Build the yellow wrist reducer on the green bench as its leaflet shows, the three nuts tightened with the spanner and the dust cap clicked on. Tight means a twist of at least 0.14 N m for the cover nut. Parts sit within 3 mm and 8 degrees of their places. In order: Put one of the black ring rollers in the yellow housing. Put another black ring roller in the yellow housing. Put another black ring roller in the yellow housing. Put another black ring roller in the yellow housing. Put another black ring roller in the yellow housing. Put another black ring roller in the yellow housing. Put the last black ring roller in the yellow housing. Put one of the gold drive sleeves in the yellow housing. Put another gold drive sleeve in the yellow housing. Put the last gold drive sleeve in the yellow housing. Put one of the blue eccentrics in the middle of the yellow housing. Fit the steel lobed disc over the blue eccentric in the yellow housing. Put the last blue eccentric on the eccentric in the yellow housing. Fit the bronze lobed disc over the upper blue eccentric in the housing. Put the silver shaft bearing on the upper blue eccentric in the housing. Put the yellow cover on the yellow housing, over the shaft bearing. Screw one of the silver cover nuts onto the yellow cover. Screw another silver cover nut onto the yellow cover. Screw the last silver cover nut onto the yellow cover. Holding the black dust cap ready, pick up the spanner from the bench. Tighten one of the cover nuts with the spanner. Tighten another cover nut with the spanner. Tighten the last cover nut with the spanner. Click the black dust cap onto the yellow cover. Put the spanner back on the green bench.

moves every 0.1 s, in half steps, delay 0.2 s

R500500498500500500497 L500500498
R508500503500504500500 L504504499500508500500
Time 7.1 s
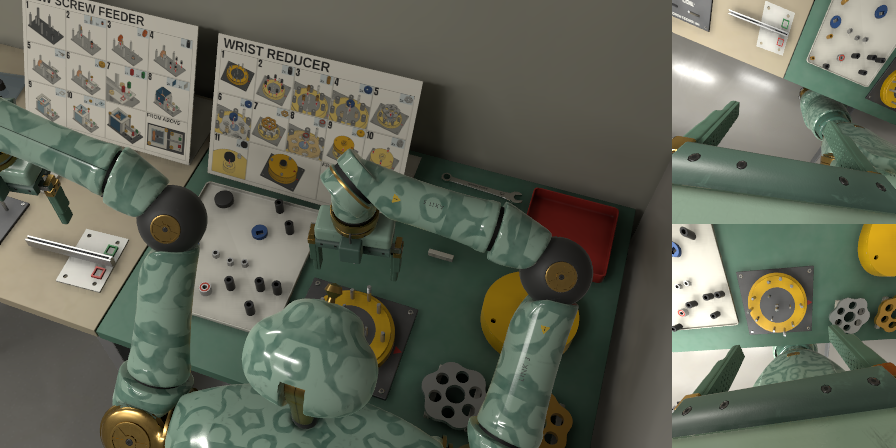C555 R499754413501600500598499479110e564712385 L376727423501600500598499480110e438702402

R519502509500508500492 L514510500500520500493
R539506521500518500500 L530522505500544500500
R563510533500528500491 L545538508500570500493
R584512543500536500500 L557548508500586500500
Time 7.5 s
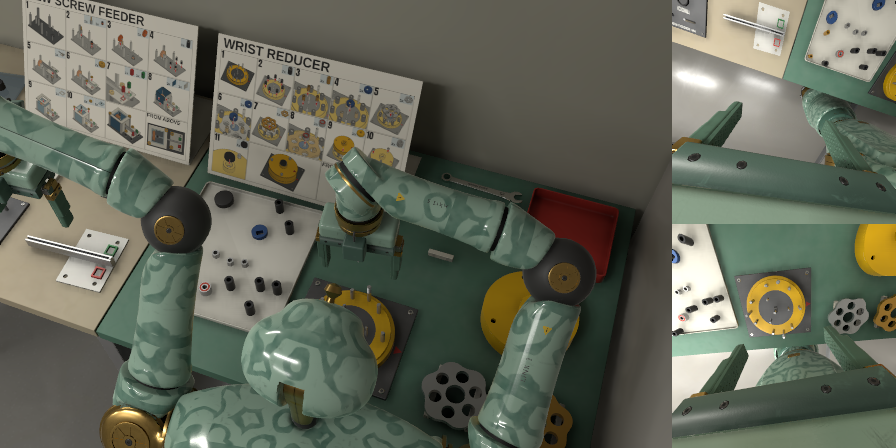C555 R502754414501600500597499475099e566713385 L378728423501600500595499470103e440702401

R593514549500540500490 L563552509500596500494e564516481
R580512540502534500500 L554546507500584500500e553516485
R558508528502524500500 L536534502498558500500e541550532
R541504521500518498500 L524522500498542500500e528584572
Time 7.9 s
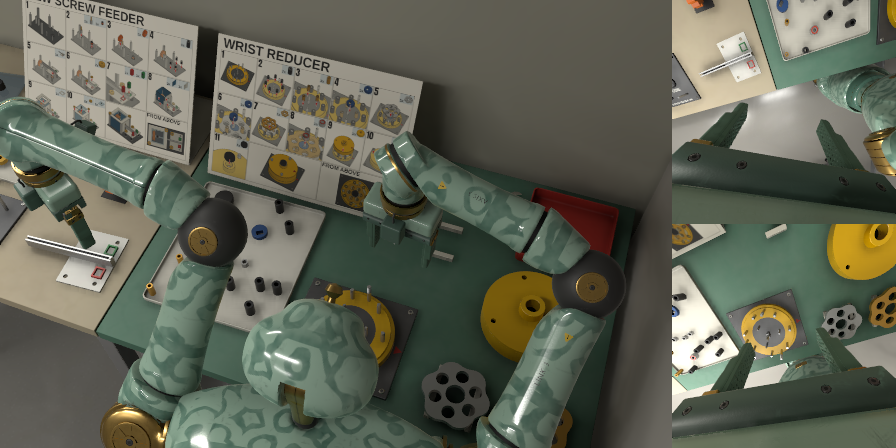C555 R520757424500600499587500451080e575716382 L390739426501600500558500419090e452704398

R535504520500516498500 L523522506500538500500e520592574
R535506520500516500500 L525522508500538500500e513578555
R537504519500518500490 L526522502500540500494e509572544
R547506522500520500500 L522522502498538498500e504558533
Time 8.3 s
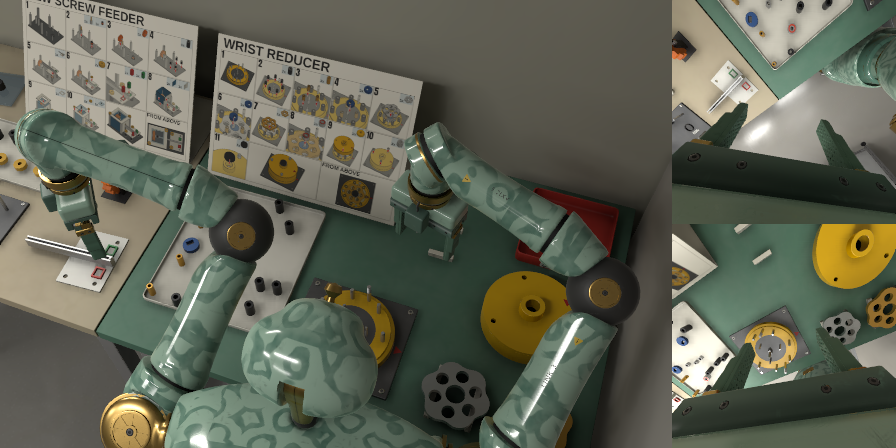C555 R529759429500600499579500439080e580718380 L396744427500600500529500404090e459719408

R556508530500524498500 L511514504498524498500e501530516
R556508530502524498500
R536504516502516500500
R513500504
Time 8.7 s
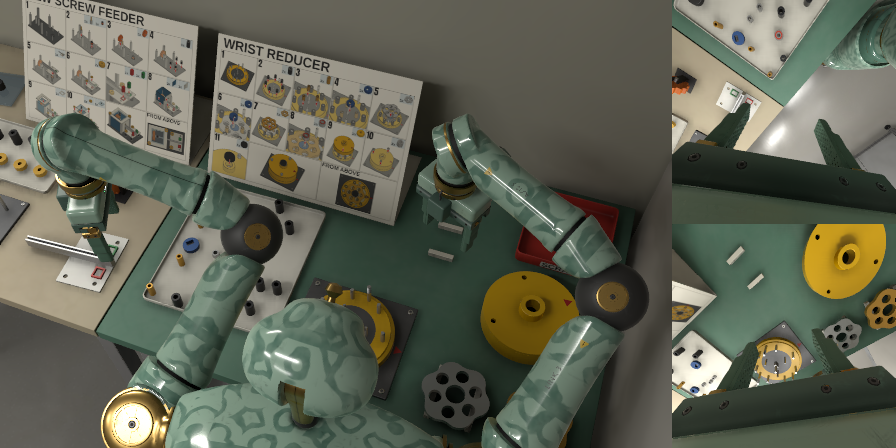C555 R539760434500600499569499427070e583720379 L400748428500600499508499400084e460730414

hold
R498500500500500498500
hold
hold
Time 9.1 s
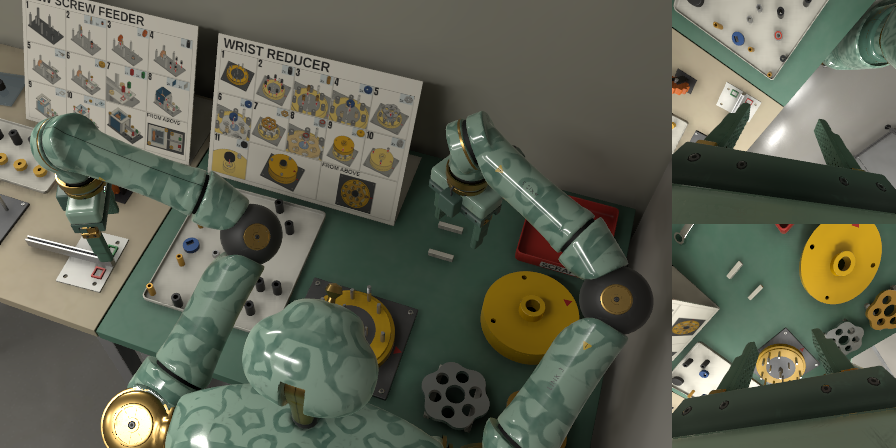C555 R542761436500600500565500424070e585721379 L399748428501600499508499400084e460730414

R498498498 L498498498
L499498496
R498498498
hold
R500498498
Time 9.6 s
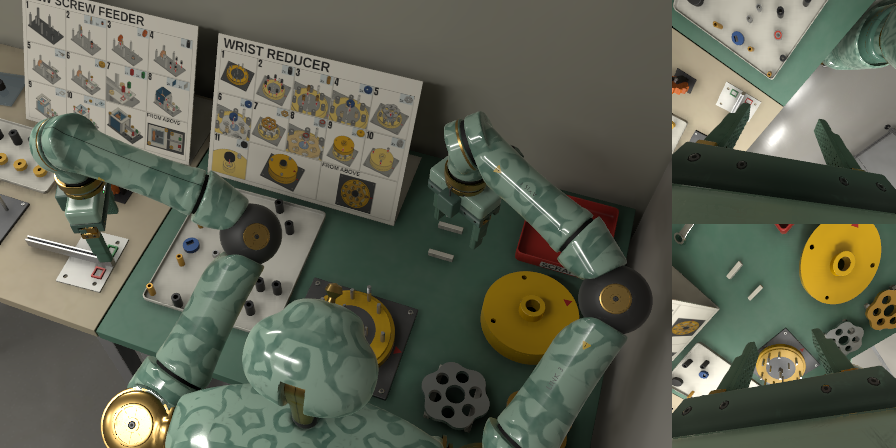C555 R542761436500600500565500424070e584721379 L399747427501600499508499400084e460730414

hold
R501492496e499492496 L498494498e500496498
R499476496e495474491 L499478496502500500500e499480492
R497460495502500500500e490458486 L499462494e496464485
R497454495e486450485 L499456494e497458483
R500464498500500500500e488458490 L500464500e496464487
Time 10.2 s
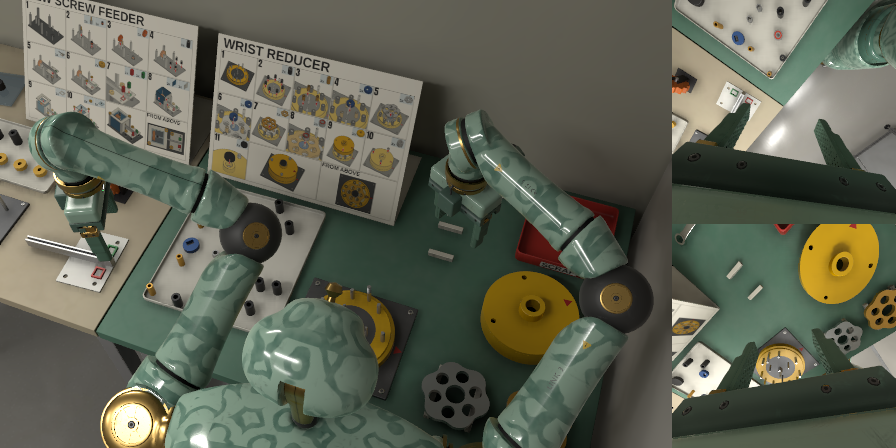C555 R542759436500600500565500424070e584718378 L399746427501600500508500400084e460728414

R501482504e490474496 L501480506
R501498504498500500500
L500500502
hold
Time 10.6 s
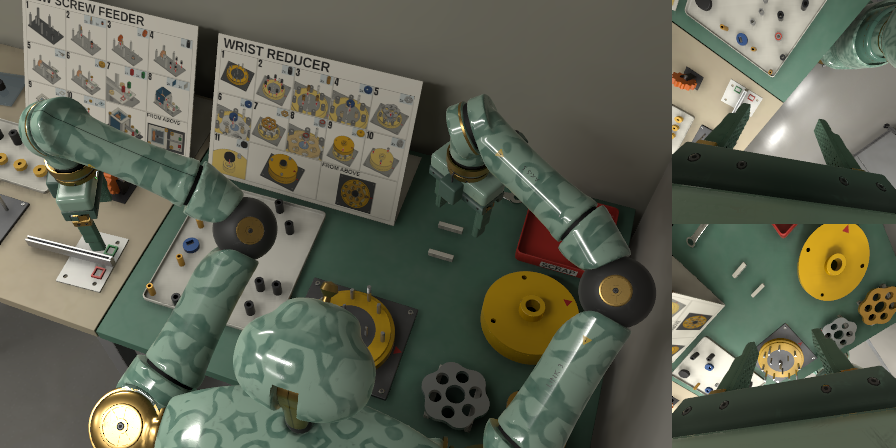C555 R542751435500600500565500424070e581710376 L399738427501600500508500400084e459721411

L499496496500500500500
L499498496
B500504501
B500514505
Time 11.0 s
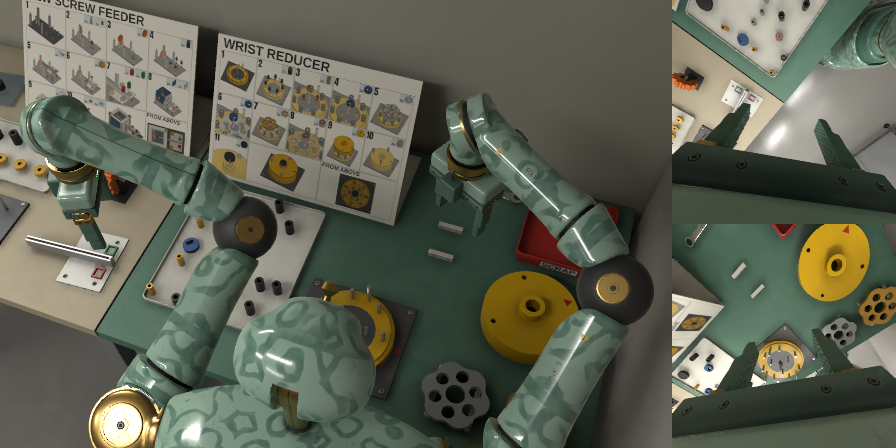C555 R542752436500600499565499424070e581710376 L399738427500600500508500400084e459721411

B500524508
B499525508
L496500499 B499516505
hold
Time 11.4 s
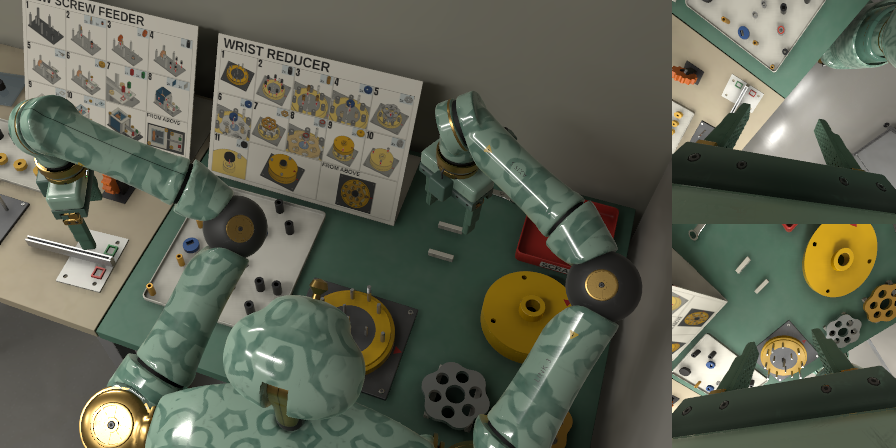C555 R536752437500600500566500425070e575710379 L393738427500600500509500400084e453721412

hold
hold
hold
hold
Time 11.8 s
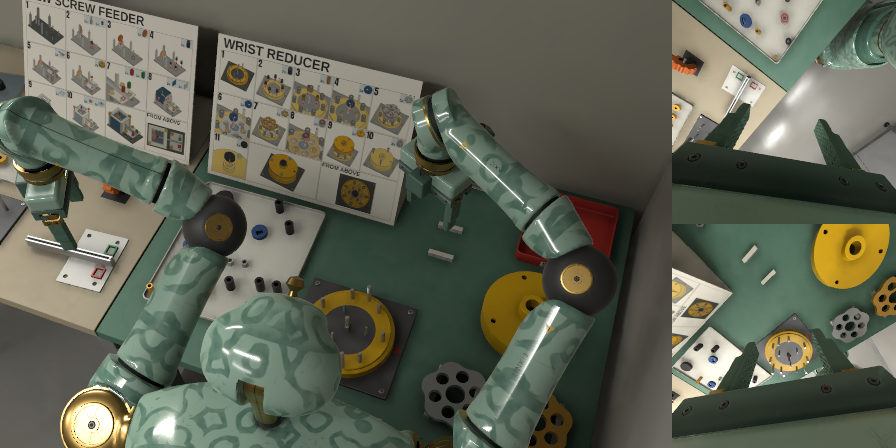C555 R531752438500600500567500425070e570710380 L388738427500600500510500401084e448721412

hold
hold
hold
hold
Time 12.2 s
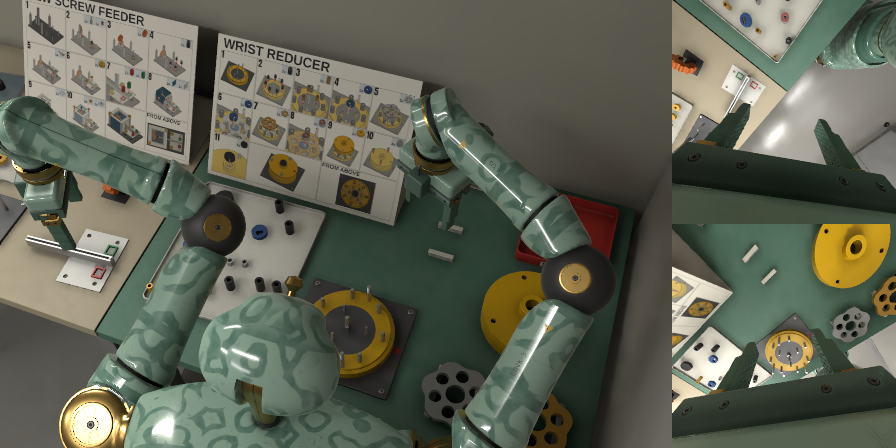C555 R530752439500600500567499426070e570710380 L388738427500600500510500401084e448721412

hold
hold
L497500495498498500500
L488502488496496501500
L479502480491494503500
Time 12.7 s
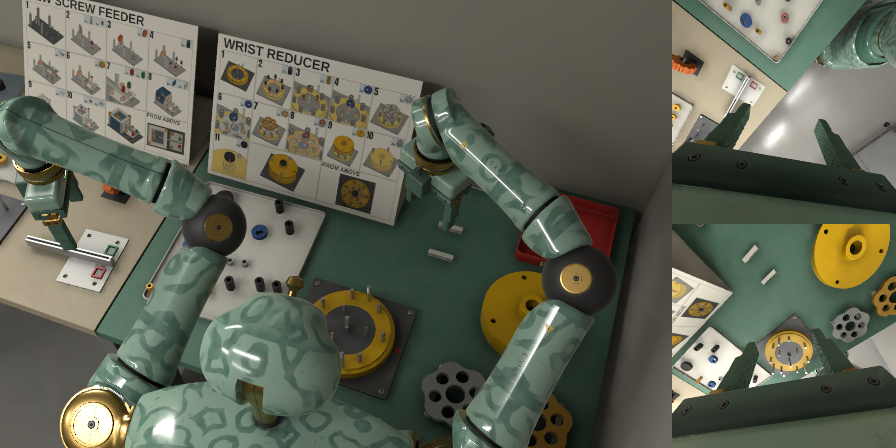C555 R530752439500600500567499425070e570710380 L388738427500600500510500401084e448721412

L473504471487490502500
L464504459483488503500e470510521
L459504446477484504500e460520530
L454502435473480503500
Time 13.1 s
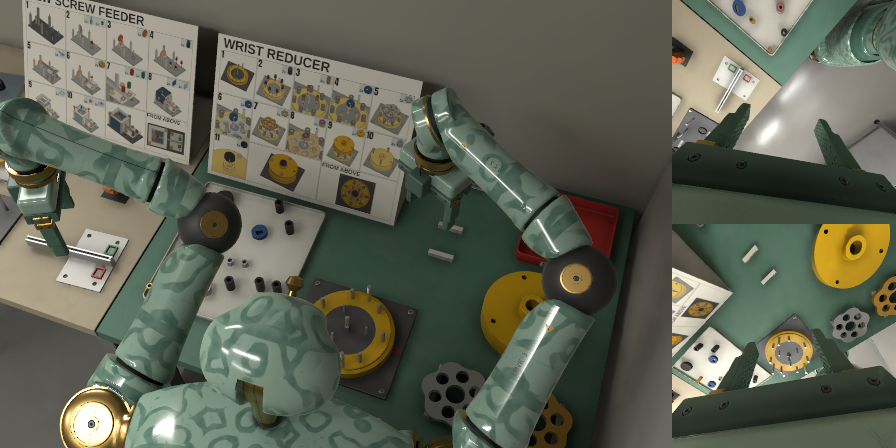C555 R530752439500600500567499425070e570710380 L384739424500600494515494401084e446721414

L454500427469476503500
L458494416463472504500e444526531
L465486407459470503500e435536533
L475478400456466498500e425544534
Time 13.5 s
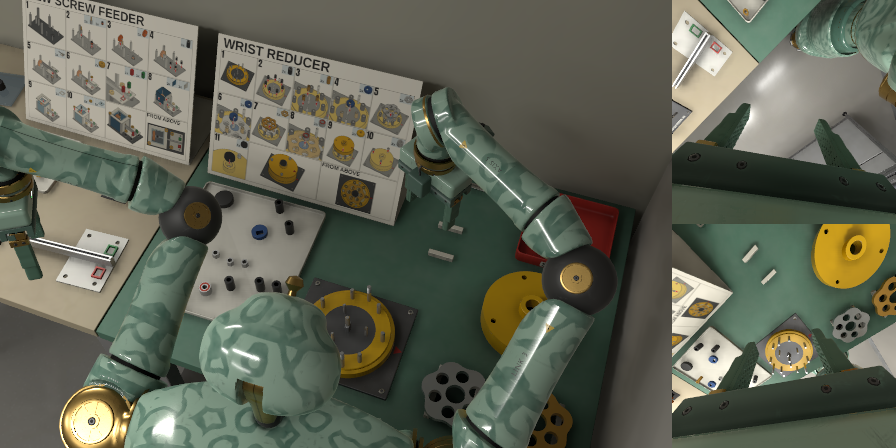C555 R530752439500600500567499425070e570710380 L375740411500597475529477407084e437725420

L486468396454460496500e416546530
L502460397450454495500e410552525
L523448404448450493500e406554518
L542438420449444489500e403554510
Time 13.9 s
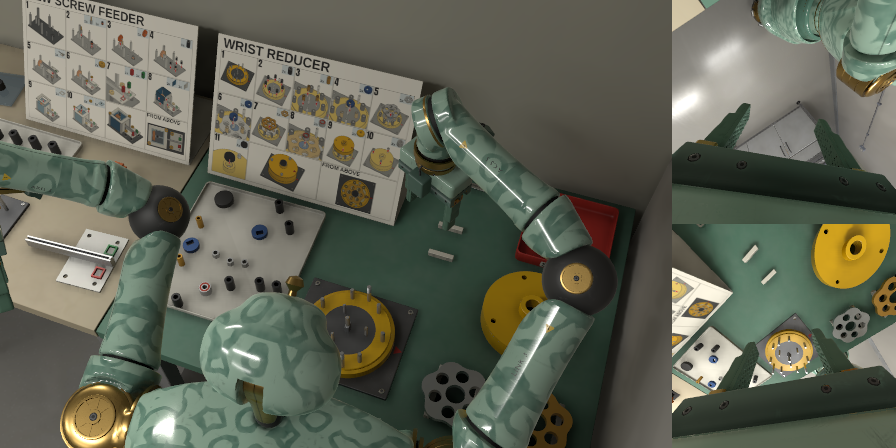C555 R530752439500600500567499425070e570710380 L370735390510585448549451428084e422733426

L559432439451438488500e394560502
L571432466453432488500e388560491
L574438493459430489500e388560481
L569446514467428490500e382550465
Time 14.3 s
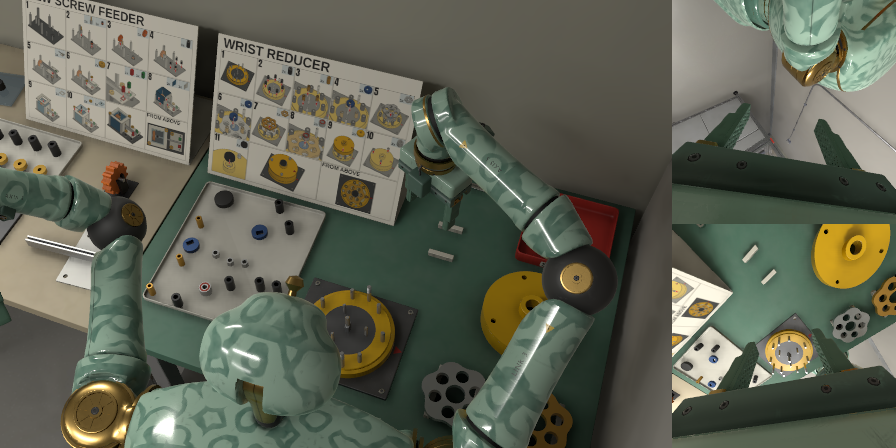C555 R530752439500600500567500425070e570710380 L378723373540561432565429474084e401744428

L556460526472430495500e380544453
L541470533476432498500e382536441
L532478540480434501500e386528430
L526482551483434505500e389518416
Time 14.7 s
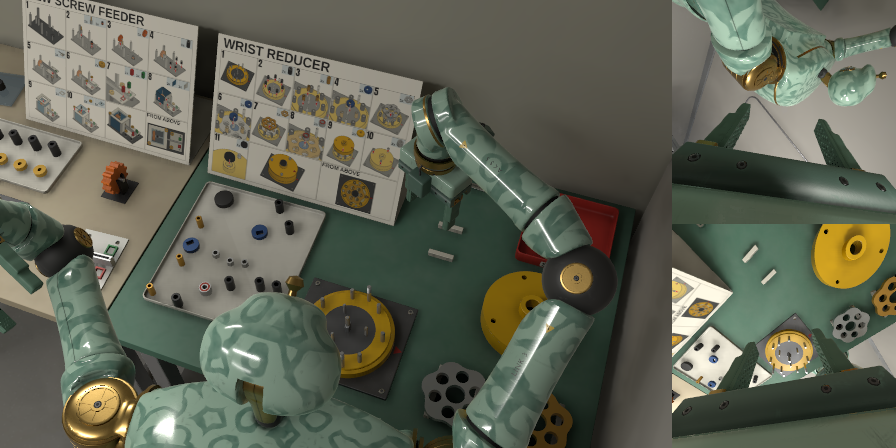C555 R530752439500600500567500425070e570710380 L392712375574543448561424525084e377754422

L520490560484432509500e395508405
L511498567488432512500e406498398
L502508573489432516500e417486392
L491516578490432521500e427472384
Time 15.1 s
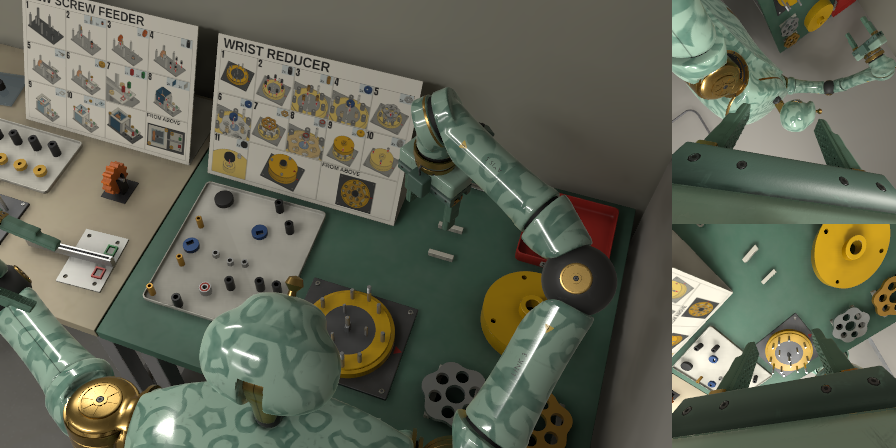C555 R530752439500600500567499425070e570710380 L398709386589541483543432560084e354758405

L479524574496438526500e438466380
L478536559500456533500e455456387
L492544535506488536500e471456410
L512546510508516534500e485460434
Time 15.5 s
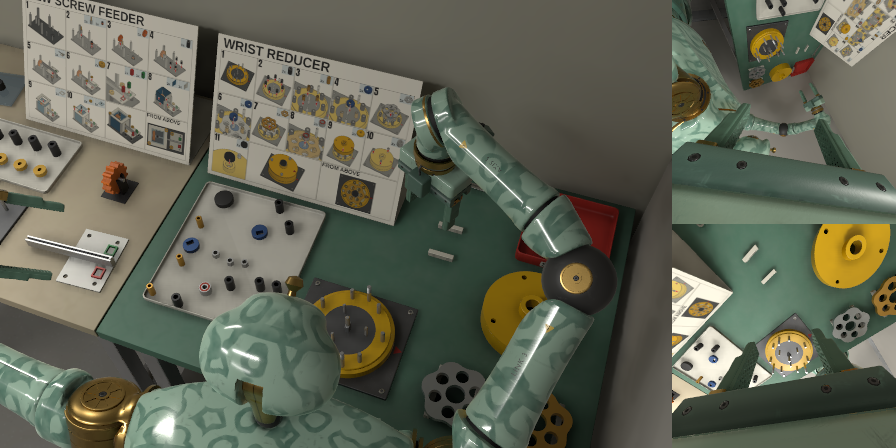C555 R530752438500600500567499425070e570710380 L396712402581554521519441579084e339753382

L527544495509532530500e495460457
L534542490505538527500e499458471
L537540488502542523500e505454485
L541540489501544520500e508452491
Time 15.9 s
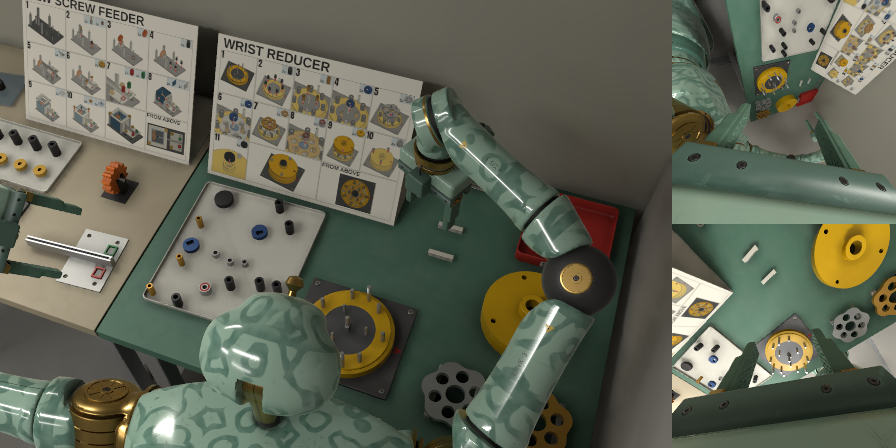C555 R530752439500600500567499425070e570709380 L397722406567571521537444574084e334744367

L541538487499546518500e511450498
L544540483498546514500e515450507
L544538483494546511500e518450513
L544538483493546507500e519458521
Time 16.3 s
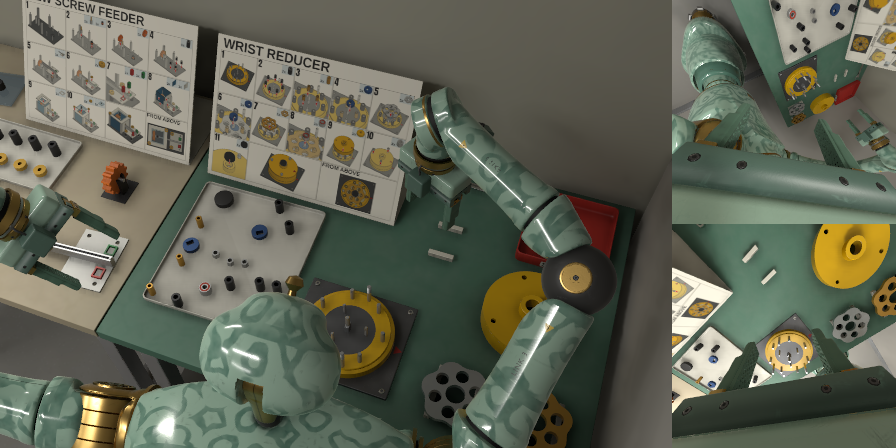C555 R530752439500600500567499425070e570710380 L406731404557582501567452557084e336734364

L542536483491544505500e522462528
L540536481489542502500e523464530
L538534478488542500500e523468532
L537530476489540496500e522474534
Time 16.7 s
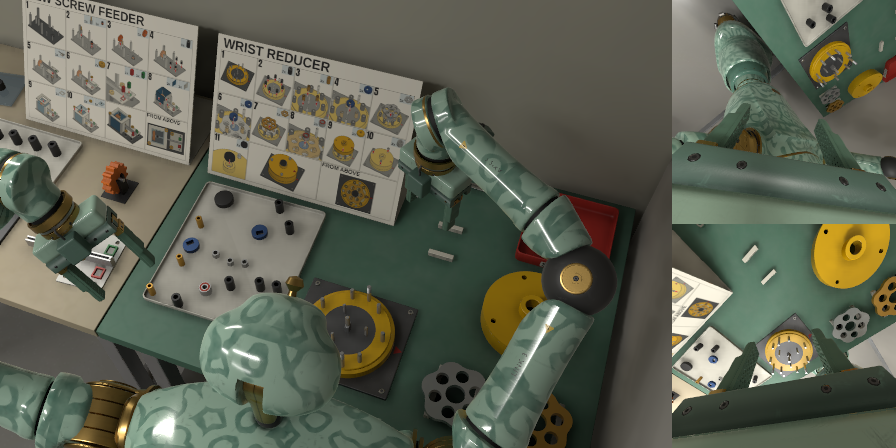C555 R530752439501600500567499425070e570710380 L415739401548585478586460533084e340724368

L534528478487536494500e520480534
L530526477487532494500e520484534
L526524478487528494500e520490534
L524520478489526494500e519492532
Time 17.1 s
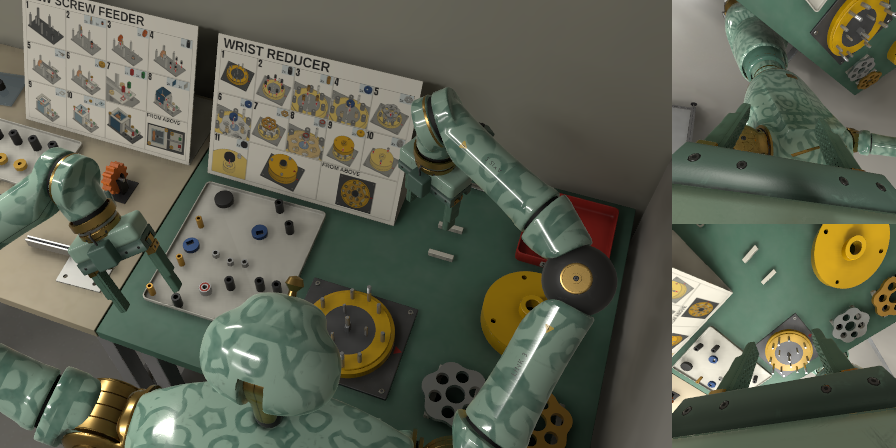C555 R530752439500600500567499425070e570710380 L423747396539582458592462510084e346717376

L522518479489522492500
L517514483491518492500
L513510484491516494500
L510508488493512495500
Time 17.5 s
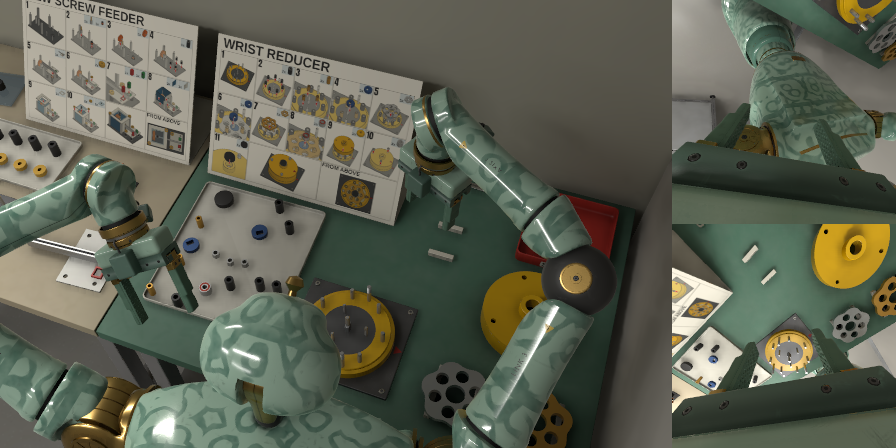C555 R530752439500600500567499425070e570710380 L428752392532576443591458495084e350715383

L510508490494508497500
L505506493496506497500
hold
L500498498
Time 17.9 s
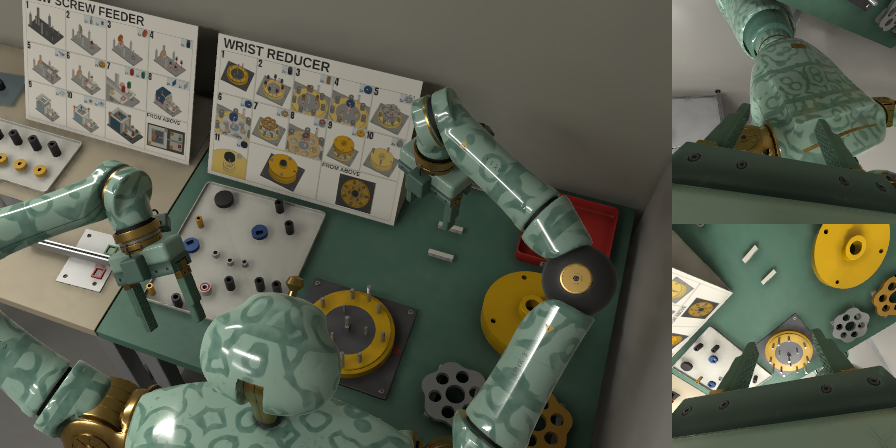C555 R530752439500600500567499425070e570710380 L431754389529571436588454489084e353714386

L500498498
hold
hold
hold
L498500502500498500500
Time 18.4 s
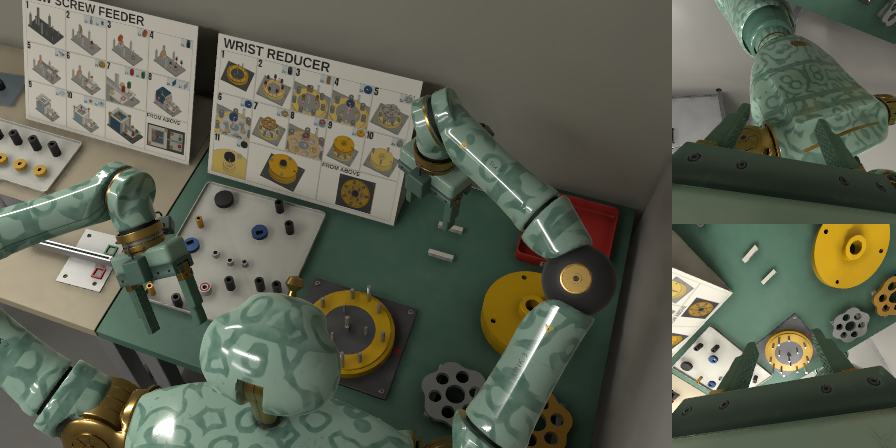C555 R530752439500600500567499425070e570710380 L431754389529571435588454488084e353714387

L493500505502494500500
L486502510504490503500
L480504513504486503500
L475506518506482503500e478514474
L470506521505476505500e473516467
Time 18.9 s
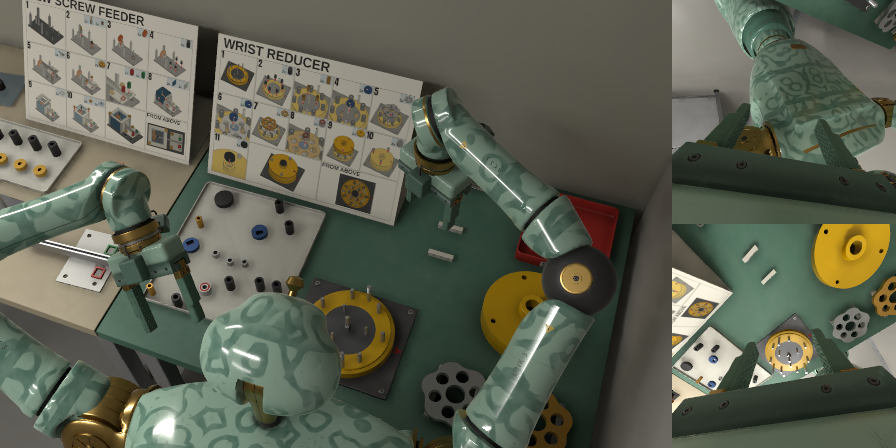C555 R530752439500600500567499425070e570710380 L429754390531572437589454491084e351715385

L466508522505472505500e472524465
L461512524504470503500e468534462
L459516525504470503500e468542464
L461520528502468502500e469548466
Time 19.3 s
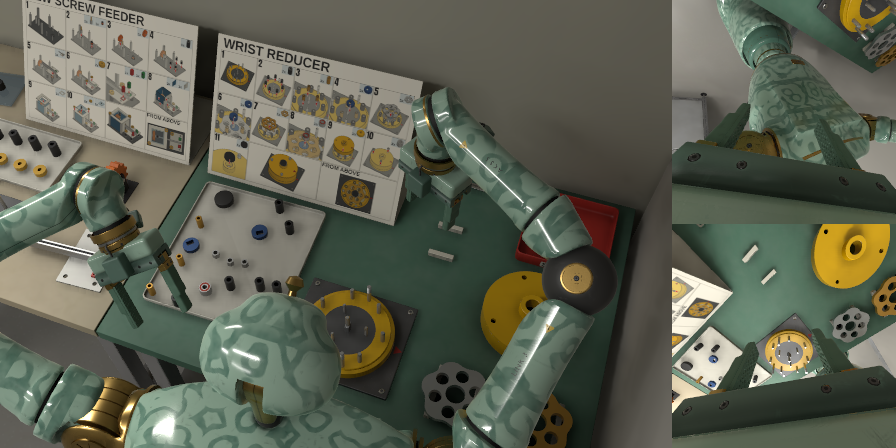C555 R530752438500600500567500425070e570710380 L423756394539574446590457505084e345720379

L463524526500468500500e471560471
L467530527498470500500e473570479
L473534526496472499500e480574488
L483538526494474499500e486576498
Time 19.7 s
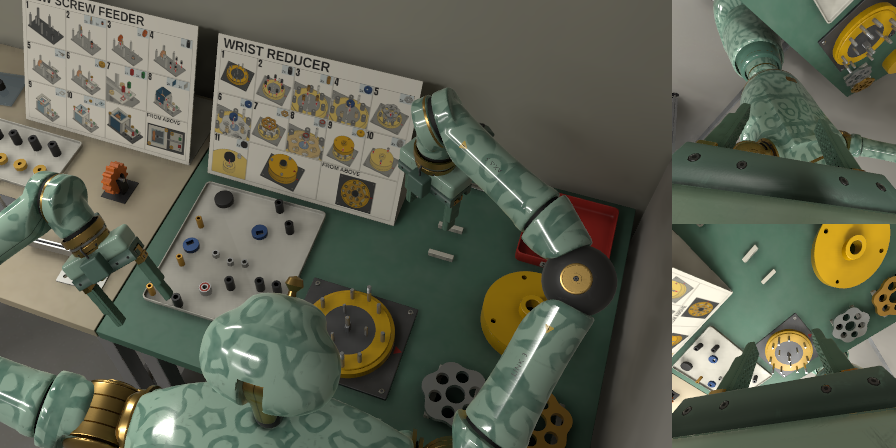C555 R530752438500600500567499425070e570710380 L415760400551575457586457526084e338731372

L498542526494478499500e494578511
L509544528492484501500e503580527
L522544528491488503500e513578543
L536540527493492505500e523570555
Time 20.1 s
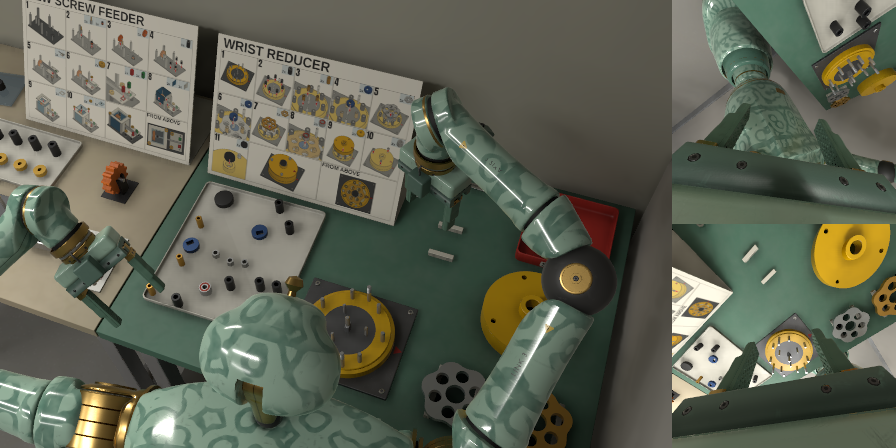C555 R530752438500600500567499425070e570710380 L411768406559572465579457543084e335748371

L548536527496496510500e531556566
L557532524498500512500e536542571
L563528523499502516500e545526579
L565522521503504519500e551510580
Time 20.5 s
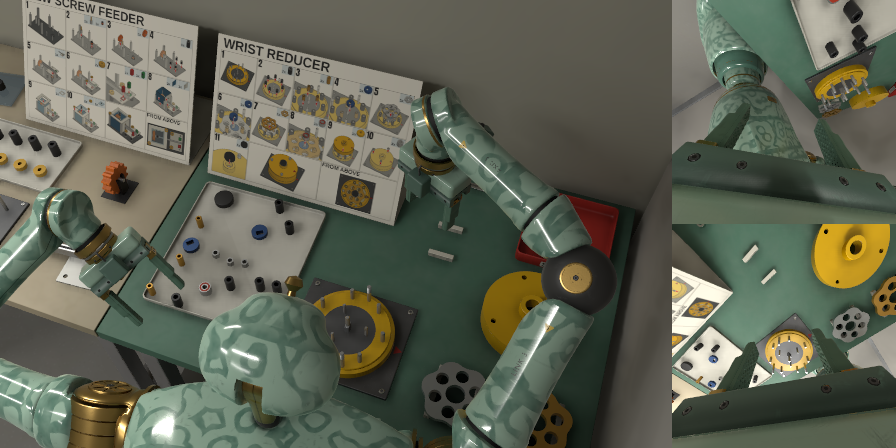C555 R530752438501600500567499425070e570710380 L418777412559573465577462551084e340763382

L566518518506504523500e557496581
L564516515512504526500e558482575
L558514516516504527500e559468569
L550510517518502527500e558458561
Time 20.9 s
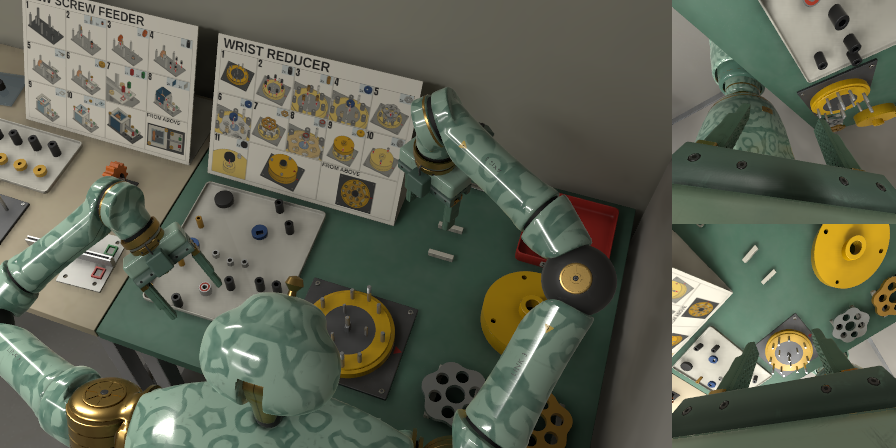C555 R530752439501600500567499425070e570710380 L432782417547580464583473548084e351766400

L544506516519500530500e554452552
L536504516522500528500e553448544
L528502517524500526500e549448535
L521502518522498524500e546450528
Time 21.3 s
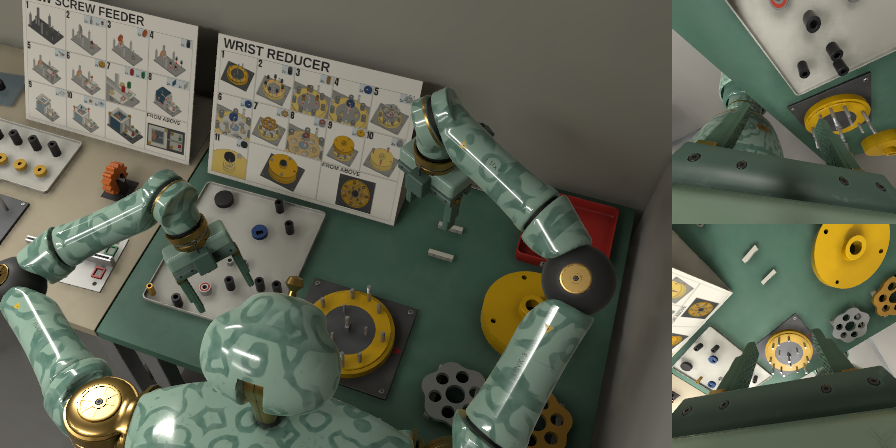C555 R530752439501600500567499425070e570710380 L443785421528592473589486544084e363758413

L517500517521496522500e541452521
L511498516521496520500e534454514
L508496514518498515500e527460509
L505496509514498513500e521468506
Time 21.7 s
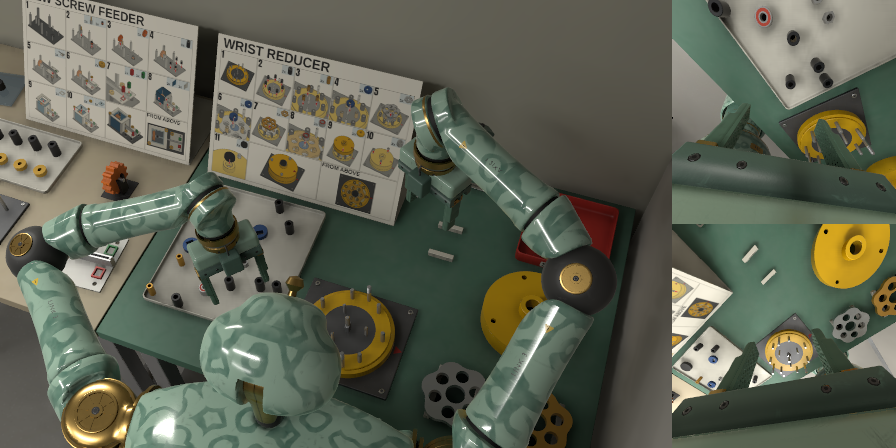C555 R530752439500600499567499425070e570710380 L448785425510599488590496544084e373747420

L503498509511498508500
hold
L500498500502500502500
hold
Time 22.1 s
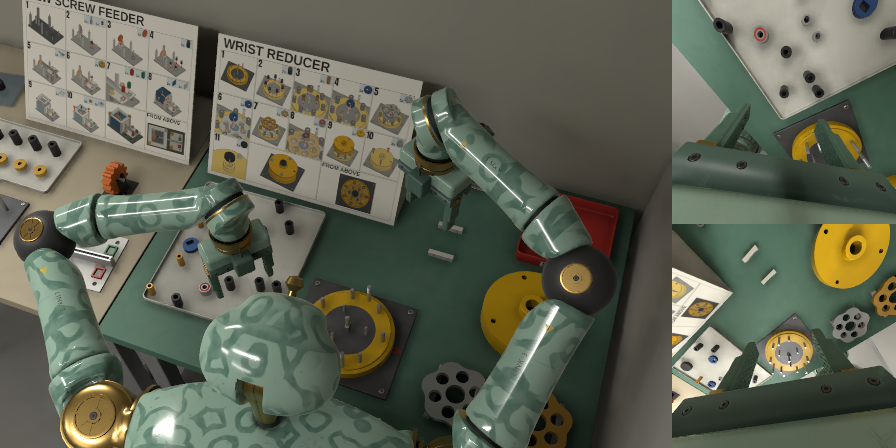C555 R530752439500600500567499425070e570710380 L449785427501600499589500546084e378740421

hold
hold
R508502499500502500500 L505508505500498498493
R520506501500506500495 L512520512500496498474
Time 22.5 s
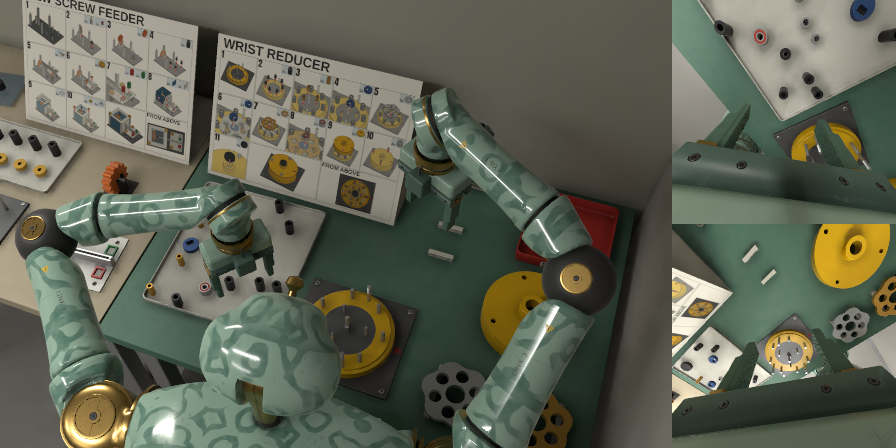C555 R530752439500600500567499425070e570710380 L449785428500600500589500546084e378740421

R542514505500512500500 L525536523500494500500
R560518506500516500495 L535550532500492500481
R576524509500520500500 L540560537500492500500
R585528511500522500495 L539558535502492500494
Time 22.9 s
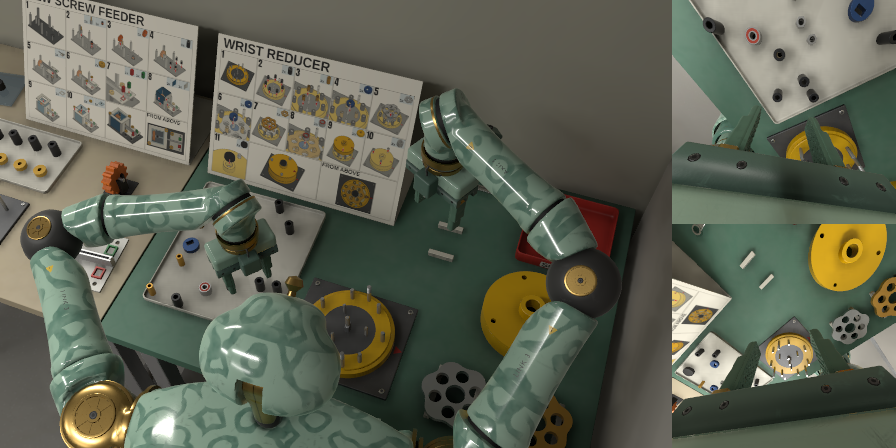C555 R535753439500600500563499423065e573711379 L452789430500600500588500548058e381742423

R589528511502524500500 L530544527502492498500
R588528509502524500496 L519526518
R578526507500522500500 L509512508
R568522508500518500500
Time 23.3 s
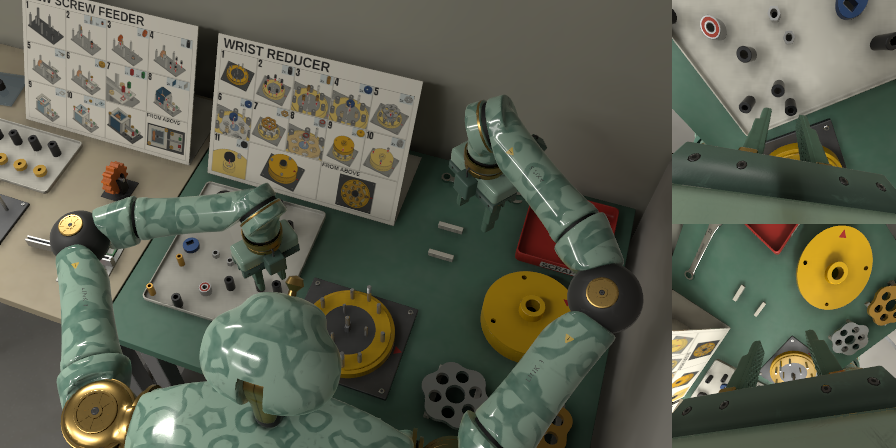C555 R552759442500600500550500414055e580715376 L460801438500600500585500553033e389748426

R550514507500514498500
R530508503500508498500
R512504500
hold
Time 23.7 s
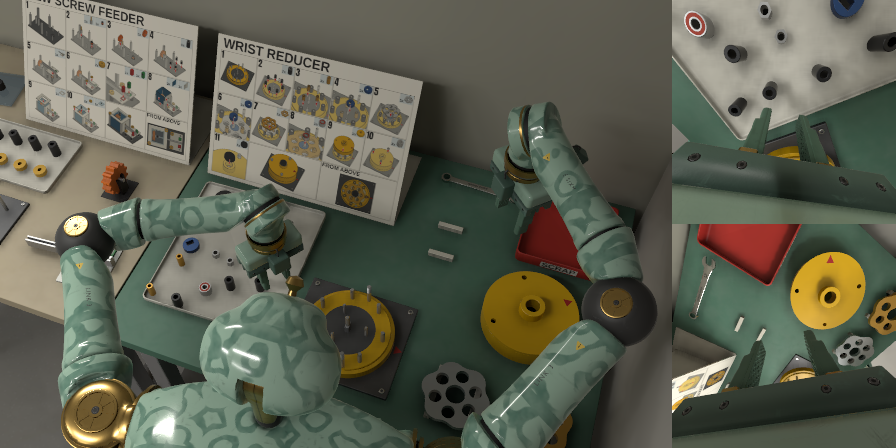C555 R566764443500600500538500408051e584719374 L461802439501600500584499554033e389749427

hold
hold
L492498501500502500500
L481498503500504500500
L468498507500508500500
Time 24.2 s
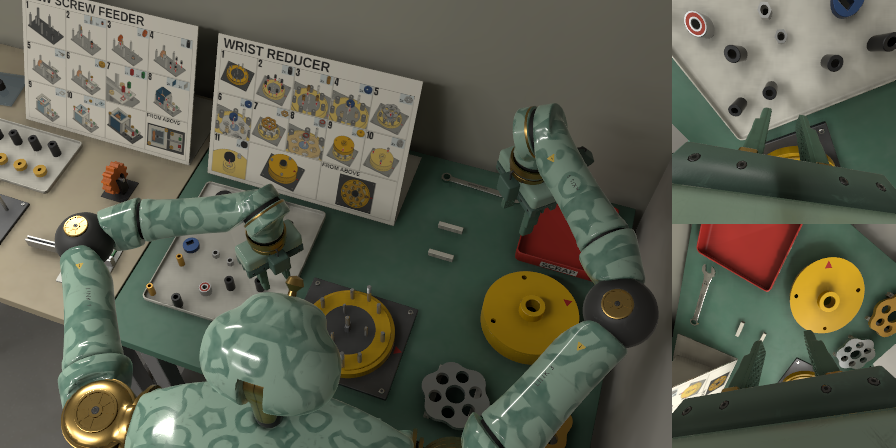C555 R568765443500600500537500407051e585719374 L461802439501600500584499553033e389749426

L460498509500510500500
L466500508500510500500
L477500506500506502500
L487498502500504502500
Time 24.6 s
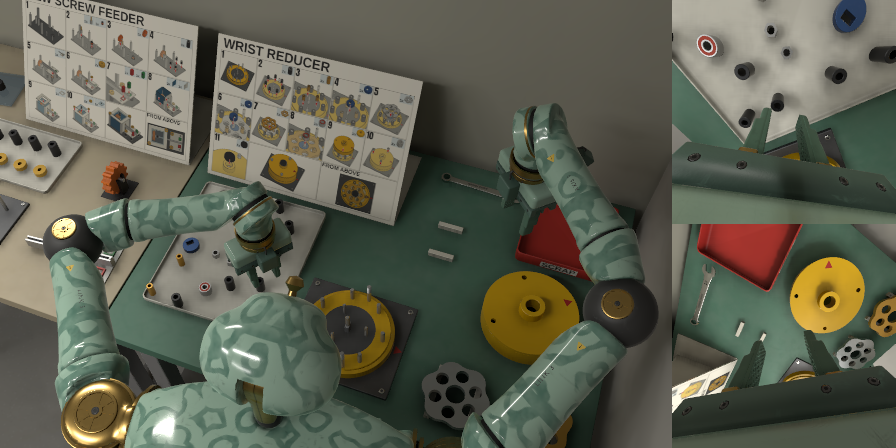C555 R568765443500600500537500407051e585719374 L455802440501600500587499549033e384749425

hold
hold
hold
L502512498
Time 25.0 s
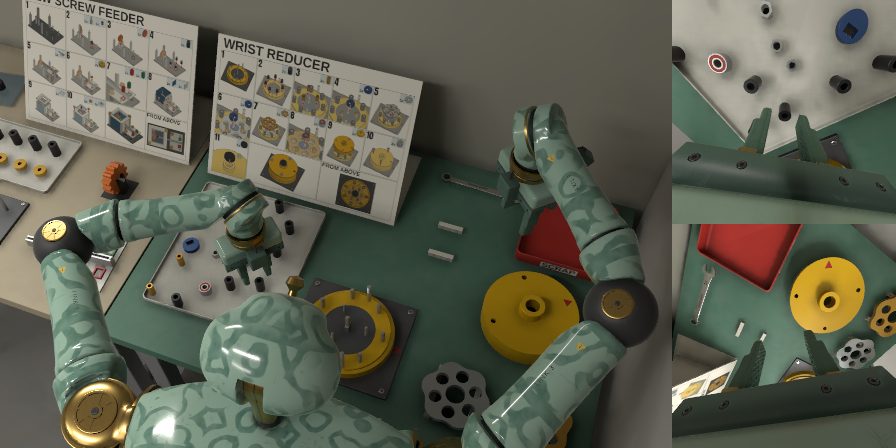C555 R568765443500600500537500407051e585719374 L452802441500600500589500546033e382748424

L505524497
L504528499
L502526498
L500518498
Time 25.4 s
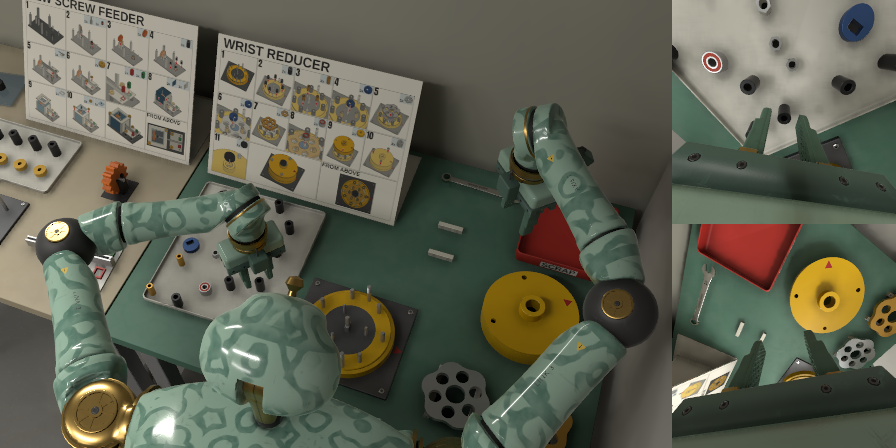C555 R568765443500600500537500407051e585719374 L452805441500600500589500546033e382750424

hold
hold
L498498500500500500467
hold
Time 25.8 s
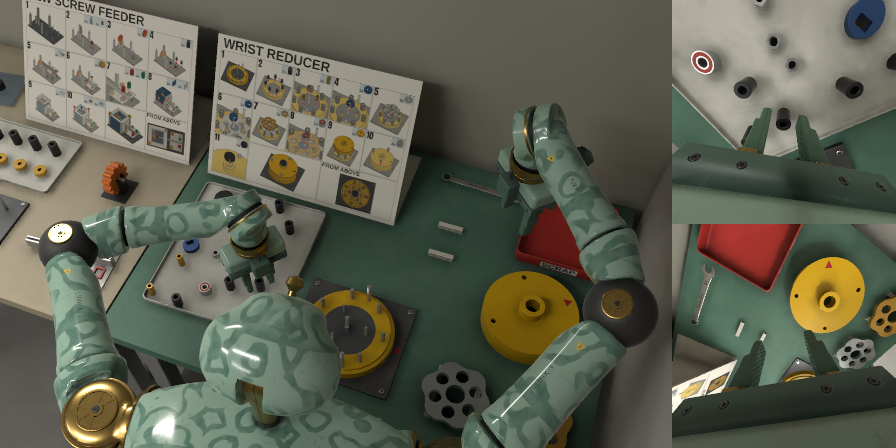C555 R568765443500600500537500407051e585719374 L452808441500600500589500546033e382752424

hold
L500498498
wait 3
L500486500
L502470498
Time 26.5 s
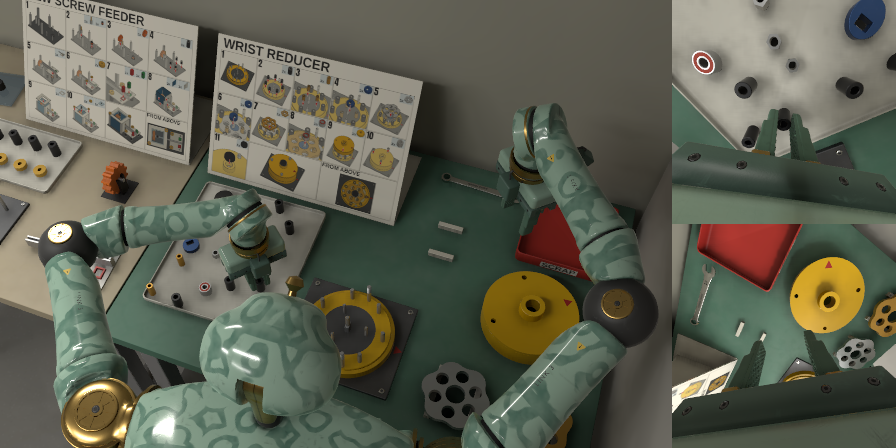C555 R568765443500600500537500407051e585719374 L452808441500600500589500546017e382752424

L509446493
R500498498 L520428487
L547430474
L572444458
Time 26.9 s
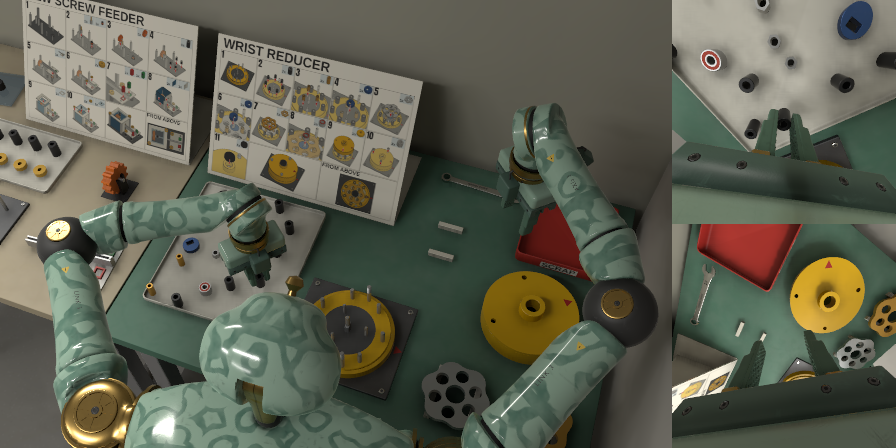C555 R568765443500600500537500407051e585719374 L453802441500600500589500546017e383748424

L587456452
L590462451e585486515
L592474449e587496511
L595488445
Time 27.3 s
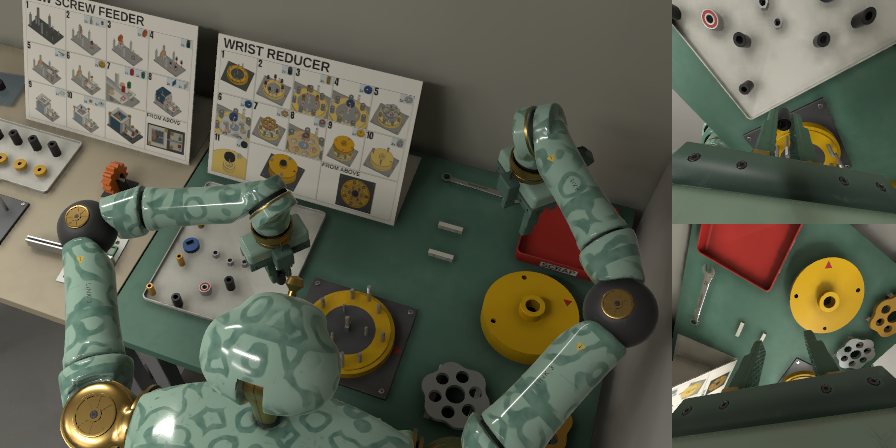C555 R568765443500600500537500407051e585719374 L467790433500600500589500546017e395741427

L597496446
L597498446
L594498447
L592500447
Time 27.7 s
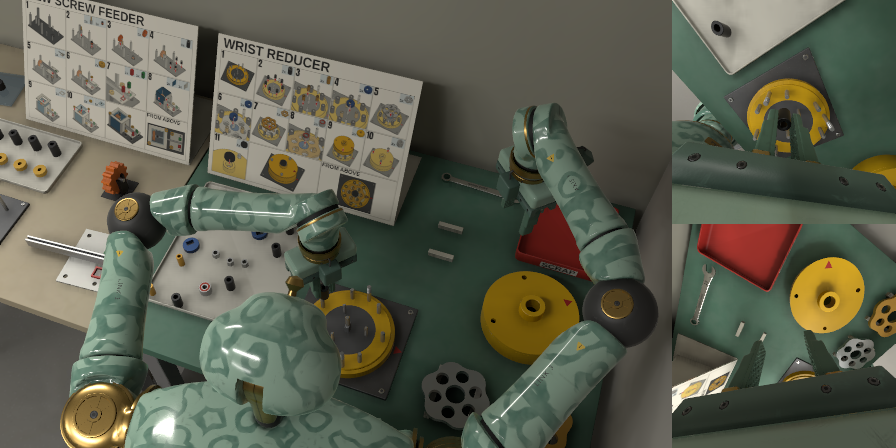C555 R568765443500600500537500407051e585719374 L487787423499600500589501546017e416740428

L583510452
L570520461e570520480
L540528479
L513528494
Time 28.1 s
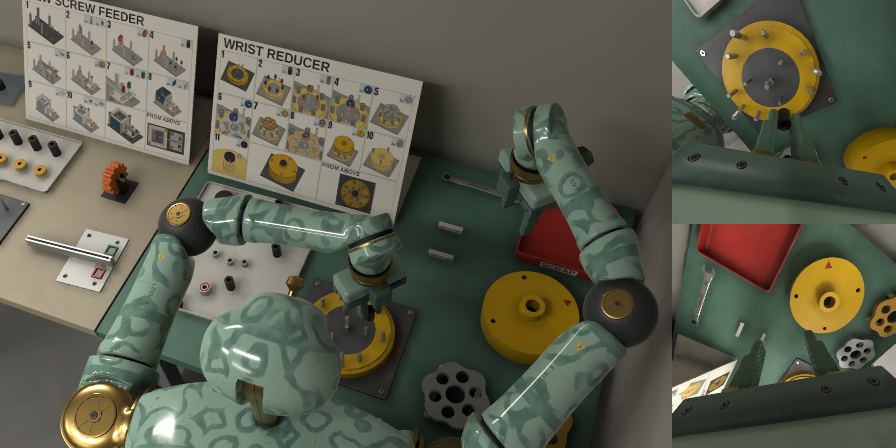C555 R568765443500600500537500407051e585719374 L506787412499600500589501546017e436739424

L500518500
hold
hold
L494504499
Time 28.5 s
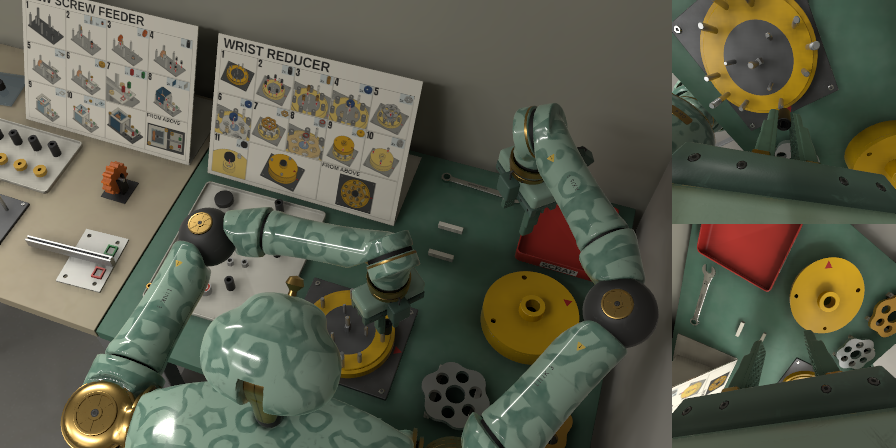C555 R568765443500600500537500407051e585719374 L511792409500600500589500546017e441743423

L488510500
L490512500
L494514501
L498522500502500500500
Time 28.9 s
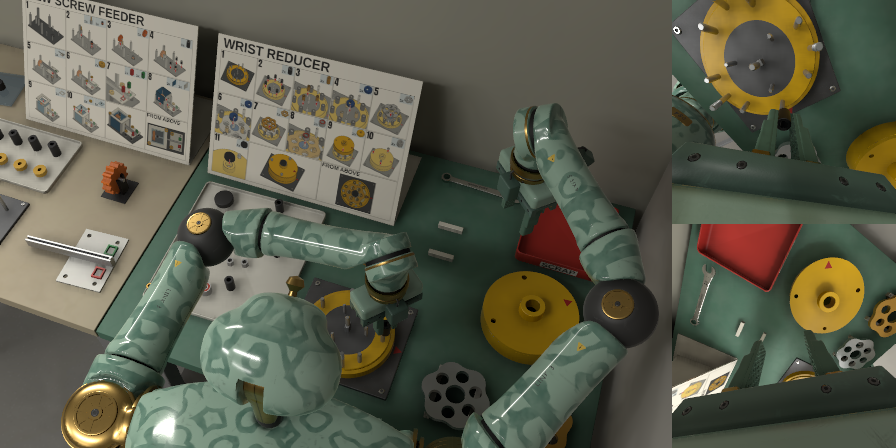C555 R568765443500600500537500407051e585719374 L510794409500600500589500546017e440744424

L500530500
L500530498
L500524498
L500512500
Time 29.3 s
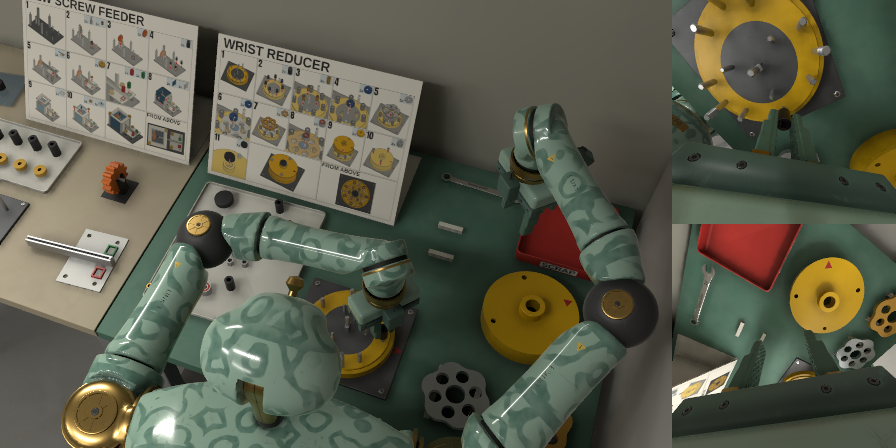C555 R568765443500600500537500407051e585719374 L510798409500600501589500546017e439747424

L498504500
hold
hold
hold
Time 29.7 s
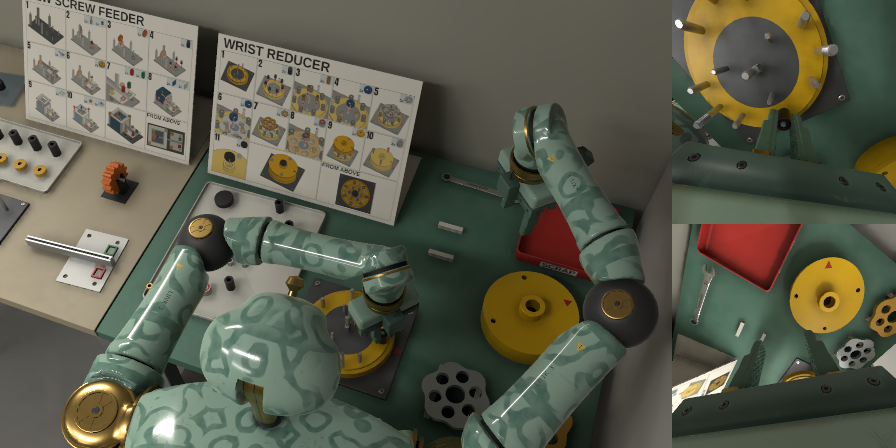C555 R568765443500600500537500407051e585719374 L510802409500600500589500546017e439749424

hold
hold
L500498500
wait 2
L500500500500500500510
L498500500500500500508
L498498500
hold
L500492500
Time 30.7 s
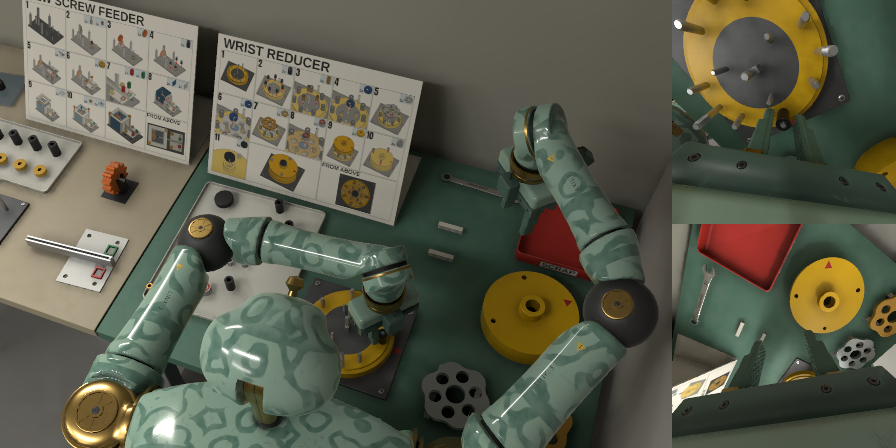C555 R568765443500600500537500407051e585719374 L510802410500600500589500546026e439749424

L500484500
L498464500
L494440499
L472440507
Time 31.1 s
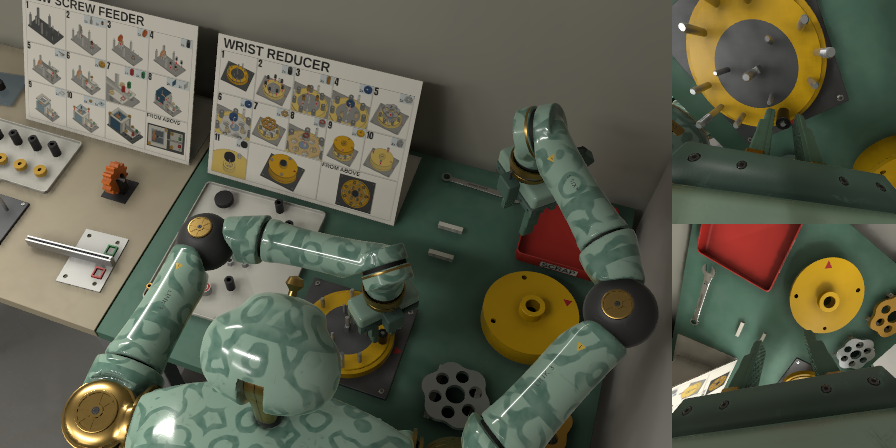C555 R568765443500600500537500407051e585719374 L509800410500600500589500546025e439748424

L436464519e438486518
L410488527500500500503
L400500529
L400502529
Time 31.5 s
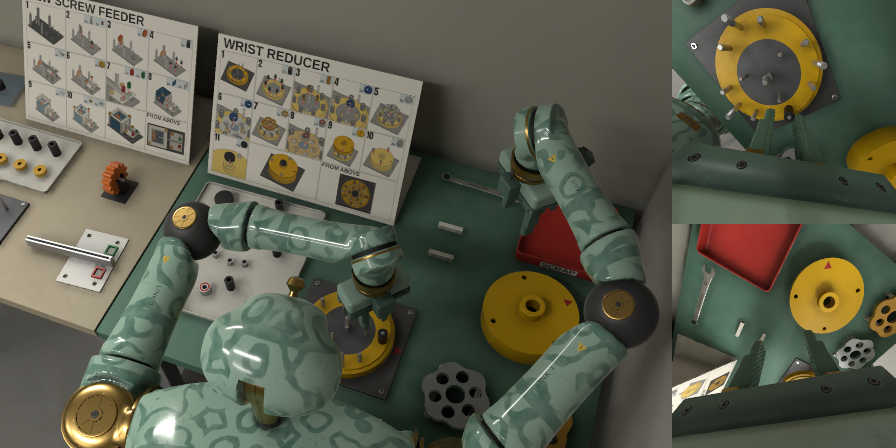C555 R568765443500600500537500407051e585719374 L503790412500600501589500546025e433742426

L400502529
L400504529500500502503
L400506529e397510494
L401514530
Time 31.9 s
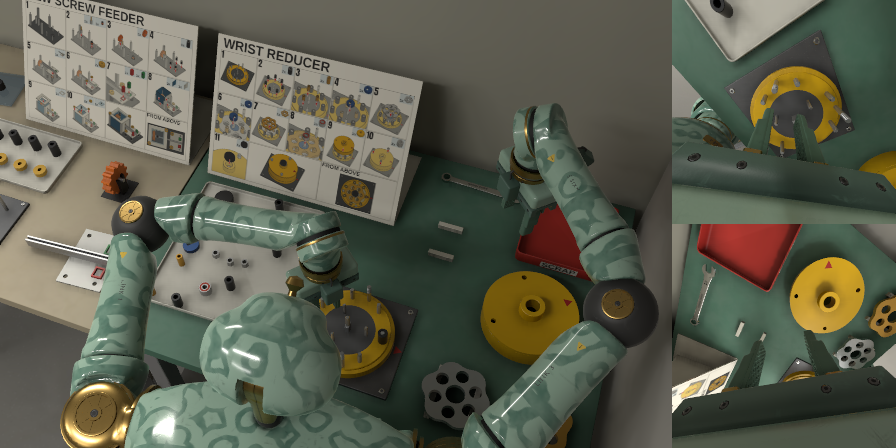C555 R568765443500600500537500407051e585719374 L482790418501600501589499546028e411742429

L406530528
L414540526
L423544521
L440538516500498500503
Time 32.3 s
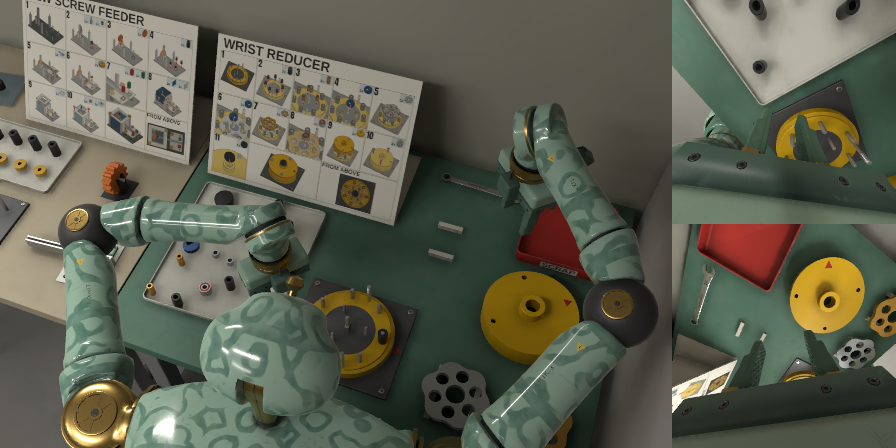C555 R568765443500600500537500407051e585719374 L462794424500600501589499546031e390745426

L462526510
L479514504500500502500
hold
hold
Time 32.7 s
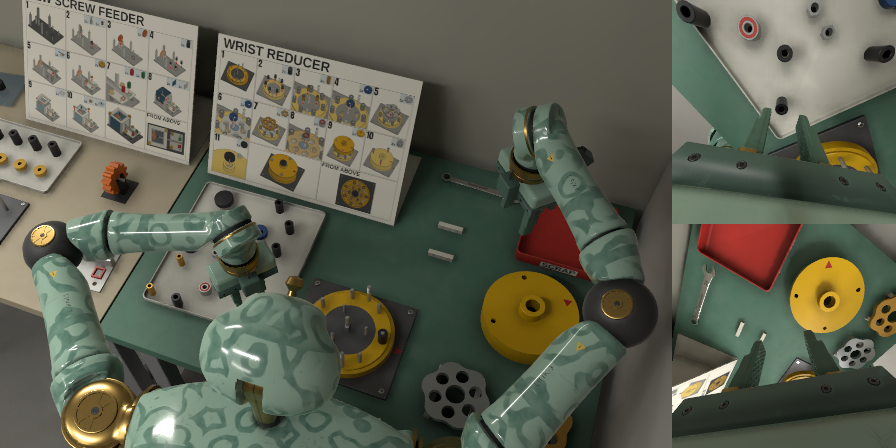C555 R568765443500600500537500407051e585719374 L449802428501600500588499547034e377749422

hold
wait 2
L500510500
L500522500
L500528498
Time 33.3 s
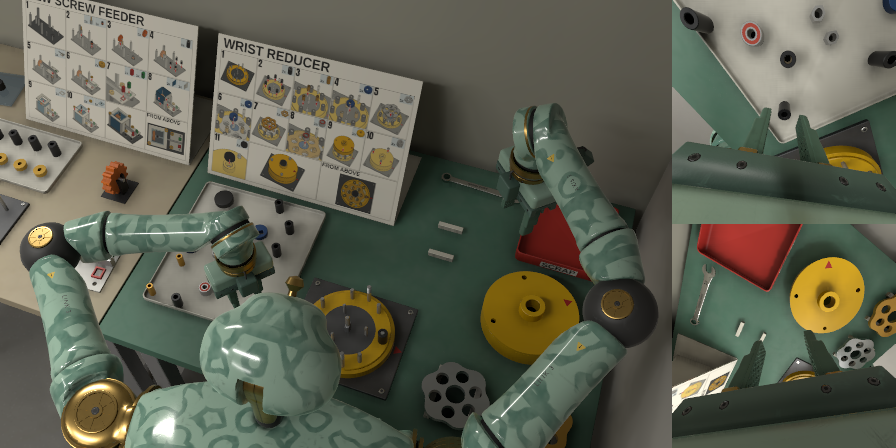C555 R568765443500600500537500407051e585719374 L448802428500600500589500546034e377749422

L500526498
L500514498
hold
hold
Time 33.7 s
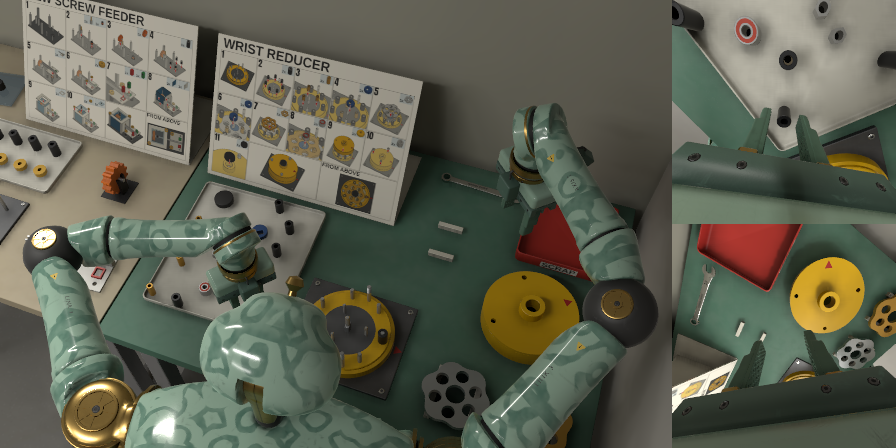C555 R568765443500600500537500407051e585719374 L448807428500600500589500547034e377752422

L500500500500500500467
hold
hold
hold
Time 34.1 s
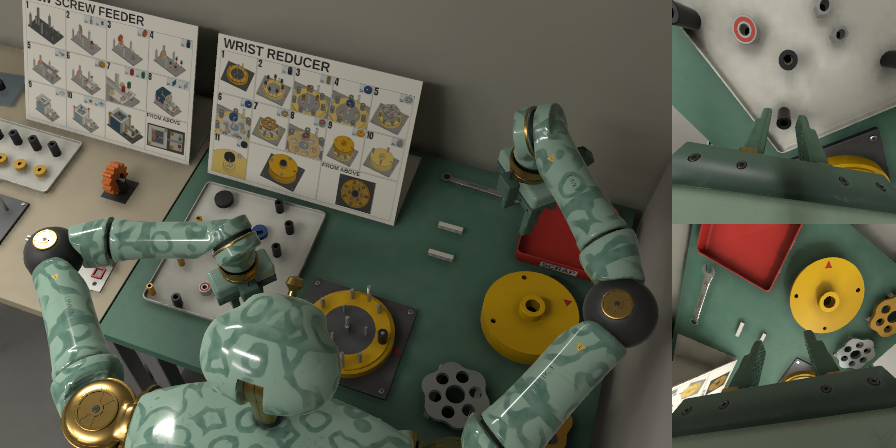C555 R568765443500600500537500407051e585719374 L448808428500600500589500547018e377752422

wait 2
L498488498
L500474498
L503450496
L511432494500498500500
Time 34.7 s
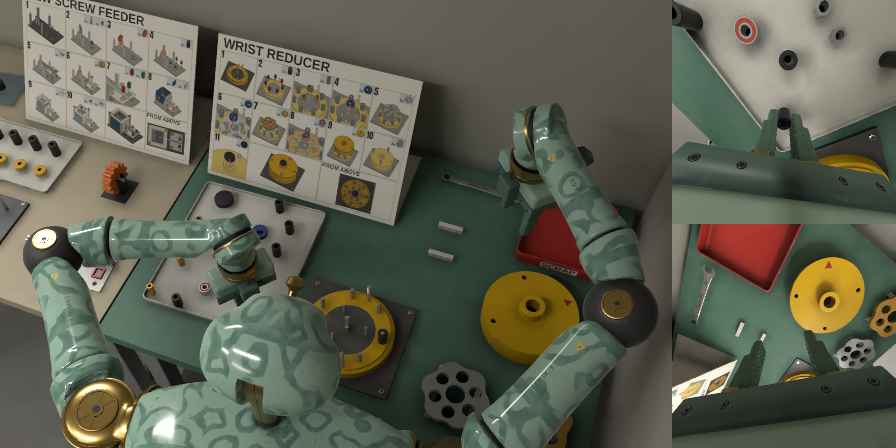C555 R568765443500600500537500407051e585719374 L448807428500600500589500547017e377752422

L536432480500492500500
L561442466500484500500
L575452456500480500500
L579458453500480500500
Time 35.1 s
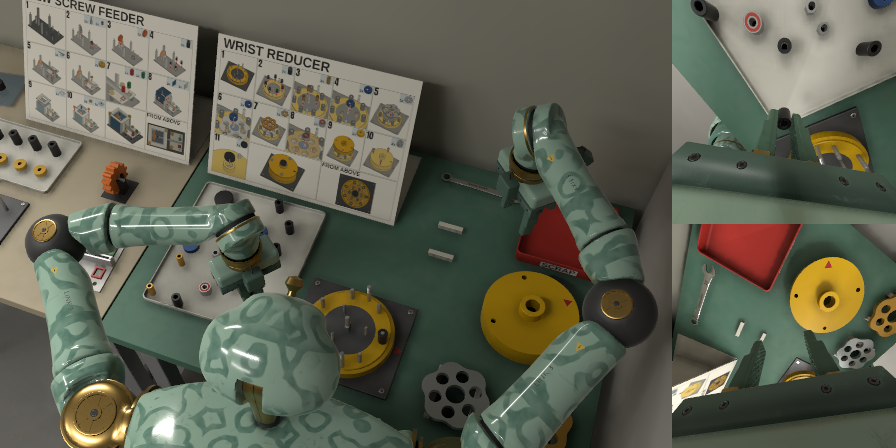C555 R568764443500600500537500407051e585719374 L453794425500600500587500550017e380745423

L584472450500480500500e594494520
L586484448500482500500e601504515
L588494450500480500500
L588498450500478498500
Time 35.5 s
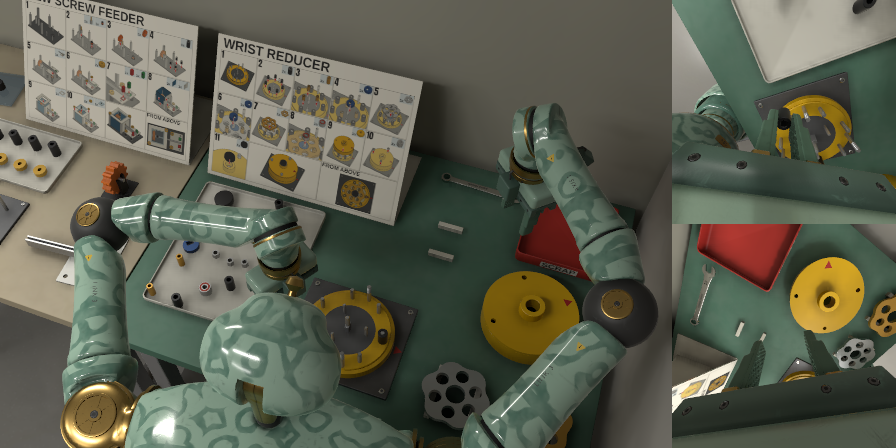C555 R568765443500600500537500407051e585719374 L471787416499600500578500563017e398741428

L586498448500476498500
L584500450500478498500
L572512458500482498500
L556526467500486498500
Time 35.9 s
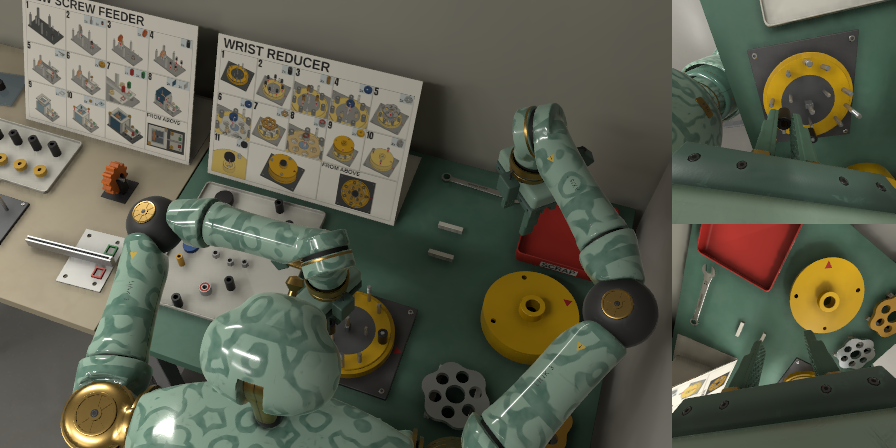C555 R568765443500600500537500407051e585719374 L489786405499600500567501574017e420742428

L529530483
L509526493
L500514500
hold
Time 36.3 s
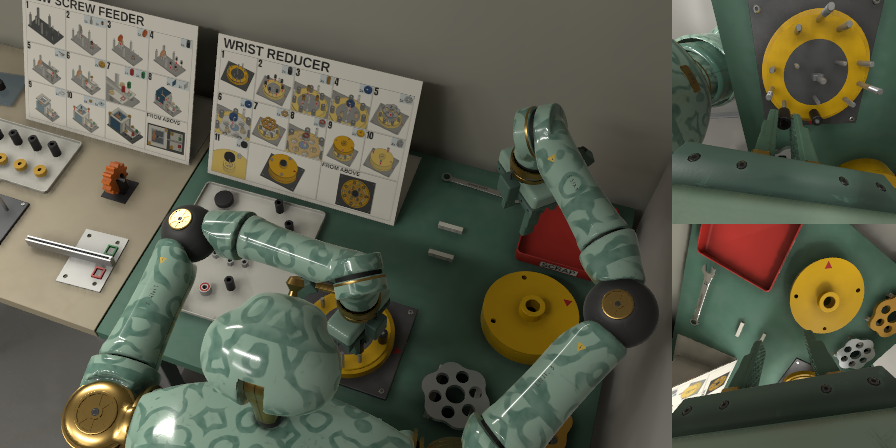C555 R568765443500600500537500407051e585719374 L499791399499600500561500580017e433745426

L498500500
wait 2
L500506500
L500512498
L500516498e502518500
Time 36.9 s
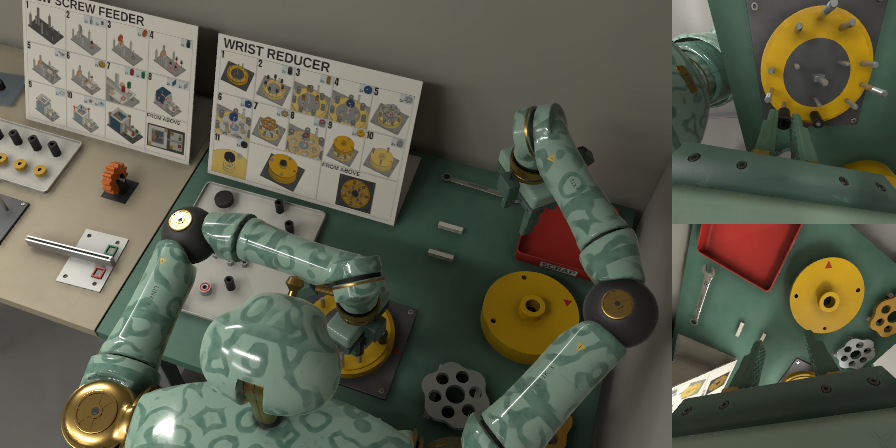C555 R568765443500600500537500407051e585719374 L499792400500600500561500579017e433746426

L500516498
L498522500
L498528500
L500528500
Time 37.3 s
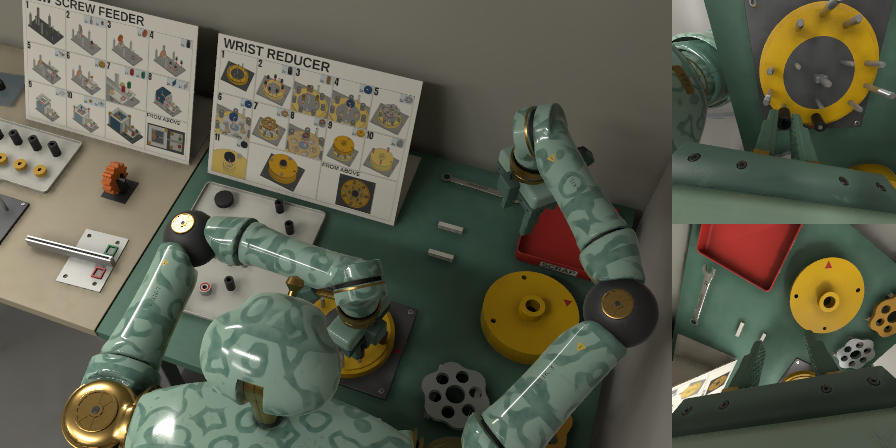C555 R568765443500600500537500407051e585719374 L499796399500600500561500579017e433749426

L500524500
L498514500
hold
hold
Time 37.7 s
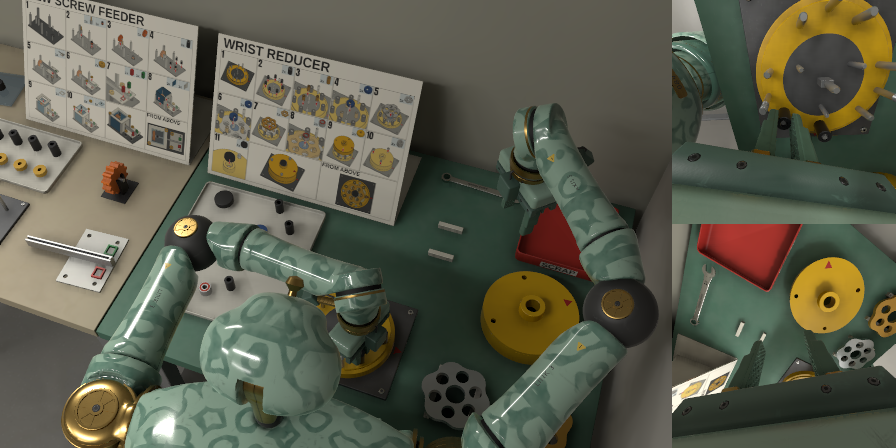C555 R568765443500600500537500407051e585719374 L499801399500600500561500579017e433753426

L500498500
hold
hold
hold
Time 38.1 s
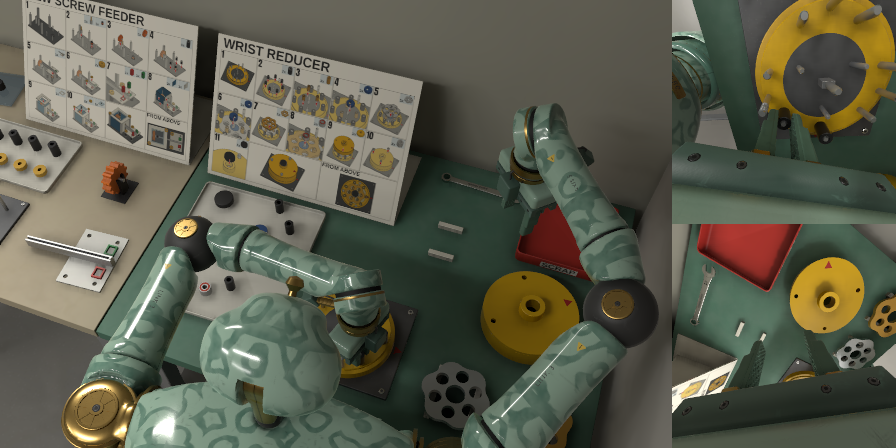C555 R568765443500600500537500407051e585719374 L499802400500600500561500579017e433753426

L500500500500500500510
L500500500500500500508
hold
L498498498
L498494498
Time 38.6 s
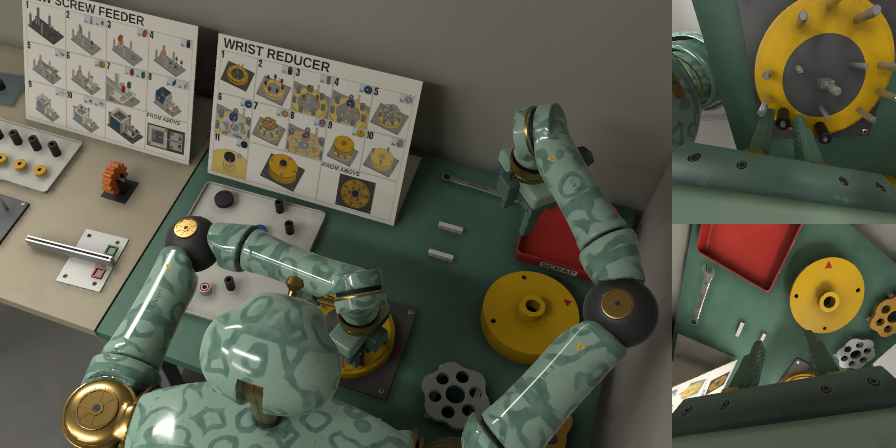C555 R568765443500600500537500407051e585719374 L499802400500600500561500579025e433753426

L498484500
L497466504
L492442511500502500500
L481438527500506500500
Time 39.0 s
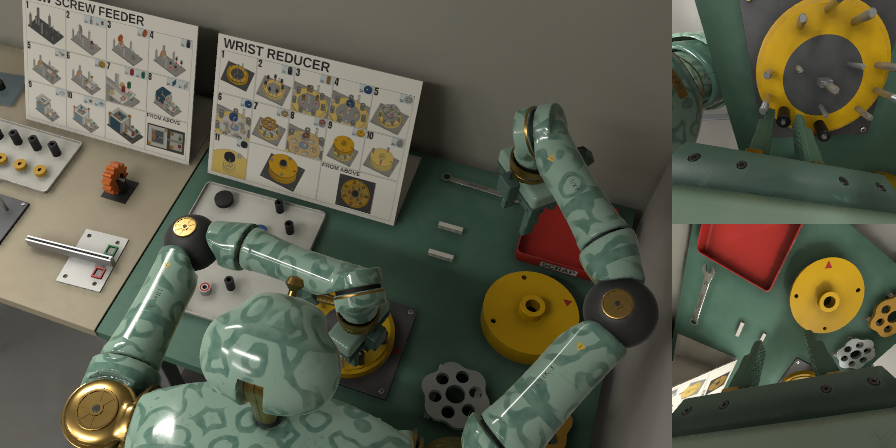C555 R568765443500600500537500407051e585719374 L499800400500600500561500579025e433752426

L461462558500512500500
L445490582500516500503
L439502593500518500500
L439502593500520500503e428496506
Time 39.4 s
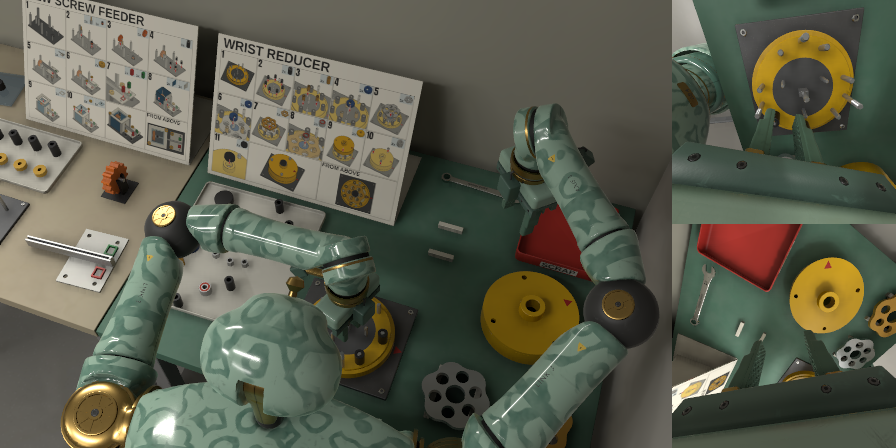C555 R568765443500600500537500407051e585719374 L493790408500600500566500576025e427744427

L440500591500520500500
L440504591502520500500
L439510593502518500500
L442518591500516500500
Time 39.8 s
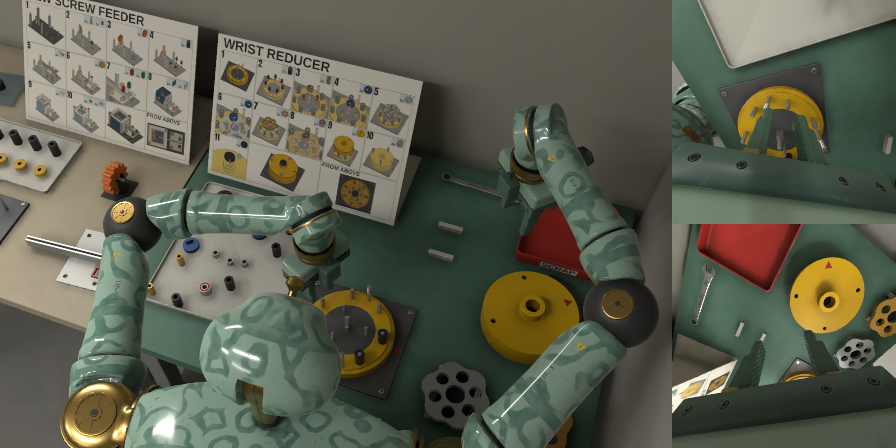C555 R568765443500600500537500407051e585719374 L480791428500600500576500565029e410743429

L442530587500518500500
L445536584502518500503
L448536578502516500500
L456532565502514500500
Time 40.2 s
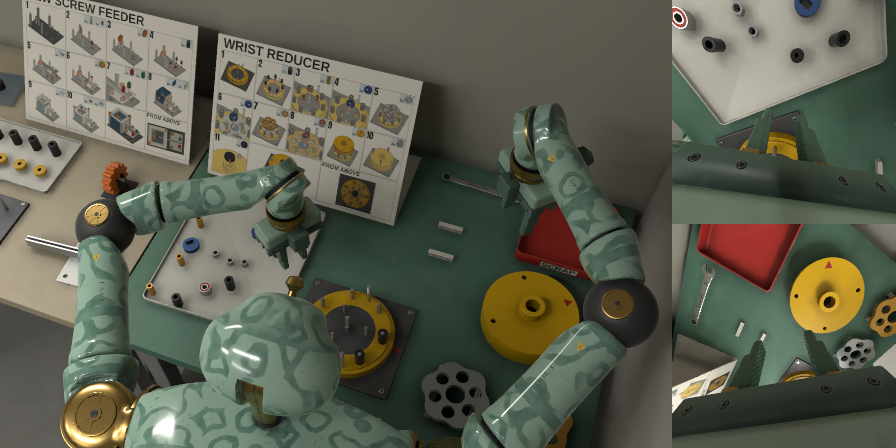C555 R568765443500600500537500407051e585719374 L468796447500600499584500554029e399743428

L470522546502510500500
L483512526502506500500
L494504511
hold
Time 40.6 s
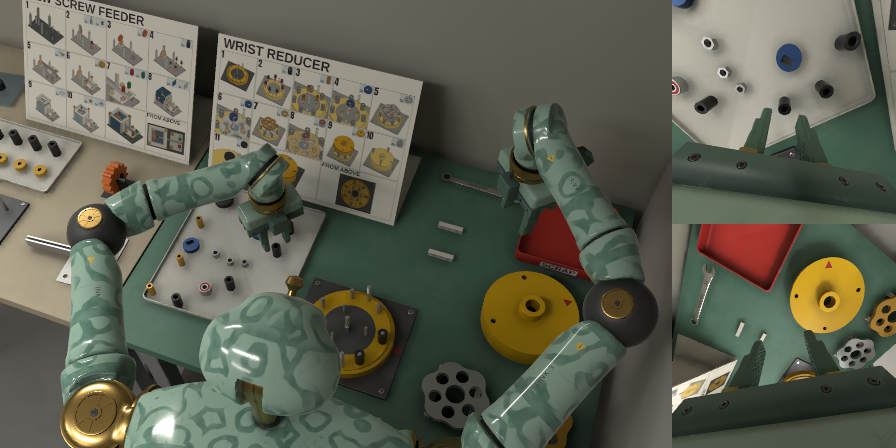C555 R568765443500600500537500407051e585719374 L460801460500600500588500547032e395745428

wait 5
L500498498
hold
hold
L498512498
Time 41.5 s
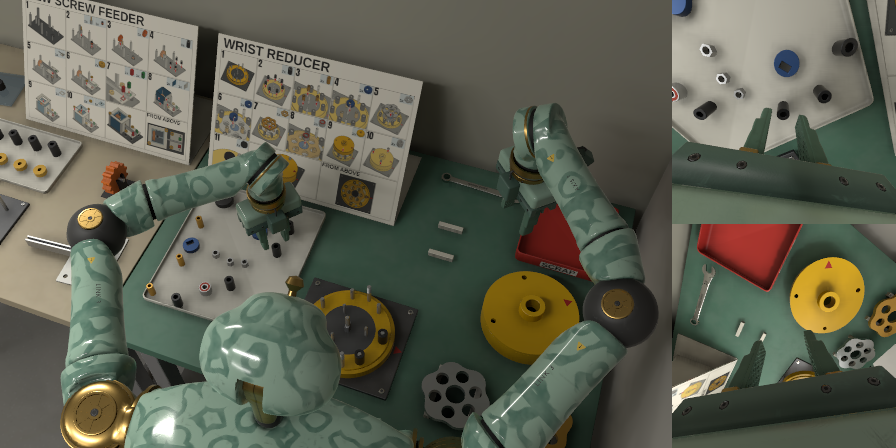C555 R568765443500600500537500407051e585719374 L459802461500600500589500546032e395746428

L499524496
L498528498
L500526498
L500516498
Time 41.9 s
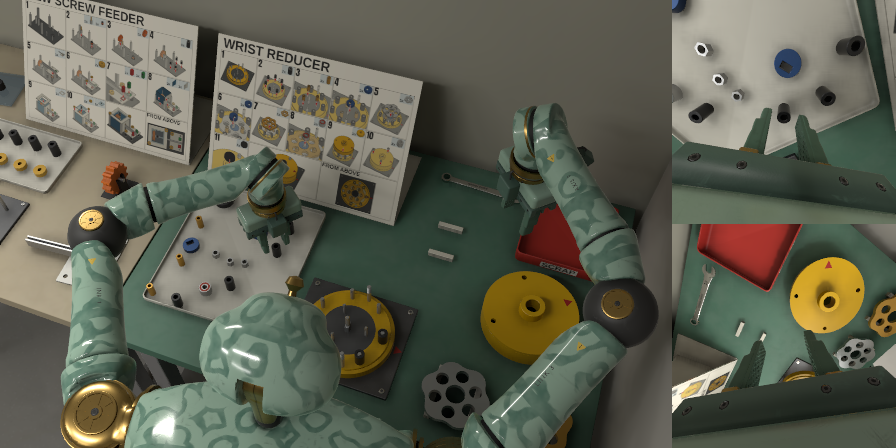C555 R568765443500600500537500407051e585719374 L459805460500600500589500546032e395747428

hold
hold
L498498498500500500468
hold
hold
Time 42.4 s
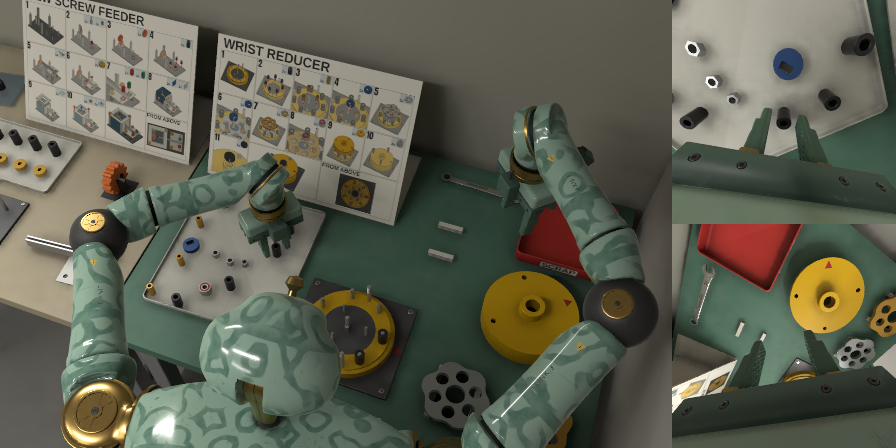C555 R568765443500600500537500407051e585719374 L459808460500600500589500546032e395749428

hold
L500498500
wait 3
L500488498
L500472498
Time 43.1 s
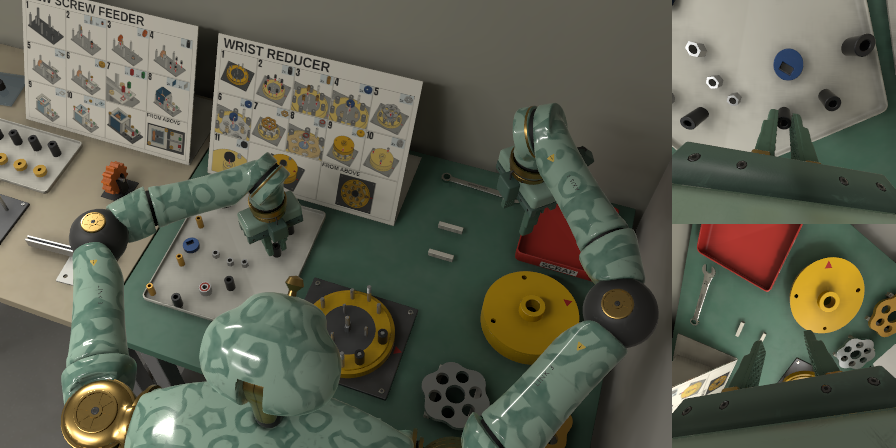C555 R568765443500600500537500407051e585719374 L459808460500600500589500546017e395749428

L505450495
L514434488
L540438470e528474503
L563452452
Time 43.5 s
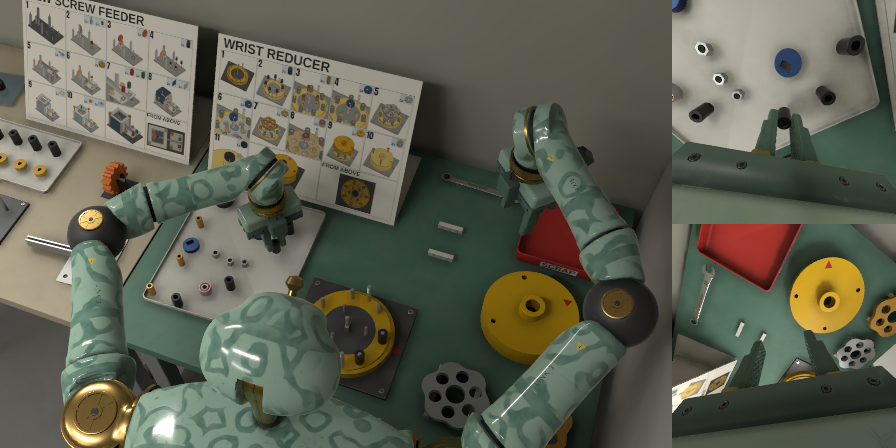C555 R568765443500600500537500407051e585719374 L460803460500600500589500546017e395746428

L575462442
L577462440
L578470438
L580476437
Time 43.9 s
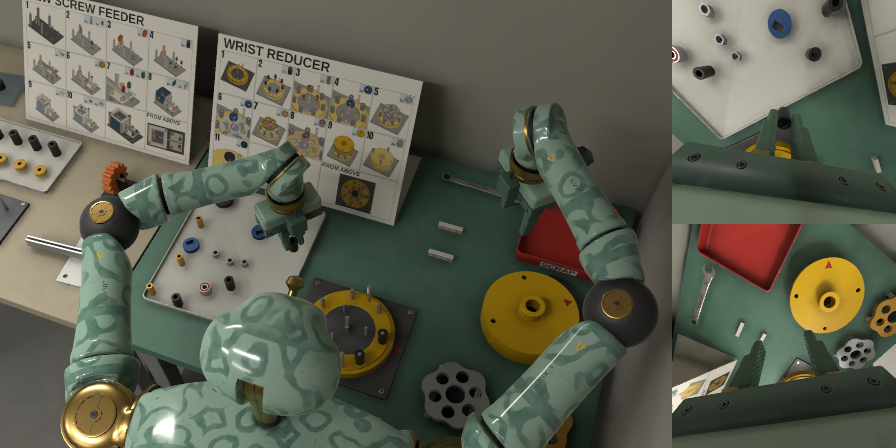C555 R568765444500600500537500407051e585719374 L471792452500600500589500546017e403741428

L582484437
L582490437
L580494437
L580498437
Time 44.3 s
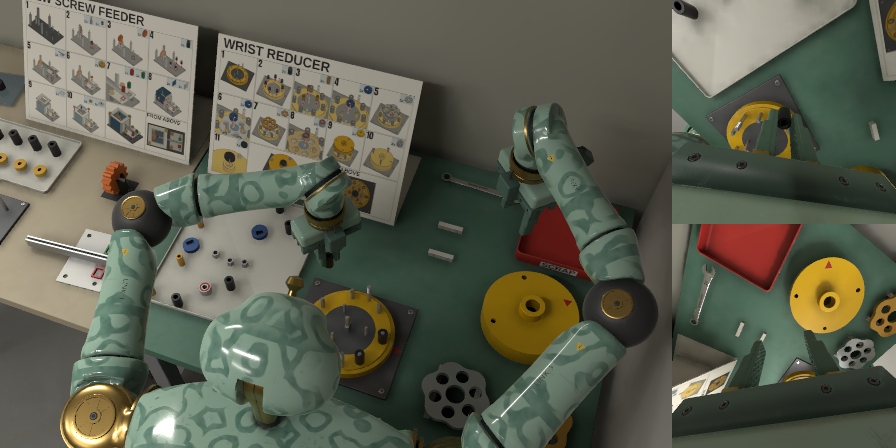C555 R568765443500600500537500407051e585719374 L488787439500600500589500546017e417737428

L568510445e569514486
L554522459e553524489
L528528477
L510526492
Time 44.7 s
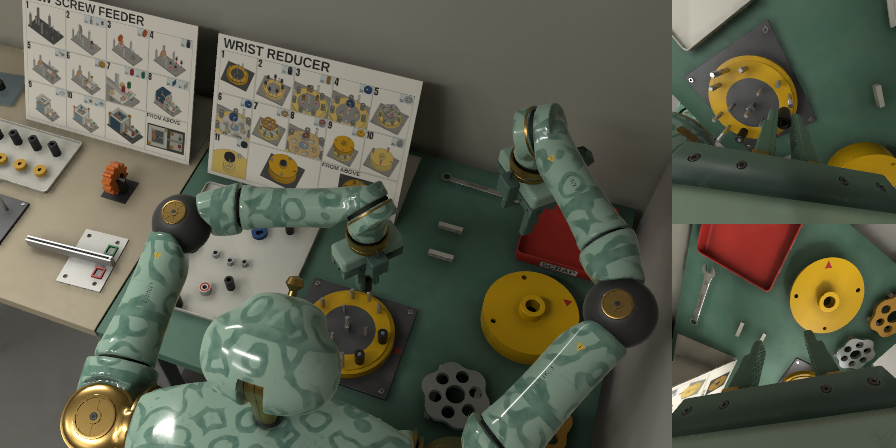C555 R568765443500600500537500407051e585719374 L505787426499600500589500546017e433738425

L500516498
L498504498
hold
hold
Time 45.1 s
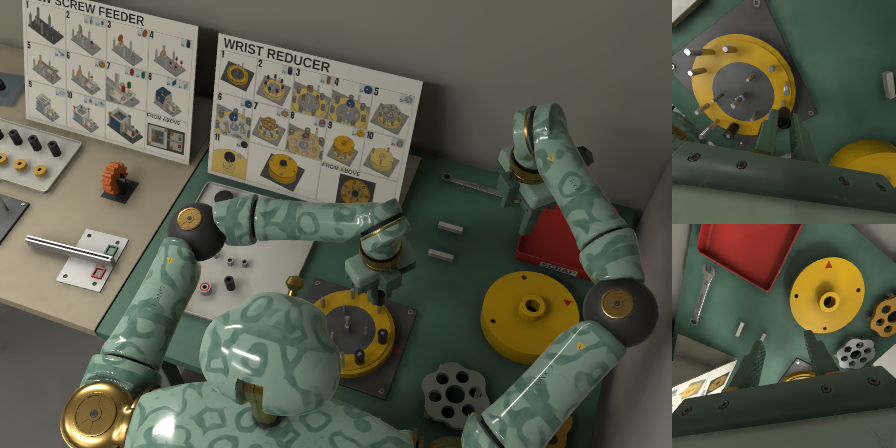C555 R568765443500600500537500407051e585719374 L509792423500600500589500546017e437742424

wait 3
L498500500
hold
hold
L500498500
hold
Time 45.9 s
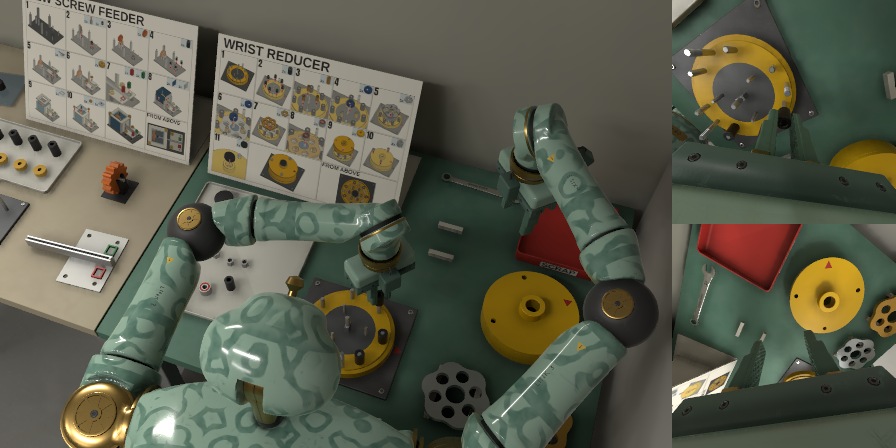C555 R568765443500600500537500407051e585719374 L508792423500600500589500546017e436742424

L500502500
L498508500
L498514500
L500514500
L500518498
L498526500
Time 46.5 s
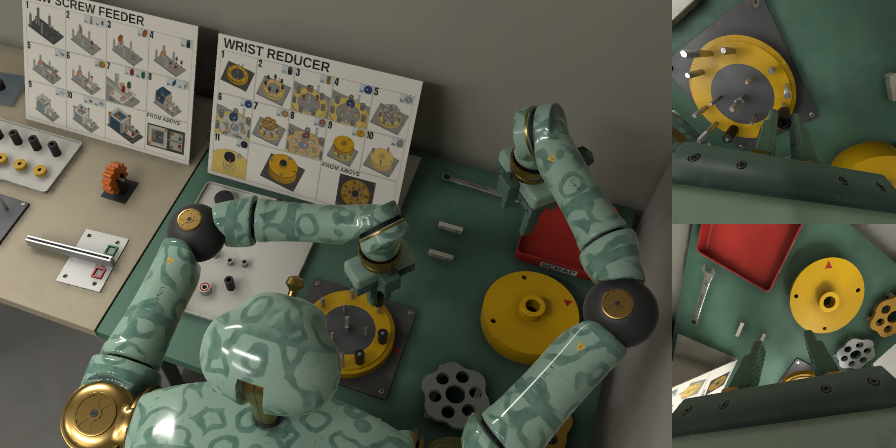C555 R568765443500600500537500407051e585719374 L508794424500600500589500546017e436743425

L498530500
L500526500
L500518500
L498508500
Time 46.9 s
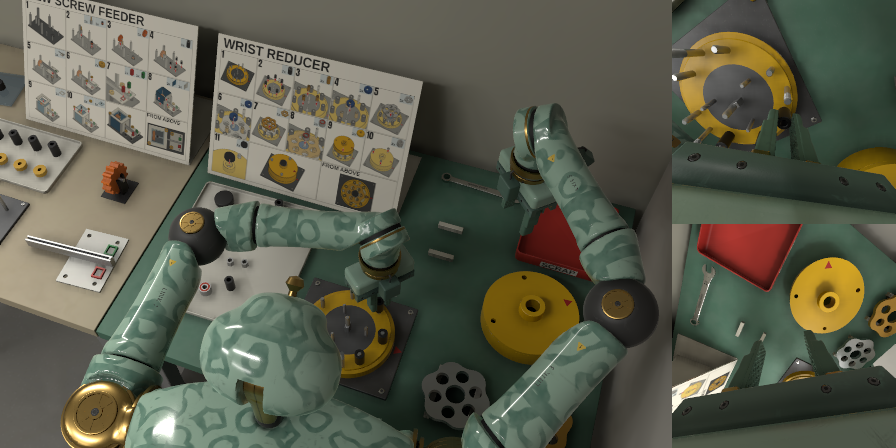C555 R568765443500600500537500407051e585719374 L508799424500600500589500546017e436746425

L498502500
hold
hold
L500500500500500500510
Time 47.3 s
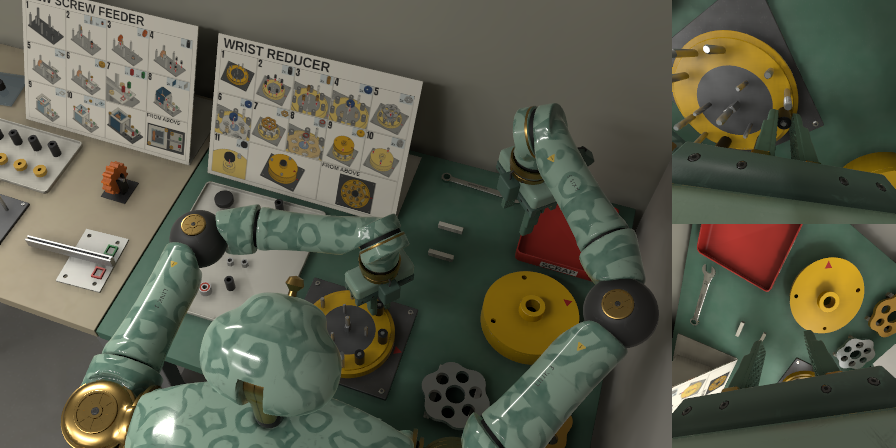C555 R568765443500600500537500407051e585719374 L508802424500600500589500546017e436748425

L500500500500500500508
hold
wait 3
L498492498
L498480498
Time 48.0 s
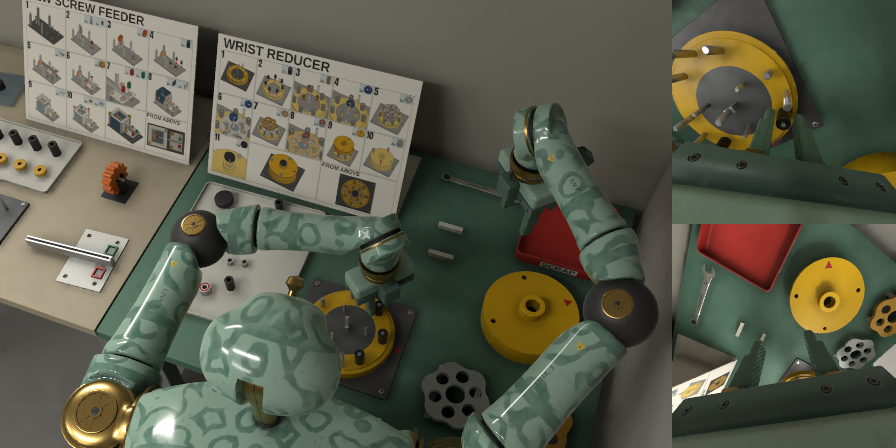C555 R568765443500600500537500407051e585719374 L508802424500600500589500546025e436748425

L494458501
L485436504
L460440509
L424470519e426486518
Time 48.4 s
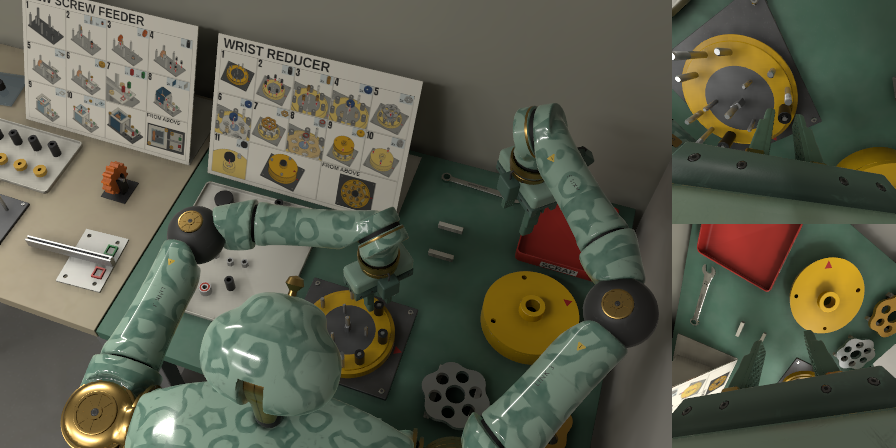C555 R568765443500600500537500407051e585719374 L508796424500600500589500546025e436745425

L400494527500500500503e405502520
L391502530e398504515
L392504526500500502500e397502507
L390508526e396506500
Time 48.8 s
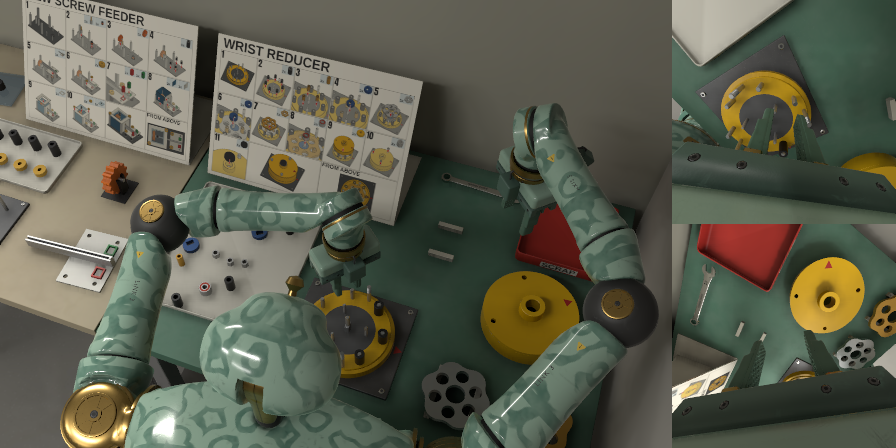C555 R568765444500600500537500407051e585719374 L491790428501600501589499546028e422741428

L392512526
L392520528
L394526526500500502504
L396532525
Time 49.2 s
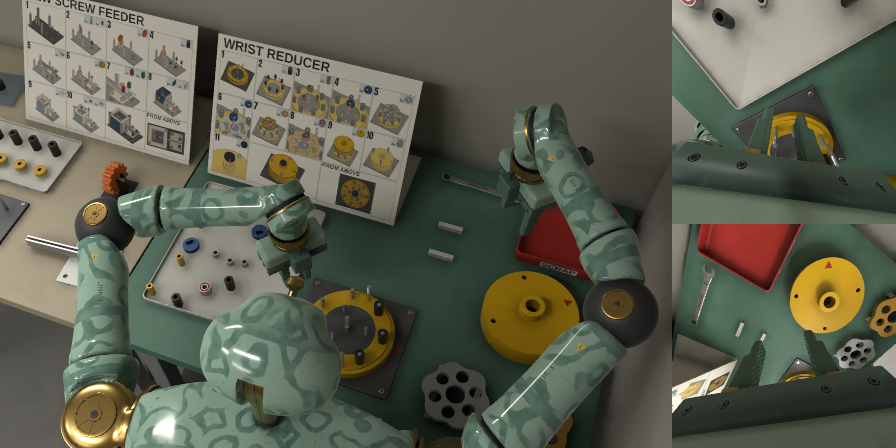C555 R568765443500600500537500407051e585719374 L469792434501600501589499546028e400742428

L400534525
L406530524
L424524517
L449516512
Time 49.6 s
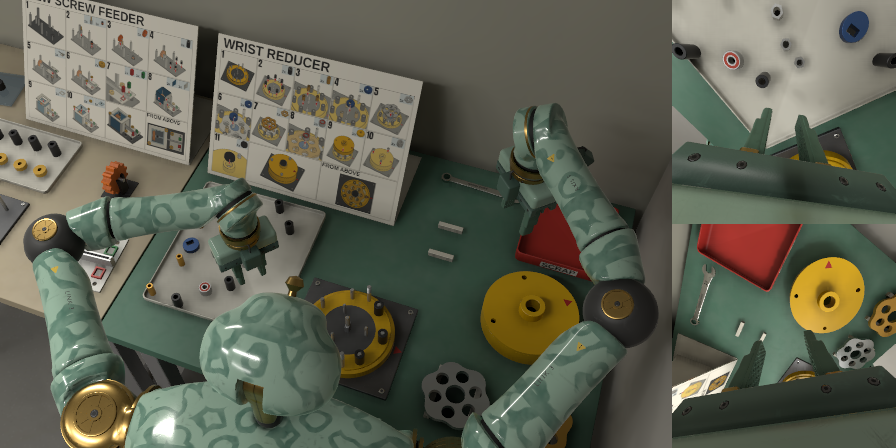C555 R568765443500600500537500407051e585719374 L447799440500600501589499546032e379745423

L472508507
L487502502
hold
hold
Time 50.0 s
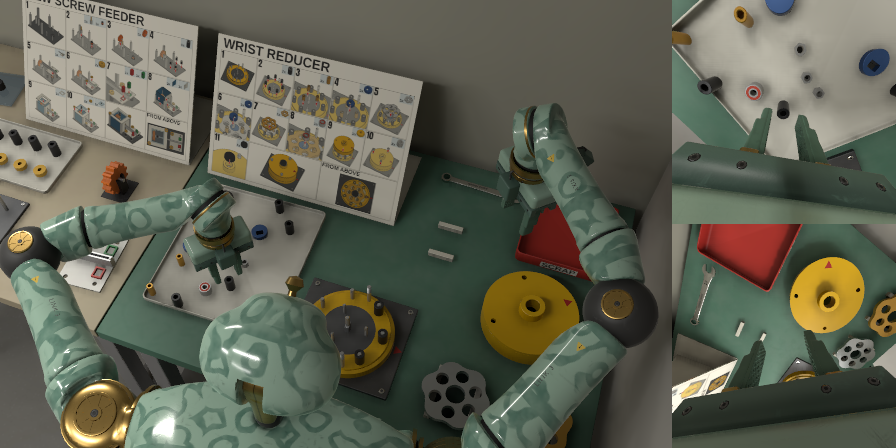C555 R568765443500600500537500407051e585719374 L438802442500600500589500546032e370746418

hold
L502510498498500500500
L502522498
L500530498
L500528498
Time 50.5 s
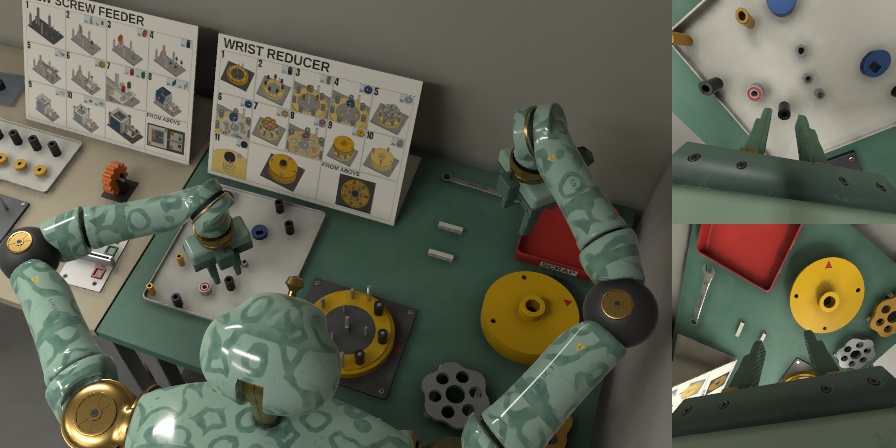C555 R568765443500600500537500407051e585719374 L438803442500600500589500546032e370747418

L500516498
hold
hold
L500498500500500500468
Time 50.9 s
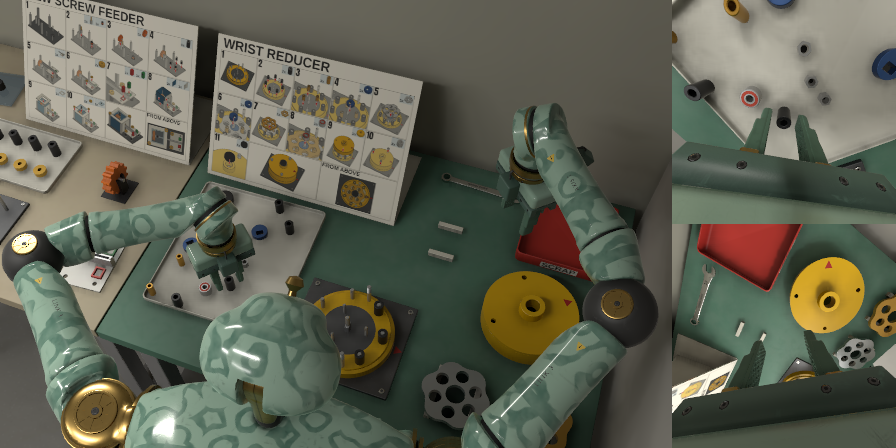C555 R568765443500600500537500407051e585719374 L438808442500600499589500546032e370750418

hold
hold
hold
hold
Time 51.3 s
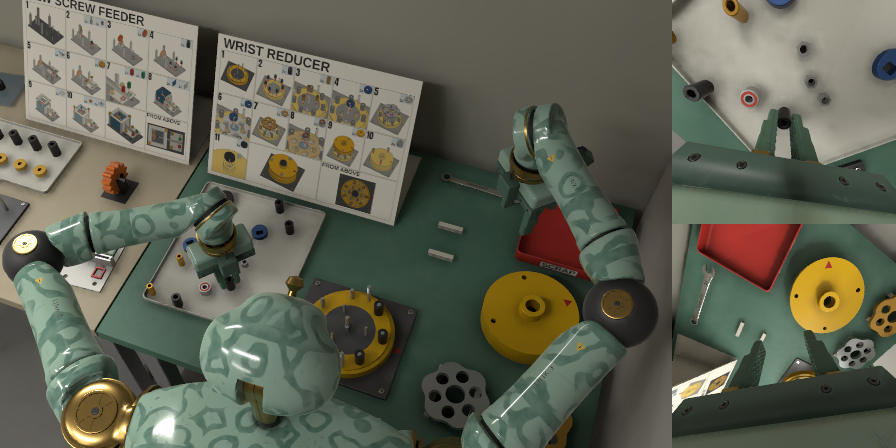C555 R568765443500600500537500407051e585719374 L438808442500600499589500546017e370750418

hold
L498488498
L500472498
L505450495
L512434488
L536440468
L562456446
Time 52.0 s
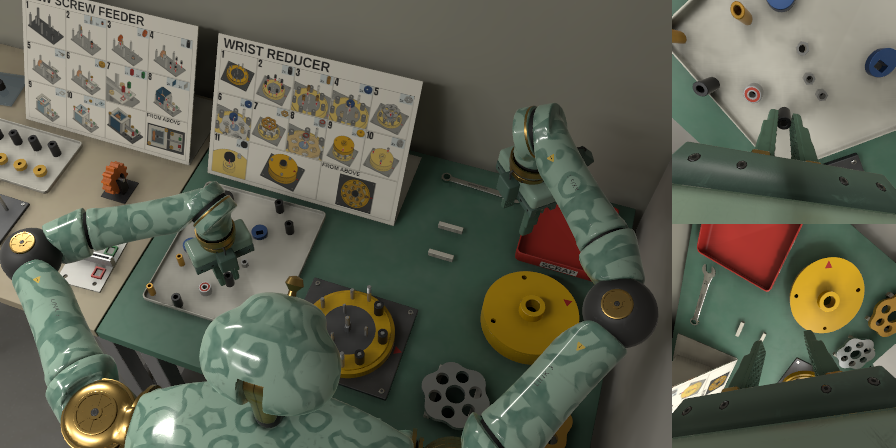C555 R568765443500600500537500407051e585719374 L438803442500600499589500546017e370747418

L574466436
L576470434e564492527
L576470434e571494526
L577474432
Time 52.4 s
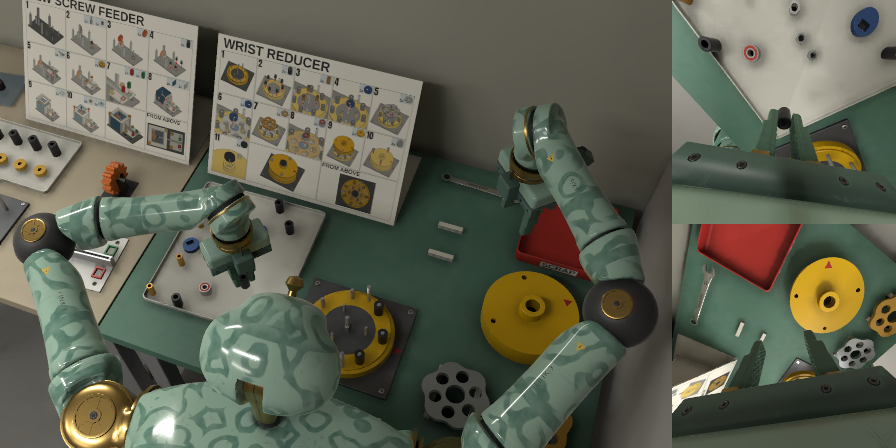C555 R568765443500600500537500407051e585719374 L449792432499600500589501546017e378741422

L577478432
L579484430
L579492430
L577498432
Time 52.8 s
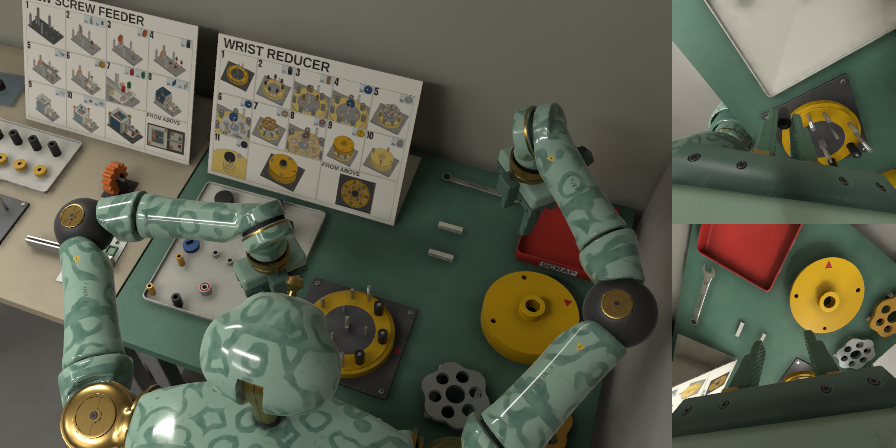C555 R568765443500600500537500407051e585719374 L466787418499600500589501546017e395739427

L567510443
L551522454
L529528475
L510526492e512526502
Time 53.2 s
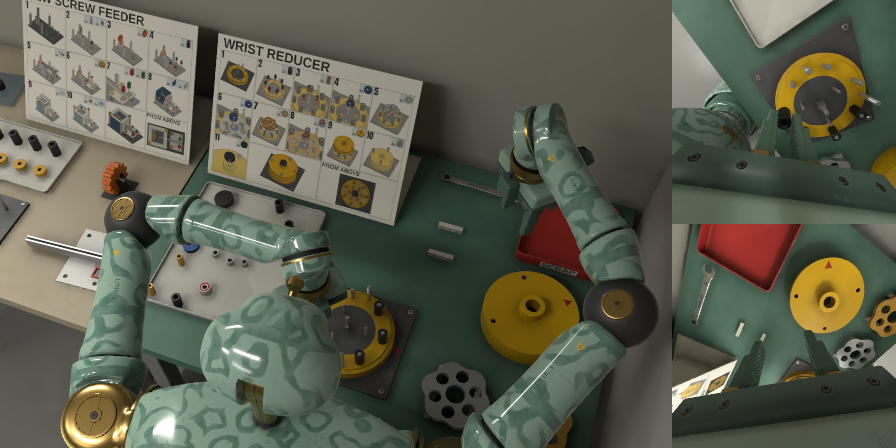C555 R568765443500600500537500407051e585719374 L481787405499600500589501546017e414739428

L500516498
hold
hold
hold
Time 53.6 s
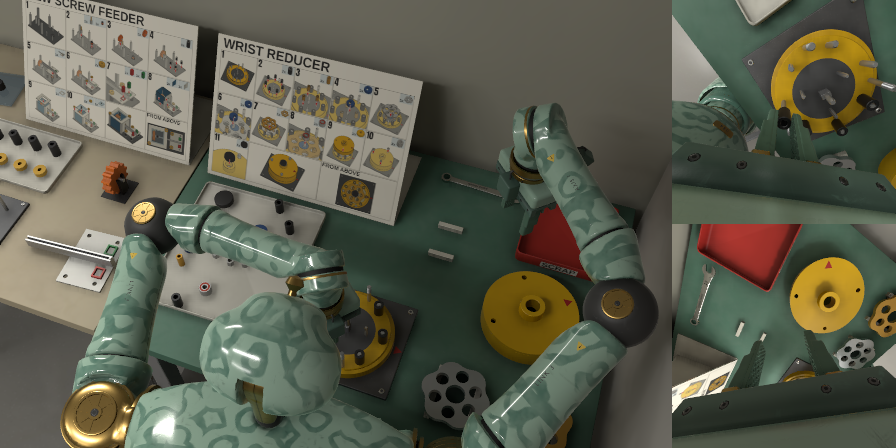C555 R568765443500600500537500407051e585719374 L485792401500600499589500546017e419743429

L498506500
L498514500
L500516498
L500516498
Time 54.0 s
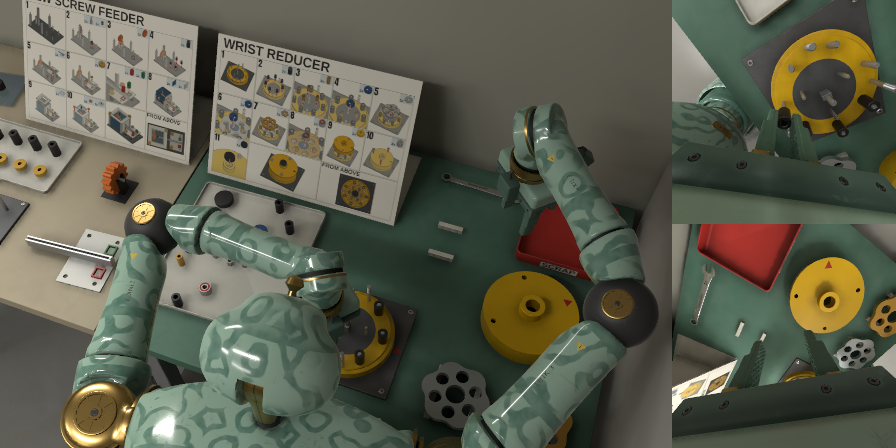C555 R568765443500600500537500407051e585719374 L485793401500600499589500546017e419744429

L500522498
L500530500
L500528500
L500524500
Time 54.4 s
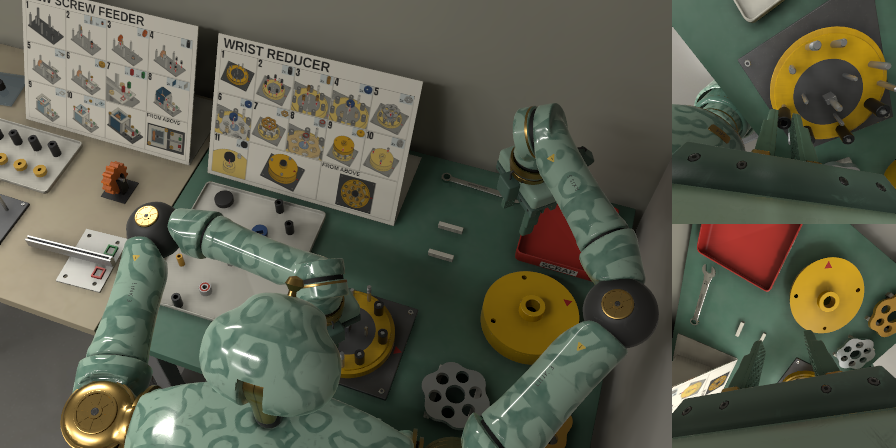C555 R568765443500600500537500407051e585719374 L485798401500600499589500546017e419746429

L500514500
hold
hold
L500500500500500500510
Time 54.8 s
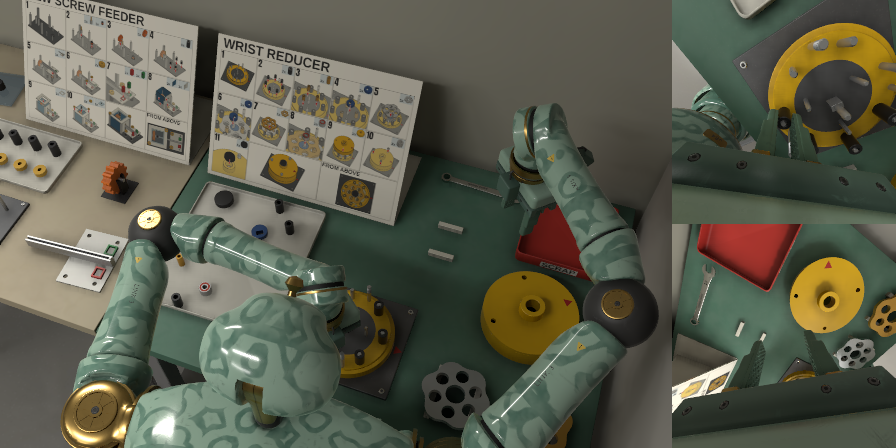C555 R568765443500600500537500407051e585719374 L485802401500600499589500546017e419749429

L500500500500500500508
hold
hold
L498492498
L498478498
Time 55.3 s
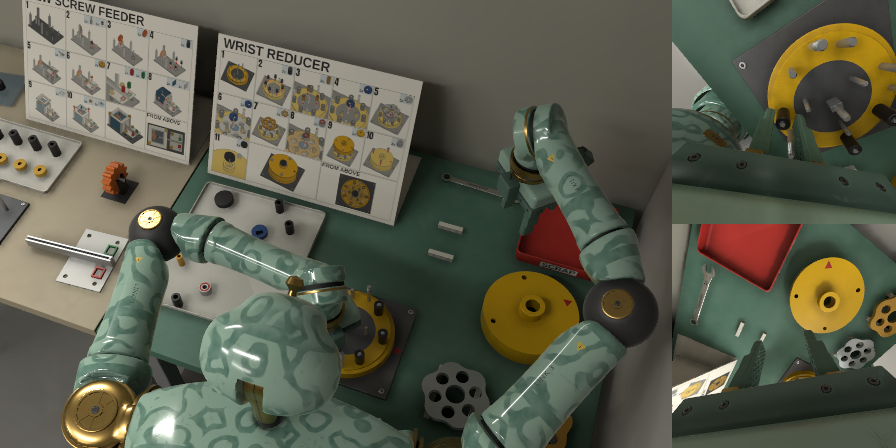C555 R568765443500600500537500407051e585719374 L485802402500600499589500546025e419749429

L499458506
L495438517
L489442543
L479470575
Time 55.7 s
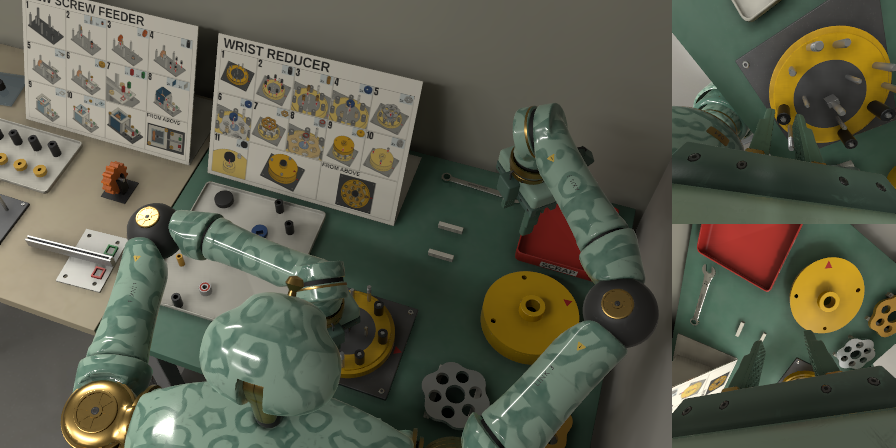C555 R568765443500600500537500407051e585719374 L485797402500600499589500546025e418746429

L472496601500500500503e453494500
L469504608e453500500
L469504608e460500499
L469508606
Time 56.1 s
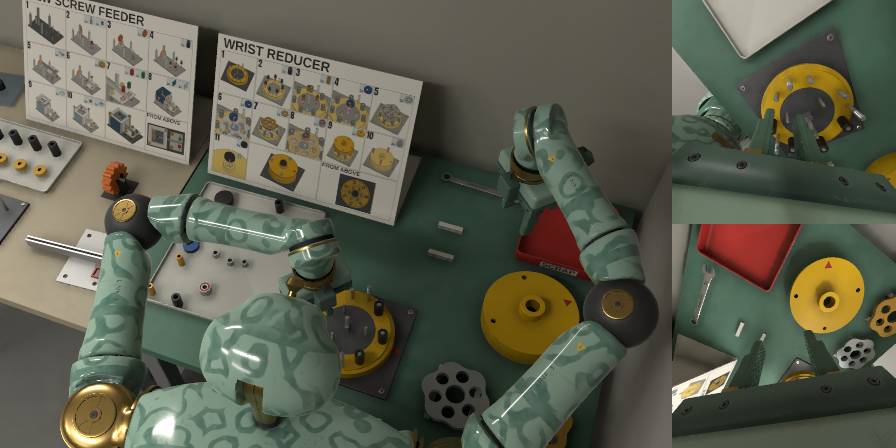C555 R568765443500600500537500407051e585719374 L481790416500600499589500546028e410741429

L471514609
L471520607
L472526605504500501504
L470530604
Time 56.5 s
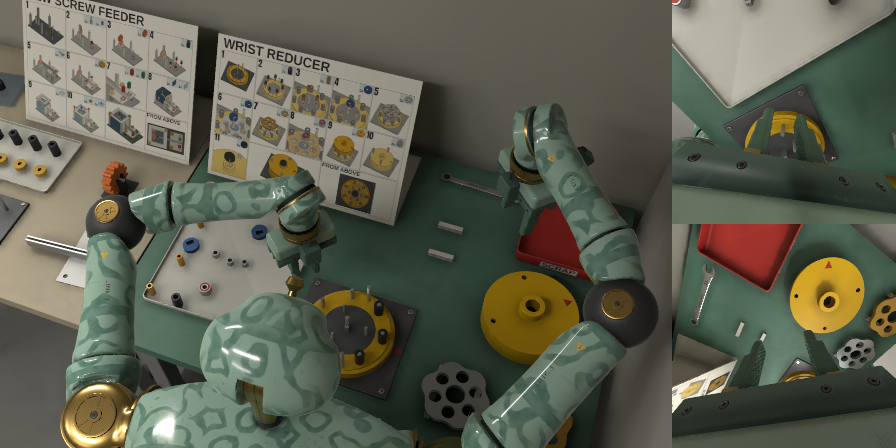C555 R568765443500600500537500407051e585719374 L475792439500600499589501546028e404741428

L472532603
L473530595
L478524577
L487516553
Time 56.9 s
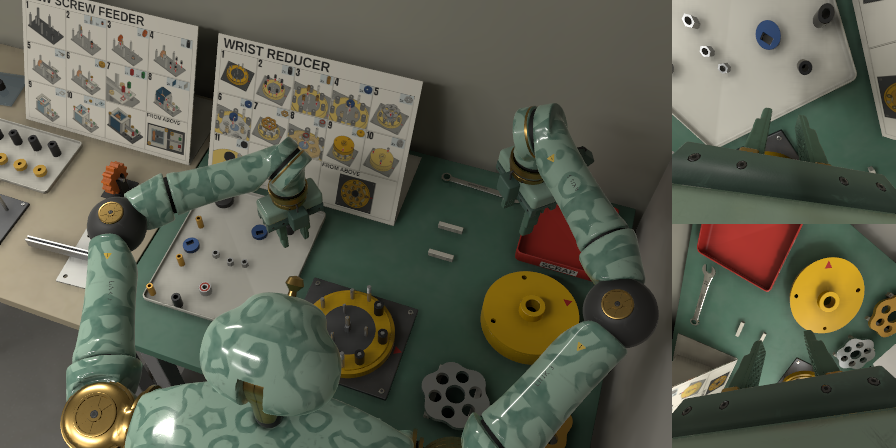C555 R568765443500600500537500407051e585719374 L469798461500600499589501546032e405743429

L493508527
L498504510
hold
hold
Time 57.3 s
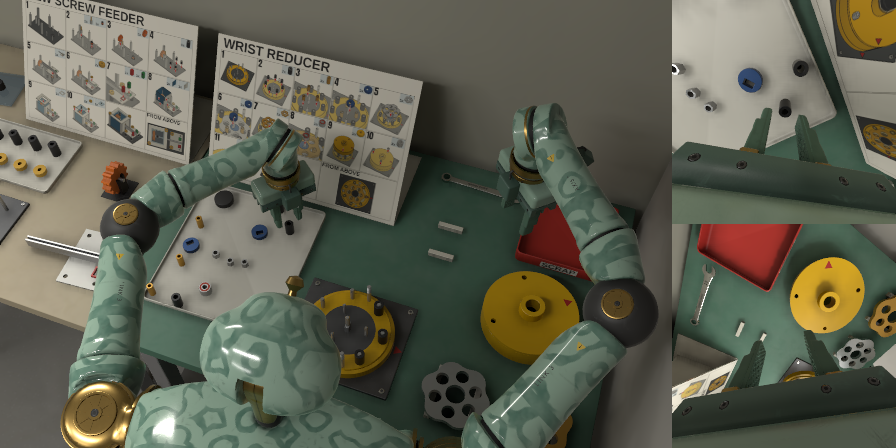C555 R568765443500600500537500407051e585719374 L465802473500600499589501546032e409745429

hold
hold
L500510498
L500522498
L498528500
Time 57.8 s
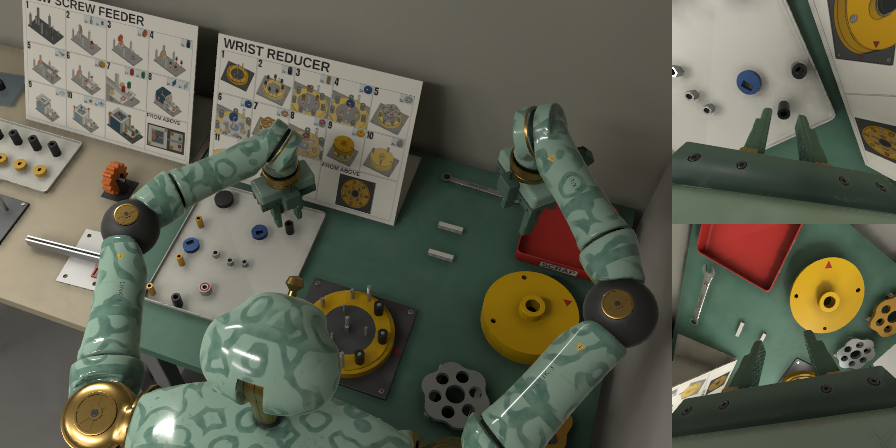C555 R568765443500600500537500407051e585719374 L465802474500600500589500546032e409745429

L498526500
L498516498
L500504498
L500498500
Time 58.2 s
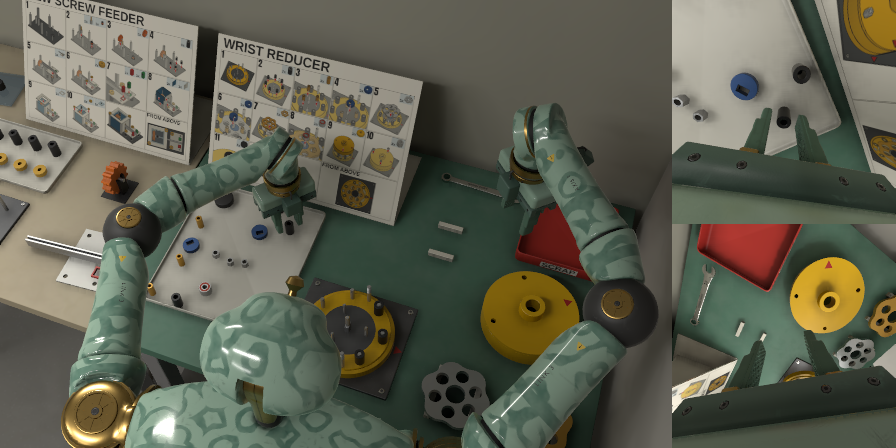C555 R568765443500600500537500407051e585719374 L465808474500600500589500546032e409748429

L500498500500500498468
hold
L500498498500500500500
L500498498
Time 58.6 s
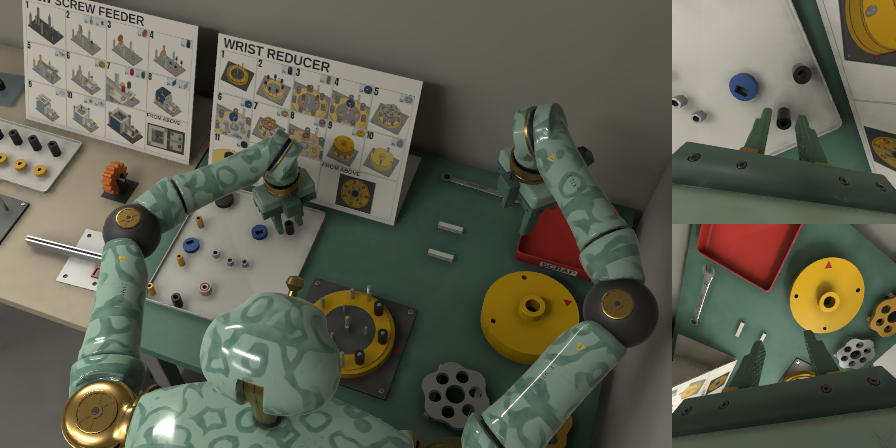C555 R568765443500600500537500407051e585719374 L465808474500600500589500546018e408749429

hold
hold
L500486500
L500472498
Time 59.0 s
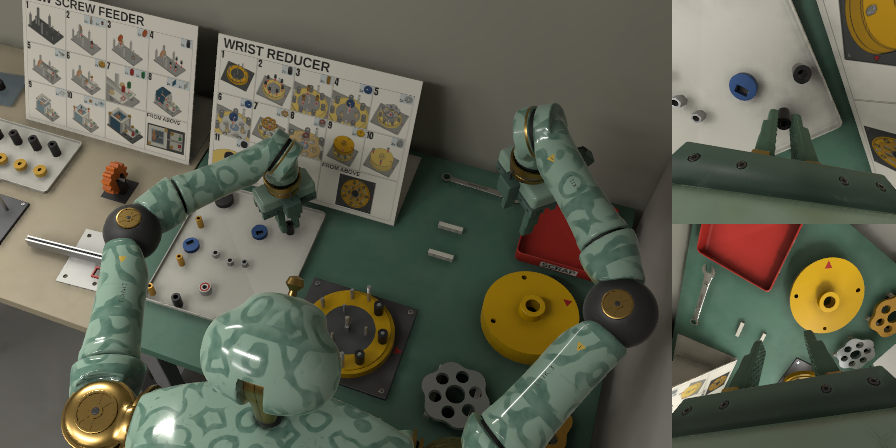C555 R568765443500600500537500407051e585719374 L465808474500600500589500546017e408749429

L505450493
L511434482
L530440456
L548458431e509482497
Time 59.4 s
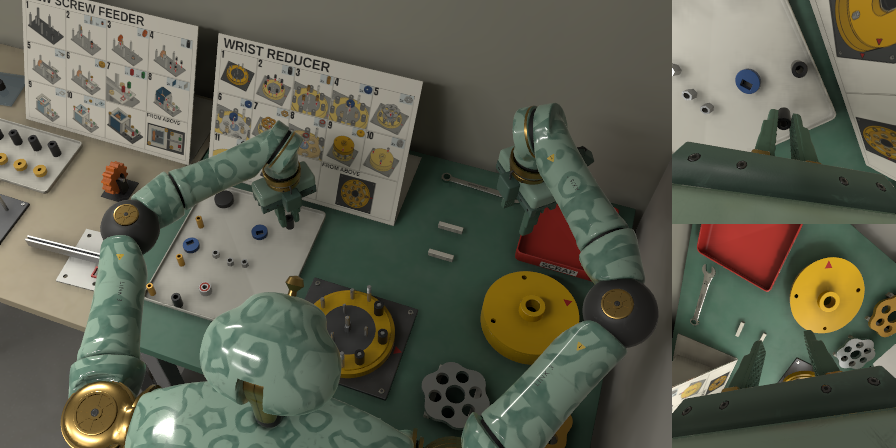C555 R568765443500600500537500407051e585719374 L466801473500600500589500546017e409745429

L559468419e516490499
L561470415
L561470415
L559470417
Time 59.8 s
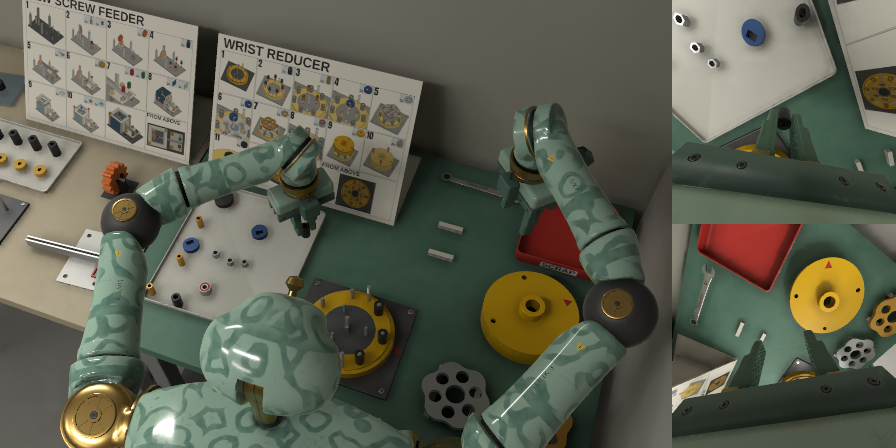C555 R568765443500600500537500407051e585719374 L476792459500600501589500546017e410740429

L561476415
L561488417
L553504426
L543518440
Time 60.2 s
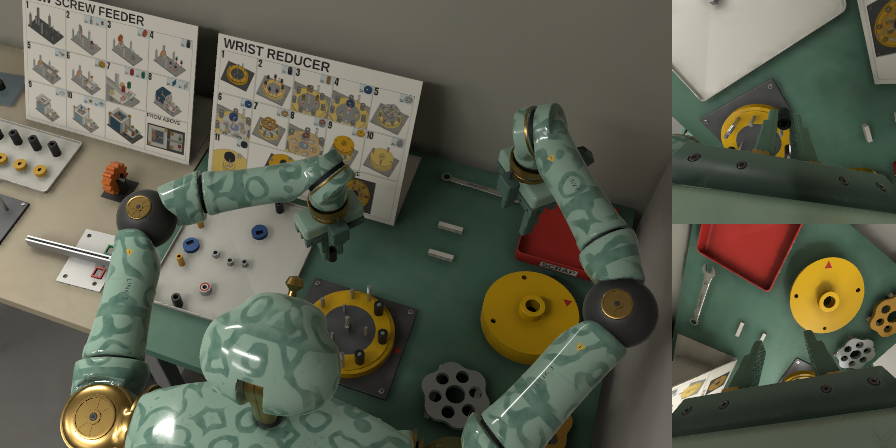C555 R568765443500600500537500407051e585719374 L489787442500600501589500546017e417737428

L523526463
L508524487
L500514498
L498506500
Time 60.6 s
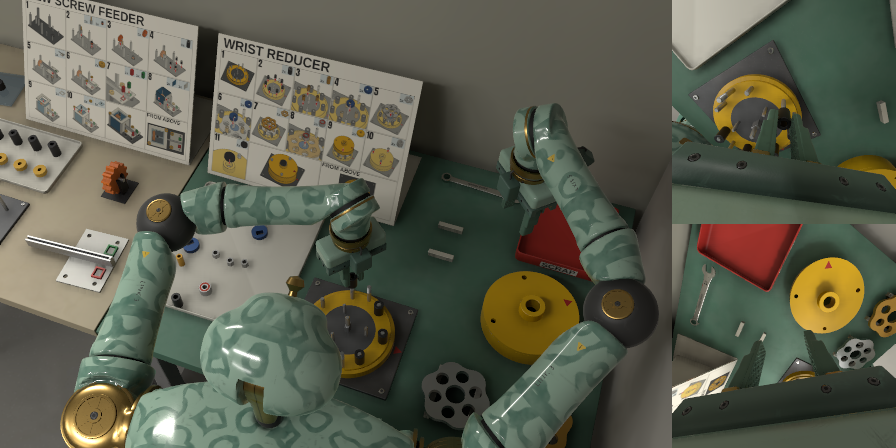C555 R568765443500600500537500407051e585719374 L497791431500600500589500546017e425739427

hold
hold
L500504500
L498512500
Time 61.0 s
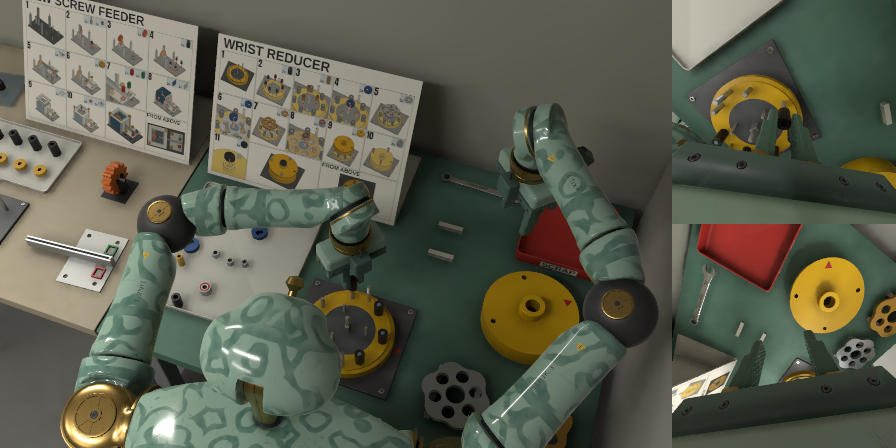C555 R568765443500600500537500407051e585719374 L497792431500600500589500546017e425740427

L498516498
L498516498
L500522500
L500528500
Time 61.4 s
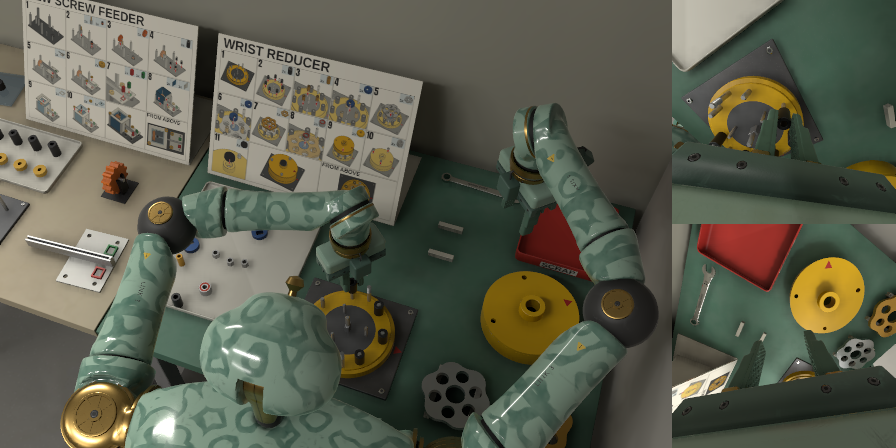C555 R568765443500600500537500407051e585719374 L496795431500600500589500546017e425742428

L500528498e500526502
L500522498
L500512500
hold
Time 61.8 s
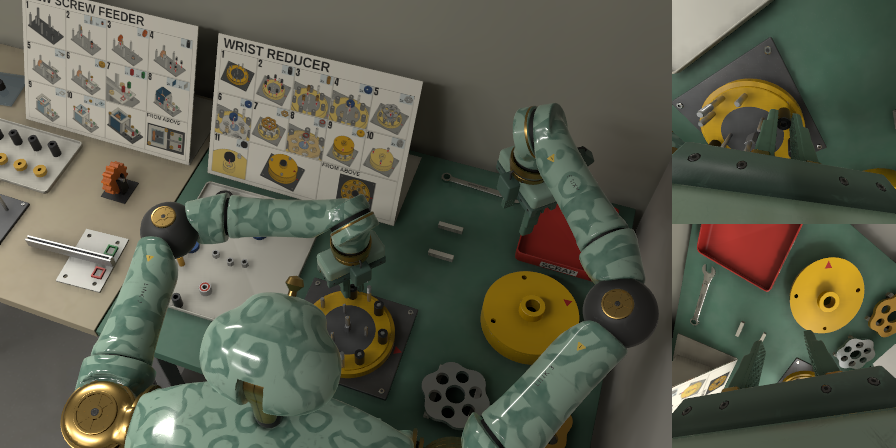C555 R568765443500600500537500407051e585719374 L496801431500600500589500546017e425746428

hold
L500500498500500500510
L500500498500500500508
L498498498
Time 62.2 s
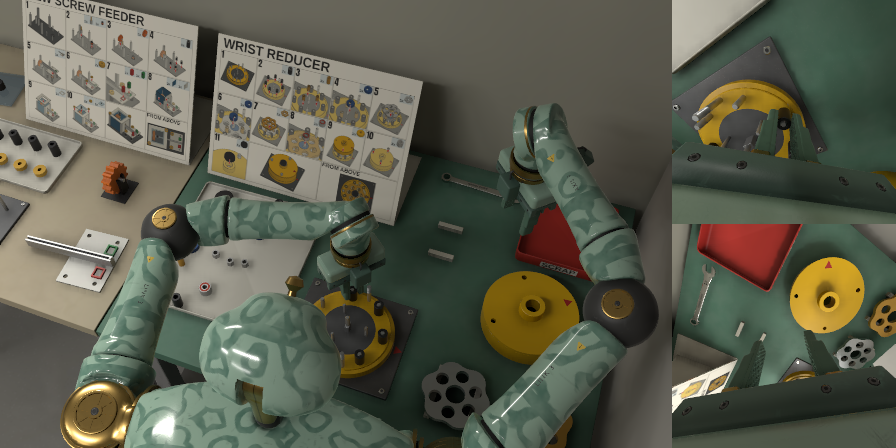C555 R568765443500600500537500407051e585719374 L496802432500600500589500546023e425747428

L498486500
L498472500
L497450504
L492438513
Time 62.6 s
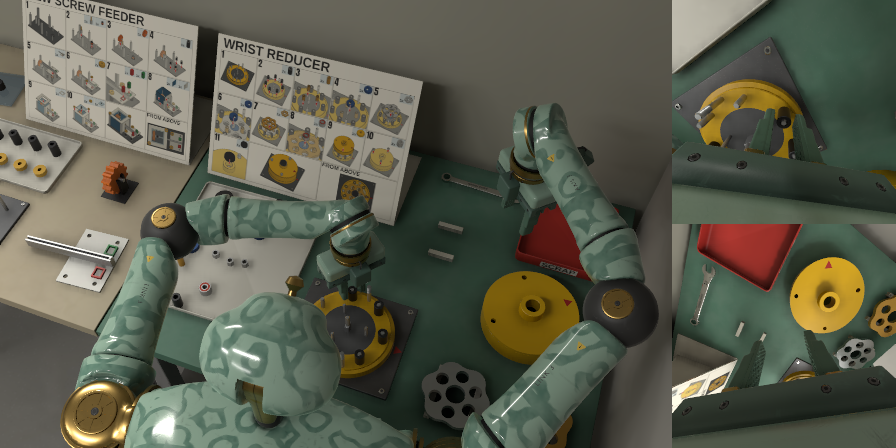C555 R568765443500600500537500407051e585719374 L496800432500600500589500546025e424746428

L473456540
L454486569500500500503
L443506583
L443514585
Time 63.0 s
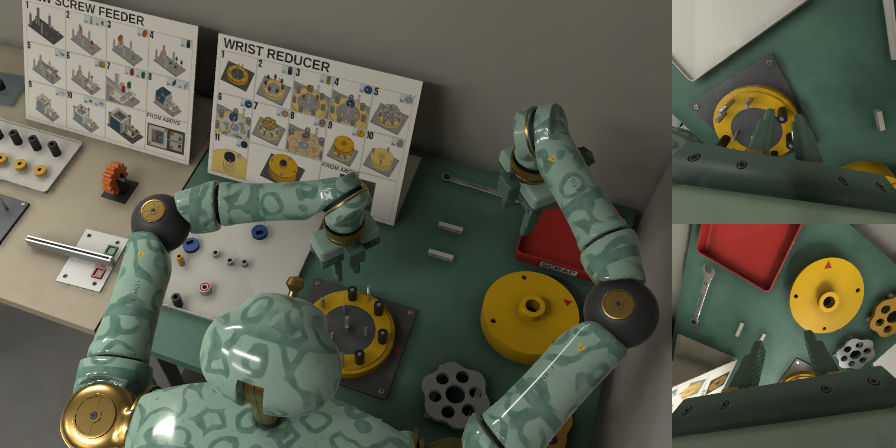C555 R568765443500600500537500407051e585719374 L493791437500600500589500546026e422740428

L443518583
L445520584
L443520583
L443520583502500500504
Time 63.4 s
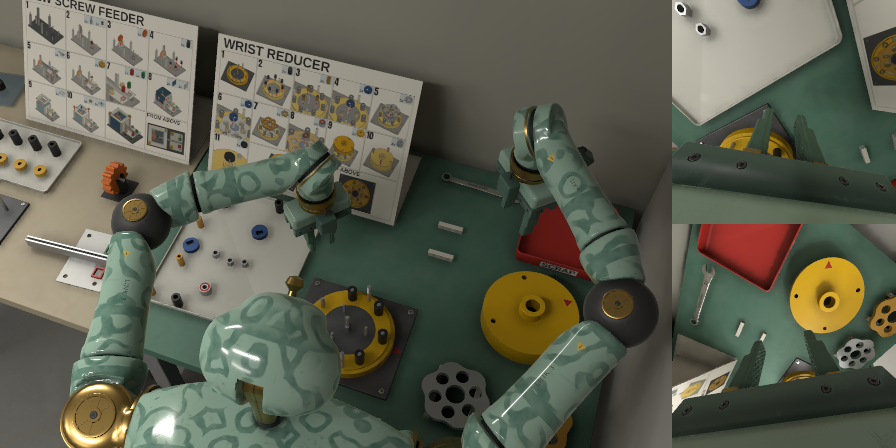C555 R568765443500600500537500407051e585719374 L481794456500600500589500546028e414740428

L445520584
L445520584
L448520576
L456516565
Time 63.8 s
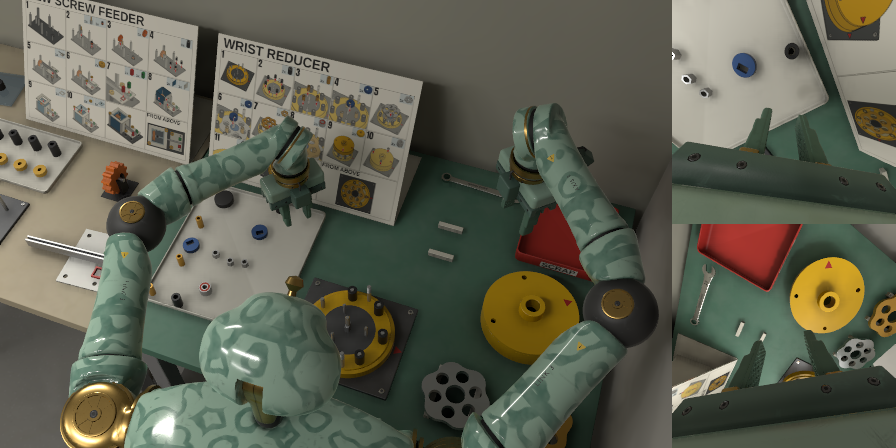C555 R568765443500600500537500407051e585719374 L469798474500600500589500546032e412742429

L469510547
L481506529
L492502513
hold
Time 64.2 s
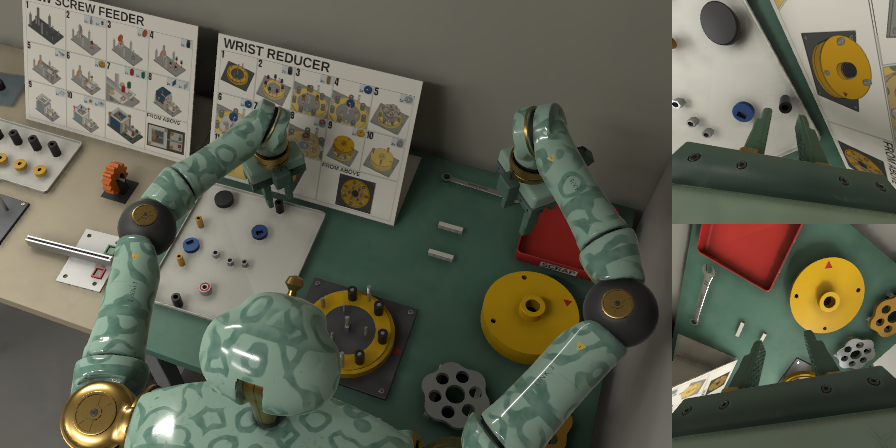C555 R568765443500600500537500407051e585719374 L460801486500600499589500546032e415745429

hold
hold
hold
L500512500
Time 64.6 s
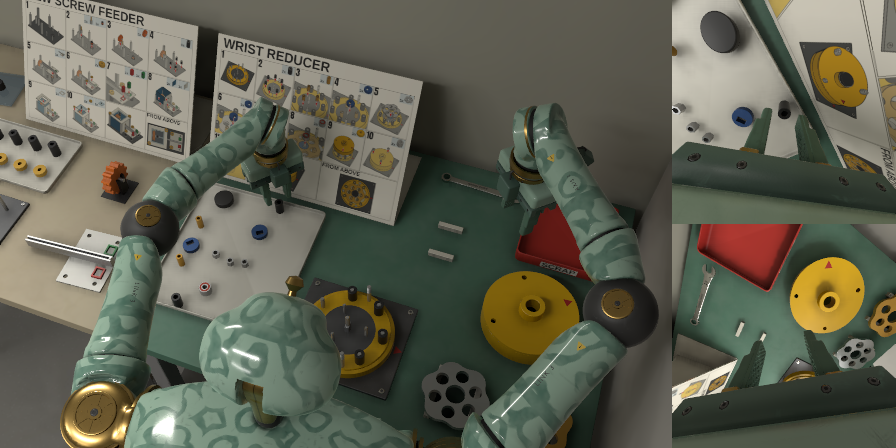C555 R568765443500600500537500407051e585719374 L459802487500600500589500546032e417746429

L500524500
L500528500
L500524500
L500516498
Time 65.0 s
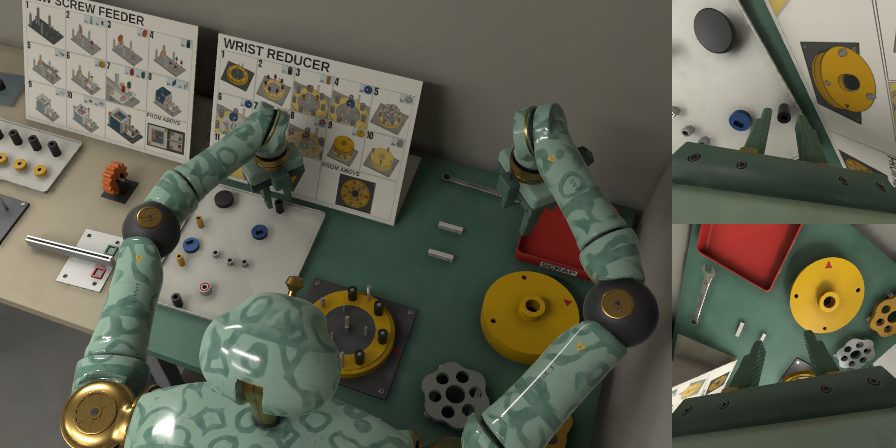C555 R568765443500600500537500407051e585719374 L459805487500600500589500546032e417747429

hold
hold
L500498498500498500468
hold
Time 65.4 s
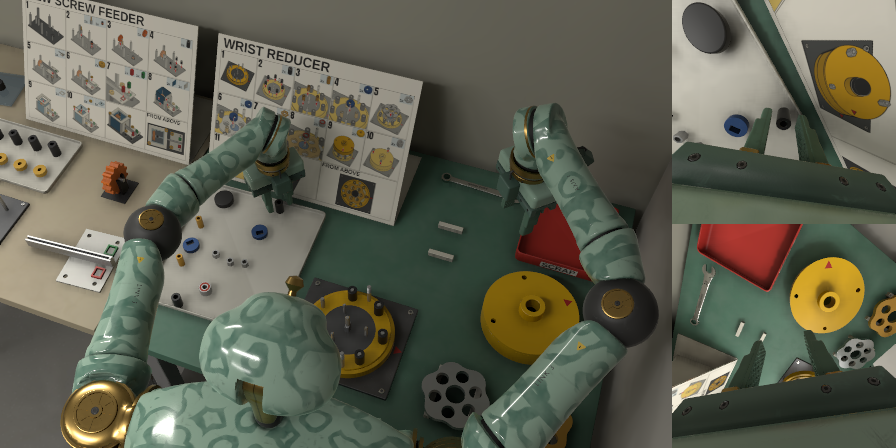C555 R568765443500600500537500407051e585719374 L459808487500600500589500546032e417749429

hold
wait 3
L498486500
L498472498
L502450490
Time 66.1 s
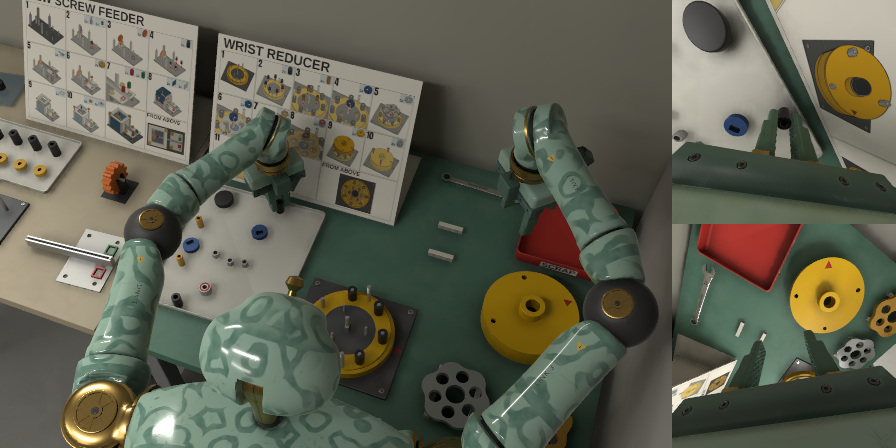C555 R568765443500600500537500407051e585719374 L460808487500600500588500547017e417749429

L506436477
L514444446e456470498
L519464414e438482497
L521476400
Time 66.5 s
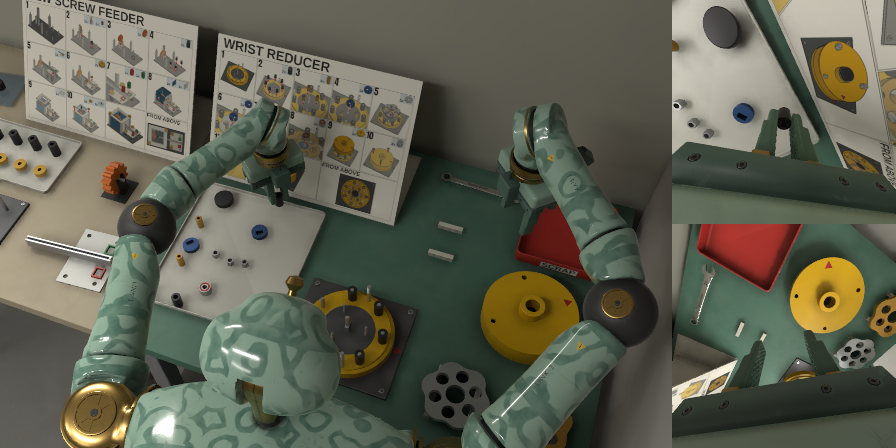C555 R568765443500600500537500407051e585719374 L460799485500600500588500547017e415744429

L524476397
L526478395
L526478397
L524478397
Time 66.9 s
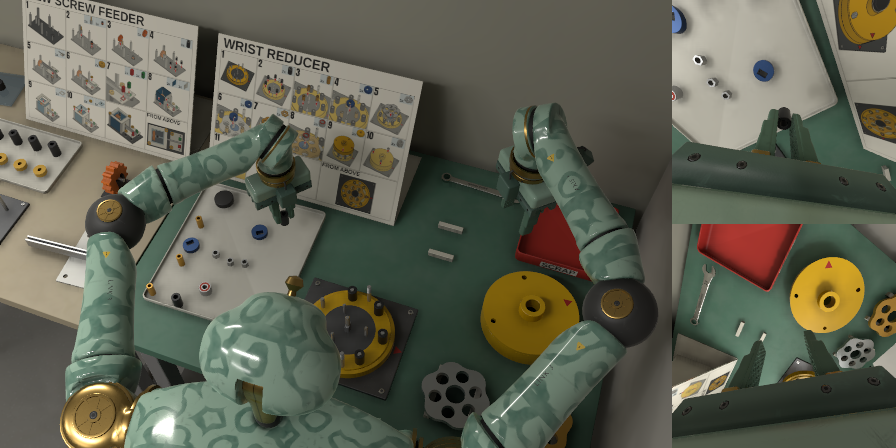C555 R568765443500600500537500407051e585719374 L465793466500600501588499547017e403740428

L524478397
L524482395
L526484395e512502502
L526490395
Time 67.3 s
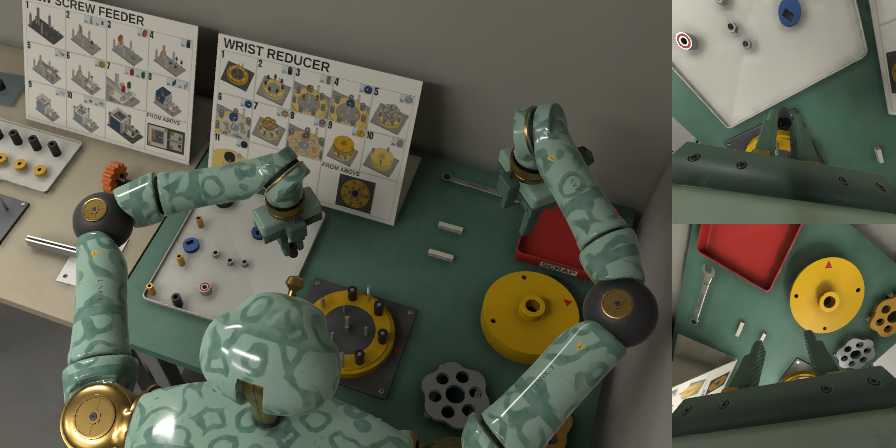C555 R568765443500600500537500407051e585719374 L470788445500600501588499547017e400737427

L526496397
L522508408
L517520428
L511528457
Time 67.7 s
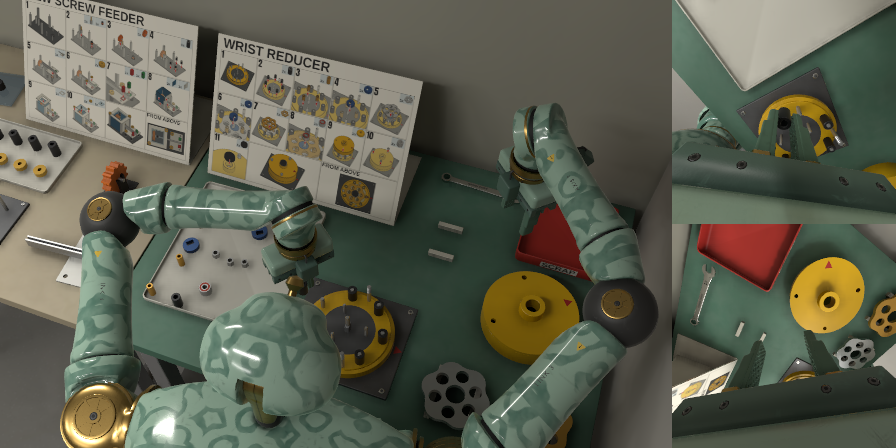C555 R568765443500600500537500407051e585719374 L475786423500600501588499547017e404738428

L505526485
L501516496
hold
hold
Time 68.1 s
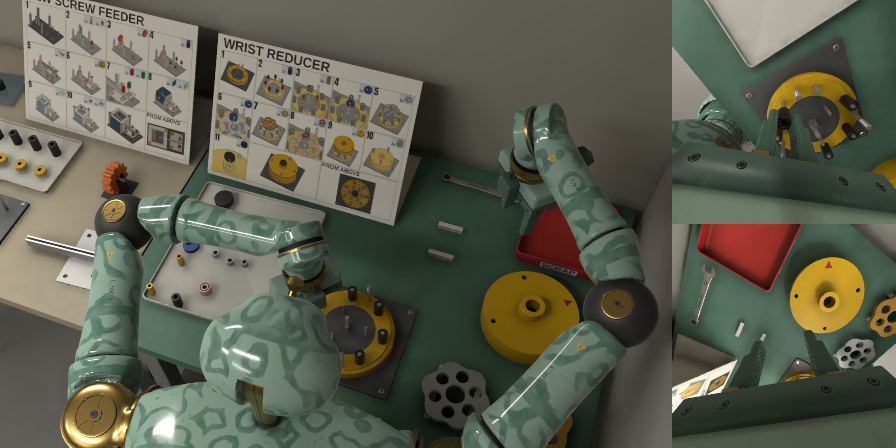C555 R568765443500600500537500407051e585719374 L478791414500600500588500547017e408741429

hold
L500506498
L500512498500502500500
L500516498
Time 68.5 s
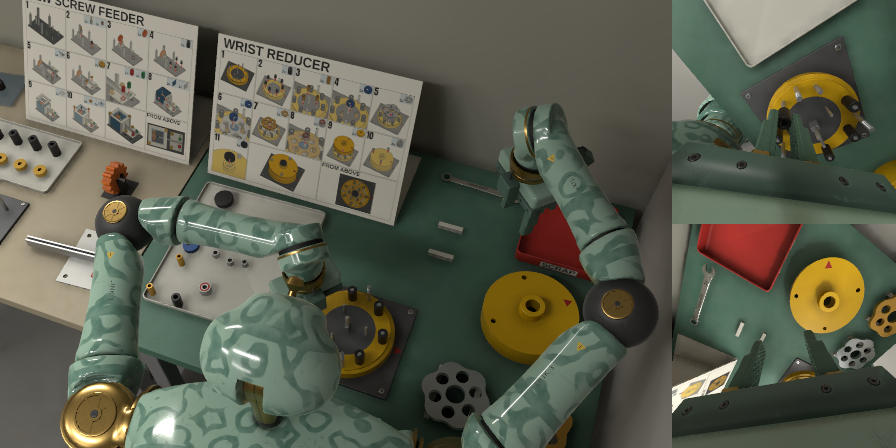C555 R568765443500600500537500407051e585719374 L478792414500600500588500547017e408742429

L500516498
L500522500
L500528500
L500528498
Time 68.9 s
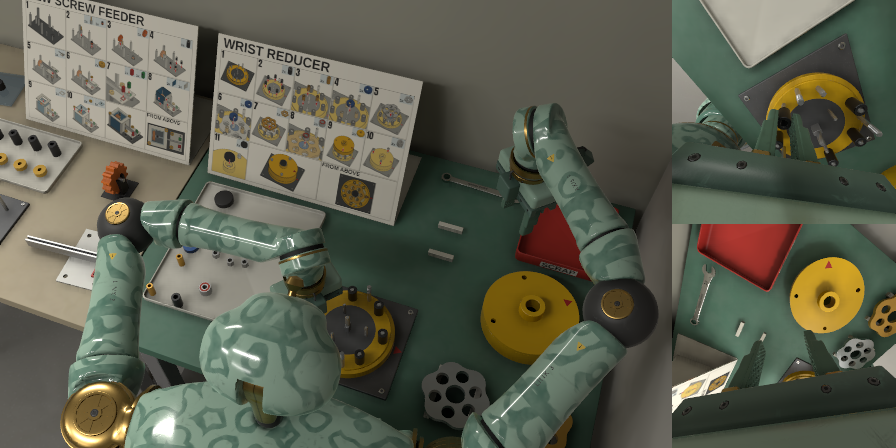C555 R568765443500600500537500407051e585719374 L478796414500600500589500546017e408744429

L500524498
L500514498
hold
hold
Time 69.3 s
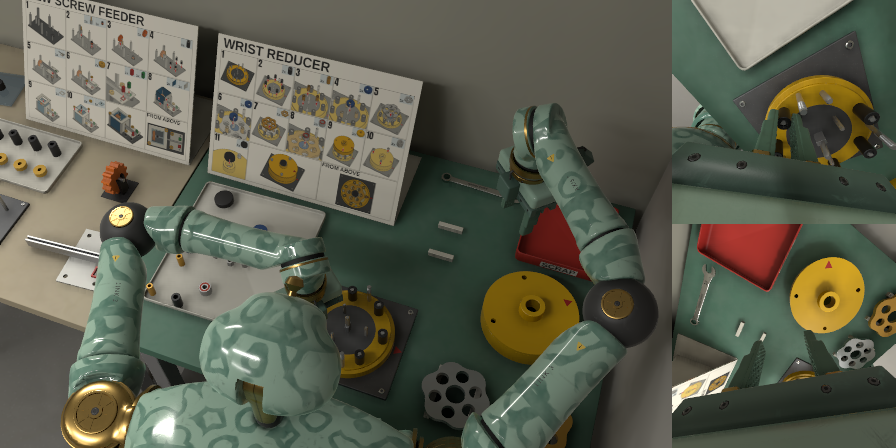C555 R568765443500600500537500407051e585719374 L478802414500600500589500546017e408747429

L500500500500500500510
L500500500500500500508
hold
hold
L498492498
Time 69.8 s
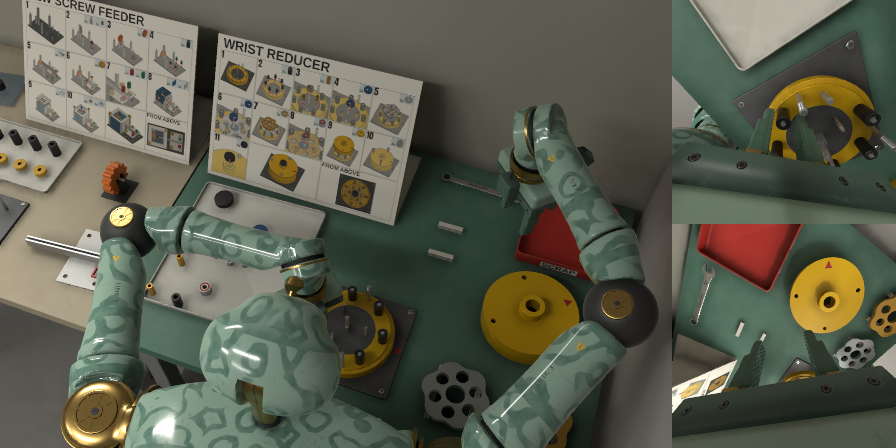C555 R568765443500600500537500407051e585719374 L478802414500600500589500546025e408747429

L498482498
L498462500e500484498
L493438503
L470442509
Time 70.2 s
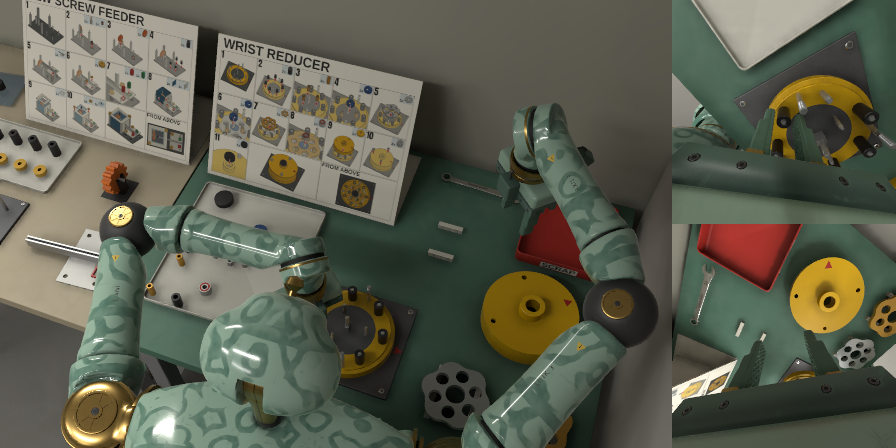C555 R568765443500600500537500407051e585719374 L478800414500600500589500546025e408746429

L434472519
L406500526500500500503
L400512529
L401516530
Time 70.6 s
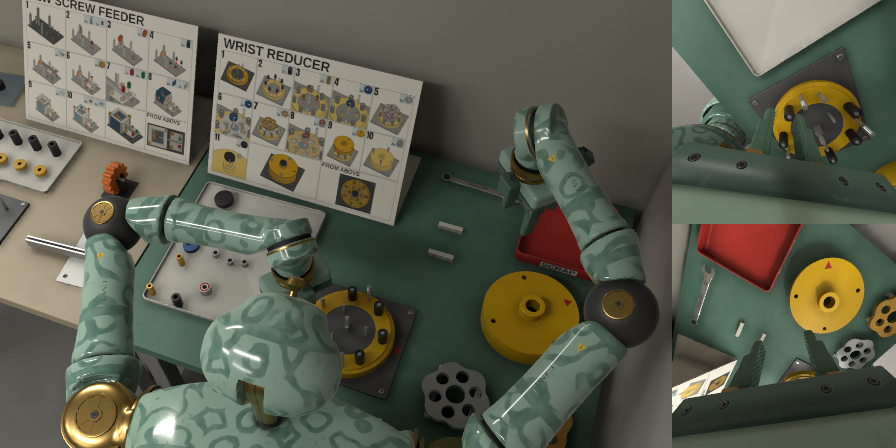C555 R568765443500600500537500407051e585719374 L471791416500600501589500546025e400741428

L401520530
L400520529
L400522529
L401520530500500502504
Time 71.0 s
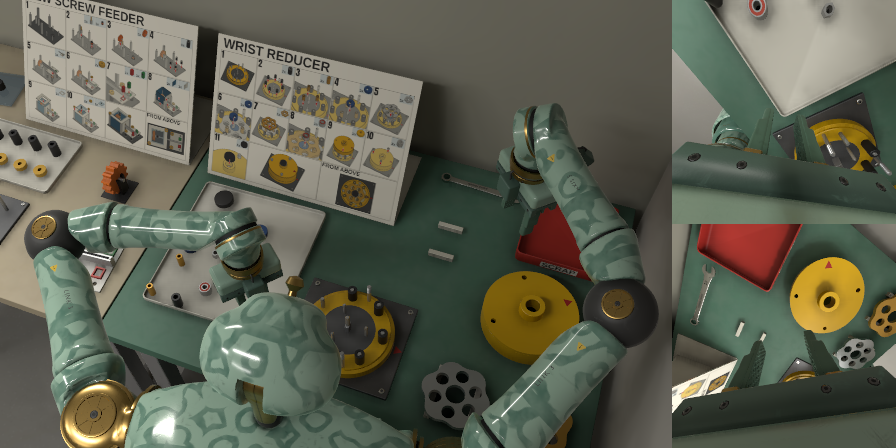C555 R568765443500600500537500407051e585719374 L450794422501600500589499546028e378743422

L401520530
L404520528
L412520525
L430516520
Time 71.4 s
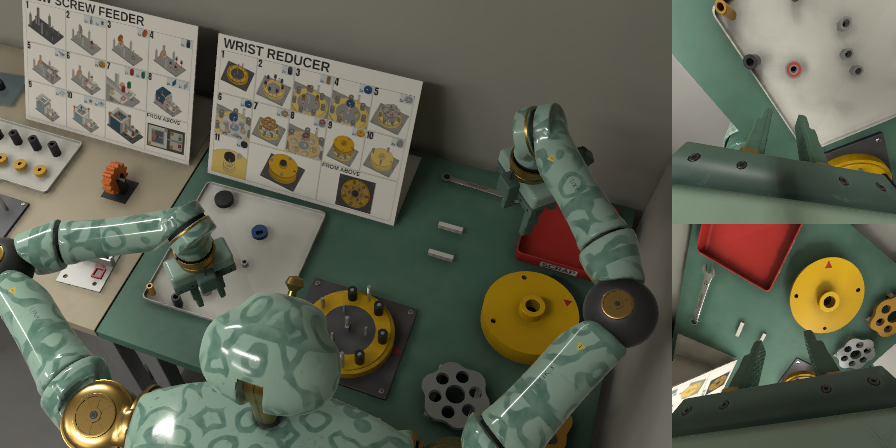C555 R568765443500600500537500407051e585719374 L430798428501600500589499546032e359745410

L451510514
L474504508
L489502502
hold
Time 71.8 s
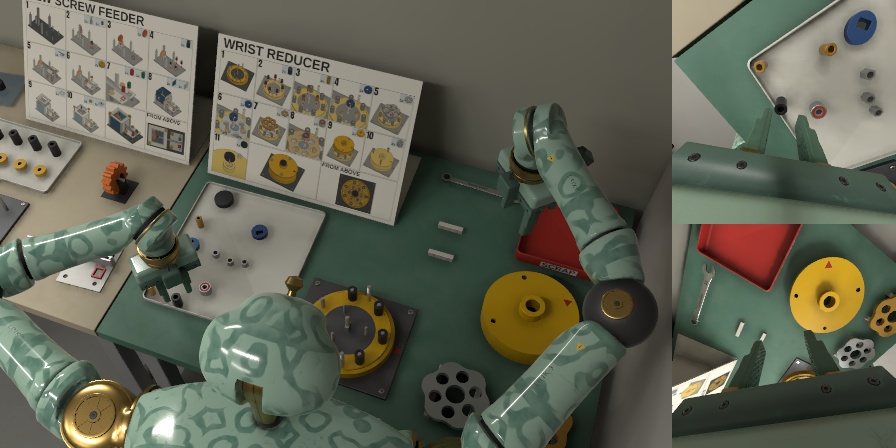C555 R568765443500600500537500407051e585719374 L415802433500600500589500546032e350747400

hold
hold
L502510498
L505522497
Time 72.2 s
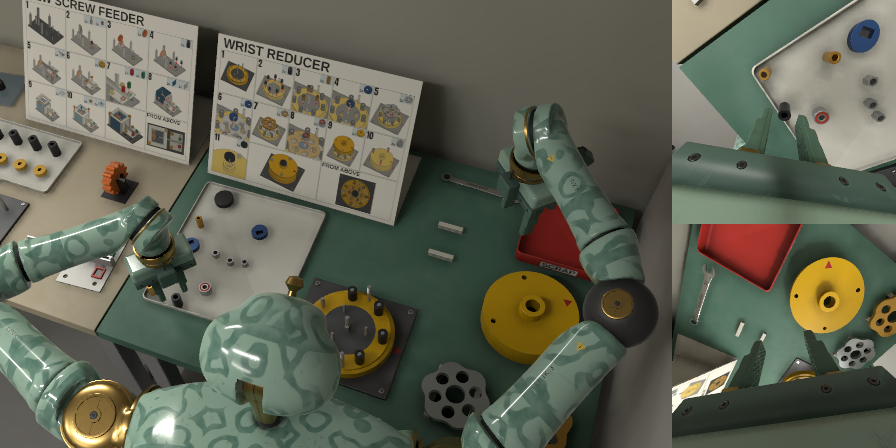C555 R568765443500600500537500407051e585719374 L413802433500600500589500546032e349747400

L503528496
L500526498
L500516498
hold
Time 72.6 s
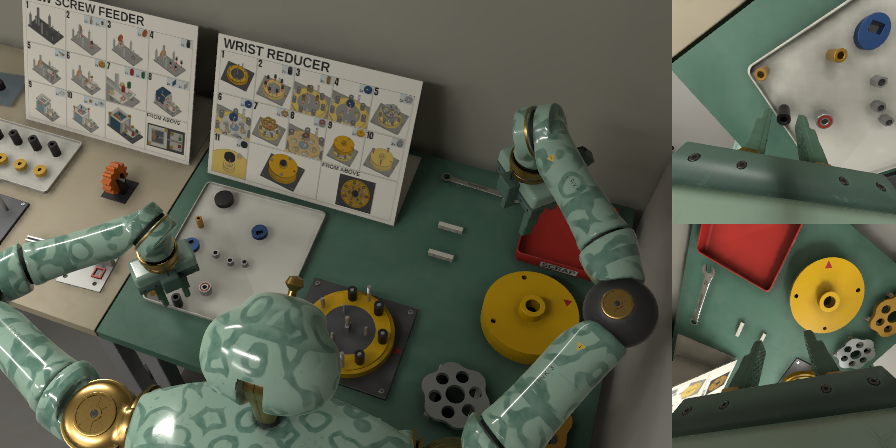C555 R568765443500600500537500407051e585719374 L414807433500600500589500546032e350749400

hold
L500498500500500500469
hold
hold
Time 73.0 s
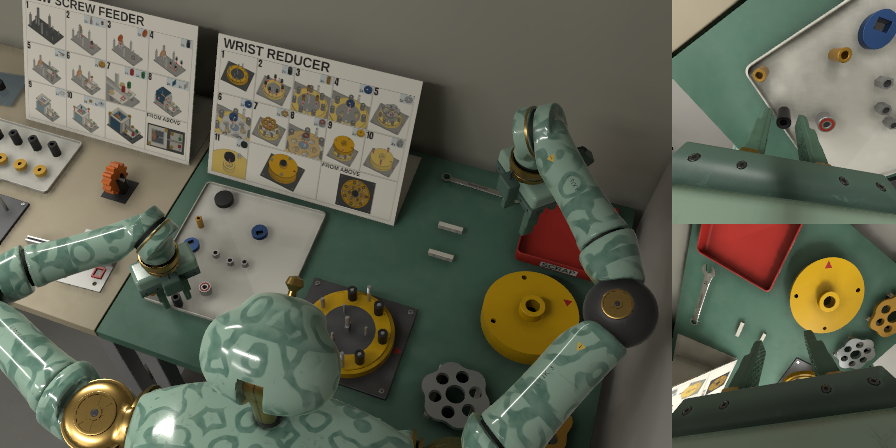C555 R568765443500600500537500407051e585719374 L414808433500600500589500546032e350750400

hold
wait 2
L500486498
L502470498
L511446498
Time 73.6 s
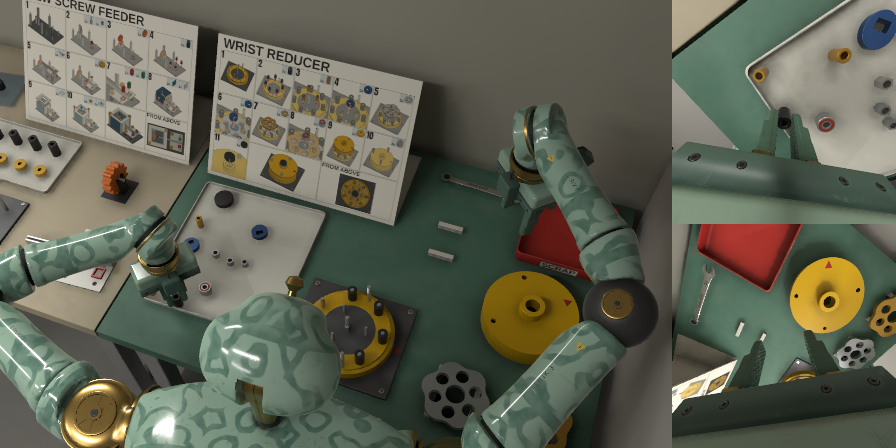C555 R568765443500600500537500407051e585719374 L414808433500600500589500546017e350750400

L527432499500504500500
L562444494500510500500
L593466492500514500500
L607478490500514500500
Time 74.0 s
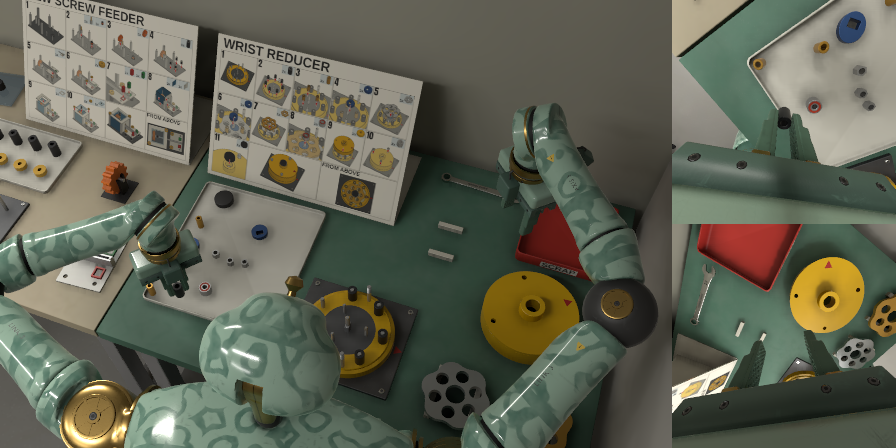C555 R568764443500600500537500407051e585719374 L418797432500600500590500544017e351746402

L610478489500514500500
L610478489500516498500
L610478489500516498500
L609480491500516498500
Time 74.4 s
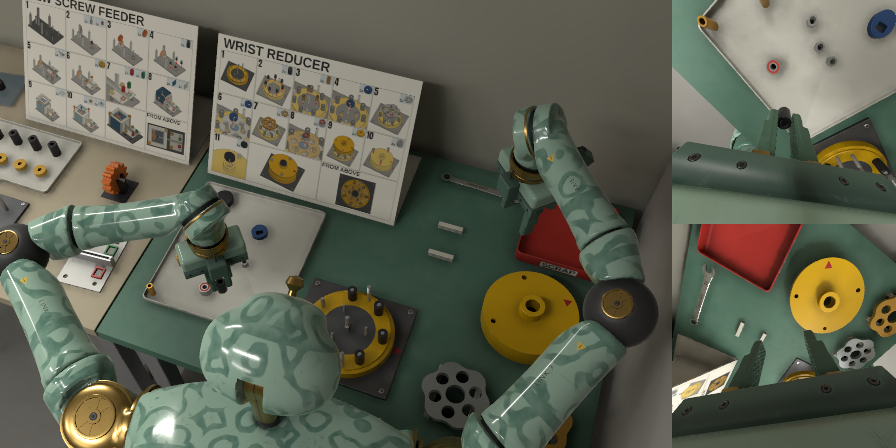C555 R568765443500600500537500407051e585719374 L440792430499600500594501534017e368741416

L610480489500516498500
L610482489500516498500
L607488490500516498500
L599502491500514498500
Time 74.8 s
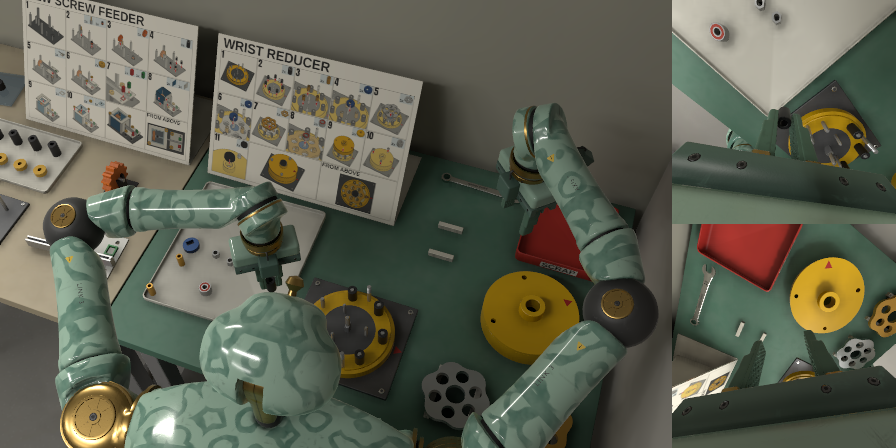C555 R568765443500600500537500407051e585719374 L463787428499600500597501523017e389738425

L581516492500512498500
L547526496
L516528499
L500520500
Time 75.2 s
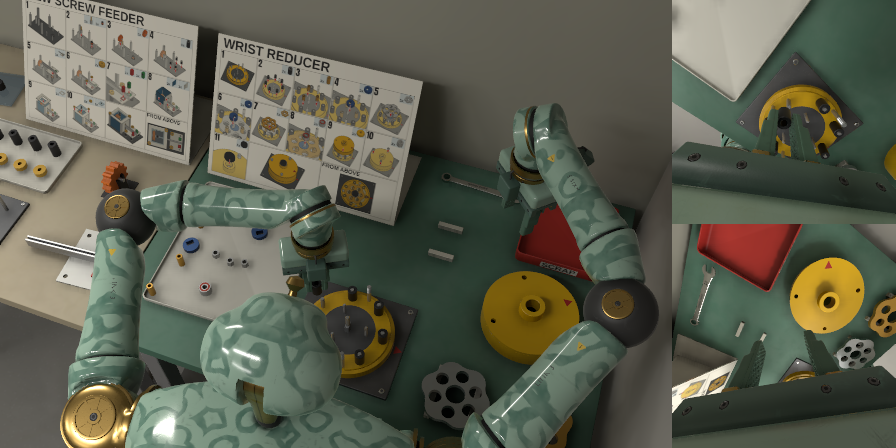C555 R568765443500600500537500407051e585719374 L482789427499600500599501514017e409736428

hold
hold
hold
L500506500500502500500
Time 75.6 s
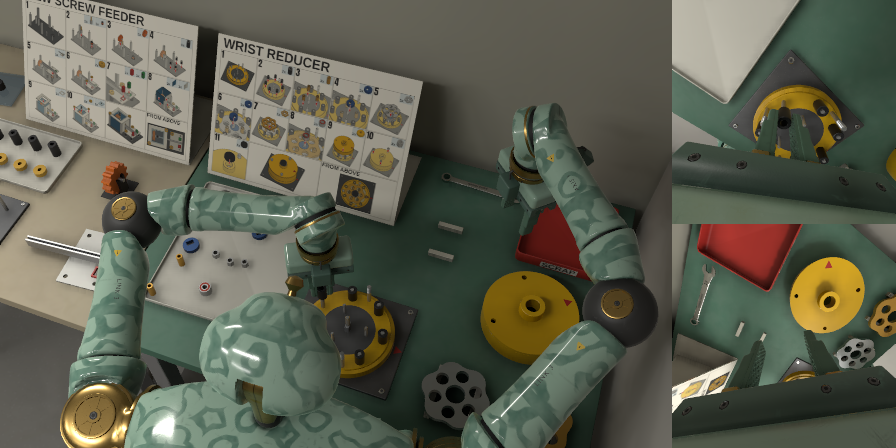C555 R568765443500600500537500407051e585719374 L483792427500600500599500514017e411739428

L498512500
L498516500
L500516498e502516502
L500522498e499524504
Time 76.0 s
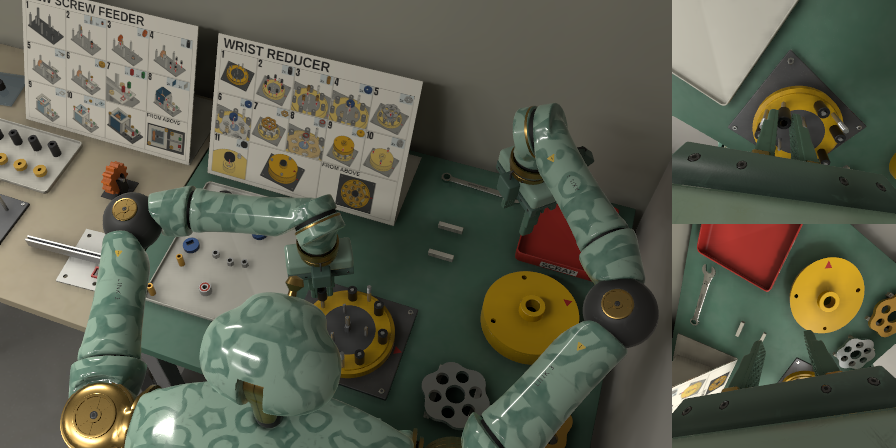C555 R568765443500600500537500407051e585719374 L483794427500600500599500513017e411740428

L500528500
L500528500
L500522500
L500514500
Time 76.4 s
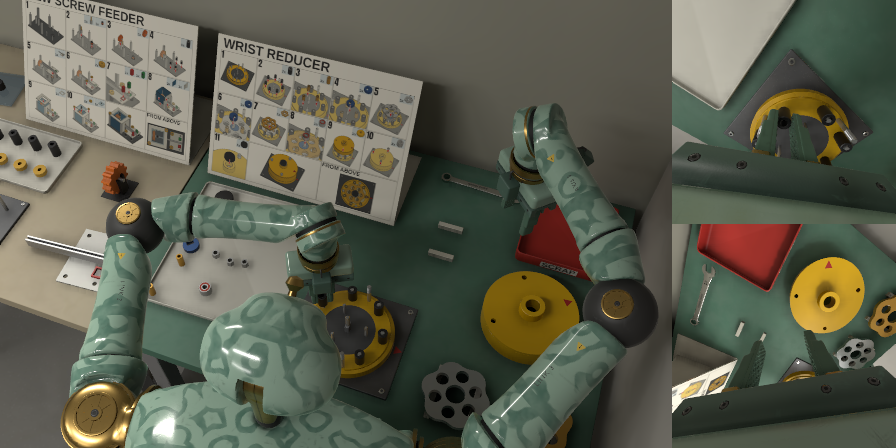C555 R568765443500600500537500407051e585719374 L483799427500600500599500513017e411744429

hold
hold
L500500500500500500510
L500500500500500500508
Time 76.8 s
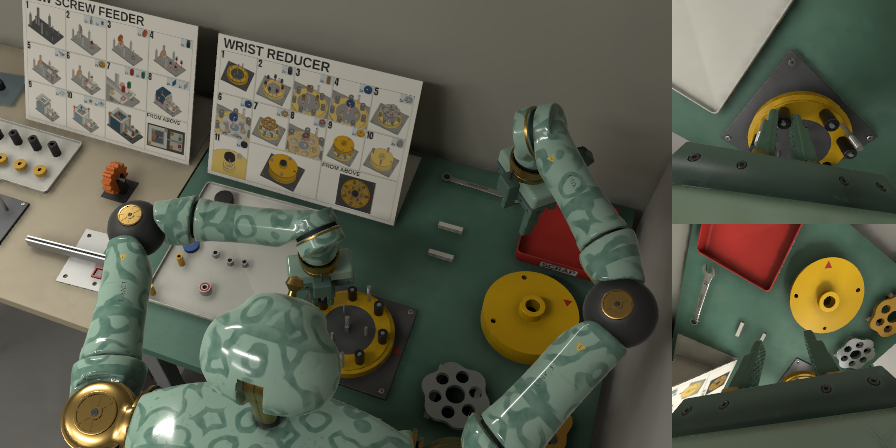C555 R568765443500600500537500407051e585719374 L483802427500600500599500513017e411746429

L500498498
L498486498
L496470499
L487448504500498500500
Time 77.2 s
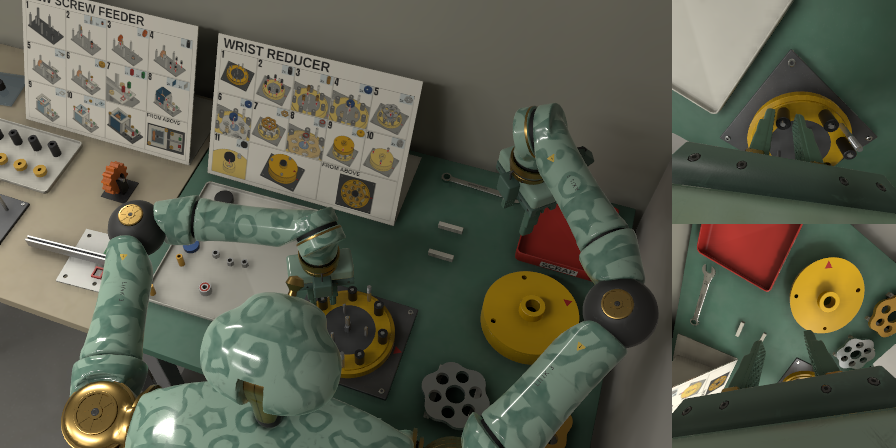C555 R568765443500600500537500407051e585719374 L483801427500600500599500513025e411746429

L474436510500496500500
L441458522500492500500
L413492536500488500500
L397512541500486500500
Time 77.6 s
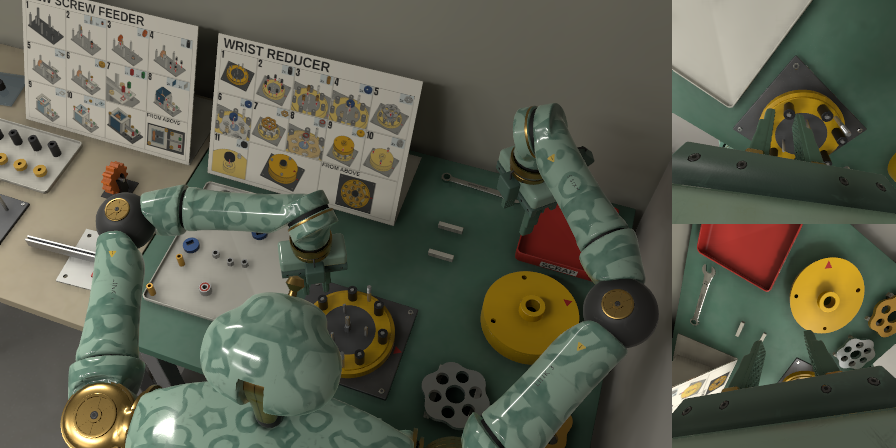C555 R568765443500600500537500407051e585719374 L479791429500600500599500515025e408740428

L395518543500484500500
L396518541500484502500
L396520541500484502500
L397518541500486502500
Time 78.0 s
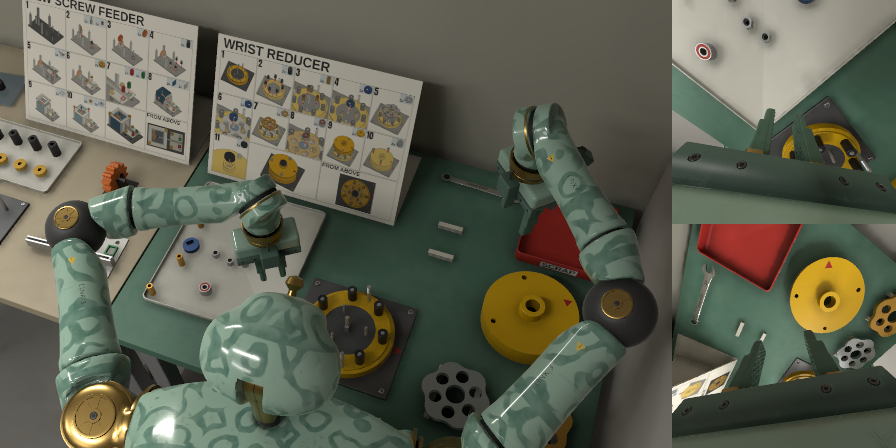C555 R568765443500600500537500407051e585719374 L458793437501600500597499525025e389740425

L397520541500486502503
L397518541502486500500
L397518541502484500500
L402516538500486502500
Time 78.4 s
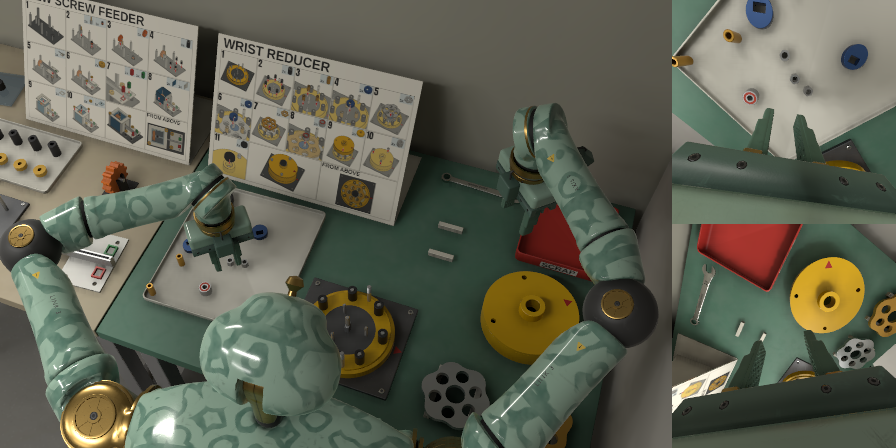C555 R568765443500600500537500407051e585719374 L436798446500600500594500535028e372742418

L413516536500488502500
L437512526500490500500
L459508515
L481502507502498502500
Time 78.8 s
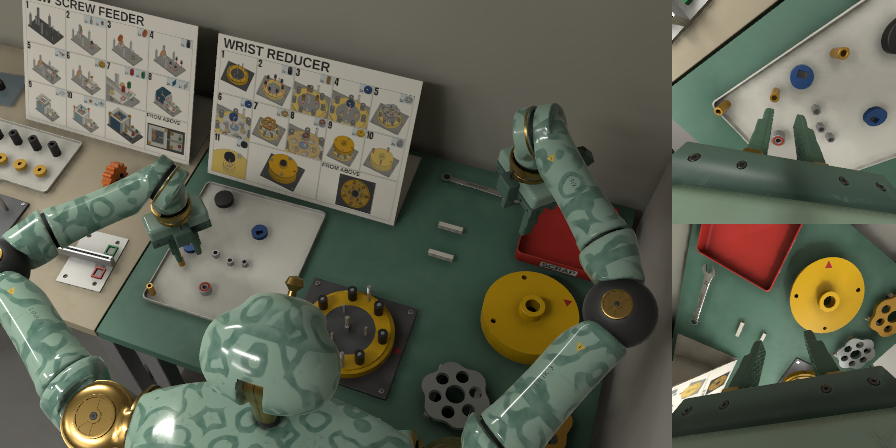C555 R568765443500600500537500407051e585719374 L416801454500600500590500544028e360745411

hold
hold
hold
hold
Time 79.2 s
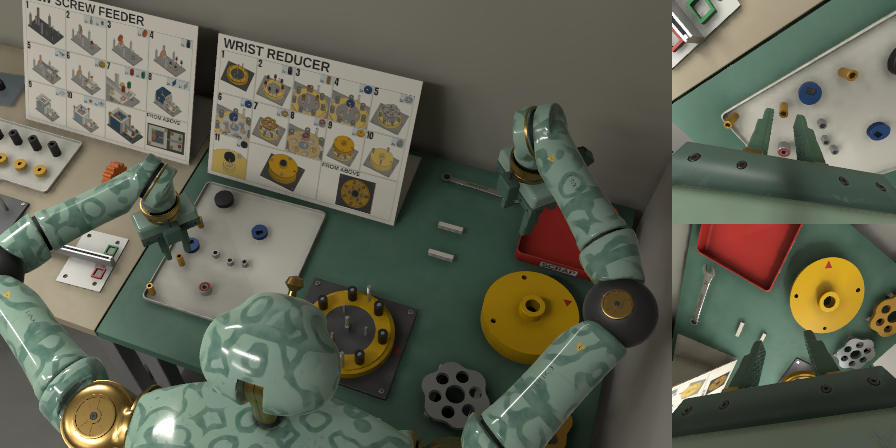C555 R568765443500600500537500407051e585719374 L413802455500600500589500546028e358745409

L500510498
L500522498
L498528500
L498526500
L500516498
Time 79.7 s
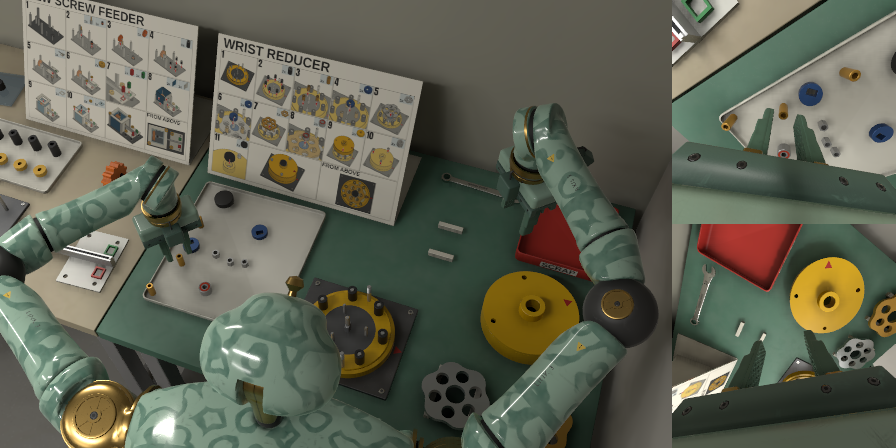C555 R568765443500600500537500407051e585719374 L413804455500600500589500546028e358746409

hold
hold
L498498500500500498473
hold
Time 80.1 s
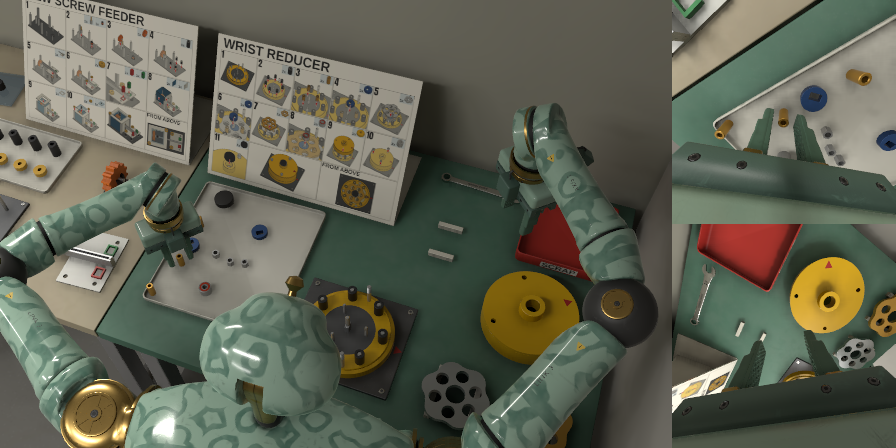C555 R568765443500600500537500407051e585719374 L413808455500600500589500546028e358748409

hold
hold
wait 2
L500486498
L502472498
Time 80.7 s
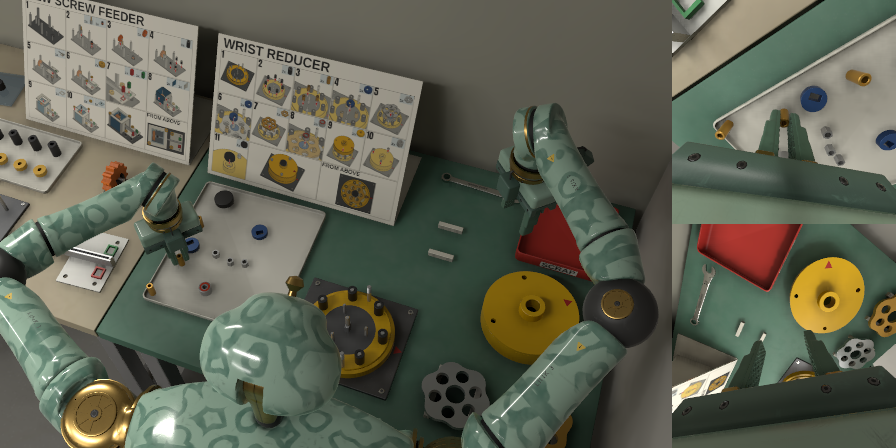C555 R568765443500600500537500407051e585719374 L413808455500600500589500546012e358748409

L509448495
L520434489
L551446474
L580468461
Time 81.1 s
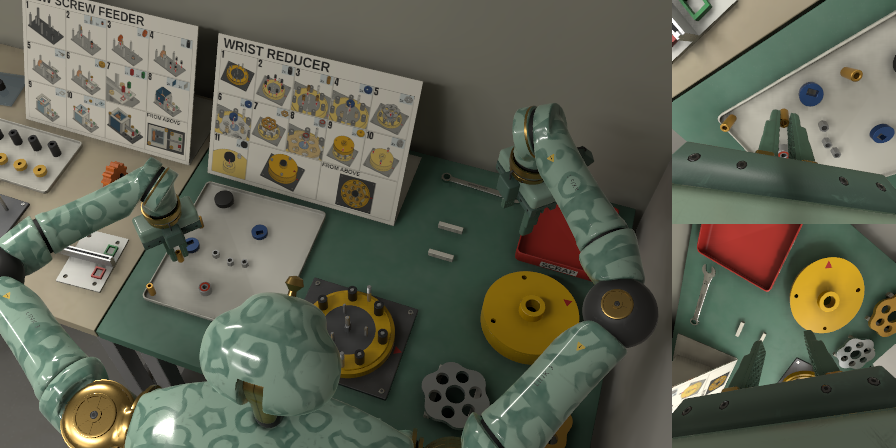C555 R568765443500600500537500407051e585719374 L413802455501600500589499546012e358746409

L593480453
L596482452
L596482452
L596480452
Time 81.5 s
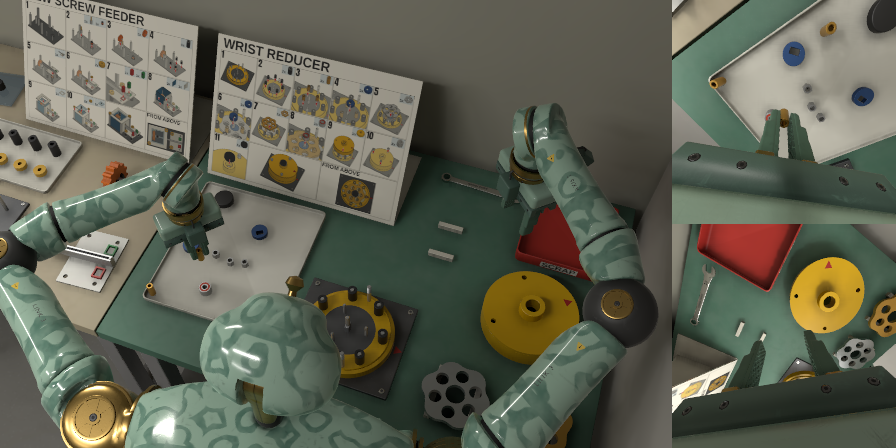C555 R568765443500600500537500407051e585719374 L428794448500600500589500546012e365742413

L596480452e573500537
L593482453e575498533
L593482453e580496530
L595482454e585492525
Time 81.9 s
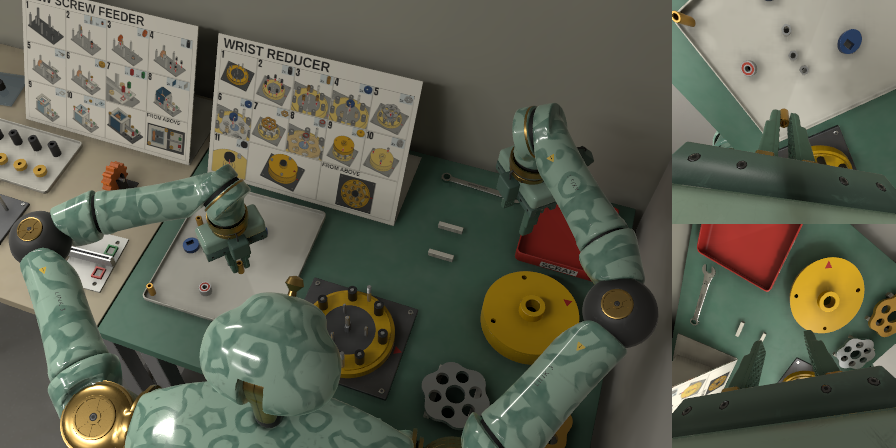C555 R568765443500600500537500407051e585719374 L448790438500600500589500546012e378740421

L596486452
L596490452
L596494452
L595496454
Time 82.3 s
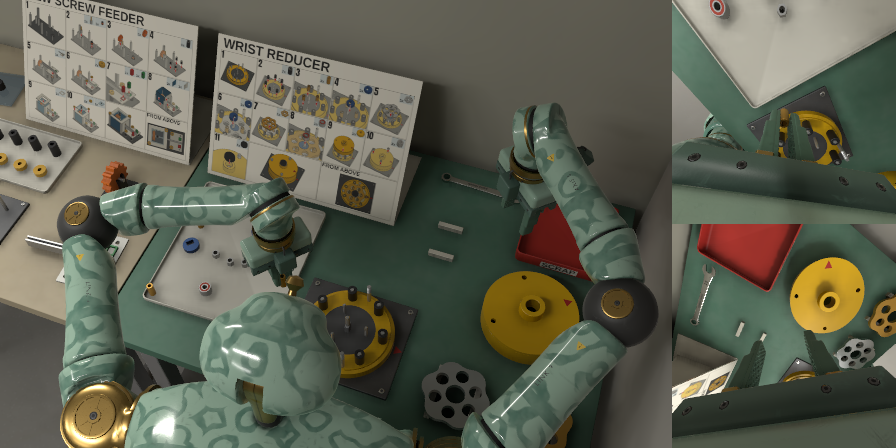C555 R568765443500600500537500407051e584719374 L468787429500600500589500546012e396738427

L596498452
L593500453
L582510459
L567520467e569520490
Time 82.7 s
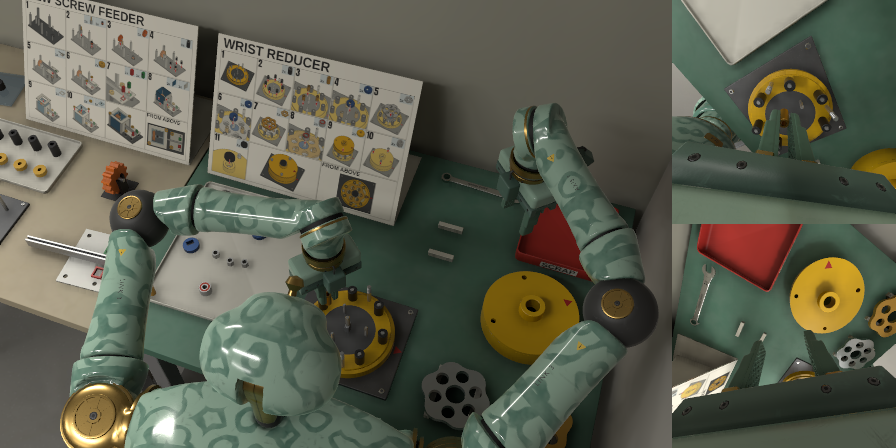C555 R568765443500600500537500407051e585719374 L488786419500600500589500546012e417737428

L538528482
L513528494
L500516500
hold
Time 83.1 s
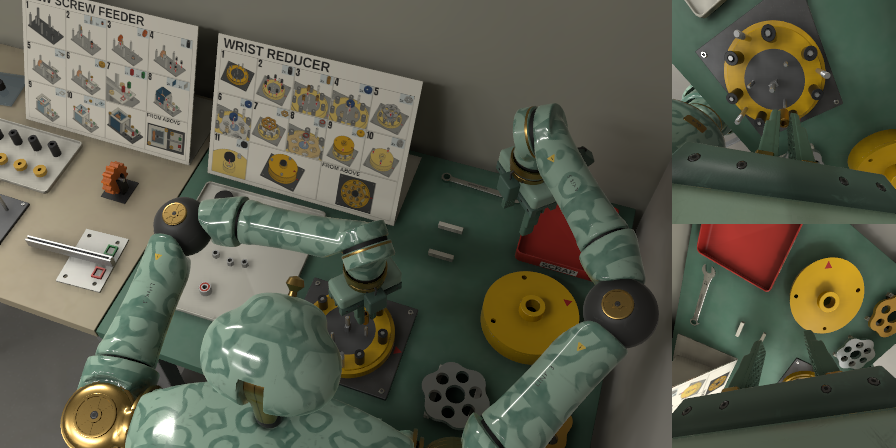C555 R568765443500600500537500407051e585719374 L503790412500600500589500546012e432740426

hold
hold
L498506500
L498512500
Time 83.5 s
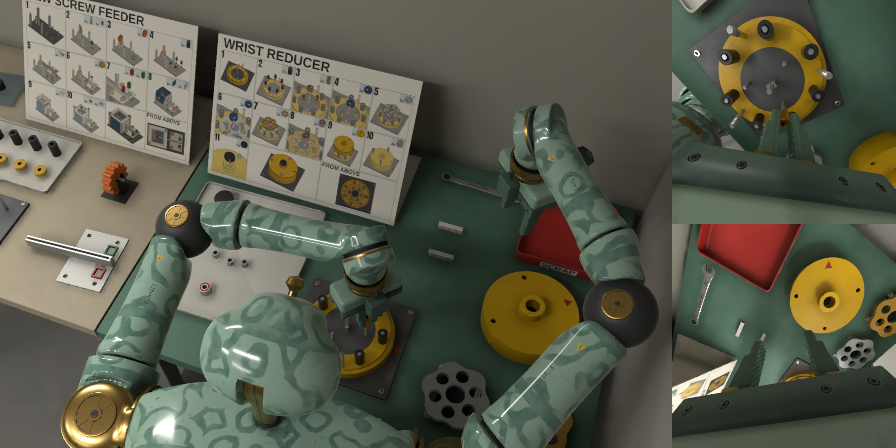C555 R568765443500600500537500407051e585719374 L503792412501600500589499546012e432742426

L500516500
L500516500
L500522500
L500530500
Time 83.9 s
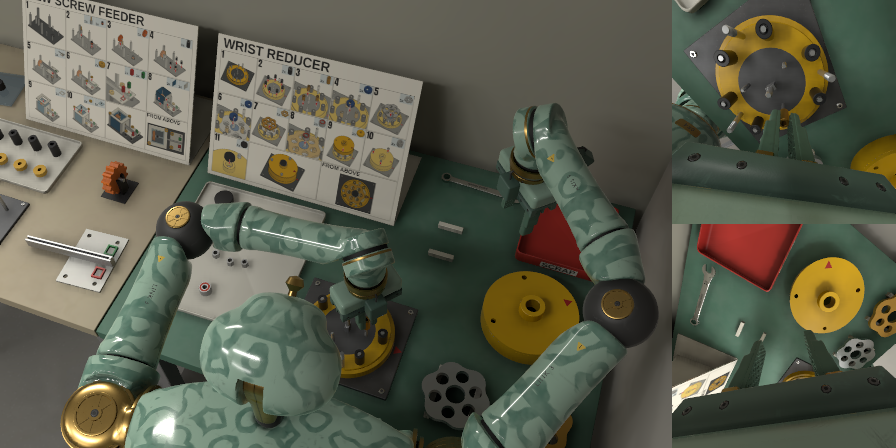C555 R568765443500600500537500407051e585719374 L503795412500600500589500546012e432743426

L500530500
L500524500
L500512500
L500504500
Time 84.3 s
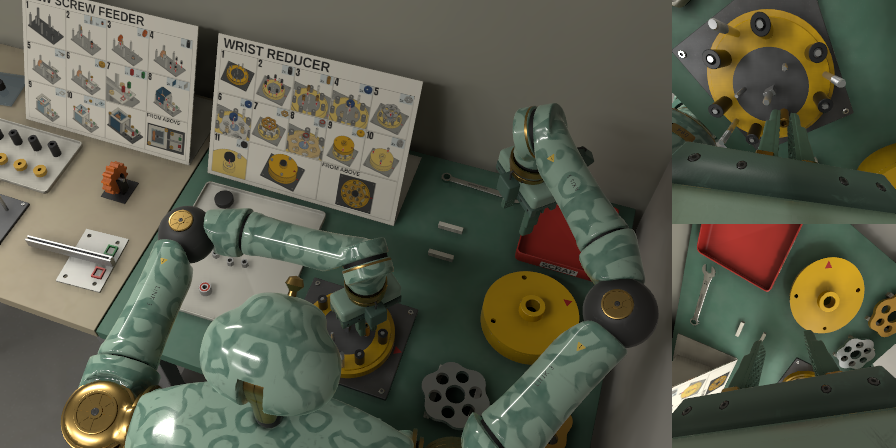C555 R568765443500600500537500407051e585719374 L502801412500600500589500546012e432746426

hold
hold
L500500500500498500510
L500500500500498500508
L500500500500500500500
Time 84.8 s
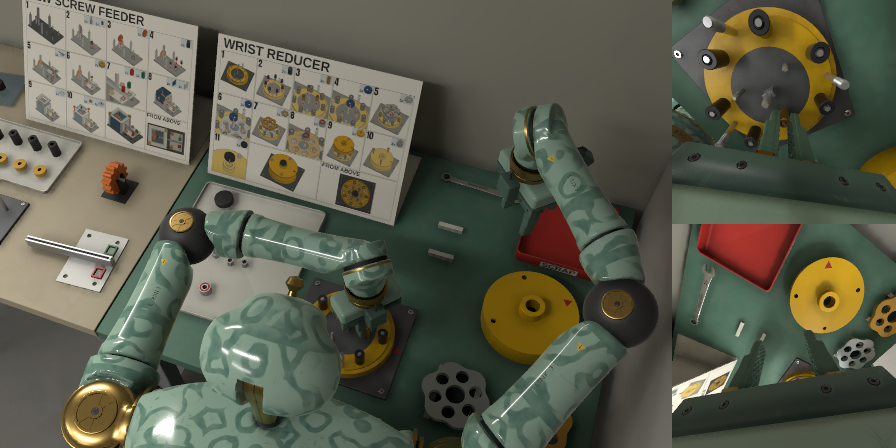C555 R568765443500600500537500407051e585719374 L503802412501600500589500546015e432747427

hold
L498492498
L498480498
L496460499
L489438502
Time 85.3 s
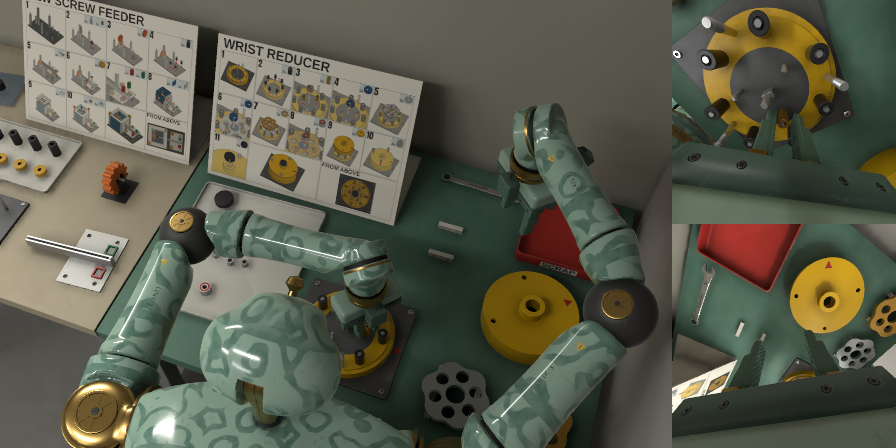C555 R568765443500600500537500407051e585719374 L503801412500600500589500546020e432747427

L464440510
L428468520e429486512
L402494526500500500503e406502514
L394504528e393508510
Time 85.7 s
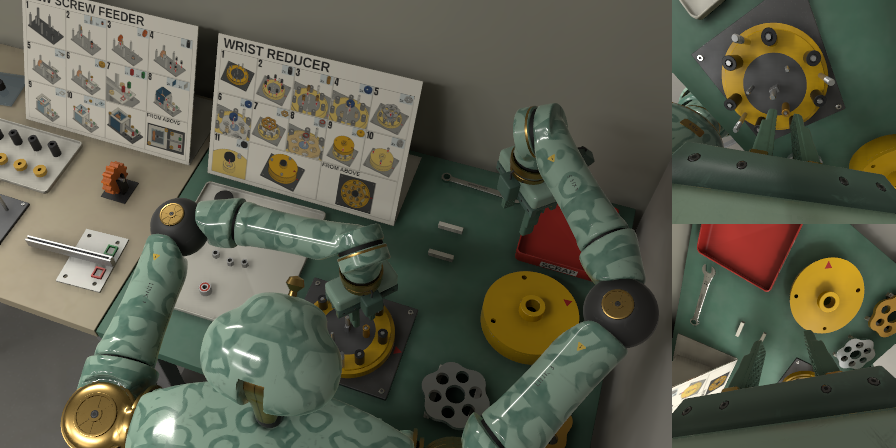C555 R568765443500600500537500407051e585719374 L499791413501600500589499546020e428740427

L394504526500500502500e394504502
L394504526e394504494
L394506526
L392512528
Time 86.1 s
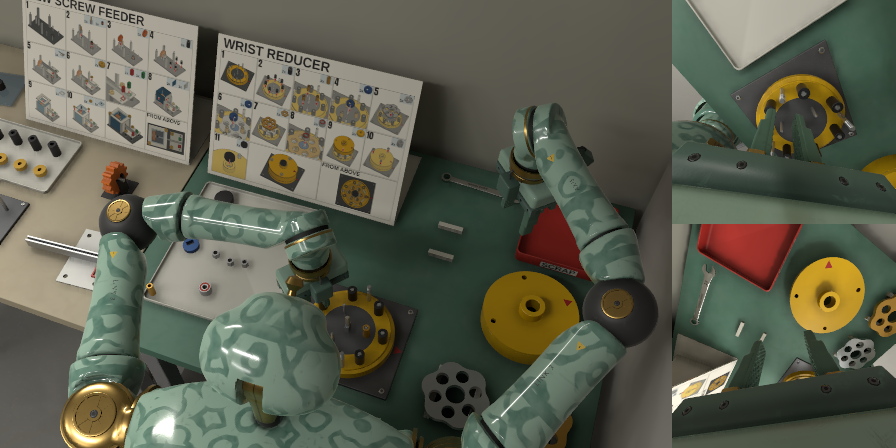C555 R568765443500600500537500407051e585719374 L478790419501600500589499546023e407741429

L394516526
L394516526
L396516527500500502503
L396518527
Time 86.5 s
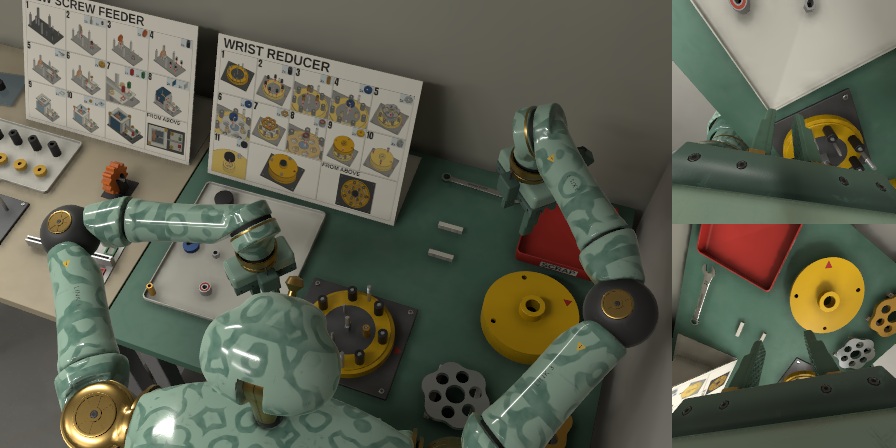C555 R568765443500600500537500407051e585719374 L456793425501600500589499546023e384742424

L394518526
L394518528
L394518528
L396518527
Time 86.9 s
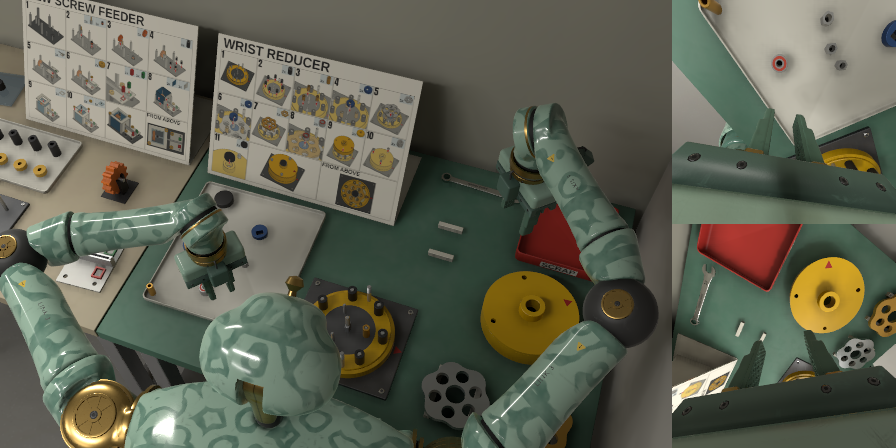C555 R568765443500600500537500407051e585719374 L434796430501600500589499546026e364744413

L398518525
L404516524
L423512521
L447508513
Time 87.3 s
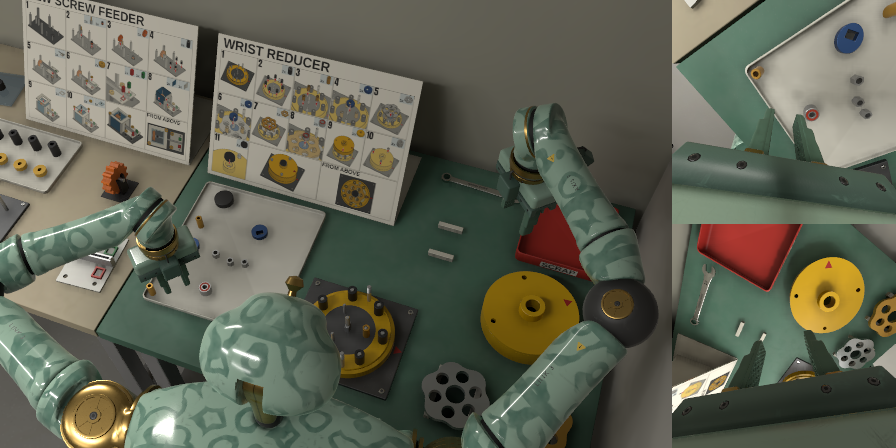C555 R568765443500600500537500407051e585719374 L413800436501600500589499546026e350747400

L470506507
hold
hold
hold
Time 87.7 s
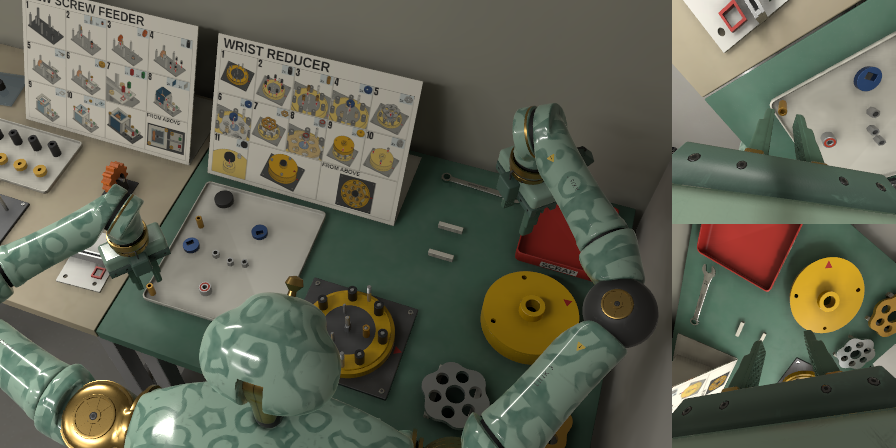C555 R568765443500600500537500407051e585719374 L401802439501600500589500546026e345748393

L500510498
L498522498
L498528498
L500526498
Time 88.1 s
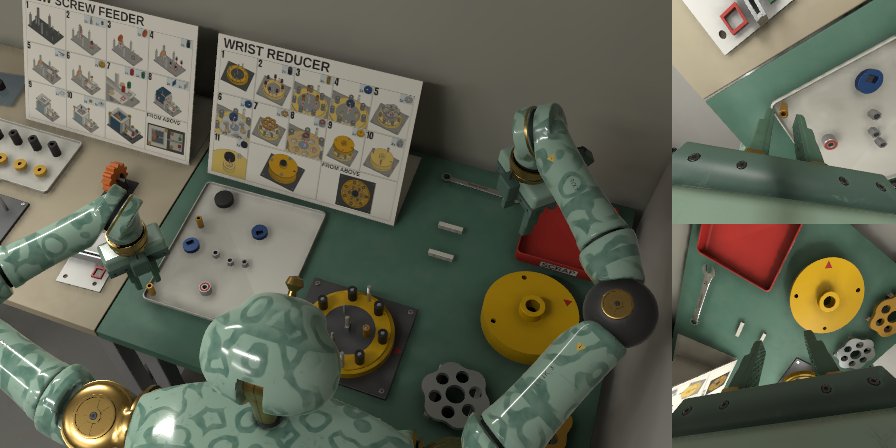C555 R568765443500600500537500407051e585719374 L401803439500600500589500546026e345749393

L500516498
hold
hold
L500498500500500500475
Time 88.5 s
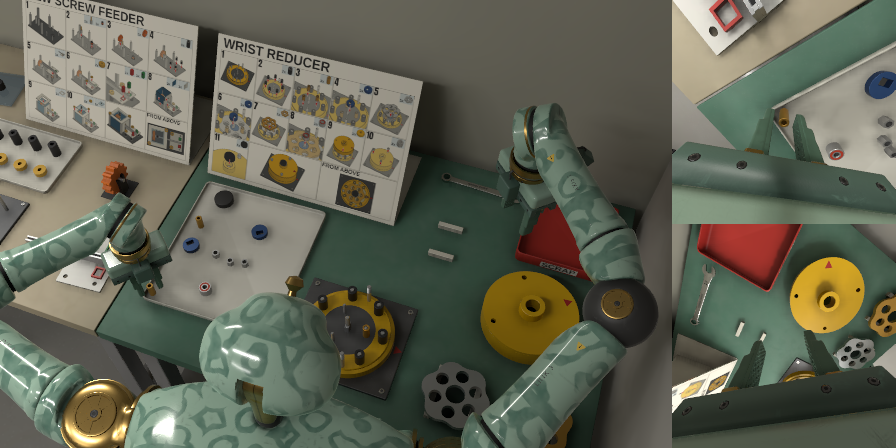C555 R568765443500600500537500407051e585719374 L400808439500600500589500546026e345750393

hold
L500500498
hold
hold
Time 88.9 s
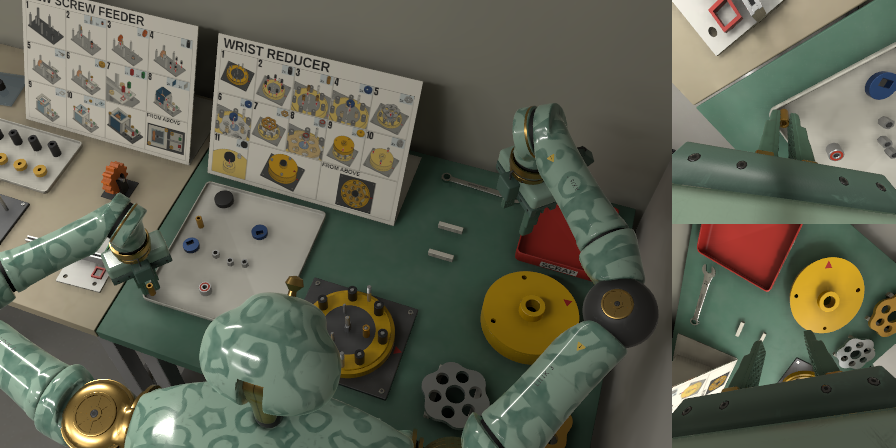C555 R568765443500600500537500407051e585719374 L400808439500600500589500546012e345750393

hold
L500486500
L502470498
L511448496
L526434490
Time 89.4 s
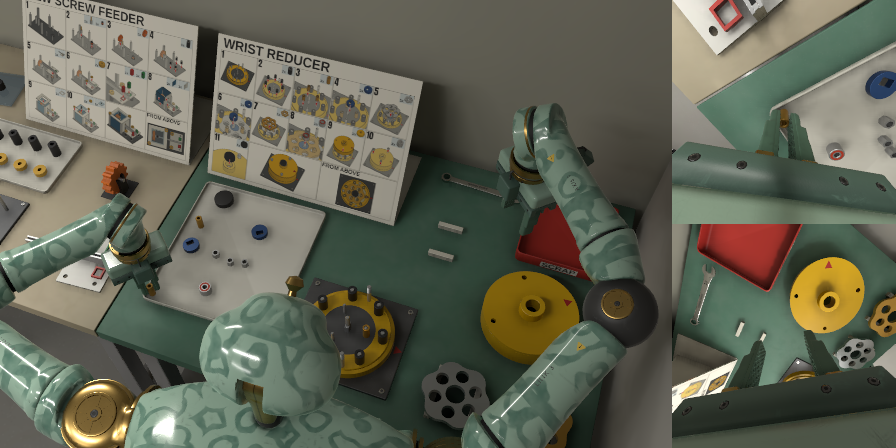C555 R568765443500600500537500407051e585719374 L400807439500600500589500546012e345750393

L556446481
L586470470
L601482465
L604482463
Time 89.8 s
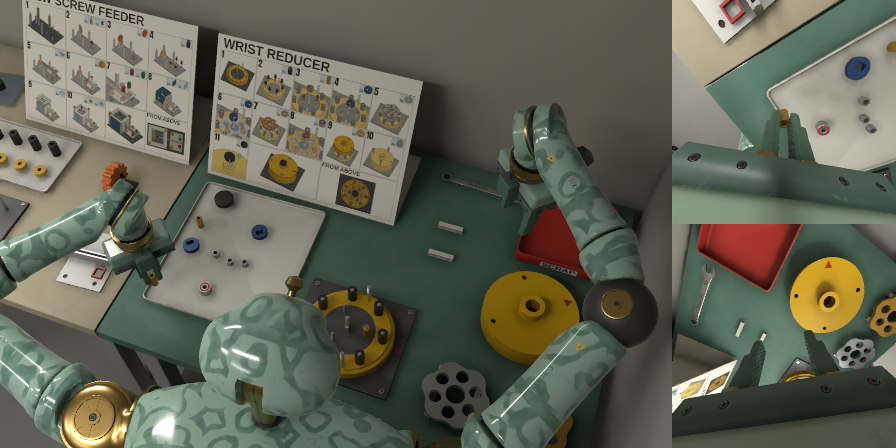C555 R568764443500600500537500407051e585719374 L406796437500600500589500546012e347746396

L604484463
L604484463
L605484465
L606482464
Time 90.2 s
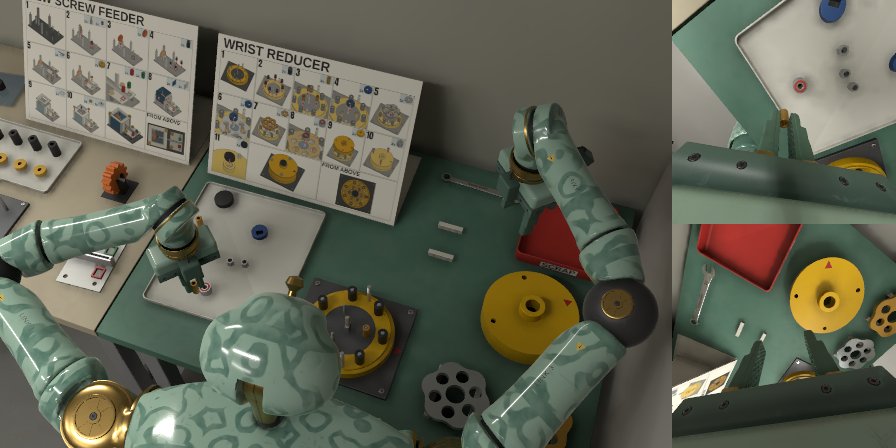C555 R568765443500600500537500407051e585719374 L428792430499600500589501546012e359743410

L604482463
L604484463
L603486465
L606488464
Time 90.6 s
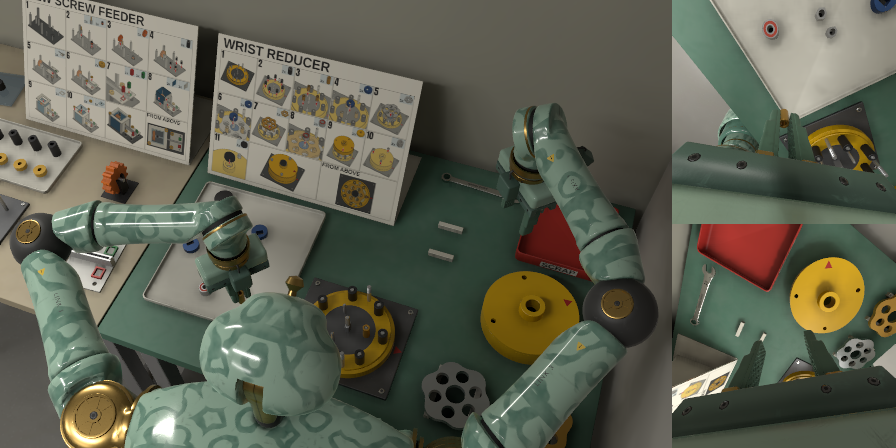C555 R568765443500600500537500407051e585719374 L450789422499600500589501546012e379741422

L606490464
L604496463
L593508467
L575520475
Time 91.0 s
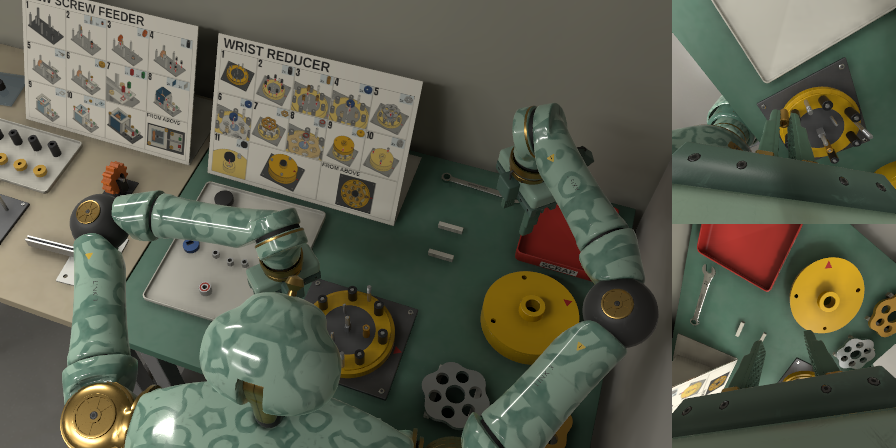C555 R568765443500600500537500407051e585719374 L472786415499600500589501546012e402739428

L543528485
L515528495
L502518500
L500506500500500500500
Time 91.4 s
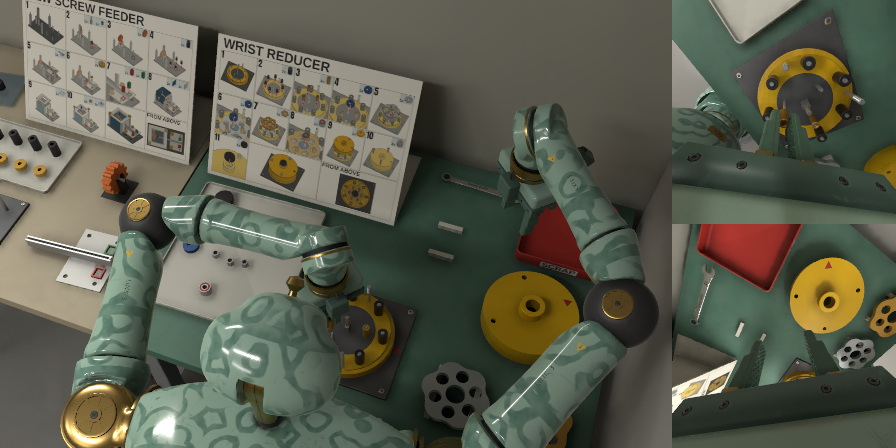C555 R568765443500600500537500407051e585719374 L487790410499600500589501546012e418740428

hold
hold
L498506500
L498512500
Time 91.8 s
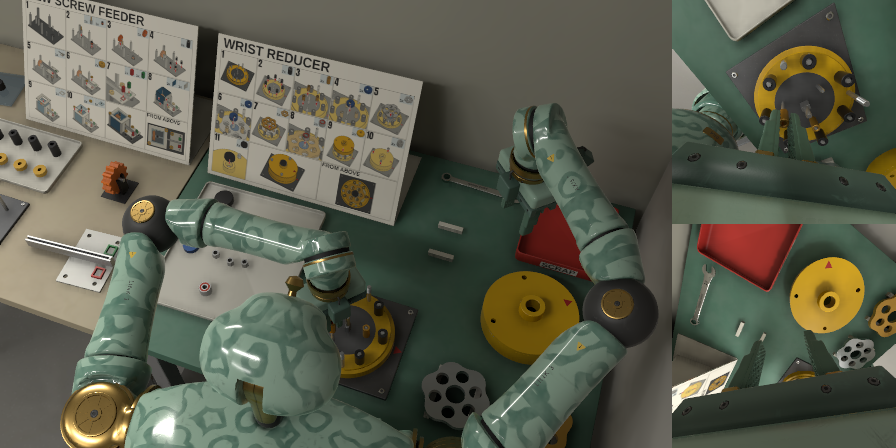C555 R568765443500600500537500407051e585719374 L488792410500600500589500546012e418742428

L500516498
L500516498
L500522500
L500530500
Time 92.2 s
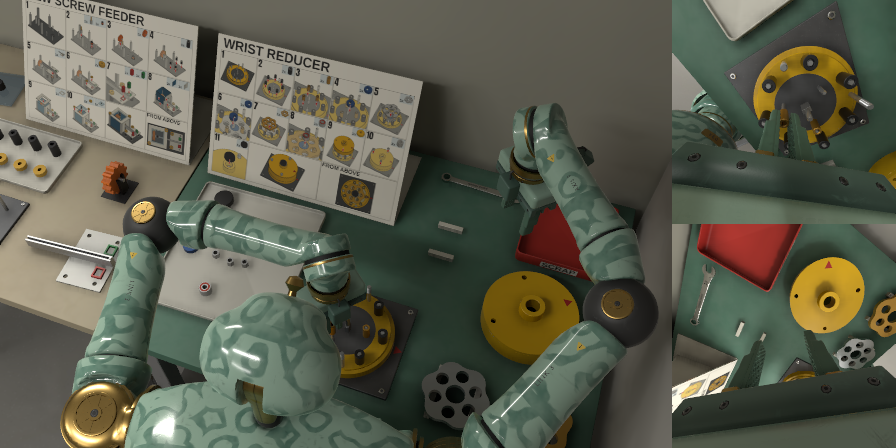C555 R568765443500600500537500407051e585719374 L488794410500600500589500546012e418743429

L500530500
L500524500
L500512500
hold
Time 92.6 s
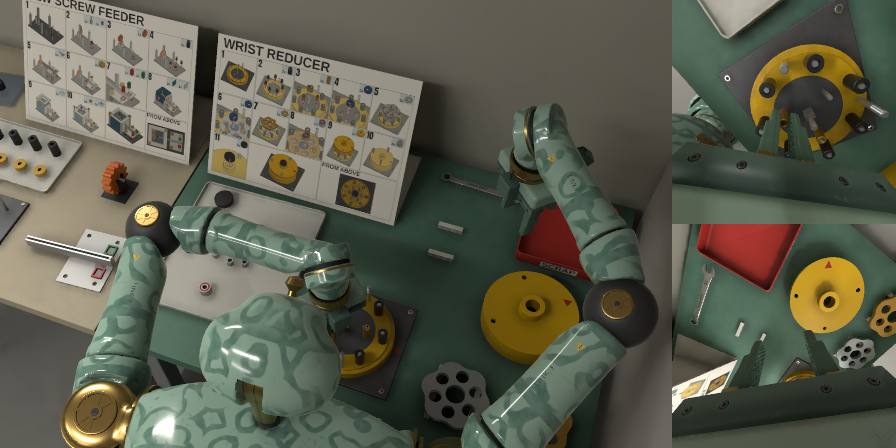C555 R568765443500600500537500407051e585719374 L487800410500600500589500546012e418746429

hold
L500500500500500500510
L500500500500500500508
L500500500
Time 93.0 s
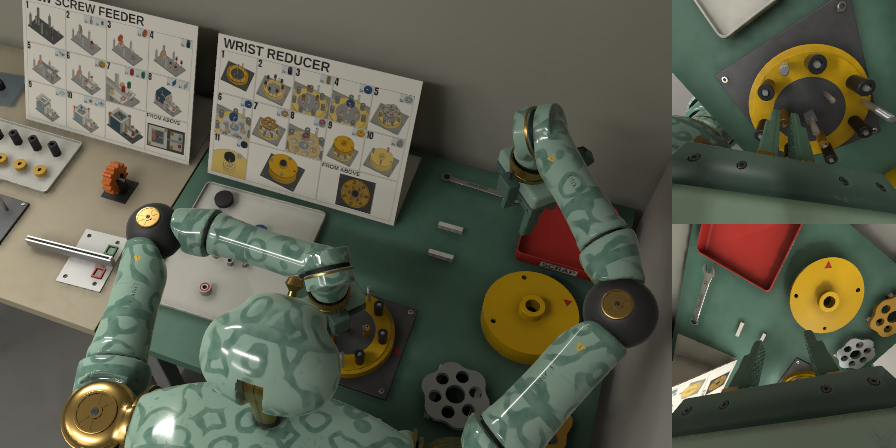C555 R568765443500600500537500407051e585719374 L487802410500600500589500546012e418747429

hold
L498492498
L500480498
L495460503
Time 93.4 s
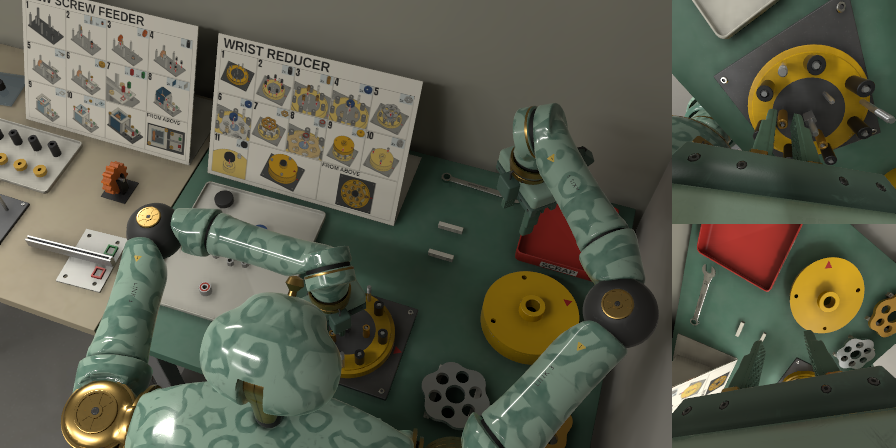C555 R568765443500600500537500407051e585719374 L488802410500600500589500546020e418747429

L490438510e486468498
L471442527
L446470552
L429496573500500500503
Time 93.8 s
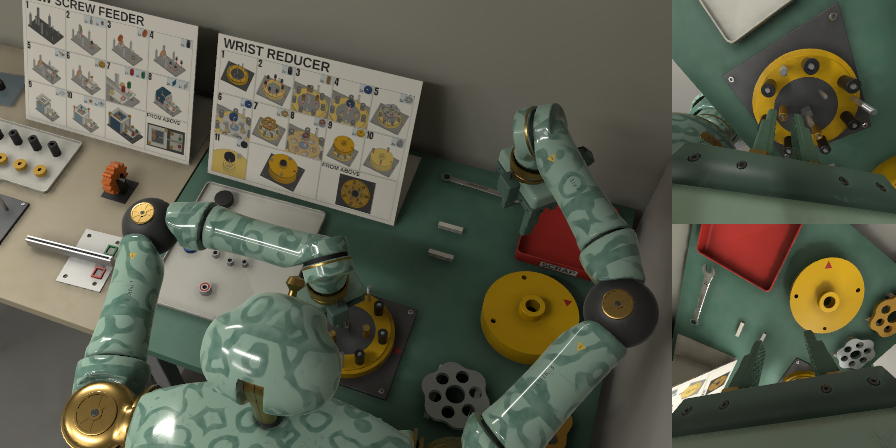C555 R568765443500600500537500407051e585719374 L487794411500600500589500546020e417743429

L422506578
L422508578
L424508576
L424512576502500500504
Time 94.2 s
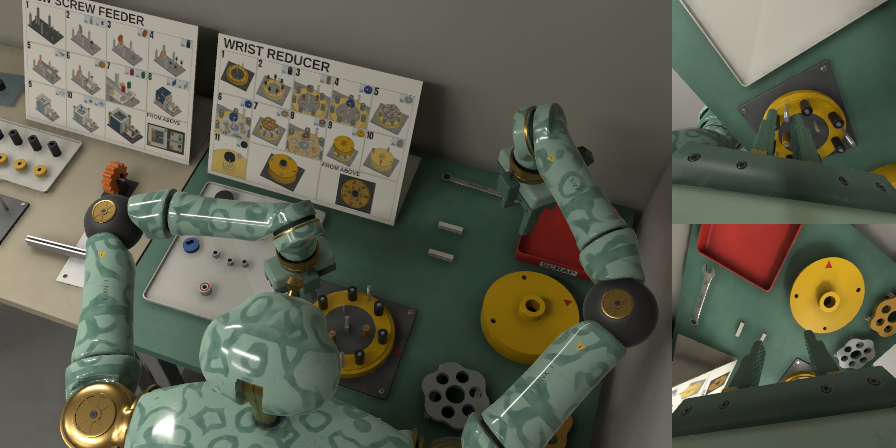C555 R568765444500600500537500407051e585719374 L473791424500600500589500546020e401740428

L422516578
L424516578
L424516576
L424516576
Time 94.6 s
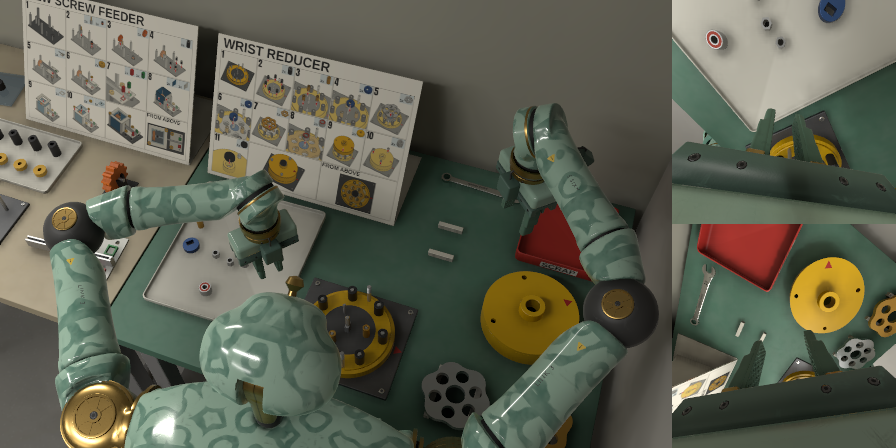C555 R568765443500600500537500407051e585719374 L457794441500600500589500546024e386741425

L424516576
L424516576502500500503
L424516576
L426516574
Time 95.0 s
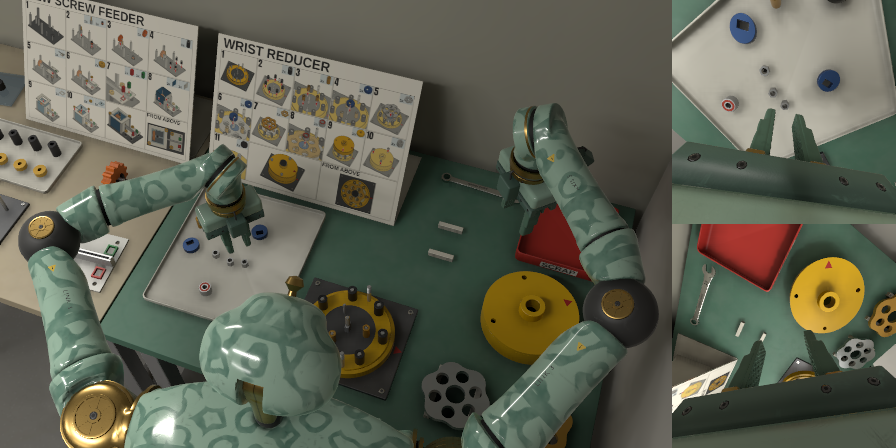C555 R568765443500600500537500407051e585719374 L441797457500600500589500546024e378742421

L431514569
L446512554
L463508536
L480504521
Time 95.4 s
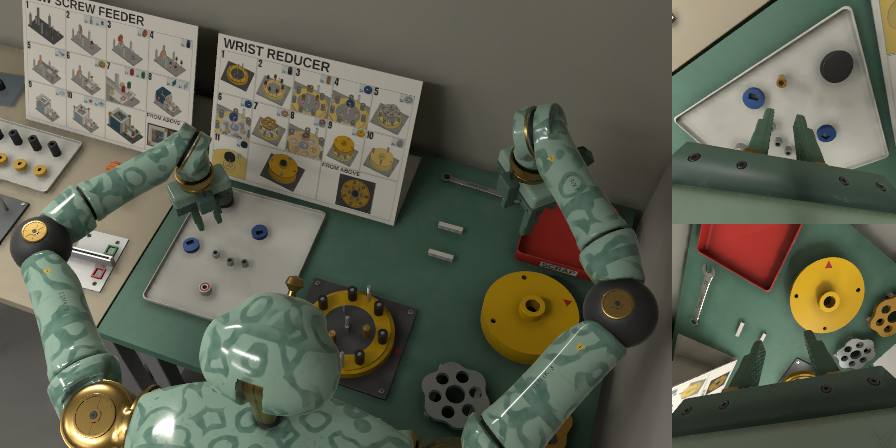C555 R568765443500600500537500407051e585719374 L425801473501600500589500546027e375743420

hold
hold
hold
hold
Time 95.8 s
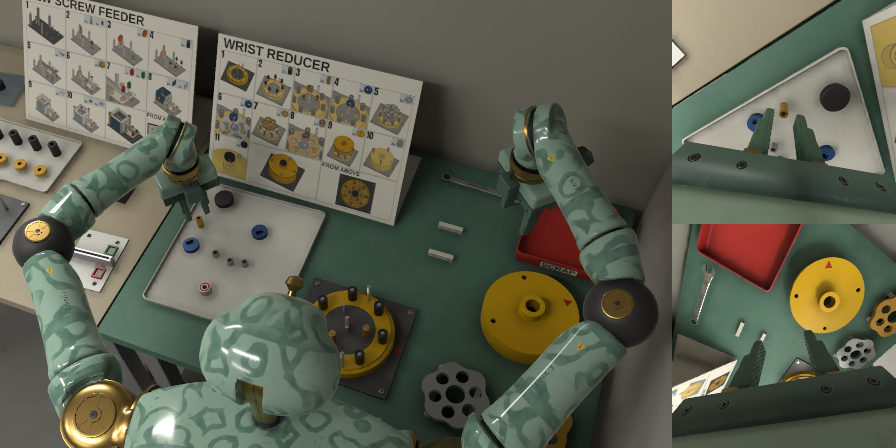C555 R568765443500600500537500407051e585719374 L420802478500600500589500546027e376744421

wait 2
L502498498
hold
L500498498
hold
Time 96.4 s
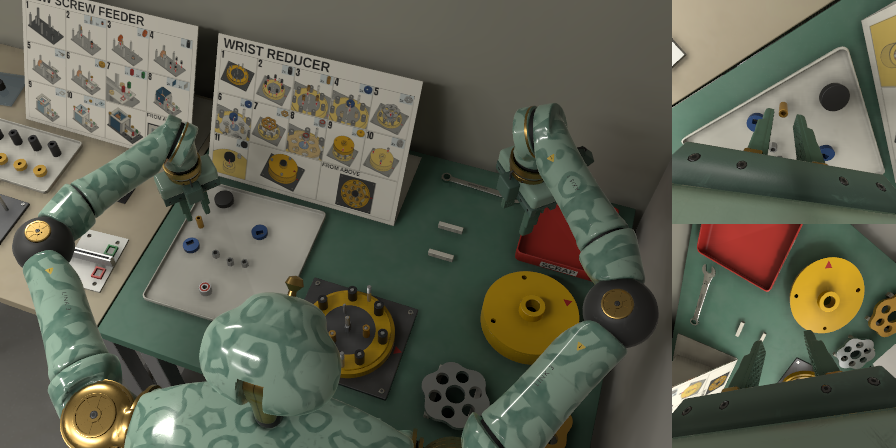C555 R568765443500600500537500407051e585719374 L420802478500600500589500546027e376744421

L498500498
L498510500
L498522500
L498528500
L498526498
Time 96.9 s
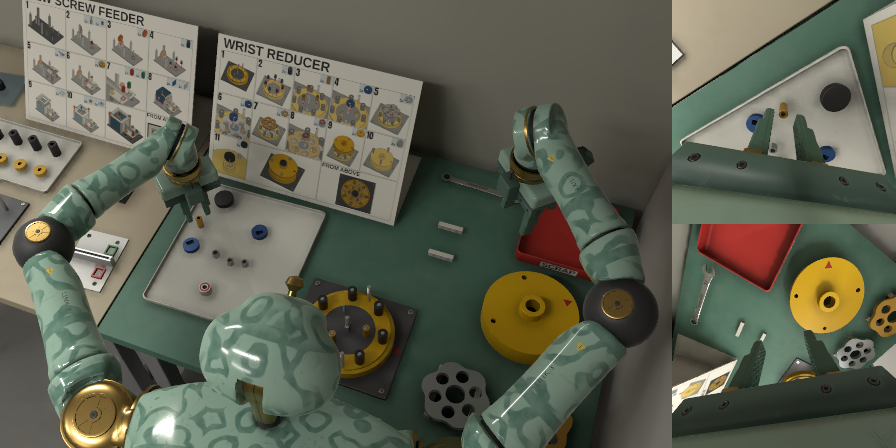C555 R568765443500600500537500407051e585719374 L420803478500600500589500546027e376744421

L498514498
L500504498
hold
L500500498498500500473
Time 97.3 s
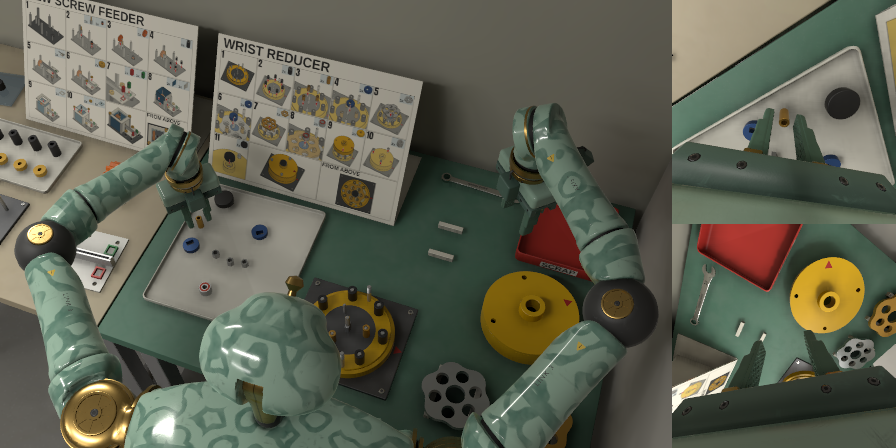C555 R568765443500600500537500407051e585719374 L419808478500600500589500546027e376747421

hold
hold
hold
hold
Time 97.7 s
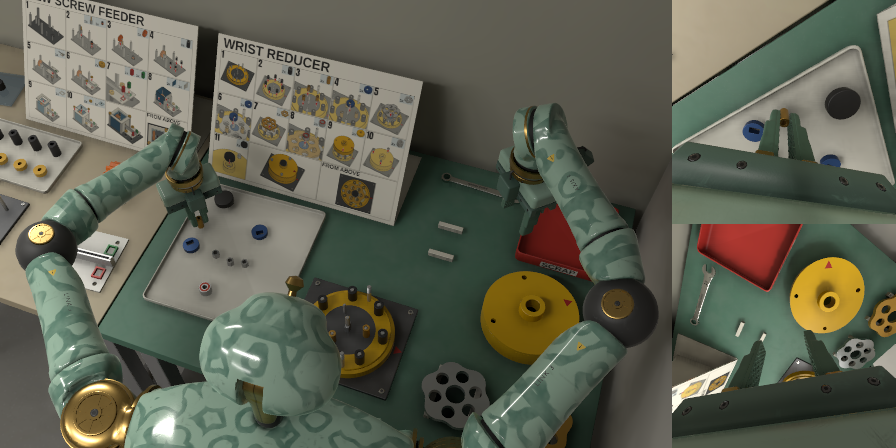C555 R568765443500600500537500407051e585719374 L420808478500600500589500546012e376747421

hold
L500486500
L500470498
L509446493
L521434483
L549446462
L573470444e511492504
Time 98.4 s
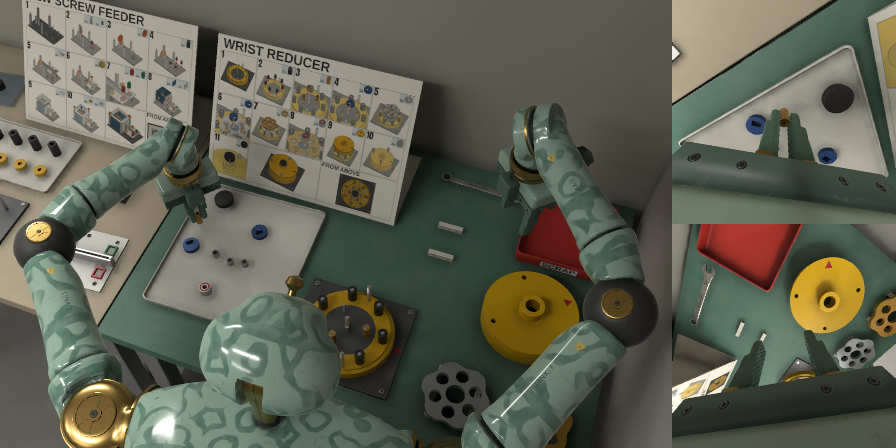C555 R568765443500600500537500407051e585719374 L420802478500600500589500546012e376744421

L586482436
L589482434
L587482434
L587482434
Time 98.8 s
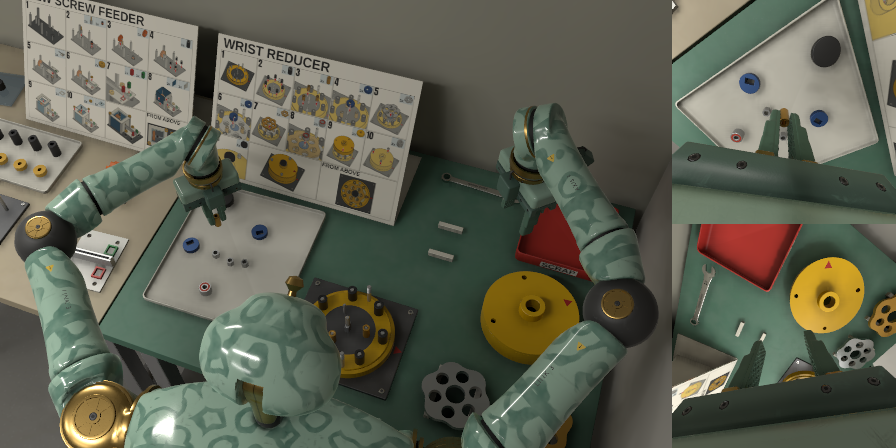C555 R568765443500600500537500407051e585719374 L434794468500600500589500546012e378741421

L587482434
L587482434
L587482434
L587484434
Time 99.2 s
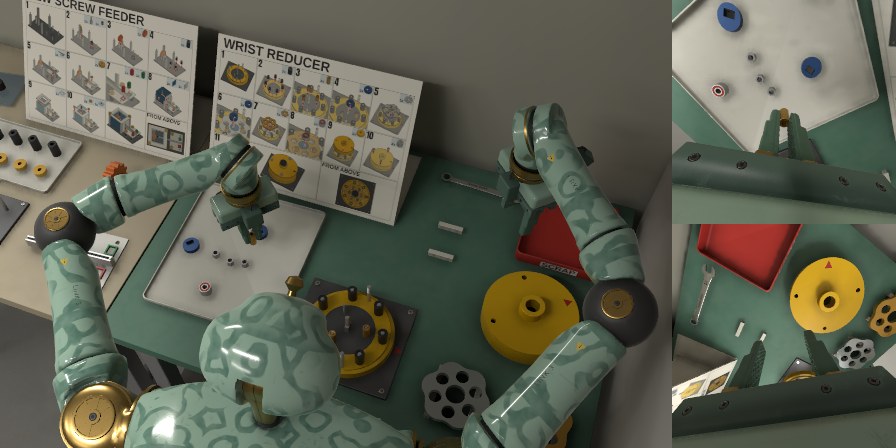C555 R568765443500600500537500407051e585719374 L452790454500600500589500546012e387739424

L587484434
L589486432
L589490434e578506507
L584496435
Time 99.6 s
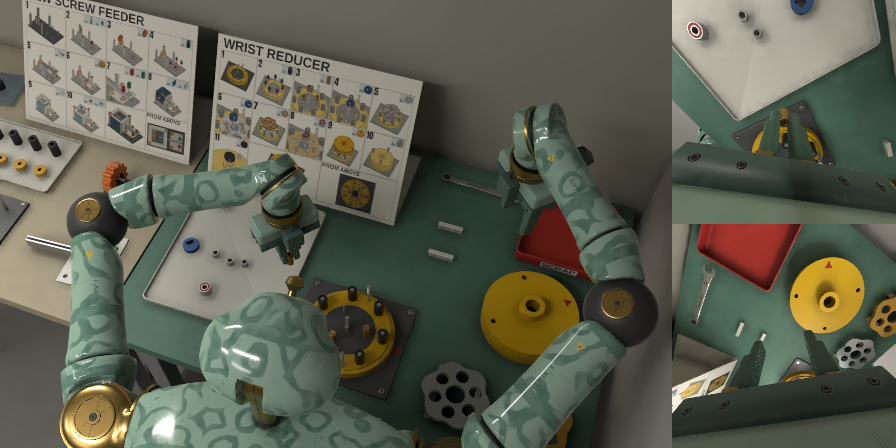C555 R568765443500600500537500407051e585719374 L471787440500600500589500546012e400737427

L575508442
L561518452
L536526470
L512528490
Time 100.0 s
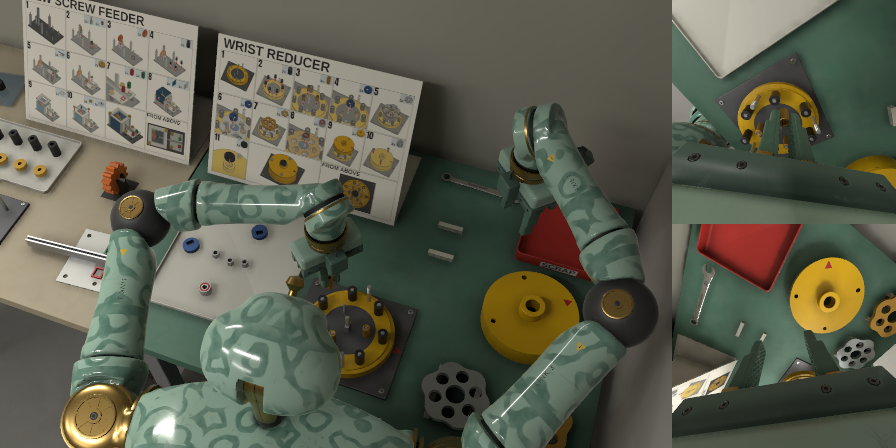C555 R568765443500600500537500407051e585719374 L488787427500600500589500546012e417738428

L500518500
hold
hold
L498506498
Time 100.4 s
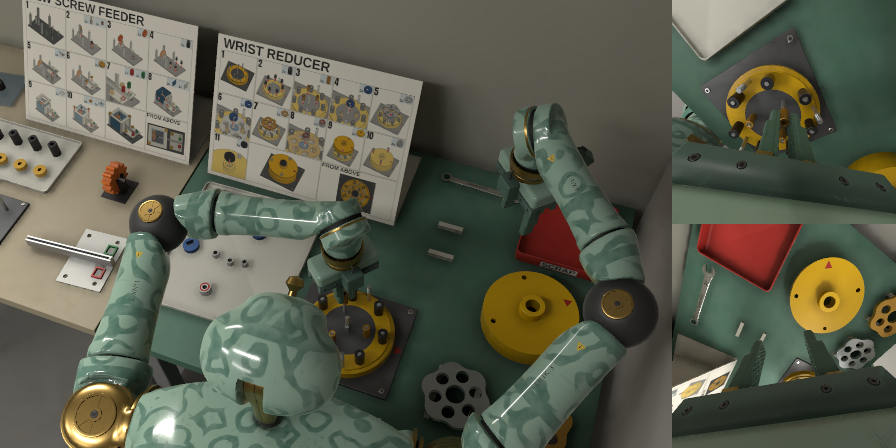C555 R568765444500600500537500407051e585719374 L493792424500600500589500546012e421741428

L496512497
L498516500
L498516500
L500522498
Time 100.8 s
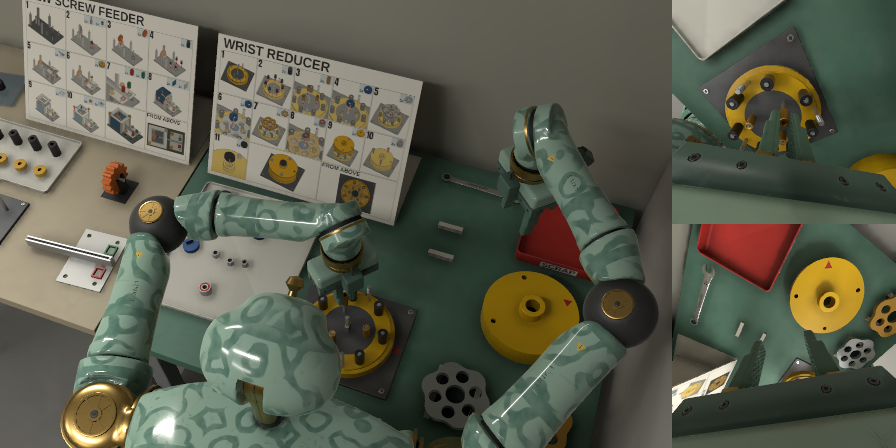C555 R568765443500600500537500407051e585719374 L493793423500600500589500546012e421742428

L500528500
L500528500
L500524500
L500514500
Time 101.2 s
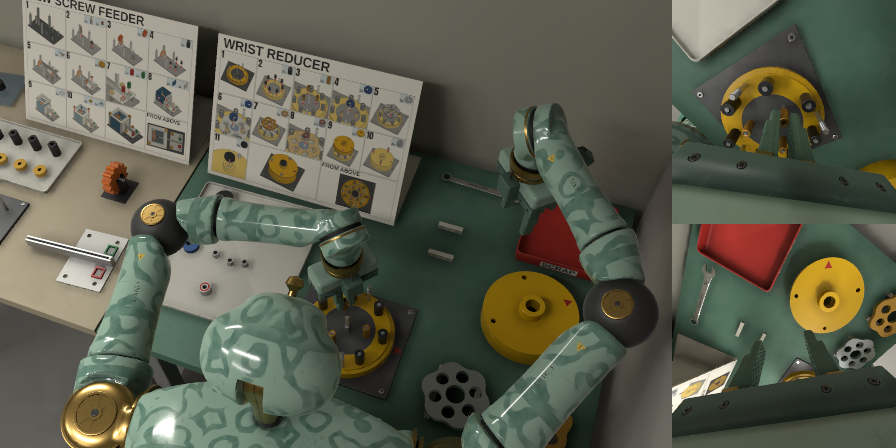C555 R568765443500600500537500407051e585719374 L493798424500600500589500546012e421745429

hold
hold
L500500500500500500510
L500500500500500500508
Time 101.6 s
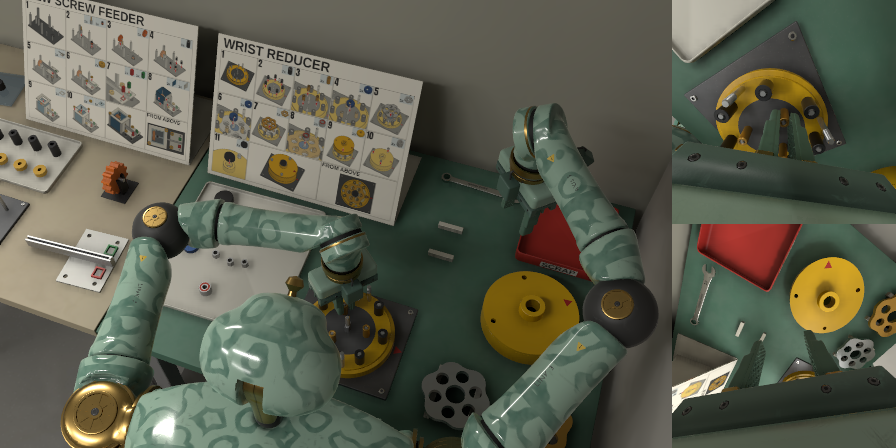C555 R568765443500600500537500407051e585719374 L493802424500600500589500546012e421747429

hold
hold
L498496498
L498486498
L498470500
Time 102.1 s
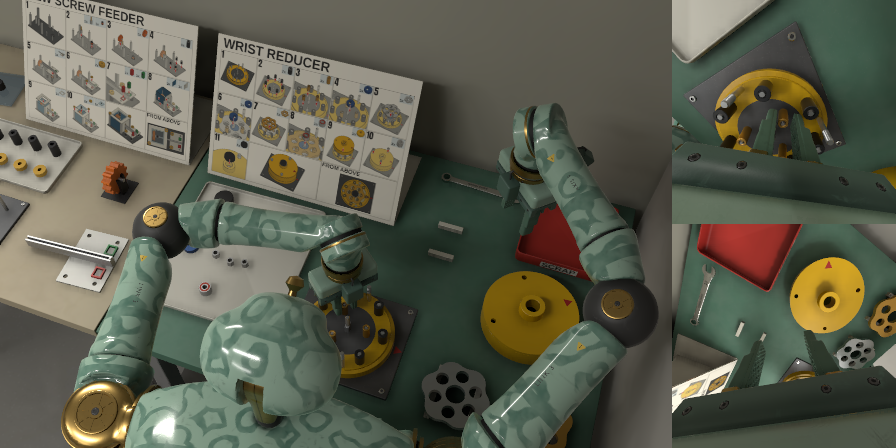C555 R568765443500600500537500407051e585719374 L493802424500600500589500546020e421747429

L489448504
L476436512500498500505
L444456529
L417486545500498502503e418498502
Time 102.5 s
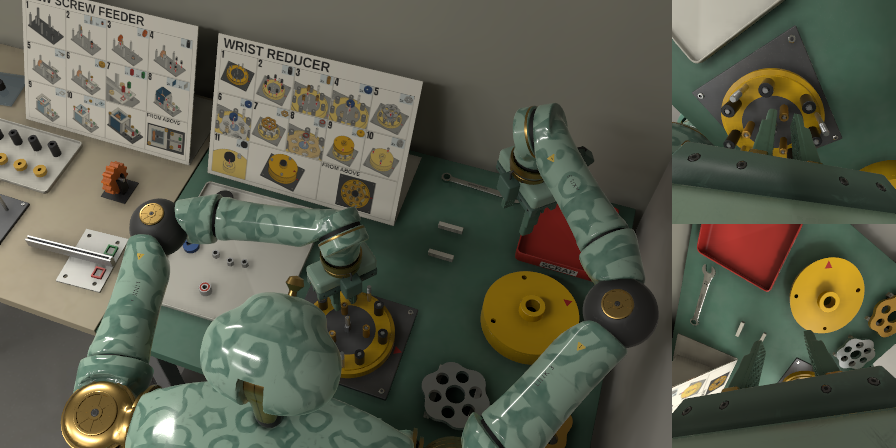C555 R568765443500600500537500407051e585719374 L492796424500600500589500546020e420743428

L401504554500498502500
L401510554500498500504
L402512552
L402516552500498502504
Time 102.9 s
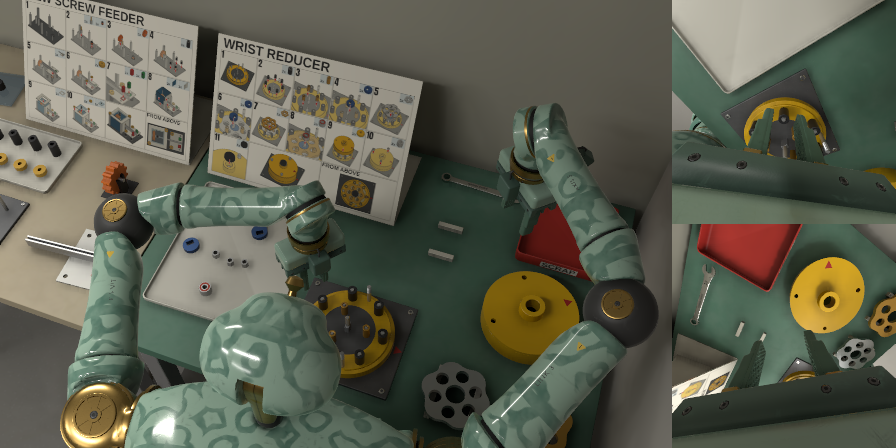C555 R568765443500600500537500407051e585719374 L477791433500600500588500547028e405740428

L402518552
L402518552502498502504
L402518552502498500500
L402518552500496500503
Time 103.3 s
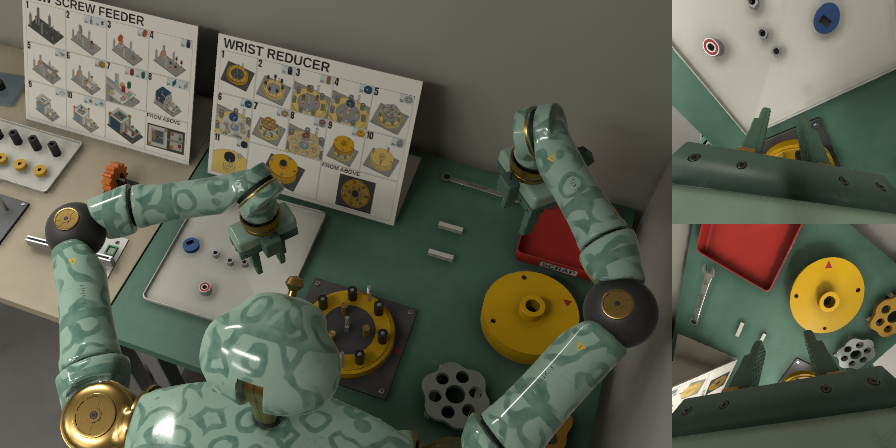C555 R568765443500600500537500407051e585719374 L456794444500600499587500548036e387741425

L402518552
L404518550502498502503
L411516547502498502500
L419514543
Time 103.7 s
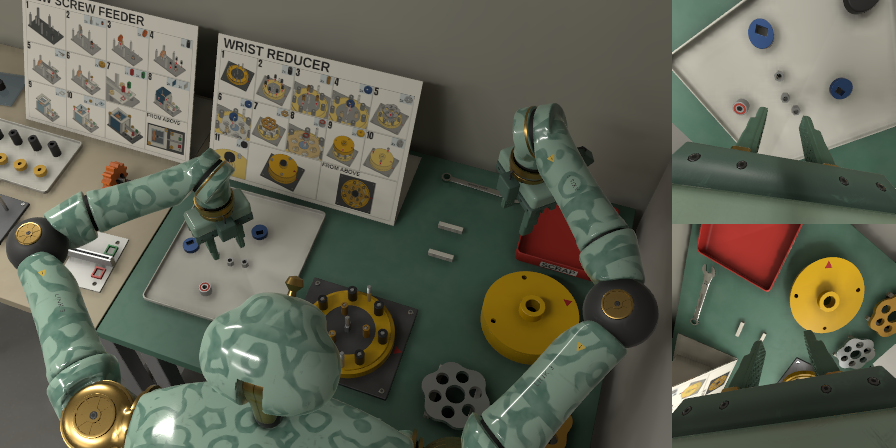C555 R568765443500600500537500407051e585719374 L435798455501600499587500550043e373743419

L440510532
L462506520
L482502509
hold
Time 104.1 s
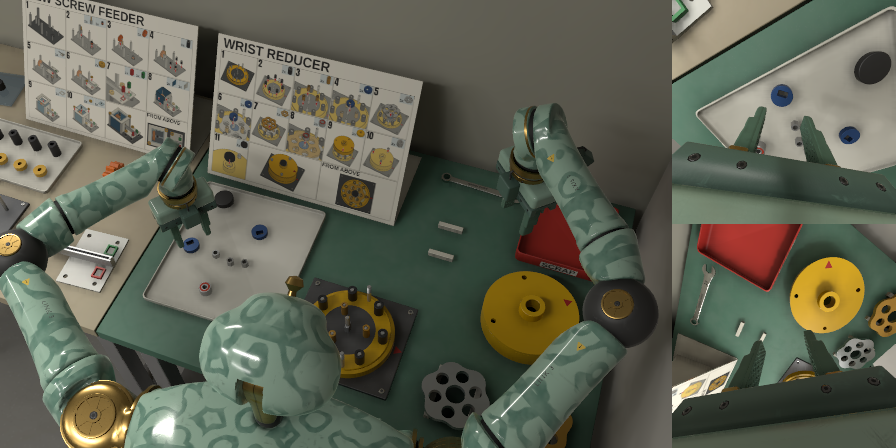C555 R568765443500600500537500407051e585719374 L418801464500600500586500551046e366744415

L500500498500498500500
hold
L500498498
L500500500
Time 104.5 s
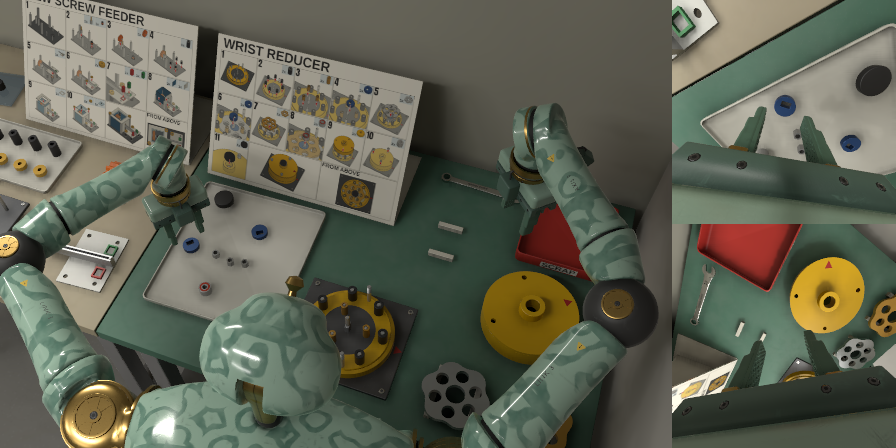C555 R568765443500600500537500407051e585719374 L416802465500600500586500551046e365745414

L500508500
L500518498
L500530498
L500540500502498500500
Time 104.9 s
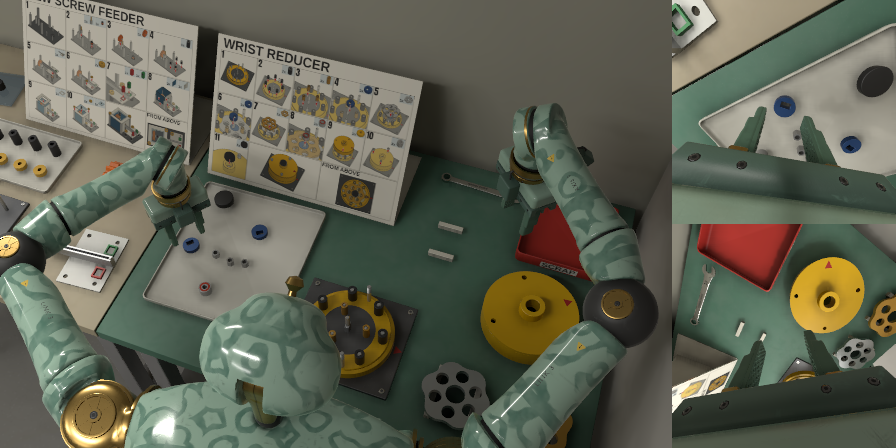C555 R568765443500600500537500407051e585719374 L416803465500600500586500552046e365745415

L500536500
L500524498
L500512498
hold
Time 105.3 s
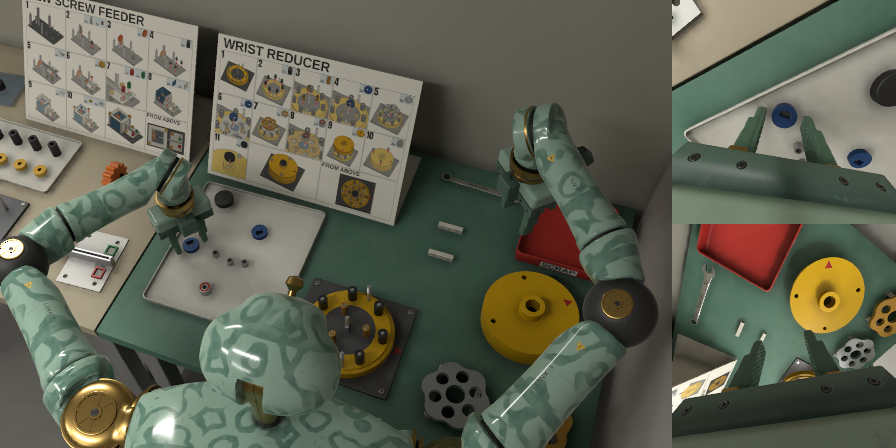C555 R568765443500600500537500407051e585719374 L416810465500600500585500552046e365748415

hold
L500498498500500500460
L498498498500500500460
L498498500500500500464
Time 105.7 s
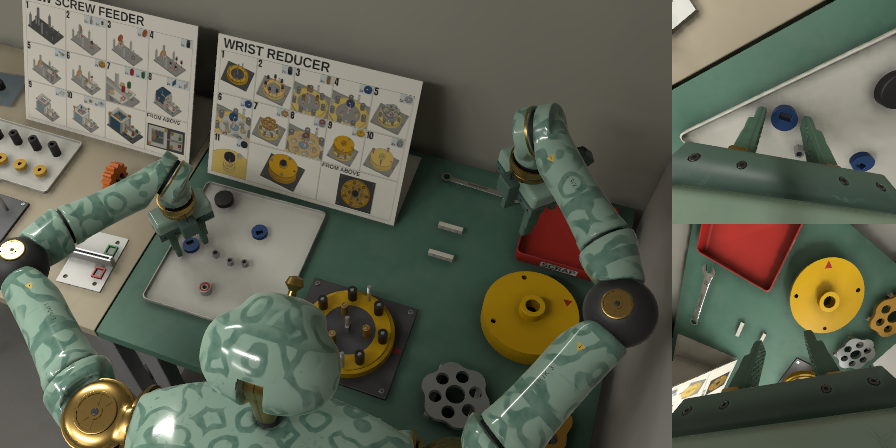C555 R568765443500600500537500407051e585719374 L416812465500600500585500552046e365749415

hold
hold
hold
L500486498
L502470498
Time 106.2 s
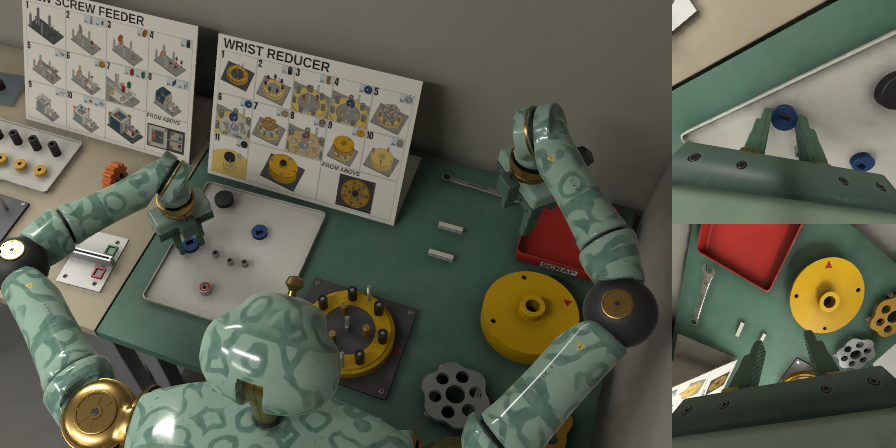C555 R568765443500600500537500407051e585719374 L416812465500600500585500552031e365749415

L509446493500498500500
L523434484500494500500
L551444466500486500500
L578466449500480500500
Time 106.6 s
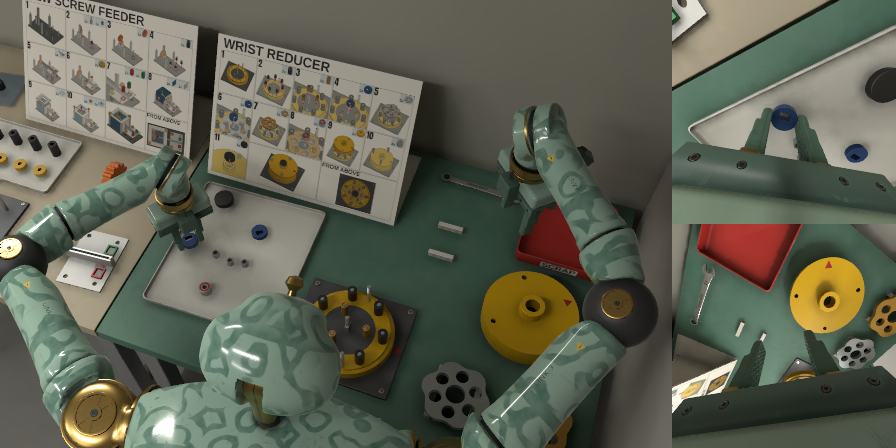C555 R568765443500600500537500407051e585719374 L417806465500600500585500553031e365747415

L591480443498476500500
L591482441498474500500
L590482438500474500500
L592482439500476500500
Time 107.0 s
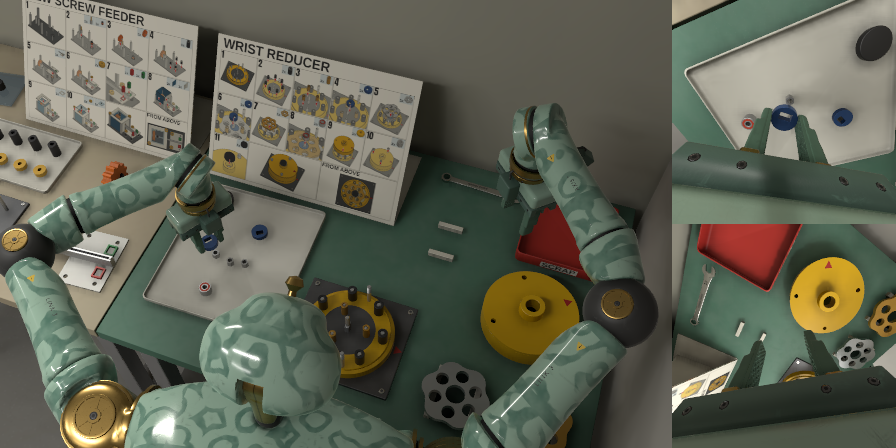C555 R568765443500600500537500407051e585719374 L431797456500600500577500564031e370743418

L591482441498476498500e564508529
L591482441498474500500e568508528
L592482439500474500500e575502525
L592482439500476500500
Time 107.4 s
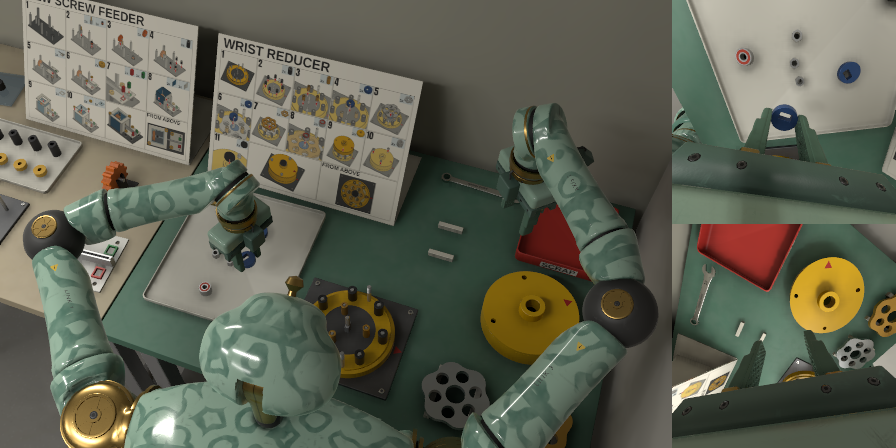C555 R568765443500600500537500407051e585719374 L451794443499600500564500577031e382743423

L592486439500476498500
L591490441500474498500
L591494441500474500500
L591496441500474500500
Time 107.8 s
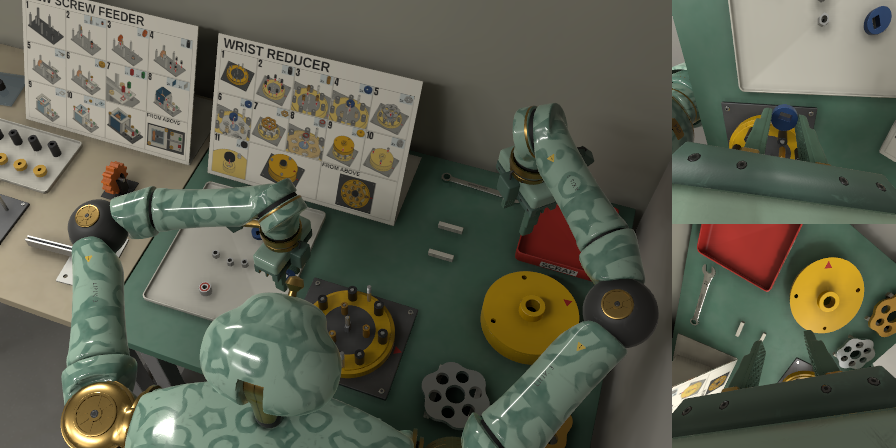C555 R568765443500600500537500407051e585719374 L470790431499600500549500587031e399743428

L585500444500476498500
L574504450500478498500
L548514468
L521520485500496498500
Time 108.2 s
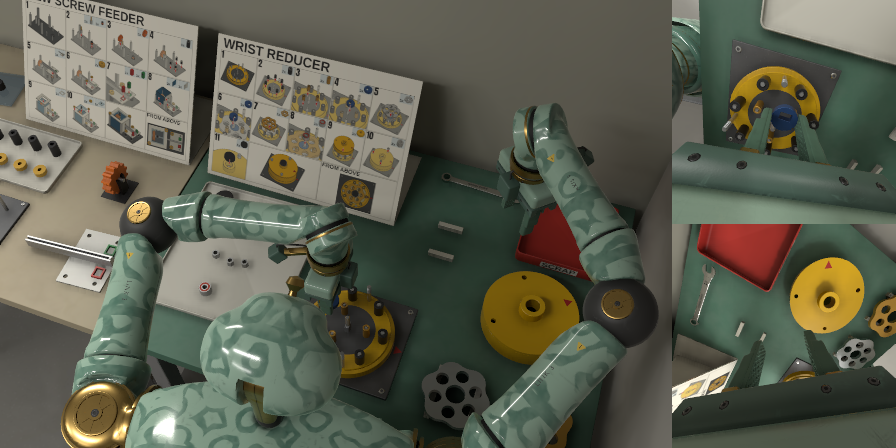C555 R568765443500600500537500407051e585719374 L489790419499600500531500595031e419743429

L505516497
hold
hold
hold
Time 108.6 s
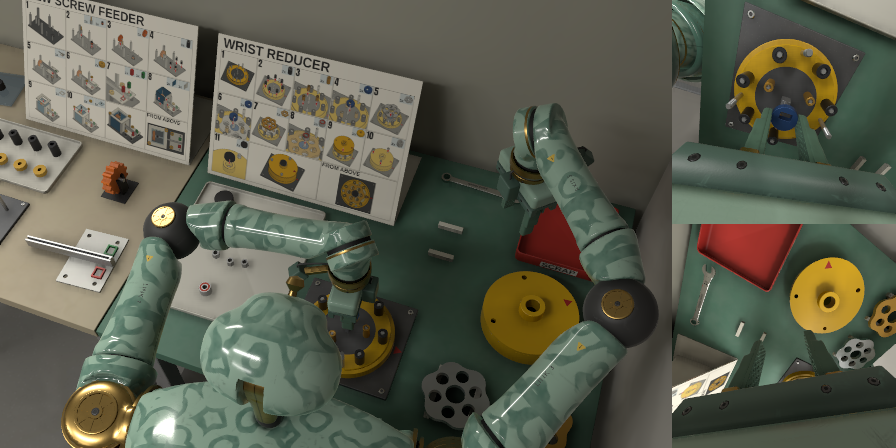C555 R568765443500600500537500407051e585719374 L496793414500600500526500597031e426746428

hold
hold
L498500500
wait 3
L498504498
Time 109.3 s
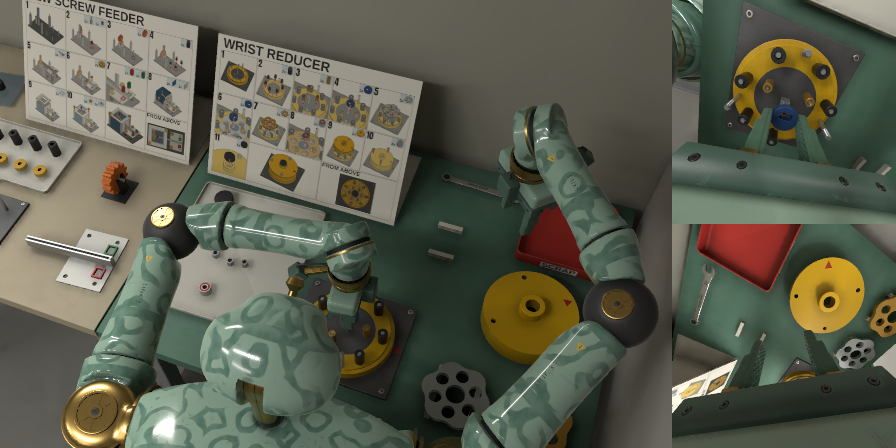C555 R568765443500600500537500407051e585719374 L496793415500600500526500597031e425746428

L498512498500498500500
L498520498e502522500
L500524498
L500522498
L498520498
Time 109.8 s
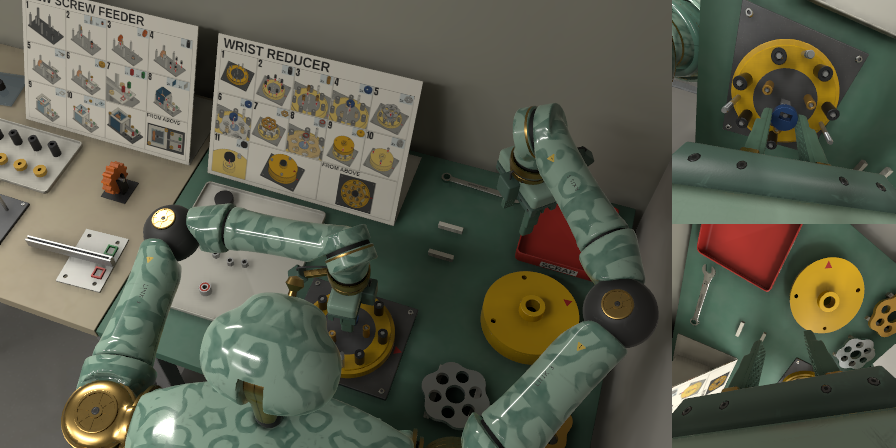C555 R568765443500600500537500407051e585719374 L496796414500600500525500597031e425748428

L498516500
L500514500
L500514500
L500516498
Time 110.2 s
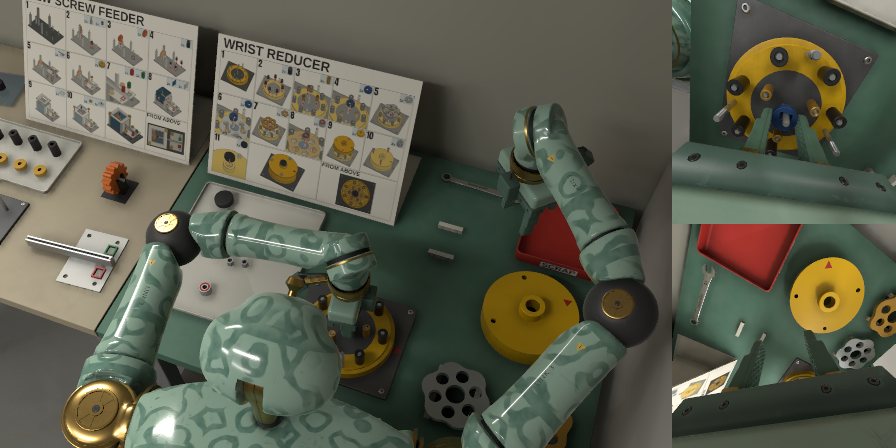C555 R568765443500600500537500407051e585719374 L496801414500600500525500597031e425752428

L498516498
L498514498
L498508500
hold
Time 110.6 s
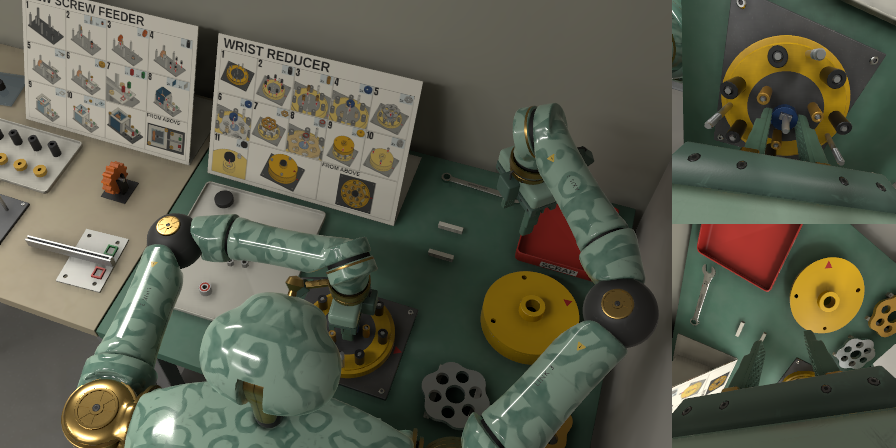C555 R568765443500600500537500407051e585719374 L496804414500600500525500597031e425754428

hold
L500500500500500500510
L500500500500500500505
hold
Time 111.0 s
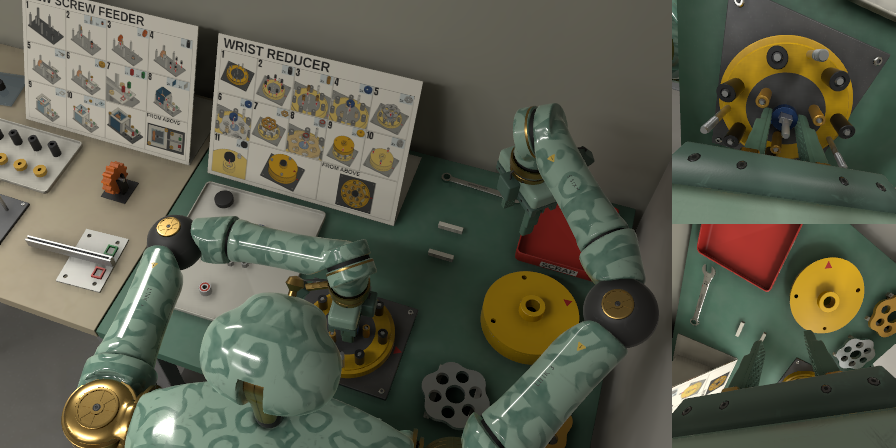C555 R568765443500600500537500407051e585719374 L496805414500600500525500597031e425755428

hold
L498496498
L498486498
L500472498
L500448498
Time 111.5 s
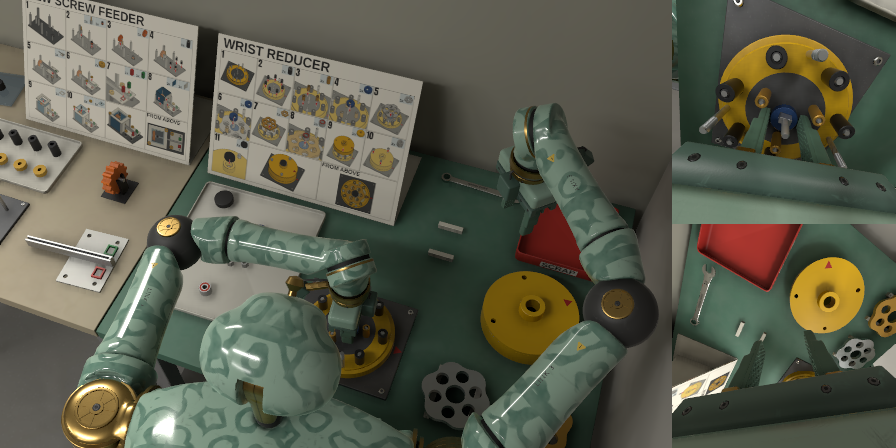C555 R568765443500600500537500407051e585719374 L496805414500600500525500597036e425755428

L494430499
L465434504
L434452509
L409472511e412494507
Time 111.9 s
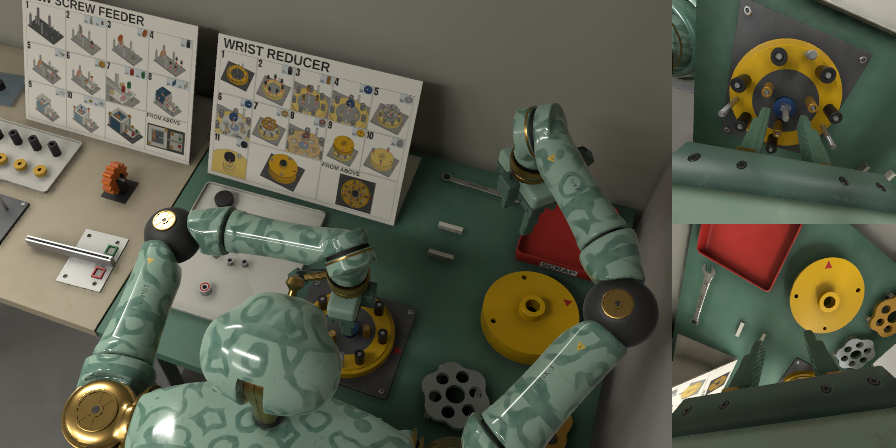C555 R568765443500600500537500407051e585719374 L495795414500600500525500597036e425748428

L399486511
L394492512
L392492512
L392492512
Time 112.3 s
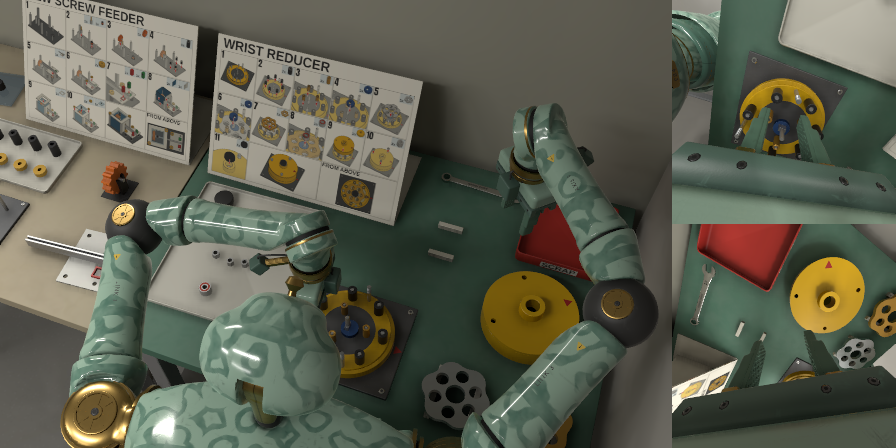C555 R568765443500600500537500407051e585719374 L478788416501600500525499597036e408745429

L392492512
L394492512
L395492510
L395492510
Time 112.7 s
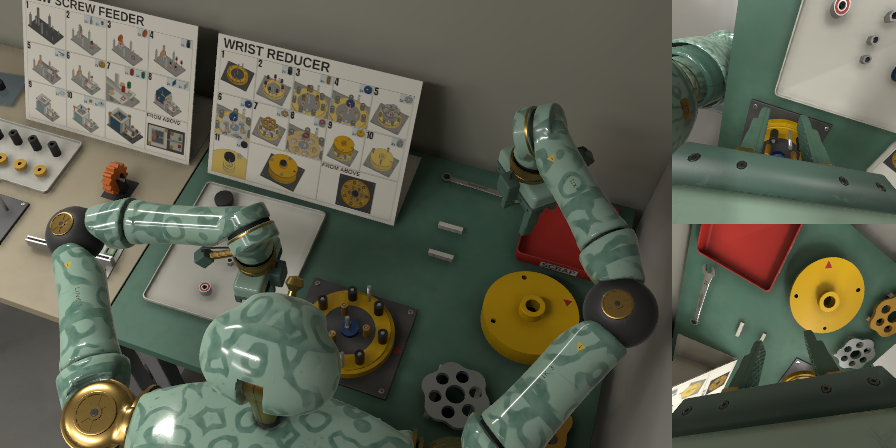C555 R568765443500600500537500407051e585719374 L456787419501600500525499597036e385744425

L392492512
L392494512
L394494512
L401492509
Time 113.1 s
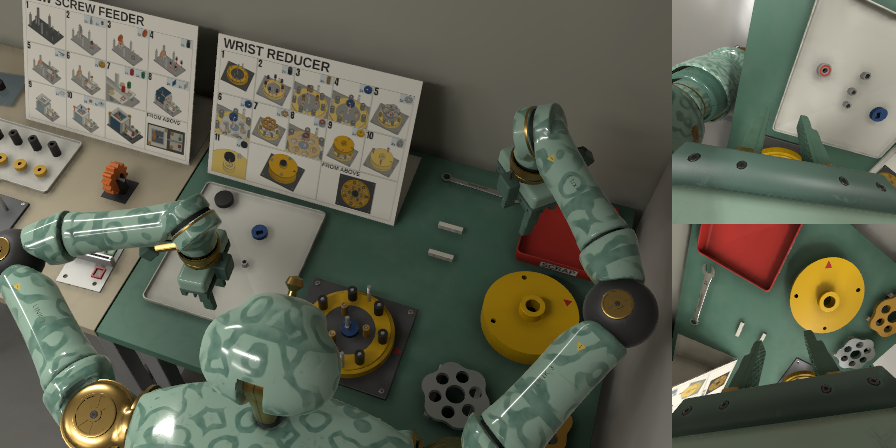C555 R568765443500600500537500407051e585719374 L434785422501600500525500597036e363743413

L413492509
L436496507
L459498503
L482500501
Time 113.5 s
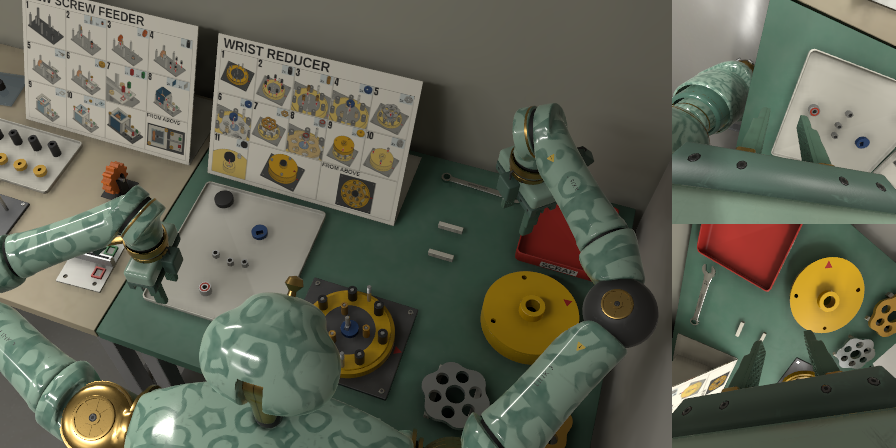C555 R568765443500600500537500407051e585719374 L414784424501600500525500597036e348744397

hold
hold
hold
B500503497
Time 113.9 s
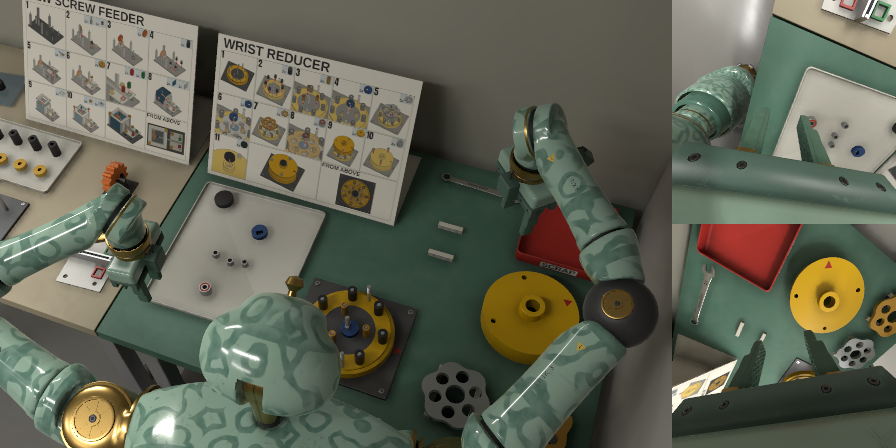C555 R568765443500600500537500407051e585719374 L408784424500600500525500597036e345745393

B499510488
B497521475
B496531461
B496540451
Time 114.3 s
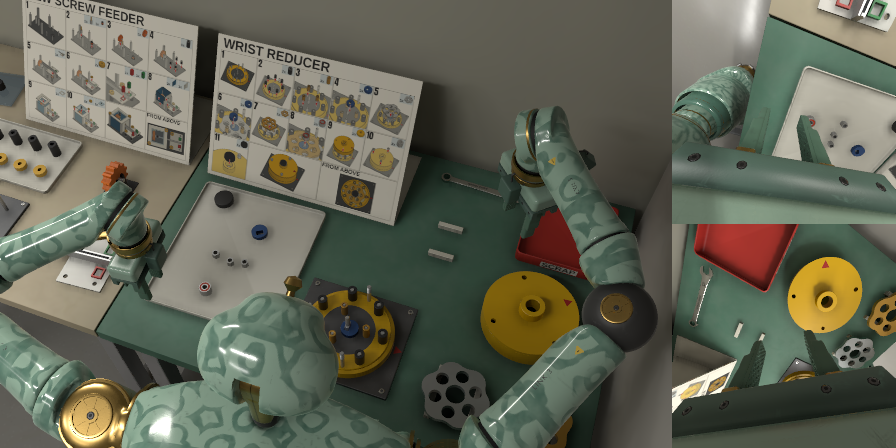C555 R569765441500600500535500406051e584719372 L409784426500600500527500596036e345745395

B495547443
B495552437
B495554435
L498498500 B495553436
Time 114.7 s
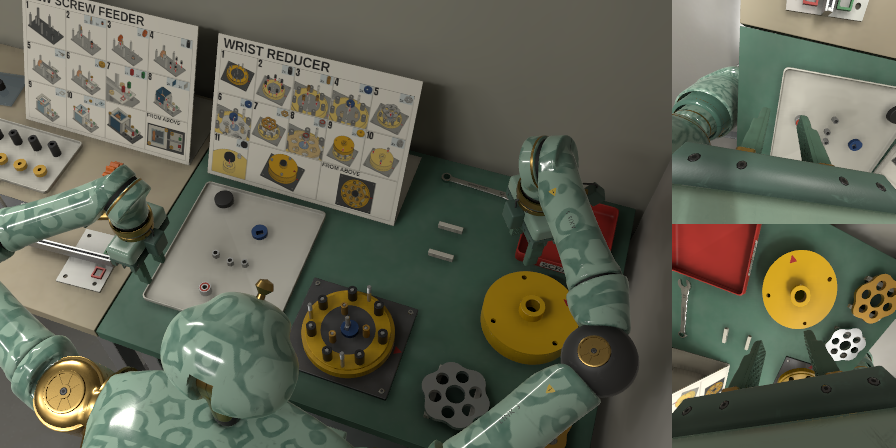C555 R568765426500600500520500402051e574719357 L408784435500600500541500591036e341745413

B495549441
B496542449
B496534458
B497524470
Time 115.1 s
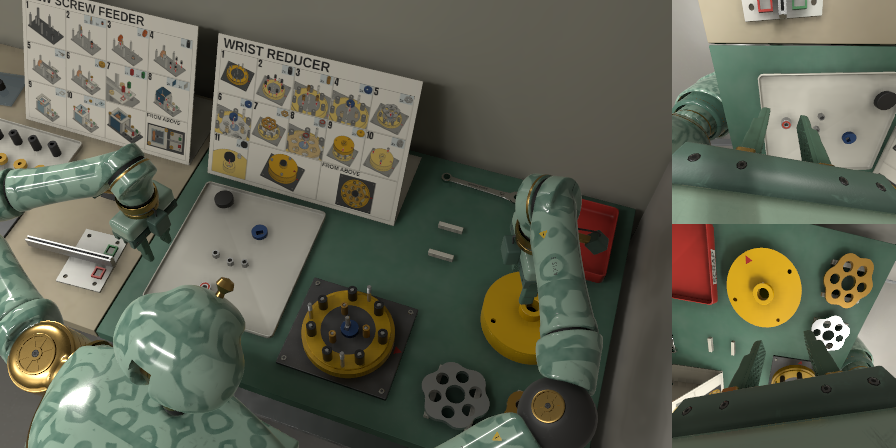C555 R565764409500600500502500400051e559719339 L409783446500600500557500582036e339745436

B498513484
hold
hold
hold
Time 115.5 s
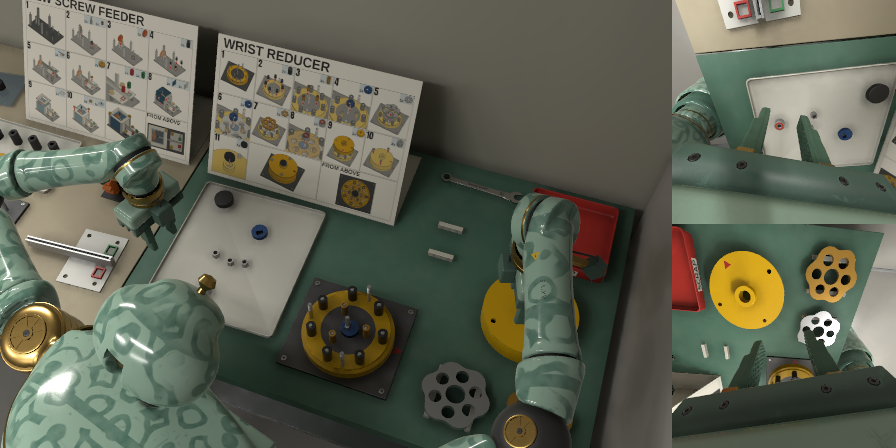C555 R563764401500600500495500400051e550719331 L410783451500600500563500578036e340745448

hold
hold
hold
R498500498
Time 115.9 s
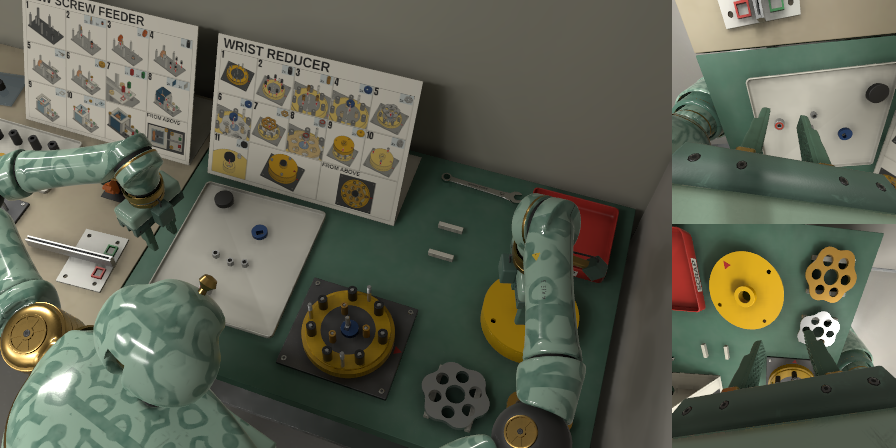C555 R563765402500600500495500400051e549719331 L410783451500600500563500578036e340745449

R494508497
R487520494
R475540490
R464556486500500500503
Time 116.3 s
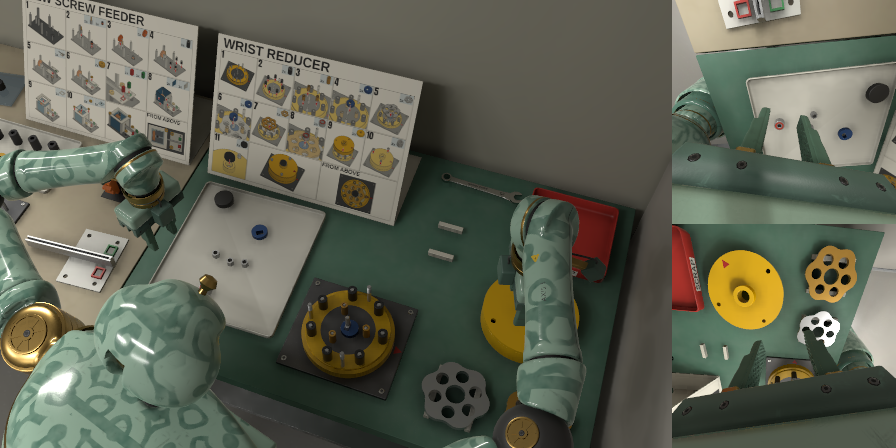C555 R563766401500600500495500400051e550720331 L410783450500600500563500578036e340745448

R454572482
R450580481
R449584479500498500500
R449584479
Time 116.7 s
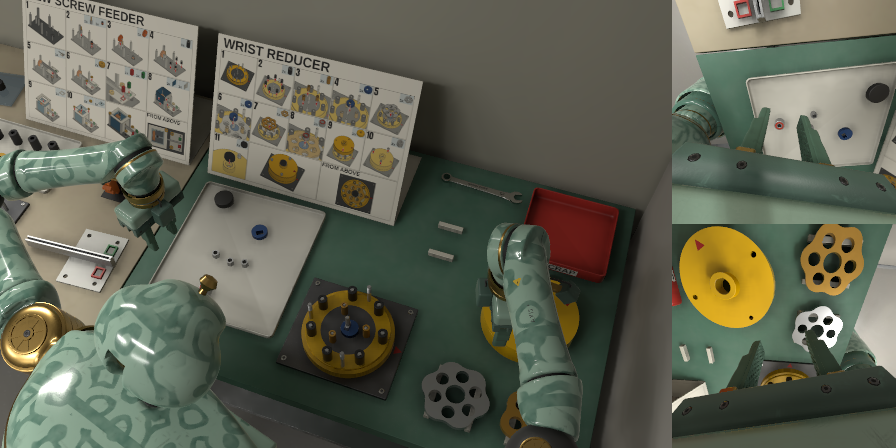C555 R555779398500600500495500400054e553725327 L410783450500600500563500578036e340745448

R452576482
R458566485502500502500
R469548489
R481530491
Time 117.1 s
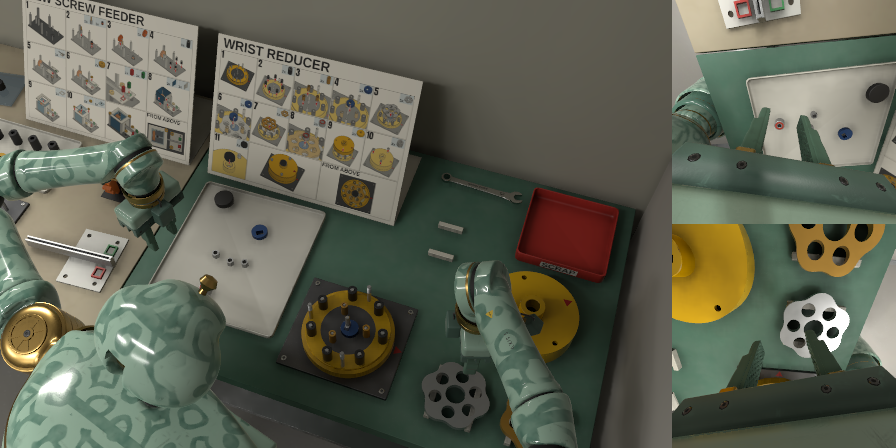C555 R544796394501600500496500400054e556733324 L410783450500600500563500578036e340745448

R491512494
hold
hold
hold
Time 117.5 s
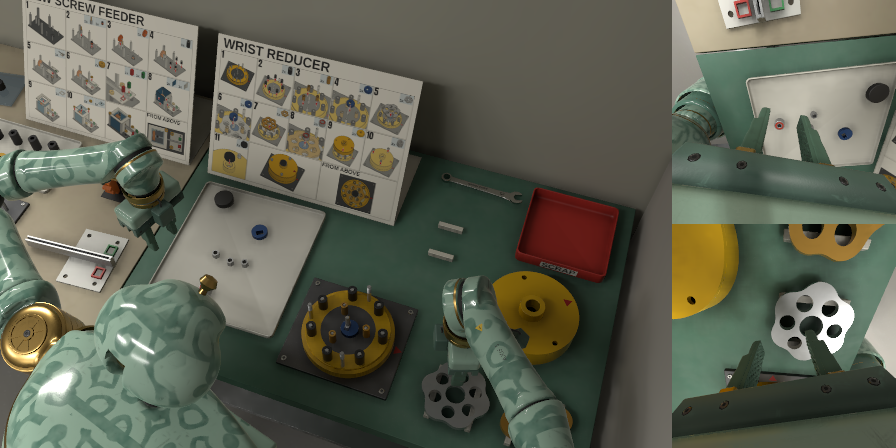C555 R541802393500600500496500400054e557737323 L410783450500600500563500578036e340745448

R500508498
R500516498
R501526496
R499532494500498500500
R499528496
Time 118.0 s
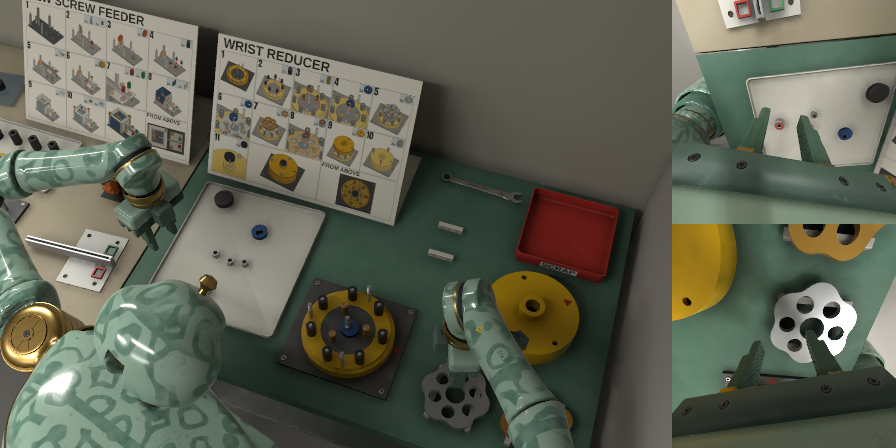C555 R541804393500600500496500400054e557738323 L410783450500600500563500578036e340745448

R500518498
R500508500
hold
hold
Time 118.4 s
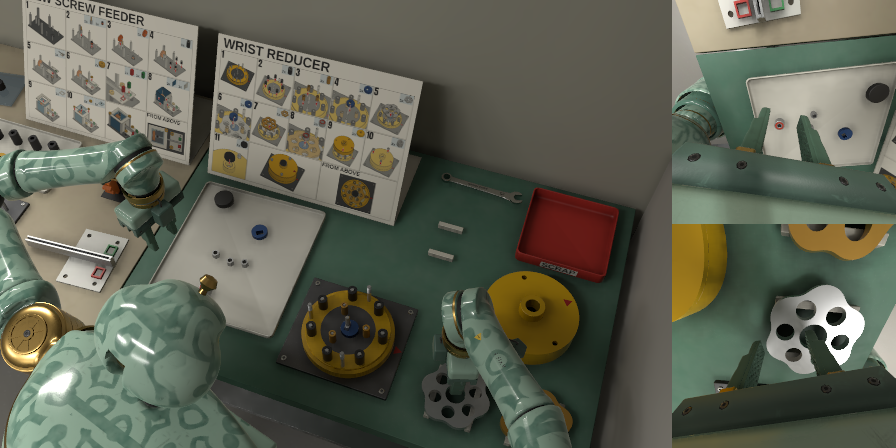C555 R541809392500600500497500400054e558741323 L410783450500600500563500578036e340745448

R500500500500500500460
R500500500500500500460
R500500500500500500460
R500500498500500500490
R498500498500500500490
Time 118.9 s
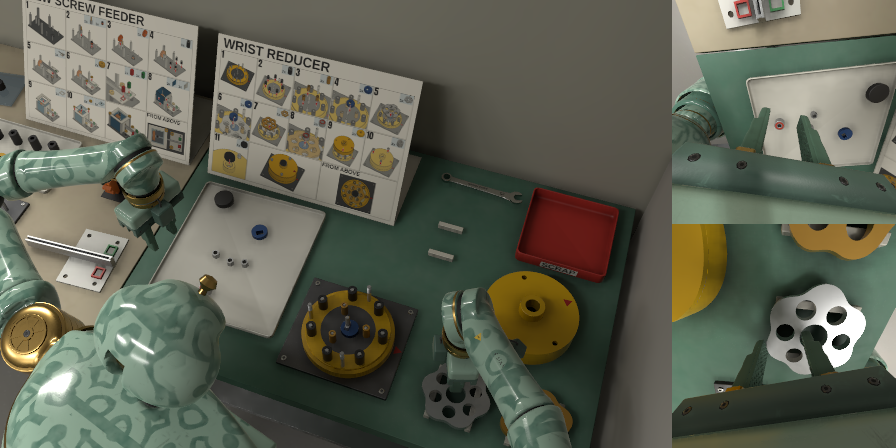C555 R541810392500600500497500400045e558741323 L410783450500600500563500578036e340745448

R498500498500500500490
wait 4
R500486500 L510504504500498500500
R500470500500502500500 L522510512500496500503
R495442503498506500500 L544520526500492500500
R489418506498510500500 L563530535500488500500
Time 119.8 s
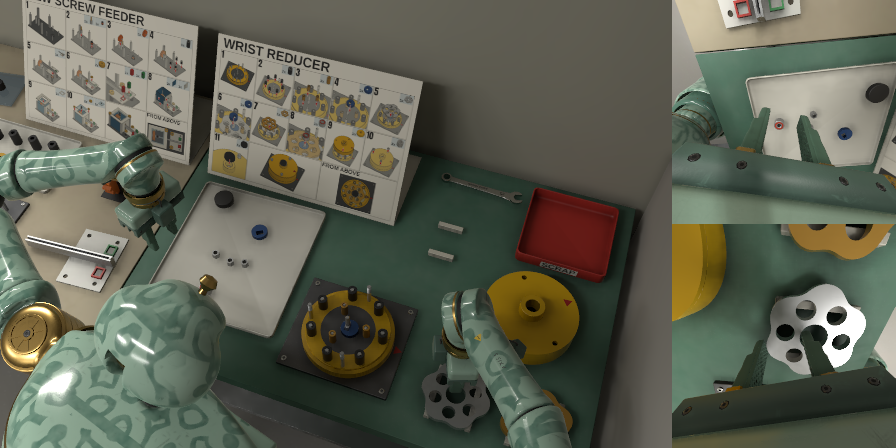C555 R541809392500600500497500400045e558741323 L411784451500600500562500578036e341745449

R475414516500524500500 L578538542500484500500
R459426523500540500500 L583540547502484498505
R452452528500554500500 L587542550502484498500
R451474528500562500500 L587542548500482498500
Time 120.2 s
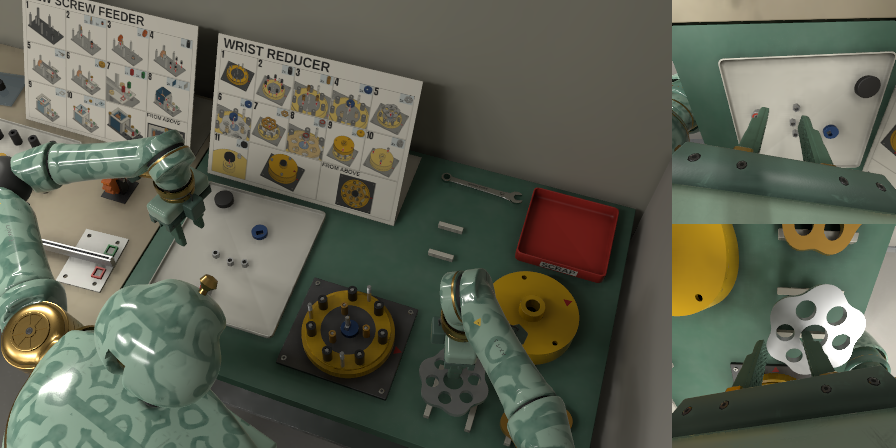C555 R539795394500600500487500401045e557734324 L424790458499600499556501583039e353746455

R446488531500566502500 L582538545502484498500
R441494534500566502500 L574534541502486498503
R441496534500566502500 L554524530502490498500
R444496533500566500500 L531516518502494498500
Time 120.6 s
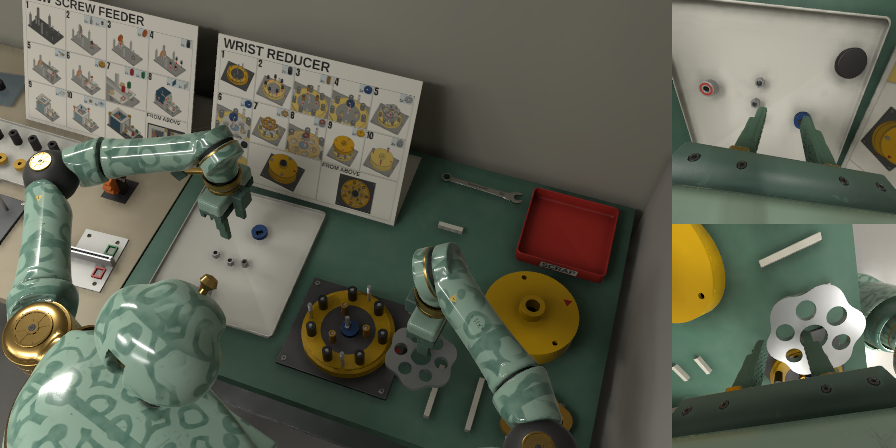C555 R528789400500600501446501416045e554732332 L442798468499600499545501589044e370749460

R444494533500566500500 L515506509502496498500
R442496533500566502500e474498556
R442498533500566502500
R448498530500564502500
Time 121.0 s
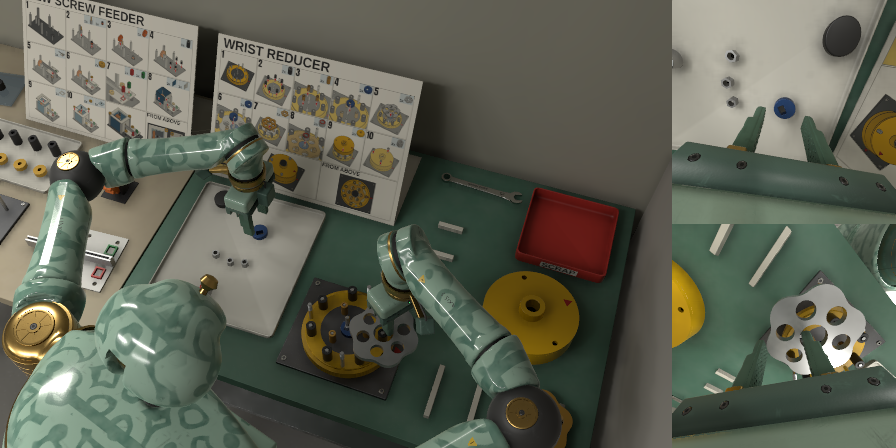C555 R516788408501600501413502451045e550733344 L450802473500600500540500591047e379751461

R462504520500544502500
R478510512500522502500
hold
R498500500500502500500
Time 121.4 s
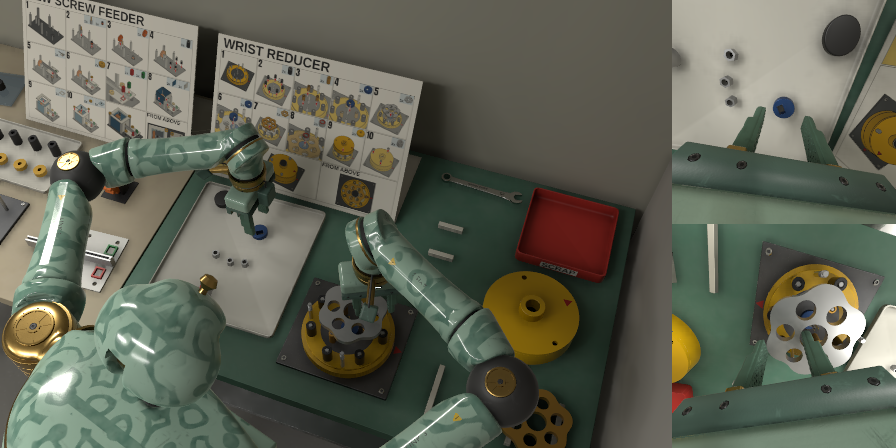C555 R506789414501600500400501492045e545733353 L450802473500600500540500592047e379751461

hold
R498496500502500502500
R498496500
hold
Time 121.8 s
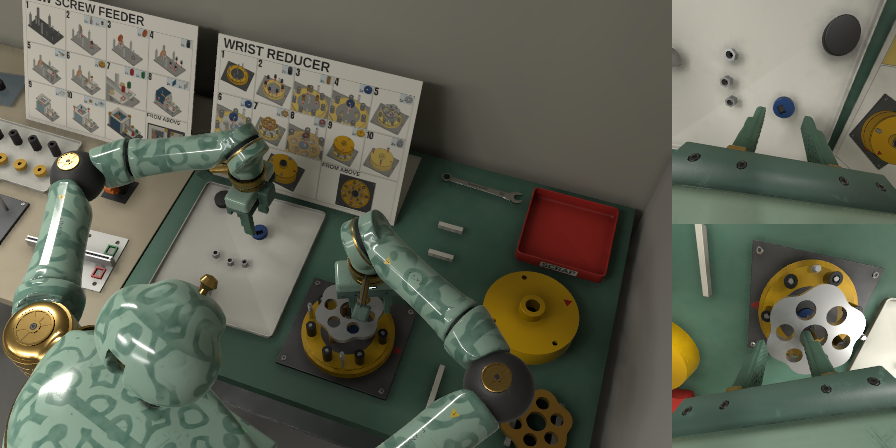C555 R505791415502600500400502496045e545734355 L450802473500600500540500592047e379751461

L498500498
R499504496 L498508498
R499514494 L498518500500498500500
R501522494 L498530500500496500500
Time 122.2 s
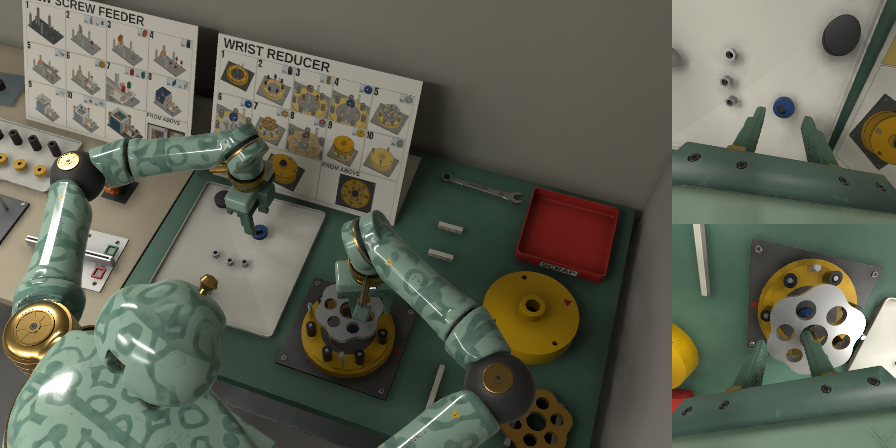C555 R505791415501600501400501496045e545734354 L450802473500600500540500592047e379751461

R501524494 L498538500500494500500
R499520496 L498534498
R498516498 L500524498
R498516498 L500510498
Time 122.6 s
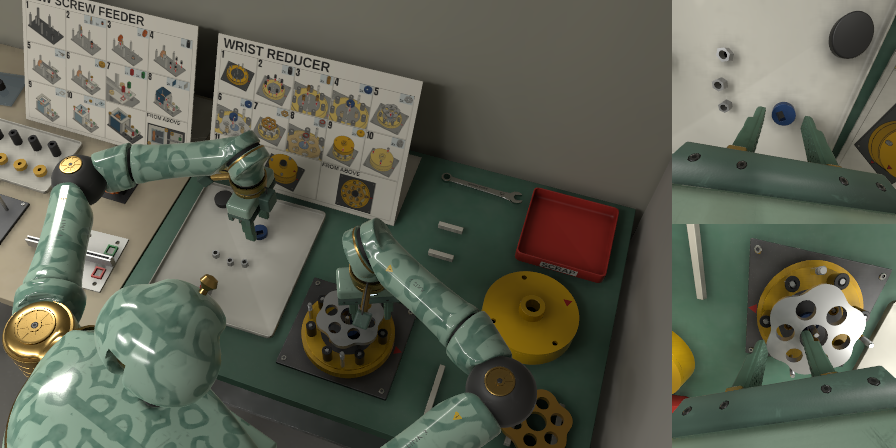C555 R505796414501600501400501496045e546737354 L450808473500600500538500593047e379754461

R498518498 L498502500500500500460
R498518498 L498498500500500500460
R498518498 L498498498500500500460
R498514498 L500498498500500500490
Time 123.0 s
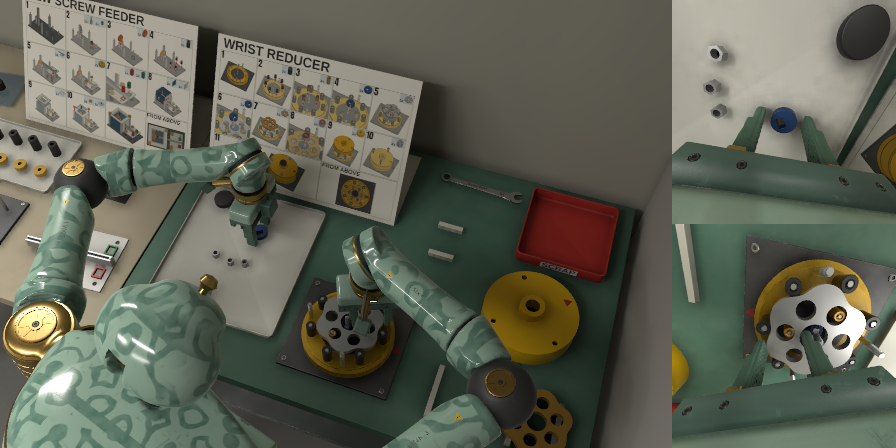C555 R505800414501600501400501496045e547740354 L450812473500600500537500593047e379756461

R500508500 L500498498500500500490
R498506500 L498498500500500500490
L498500500
R498496498
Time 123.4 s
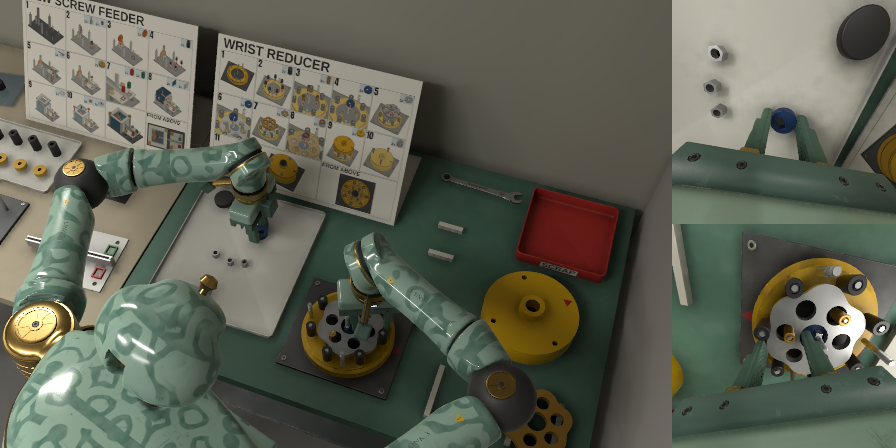C555 R505803414500600501400500496045e547742354 L450812473500600500537500593031e379756461

hold
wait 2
R498498498500500500510 L498486498
R498498498500500500505 L501470496
R492500497500498500500 L506446489500496500500
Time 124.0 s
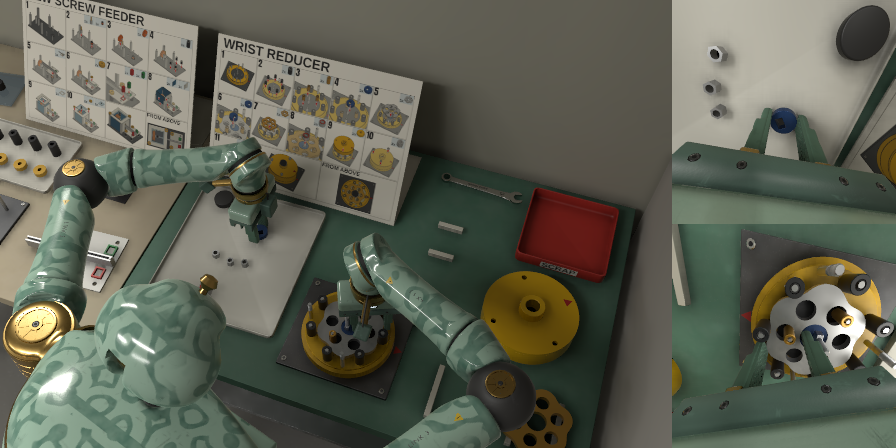C555 R505804414501600501400501496045e547742355 L450812473500600500537500593031e379756461

R496498497 L514430478500488500500
R498500498 L535440449500476500500
R498498500 L554460424500464500500
R498488500 L562470413500458500500
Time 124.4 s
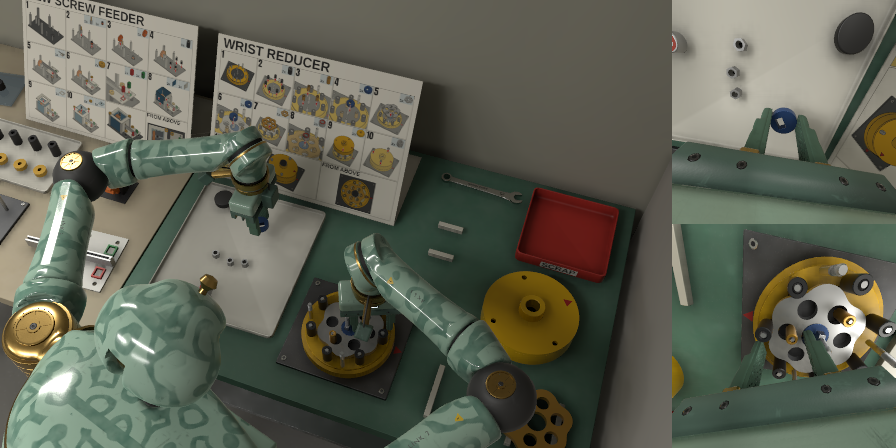C555 R506804414501600501400501496050e547742354 L452800470500600500531500595031e380751461

R498472498 L564472412500456500500
R498446498 L562472411500456500500
R507430493500496500500 L562474409500456500500
R538446480500482500500 L564478410500456500500e581508479
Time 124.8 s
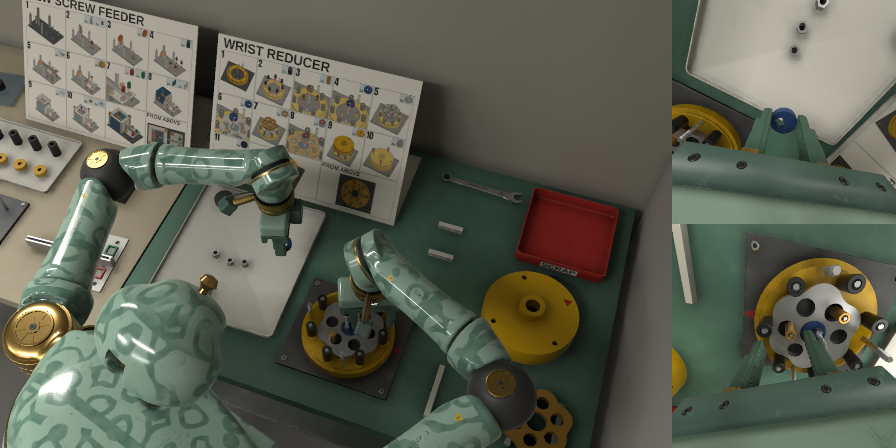C555 R506801414501600501400501496050e547741354 L465794452500600500501500600031e393749460

R573474464500466500503 L564484410500456500500
R593498455498458500500 L566490410500456500500
R595506454498456500500 L564494410500456500500
R593510453500456500500 L559498415500458498500
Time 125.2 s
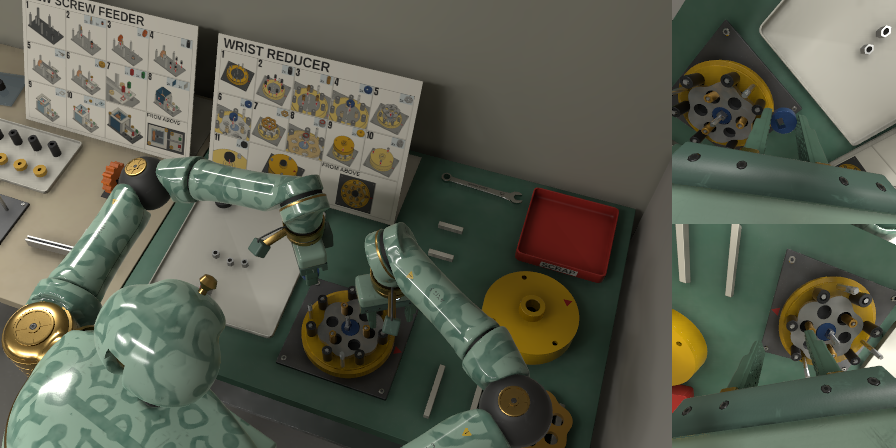C555 R516791409501600501402501479053e550735347 L479790433499600500469500595031e410750456

R593514453500456500500 L551504426500462498500
R595516454500456498500 L533514451498476500500
R595516456498456498500 L514520478498490500500
R593516455498456498500 L503514494
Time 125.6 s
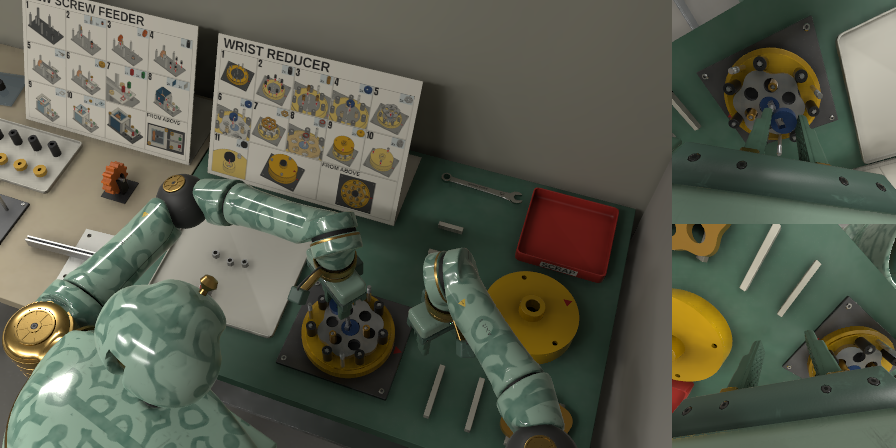C555 R536794399500600501414500449053e555736331 L491791416500600500443500582031e427752447

R593516455500456498503
R593516453500456498500
R593516455498458498500
R586514458498460498500
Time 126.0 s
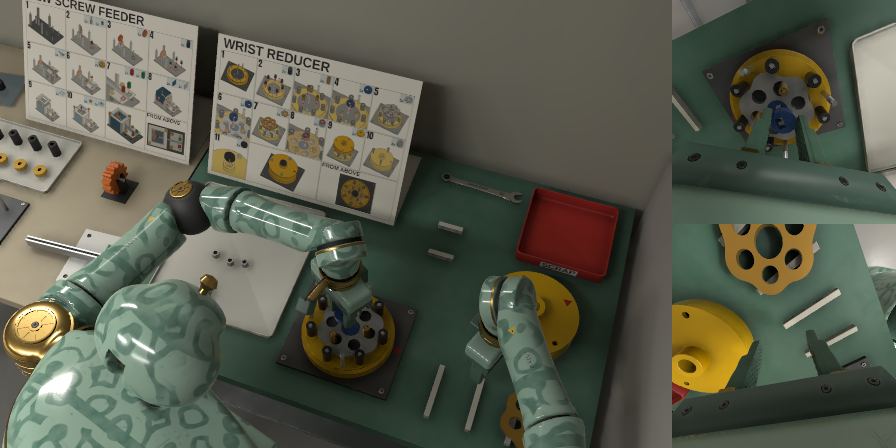C555 R556798389500600501435501424056e558738318 L492793415500600499441501581031e429754446

R578512463498464500500
R555508473500474500500 L498500500
R533506483500484498500
R516502493
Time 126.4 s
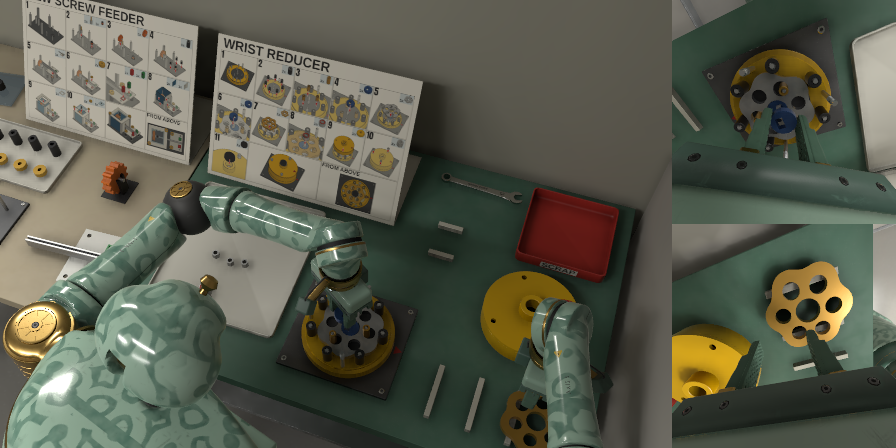C555 R574801381499600500458499409056e558740311 L492793415500600499441501581031e429754446

hold
hold
hold
hold
hold
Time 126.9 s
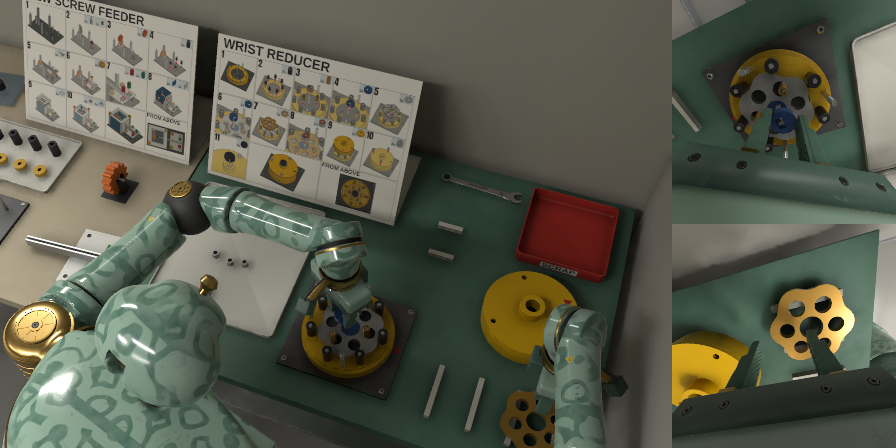C555 R577802380500600500462500407056e558740310 L492793415500600499441501581031e429754446

hold
R498498500
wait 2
R498506500 L502504498
R498516498500498500497 L505510497502500498500
R499526496 L505518497
R499530494 L500522498e503524496
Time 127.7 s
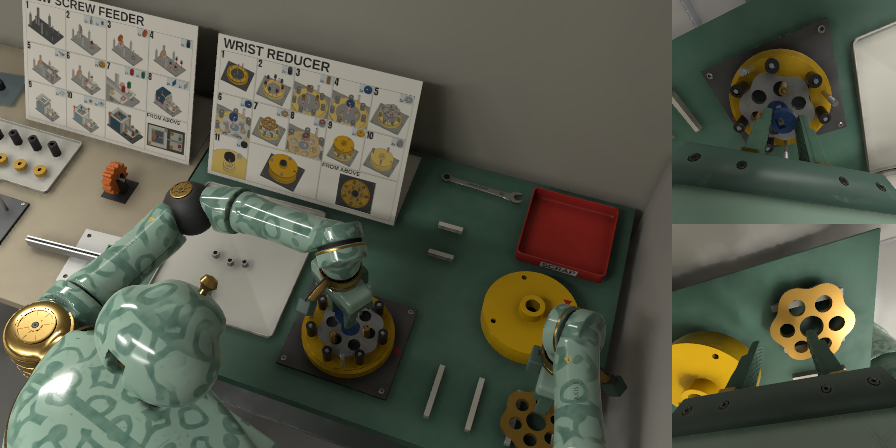C555 R577803380500600500462500407056e558740310 L493794415500600499441501581031e429754446

R499526496 L500522500e500524498
R498520498 L500520500
R498510500 L500518500
R498502498500500500460 L500514500
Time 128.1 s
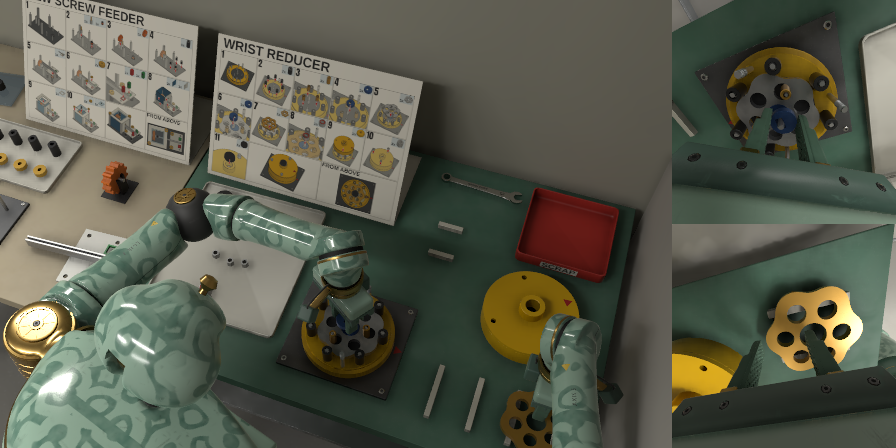C555 R577809379500600500463500407053e559743310 L493799415500600500441500581031e429758445

R500498498500500500460 L500512498
R500498500500500500460 L500512498
R500498500500500500490 L500508498
R500498500500500500490
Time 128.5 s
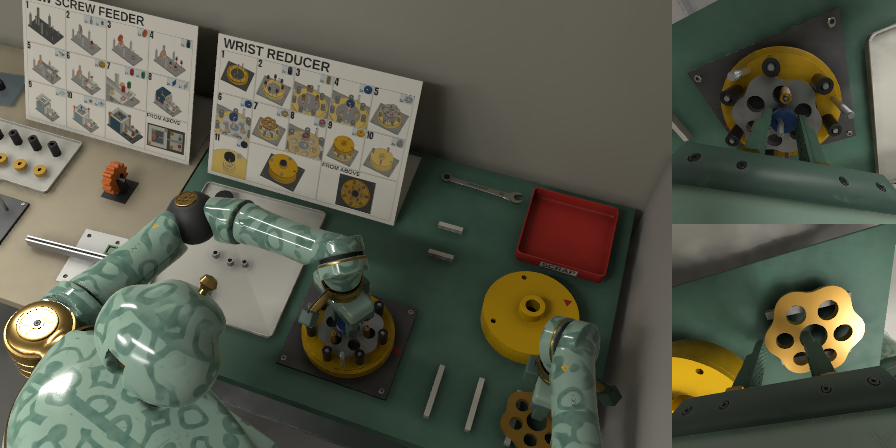C555 R577810379500600500463500407045e559743310 L493802415500600500441500581031e429761445

R500498500500500500490
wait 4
R498488498 L500500498500500500510
R498472498 L500498498500500500505
R498444500 L500486498
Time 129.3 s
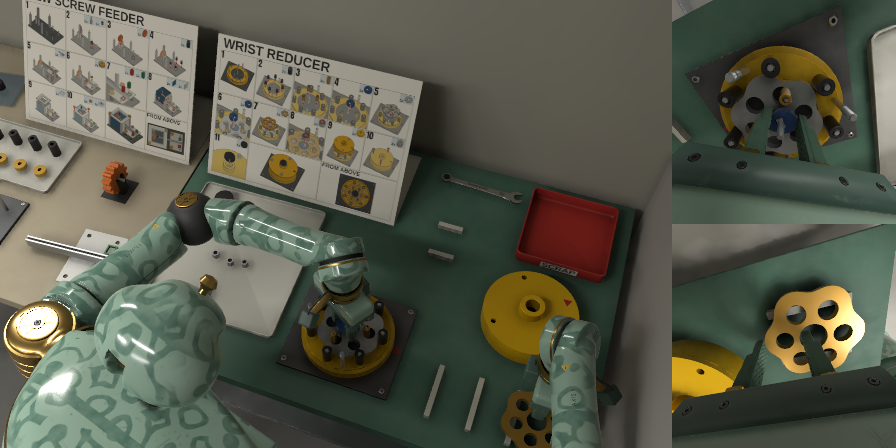C555 R577810379500600500463500407045e559743310 L493803415500600500441500581031e429761445

R494422501 L496468499
R474418512500496500500 L491444503500502500500
R449434526500490500500e493464517 L481430507500510500500e497474504
R424458538498484500500e495470530 L448448517500536500500e458464529
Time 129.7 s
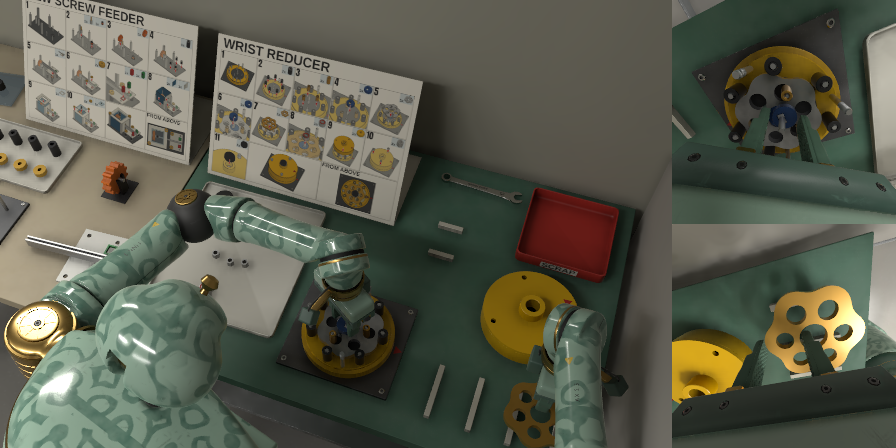C555 R576798379500600500463500407045e558740309 L493799415500600500442500581036e429759445

R409478545498482500500e496480536 L415480532498562500500
R404488548500480502500e496488544 L396498541498574500500
R404488548500480502500e493484550 L392504538500578500500
R405490546498480500500 L394510536500578502500
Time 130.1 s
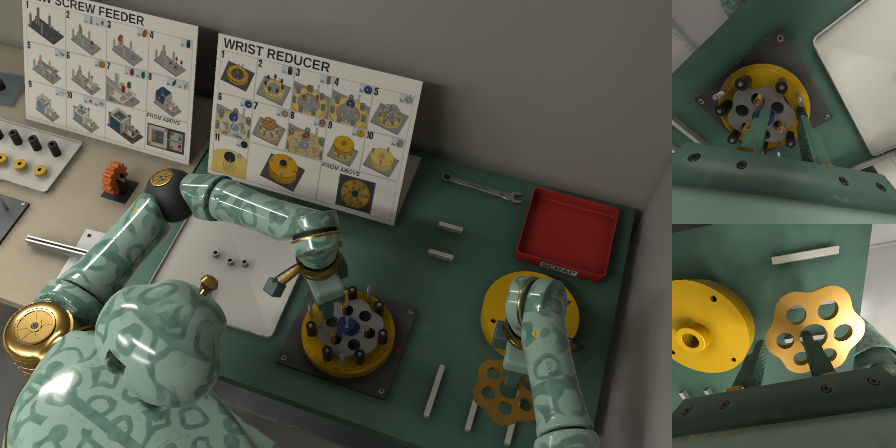C555 R560791388501600501474501403045e557734314 L481790420501600500469500595036e421752451

R403488546498480500500 L394516538500576502503
R403490546500480502500 L394522538500574502500
R404492548500480502500 L394526536500574502500
R407494547500480500500 L396528537500574502500
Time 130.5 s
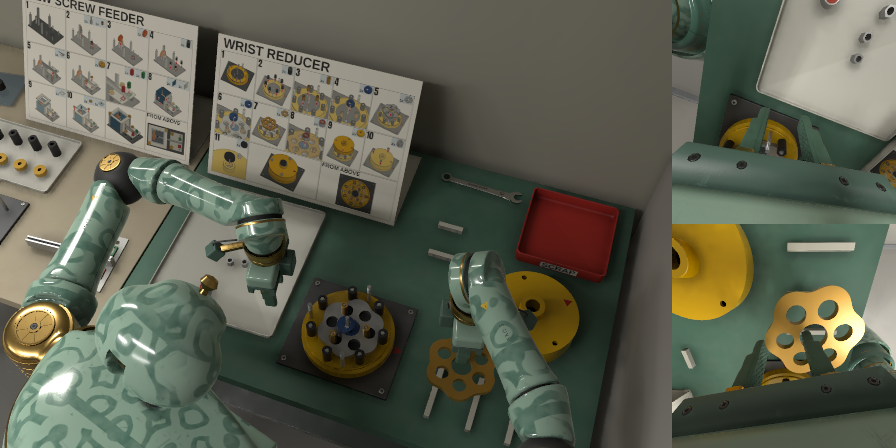C555 R540790398500600500488500401045e555731325 L459793428501600500524500597039e399750459

R405494546500480500500 L398528537500574500500
R405494546500480502500 L403526534500570500500
R404494548500480502500 L414522530500562502500
R404494548500480500500 L437516522500546502500
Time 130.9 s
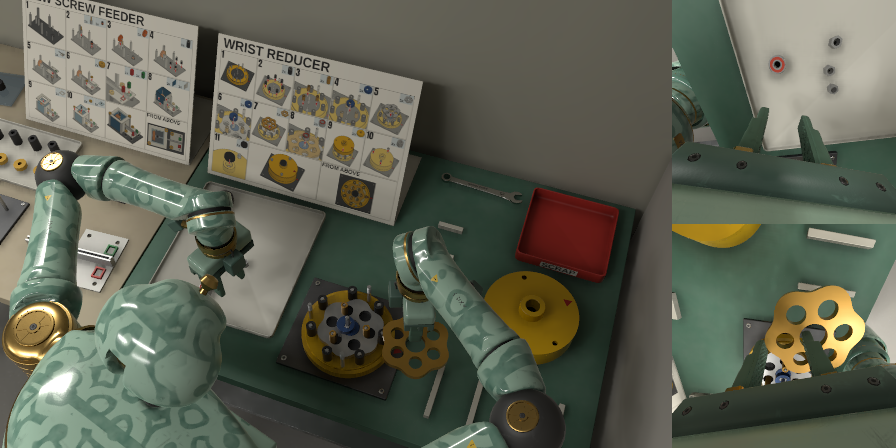C555 R521790408500600501502501400045e551730340 L438799436501600500571499571039e373750461

R407494547500482500500 L461510514500528502500
R414494542500482500500 L481504505500514500500
R425498536500484500500 L494500501500504500500
R447504525500488500500
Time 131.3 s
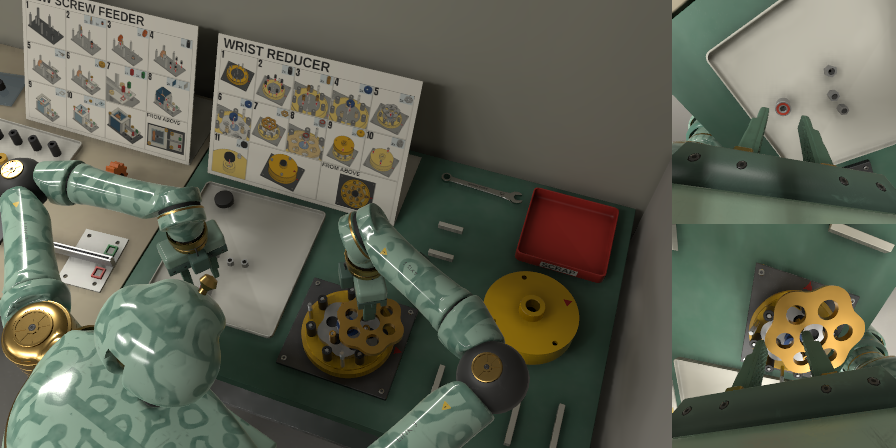C555 R501789418500600501516501401045e542729356 L426802440500600500588500547039e357750457

R471508513
R491506505
hold
hold
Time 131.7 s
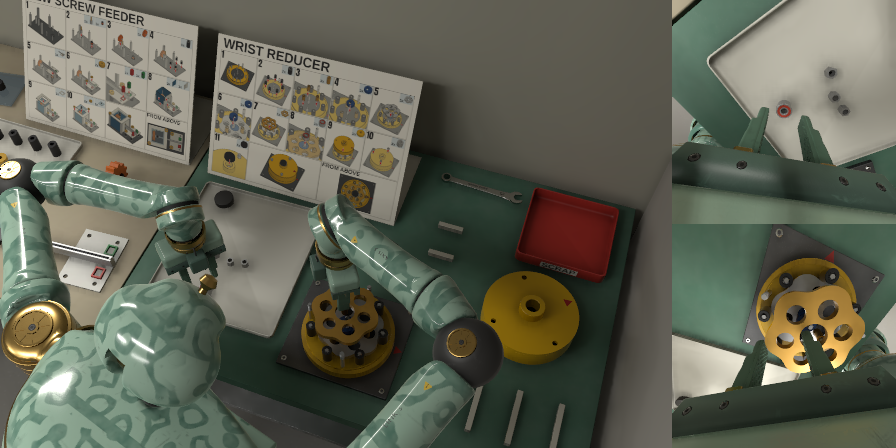C555 R492791423500600501523501403045e535729365 L426802440500600500589500546039e356750456

R498494498498500500500
R498496498 L498500498
R500504498498500500500 L498506498
R502514498 L500514498
R502520500498502500500 L500526498
R500522498 L500534498
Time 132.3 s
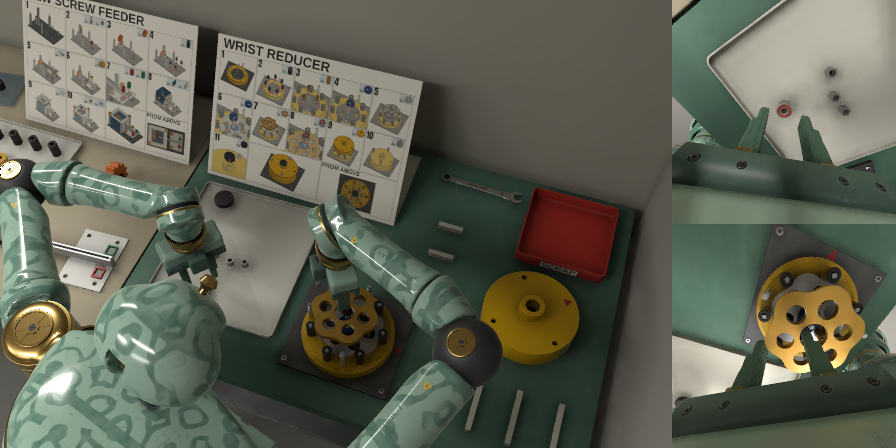C555 R492792423500600501523501403045e535730365 L426803440500600500589500546039e356750456

R498518498498500500500 L498530498
R498514498 L498520498
R500512498 L500508498
R500512498 L500502498500500500461
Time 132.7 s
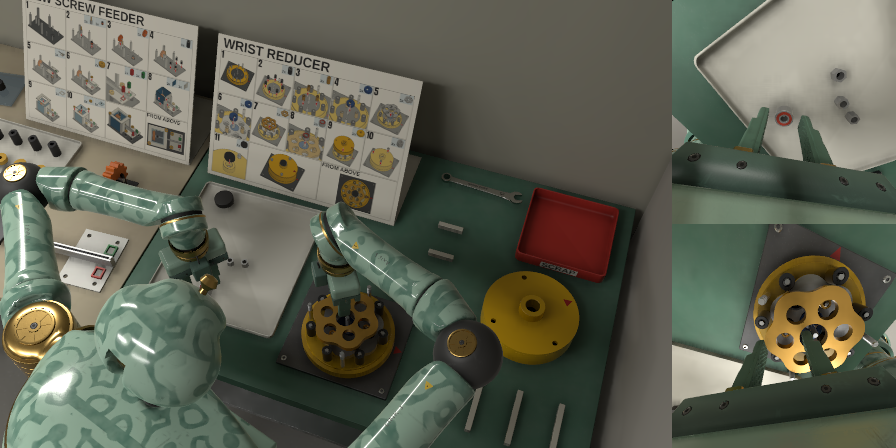C555 R492797423499600500522501403045e536733366 L426809440500600500589500546039e356753457

R500510498
R498508498
hold
R498498498
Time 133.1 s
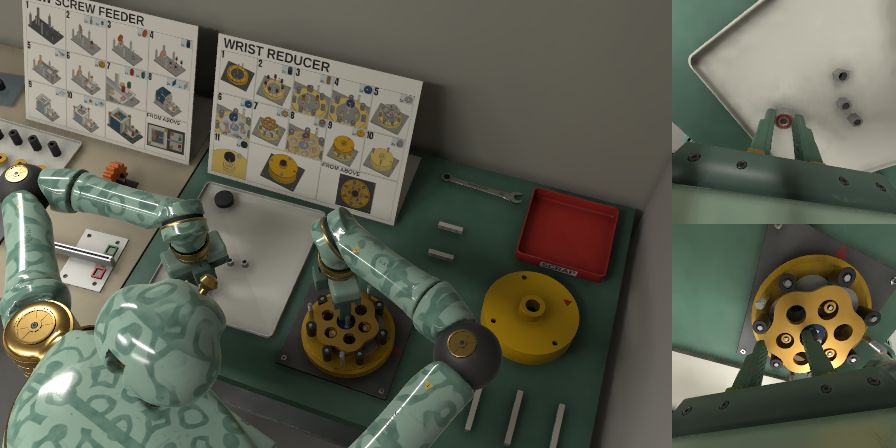C555 R492801423499600500523500403045e536735366 L426810440500600500589500546023e356754457

hold
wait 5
R501494496
hold
hold
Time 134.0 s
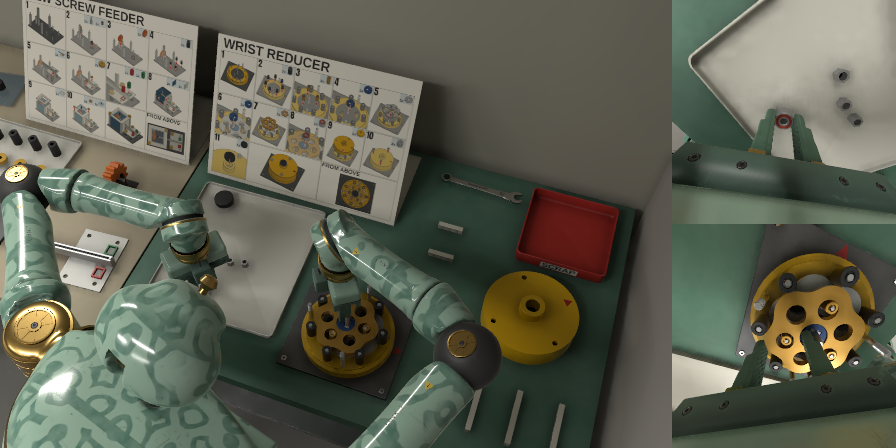C555 R492802423499600500523500403045e536736366 L426810440500600500589500546023e356754457

hold
R498500498500500500510
R498500498500500500505
hold
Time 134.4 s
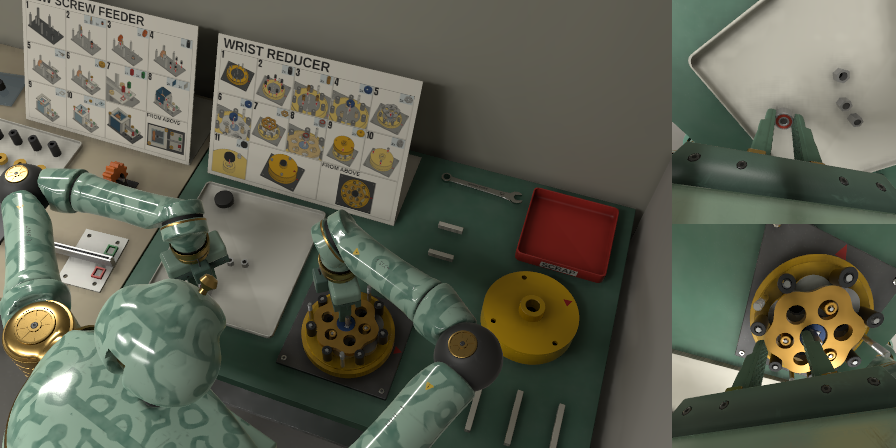C555 R492802423499600500522501403047e536736366 L426810440500600500589500546023e356754457

R501498494
hold
R500498498
L500492498
L500478498
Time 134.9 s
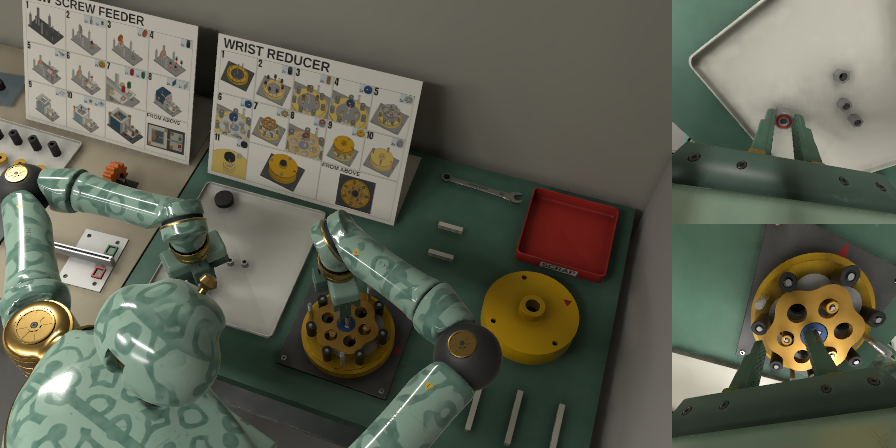C555 R492802423499600501522501403050e536736366 L426810440500600500589500546023e356754457

R500492498 L505458497
R500480498 L517436493
R507460497 L542434483500496500500
R519440497 L574450470500494500500
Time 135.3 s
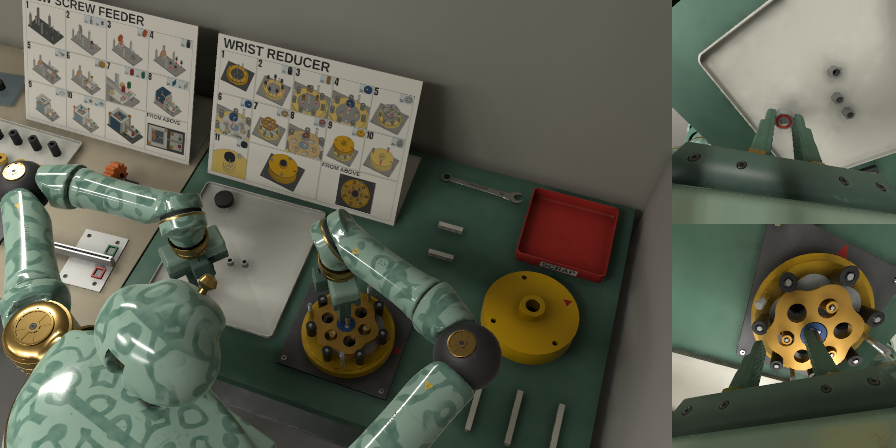C555 R492801423499600500522501403050e536736366 L427804440500600500589500546023e356752457

R545446496 L596468462500492502500
R580468494 L604472459500492500500
R602492495498498500500 L604472459500492498500
R610500497 L604474461500494498500
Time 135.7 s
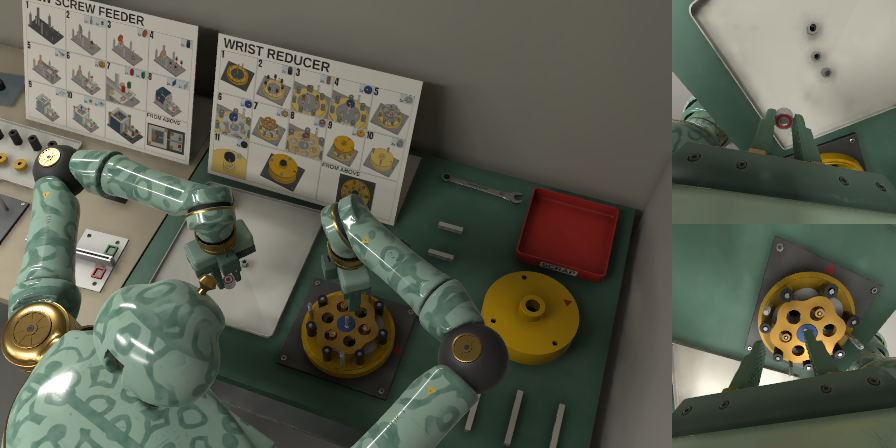C555 R499791423499600501522501403050e537730363 L443794434499600500586501550023e374746460

R609500494500498498500 L604478461500494498500e615492481
R609498494 L604482459500492498500e610496474
R609498494500498498503 L604486459500492498500
R608500496 L606492462500492498500
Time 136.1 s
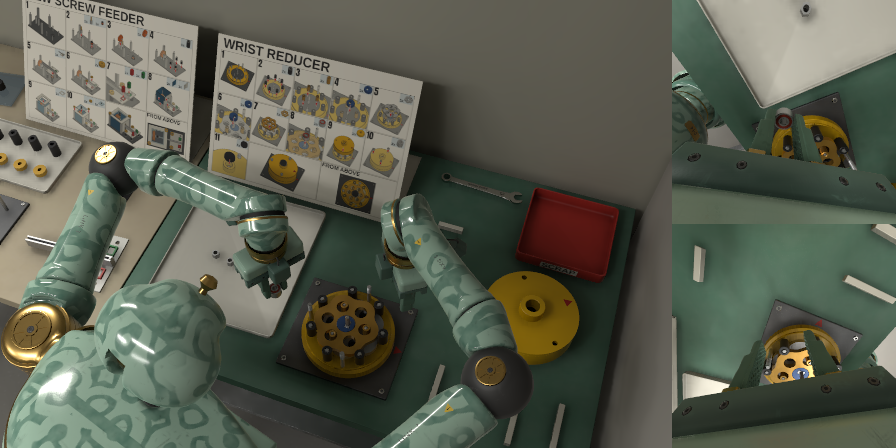C555 R521791422499600500524500403050e544730354 L465789426499600500584501555023e399743459

R608500496 L602498463500492498500
R609500494 L596502464500492498500
R609498494500498498500 L572510472
R608498496 L539522486501498496500
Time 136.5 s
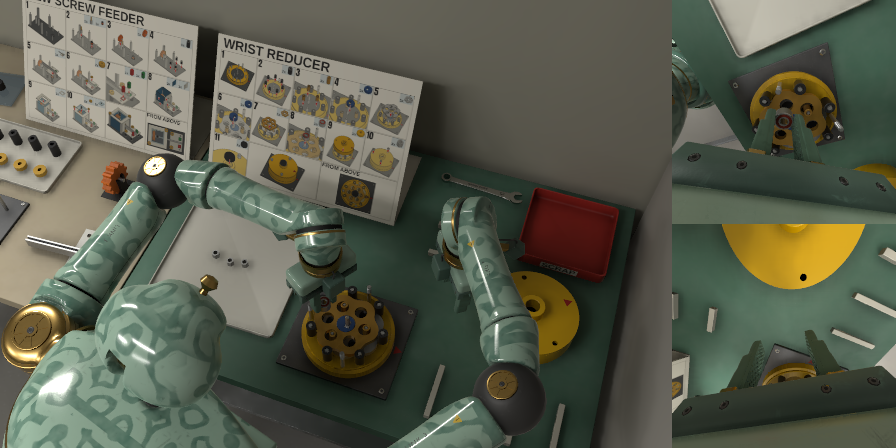C555 R545791421499600500525500403053e547731349 L487788417499600500580501560023e421741450

R602498497 L513522496
R596500498 L502512500
R578500497
R553500497
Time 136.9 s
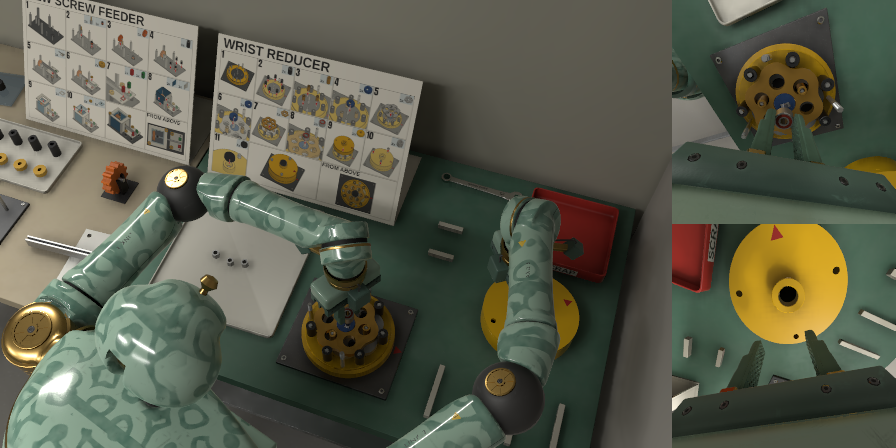C555 R567791421499600500526500403053e547733350 L494792415500600500579500561023e429743445

R527500499
R510498502
R502498500
hold
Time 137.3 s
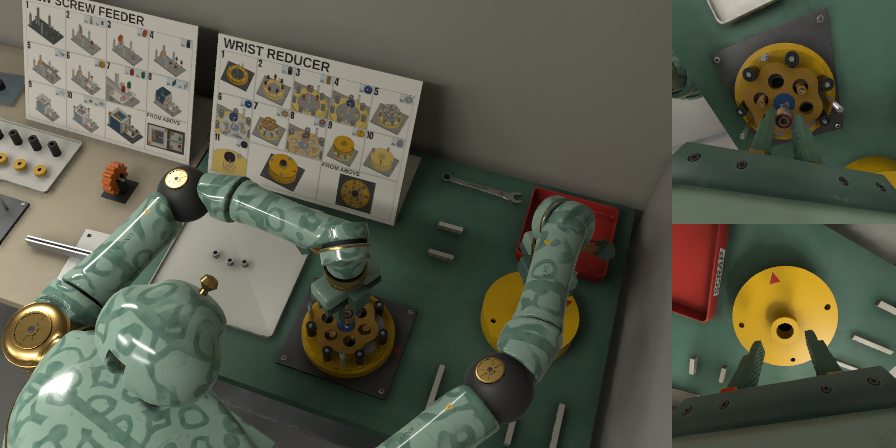C555 R577791420499600500525500403053e545736355 L495792415500600500579500561023e429744445

hold
R500506500500498500500 L498504502
R500518498 L498508502
R501530496 L500512502
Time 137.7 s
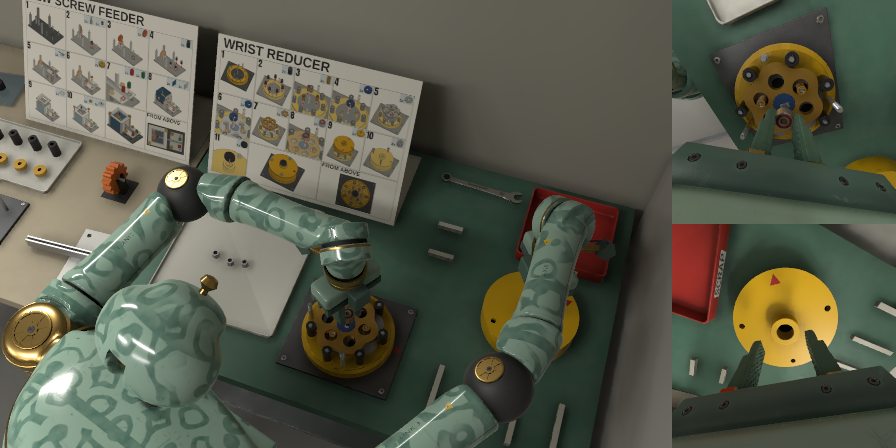C555 R578791420500600500526500403053e545736355 L495792415500600500579500561023e429744445

R501536494500498500500 L500512500
R501536496 L498516500
R498534500 L498518500
R498528500 L500518500
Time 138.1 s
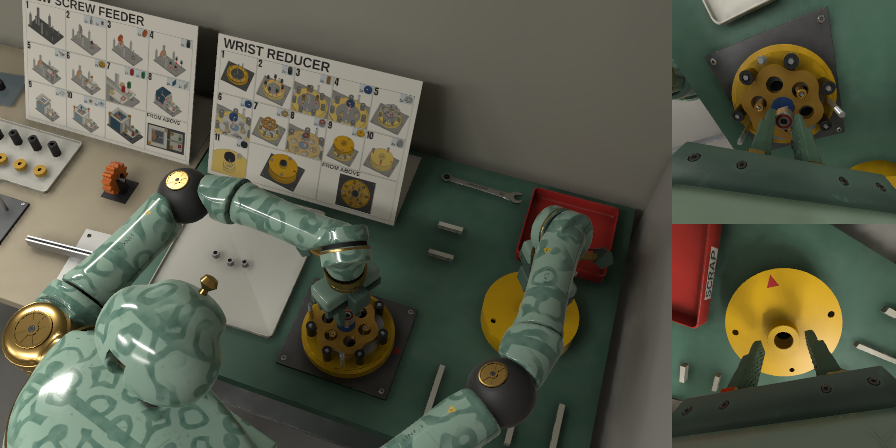C555 R578798419499600500527500404053e546739355 L494795415500600500579500561023e429745445

R498520500 L500516500e504518499
R500510498
hold
hold
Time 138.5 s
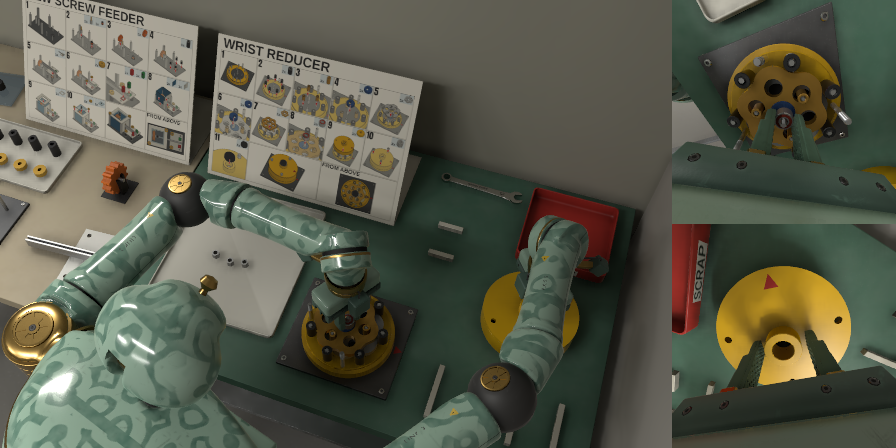C555 R578803420499600500527500404053e547742354 L494799415500600500579500561023e429748445

R498498500500500498460
R498498500500500498460
R500498500500500500460
R500498500500500500490
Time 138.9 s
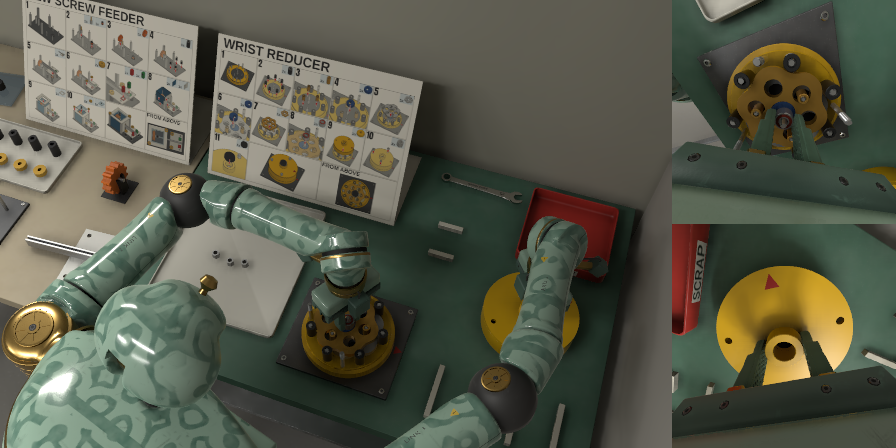C555 R578803420500600500527500404043e547742354 L494799415500600500579500561023e429749445

R500498500500500500490
R500498500500500500490
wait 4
L498500500502500500510
L498500500502500500509
hold
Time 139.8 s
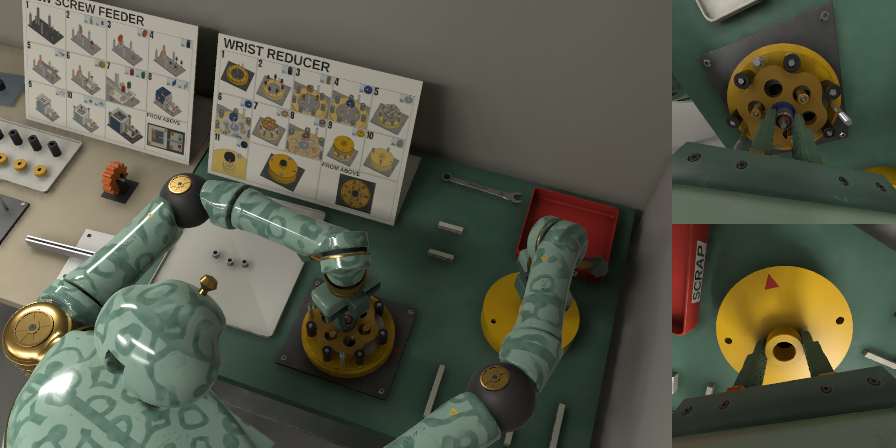C555 R578803420500600500527500404044e547742355 L494799415500600500579500561023e429749446

hold
L500492498
L500480498
L495466503500490500500
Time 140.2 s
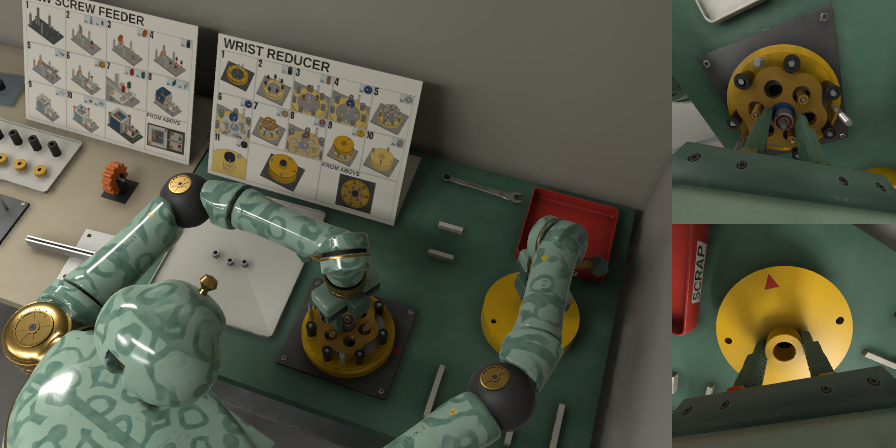C555 R578803420500600500527500404044e547742355 L494799415500600501579500561032e429749445

L488454508500476500500
R498492498 L477460516500452500500
R498480498 L465480526500424500500
R494454501 L456496533500406500500
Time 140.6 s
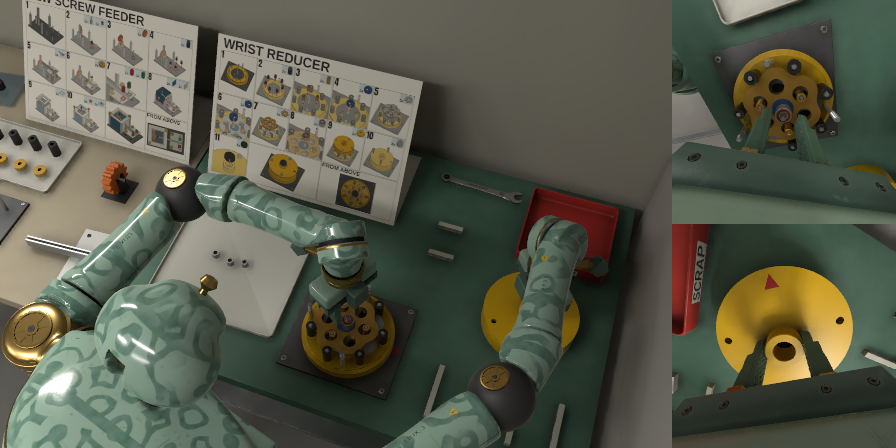C555 R578803420500600500527500404044e547742355 L493791416500600500571499570032e428745446

R487426502500502500500 L451500534500400502500e459528527
R462420506500510500500 L452500532500400502500e461532524
R427436512500518500500 L454500533500400502500
R400456517500522500500 L454502533502400500500
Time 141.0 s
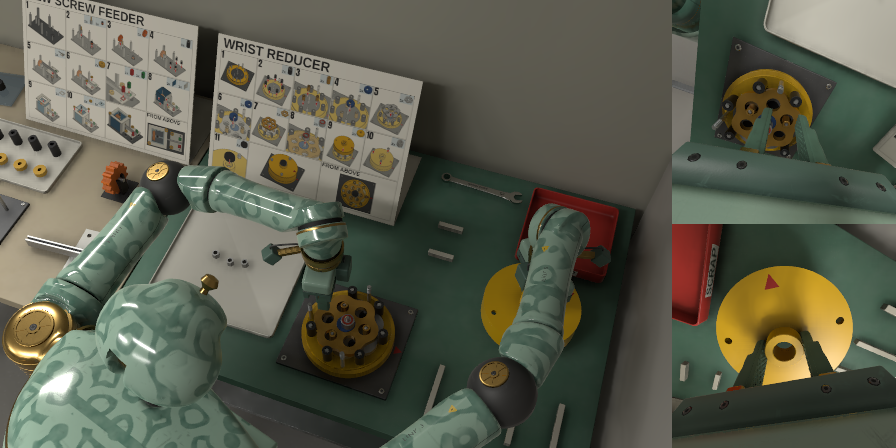C555 R576794420500600499526499403044e546738354 L484790424500600500511500599032e420747451

R391464520502524500500 L453502535502400500500
R391468518502526502500 L454504533502402502500
R393468518500526502500 L454506533500400502500
R393470518500524502500 L454510533500400502497e451516514
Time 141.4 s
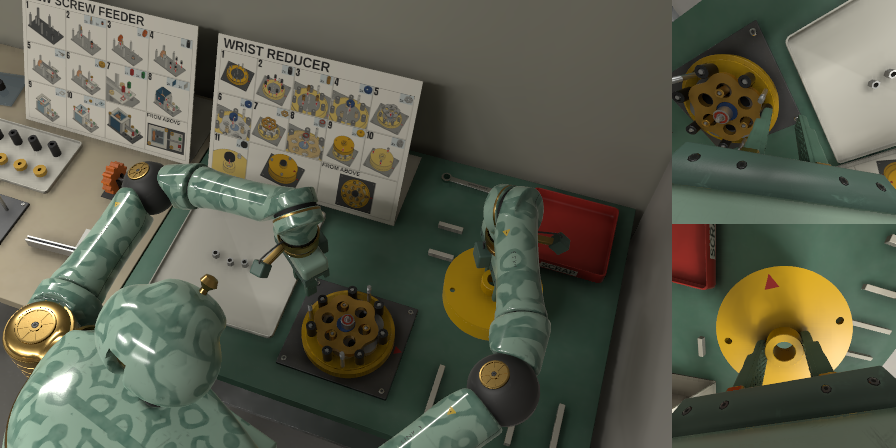C555 R556786424501600500509500400044e545730352 L475791431501600500442500581032e410753456

R389474519500524500500 L451512534500400502500e449510513
R389482519500526500500 L454514533502402502500e449506512
R389488519500526502500 L454516533502400502500e448514509
R393490518502524502500 L453516535502400500500e446512507
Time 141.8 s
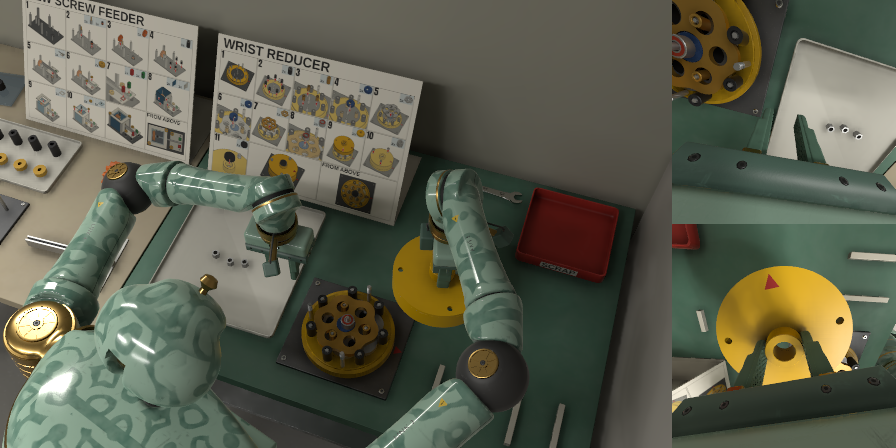C555 R534781428500600500489500401044e542726355 L465793438500600500402500521029e400757459

R400492515502522500500 L454518533500400500500e446516505
R419494512500518500500 L454518533500400500500e447514503
R446494509500512502500 L453518535500400502500e449516501
R471494505500506502500 L456516533500404502500e452516498
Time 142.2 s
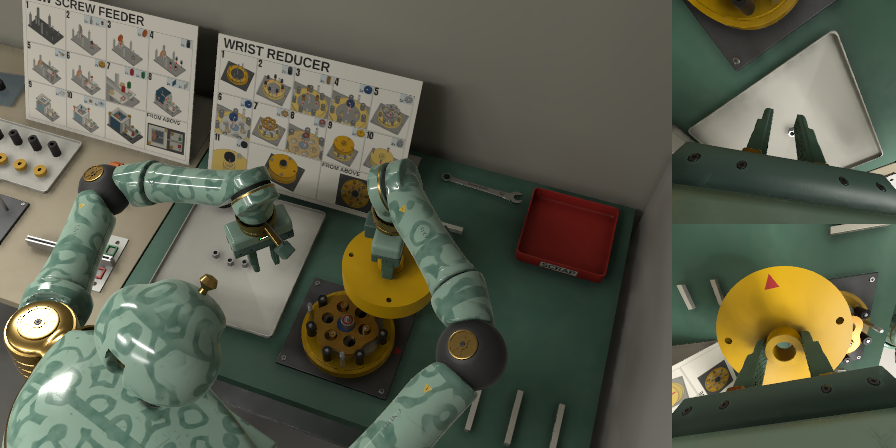C555 R512780432500600500471501404044e536725362 L455797445500600500413500450029e389760461

L460516530500408502500e456512496
R496494497 L465512524502424500500e464510496
L475508516502448500500e474510498
L486504508500472500500
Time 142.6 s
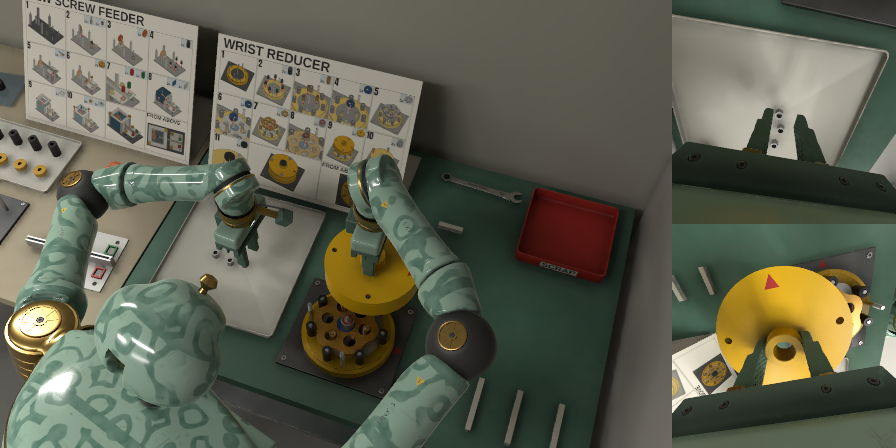C555 R507780433500600500467500405044e533725365 L446801453500600500465500406029e378763460

L493502503500488502500
hold
hold
hold
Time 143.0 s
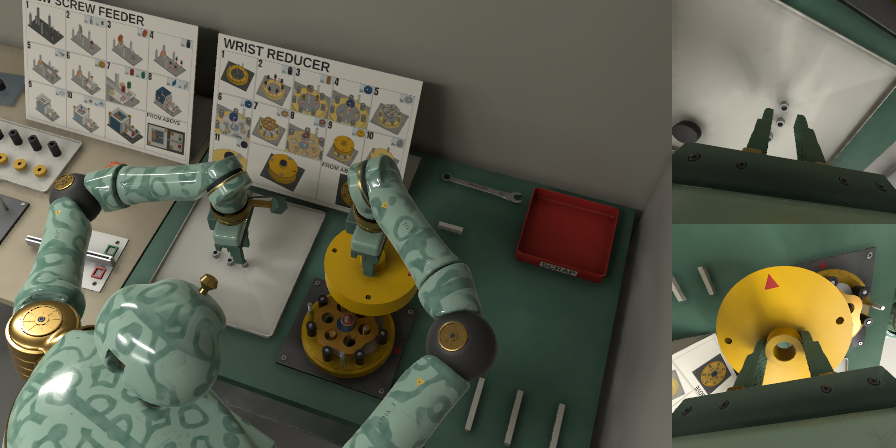C555 R507780433500600500467500405044e533725365 L444802455500600500484500401029e374765460

hold
L501498496
hold
hold
L498498498
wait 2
R493498491 L498506498500502498500
R487502480 L498516498500504498500
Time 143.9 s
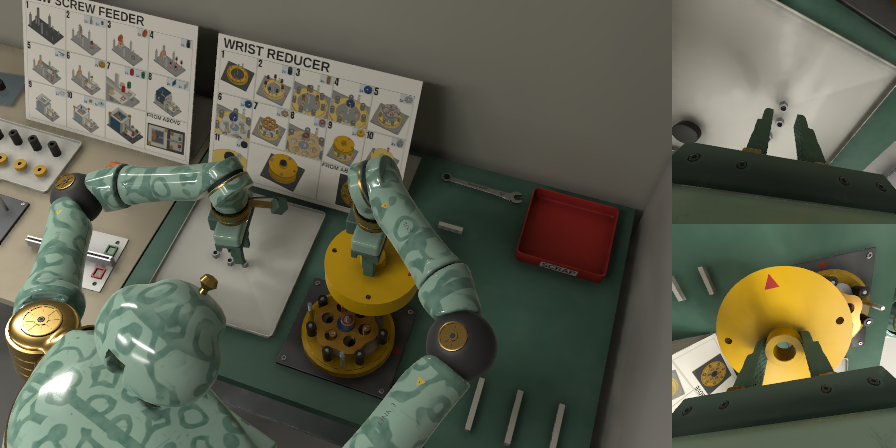C555 R507780433500600500468500405044e533725365 L444802454499600500483500401029e375765460

R475500457 L498530498500504500500
R466496437 L500538498500504500500
R460494428 L500532498
R459494430500500500500 L498522498
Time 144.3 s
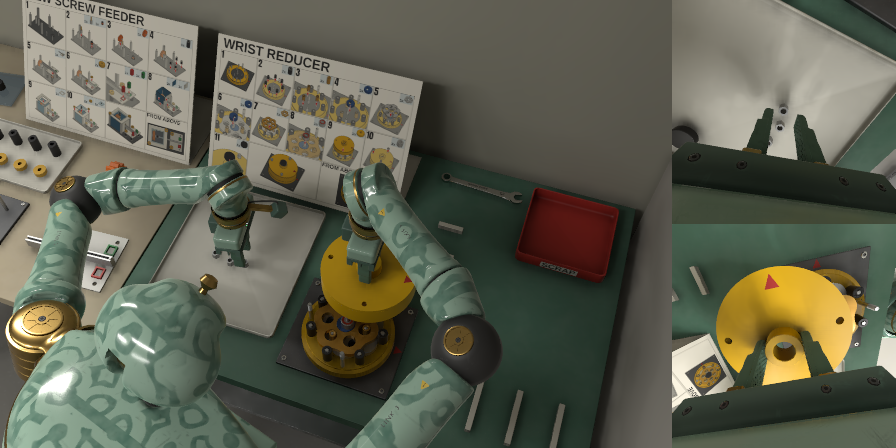C555 R504781429500600500467500405044e535725363 L444806454500600500481500402029e374767459

R468494448 L498512500
R480494466
R491494484
R497494493
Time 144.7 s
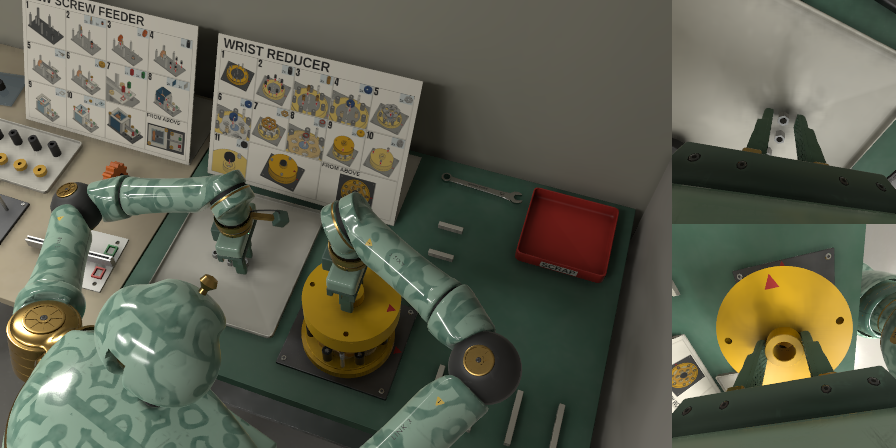C555 R497781416500600501467501405044e540724357 L444811454500600500480500402029e373770459

R498494498
L498498498500500500472
hold
hold
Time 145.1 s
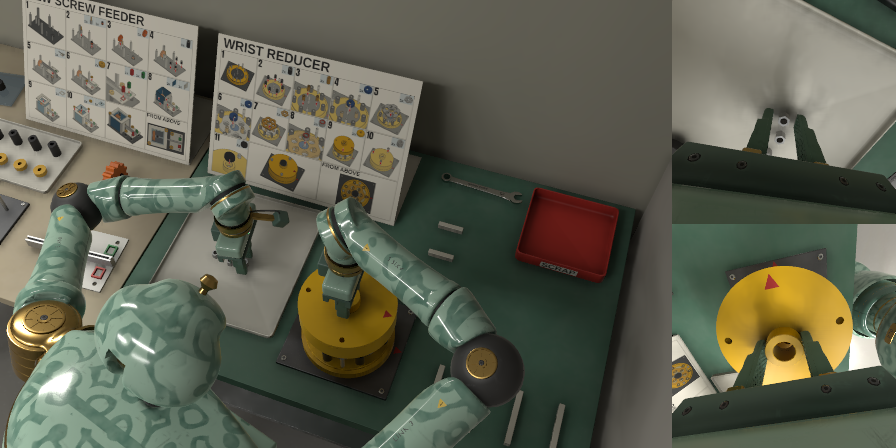C555 R496781414500600500467500405044e540724356 L444811454500600500480500402029e373770459

hold
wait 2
R498502498
R498510498500502500500
R500516498
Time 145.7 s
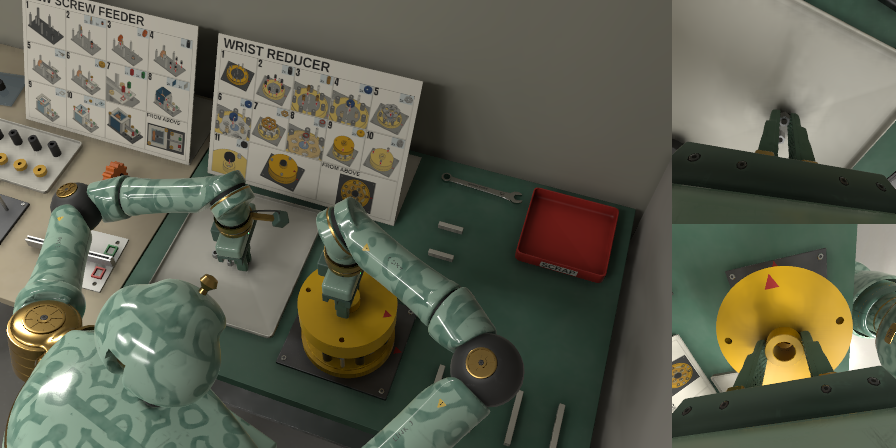C555 R496781414500600500467500405044e540724356 L444811454500600500480500402012e373770459

R500514500
R498514498
R498512498
R498514498
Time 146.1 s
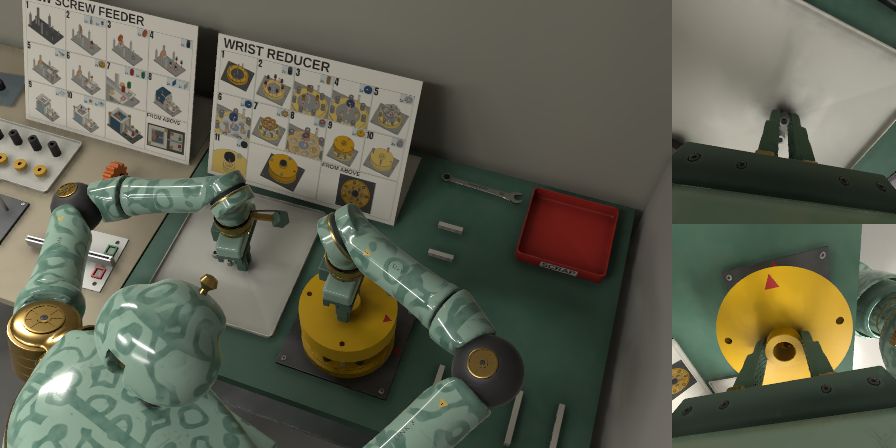C555 R496786414500600500467500406044e541726357 L444811454500600500480500402012e373770459

R498514498
R498514498
R500512498
R500514498
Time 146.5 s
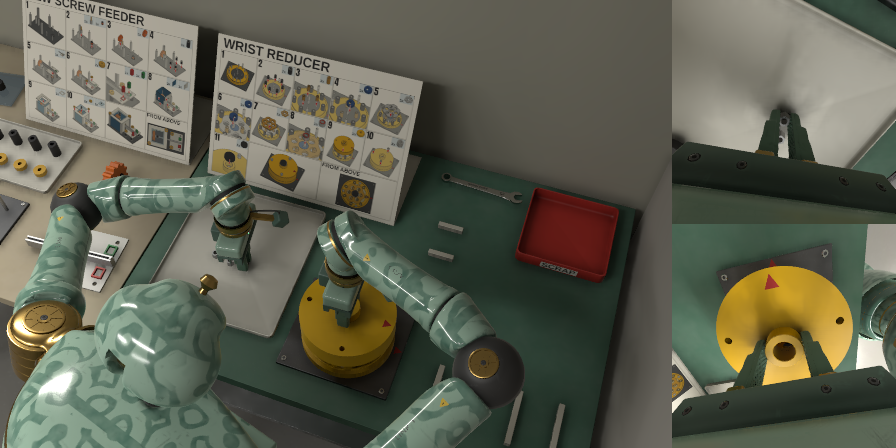C555 R496790414500600500467500406044e541729357 L444811454500600500480500402012e373770459

R498514498
R498514500
R500520498
R500520498
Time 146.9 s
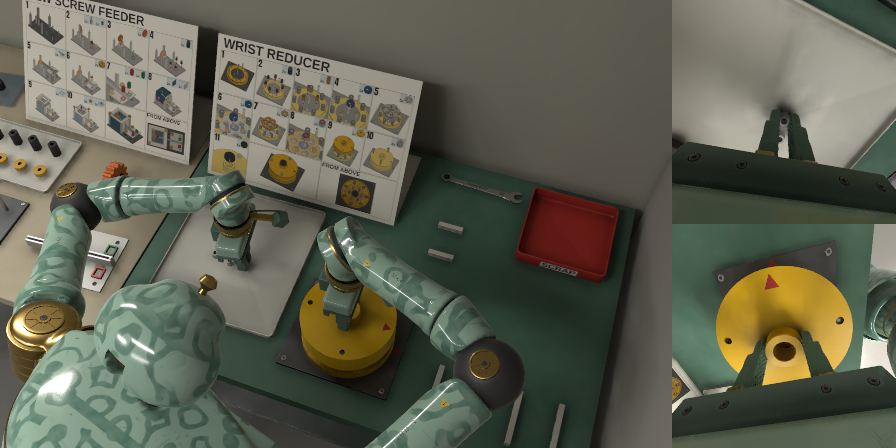C555 R496793414500600502466502406044e542731358 L444811454500600500480500402012e373770459

R500510498
R500502498
R500498498
R500498498
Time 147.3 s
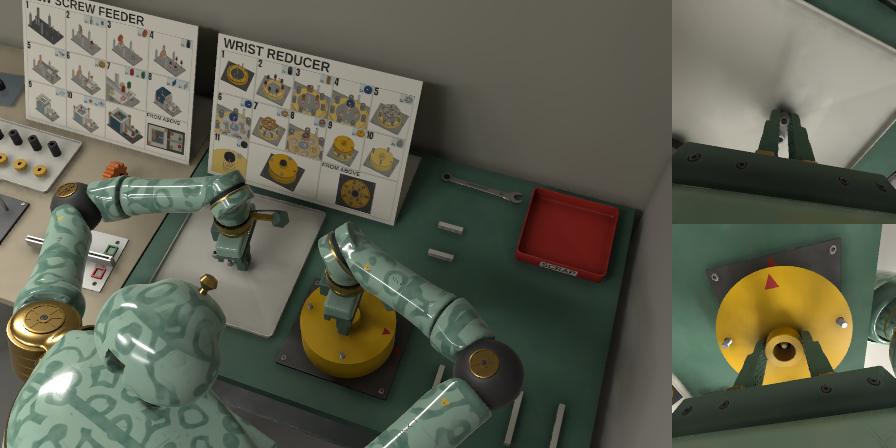C555 R496797414500600500467500406044e542733359 L444811454500600500480500402012e373770459

hold
R500494498500500500500
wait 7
R498494498500500500510 L500496498
R498498498 L500486498
R500500498 L500474498
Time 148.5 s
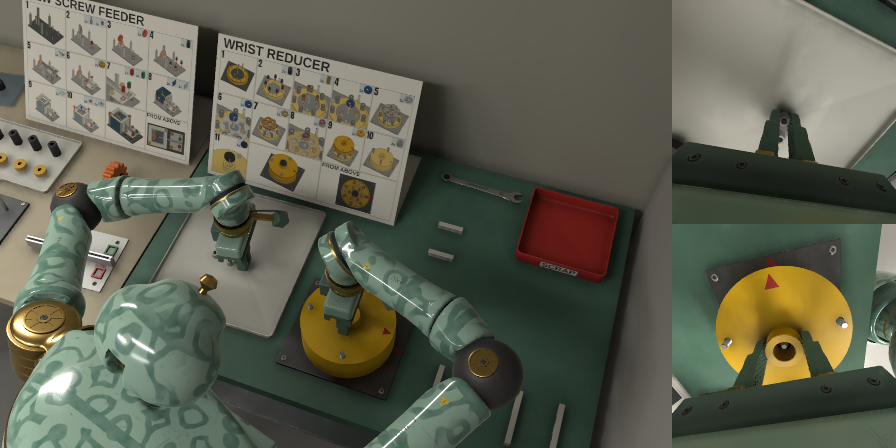C555 R496797414500600500467500405044e542733359 L444811454500600500480500402012e373770459

R500494498 L503452496
R502478498502502500500 L510434488
R511456498 L529436462
R527442499 L547450439e564464507
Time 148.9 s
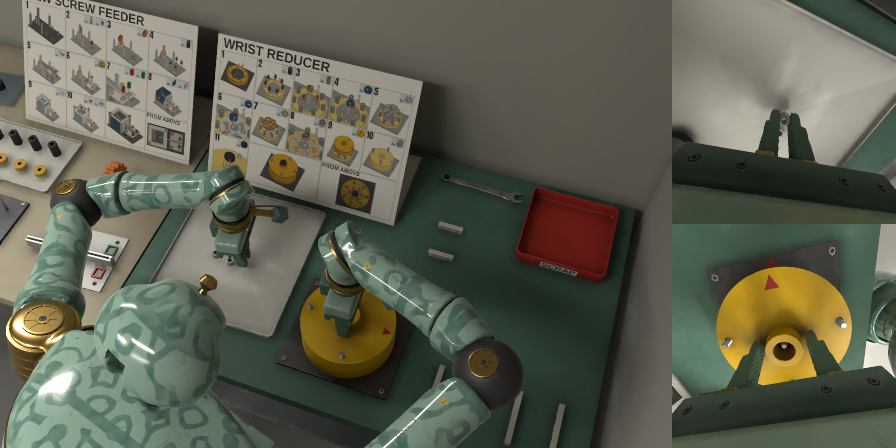C555 R496797414500600500467500405054e542733359 L444806454500600500480500402012e374767459

R557446500 L559460427
R583460500 L562462423
R597468501 L562464423
R599468501 L562466423
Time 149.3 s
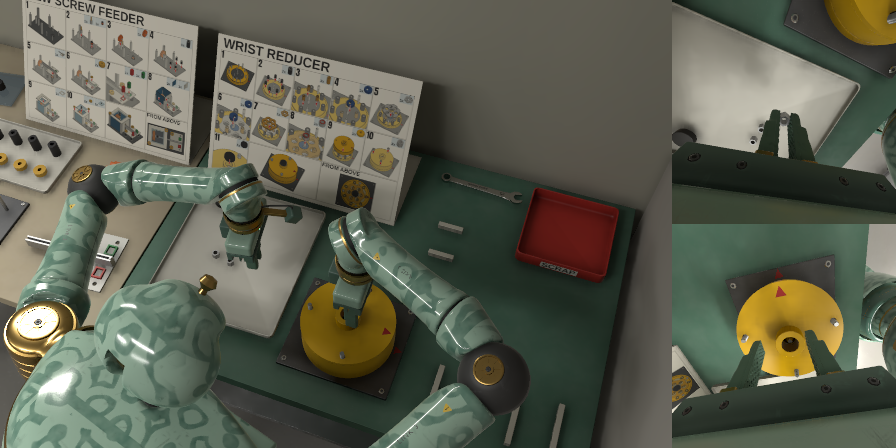C555 R502786414500600501467500406054e543727354 L453794443500600500480500402012e386760461

R597468501 L562474421
R597470501 L564482422
R599468501 L565490420
R599468501 L565494420
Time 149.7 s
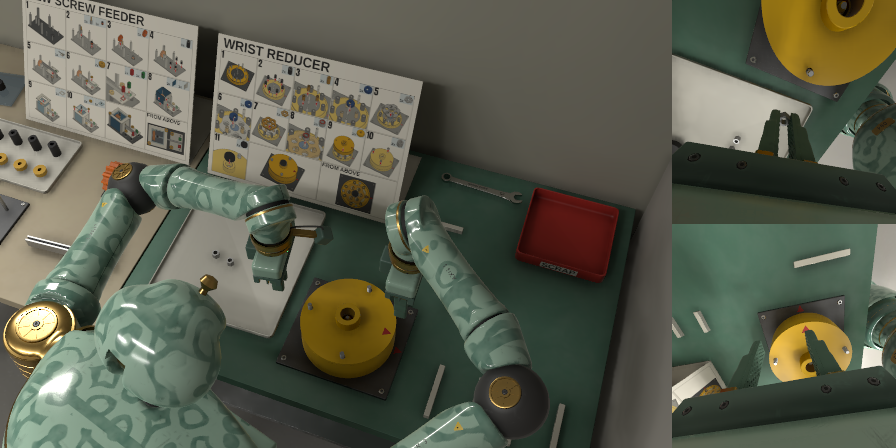C555 R522780414499600500467500406054e547725345 L466788427500600500480500402012e406756458

R597468501 L565498420500498498500
R597470501 L565498420
R597470501 L559502427
R595468502 L549506438
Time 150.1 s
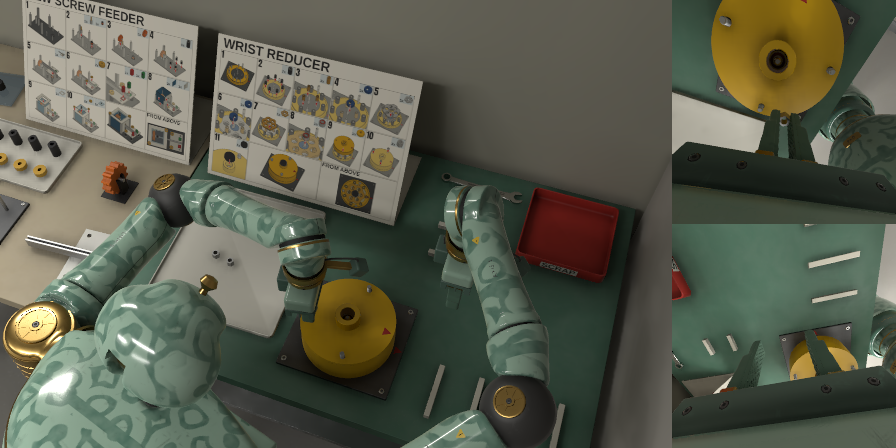C555 R544773414499600500467500406054e547723342 L480787410500600500481500402012e424755449

R589470503 L529514460
R577474501 L513520484
R557484502 L503514496
R534490502
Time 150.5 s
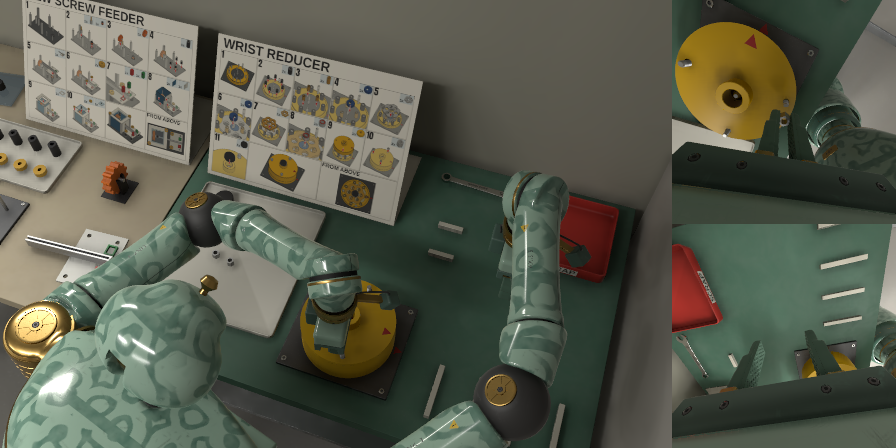C555 R564767415498600500466500406054e545721345 L491788397500600501481501402012e436755439

R516494501
L498500500
hold
hold
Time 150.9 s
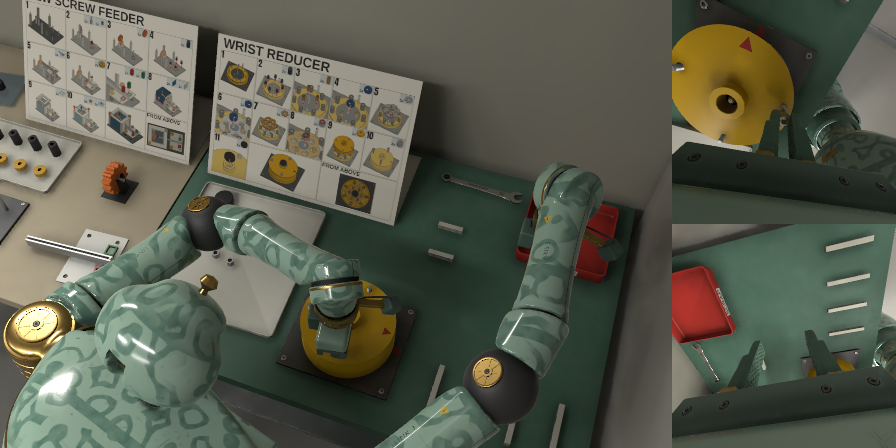C555 R573765415499600500466500406054e543722350 L491790397500600500481500402012e437757439

hold
hold
L502502500
L506508501
L506512499
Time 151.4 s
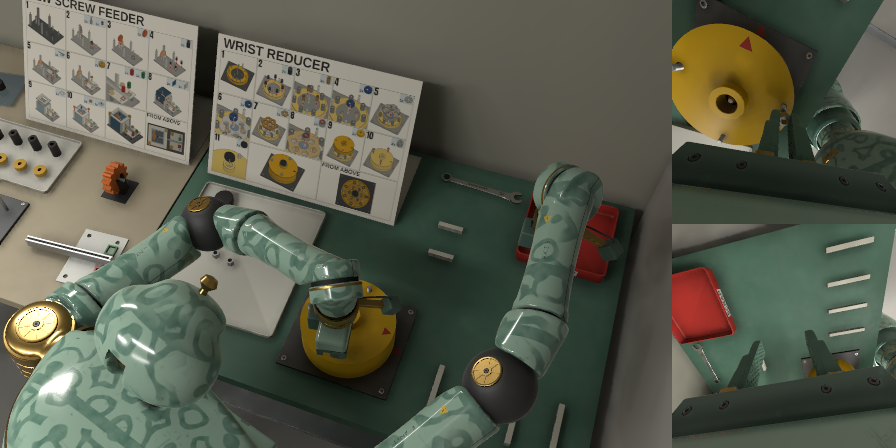C555 R573765415499600500466500406054e543721350 L491790397500600500481500402012e437757439

L504510499
L502510500500500500500
L500510500
L500512500
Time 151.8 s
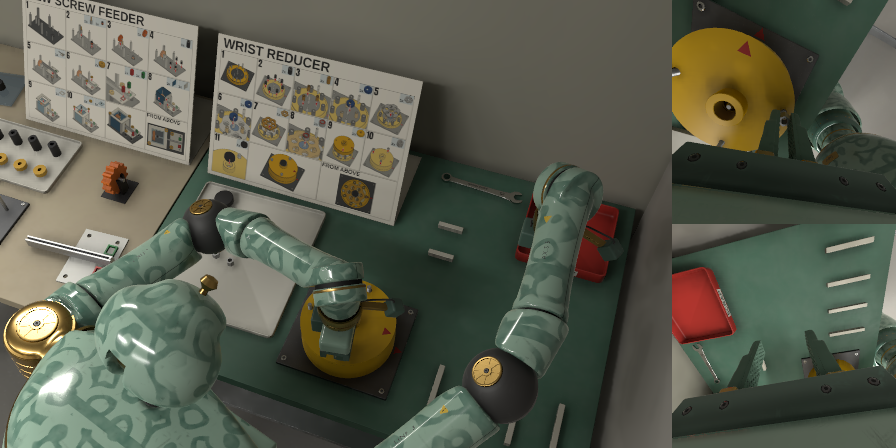C555 R573765415499600500466500406054e543721350 L492792397500600500481500402012e437758439

L500512500
hold
hold
hold
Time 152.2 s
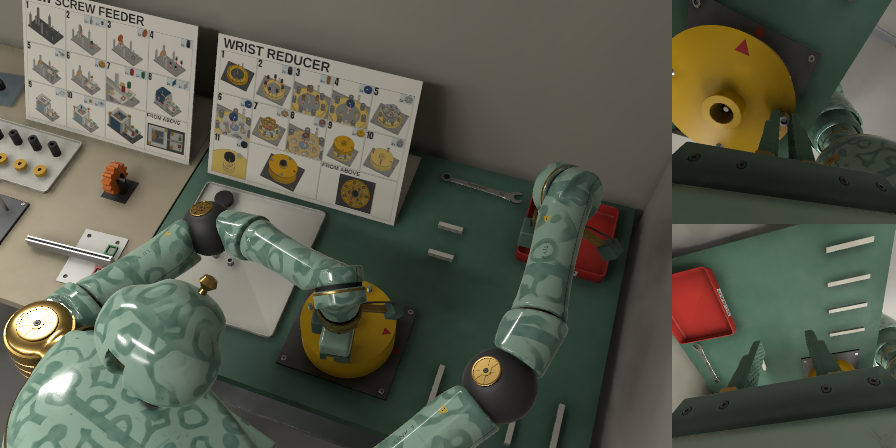C555 R572765415499600500466500406054e543722350 L492794397500600500481500402012e437760439

L502502498500548500500
L502502498500598500500
L502502498498620498500e495476505
L502502500498622498500
L502502500500622498500
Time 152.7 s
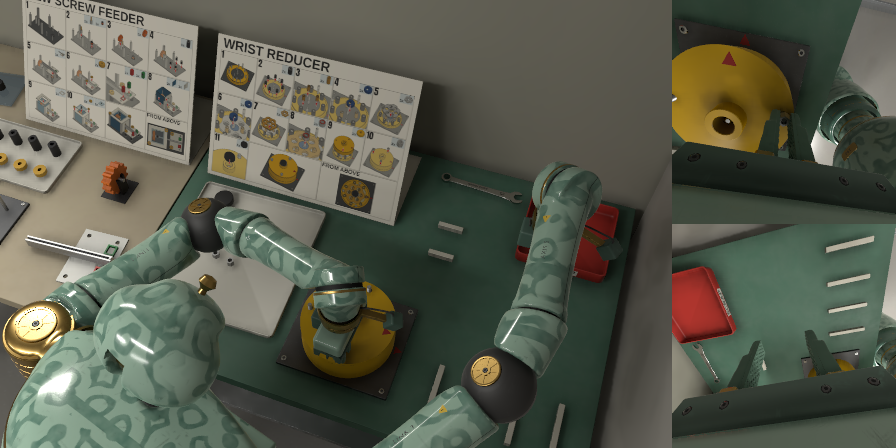C555 R572764415500600500466500406054e543721350 L492794397500600500450500414012e437757439

L502502500500622498500
L502502500500622500500
L502502500500622498500e498476502
L502502500500622498500
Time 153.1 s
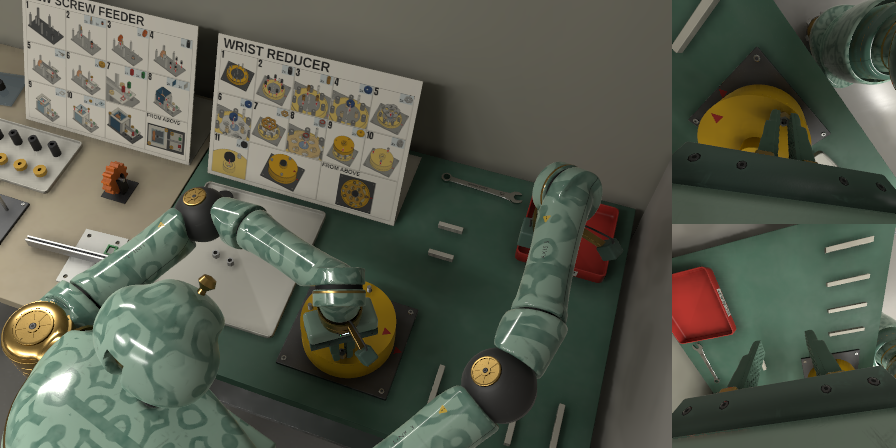C555 R572764415499600500466500406054e543721350 L492794397500600500401500485012e436750440

L502502500500622498500
L502502500498622498500
L502502500498622500500
L502502500500622498500
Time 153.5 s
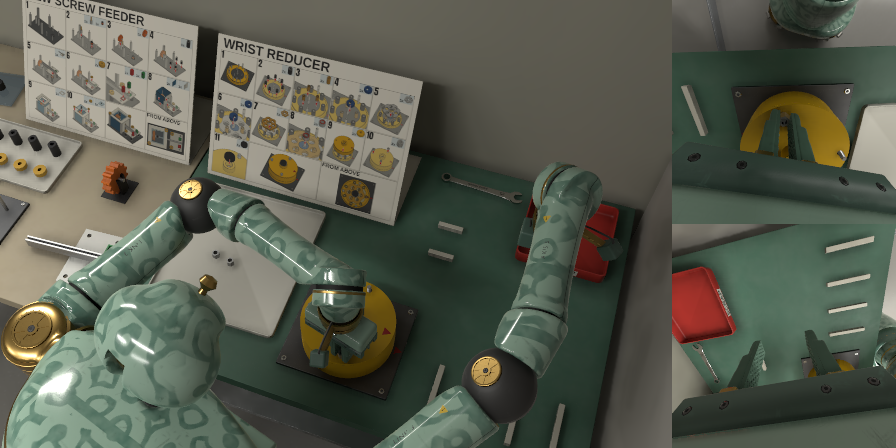C555 R572764415499600500466500406054e543722350 L492794397499600500426499567012e435744440

L502502500500622498500e498482498
L502502500500622498500
L502500500498622498500
L502500498498622498500
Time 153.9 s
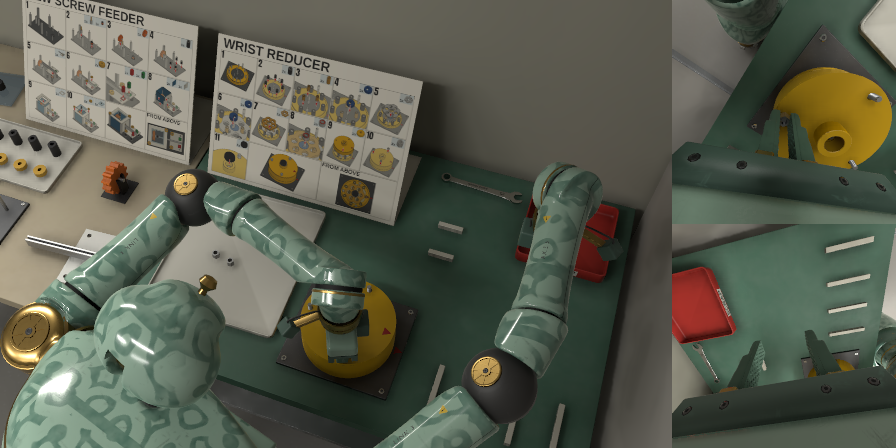C555 R572764415499600500466500406054e543722350 L492794397499600501505499600012e434739440

L502500498500622498500
L502500498500624500500
L502500498498624500500
L502500498498622498500e498490498
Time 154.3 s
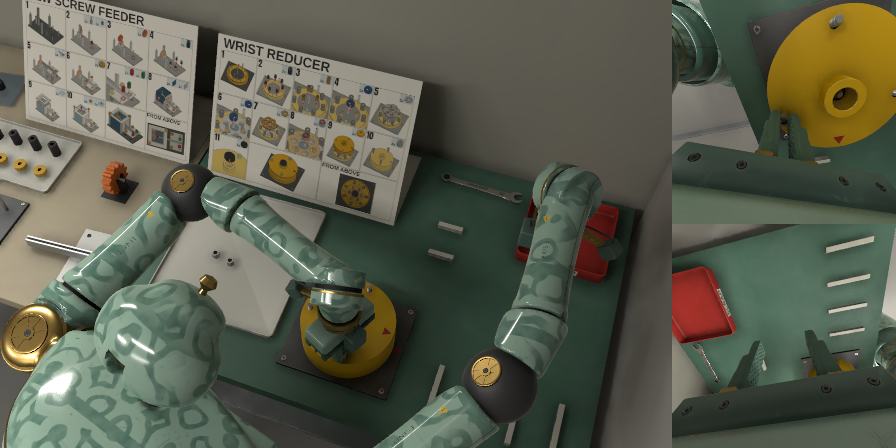C555 R572764415499600500466500406054e543722350 L492795397500600501580500560012e434735439

L502500498498622498500
L502500498498622500500
L502500498500616500500
L502500498500584498500
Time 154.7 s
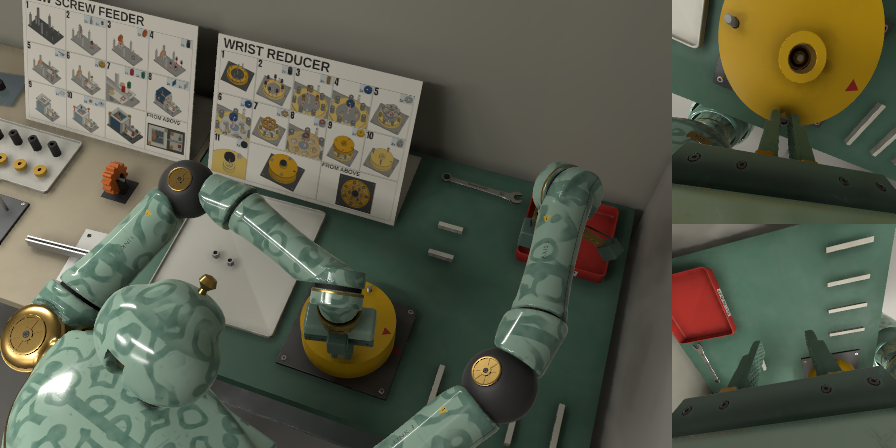C555 R572764415499600500466500406054e543721350 L492795397500600500597500475012e433732438

L502500498500546498510
L502500498500518500509
hold
hold
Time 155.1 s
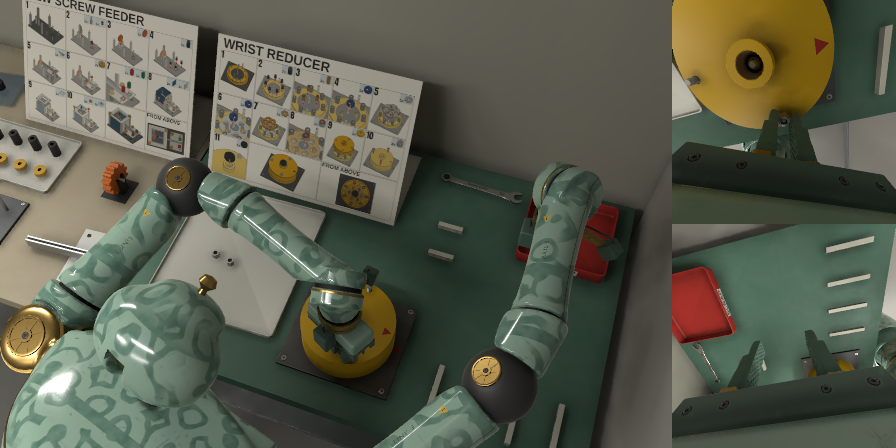C555 R572765415499600500466500406054e543721350 L492795397500600500565500424022e433729437

L498498500
hold
hold
hold
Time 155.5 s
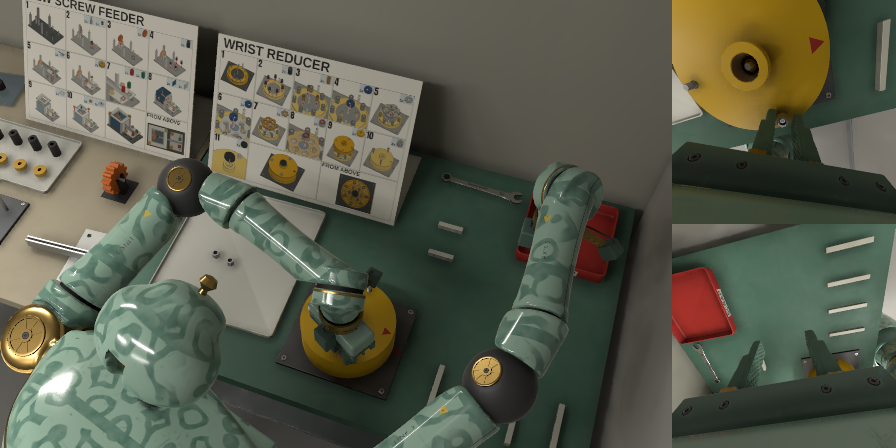C555 R573764415499600500466500406054e543721350 L493795397500600500563500423021e434729437

hold
L498500500500454500500
L500500500500406500500e499516508
L500498500500384500500
L498498500500382500500
L498498498502384500500
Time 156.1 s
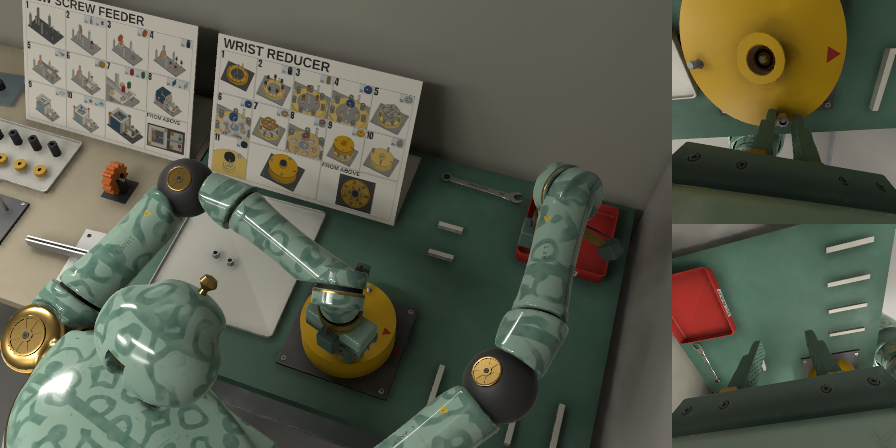C555 R573765415499600500466500406054e543721350 L493795397500600500585500447021e434731438

L498500498502384500500
L500500500502382500500e504518503
L500500500500382500500
L500500500500382500500
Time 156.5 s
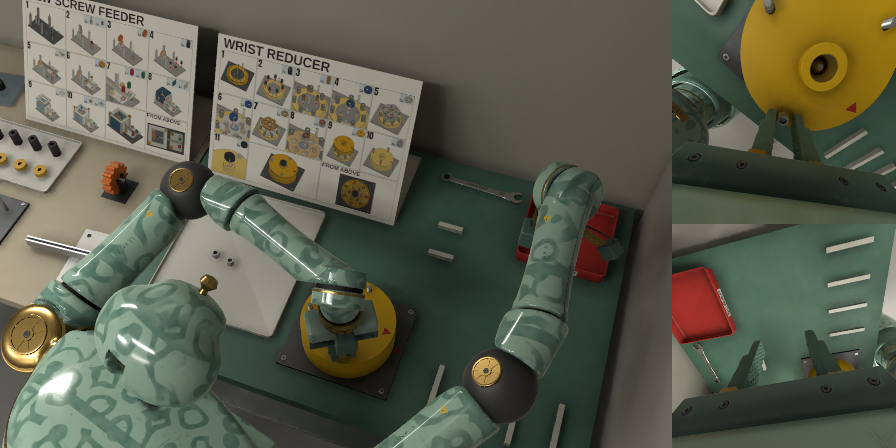C555 R573764415499600500466500406054e543721350 L492795397500600501596500530021e434733438

L498500500500384500500
L498498498502384500500
L498500498502384500500e504524503
L498500498502384500500
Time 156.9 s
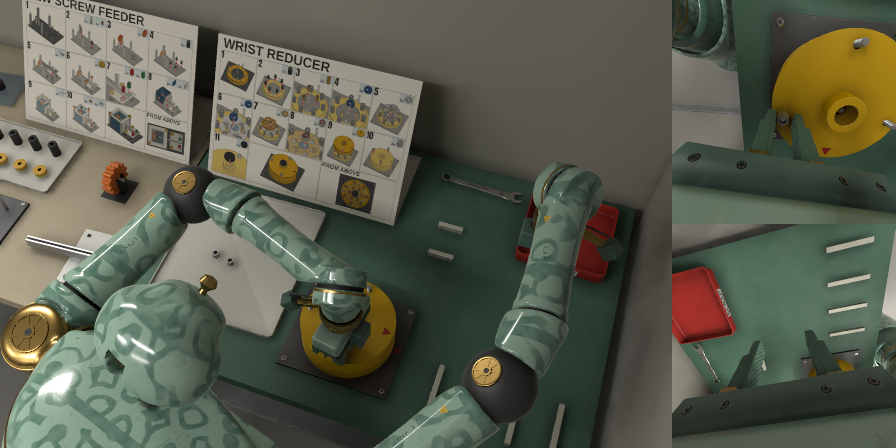C555 R573765415499600500466500406054e543721350 L493795397500600500540500592021e434737439

L498500500500384500500
L500498500500382500500
L500498498500382502500
L498498498502384502500e504532501
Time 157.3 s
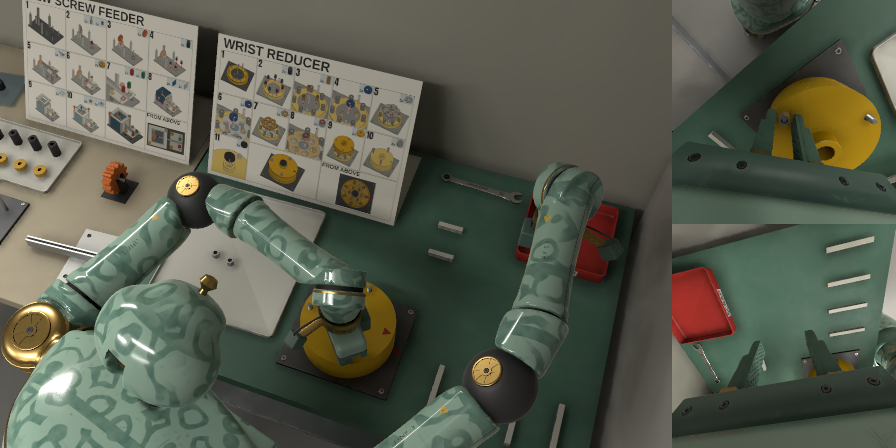C555 R573765415499600500466500406054e543721350 L492795397500600500457500590021e435742440

L498500498502384500500
L498500500502382500500
L500500500500382500500
L500500498500384502500
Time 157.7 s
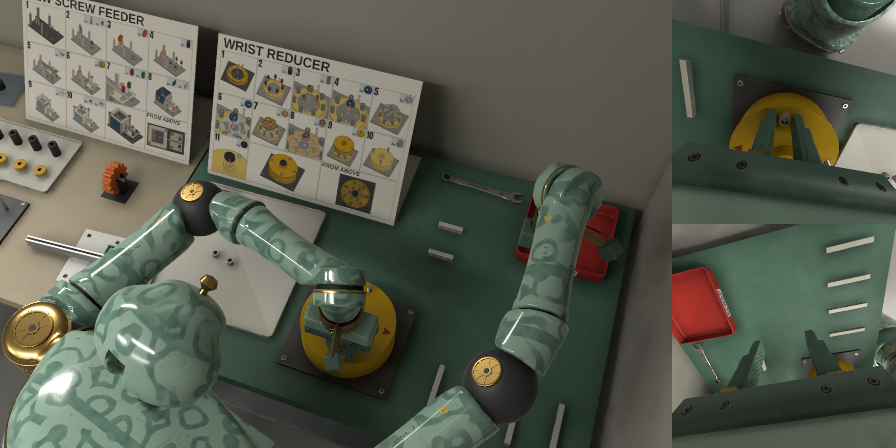C555 R573765415499600500466500406054e543721350 L492795397500600500404500526021e435748440

L498500498500384502500
L498498500502384500500
L498500500502390500500
L500500498500422500500
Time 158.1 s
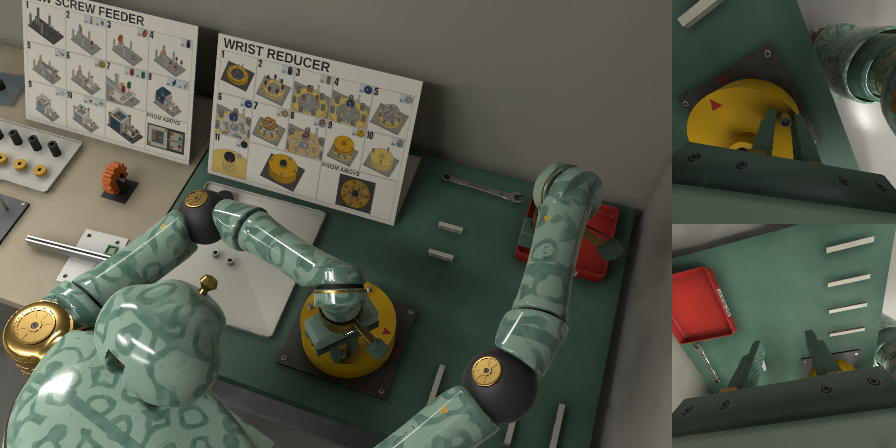C555 R573765415499600500466500406054e543721350 L493795397500600499417499444021e436754440

L500500498500458502479
L498498498500482502500
L498498500
hold
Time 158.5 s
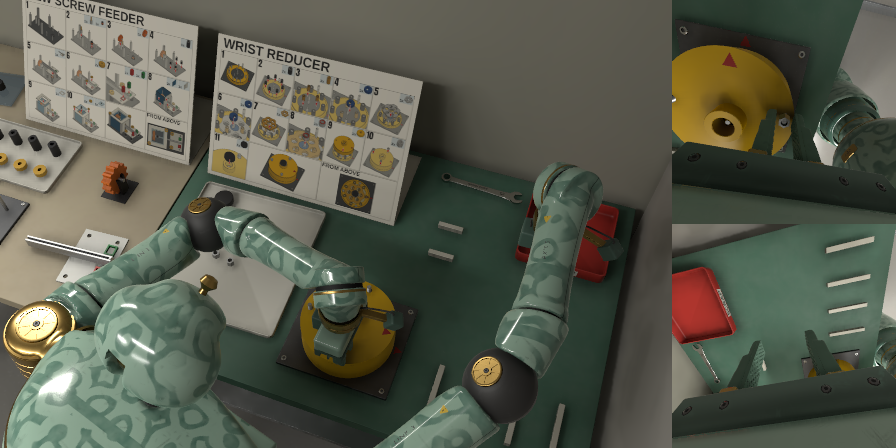C555 R573765415499600500466500406054e543721350 L493795397500600500462500407019e436758439

L500498500500510498500
L500498500500548498500e500494502
L500498500500590500500
L500498500500612500500
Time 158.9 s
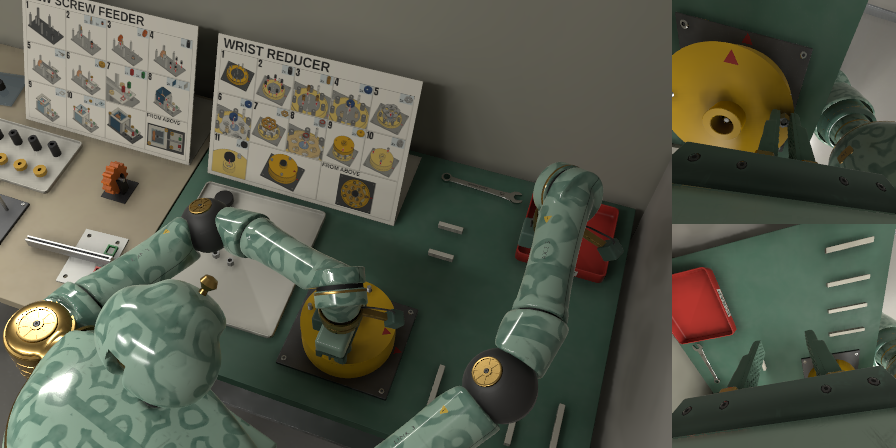C555 R573765415499600500466500406054e543721350 L492795397500600500463500407012e436758439

L500498502500618498500
L500498502500618498500
L500498502500618498500
L502498502500618498500
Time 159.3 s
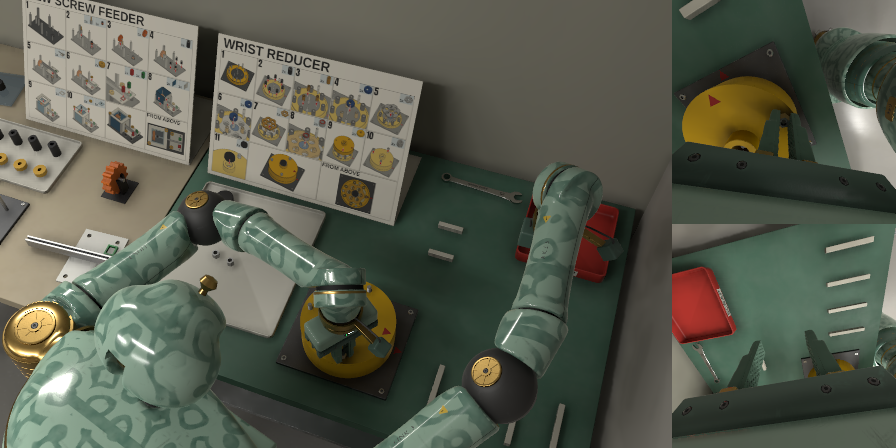C555 R572764415499600500466500406054e543722350 L492795397500600499410499457012e436753440

L502500502500618498500e496478501
L502500502500618498500
L504500503500618498500
L504500503498618498500
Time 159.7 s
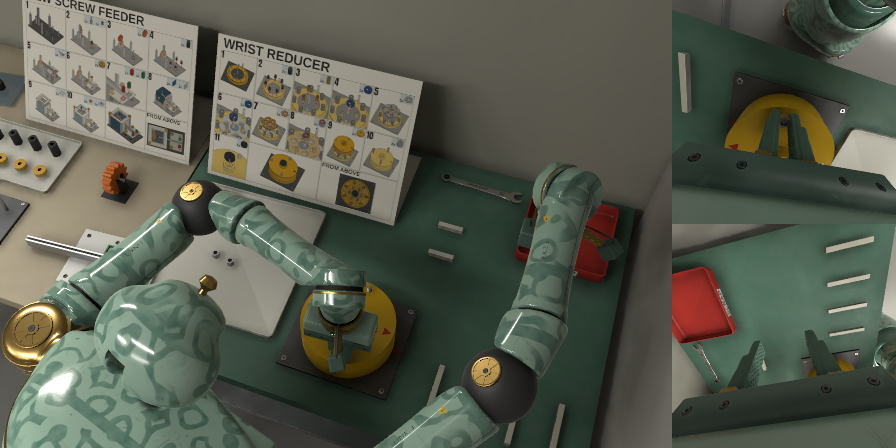C555 R572764415499600500466500406054e543722350 L492795397499600500408499540012e435746440

L504500501498618498500
L504500501498618498500
L504500501498618498500
L504500501498618498500
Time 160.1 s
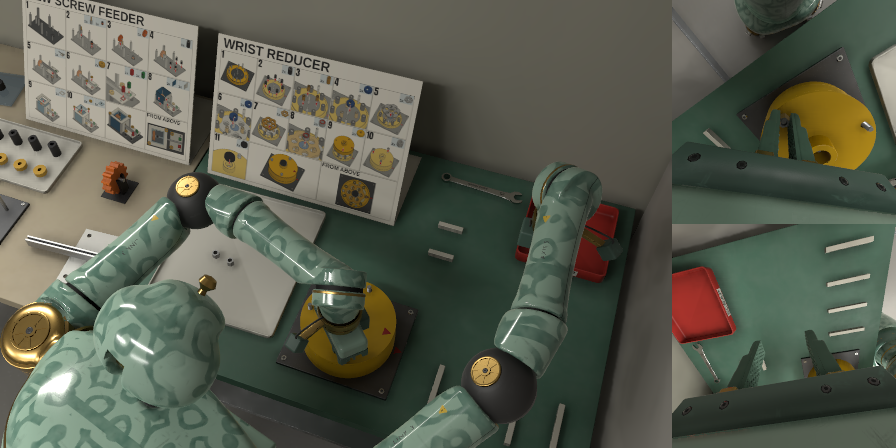C555 R572764415499600500466500406054e543722350 L492795397499600500470499595012e435741440

L504500499498620498500e498486498
L504500499498620498500
L504500499498618498500
L505500497496618497500
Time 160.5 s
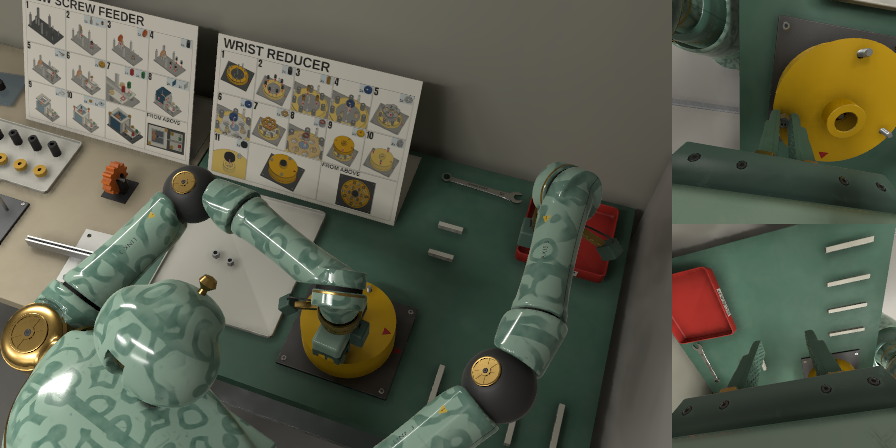C555 R572764415499600500466500406054e543722350 L492795398499600501552500585012e434736439

L505500497496618499500
L503500496498618500500
L503500496498620498500
L503500496498618498500
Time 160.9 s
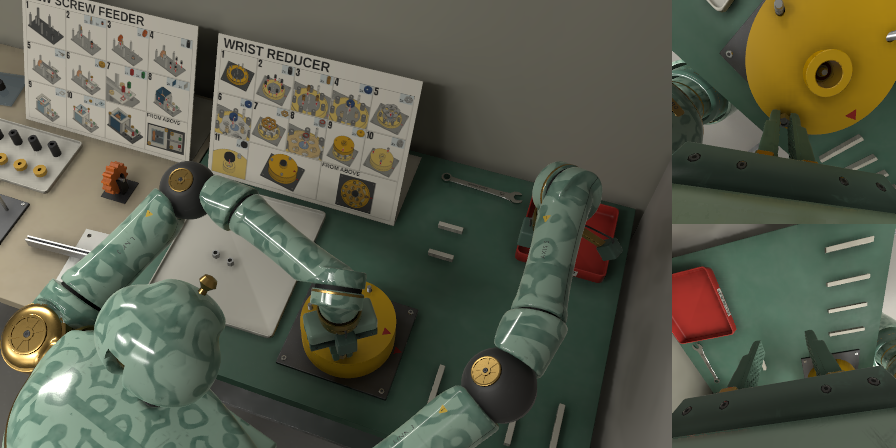C555 R572764415500600500466500406054e543722350 L492795398500600501599500516012e434733438

L503500496498612500500
L501500496500582500500
L500500498500546500510
L500500498498518500509
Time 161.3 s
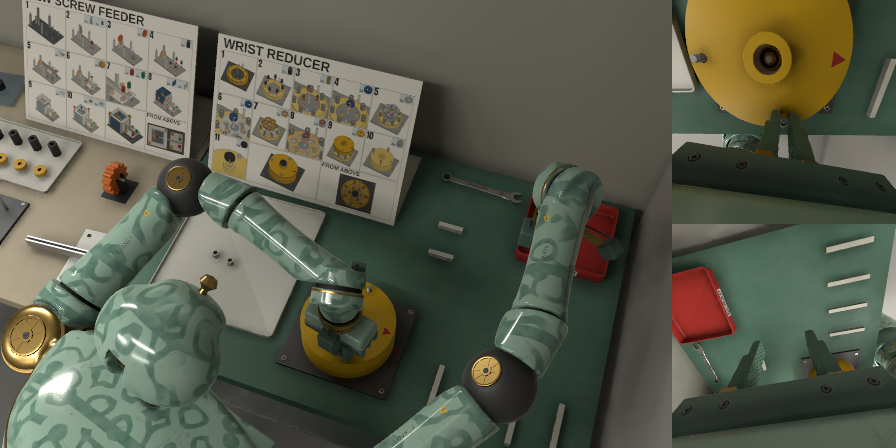C555 R572764415499600500466500406054e543722350 L492795398500600500578500437012e434730437

hold
hold
hold
hold
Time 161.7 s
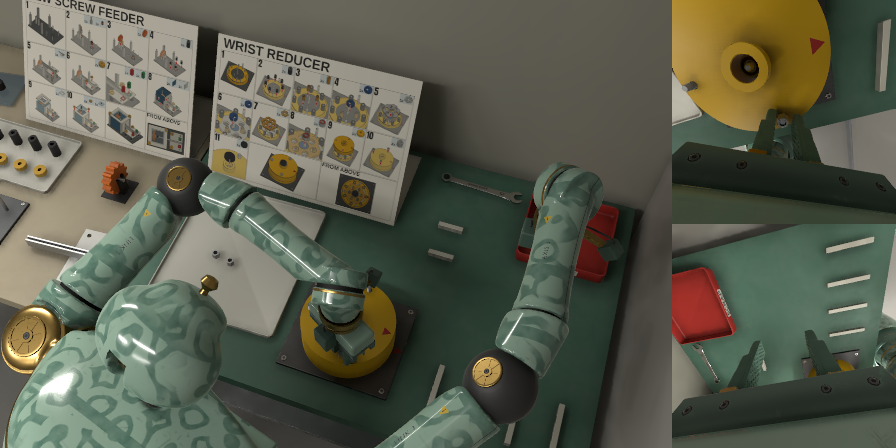C555 R573765415499600500466500406054e543722350 L493795397500600500563500423021e433729437

L498498498502454500500e502510502
L498498498502406500500
L500498500500384500500
L500500500500382500500
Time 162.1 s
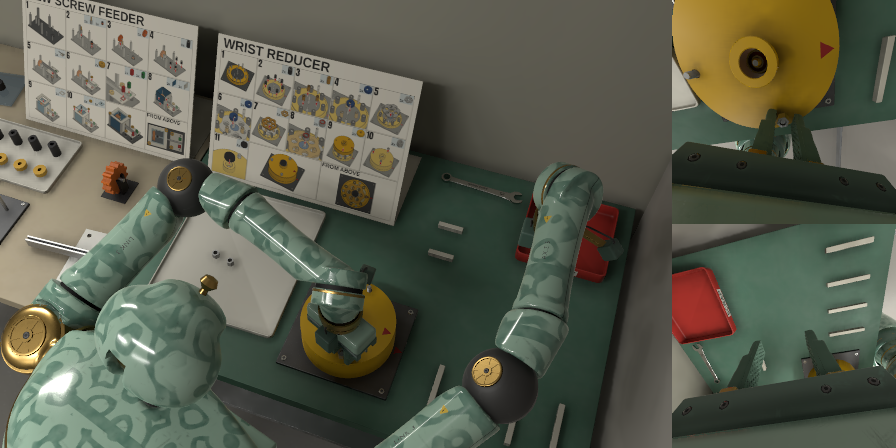C555 R573764415499600500466500406054e543721350 L492795397500600500579500439021e434730437

L500500500500384500500
L498498498500384500500
L498498500502382500500
L498500500502382500500e503522505
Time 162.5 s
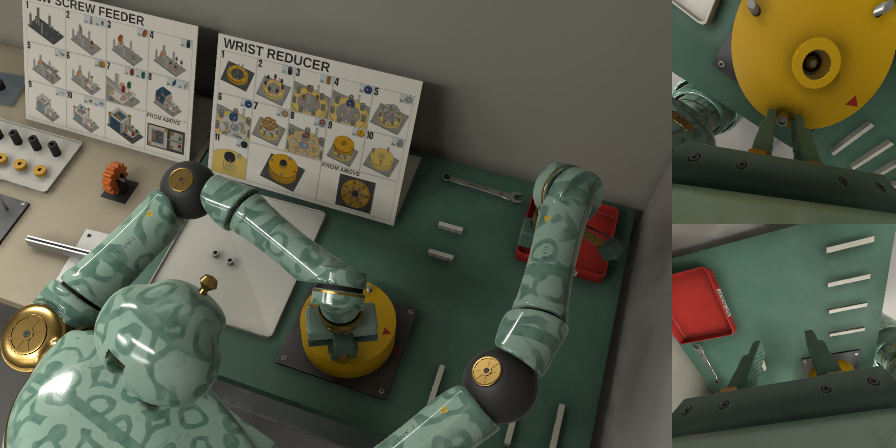C555 R573765415499600500466500406054e543721350 L493795397500600500598500519021e434733438

L498500498500384500500
L498500498500384500500
L500498500500384500500
L498500498502382502500
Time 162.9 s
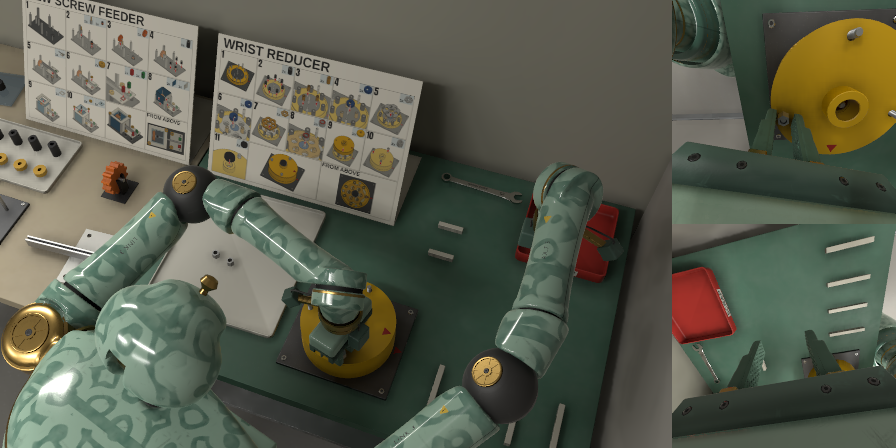C555 R573765415499600500466500406054e543722350 L492795397500600500549500587021e434737439

L500500500502382502500
L500498498500384500500
L498498500500384500500e501528504
L498498500502384500500
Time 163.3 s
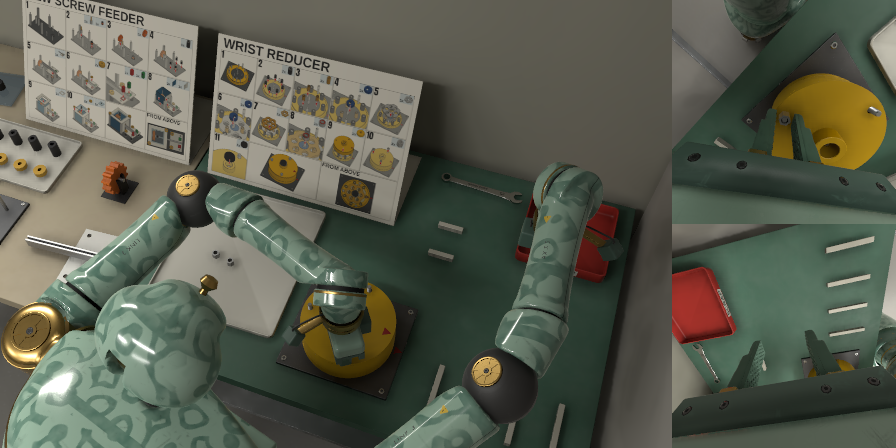C555 R573765415499600500466500406054e543721350 L493795397499600500466500594021e435740440

L498500500502384500500
L498500498502382500500
L500500498500382500500
L500500498500384502500e504534499
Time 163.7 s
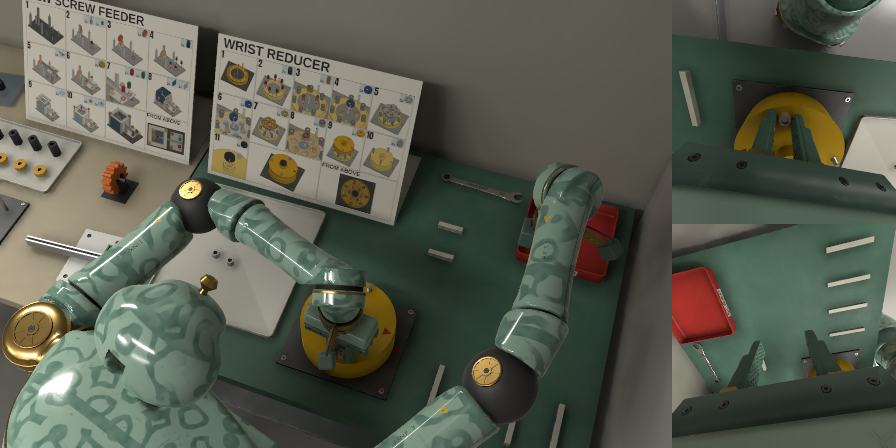C555 R573765415499600500466500406054e543721350 L492795397500600500407500536021e435745440

L500500500500384502500
L498500500502384502500
L498498500502384500500
L498498498502390500500
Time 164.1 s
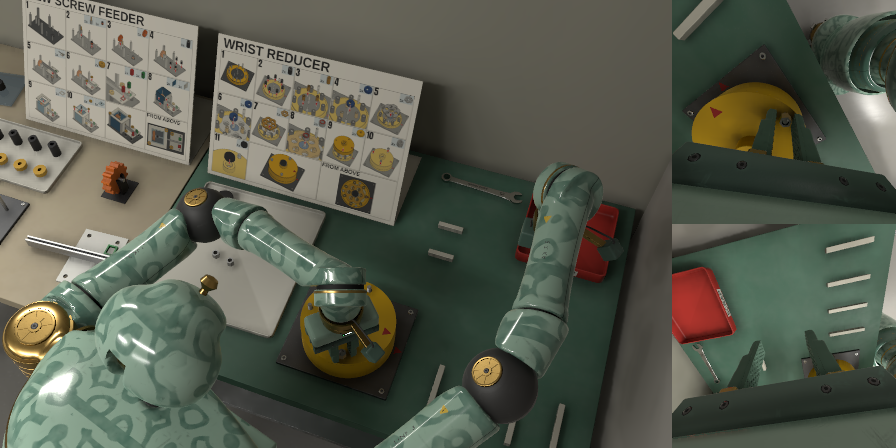C555 R573765415499600500466500406054e543722350 L493795397500600499412500453021e436752440

L500500498500420500500
L500500498500456500479
L498500500500484500500
hold
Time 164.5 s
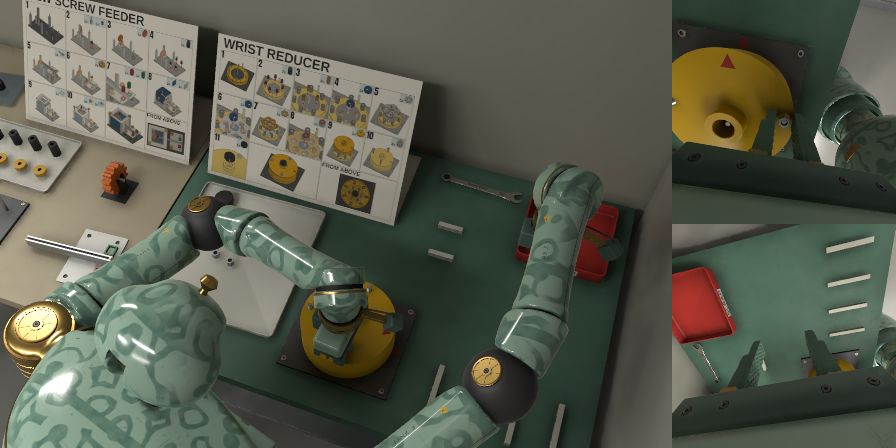C555 R573765415499600500466500406054e543722350 L493795397500600500461500408021e436757439

L500498500500500500500
L500498500500508500500
L500500500500548500500
L500500500500592500500e498482502
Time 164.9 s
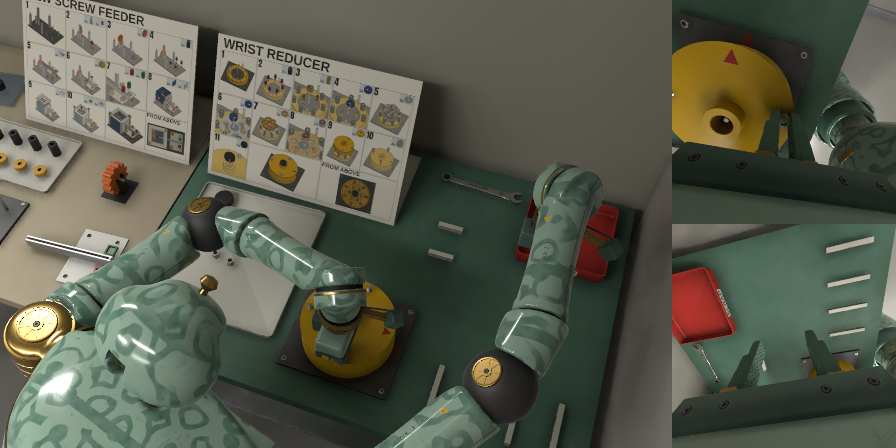C555 R573765415499600500466500406054e543722350 L492795397500600500464500407012e436758439

L500500500500614500500
L500500502500618500500
L500500502500618498500
L500500502498618498500
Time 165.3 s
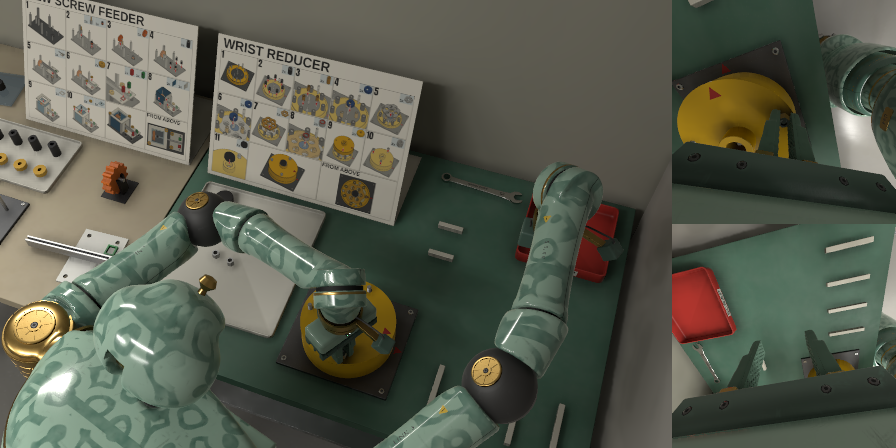C555 R572764415499600500466500406054e543721350 L492795397500600500415500447012e436754440

L502500502500618500500
L502500502500618498500
L502500502500618498500e498476500
L504500503500618498500
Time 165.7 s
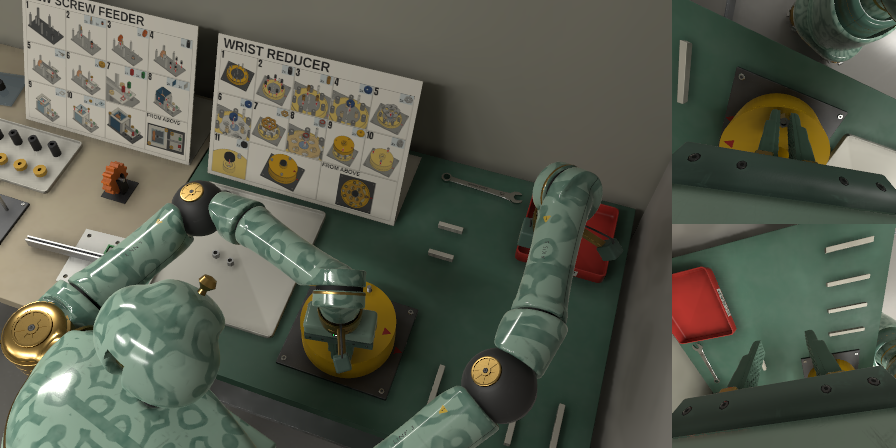C555 R572764415499600500466500406054e543721350 L492795397499600500405499530012e435747440

L504500503500618498500
L504500501500618498500
L504500501498618498500
L504500501498620498500
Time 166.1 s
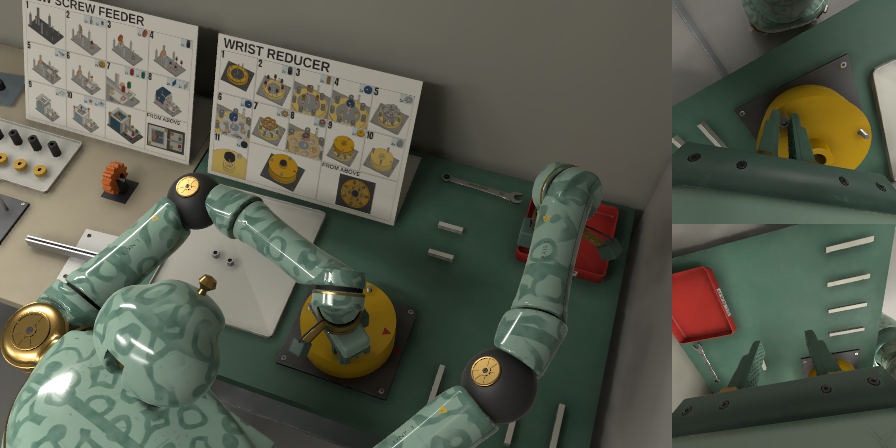C555 R572764415500600500466500406054e543721350 L492795397499600500460499592012e435742440

L504500501498618498500
L504500499498618498500e498488498
L504500499498618498500
L504500499498618498500
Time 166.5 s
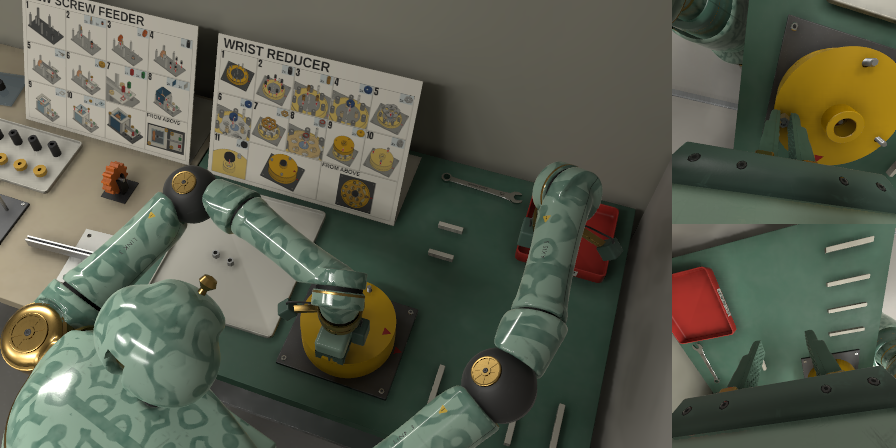C555 R572764415499600500466500406054e543721350 L492795397499600501543500590012e434736439

L505500497498618498500
L505500497498618498500
L503500496496620499500
L503500496498620500500
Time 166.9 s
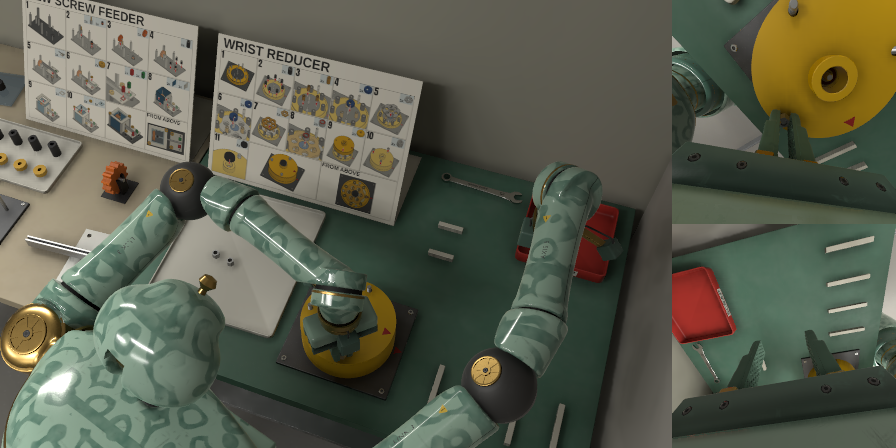C555 R572764415499600500466500406054e543721350 L492795398500600501596500527012e434733438

L503500496498618500500
L503500496498612500500
L501500496498580500500
L500500498498544500510
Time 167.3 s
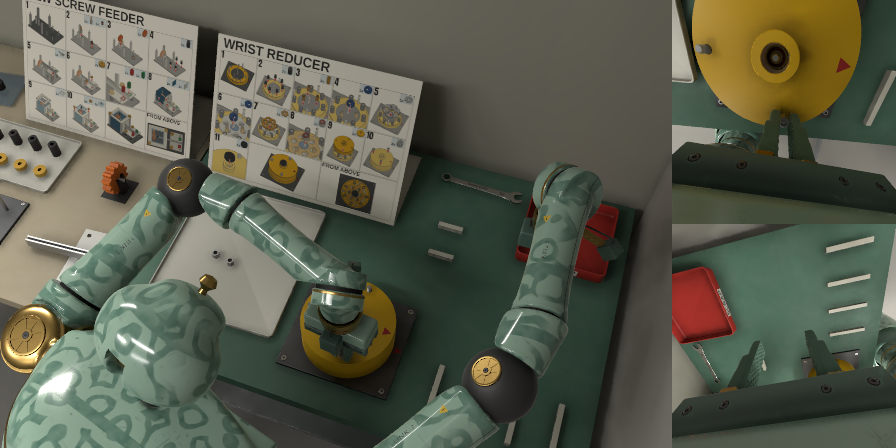C555 R572765415499600500466500406054e543721350 L492795398500600501583501445012e434730437

L500500498498520500509
hold
hold
hold
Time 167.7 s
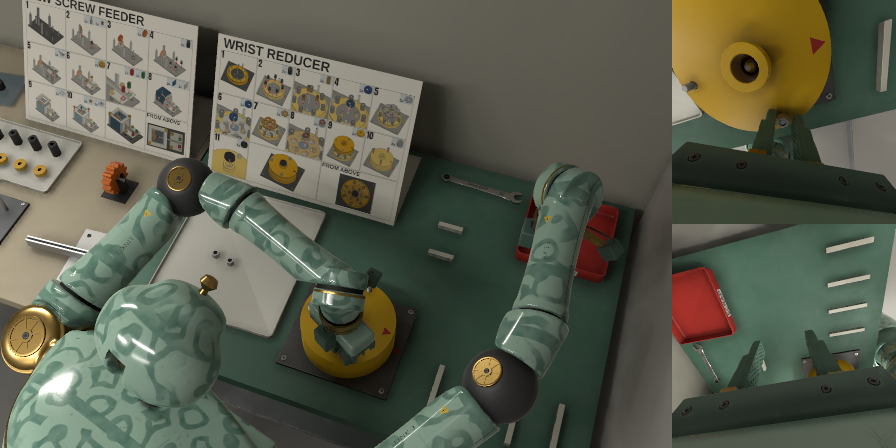C555 R573765415499600500466500406054e543721350 L493795397500600500563500422021e434729437

hold
L498498498500452500500e501512504
L498498498502404500500
L498500500502384500500
L500500500500384500500
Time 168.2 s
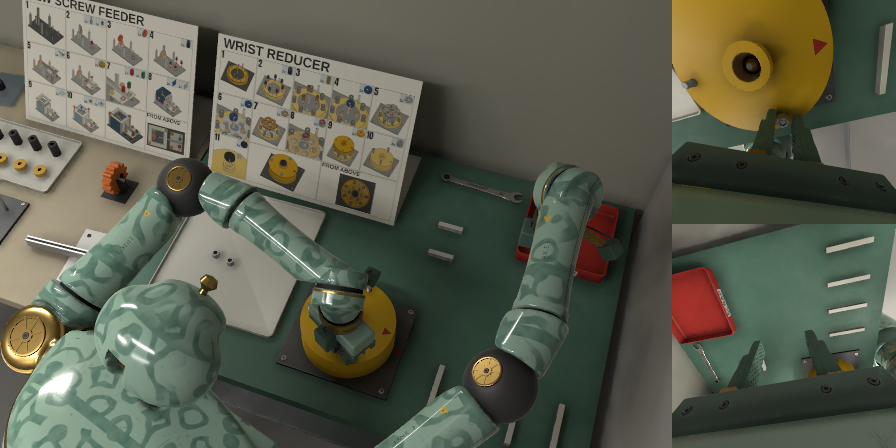C555 R573765415499600500466500406054e543721350 L493795397500600500572500431021e434730437

L498500500500384500500
L500498500502382500500
L500498498502382500500e501518504
L498498498500382500500
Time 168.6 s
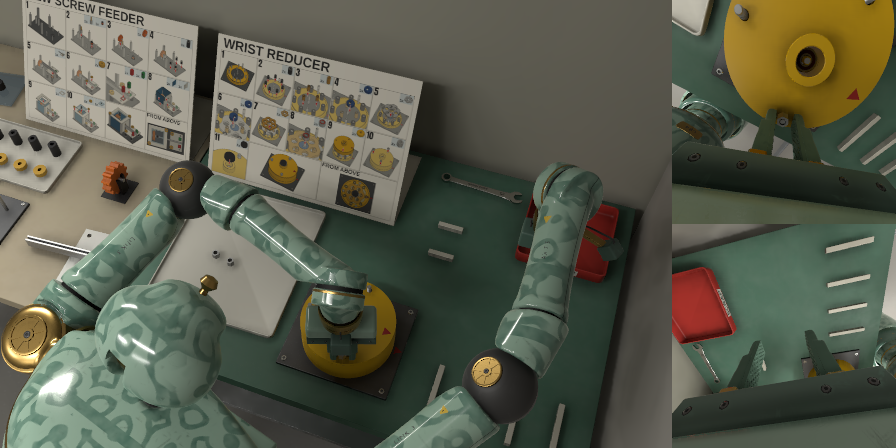C555 R573764415499600500466500406054e543722350 L492795397500600500600500509021e434733438

L498500500500384500500
L498500500502384500500
L500500498502382500500
L500498498500382500500
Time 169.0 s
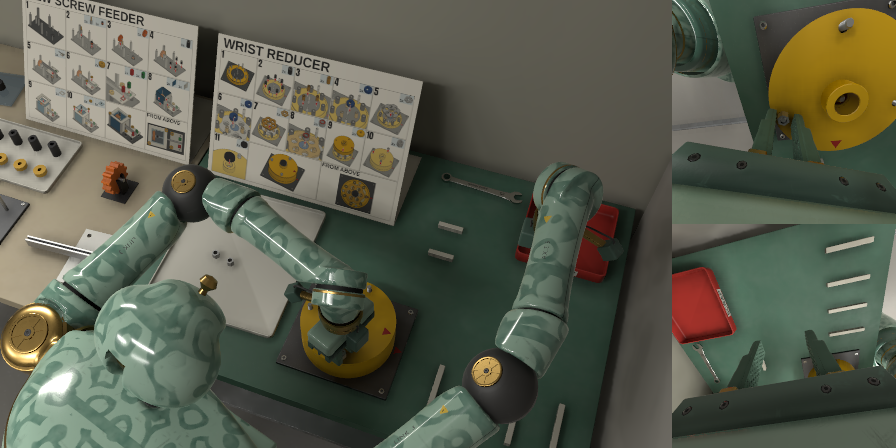C555 R573765415499600500466500406054e543721350 L492795397500600500559500581021e434736439

L498500500500384500500e501528506
L498500500502384500500
L498500498502384500500
L498498498500384500500
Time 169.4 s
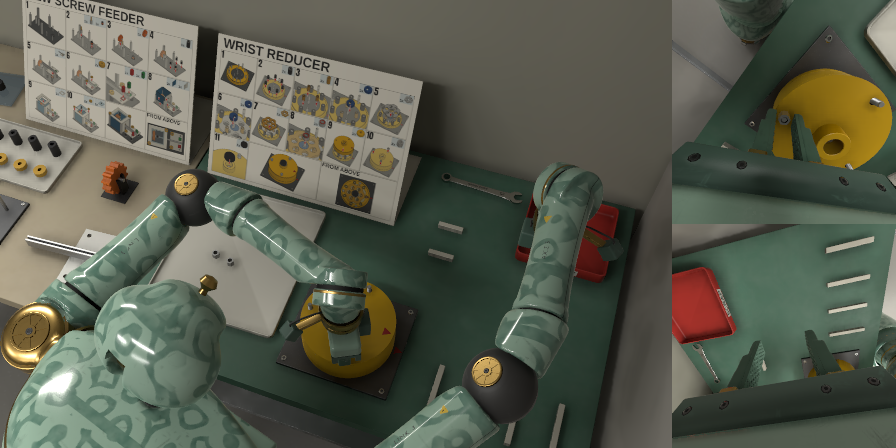C555 R573765415499600500466500406054e543721350 L493795397500600500477500597021e434740440

L498498500500382500500
L500500500500382502500
L500500498502384502500e507530497
L498500498502384502500
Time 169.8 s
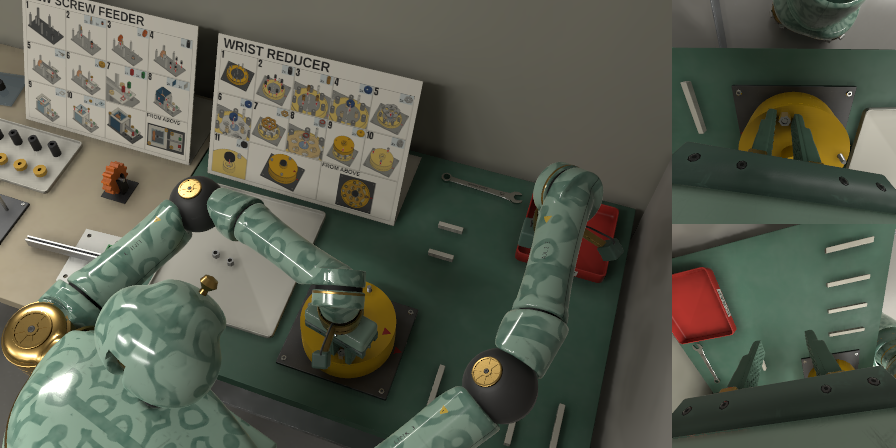C555 R573764415499600500466500406054e543721350 L492795397500600500411500546021e435745441

L498498500502384500500
L500500500500384500500
L500500498500384500500
L500500498500390500500
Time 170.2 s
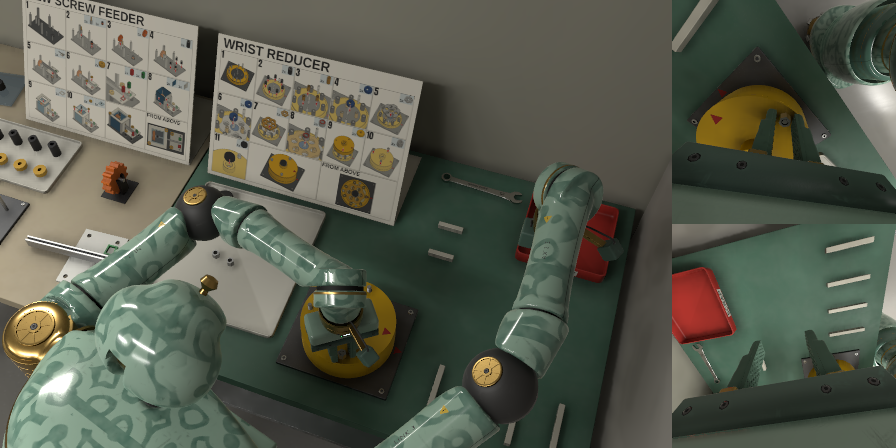C555 R573765415499600500466500406054e543722350 L492795397500600500407500463021e436751440

L498498500502422500500
L498498500500456502479
L498500498500482500500
hold
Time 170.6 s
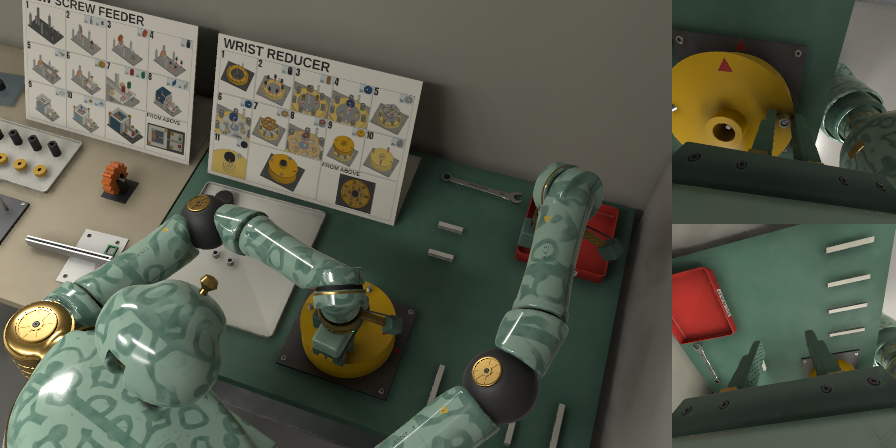C555 R573765415499600500466500406054e543722350 L493795397500600500457500410021e436757440

L500500500
L500500500500510500500
L500500500500548500500e500494500
L500500500500590500500
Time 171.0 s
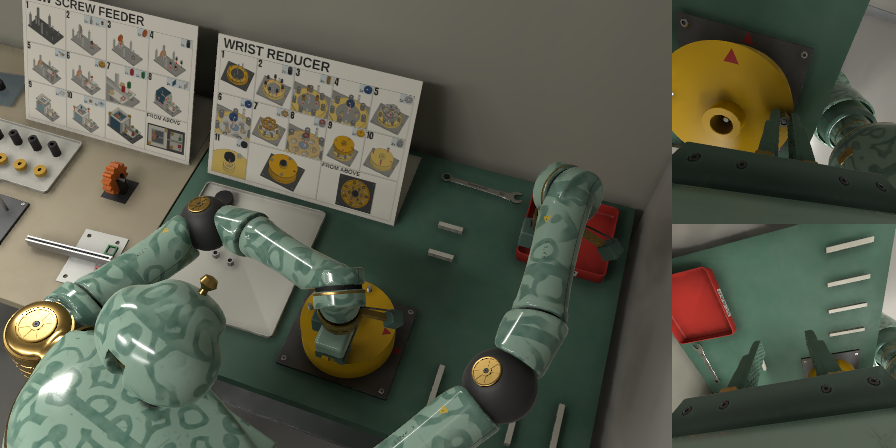C555 R573765415499600500466500406054e543722350 L492795397500600500465500406012e436757440

L500500500500612500500
L500500500500616500500
L500500500500618498500
L502500500500618498500
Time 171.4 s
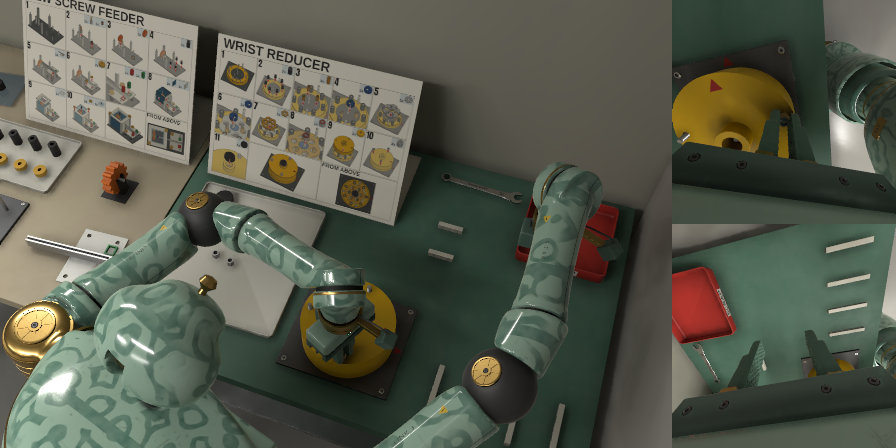C555 R572764415499600500466500406054e543721350 L492795397500600500421500439012e436753440

L502500500500618500500
L502500500500616500500e498478500
L502500500498616498500
L502500500498618498500
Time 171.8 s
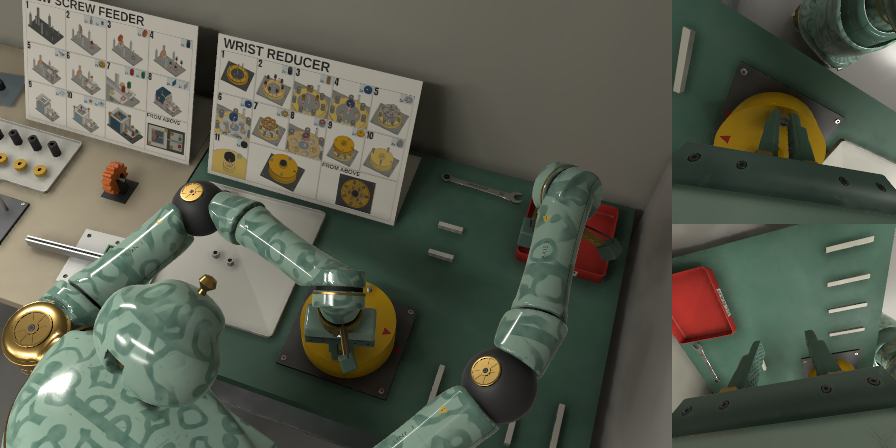C555 R572764415499600500466500406054e543721350 L492795397499600500402499520012e435746440

L502500500500618498500
L504500501500618498500
L504500501498616498500
L504500501498618498500
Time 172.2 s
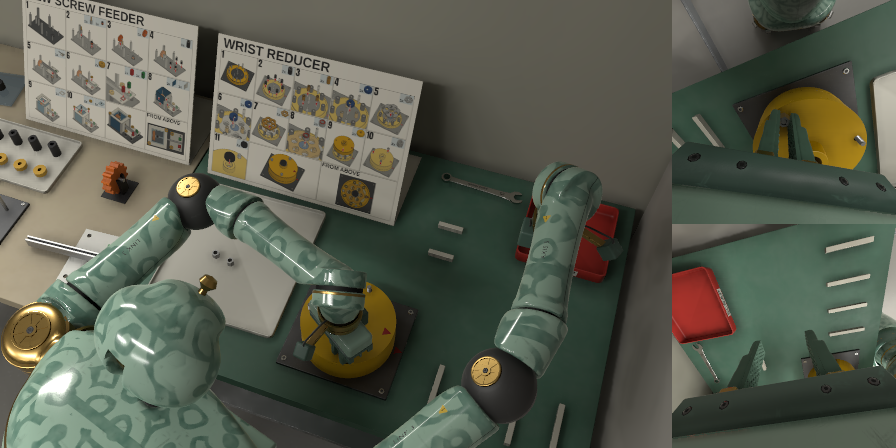C555 R572764415499600500466500406054e543722350 L492795397499600500451499587012e435742440

L504500501498618498500
L504500499498618498500
L504500499498618498500e498490498
L504500499498618498500
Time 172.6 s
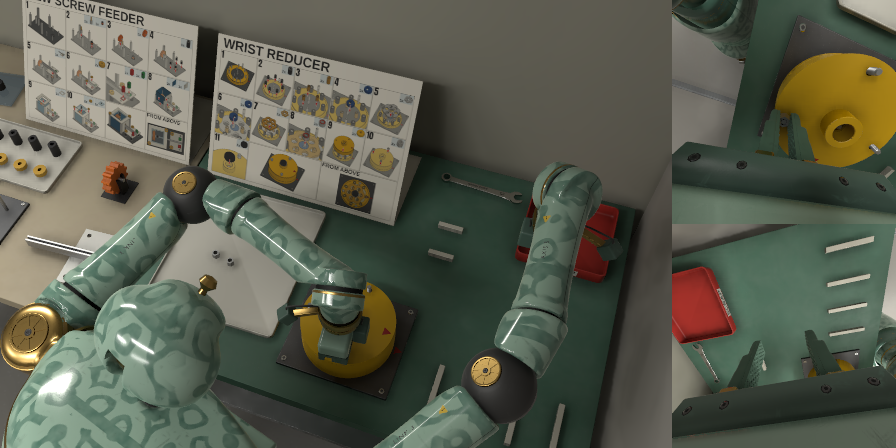C555 R572764415499600500466500406054e543722350 L492795397499600501534500594012e434736439

L504500499498616498500
L502500498498616498500
L502500498498618498500
L502500498498618498500
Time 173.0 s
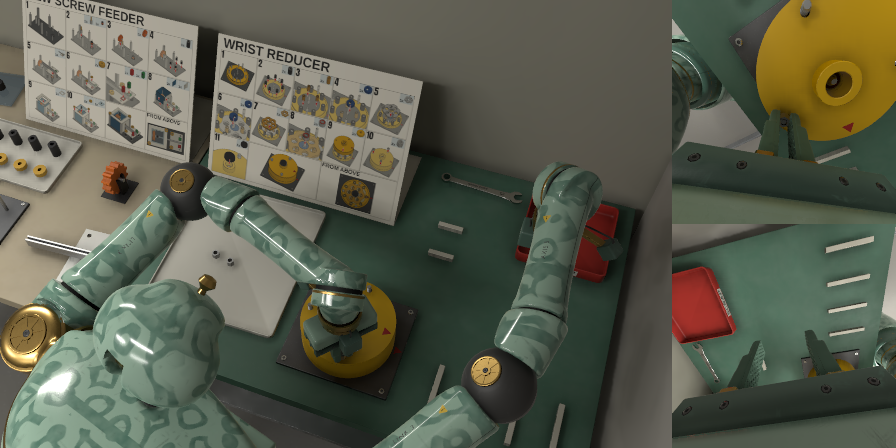C555 R572764415499600500466500406054e543721350 L492795398499600501593500536012e434733438

L502500498498618500500
L502500498498610500500
L502500498498580500500
L502500498500544498510
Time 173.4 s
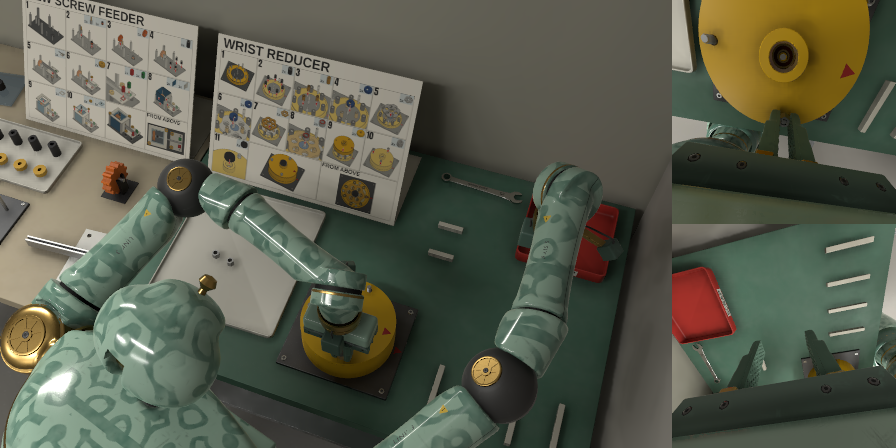C555 R572764415499600500466500406054e543721350 L492795397500600500588500453012e434730437

L500500498500518498509
L500500498
hold
hold
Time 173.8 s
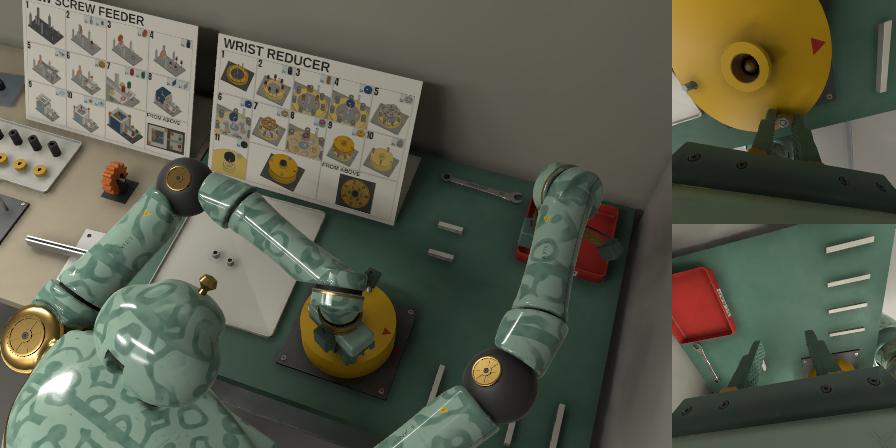C555 R573765415499600500466500406054e543721350 L493796397500600501563500423021e434729437

hold
L498500500500452500500e501512504
L498500500500404500500
L500500500500382500500
L500498498500382500500
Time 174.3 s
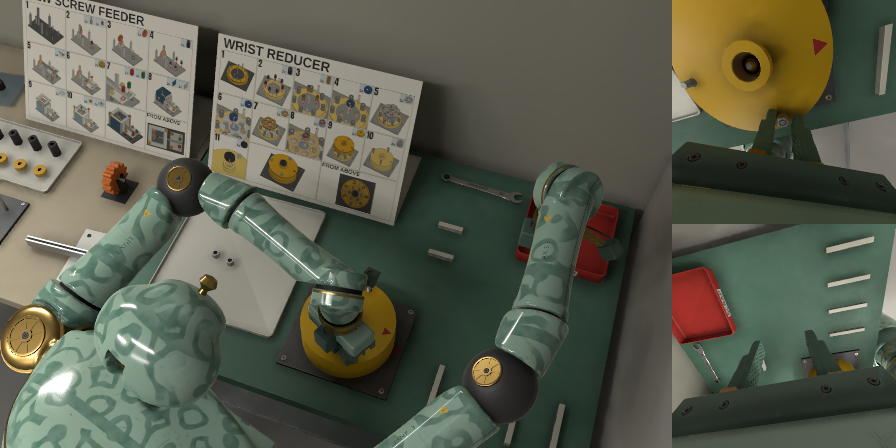C555 R573765415499600500466500406054e543721350 L493796397501600500572500431021e434730437

L498498498500382500500
L498498500500380502500
L498500500500380502500
L500500500502382500500e504518503
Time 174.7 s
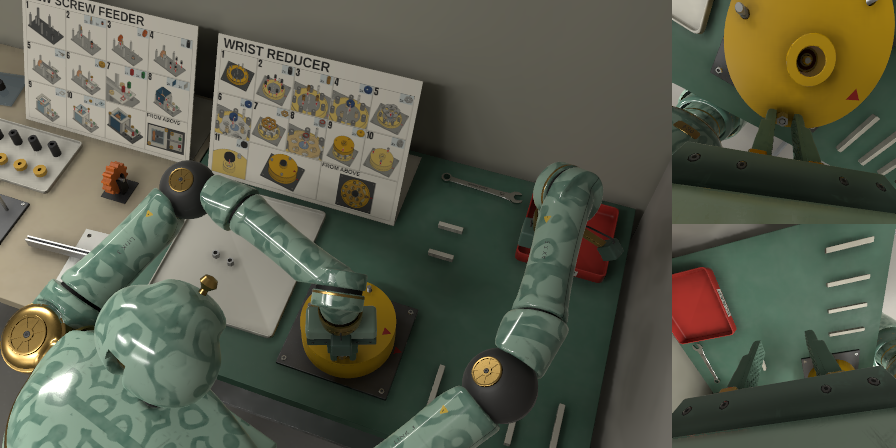C555 R573764415499600500466500406054e543721350 L493796397501600500599499510021e434732438

L500500498502382500500
L498498498502380500500
L498500500502380500500
L498500500500382500500e501524506
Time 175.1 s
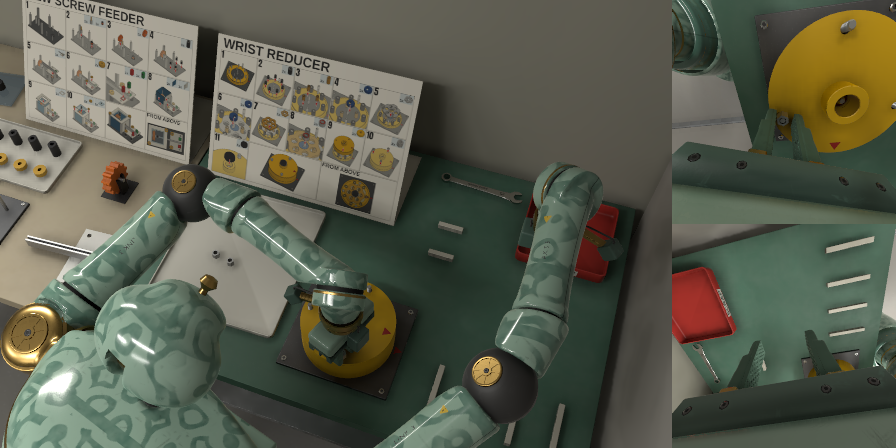C555 R573765415499600500466500406054e543721350 L493796397500600500556500583021e434736439

L498498500500382500500
L500498500502388500500
L500500498502420500500
L498500498500456500479
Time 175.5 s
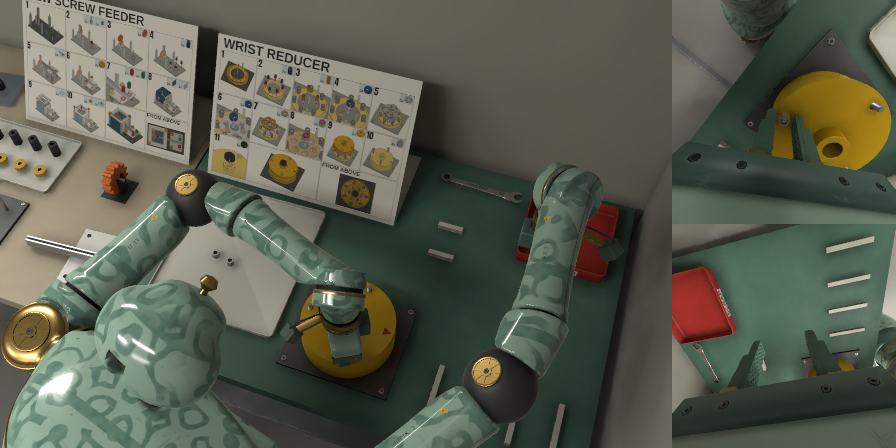C555 R573765415499600500466500406054e543722350 L492796397500600500472500596021e434740440

L498498500500482500500
hold
hold
L500498498500508500500
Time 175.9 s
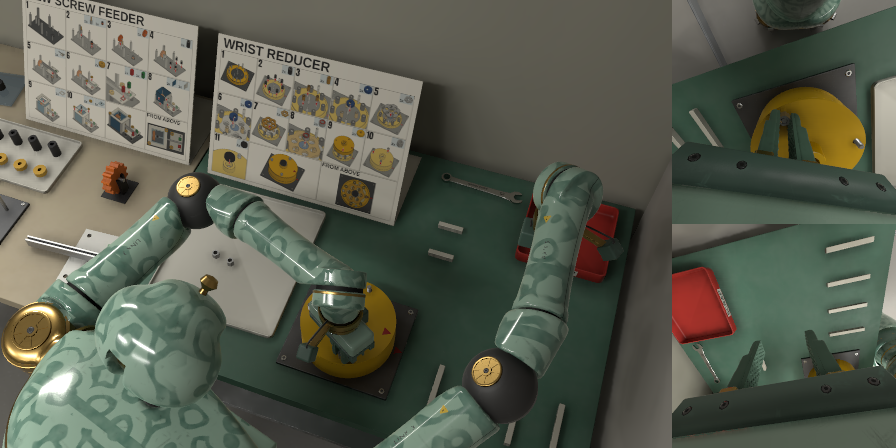C555 R573765415499600500466500406054e543722350 L492796398500600500437500577012e435742440

L500498498500546500500
L500498498500588500500
L500498498500610500500e498486498
L500498498498612500500
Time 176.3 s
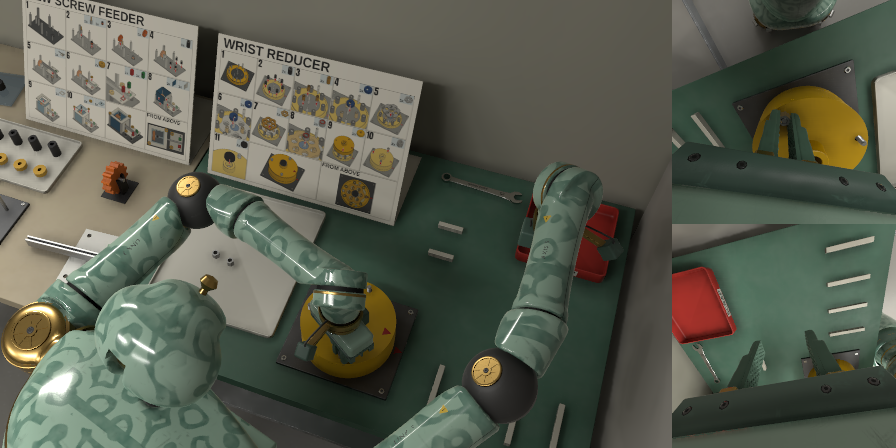C555 R572765415499600500466500406054e543722350 L492796398499600500447499585012e435741440

L500498500498614500500
L500498500498614498500
L500500500498612498500
L500500500500612498500
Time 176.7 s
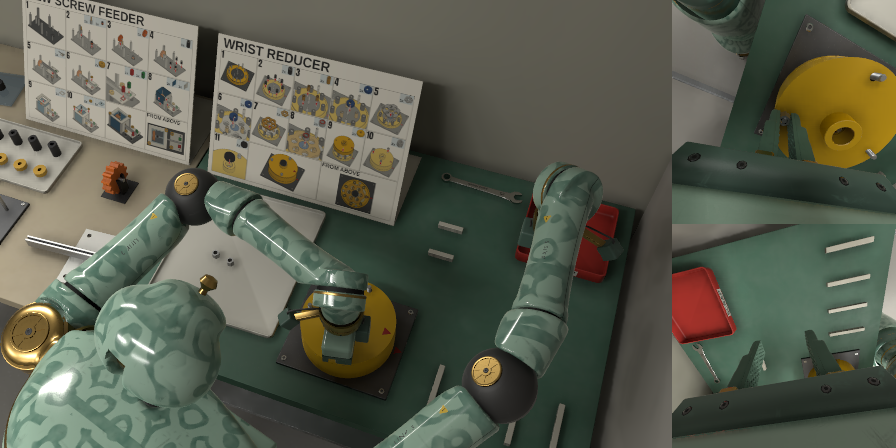C555 R572765415499600500466500406054e543721350 L492796397499600501526500597012e435738439

L500500502500612498500
L500500502500614500500
L502500502500612500500
L502500502500614500500
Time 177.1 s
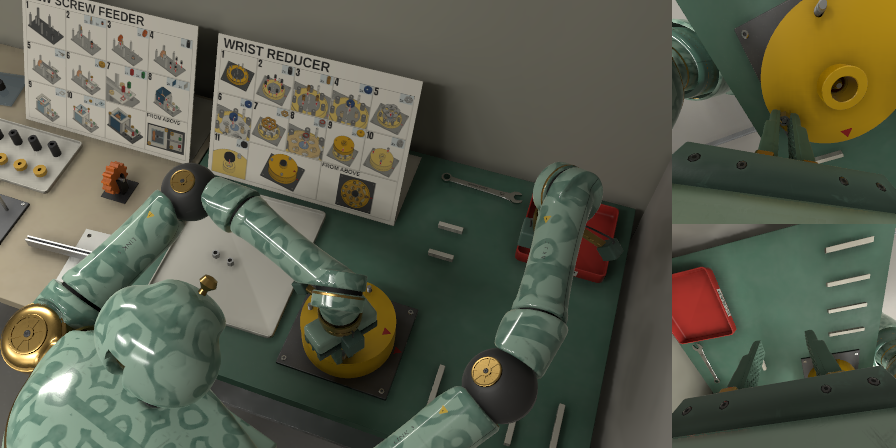C555 R572765415499600500466500406054e543721350 L492796397500600500589500546012e434734438

L502500502500614498500
L504500503498612498500
L504500503498612498500e500496498
L504500503500606498500
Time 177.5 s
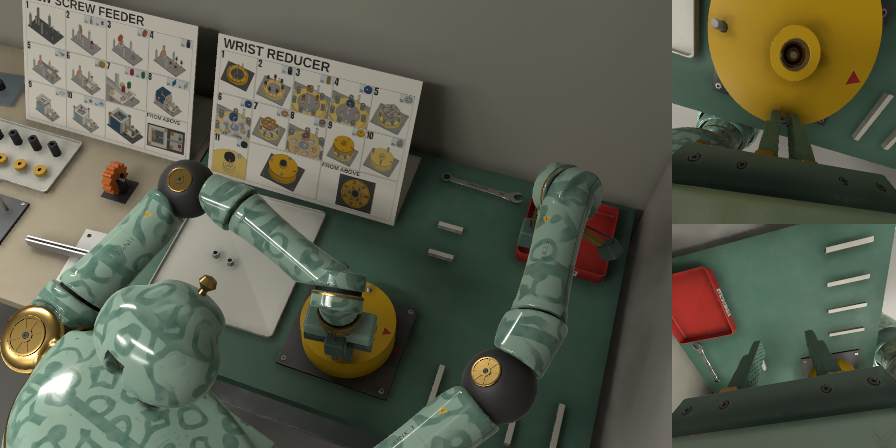C555 R572764415499600500466500406054e543721350 L492796397500600500594500466012e434730437

L504500503500576498500
L504500501500544498510
L504500501500518498509
hold
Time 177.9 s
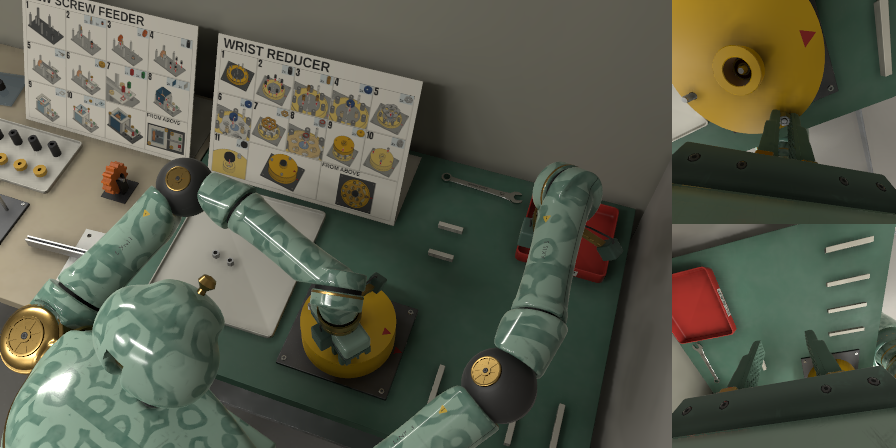C555 R572764415499600500466500406054e543721350 L492796397499600500548500412012e433729437

hold
hold
L500498500
hold
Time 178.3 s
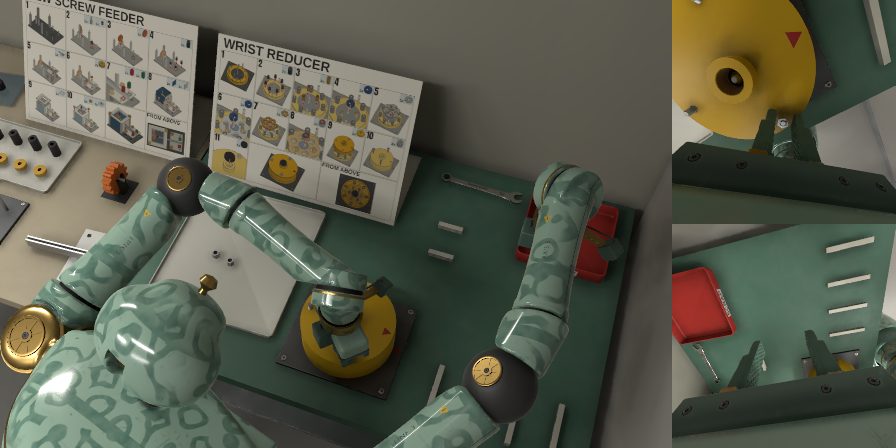C555 R573765415499600500466500406054e543721350 L492796397500600500541500409021e434729437

hold
hold
L498488498
L498474500500498500500
L493460507500484500500
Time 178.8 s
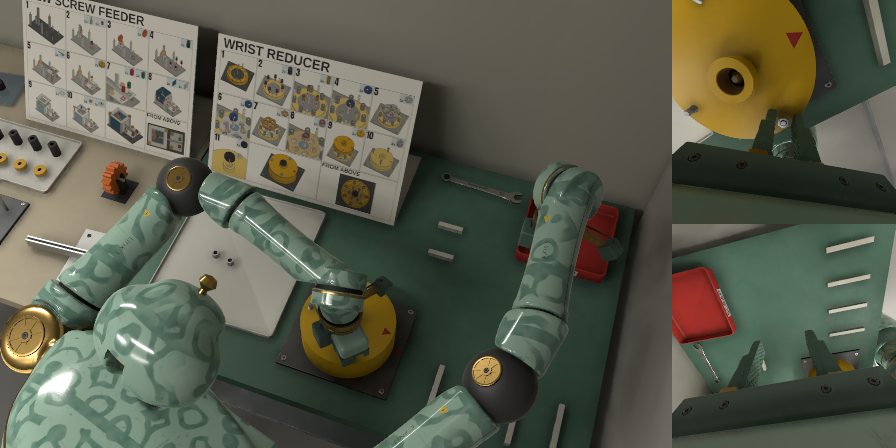C555 R573765415499600500466500406054e543721350 L493796397500600500541500409021e433729437

L485456516500466500500
L473470528500438500500
L463490538500416500500
L458500543500404502500
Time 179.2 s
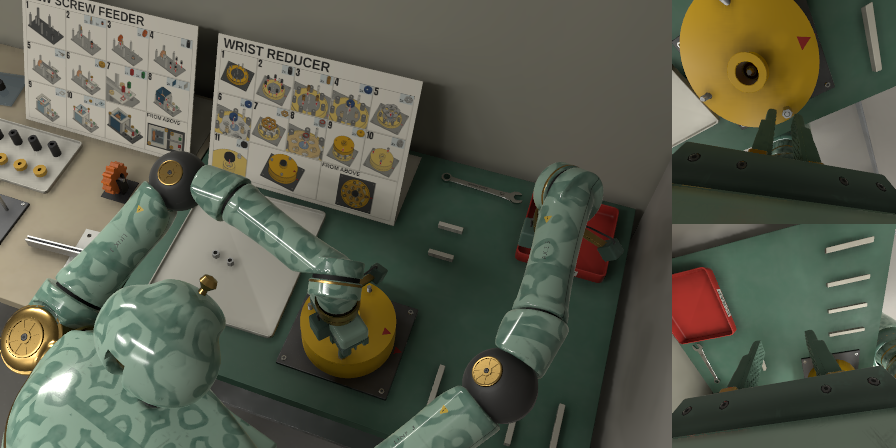C555 R573765415499600500466500406054e543721350 L491789399500600500552500414021e431725437

L456502543500402502500e453510537
L456500541502402502500e453516537
L458500543502402500503e454510531
L458502543502402500500e451506528
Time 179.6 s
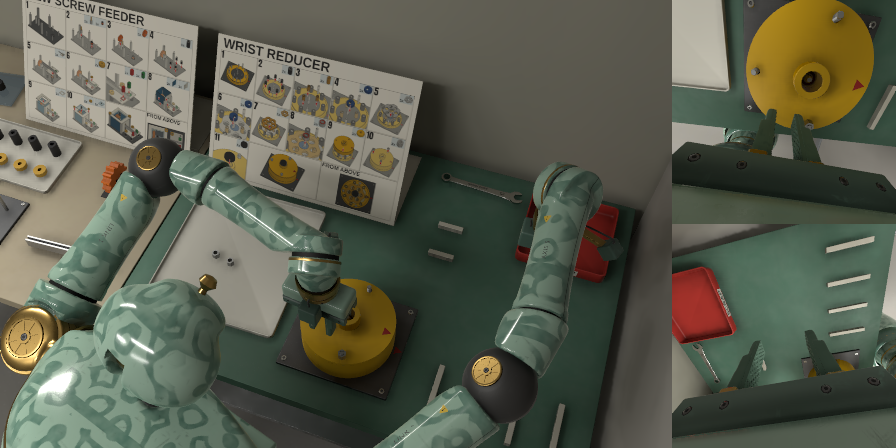C555 R573765415499600500466500406054e543721350 L483788408500600500593499464021e421725445

L458500543500402500500e449510528
R498496500500500498500 L456502541500402502500
L458504541500402502500
L460506544502402502500
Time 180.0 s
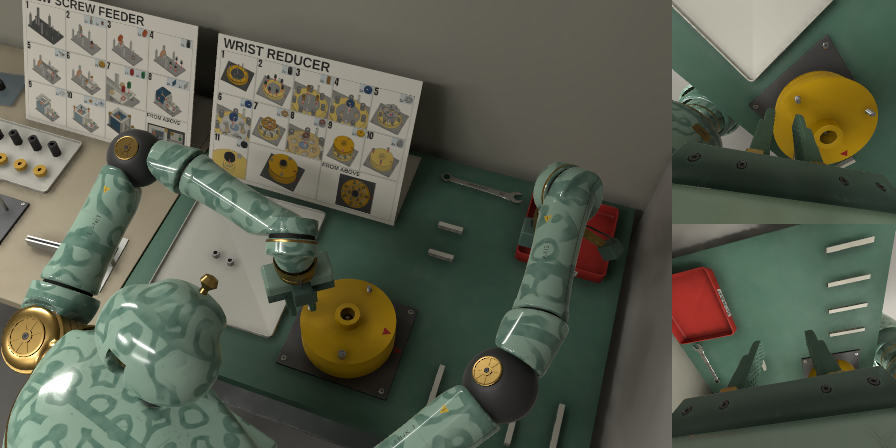C555 R573764415499600500466500406054e543721350 L474788417501600500594499535024e411728451

L458510541502402500500
L456514543502402500500
R498500498 L456514543500404500500
L458516543500402500500
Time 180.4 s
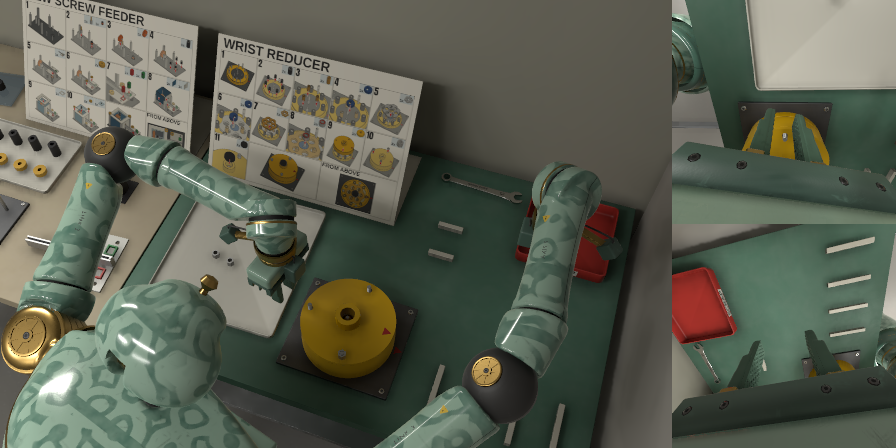C555 R573764415500600500466500406054e543721350 L465790426500600501547499588024e400731456

L458518541500402502503
L458518541500402502500
L458518543502402500500
L458516543502402500500
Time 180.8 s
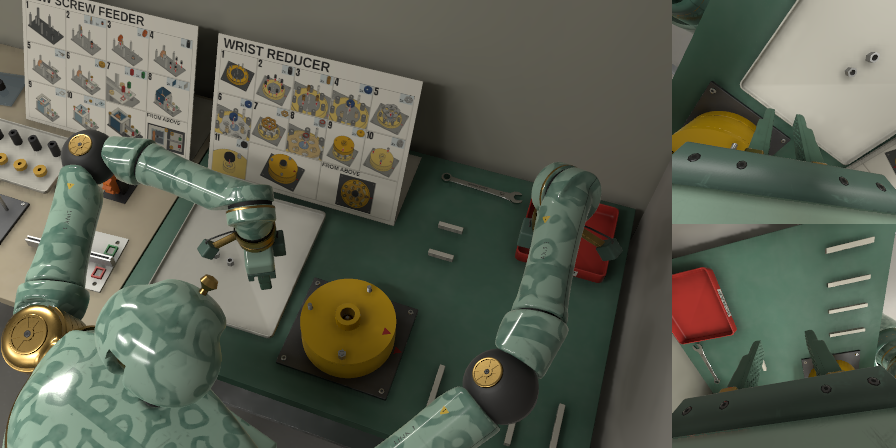C555 R572765415500600500466500406054e543721349 L456793435500600500478500597027e388736459

L456518541500404502500
L458518541500404502500
L458518541502404502500
L461516540502408500500
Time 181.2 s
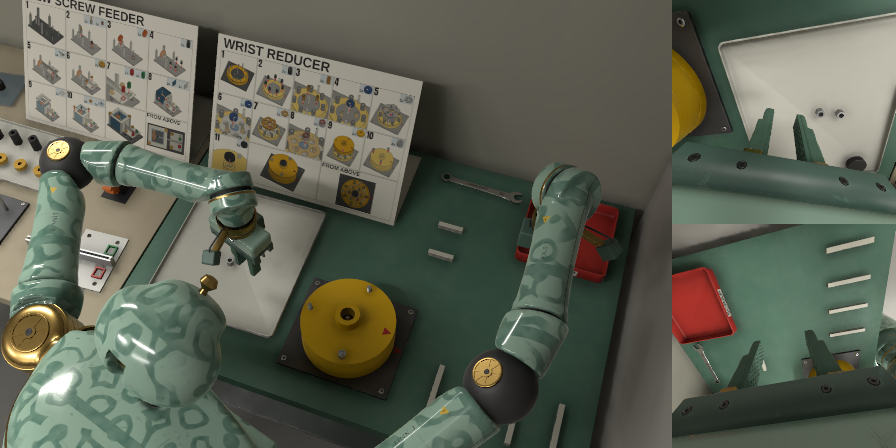C555 R572765415500600500466500406054e543721349 L447797445500600500419500559027e377742460

L463514536502416500500
L473510528500438500500
L483506517500462500500
L493504507502482502500
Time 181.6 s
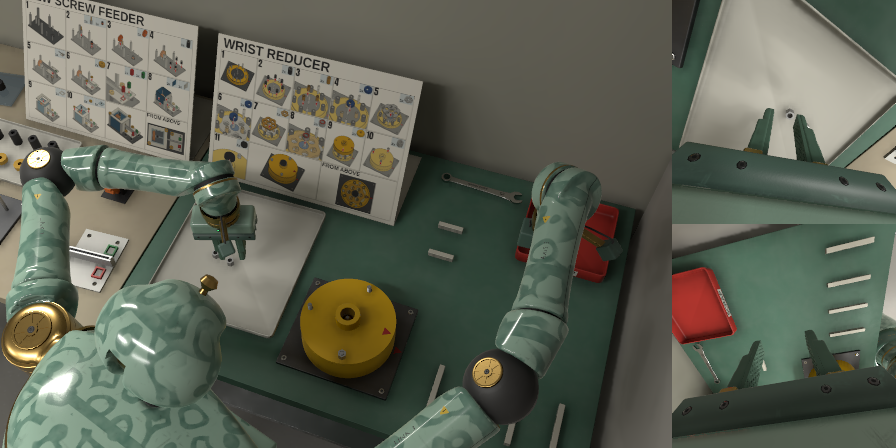C555 R572765415500600500466500406054e543721349 L439801453500600500400500495027e367747460

L498500502502494502500
hold
hold
L498508498
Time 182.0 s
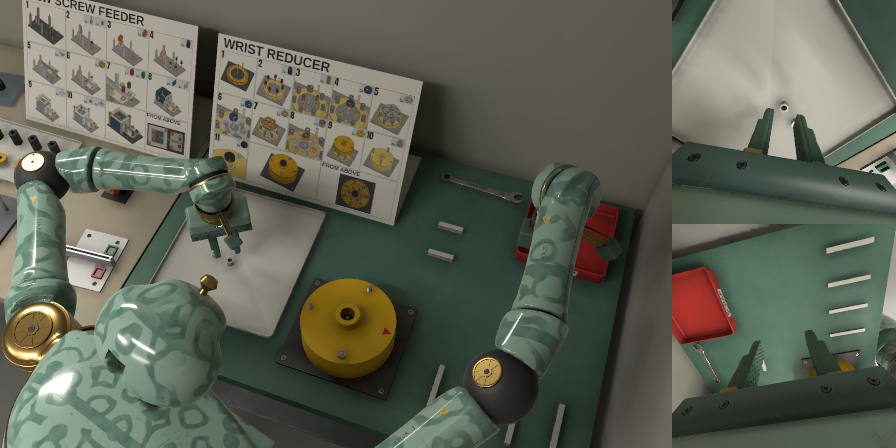C555 R572765415500600500466500406054e543721349 L437802456500600500403500477027e365748459

L499518496
L499530496
L499538496
L500534498
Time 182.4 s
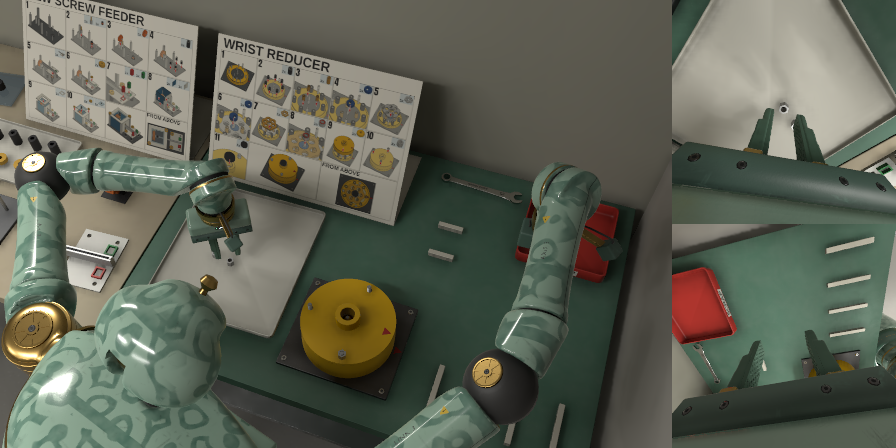C555 R572765415500600500466500406054e543721349 L437804455500600501403500477027e365749459

L500524498
L500512498
hold
L498498500
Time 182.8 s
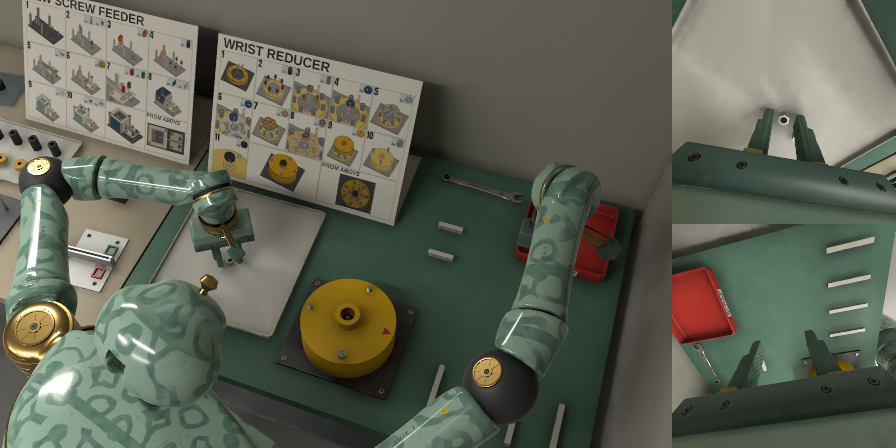C555 R572765415500600500466500406054e543721349 L437811455500600500403500477027e365753459

L498498500500500498473
hold
hold
hold
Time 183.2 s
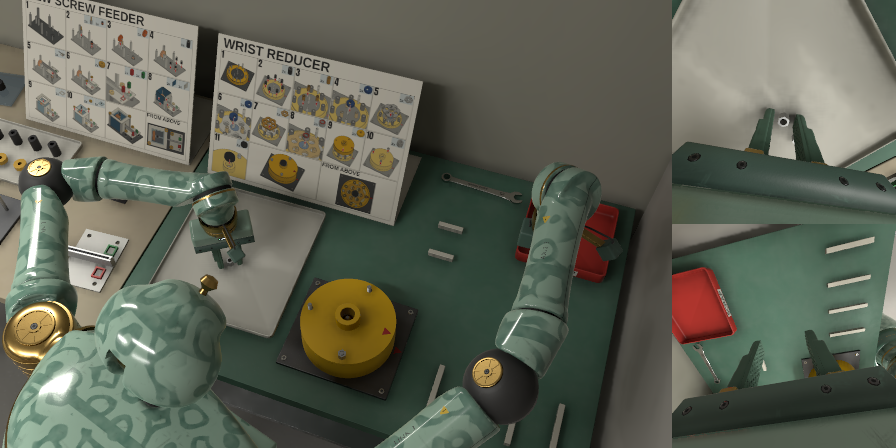C555 R572765415500600500466500406054e543721349 L437811455500600501403500478013e365753459

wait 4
L500500500
hold
hold
L500486500
L502468498
L511444496500494500500
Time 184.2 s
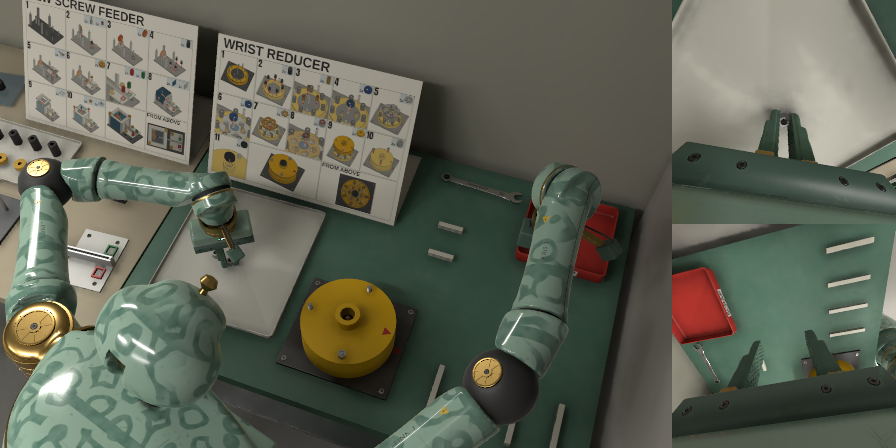C555 R572765415500600500466500406054e543721349 L437811455500600500403500477012e365753459

L526430488500486500500
L557440477500468502500
L585456468500452502500
L600466462500444500500
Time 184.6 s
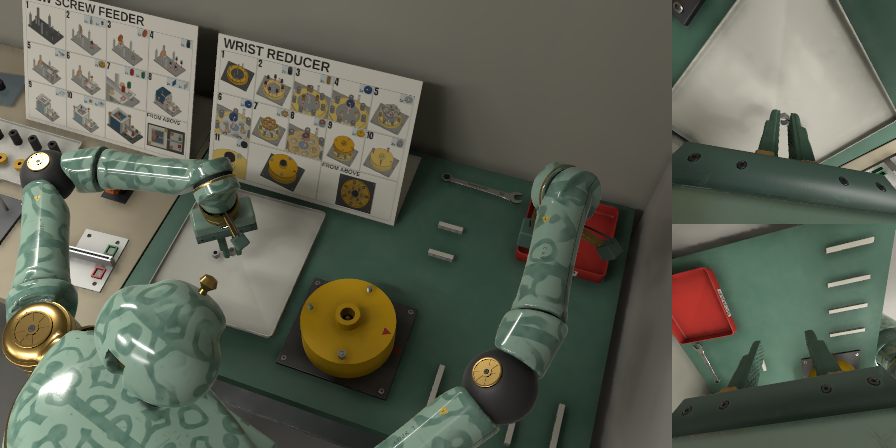C555 R572765415500600500466500406054e543721349 L441799454501600501405501470012e367749460

L602468461500442498500
L600468461500442498500
L600468461500442500500
L602474461500442500500
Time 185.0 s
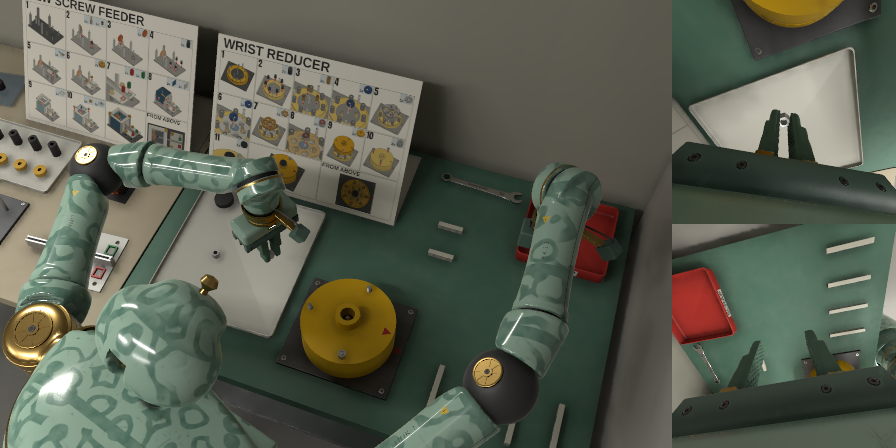C555 R572765415500600500466500406054e543721349 L462792446500600500425500434012e389746461

L603480459502442498500
L604488459502440498500
L602494461500440498500
L598500462500442498500
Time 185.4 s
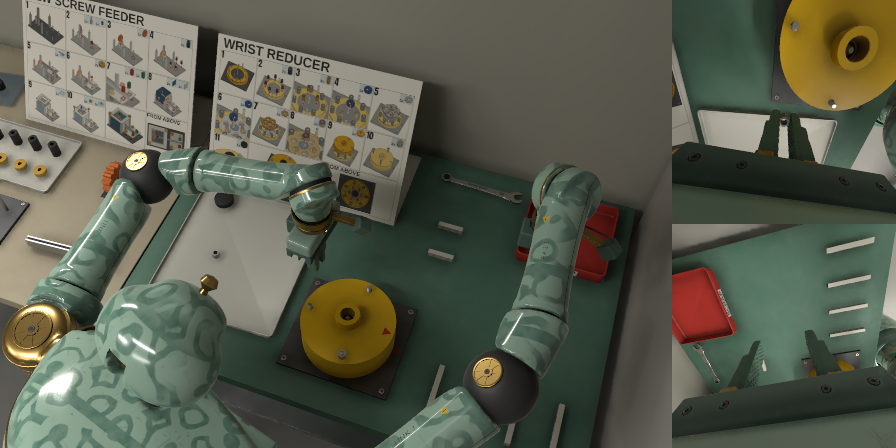C555 R573765415500600500466500406054e543721349 L483787438499600500459500409012e412744455

L587504466502448498500
L558512480502468498500
L528520491502486498500
hold
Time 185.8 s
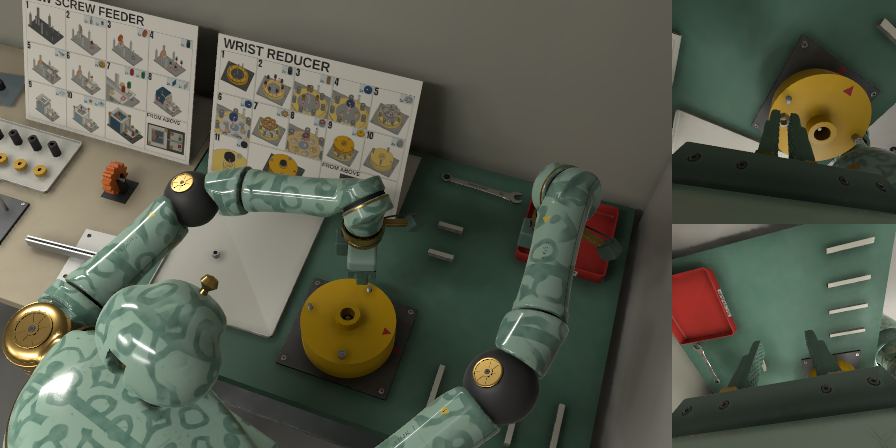C555 R573765415500600500466500406054e543721349 L503787430498600500498500400012e432744443

L500506500500500498500
hold
hold
L498504502
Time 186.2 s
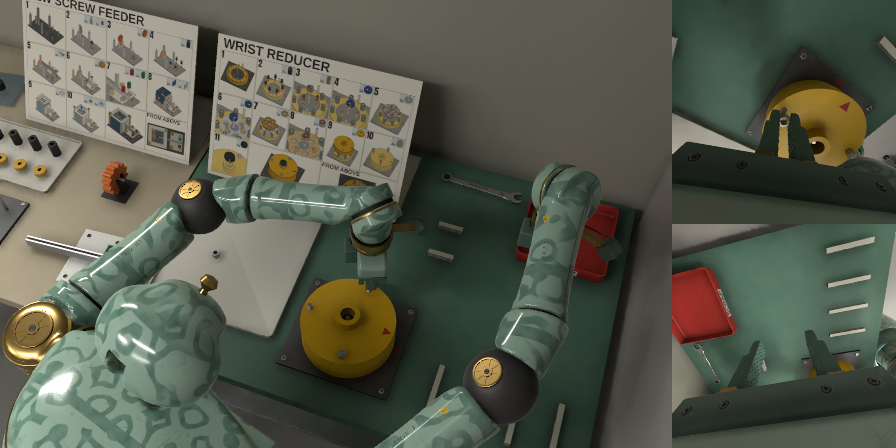C555 R572765415500600500466500406054e543721349 L505790430500600501501501400012e435746440

L498508502
L498512500
L498510500
L498510500
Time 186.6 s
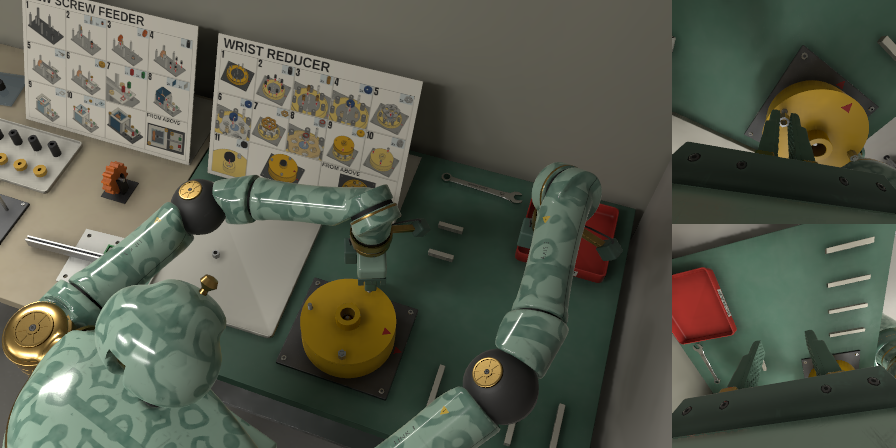C555 R572765415500600500466500406054e543721349 L505791430500600501501501400012e435747441

L498510500
L500512500
L500510500
hold
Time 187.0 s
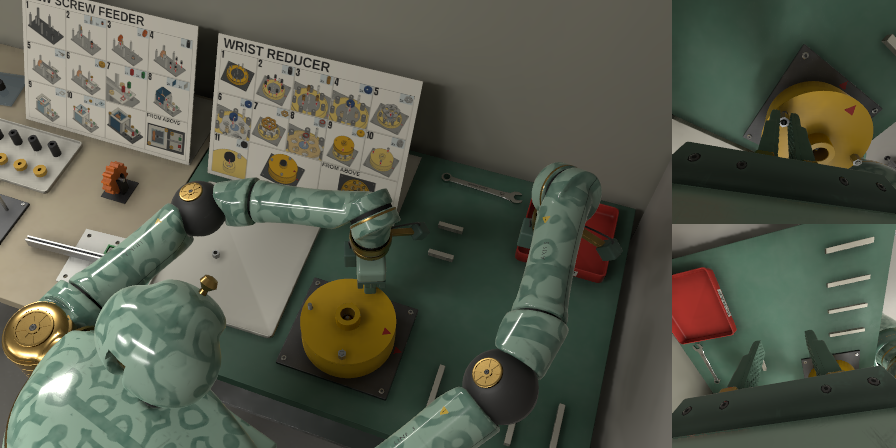C555 R572765415500600500466500406054e543721349 L505794430500600501501501400012e435749441

hold
hold
L500502500500548500500
L500502500500598498500
L500502500500620498500
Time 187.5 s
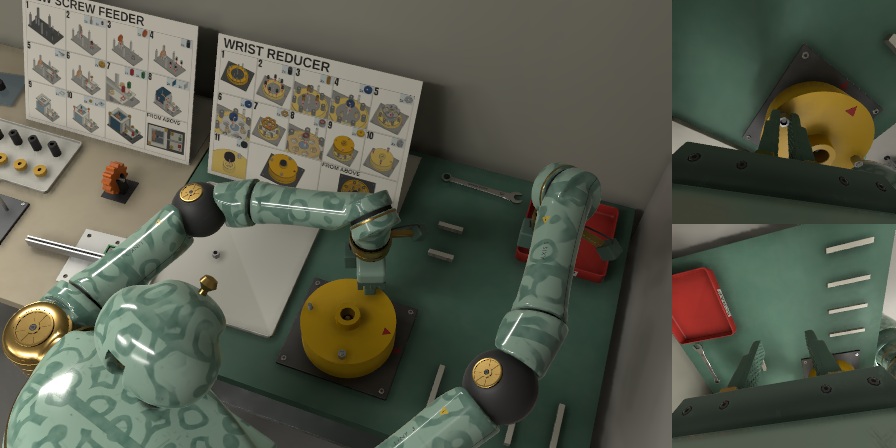C555 R572765415500600500466500406054e543721349 L505794430500600500501500400012e435749441

L500502502500622498500
L502502502500622500500
L502502502500622500500
L502502502500622498500
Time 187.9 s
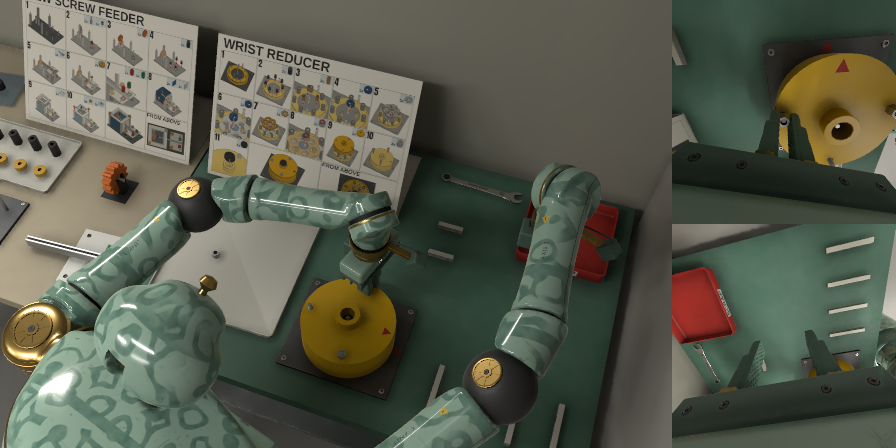C555 R572765415500600500466500406054e543721349 L505794430500600500430500428012e434746441

L502502502500622498500
L504502503500622498500
L504502503500622498500
L504502503498622498500
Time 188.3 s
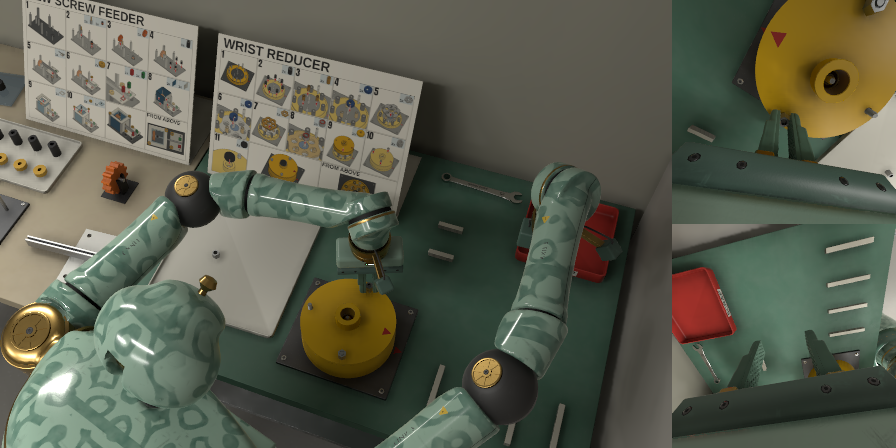C555 R572765415500600500466500406054e543721349 L504794430500600500400500509012e434742441

L504502503498624498500
L504502503499622496500
L506502503501622496500
L506502501501622496500
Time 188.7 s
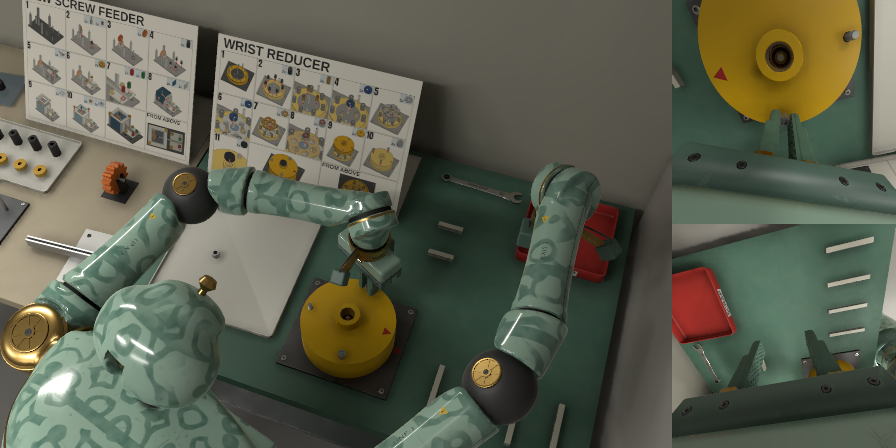C555 R572764415500600500466500406054e543721349 L504794430499600500444500583012e433738440

L506502501498624498500
L506502501498624498500
L506502501499622496500e500500500
L504500499498622498500
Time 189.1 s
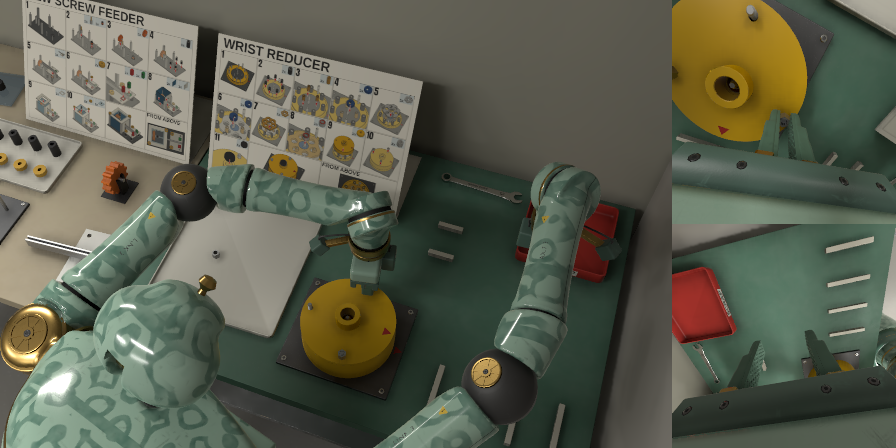C555 R572764415500600500466500406054e543721349 L504794430499600500529501596012e433736440

L504500499498622498500
L504500499498622498500
L504500499498622498500
L504500499498624498500
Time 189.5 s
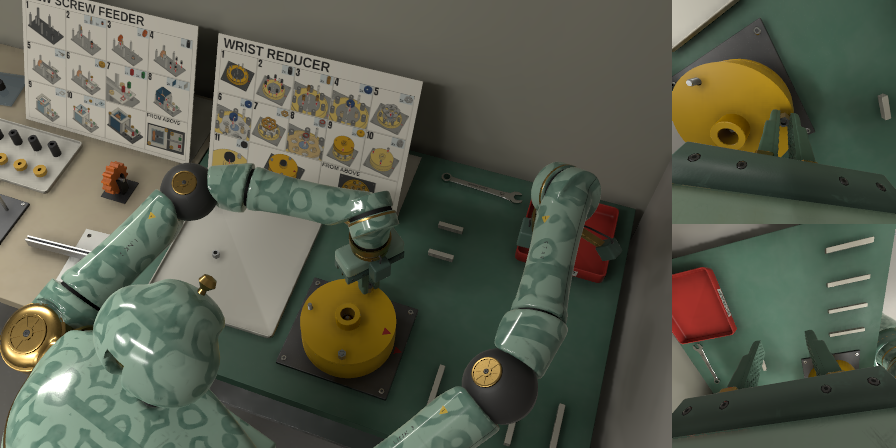C555 R572765415500600500466500406054e543721349 L504794430499600500592501538012e434735439

L502500498498618498500
L502500498500582498500
L502500498500546500510
L502500498500520500509
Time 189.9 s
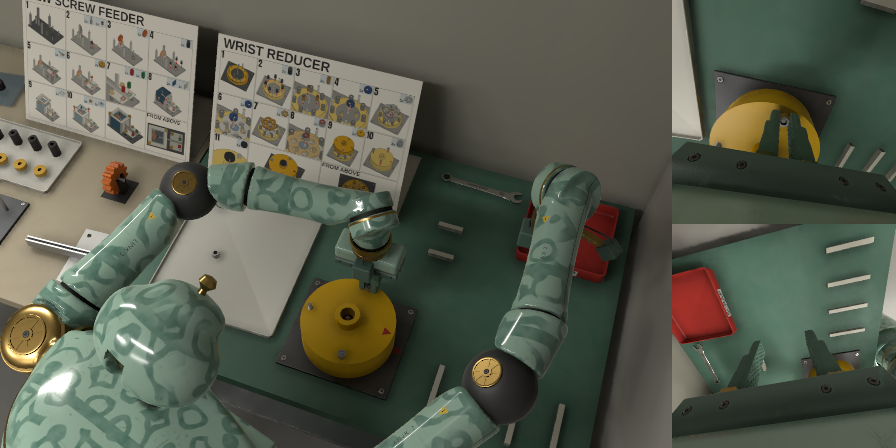C555 R572765415500600500466500406054e543721349 L504794430499600500589501454012e434733438

hold
hold
L498498500
hold
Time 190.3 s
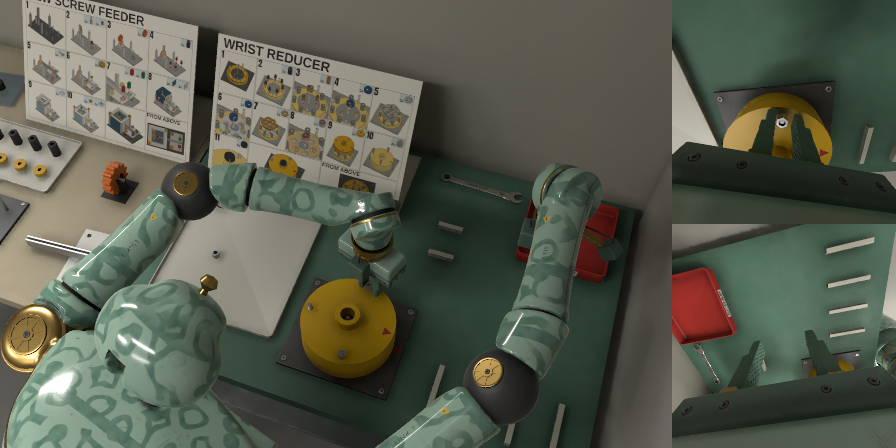C555 R573765415500600500466500406054e543721349 L505795430499600500577501436021e434733438

hold
L498498500500452500500
L498498500500404500500
L500500500500384500500
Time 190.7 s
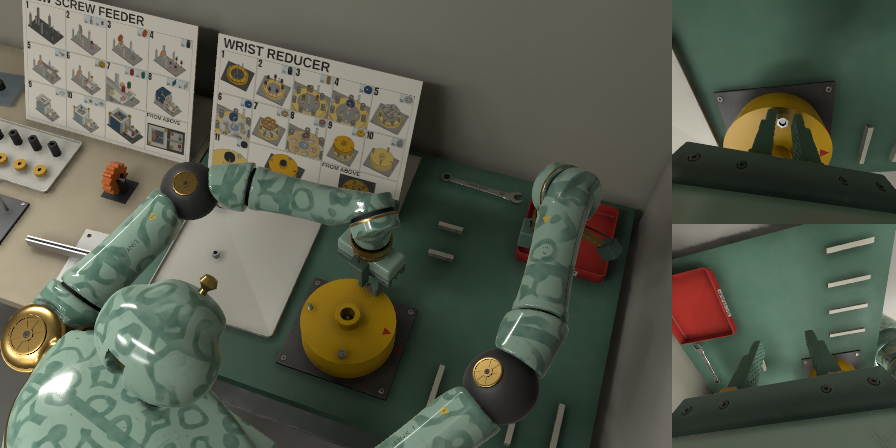C555 R573765415500600500466500406054e543721349 L505795430499600500579501439021e434733438

L500500498500384500500e499514506
L498500498500384500500
L498500500500384500500
L500498500502382500500
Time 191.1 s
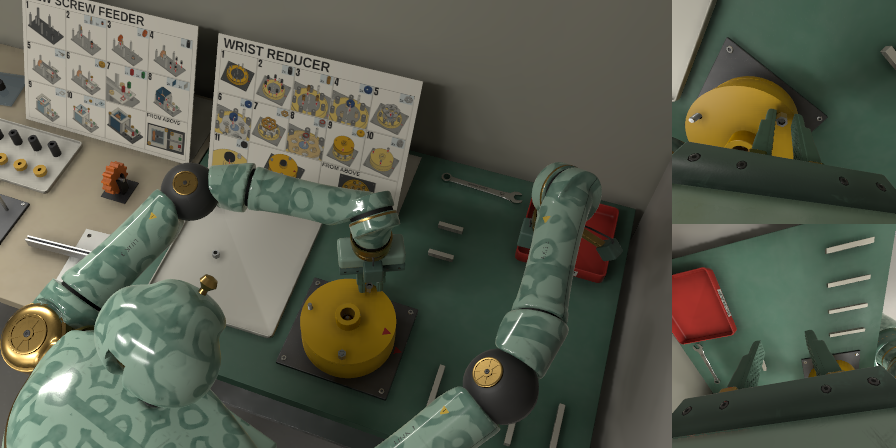C555 R573765415500600500466500406054e543721349 L505795430500600499598500518021e434734439

L500498498502382502500
L498500498500382502500
L498500498500384500500
L500498500502384500500
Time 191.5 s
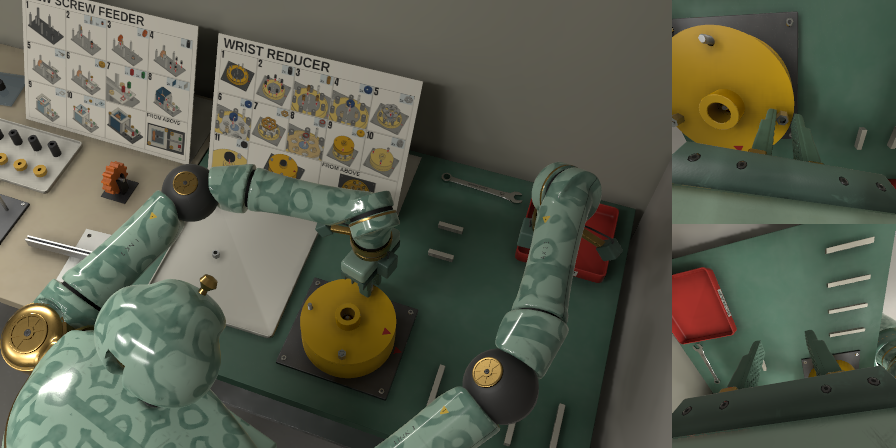C555 R572765415500600500466500406054e543721349 L505795430500600500551501586021e434736439

L500498498502384500500
L498500498500384500500e499516506
L498500500500382500500
L498500502500382500500
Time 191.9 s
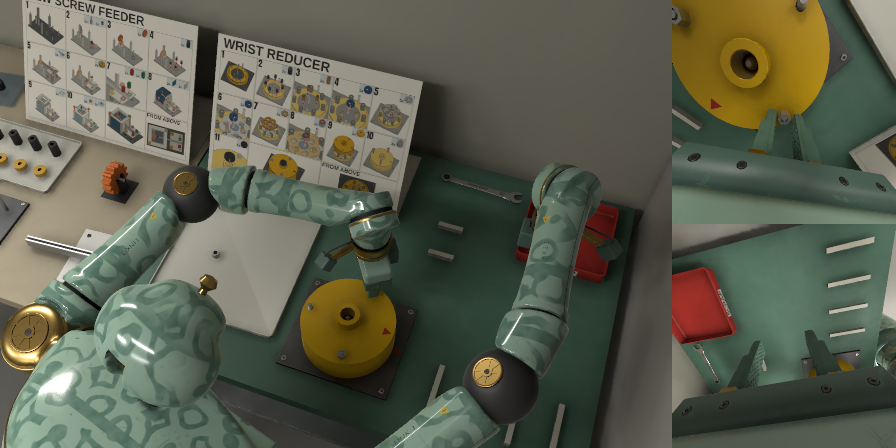C555 R573765415500600500466500406054e543721349 L505795430500600500468500595021e434737440

L498498500502384500500
L498498498502384502500
L500498498500382502500
L500500500500382500500
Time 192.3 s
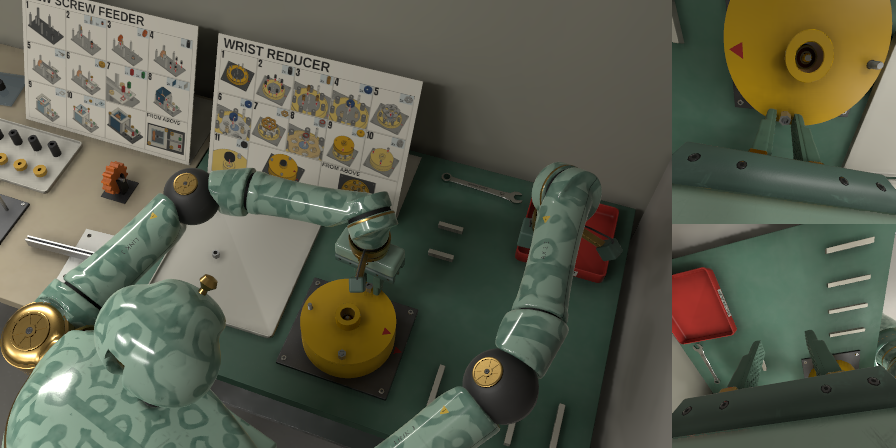C555 R572765415500600500466500406054e543721349 L505795430501600501408500538021e433740441

L498500500500384500500e501524504
L498498498500384500500
L498498500500382502500
L498500500500384502500
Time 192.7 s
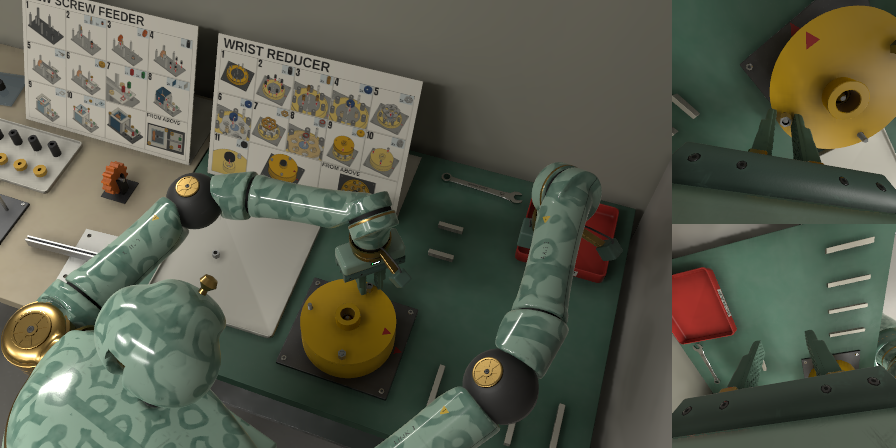C555 R572765415500600500466500406054e543721349 L505795430501600500411501455021e433744441

L498500498502390502500
L500500498502422500500
L500498498500456500479
L498498500500482500500
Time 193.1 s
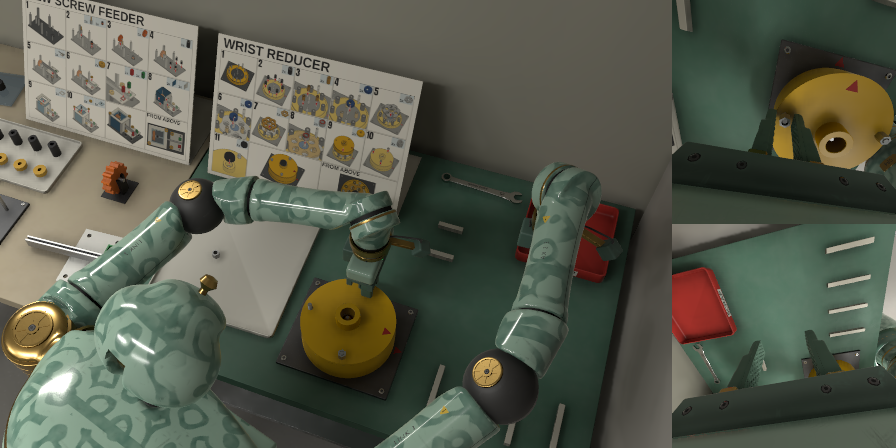C555 R572765415500600500466500406054e543721349 L505795430500600501471501404021e434747441

hold
hold
L498498502500510500500
L498498502500548500500
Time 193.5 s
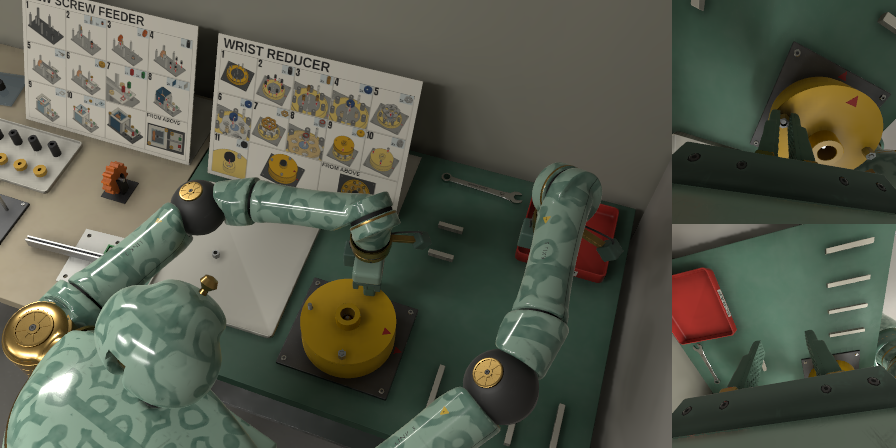C555 R573765415500600500466500406054e543721349 L505795430500600501484501401012e434748441

L500498502500592500500
L500498502500614498500
L500498502500618498500
L499498504500618498500
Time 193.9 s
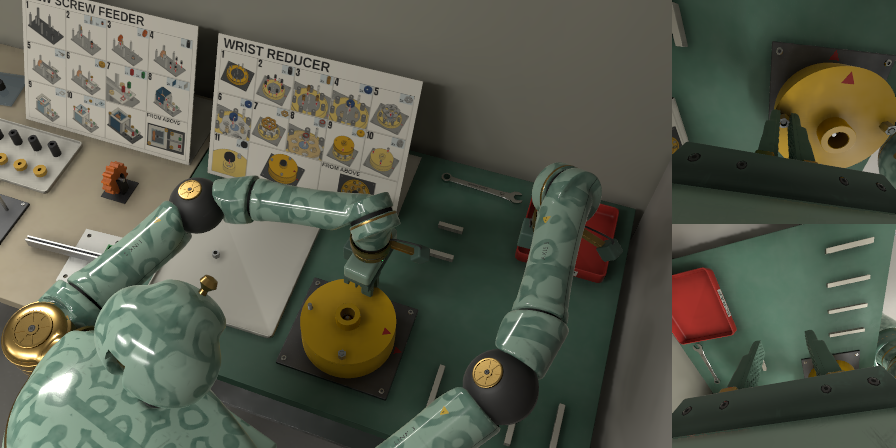C555 R572765415500600500466500406054e543721349 L505795430500600500443500418012e434746441

L499498504500620498500
L501498504500620498500
L501498504500620498500
L503498505500618498500
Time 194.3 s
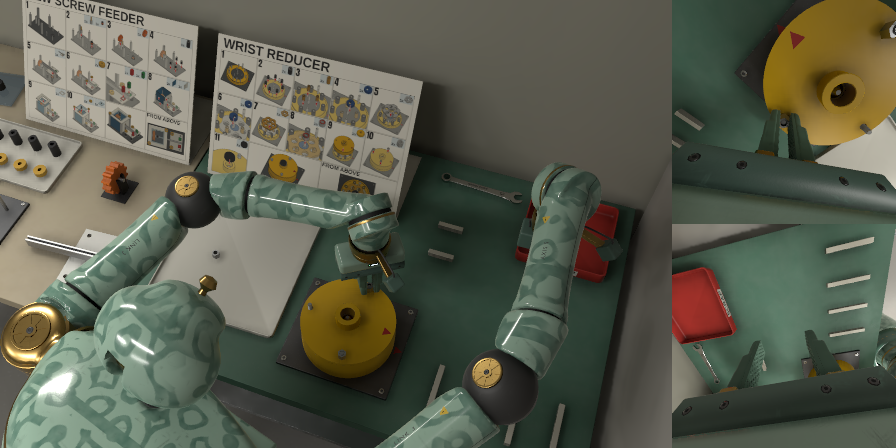C555 R572765415500600500466500406054e543721349 L504795429500600500401500489012e433743441

L503498505500618498500
L505498505501620496500e500494500
L505498505501620496500
L506498503499620496500
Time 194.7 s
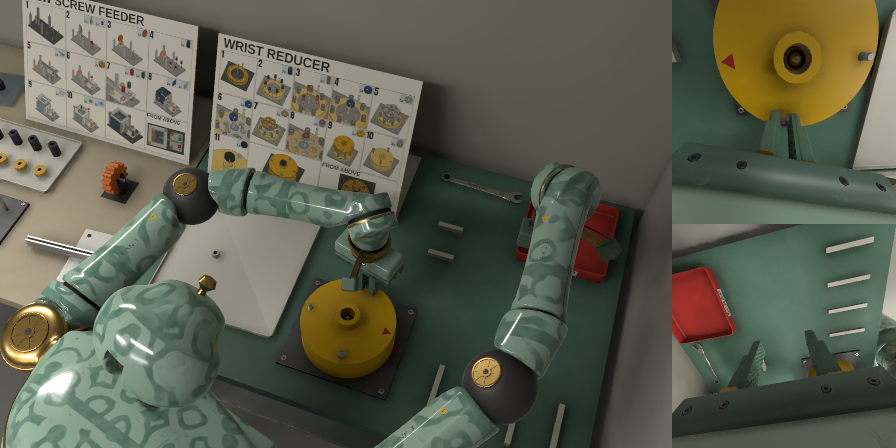C555 R572764415500600500466500406054e543721349 L504795430499600500426500567012e433739441

L506498503499620496500
L506498501499620496500
L506498501499620496500
L506498501499620496500
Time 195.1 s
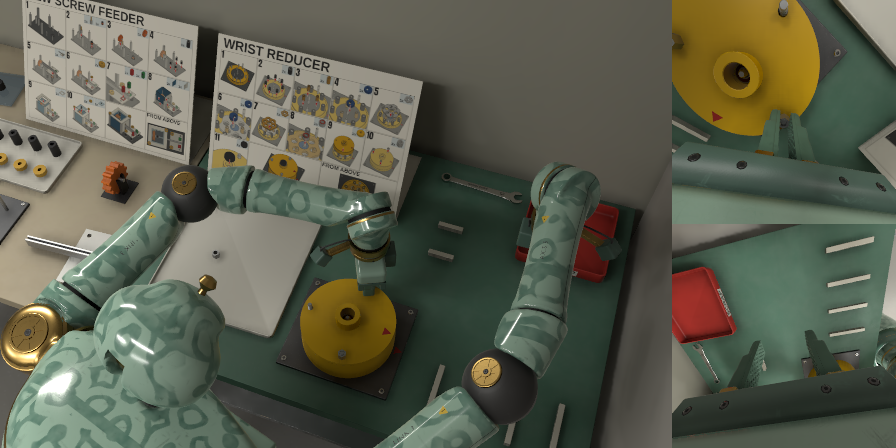C555 R572764415500600500466500406054e543721349 L504795430499600499503501600012e433738440

L506498499498620498500
L506498499498620498500
L507498497498620498500
L505498497498620498500
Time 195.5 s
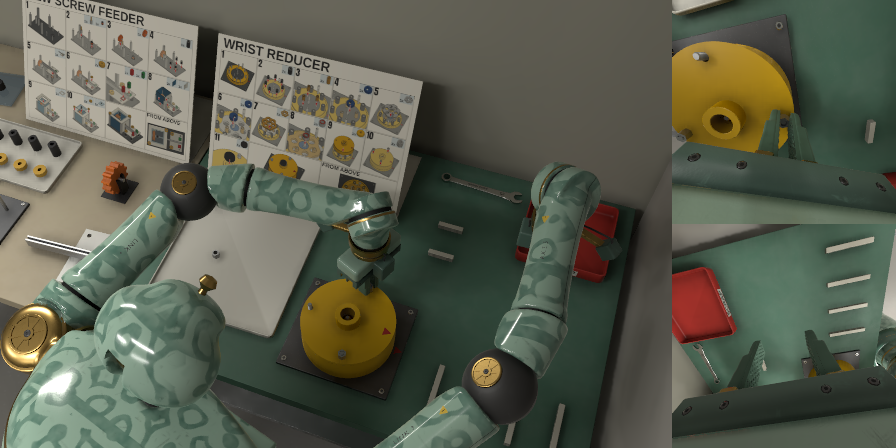C555 R572764415500600500466500406054e543721349 L504795430499600500578501563012e433735439

L505498497498620498500
L503498496498618498500
L503498496498612498500
L503498496498582500500
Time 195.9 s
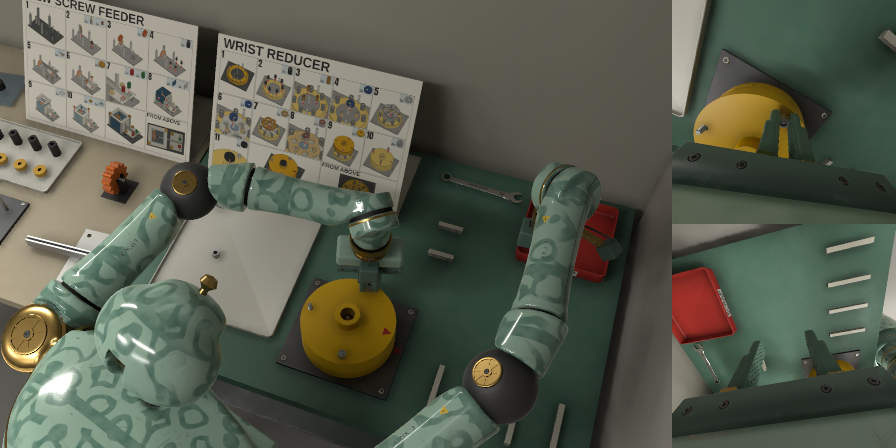C555 R572765415500600500466500406054e543721349 L504795430499600501599501483012e434734439

L501498496498546500510
L500498498498520500509
L500498498500508500500
hold
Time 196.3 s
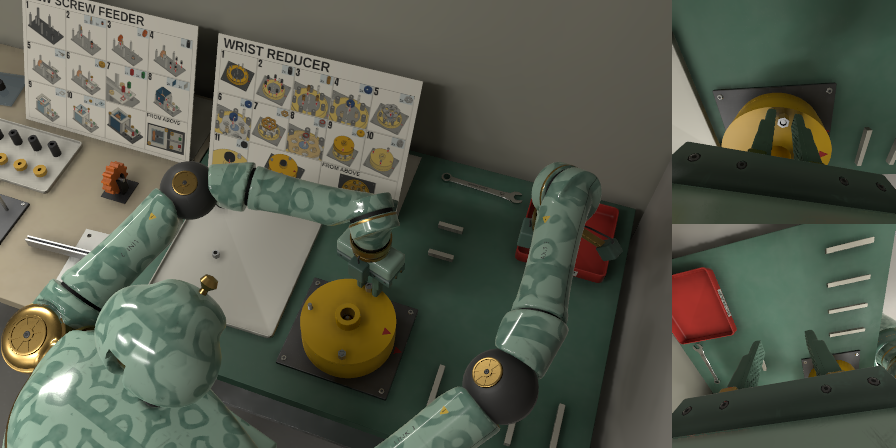C555 R573765415500600500466500406054e543721349 L505795430499600500578501438022e434733438

hold
hold
L500500500500452500500
L500500500500404500500
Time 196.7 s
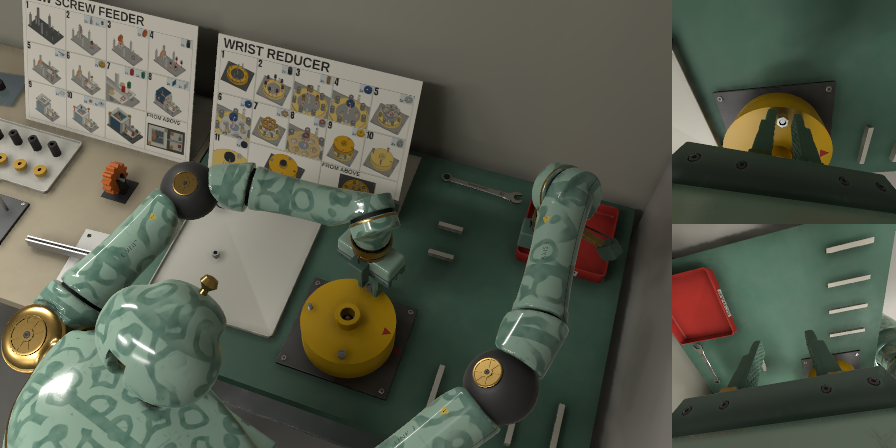C555 R573765415500600500466500406054e543721349 L505795430499600500577501436021e434733438

L498500500500384500500e499512506
L498498500500384500500
L498498500500384500500
L498500498500384500500
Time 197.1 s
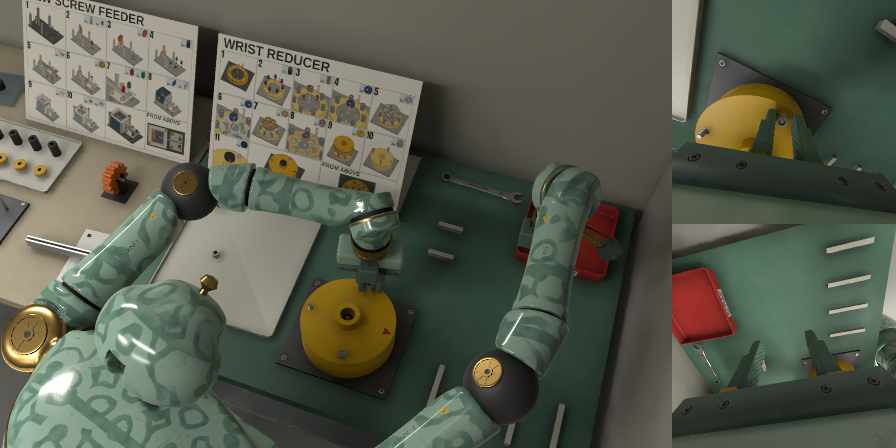C555 R573765415500600500466500406054e543721349 L505795430499600500600501497021e434734439

L500500498502382500500
L500498498502382500500
L500498498500384500500
L498498500500384500500
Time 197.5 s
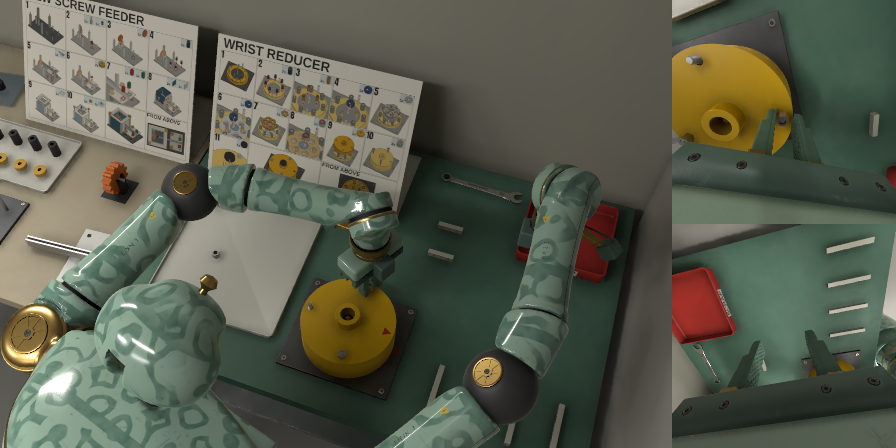C555 R572765415500600500466500406054e543721349 L505795430500600500568500574021e433735439

L498500500500382502500e499514504
L498500498500382500500
L500500500502384500500
L498498500502384502500
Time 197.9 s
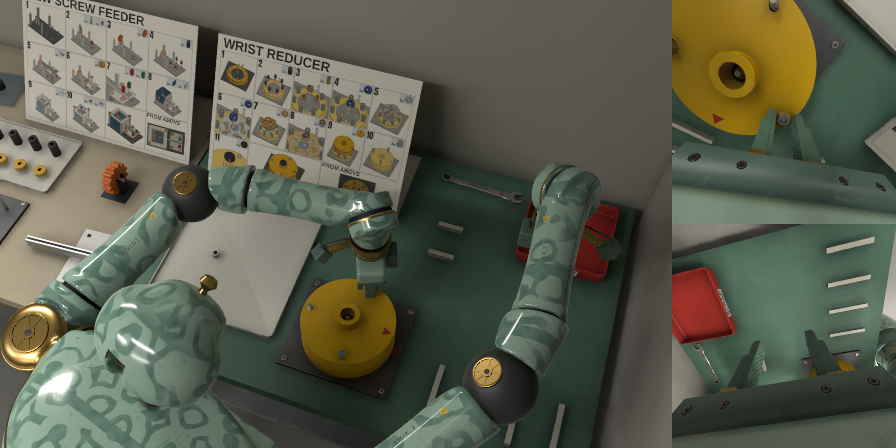C555 R572765415500600500466500406054e543721349 L505795430500600499489501599021e433737440

L500498500500382500500
L500498498500382500500
L498498498500384500500e504516503
L498500500500384502500
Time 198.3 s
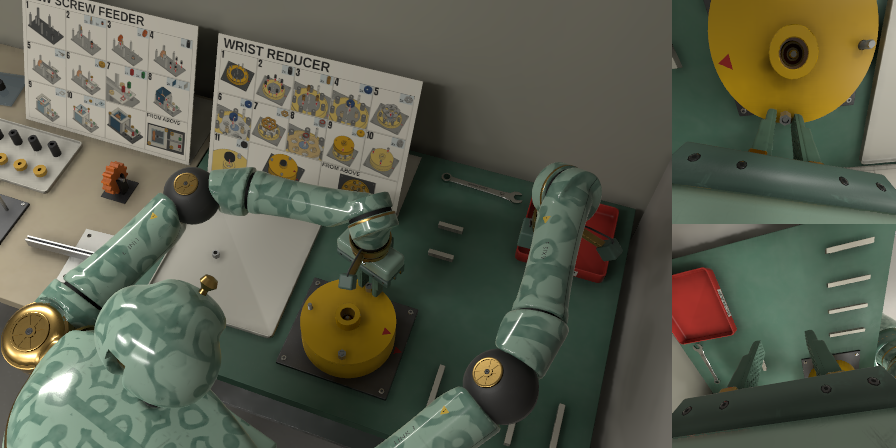C555 R573765415500600500466500406054e543721349 L505795430501600500417501556021e433739441

L498500500500382502500
L498500500502382500500
L498500498502384500500
L498498498500384502500
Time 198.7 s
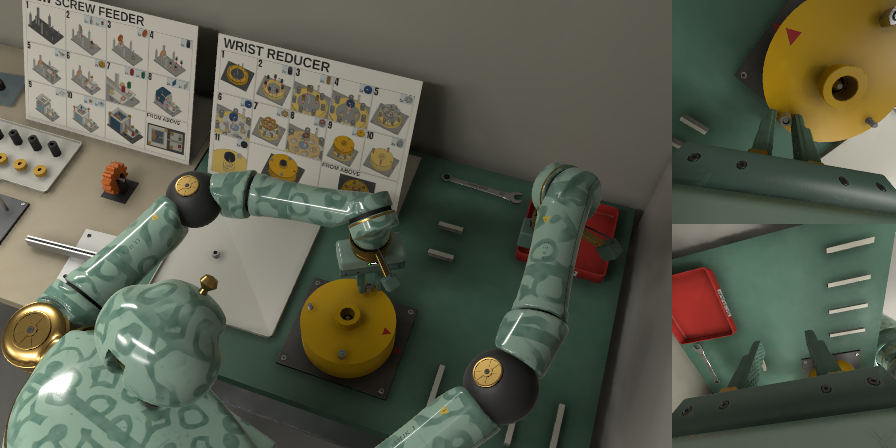C555 R572765415500600500466500406054e543721349 L505795430500600500403500474021e433743441

L500498500500382502500e504522499
L500498500500388500500
L498500498500422500500
L498500498500458500479
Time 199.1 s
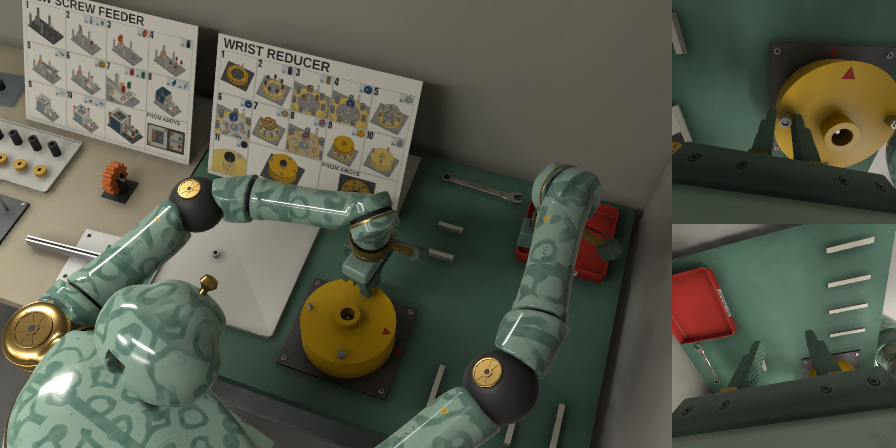C555 R572765415500600500466500406054e543721349 L505795430500600500456500410021e434746441

L498498498500484500500
L500498502502496500500
hold
L500498502500508500500
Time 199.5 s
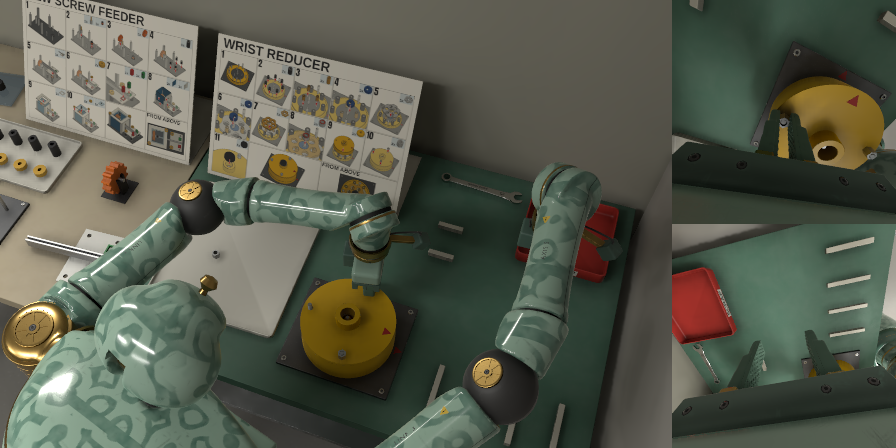C555 R572765415500600500466500406054e543721349 L505795430500600500483500401012e434748441

L500498502500548500500
L500498502500592500500
L500498502500614498500
L500498502500618498500
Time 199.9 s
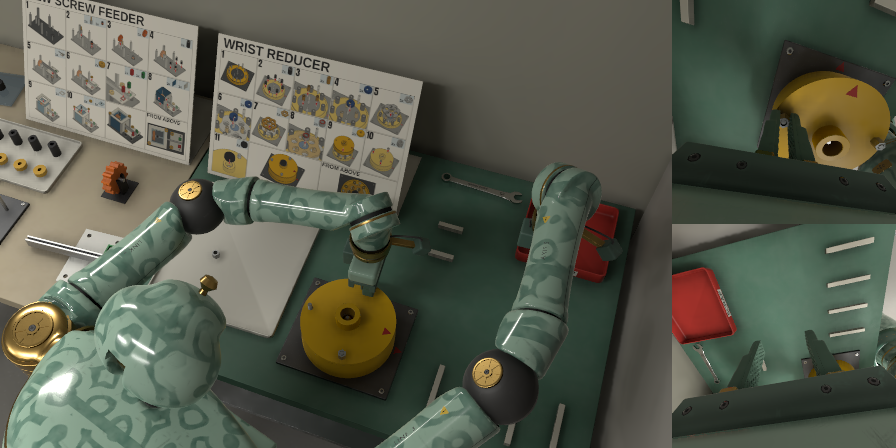C555 R572765415500600500466500406054e543721349 L505795430500600500462500408012e434747441

L502498502500618498500
L502498502500618498500
L501498504500620498500
L501498504500620498500
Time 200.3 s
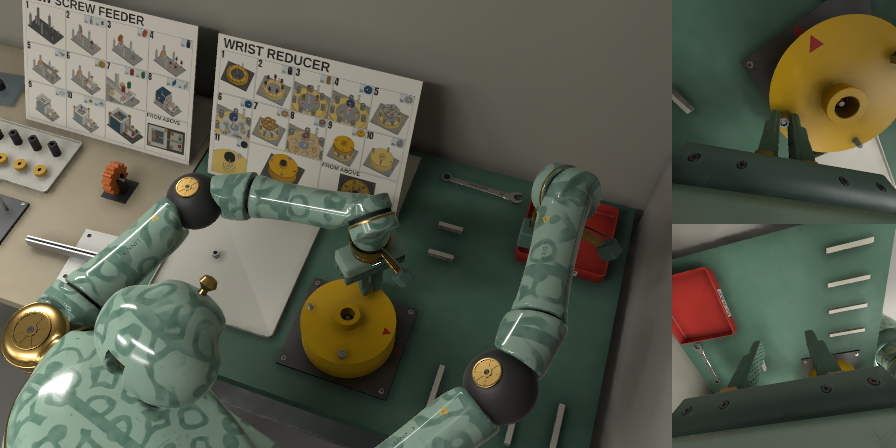C555 R572765415500600500466500406054e543721349 L505795430500600500405500468012e434744441

L503498505500618498500
L503498505501618496500
L504498503501620496500
L506498503501620496500
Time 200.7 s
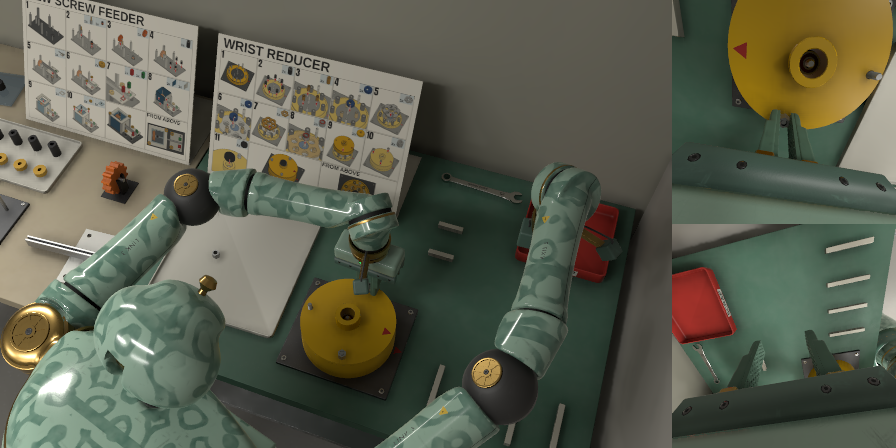C555 R572764415500600500466500406054e543721349 L504795430499600500413500550012e433740441

L506498503500620498500
L506498503498620498500
L506498501499620496500
L506498501499618496500e500498500
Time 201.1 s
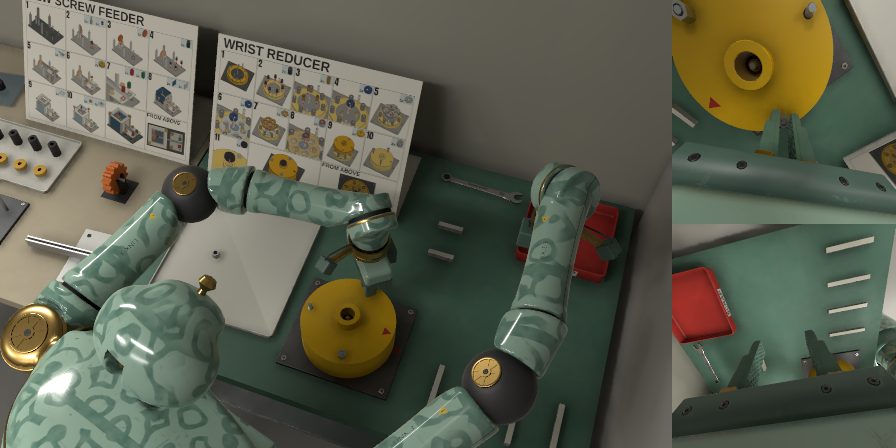C555 R572764415500600500466500406054e543721349 L504795430499600500482500598012e433737440

L506498501499618496500
L506498499498620498500
L506500499498620498500
L504500499498620498500
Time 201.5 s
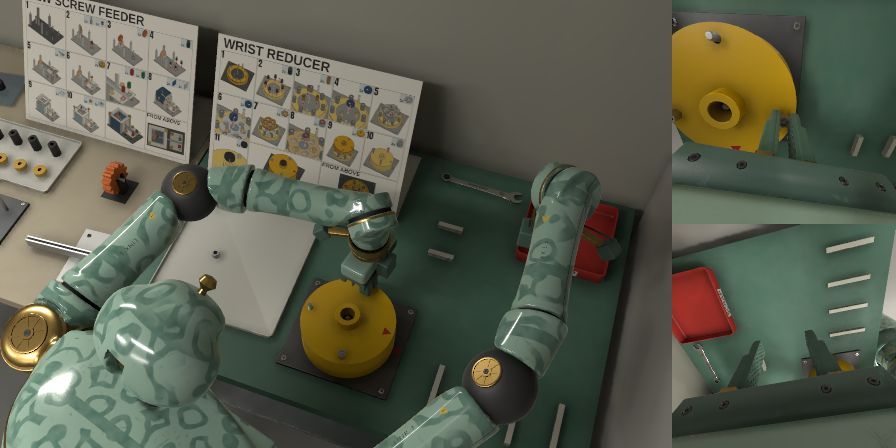C555 R572764415500600500466500406054e543721349 L504795430499600500562501578012e433736440

L504500499498620498500
L504500499498618498500
L504500499498620498500
L502498498498614498500
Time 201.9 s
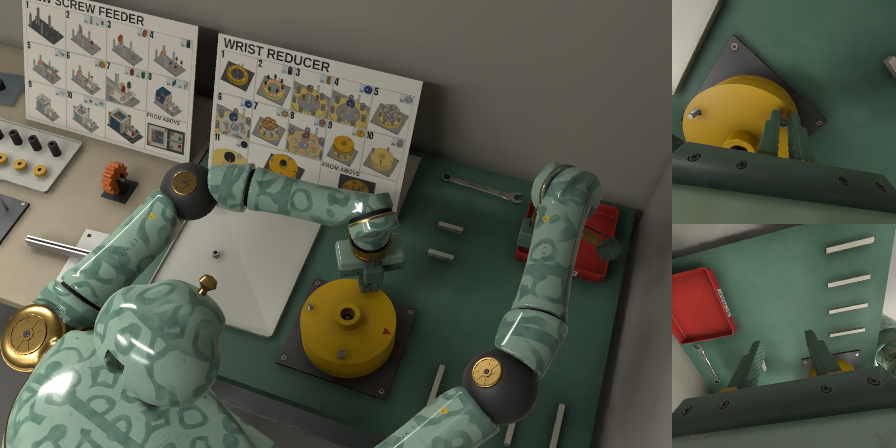C555 R572765415500600500466500406054e543721349 L504795430499600500600501504012e434734439

L502498498498582500500
L502498498500544500510
L502498498500518500509
hold
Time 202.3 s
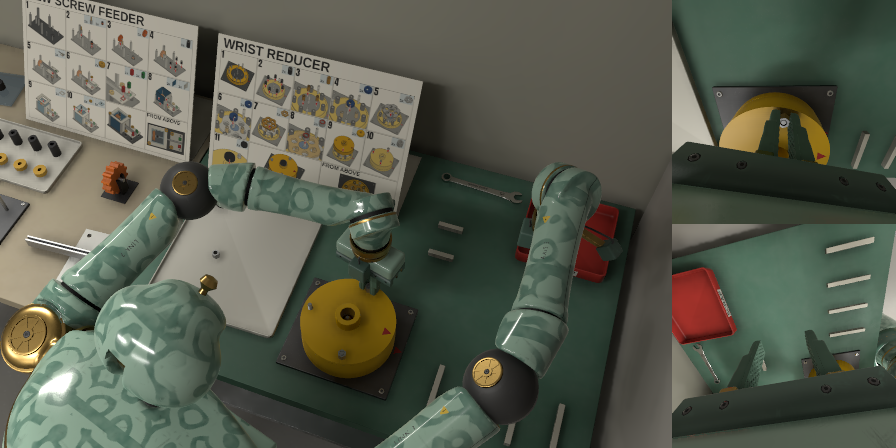C555 R572765415500600500466500406054e543721349 L505795430499600500580501440015e434733438

L498500500500502500500
hold
hold
hold
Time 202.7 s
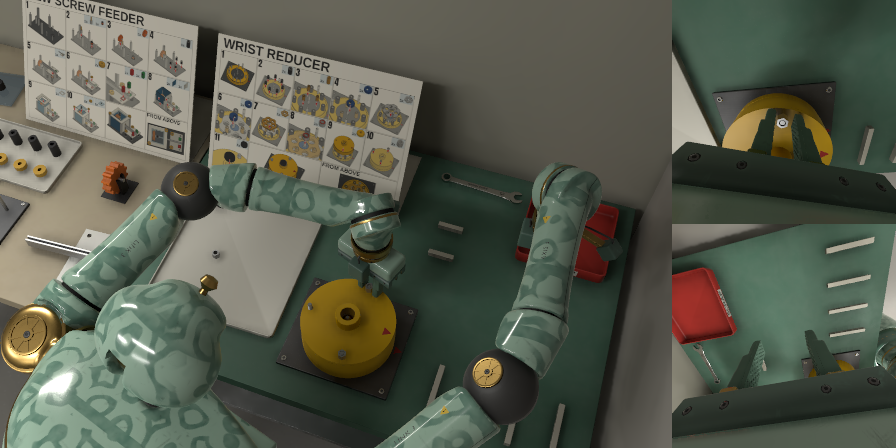C555 R573765415500600500466500406054e543721349 L505795430499600500577501436021e434733438

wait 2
L498498498500452500500
L498498498500404500500
L500498498500384500500
L500498500500384500500
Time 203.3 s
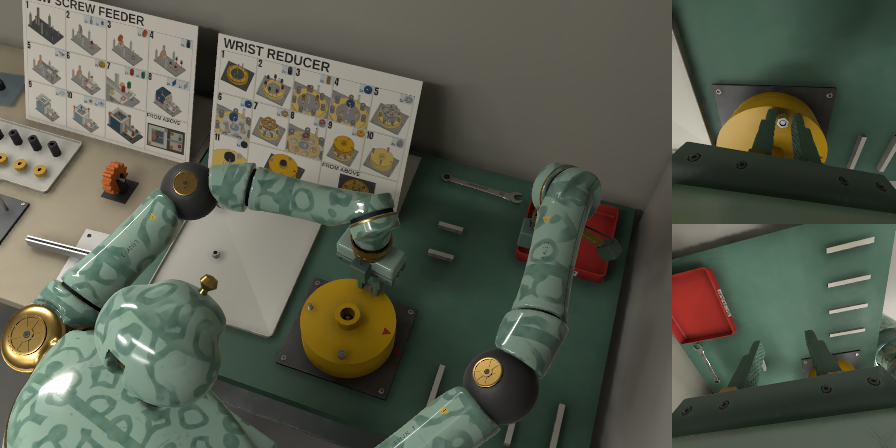C555 R572765415500600500466500406054e543721349 L505795430499600500590501456021e434733438

L498500500500384500500e497512508
L498500500502384500500
L500500498502382500500
L500498498500382500500
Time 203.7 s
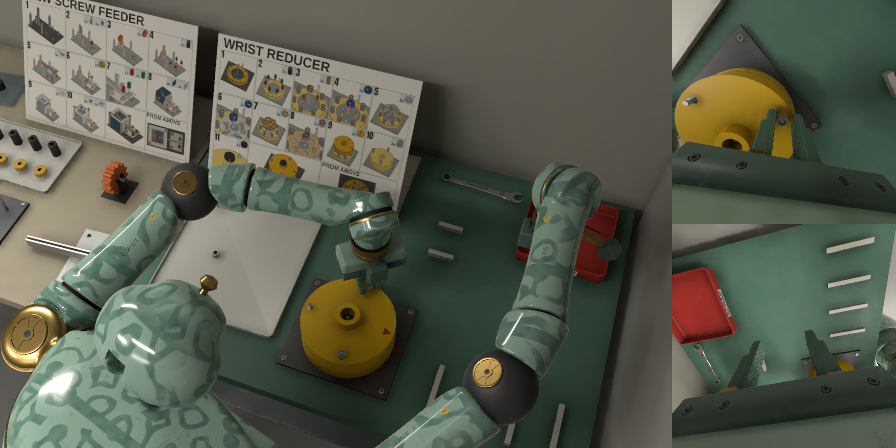C555 R572765415500600500466500406054e543721349 L505795430500600499592500538021e434734439

L498498498500384500500
L498498500500384500500
L498500498500382500500e499516506
L500500498500382502500
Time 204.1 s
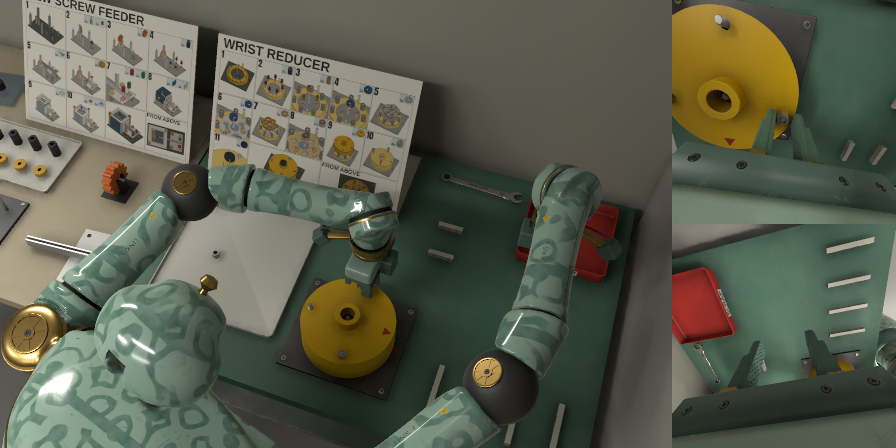C555 R572765415500600500466500406054e543721349 L505795430500600500532500595021e433736440

L500500500502384502500
L498498500502384500500
L498498500502384500500
L498498500500382500500
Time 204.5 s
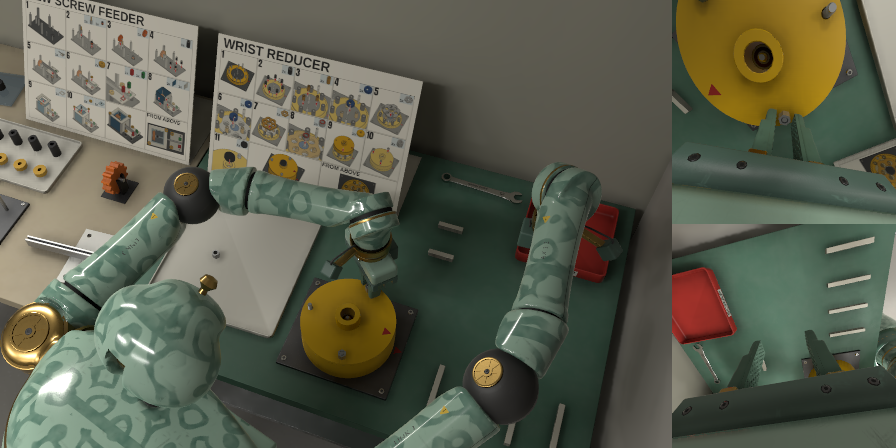C555 R573765415500600500466500406054e543721349 L505795430500600500449500586021e434739440

L500500498500382500500
L500500500500382500500
L498498500500384502500
L498498500500384502500e504520501
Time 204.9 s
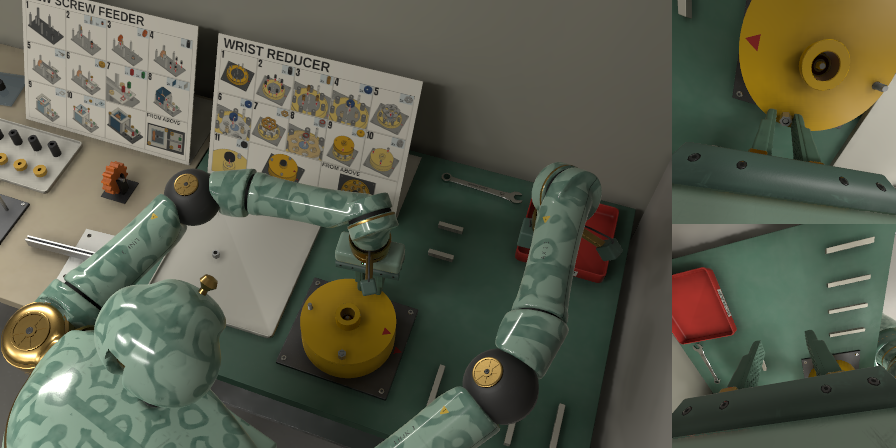C555 R572765415500600500466500406054e543721349 L505795430501600500401501517021e433741441

L498500498502384502500
L498500498502382500500
L498500498500382500500
L500498500500390500500
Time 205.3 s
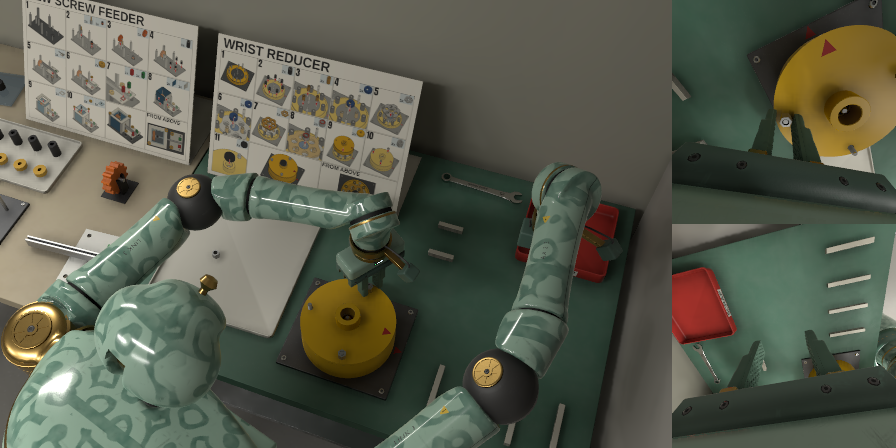C555 R573765415500600500466500406054e543721349 L505795430500600501423500437021e434744441

L500500500500422502500
L498500498500458500479
L498498498500482500500
hold
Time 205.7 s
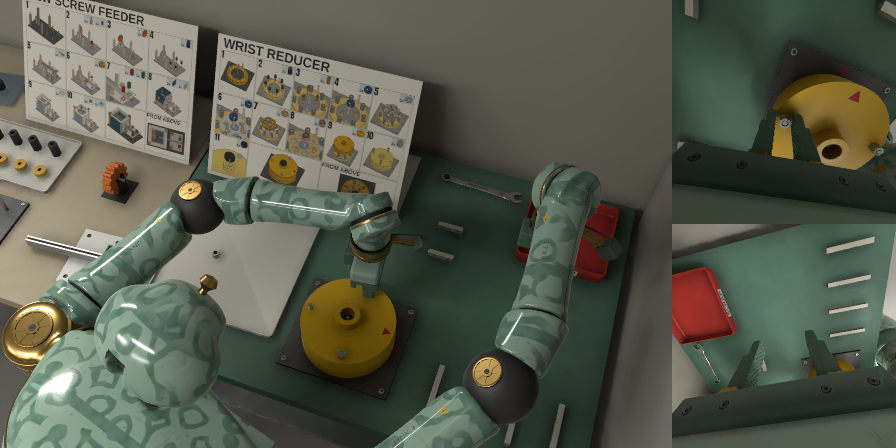C555 R573765415500600500466500406054e543721349 L505795430500600500479500402021e434747441

hold
L500498502500510500500
L500498502500550500500
L500498502500592498500
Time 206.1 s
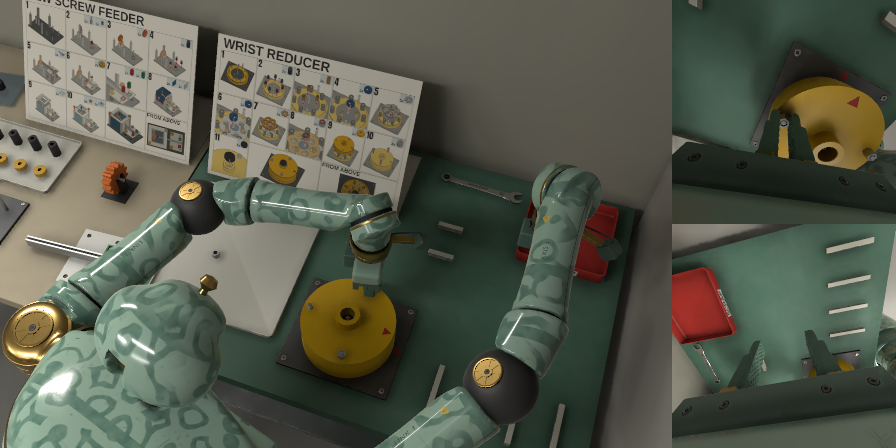C555 R572765415500600500466500406054e543721349 L505795430500600500483500401012e434748441

L500498502500612498500
L500498502500618498500
L500498502500618498500
L501498504500618498500
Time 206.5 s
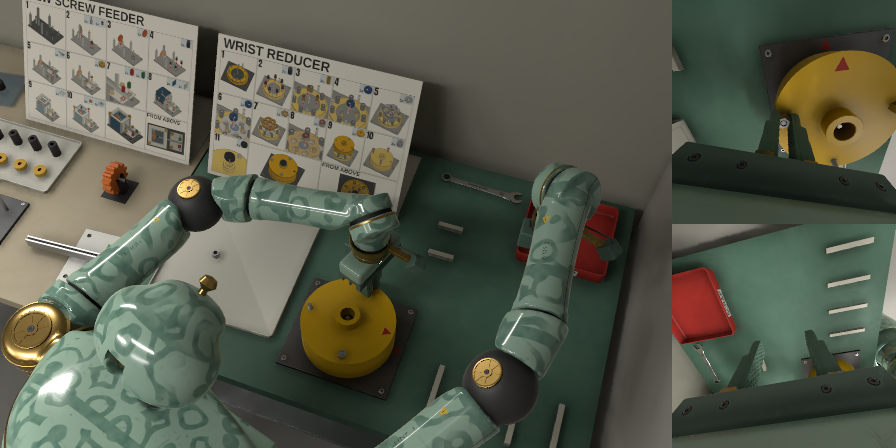C555 R572765415500600500466500406054e543721349 L505795430500600500427500431012e434745441

L501498504500618498500
L501498504501618496500
L503498505501620496500
L503498505501620496500
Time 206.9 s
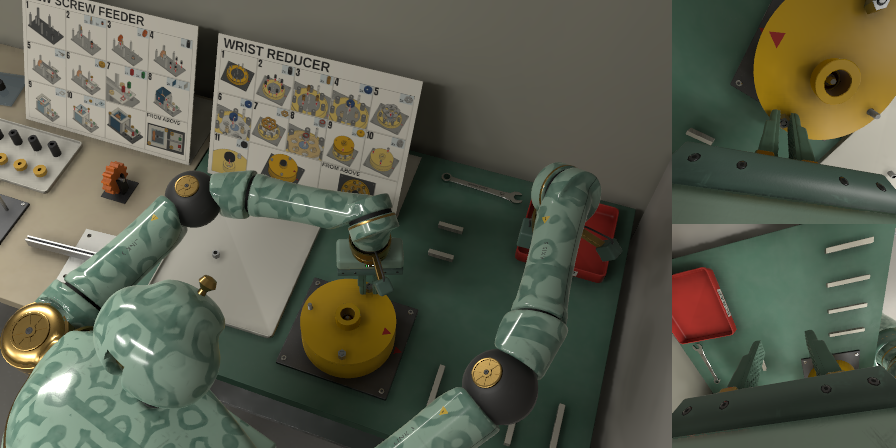C555 R572764415500600500466500406054e543721349 L504795429499600500400500510012e434742441

L505498505501618496500
L506498503501618496500e498494500
L506498503501620496500
L506498503499620496500
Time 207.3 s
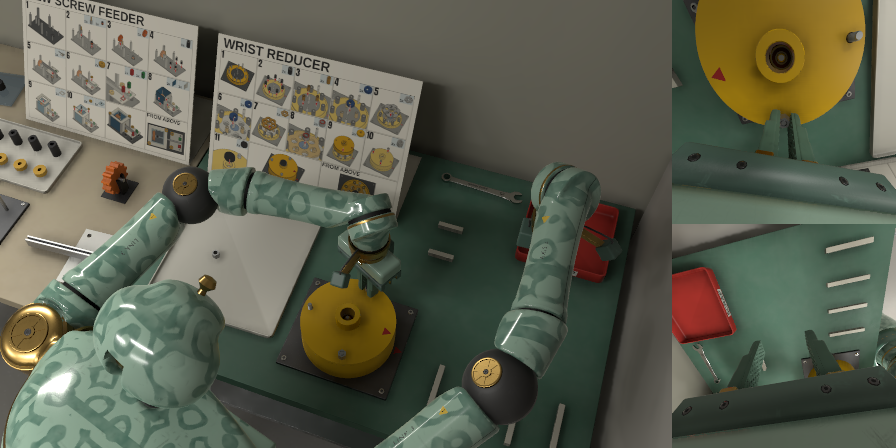C555 R572764415500600500466500406054e543721349 L504796430499600500442500582012e433739440

L506498501499618496500
L506498501499618496500
L506498501498620498500
L506498499498620498500
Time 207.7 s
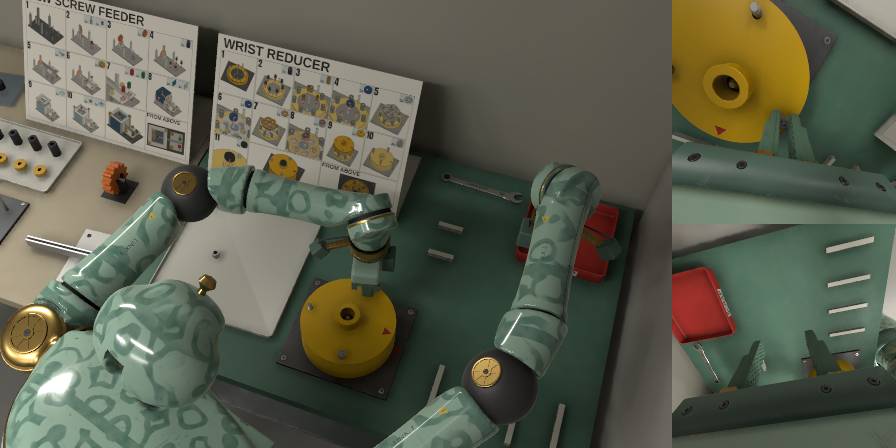C555 R572764415500600500466500406054e543721349 L504796430499600500524500597012e433737440

L506498499498620498500
L504498499498618498500
L504498499498618498500
L504498499498618498500
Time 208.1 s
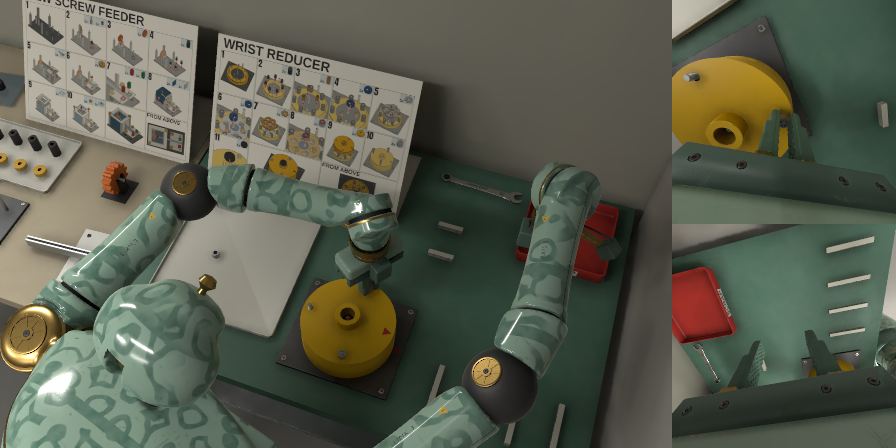C555 R572765415500600500466500406054e543721349 L504796430499600500589501545012e434735439

L505498497498620500500
L502498498498612500500
L502498498500580500500
L502498498500546500510
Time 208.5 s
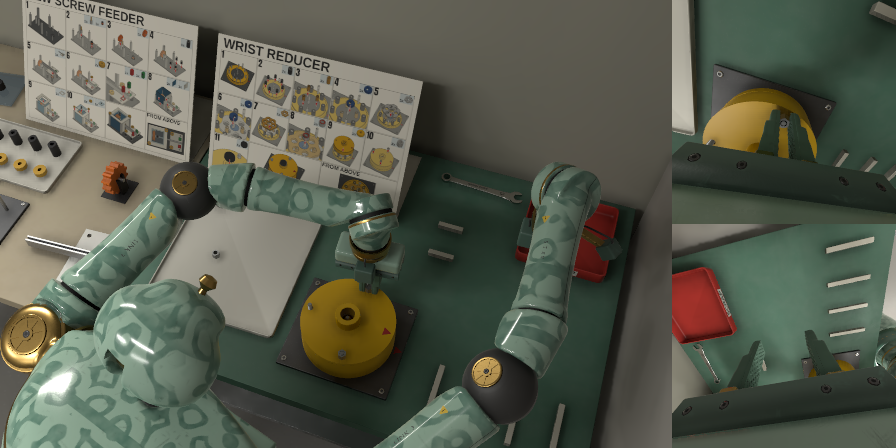C555 R572765415500600500466500406054e543721349 L505796430499600500593501462012e434733438

L502498498500520500509
L500498498
hold
hold
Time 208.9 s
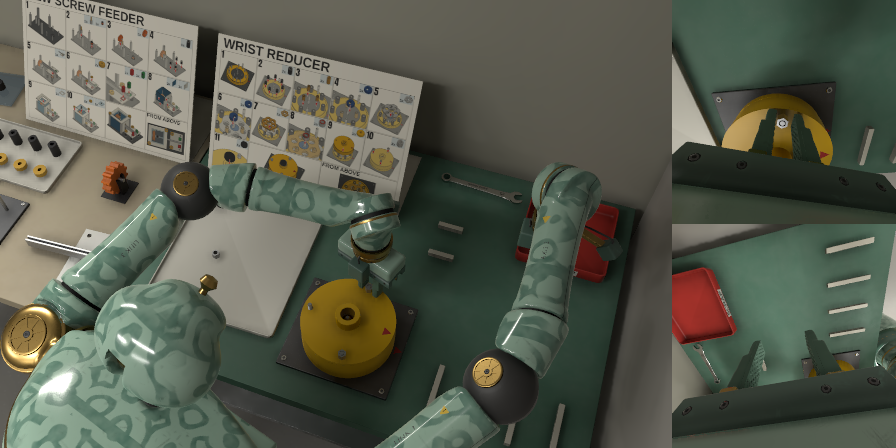C555 R573765415500600500466500406054e543721349 L505796430499600500577501436021e434733438

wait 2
L498498500500456500500
L498498500500410500500
L500500498500388500500e497512506
L500500498500388500500
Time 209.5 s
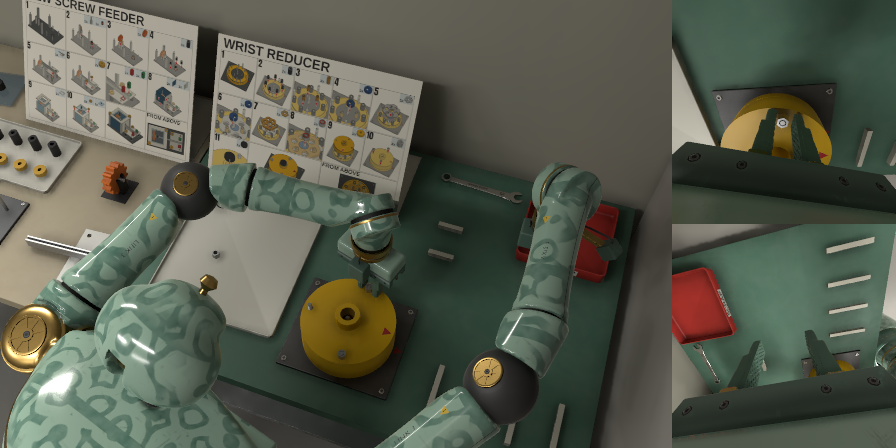C555 R573765415500600500466500406054e543721349 L505795430499600500584501446021e434733438

L498500500500388500500
L498498500502388500500
L498498498502388500500
L500498498500388500500
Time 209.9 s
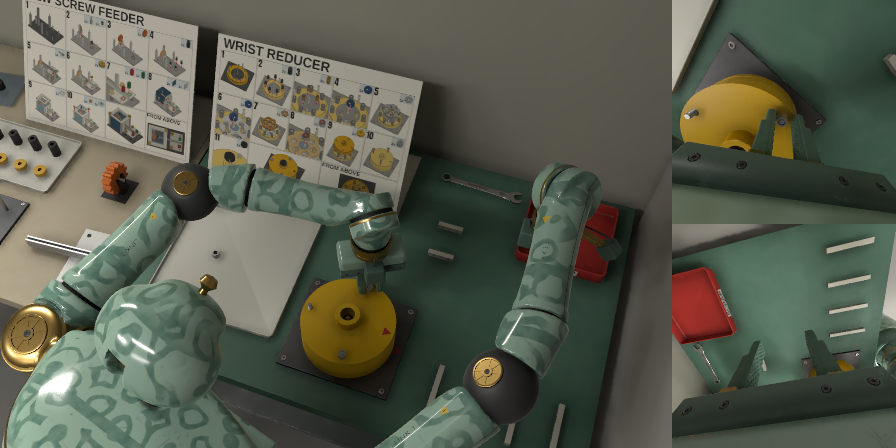C555 R573765415500600500466500406054e543721349 L505796430500600499597500524021e434735439

L500500498500388500500
L500500500500388500500
L498500498500388500500e499514506
L498498498500390500500
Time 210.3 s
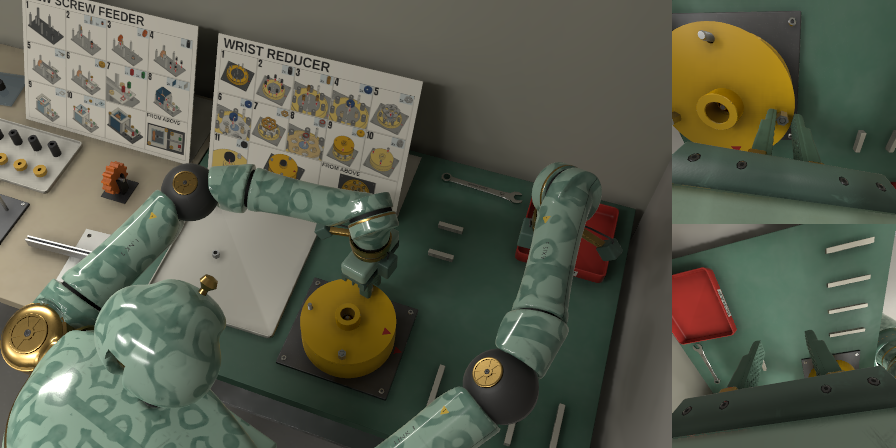C555 R572765415500600500466500406054e543721349 L505795430500600500548500588021e433736440

L498498500500388502500
L500498500500388502500
L500500498500388500500
L498500500502388500500
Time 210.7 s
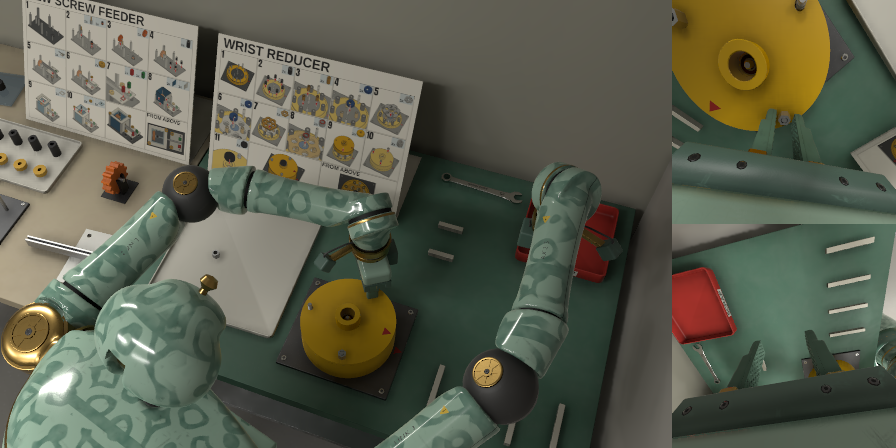C555 R572765415500600500466500406054e543721349 L505795430501600500469501595021e433738440

L498498500502388502500
L498498500500388502500e502516502
L498500498500388500500
L498500500500394500500
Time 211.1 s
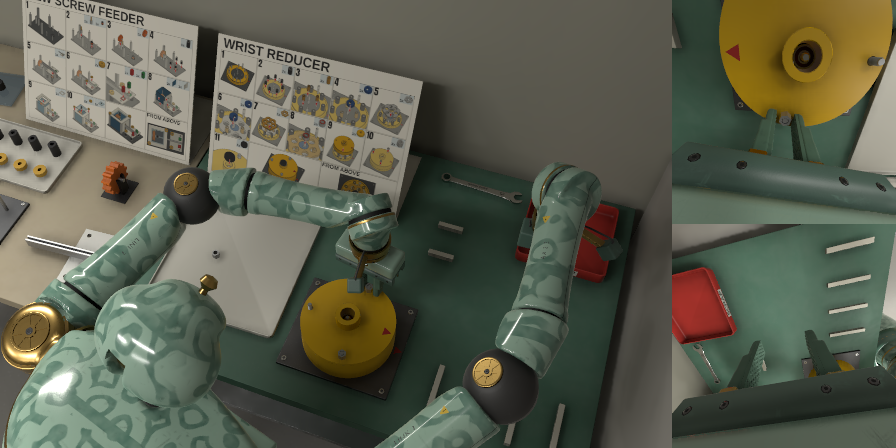C555 R572765415500600500466500406054e543721349 L505795430500600500409500542021e433740441

L500498500502424500500
L500498498500458502479
L498500498500484500500
hold
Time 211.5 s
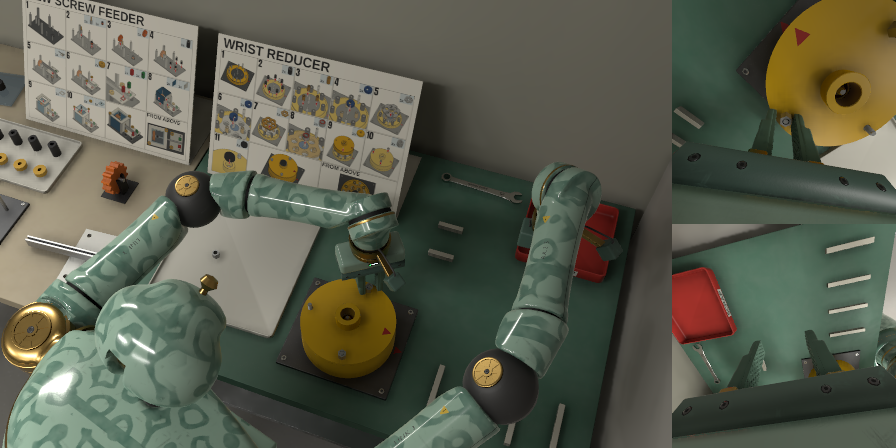C555 R572765415500600500466500406054e543721349 L505795430501600501404501472021e433743441

hold
L502500500500508500500
L502500500500546500500
L502500500500588498500
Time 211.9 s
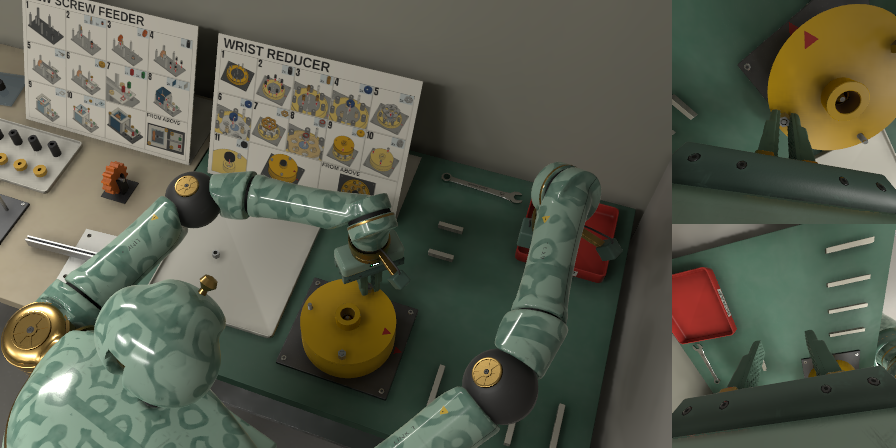C555 R572765415500600500466500406054e543721349 L504795430500600500406500465012e433743441

L504500501500610498500
L504500501500616498500
L504500501500616498500
L504500501500616498500
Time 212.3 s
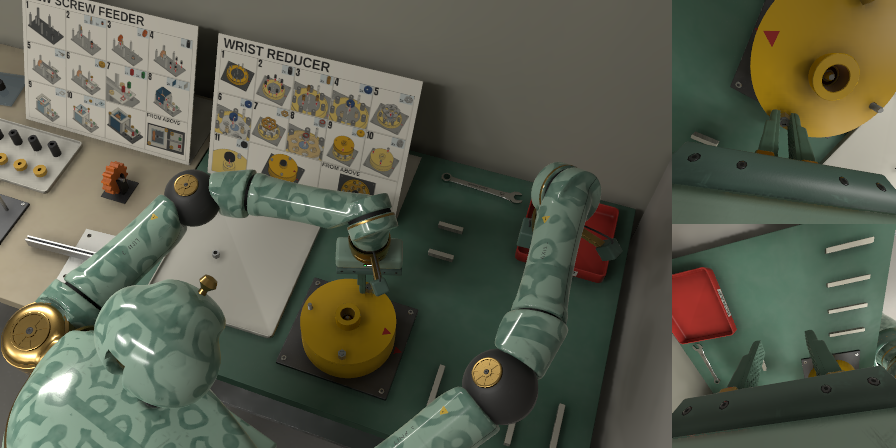C555 R572765415500600500466500406054e543721349 L504796430500600500401500516012e433741441

L504500501498616498500
L504500501498616498500
L504500501499616496500
L504500501499616496500
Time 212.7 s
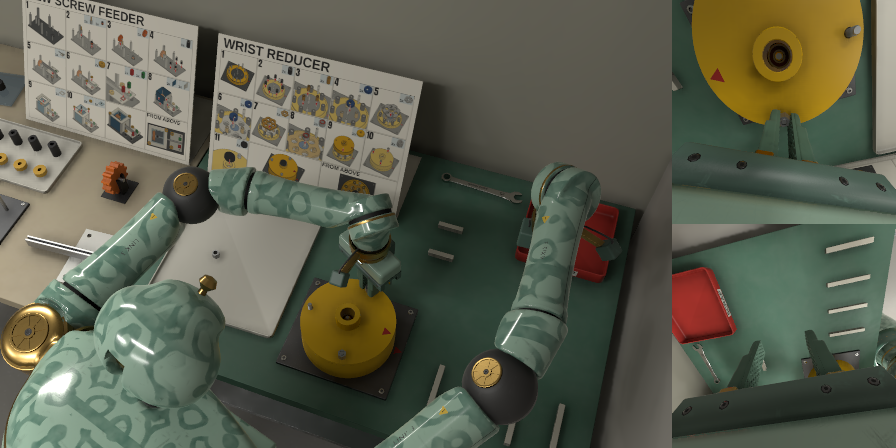C555 R572765415500600500466500406054e543721349 L504796430499600500445500584012e434738440

L504500501498616498500
L504500501500614498500
L504500501498616498500
L504500501498616498500
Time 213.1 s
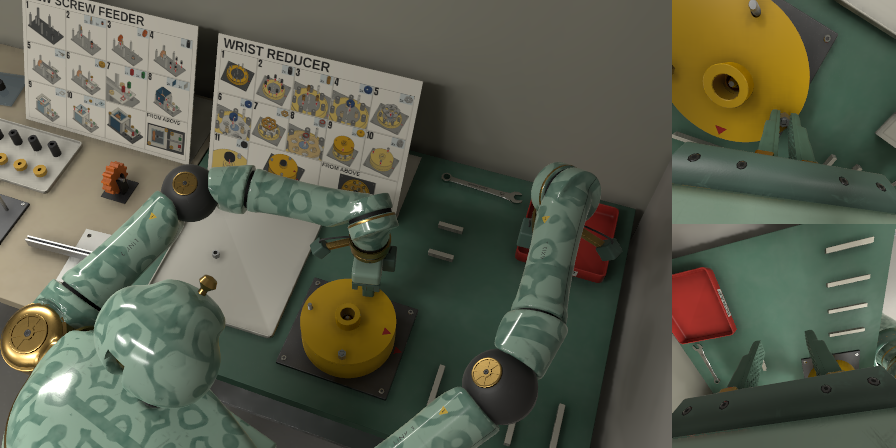C555 R572764415500600500466500406054e543721349 L504796430499600499525501597012e434736440

L504500501498616498500
L504500501498610498500
L504500501498578498500
L502500500500544498510
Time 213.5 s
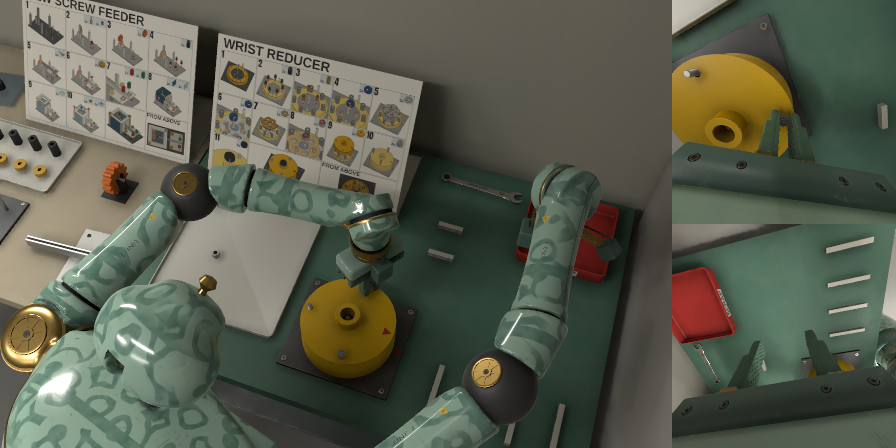C555 R572764415500600500466500406054e543721349 L504796430499600500588501547012e434734439

L502500500500520498509
hold
hold
hold
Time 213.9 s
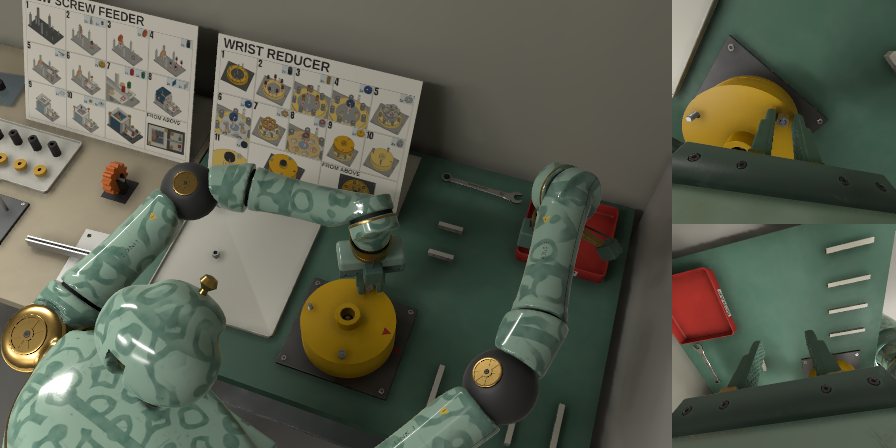C555 R573765415500600500466500406054e543721349 L505796430499600500599501510021e434734439

hold
hold
L500486500
L498474500500498500500
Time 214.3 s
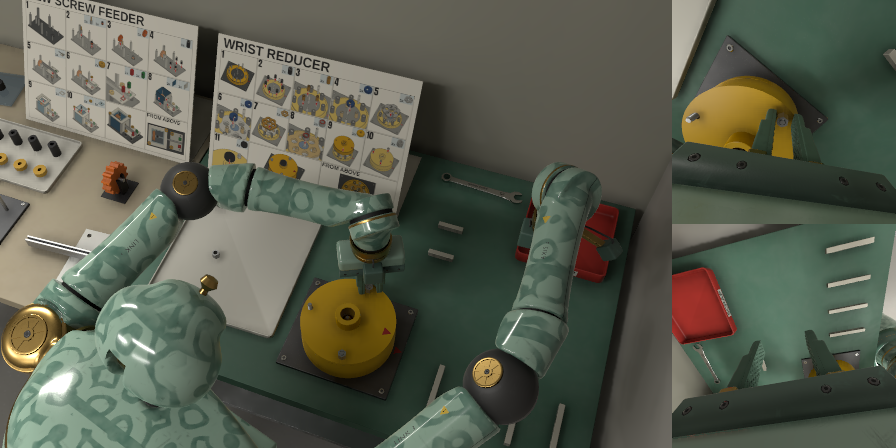C555 R573765415500600500466500406054e543721349 L505796430500600500600500510021e434734439

L485462504500484500500
L470458511500466500500e470482519
L446472521500440500500
L426490530500418500503
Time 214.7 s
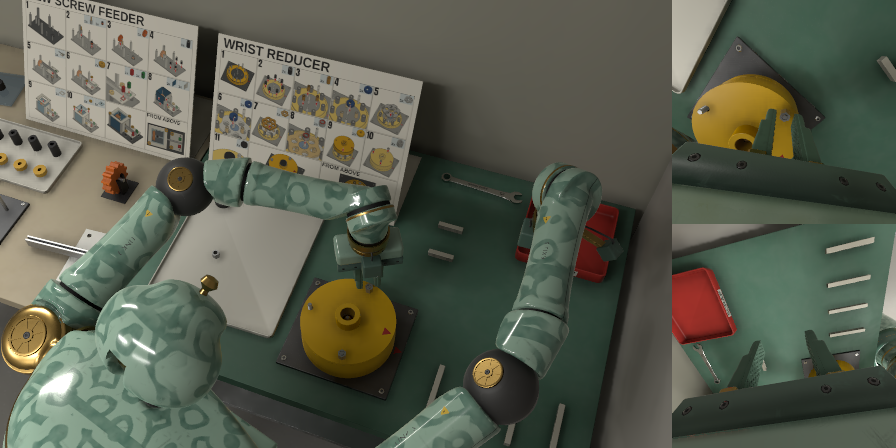C555 R573765415500600500466500406054e543721349 L503790431500600500598500518021e432731439

L415500532500406502500
L415502532500404502500
L417506532500404502500
L417510532500406502500
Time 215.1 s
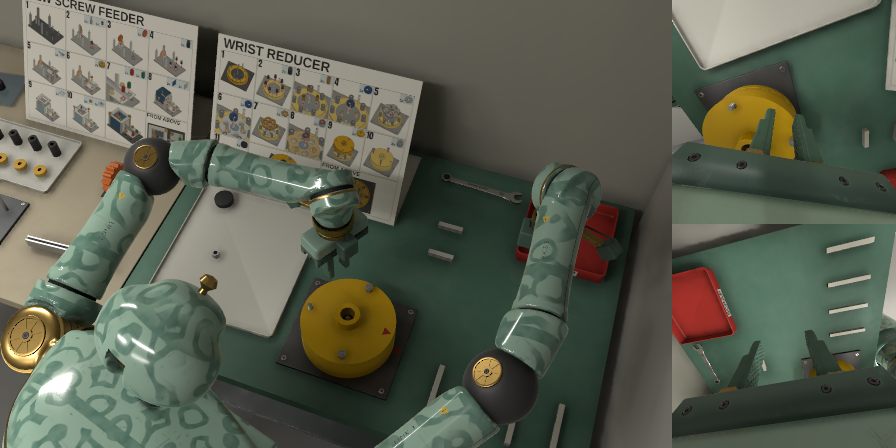C555 R572765415500600500466500406054e543721349 L488788437500600500571500570024e419730448

L413516534500406502500
L411520533500406502500
L413522532500406502500
L418522530500406502503
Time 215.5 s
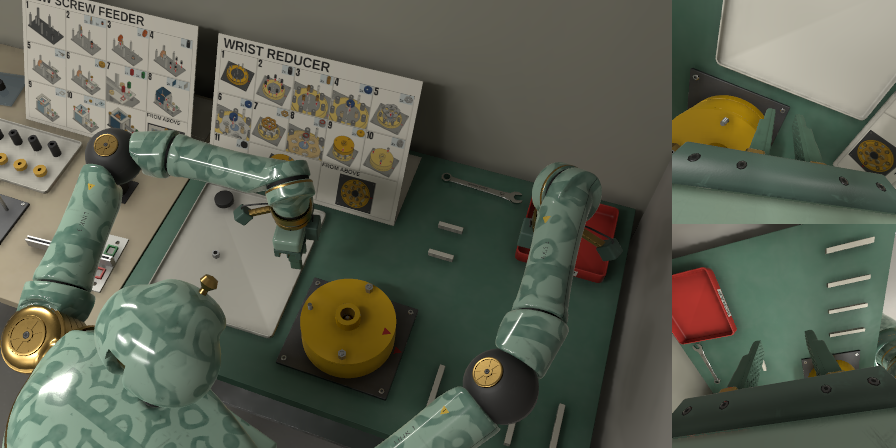C555 R573765415500600500466500406054e543721349 L470791444501600500510500599024e401732456

L420522531500404502500
L417524532500404502500
L415524532501404504500
L415522532501406504500
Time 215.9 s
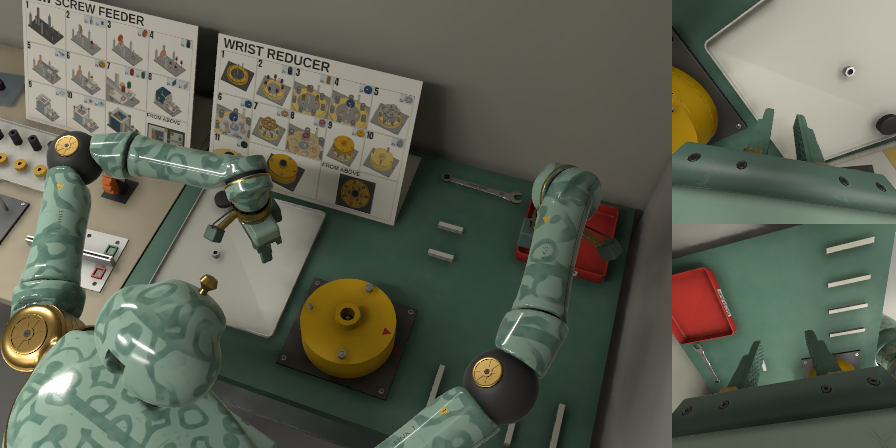C555 R572765415500600500466500406054e543721349 L453796451501600500444501583027e383737460

L420520531500410502500
L428520528500418500500
L448514519500440502500
L468508511500462502500
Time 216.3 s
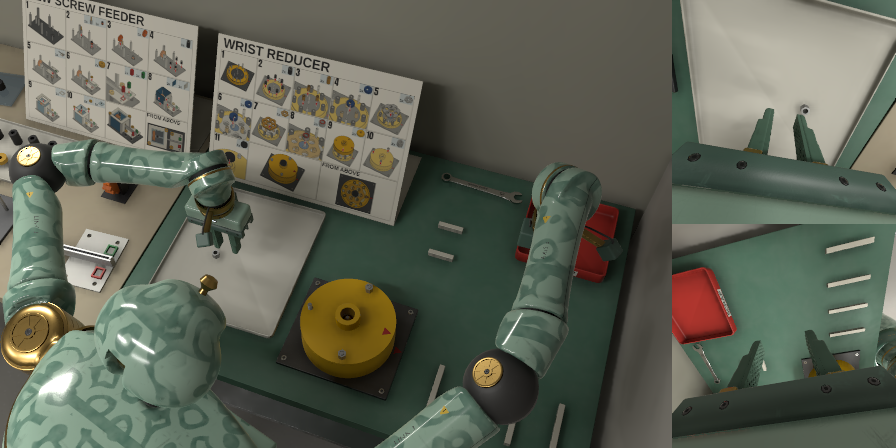C555 R572765415500600500466500406054e543721349 L435800458501600500404501529027e365743459

L485502505502482502500
hold
L498500498500500500500
L500500498
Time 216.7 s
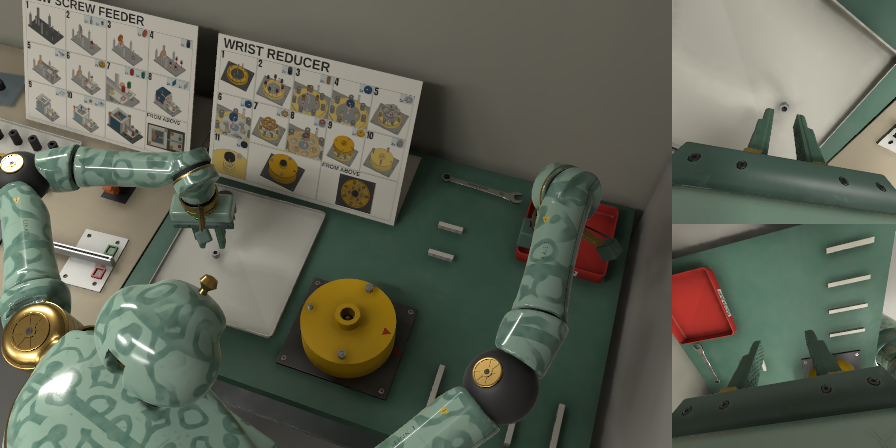C555 R572765415500600500466500406054e543721349 L429802460500600500400500505027e357746457

hold
L500506500500502500500
L498516498500504500500
L498530498500506500500
L498538498
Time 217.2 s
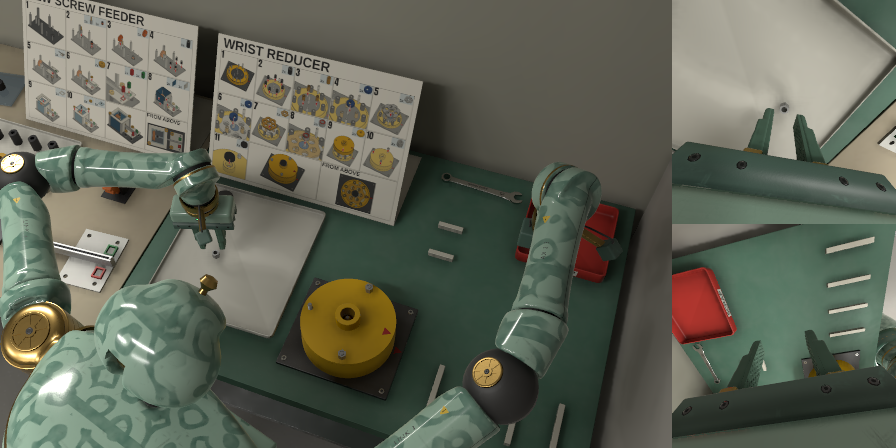C555 R572765415500600500466500406054e543721349 L429803460500600500400500506027e357746457

L500534500500502500500
L498522500
L498510498
hold
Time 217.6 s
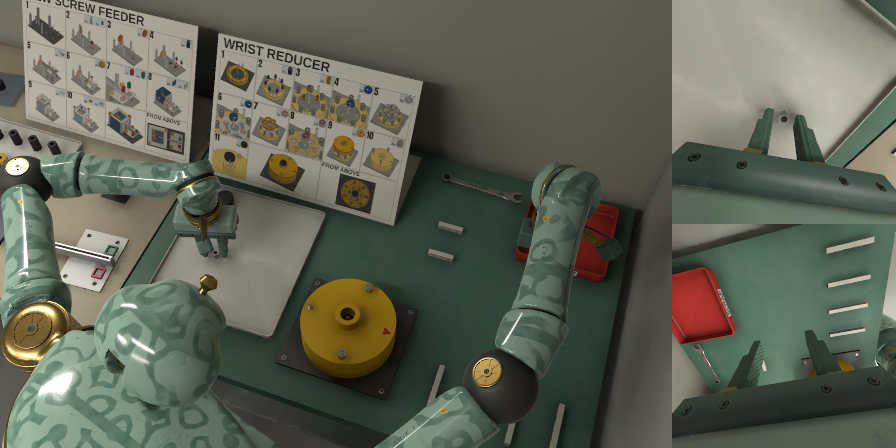C555 R572765415500600500466500406054e543721349 L429810460500600500400500508027e358749457

L500500500
L500500500500500500473
hold
hold
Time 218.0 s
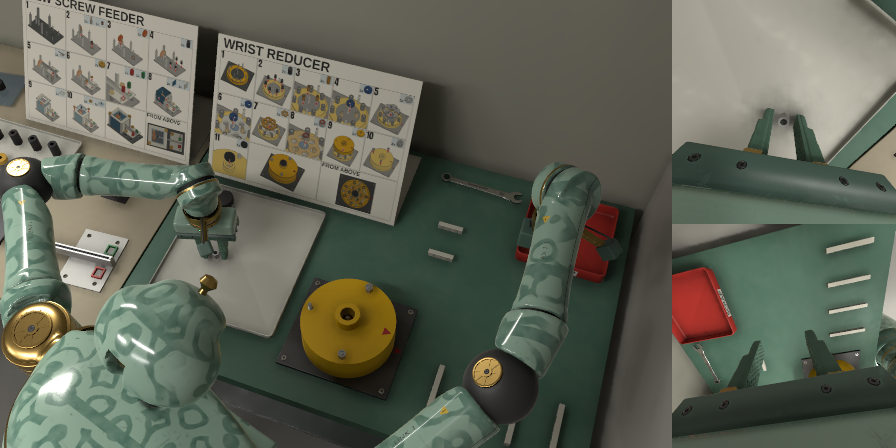C555 R572765415500600500466500406054e543721349 L429811460500600500400500508027e358750457

hold
hold
hold
L500488500
L500474498
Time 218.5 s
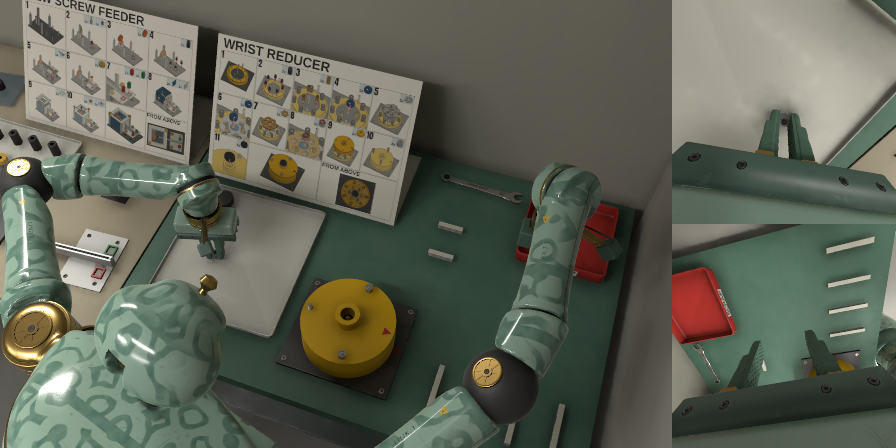C555 R572765415500600500466500406054e543721349 L429811460500600500400500508012e358750457

L503450496
L510436490500494500500
L536442470500472500500
L561460450500450500500
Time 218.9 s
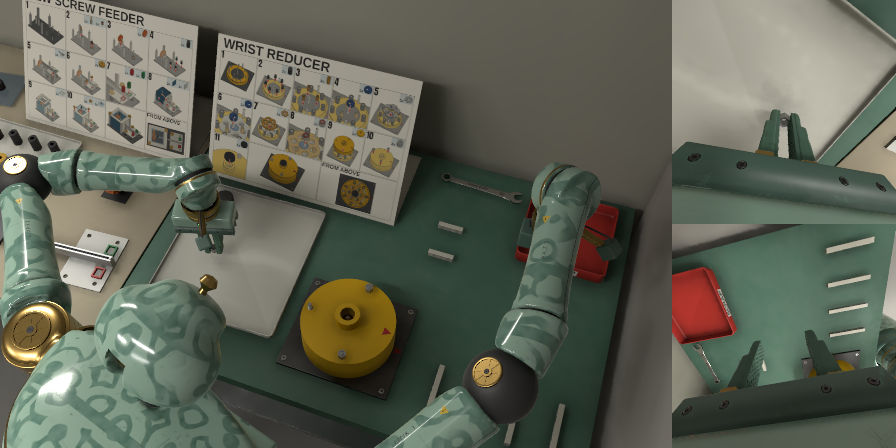C555 R572765415500600500466500406054e543721349 L430804459500600500400500508012e358748457

L575472440500440502500
L578474438500440500500
L576474438500440500500
L576474438498440500500
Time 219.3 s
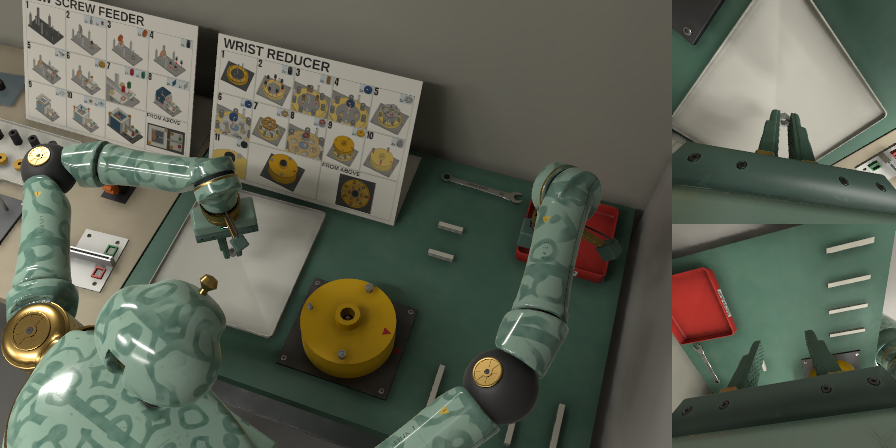C555 R573765415500600500466500406054e543721349 L443796449499600500404500472012e369744460

L578474438498440500500
L576474438500440500500
L576476438500438498500
L576480438500438498500
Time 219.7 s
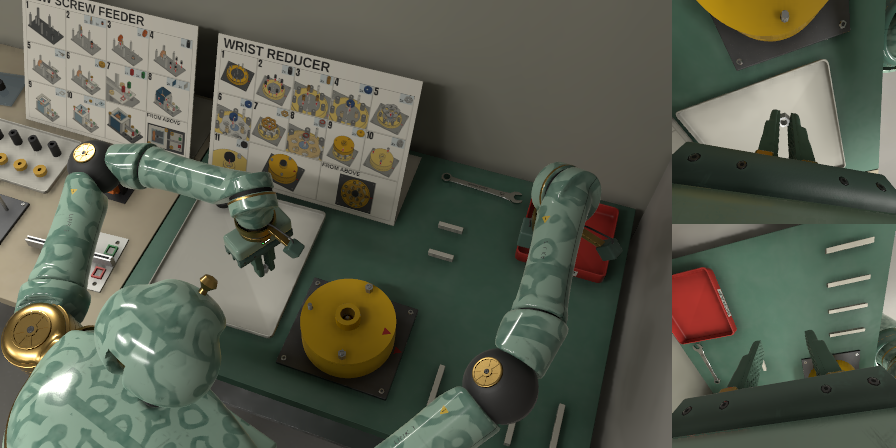C555 R572765415500600500466500406054e543721349 L459790436499600500425499434012e389744460

L569490443500442500500
L559502451500450500500
L538512470500470498500
L515518486
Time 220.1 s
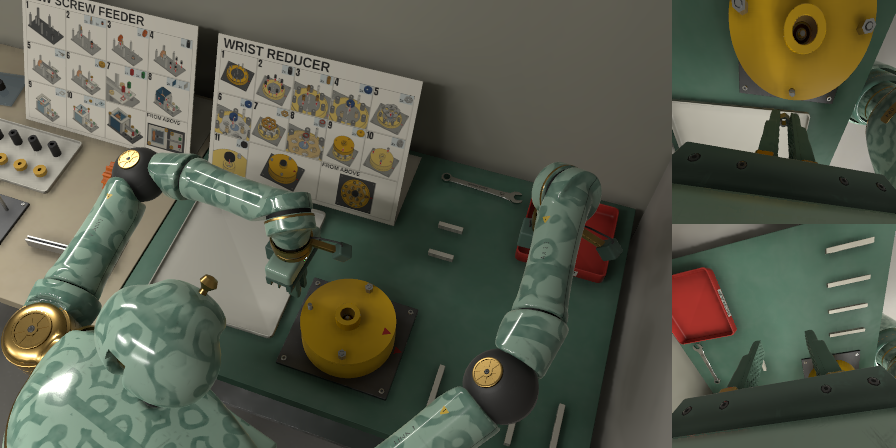C555 R573765415500600500466500406054e543721349 L474787424499600500460500408012e409744456

L503514496
hold
hold
hold
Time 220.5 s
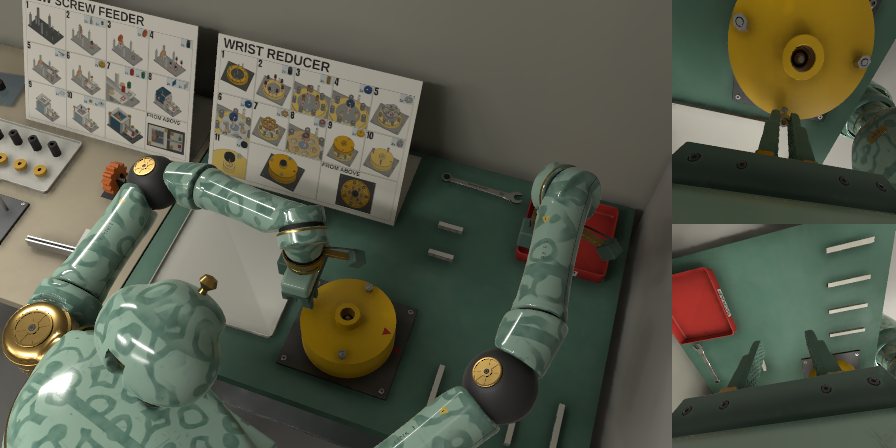C555 R572765415500600500466500406054e543721349 L478790421500600500468500405012e415747454

L498506498
L498512498
L498514498
L498512500
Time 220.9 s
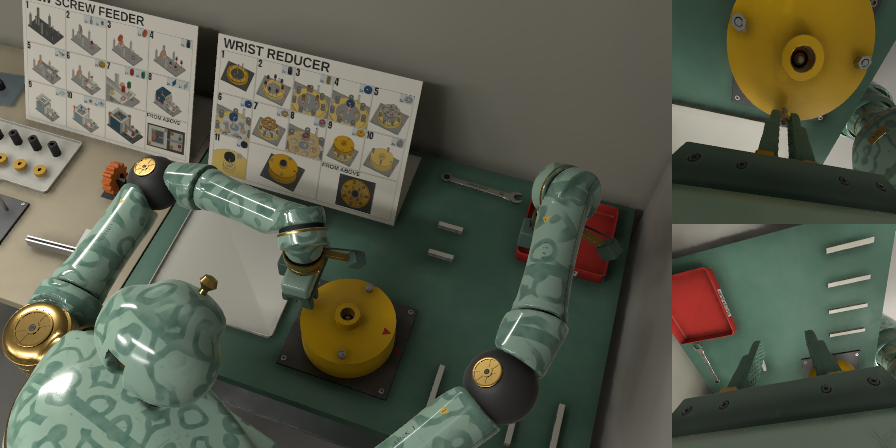C555 R572765415500600500466500406054e543721349 L478791421500600500468500405012e415747454

L498512500
L500512498
hold
L500502498
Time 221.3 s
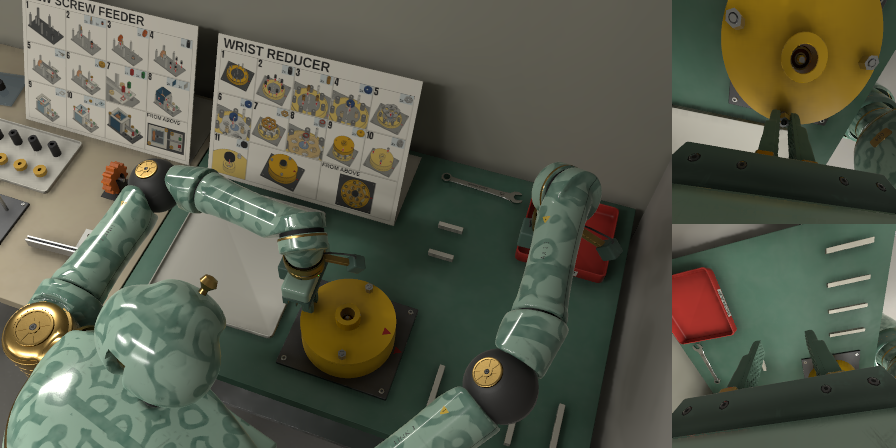C555 R572765415500600500466500406054e543721349 L478794421500600500468500405012e415749454

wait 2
L500502498500548500500
L500502498500598500500
L500502500498620498500
L500502500498622498500
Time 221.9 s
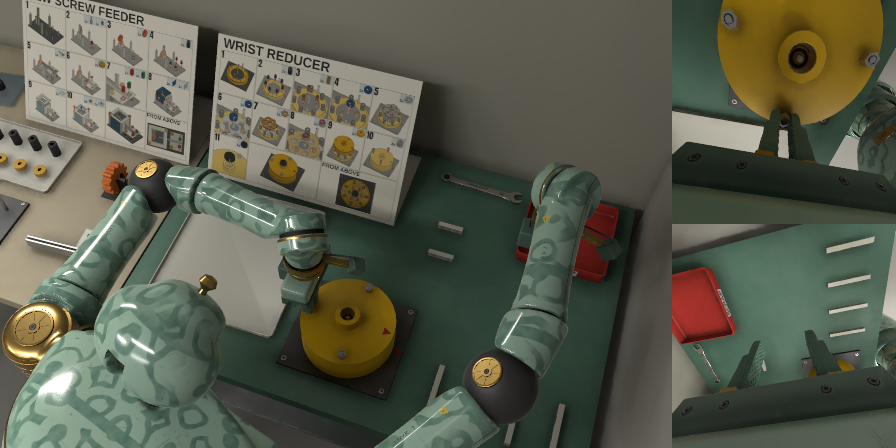C555 R572765415500600500466500406054e543721349 L478794421500600500456500410012e415749454

L500502500500622500500
L500502500500622500500
L502502500500622498500
L502502500500622498500
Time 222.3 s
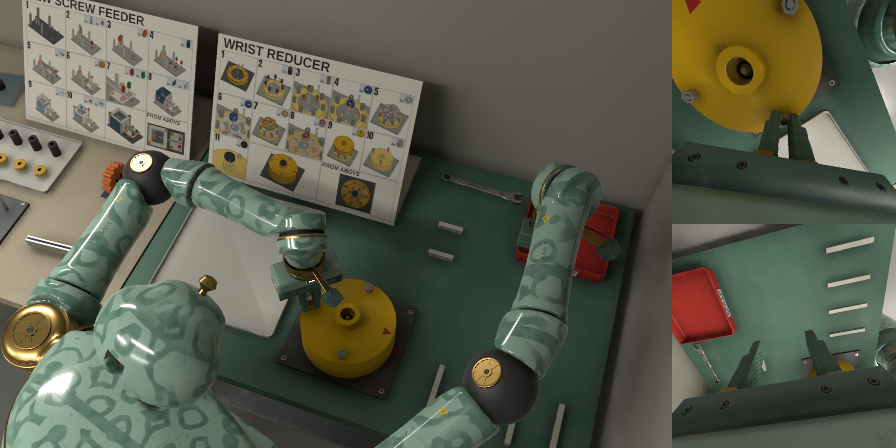C555 R572765415500600500466500406054e543721349 L478794421500600499403500476012e414743454

L502502500500622498500
L502502500500622498500
L502502500498622498500
L504502501498622498500
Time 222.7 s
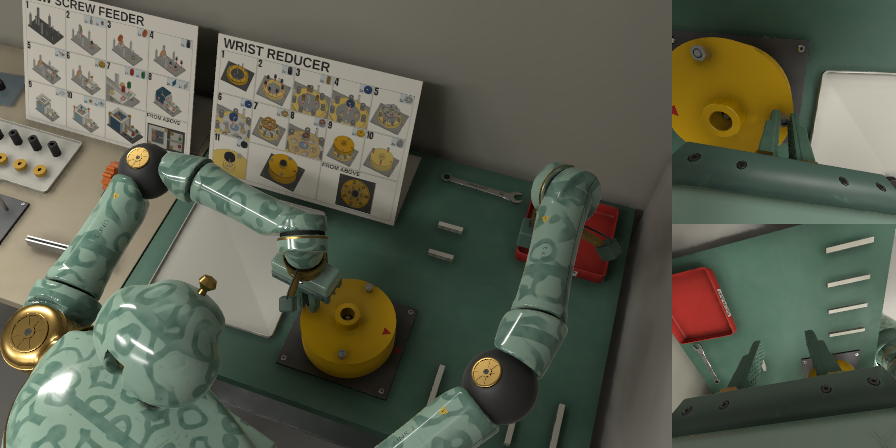C555 R572765415500600500466500406054e543721349 L478795421499600500420500560012e414738453

L504502501498622498500
L504502499500624498500
L504502499500624498500
L504502499498622498500
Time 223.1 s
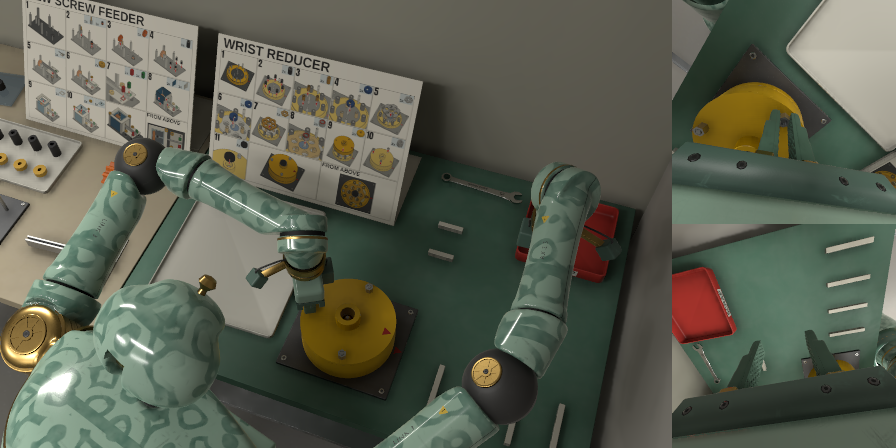C555 R572764415500600500466500406054e543721349 L478795421499600500496500600012e414733452

L504500499498622498500
L504500499498622498500
L502500498498622498500
L503500496498622498500
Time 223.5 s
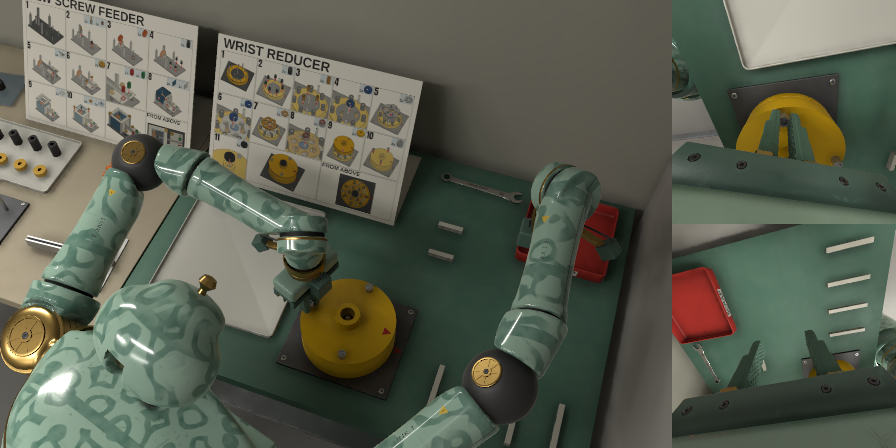C555 R572765415500600500466500406054e543721349 L478795421499600501575500566012e414730451

L503500496498622500500
L503500496498622500500
L503500496498622500500
L503500496498616500500
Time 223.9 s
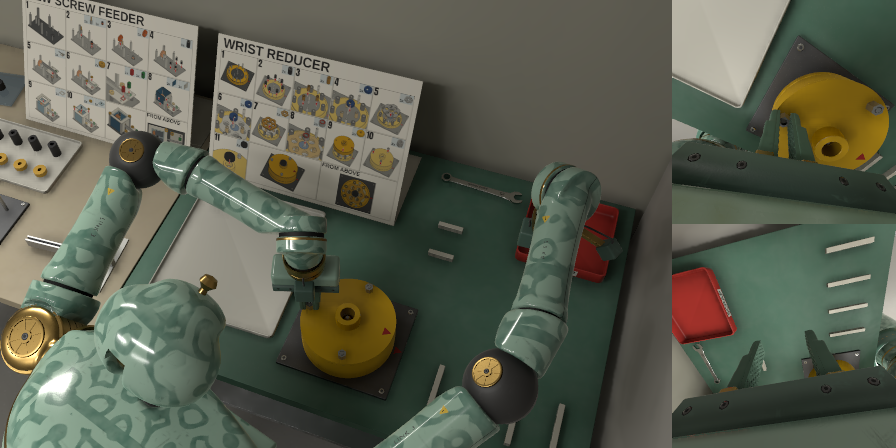C555 R572765415500600500466500406054e543721349 L478795421500600501599500484012e413727450

L500500498498584500500
L500500498498546500510
L500500498500518500509
hold
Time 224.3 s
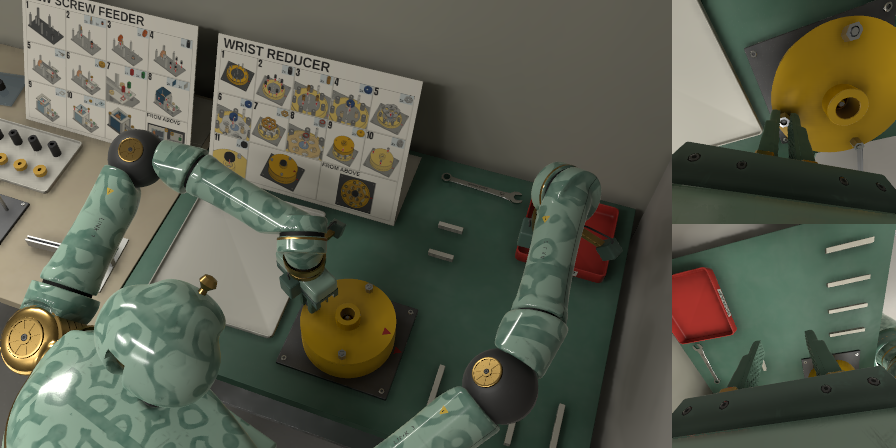C555 R572765415500600500466500406054e543721349 L478795421500600500559500419012e413726449

hold
hold
hold
hold
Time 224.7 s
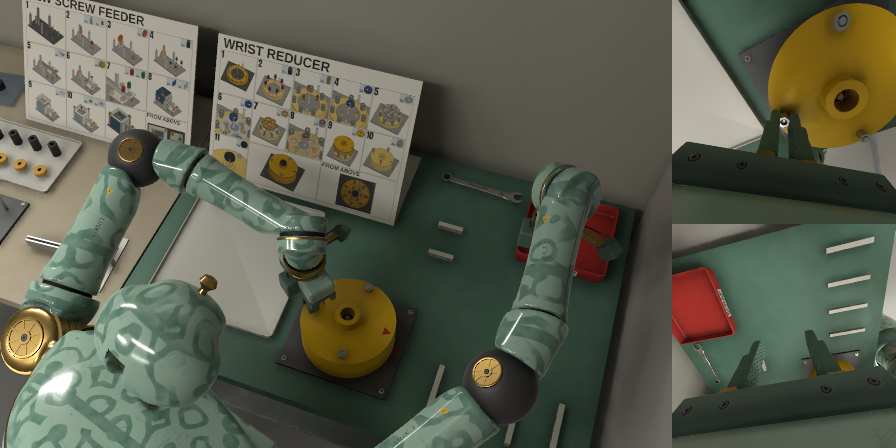C555 R572765415500600500466500406054e543721349 L478795421500600500552500415020e413726449

hold
L500498500500454500500
L500500500500406500500
L498500500500384500500
L498500498500382500500
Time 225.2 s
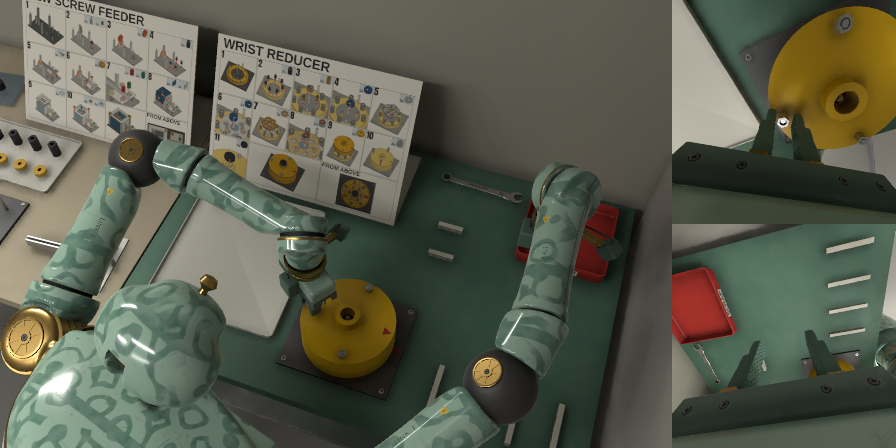C555 R572765415500600500466500406054e543721349 L478795421500600500562500422021e414726449

L498498498500382500500
L500498498502384500500
L500498500502384500500
L498500500500382500500
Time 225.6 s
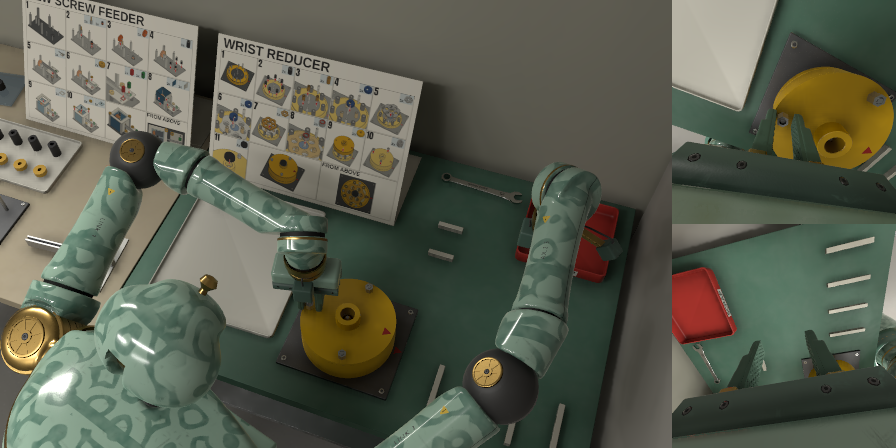C555 R572765415500600500466500406054e543721349 L478795421500600500600500496021e413728450

L498500500500382500500
L498500498500384500500
L500498498500384500500
L498498500500382500500e499518506
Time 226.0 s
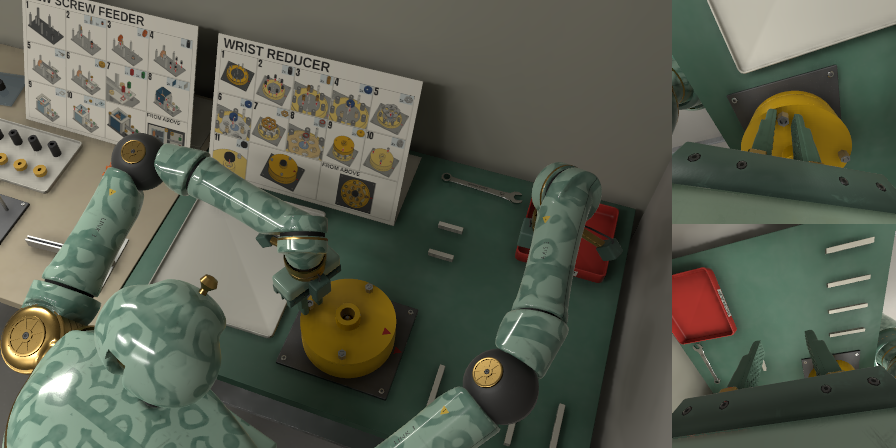C555 R572765415500600500466500406054e543721349 L478795421500600500569500573021e413730451

L498500500500382502500
L498500500502384502500
L500500498502384500500
L500500498502382500500
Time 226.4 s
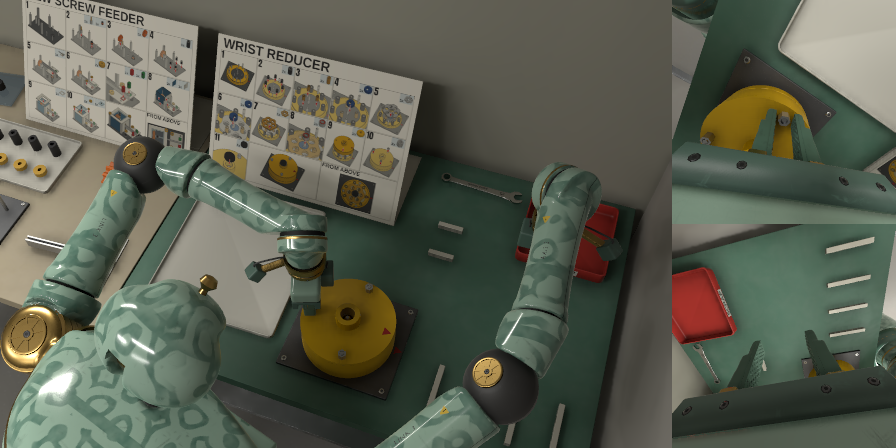C555 R572765415500600500466500406054e543721349 L478795421500600500490500599021e413733452

L500498500500382500500
L498498500500382502500
L498498498500384502500e501526504
L498500498500384502500
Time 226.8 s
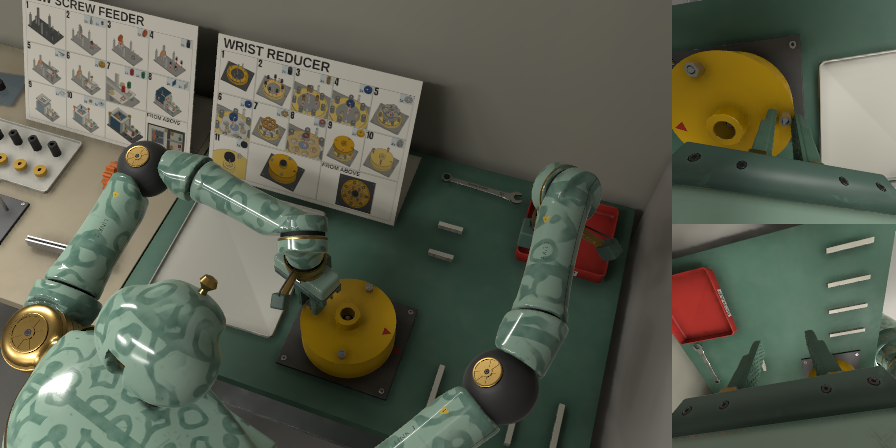C555 R572765415500600500466500406054e543721349 L478795421500600500418500557021e413737453

L500500498502384500500
L500500498502384500500
L498500498500384502500
L498498500500388502500
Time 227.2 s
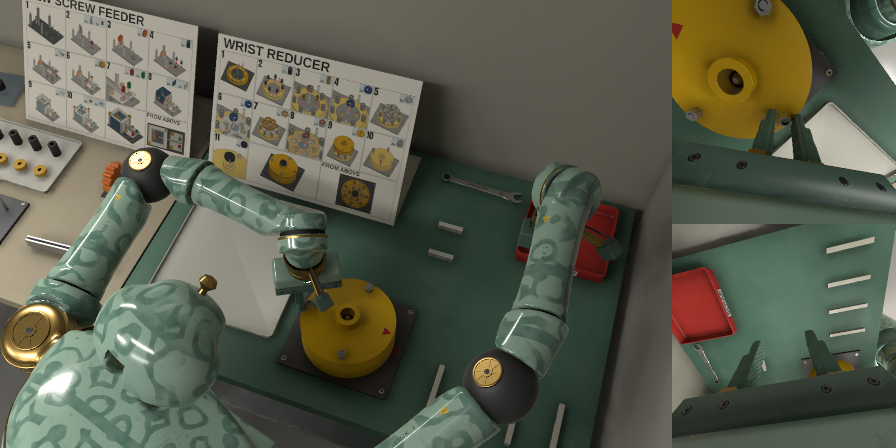C555 R572765415500600500466500406054e543721349 L478795421500600499403500476021e414742454

L500500500500420500500
L500500498502458500479
L498498498500484500500
L500498500500496500500
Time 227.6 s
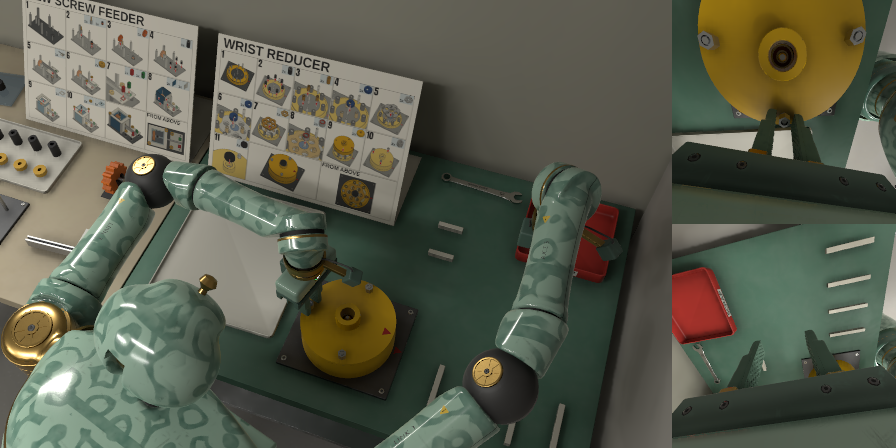C555 R572765415500600500466500406054e543721349 L478795421501600499446500416021e414747454

hold
L500498500500508500500
L500498500500548500500
L500498500500590500500
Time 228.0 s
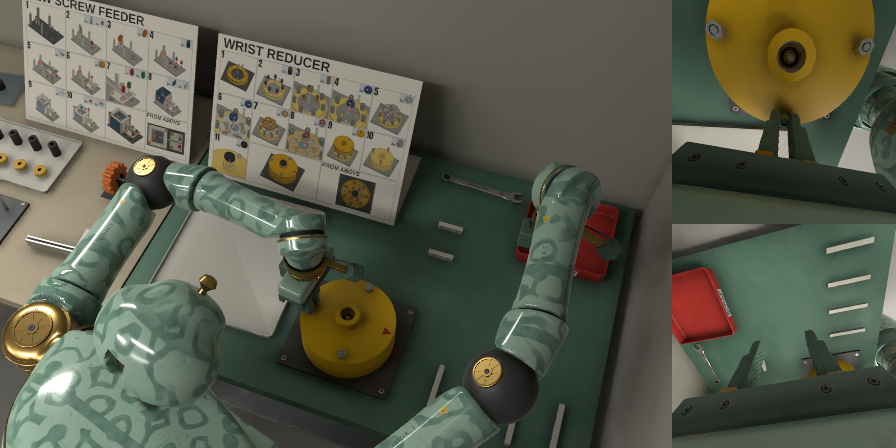C555 R572765415500600500466500406054e543721349 L478795421500600500452500412012e414747454

L500498500500612498500
L500498500500618498500
L500498500500618500500
L500498500500618498500
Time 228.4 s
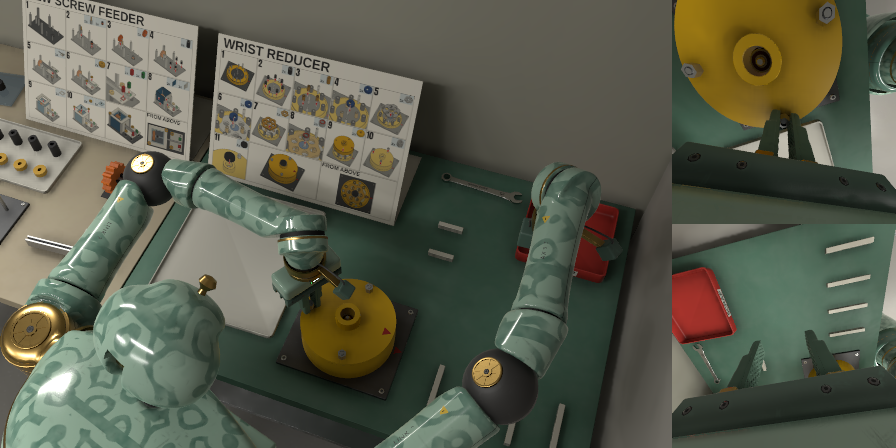C555 R572765415500600500466500406054e543721349 L478795421500600500414500449012e414743454

L502498500498620498500
L502498500500618498500
L502498500500618498500
L504498501500618498500
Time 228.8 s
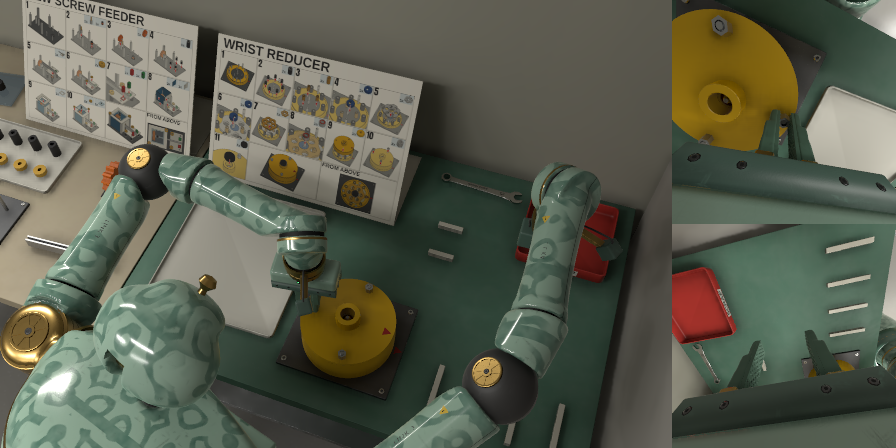C555 R572765415500600500466500406054e543721349 L478795421500600499405500532012e413738453

L504498501500618498500
L504498501498618498500
L504498501498618498500
L504498499498620498500
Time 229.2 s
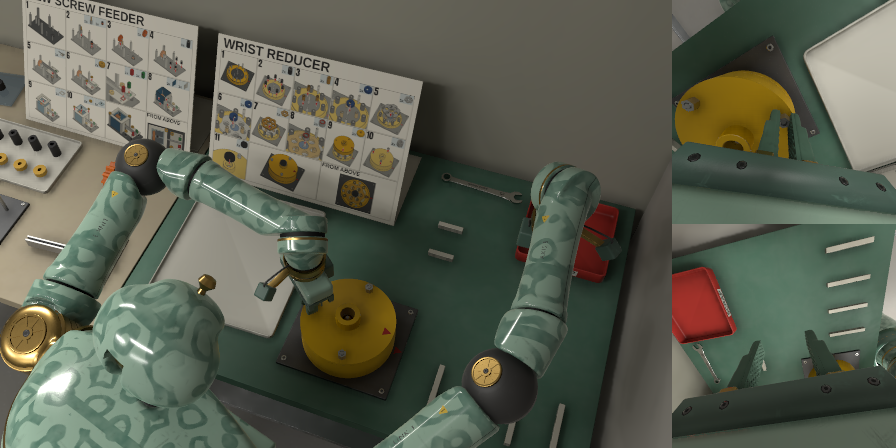C555 R572764415500600500466500406054e543721349 L477795421499600500462499593012e414734452

L504498499498620498500
L504498499498618498500
L504498499498618498500
L505498497498618498500
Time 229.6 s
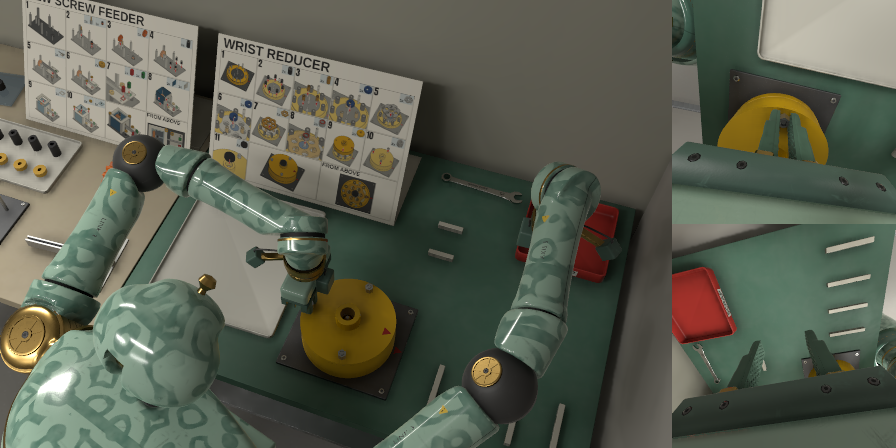C555 R572765415500600500466500406054e543721349 L477795421499600501546500589012e414731451

L505498497496618497500
L503498496496620497500
L503498496498618498500
L503498496498618500500
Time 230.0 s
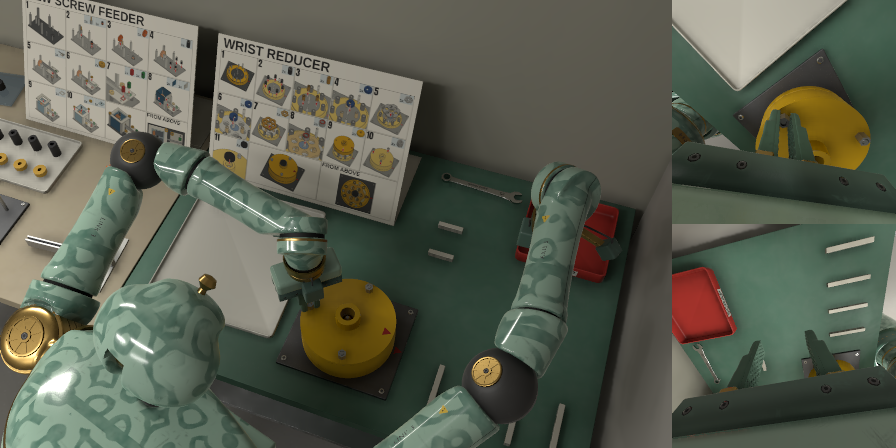C555 R572765415500600500466500406054e543721349 L478795422500600501597500524012e413728450

L503498496498618500500
L501498496498612498500
L501498496498580498500
L500498498500546500510
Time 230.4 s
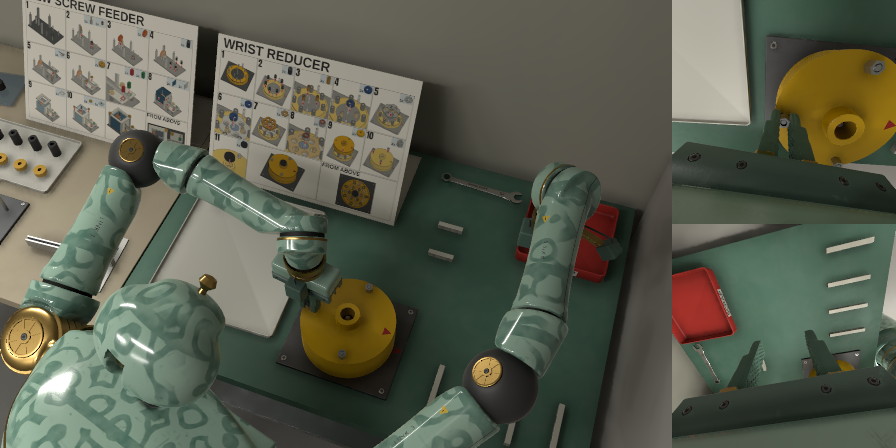C555 R572765415500600500466500406054e543721349 L478795421500600500581500442012e413726449

L500498498500520500509
hold
hold
hold
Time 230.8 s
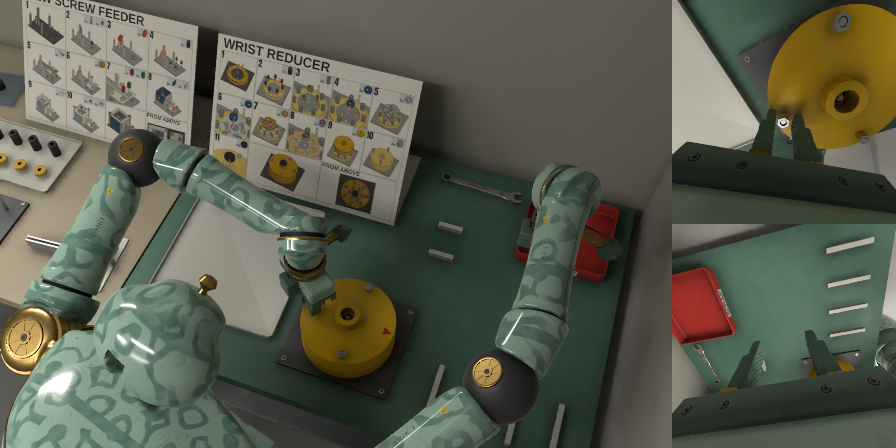C555 R573765415500600500466500406054e543721349 L478795421500600500552500415021e414725449

hold
L498500498500452500500
L498500498500404500500
L500498500500384500500
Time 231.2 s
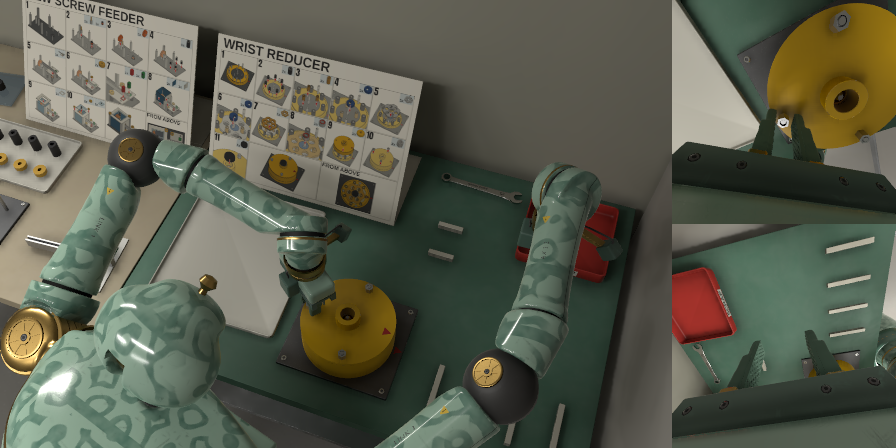C555 R572765415500600500466500406054e543721349 L478795421500600500555500416021e413725449

L500498500500384500500
L498500500500384502500
L498500498500382502500
L500498498502382500500
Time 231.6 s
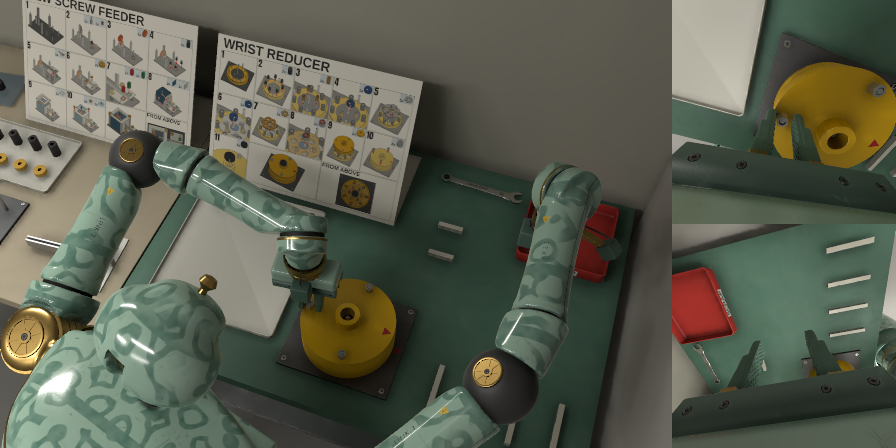C555 R572765415500600500466500406054e543721349 L478795421500600500599500484021e413727450

L498498500502384500500e501514504
L498500500500384500500
L498500500500382500500
L500498500502382500500
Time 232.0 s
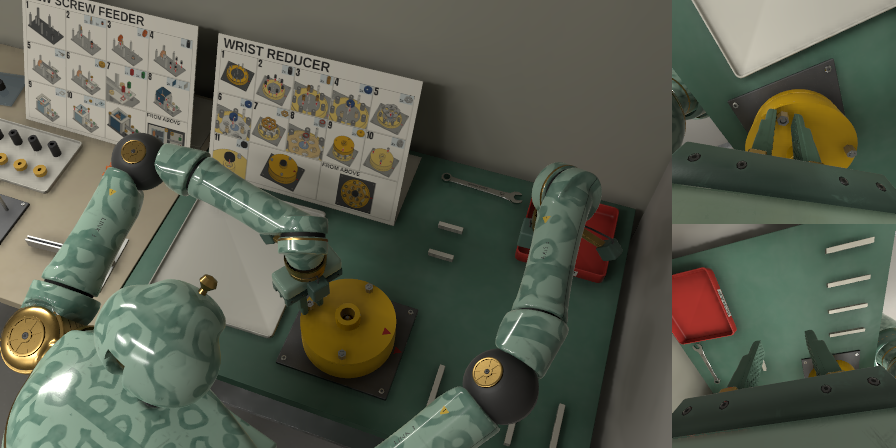C555 R572765415500600500466500406054e543721349 L478795421500600500576500565021e414729451

L498498498502384502500
L498500498500384500500
L500500500500382500500
L500500498500382500500
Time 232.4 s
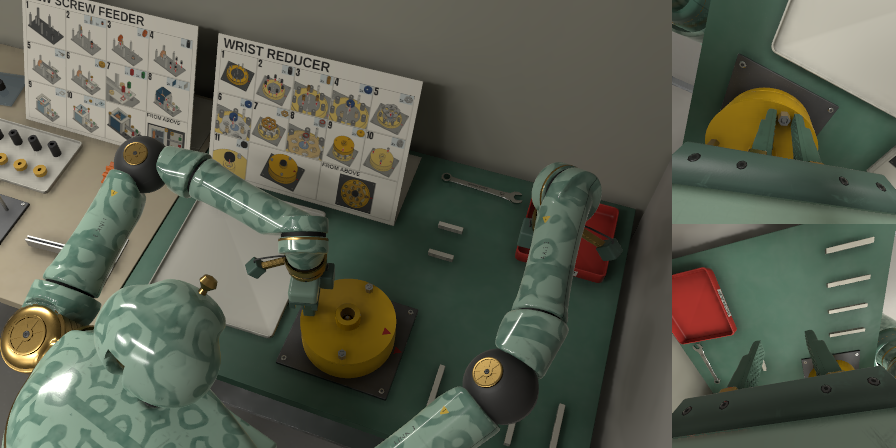C555 R572765415500600500466500406054e543721349 L478795421499600500501500600021e414732451

L500498498502384502500
L498498498502384502500
L498500500500384500500e499524506
L498500500500384500500
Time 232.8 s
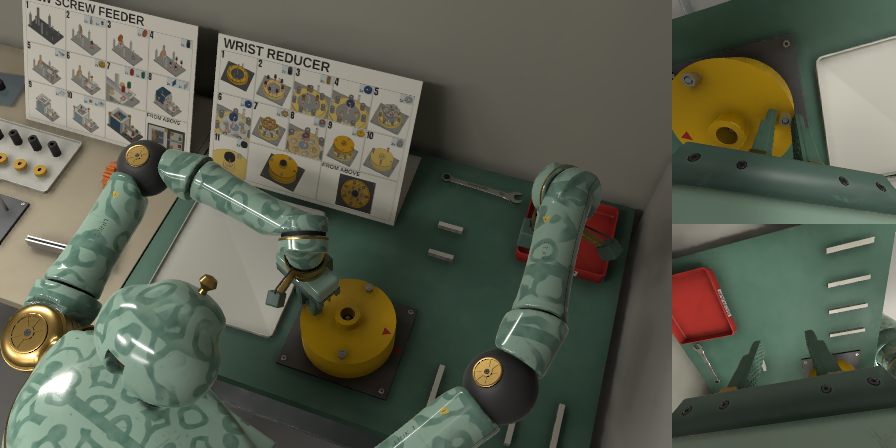C555 R572765415500600500466500406054e543721349 L478795421499600500425500566021e414736452

L498500498500382502500
L500498498502382502500
L500500498502384500500
L500498500500384500500
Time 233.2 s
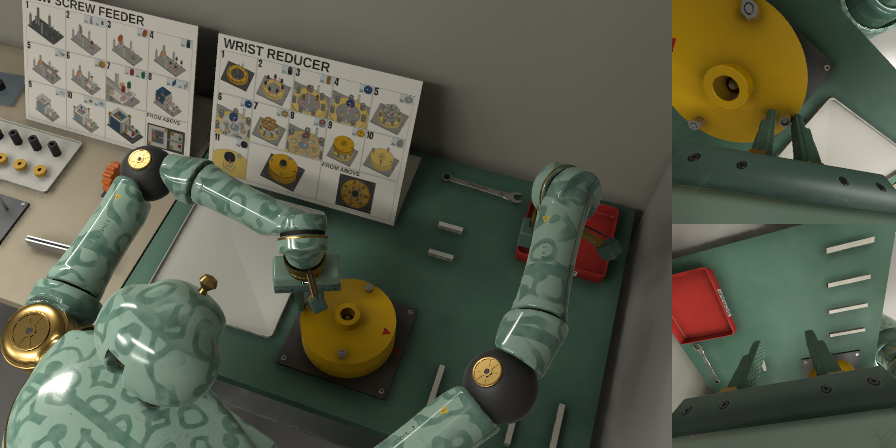C555 R572765415500600500466500406054e543721349 L478795421500600499401500486021e414740454

L498500500500390502500
L498500500500420502500
L500500498500456500479
L498498498500482500500
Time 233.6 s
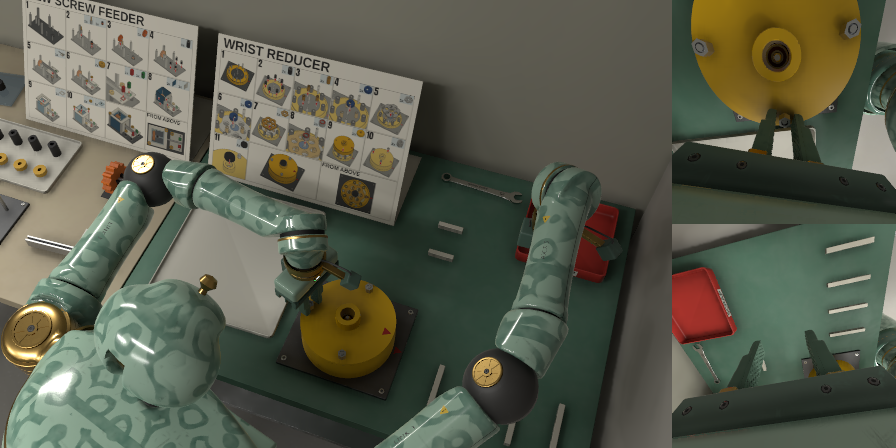C555 R572765415500600500466500406054e543721349 L478795421500600499442500419021e414745454

hold
hold
L500498500500510500500
L500498500500548500500
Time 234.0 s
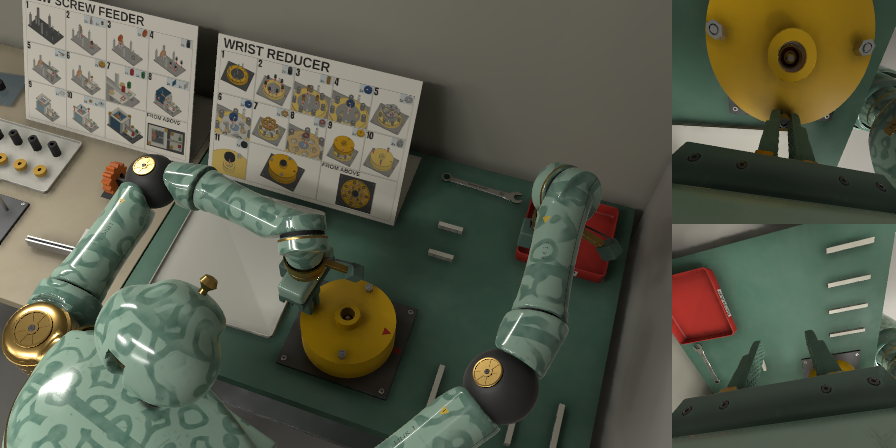C555 R573765415500600500466500406054e543721349 L478795421500600499453500412012e414746454

L500498500500590498500
L500498500500612498500
L500498500500618498500
L500498500500618498500
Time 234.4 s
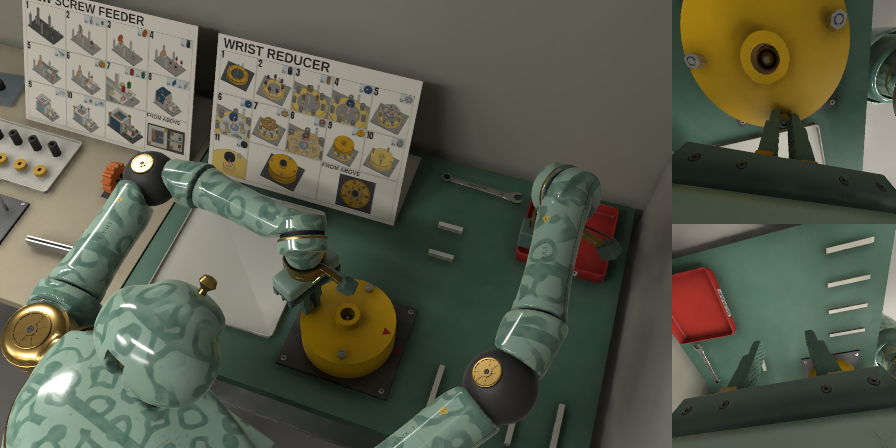C555 R572765415500600500466500406054e543721349 L478795421500600499419500441012e414744454

L500498502500618498500
L502500502500618498500
L502500502500618498500
L502500500500618498500
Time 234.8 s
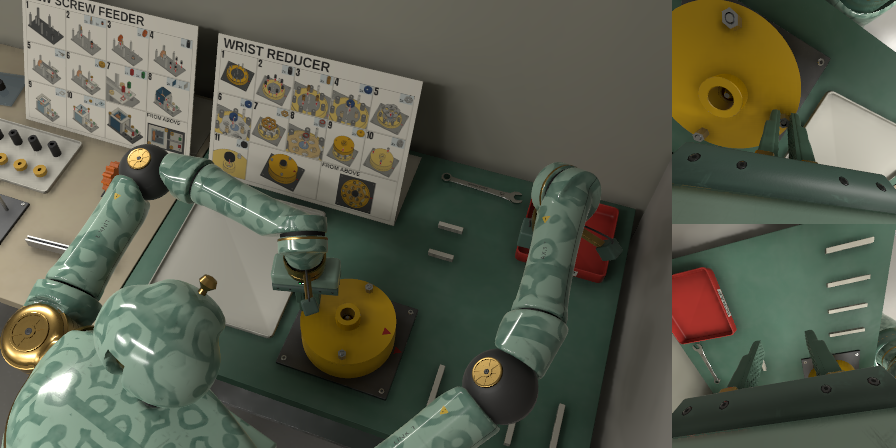C555 R572765415500600500466500406054e543721349 L478795421499600499403499522012e414739453

L504500501500616498500
L504500501498618498500
L504500501499618496500
L504500501499618496500
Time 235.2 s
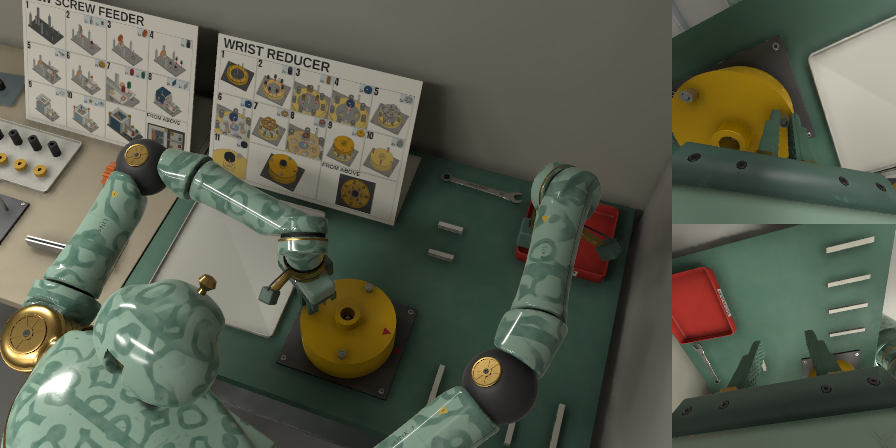C555 R572765415500600500466500406054e543721349 L477795421498600500453499588012e414734452

L504500499498618498500
L504500499498618498500
L504500499498618498500
L504500499498618498500
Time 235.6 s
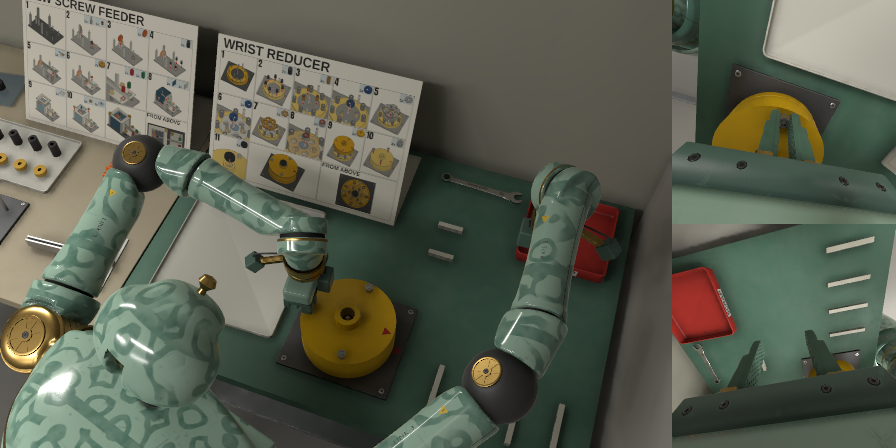C555 R572765415500600500466500406054e543721349 L477795421499600501536500593012e414731451

L505500497498618498500
L505500497498618498500
L503500496498618500500
L503500496498618500500
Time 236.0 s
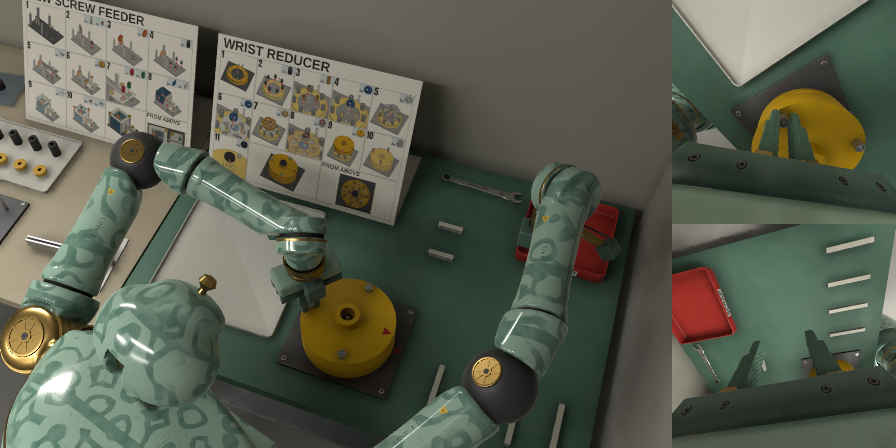C555 R572765415500600500466500406054e543721349 L478795422500600501594500534012e413728450

L503500496498618500500
L503500496498618500500
L501500496498612500500
L501500496498580500500
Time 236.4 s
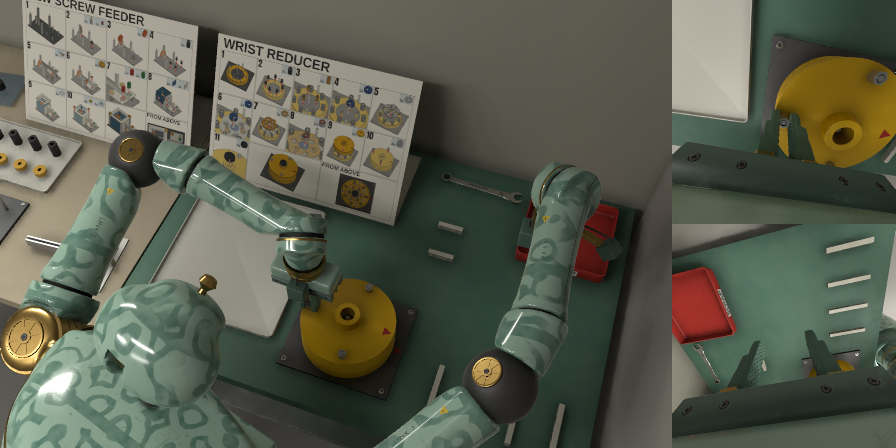C555 R572765415500600500466500406054e543721349 L478795422500600501587500451012e413726450

L501500496498544500510
L500498498500518500509
hold
hold
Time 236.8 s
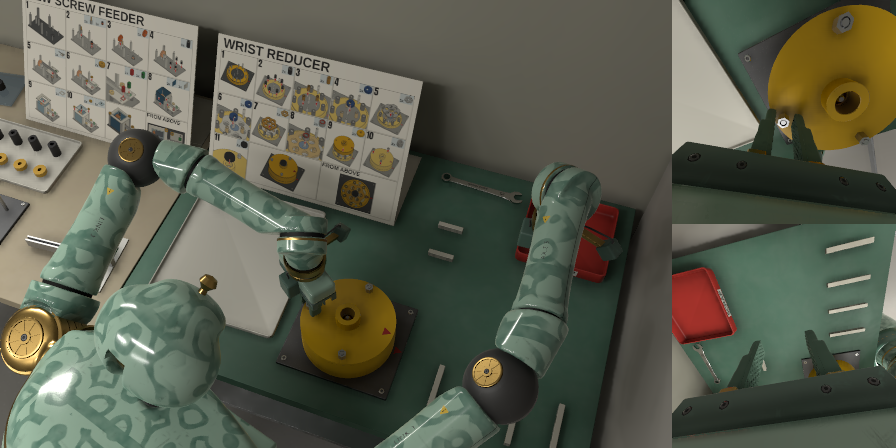C555 R572765415500600500466500406054e543721349 L478796421500600500553500415022e413725449

L498500498
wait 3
L498500500500452500500
L498500500500406500500
L500498500500386500500
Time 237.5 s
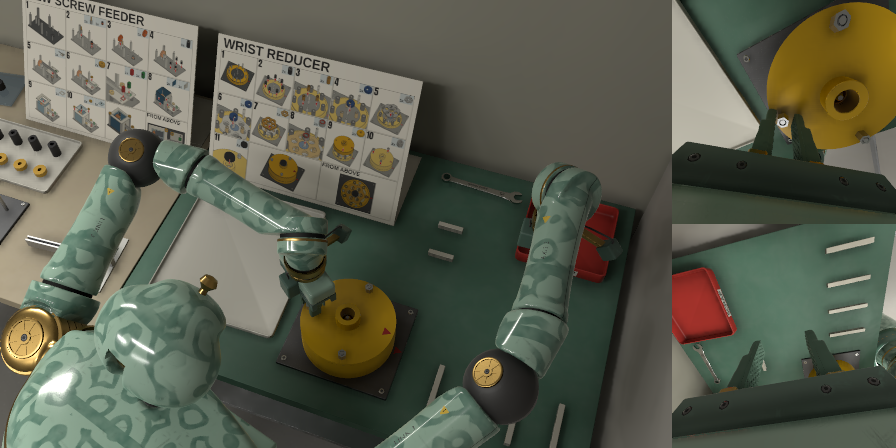C555 R572765415500600500466500406054e543721349 L478795421500600500552500415021e414725449

L500498500500384500500
L500498500500382500500
L498500498500382500500
L498500498502382500500e501518506
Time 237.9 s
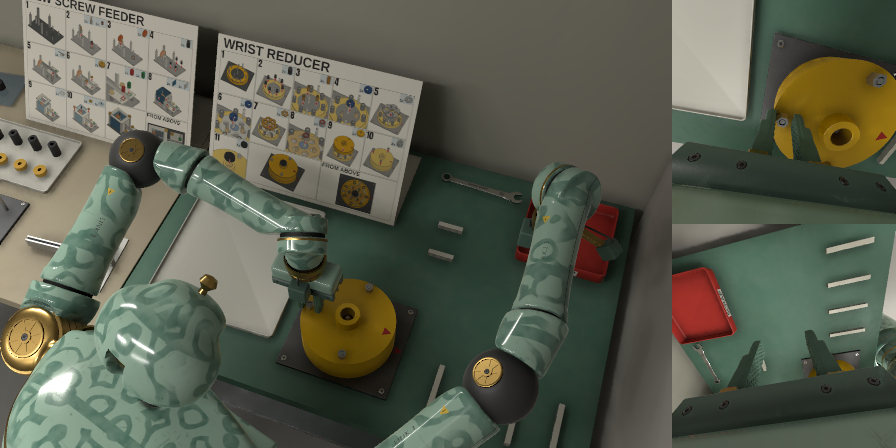C555 R572765415500600500466500406054e543721349 L478795421500600500597500474021e413727450

L498498498502382502500
L500498500500384500500
L500498500500384500500
L498500500500384500500
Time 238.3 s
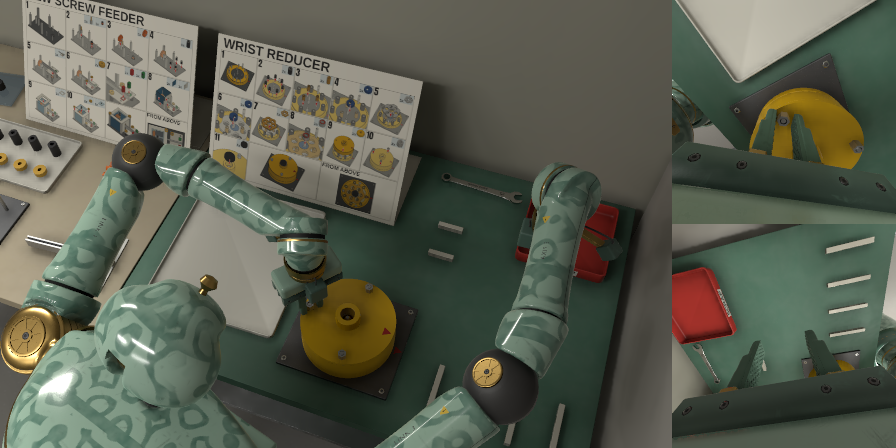C555 R572765415500600500466500406054e543721349 L478795421500600501582500557021e414730451

L498500498500382500500
L498500498502382500500
L498500500502384502500
L500498500500384502500
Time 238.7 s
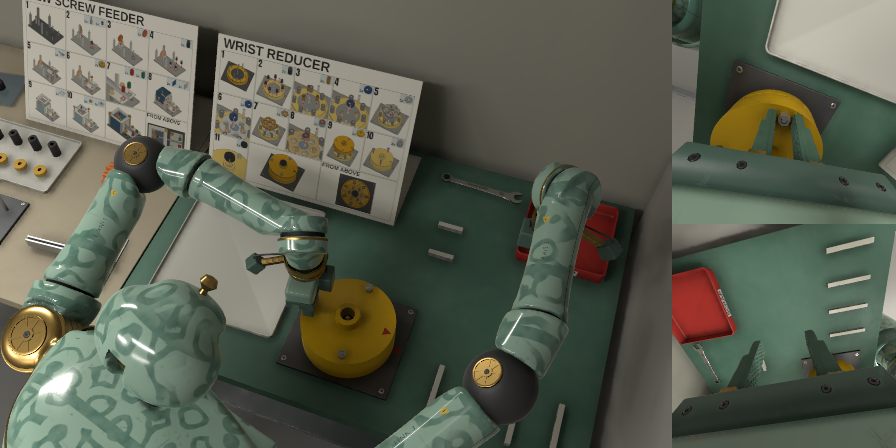C555 R572765415500600500466500406054e543721349 L478795421500600500511500599021e413733452

L500498500500382500500
L500500498502384500500
L498500498502384502500
L500498498500382500500
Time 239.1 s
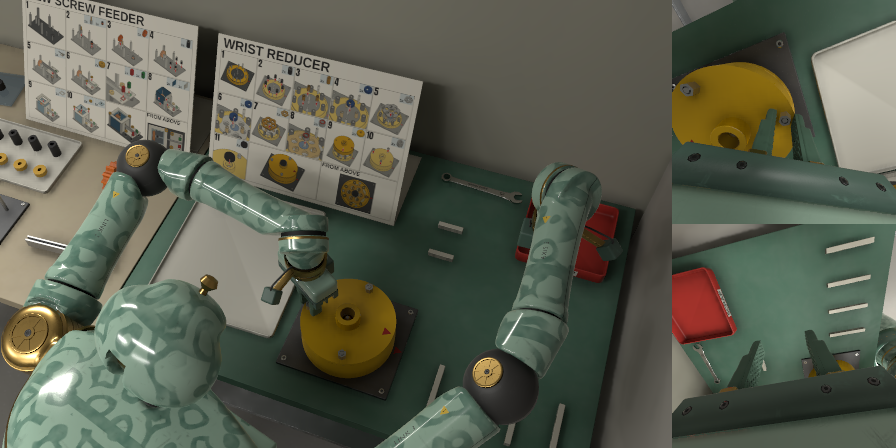C555 R573765415500600500466500406054e543721349 L478795421500600500432500573021e413736453

L498500498500382500500
L498500500500384502500
L500500500500384502500
L500498498502384500500
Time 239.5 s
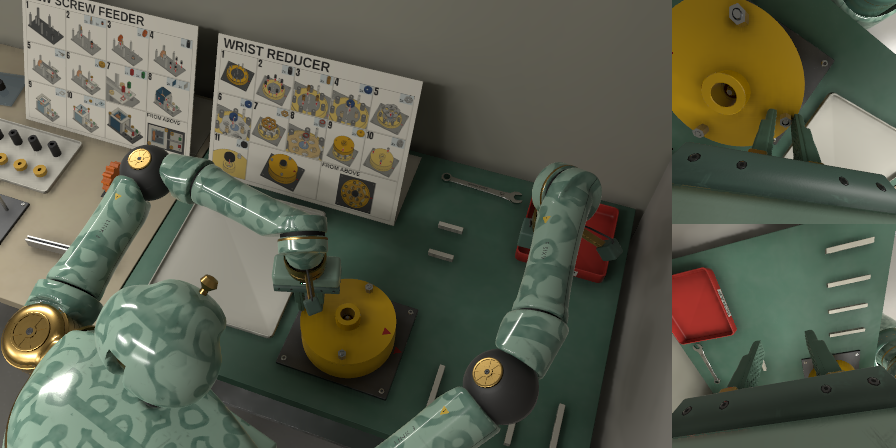C555 R572765415500600500466500406054e543721349 L478795421500600499400500496021e414740454

L498500498502390500500
L498498498500420500500
L498500500500456502479
L500500500500484502500
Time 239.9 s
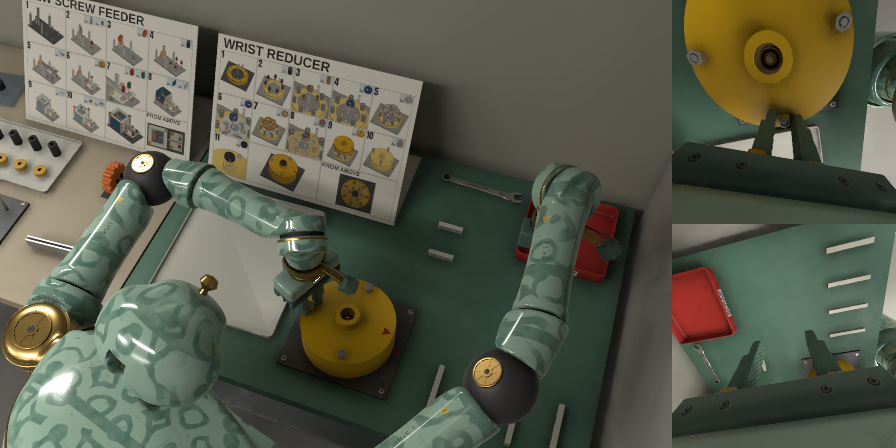C555 R572765415500600500466500406054e543721349 L478795421501600500436500423021e414745454

L500500500500496500500
hold
L500500500500508500500
L500500500500548500500
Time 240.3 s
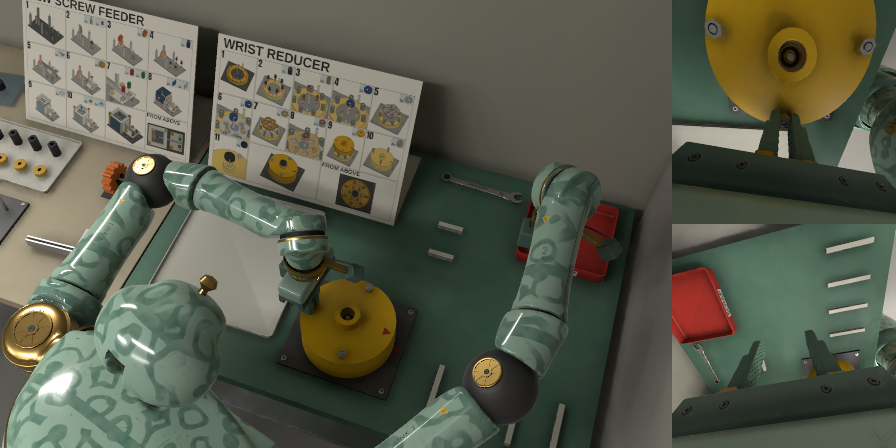C555 R572765415500600500466500406054e543721349 L478795421500600500452500412012e414746454

L500500500500592498500
L500500500500612498500
L500500500500618498500
L500500500500618500500
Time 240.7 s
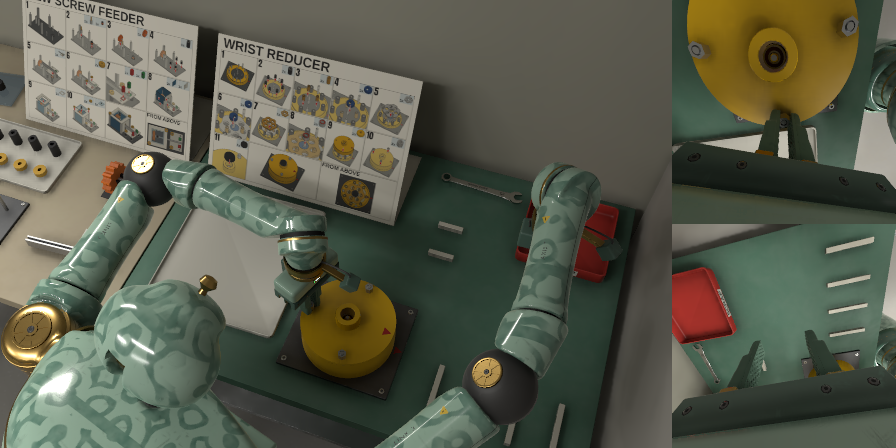C555 R572765415500600500466500406054e543721349 L478795421500600500426500433012e414744454

L502500500500618500500
L502500500498618498500
L502500500498618498500
L502500500500618498500
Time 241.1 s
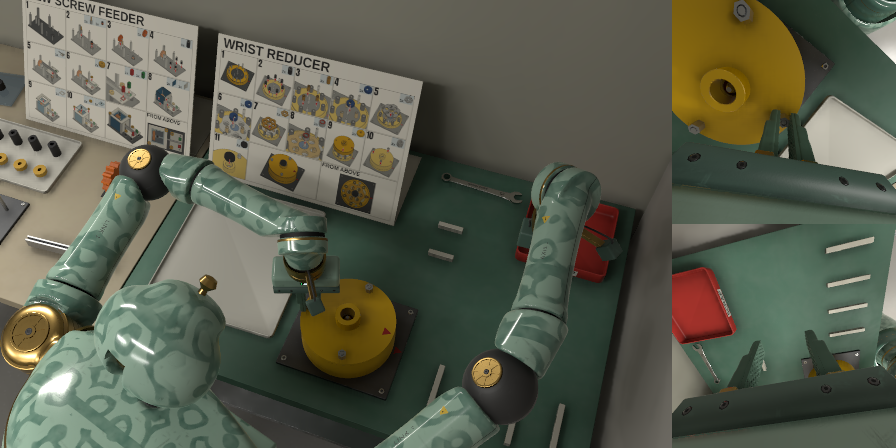C555 R572765415500600500466500406054e543721349 L478795421500600500401500512012e414739453

L502500500500618498500
L504500501500618498500
L504500501498618498500
L504500501498616498500
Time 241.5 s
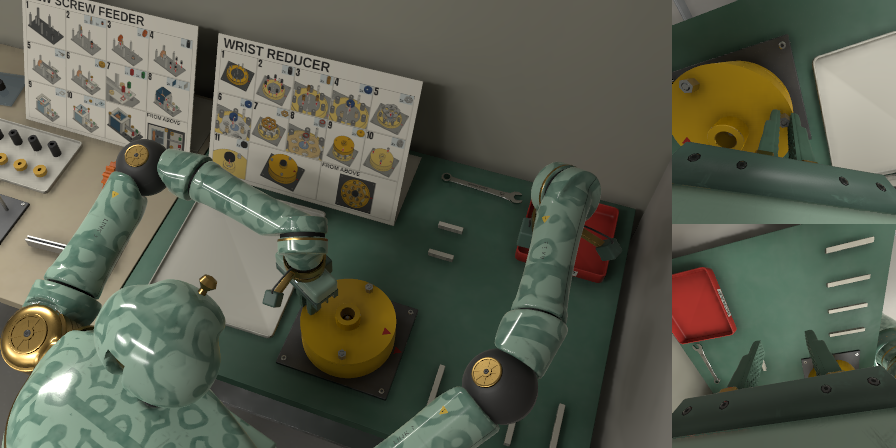C555 R572765415500600500466500406054e543721349 L478795421499600500444500583012e414735452

L504500499498616498500
L504500499498618498500
L504500499498618498500
L504500499498618498500
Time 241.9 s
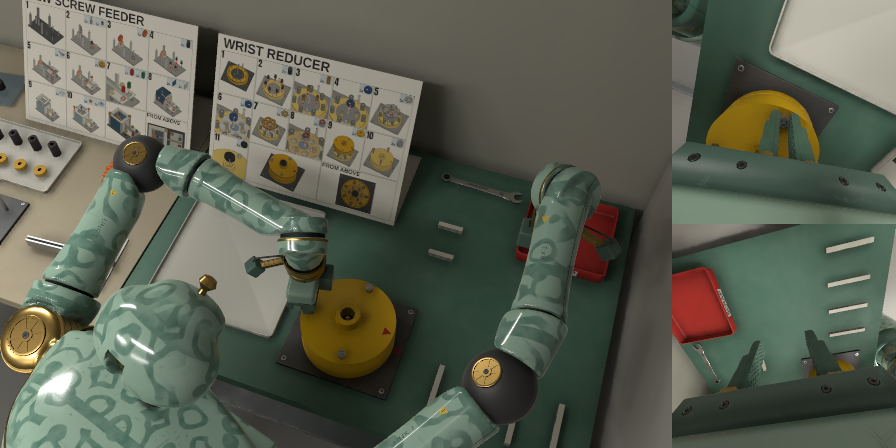C555 R572765415500600500466500406054e543721349 L477796421499600501525500597012e414731451

L504500499498618498500
L503500496498618498500
L503500496498618498500
L503500496498618500500
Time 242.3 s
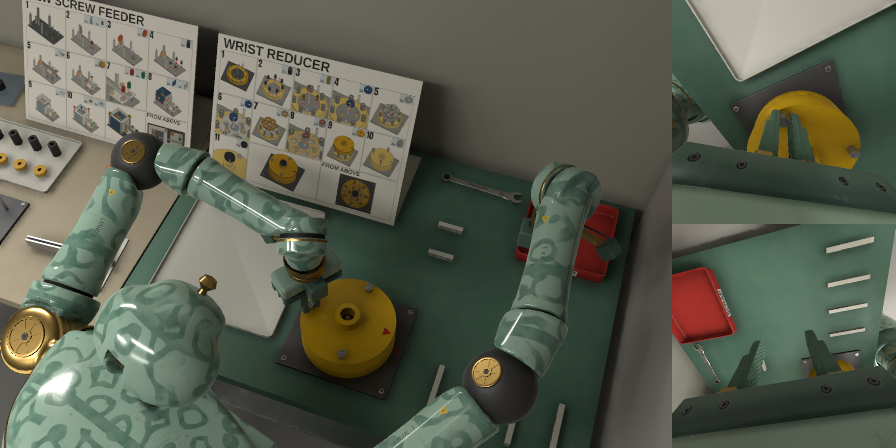C555 R572765415500600500466500406054e543721349 L478796421499600501590500544012e414728450

L503500496498618500500
L503500496498618500500
L503500496498612500500
L500500498498580500500
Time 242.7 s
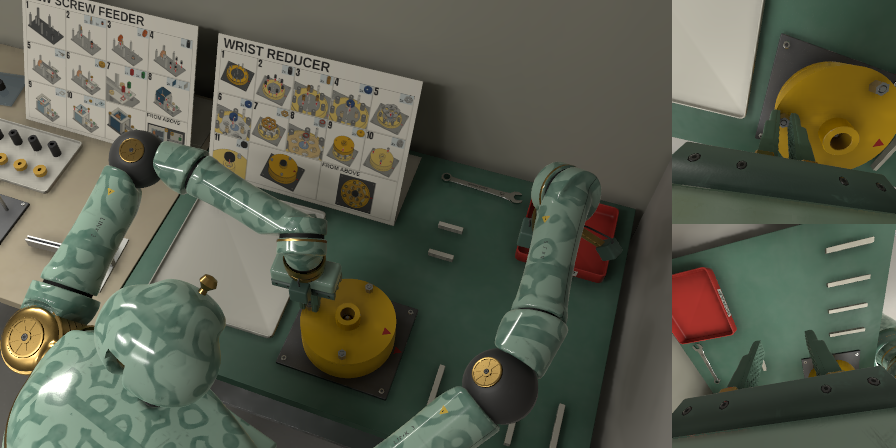C555 R572765415500600500466500406054e543721349 L478796421500600501592500461012e414726450

L500500498498544500510
L500500498498518500509
hold
hold
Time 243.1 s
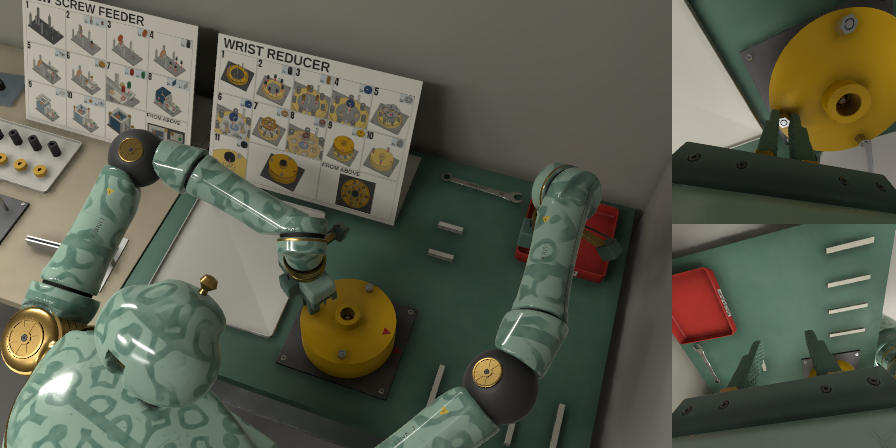C555 R572765415500600500466500406054e543721349 L478796421500600500554500416022e414725449

L498498498500500500500
hold
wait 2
L500500500500452500500
L500500500502404500500
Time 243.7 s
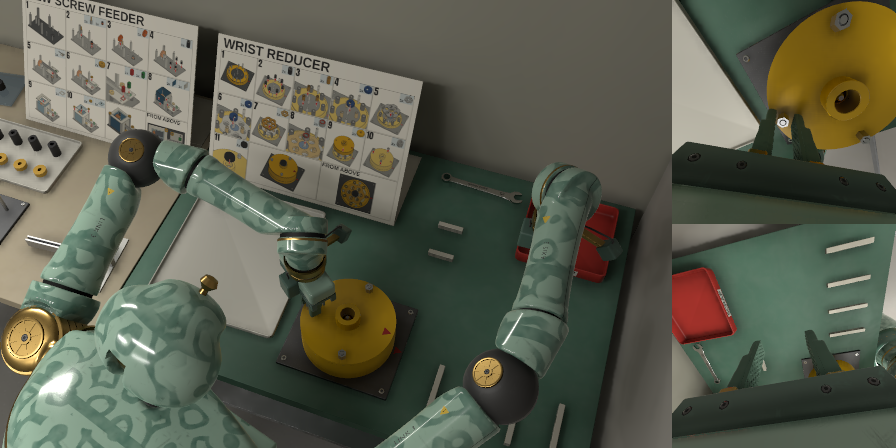C555 R572765415500600500466500406054e543721349 L478796421500600500552500415021e413726449

L500498500502382500500
L498498498500382500500
L498498500500380500500
L498500500500380500500
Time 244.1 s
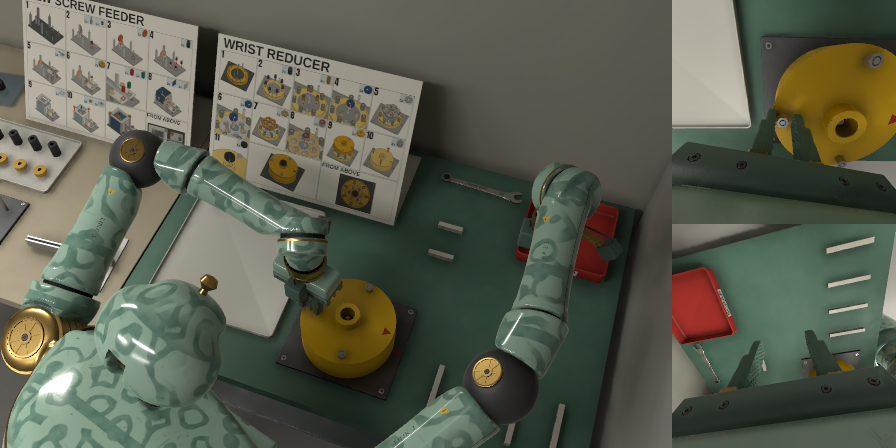C555 R572765415500600500466500406054e543721349 L478796421500600501589500455021e414726450

L500500500502382500500
L500500498502382500500
L498498498500380500500
L498498500500380500500e499522508
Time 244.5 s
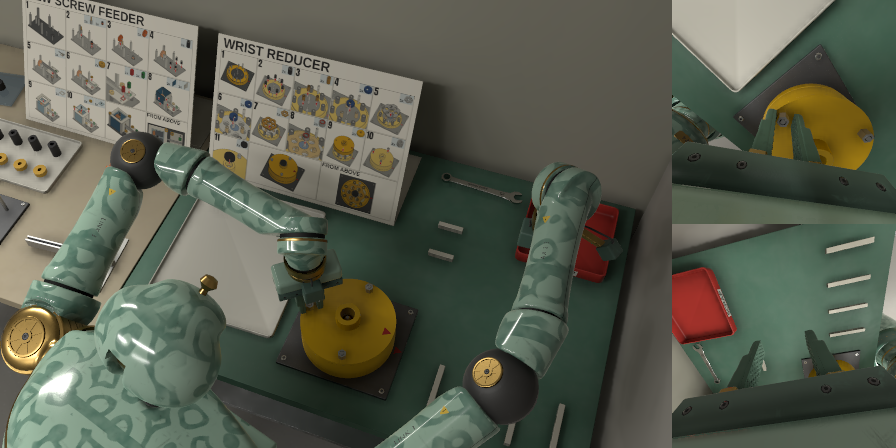C555 R572765415500600500466500406054e543721349 L478796421500600500592500540021e414728450

L498500500500382500500
L500500500500382500500
L500500498500380500500
L498498498502386502500
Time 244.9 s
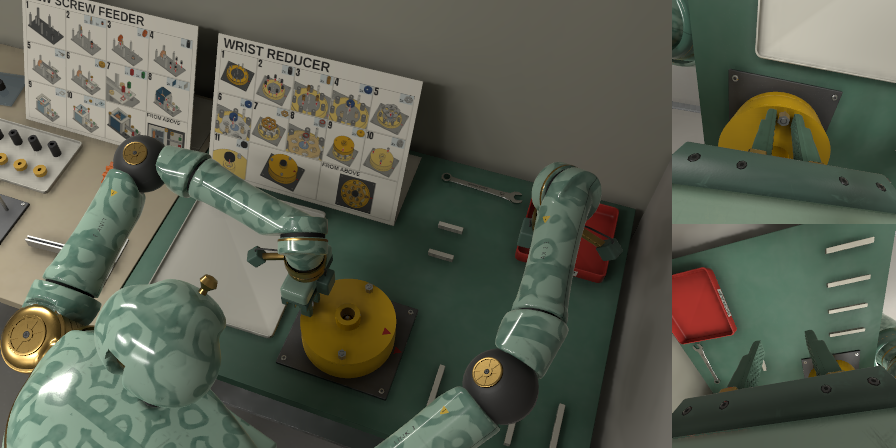C555 R572765415500600500466500406054e543721349 L478796421500600500529500596021e413732452

L498498498502420502500
L500500500500458500479
L500500500500484500500
hold
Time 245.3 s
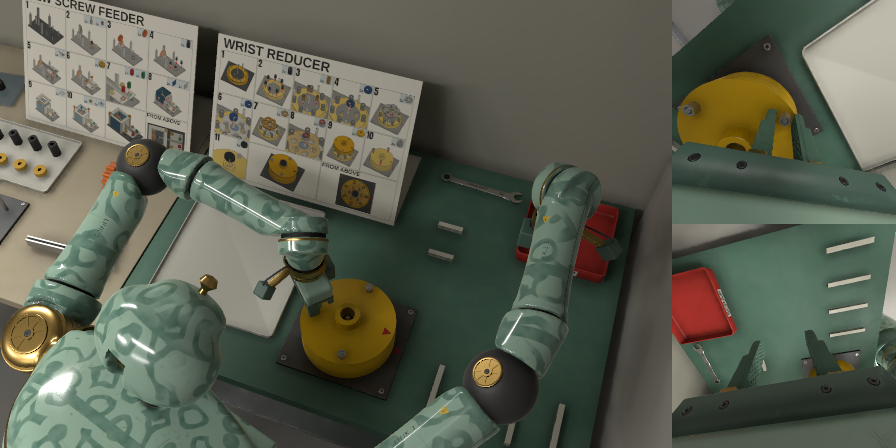C555 R572765415500600500466500406054e543721349 L478796421499600500454500589021e414735452

L500500498500500500500
L498500498500508500500
L498500498500546498500
L500500498500588498500
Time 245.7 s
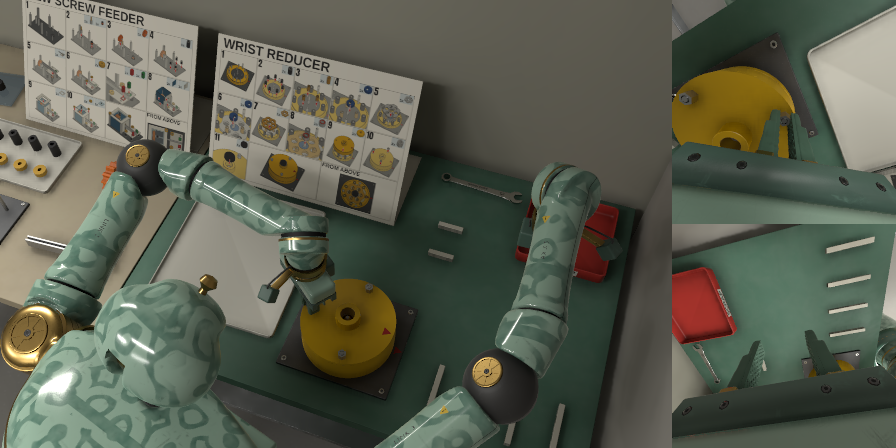C555 R572765415500600500466500406054e543721349 L478796421499600500448500585012e414735452

L500500498498610500500
L500500498498612500500
L500500500498612500500
L500500500500614498500
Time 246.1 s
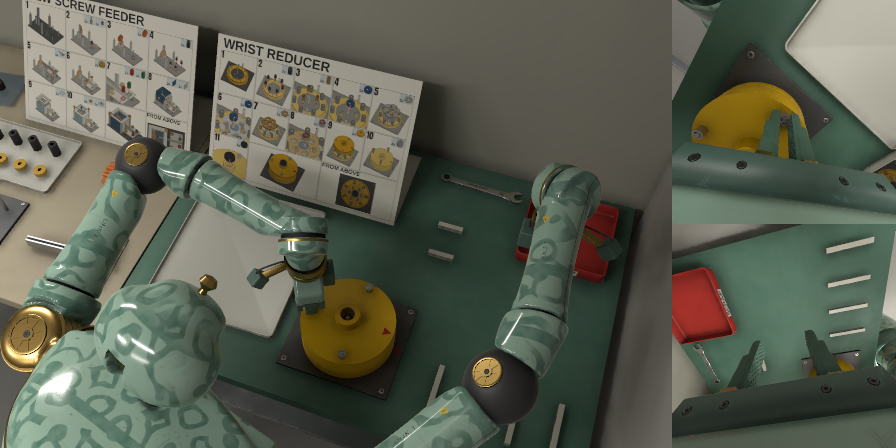C555 R572765415500600500466500406054e543721349 L478796421499600500498500600012e414733452

L500500500500614498500
L500500500498612498500
L500500500498612500500
L500500502500612500500
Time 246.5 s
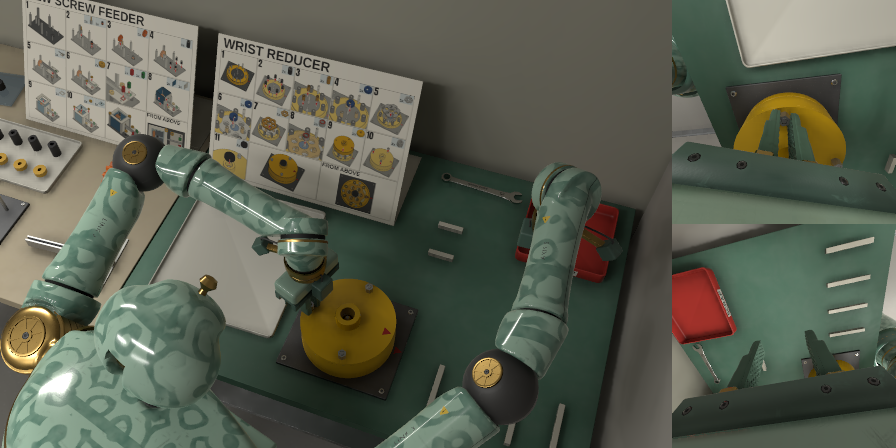C555 R572765415500600500466500406054e543721349 L478796421500600501573500569012e414730451

L502500502500614498500
L502500502500614498500
L502500502500614498500
L504500501500612498500
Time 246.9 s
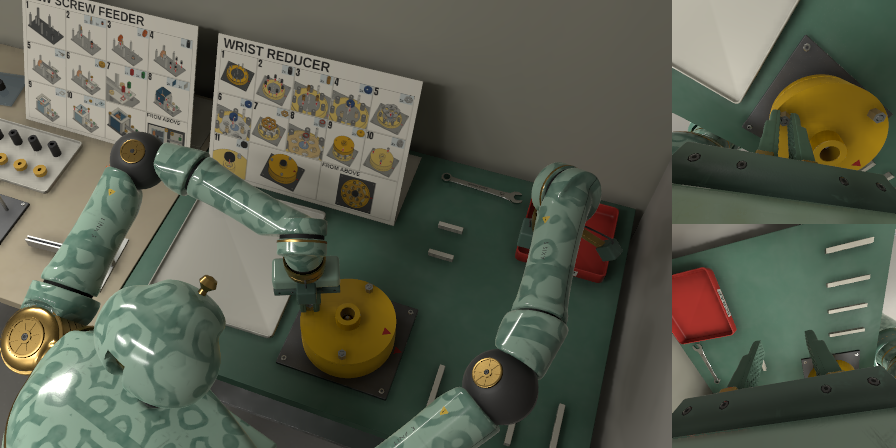C555 R572765415500600500466500406054e543721349 L478796421500600500600500493012e413728450

L504500501500612498500
L504500501500608498500
L504500501500578498500
L504500501500542498510
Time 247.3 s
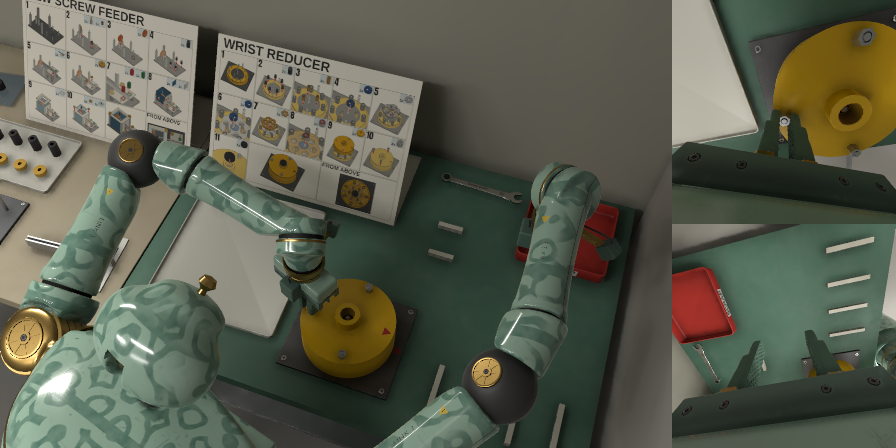C555 R572764415500600500466500406054e543721349 L478796421500600500563500422012e413726449

L504500501500516498509
L502500498500504500500
hold
hold
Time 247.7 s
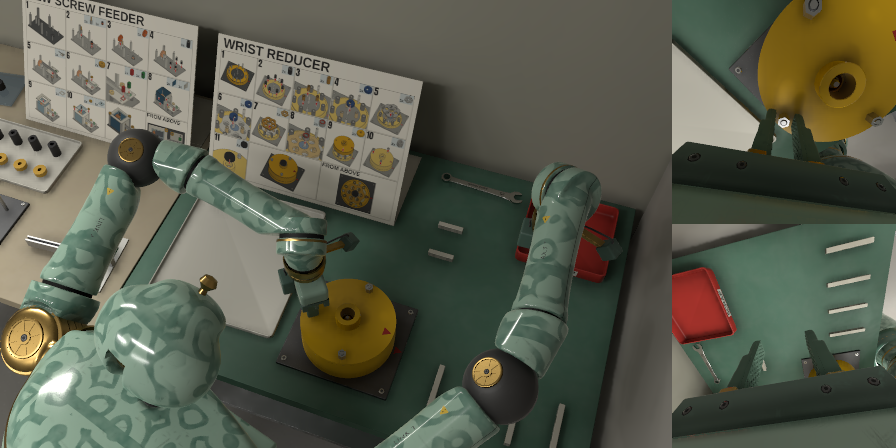C555 R573765415500600500466500406054e543721349 L478796421500600500528500404021e414725449

hold
hold
L500486500
L497472504500498500503
L487462518500490500500
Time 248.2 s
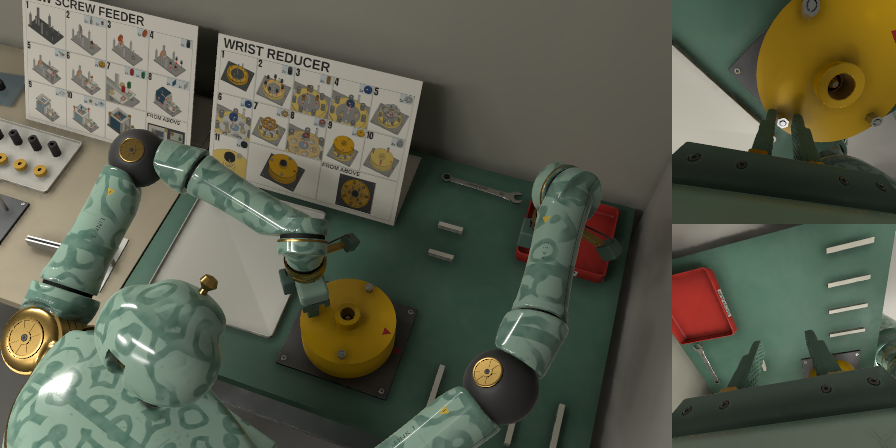C555 R573765415500600500466500406054e543721349 L478796421500600500528500404021e414725449

L475460536500480500505
L459478562500466500500
L448500580500456500505
L440514589500450500500
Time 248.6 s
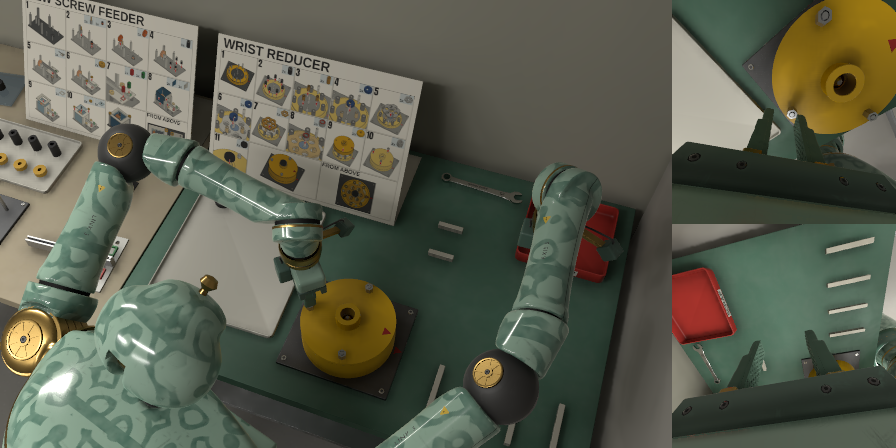C555 R573765415500600500466500406054e543721349 L476789425500600500535500407028e409722450

L440518589500448500504
L440518587500448502500
L440518587502450502504
L442520587502450502500
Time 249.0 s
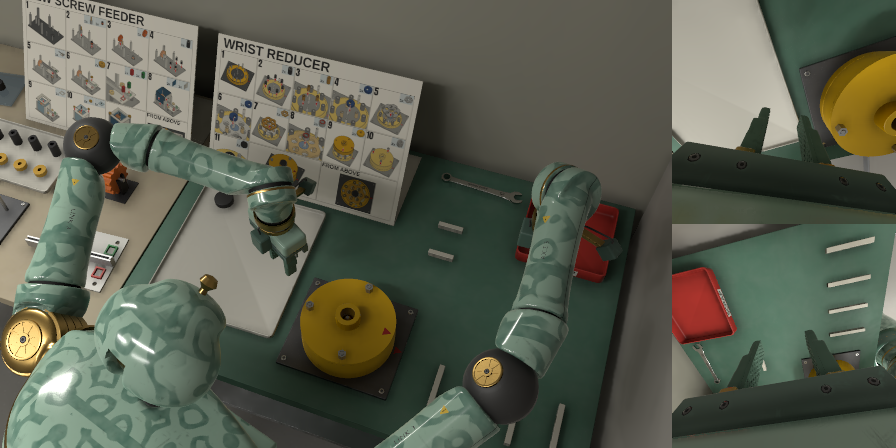C555 R572765415500600500466500406054e543721349 L464791443501600500565499424037e393724455

L442520589502450500505
L442518589502450500500
L440518589500450500504
L440518587500450502500
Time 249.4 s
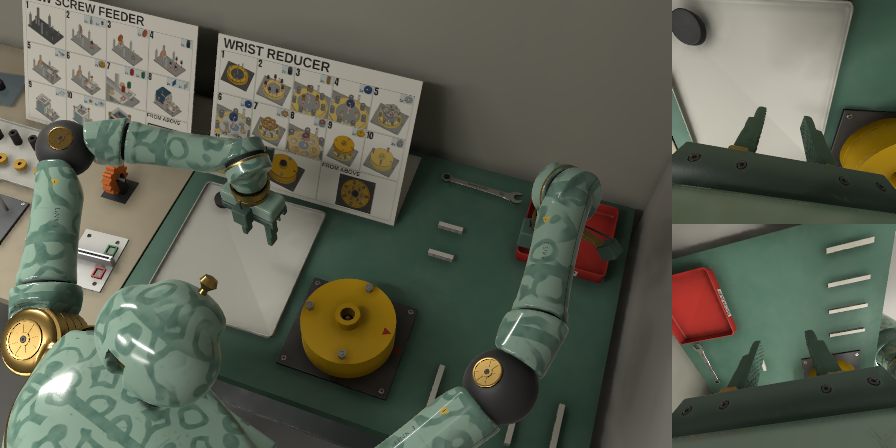C555 R572765415500600500466500406054e543721349 L452795462500600500588500453046e381728457

L442518587502450500504
L447518582502454500500
L453516573502460500500
L464510553502470500500
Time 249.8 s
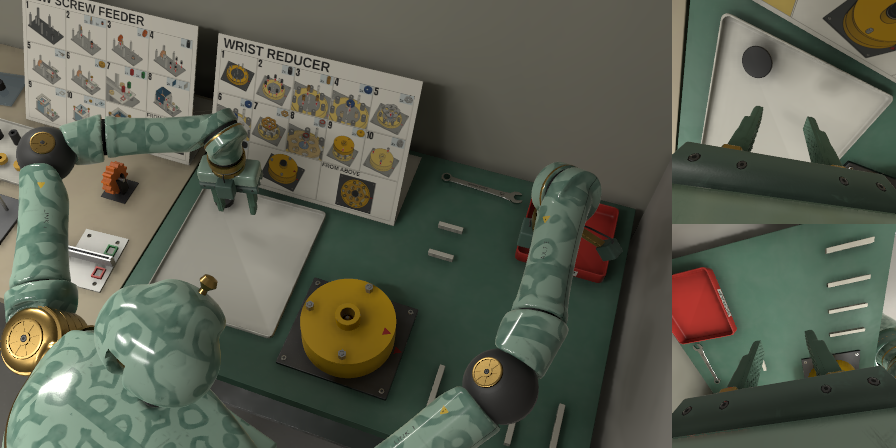C555 R572765415500600500466500406054e543721349 L439799481500600500599500489054e372733458

L478506533502480500500
L489500514
hold
hold
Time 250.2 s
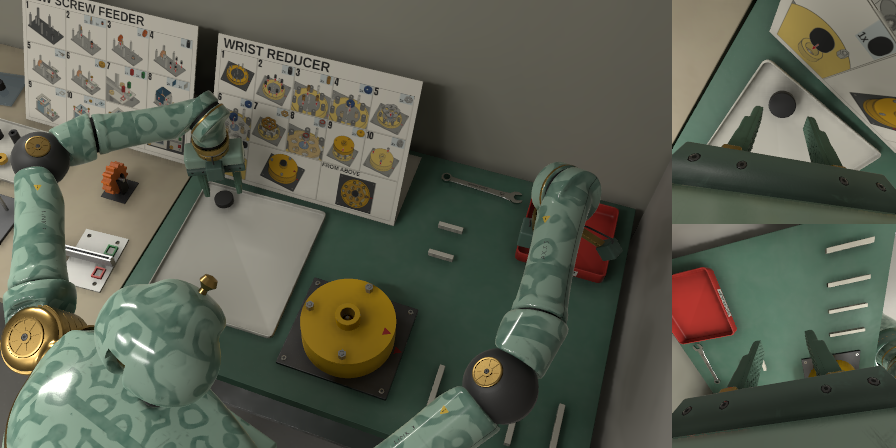C555 R572765415500600500466500406054e543721349 L431802493500600500599500512054e369736458

L500500498500500500500
hold
L500506498
L498514500
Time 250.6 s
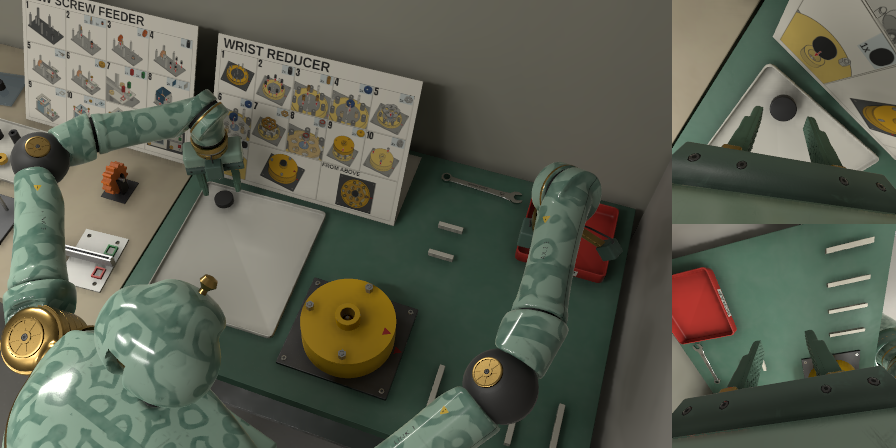C555 R572765415500600500466500406054e543721349 L431802493500600500599500513054e369736458

L498526500
L498534500
L498530498
L498522498
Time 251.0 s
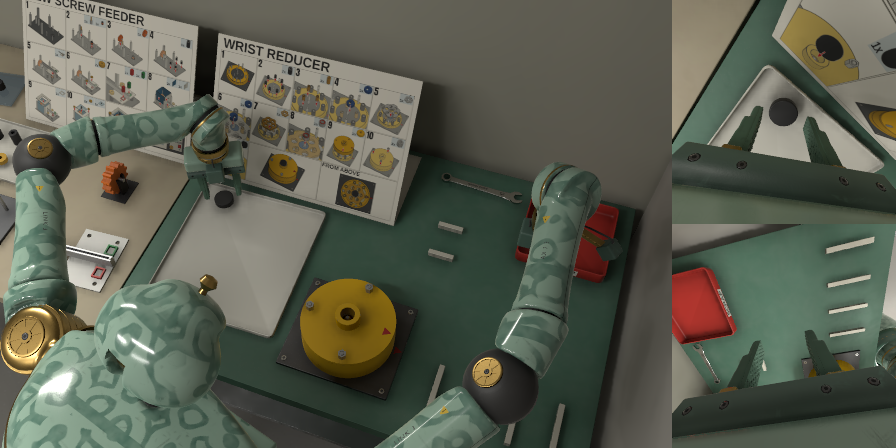C555 R572765415500600500466500406054e543721349 L431806493500600500599500513054e369737458

hold
L500502500
hold
L500500498500500500460
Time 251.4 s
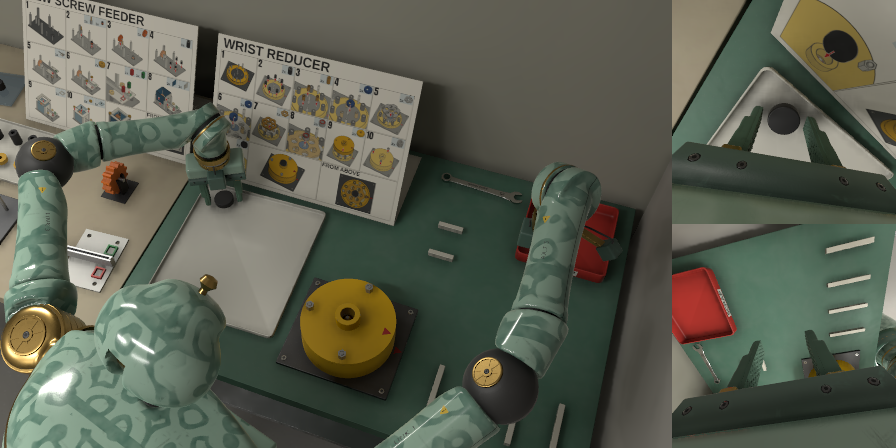C555 R572765415500600500466500406054e543721349 L431810493500600500599500513054e369740459

L498498498500500500460
L498498498500500500460
L500498500500500500490
L500500500500500500490
L500500500500500500490
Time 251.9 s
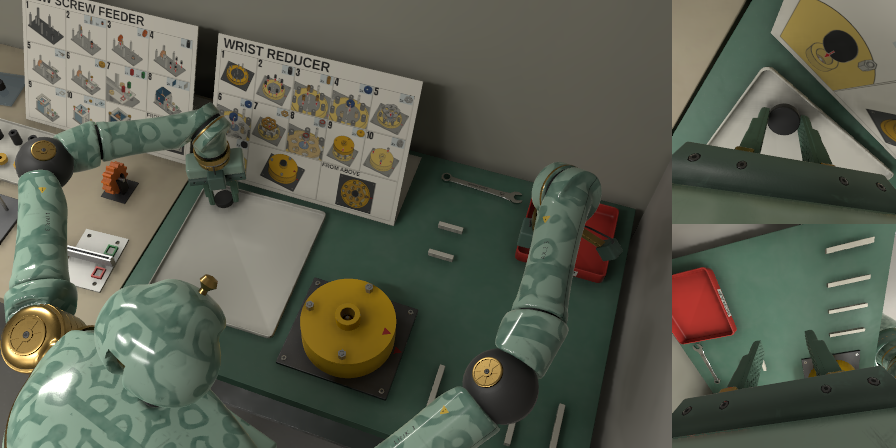C555 R572765415500600500466500406054e543721349 L431810493500600500599500513038e369740459

hold
L498498498
hold
hold
hold
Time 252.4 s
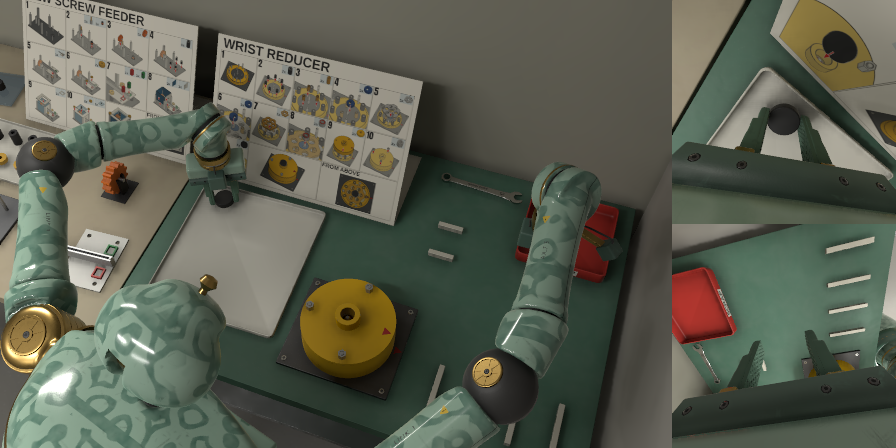C555 R572765415500600500466500406054e543721349 L431810493500600500599500513038e369740459

R499498494500512500500 L500486500
R496498485500528500497 L502468498
R495498473500554500500 L512446492
R492498462500578502496 L526434480
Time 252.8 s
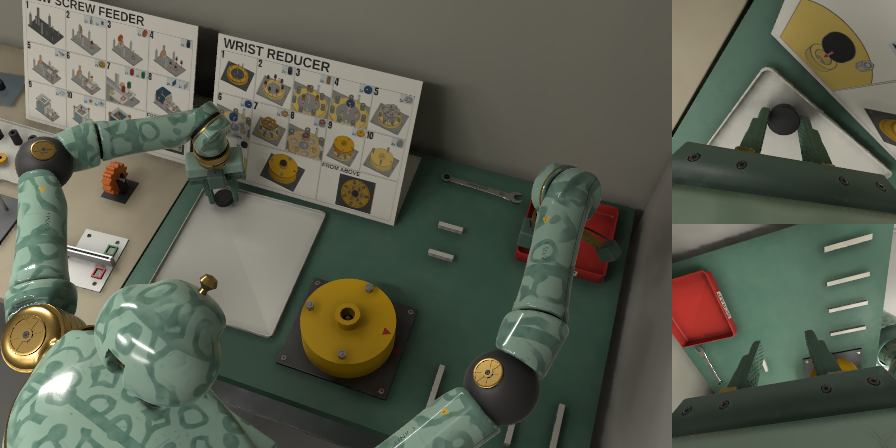C555 R572765414500600500461500408054e543721349 L431809493500600500599500513038e369739459

R491498456500592502500 L555446463
R491498456500600502497 L580464447
R492500454500602502500 L591476441
R492500454500602502497 L592478439
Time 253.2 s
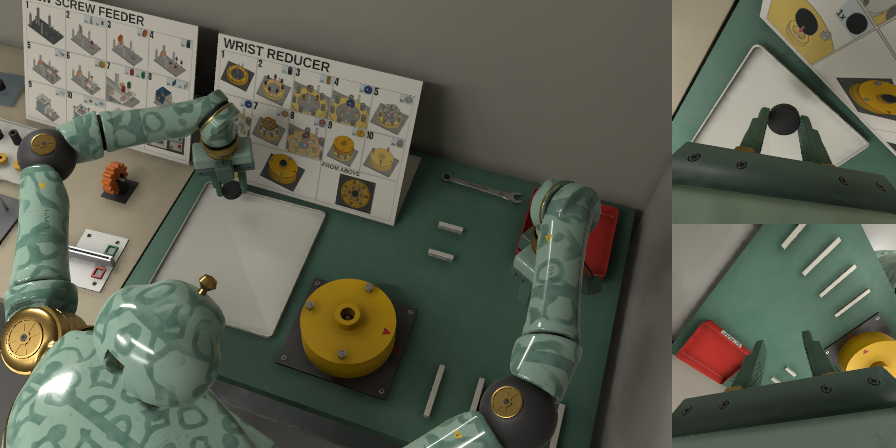C555 R571764407500600500417500444044e547720340 L439797488500600500599500513038e372734458

R490498454500602500500 L592478439e574482493
R490498454500602502497 L592478439e577480487
R490498454500602502500 L592478439e582486484
R492498454500602502497 L592478439
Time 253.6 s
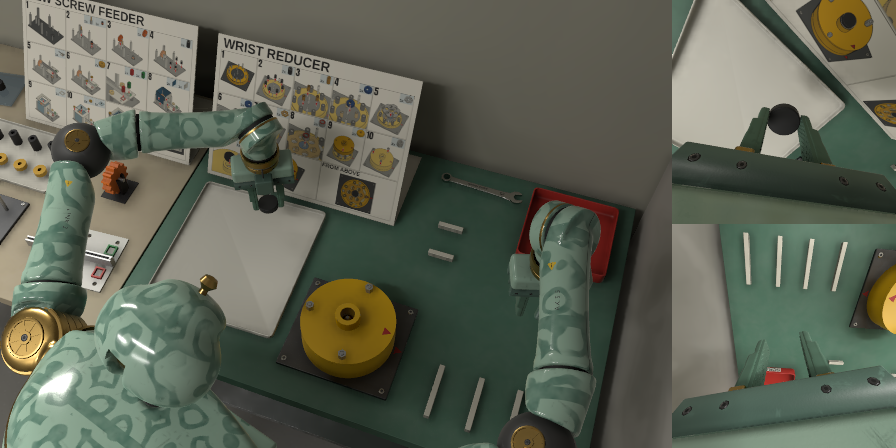C555 R569765397501600500401500516038e551722329 L459793475500600500599500513038e388730458

R490498454500602502500 L592478439
R490500454500602502496 L591478441
R492500454498602502500 L587478442
R490498454498602502497 L578482449
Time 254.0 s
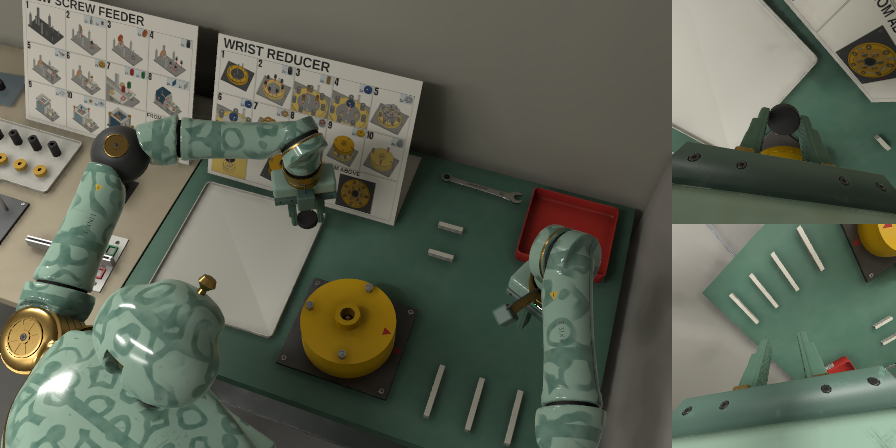C555 R567765388500600501438500579031e554724319 L479788462500600500599500513038e405728453

R490498454500602502500 L555486461
R489498456500600502497 L535490476
R491500458500596502500 L516494489
R490498462498588502500
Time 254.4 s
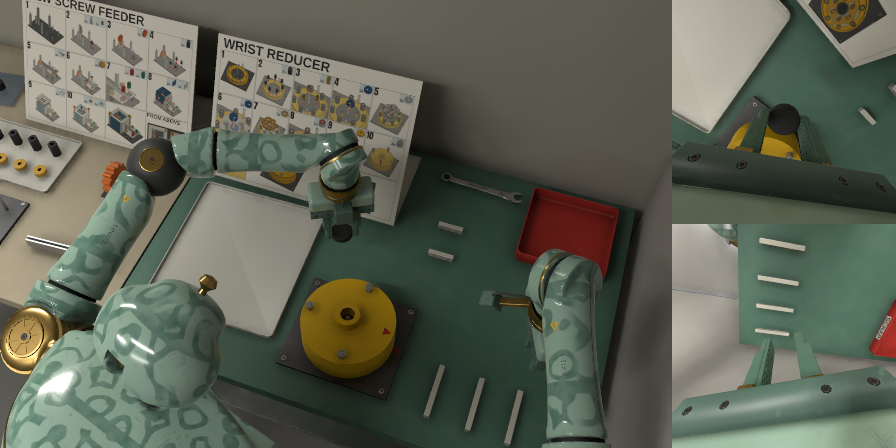C555 R565765378500600501508499600025e555727309 L493785453500600500599500513038e421727446

R493500470498566502500
R495498481500542500500
R498500489500522500500
hold
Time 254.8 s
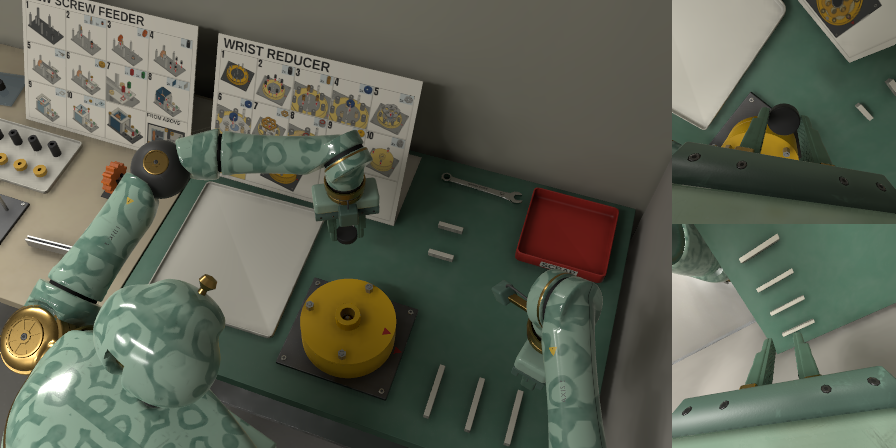C555 R564765371500600500560500580025e556731303 L495785452500600500599500513038e423727444

R498498500
hold
hold
hold
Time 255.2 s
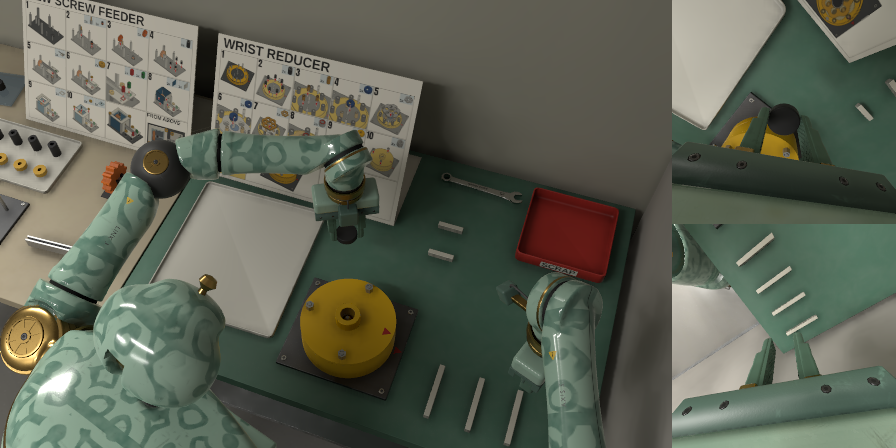C555 R564765370500600500565500576025e556732301 L495785452500600500599500513038e423727445

B500499502
B499496508
B498492517
B498488527
B497484536
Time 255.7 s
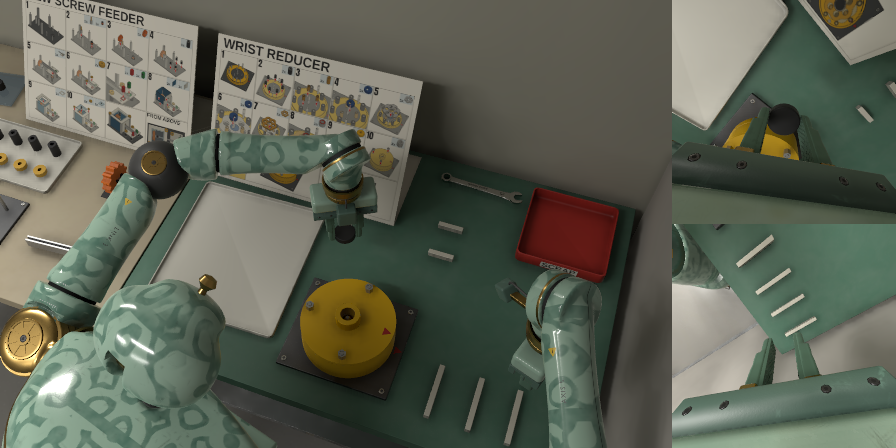C555 R564764372500600500564500577025e556732302 L493785453500600500599500515038e422727444

B497480544
B496476552
B496472559
B495469566
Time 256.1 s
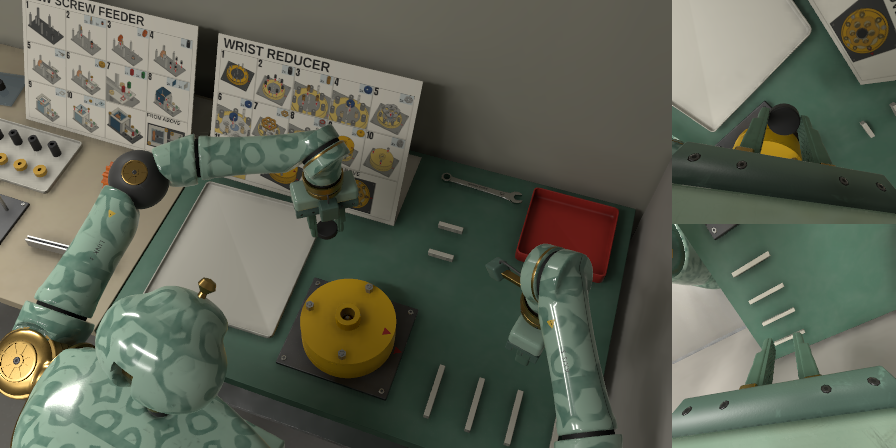C555 R563764383500600500555500584025e563732312 L484785455500600500597500526038e415727439

B495467571
B495465576
B495463579
B495462582
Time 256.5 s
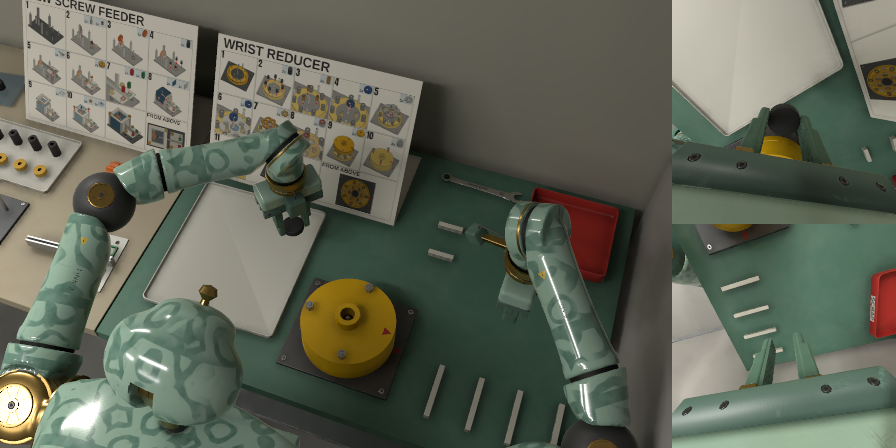C555 R559764402500600500537500593025e572732331 L467785457500600500590500544038e403727429

B495461584
B495460584
B495461583
B495462581
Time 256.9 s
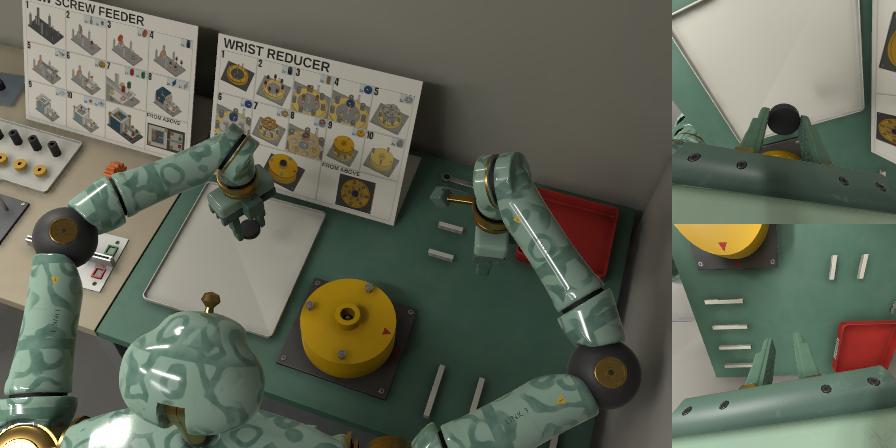C555 R549764423500600500514500599025e579732358 L447785455500600500576500565038e392727412

B495463579
B495465575
B495468570
B495471564
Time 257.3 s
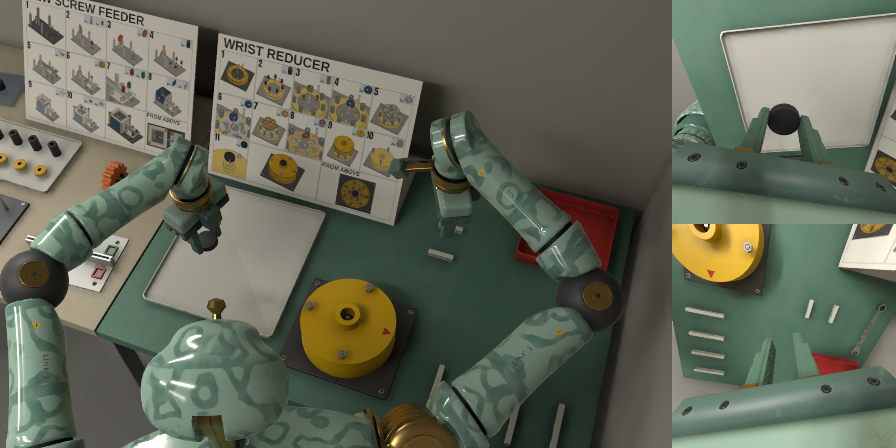C555 R535764442500600500490500599025e580732385 L428785448500600500559500581038e385727394

B496473557
B497476550
B497481542
B497485533
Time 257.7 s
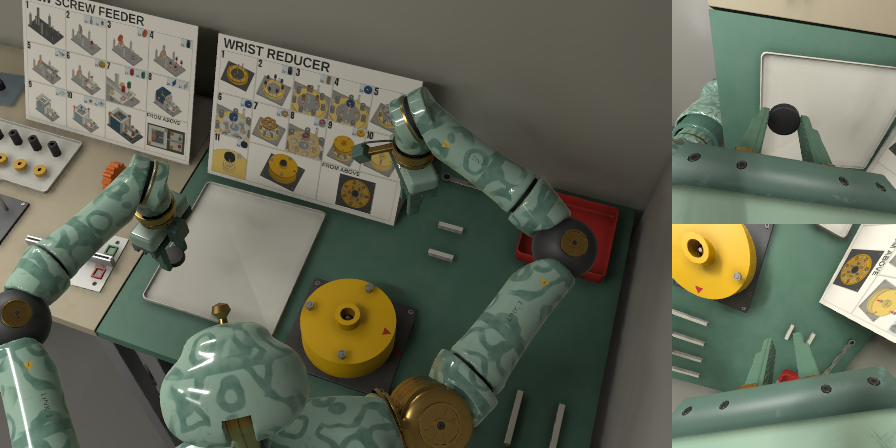C555 R521764453500600500472500596025e575732407 L415785440500600500543500590038e382727378

B498489524
B499493515
hold
hold
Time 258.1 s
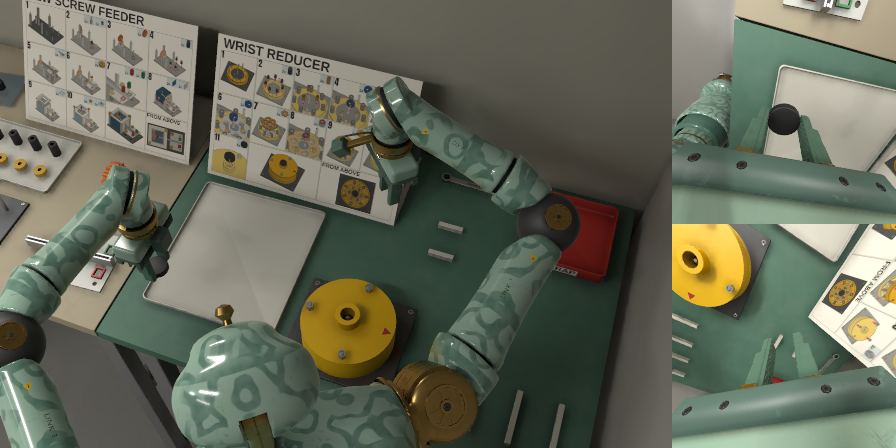C555 R514764458500600500463500593025e571732418 L409785435500600500535500594038e382727369

hold
hold
hold
R510504504500504500500
R522512512500510500500
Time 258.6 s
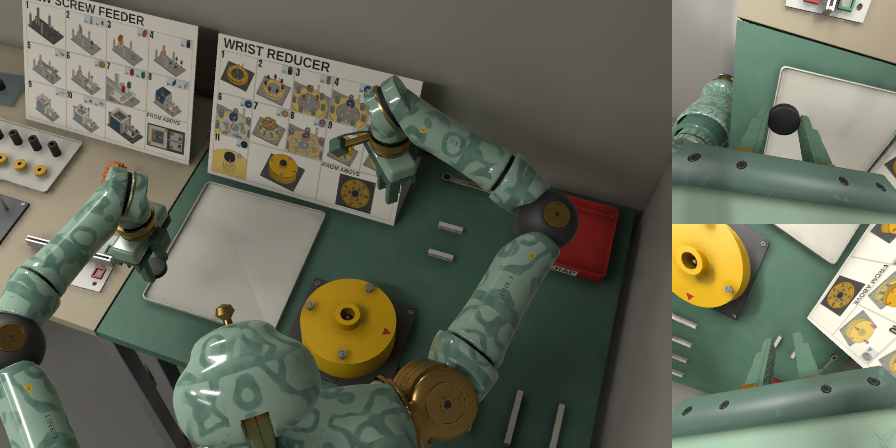C555 R514764458500600500463500593025e570732419 L409785435500600500534500594038e382727368

R543524524500518500500
R559534535500524500500
R572542543500530500500
R579546548500534500500
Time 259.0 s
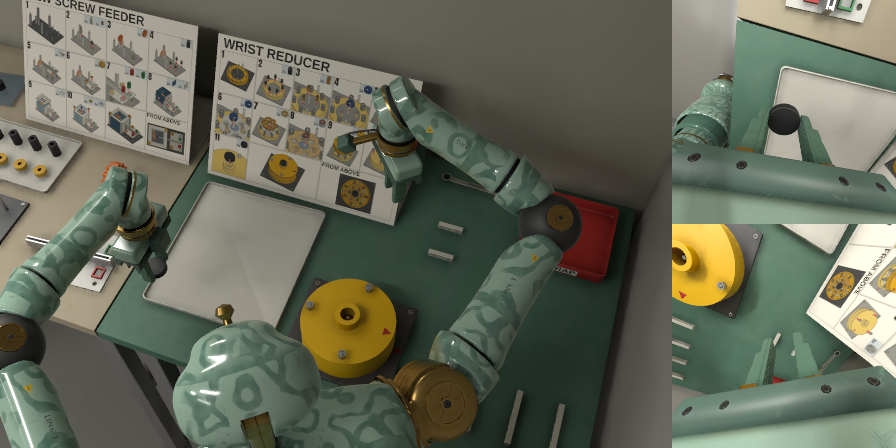C555 R518767461500600500470500595025e573734418 L409785435500600500534500594038e382727368

R583548549500536500500
R583546551502536500500
R581546550502534498500
R581548549500534498500
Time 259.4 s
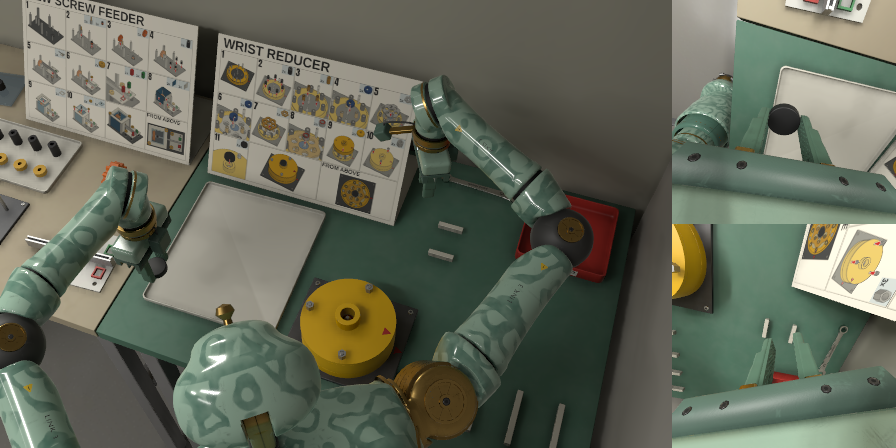C555 R534777471499600499493501600025e577740416 L409785435500600500534500594038e382727368

R581548549500536498500
R581546550502536500500
R575542547502532500500
R566538540502528498500
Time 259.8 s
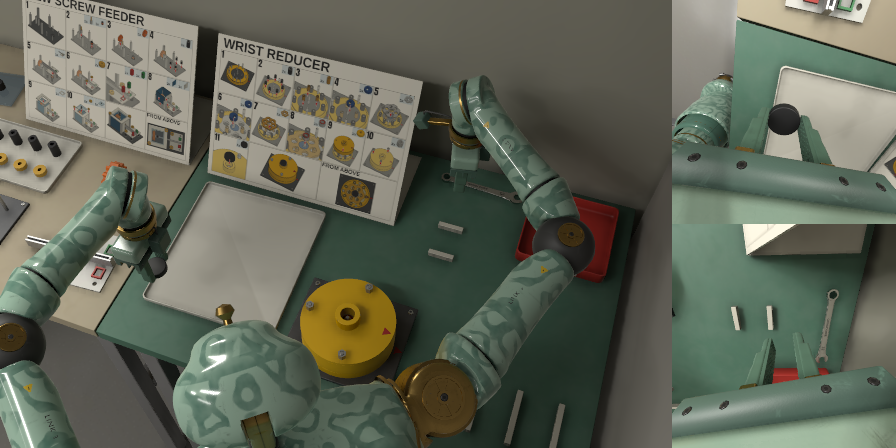C555 R551787481500600499519501598025e578743416 L409785435500600500534500594038e382727368

R547528531502520498500
R529516519502514498500
R513506508
hold
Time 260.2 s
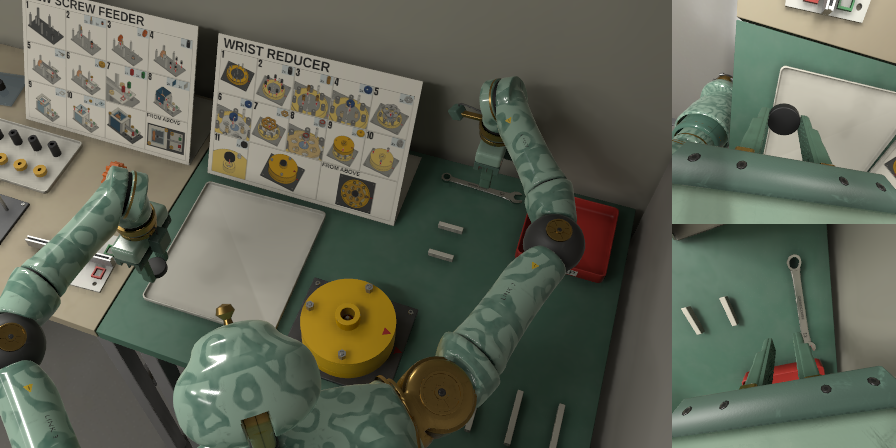C555 R565796490500600499538501592025e575746418 L409785435500600500534500594038e382727368

R500498500
hold
hold
hold
hold
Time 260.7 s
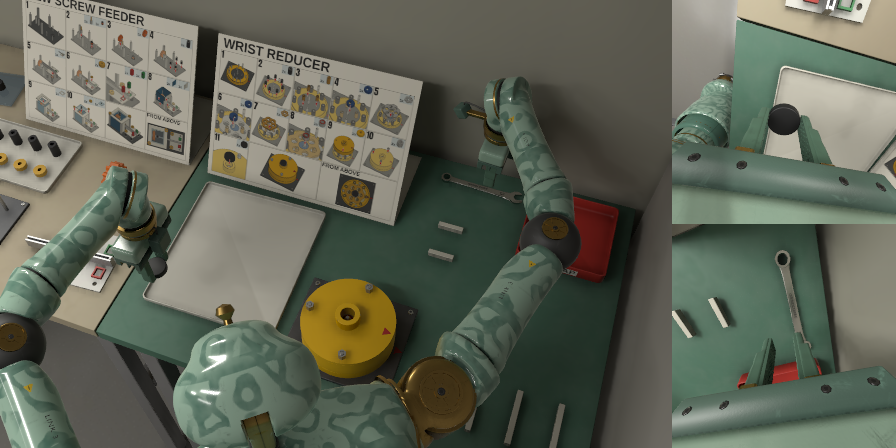C555 R567797491500600500541500591025e575746419 L409785435500600500534500594038e382727368

hold
R500498500
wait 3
R501510504
R505524509
R507542517500498502500
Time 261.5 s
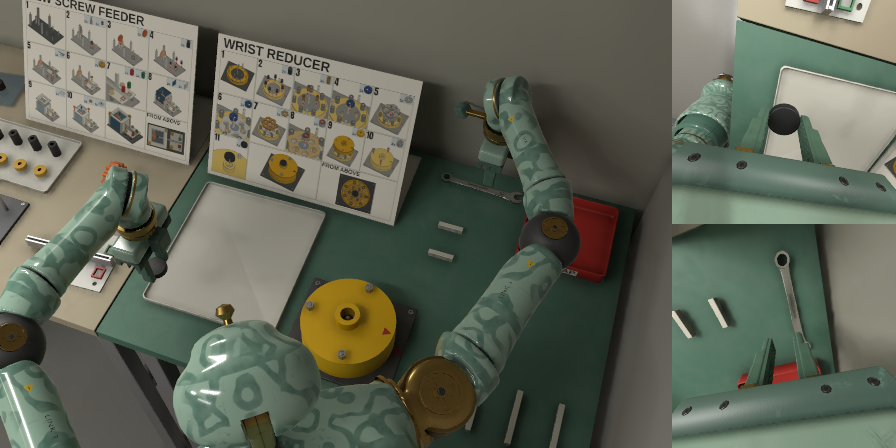C555 R567796491500600500541500591025e574746419 L409785435500600500534500594038e382727368

R508552522500496502500
R507550517
R504538511
R503530505
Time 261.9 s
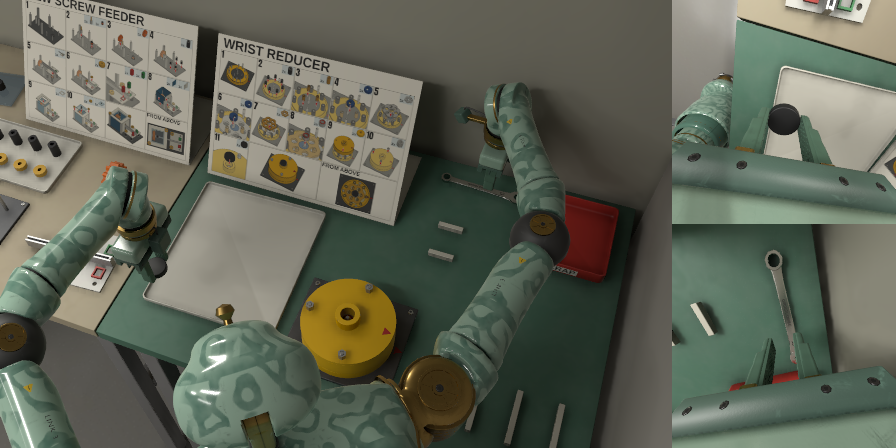C555 R568805495500600500540501592025e570749422 L409785435500600500534500594038e382727368

R502526500
R500522500
R500518500
R500510498
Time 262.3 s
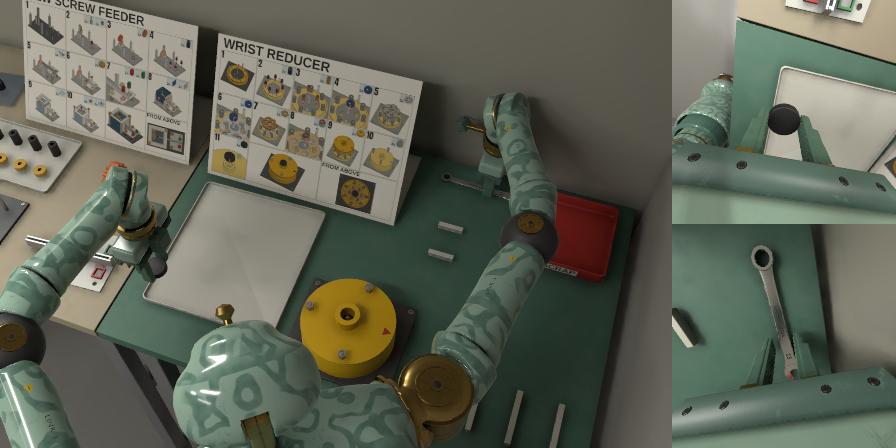C555 R569812496500600500539500592025e568752424 L409785435500600500534500594038e382727368

hold
R500502498500500500476
hold
hold
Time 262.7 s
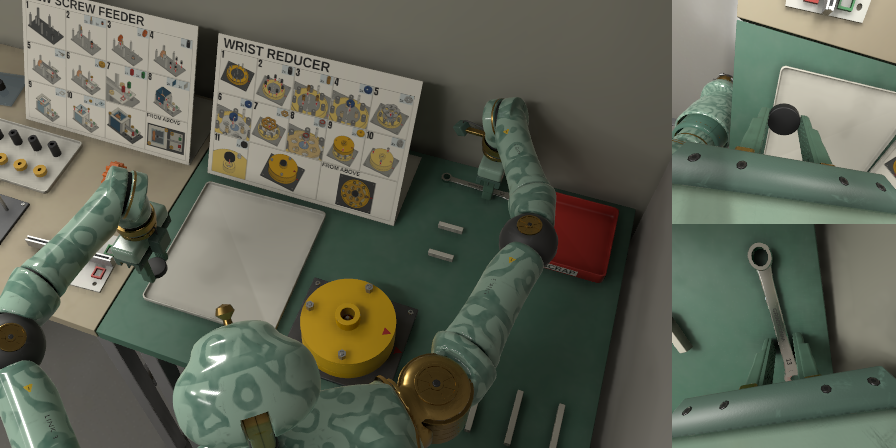C555 R569814496500600500539500592024e568753424 L409785435500600500534500594038e382727368

hold
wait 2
R500490498
R497476493
R488458474
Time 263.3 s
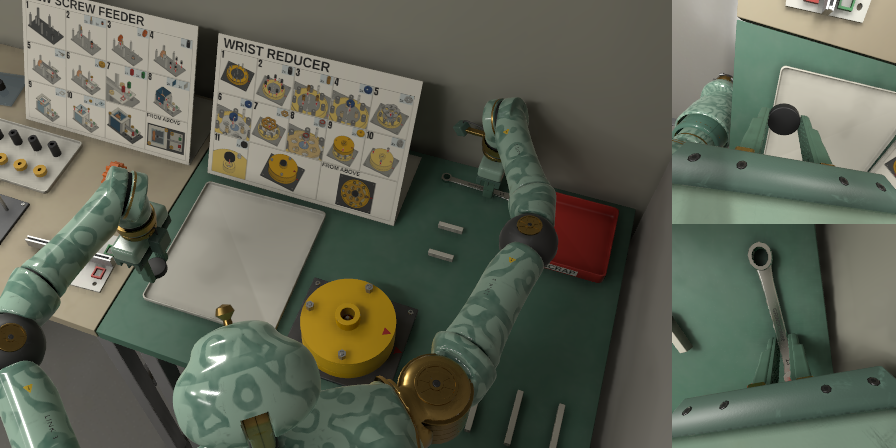C555 R569814496500600500539500592013e568753424 L409785435500600500534500594038e382727368

R478448453500498500500e552472460
R469446442500488500500
R462452441498476500500
R457460444498458500500
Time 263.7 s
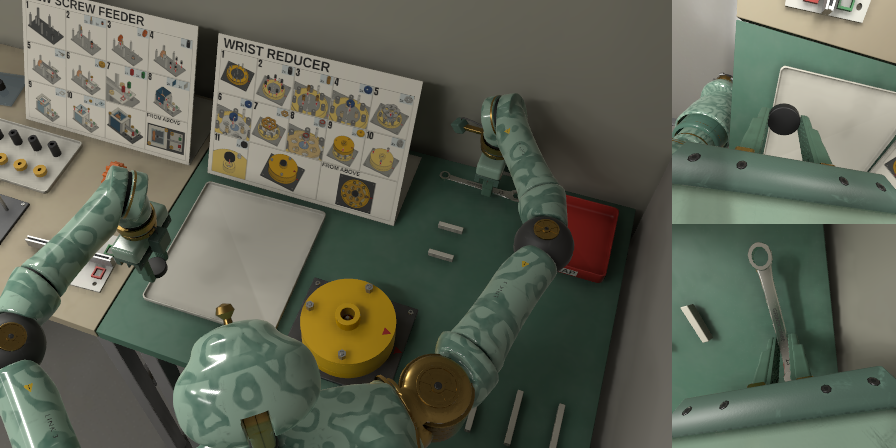C555 R567807492500600501539499592013e575750419 L409785435500600500534500594038e382727368

R452464447498442500500
R452466447500434502500
R450468449500430502500
R452474451498430500500
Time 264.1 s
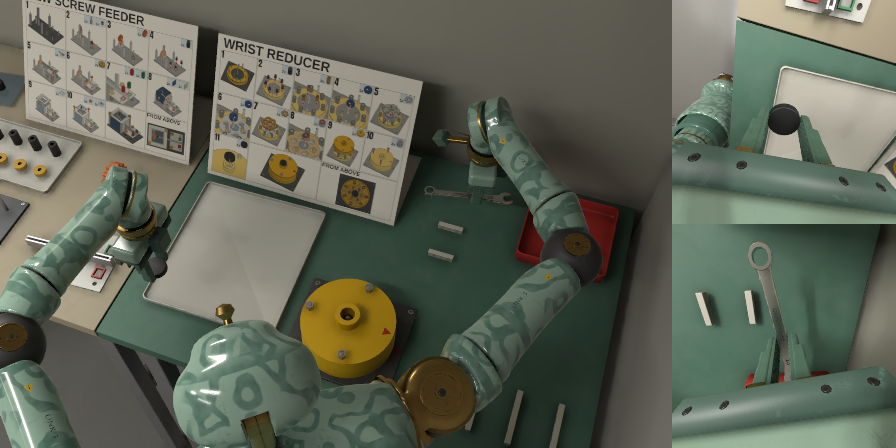C555 R558799480501600500511499599013e582748412 L409785435500600500534500594038e382727368

R453478455498432500500
R456480462500432500500
R459482465500430500500
R459486467500430500500
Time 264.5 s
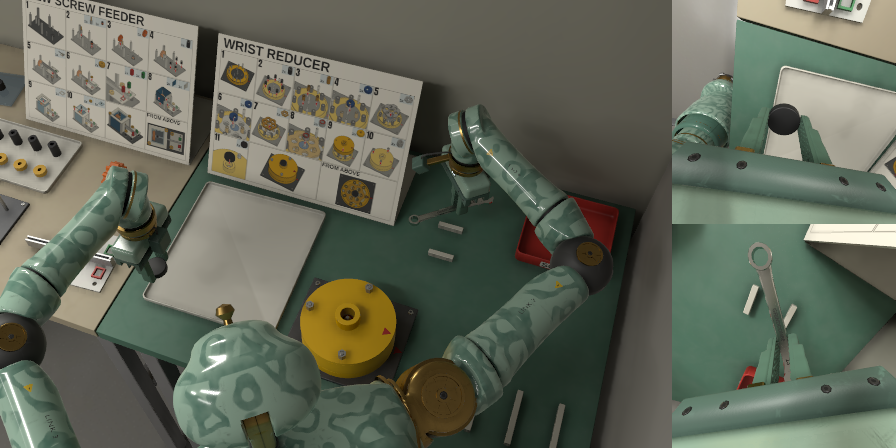C555 R548793470500600500462500593013e585748409 L409785435500600500534500594038e382727368

R459488468500432500500
R461486469500432500500
R461486469500432500500
R461488469500432500500
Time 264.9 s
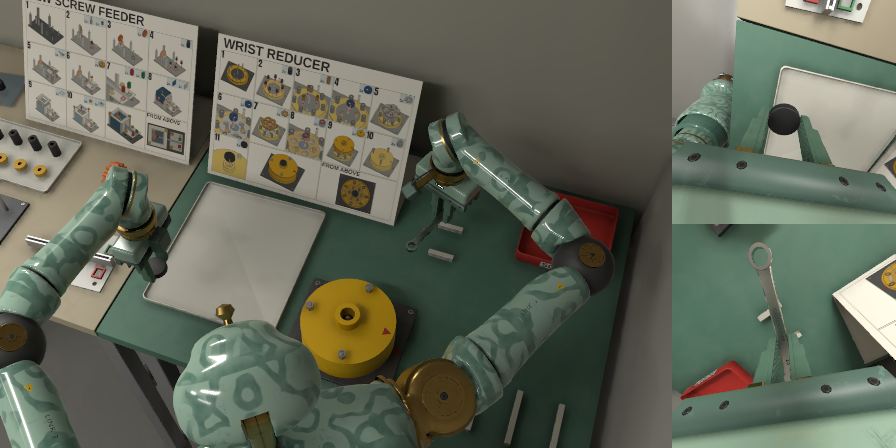C555 R539790463500600501422500562013e585747409 L409785435500600500534500594038e382727368

R461488469500432500500
R461488467500432500500e493486507 Le498500500
R463490467500432500500e491486507
R465492468500432500500e491490505
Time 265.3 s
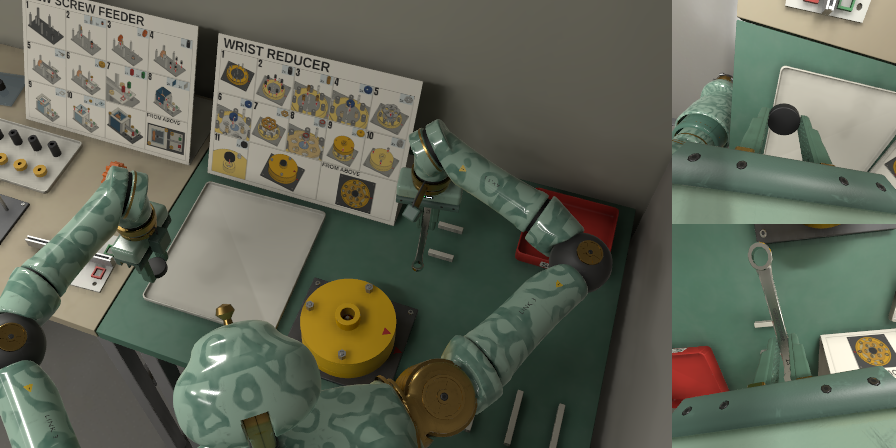C555 R531788457500600501401500516013e584746410 L409785435500600500534500594038e382727368

R469494468498432500500e493494507
R471494469500432500500e491492505
R471496469500432500500
R471496467500432500500
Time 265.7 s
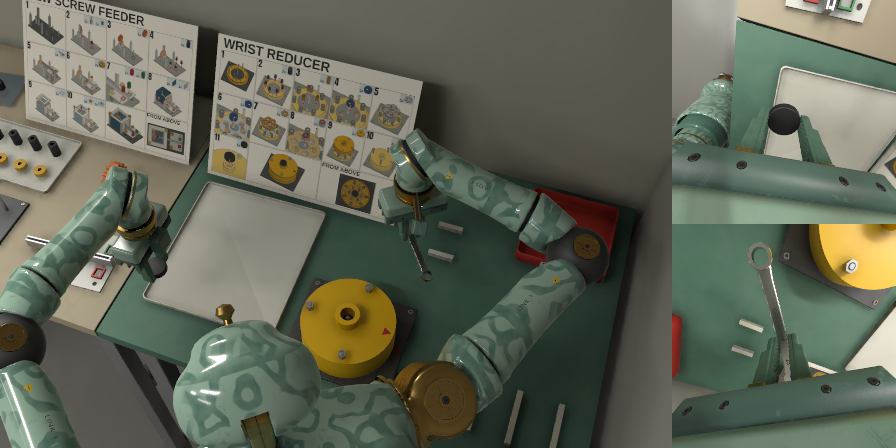C555 R523787450500600500406500467013e583744411 L409785435500600500534500594038e382727368

R469496466500432500500
R469496466500434500500
R473496469500436500500
R478496474500448500500
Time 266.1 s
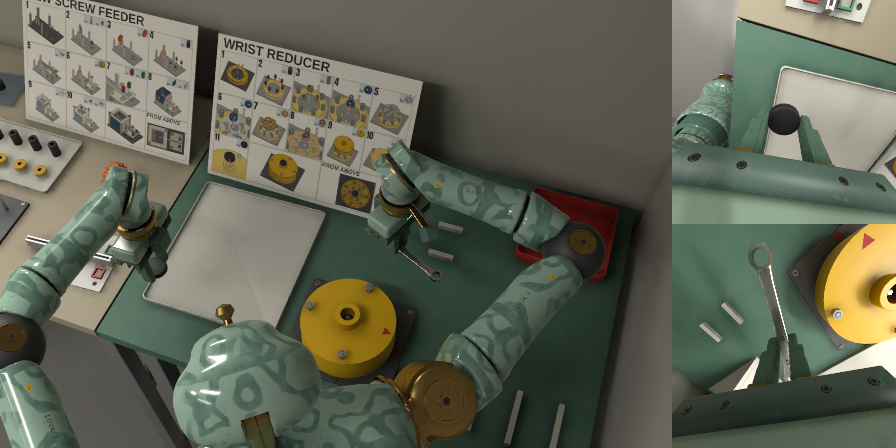C555 R517786444500600500434500425013e581742412 L409785435500600500534500594038e382727368

R485496481500464500500
R492498488498482500500
R499498496498494502500
hold
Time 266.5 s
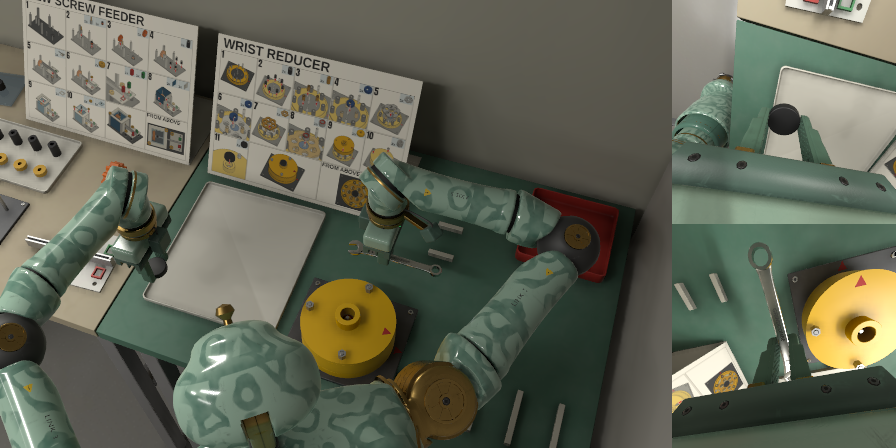C555 R512785438500600501467501406013e579741414 L409785435500600500534500594038e382727368

hold
hold
R498498500 L498498498
R494498501 L494498497 B500500498
R491498503502498500500 L491498494500498500500 B499500495
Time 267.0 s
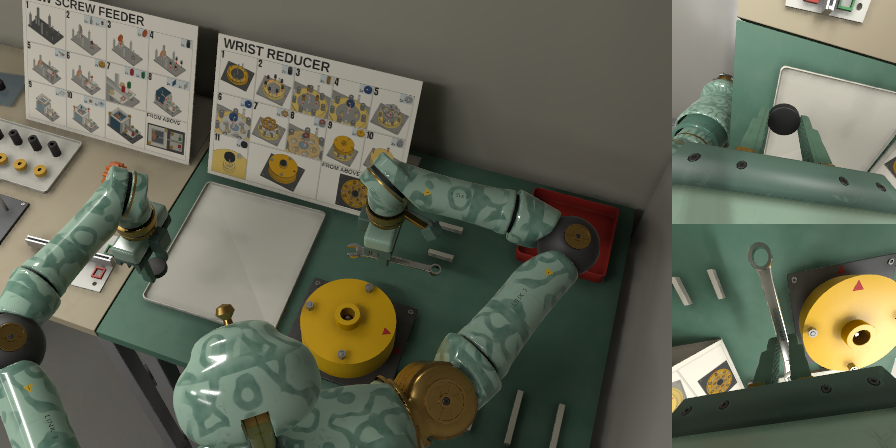C555 R512785438500600499469499405013e579741414 L409785435500600500534500594038e382727368

R487498504502496500500 L489500494500496500500 B499501493
R485498504500496500500 L487498492500496500500 B499501492
R481498507500496500500 L481498491500496500500 B499501490
R478500508500496500500 L477500490500496500500 B498501488
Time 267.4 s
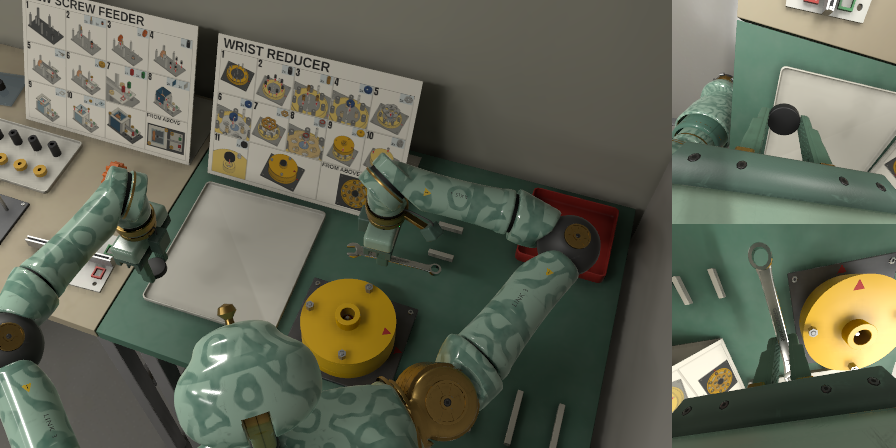C555 R512785438500600500470500405013e579740414 L409785435500600500534500594038e381727368

R476500508500494500500 L478498488500494500500 B498501486
R472498507500494500500e479484515 L474498487500494500500 B498501484
R470498509500494500500 L472498487500494500500 B498501483
R467498513502492500500 L468500484500492500500 B498502482
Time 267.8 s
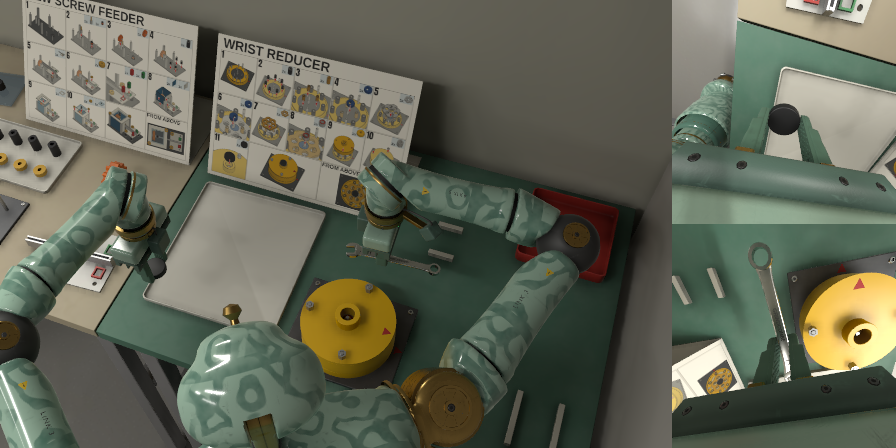C555 R512786438500600500470500405013e579739413 L408785435500600500534500594038e380727369

R466498510500492500500 L466498484500492500500 B498502480
R461498512500492500500 L462498483500492500500 B497502479
R461498514502492500500 L463498481500492502500 B497502478
R461498514502490500500 L463498481500490502500 B497502477
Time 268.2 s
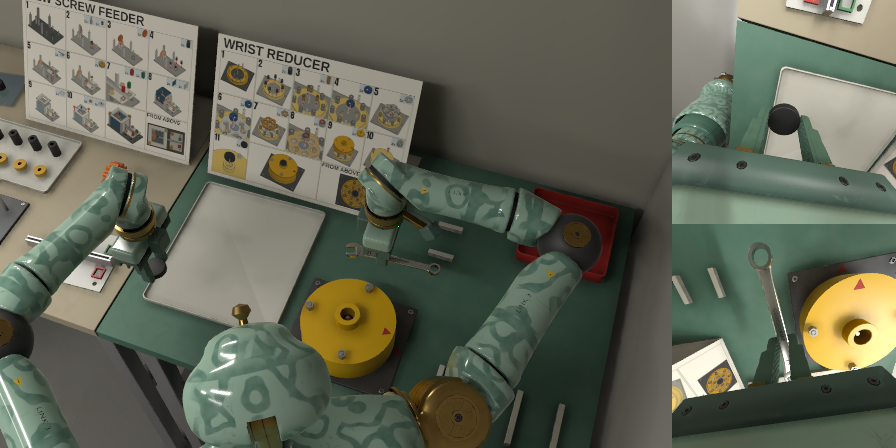C555 R512785438500600500469500405013e578736411 L408785435500600500534499594038e378726370

R459498513500490502500 L461498481498490500500 B497502477
R457498515500490502500 L459500481498490500500 B497502476
R457498515500490500500 L457498480500490500500 B497502475
R457498515500490500500 L457498480500490500500 B497502475
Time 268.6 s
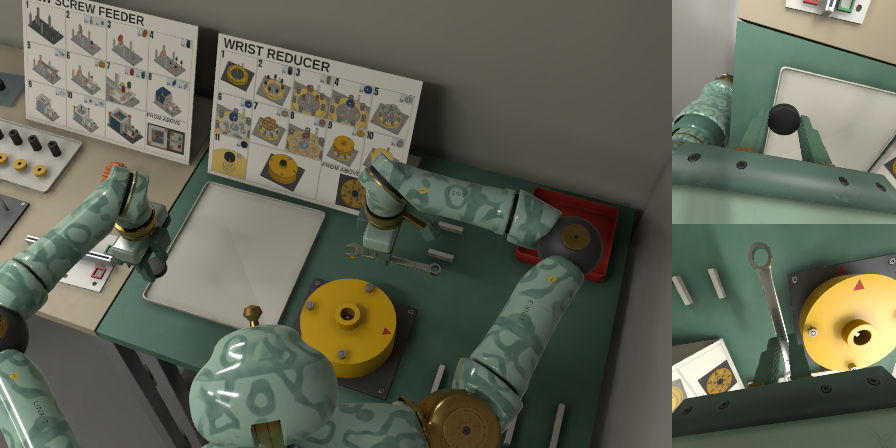C555 R512785438500600500470500405013e578734408 L409785435500600500534500594038e376726371

R455498515502490500500 L459498479500490500500 B497502475
R455498515502490500500 L459498479500490500500 B497502475
R457498515500490500500 L457498480500490500500 B497502476
R457498515500490500500 L457500480500492500500 B497502476
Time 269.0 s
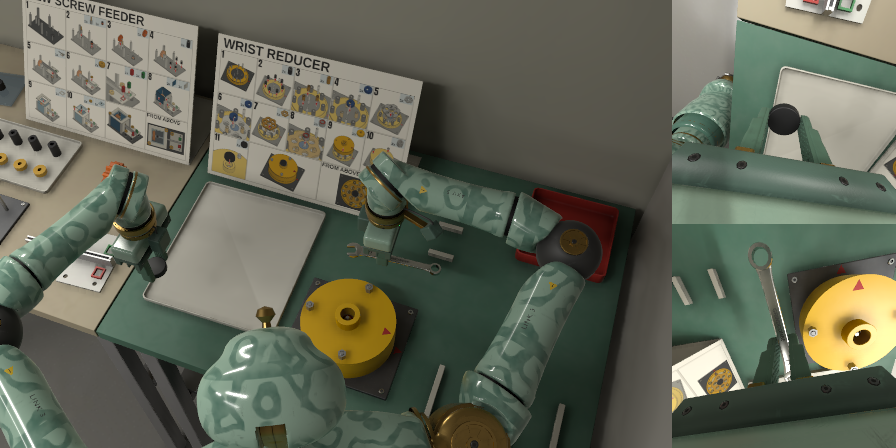C555 R512785438500600500470500405013e576732405 L409785435500600500534500594038e373726373

R457498513502492500500 L459500481500492500500 B497502476
R459498513502492502500 L463498481500490502500 B497502477
R461498514500492502500 L463496481500490502500 B497502478
R463500514500492500500 L464498484500492500500 B497502478
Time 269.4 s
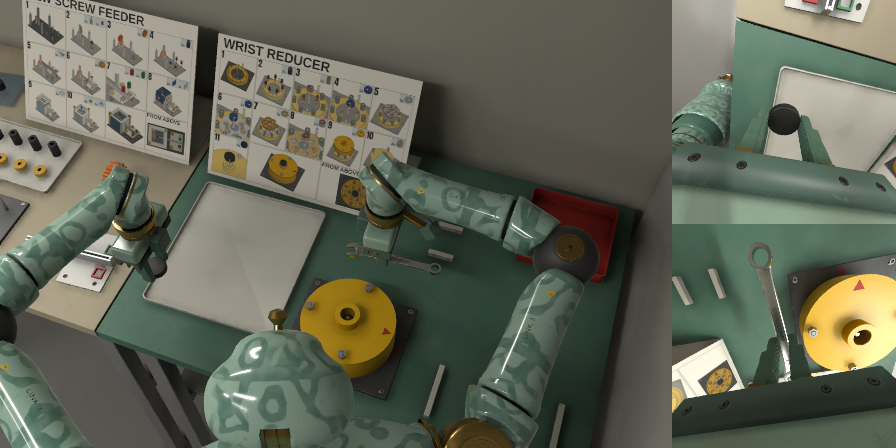C555 R512785438500600500469500405013e575731402 L409785435500600500535499594038e371726374

R463500512500492500500 L464500484498492500500 B498502479
R466498510502492500500 L466500484498492500500 B498502481
R470498511502492500500 L470498487500494500500 B498502483
R472498509500494500500 L474498485500494500500 B498502484
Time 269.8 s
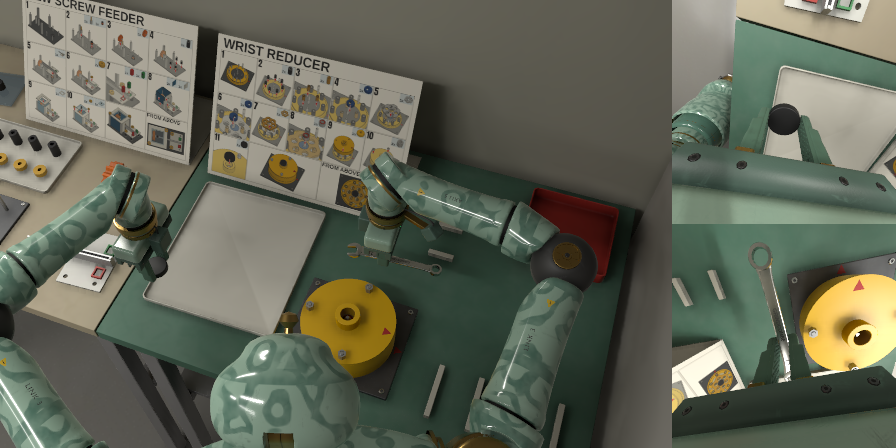C555 R512786438500600500469500405013e573731399 L409785436500600500535500594038e370726375

R474498508500494500500 L476498488500494500500 B498501485
R479498506500494500500 L477498490500494500500 B498501487
R481498505 L481498491 B498501489
R483498505500496500500 L483498491500496502500 B499501490
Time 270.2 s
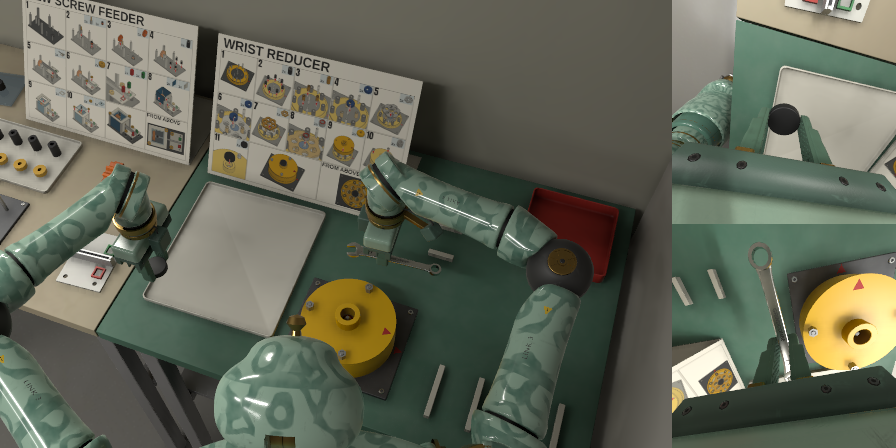C555 R512785438500600500469500405013e571731396 L409785436500600500535500594038e369726376

R485498504 L487500494 B499501492
R491500503 L490500496500498500500 B499500494
R494498501 L493498495 B500500496
hold
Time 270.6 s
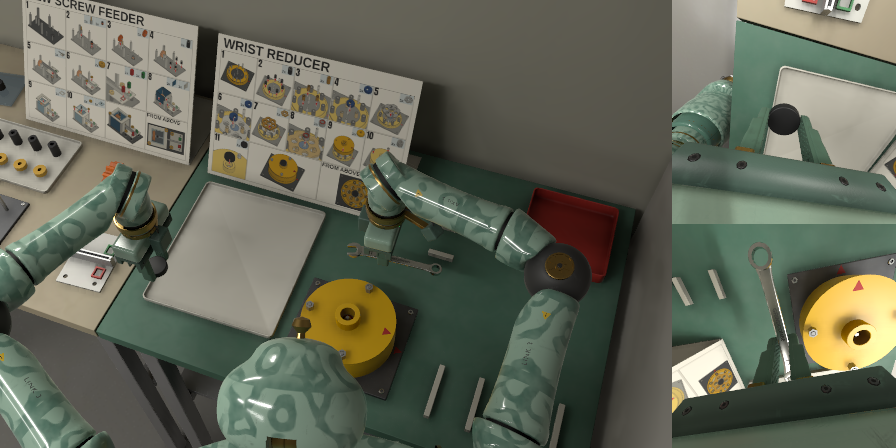C555 R512785438500600500469500405013e570731395 L409785436500600500535500594038e368726377

R498498500500498500500
hold
hold
R505500497500490500500
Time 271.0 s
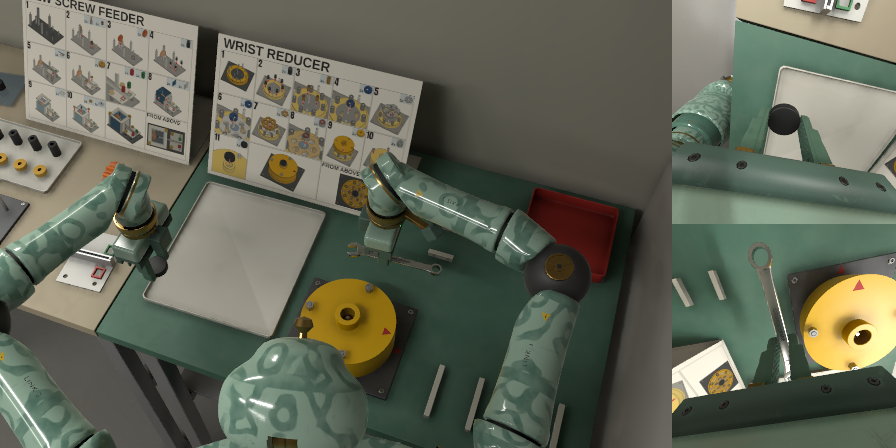C555 R512785438500600500469500405013e570731394 L409785436500600500535500594038e368726377

R509502497500478500500
R515504495500462500500
R521506494500450500500
R526508492500442500500
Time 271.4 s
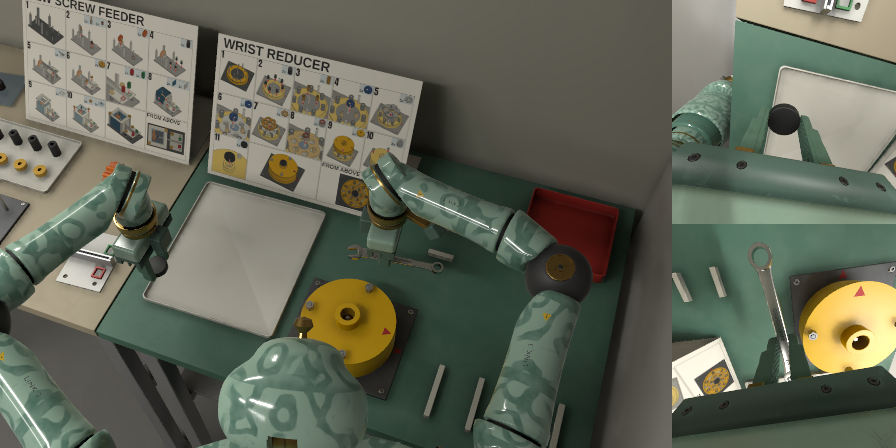C555 R513786438500600500477500403013e571731394 L409785436500600500535500594038e368726377

R528510493500442498500
R523516494500448498500
R519522495500458500500
R511524496498476500500
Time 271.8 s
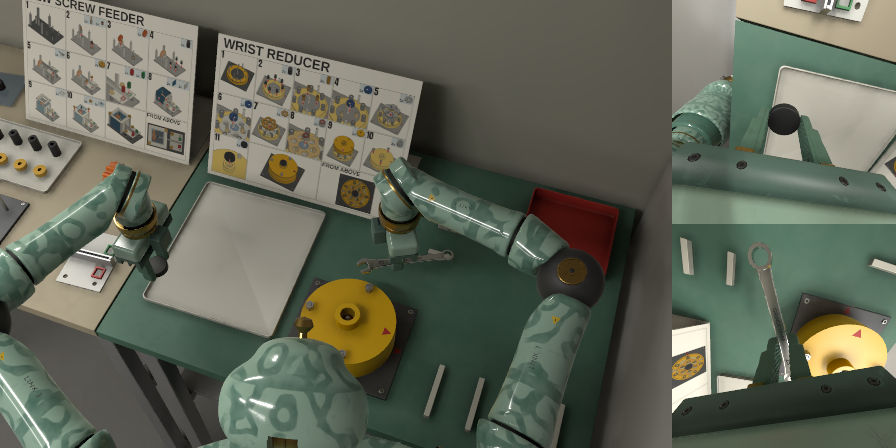C555 R518788437500600499516499401013e575730392 L409785436500600500535500594038e368726377

R505522497
R500514498500498500500
hold
hold
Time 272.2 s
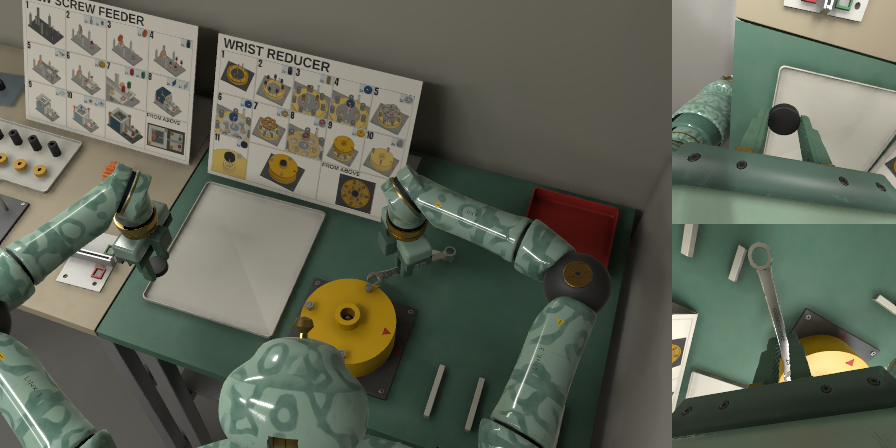C555 R521793436501600499536498407013e577732392 L409785436500600500535500594038e368726377

hold
R496498499495498495500
R490498498488494490500
R486500498484494487500
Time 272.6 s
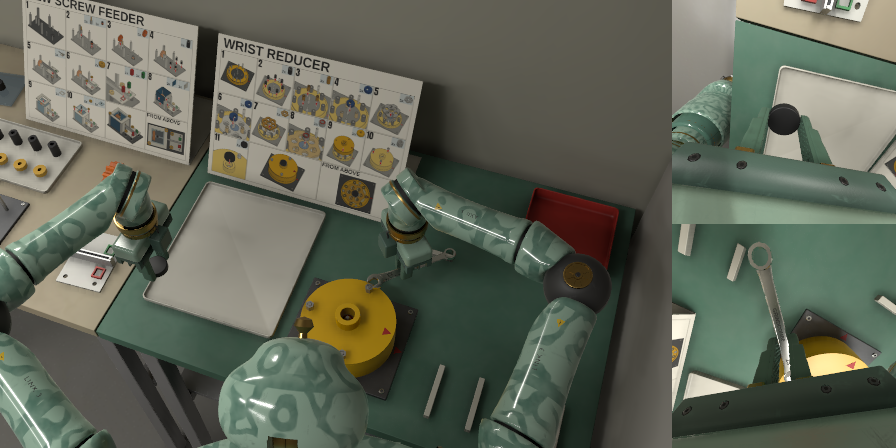C555 R521794436500600499536499407013e577733392 L409785436500600500535500594038e368726377

R488502498484494487500
R494504499490496490500
R498508498
R503506496
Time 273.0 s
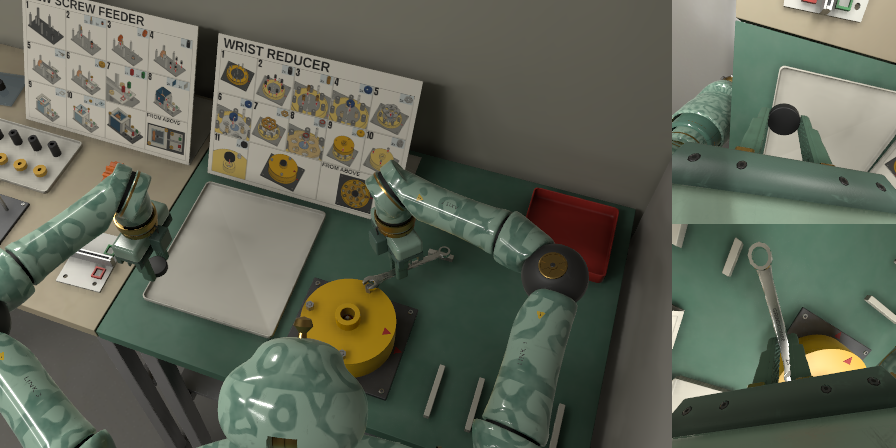C555 R519794436509599488539486409013e568731395 L409785436500600500535500594038e368726377

R503502494
R503500494
R503500494502500500500
R503500496507500505500
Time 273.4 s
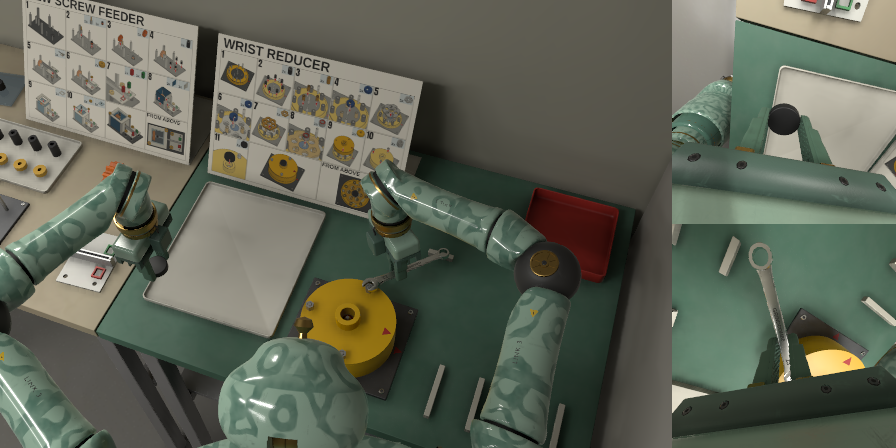C555 R519795436511599487539484410013e567731396 L409785436500600500535500594038e368726377

R503502496512498510500
R502504498516498513500
R500504498514498511500
R498504498509498506500
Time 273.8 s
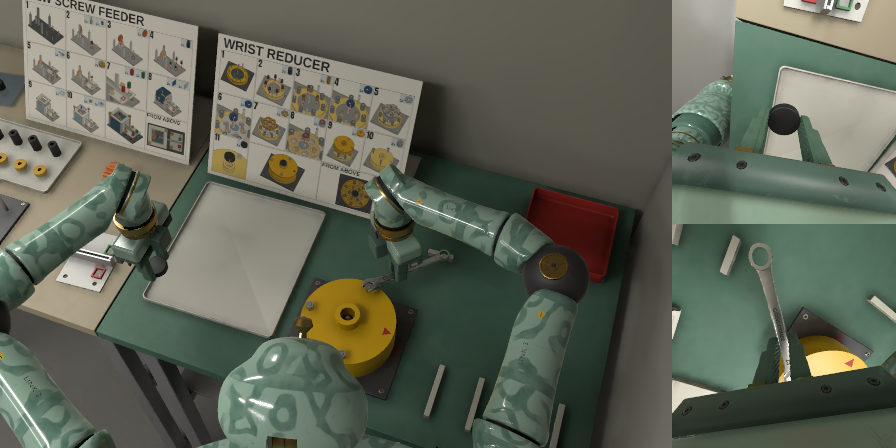C555 R519796436506599492539490409013e571732394 L409785436500600500535500594038e368726377

R498504498504498503500
hold
hold
hold
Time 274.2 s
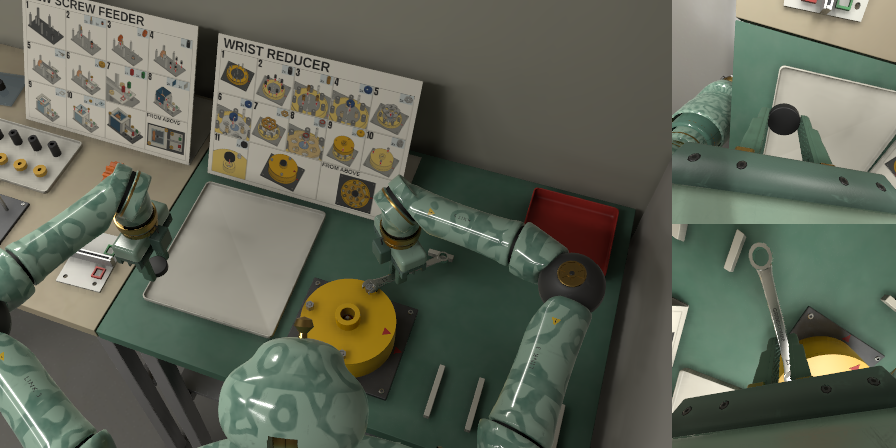C555 R518797435501600499540499409013e576734393 L409785436500600500535500594038e368726377

hold
hold
R501498496
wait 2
R504498490500514500500
R507498483500530500500
R508498479498538500500
R506498479498536500500
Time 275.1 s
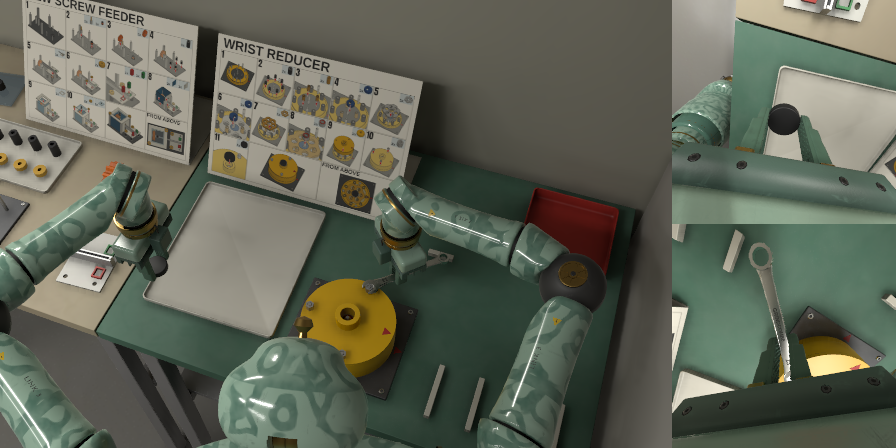C555 R519797435501600500537499407013e576734392 L409785436500600500535500594038e368726377

R504498478498536500500
R504498478498536500500
R502498478498536502500
R500498478500538502500
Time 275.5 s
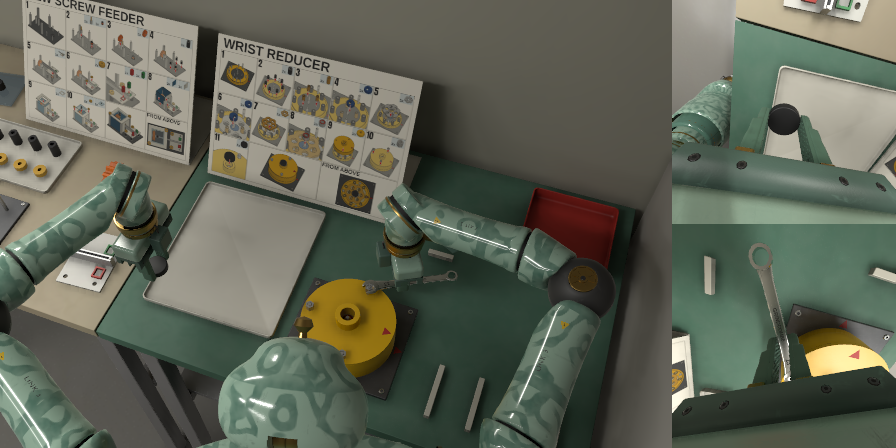C555 R520797431501600500509499400013e579735391 L409785436500600500535500594038e368726377

R500498478500538500500
R498498479498536500500
R497498481498530500500
R496498485498524502500
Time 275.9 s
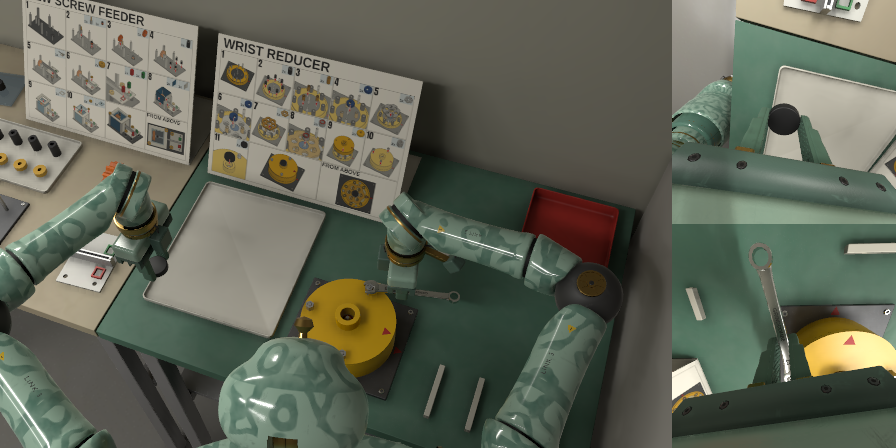C555 R520797427500600500481500402013e582736390 L409785436500600500535500594038e368726377

R496498487498522502500
R496498487498522502500
R496498487500524500500
R494498487500524500500
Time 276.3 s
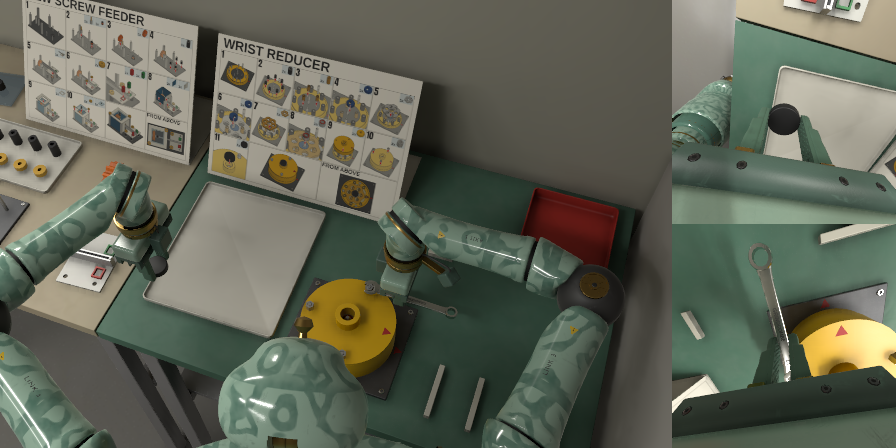C555 R519797424500600499462499408013e582737389 L409785436500600500535500594038e368726377

R494498487500524500500
R494498487498524500500
R495498491498518500500
R497498493500512500500
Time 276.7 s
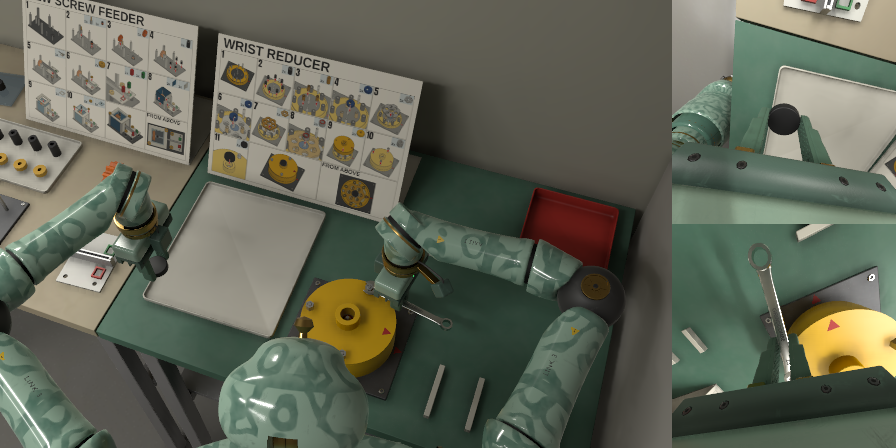C555 R518797422500600499447499415013e583738389 L409785436500600500535500594038e368726377

R497498493500510500500
R500498498500498500500
R502498500
hold
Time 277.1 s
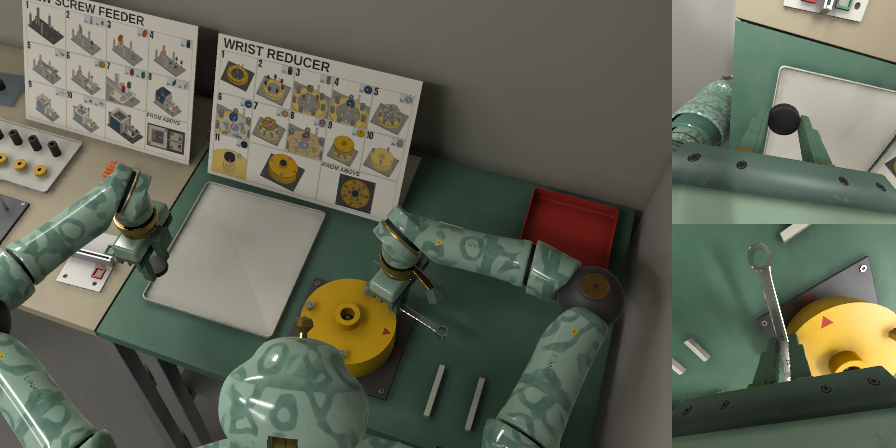C555 R517797420500600499439499421013e583738390 L409785436500600500535500594038e368726377

hold
hold
R507496497
R513492494
R511476494
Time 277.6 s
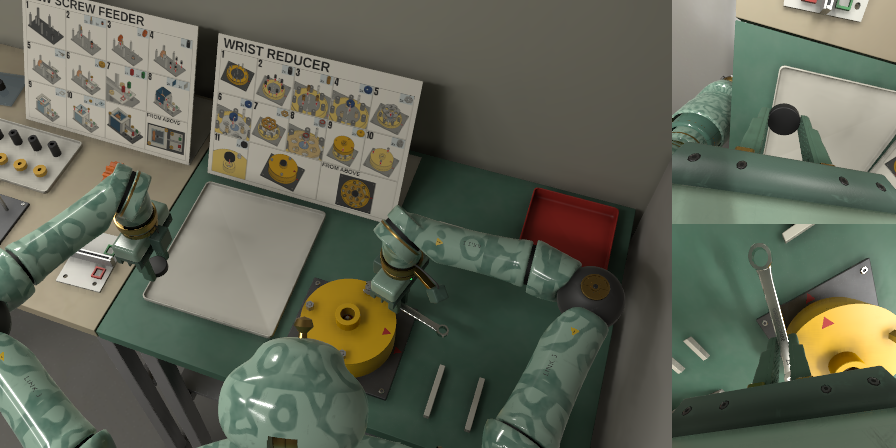C555 R518797421500600499441499419013e583738390 L409785436500600500535500594038e368726377

R505460493500496500500
R493460483500482500500
R485470469500464500500
R479484456500450500500
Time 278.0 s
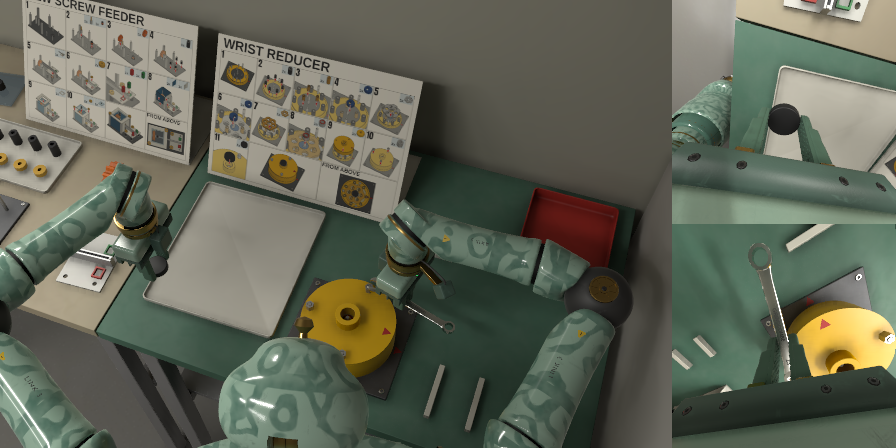C555 R519791419500600499443499418013e584736388 L409785436500600500535500594038e368726377

R475494447500442500500
R473498445500438500500
R473502447500438500500
R474508453498442500500
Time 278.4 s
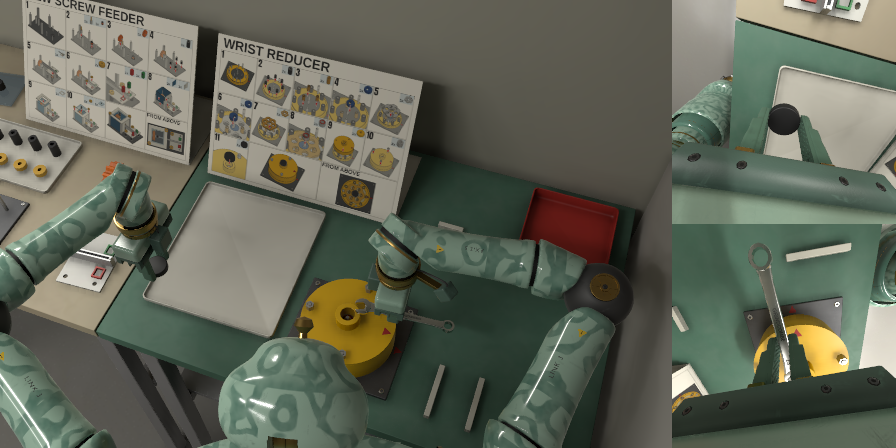C555 R515789410500600499477500403013e584733387 L409785436500600500535500594038e368726377

R479516460498452500500
R488522476500472500500
R496522489500490500500
R500512498
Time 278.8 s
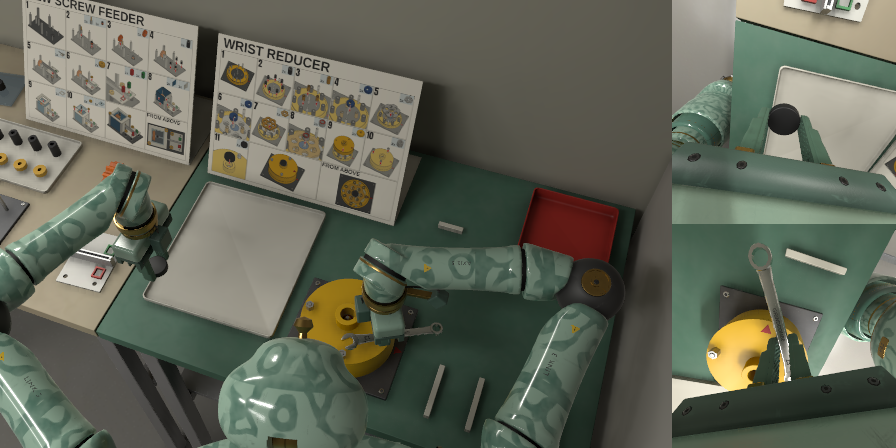C555 R510791401501600499516499401013e581732389 L409785436500600500535500594038e368726377

R500504498
hold
hold
R496498499492500497500
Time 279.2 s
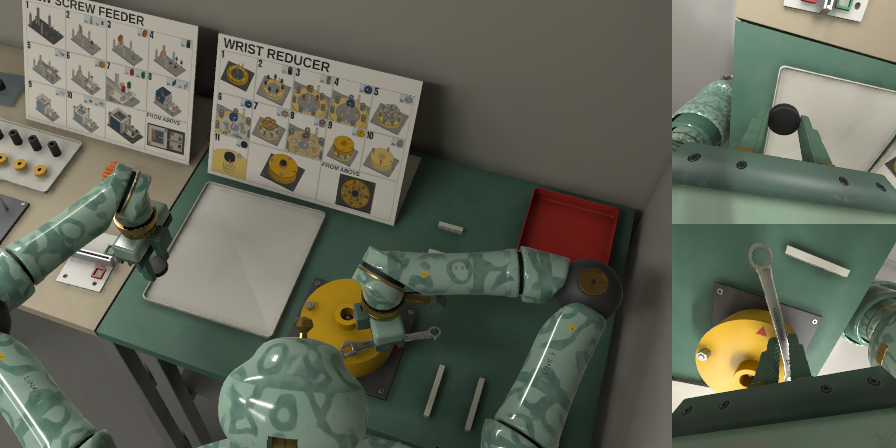C555 R510794400501600499518499402013e581734390 L409785436500600500535500594038e368726377

R490500498485498493500
R486500500481496491500
R488500500481496491500
R494502499
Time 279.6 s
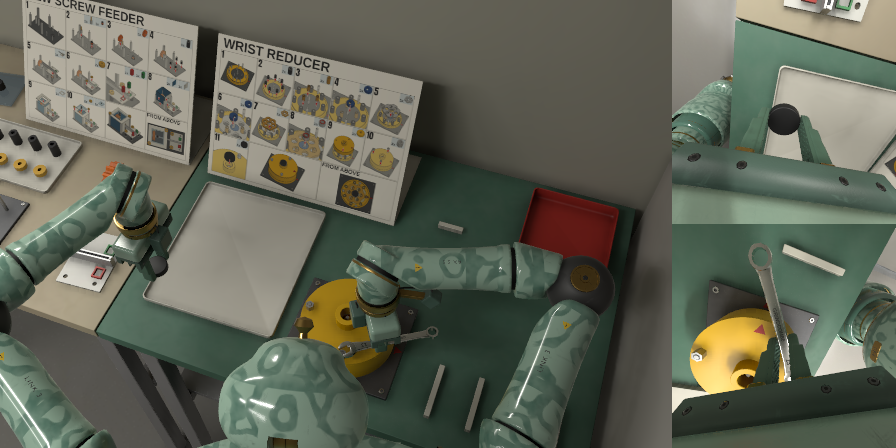C555 R508794400504600492518491402013e578733391 L409785436500600500535500594038e368726377

R498508498
R503506496
R503502496
R503500496
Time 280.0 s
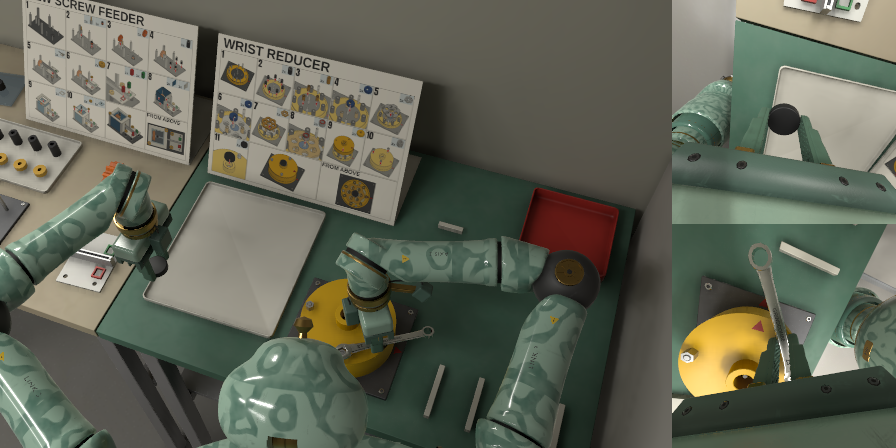C555 R507795400507599485519484403013e574733394 L409785436500600500535500594038e368726377

R503500494
R501500494508500503500
R501502494515500507500
R500504498517498509500
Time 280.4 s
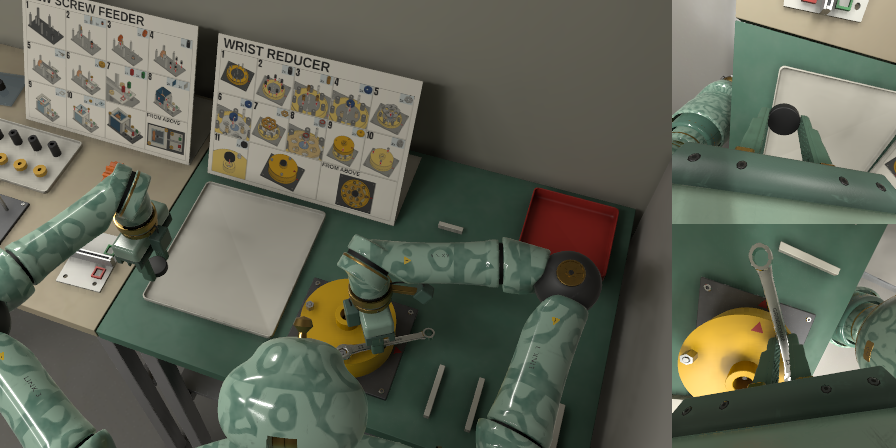C555 R507795400507599486519485403013e574734393 L409785436500600500535500594038e368726377

R500504498515498509500
R498504498511498504500
R498504498
hold
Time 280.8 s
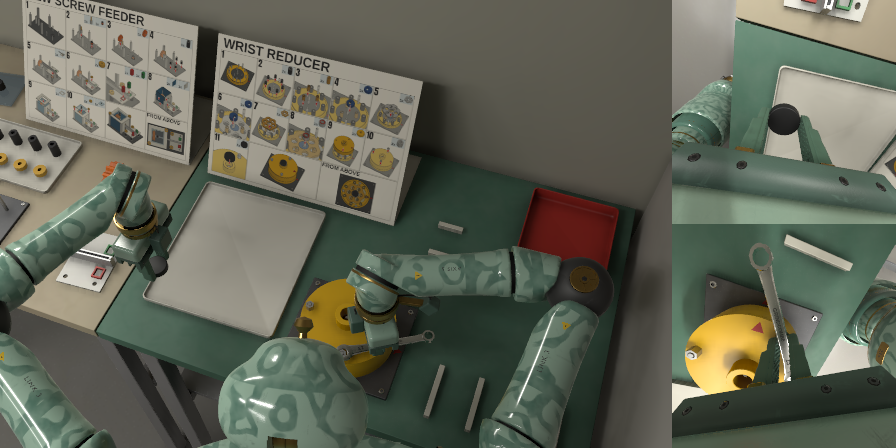C555 R507796400500600498519498402013e578735391 L409785436500600500535500594038e368726377

hold
hold
R502498490500514500500
R503498482500530500500
R501498480498538500500
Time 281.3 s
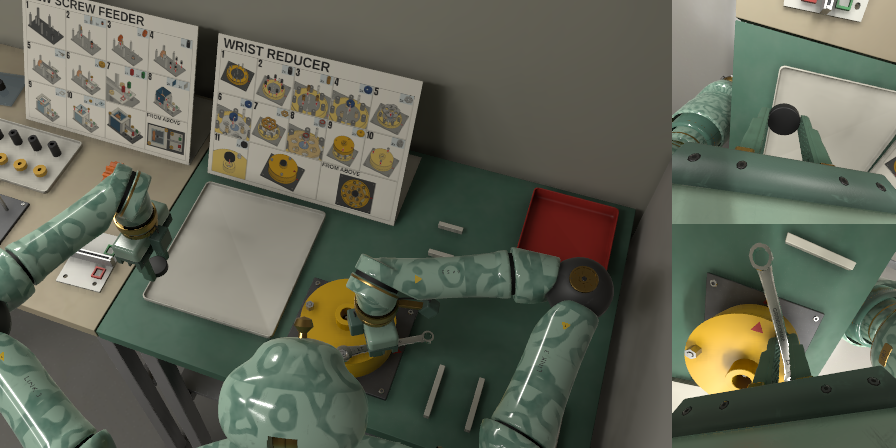C555 R507797400501600499519499402013e578735392 L409785436500600500535500594038e368726377

R499498480498538500500
R499500480498536502500
R498500479500536502500
R498498479500538500500
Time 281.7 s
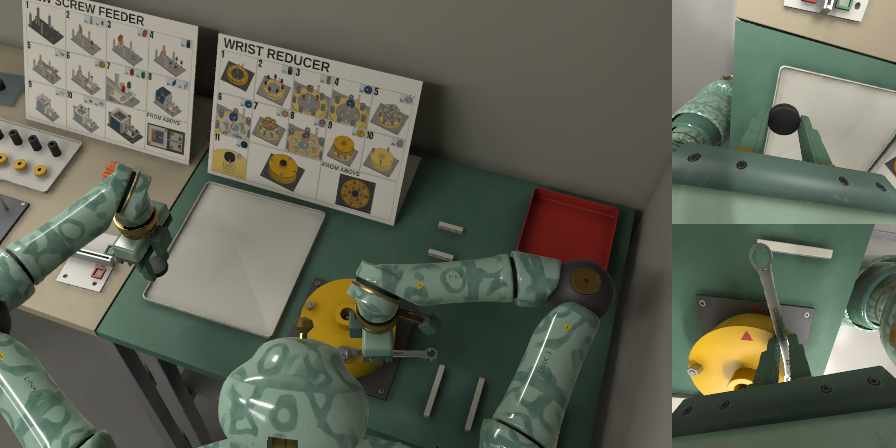C555 R507797396501600499494499400013e579736391 L409785436500600500535500594038e368726377

R495498481498536500500
R493498481498536500500
R493500481498536502500
R493500484498532502500
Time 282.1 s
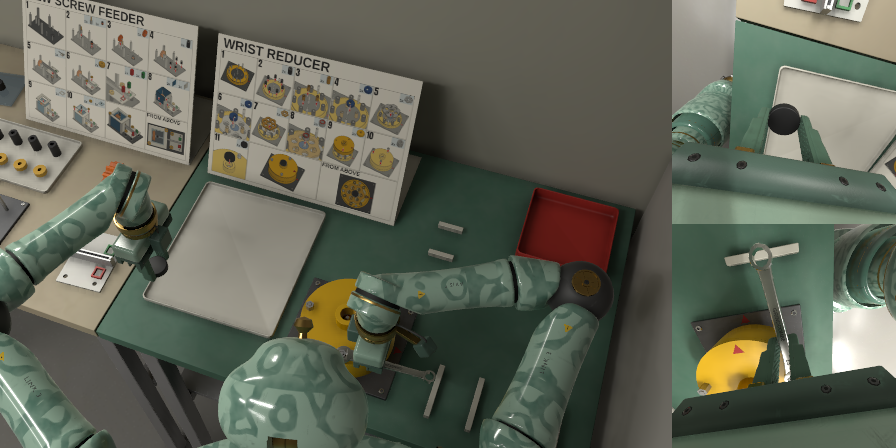C555 R507797392500600499467499405013e579738392 L409785436500600500535500594038e368726377

R494498487498526500500
R494498489498524500500
R492498488500524500500
R492500488500524502500
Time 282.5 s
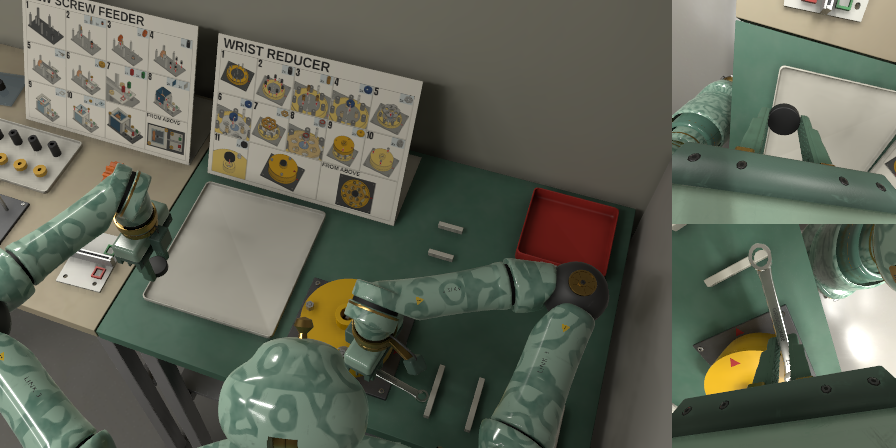C555 R505797389500600499446499416013e578740393 L409785436500600500535500594038e368726377

R492500488500524502500
R493498493498518500500
R495498495498512500500
R497498495500510500500
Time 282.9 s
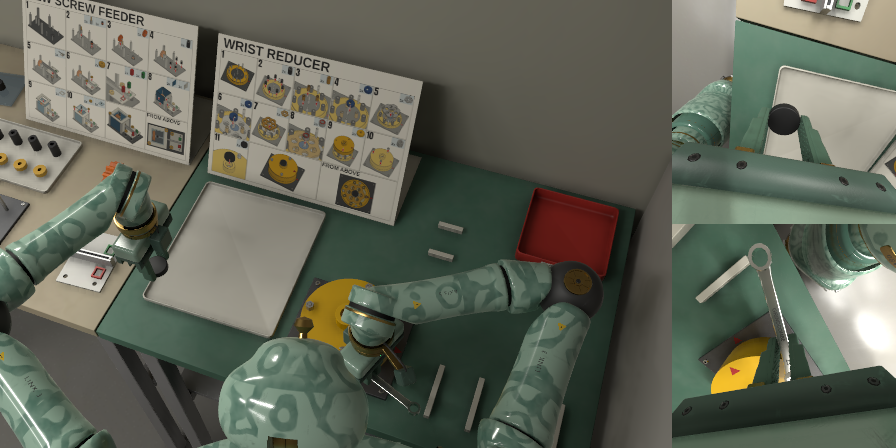C555 R504797387499600499433499426013e576741394 L409785436500600500535500594038e368726377

R497500495500508502500
R497498495500508500500
R497498495500510500500
R497498495500510500500
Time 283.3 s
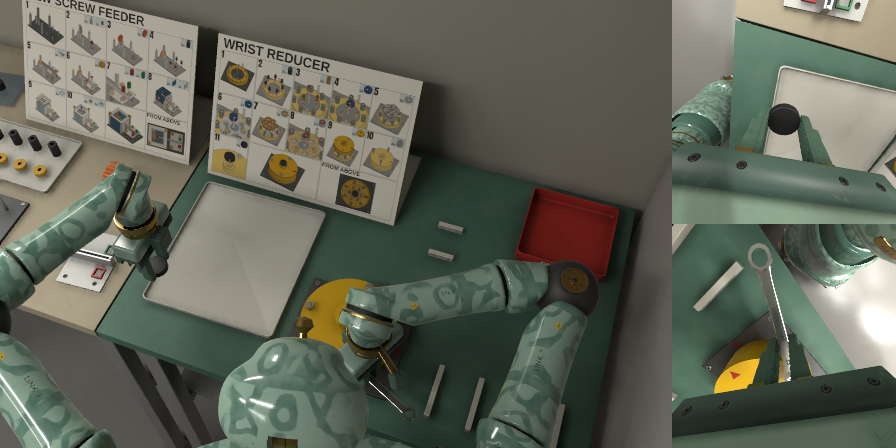C555 R503797386500600499428499431013e576741394 L409785436500600500535500594038e368726377

R500498498500500500500
hold
hold
hold
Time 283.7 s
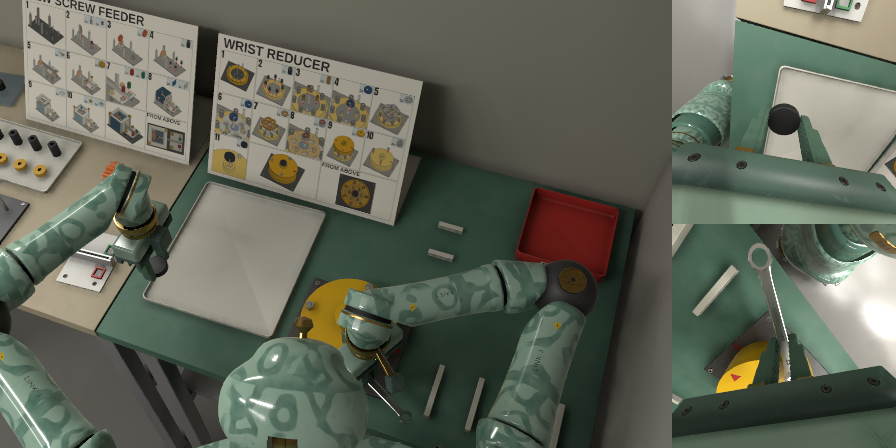C555 R503797386500600499425499433013e575742395 L409785436500600500535500594038e368726377

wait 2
R507496495
R512490490
R510470490
R503452494500506500500
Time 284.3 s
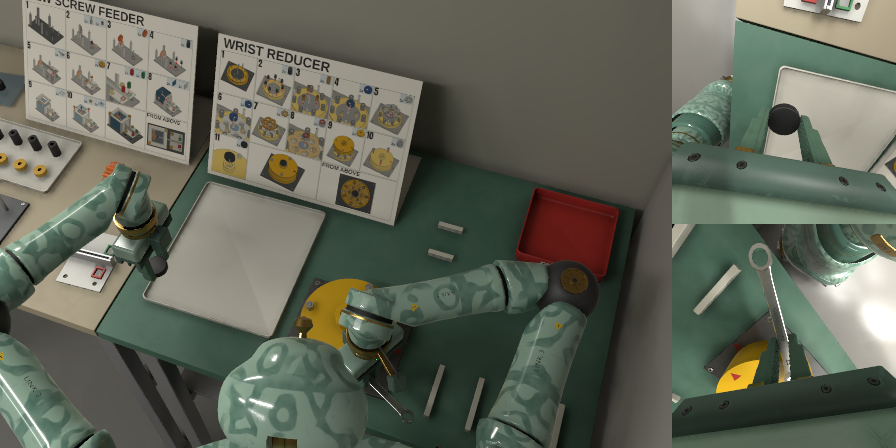C555 R504797386499600499426499433013e576742394 L409785436500600500535500594038e368726377

R482456509500526500500
R460472521500550500500
R439482538502568502500
R431496547502576500500
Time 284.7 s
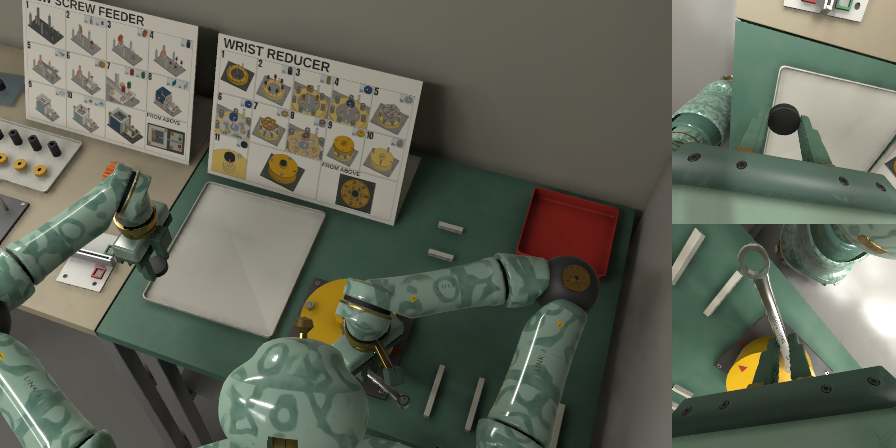C555 R502790385501600497420499441014e575738394 L409784436500600500535500594038e368726377

R432500543500572502500
R435498537502570502500
R435498537502570500500
R435502537502568500500
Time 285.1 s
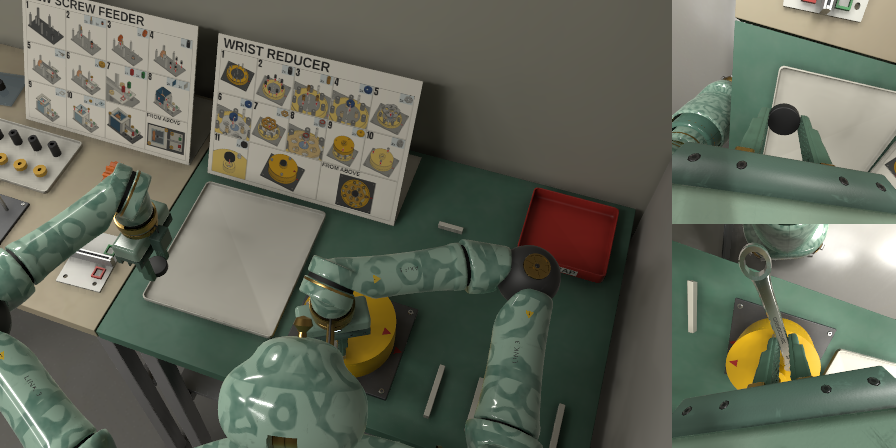C555 R488789395499600499401499489013e562739399 L409785436500600500535500594038e368727377

R439506536500564502500
R446512531500558502500
R466522519502536500500
R486526508502514500500
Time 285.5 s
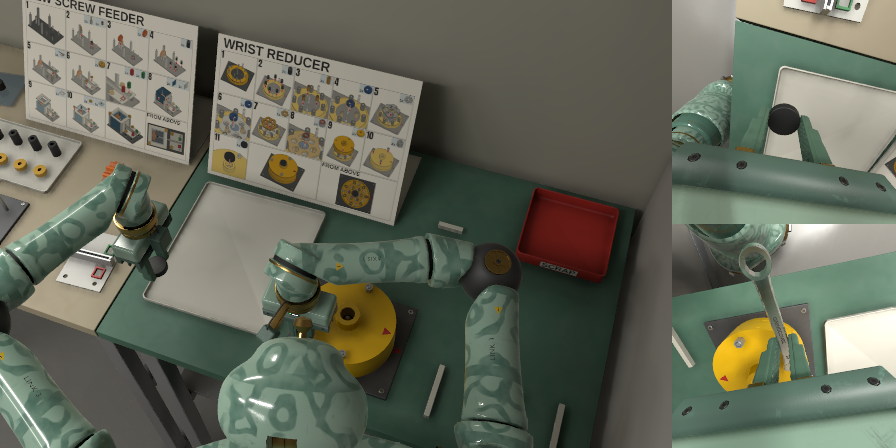C555 R475790403499600499407499536013e549741402 L409785436500600500535500594038e368726377

R498518502
hold
hold
hold
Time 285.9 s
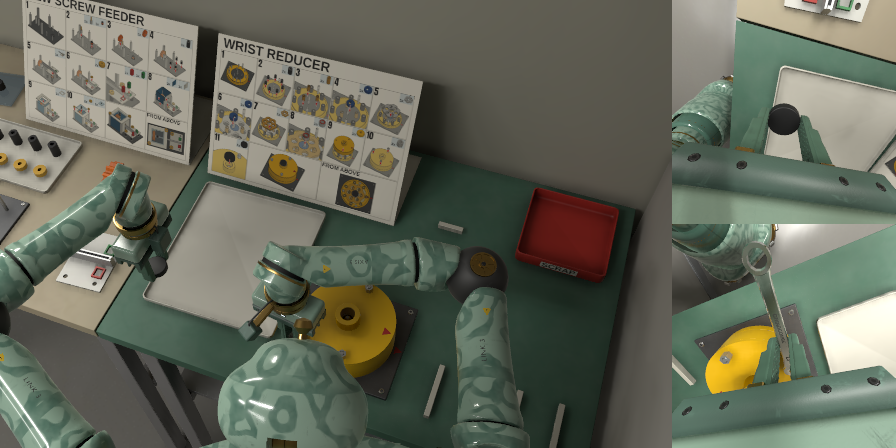C555 R472793404499600501411499546013e544744403 L409785436500600500535500594038e368726377

hold
hold
R503502496
R503504492
R502506488
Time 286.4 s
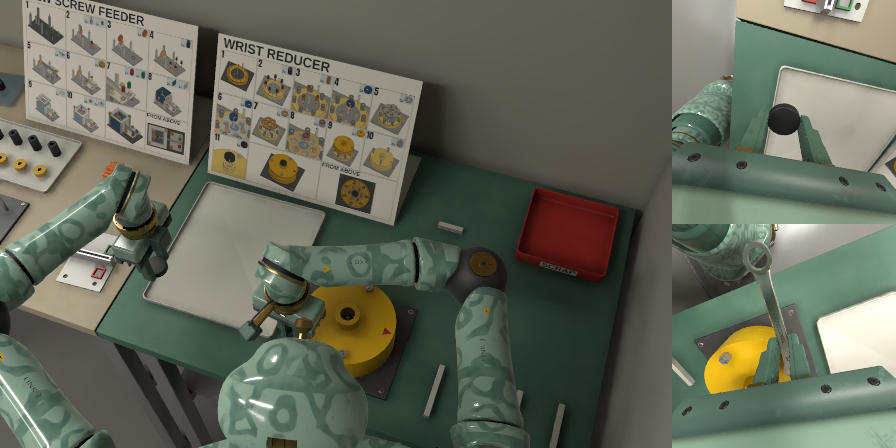C555 R472794404499600501411499546013e544744403 L409785436500600500535500594038e368726377

R500506488
R500506488
R500508490
R501510492
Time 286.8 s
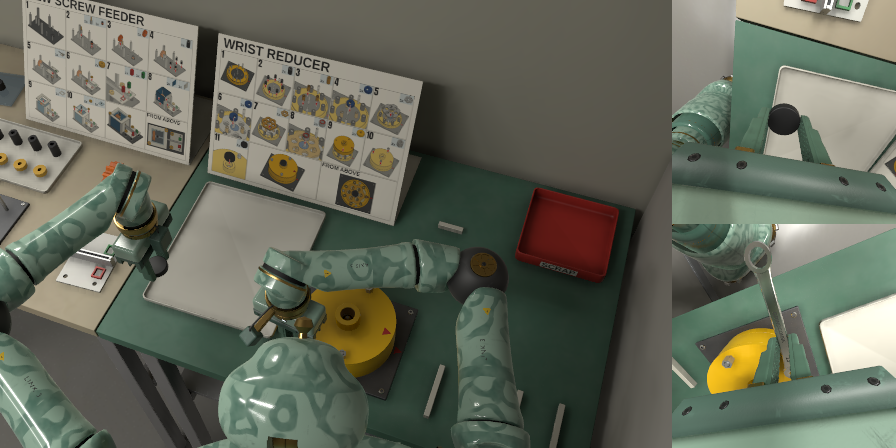C555 R472795403499600501411499546013e544745403 L409785436500600500535500594038e368726377

R501512492
R501512494
R499512496
hold
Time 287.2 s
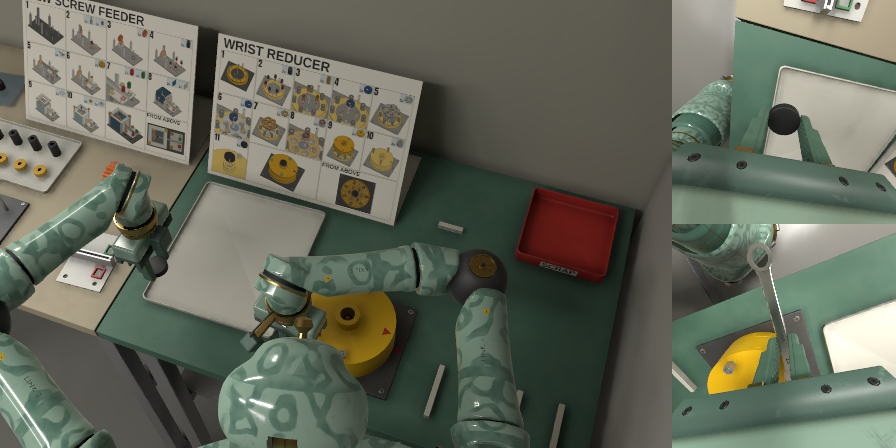C555 R472797401499600501411499546013e545746403 L409785436500600500535500594038e368726377

hold
hold
R500494498
R500486500
R501480506
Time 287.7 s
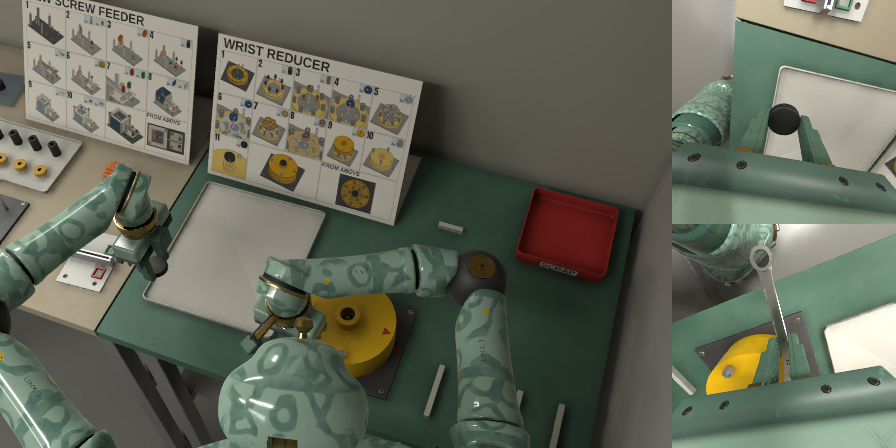C555 R472798401499600501411499546013e545747403 L409785436500600500535500594038e368726377

R500478512498502502500
R499486516
R499492516498502502500
R500496510
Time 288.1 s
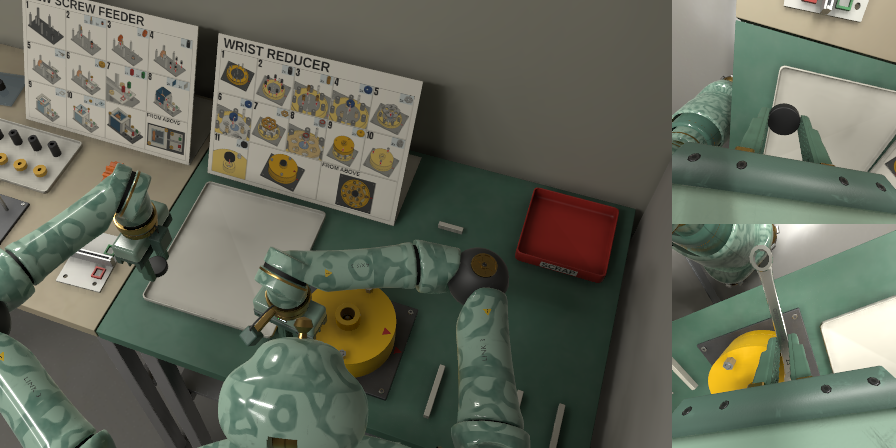C555 R472794403498600499412499547013e545745403 L409785436500600500535500594038e368726377

hold
hold
hold
R497498504501508506500
R493498507502516513500
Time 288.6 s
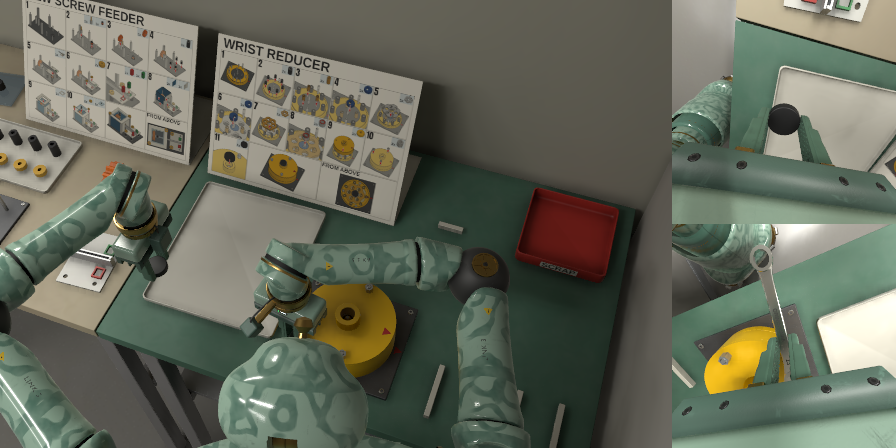C555 R472794405498600498412499548013e545745403 L409785436500600500535500594038e368726377

R492498511501522516500
R492498513503524519500
R492500511503522517500
R494500509502518514500
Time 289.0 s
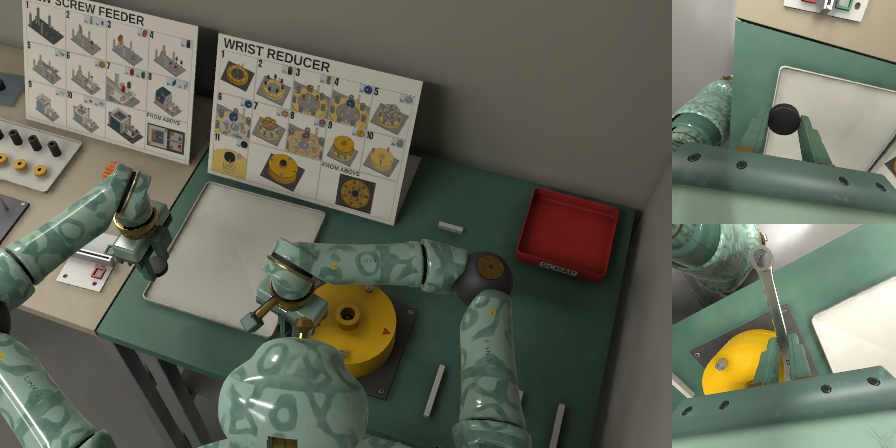C555 R471794406490600500418492556013e548748403 L409785436500600500535500594038e368726377

R495502505501510508500
R498508502
R498508500
R498504500
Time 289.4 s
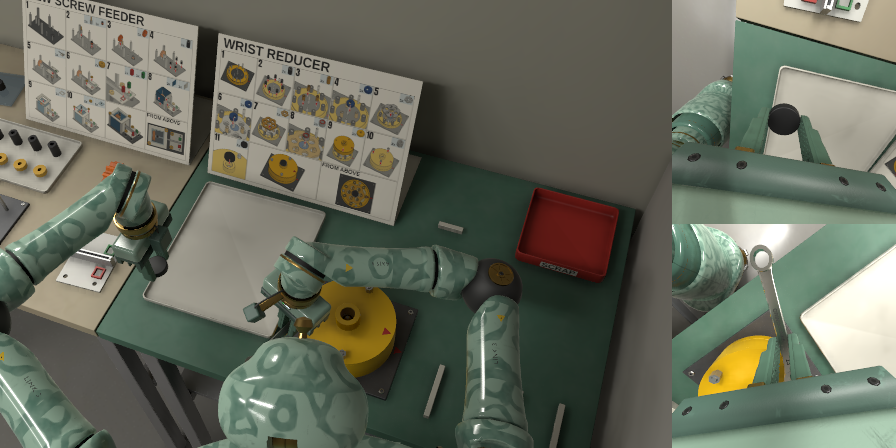C555 R469794408481598503427483566013e551753403 L409785436500600500535500594038e368726377

R496502501
R496502501498500500500
R496502499495500493500
R498504500492500486500
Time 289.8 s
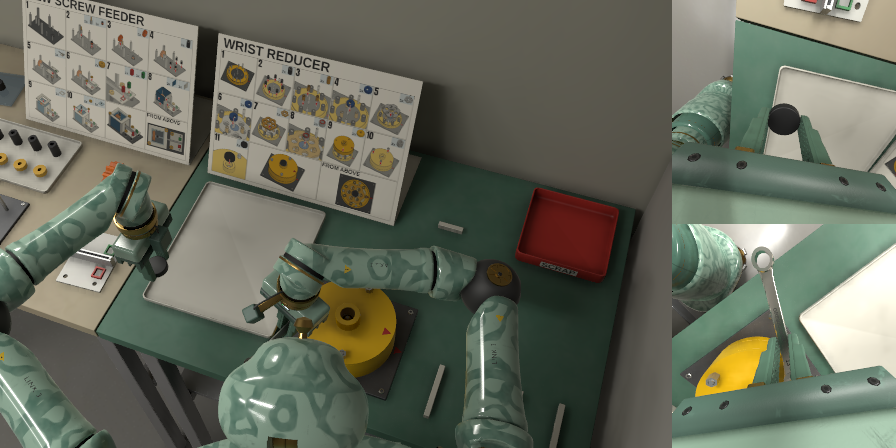C555 R469795409481598504427483566013e550753403 L409785436500600500535500594038e368726377

R500506498491498482500
R500506498491498482500
R502506498
R502504500498500498500
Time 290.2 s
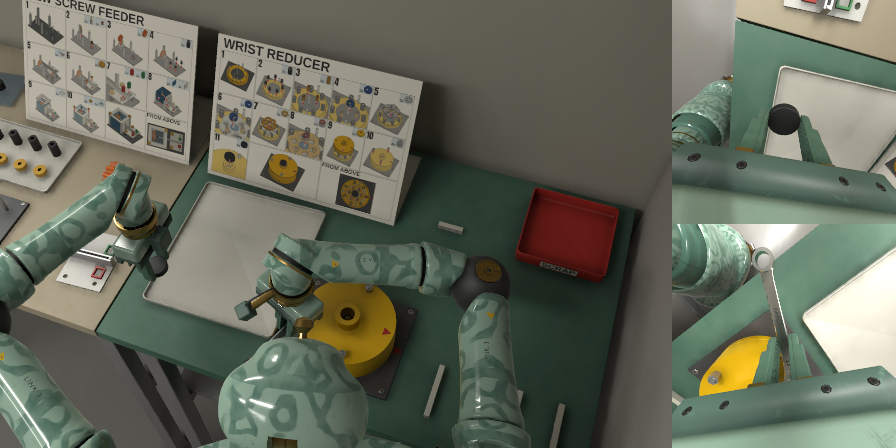C555 R469796409490599499426493567013e546750403 L409785436500600500535500594038e368726377

hold
hold
hold
R495498505500516500500
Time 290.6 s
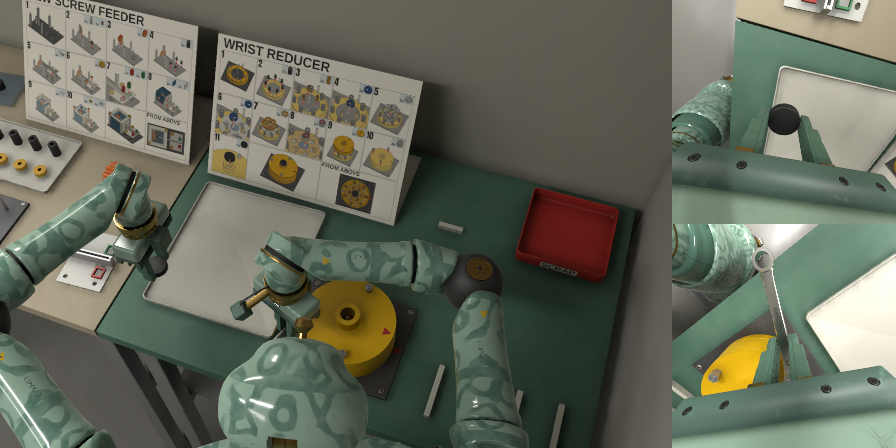C555 R469797409494600496426498567013e543749404 L409785436500600500535500594038e368726377

R490498510500530500500
R487498514500538500500
R489500514500538500500
R489500516500538500500
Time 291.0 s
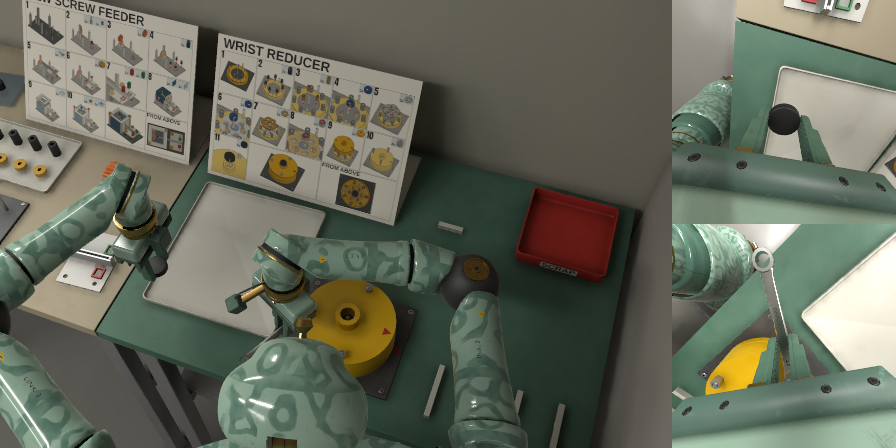C555 R467797410494600497436499577013e542750404 L409785436500600500535500594038e368726377

R491500517500538500500
R493498517500538500500
R495498517502538502500e492514501
R495498517502538502500
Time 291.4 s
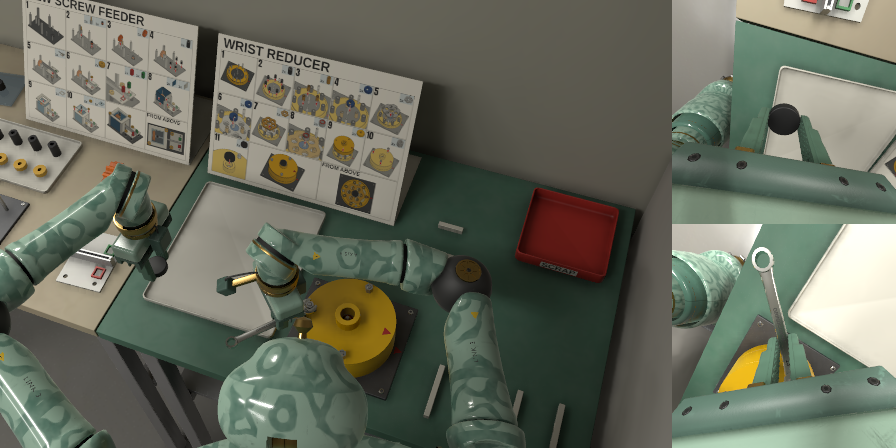C555 R465797414494600498460499592013e539751404 L409785436500600500535500594038e368726377

R497498518500536500500
R498498514500526500500
R501498508502516500500
R501498504502510502500
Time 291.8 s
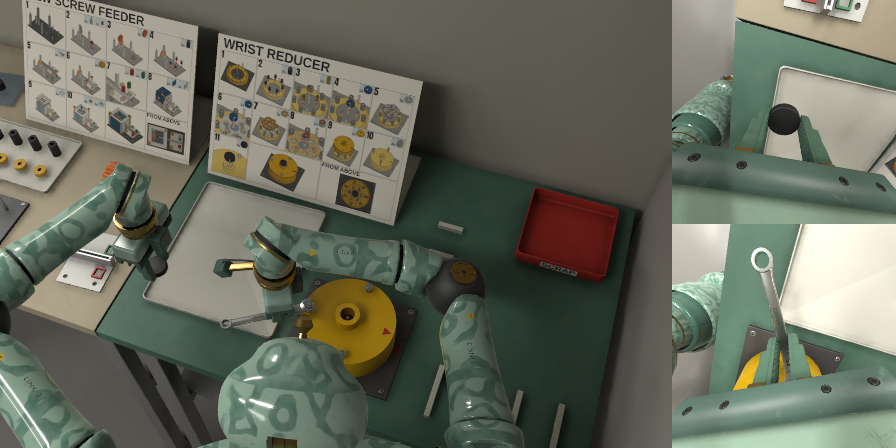C555 R464797417494600499484500599013e537753404 L409785436500600500535500594038e368726377

R501498504502510500500
R500498498500500500500
hold
hold
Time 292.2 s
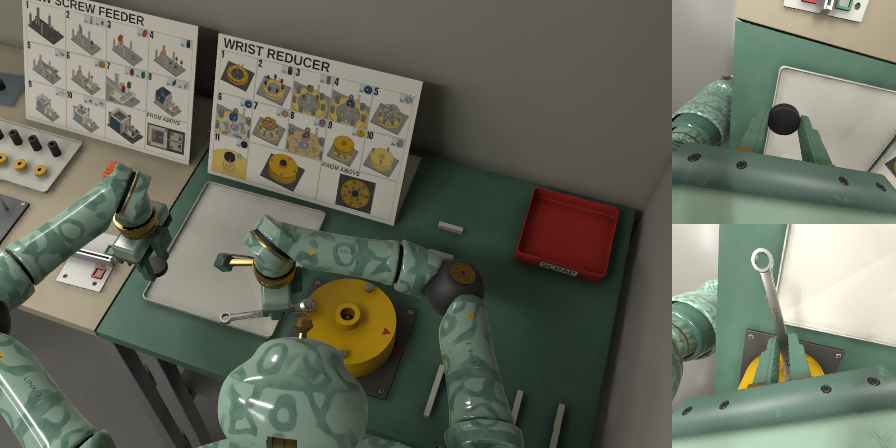C555 R463797418493600500491499600013e537754404 L409785436500600500535500594038e368726377

hold
hold
R501498506500514500500
R500498514500530500500
R501498516500534500500
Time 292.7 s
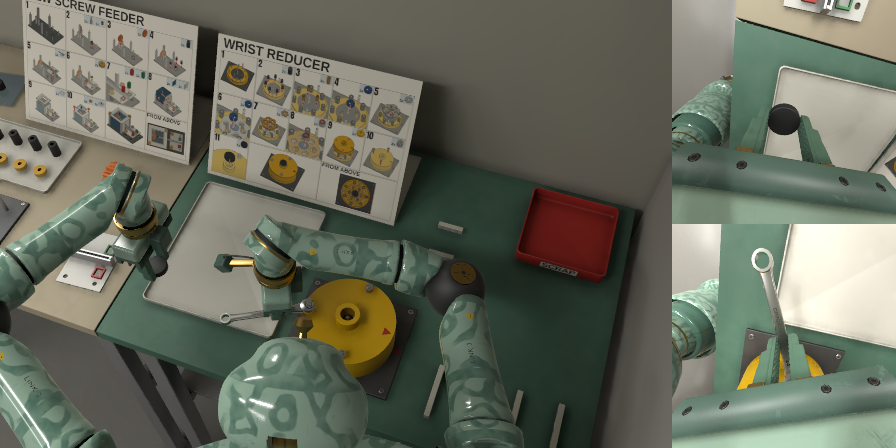C555 R463797418493600500490499599013e537754404 L409785436500600500535500594038e368726377

R502498514500528500500
R501498494500492500500
hold
hold
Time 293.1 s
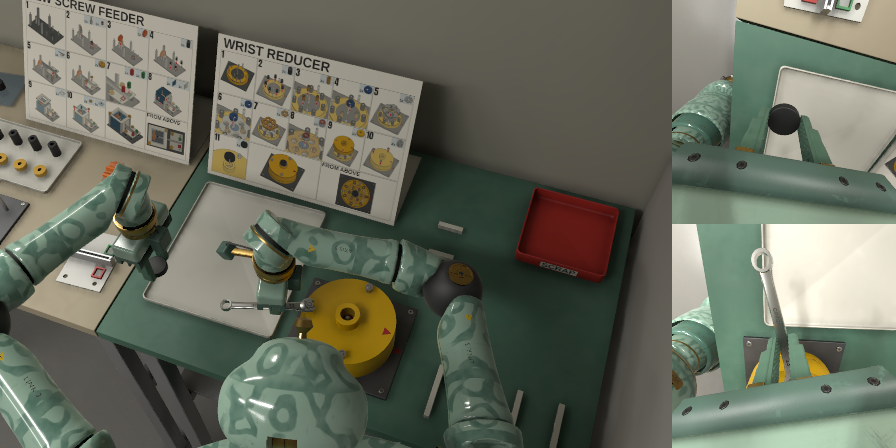C555 R463797421493600501508499600013e536754404 L409785436500600500535500594038e368726377

hold
hold
R493498495500496500500
R485498491500494500500
R481488491
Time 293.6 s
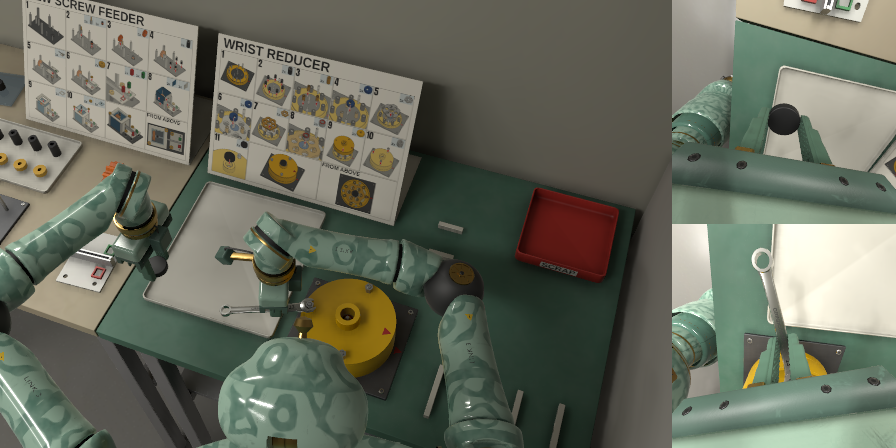C555 R463797420493600501500499600013e537754404 L409785436500600500535500594038e368726377

R483476493
R496454499
R517440509500504500500 L502498498
R550452527500510500500 L513498496500502500500
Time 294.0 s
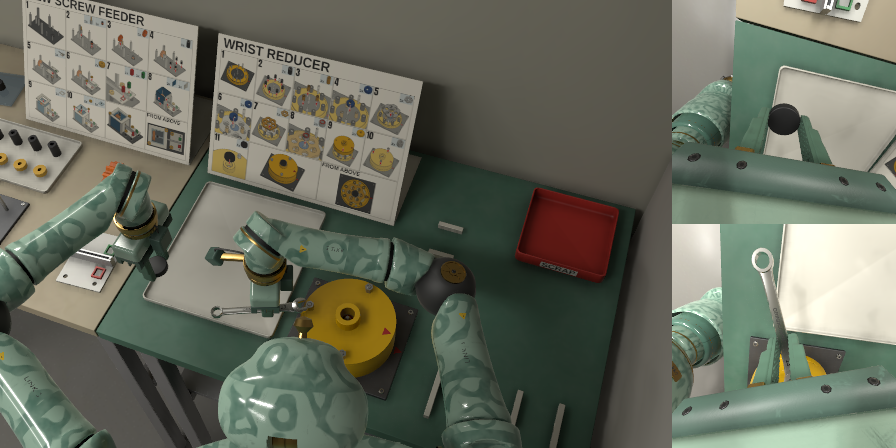C555 R460794418493600500497499600013e533752403 L409785436500600500535500594038e368726377

R578480542500514498500 L526500492
R591496550498514498500 L549500486500506500500
R590498552499514496500 L570500482500508500500
R590496552501516496500 L587500477500510500500
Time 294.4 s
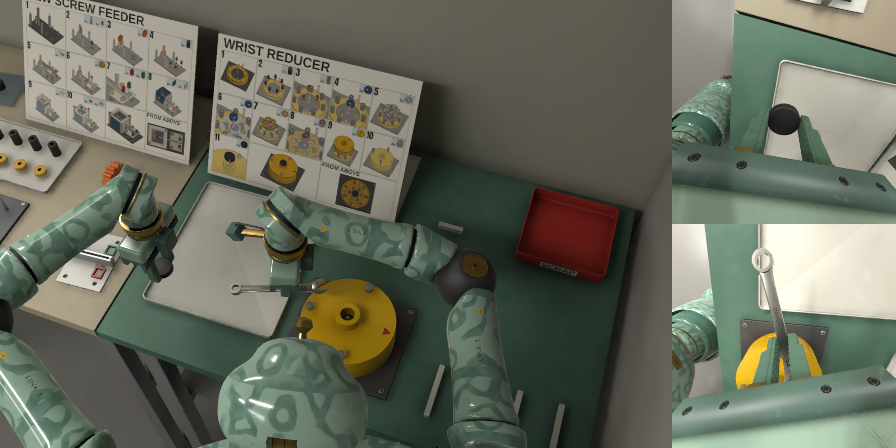C555 R471786425494600501505499600013e540746403 L413785435500600500536500593038e369726378

R592496553501516496500 L598500474500512500500
R592498553501516496500 L602500473500514498500
R593498551500516498500 L600500473500512498500
R591496550500516498500 L600502473500512498500
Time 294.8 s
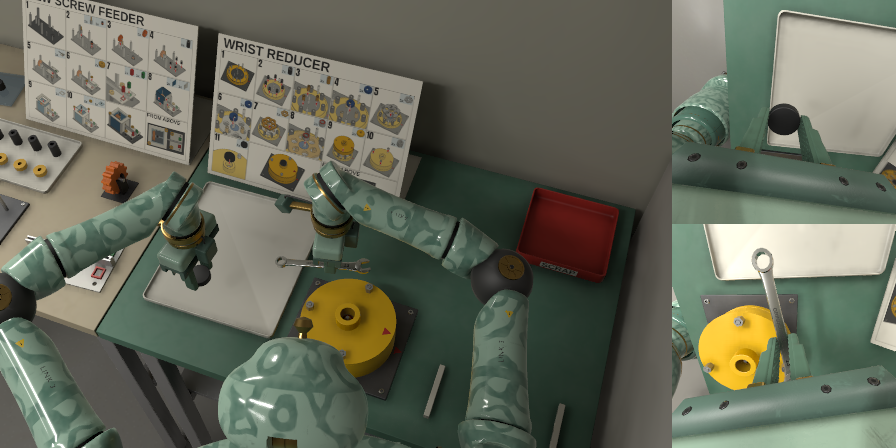C555 R491786437496600501516500599013e554745402 L432785430499600500544500590038e376725383

R590498552499516496500 L602500473500512498500
R590498552499516496500 L600500473500512498500
R591498550501516496500 L600500473500514498500
R583496547500514498500 L600500473500514498500
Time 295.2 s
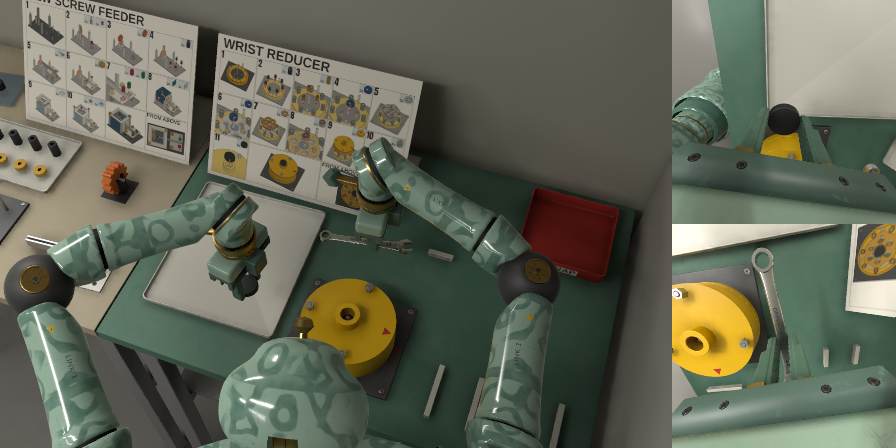C555 R510786448498600500528500596013e563743400 L453785425500600500552500586038e388724390

R574496539500512498500 L600500473500512500500
R552496527500508498500 L600500475500512500500
R533498518500506498500 L600502475500512498500
R515498509 L592502475500512498500
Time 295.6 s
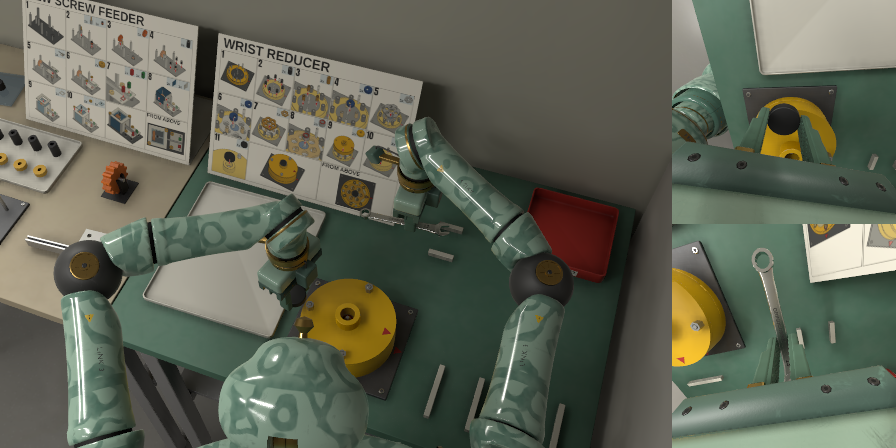C555 R527785457499600500537500593013e567742398 L474786420500600500560500580038e404724395

L579500477500510498500
L558498484500508498500
L536498490
L515500496
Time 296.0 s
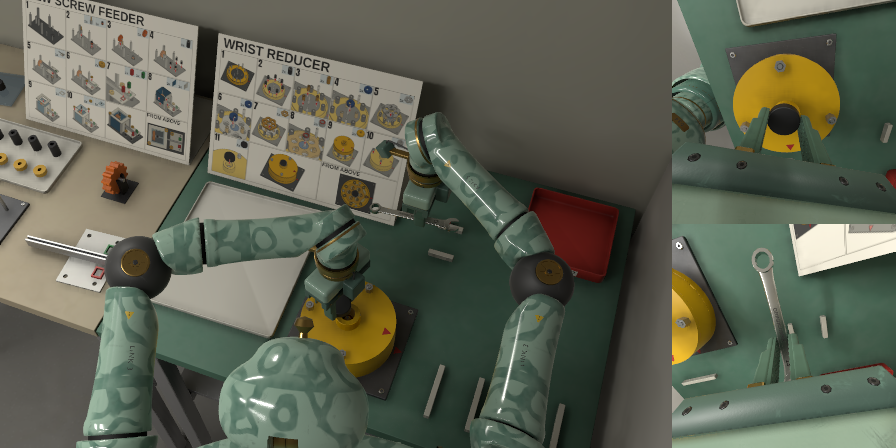C555 R530785459500600500538500592013e567741398 L493786415500600500566500575038e422725397

L504500499
hold
hold
L494504499
L490512500
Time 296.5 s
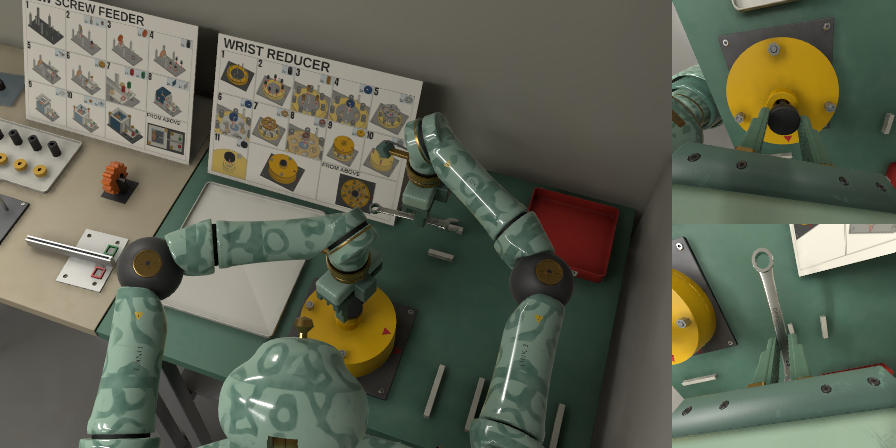C555 R530785459500600500538500592013e567741398 L496786414501600500567500575038e426725397

L492516501
L496514499
L498512500
L498512500
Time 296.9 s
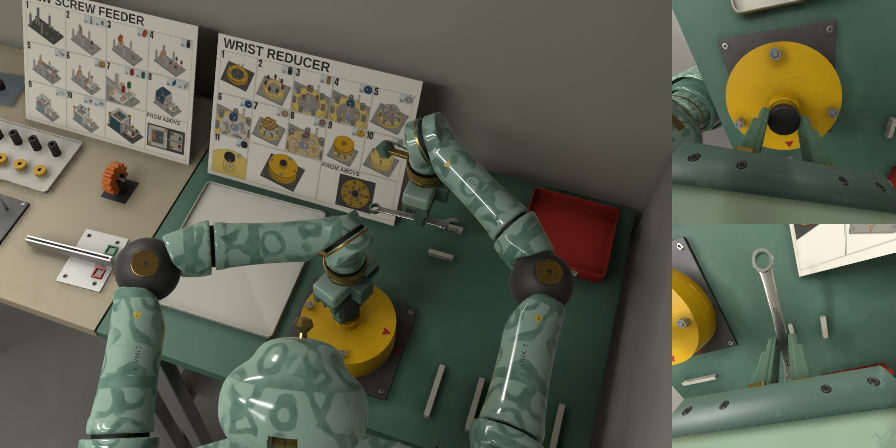C555 R530785459500600500538500592013e567741398 L495789415501600500567500575038e425726397

L498512498
L498512498
hold
hold
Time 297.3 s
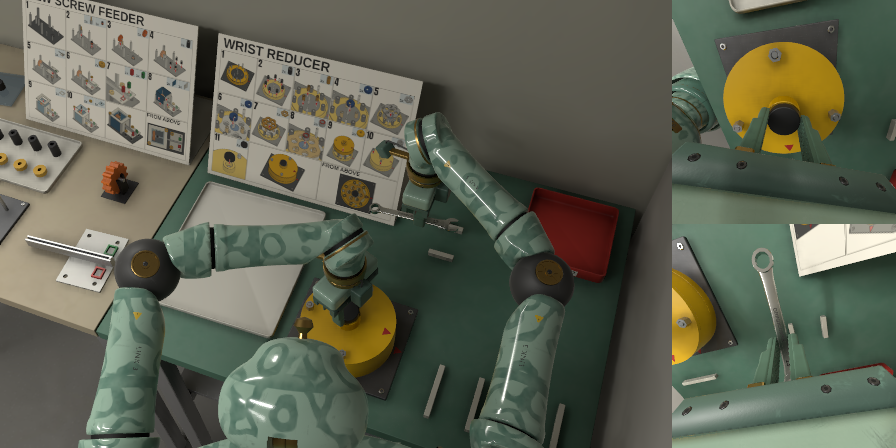C555 R530785459500600500538500592013e567741398 L494791415501600500567499575038e425727398

L500506498
L500502498
L500498498
L500494498
L500492498
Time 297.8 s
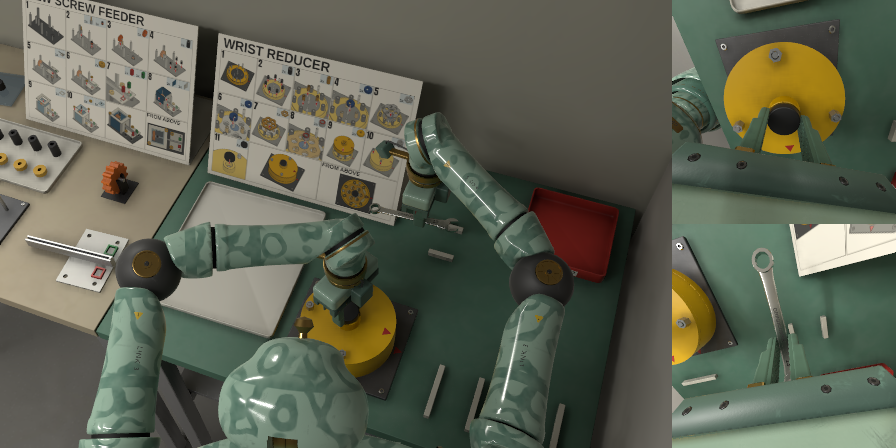C555 R530786459500600500538500592013e567741398 L494791415500600499567500575038e425727398

hold
hold
L500498498500500500500
hold
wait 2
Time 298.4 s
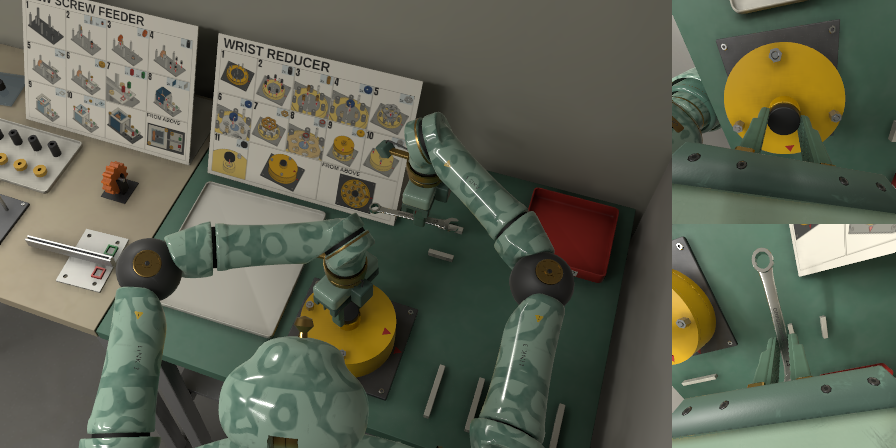C555 R530785459500600500538500592013e567741398 L494791415500600499567501575038e425727398

L500498498500500500500
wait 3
L500498498500500500514
hold
hold
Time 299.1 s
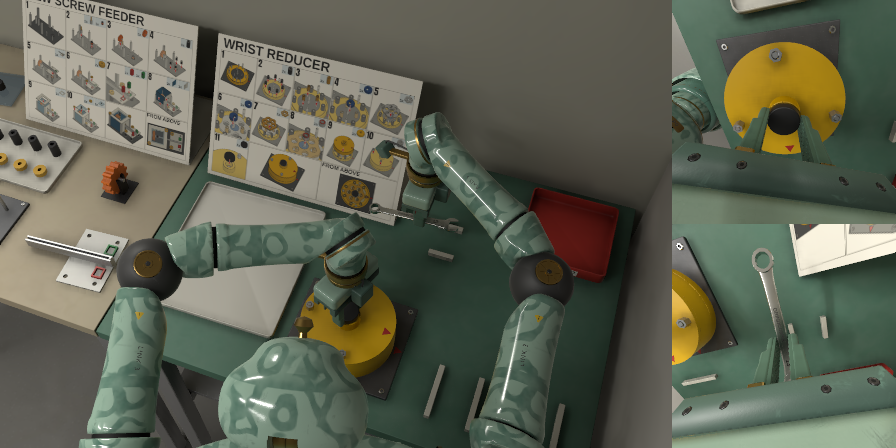C555 R530785459500600500538500592013e567741398 L494791415499600499567501575038e425727398

hold
L498496500
L498486500502500498500
L498470498
L496448497
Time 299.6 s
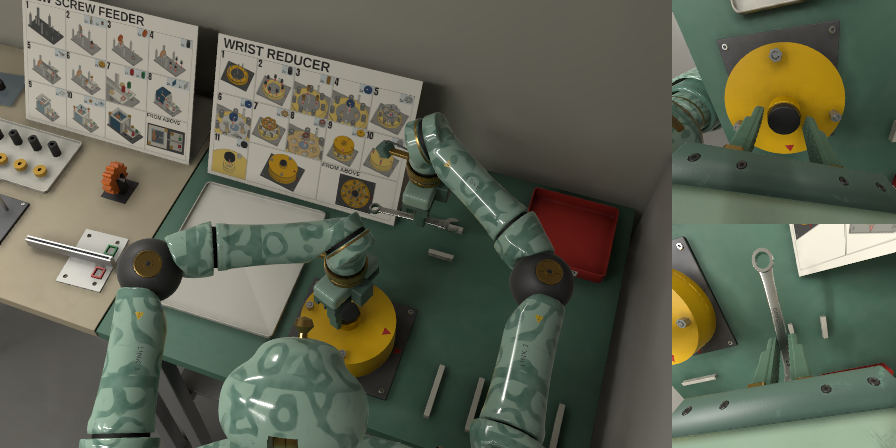C555 R530785459500600500538500592013e567741398 L494790415500600499567501575052e425727398

L490434496
L471426489
L450428483
L443436480
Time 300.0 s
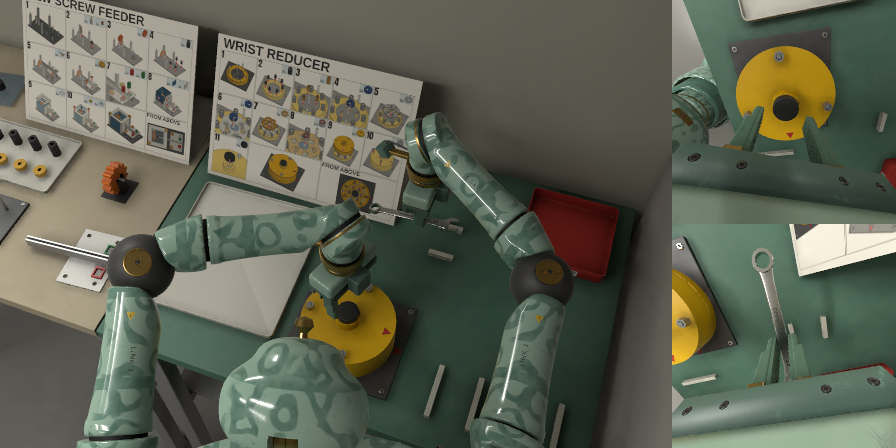C555 R530785459500600500538500592013e567741398 L493779414500600500567500575052e424722396

L448448481
L464464486
L479478490
L491490494
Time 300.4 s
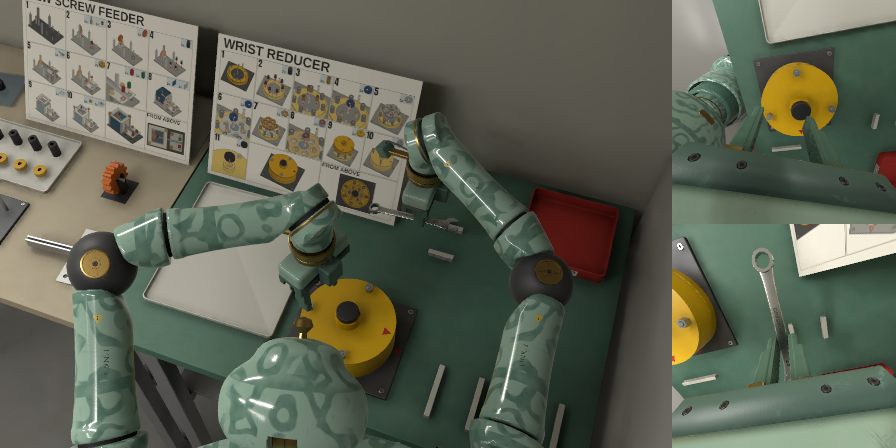C555 R530785459500600500538500592013e567741398 L482767411501600500567499575052e413714392

hold
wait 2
R502498498
R505498495 B500500502
R509498493500502500500 B500500504
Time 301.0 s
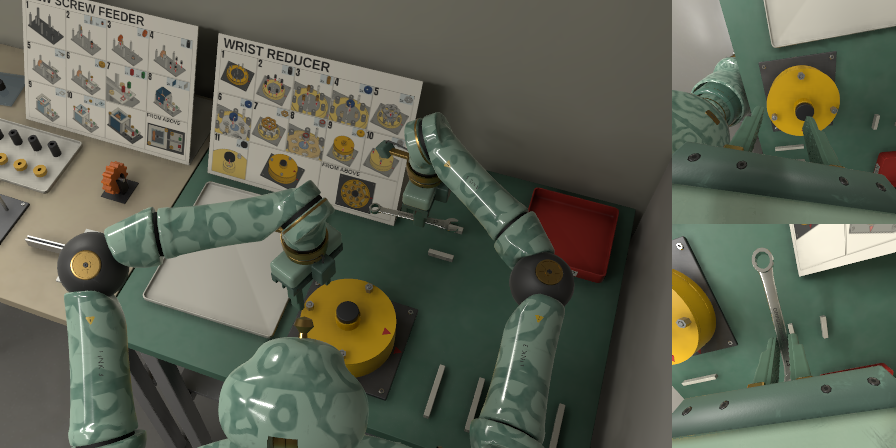C555 R530785459500600500538500592013e567741398 L480765410500600500567500575052e411712390

R512498492 B501499506
R516498491500504500500 B501499508
R522500490500504500500 L500500500 B501499511
R524498488500506500500 B501499512
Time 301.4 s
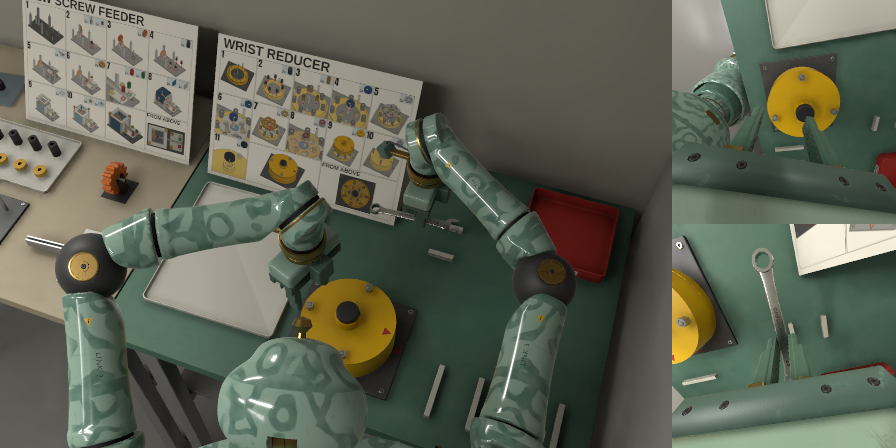C555 R530785459500600500538500592013e568741398 L479765410500600500566500575052e410712390

R527496484500506500500 B502498514
R533498483500506500500 B502498516
R538500482500506500500 B502498517
R538498480500508500500 B502498519
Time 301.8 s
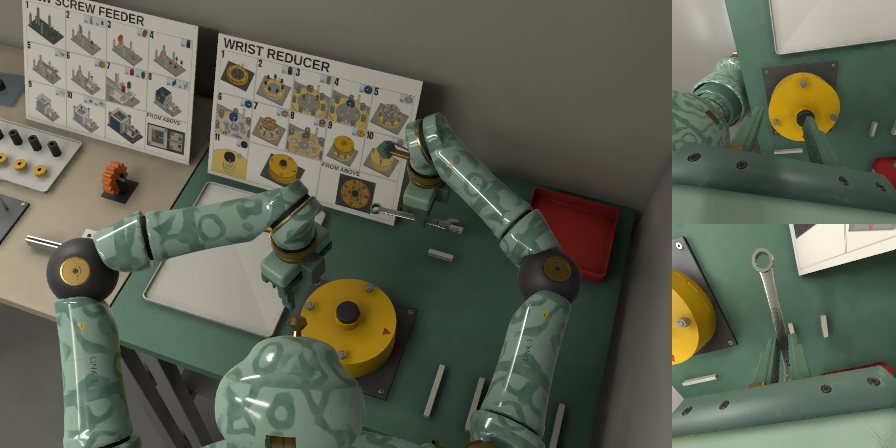C555 R530785459500600500539500592013e571742400 L476765410500600500563500578052e407712388

R540496479500508500500 B502498520
R542498479500508500500 B502498521
R546498480500510500500 B503498522
R547498478498510500500 B503498523
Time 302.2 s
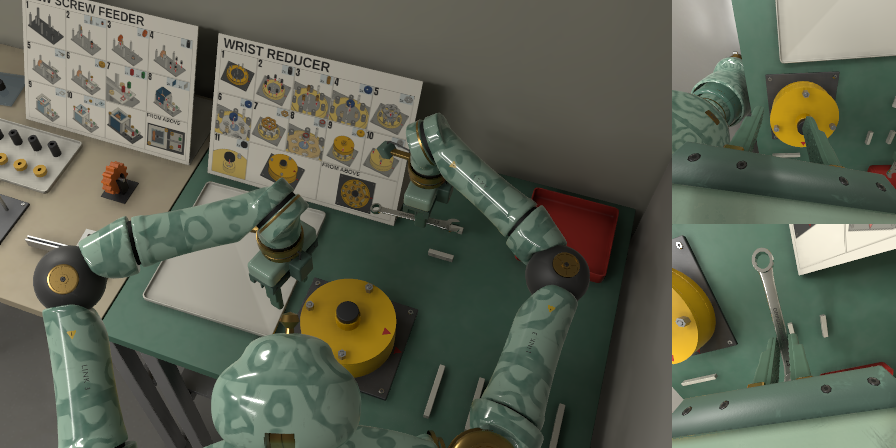C555 R530785459500600500539500592013e574742402 L470765411500600500559500581052e403712385

R549498476498510500500 B503498524
R549498474500510500500 B502497525
R551498474500510500500 B502497525
R551498474500510500500 B503498525
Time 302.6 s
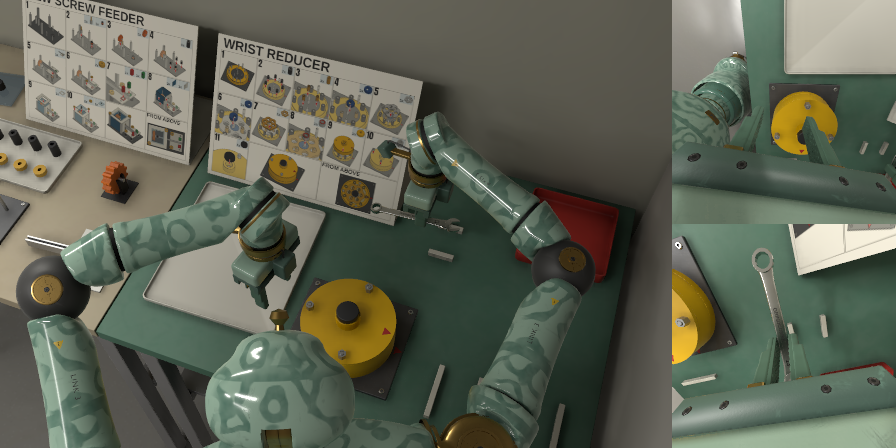C555 R530785459500600500539500592013e577743405 L464765411500600500553500585052e399712381

R549500474500510498500 B503498524
R547500476498510498500 B503497524
R549498476498510500500 B503497524
R549498476500508500500 B503498524
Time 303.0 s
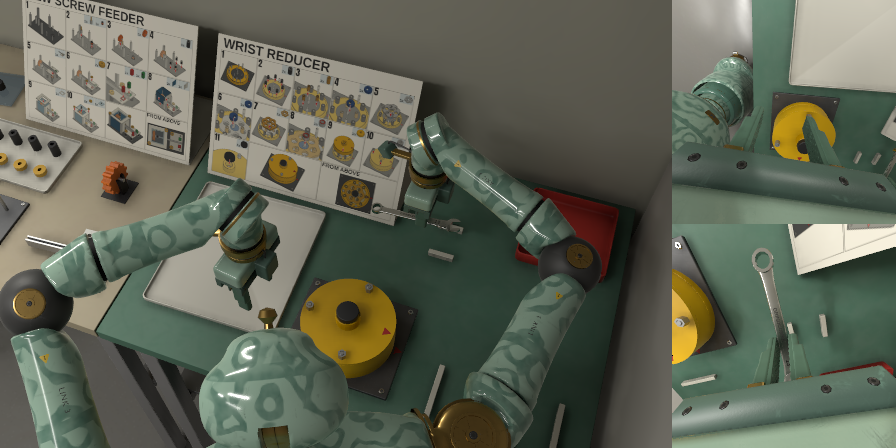C555 R530786459500600501539499592013e580744407 L457765411500600500547500588052e394712375

R547498476500508500500 B502498523
R543496477500508500500 B502498522
R542496479500508500500 B502498521
R540498481500508500500 B502498519
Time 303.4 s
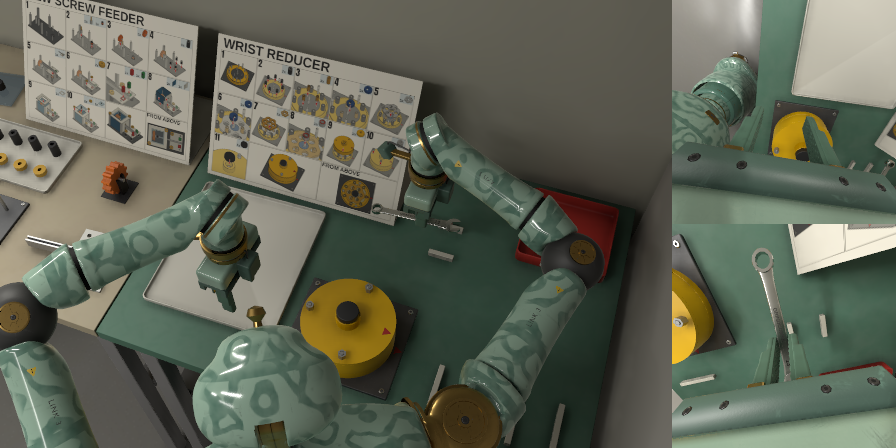C555 R530786459500600500539500592013e581745409 L450765410500600500541500591052e390712370

R536500482498508500500 B502498518
R533500483498508500500 B502498517
R531498485500506500500 B502498515
R527498486500504500500 B502499513
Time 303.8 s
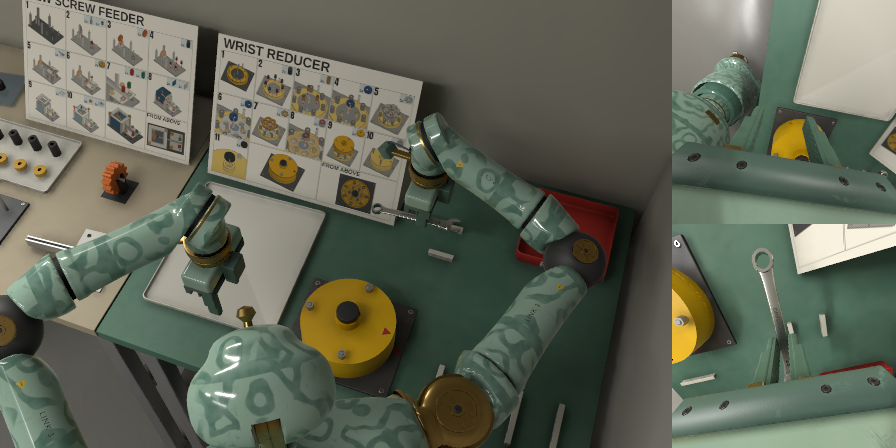C555 R531785459500600500539500592013e582746410 L444765409500600500535500594052e386712366

R522498488500504500500 B501499511
R518498489500504500500 B501499509
R516498493500504500500 L500498498 B501499508
R511498494 B501499506
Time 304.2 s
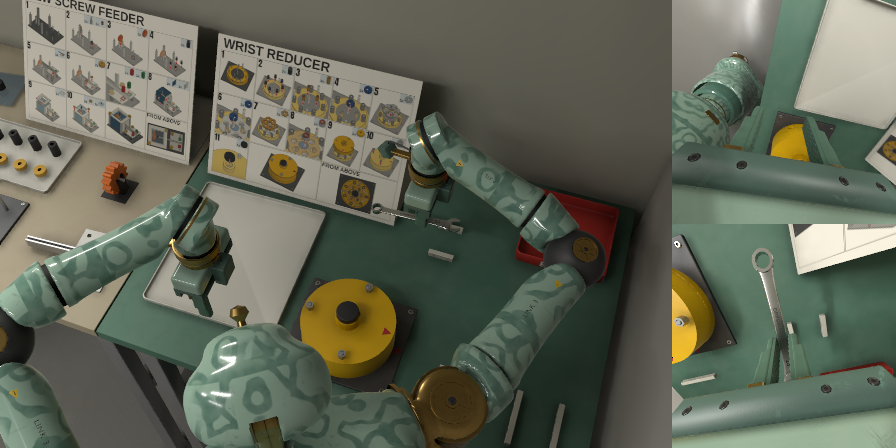C555 R530785459500600500539500592013e583747411 L440765408500600500531500595052e384712363

R507500495
hold
hold
hold
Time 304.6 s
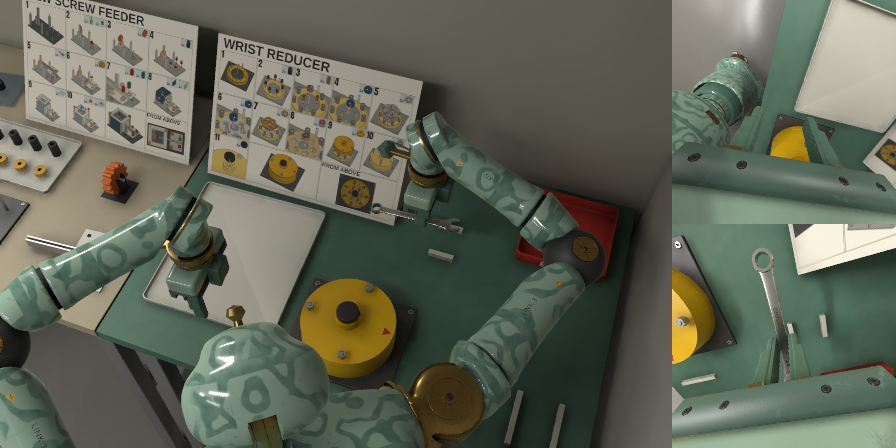C555 R530785459500600500539500592013e583747412 L439765408500600500530500595052e384712361

R502498500
R511502504
R527506511
R553512521
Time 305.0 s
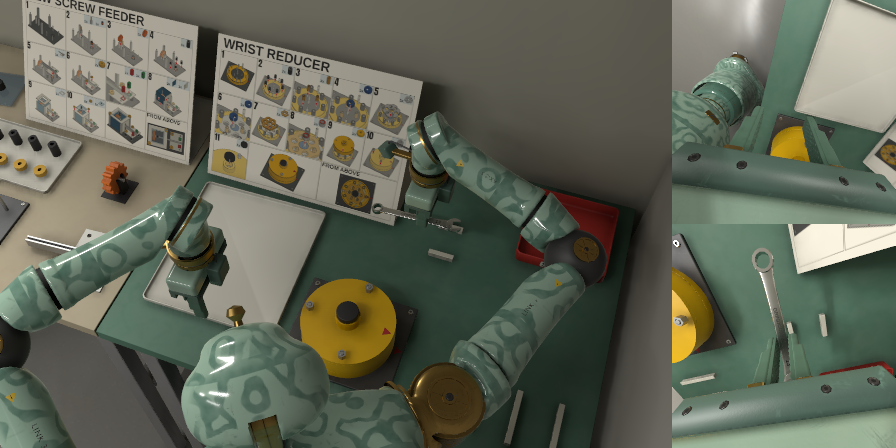C555 R531786459500600500539500592013e583747412 L439765408500600500530500595052e384712361

R573518533
R583524547
R585530557
R579536569
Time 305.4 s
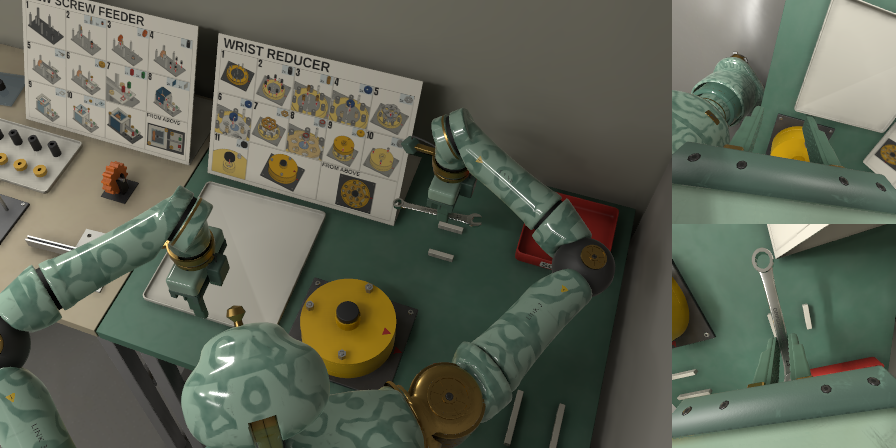C555 R543789465500600499539501592013e586748409 L439765408500600500530500595052e384712361

R570542575
R562544578
R554544576
R543544570
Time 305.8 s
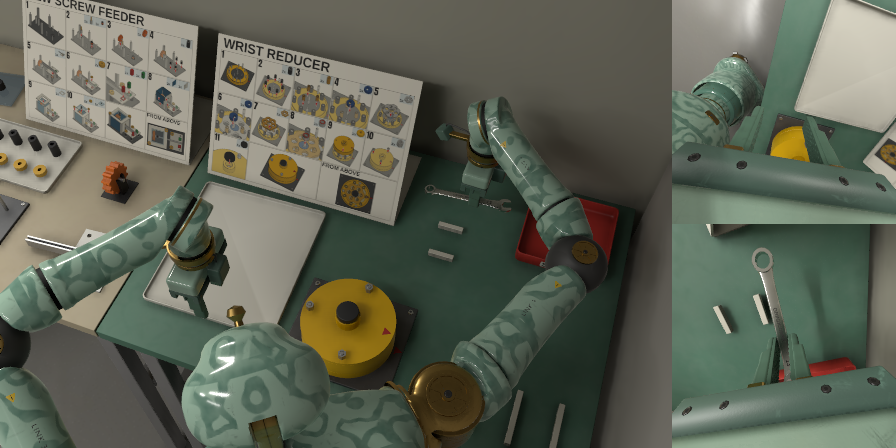C555 R559797479499600499539502592013e584750411 L439765408500600500530500595052e384712361

R532544560
R519536542
R508528522
R503522509
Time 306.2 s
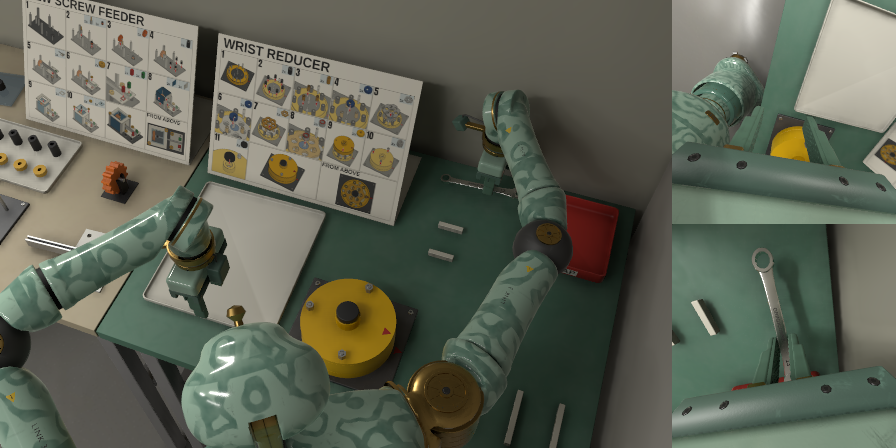C555 R568807493500600499539501592013e573752420 L439765408500600500530500595052e384712361

R500520502
R498520500
R500518500
R500510500
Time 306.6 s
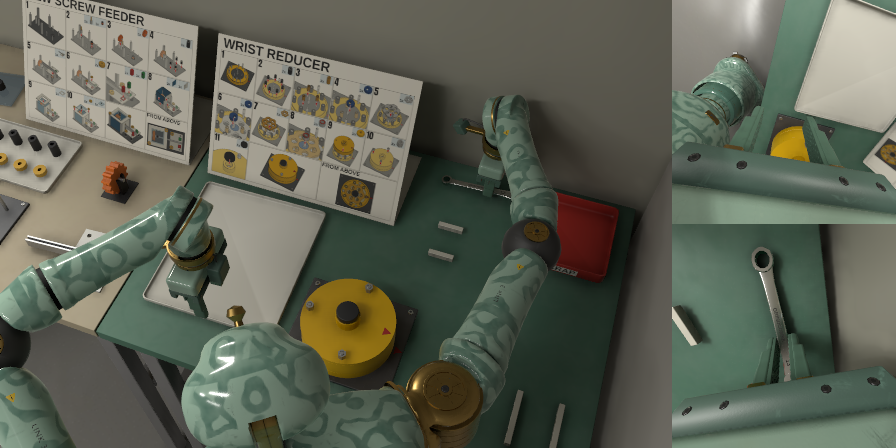C555 R569812495500600500539500592013e569755423 L439765408500600500530500595052e384712361

hold
R500500498
hold
R500500498500500500511
hold
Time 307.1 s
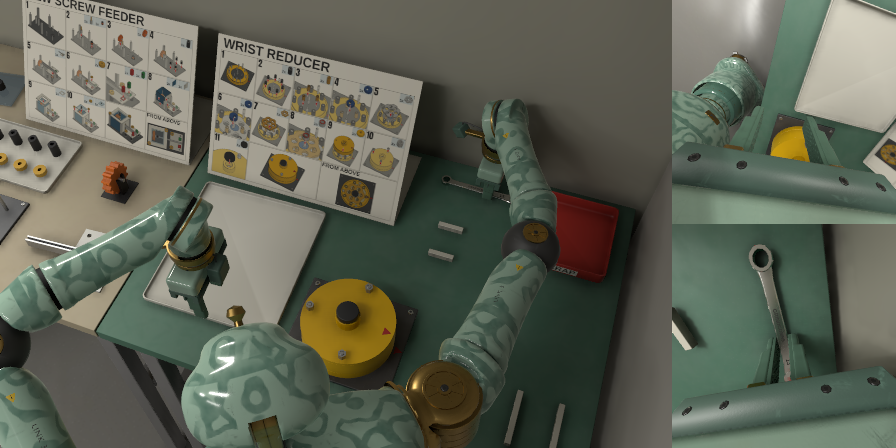C555 R569814495500600500539500592013e569756423 L439765408500600500530500595052e384712361

hold
hold
R500496500
R500488500
R500476498
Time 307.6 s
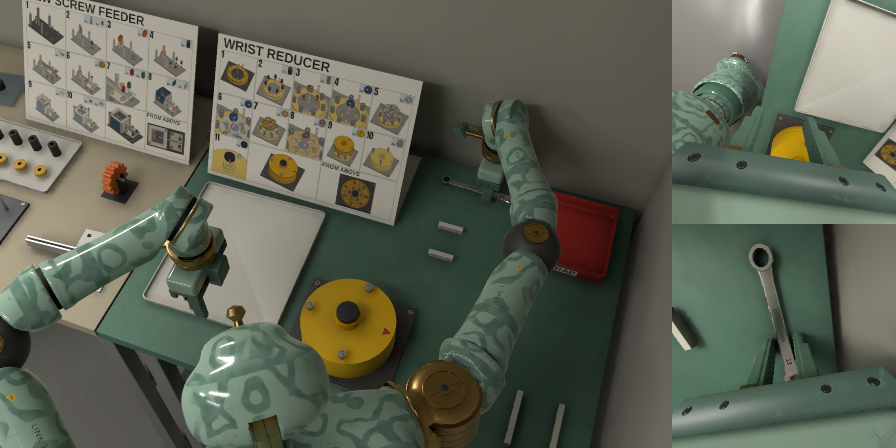C555 R569814495500600500539500592024e569756422 L439765408500600500530500595052e384712361

R499456496
R499436492500500500511
R496422479
R493416468500500500507
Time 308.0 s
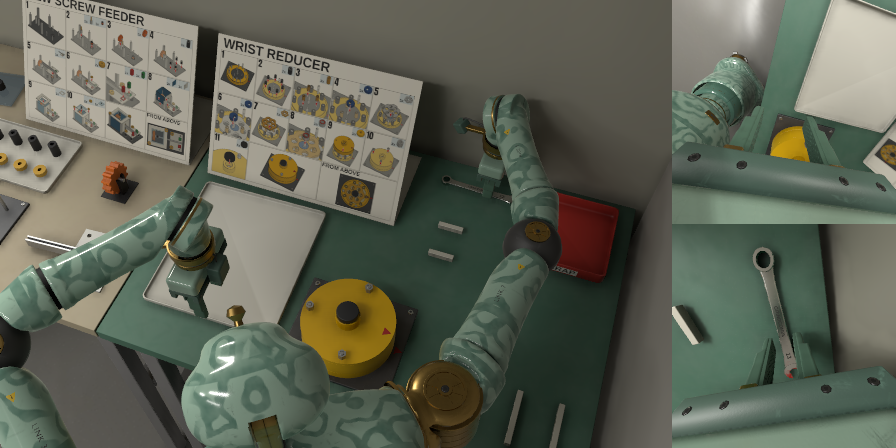C555 R568809495500600500539500592024e570754422 L439765408500600500530500595052e384712362

R494420464
R493432468
R496452477
R496470485
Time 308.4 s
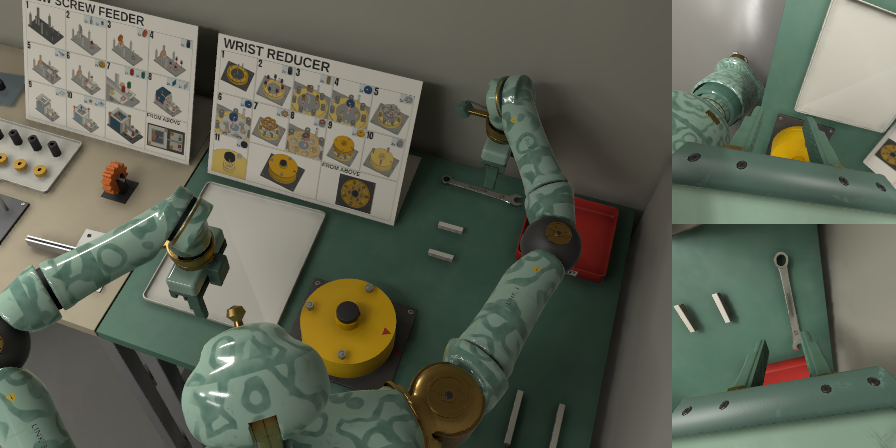C555 R567792490500600501539499592042e576747418 L439765408500600500530500595052e384712361

hold
R501494496500500500503
R500498498
hold
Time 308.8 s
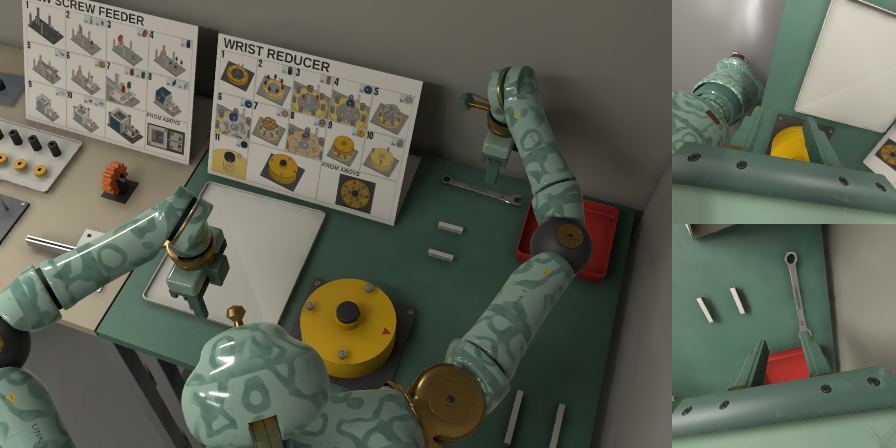C555 R567785486500600500539500592042e578745416 L439765408500600500530500595052e384712362

hold
hold
hold
hold
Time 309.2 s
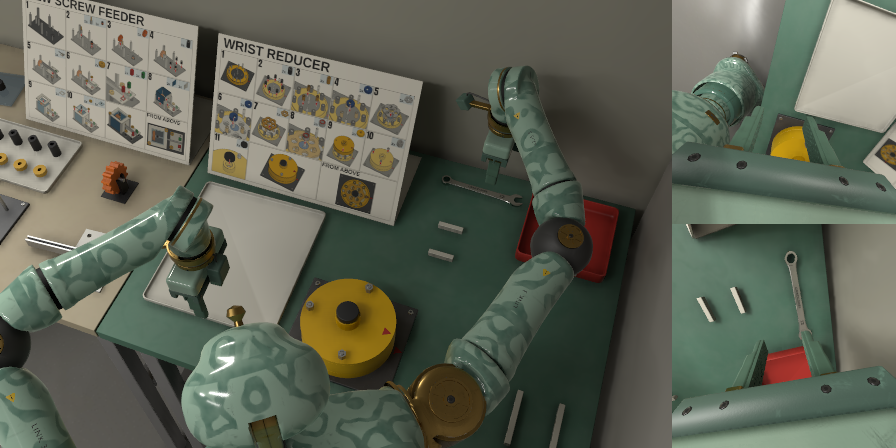C555 R567785486500600500539500592045e578745416 L439765408500600500530500595052e384712361

R500500500
hold
hold
hold
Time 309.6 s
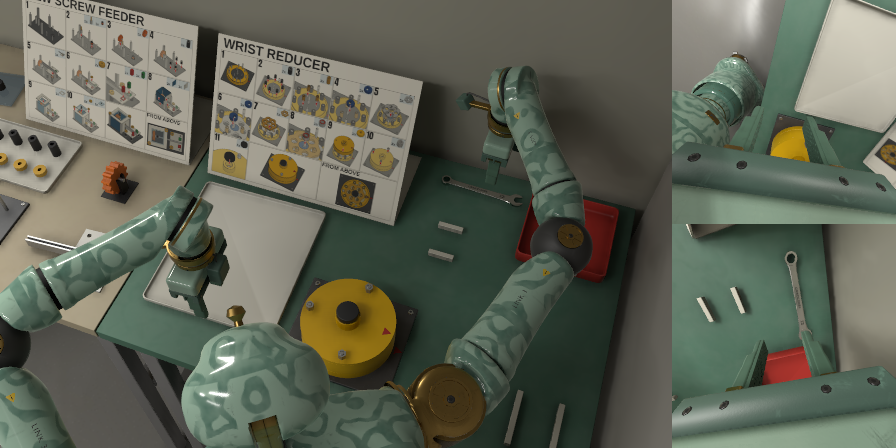C555 R567785486500600500539500592045e578745416 L439765408500600500530500595052e384712361

hold
hold
hold
hold
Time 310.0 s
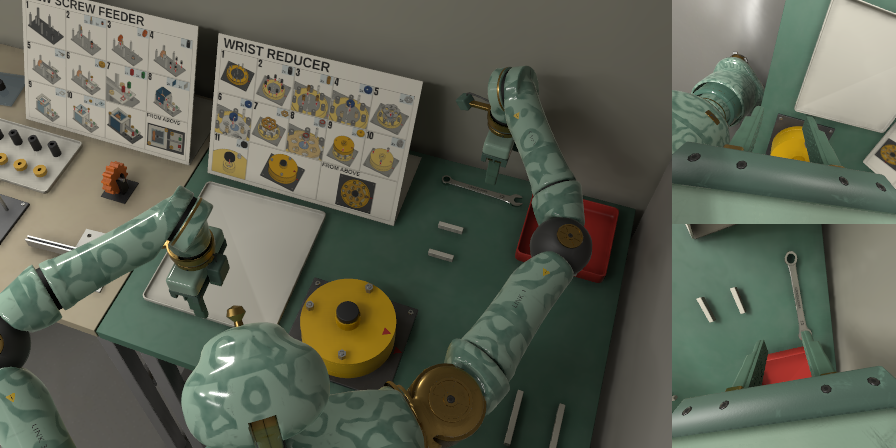C555 R567785486500600500539500592045e578745416 L439765408500600500530500595052e384712361

done
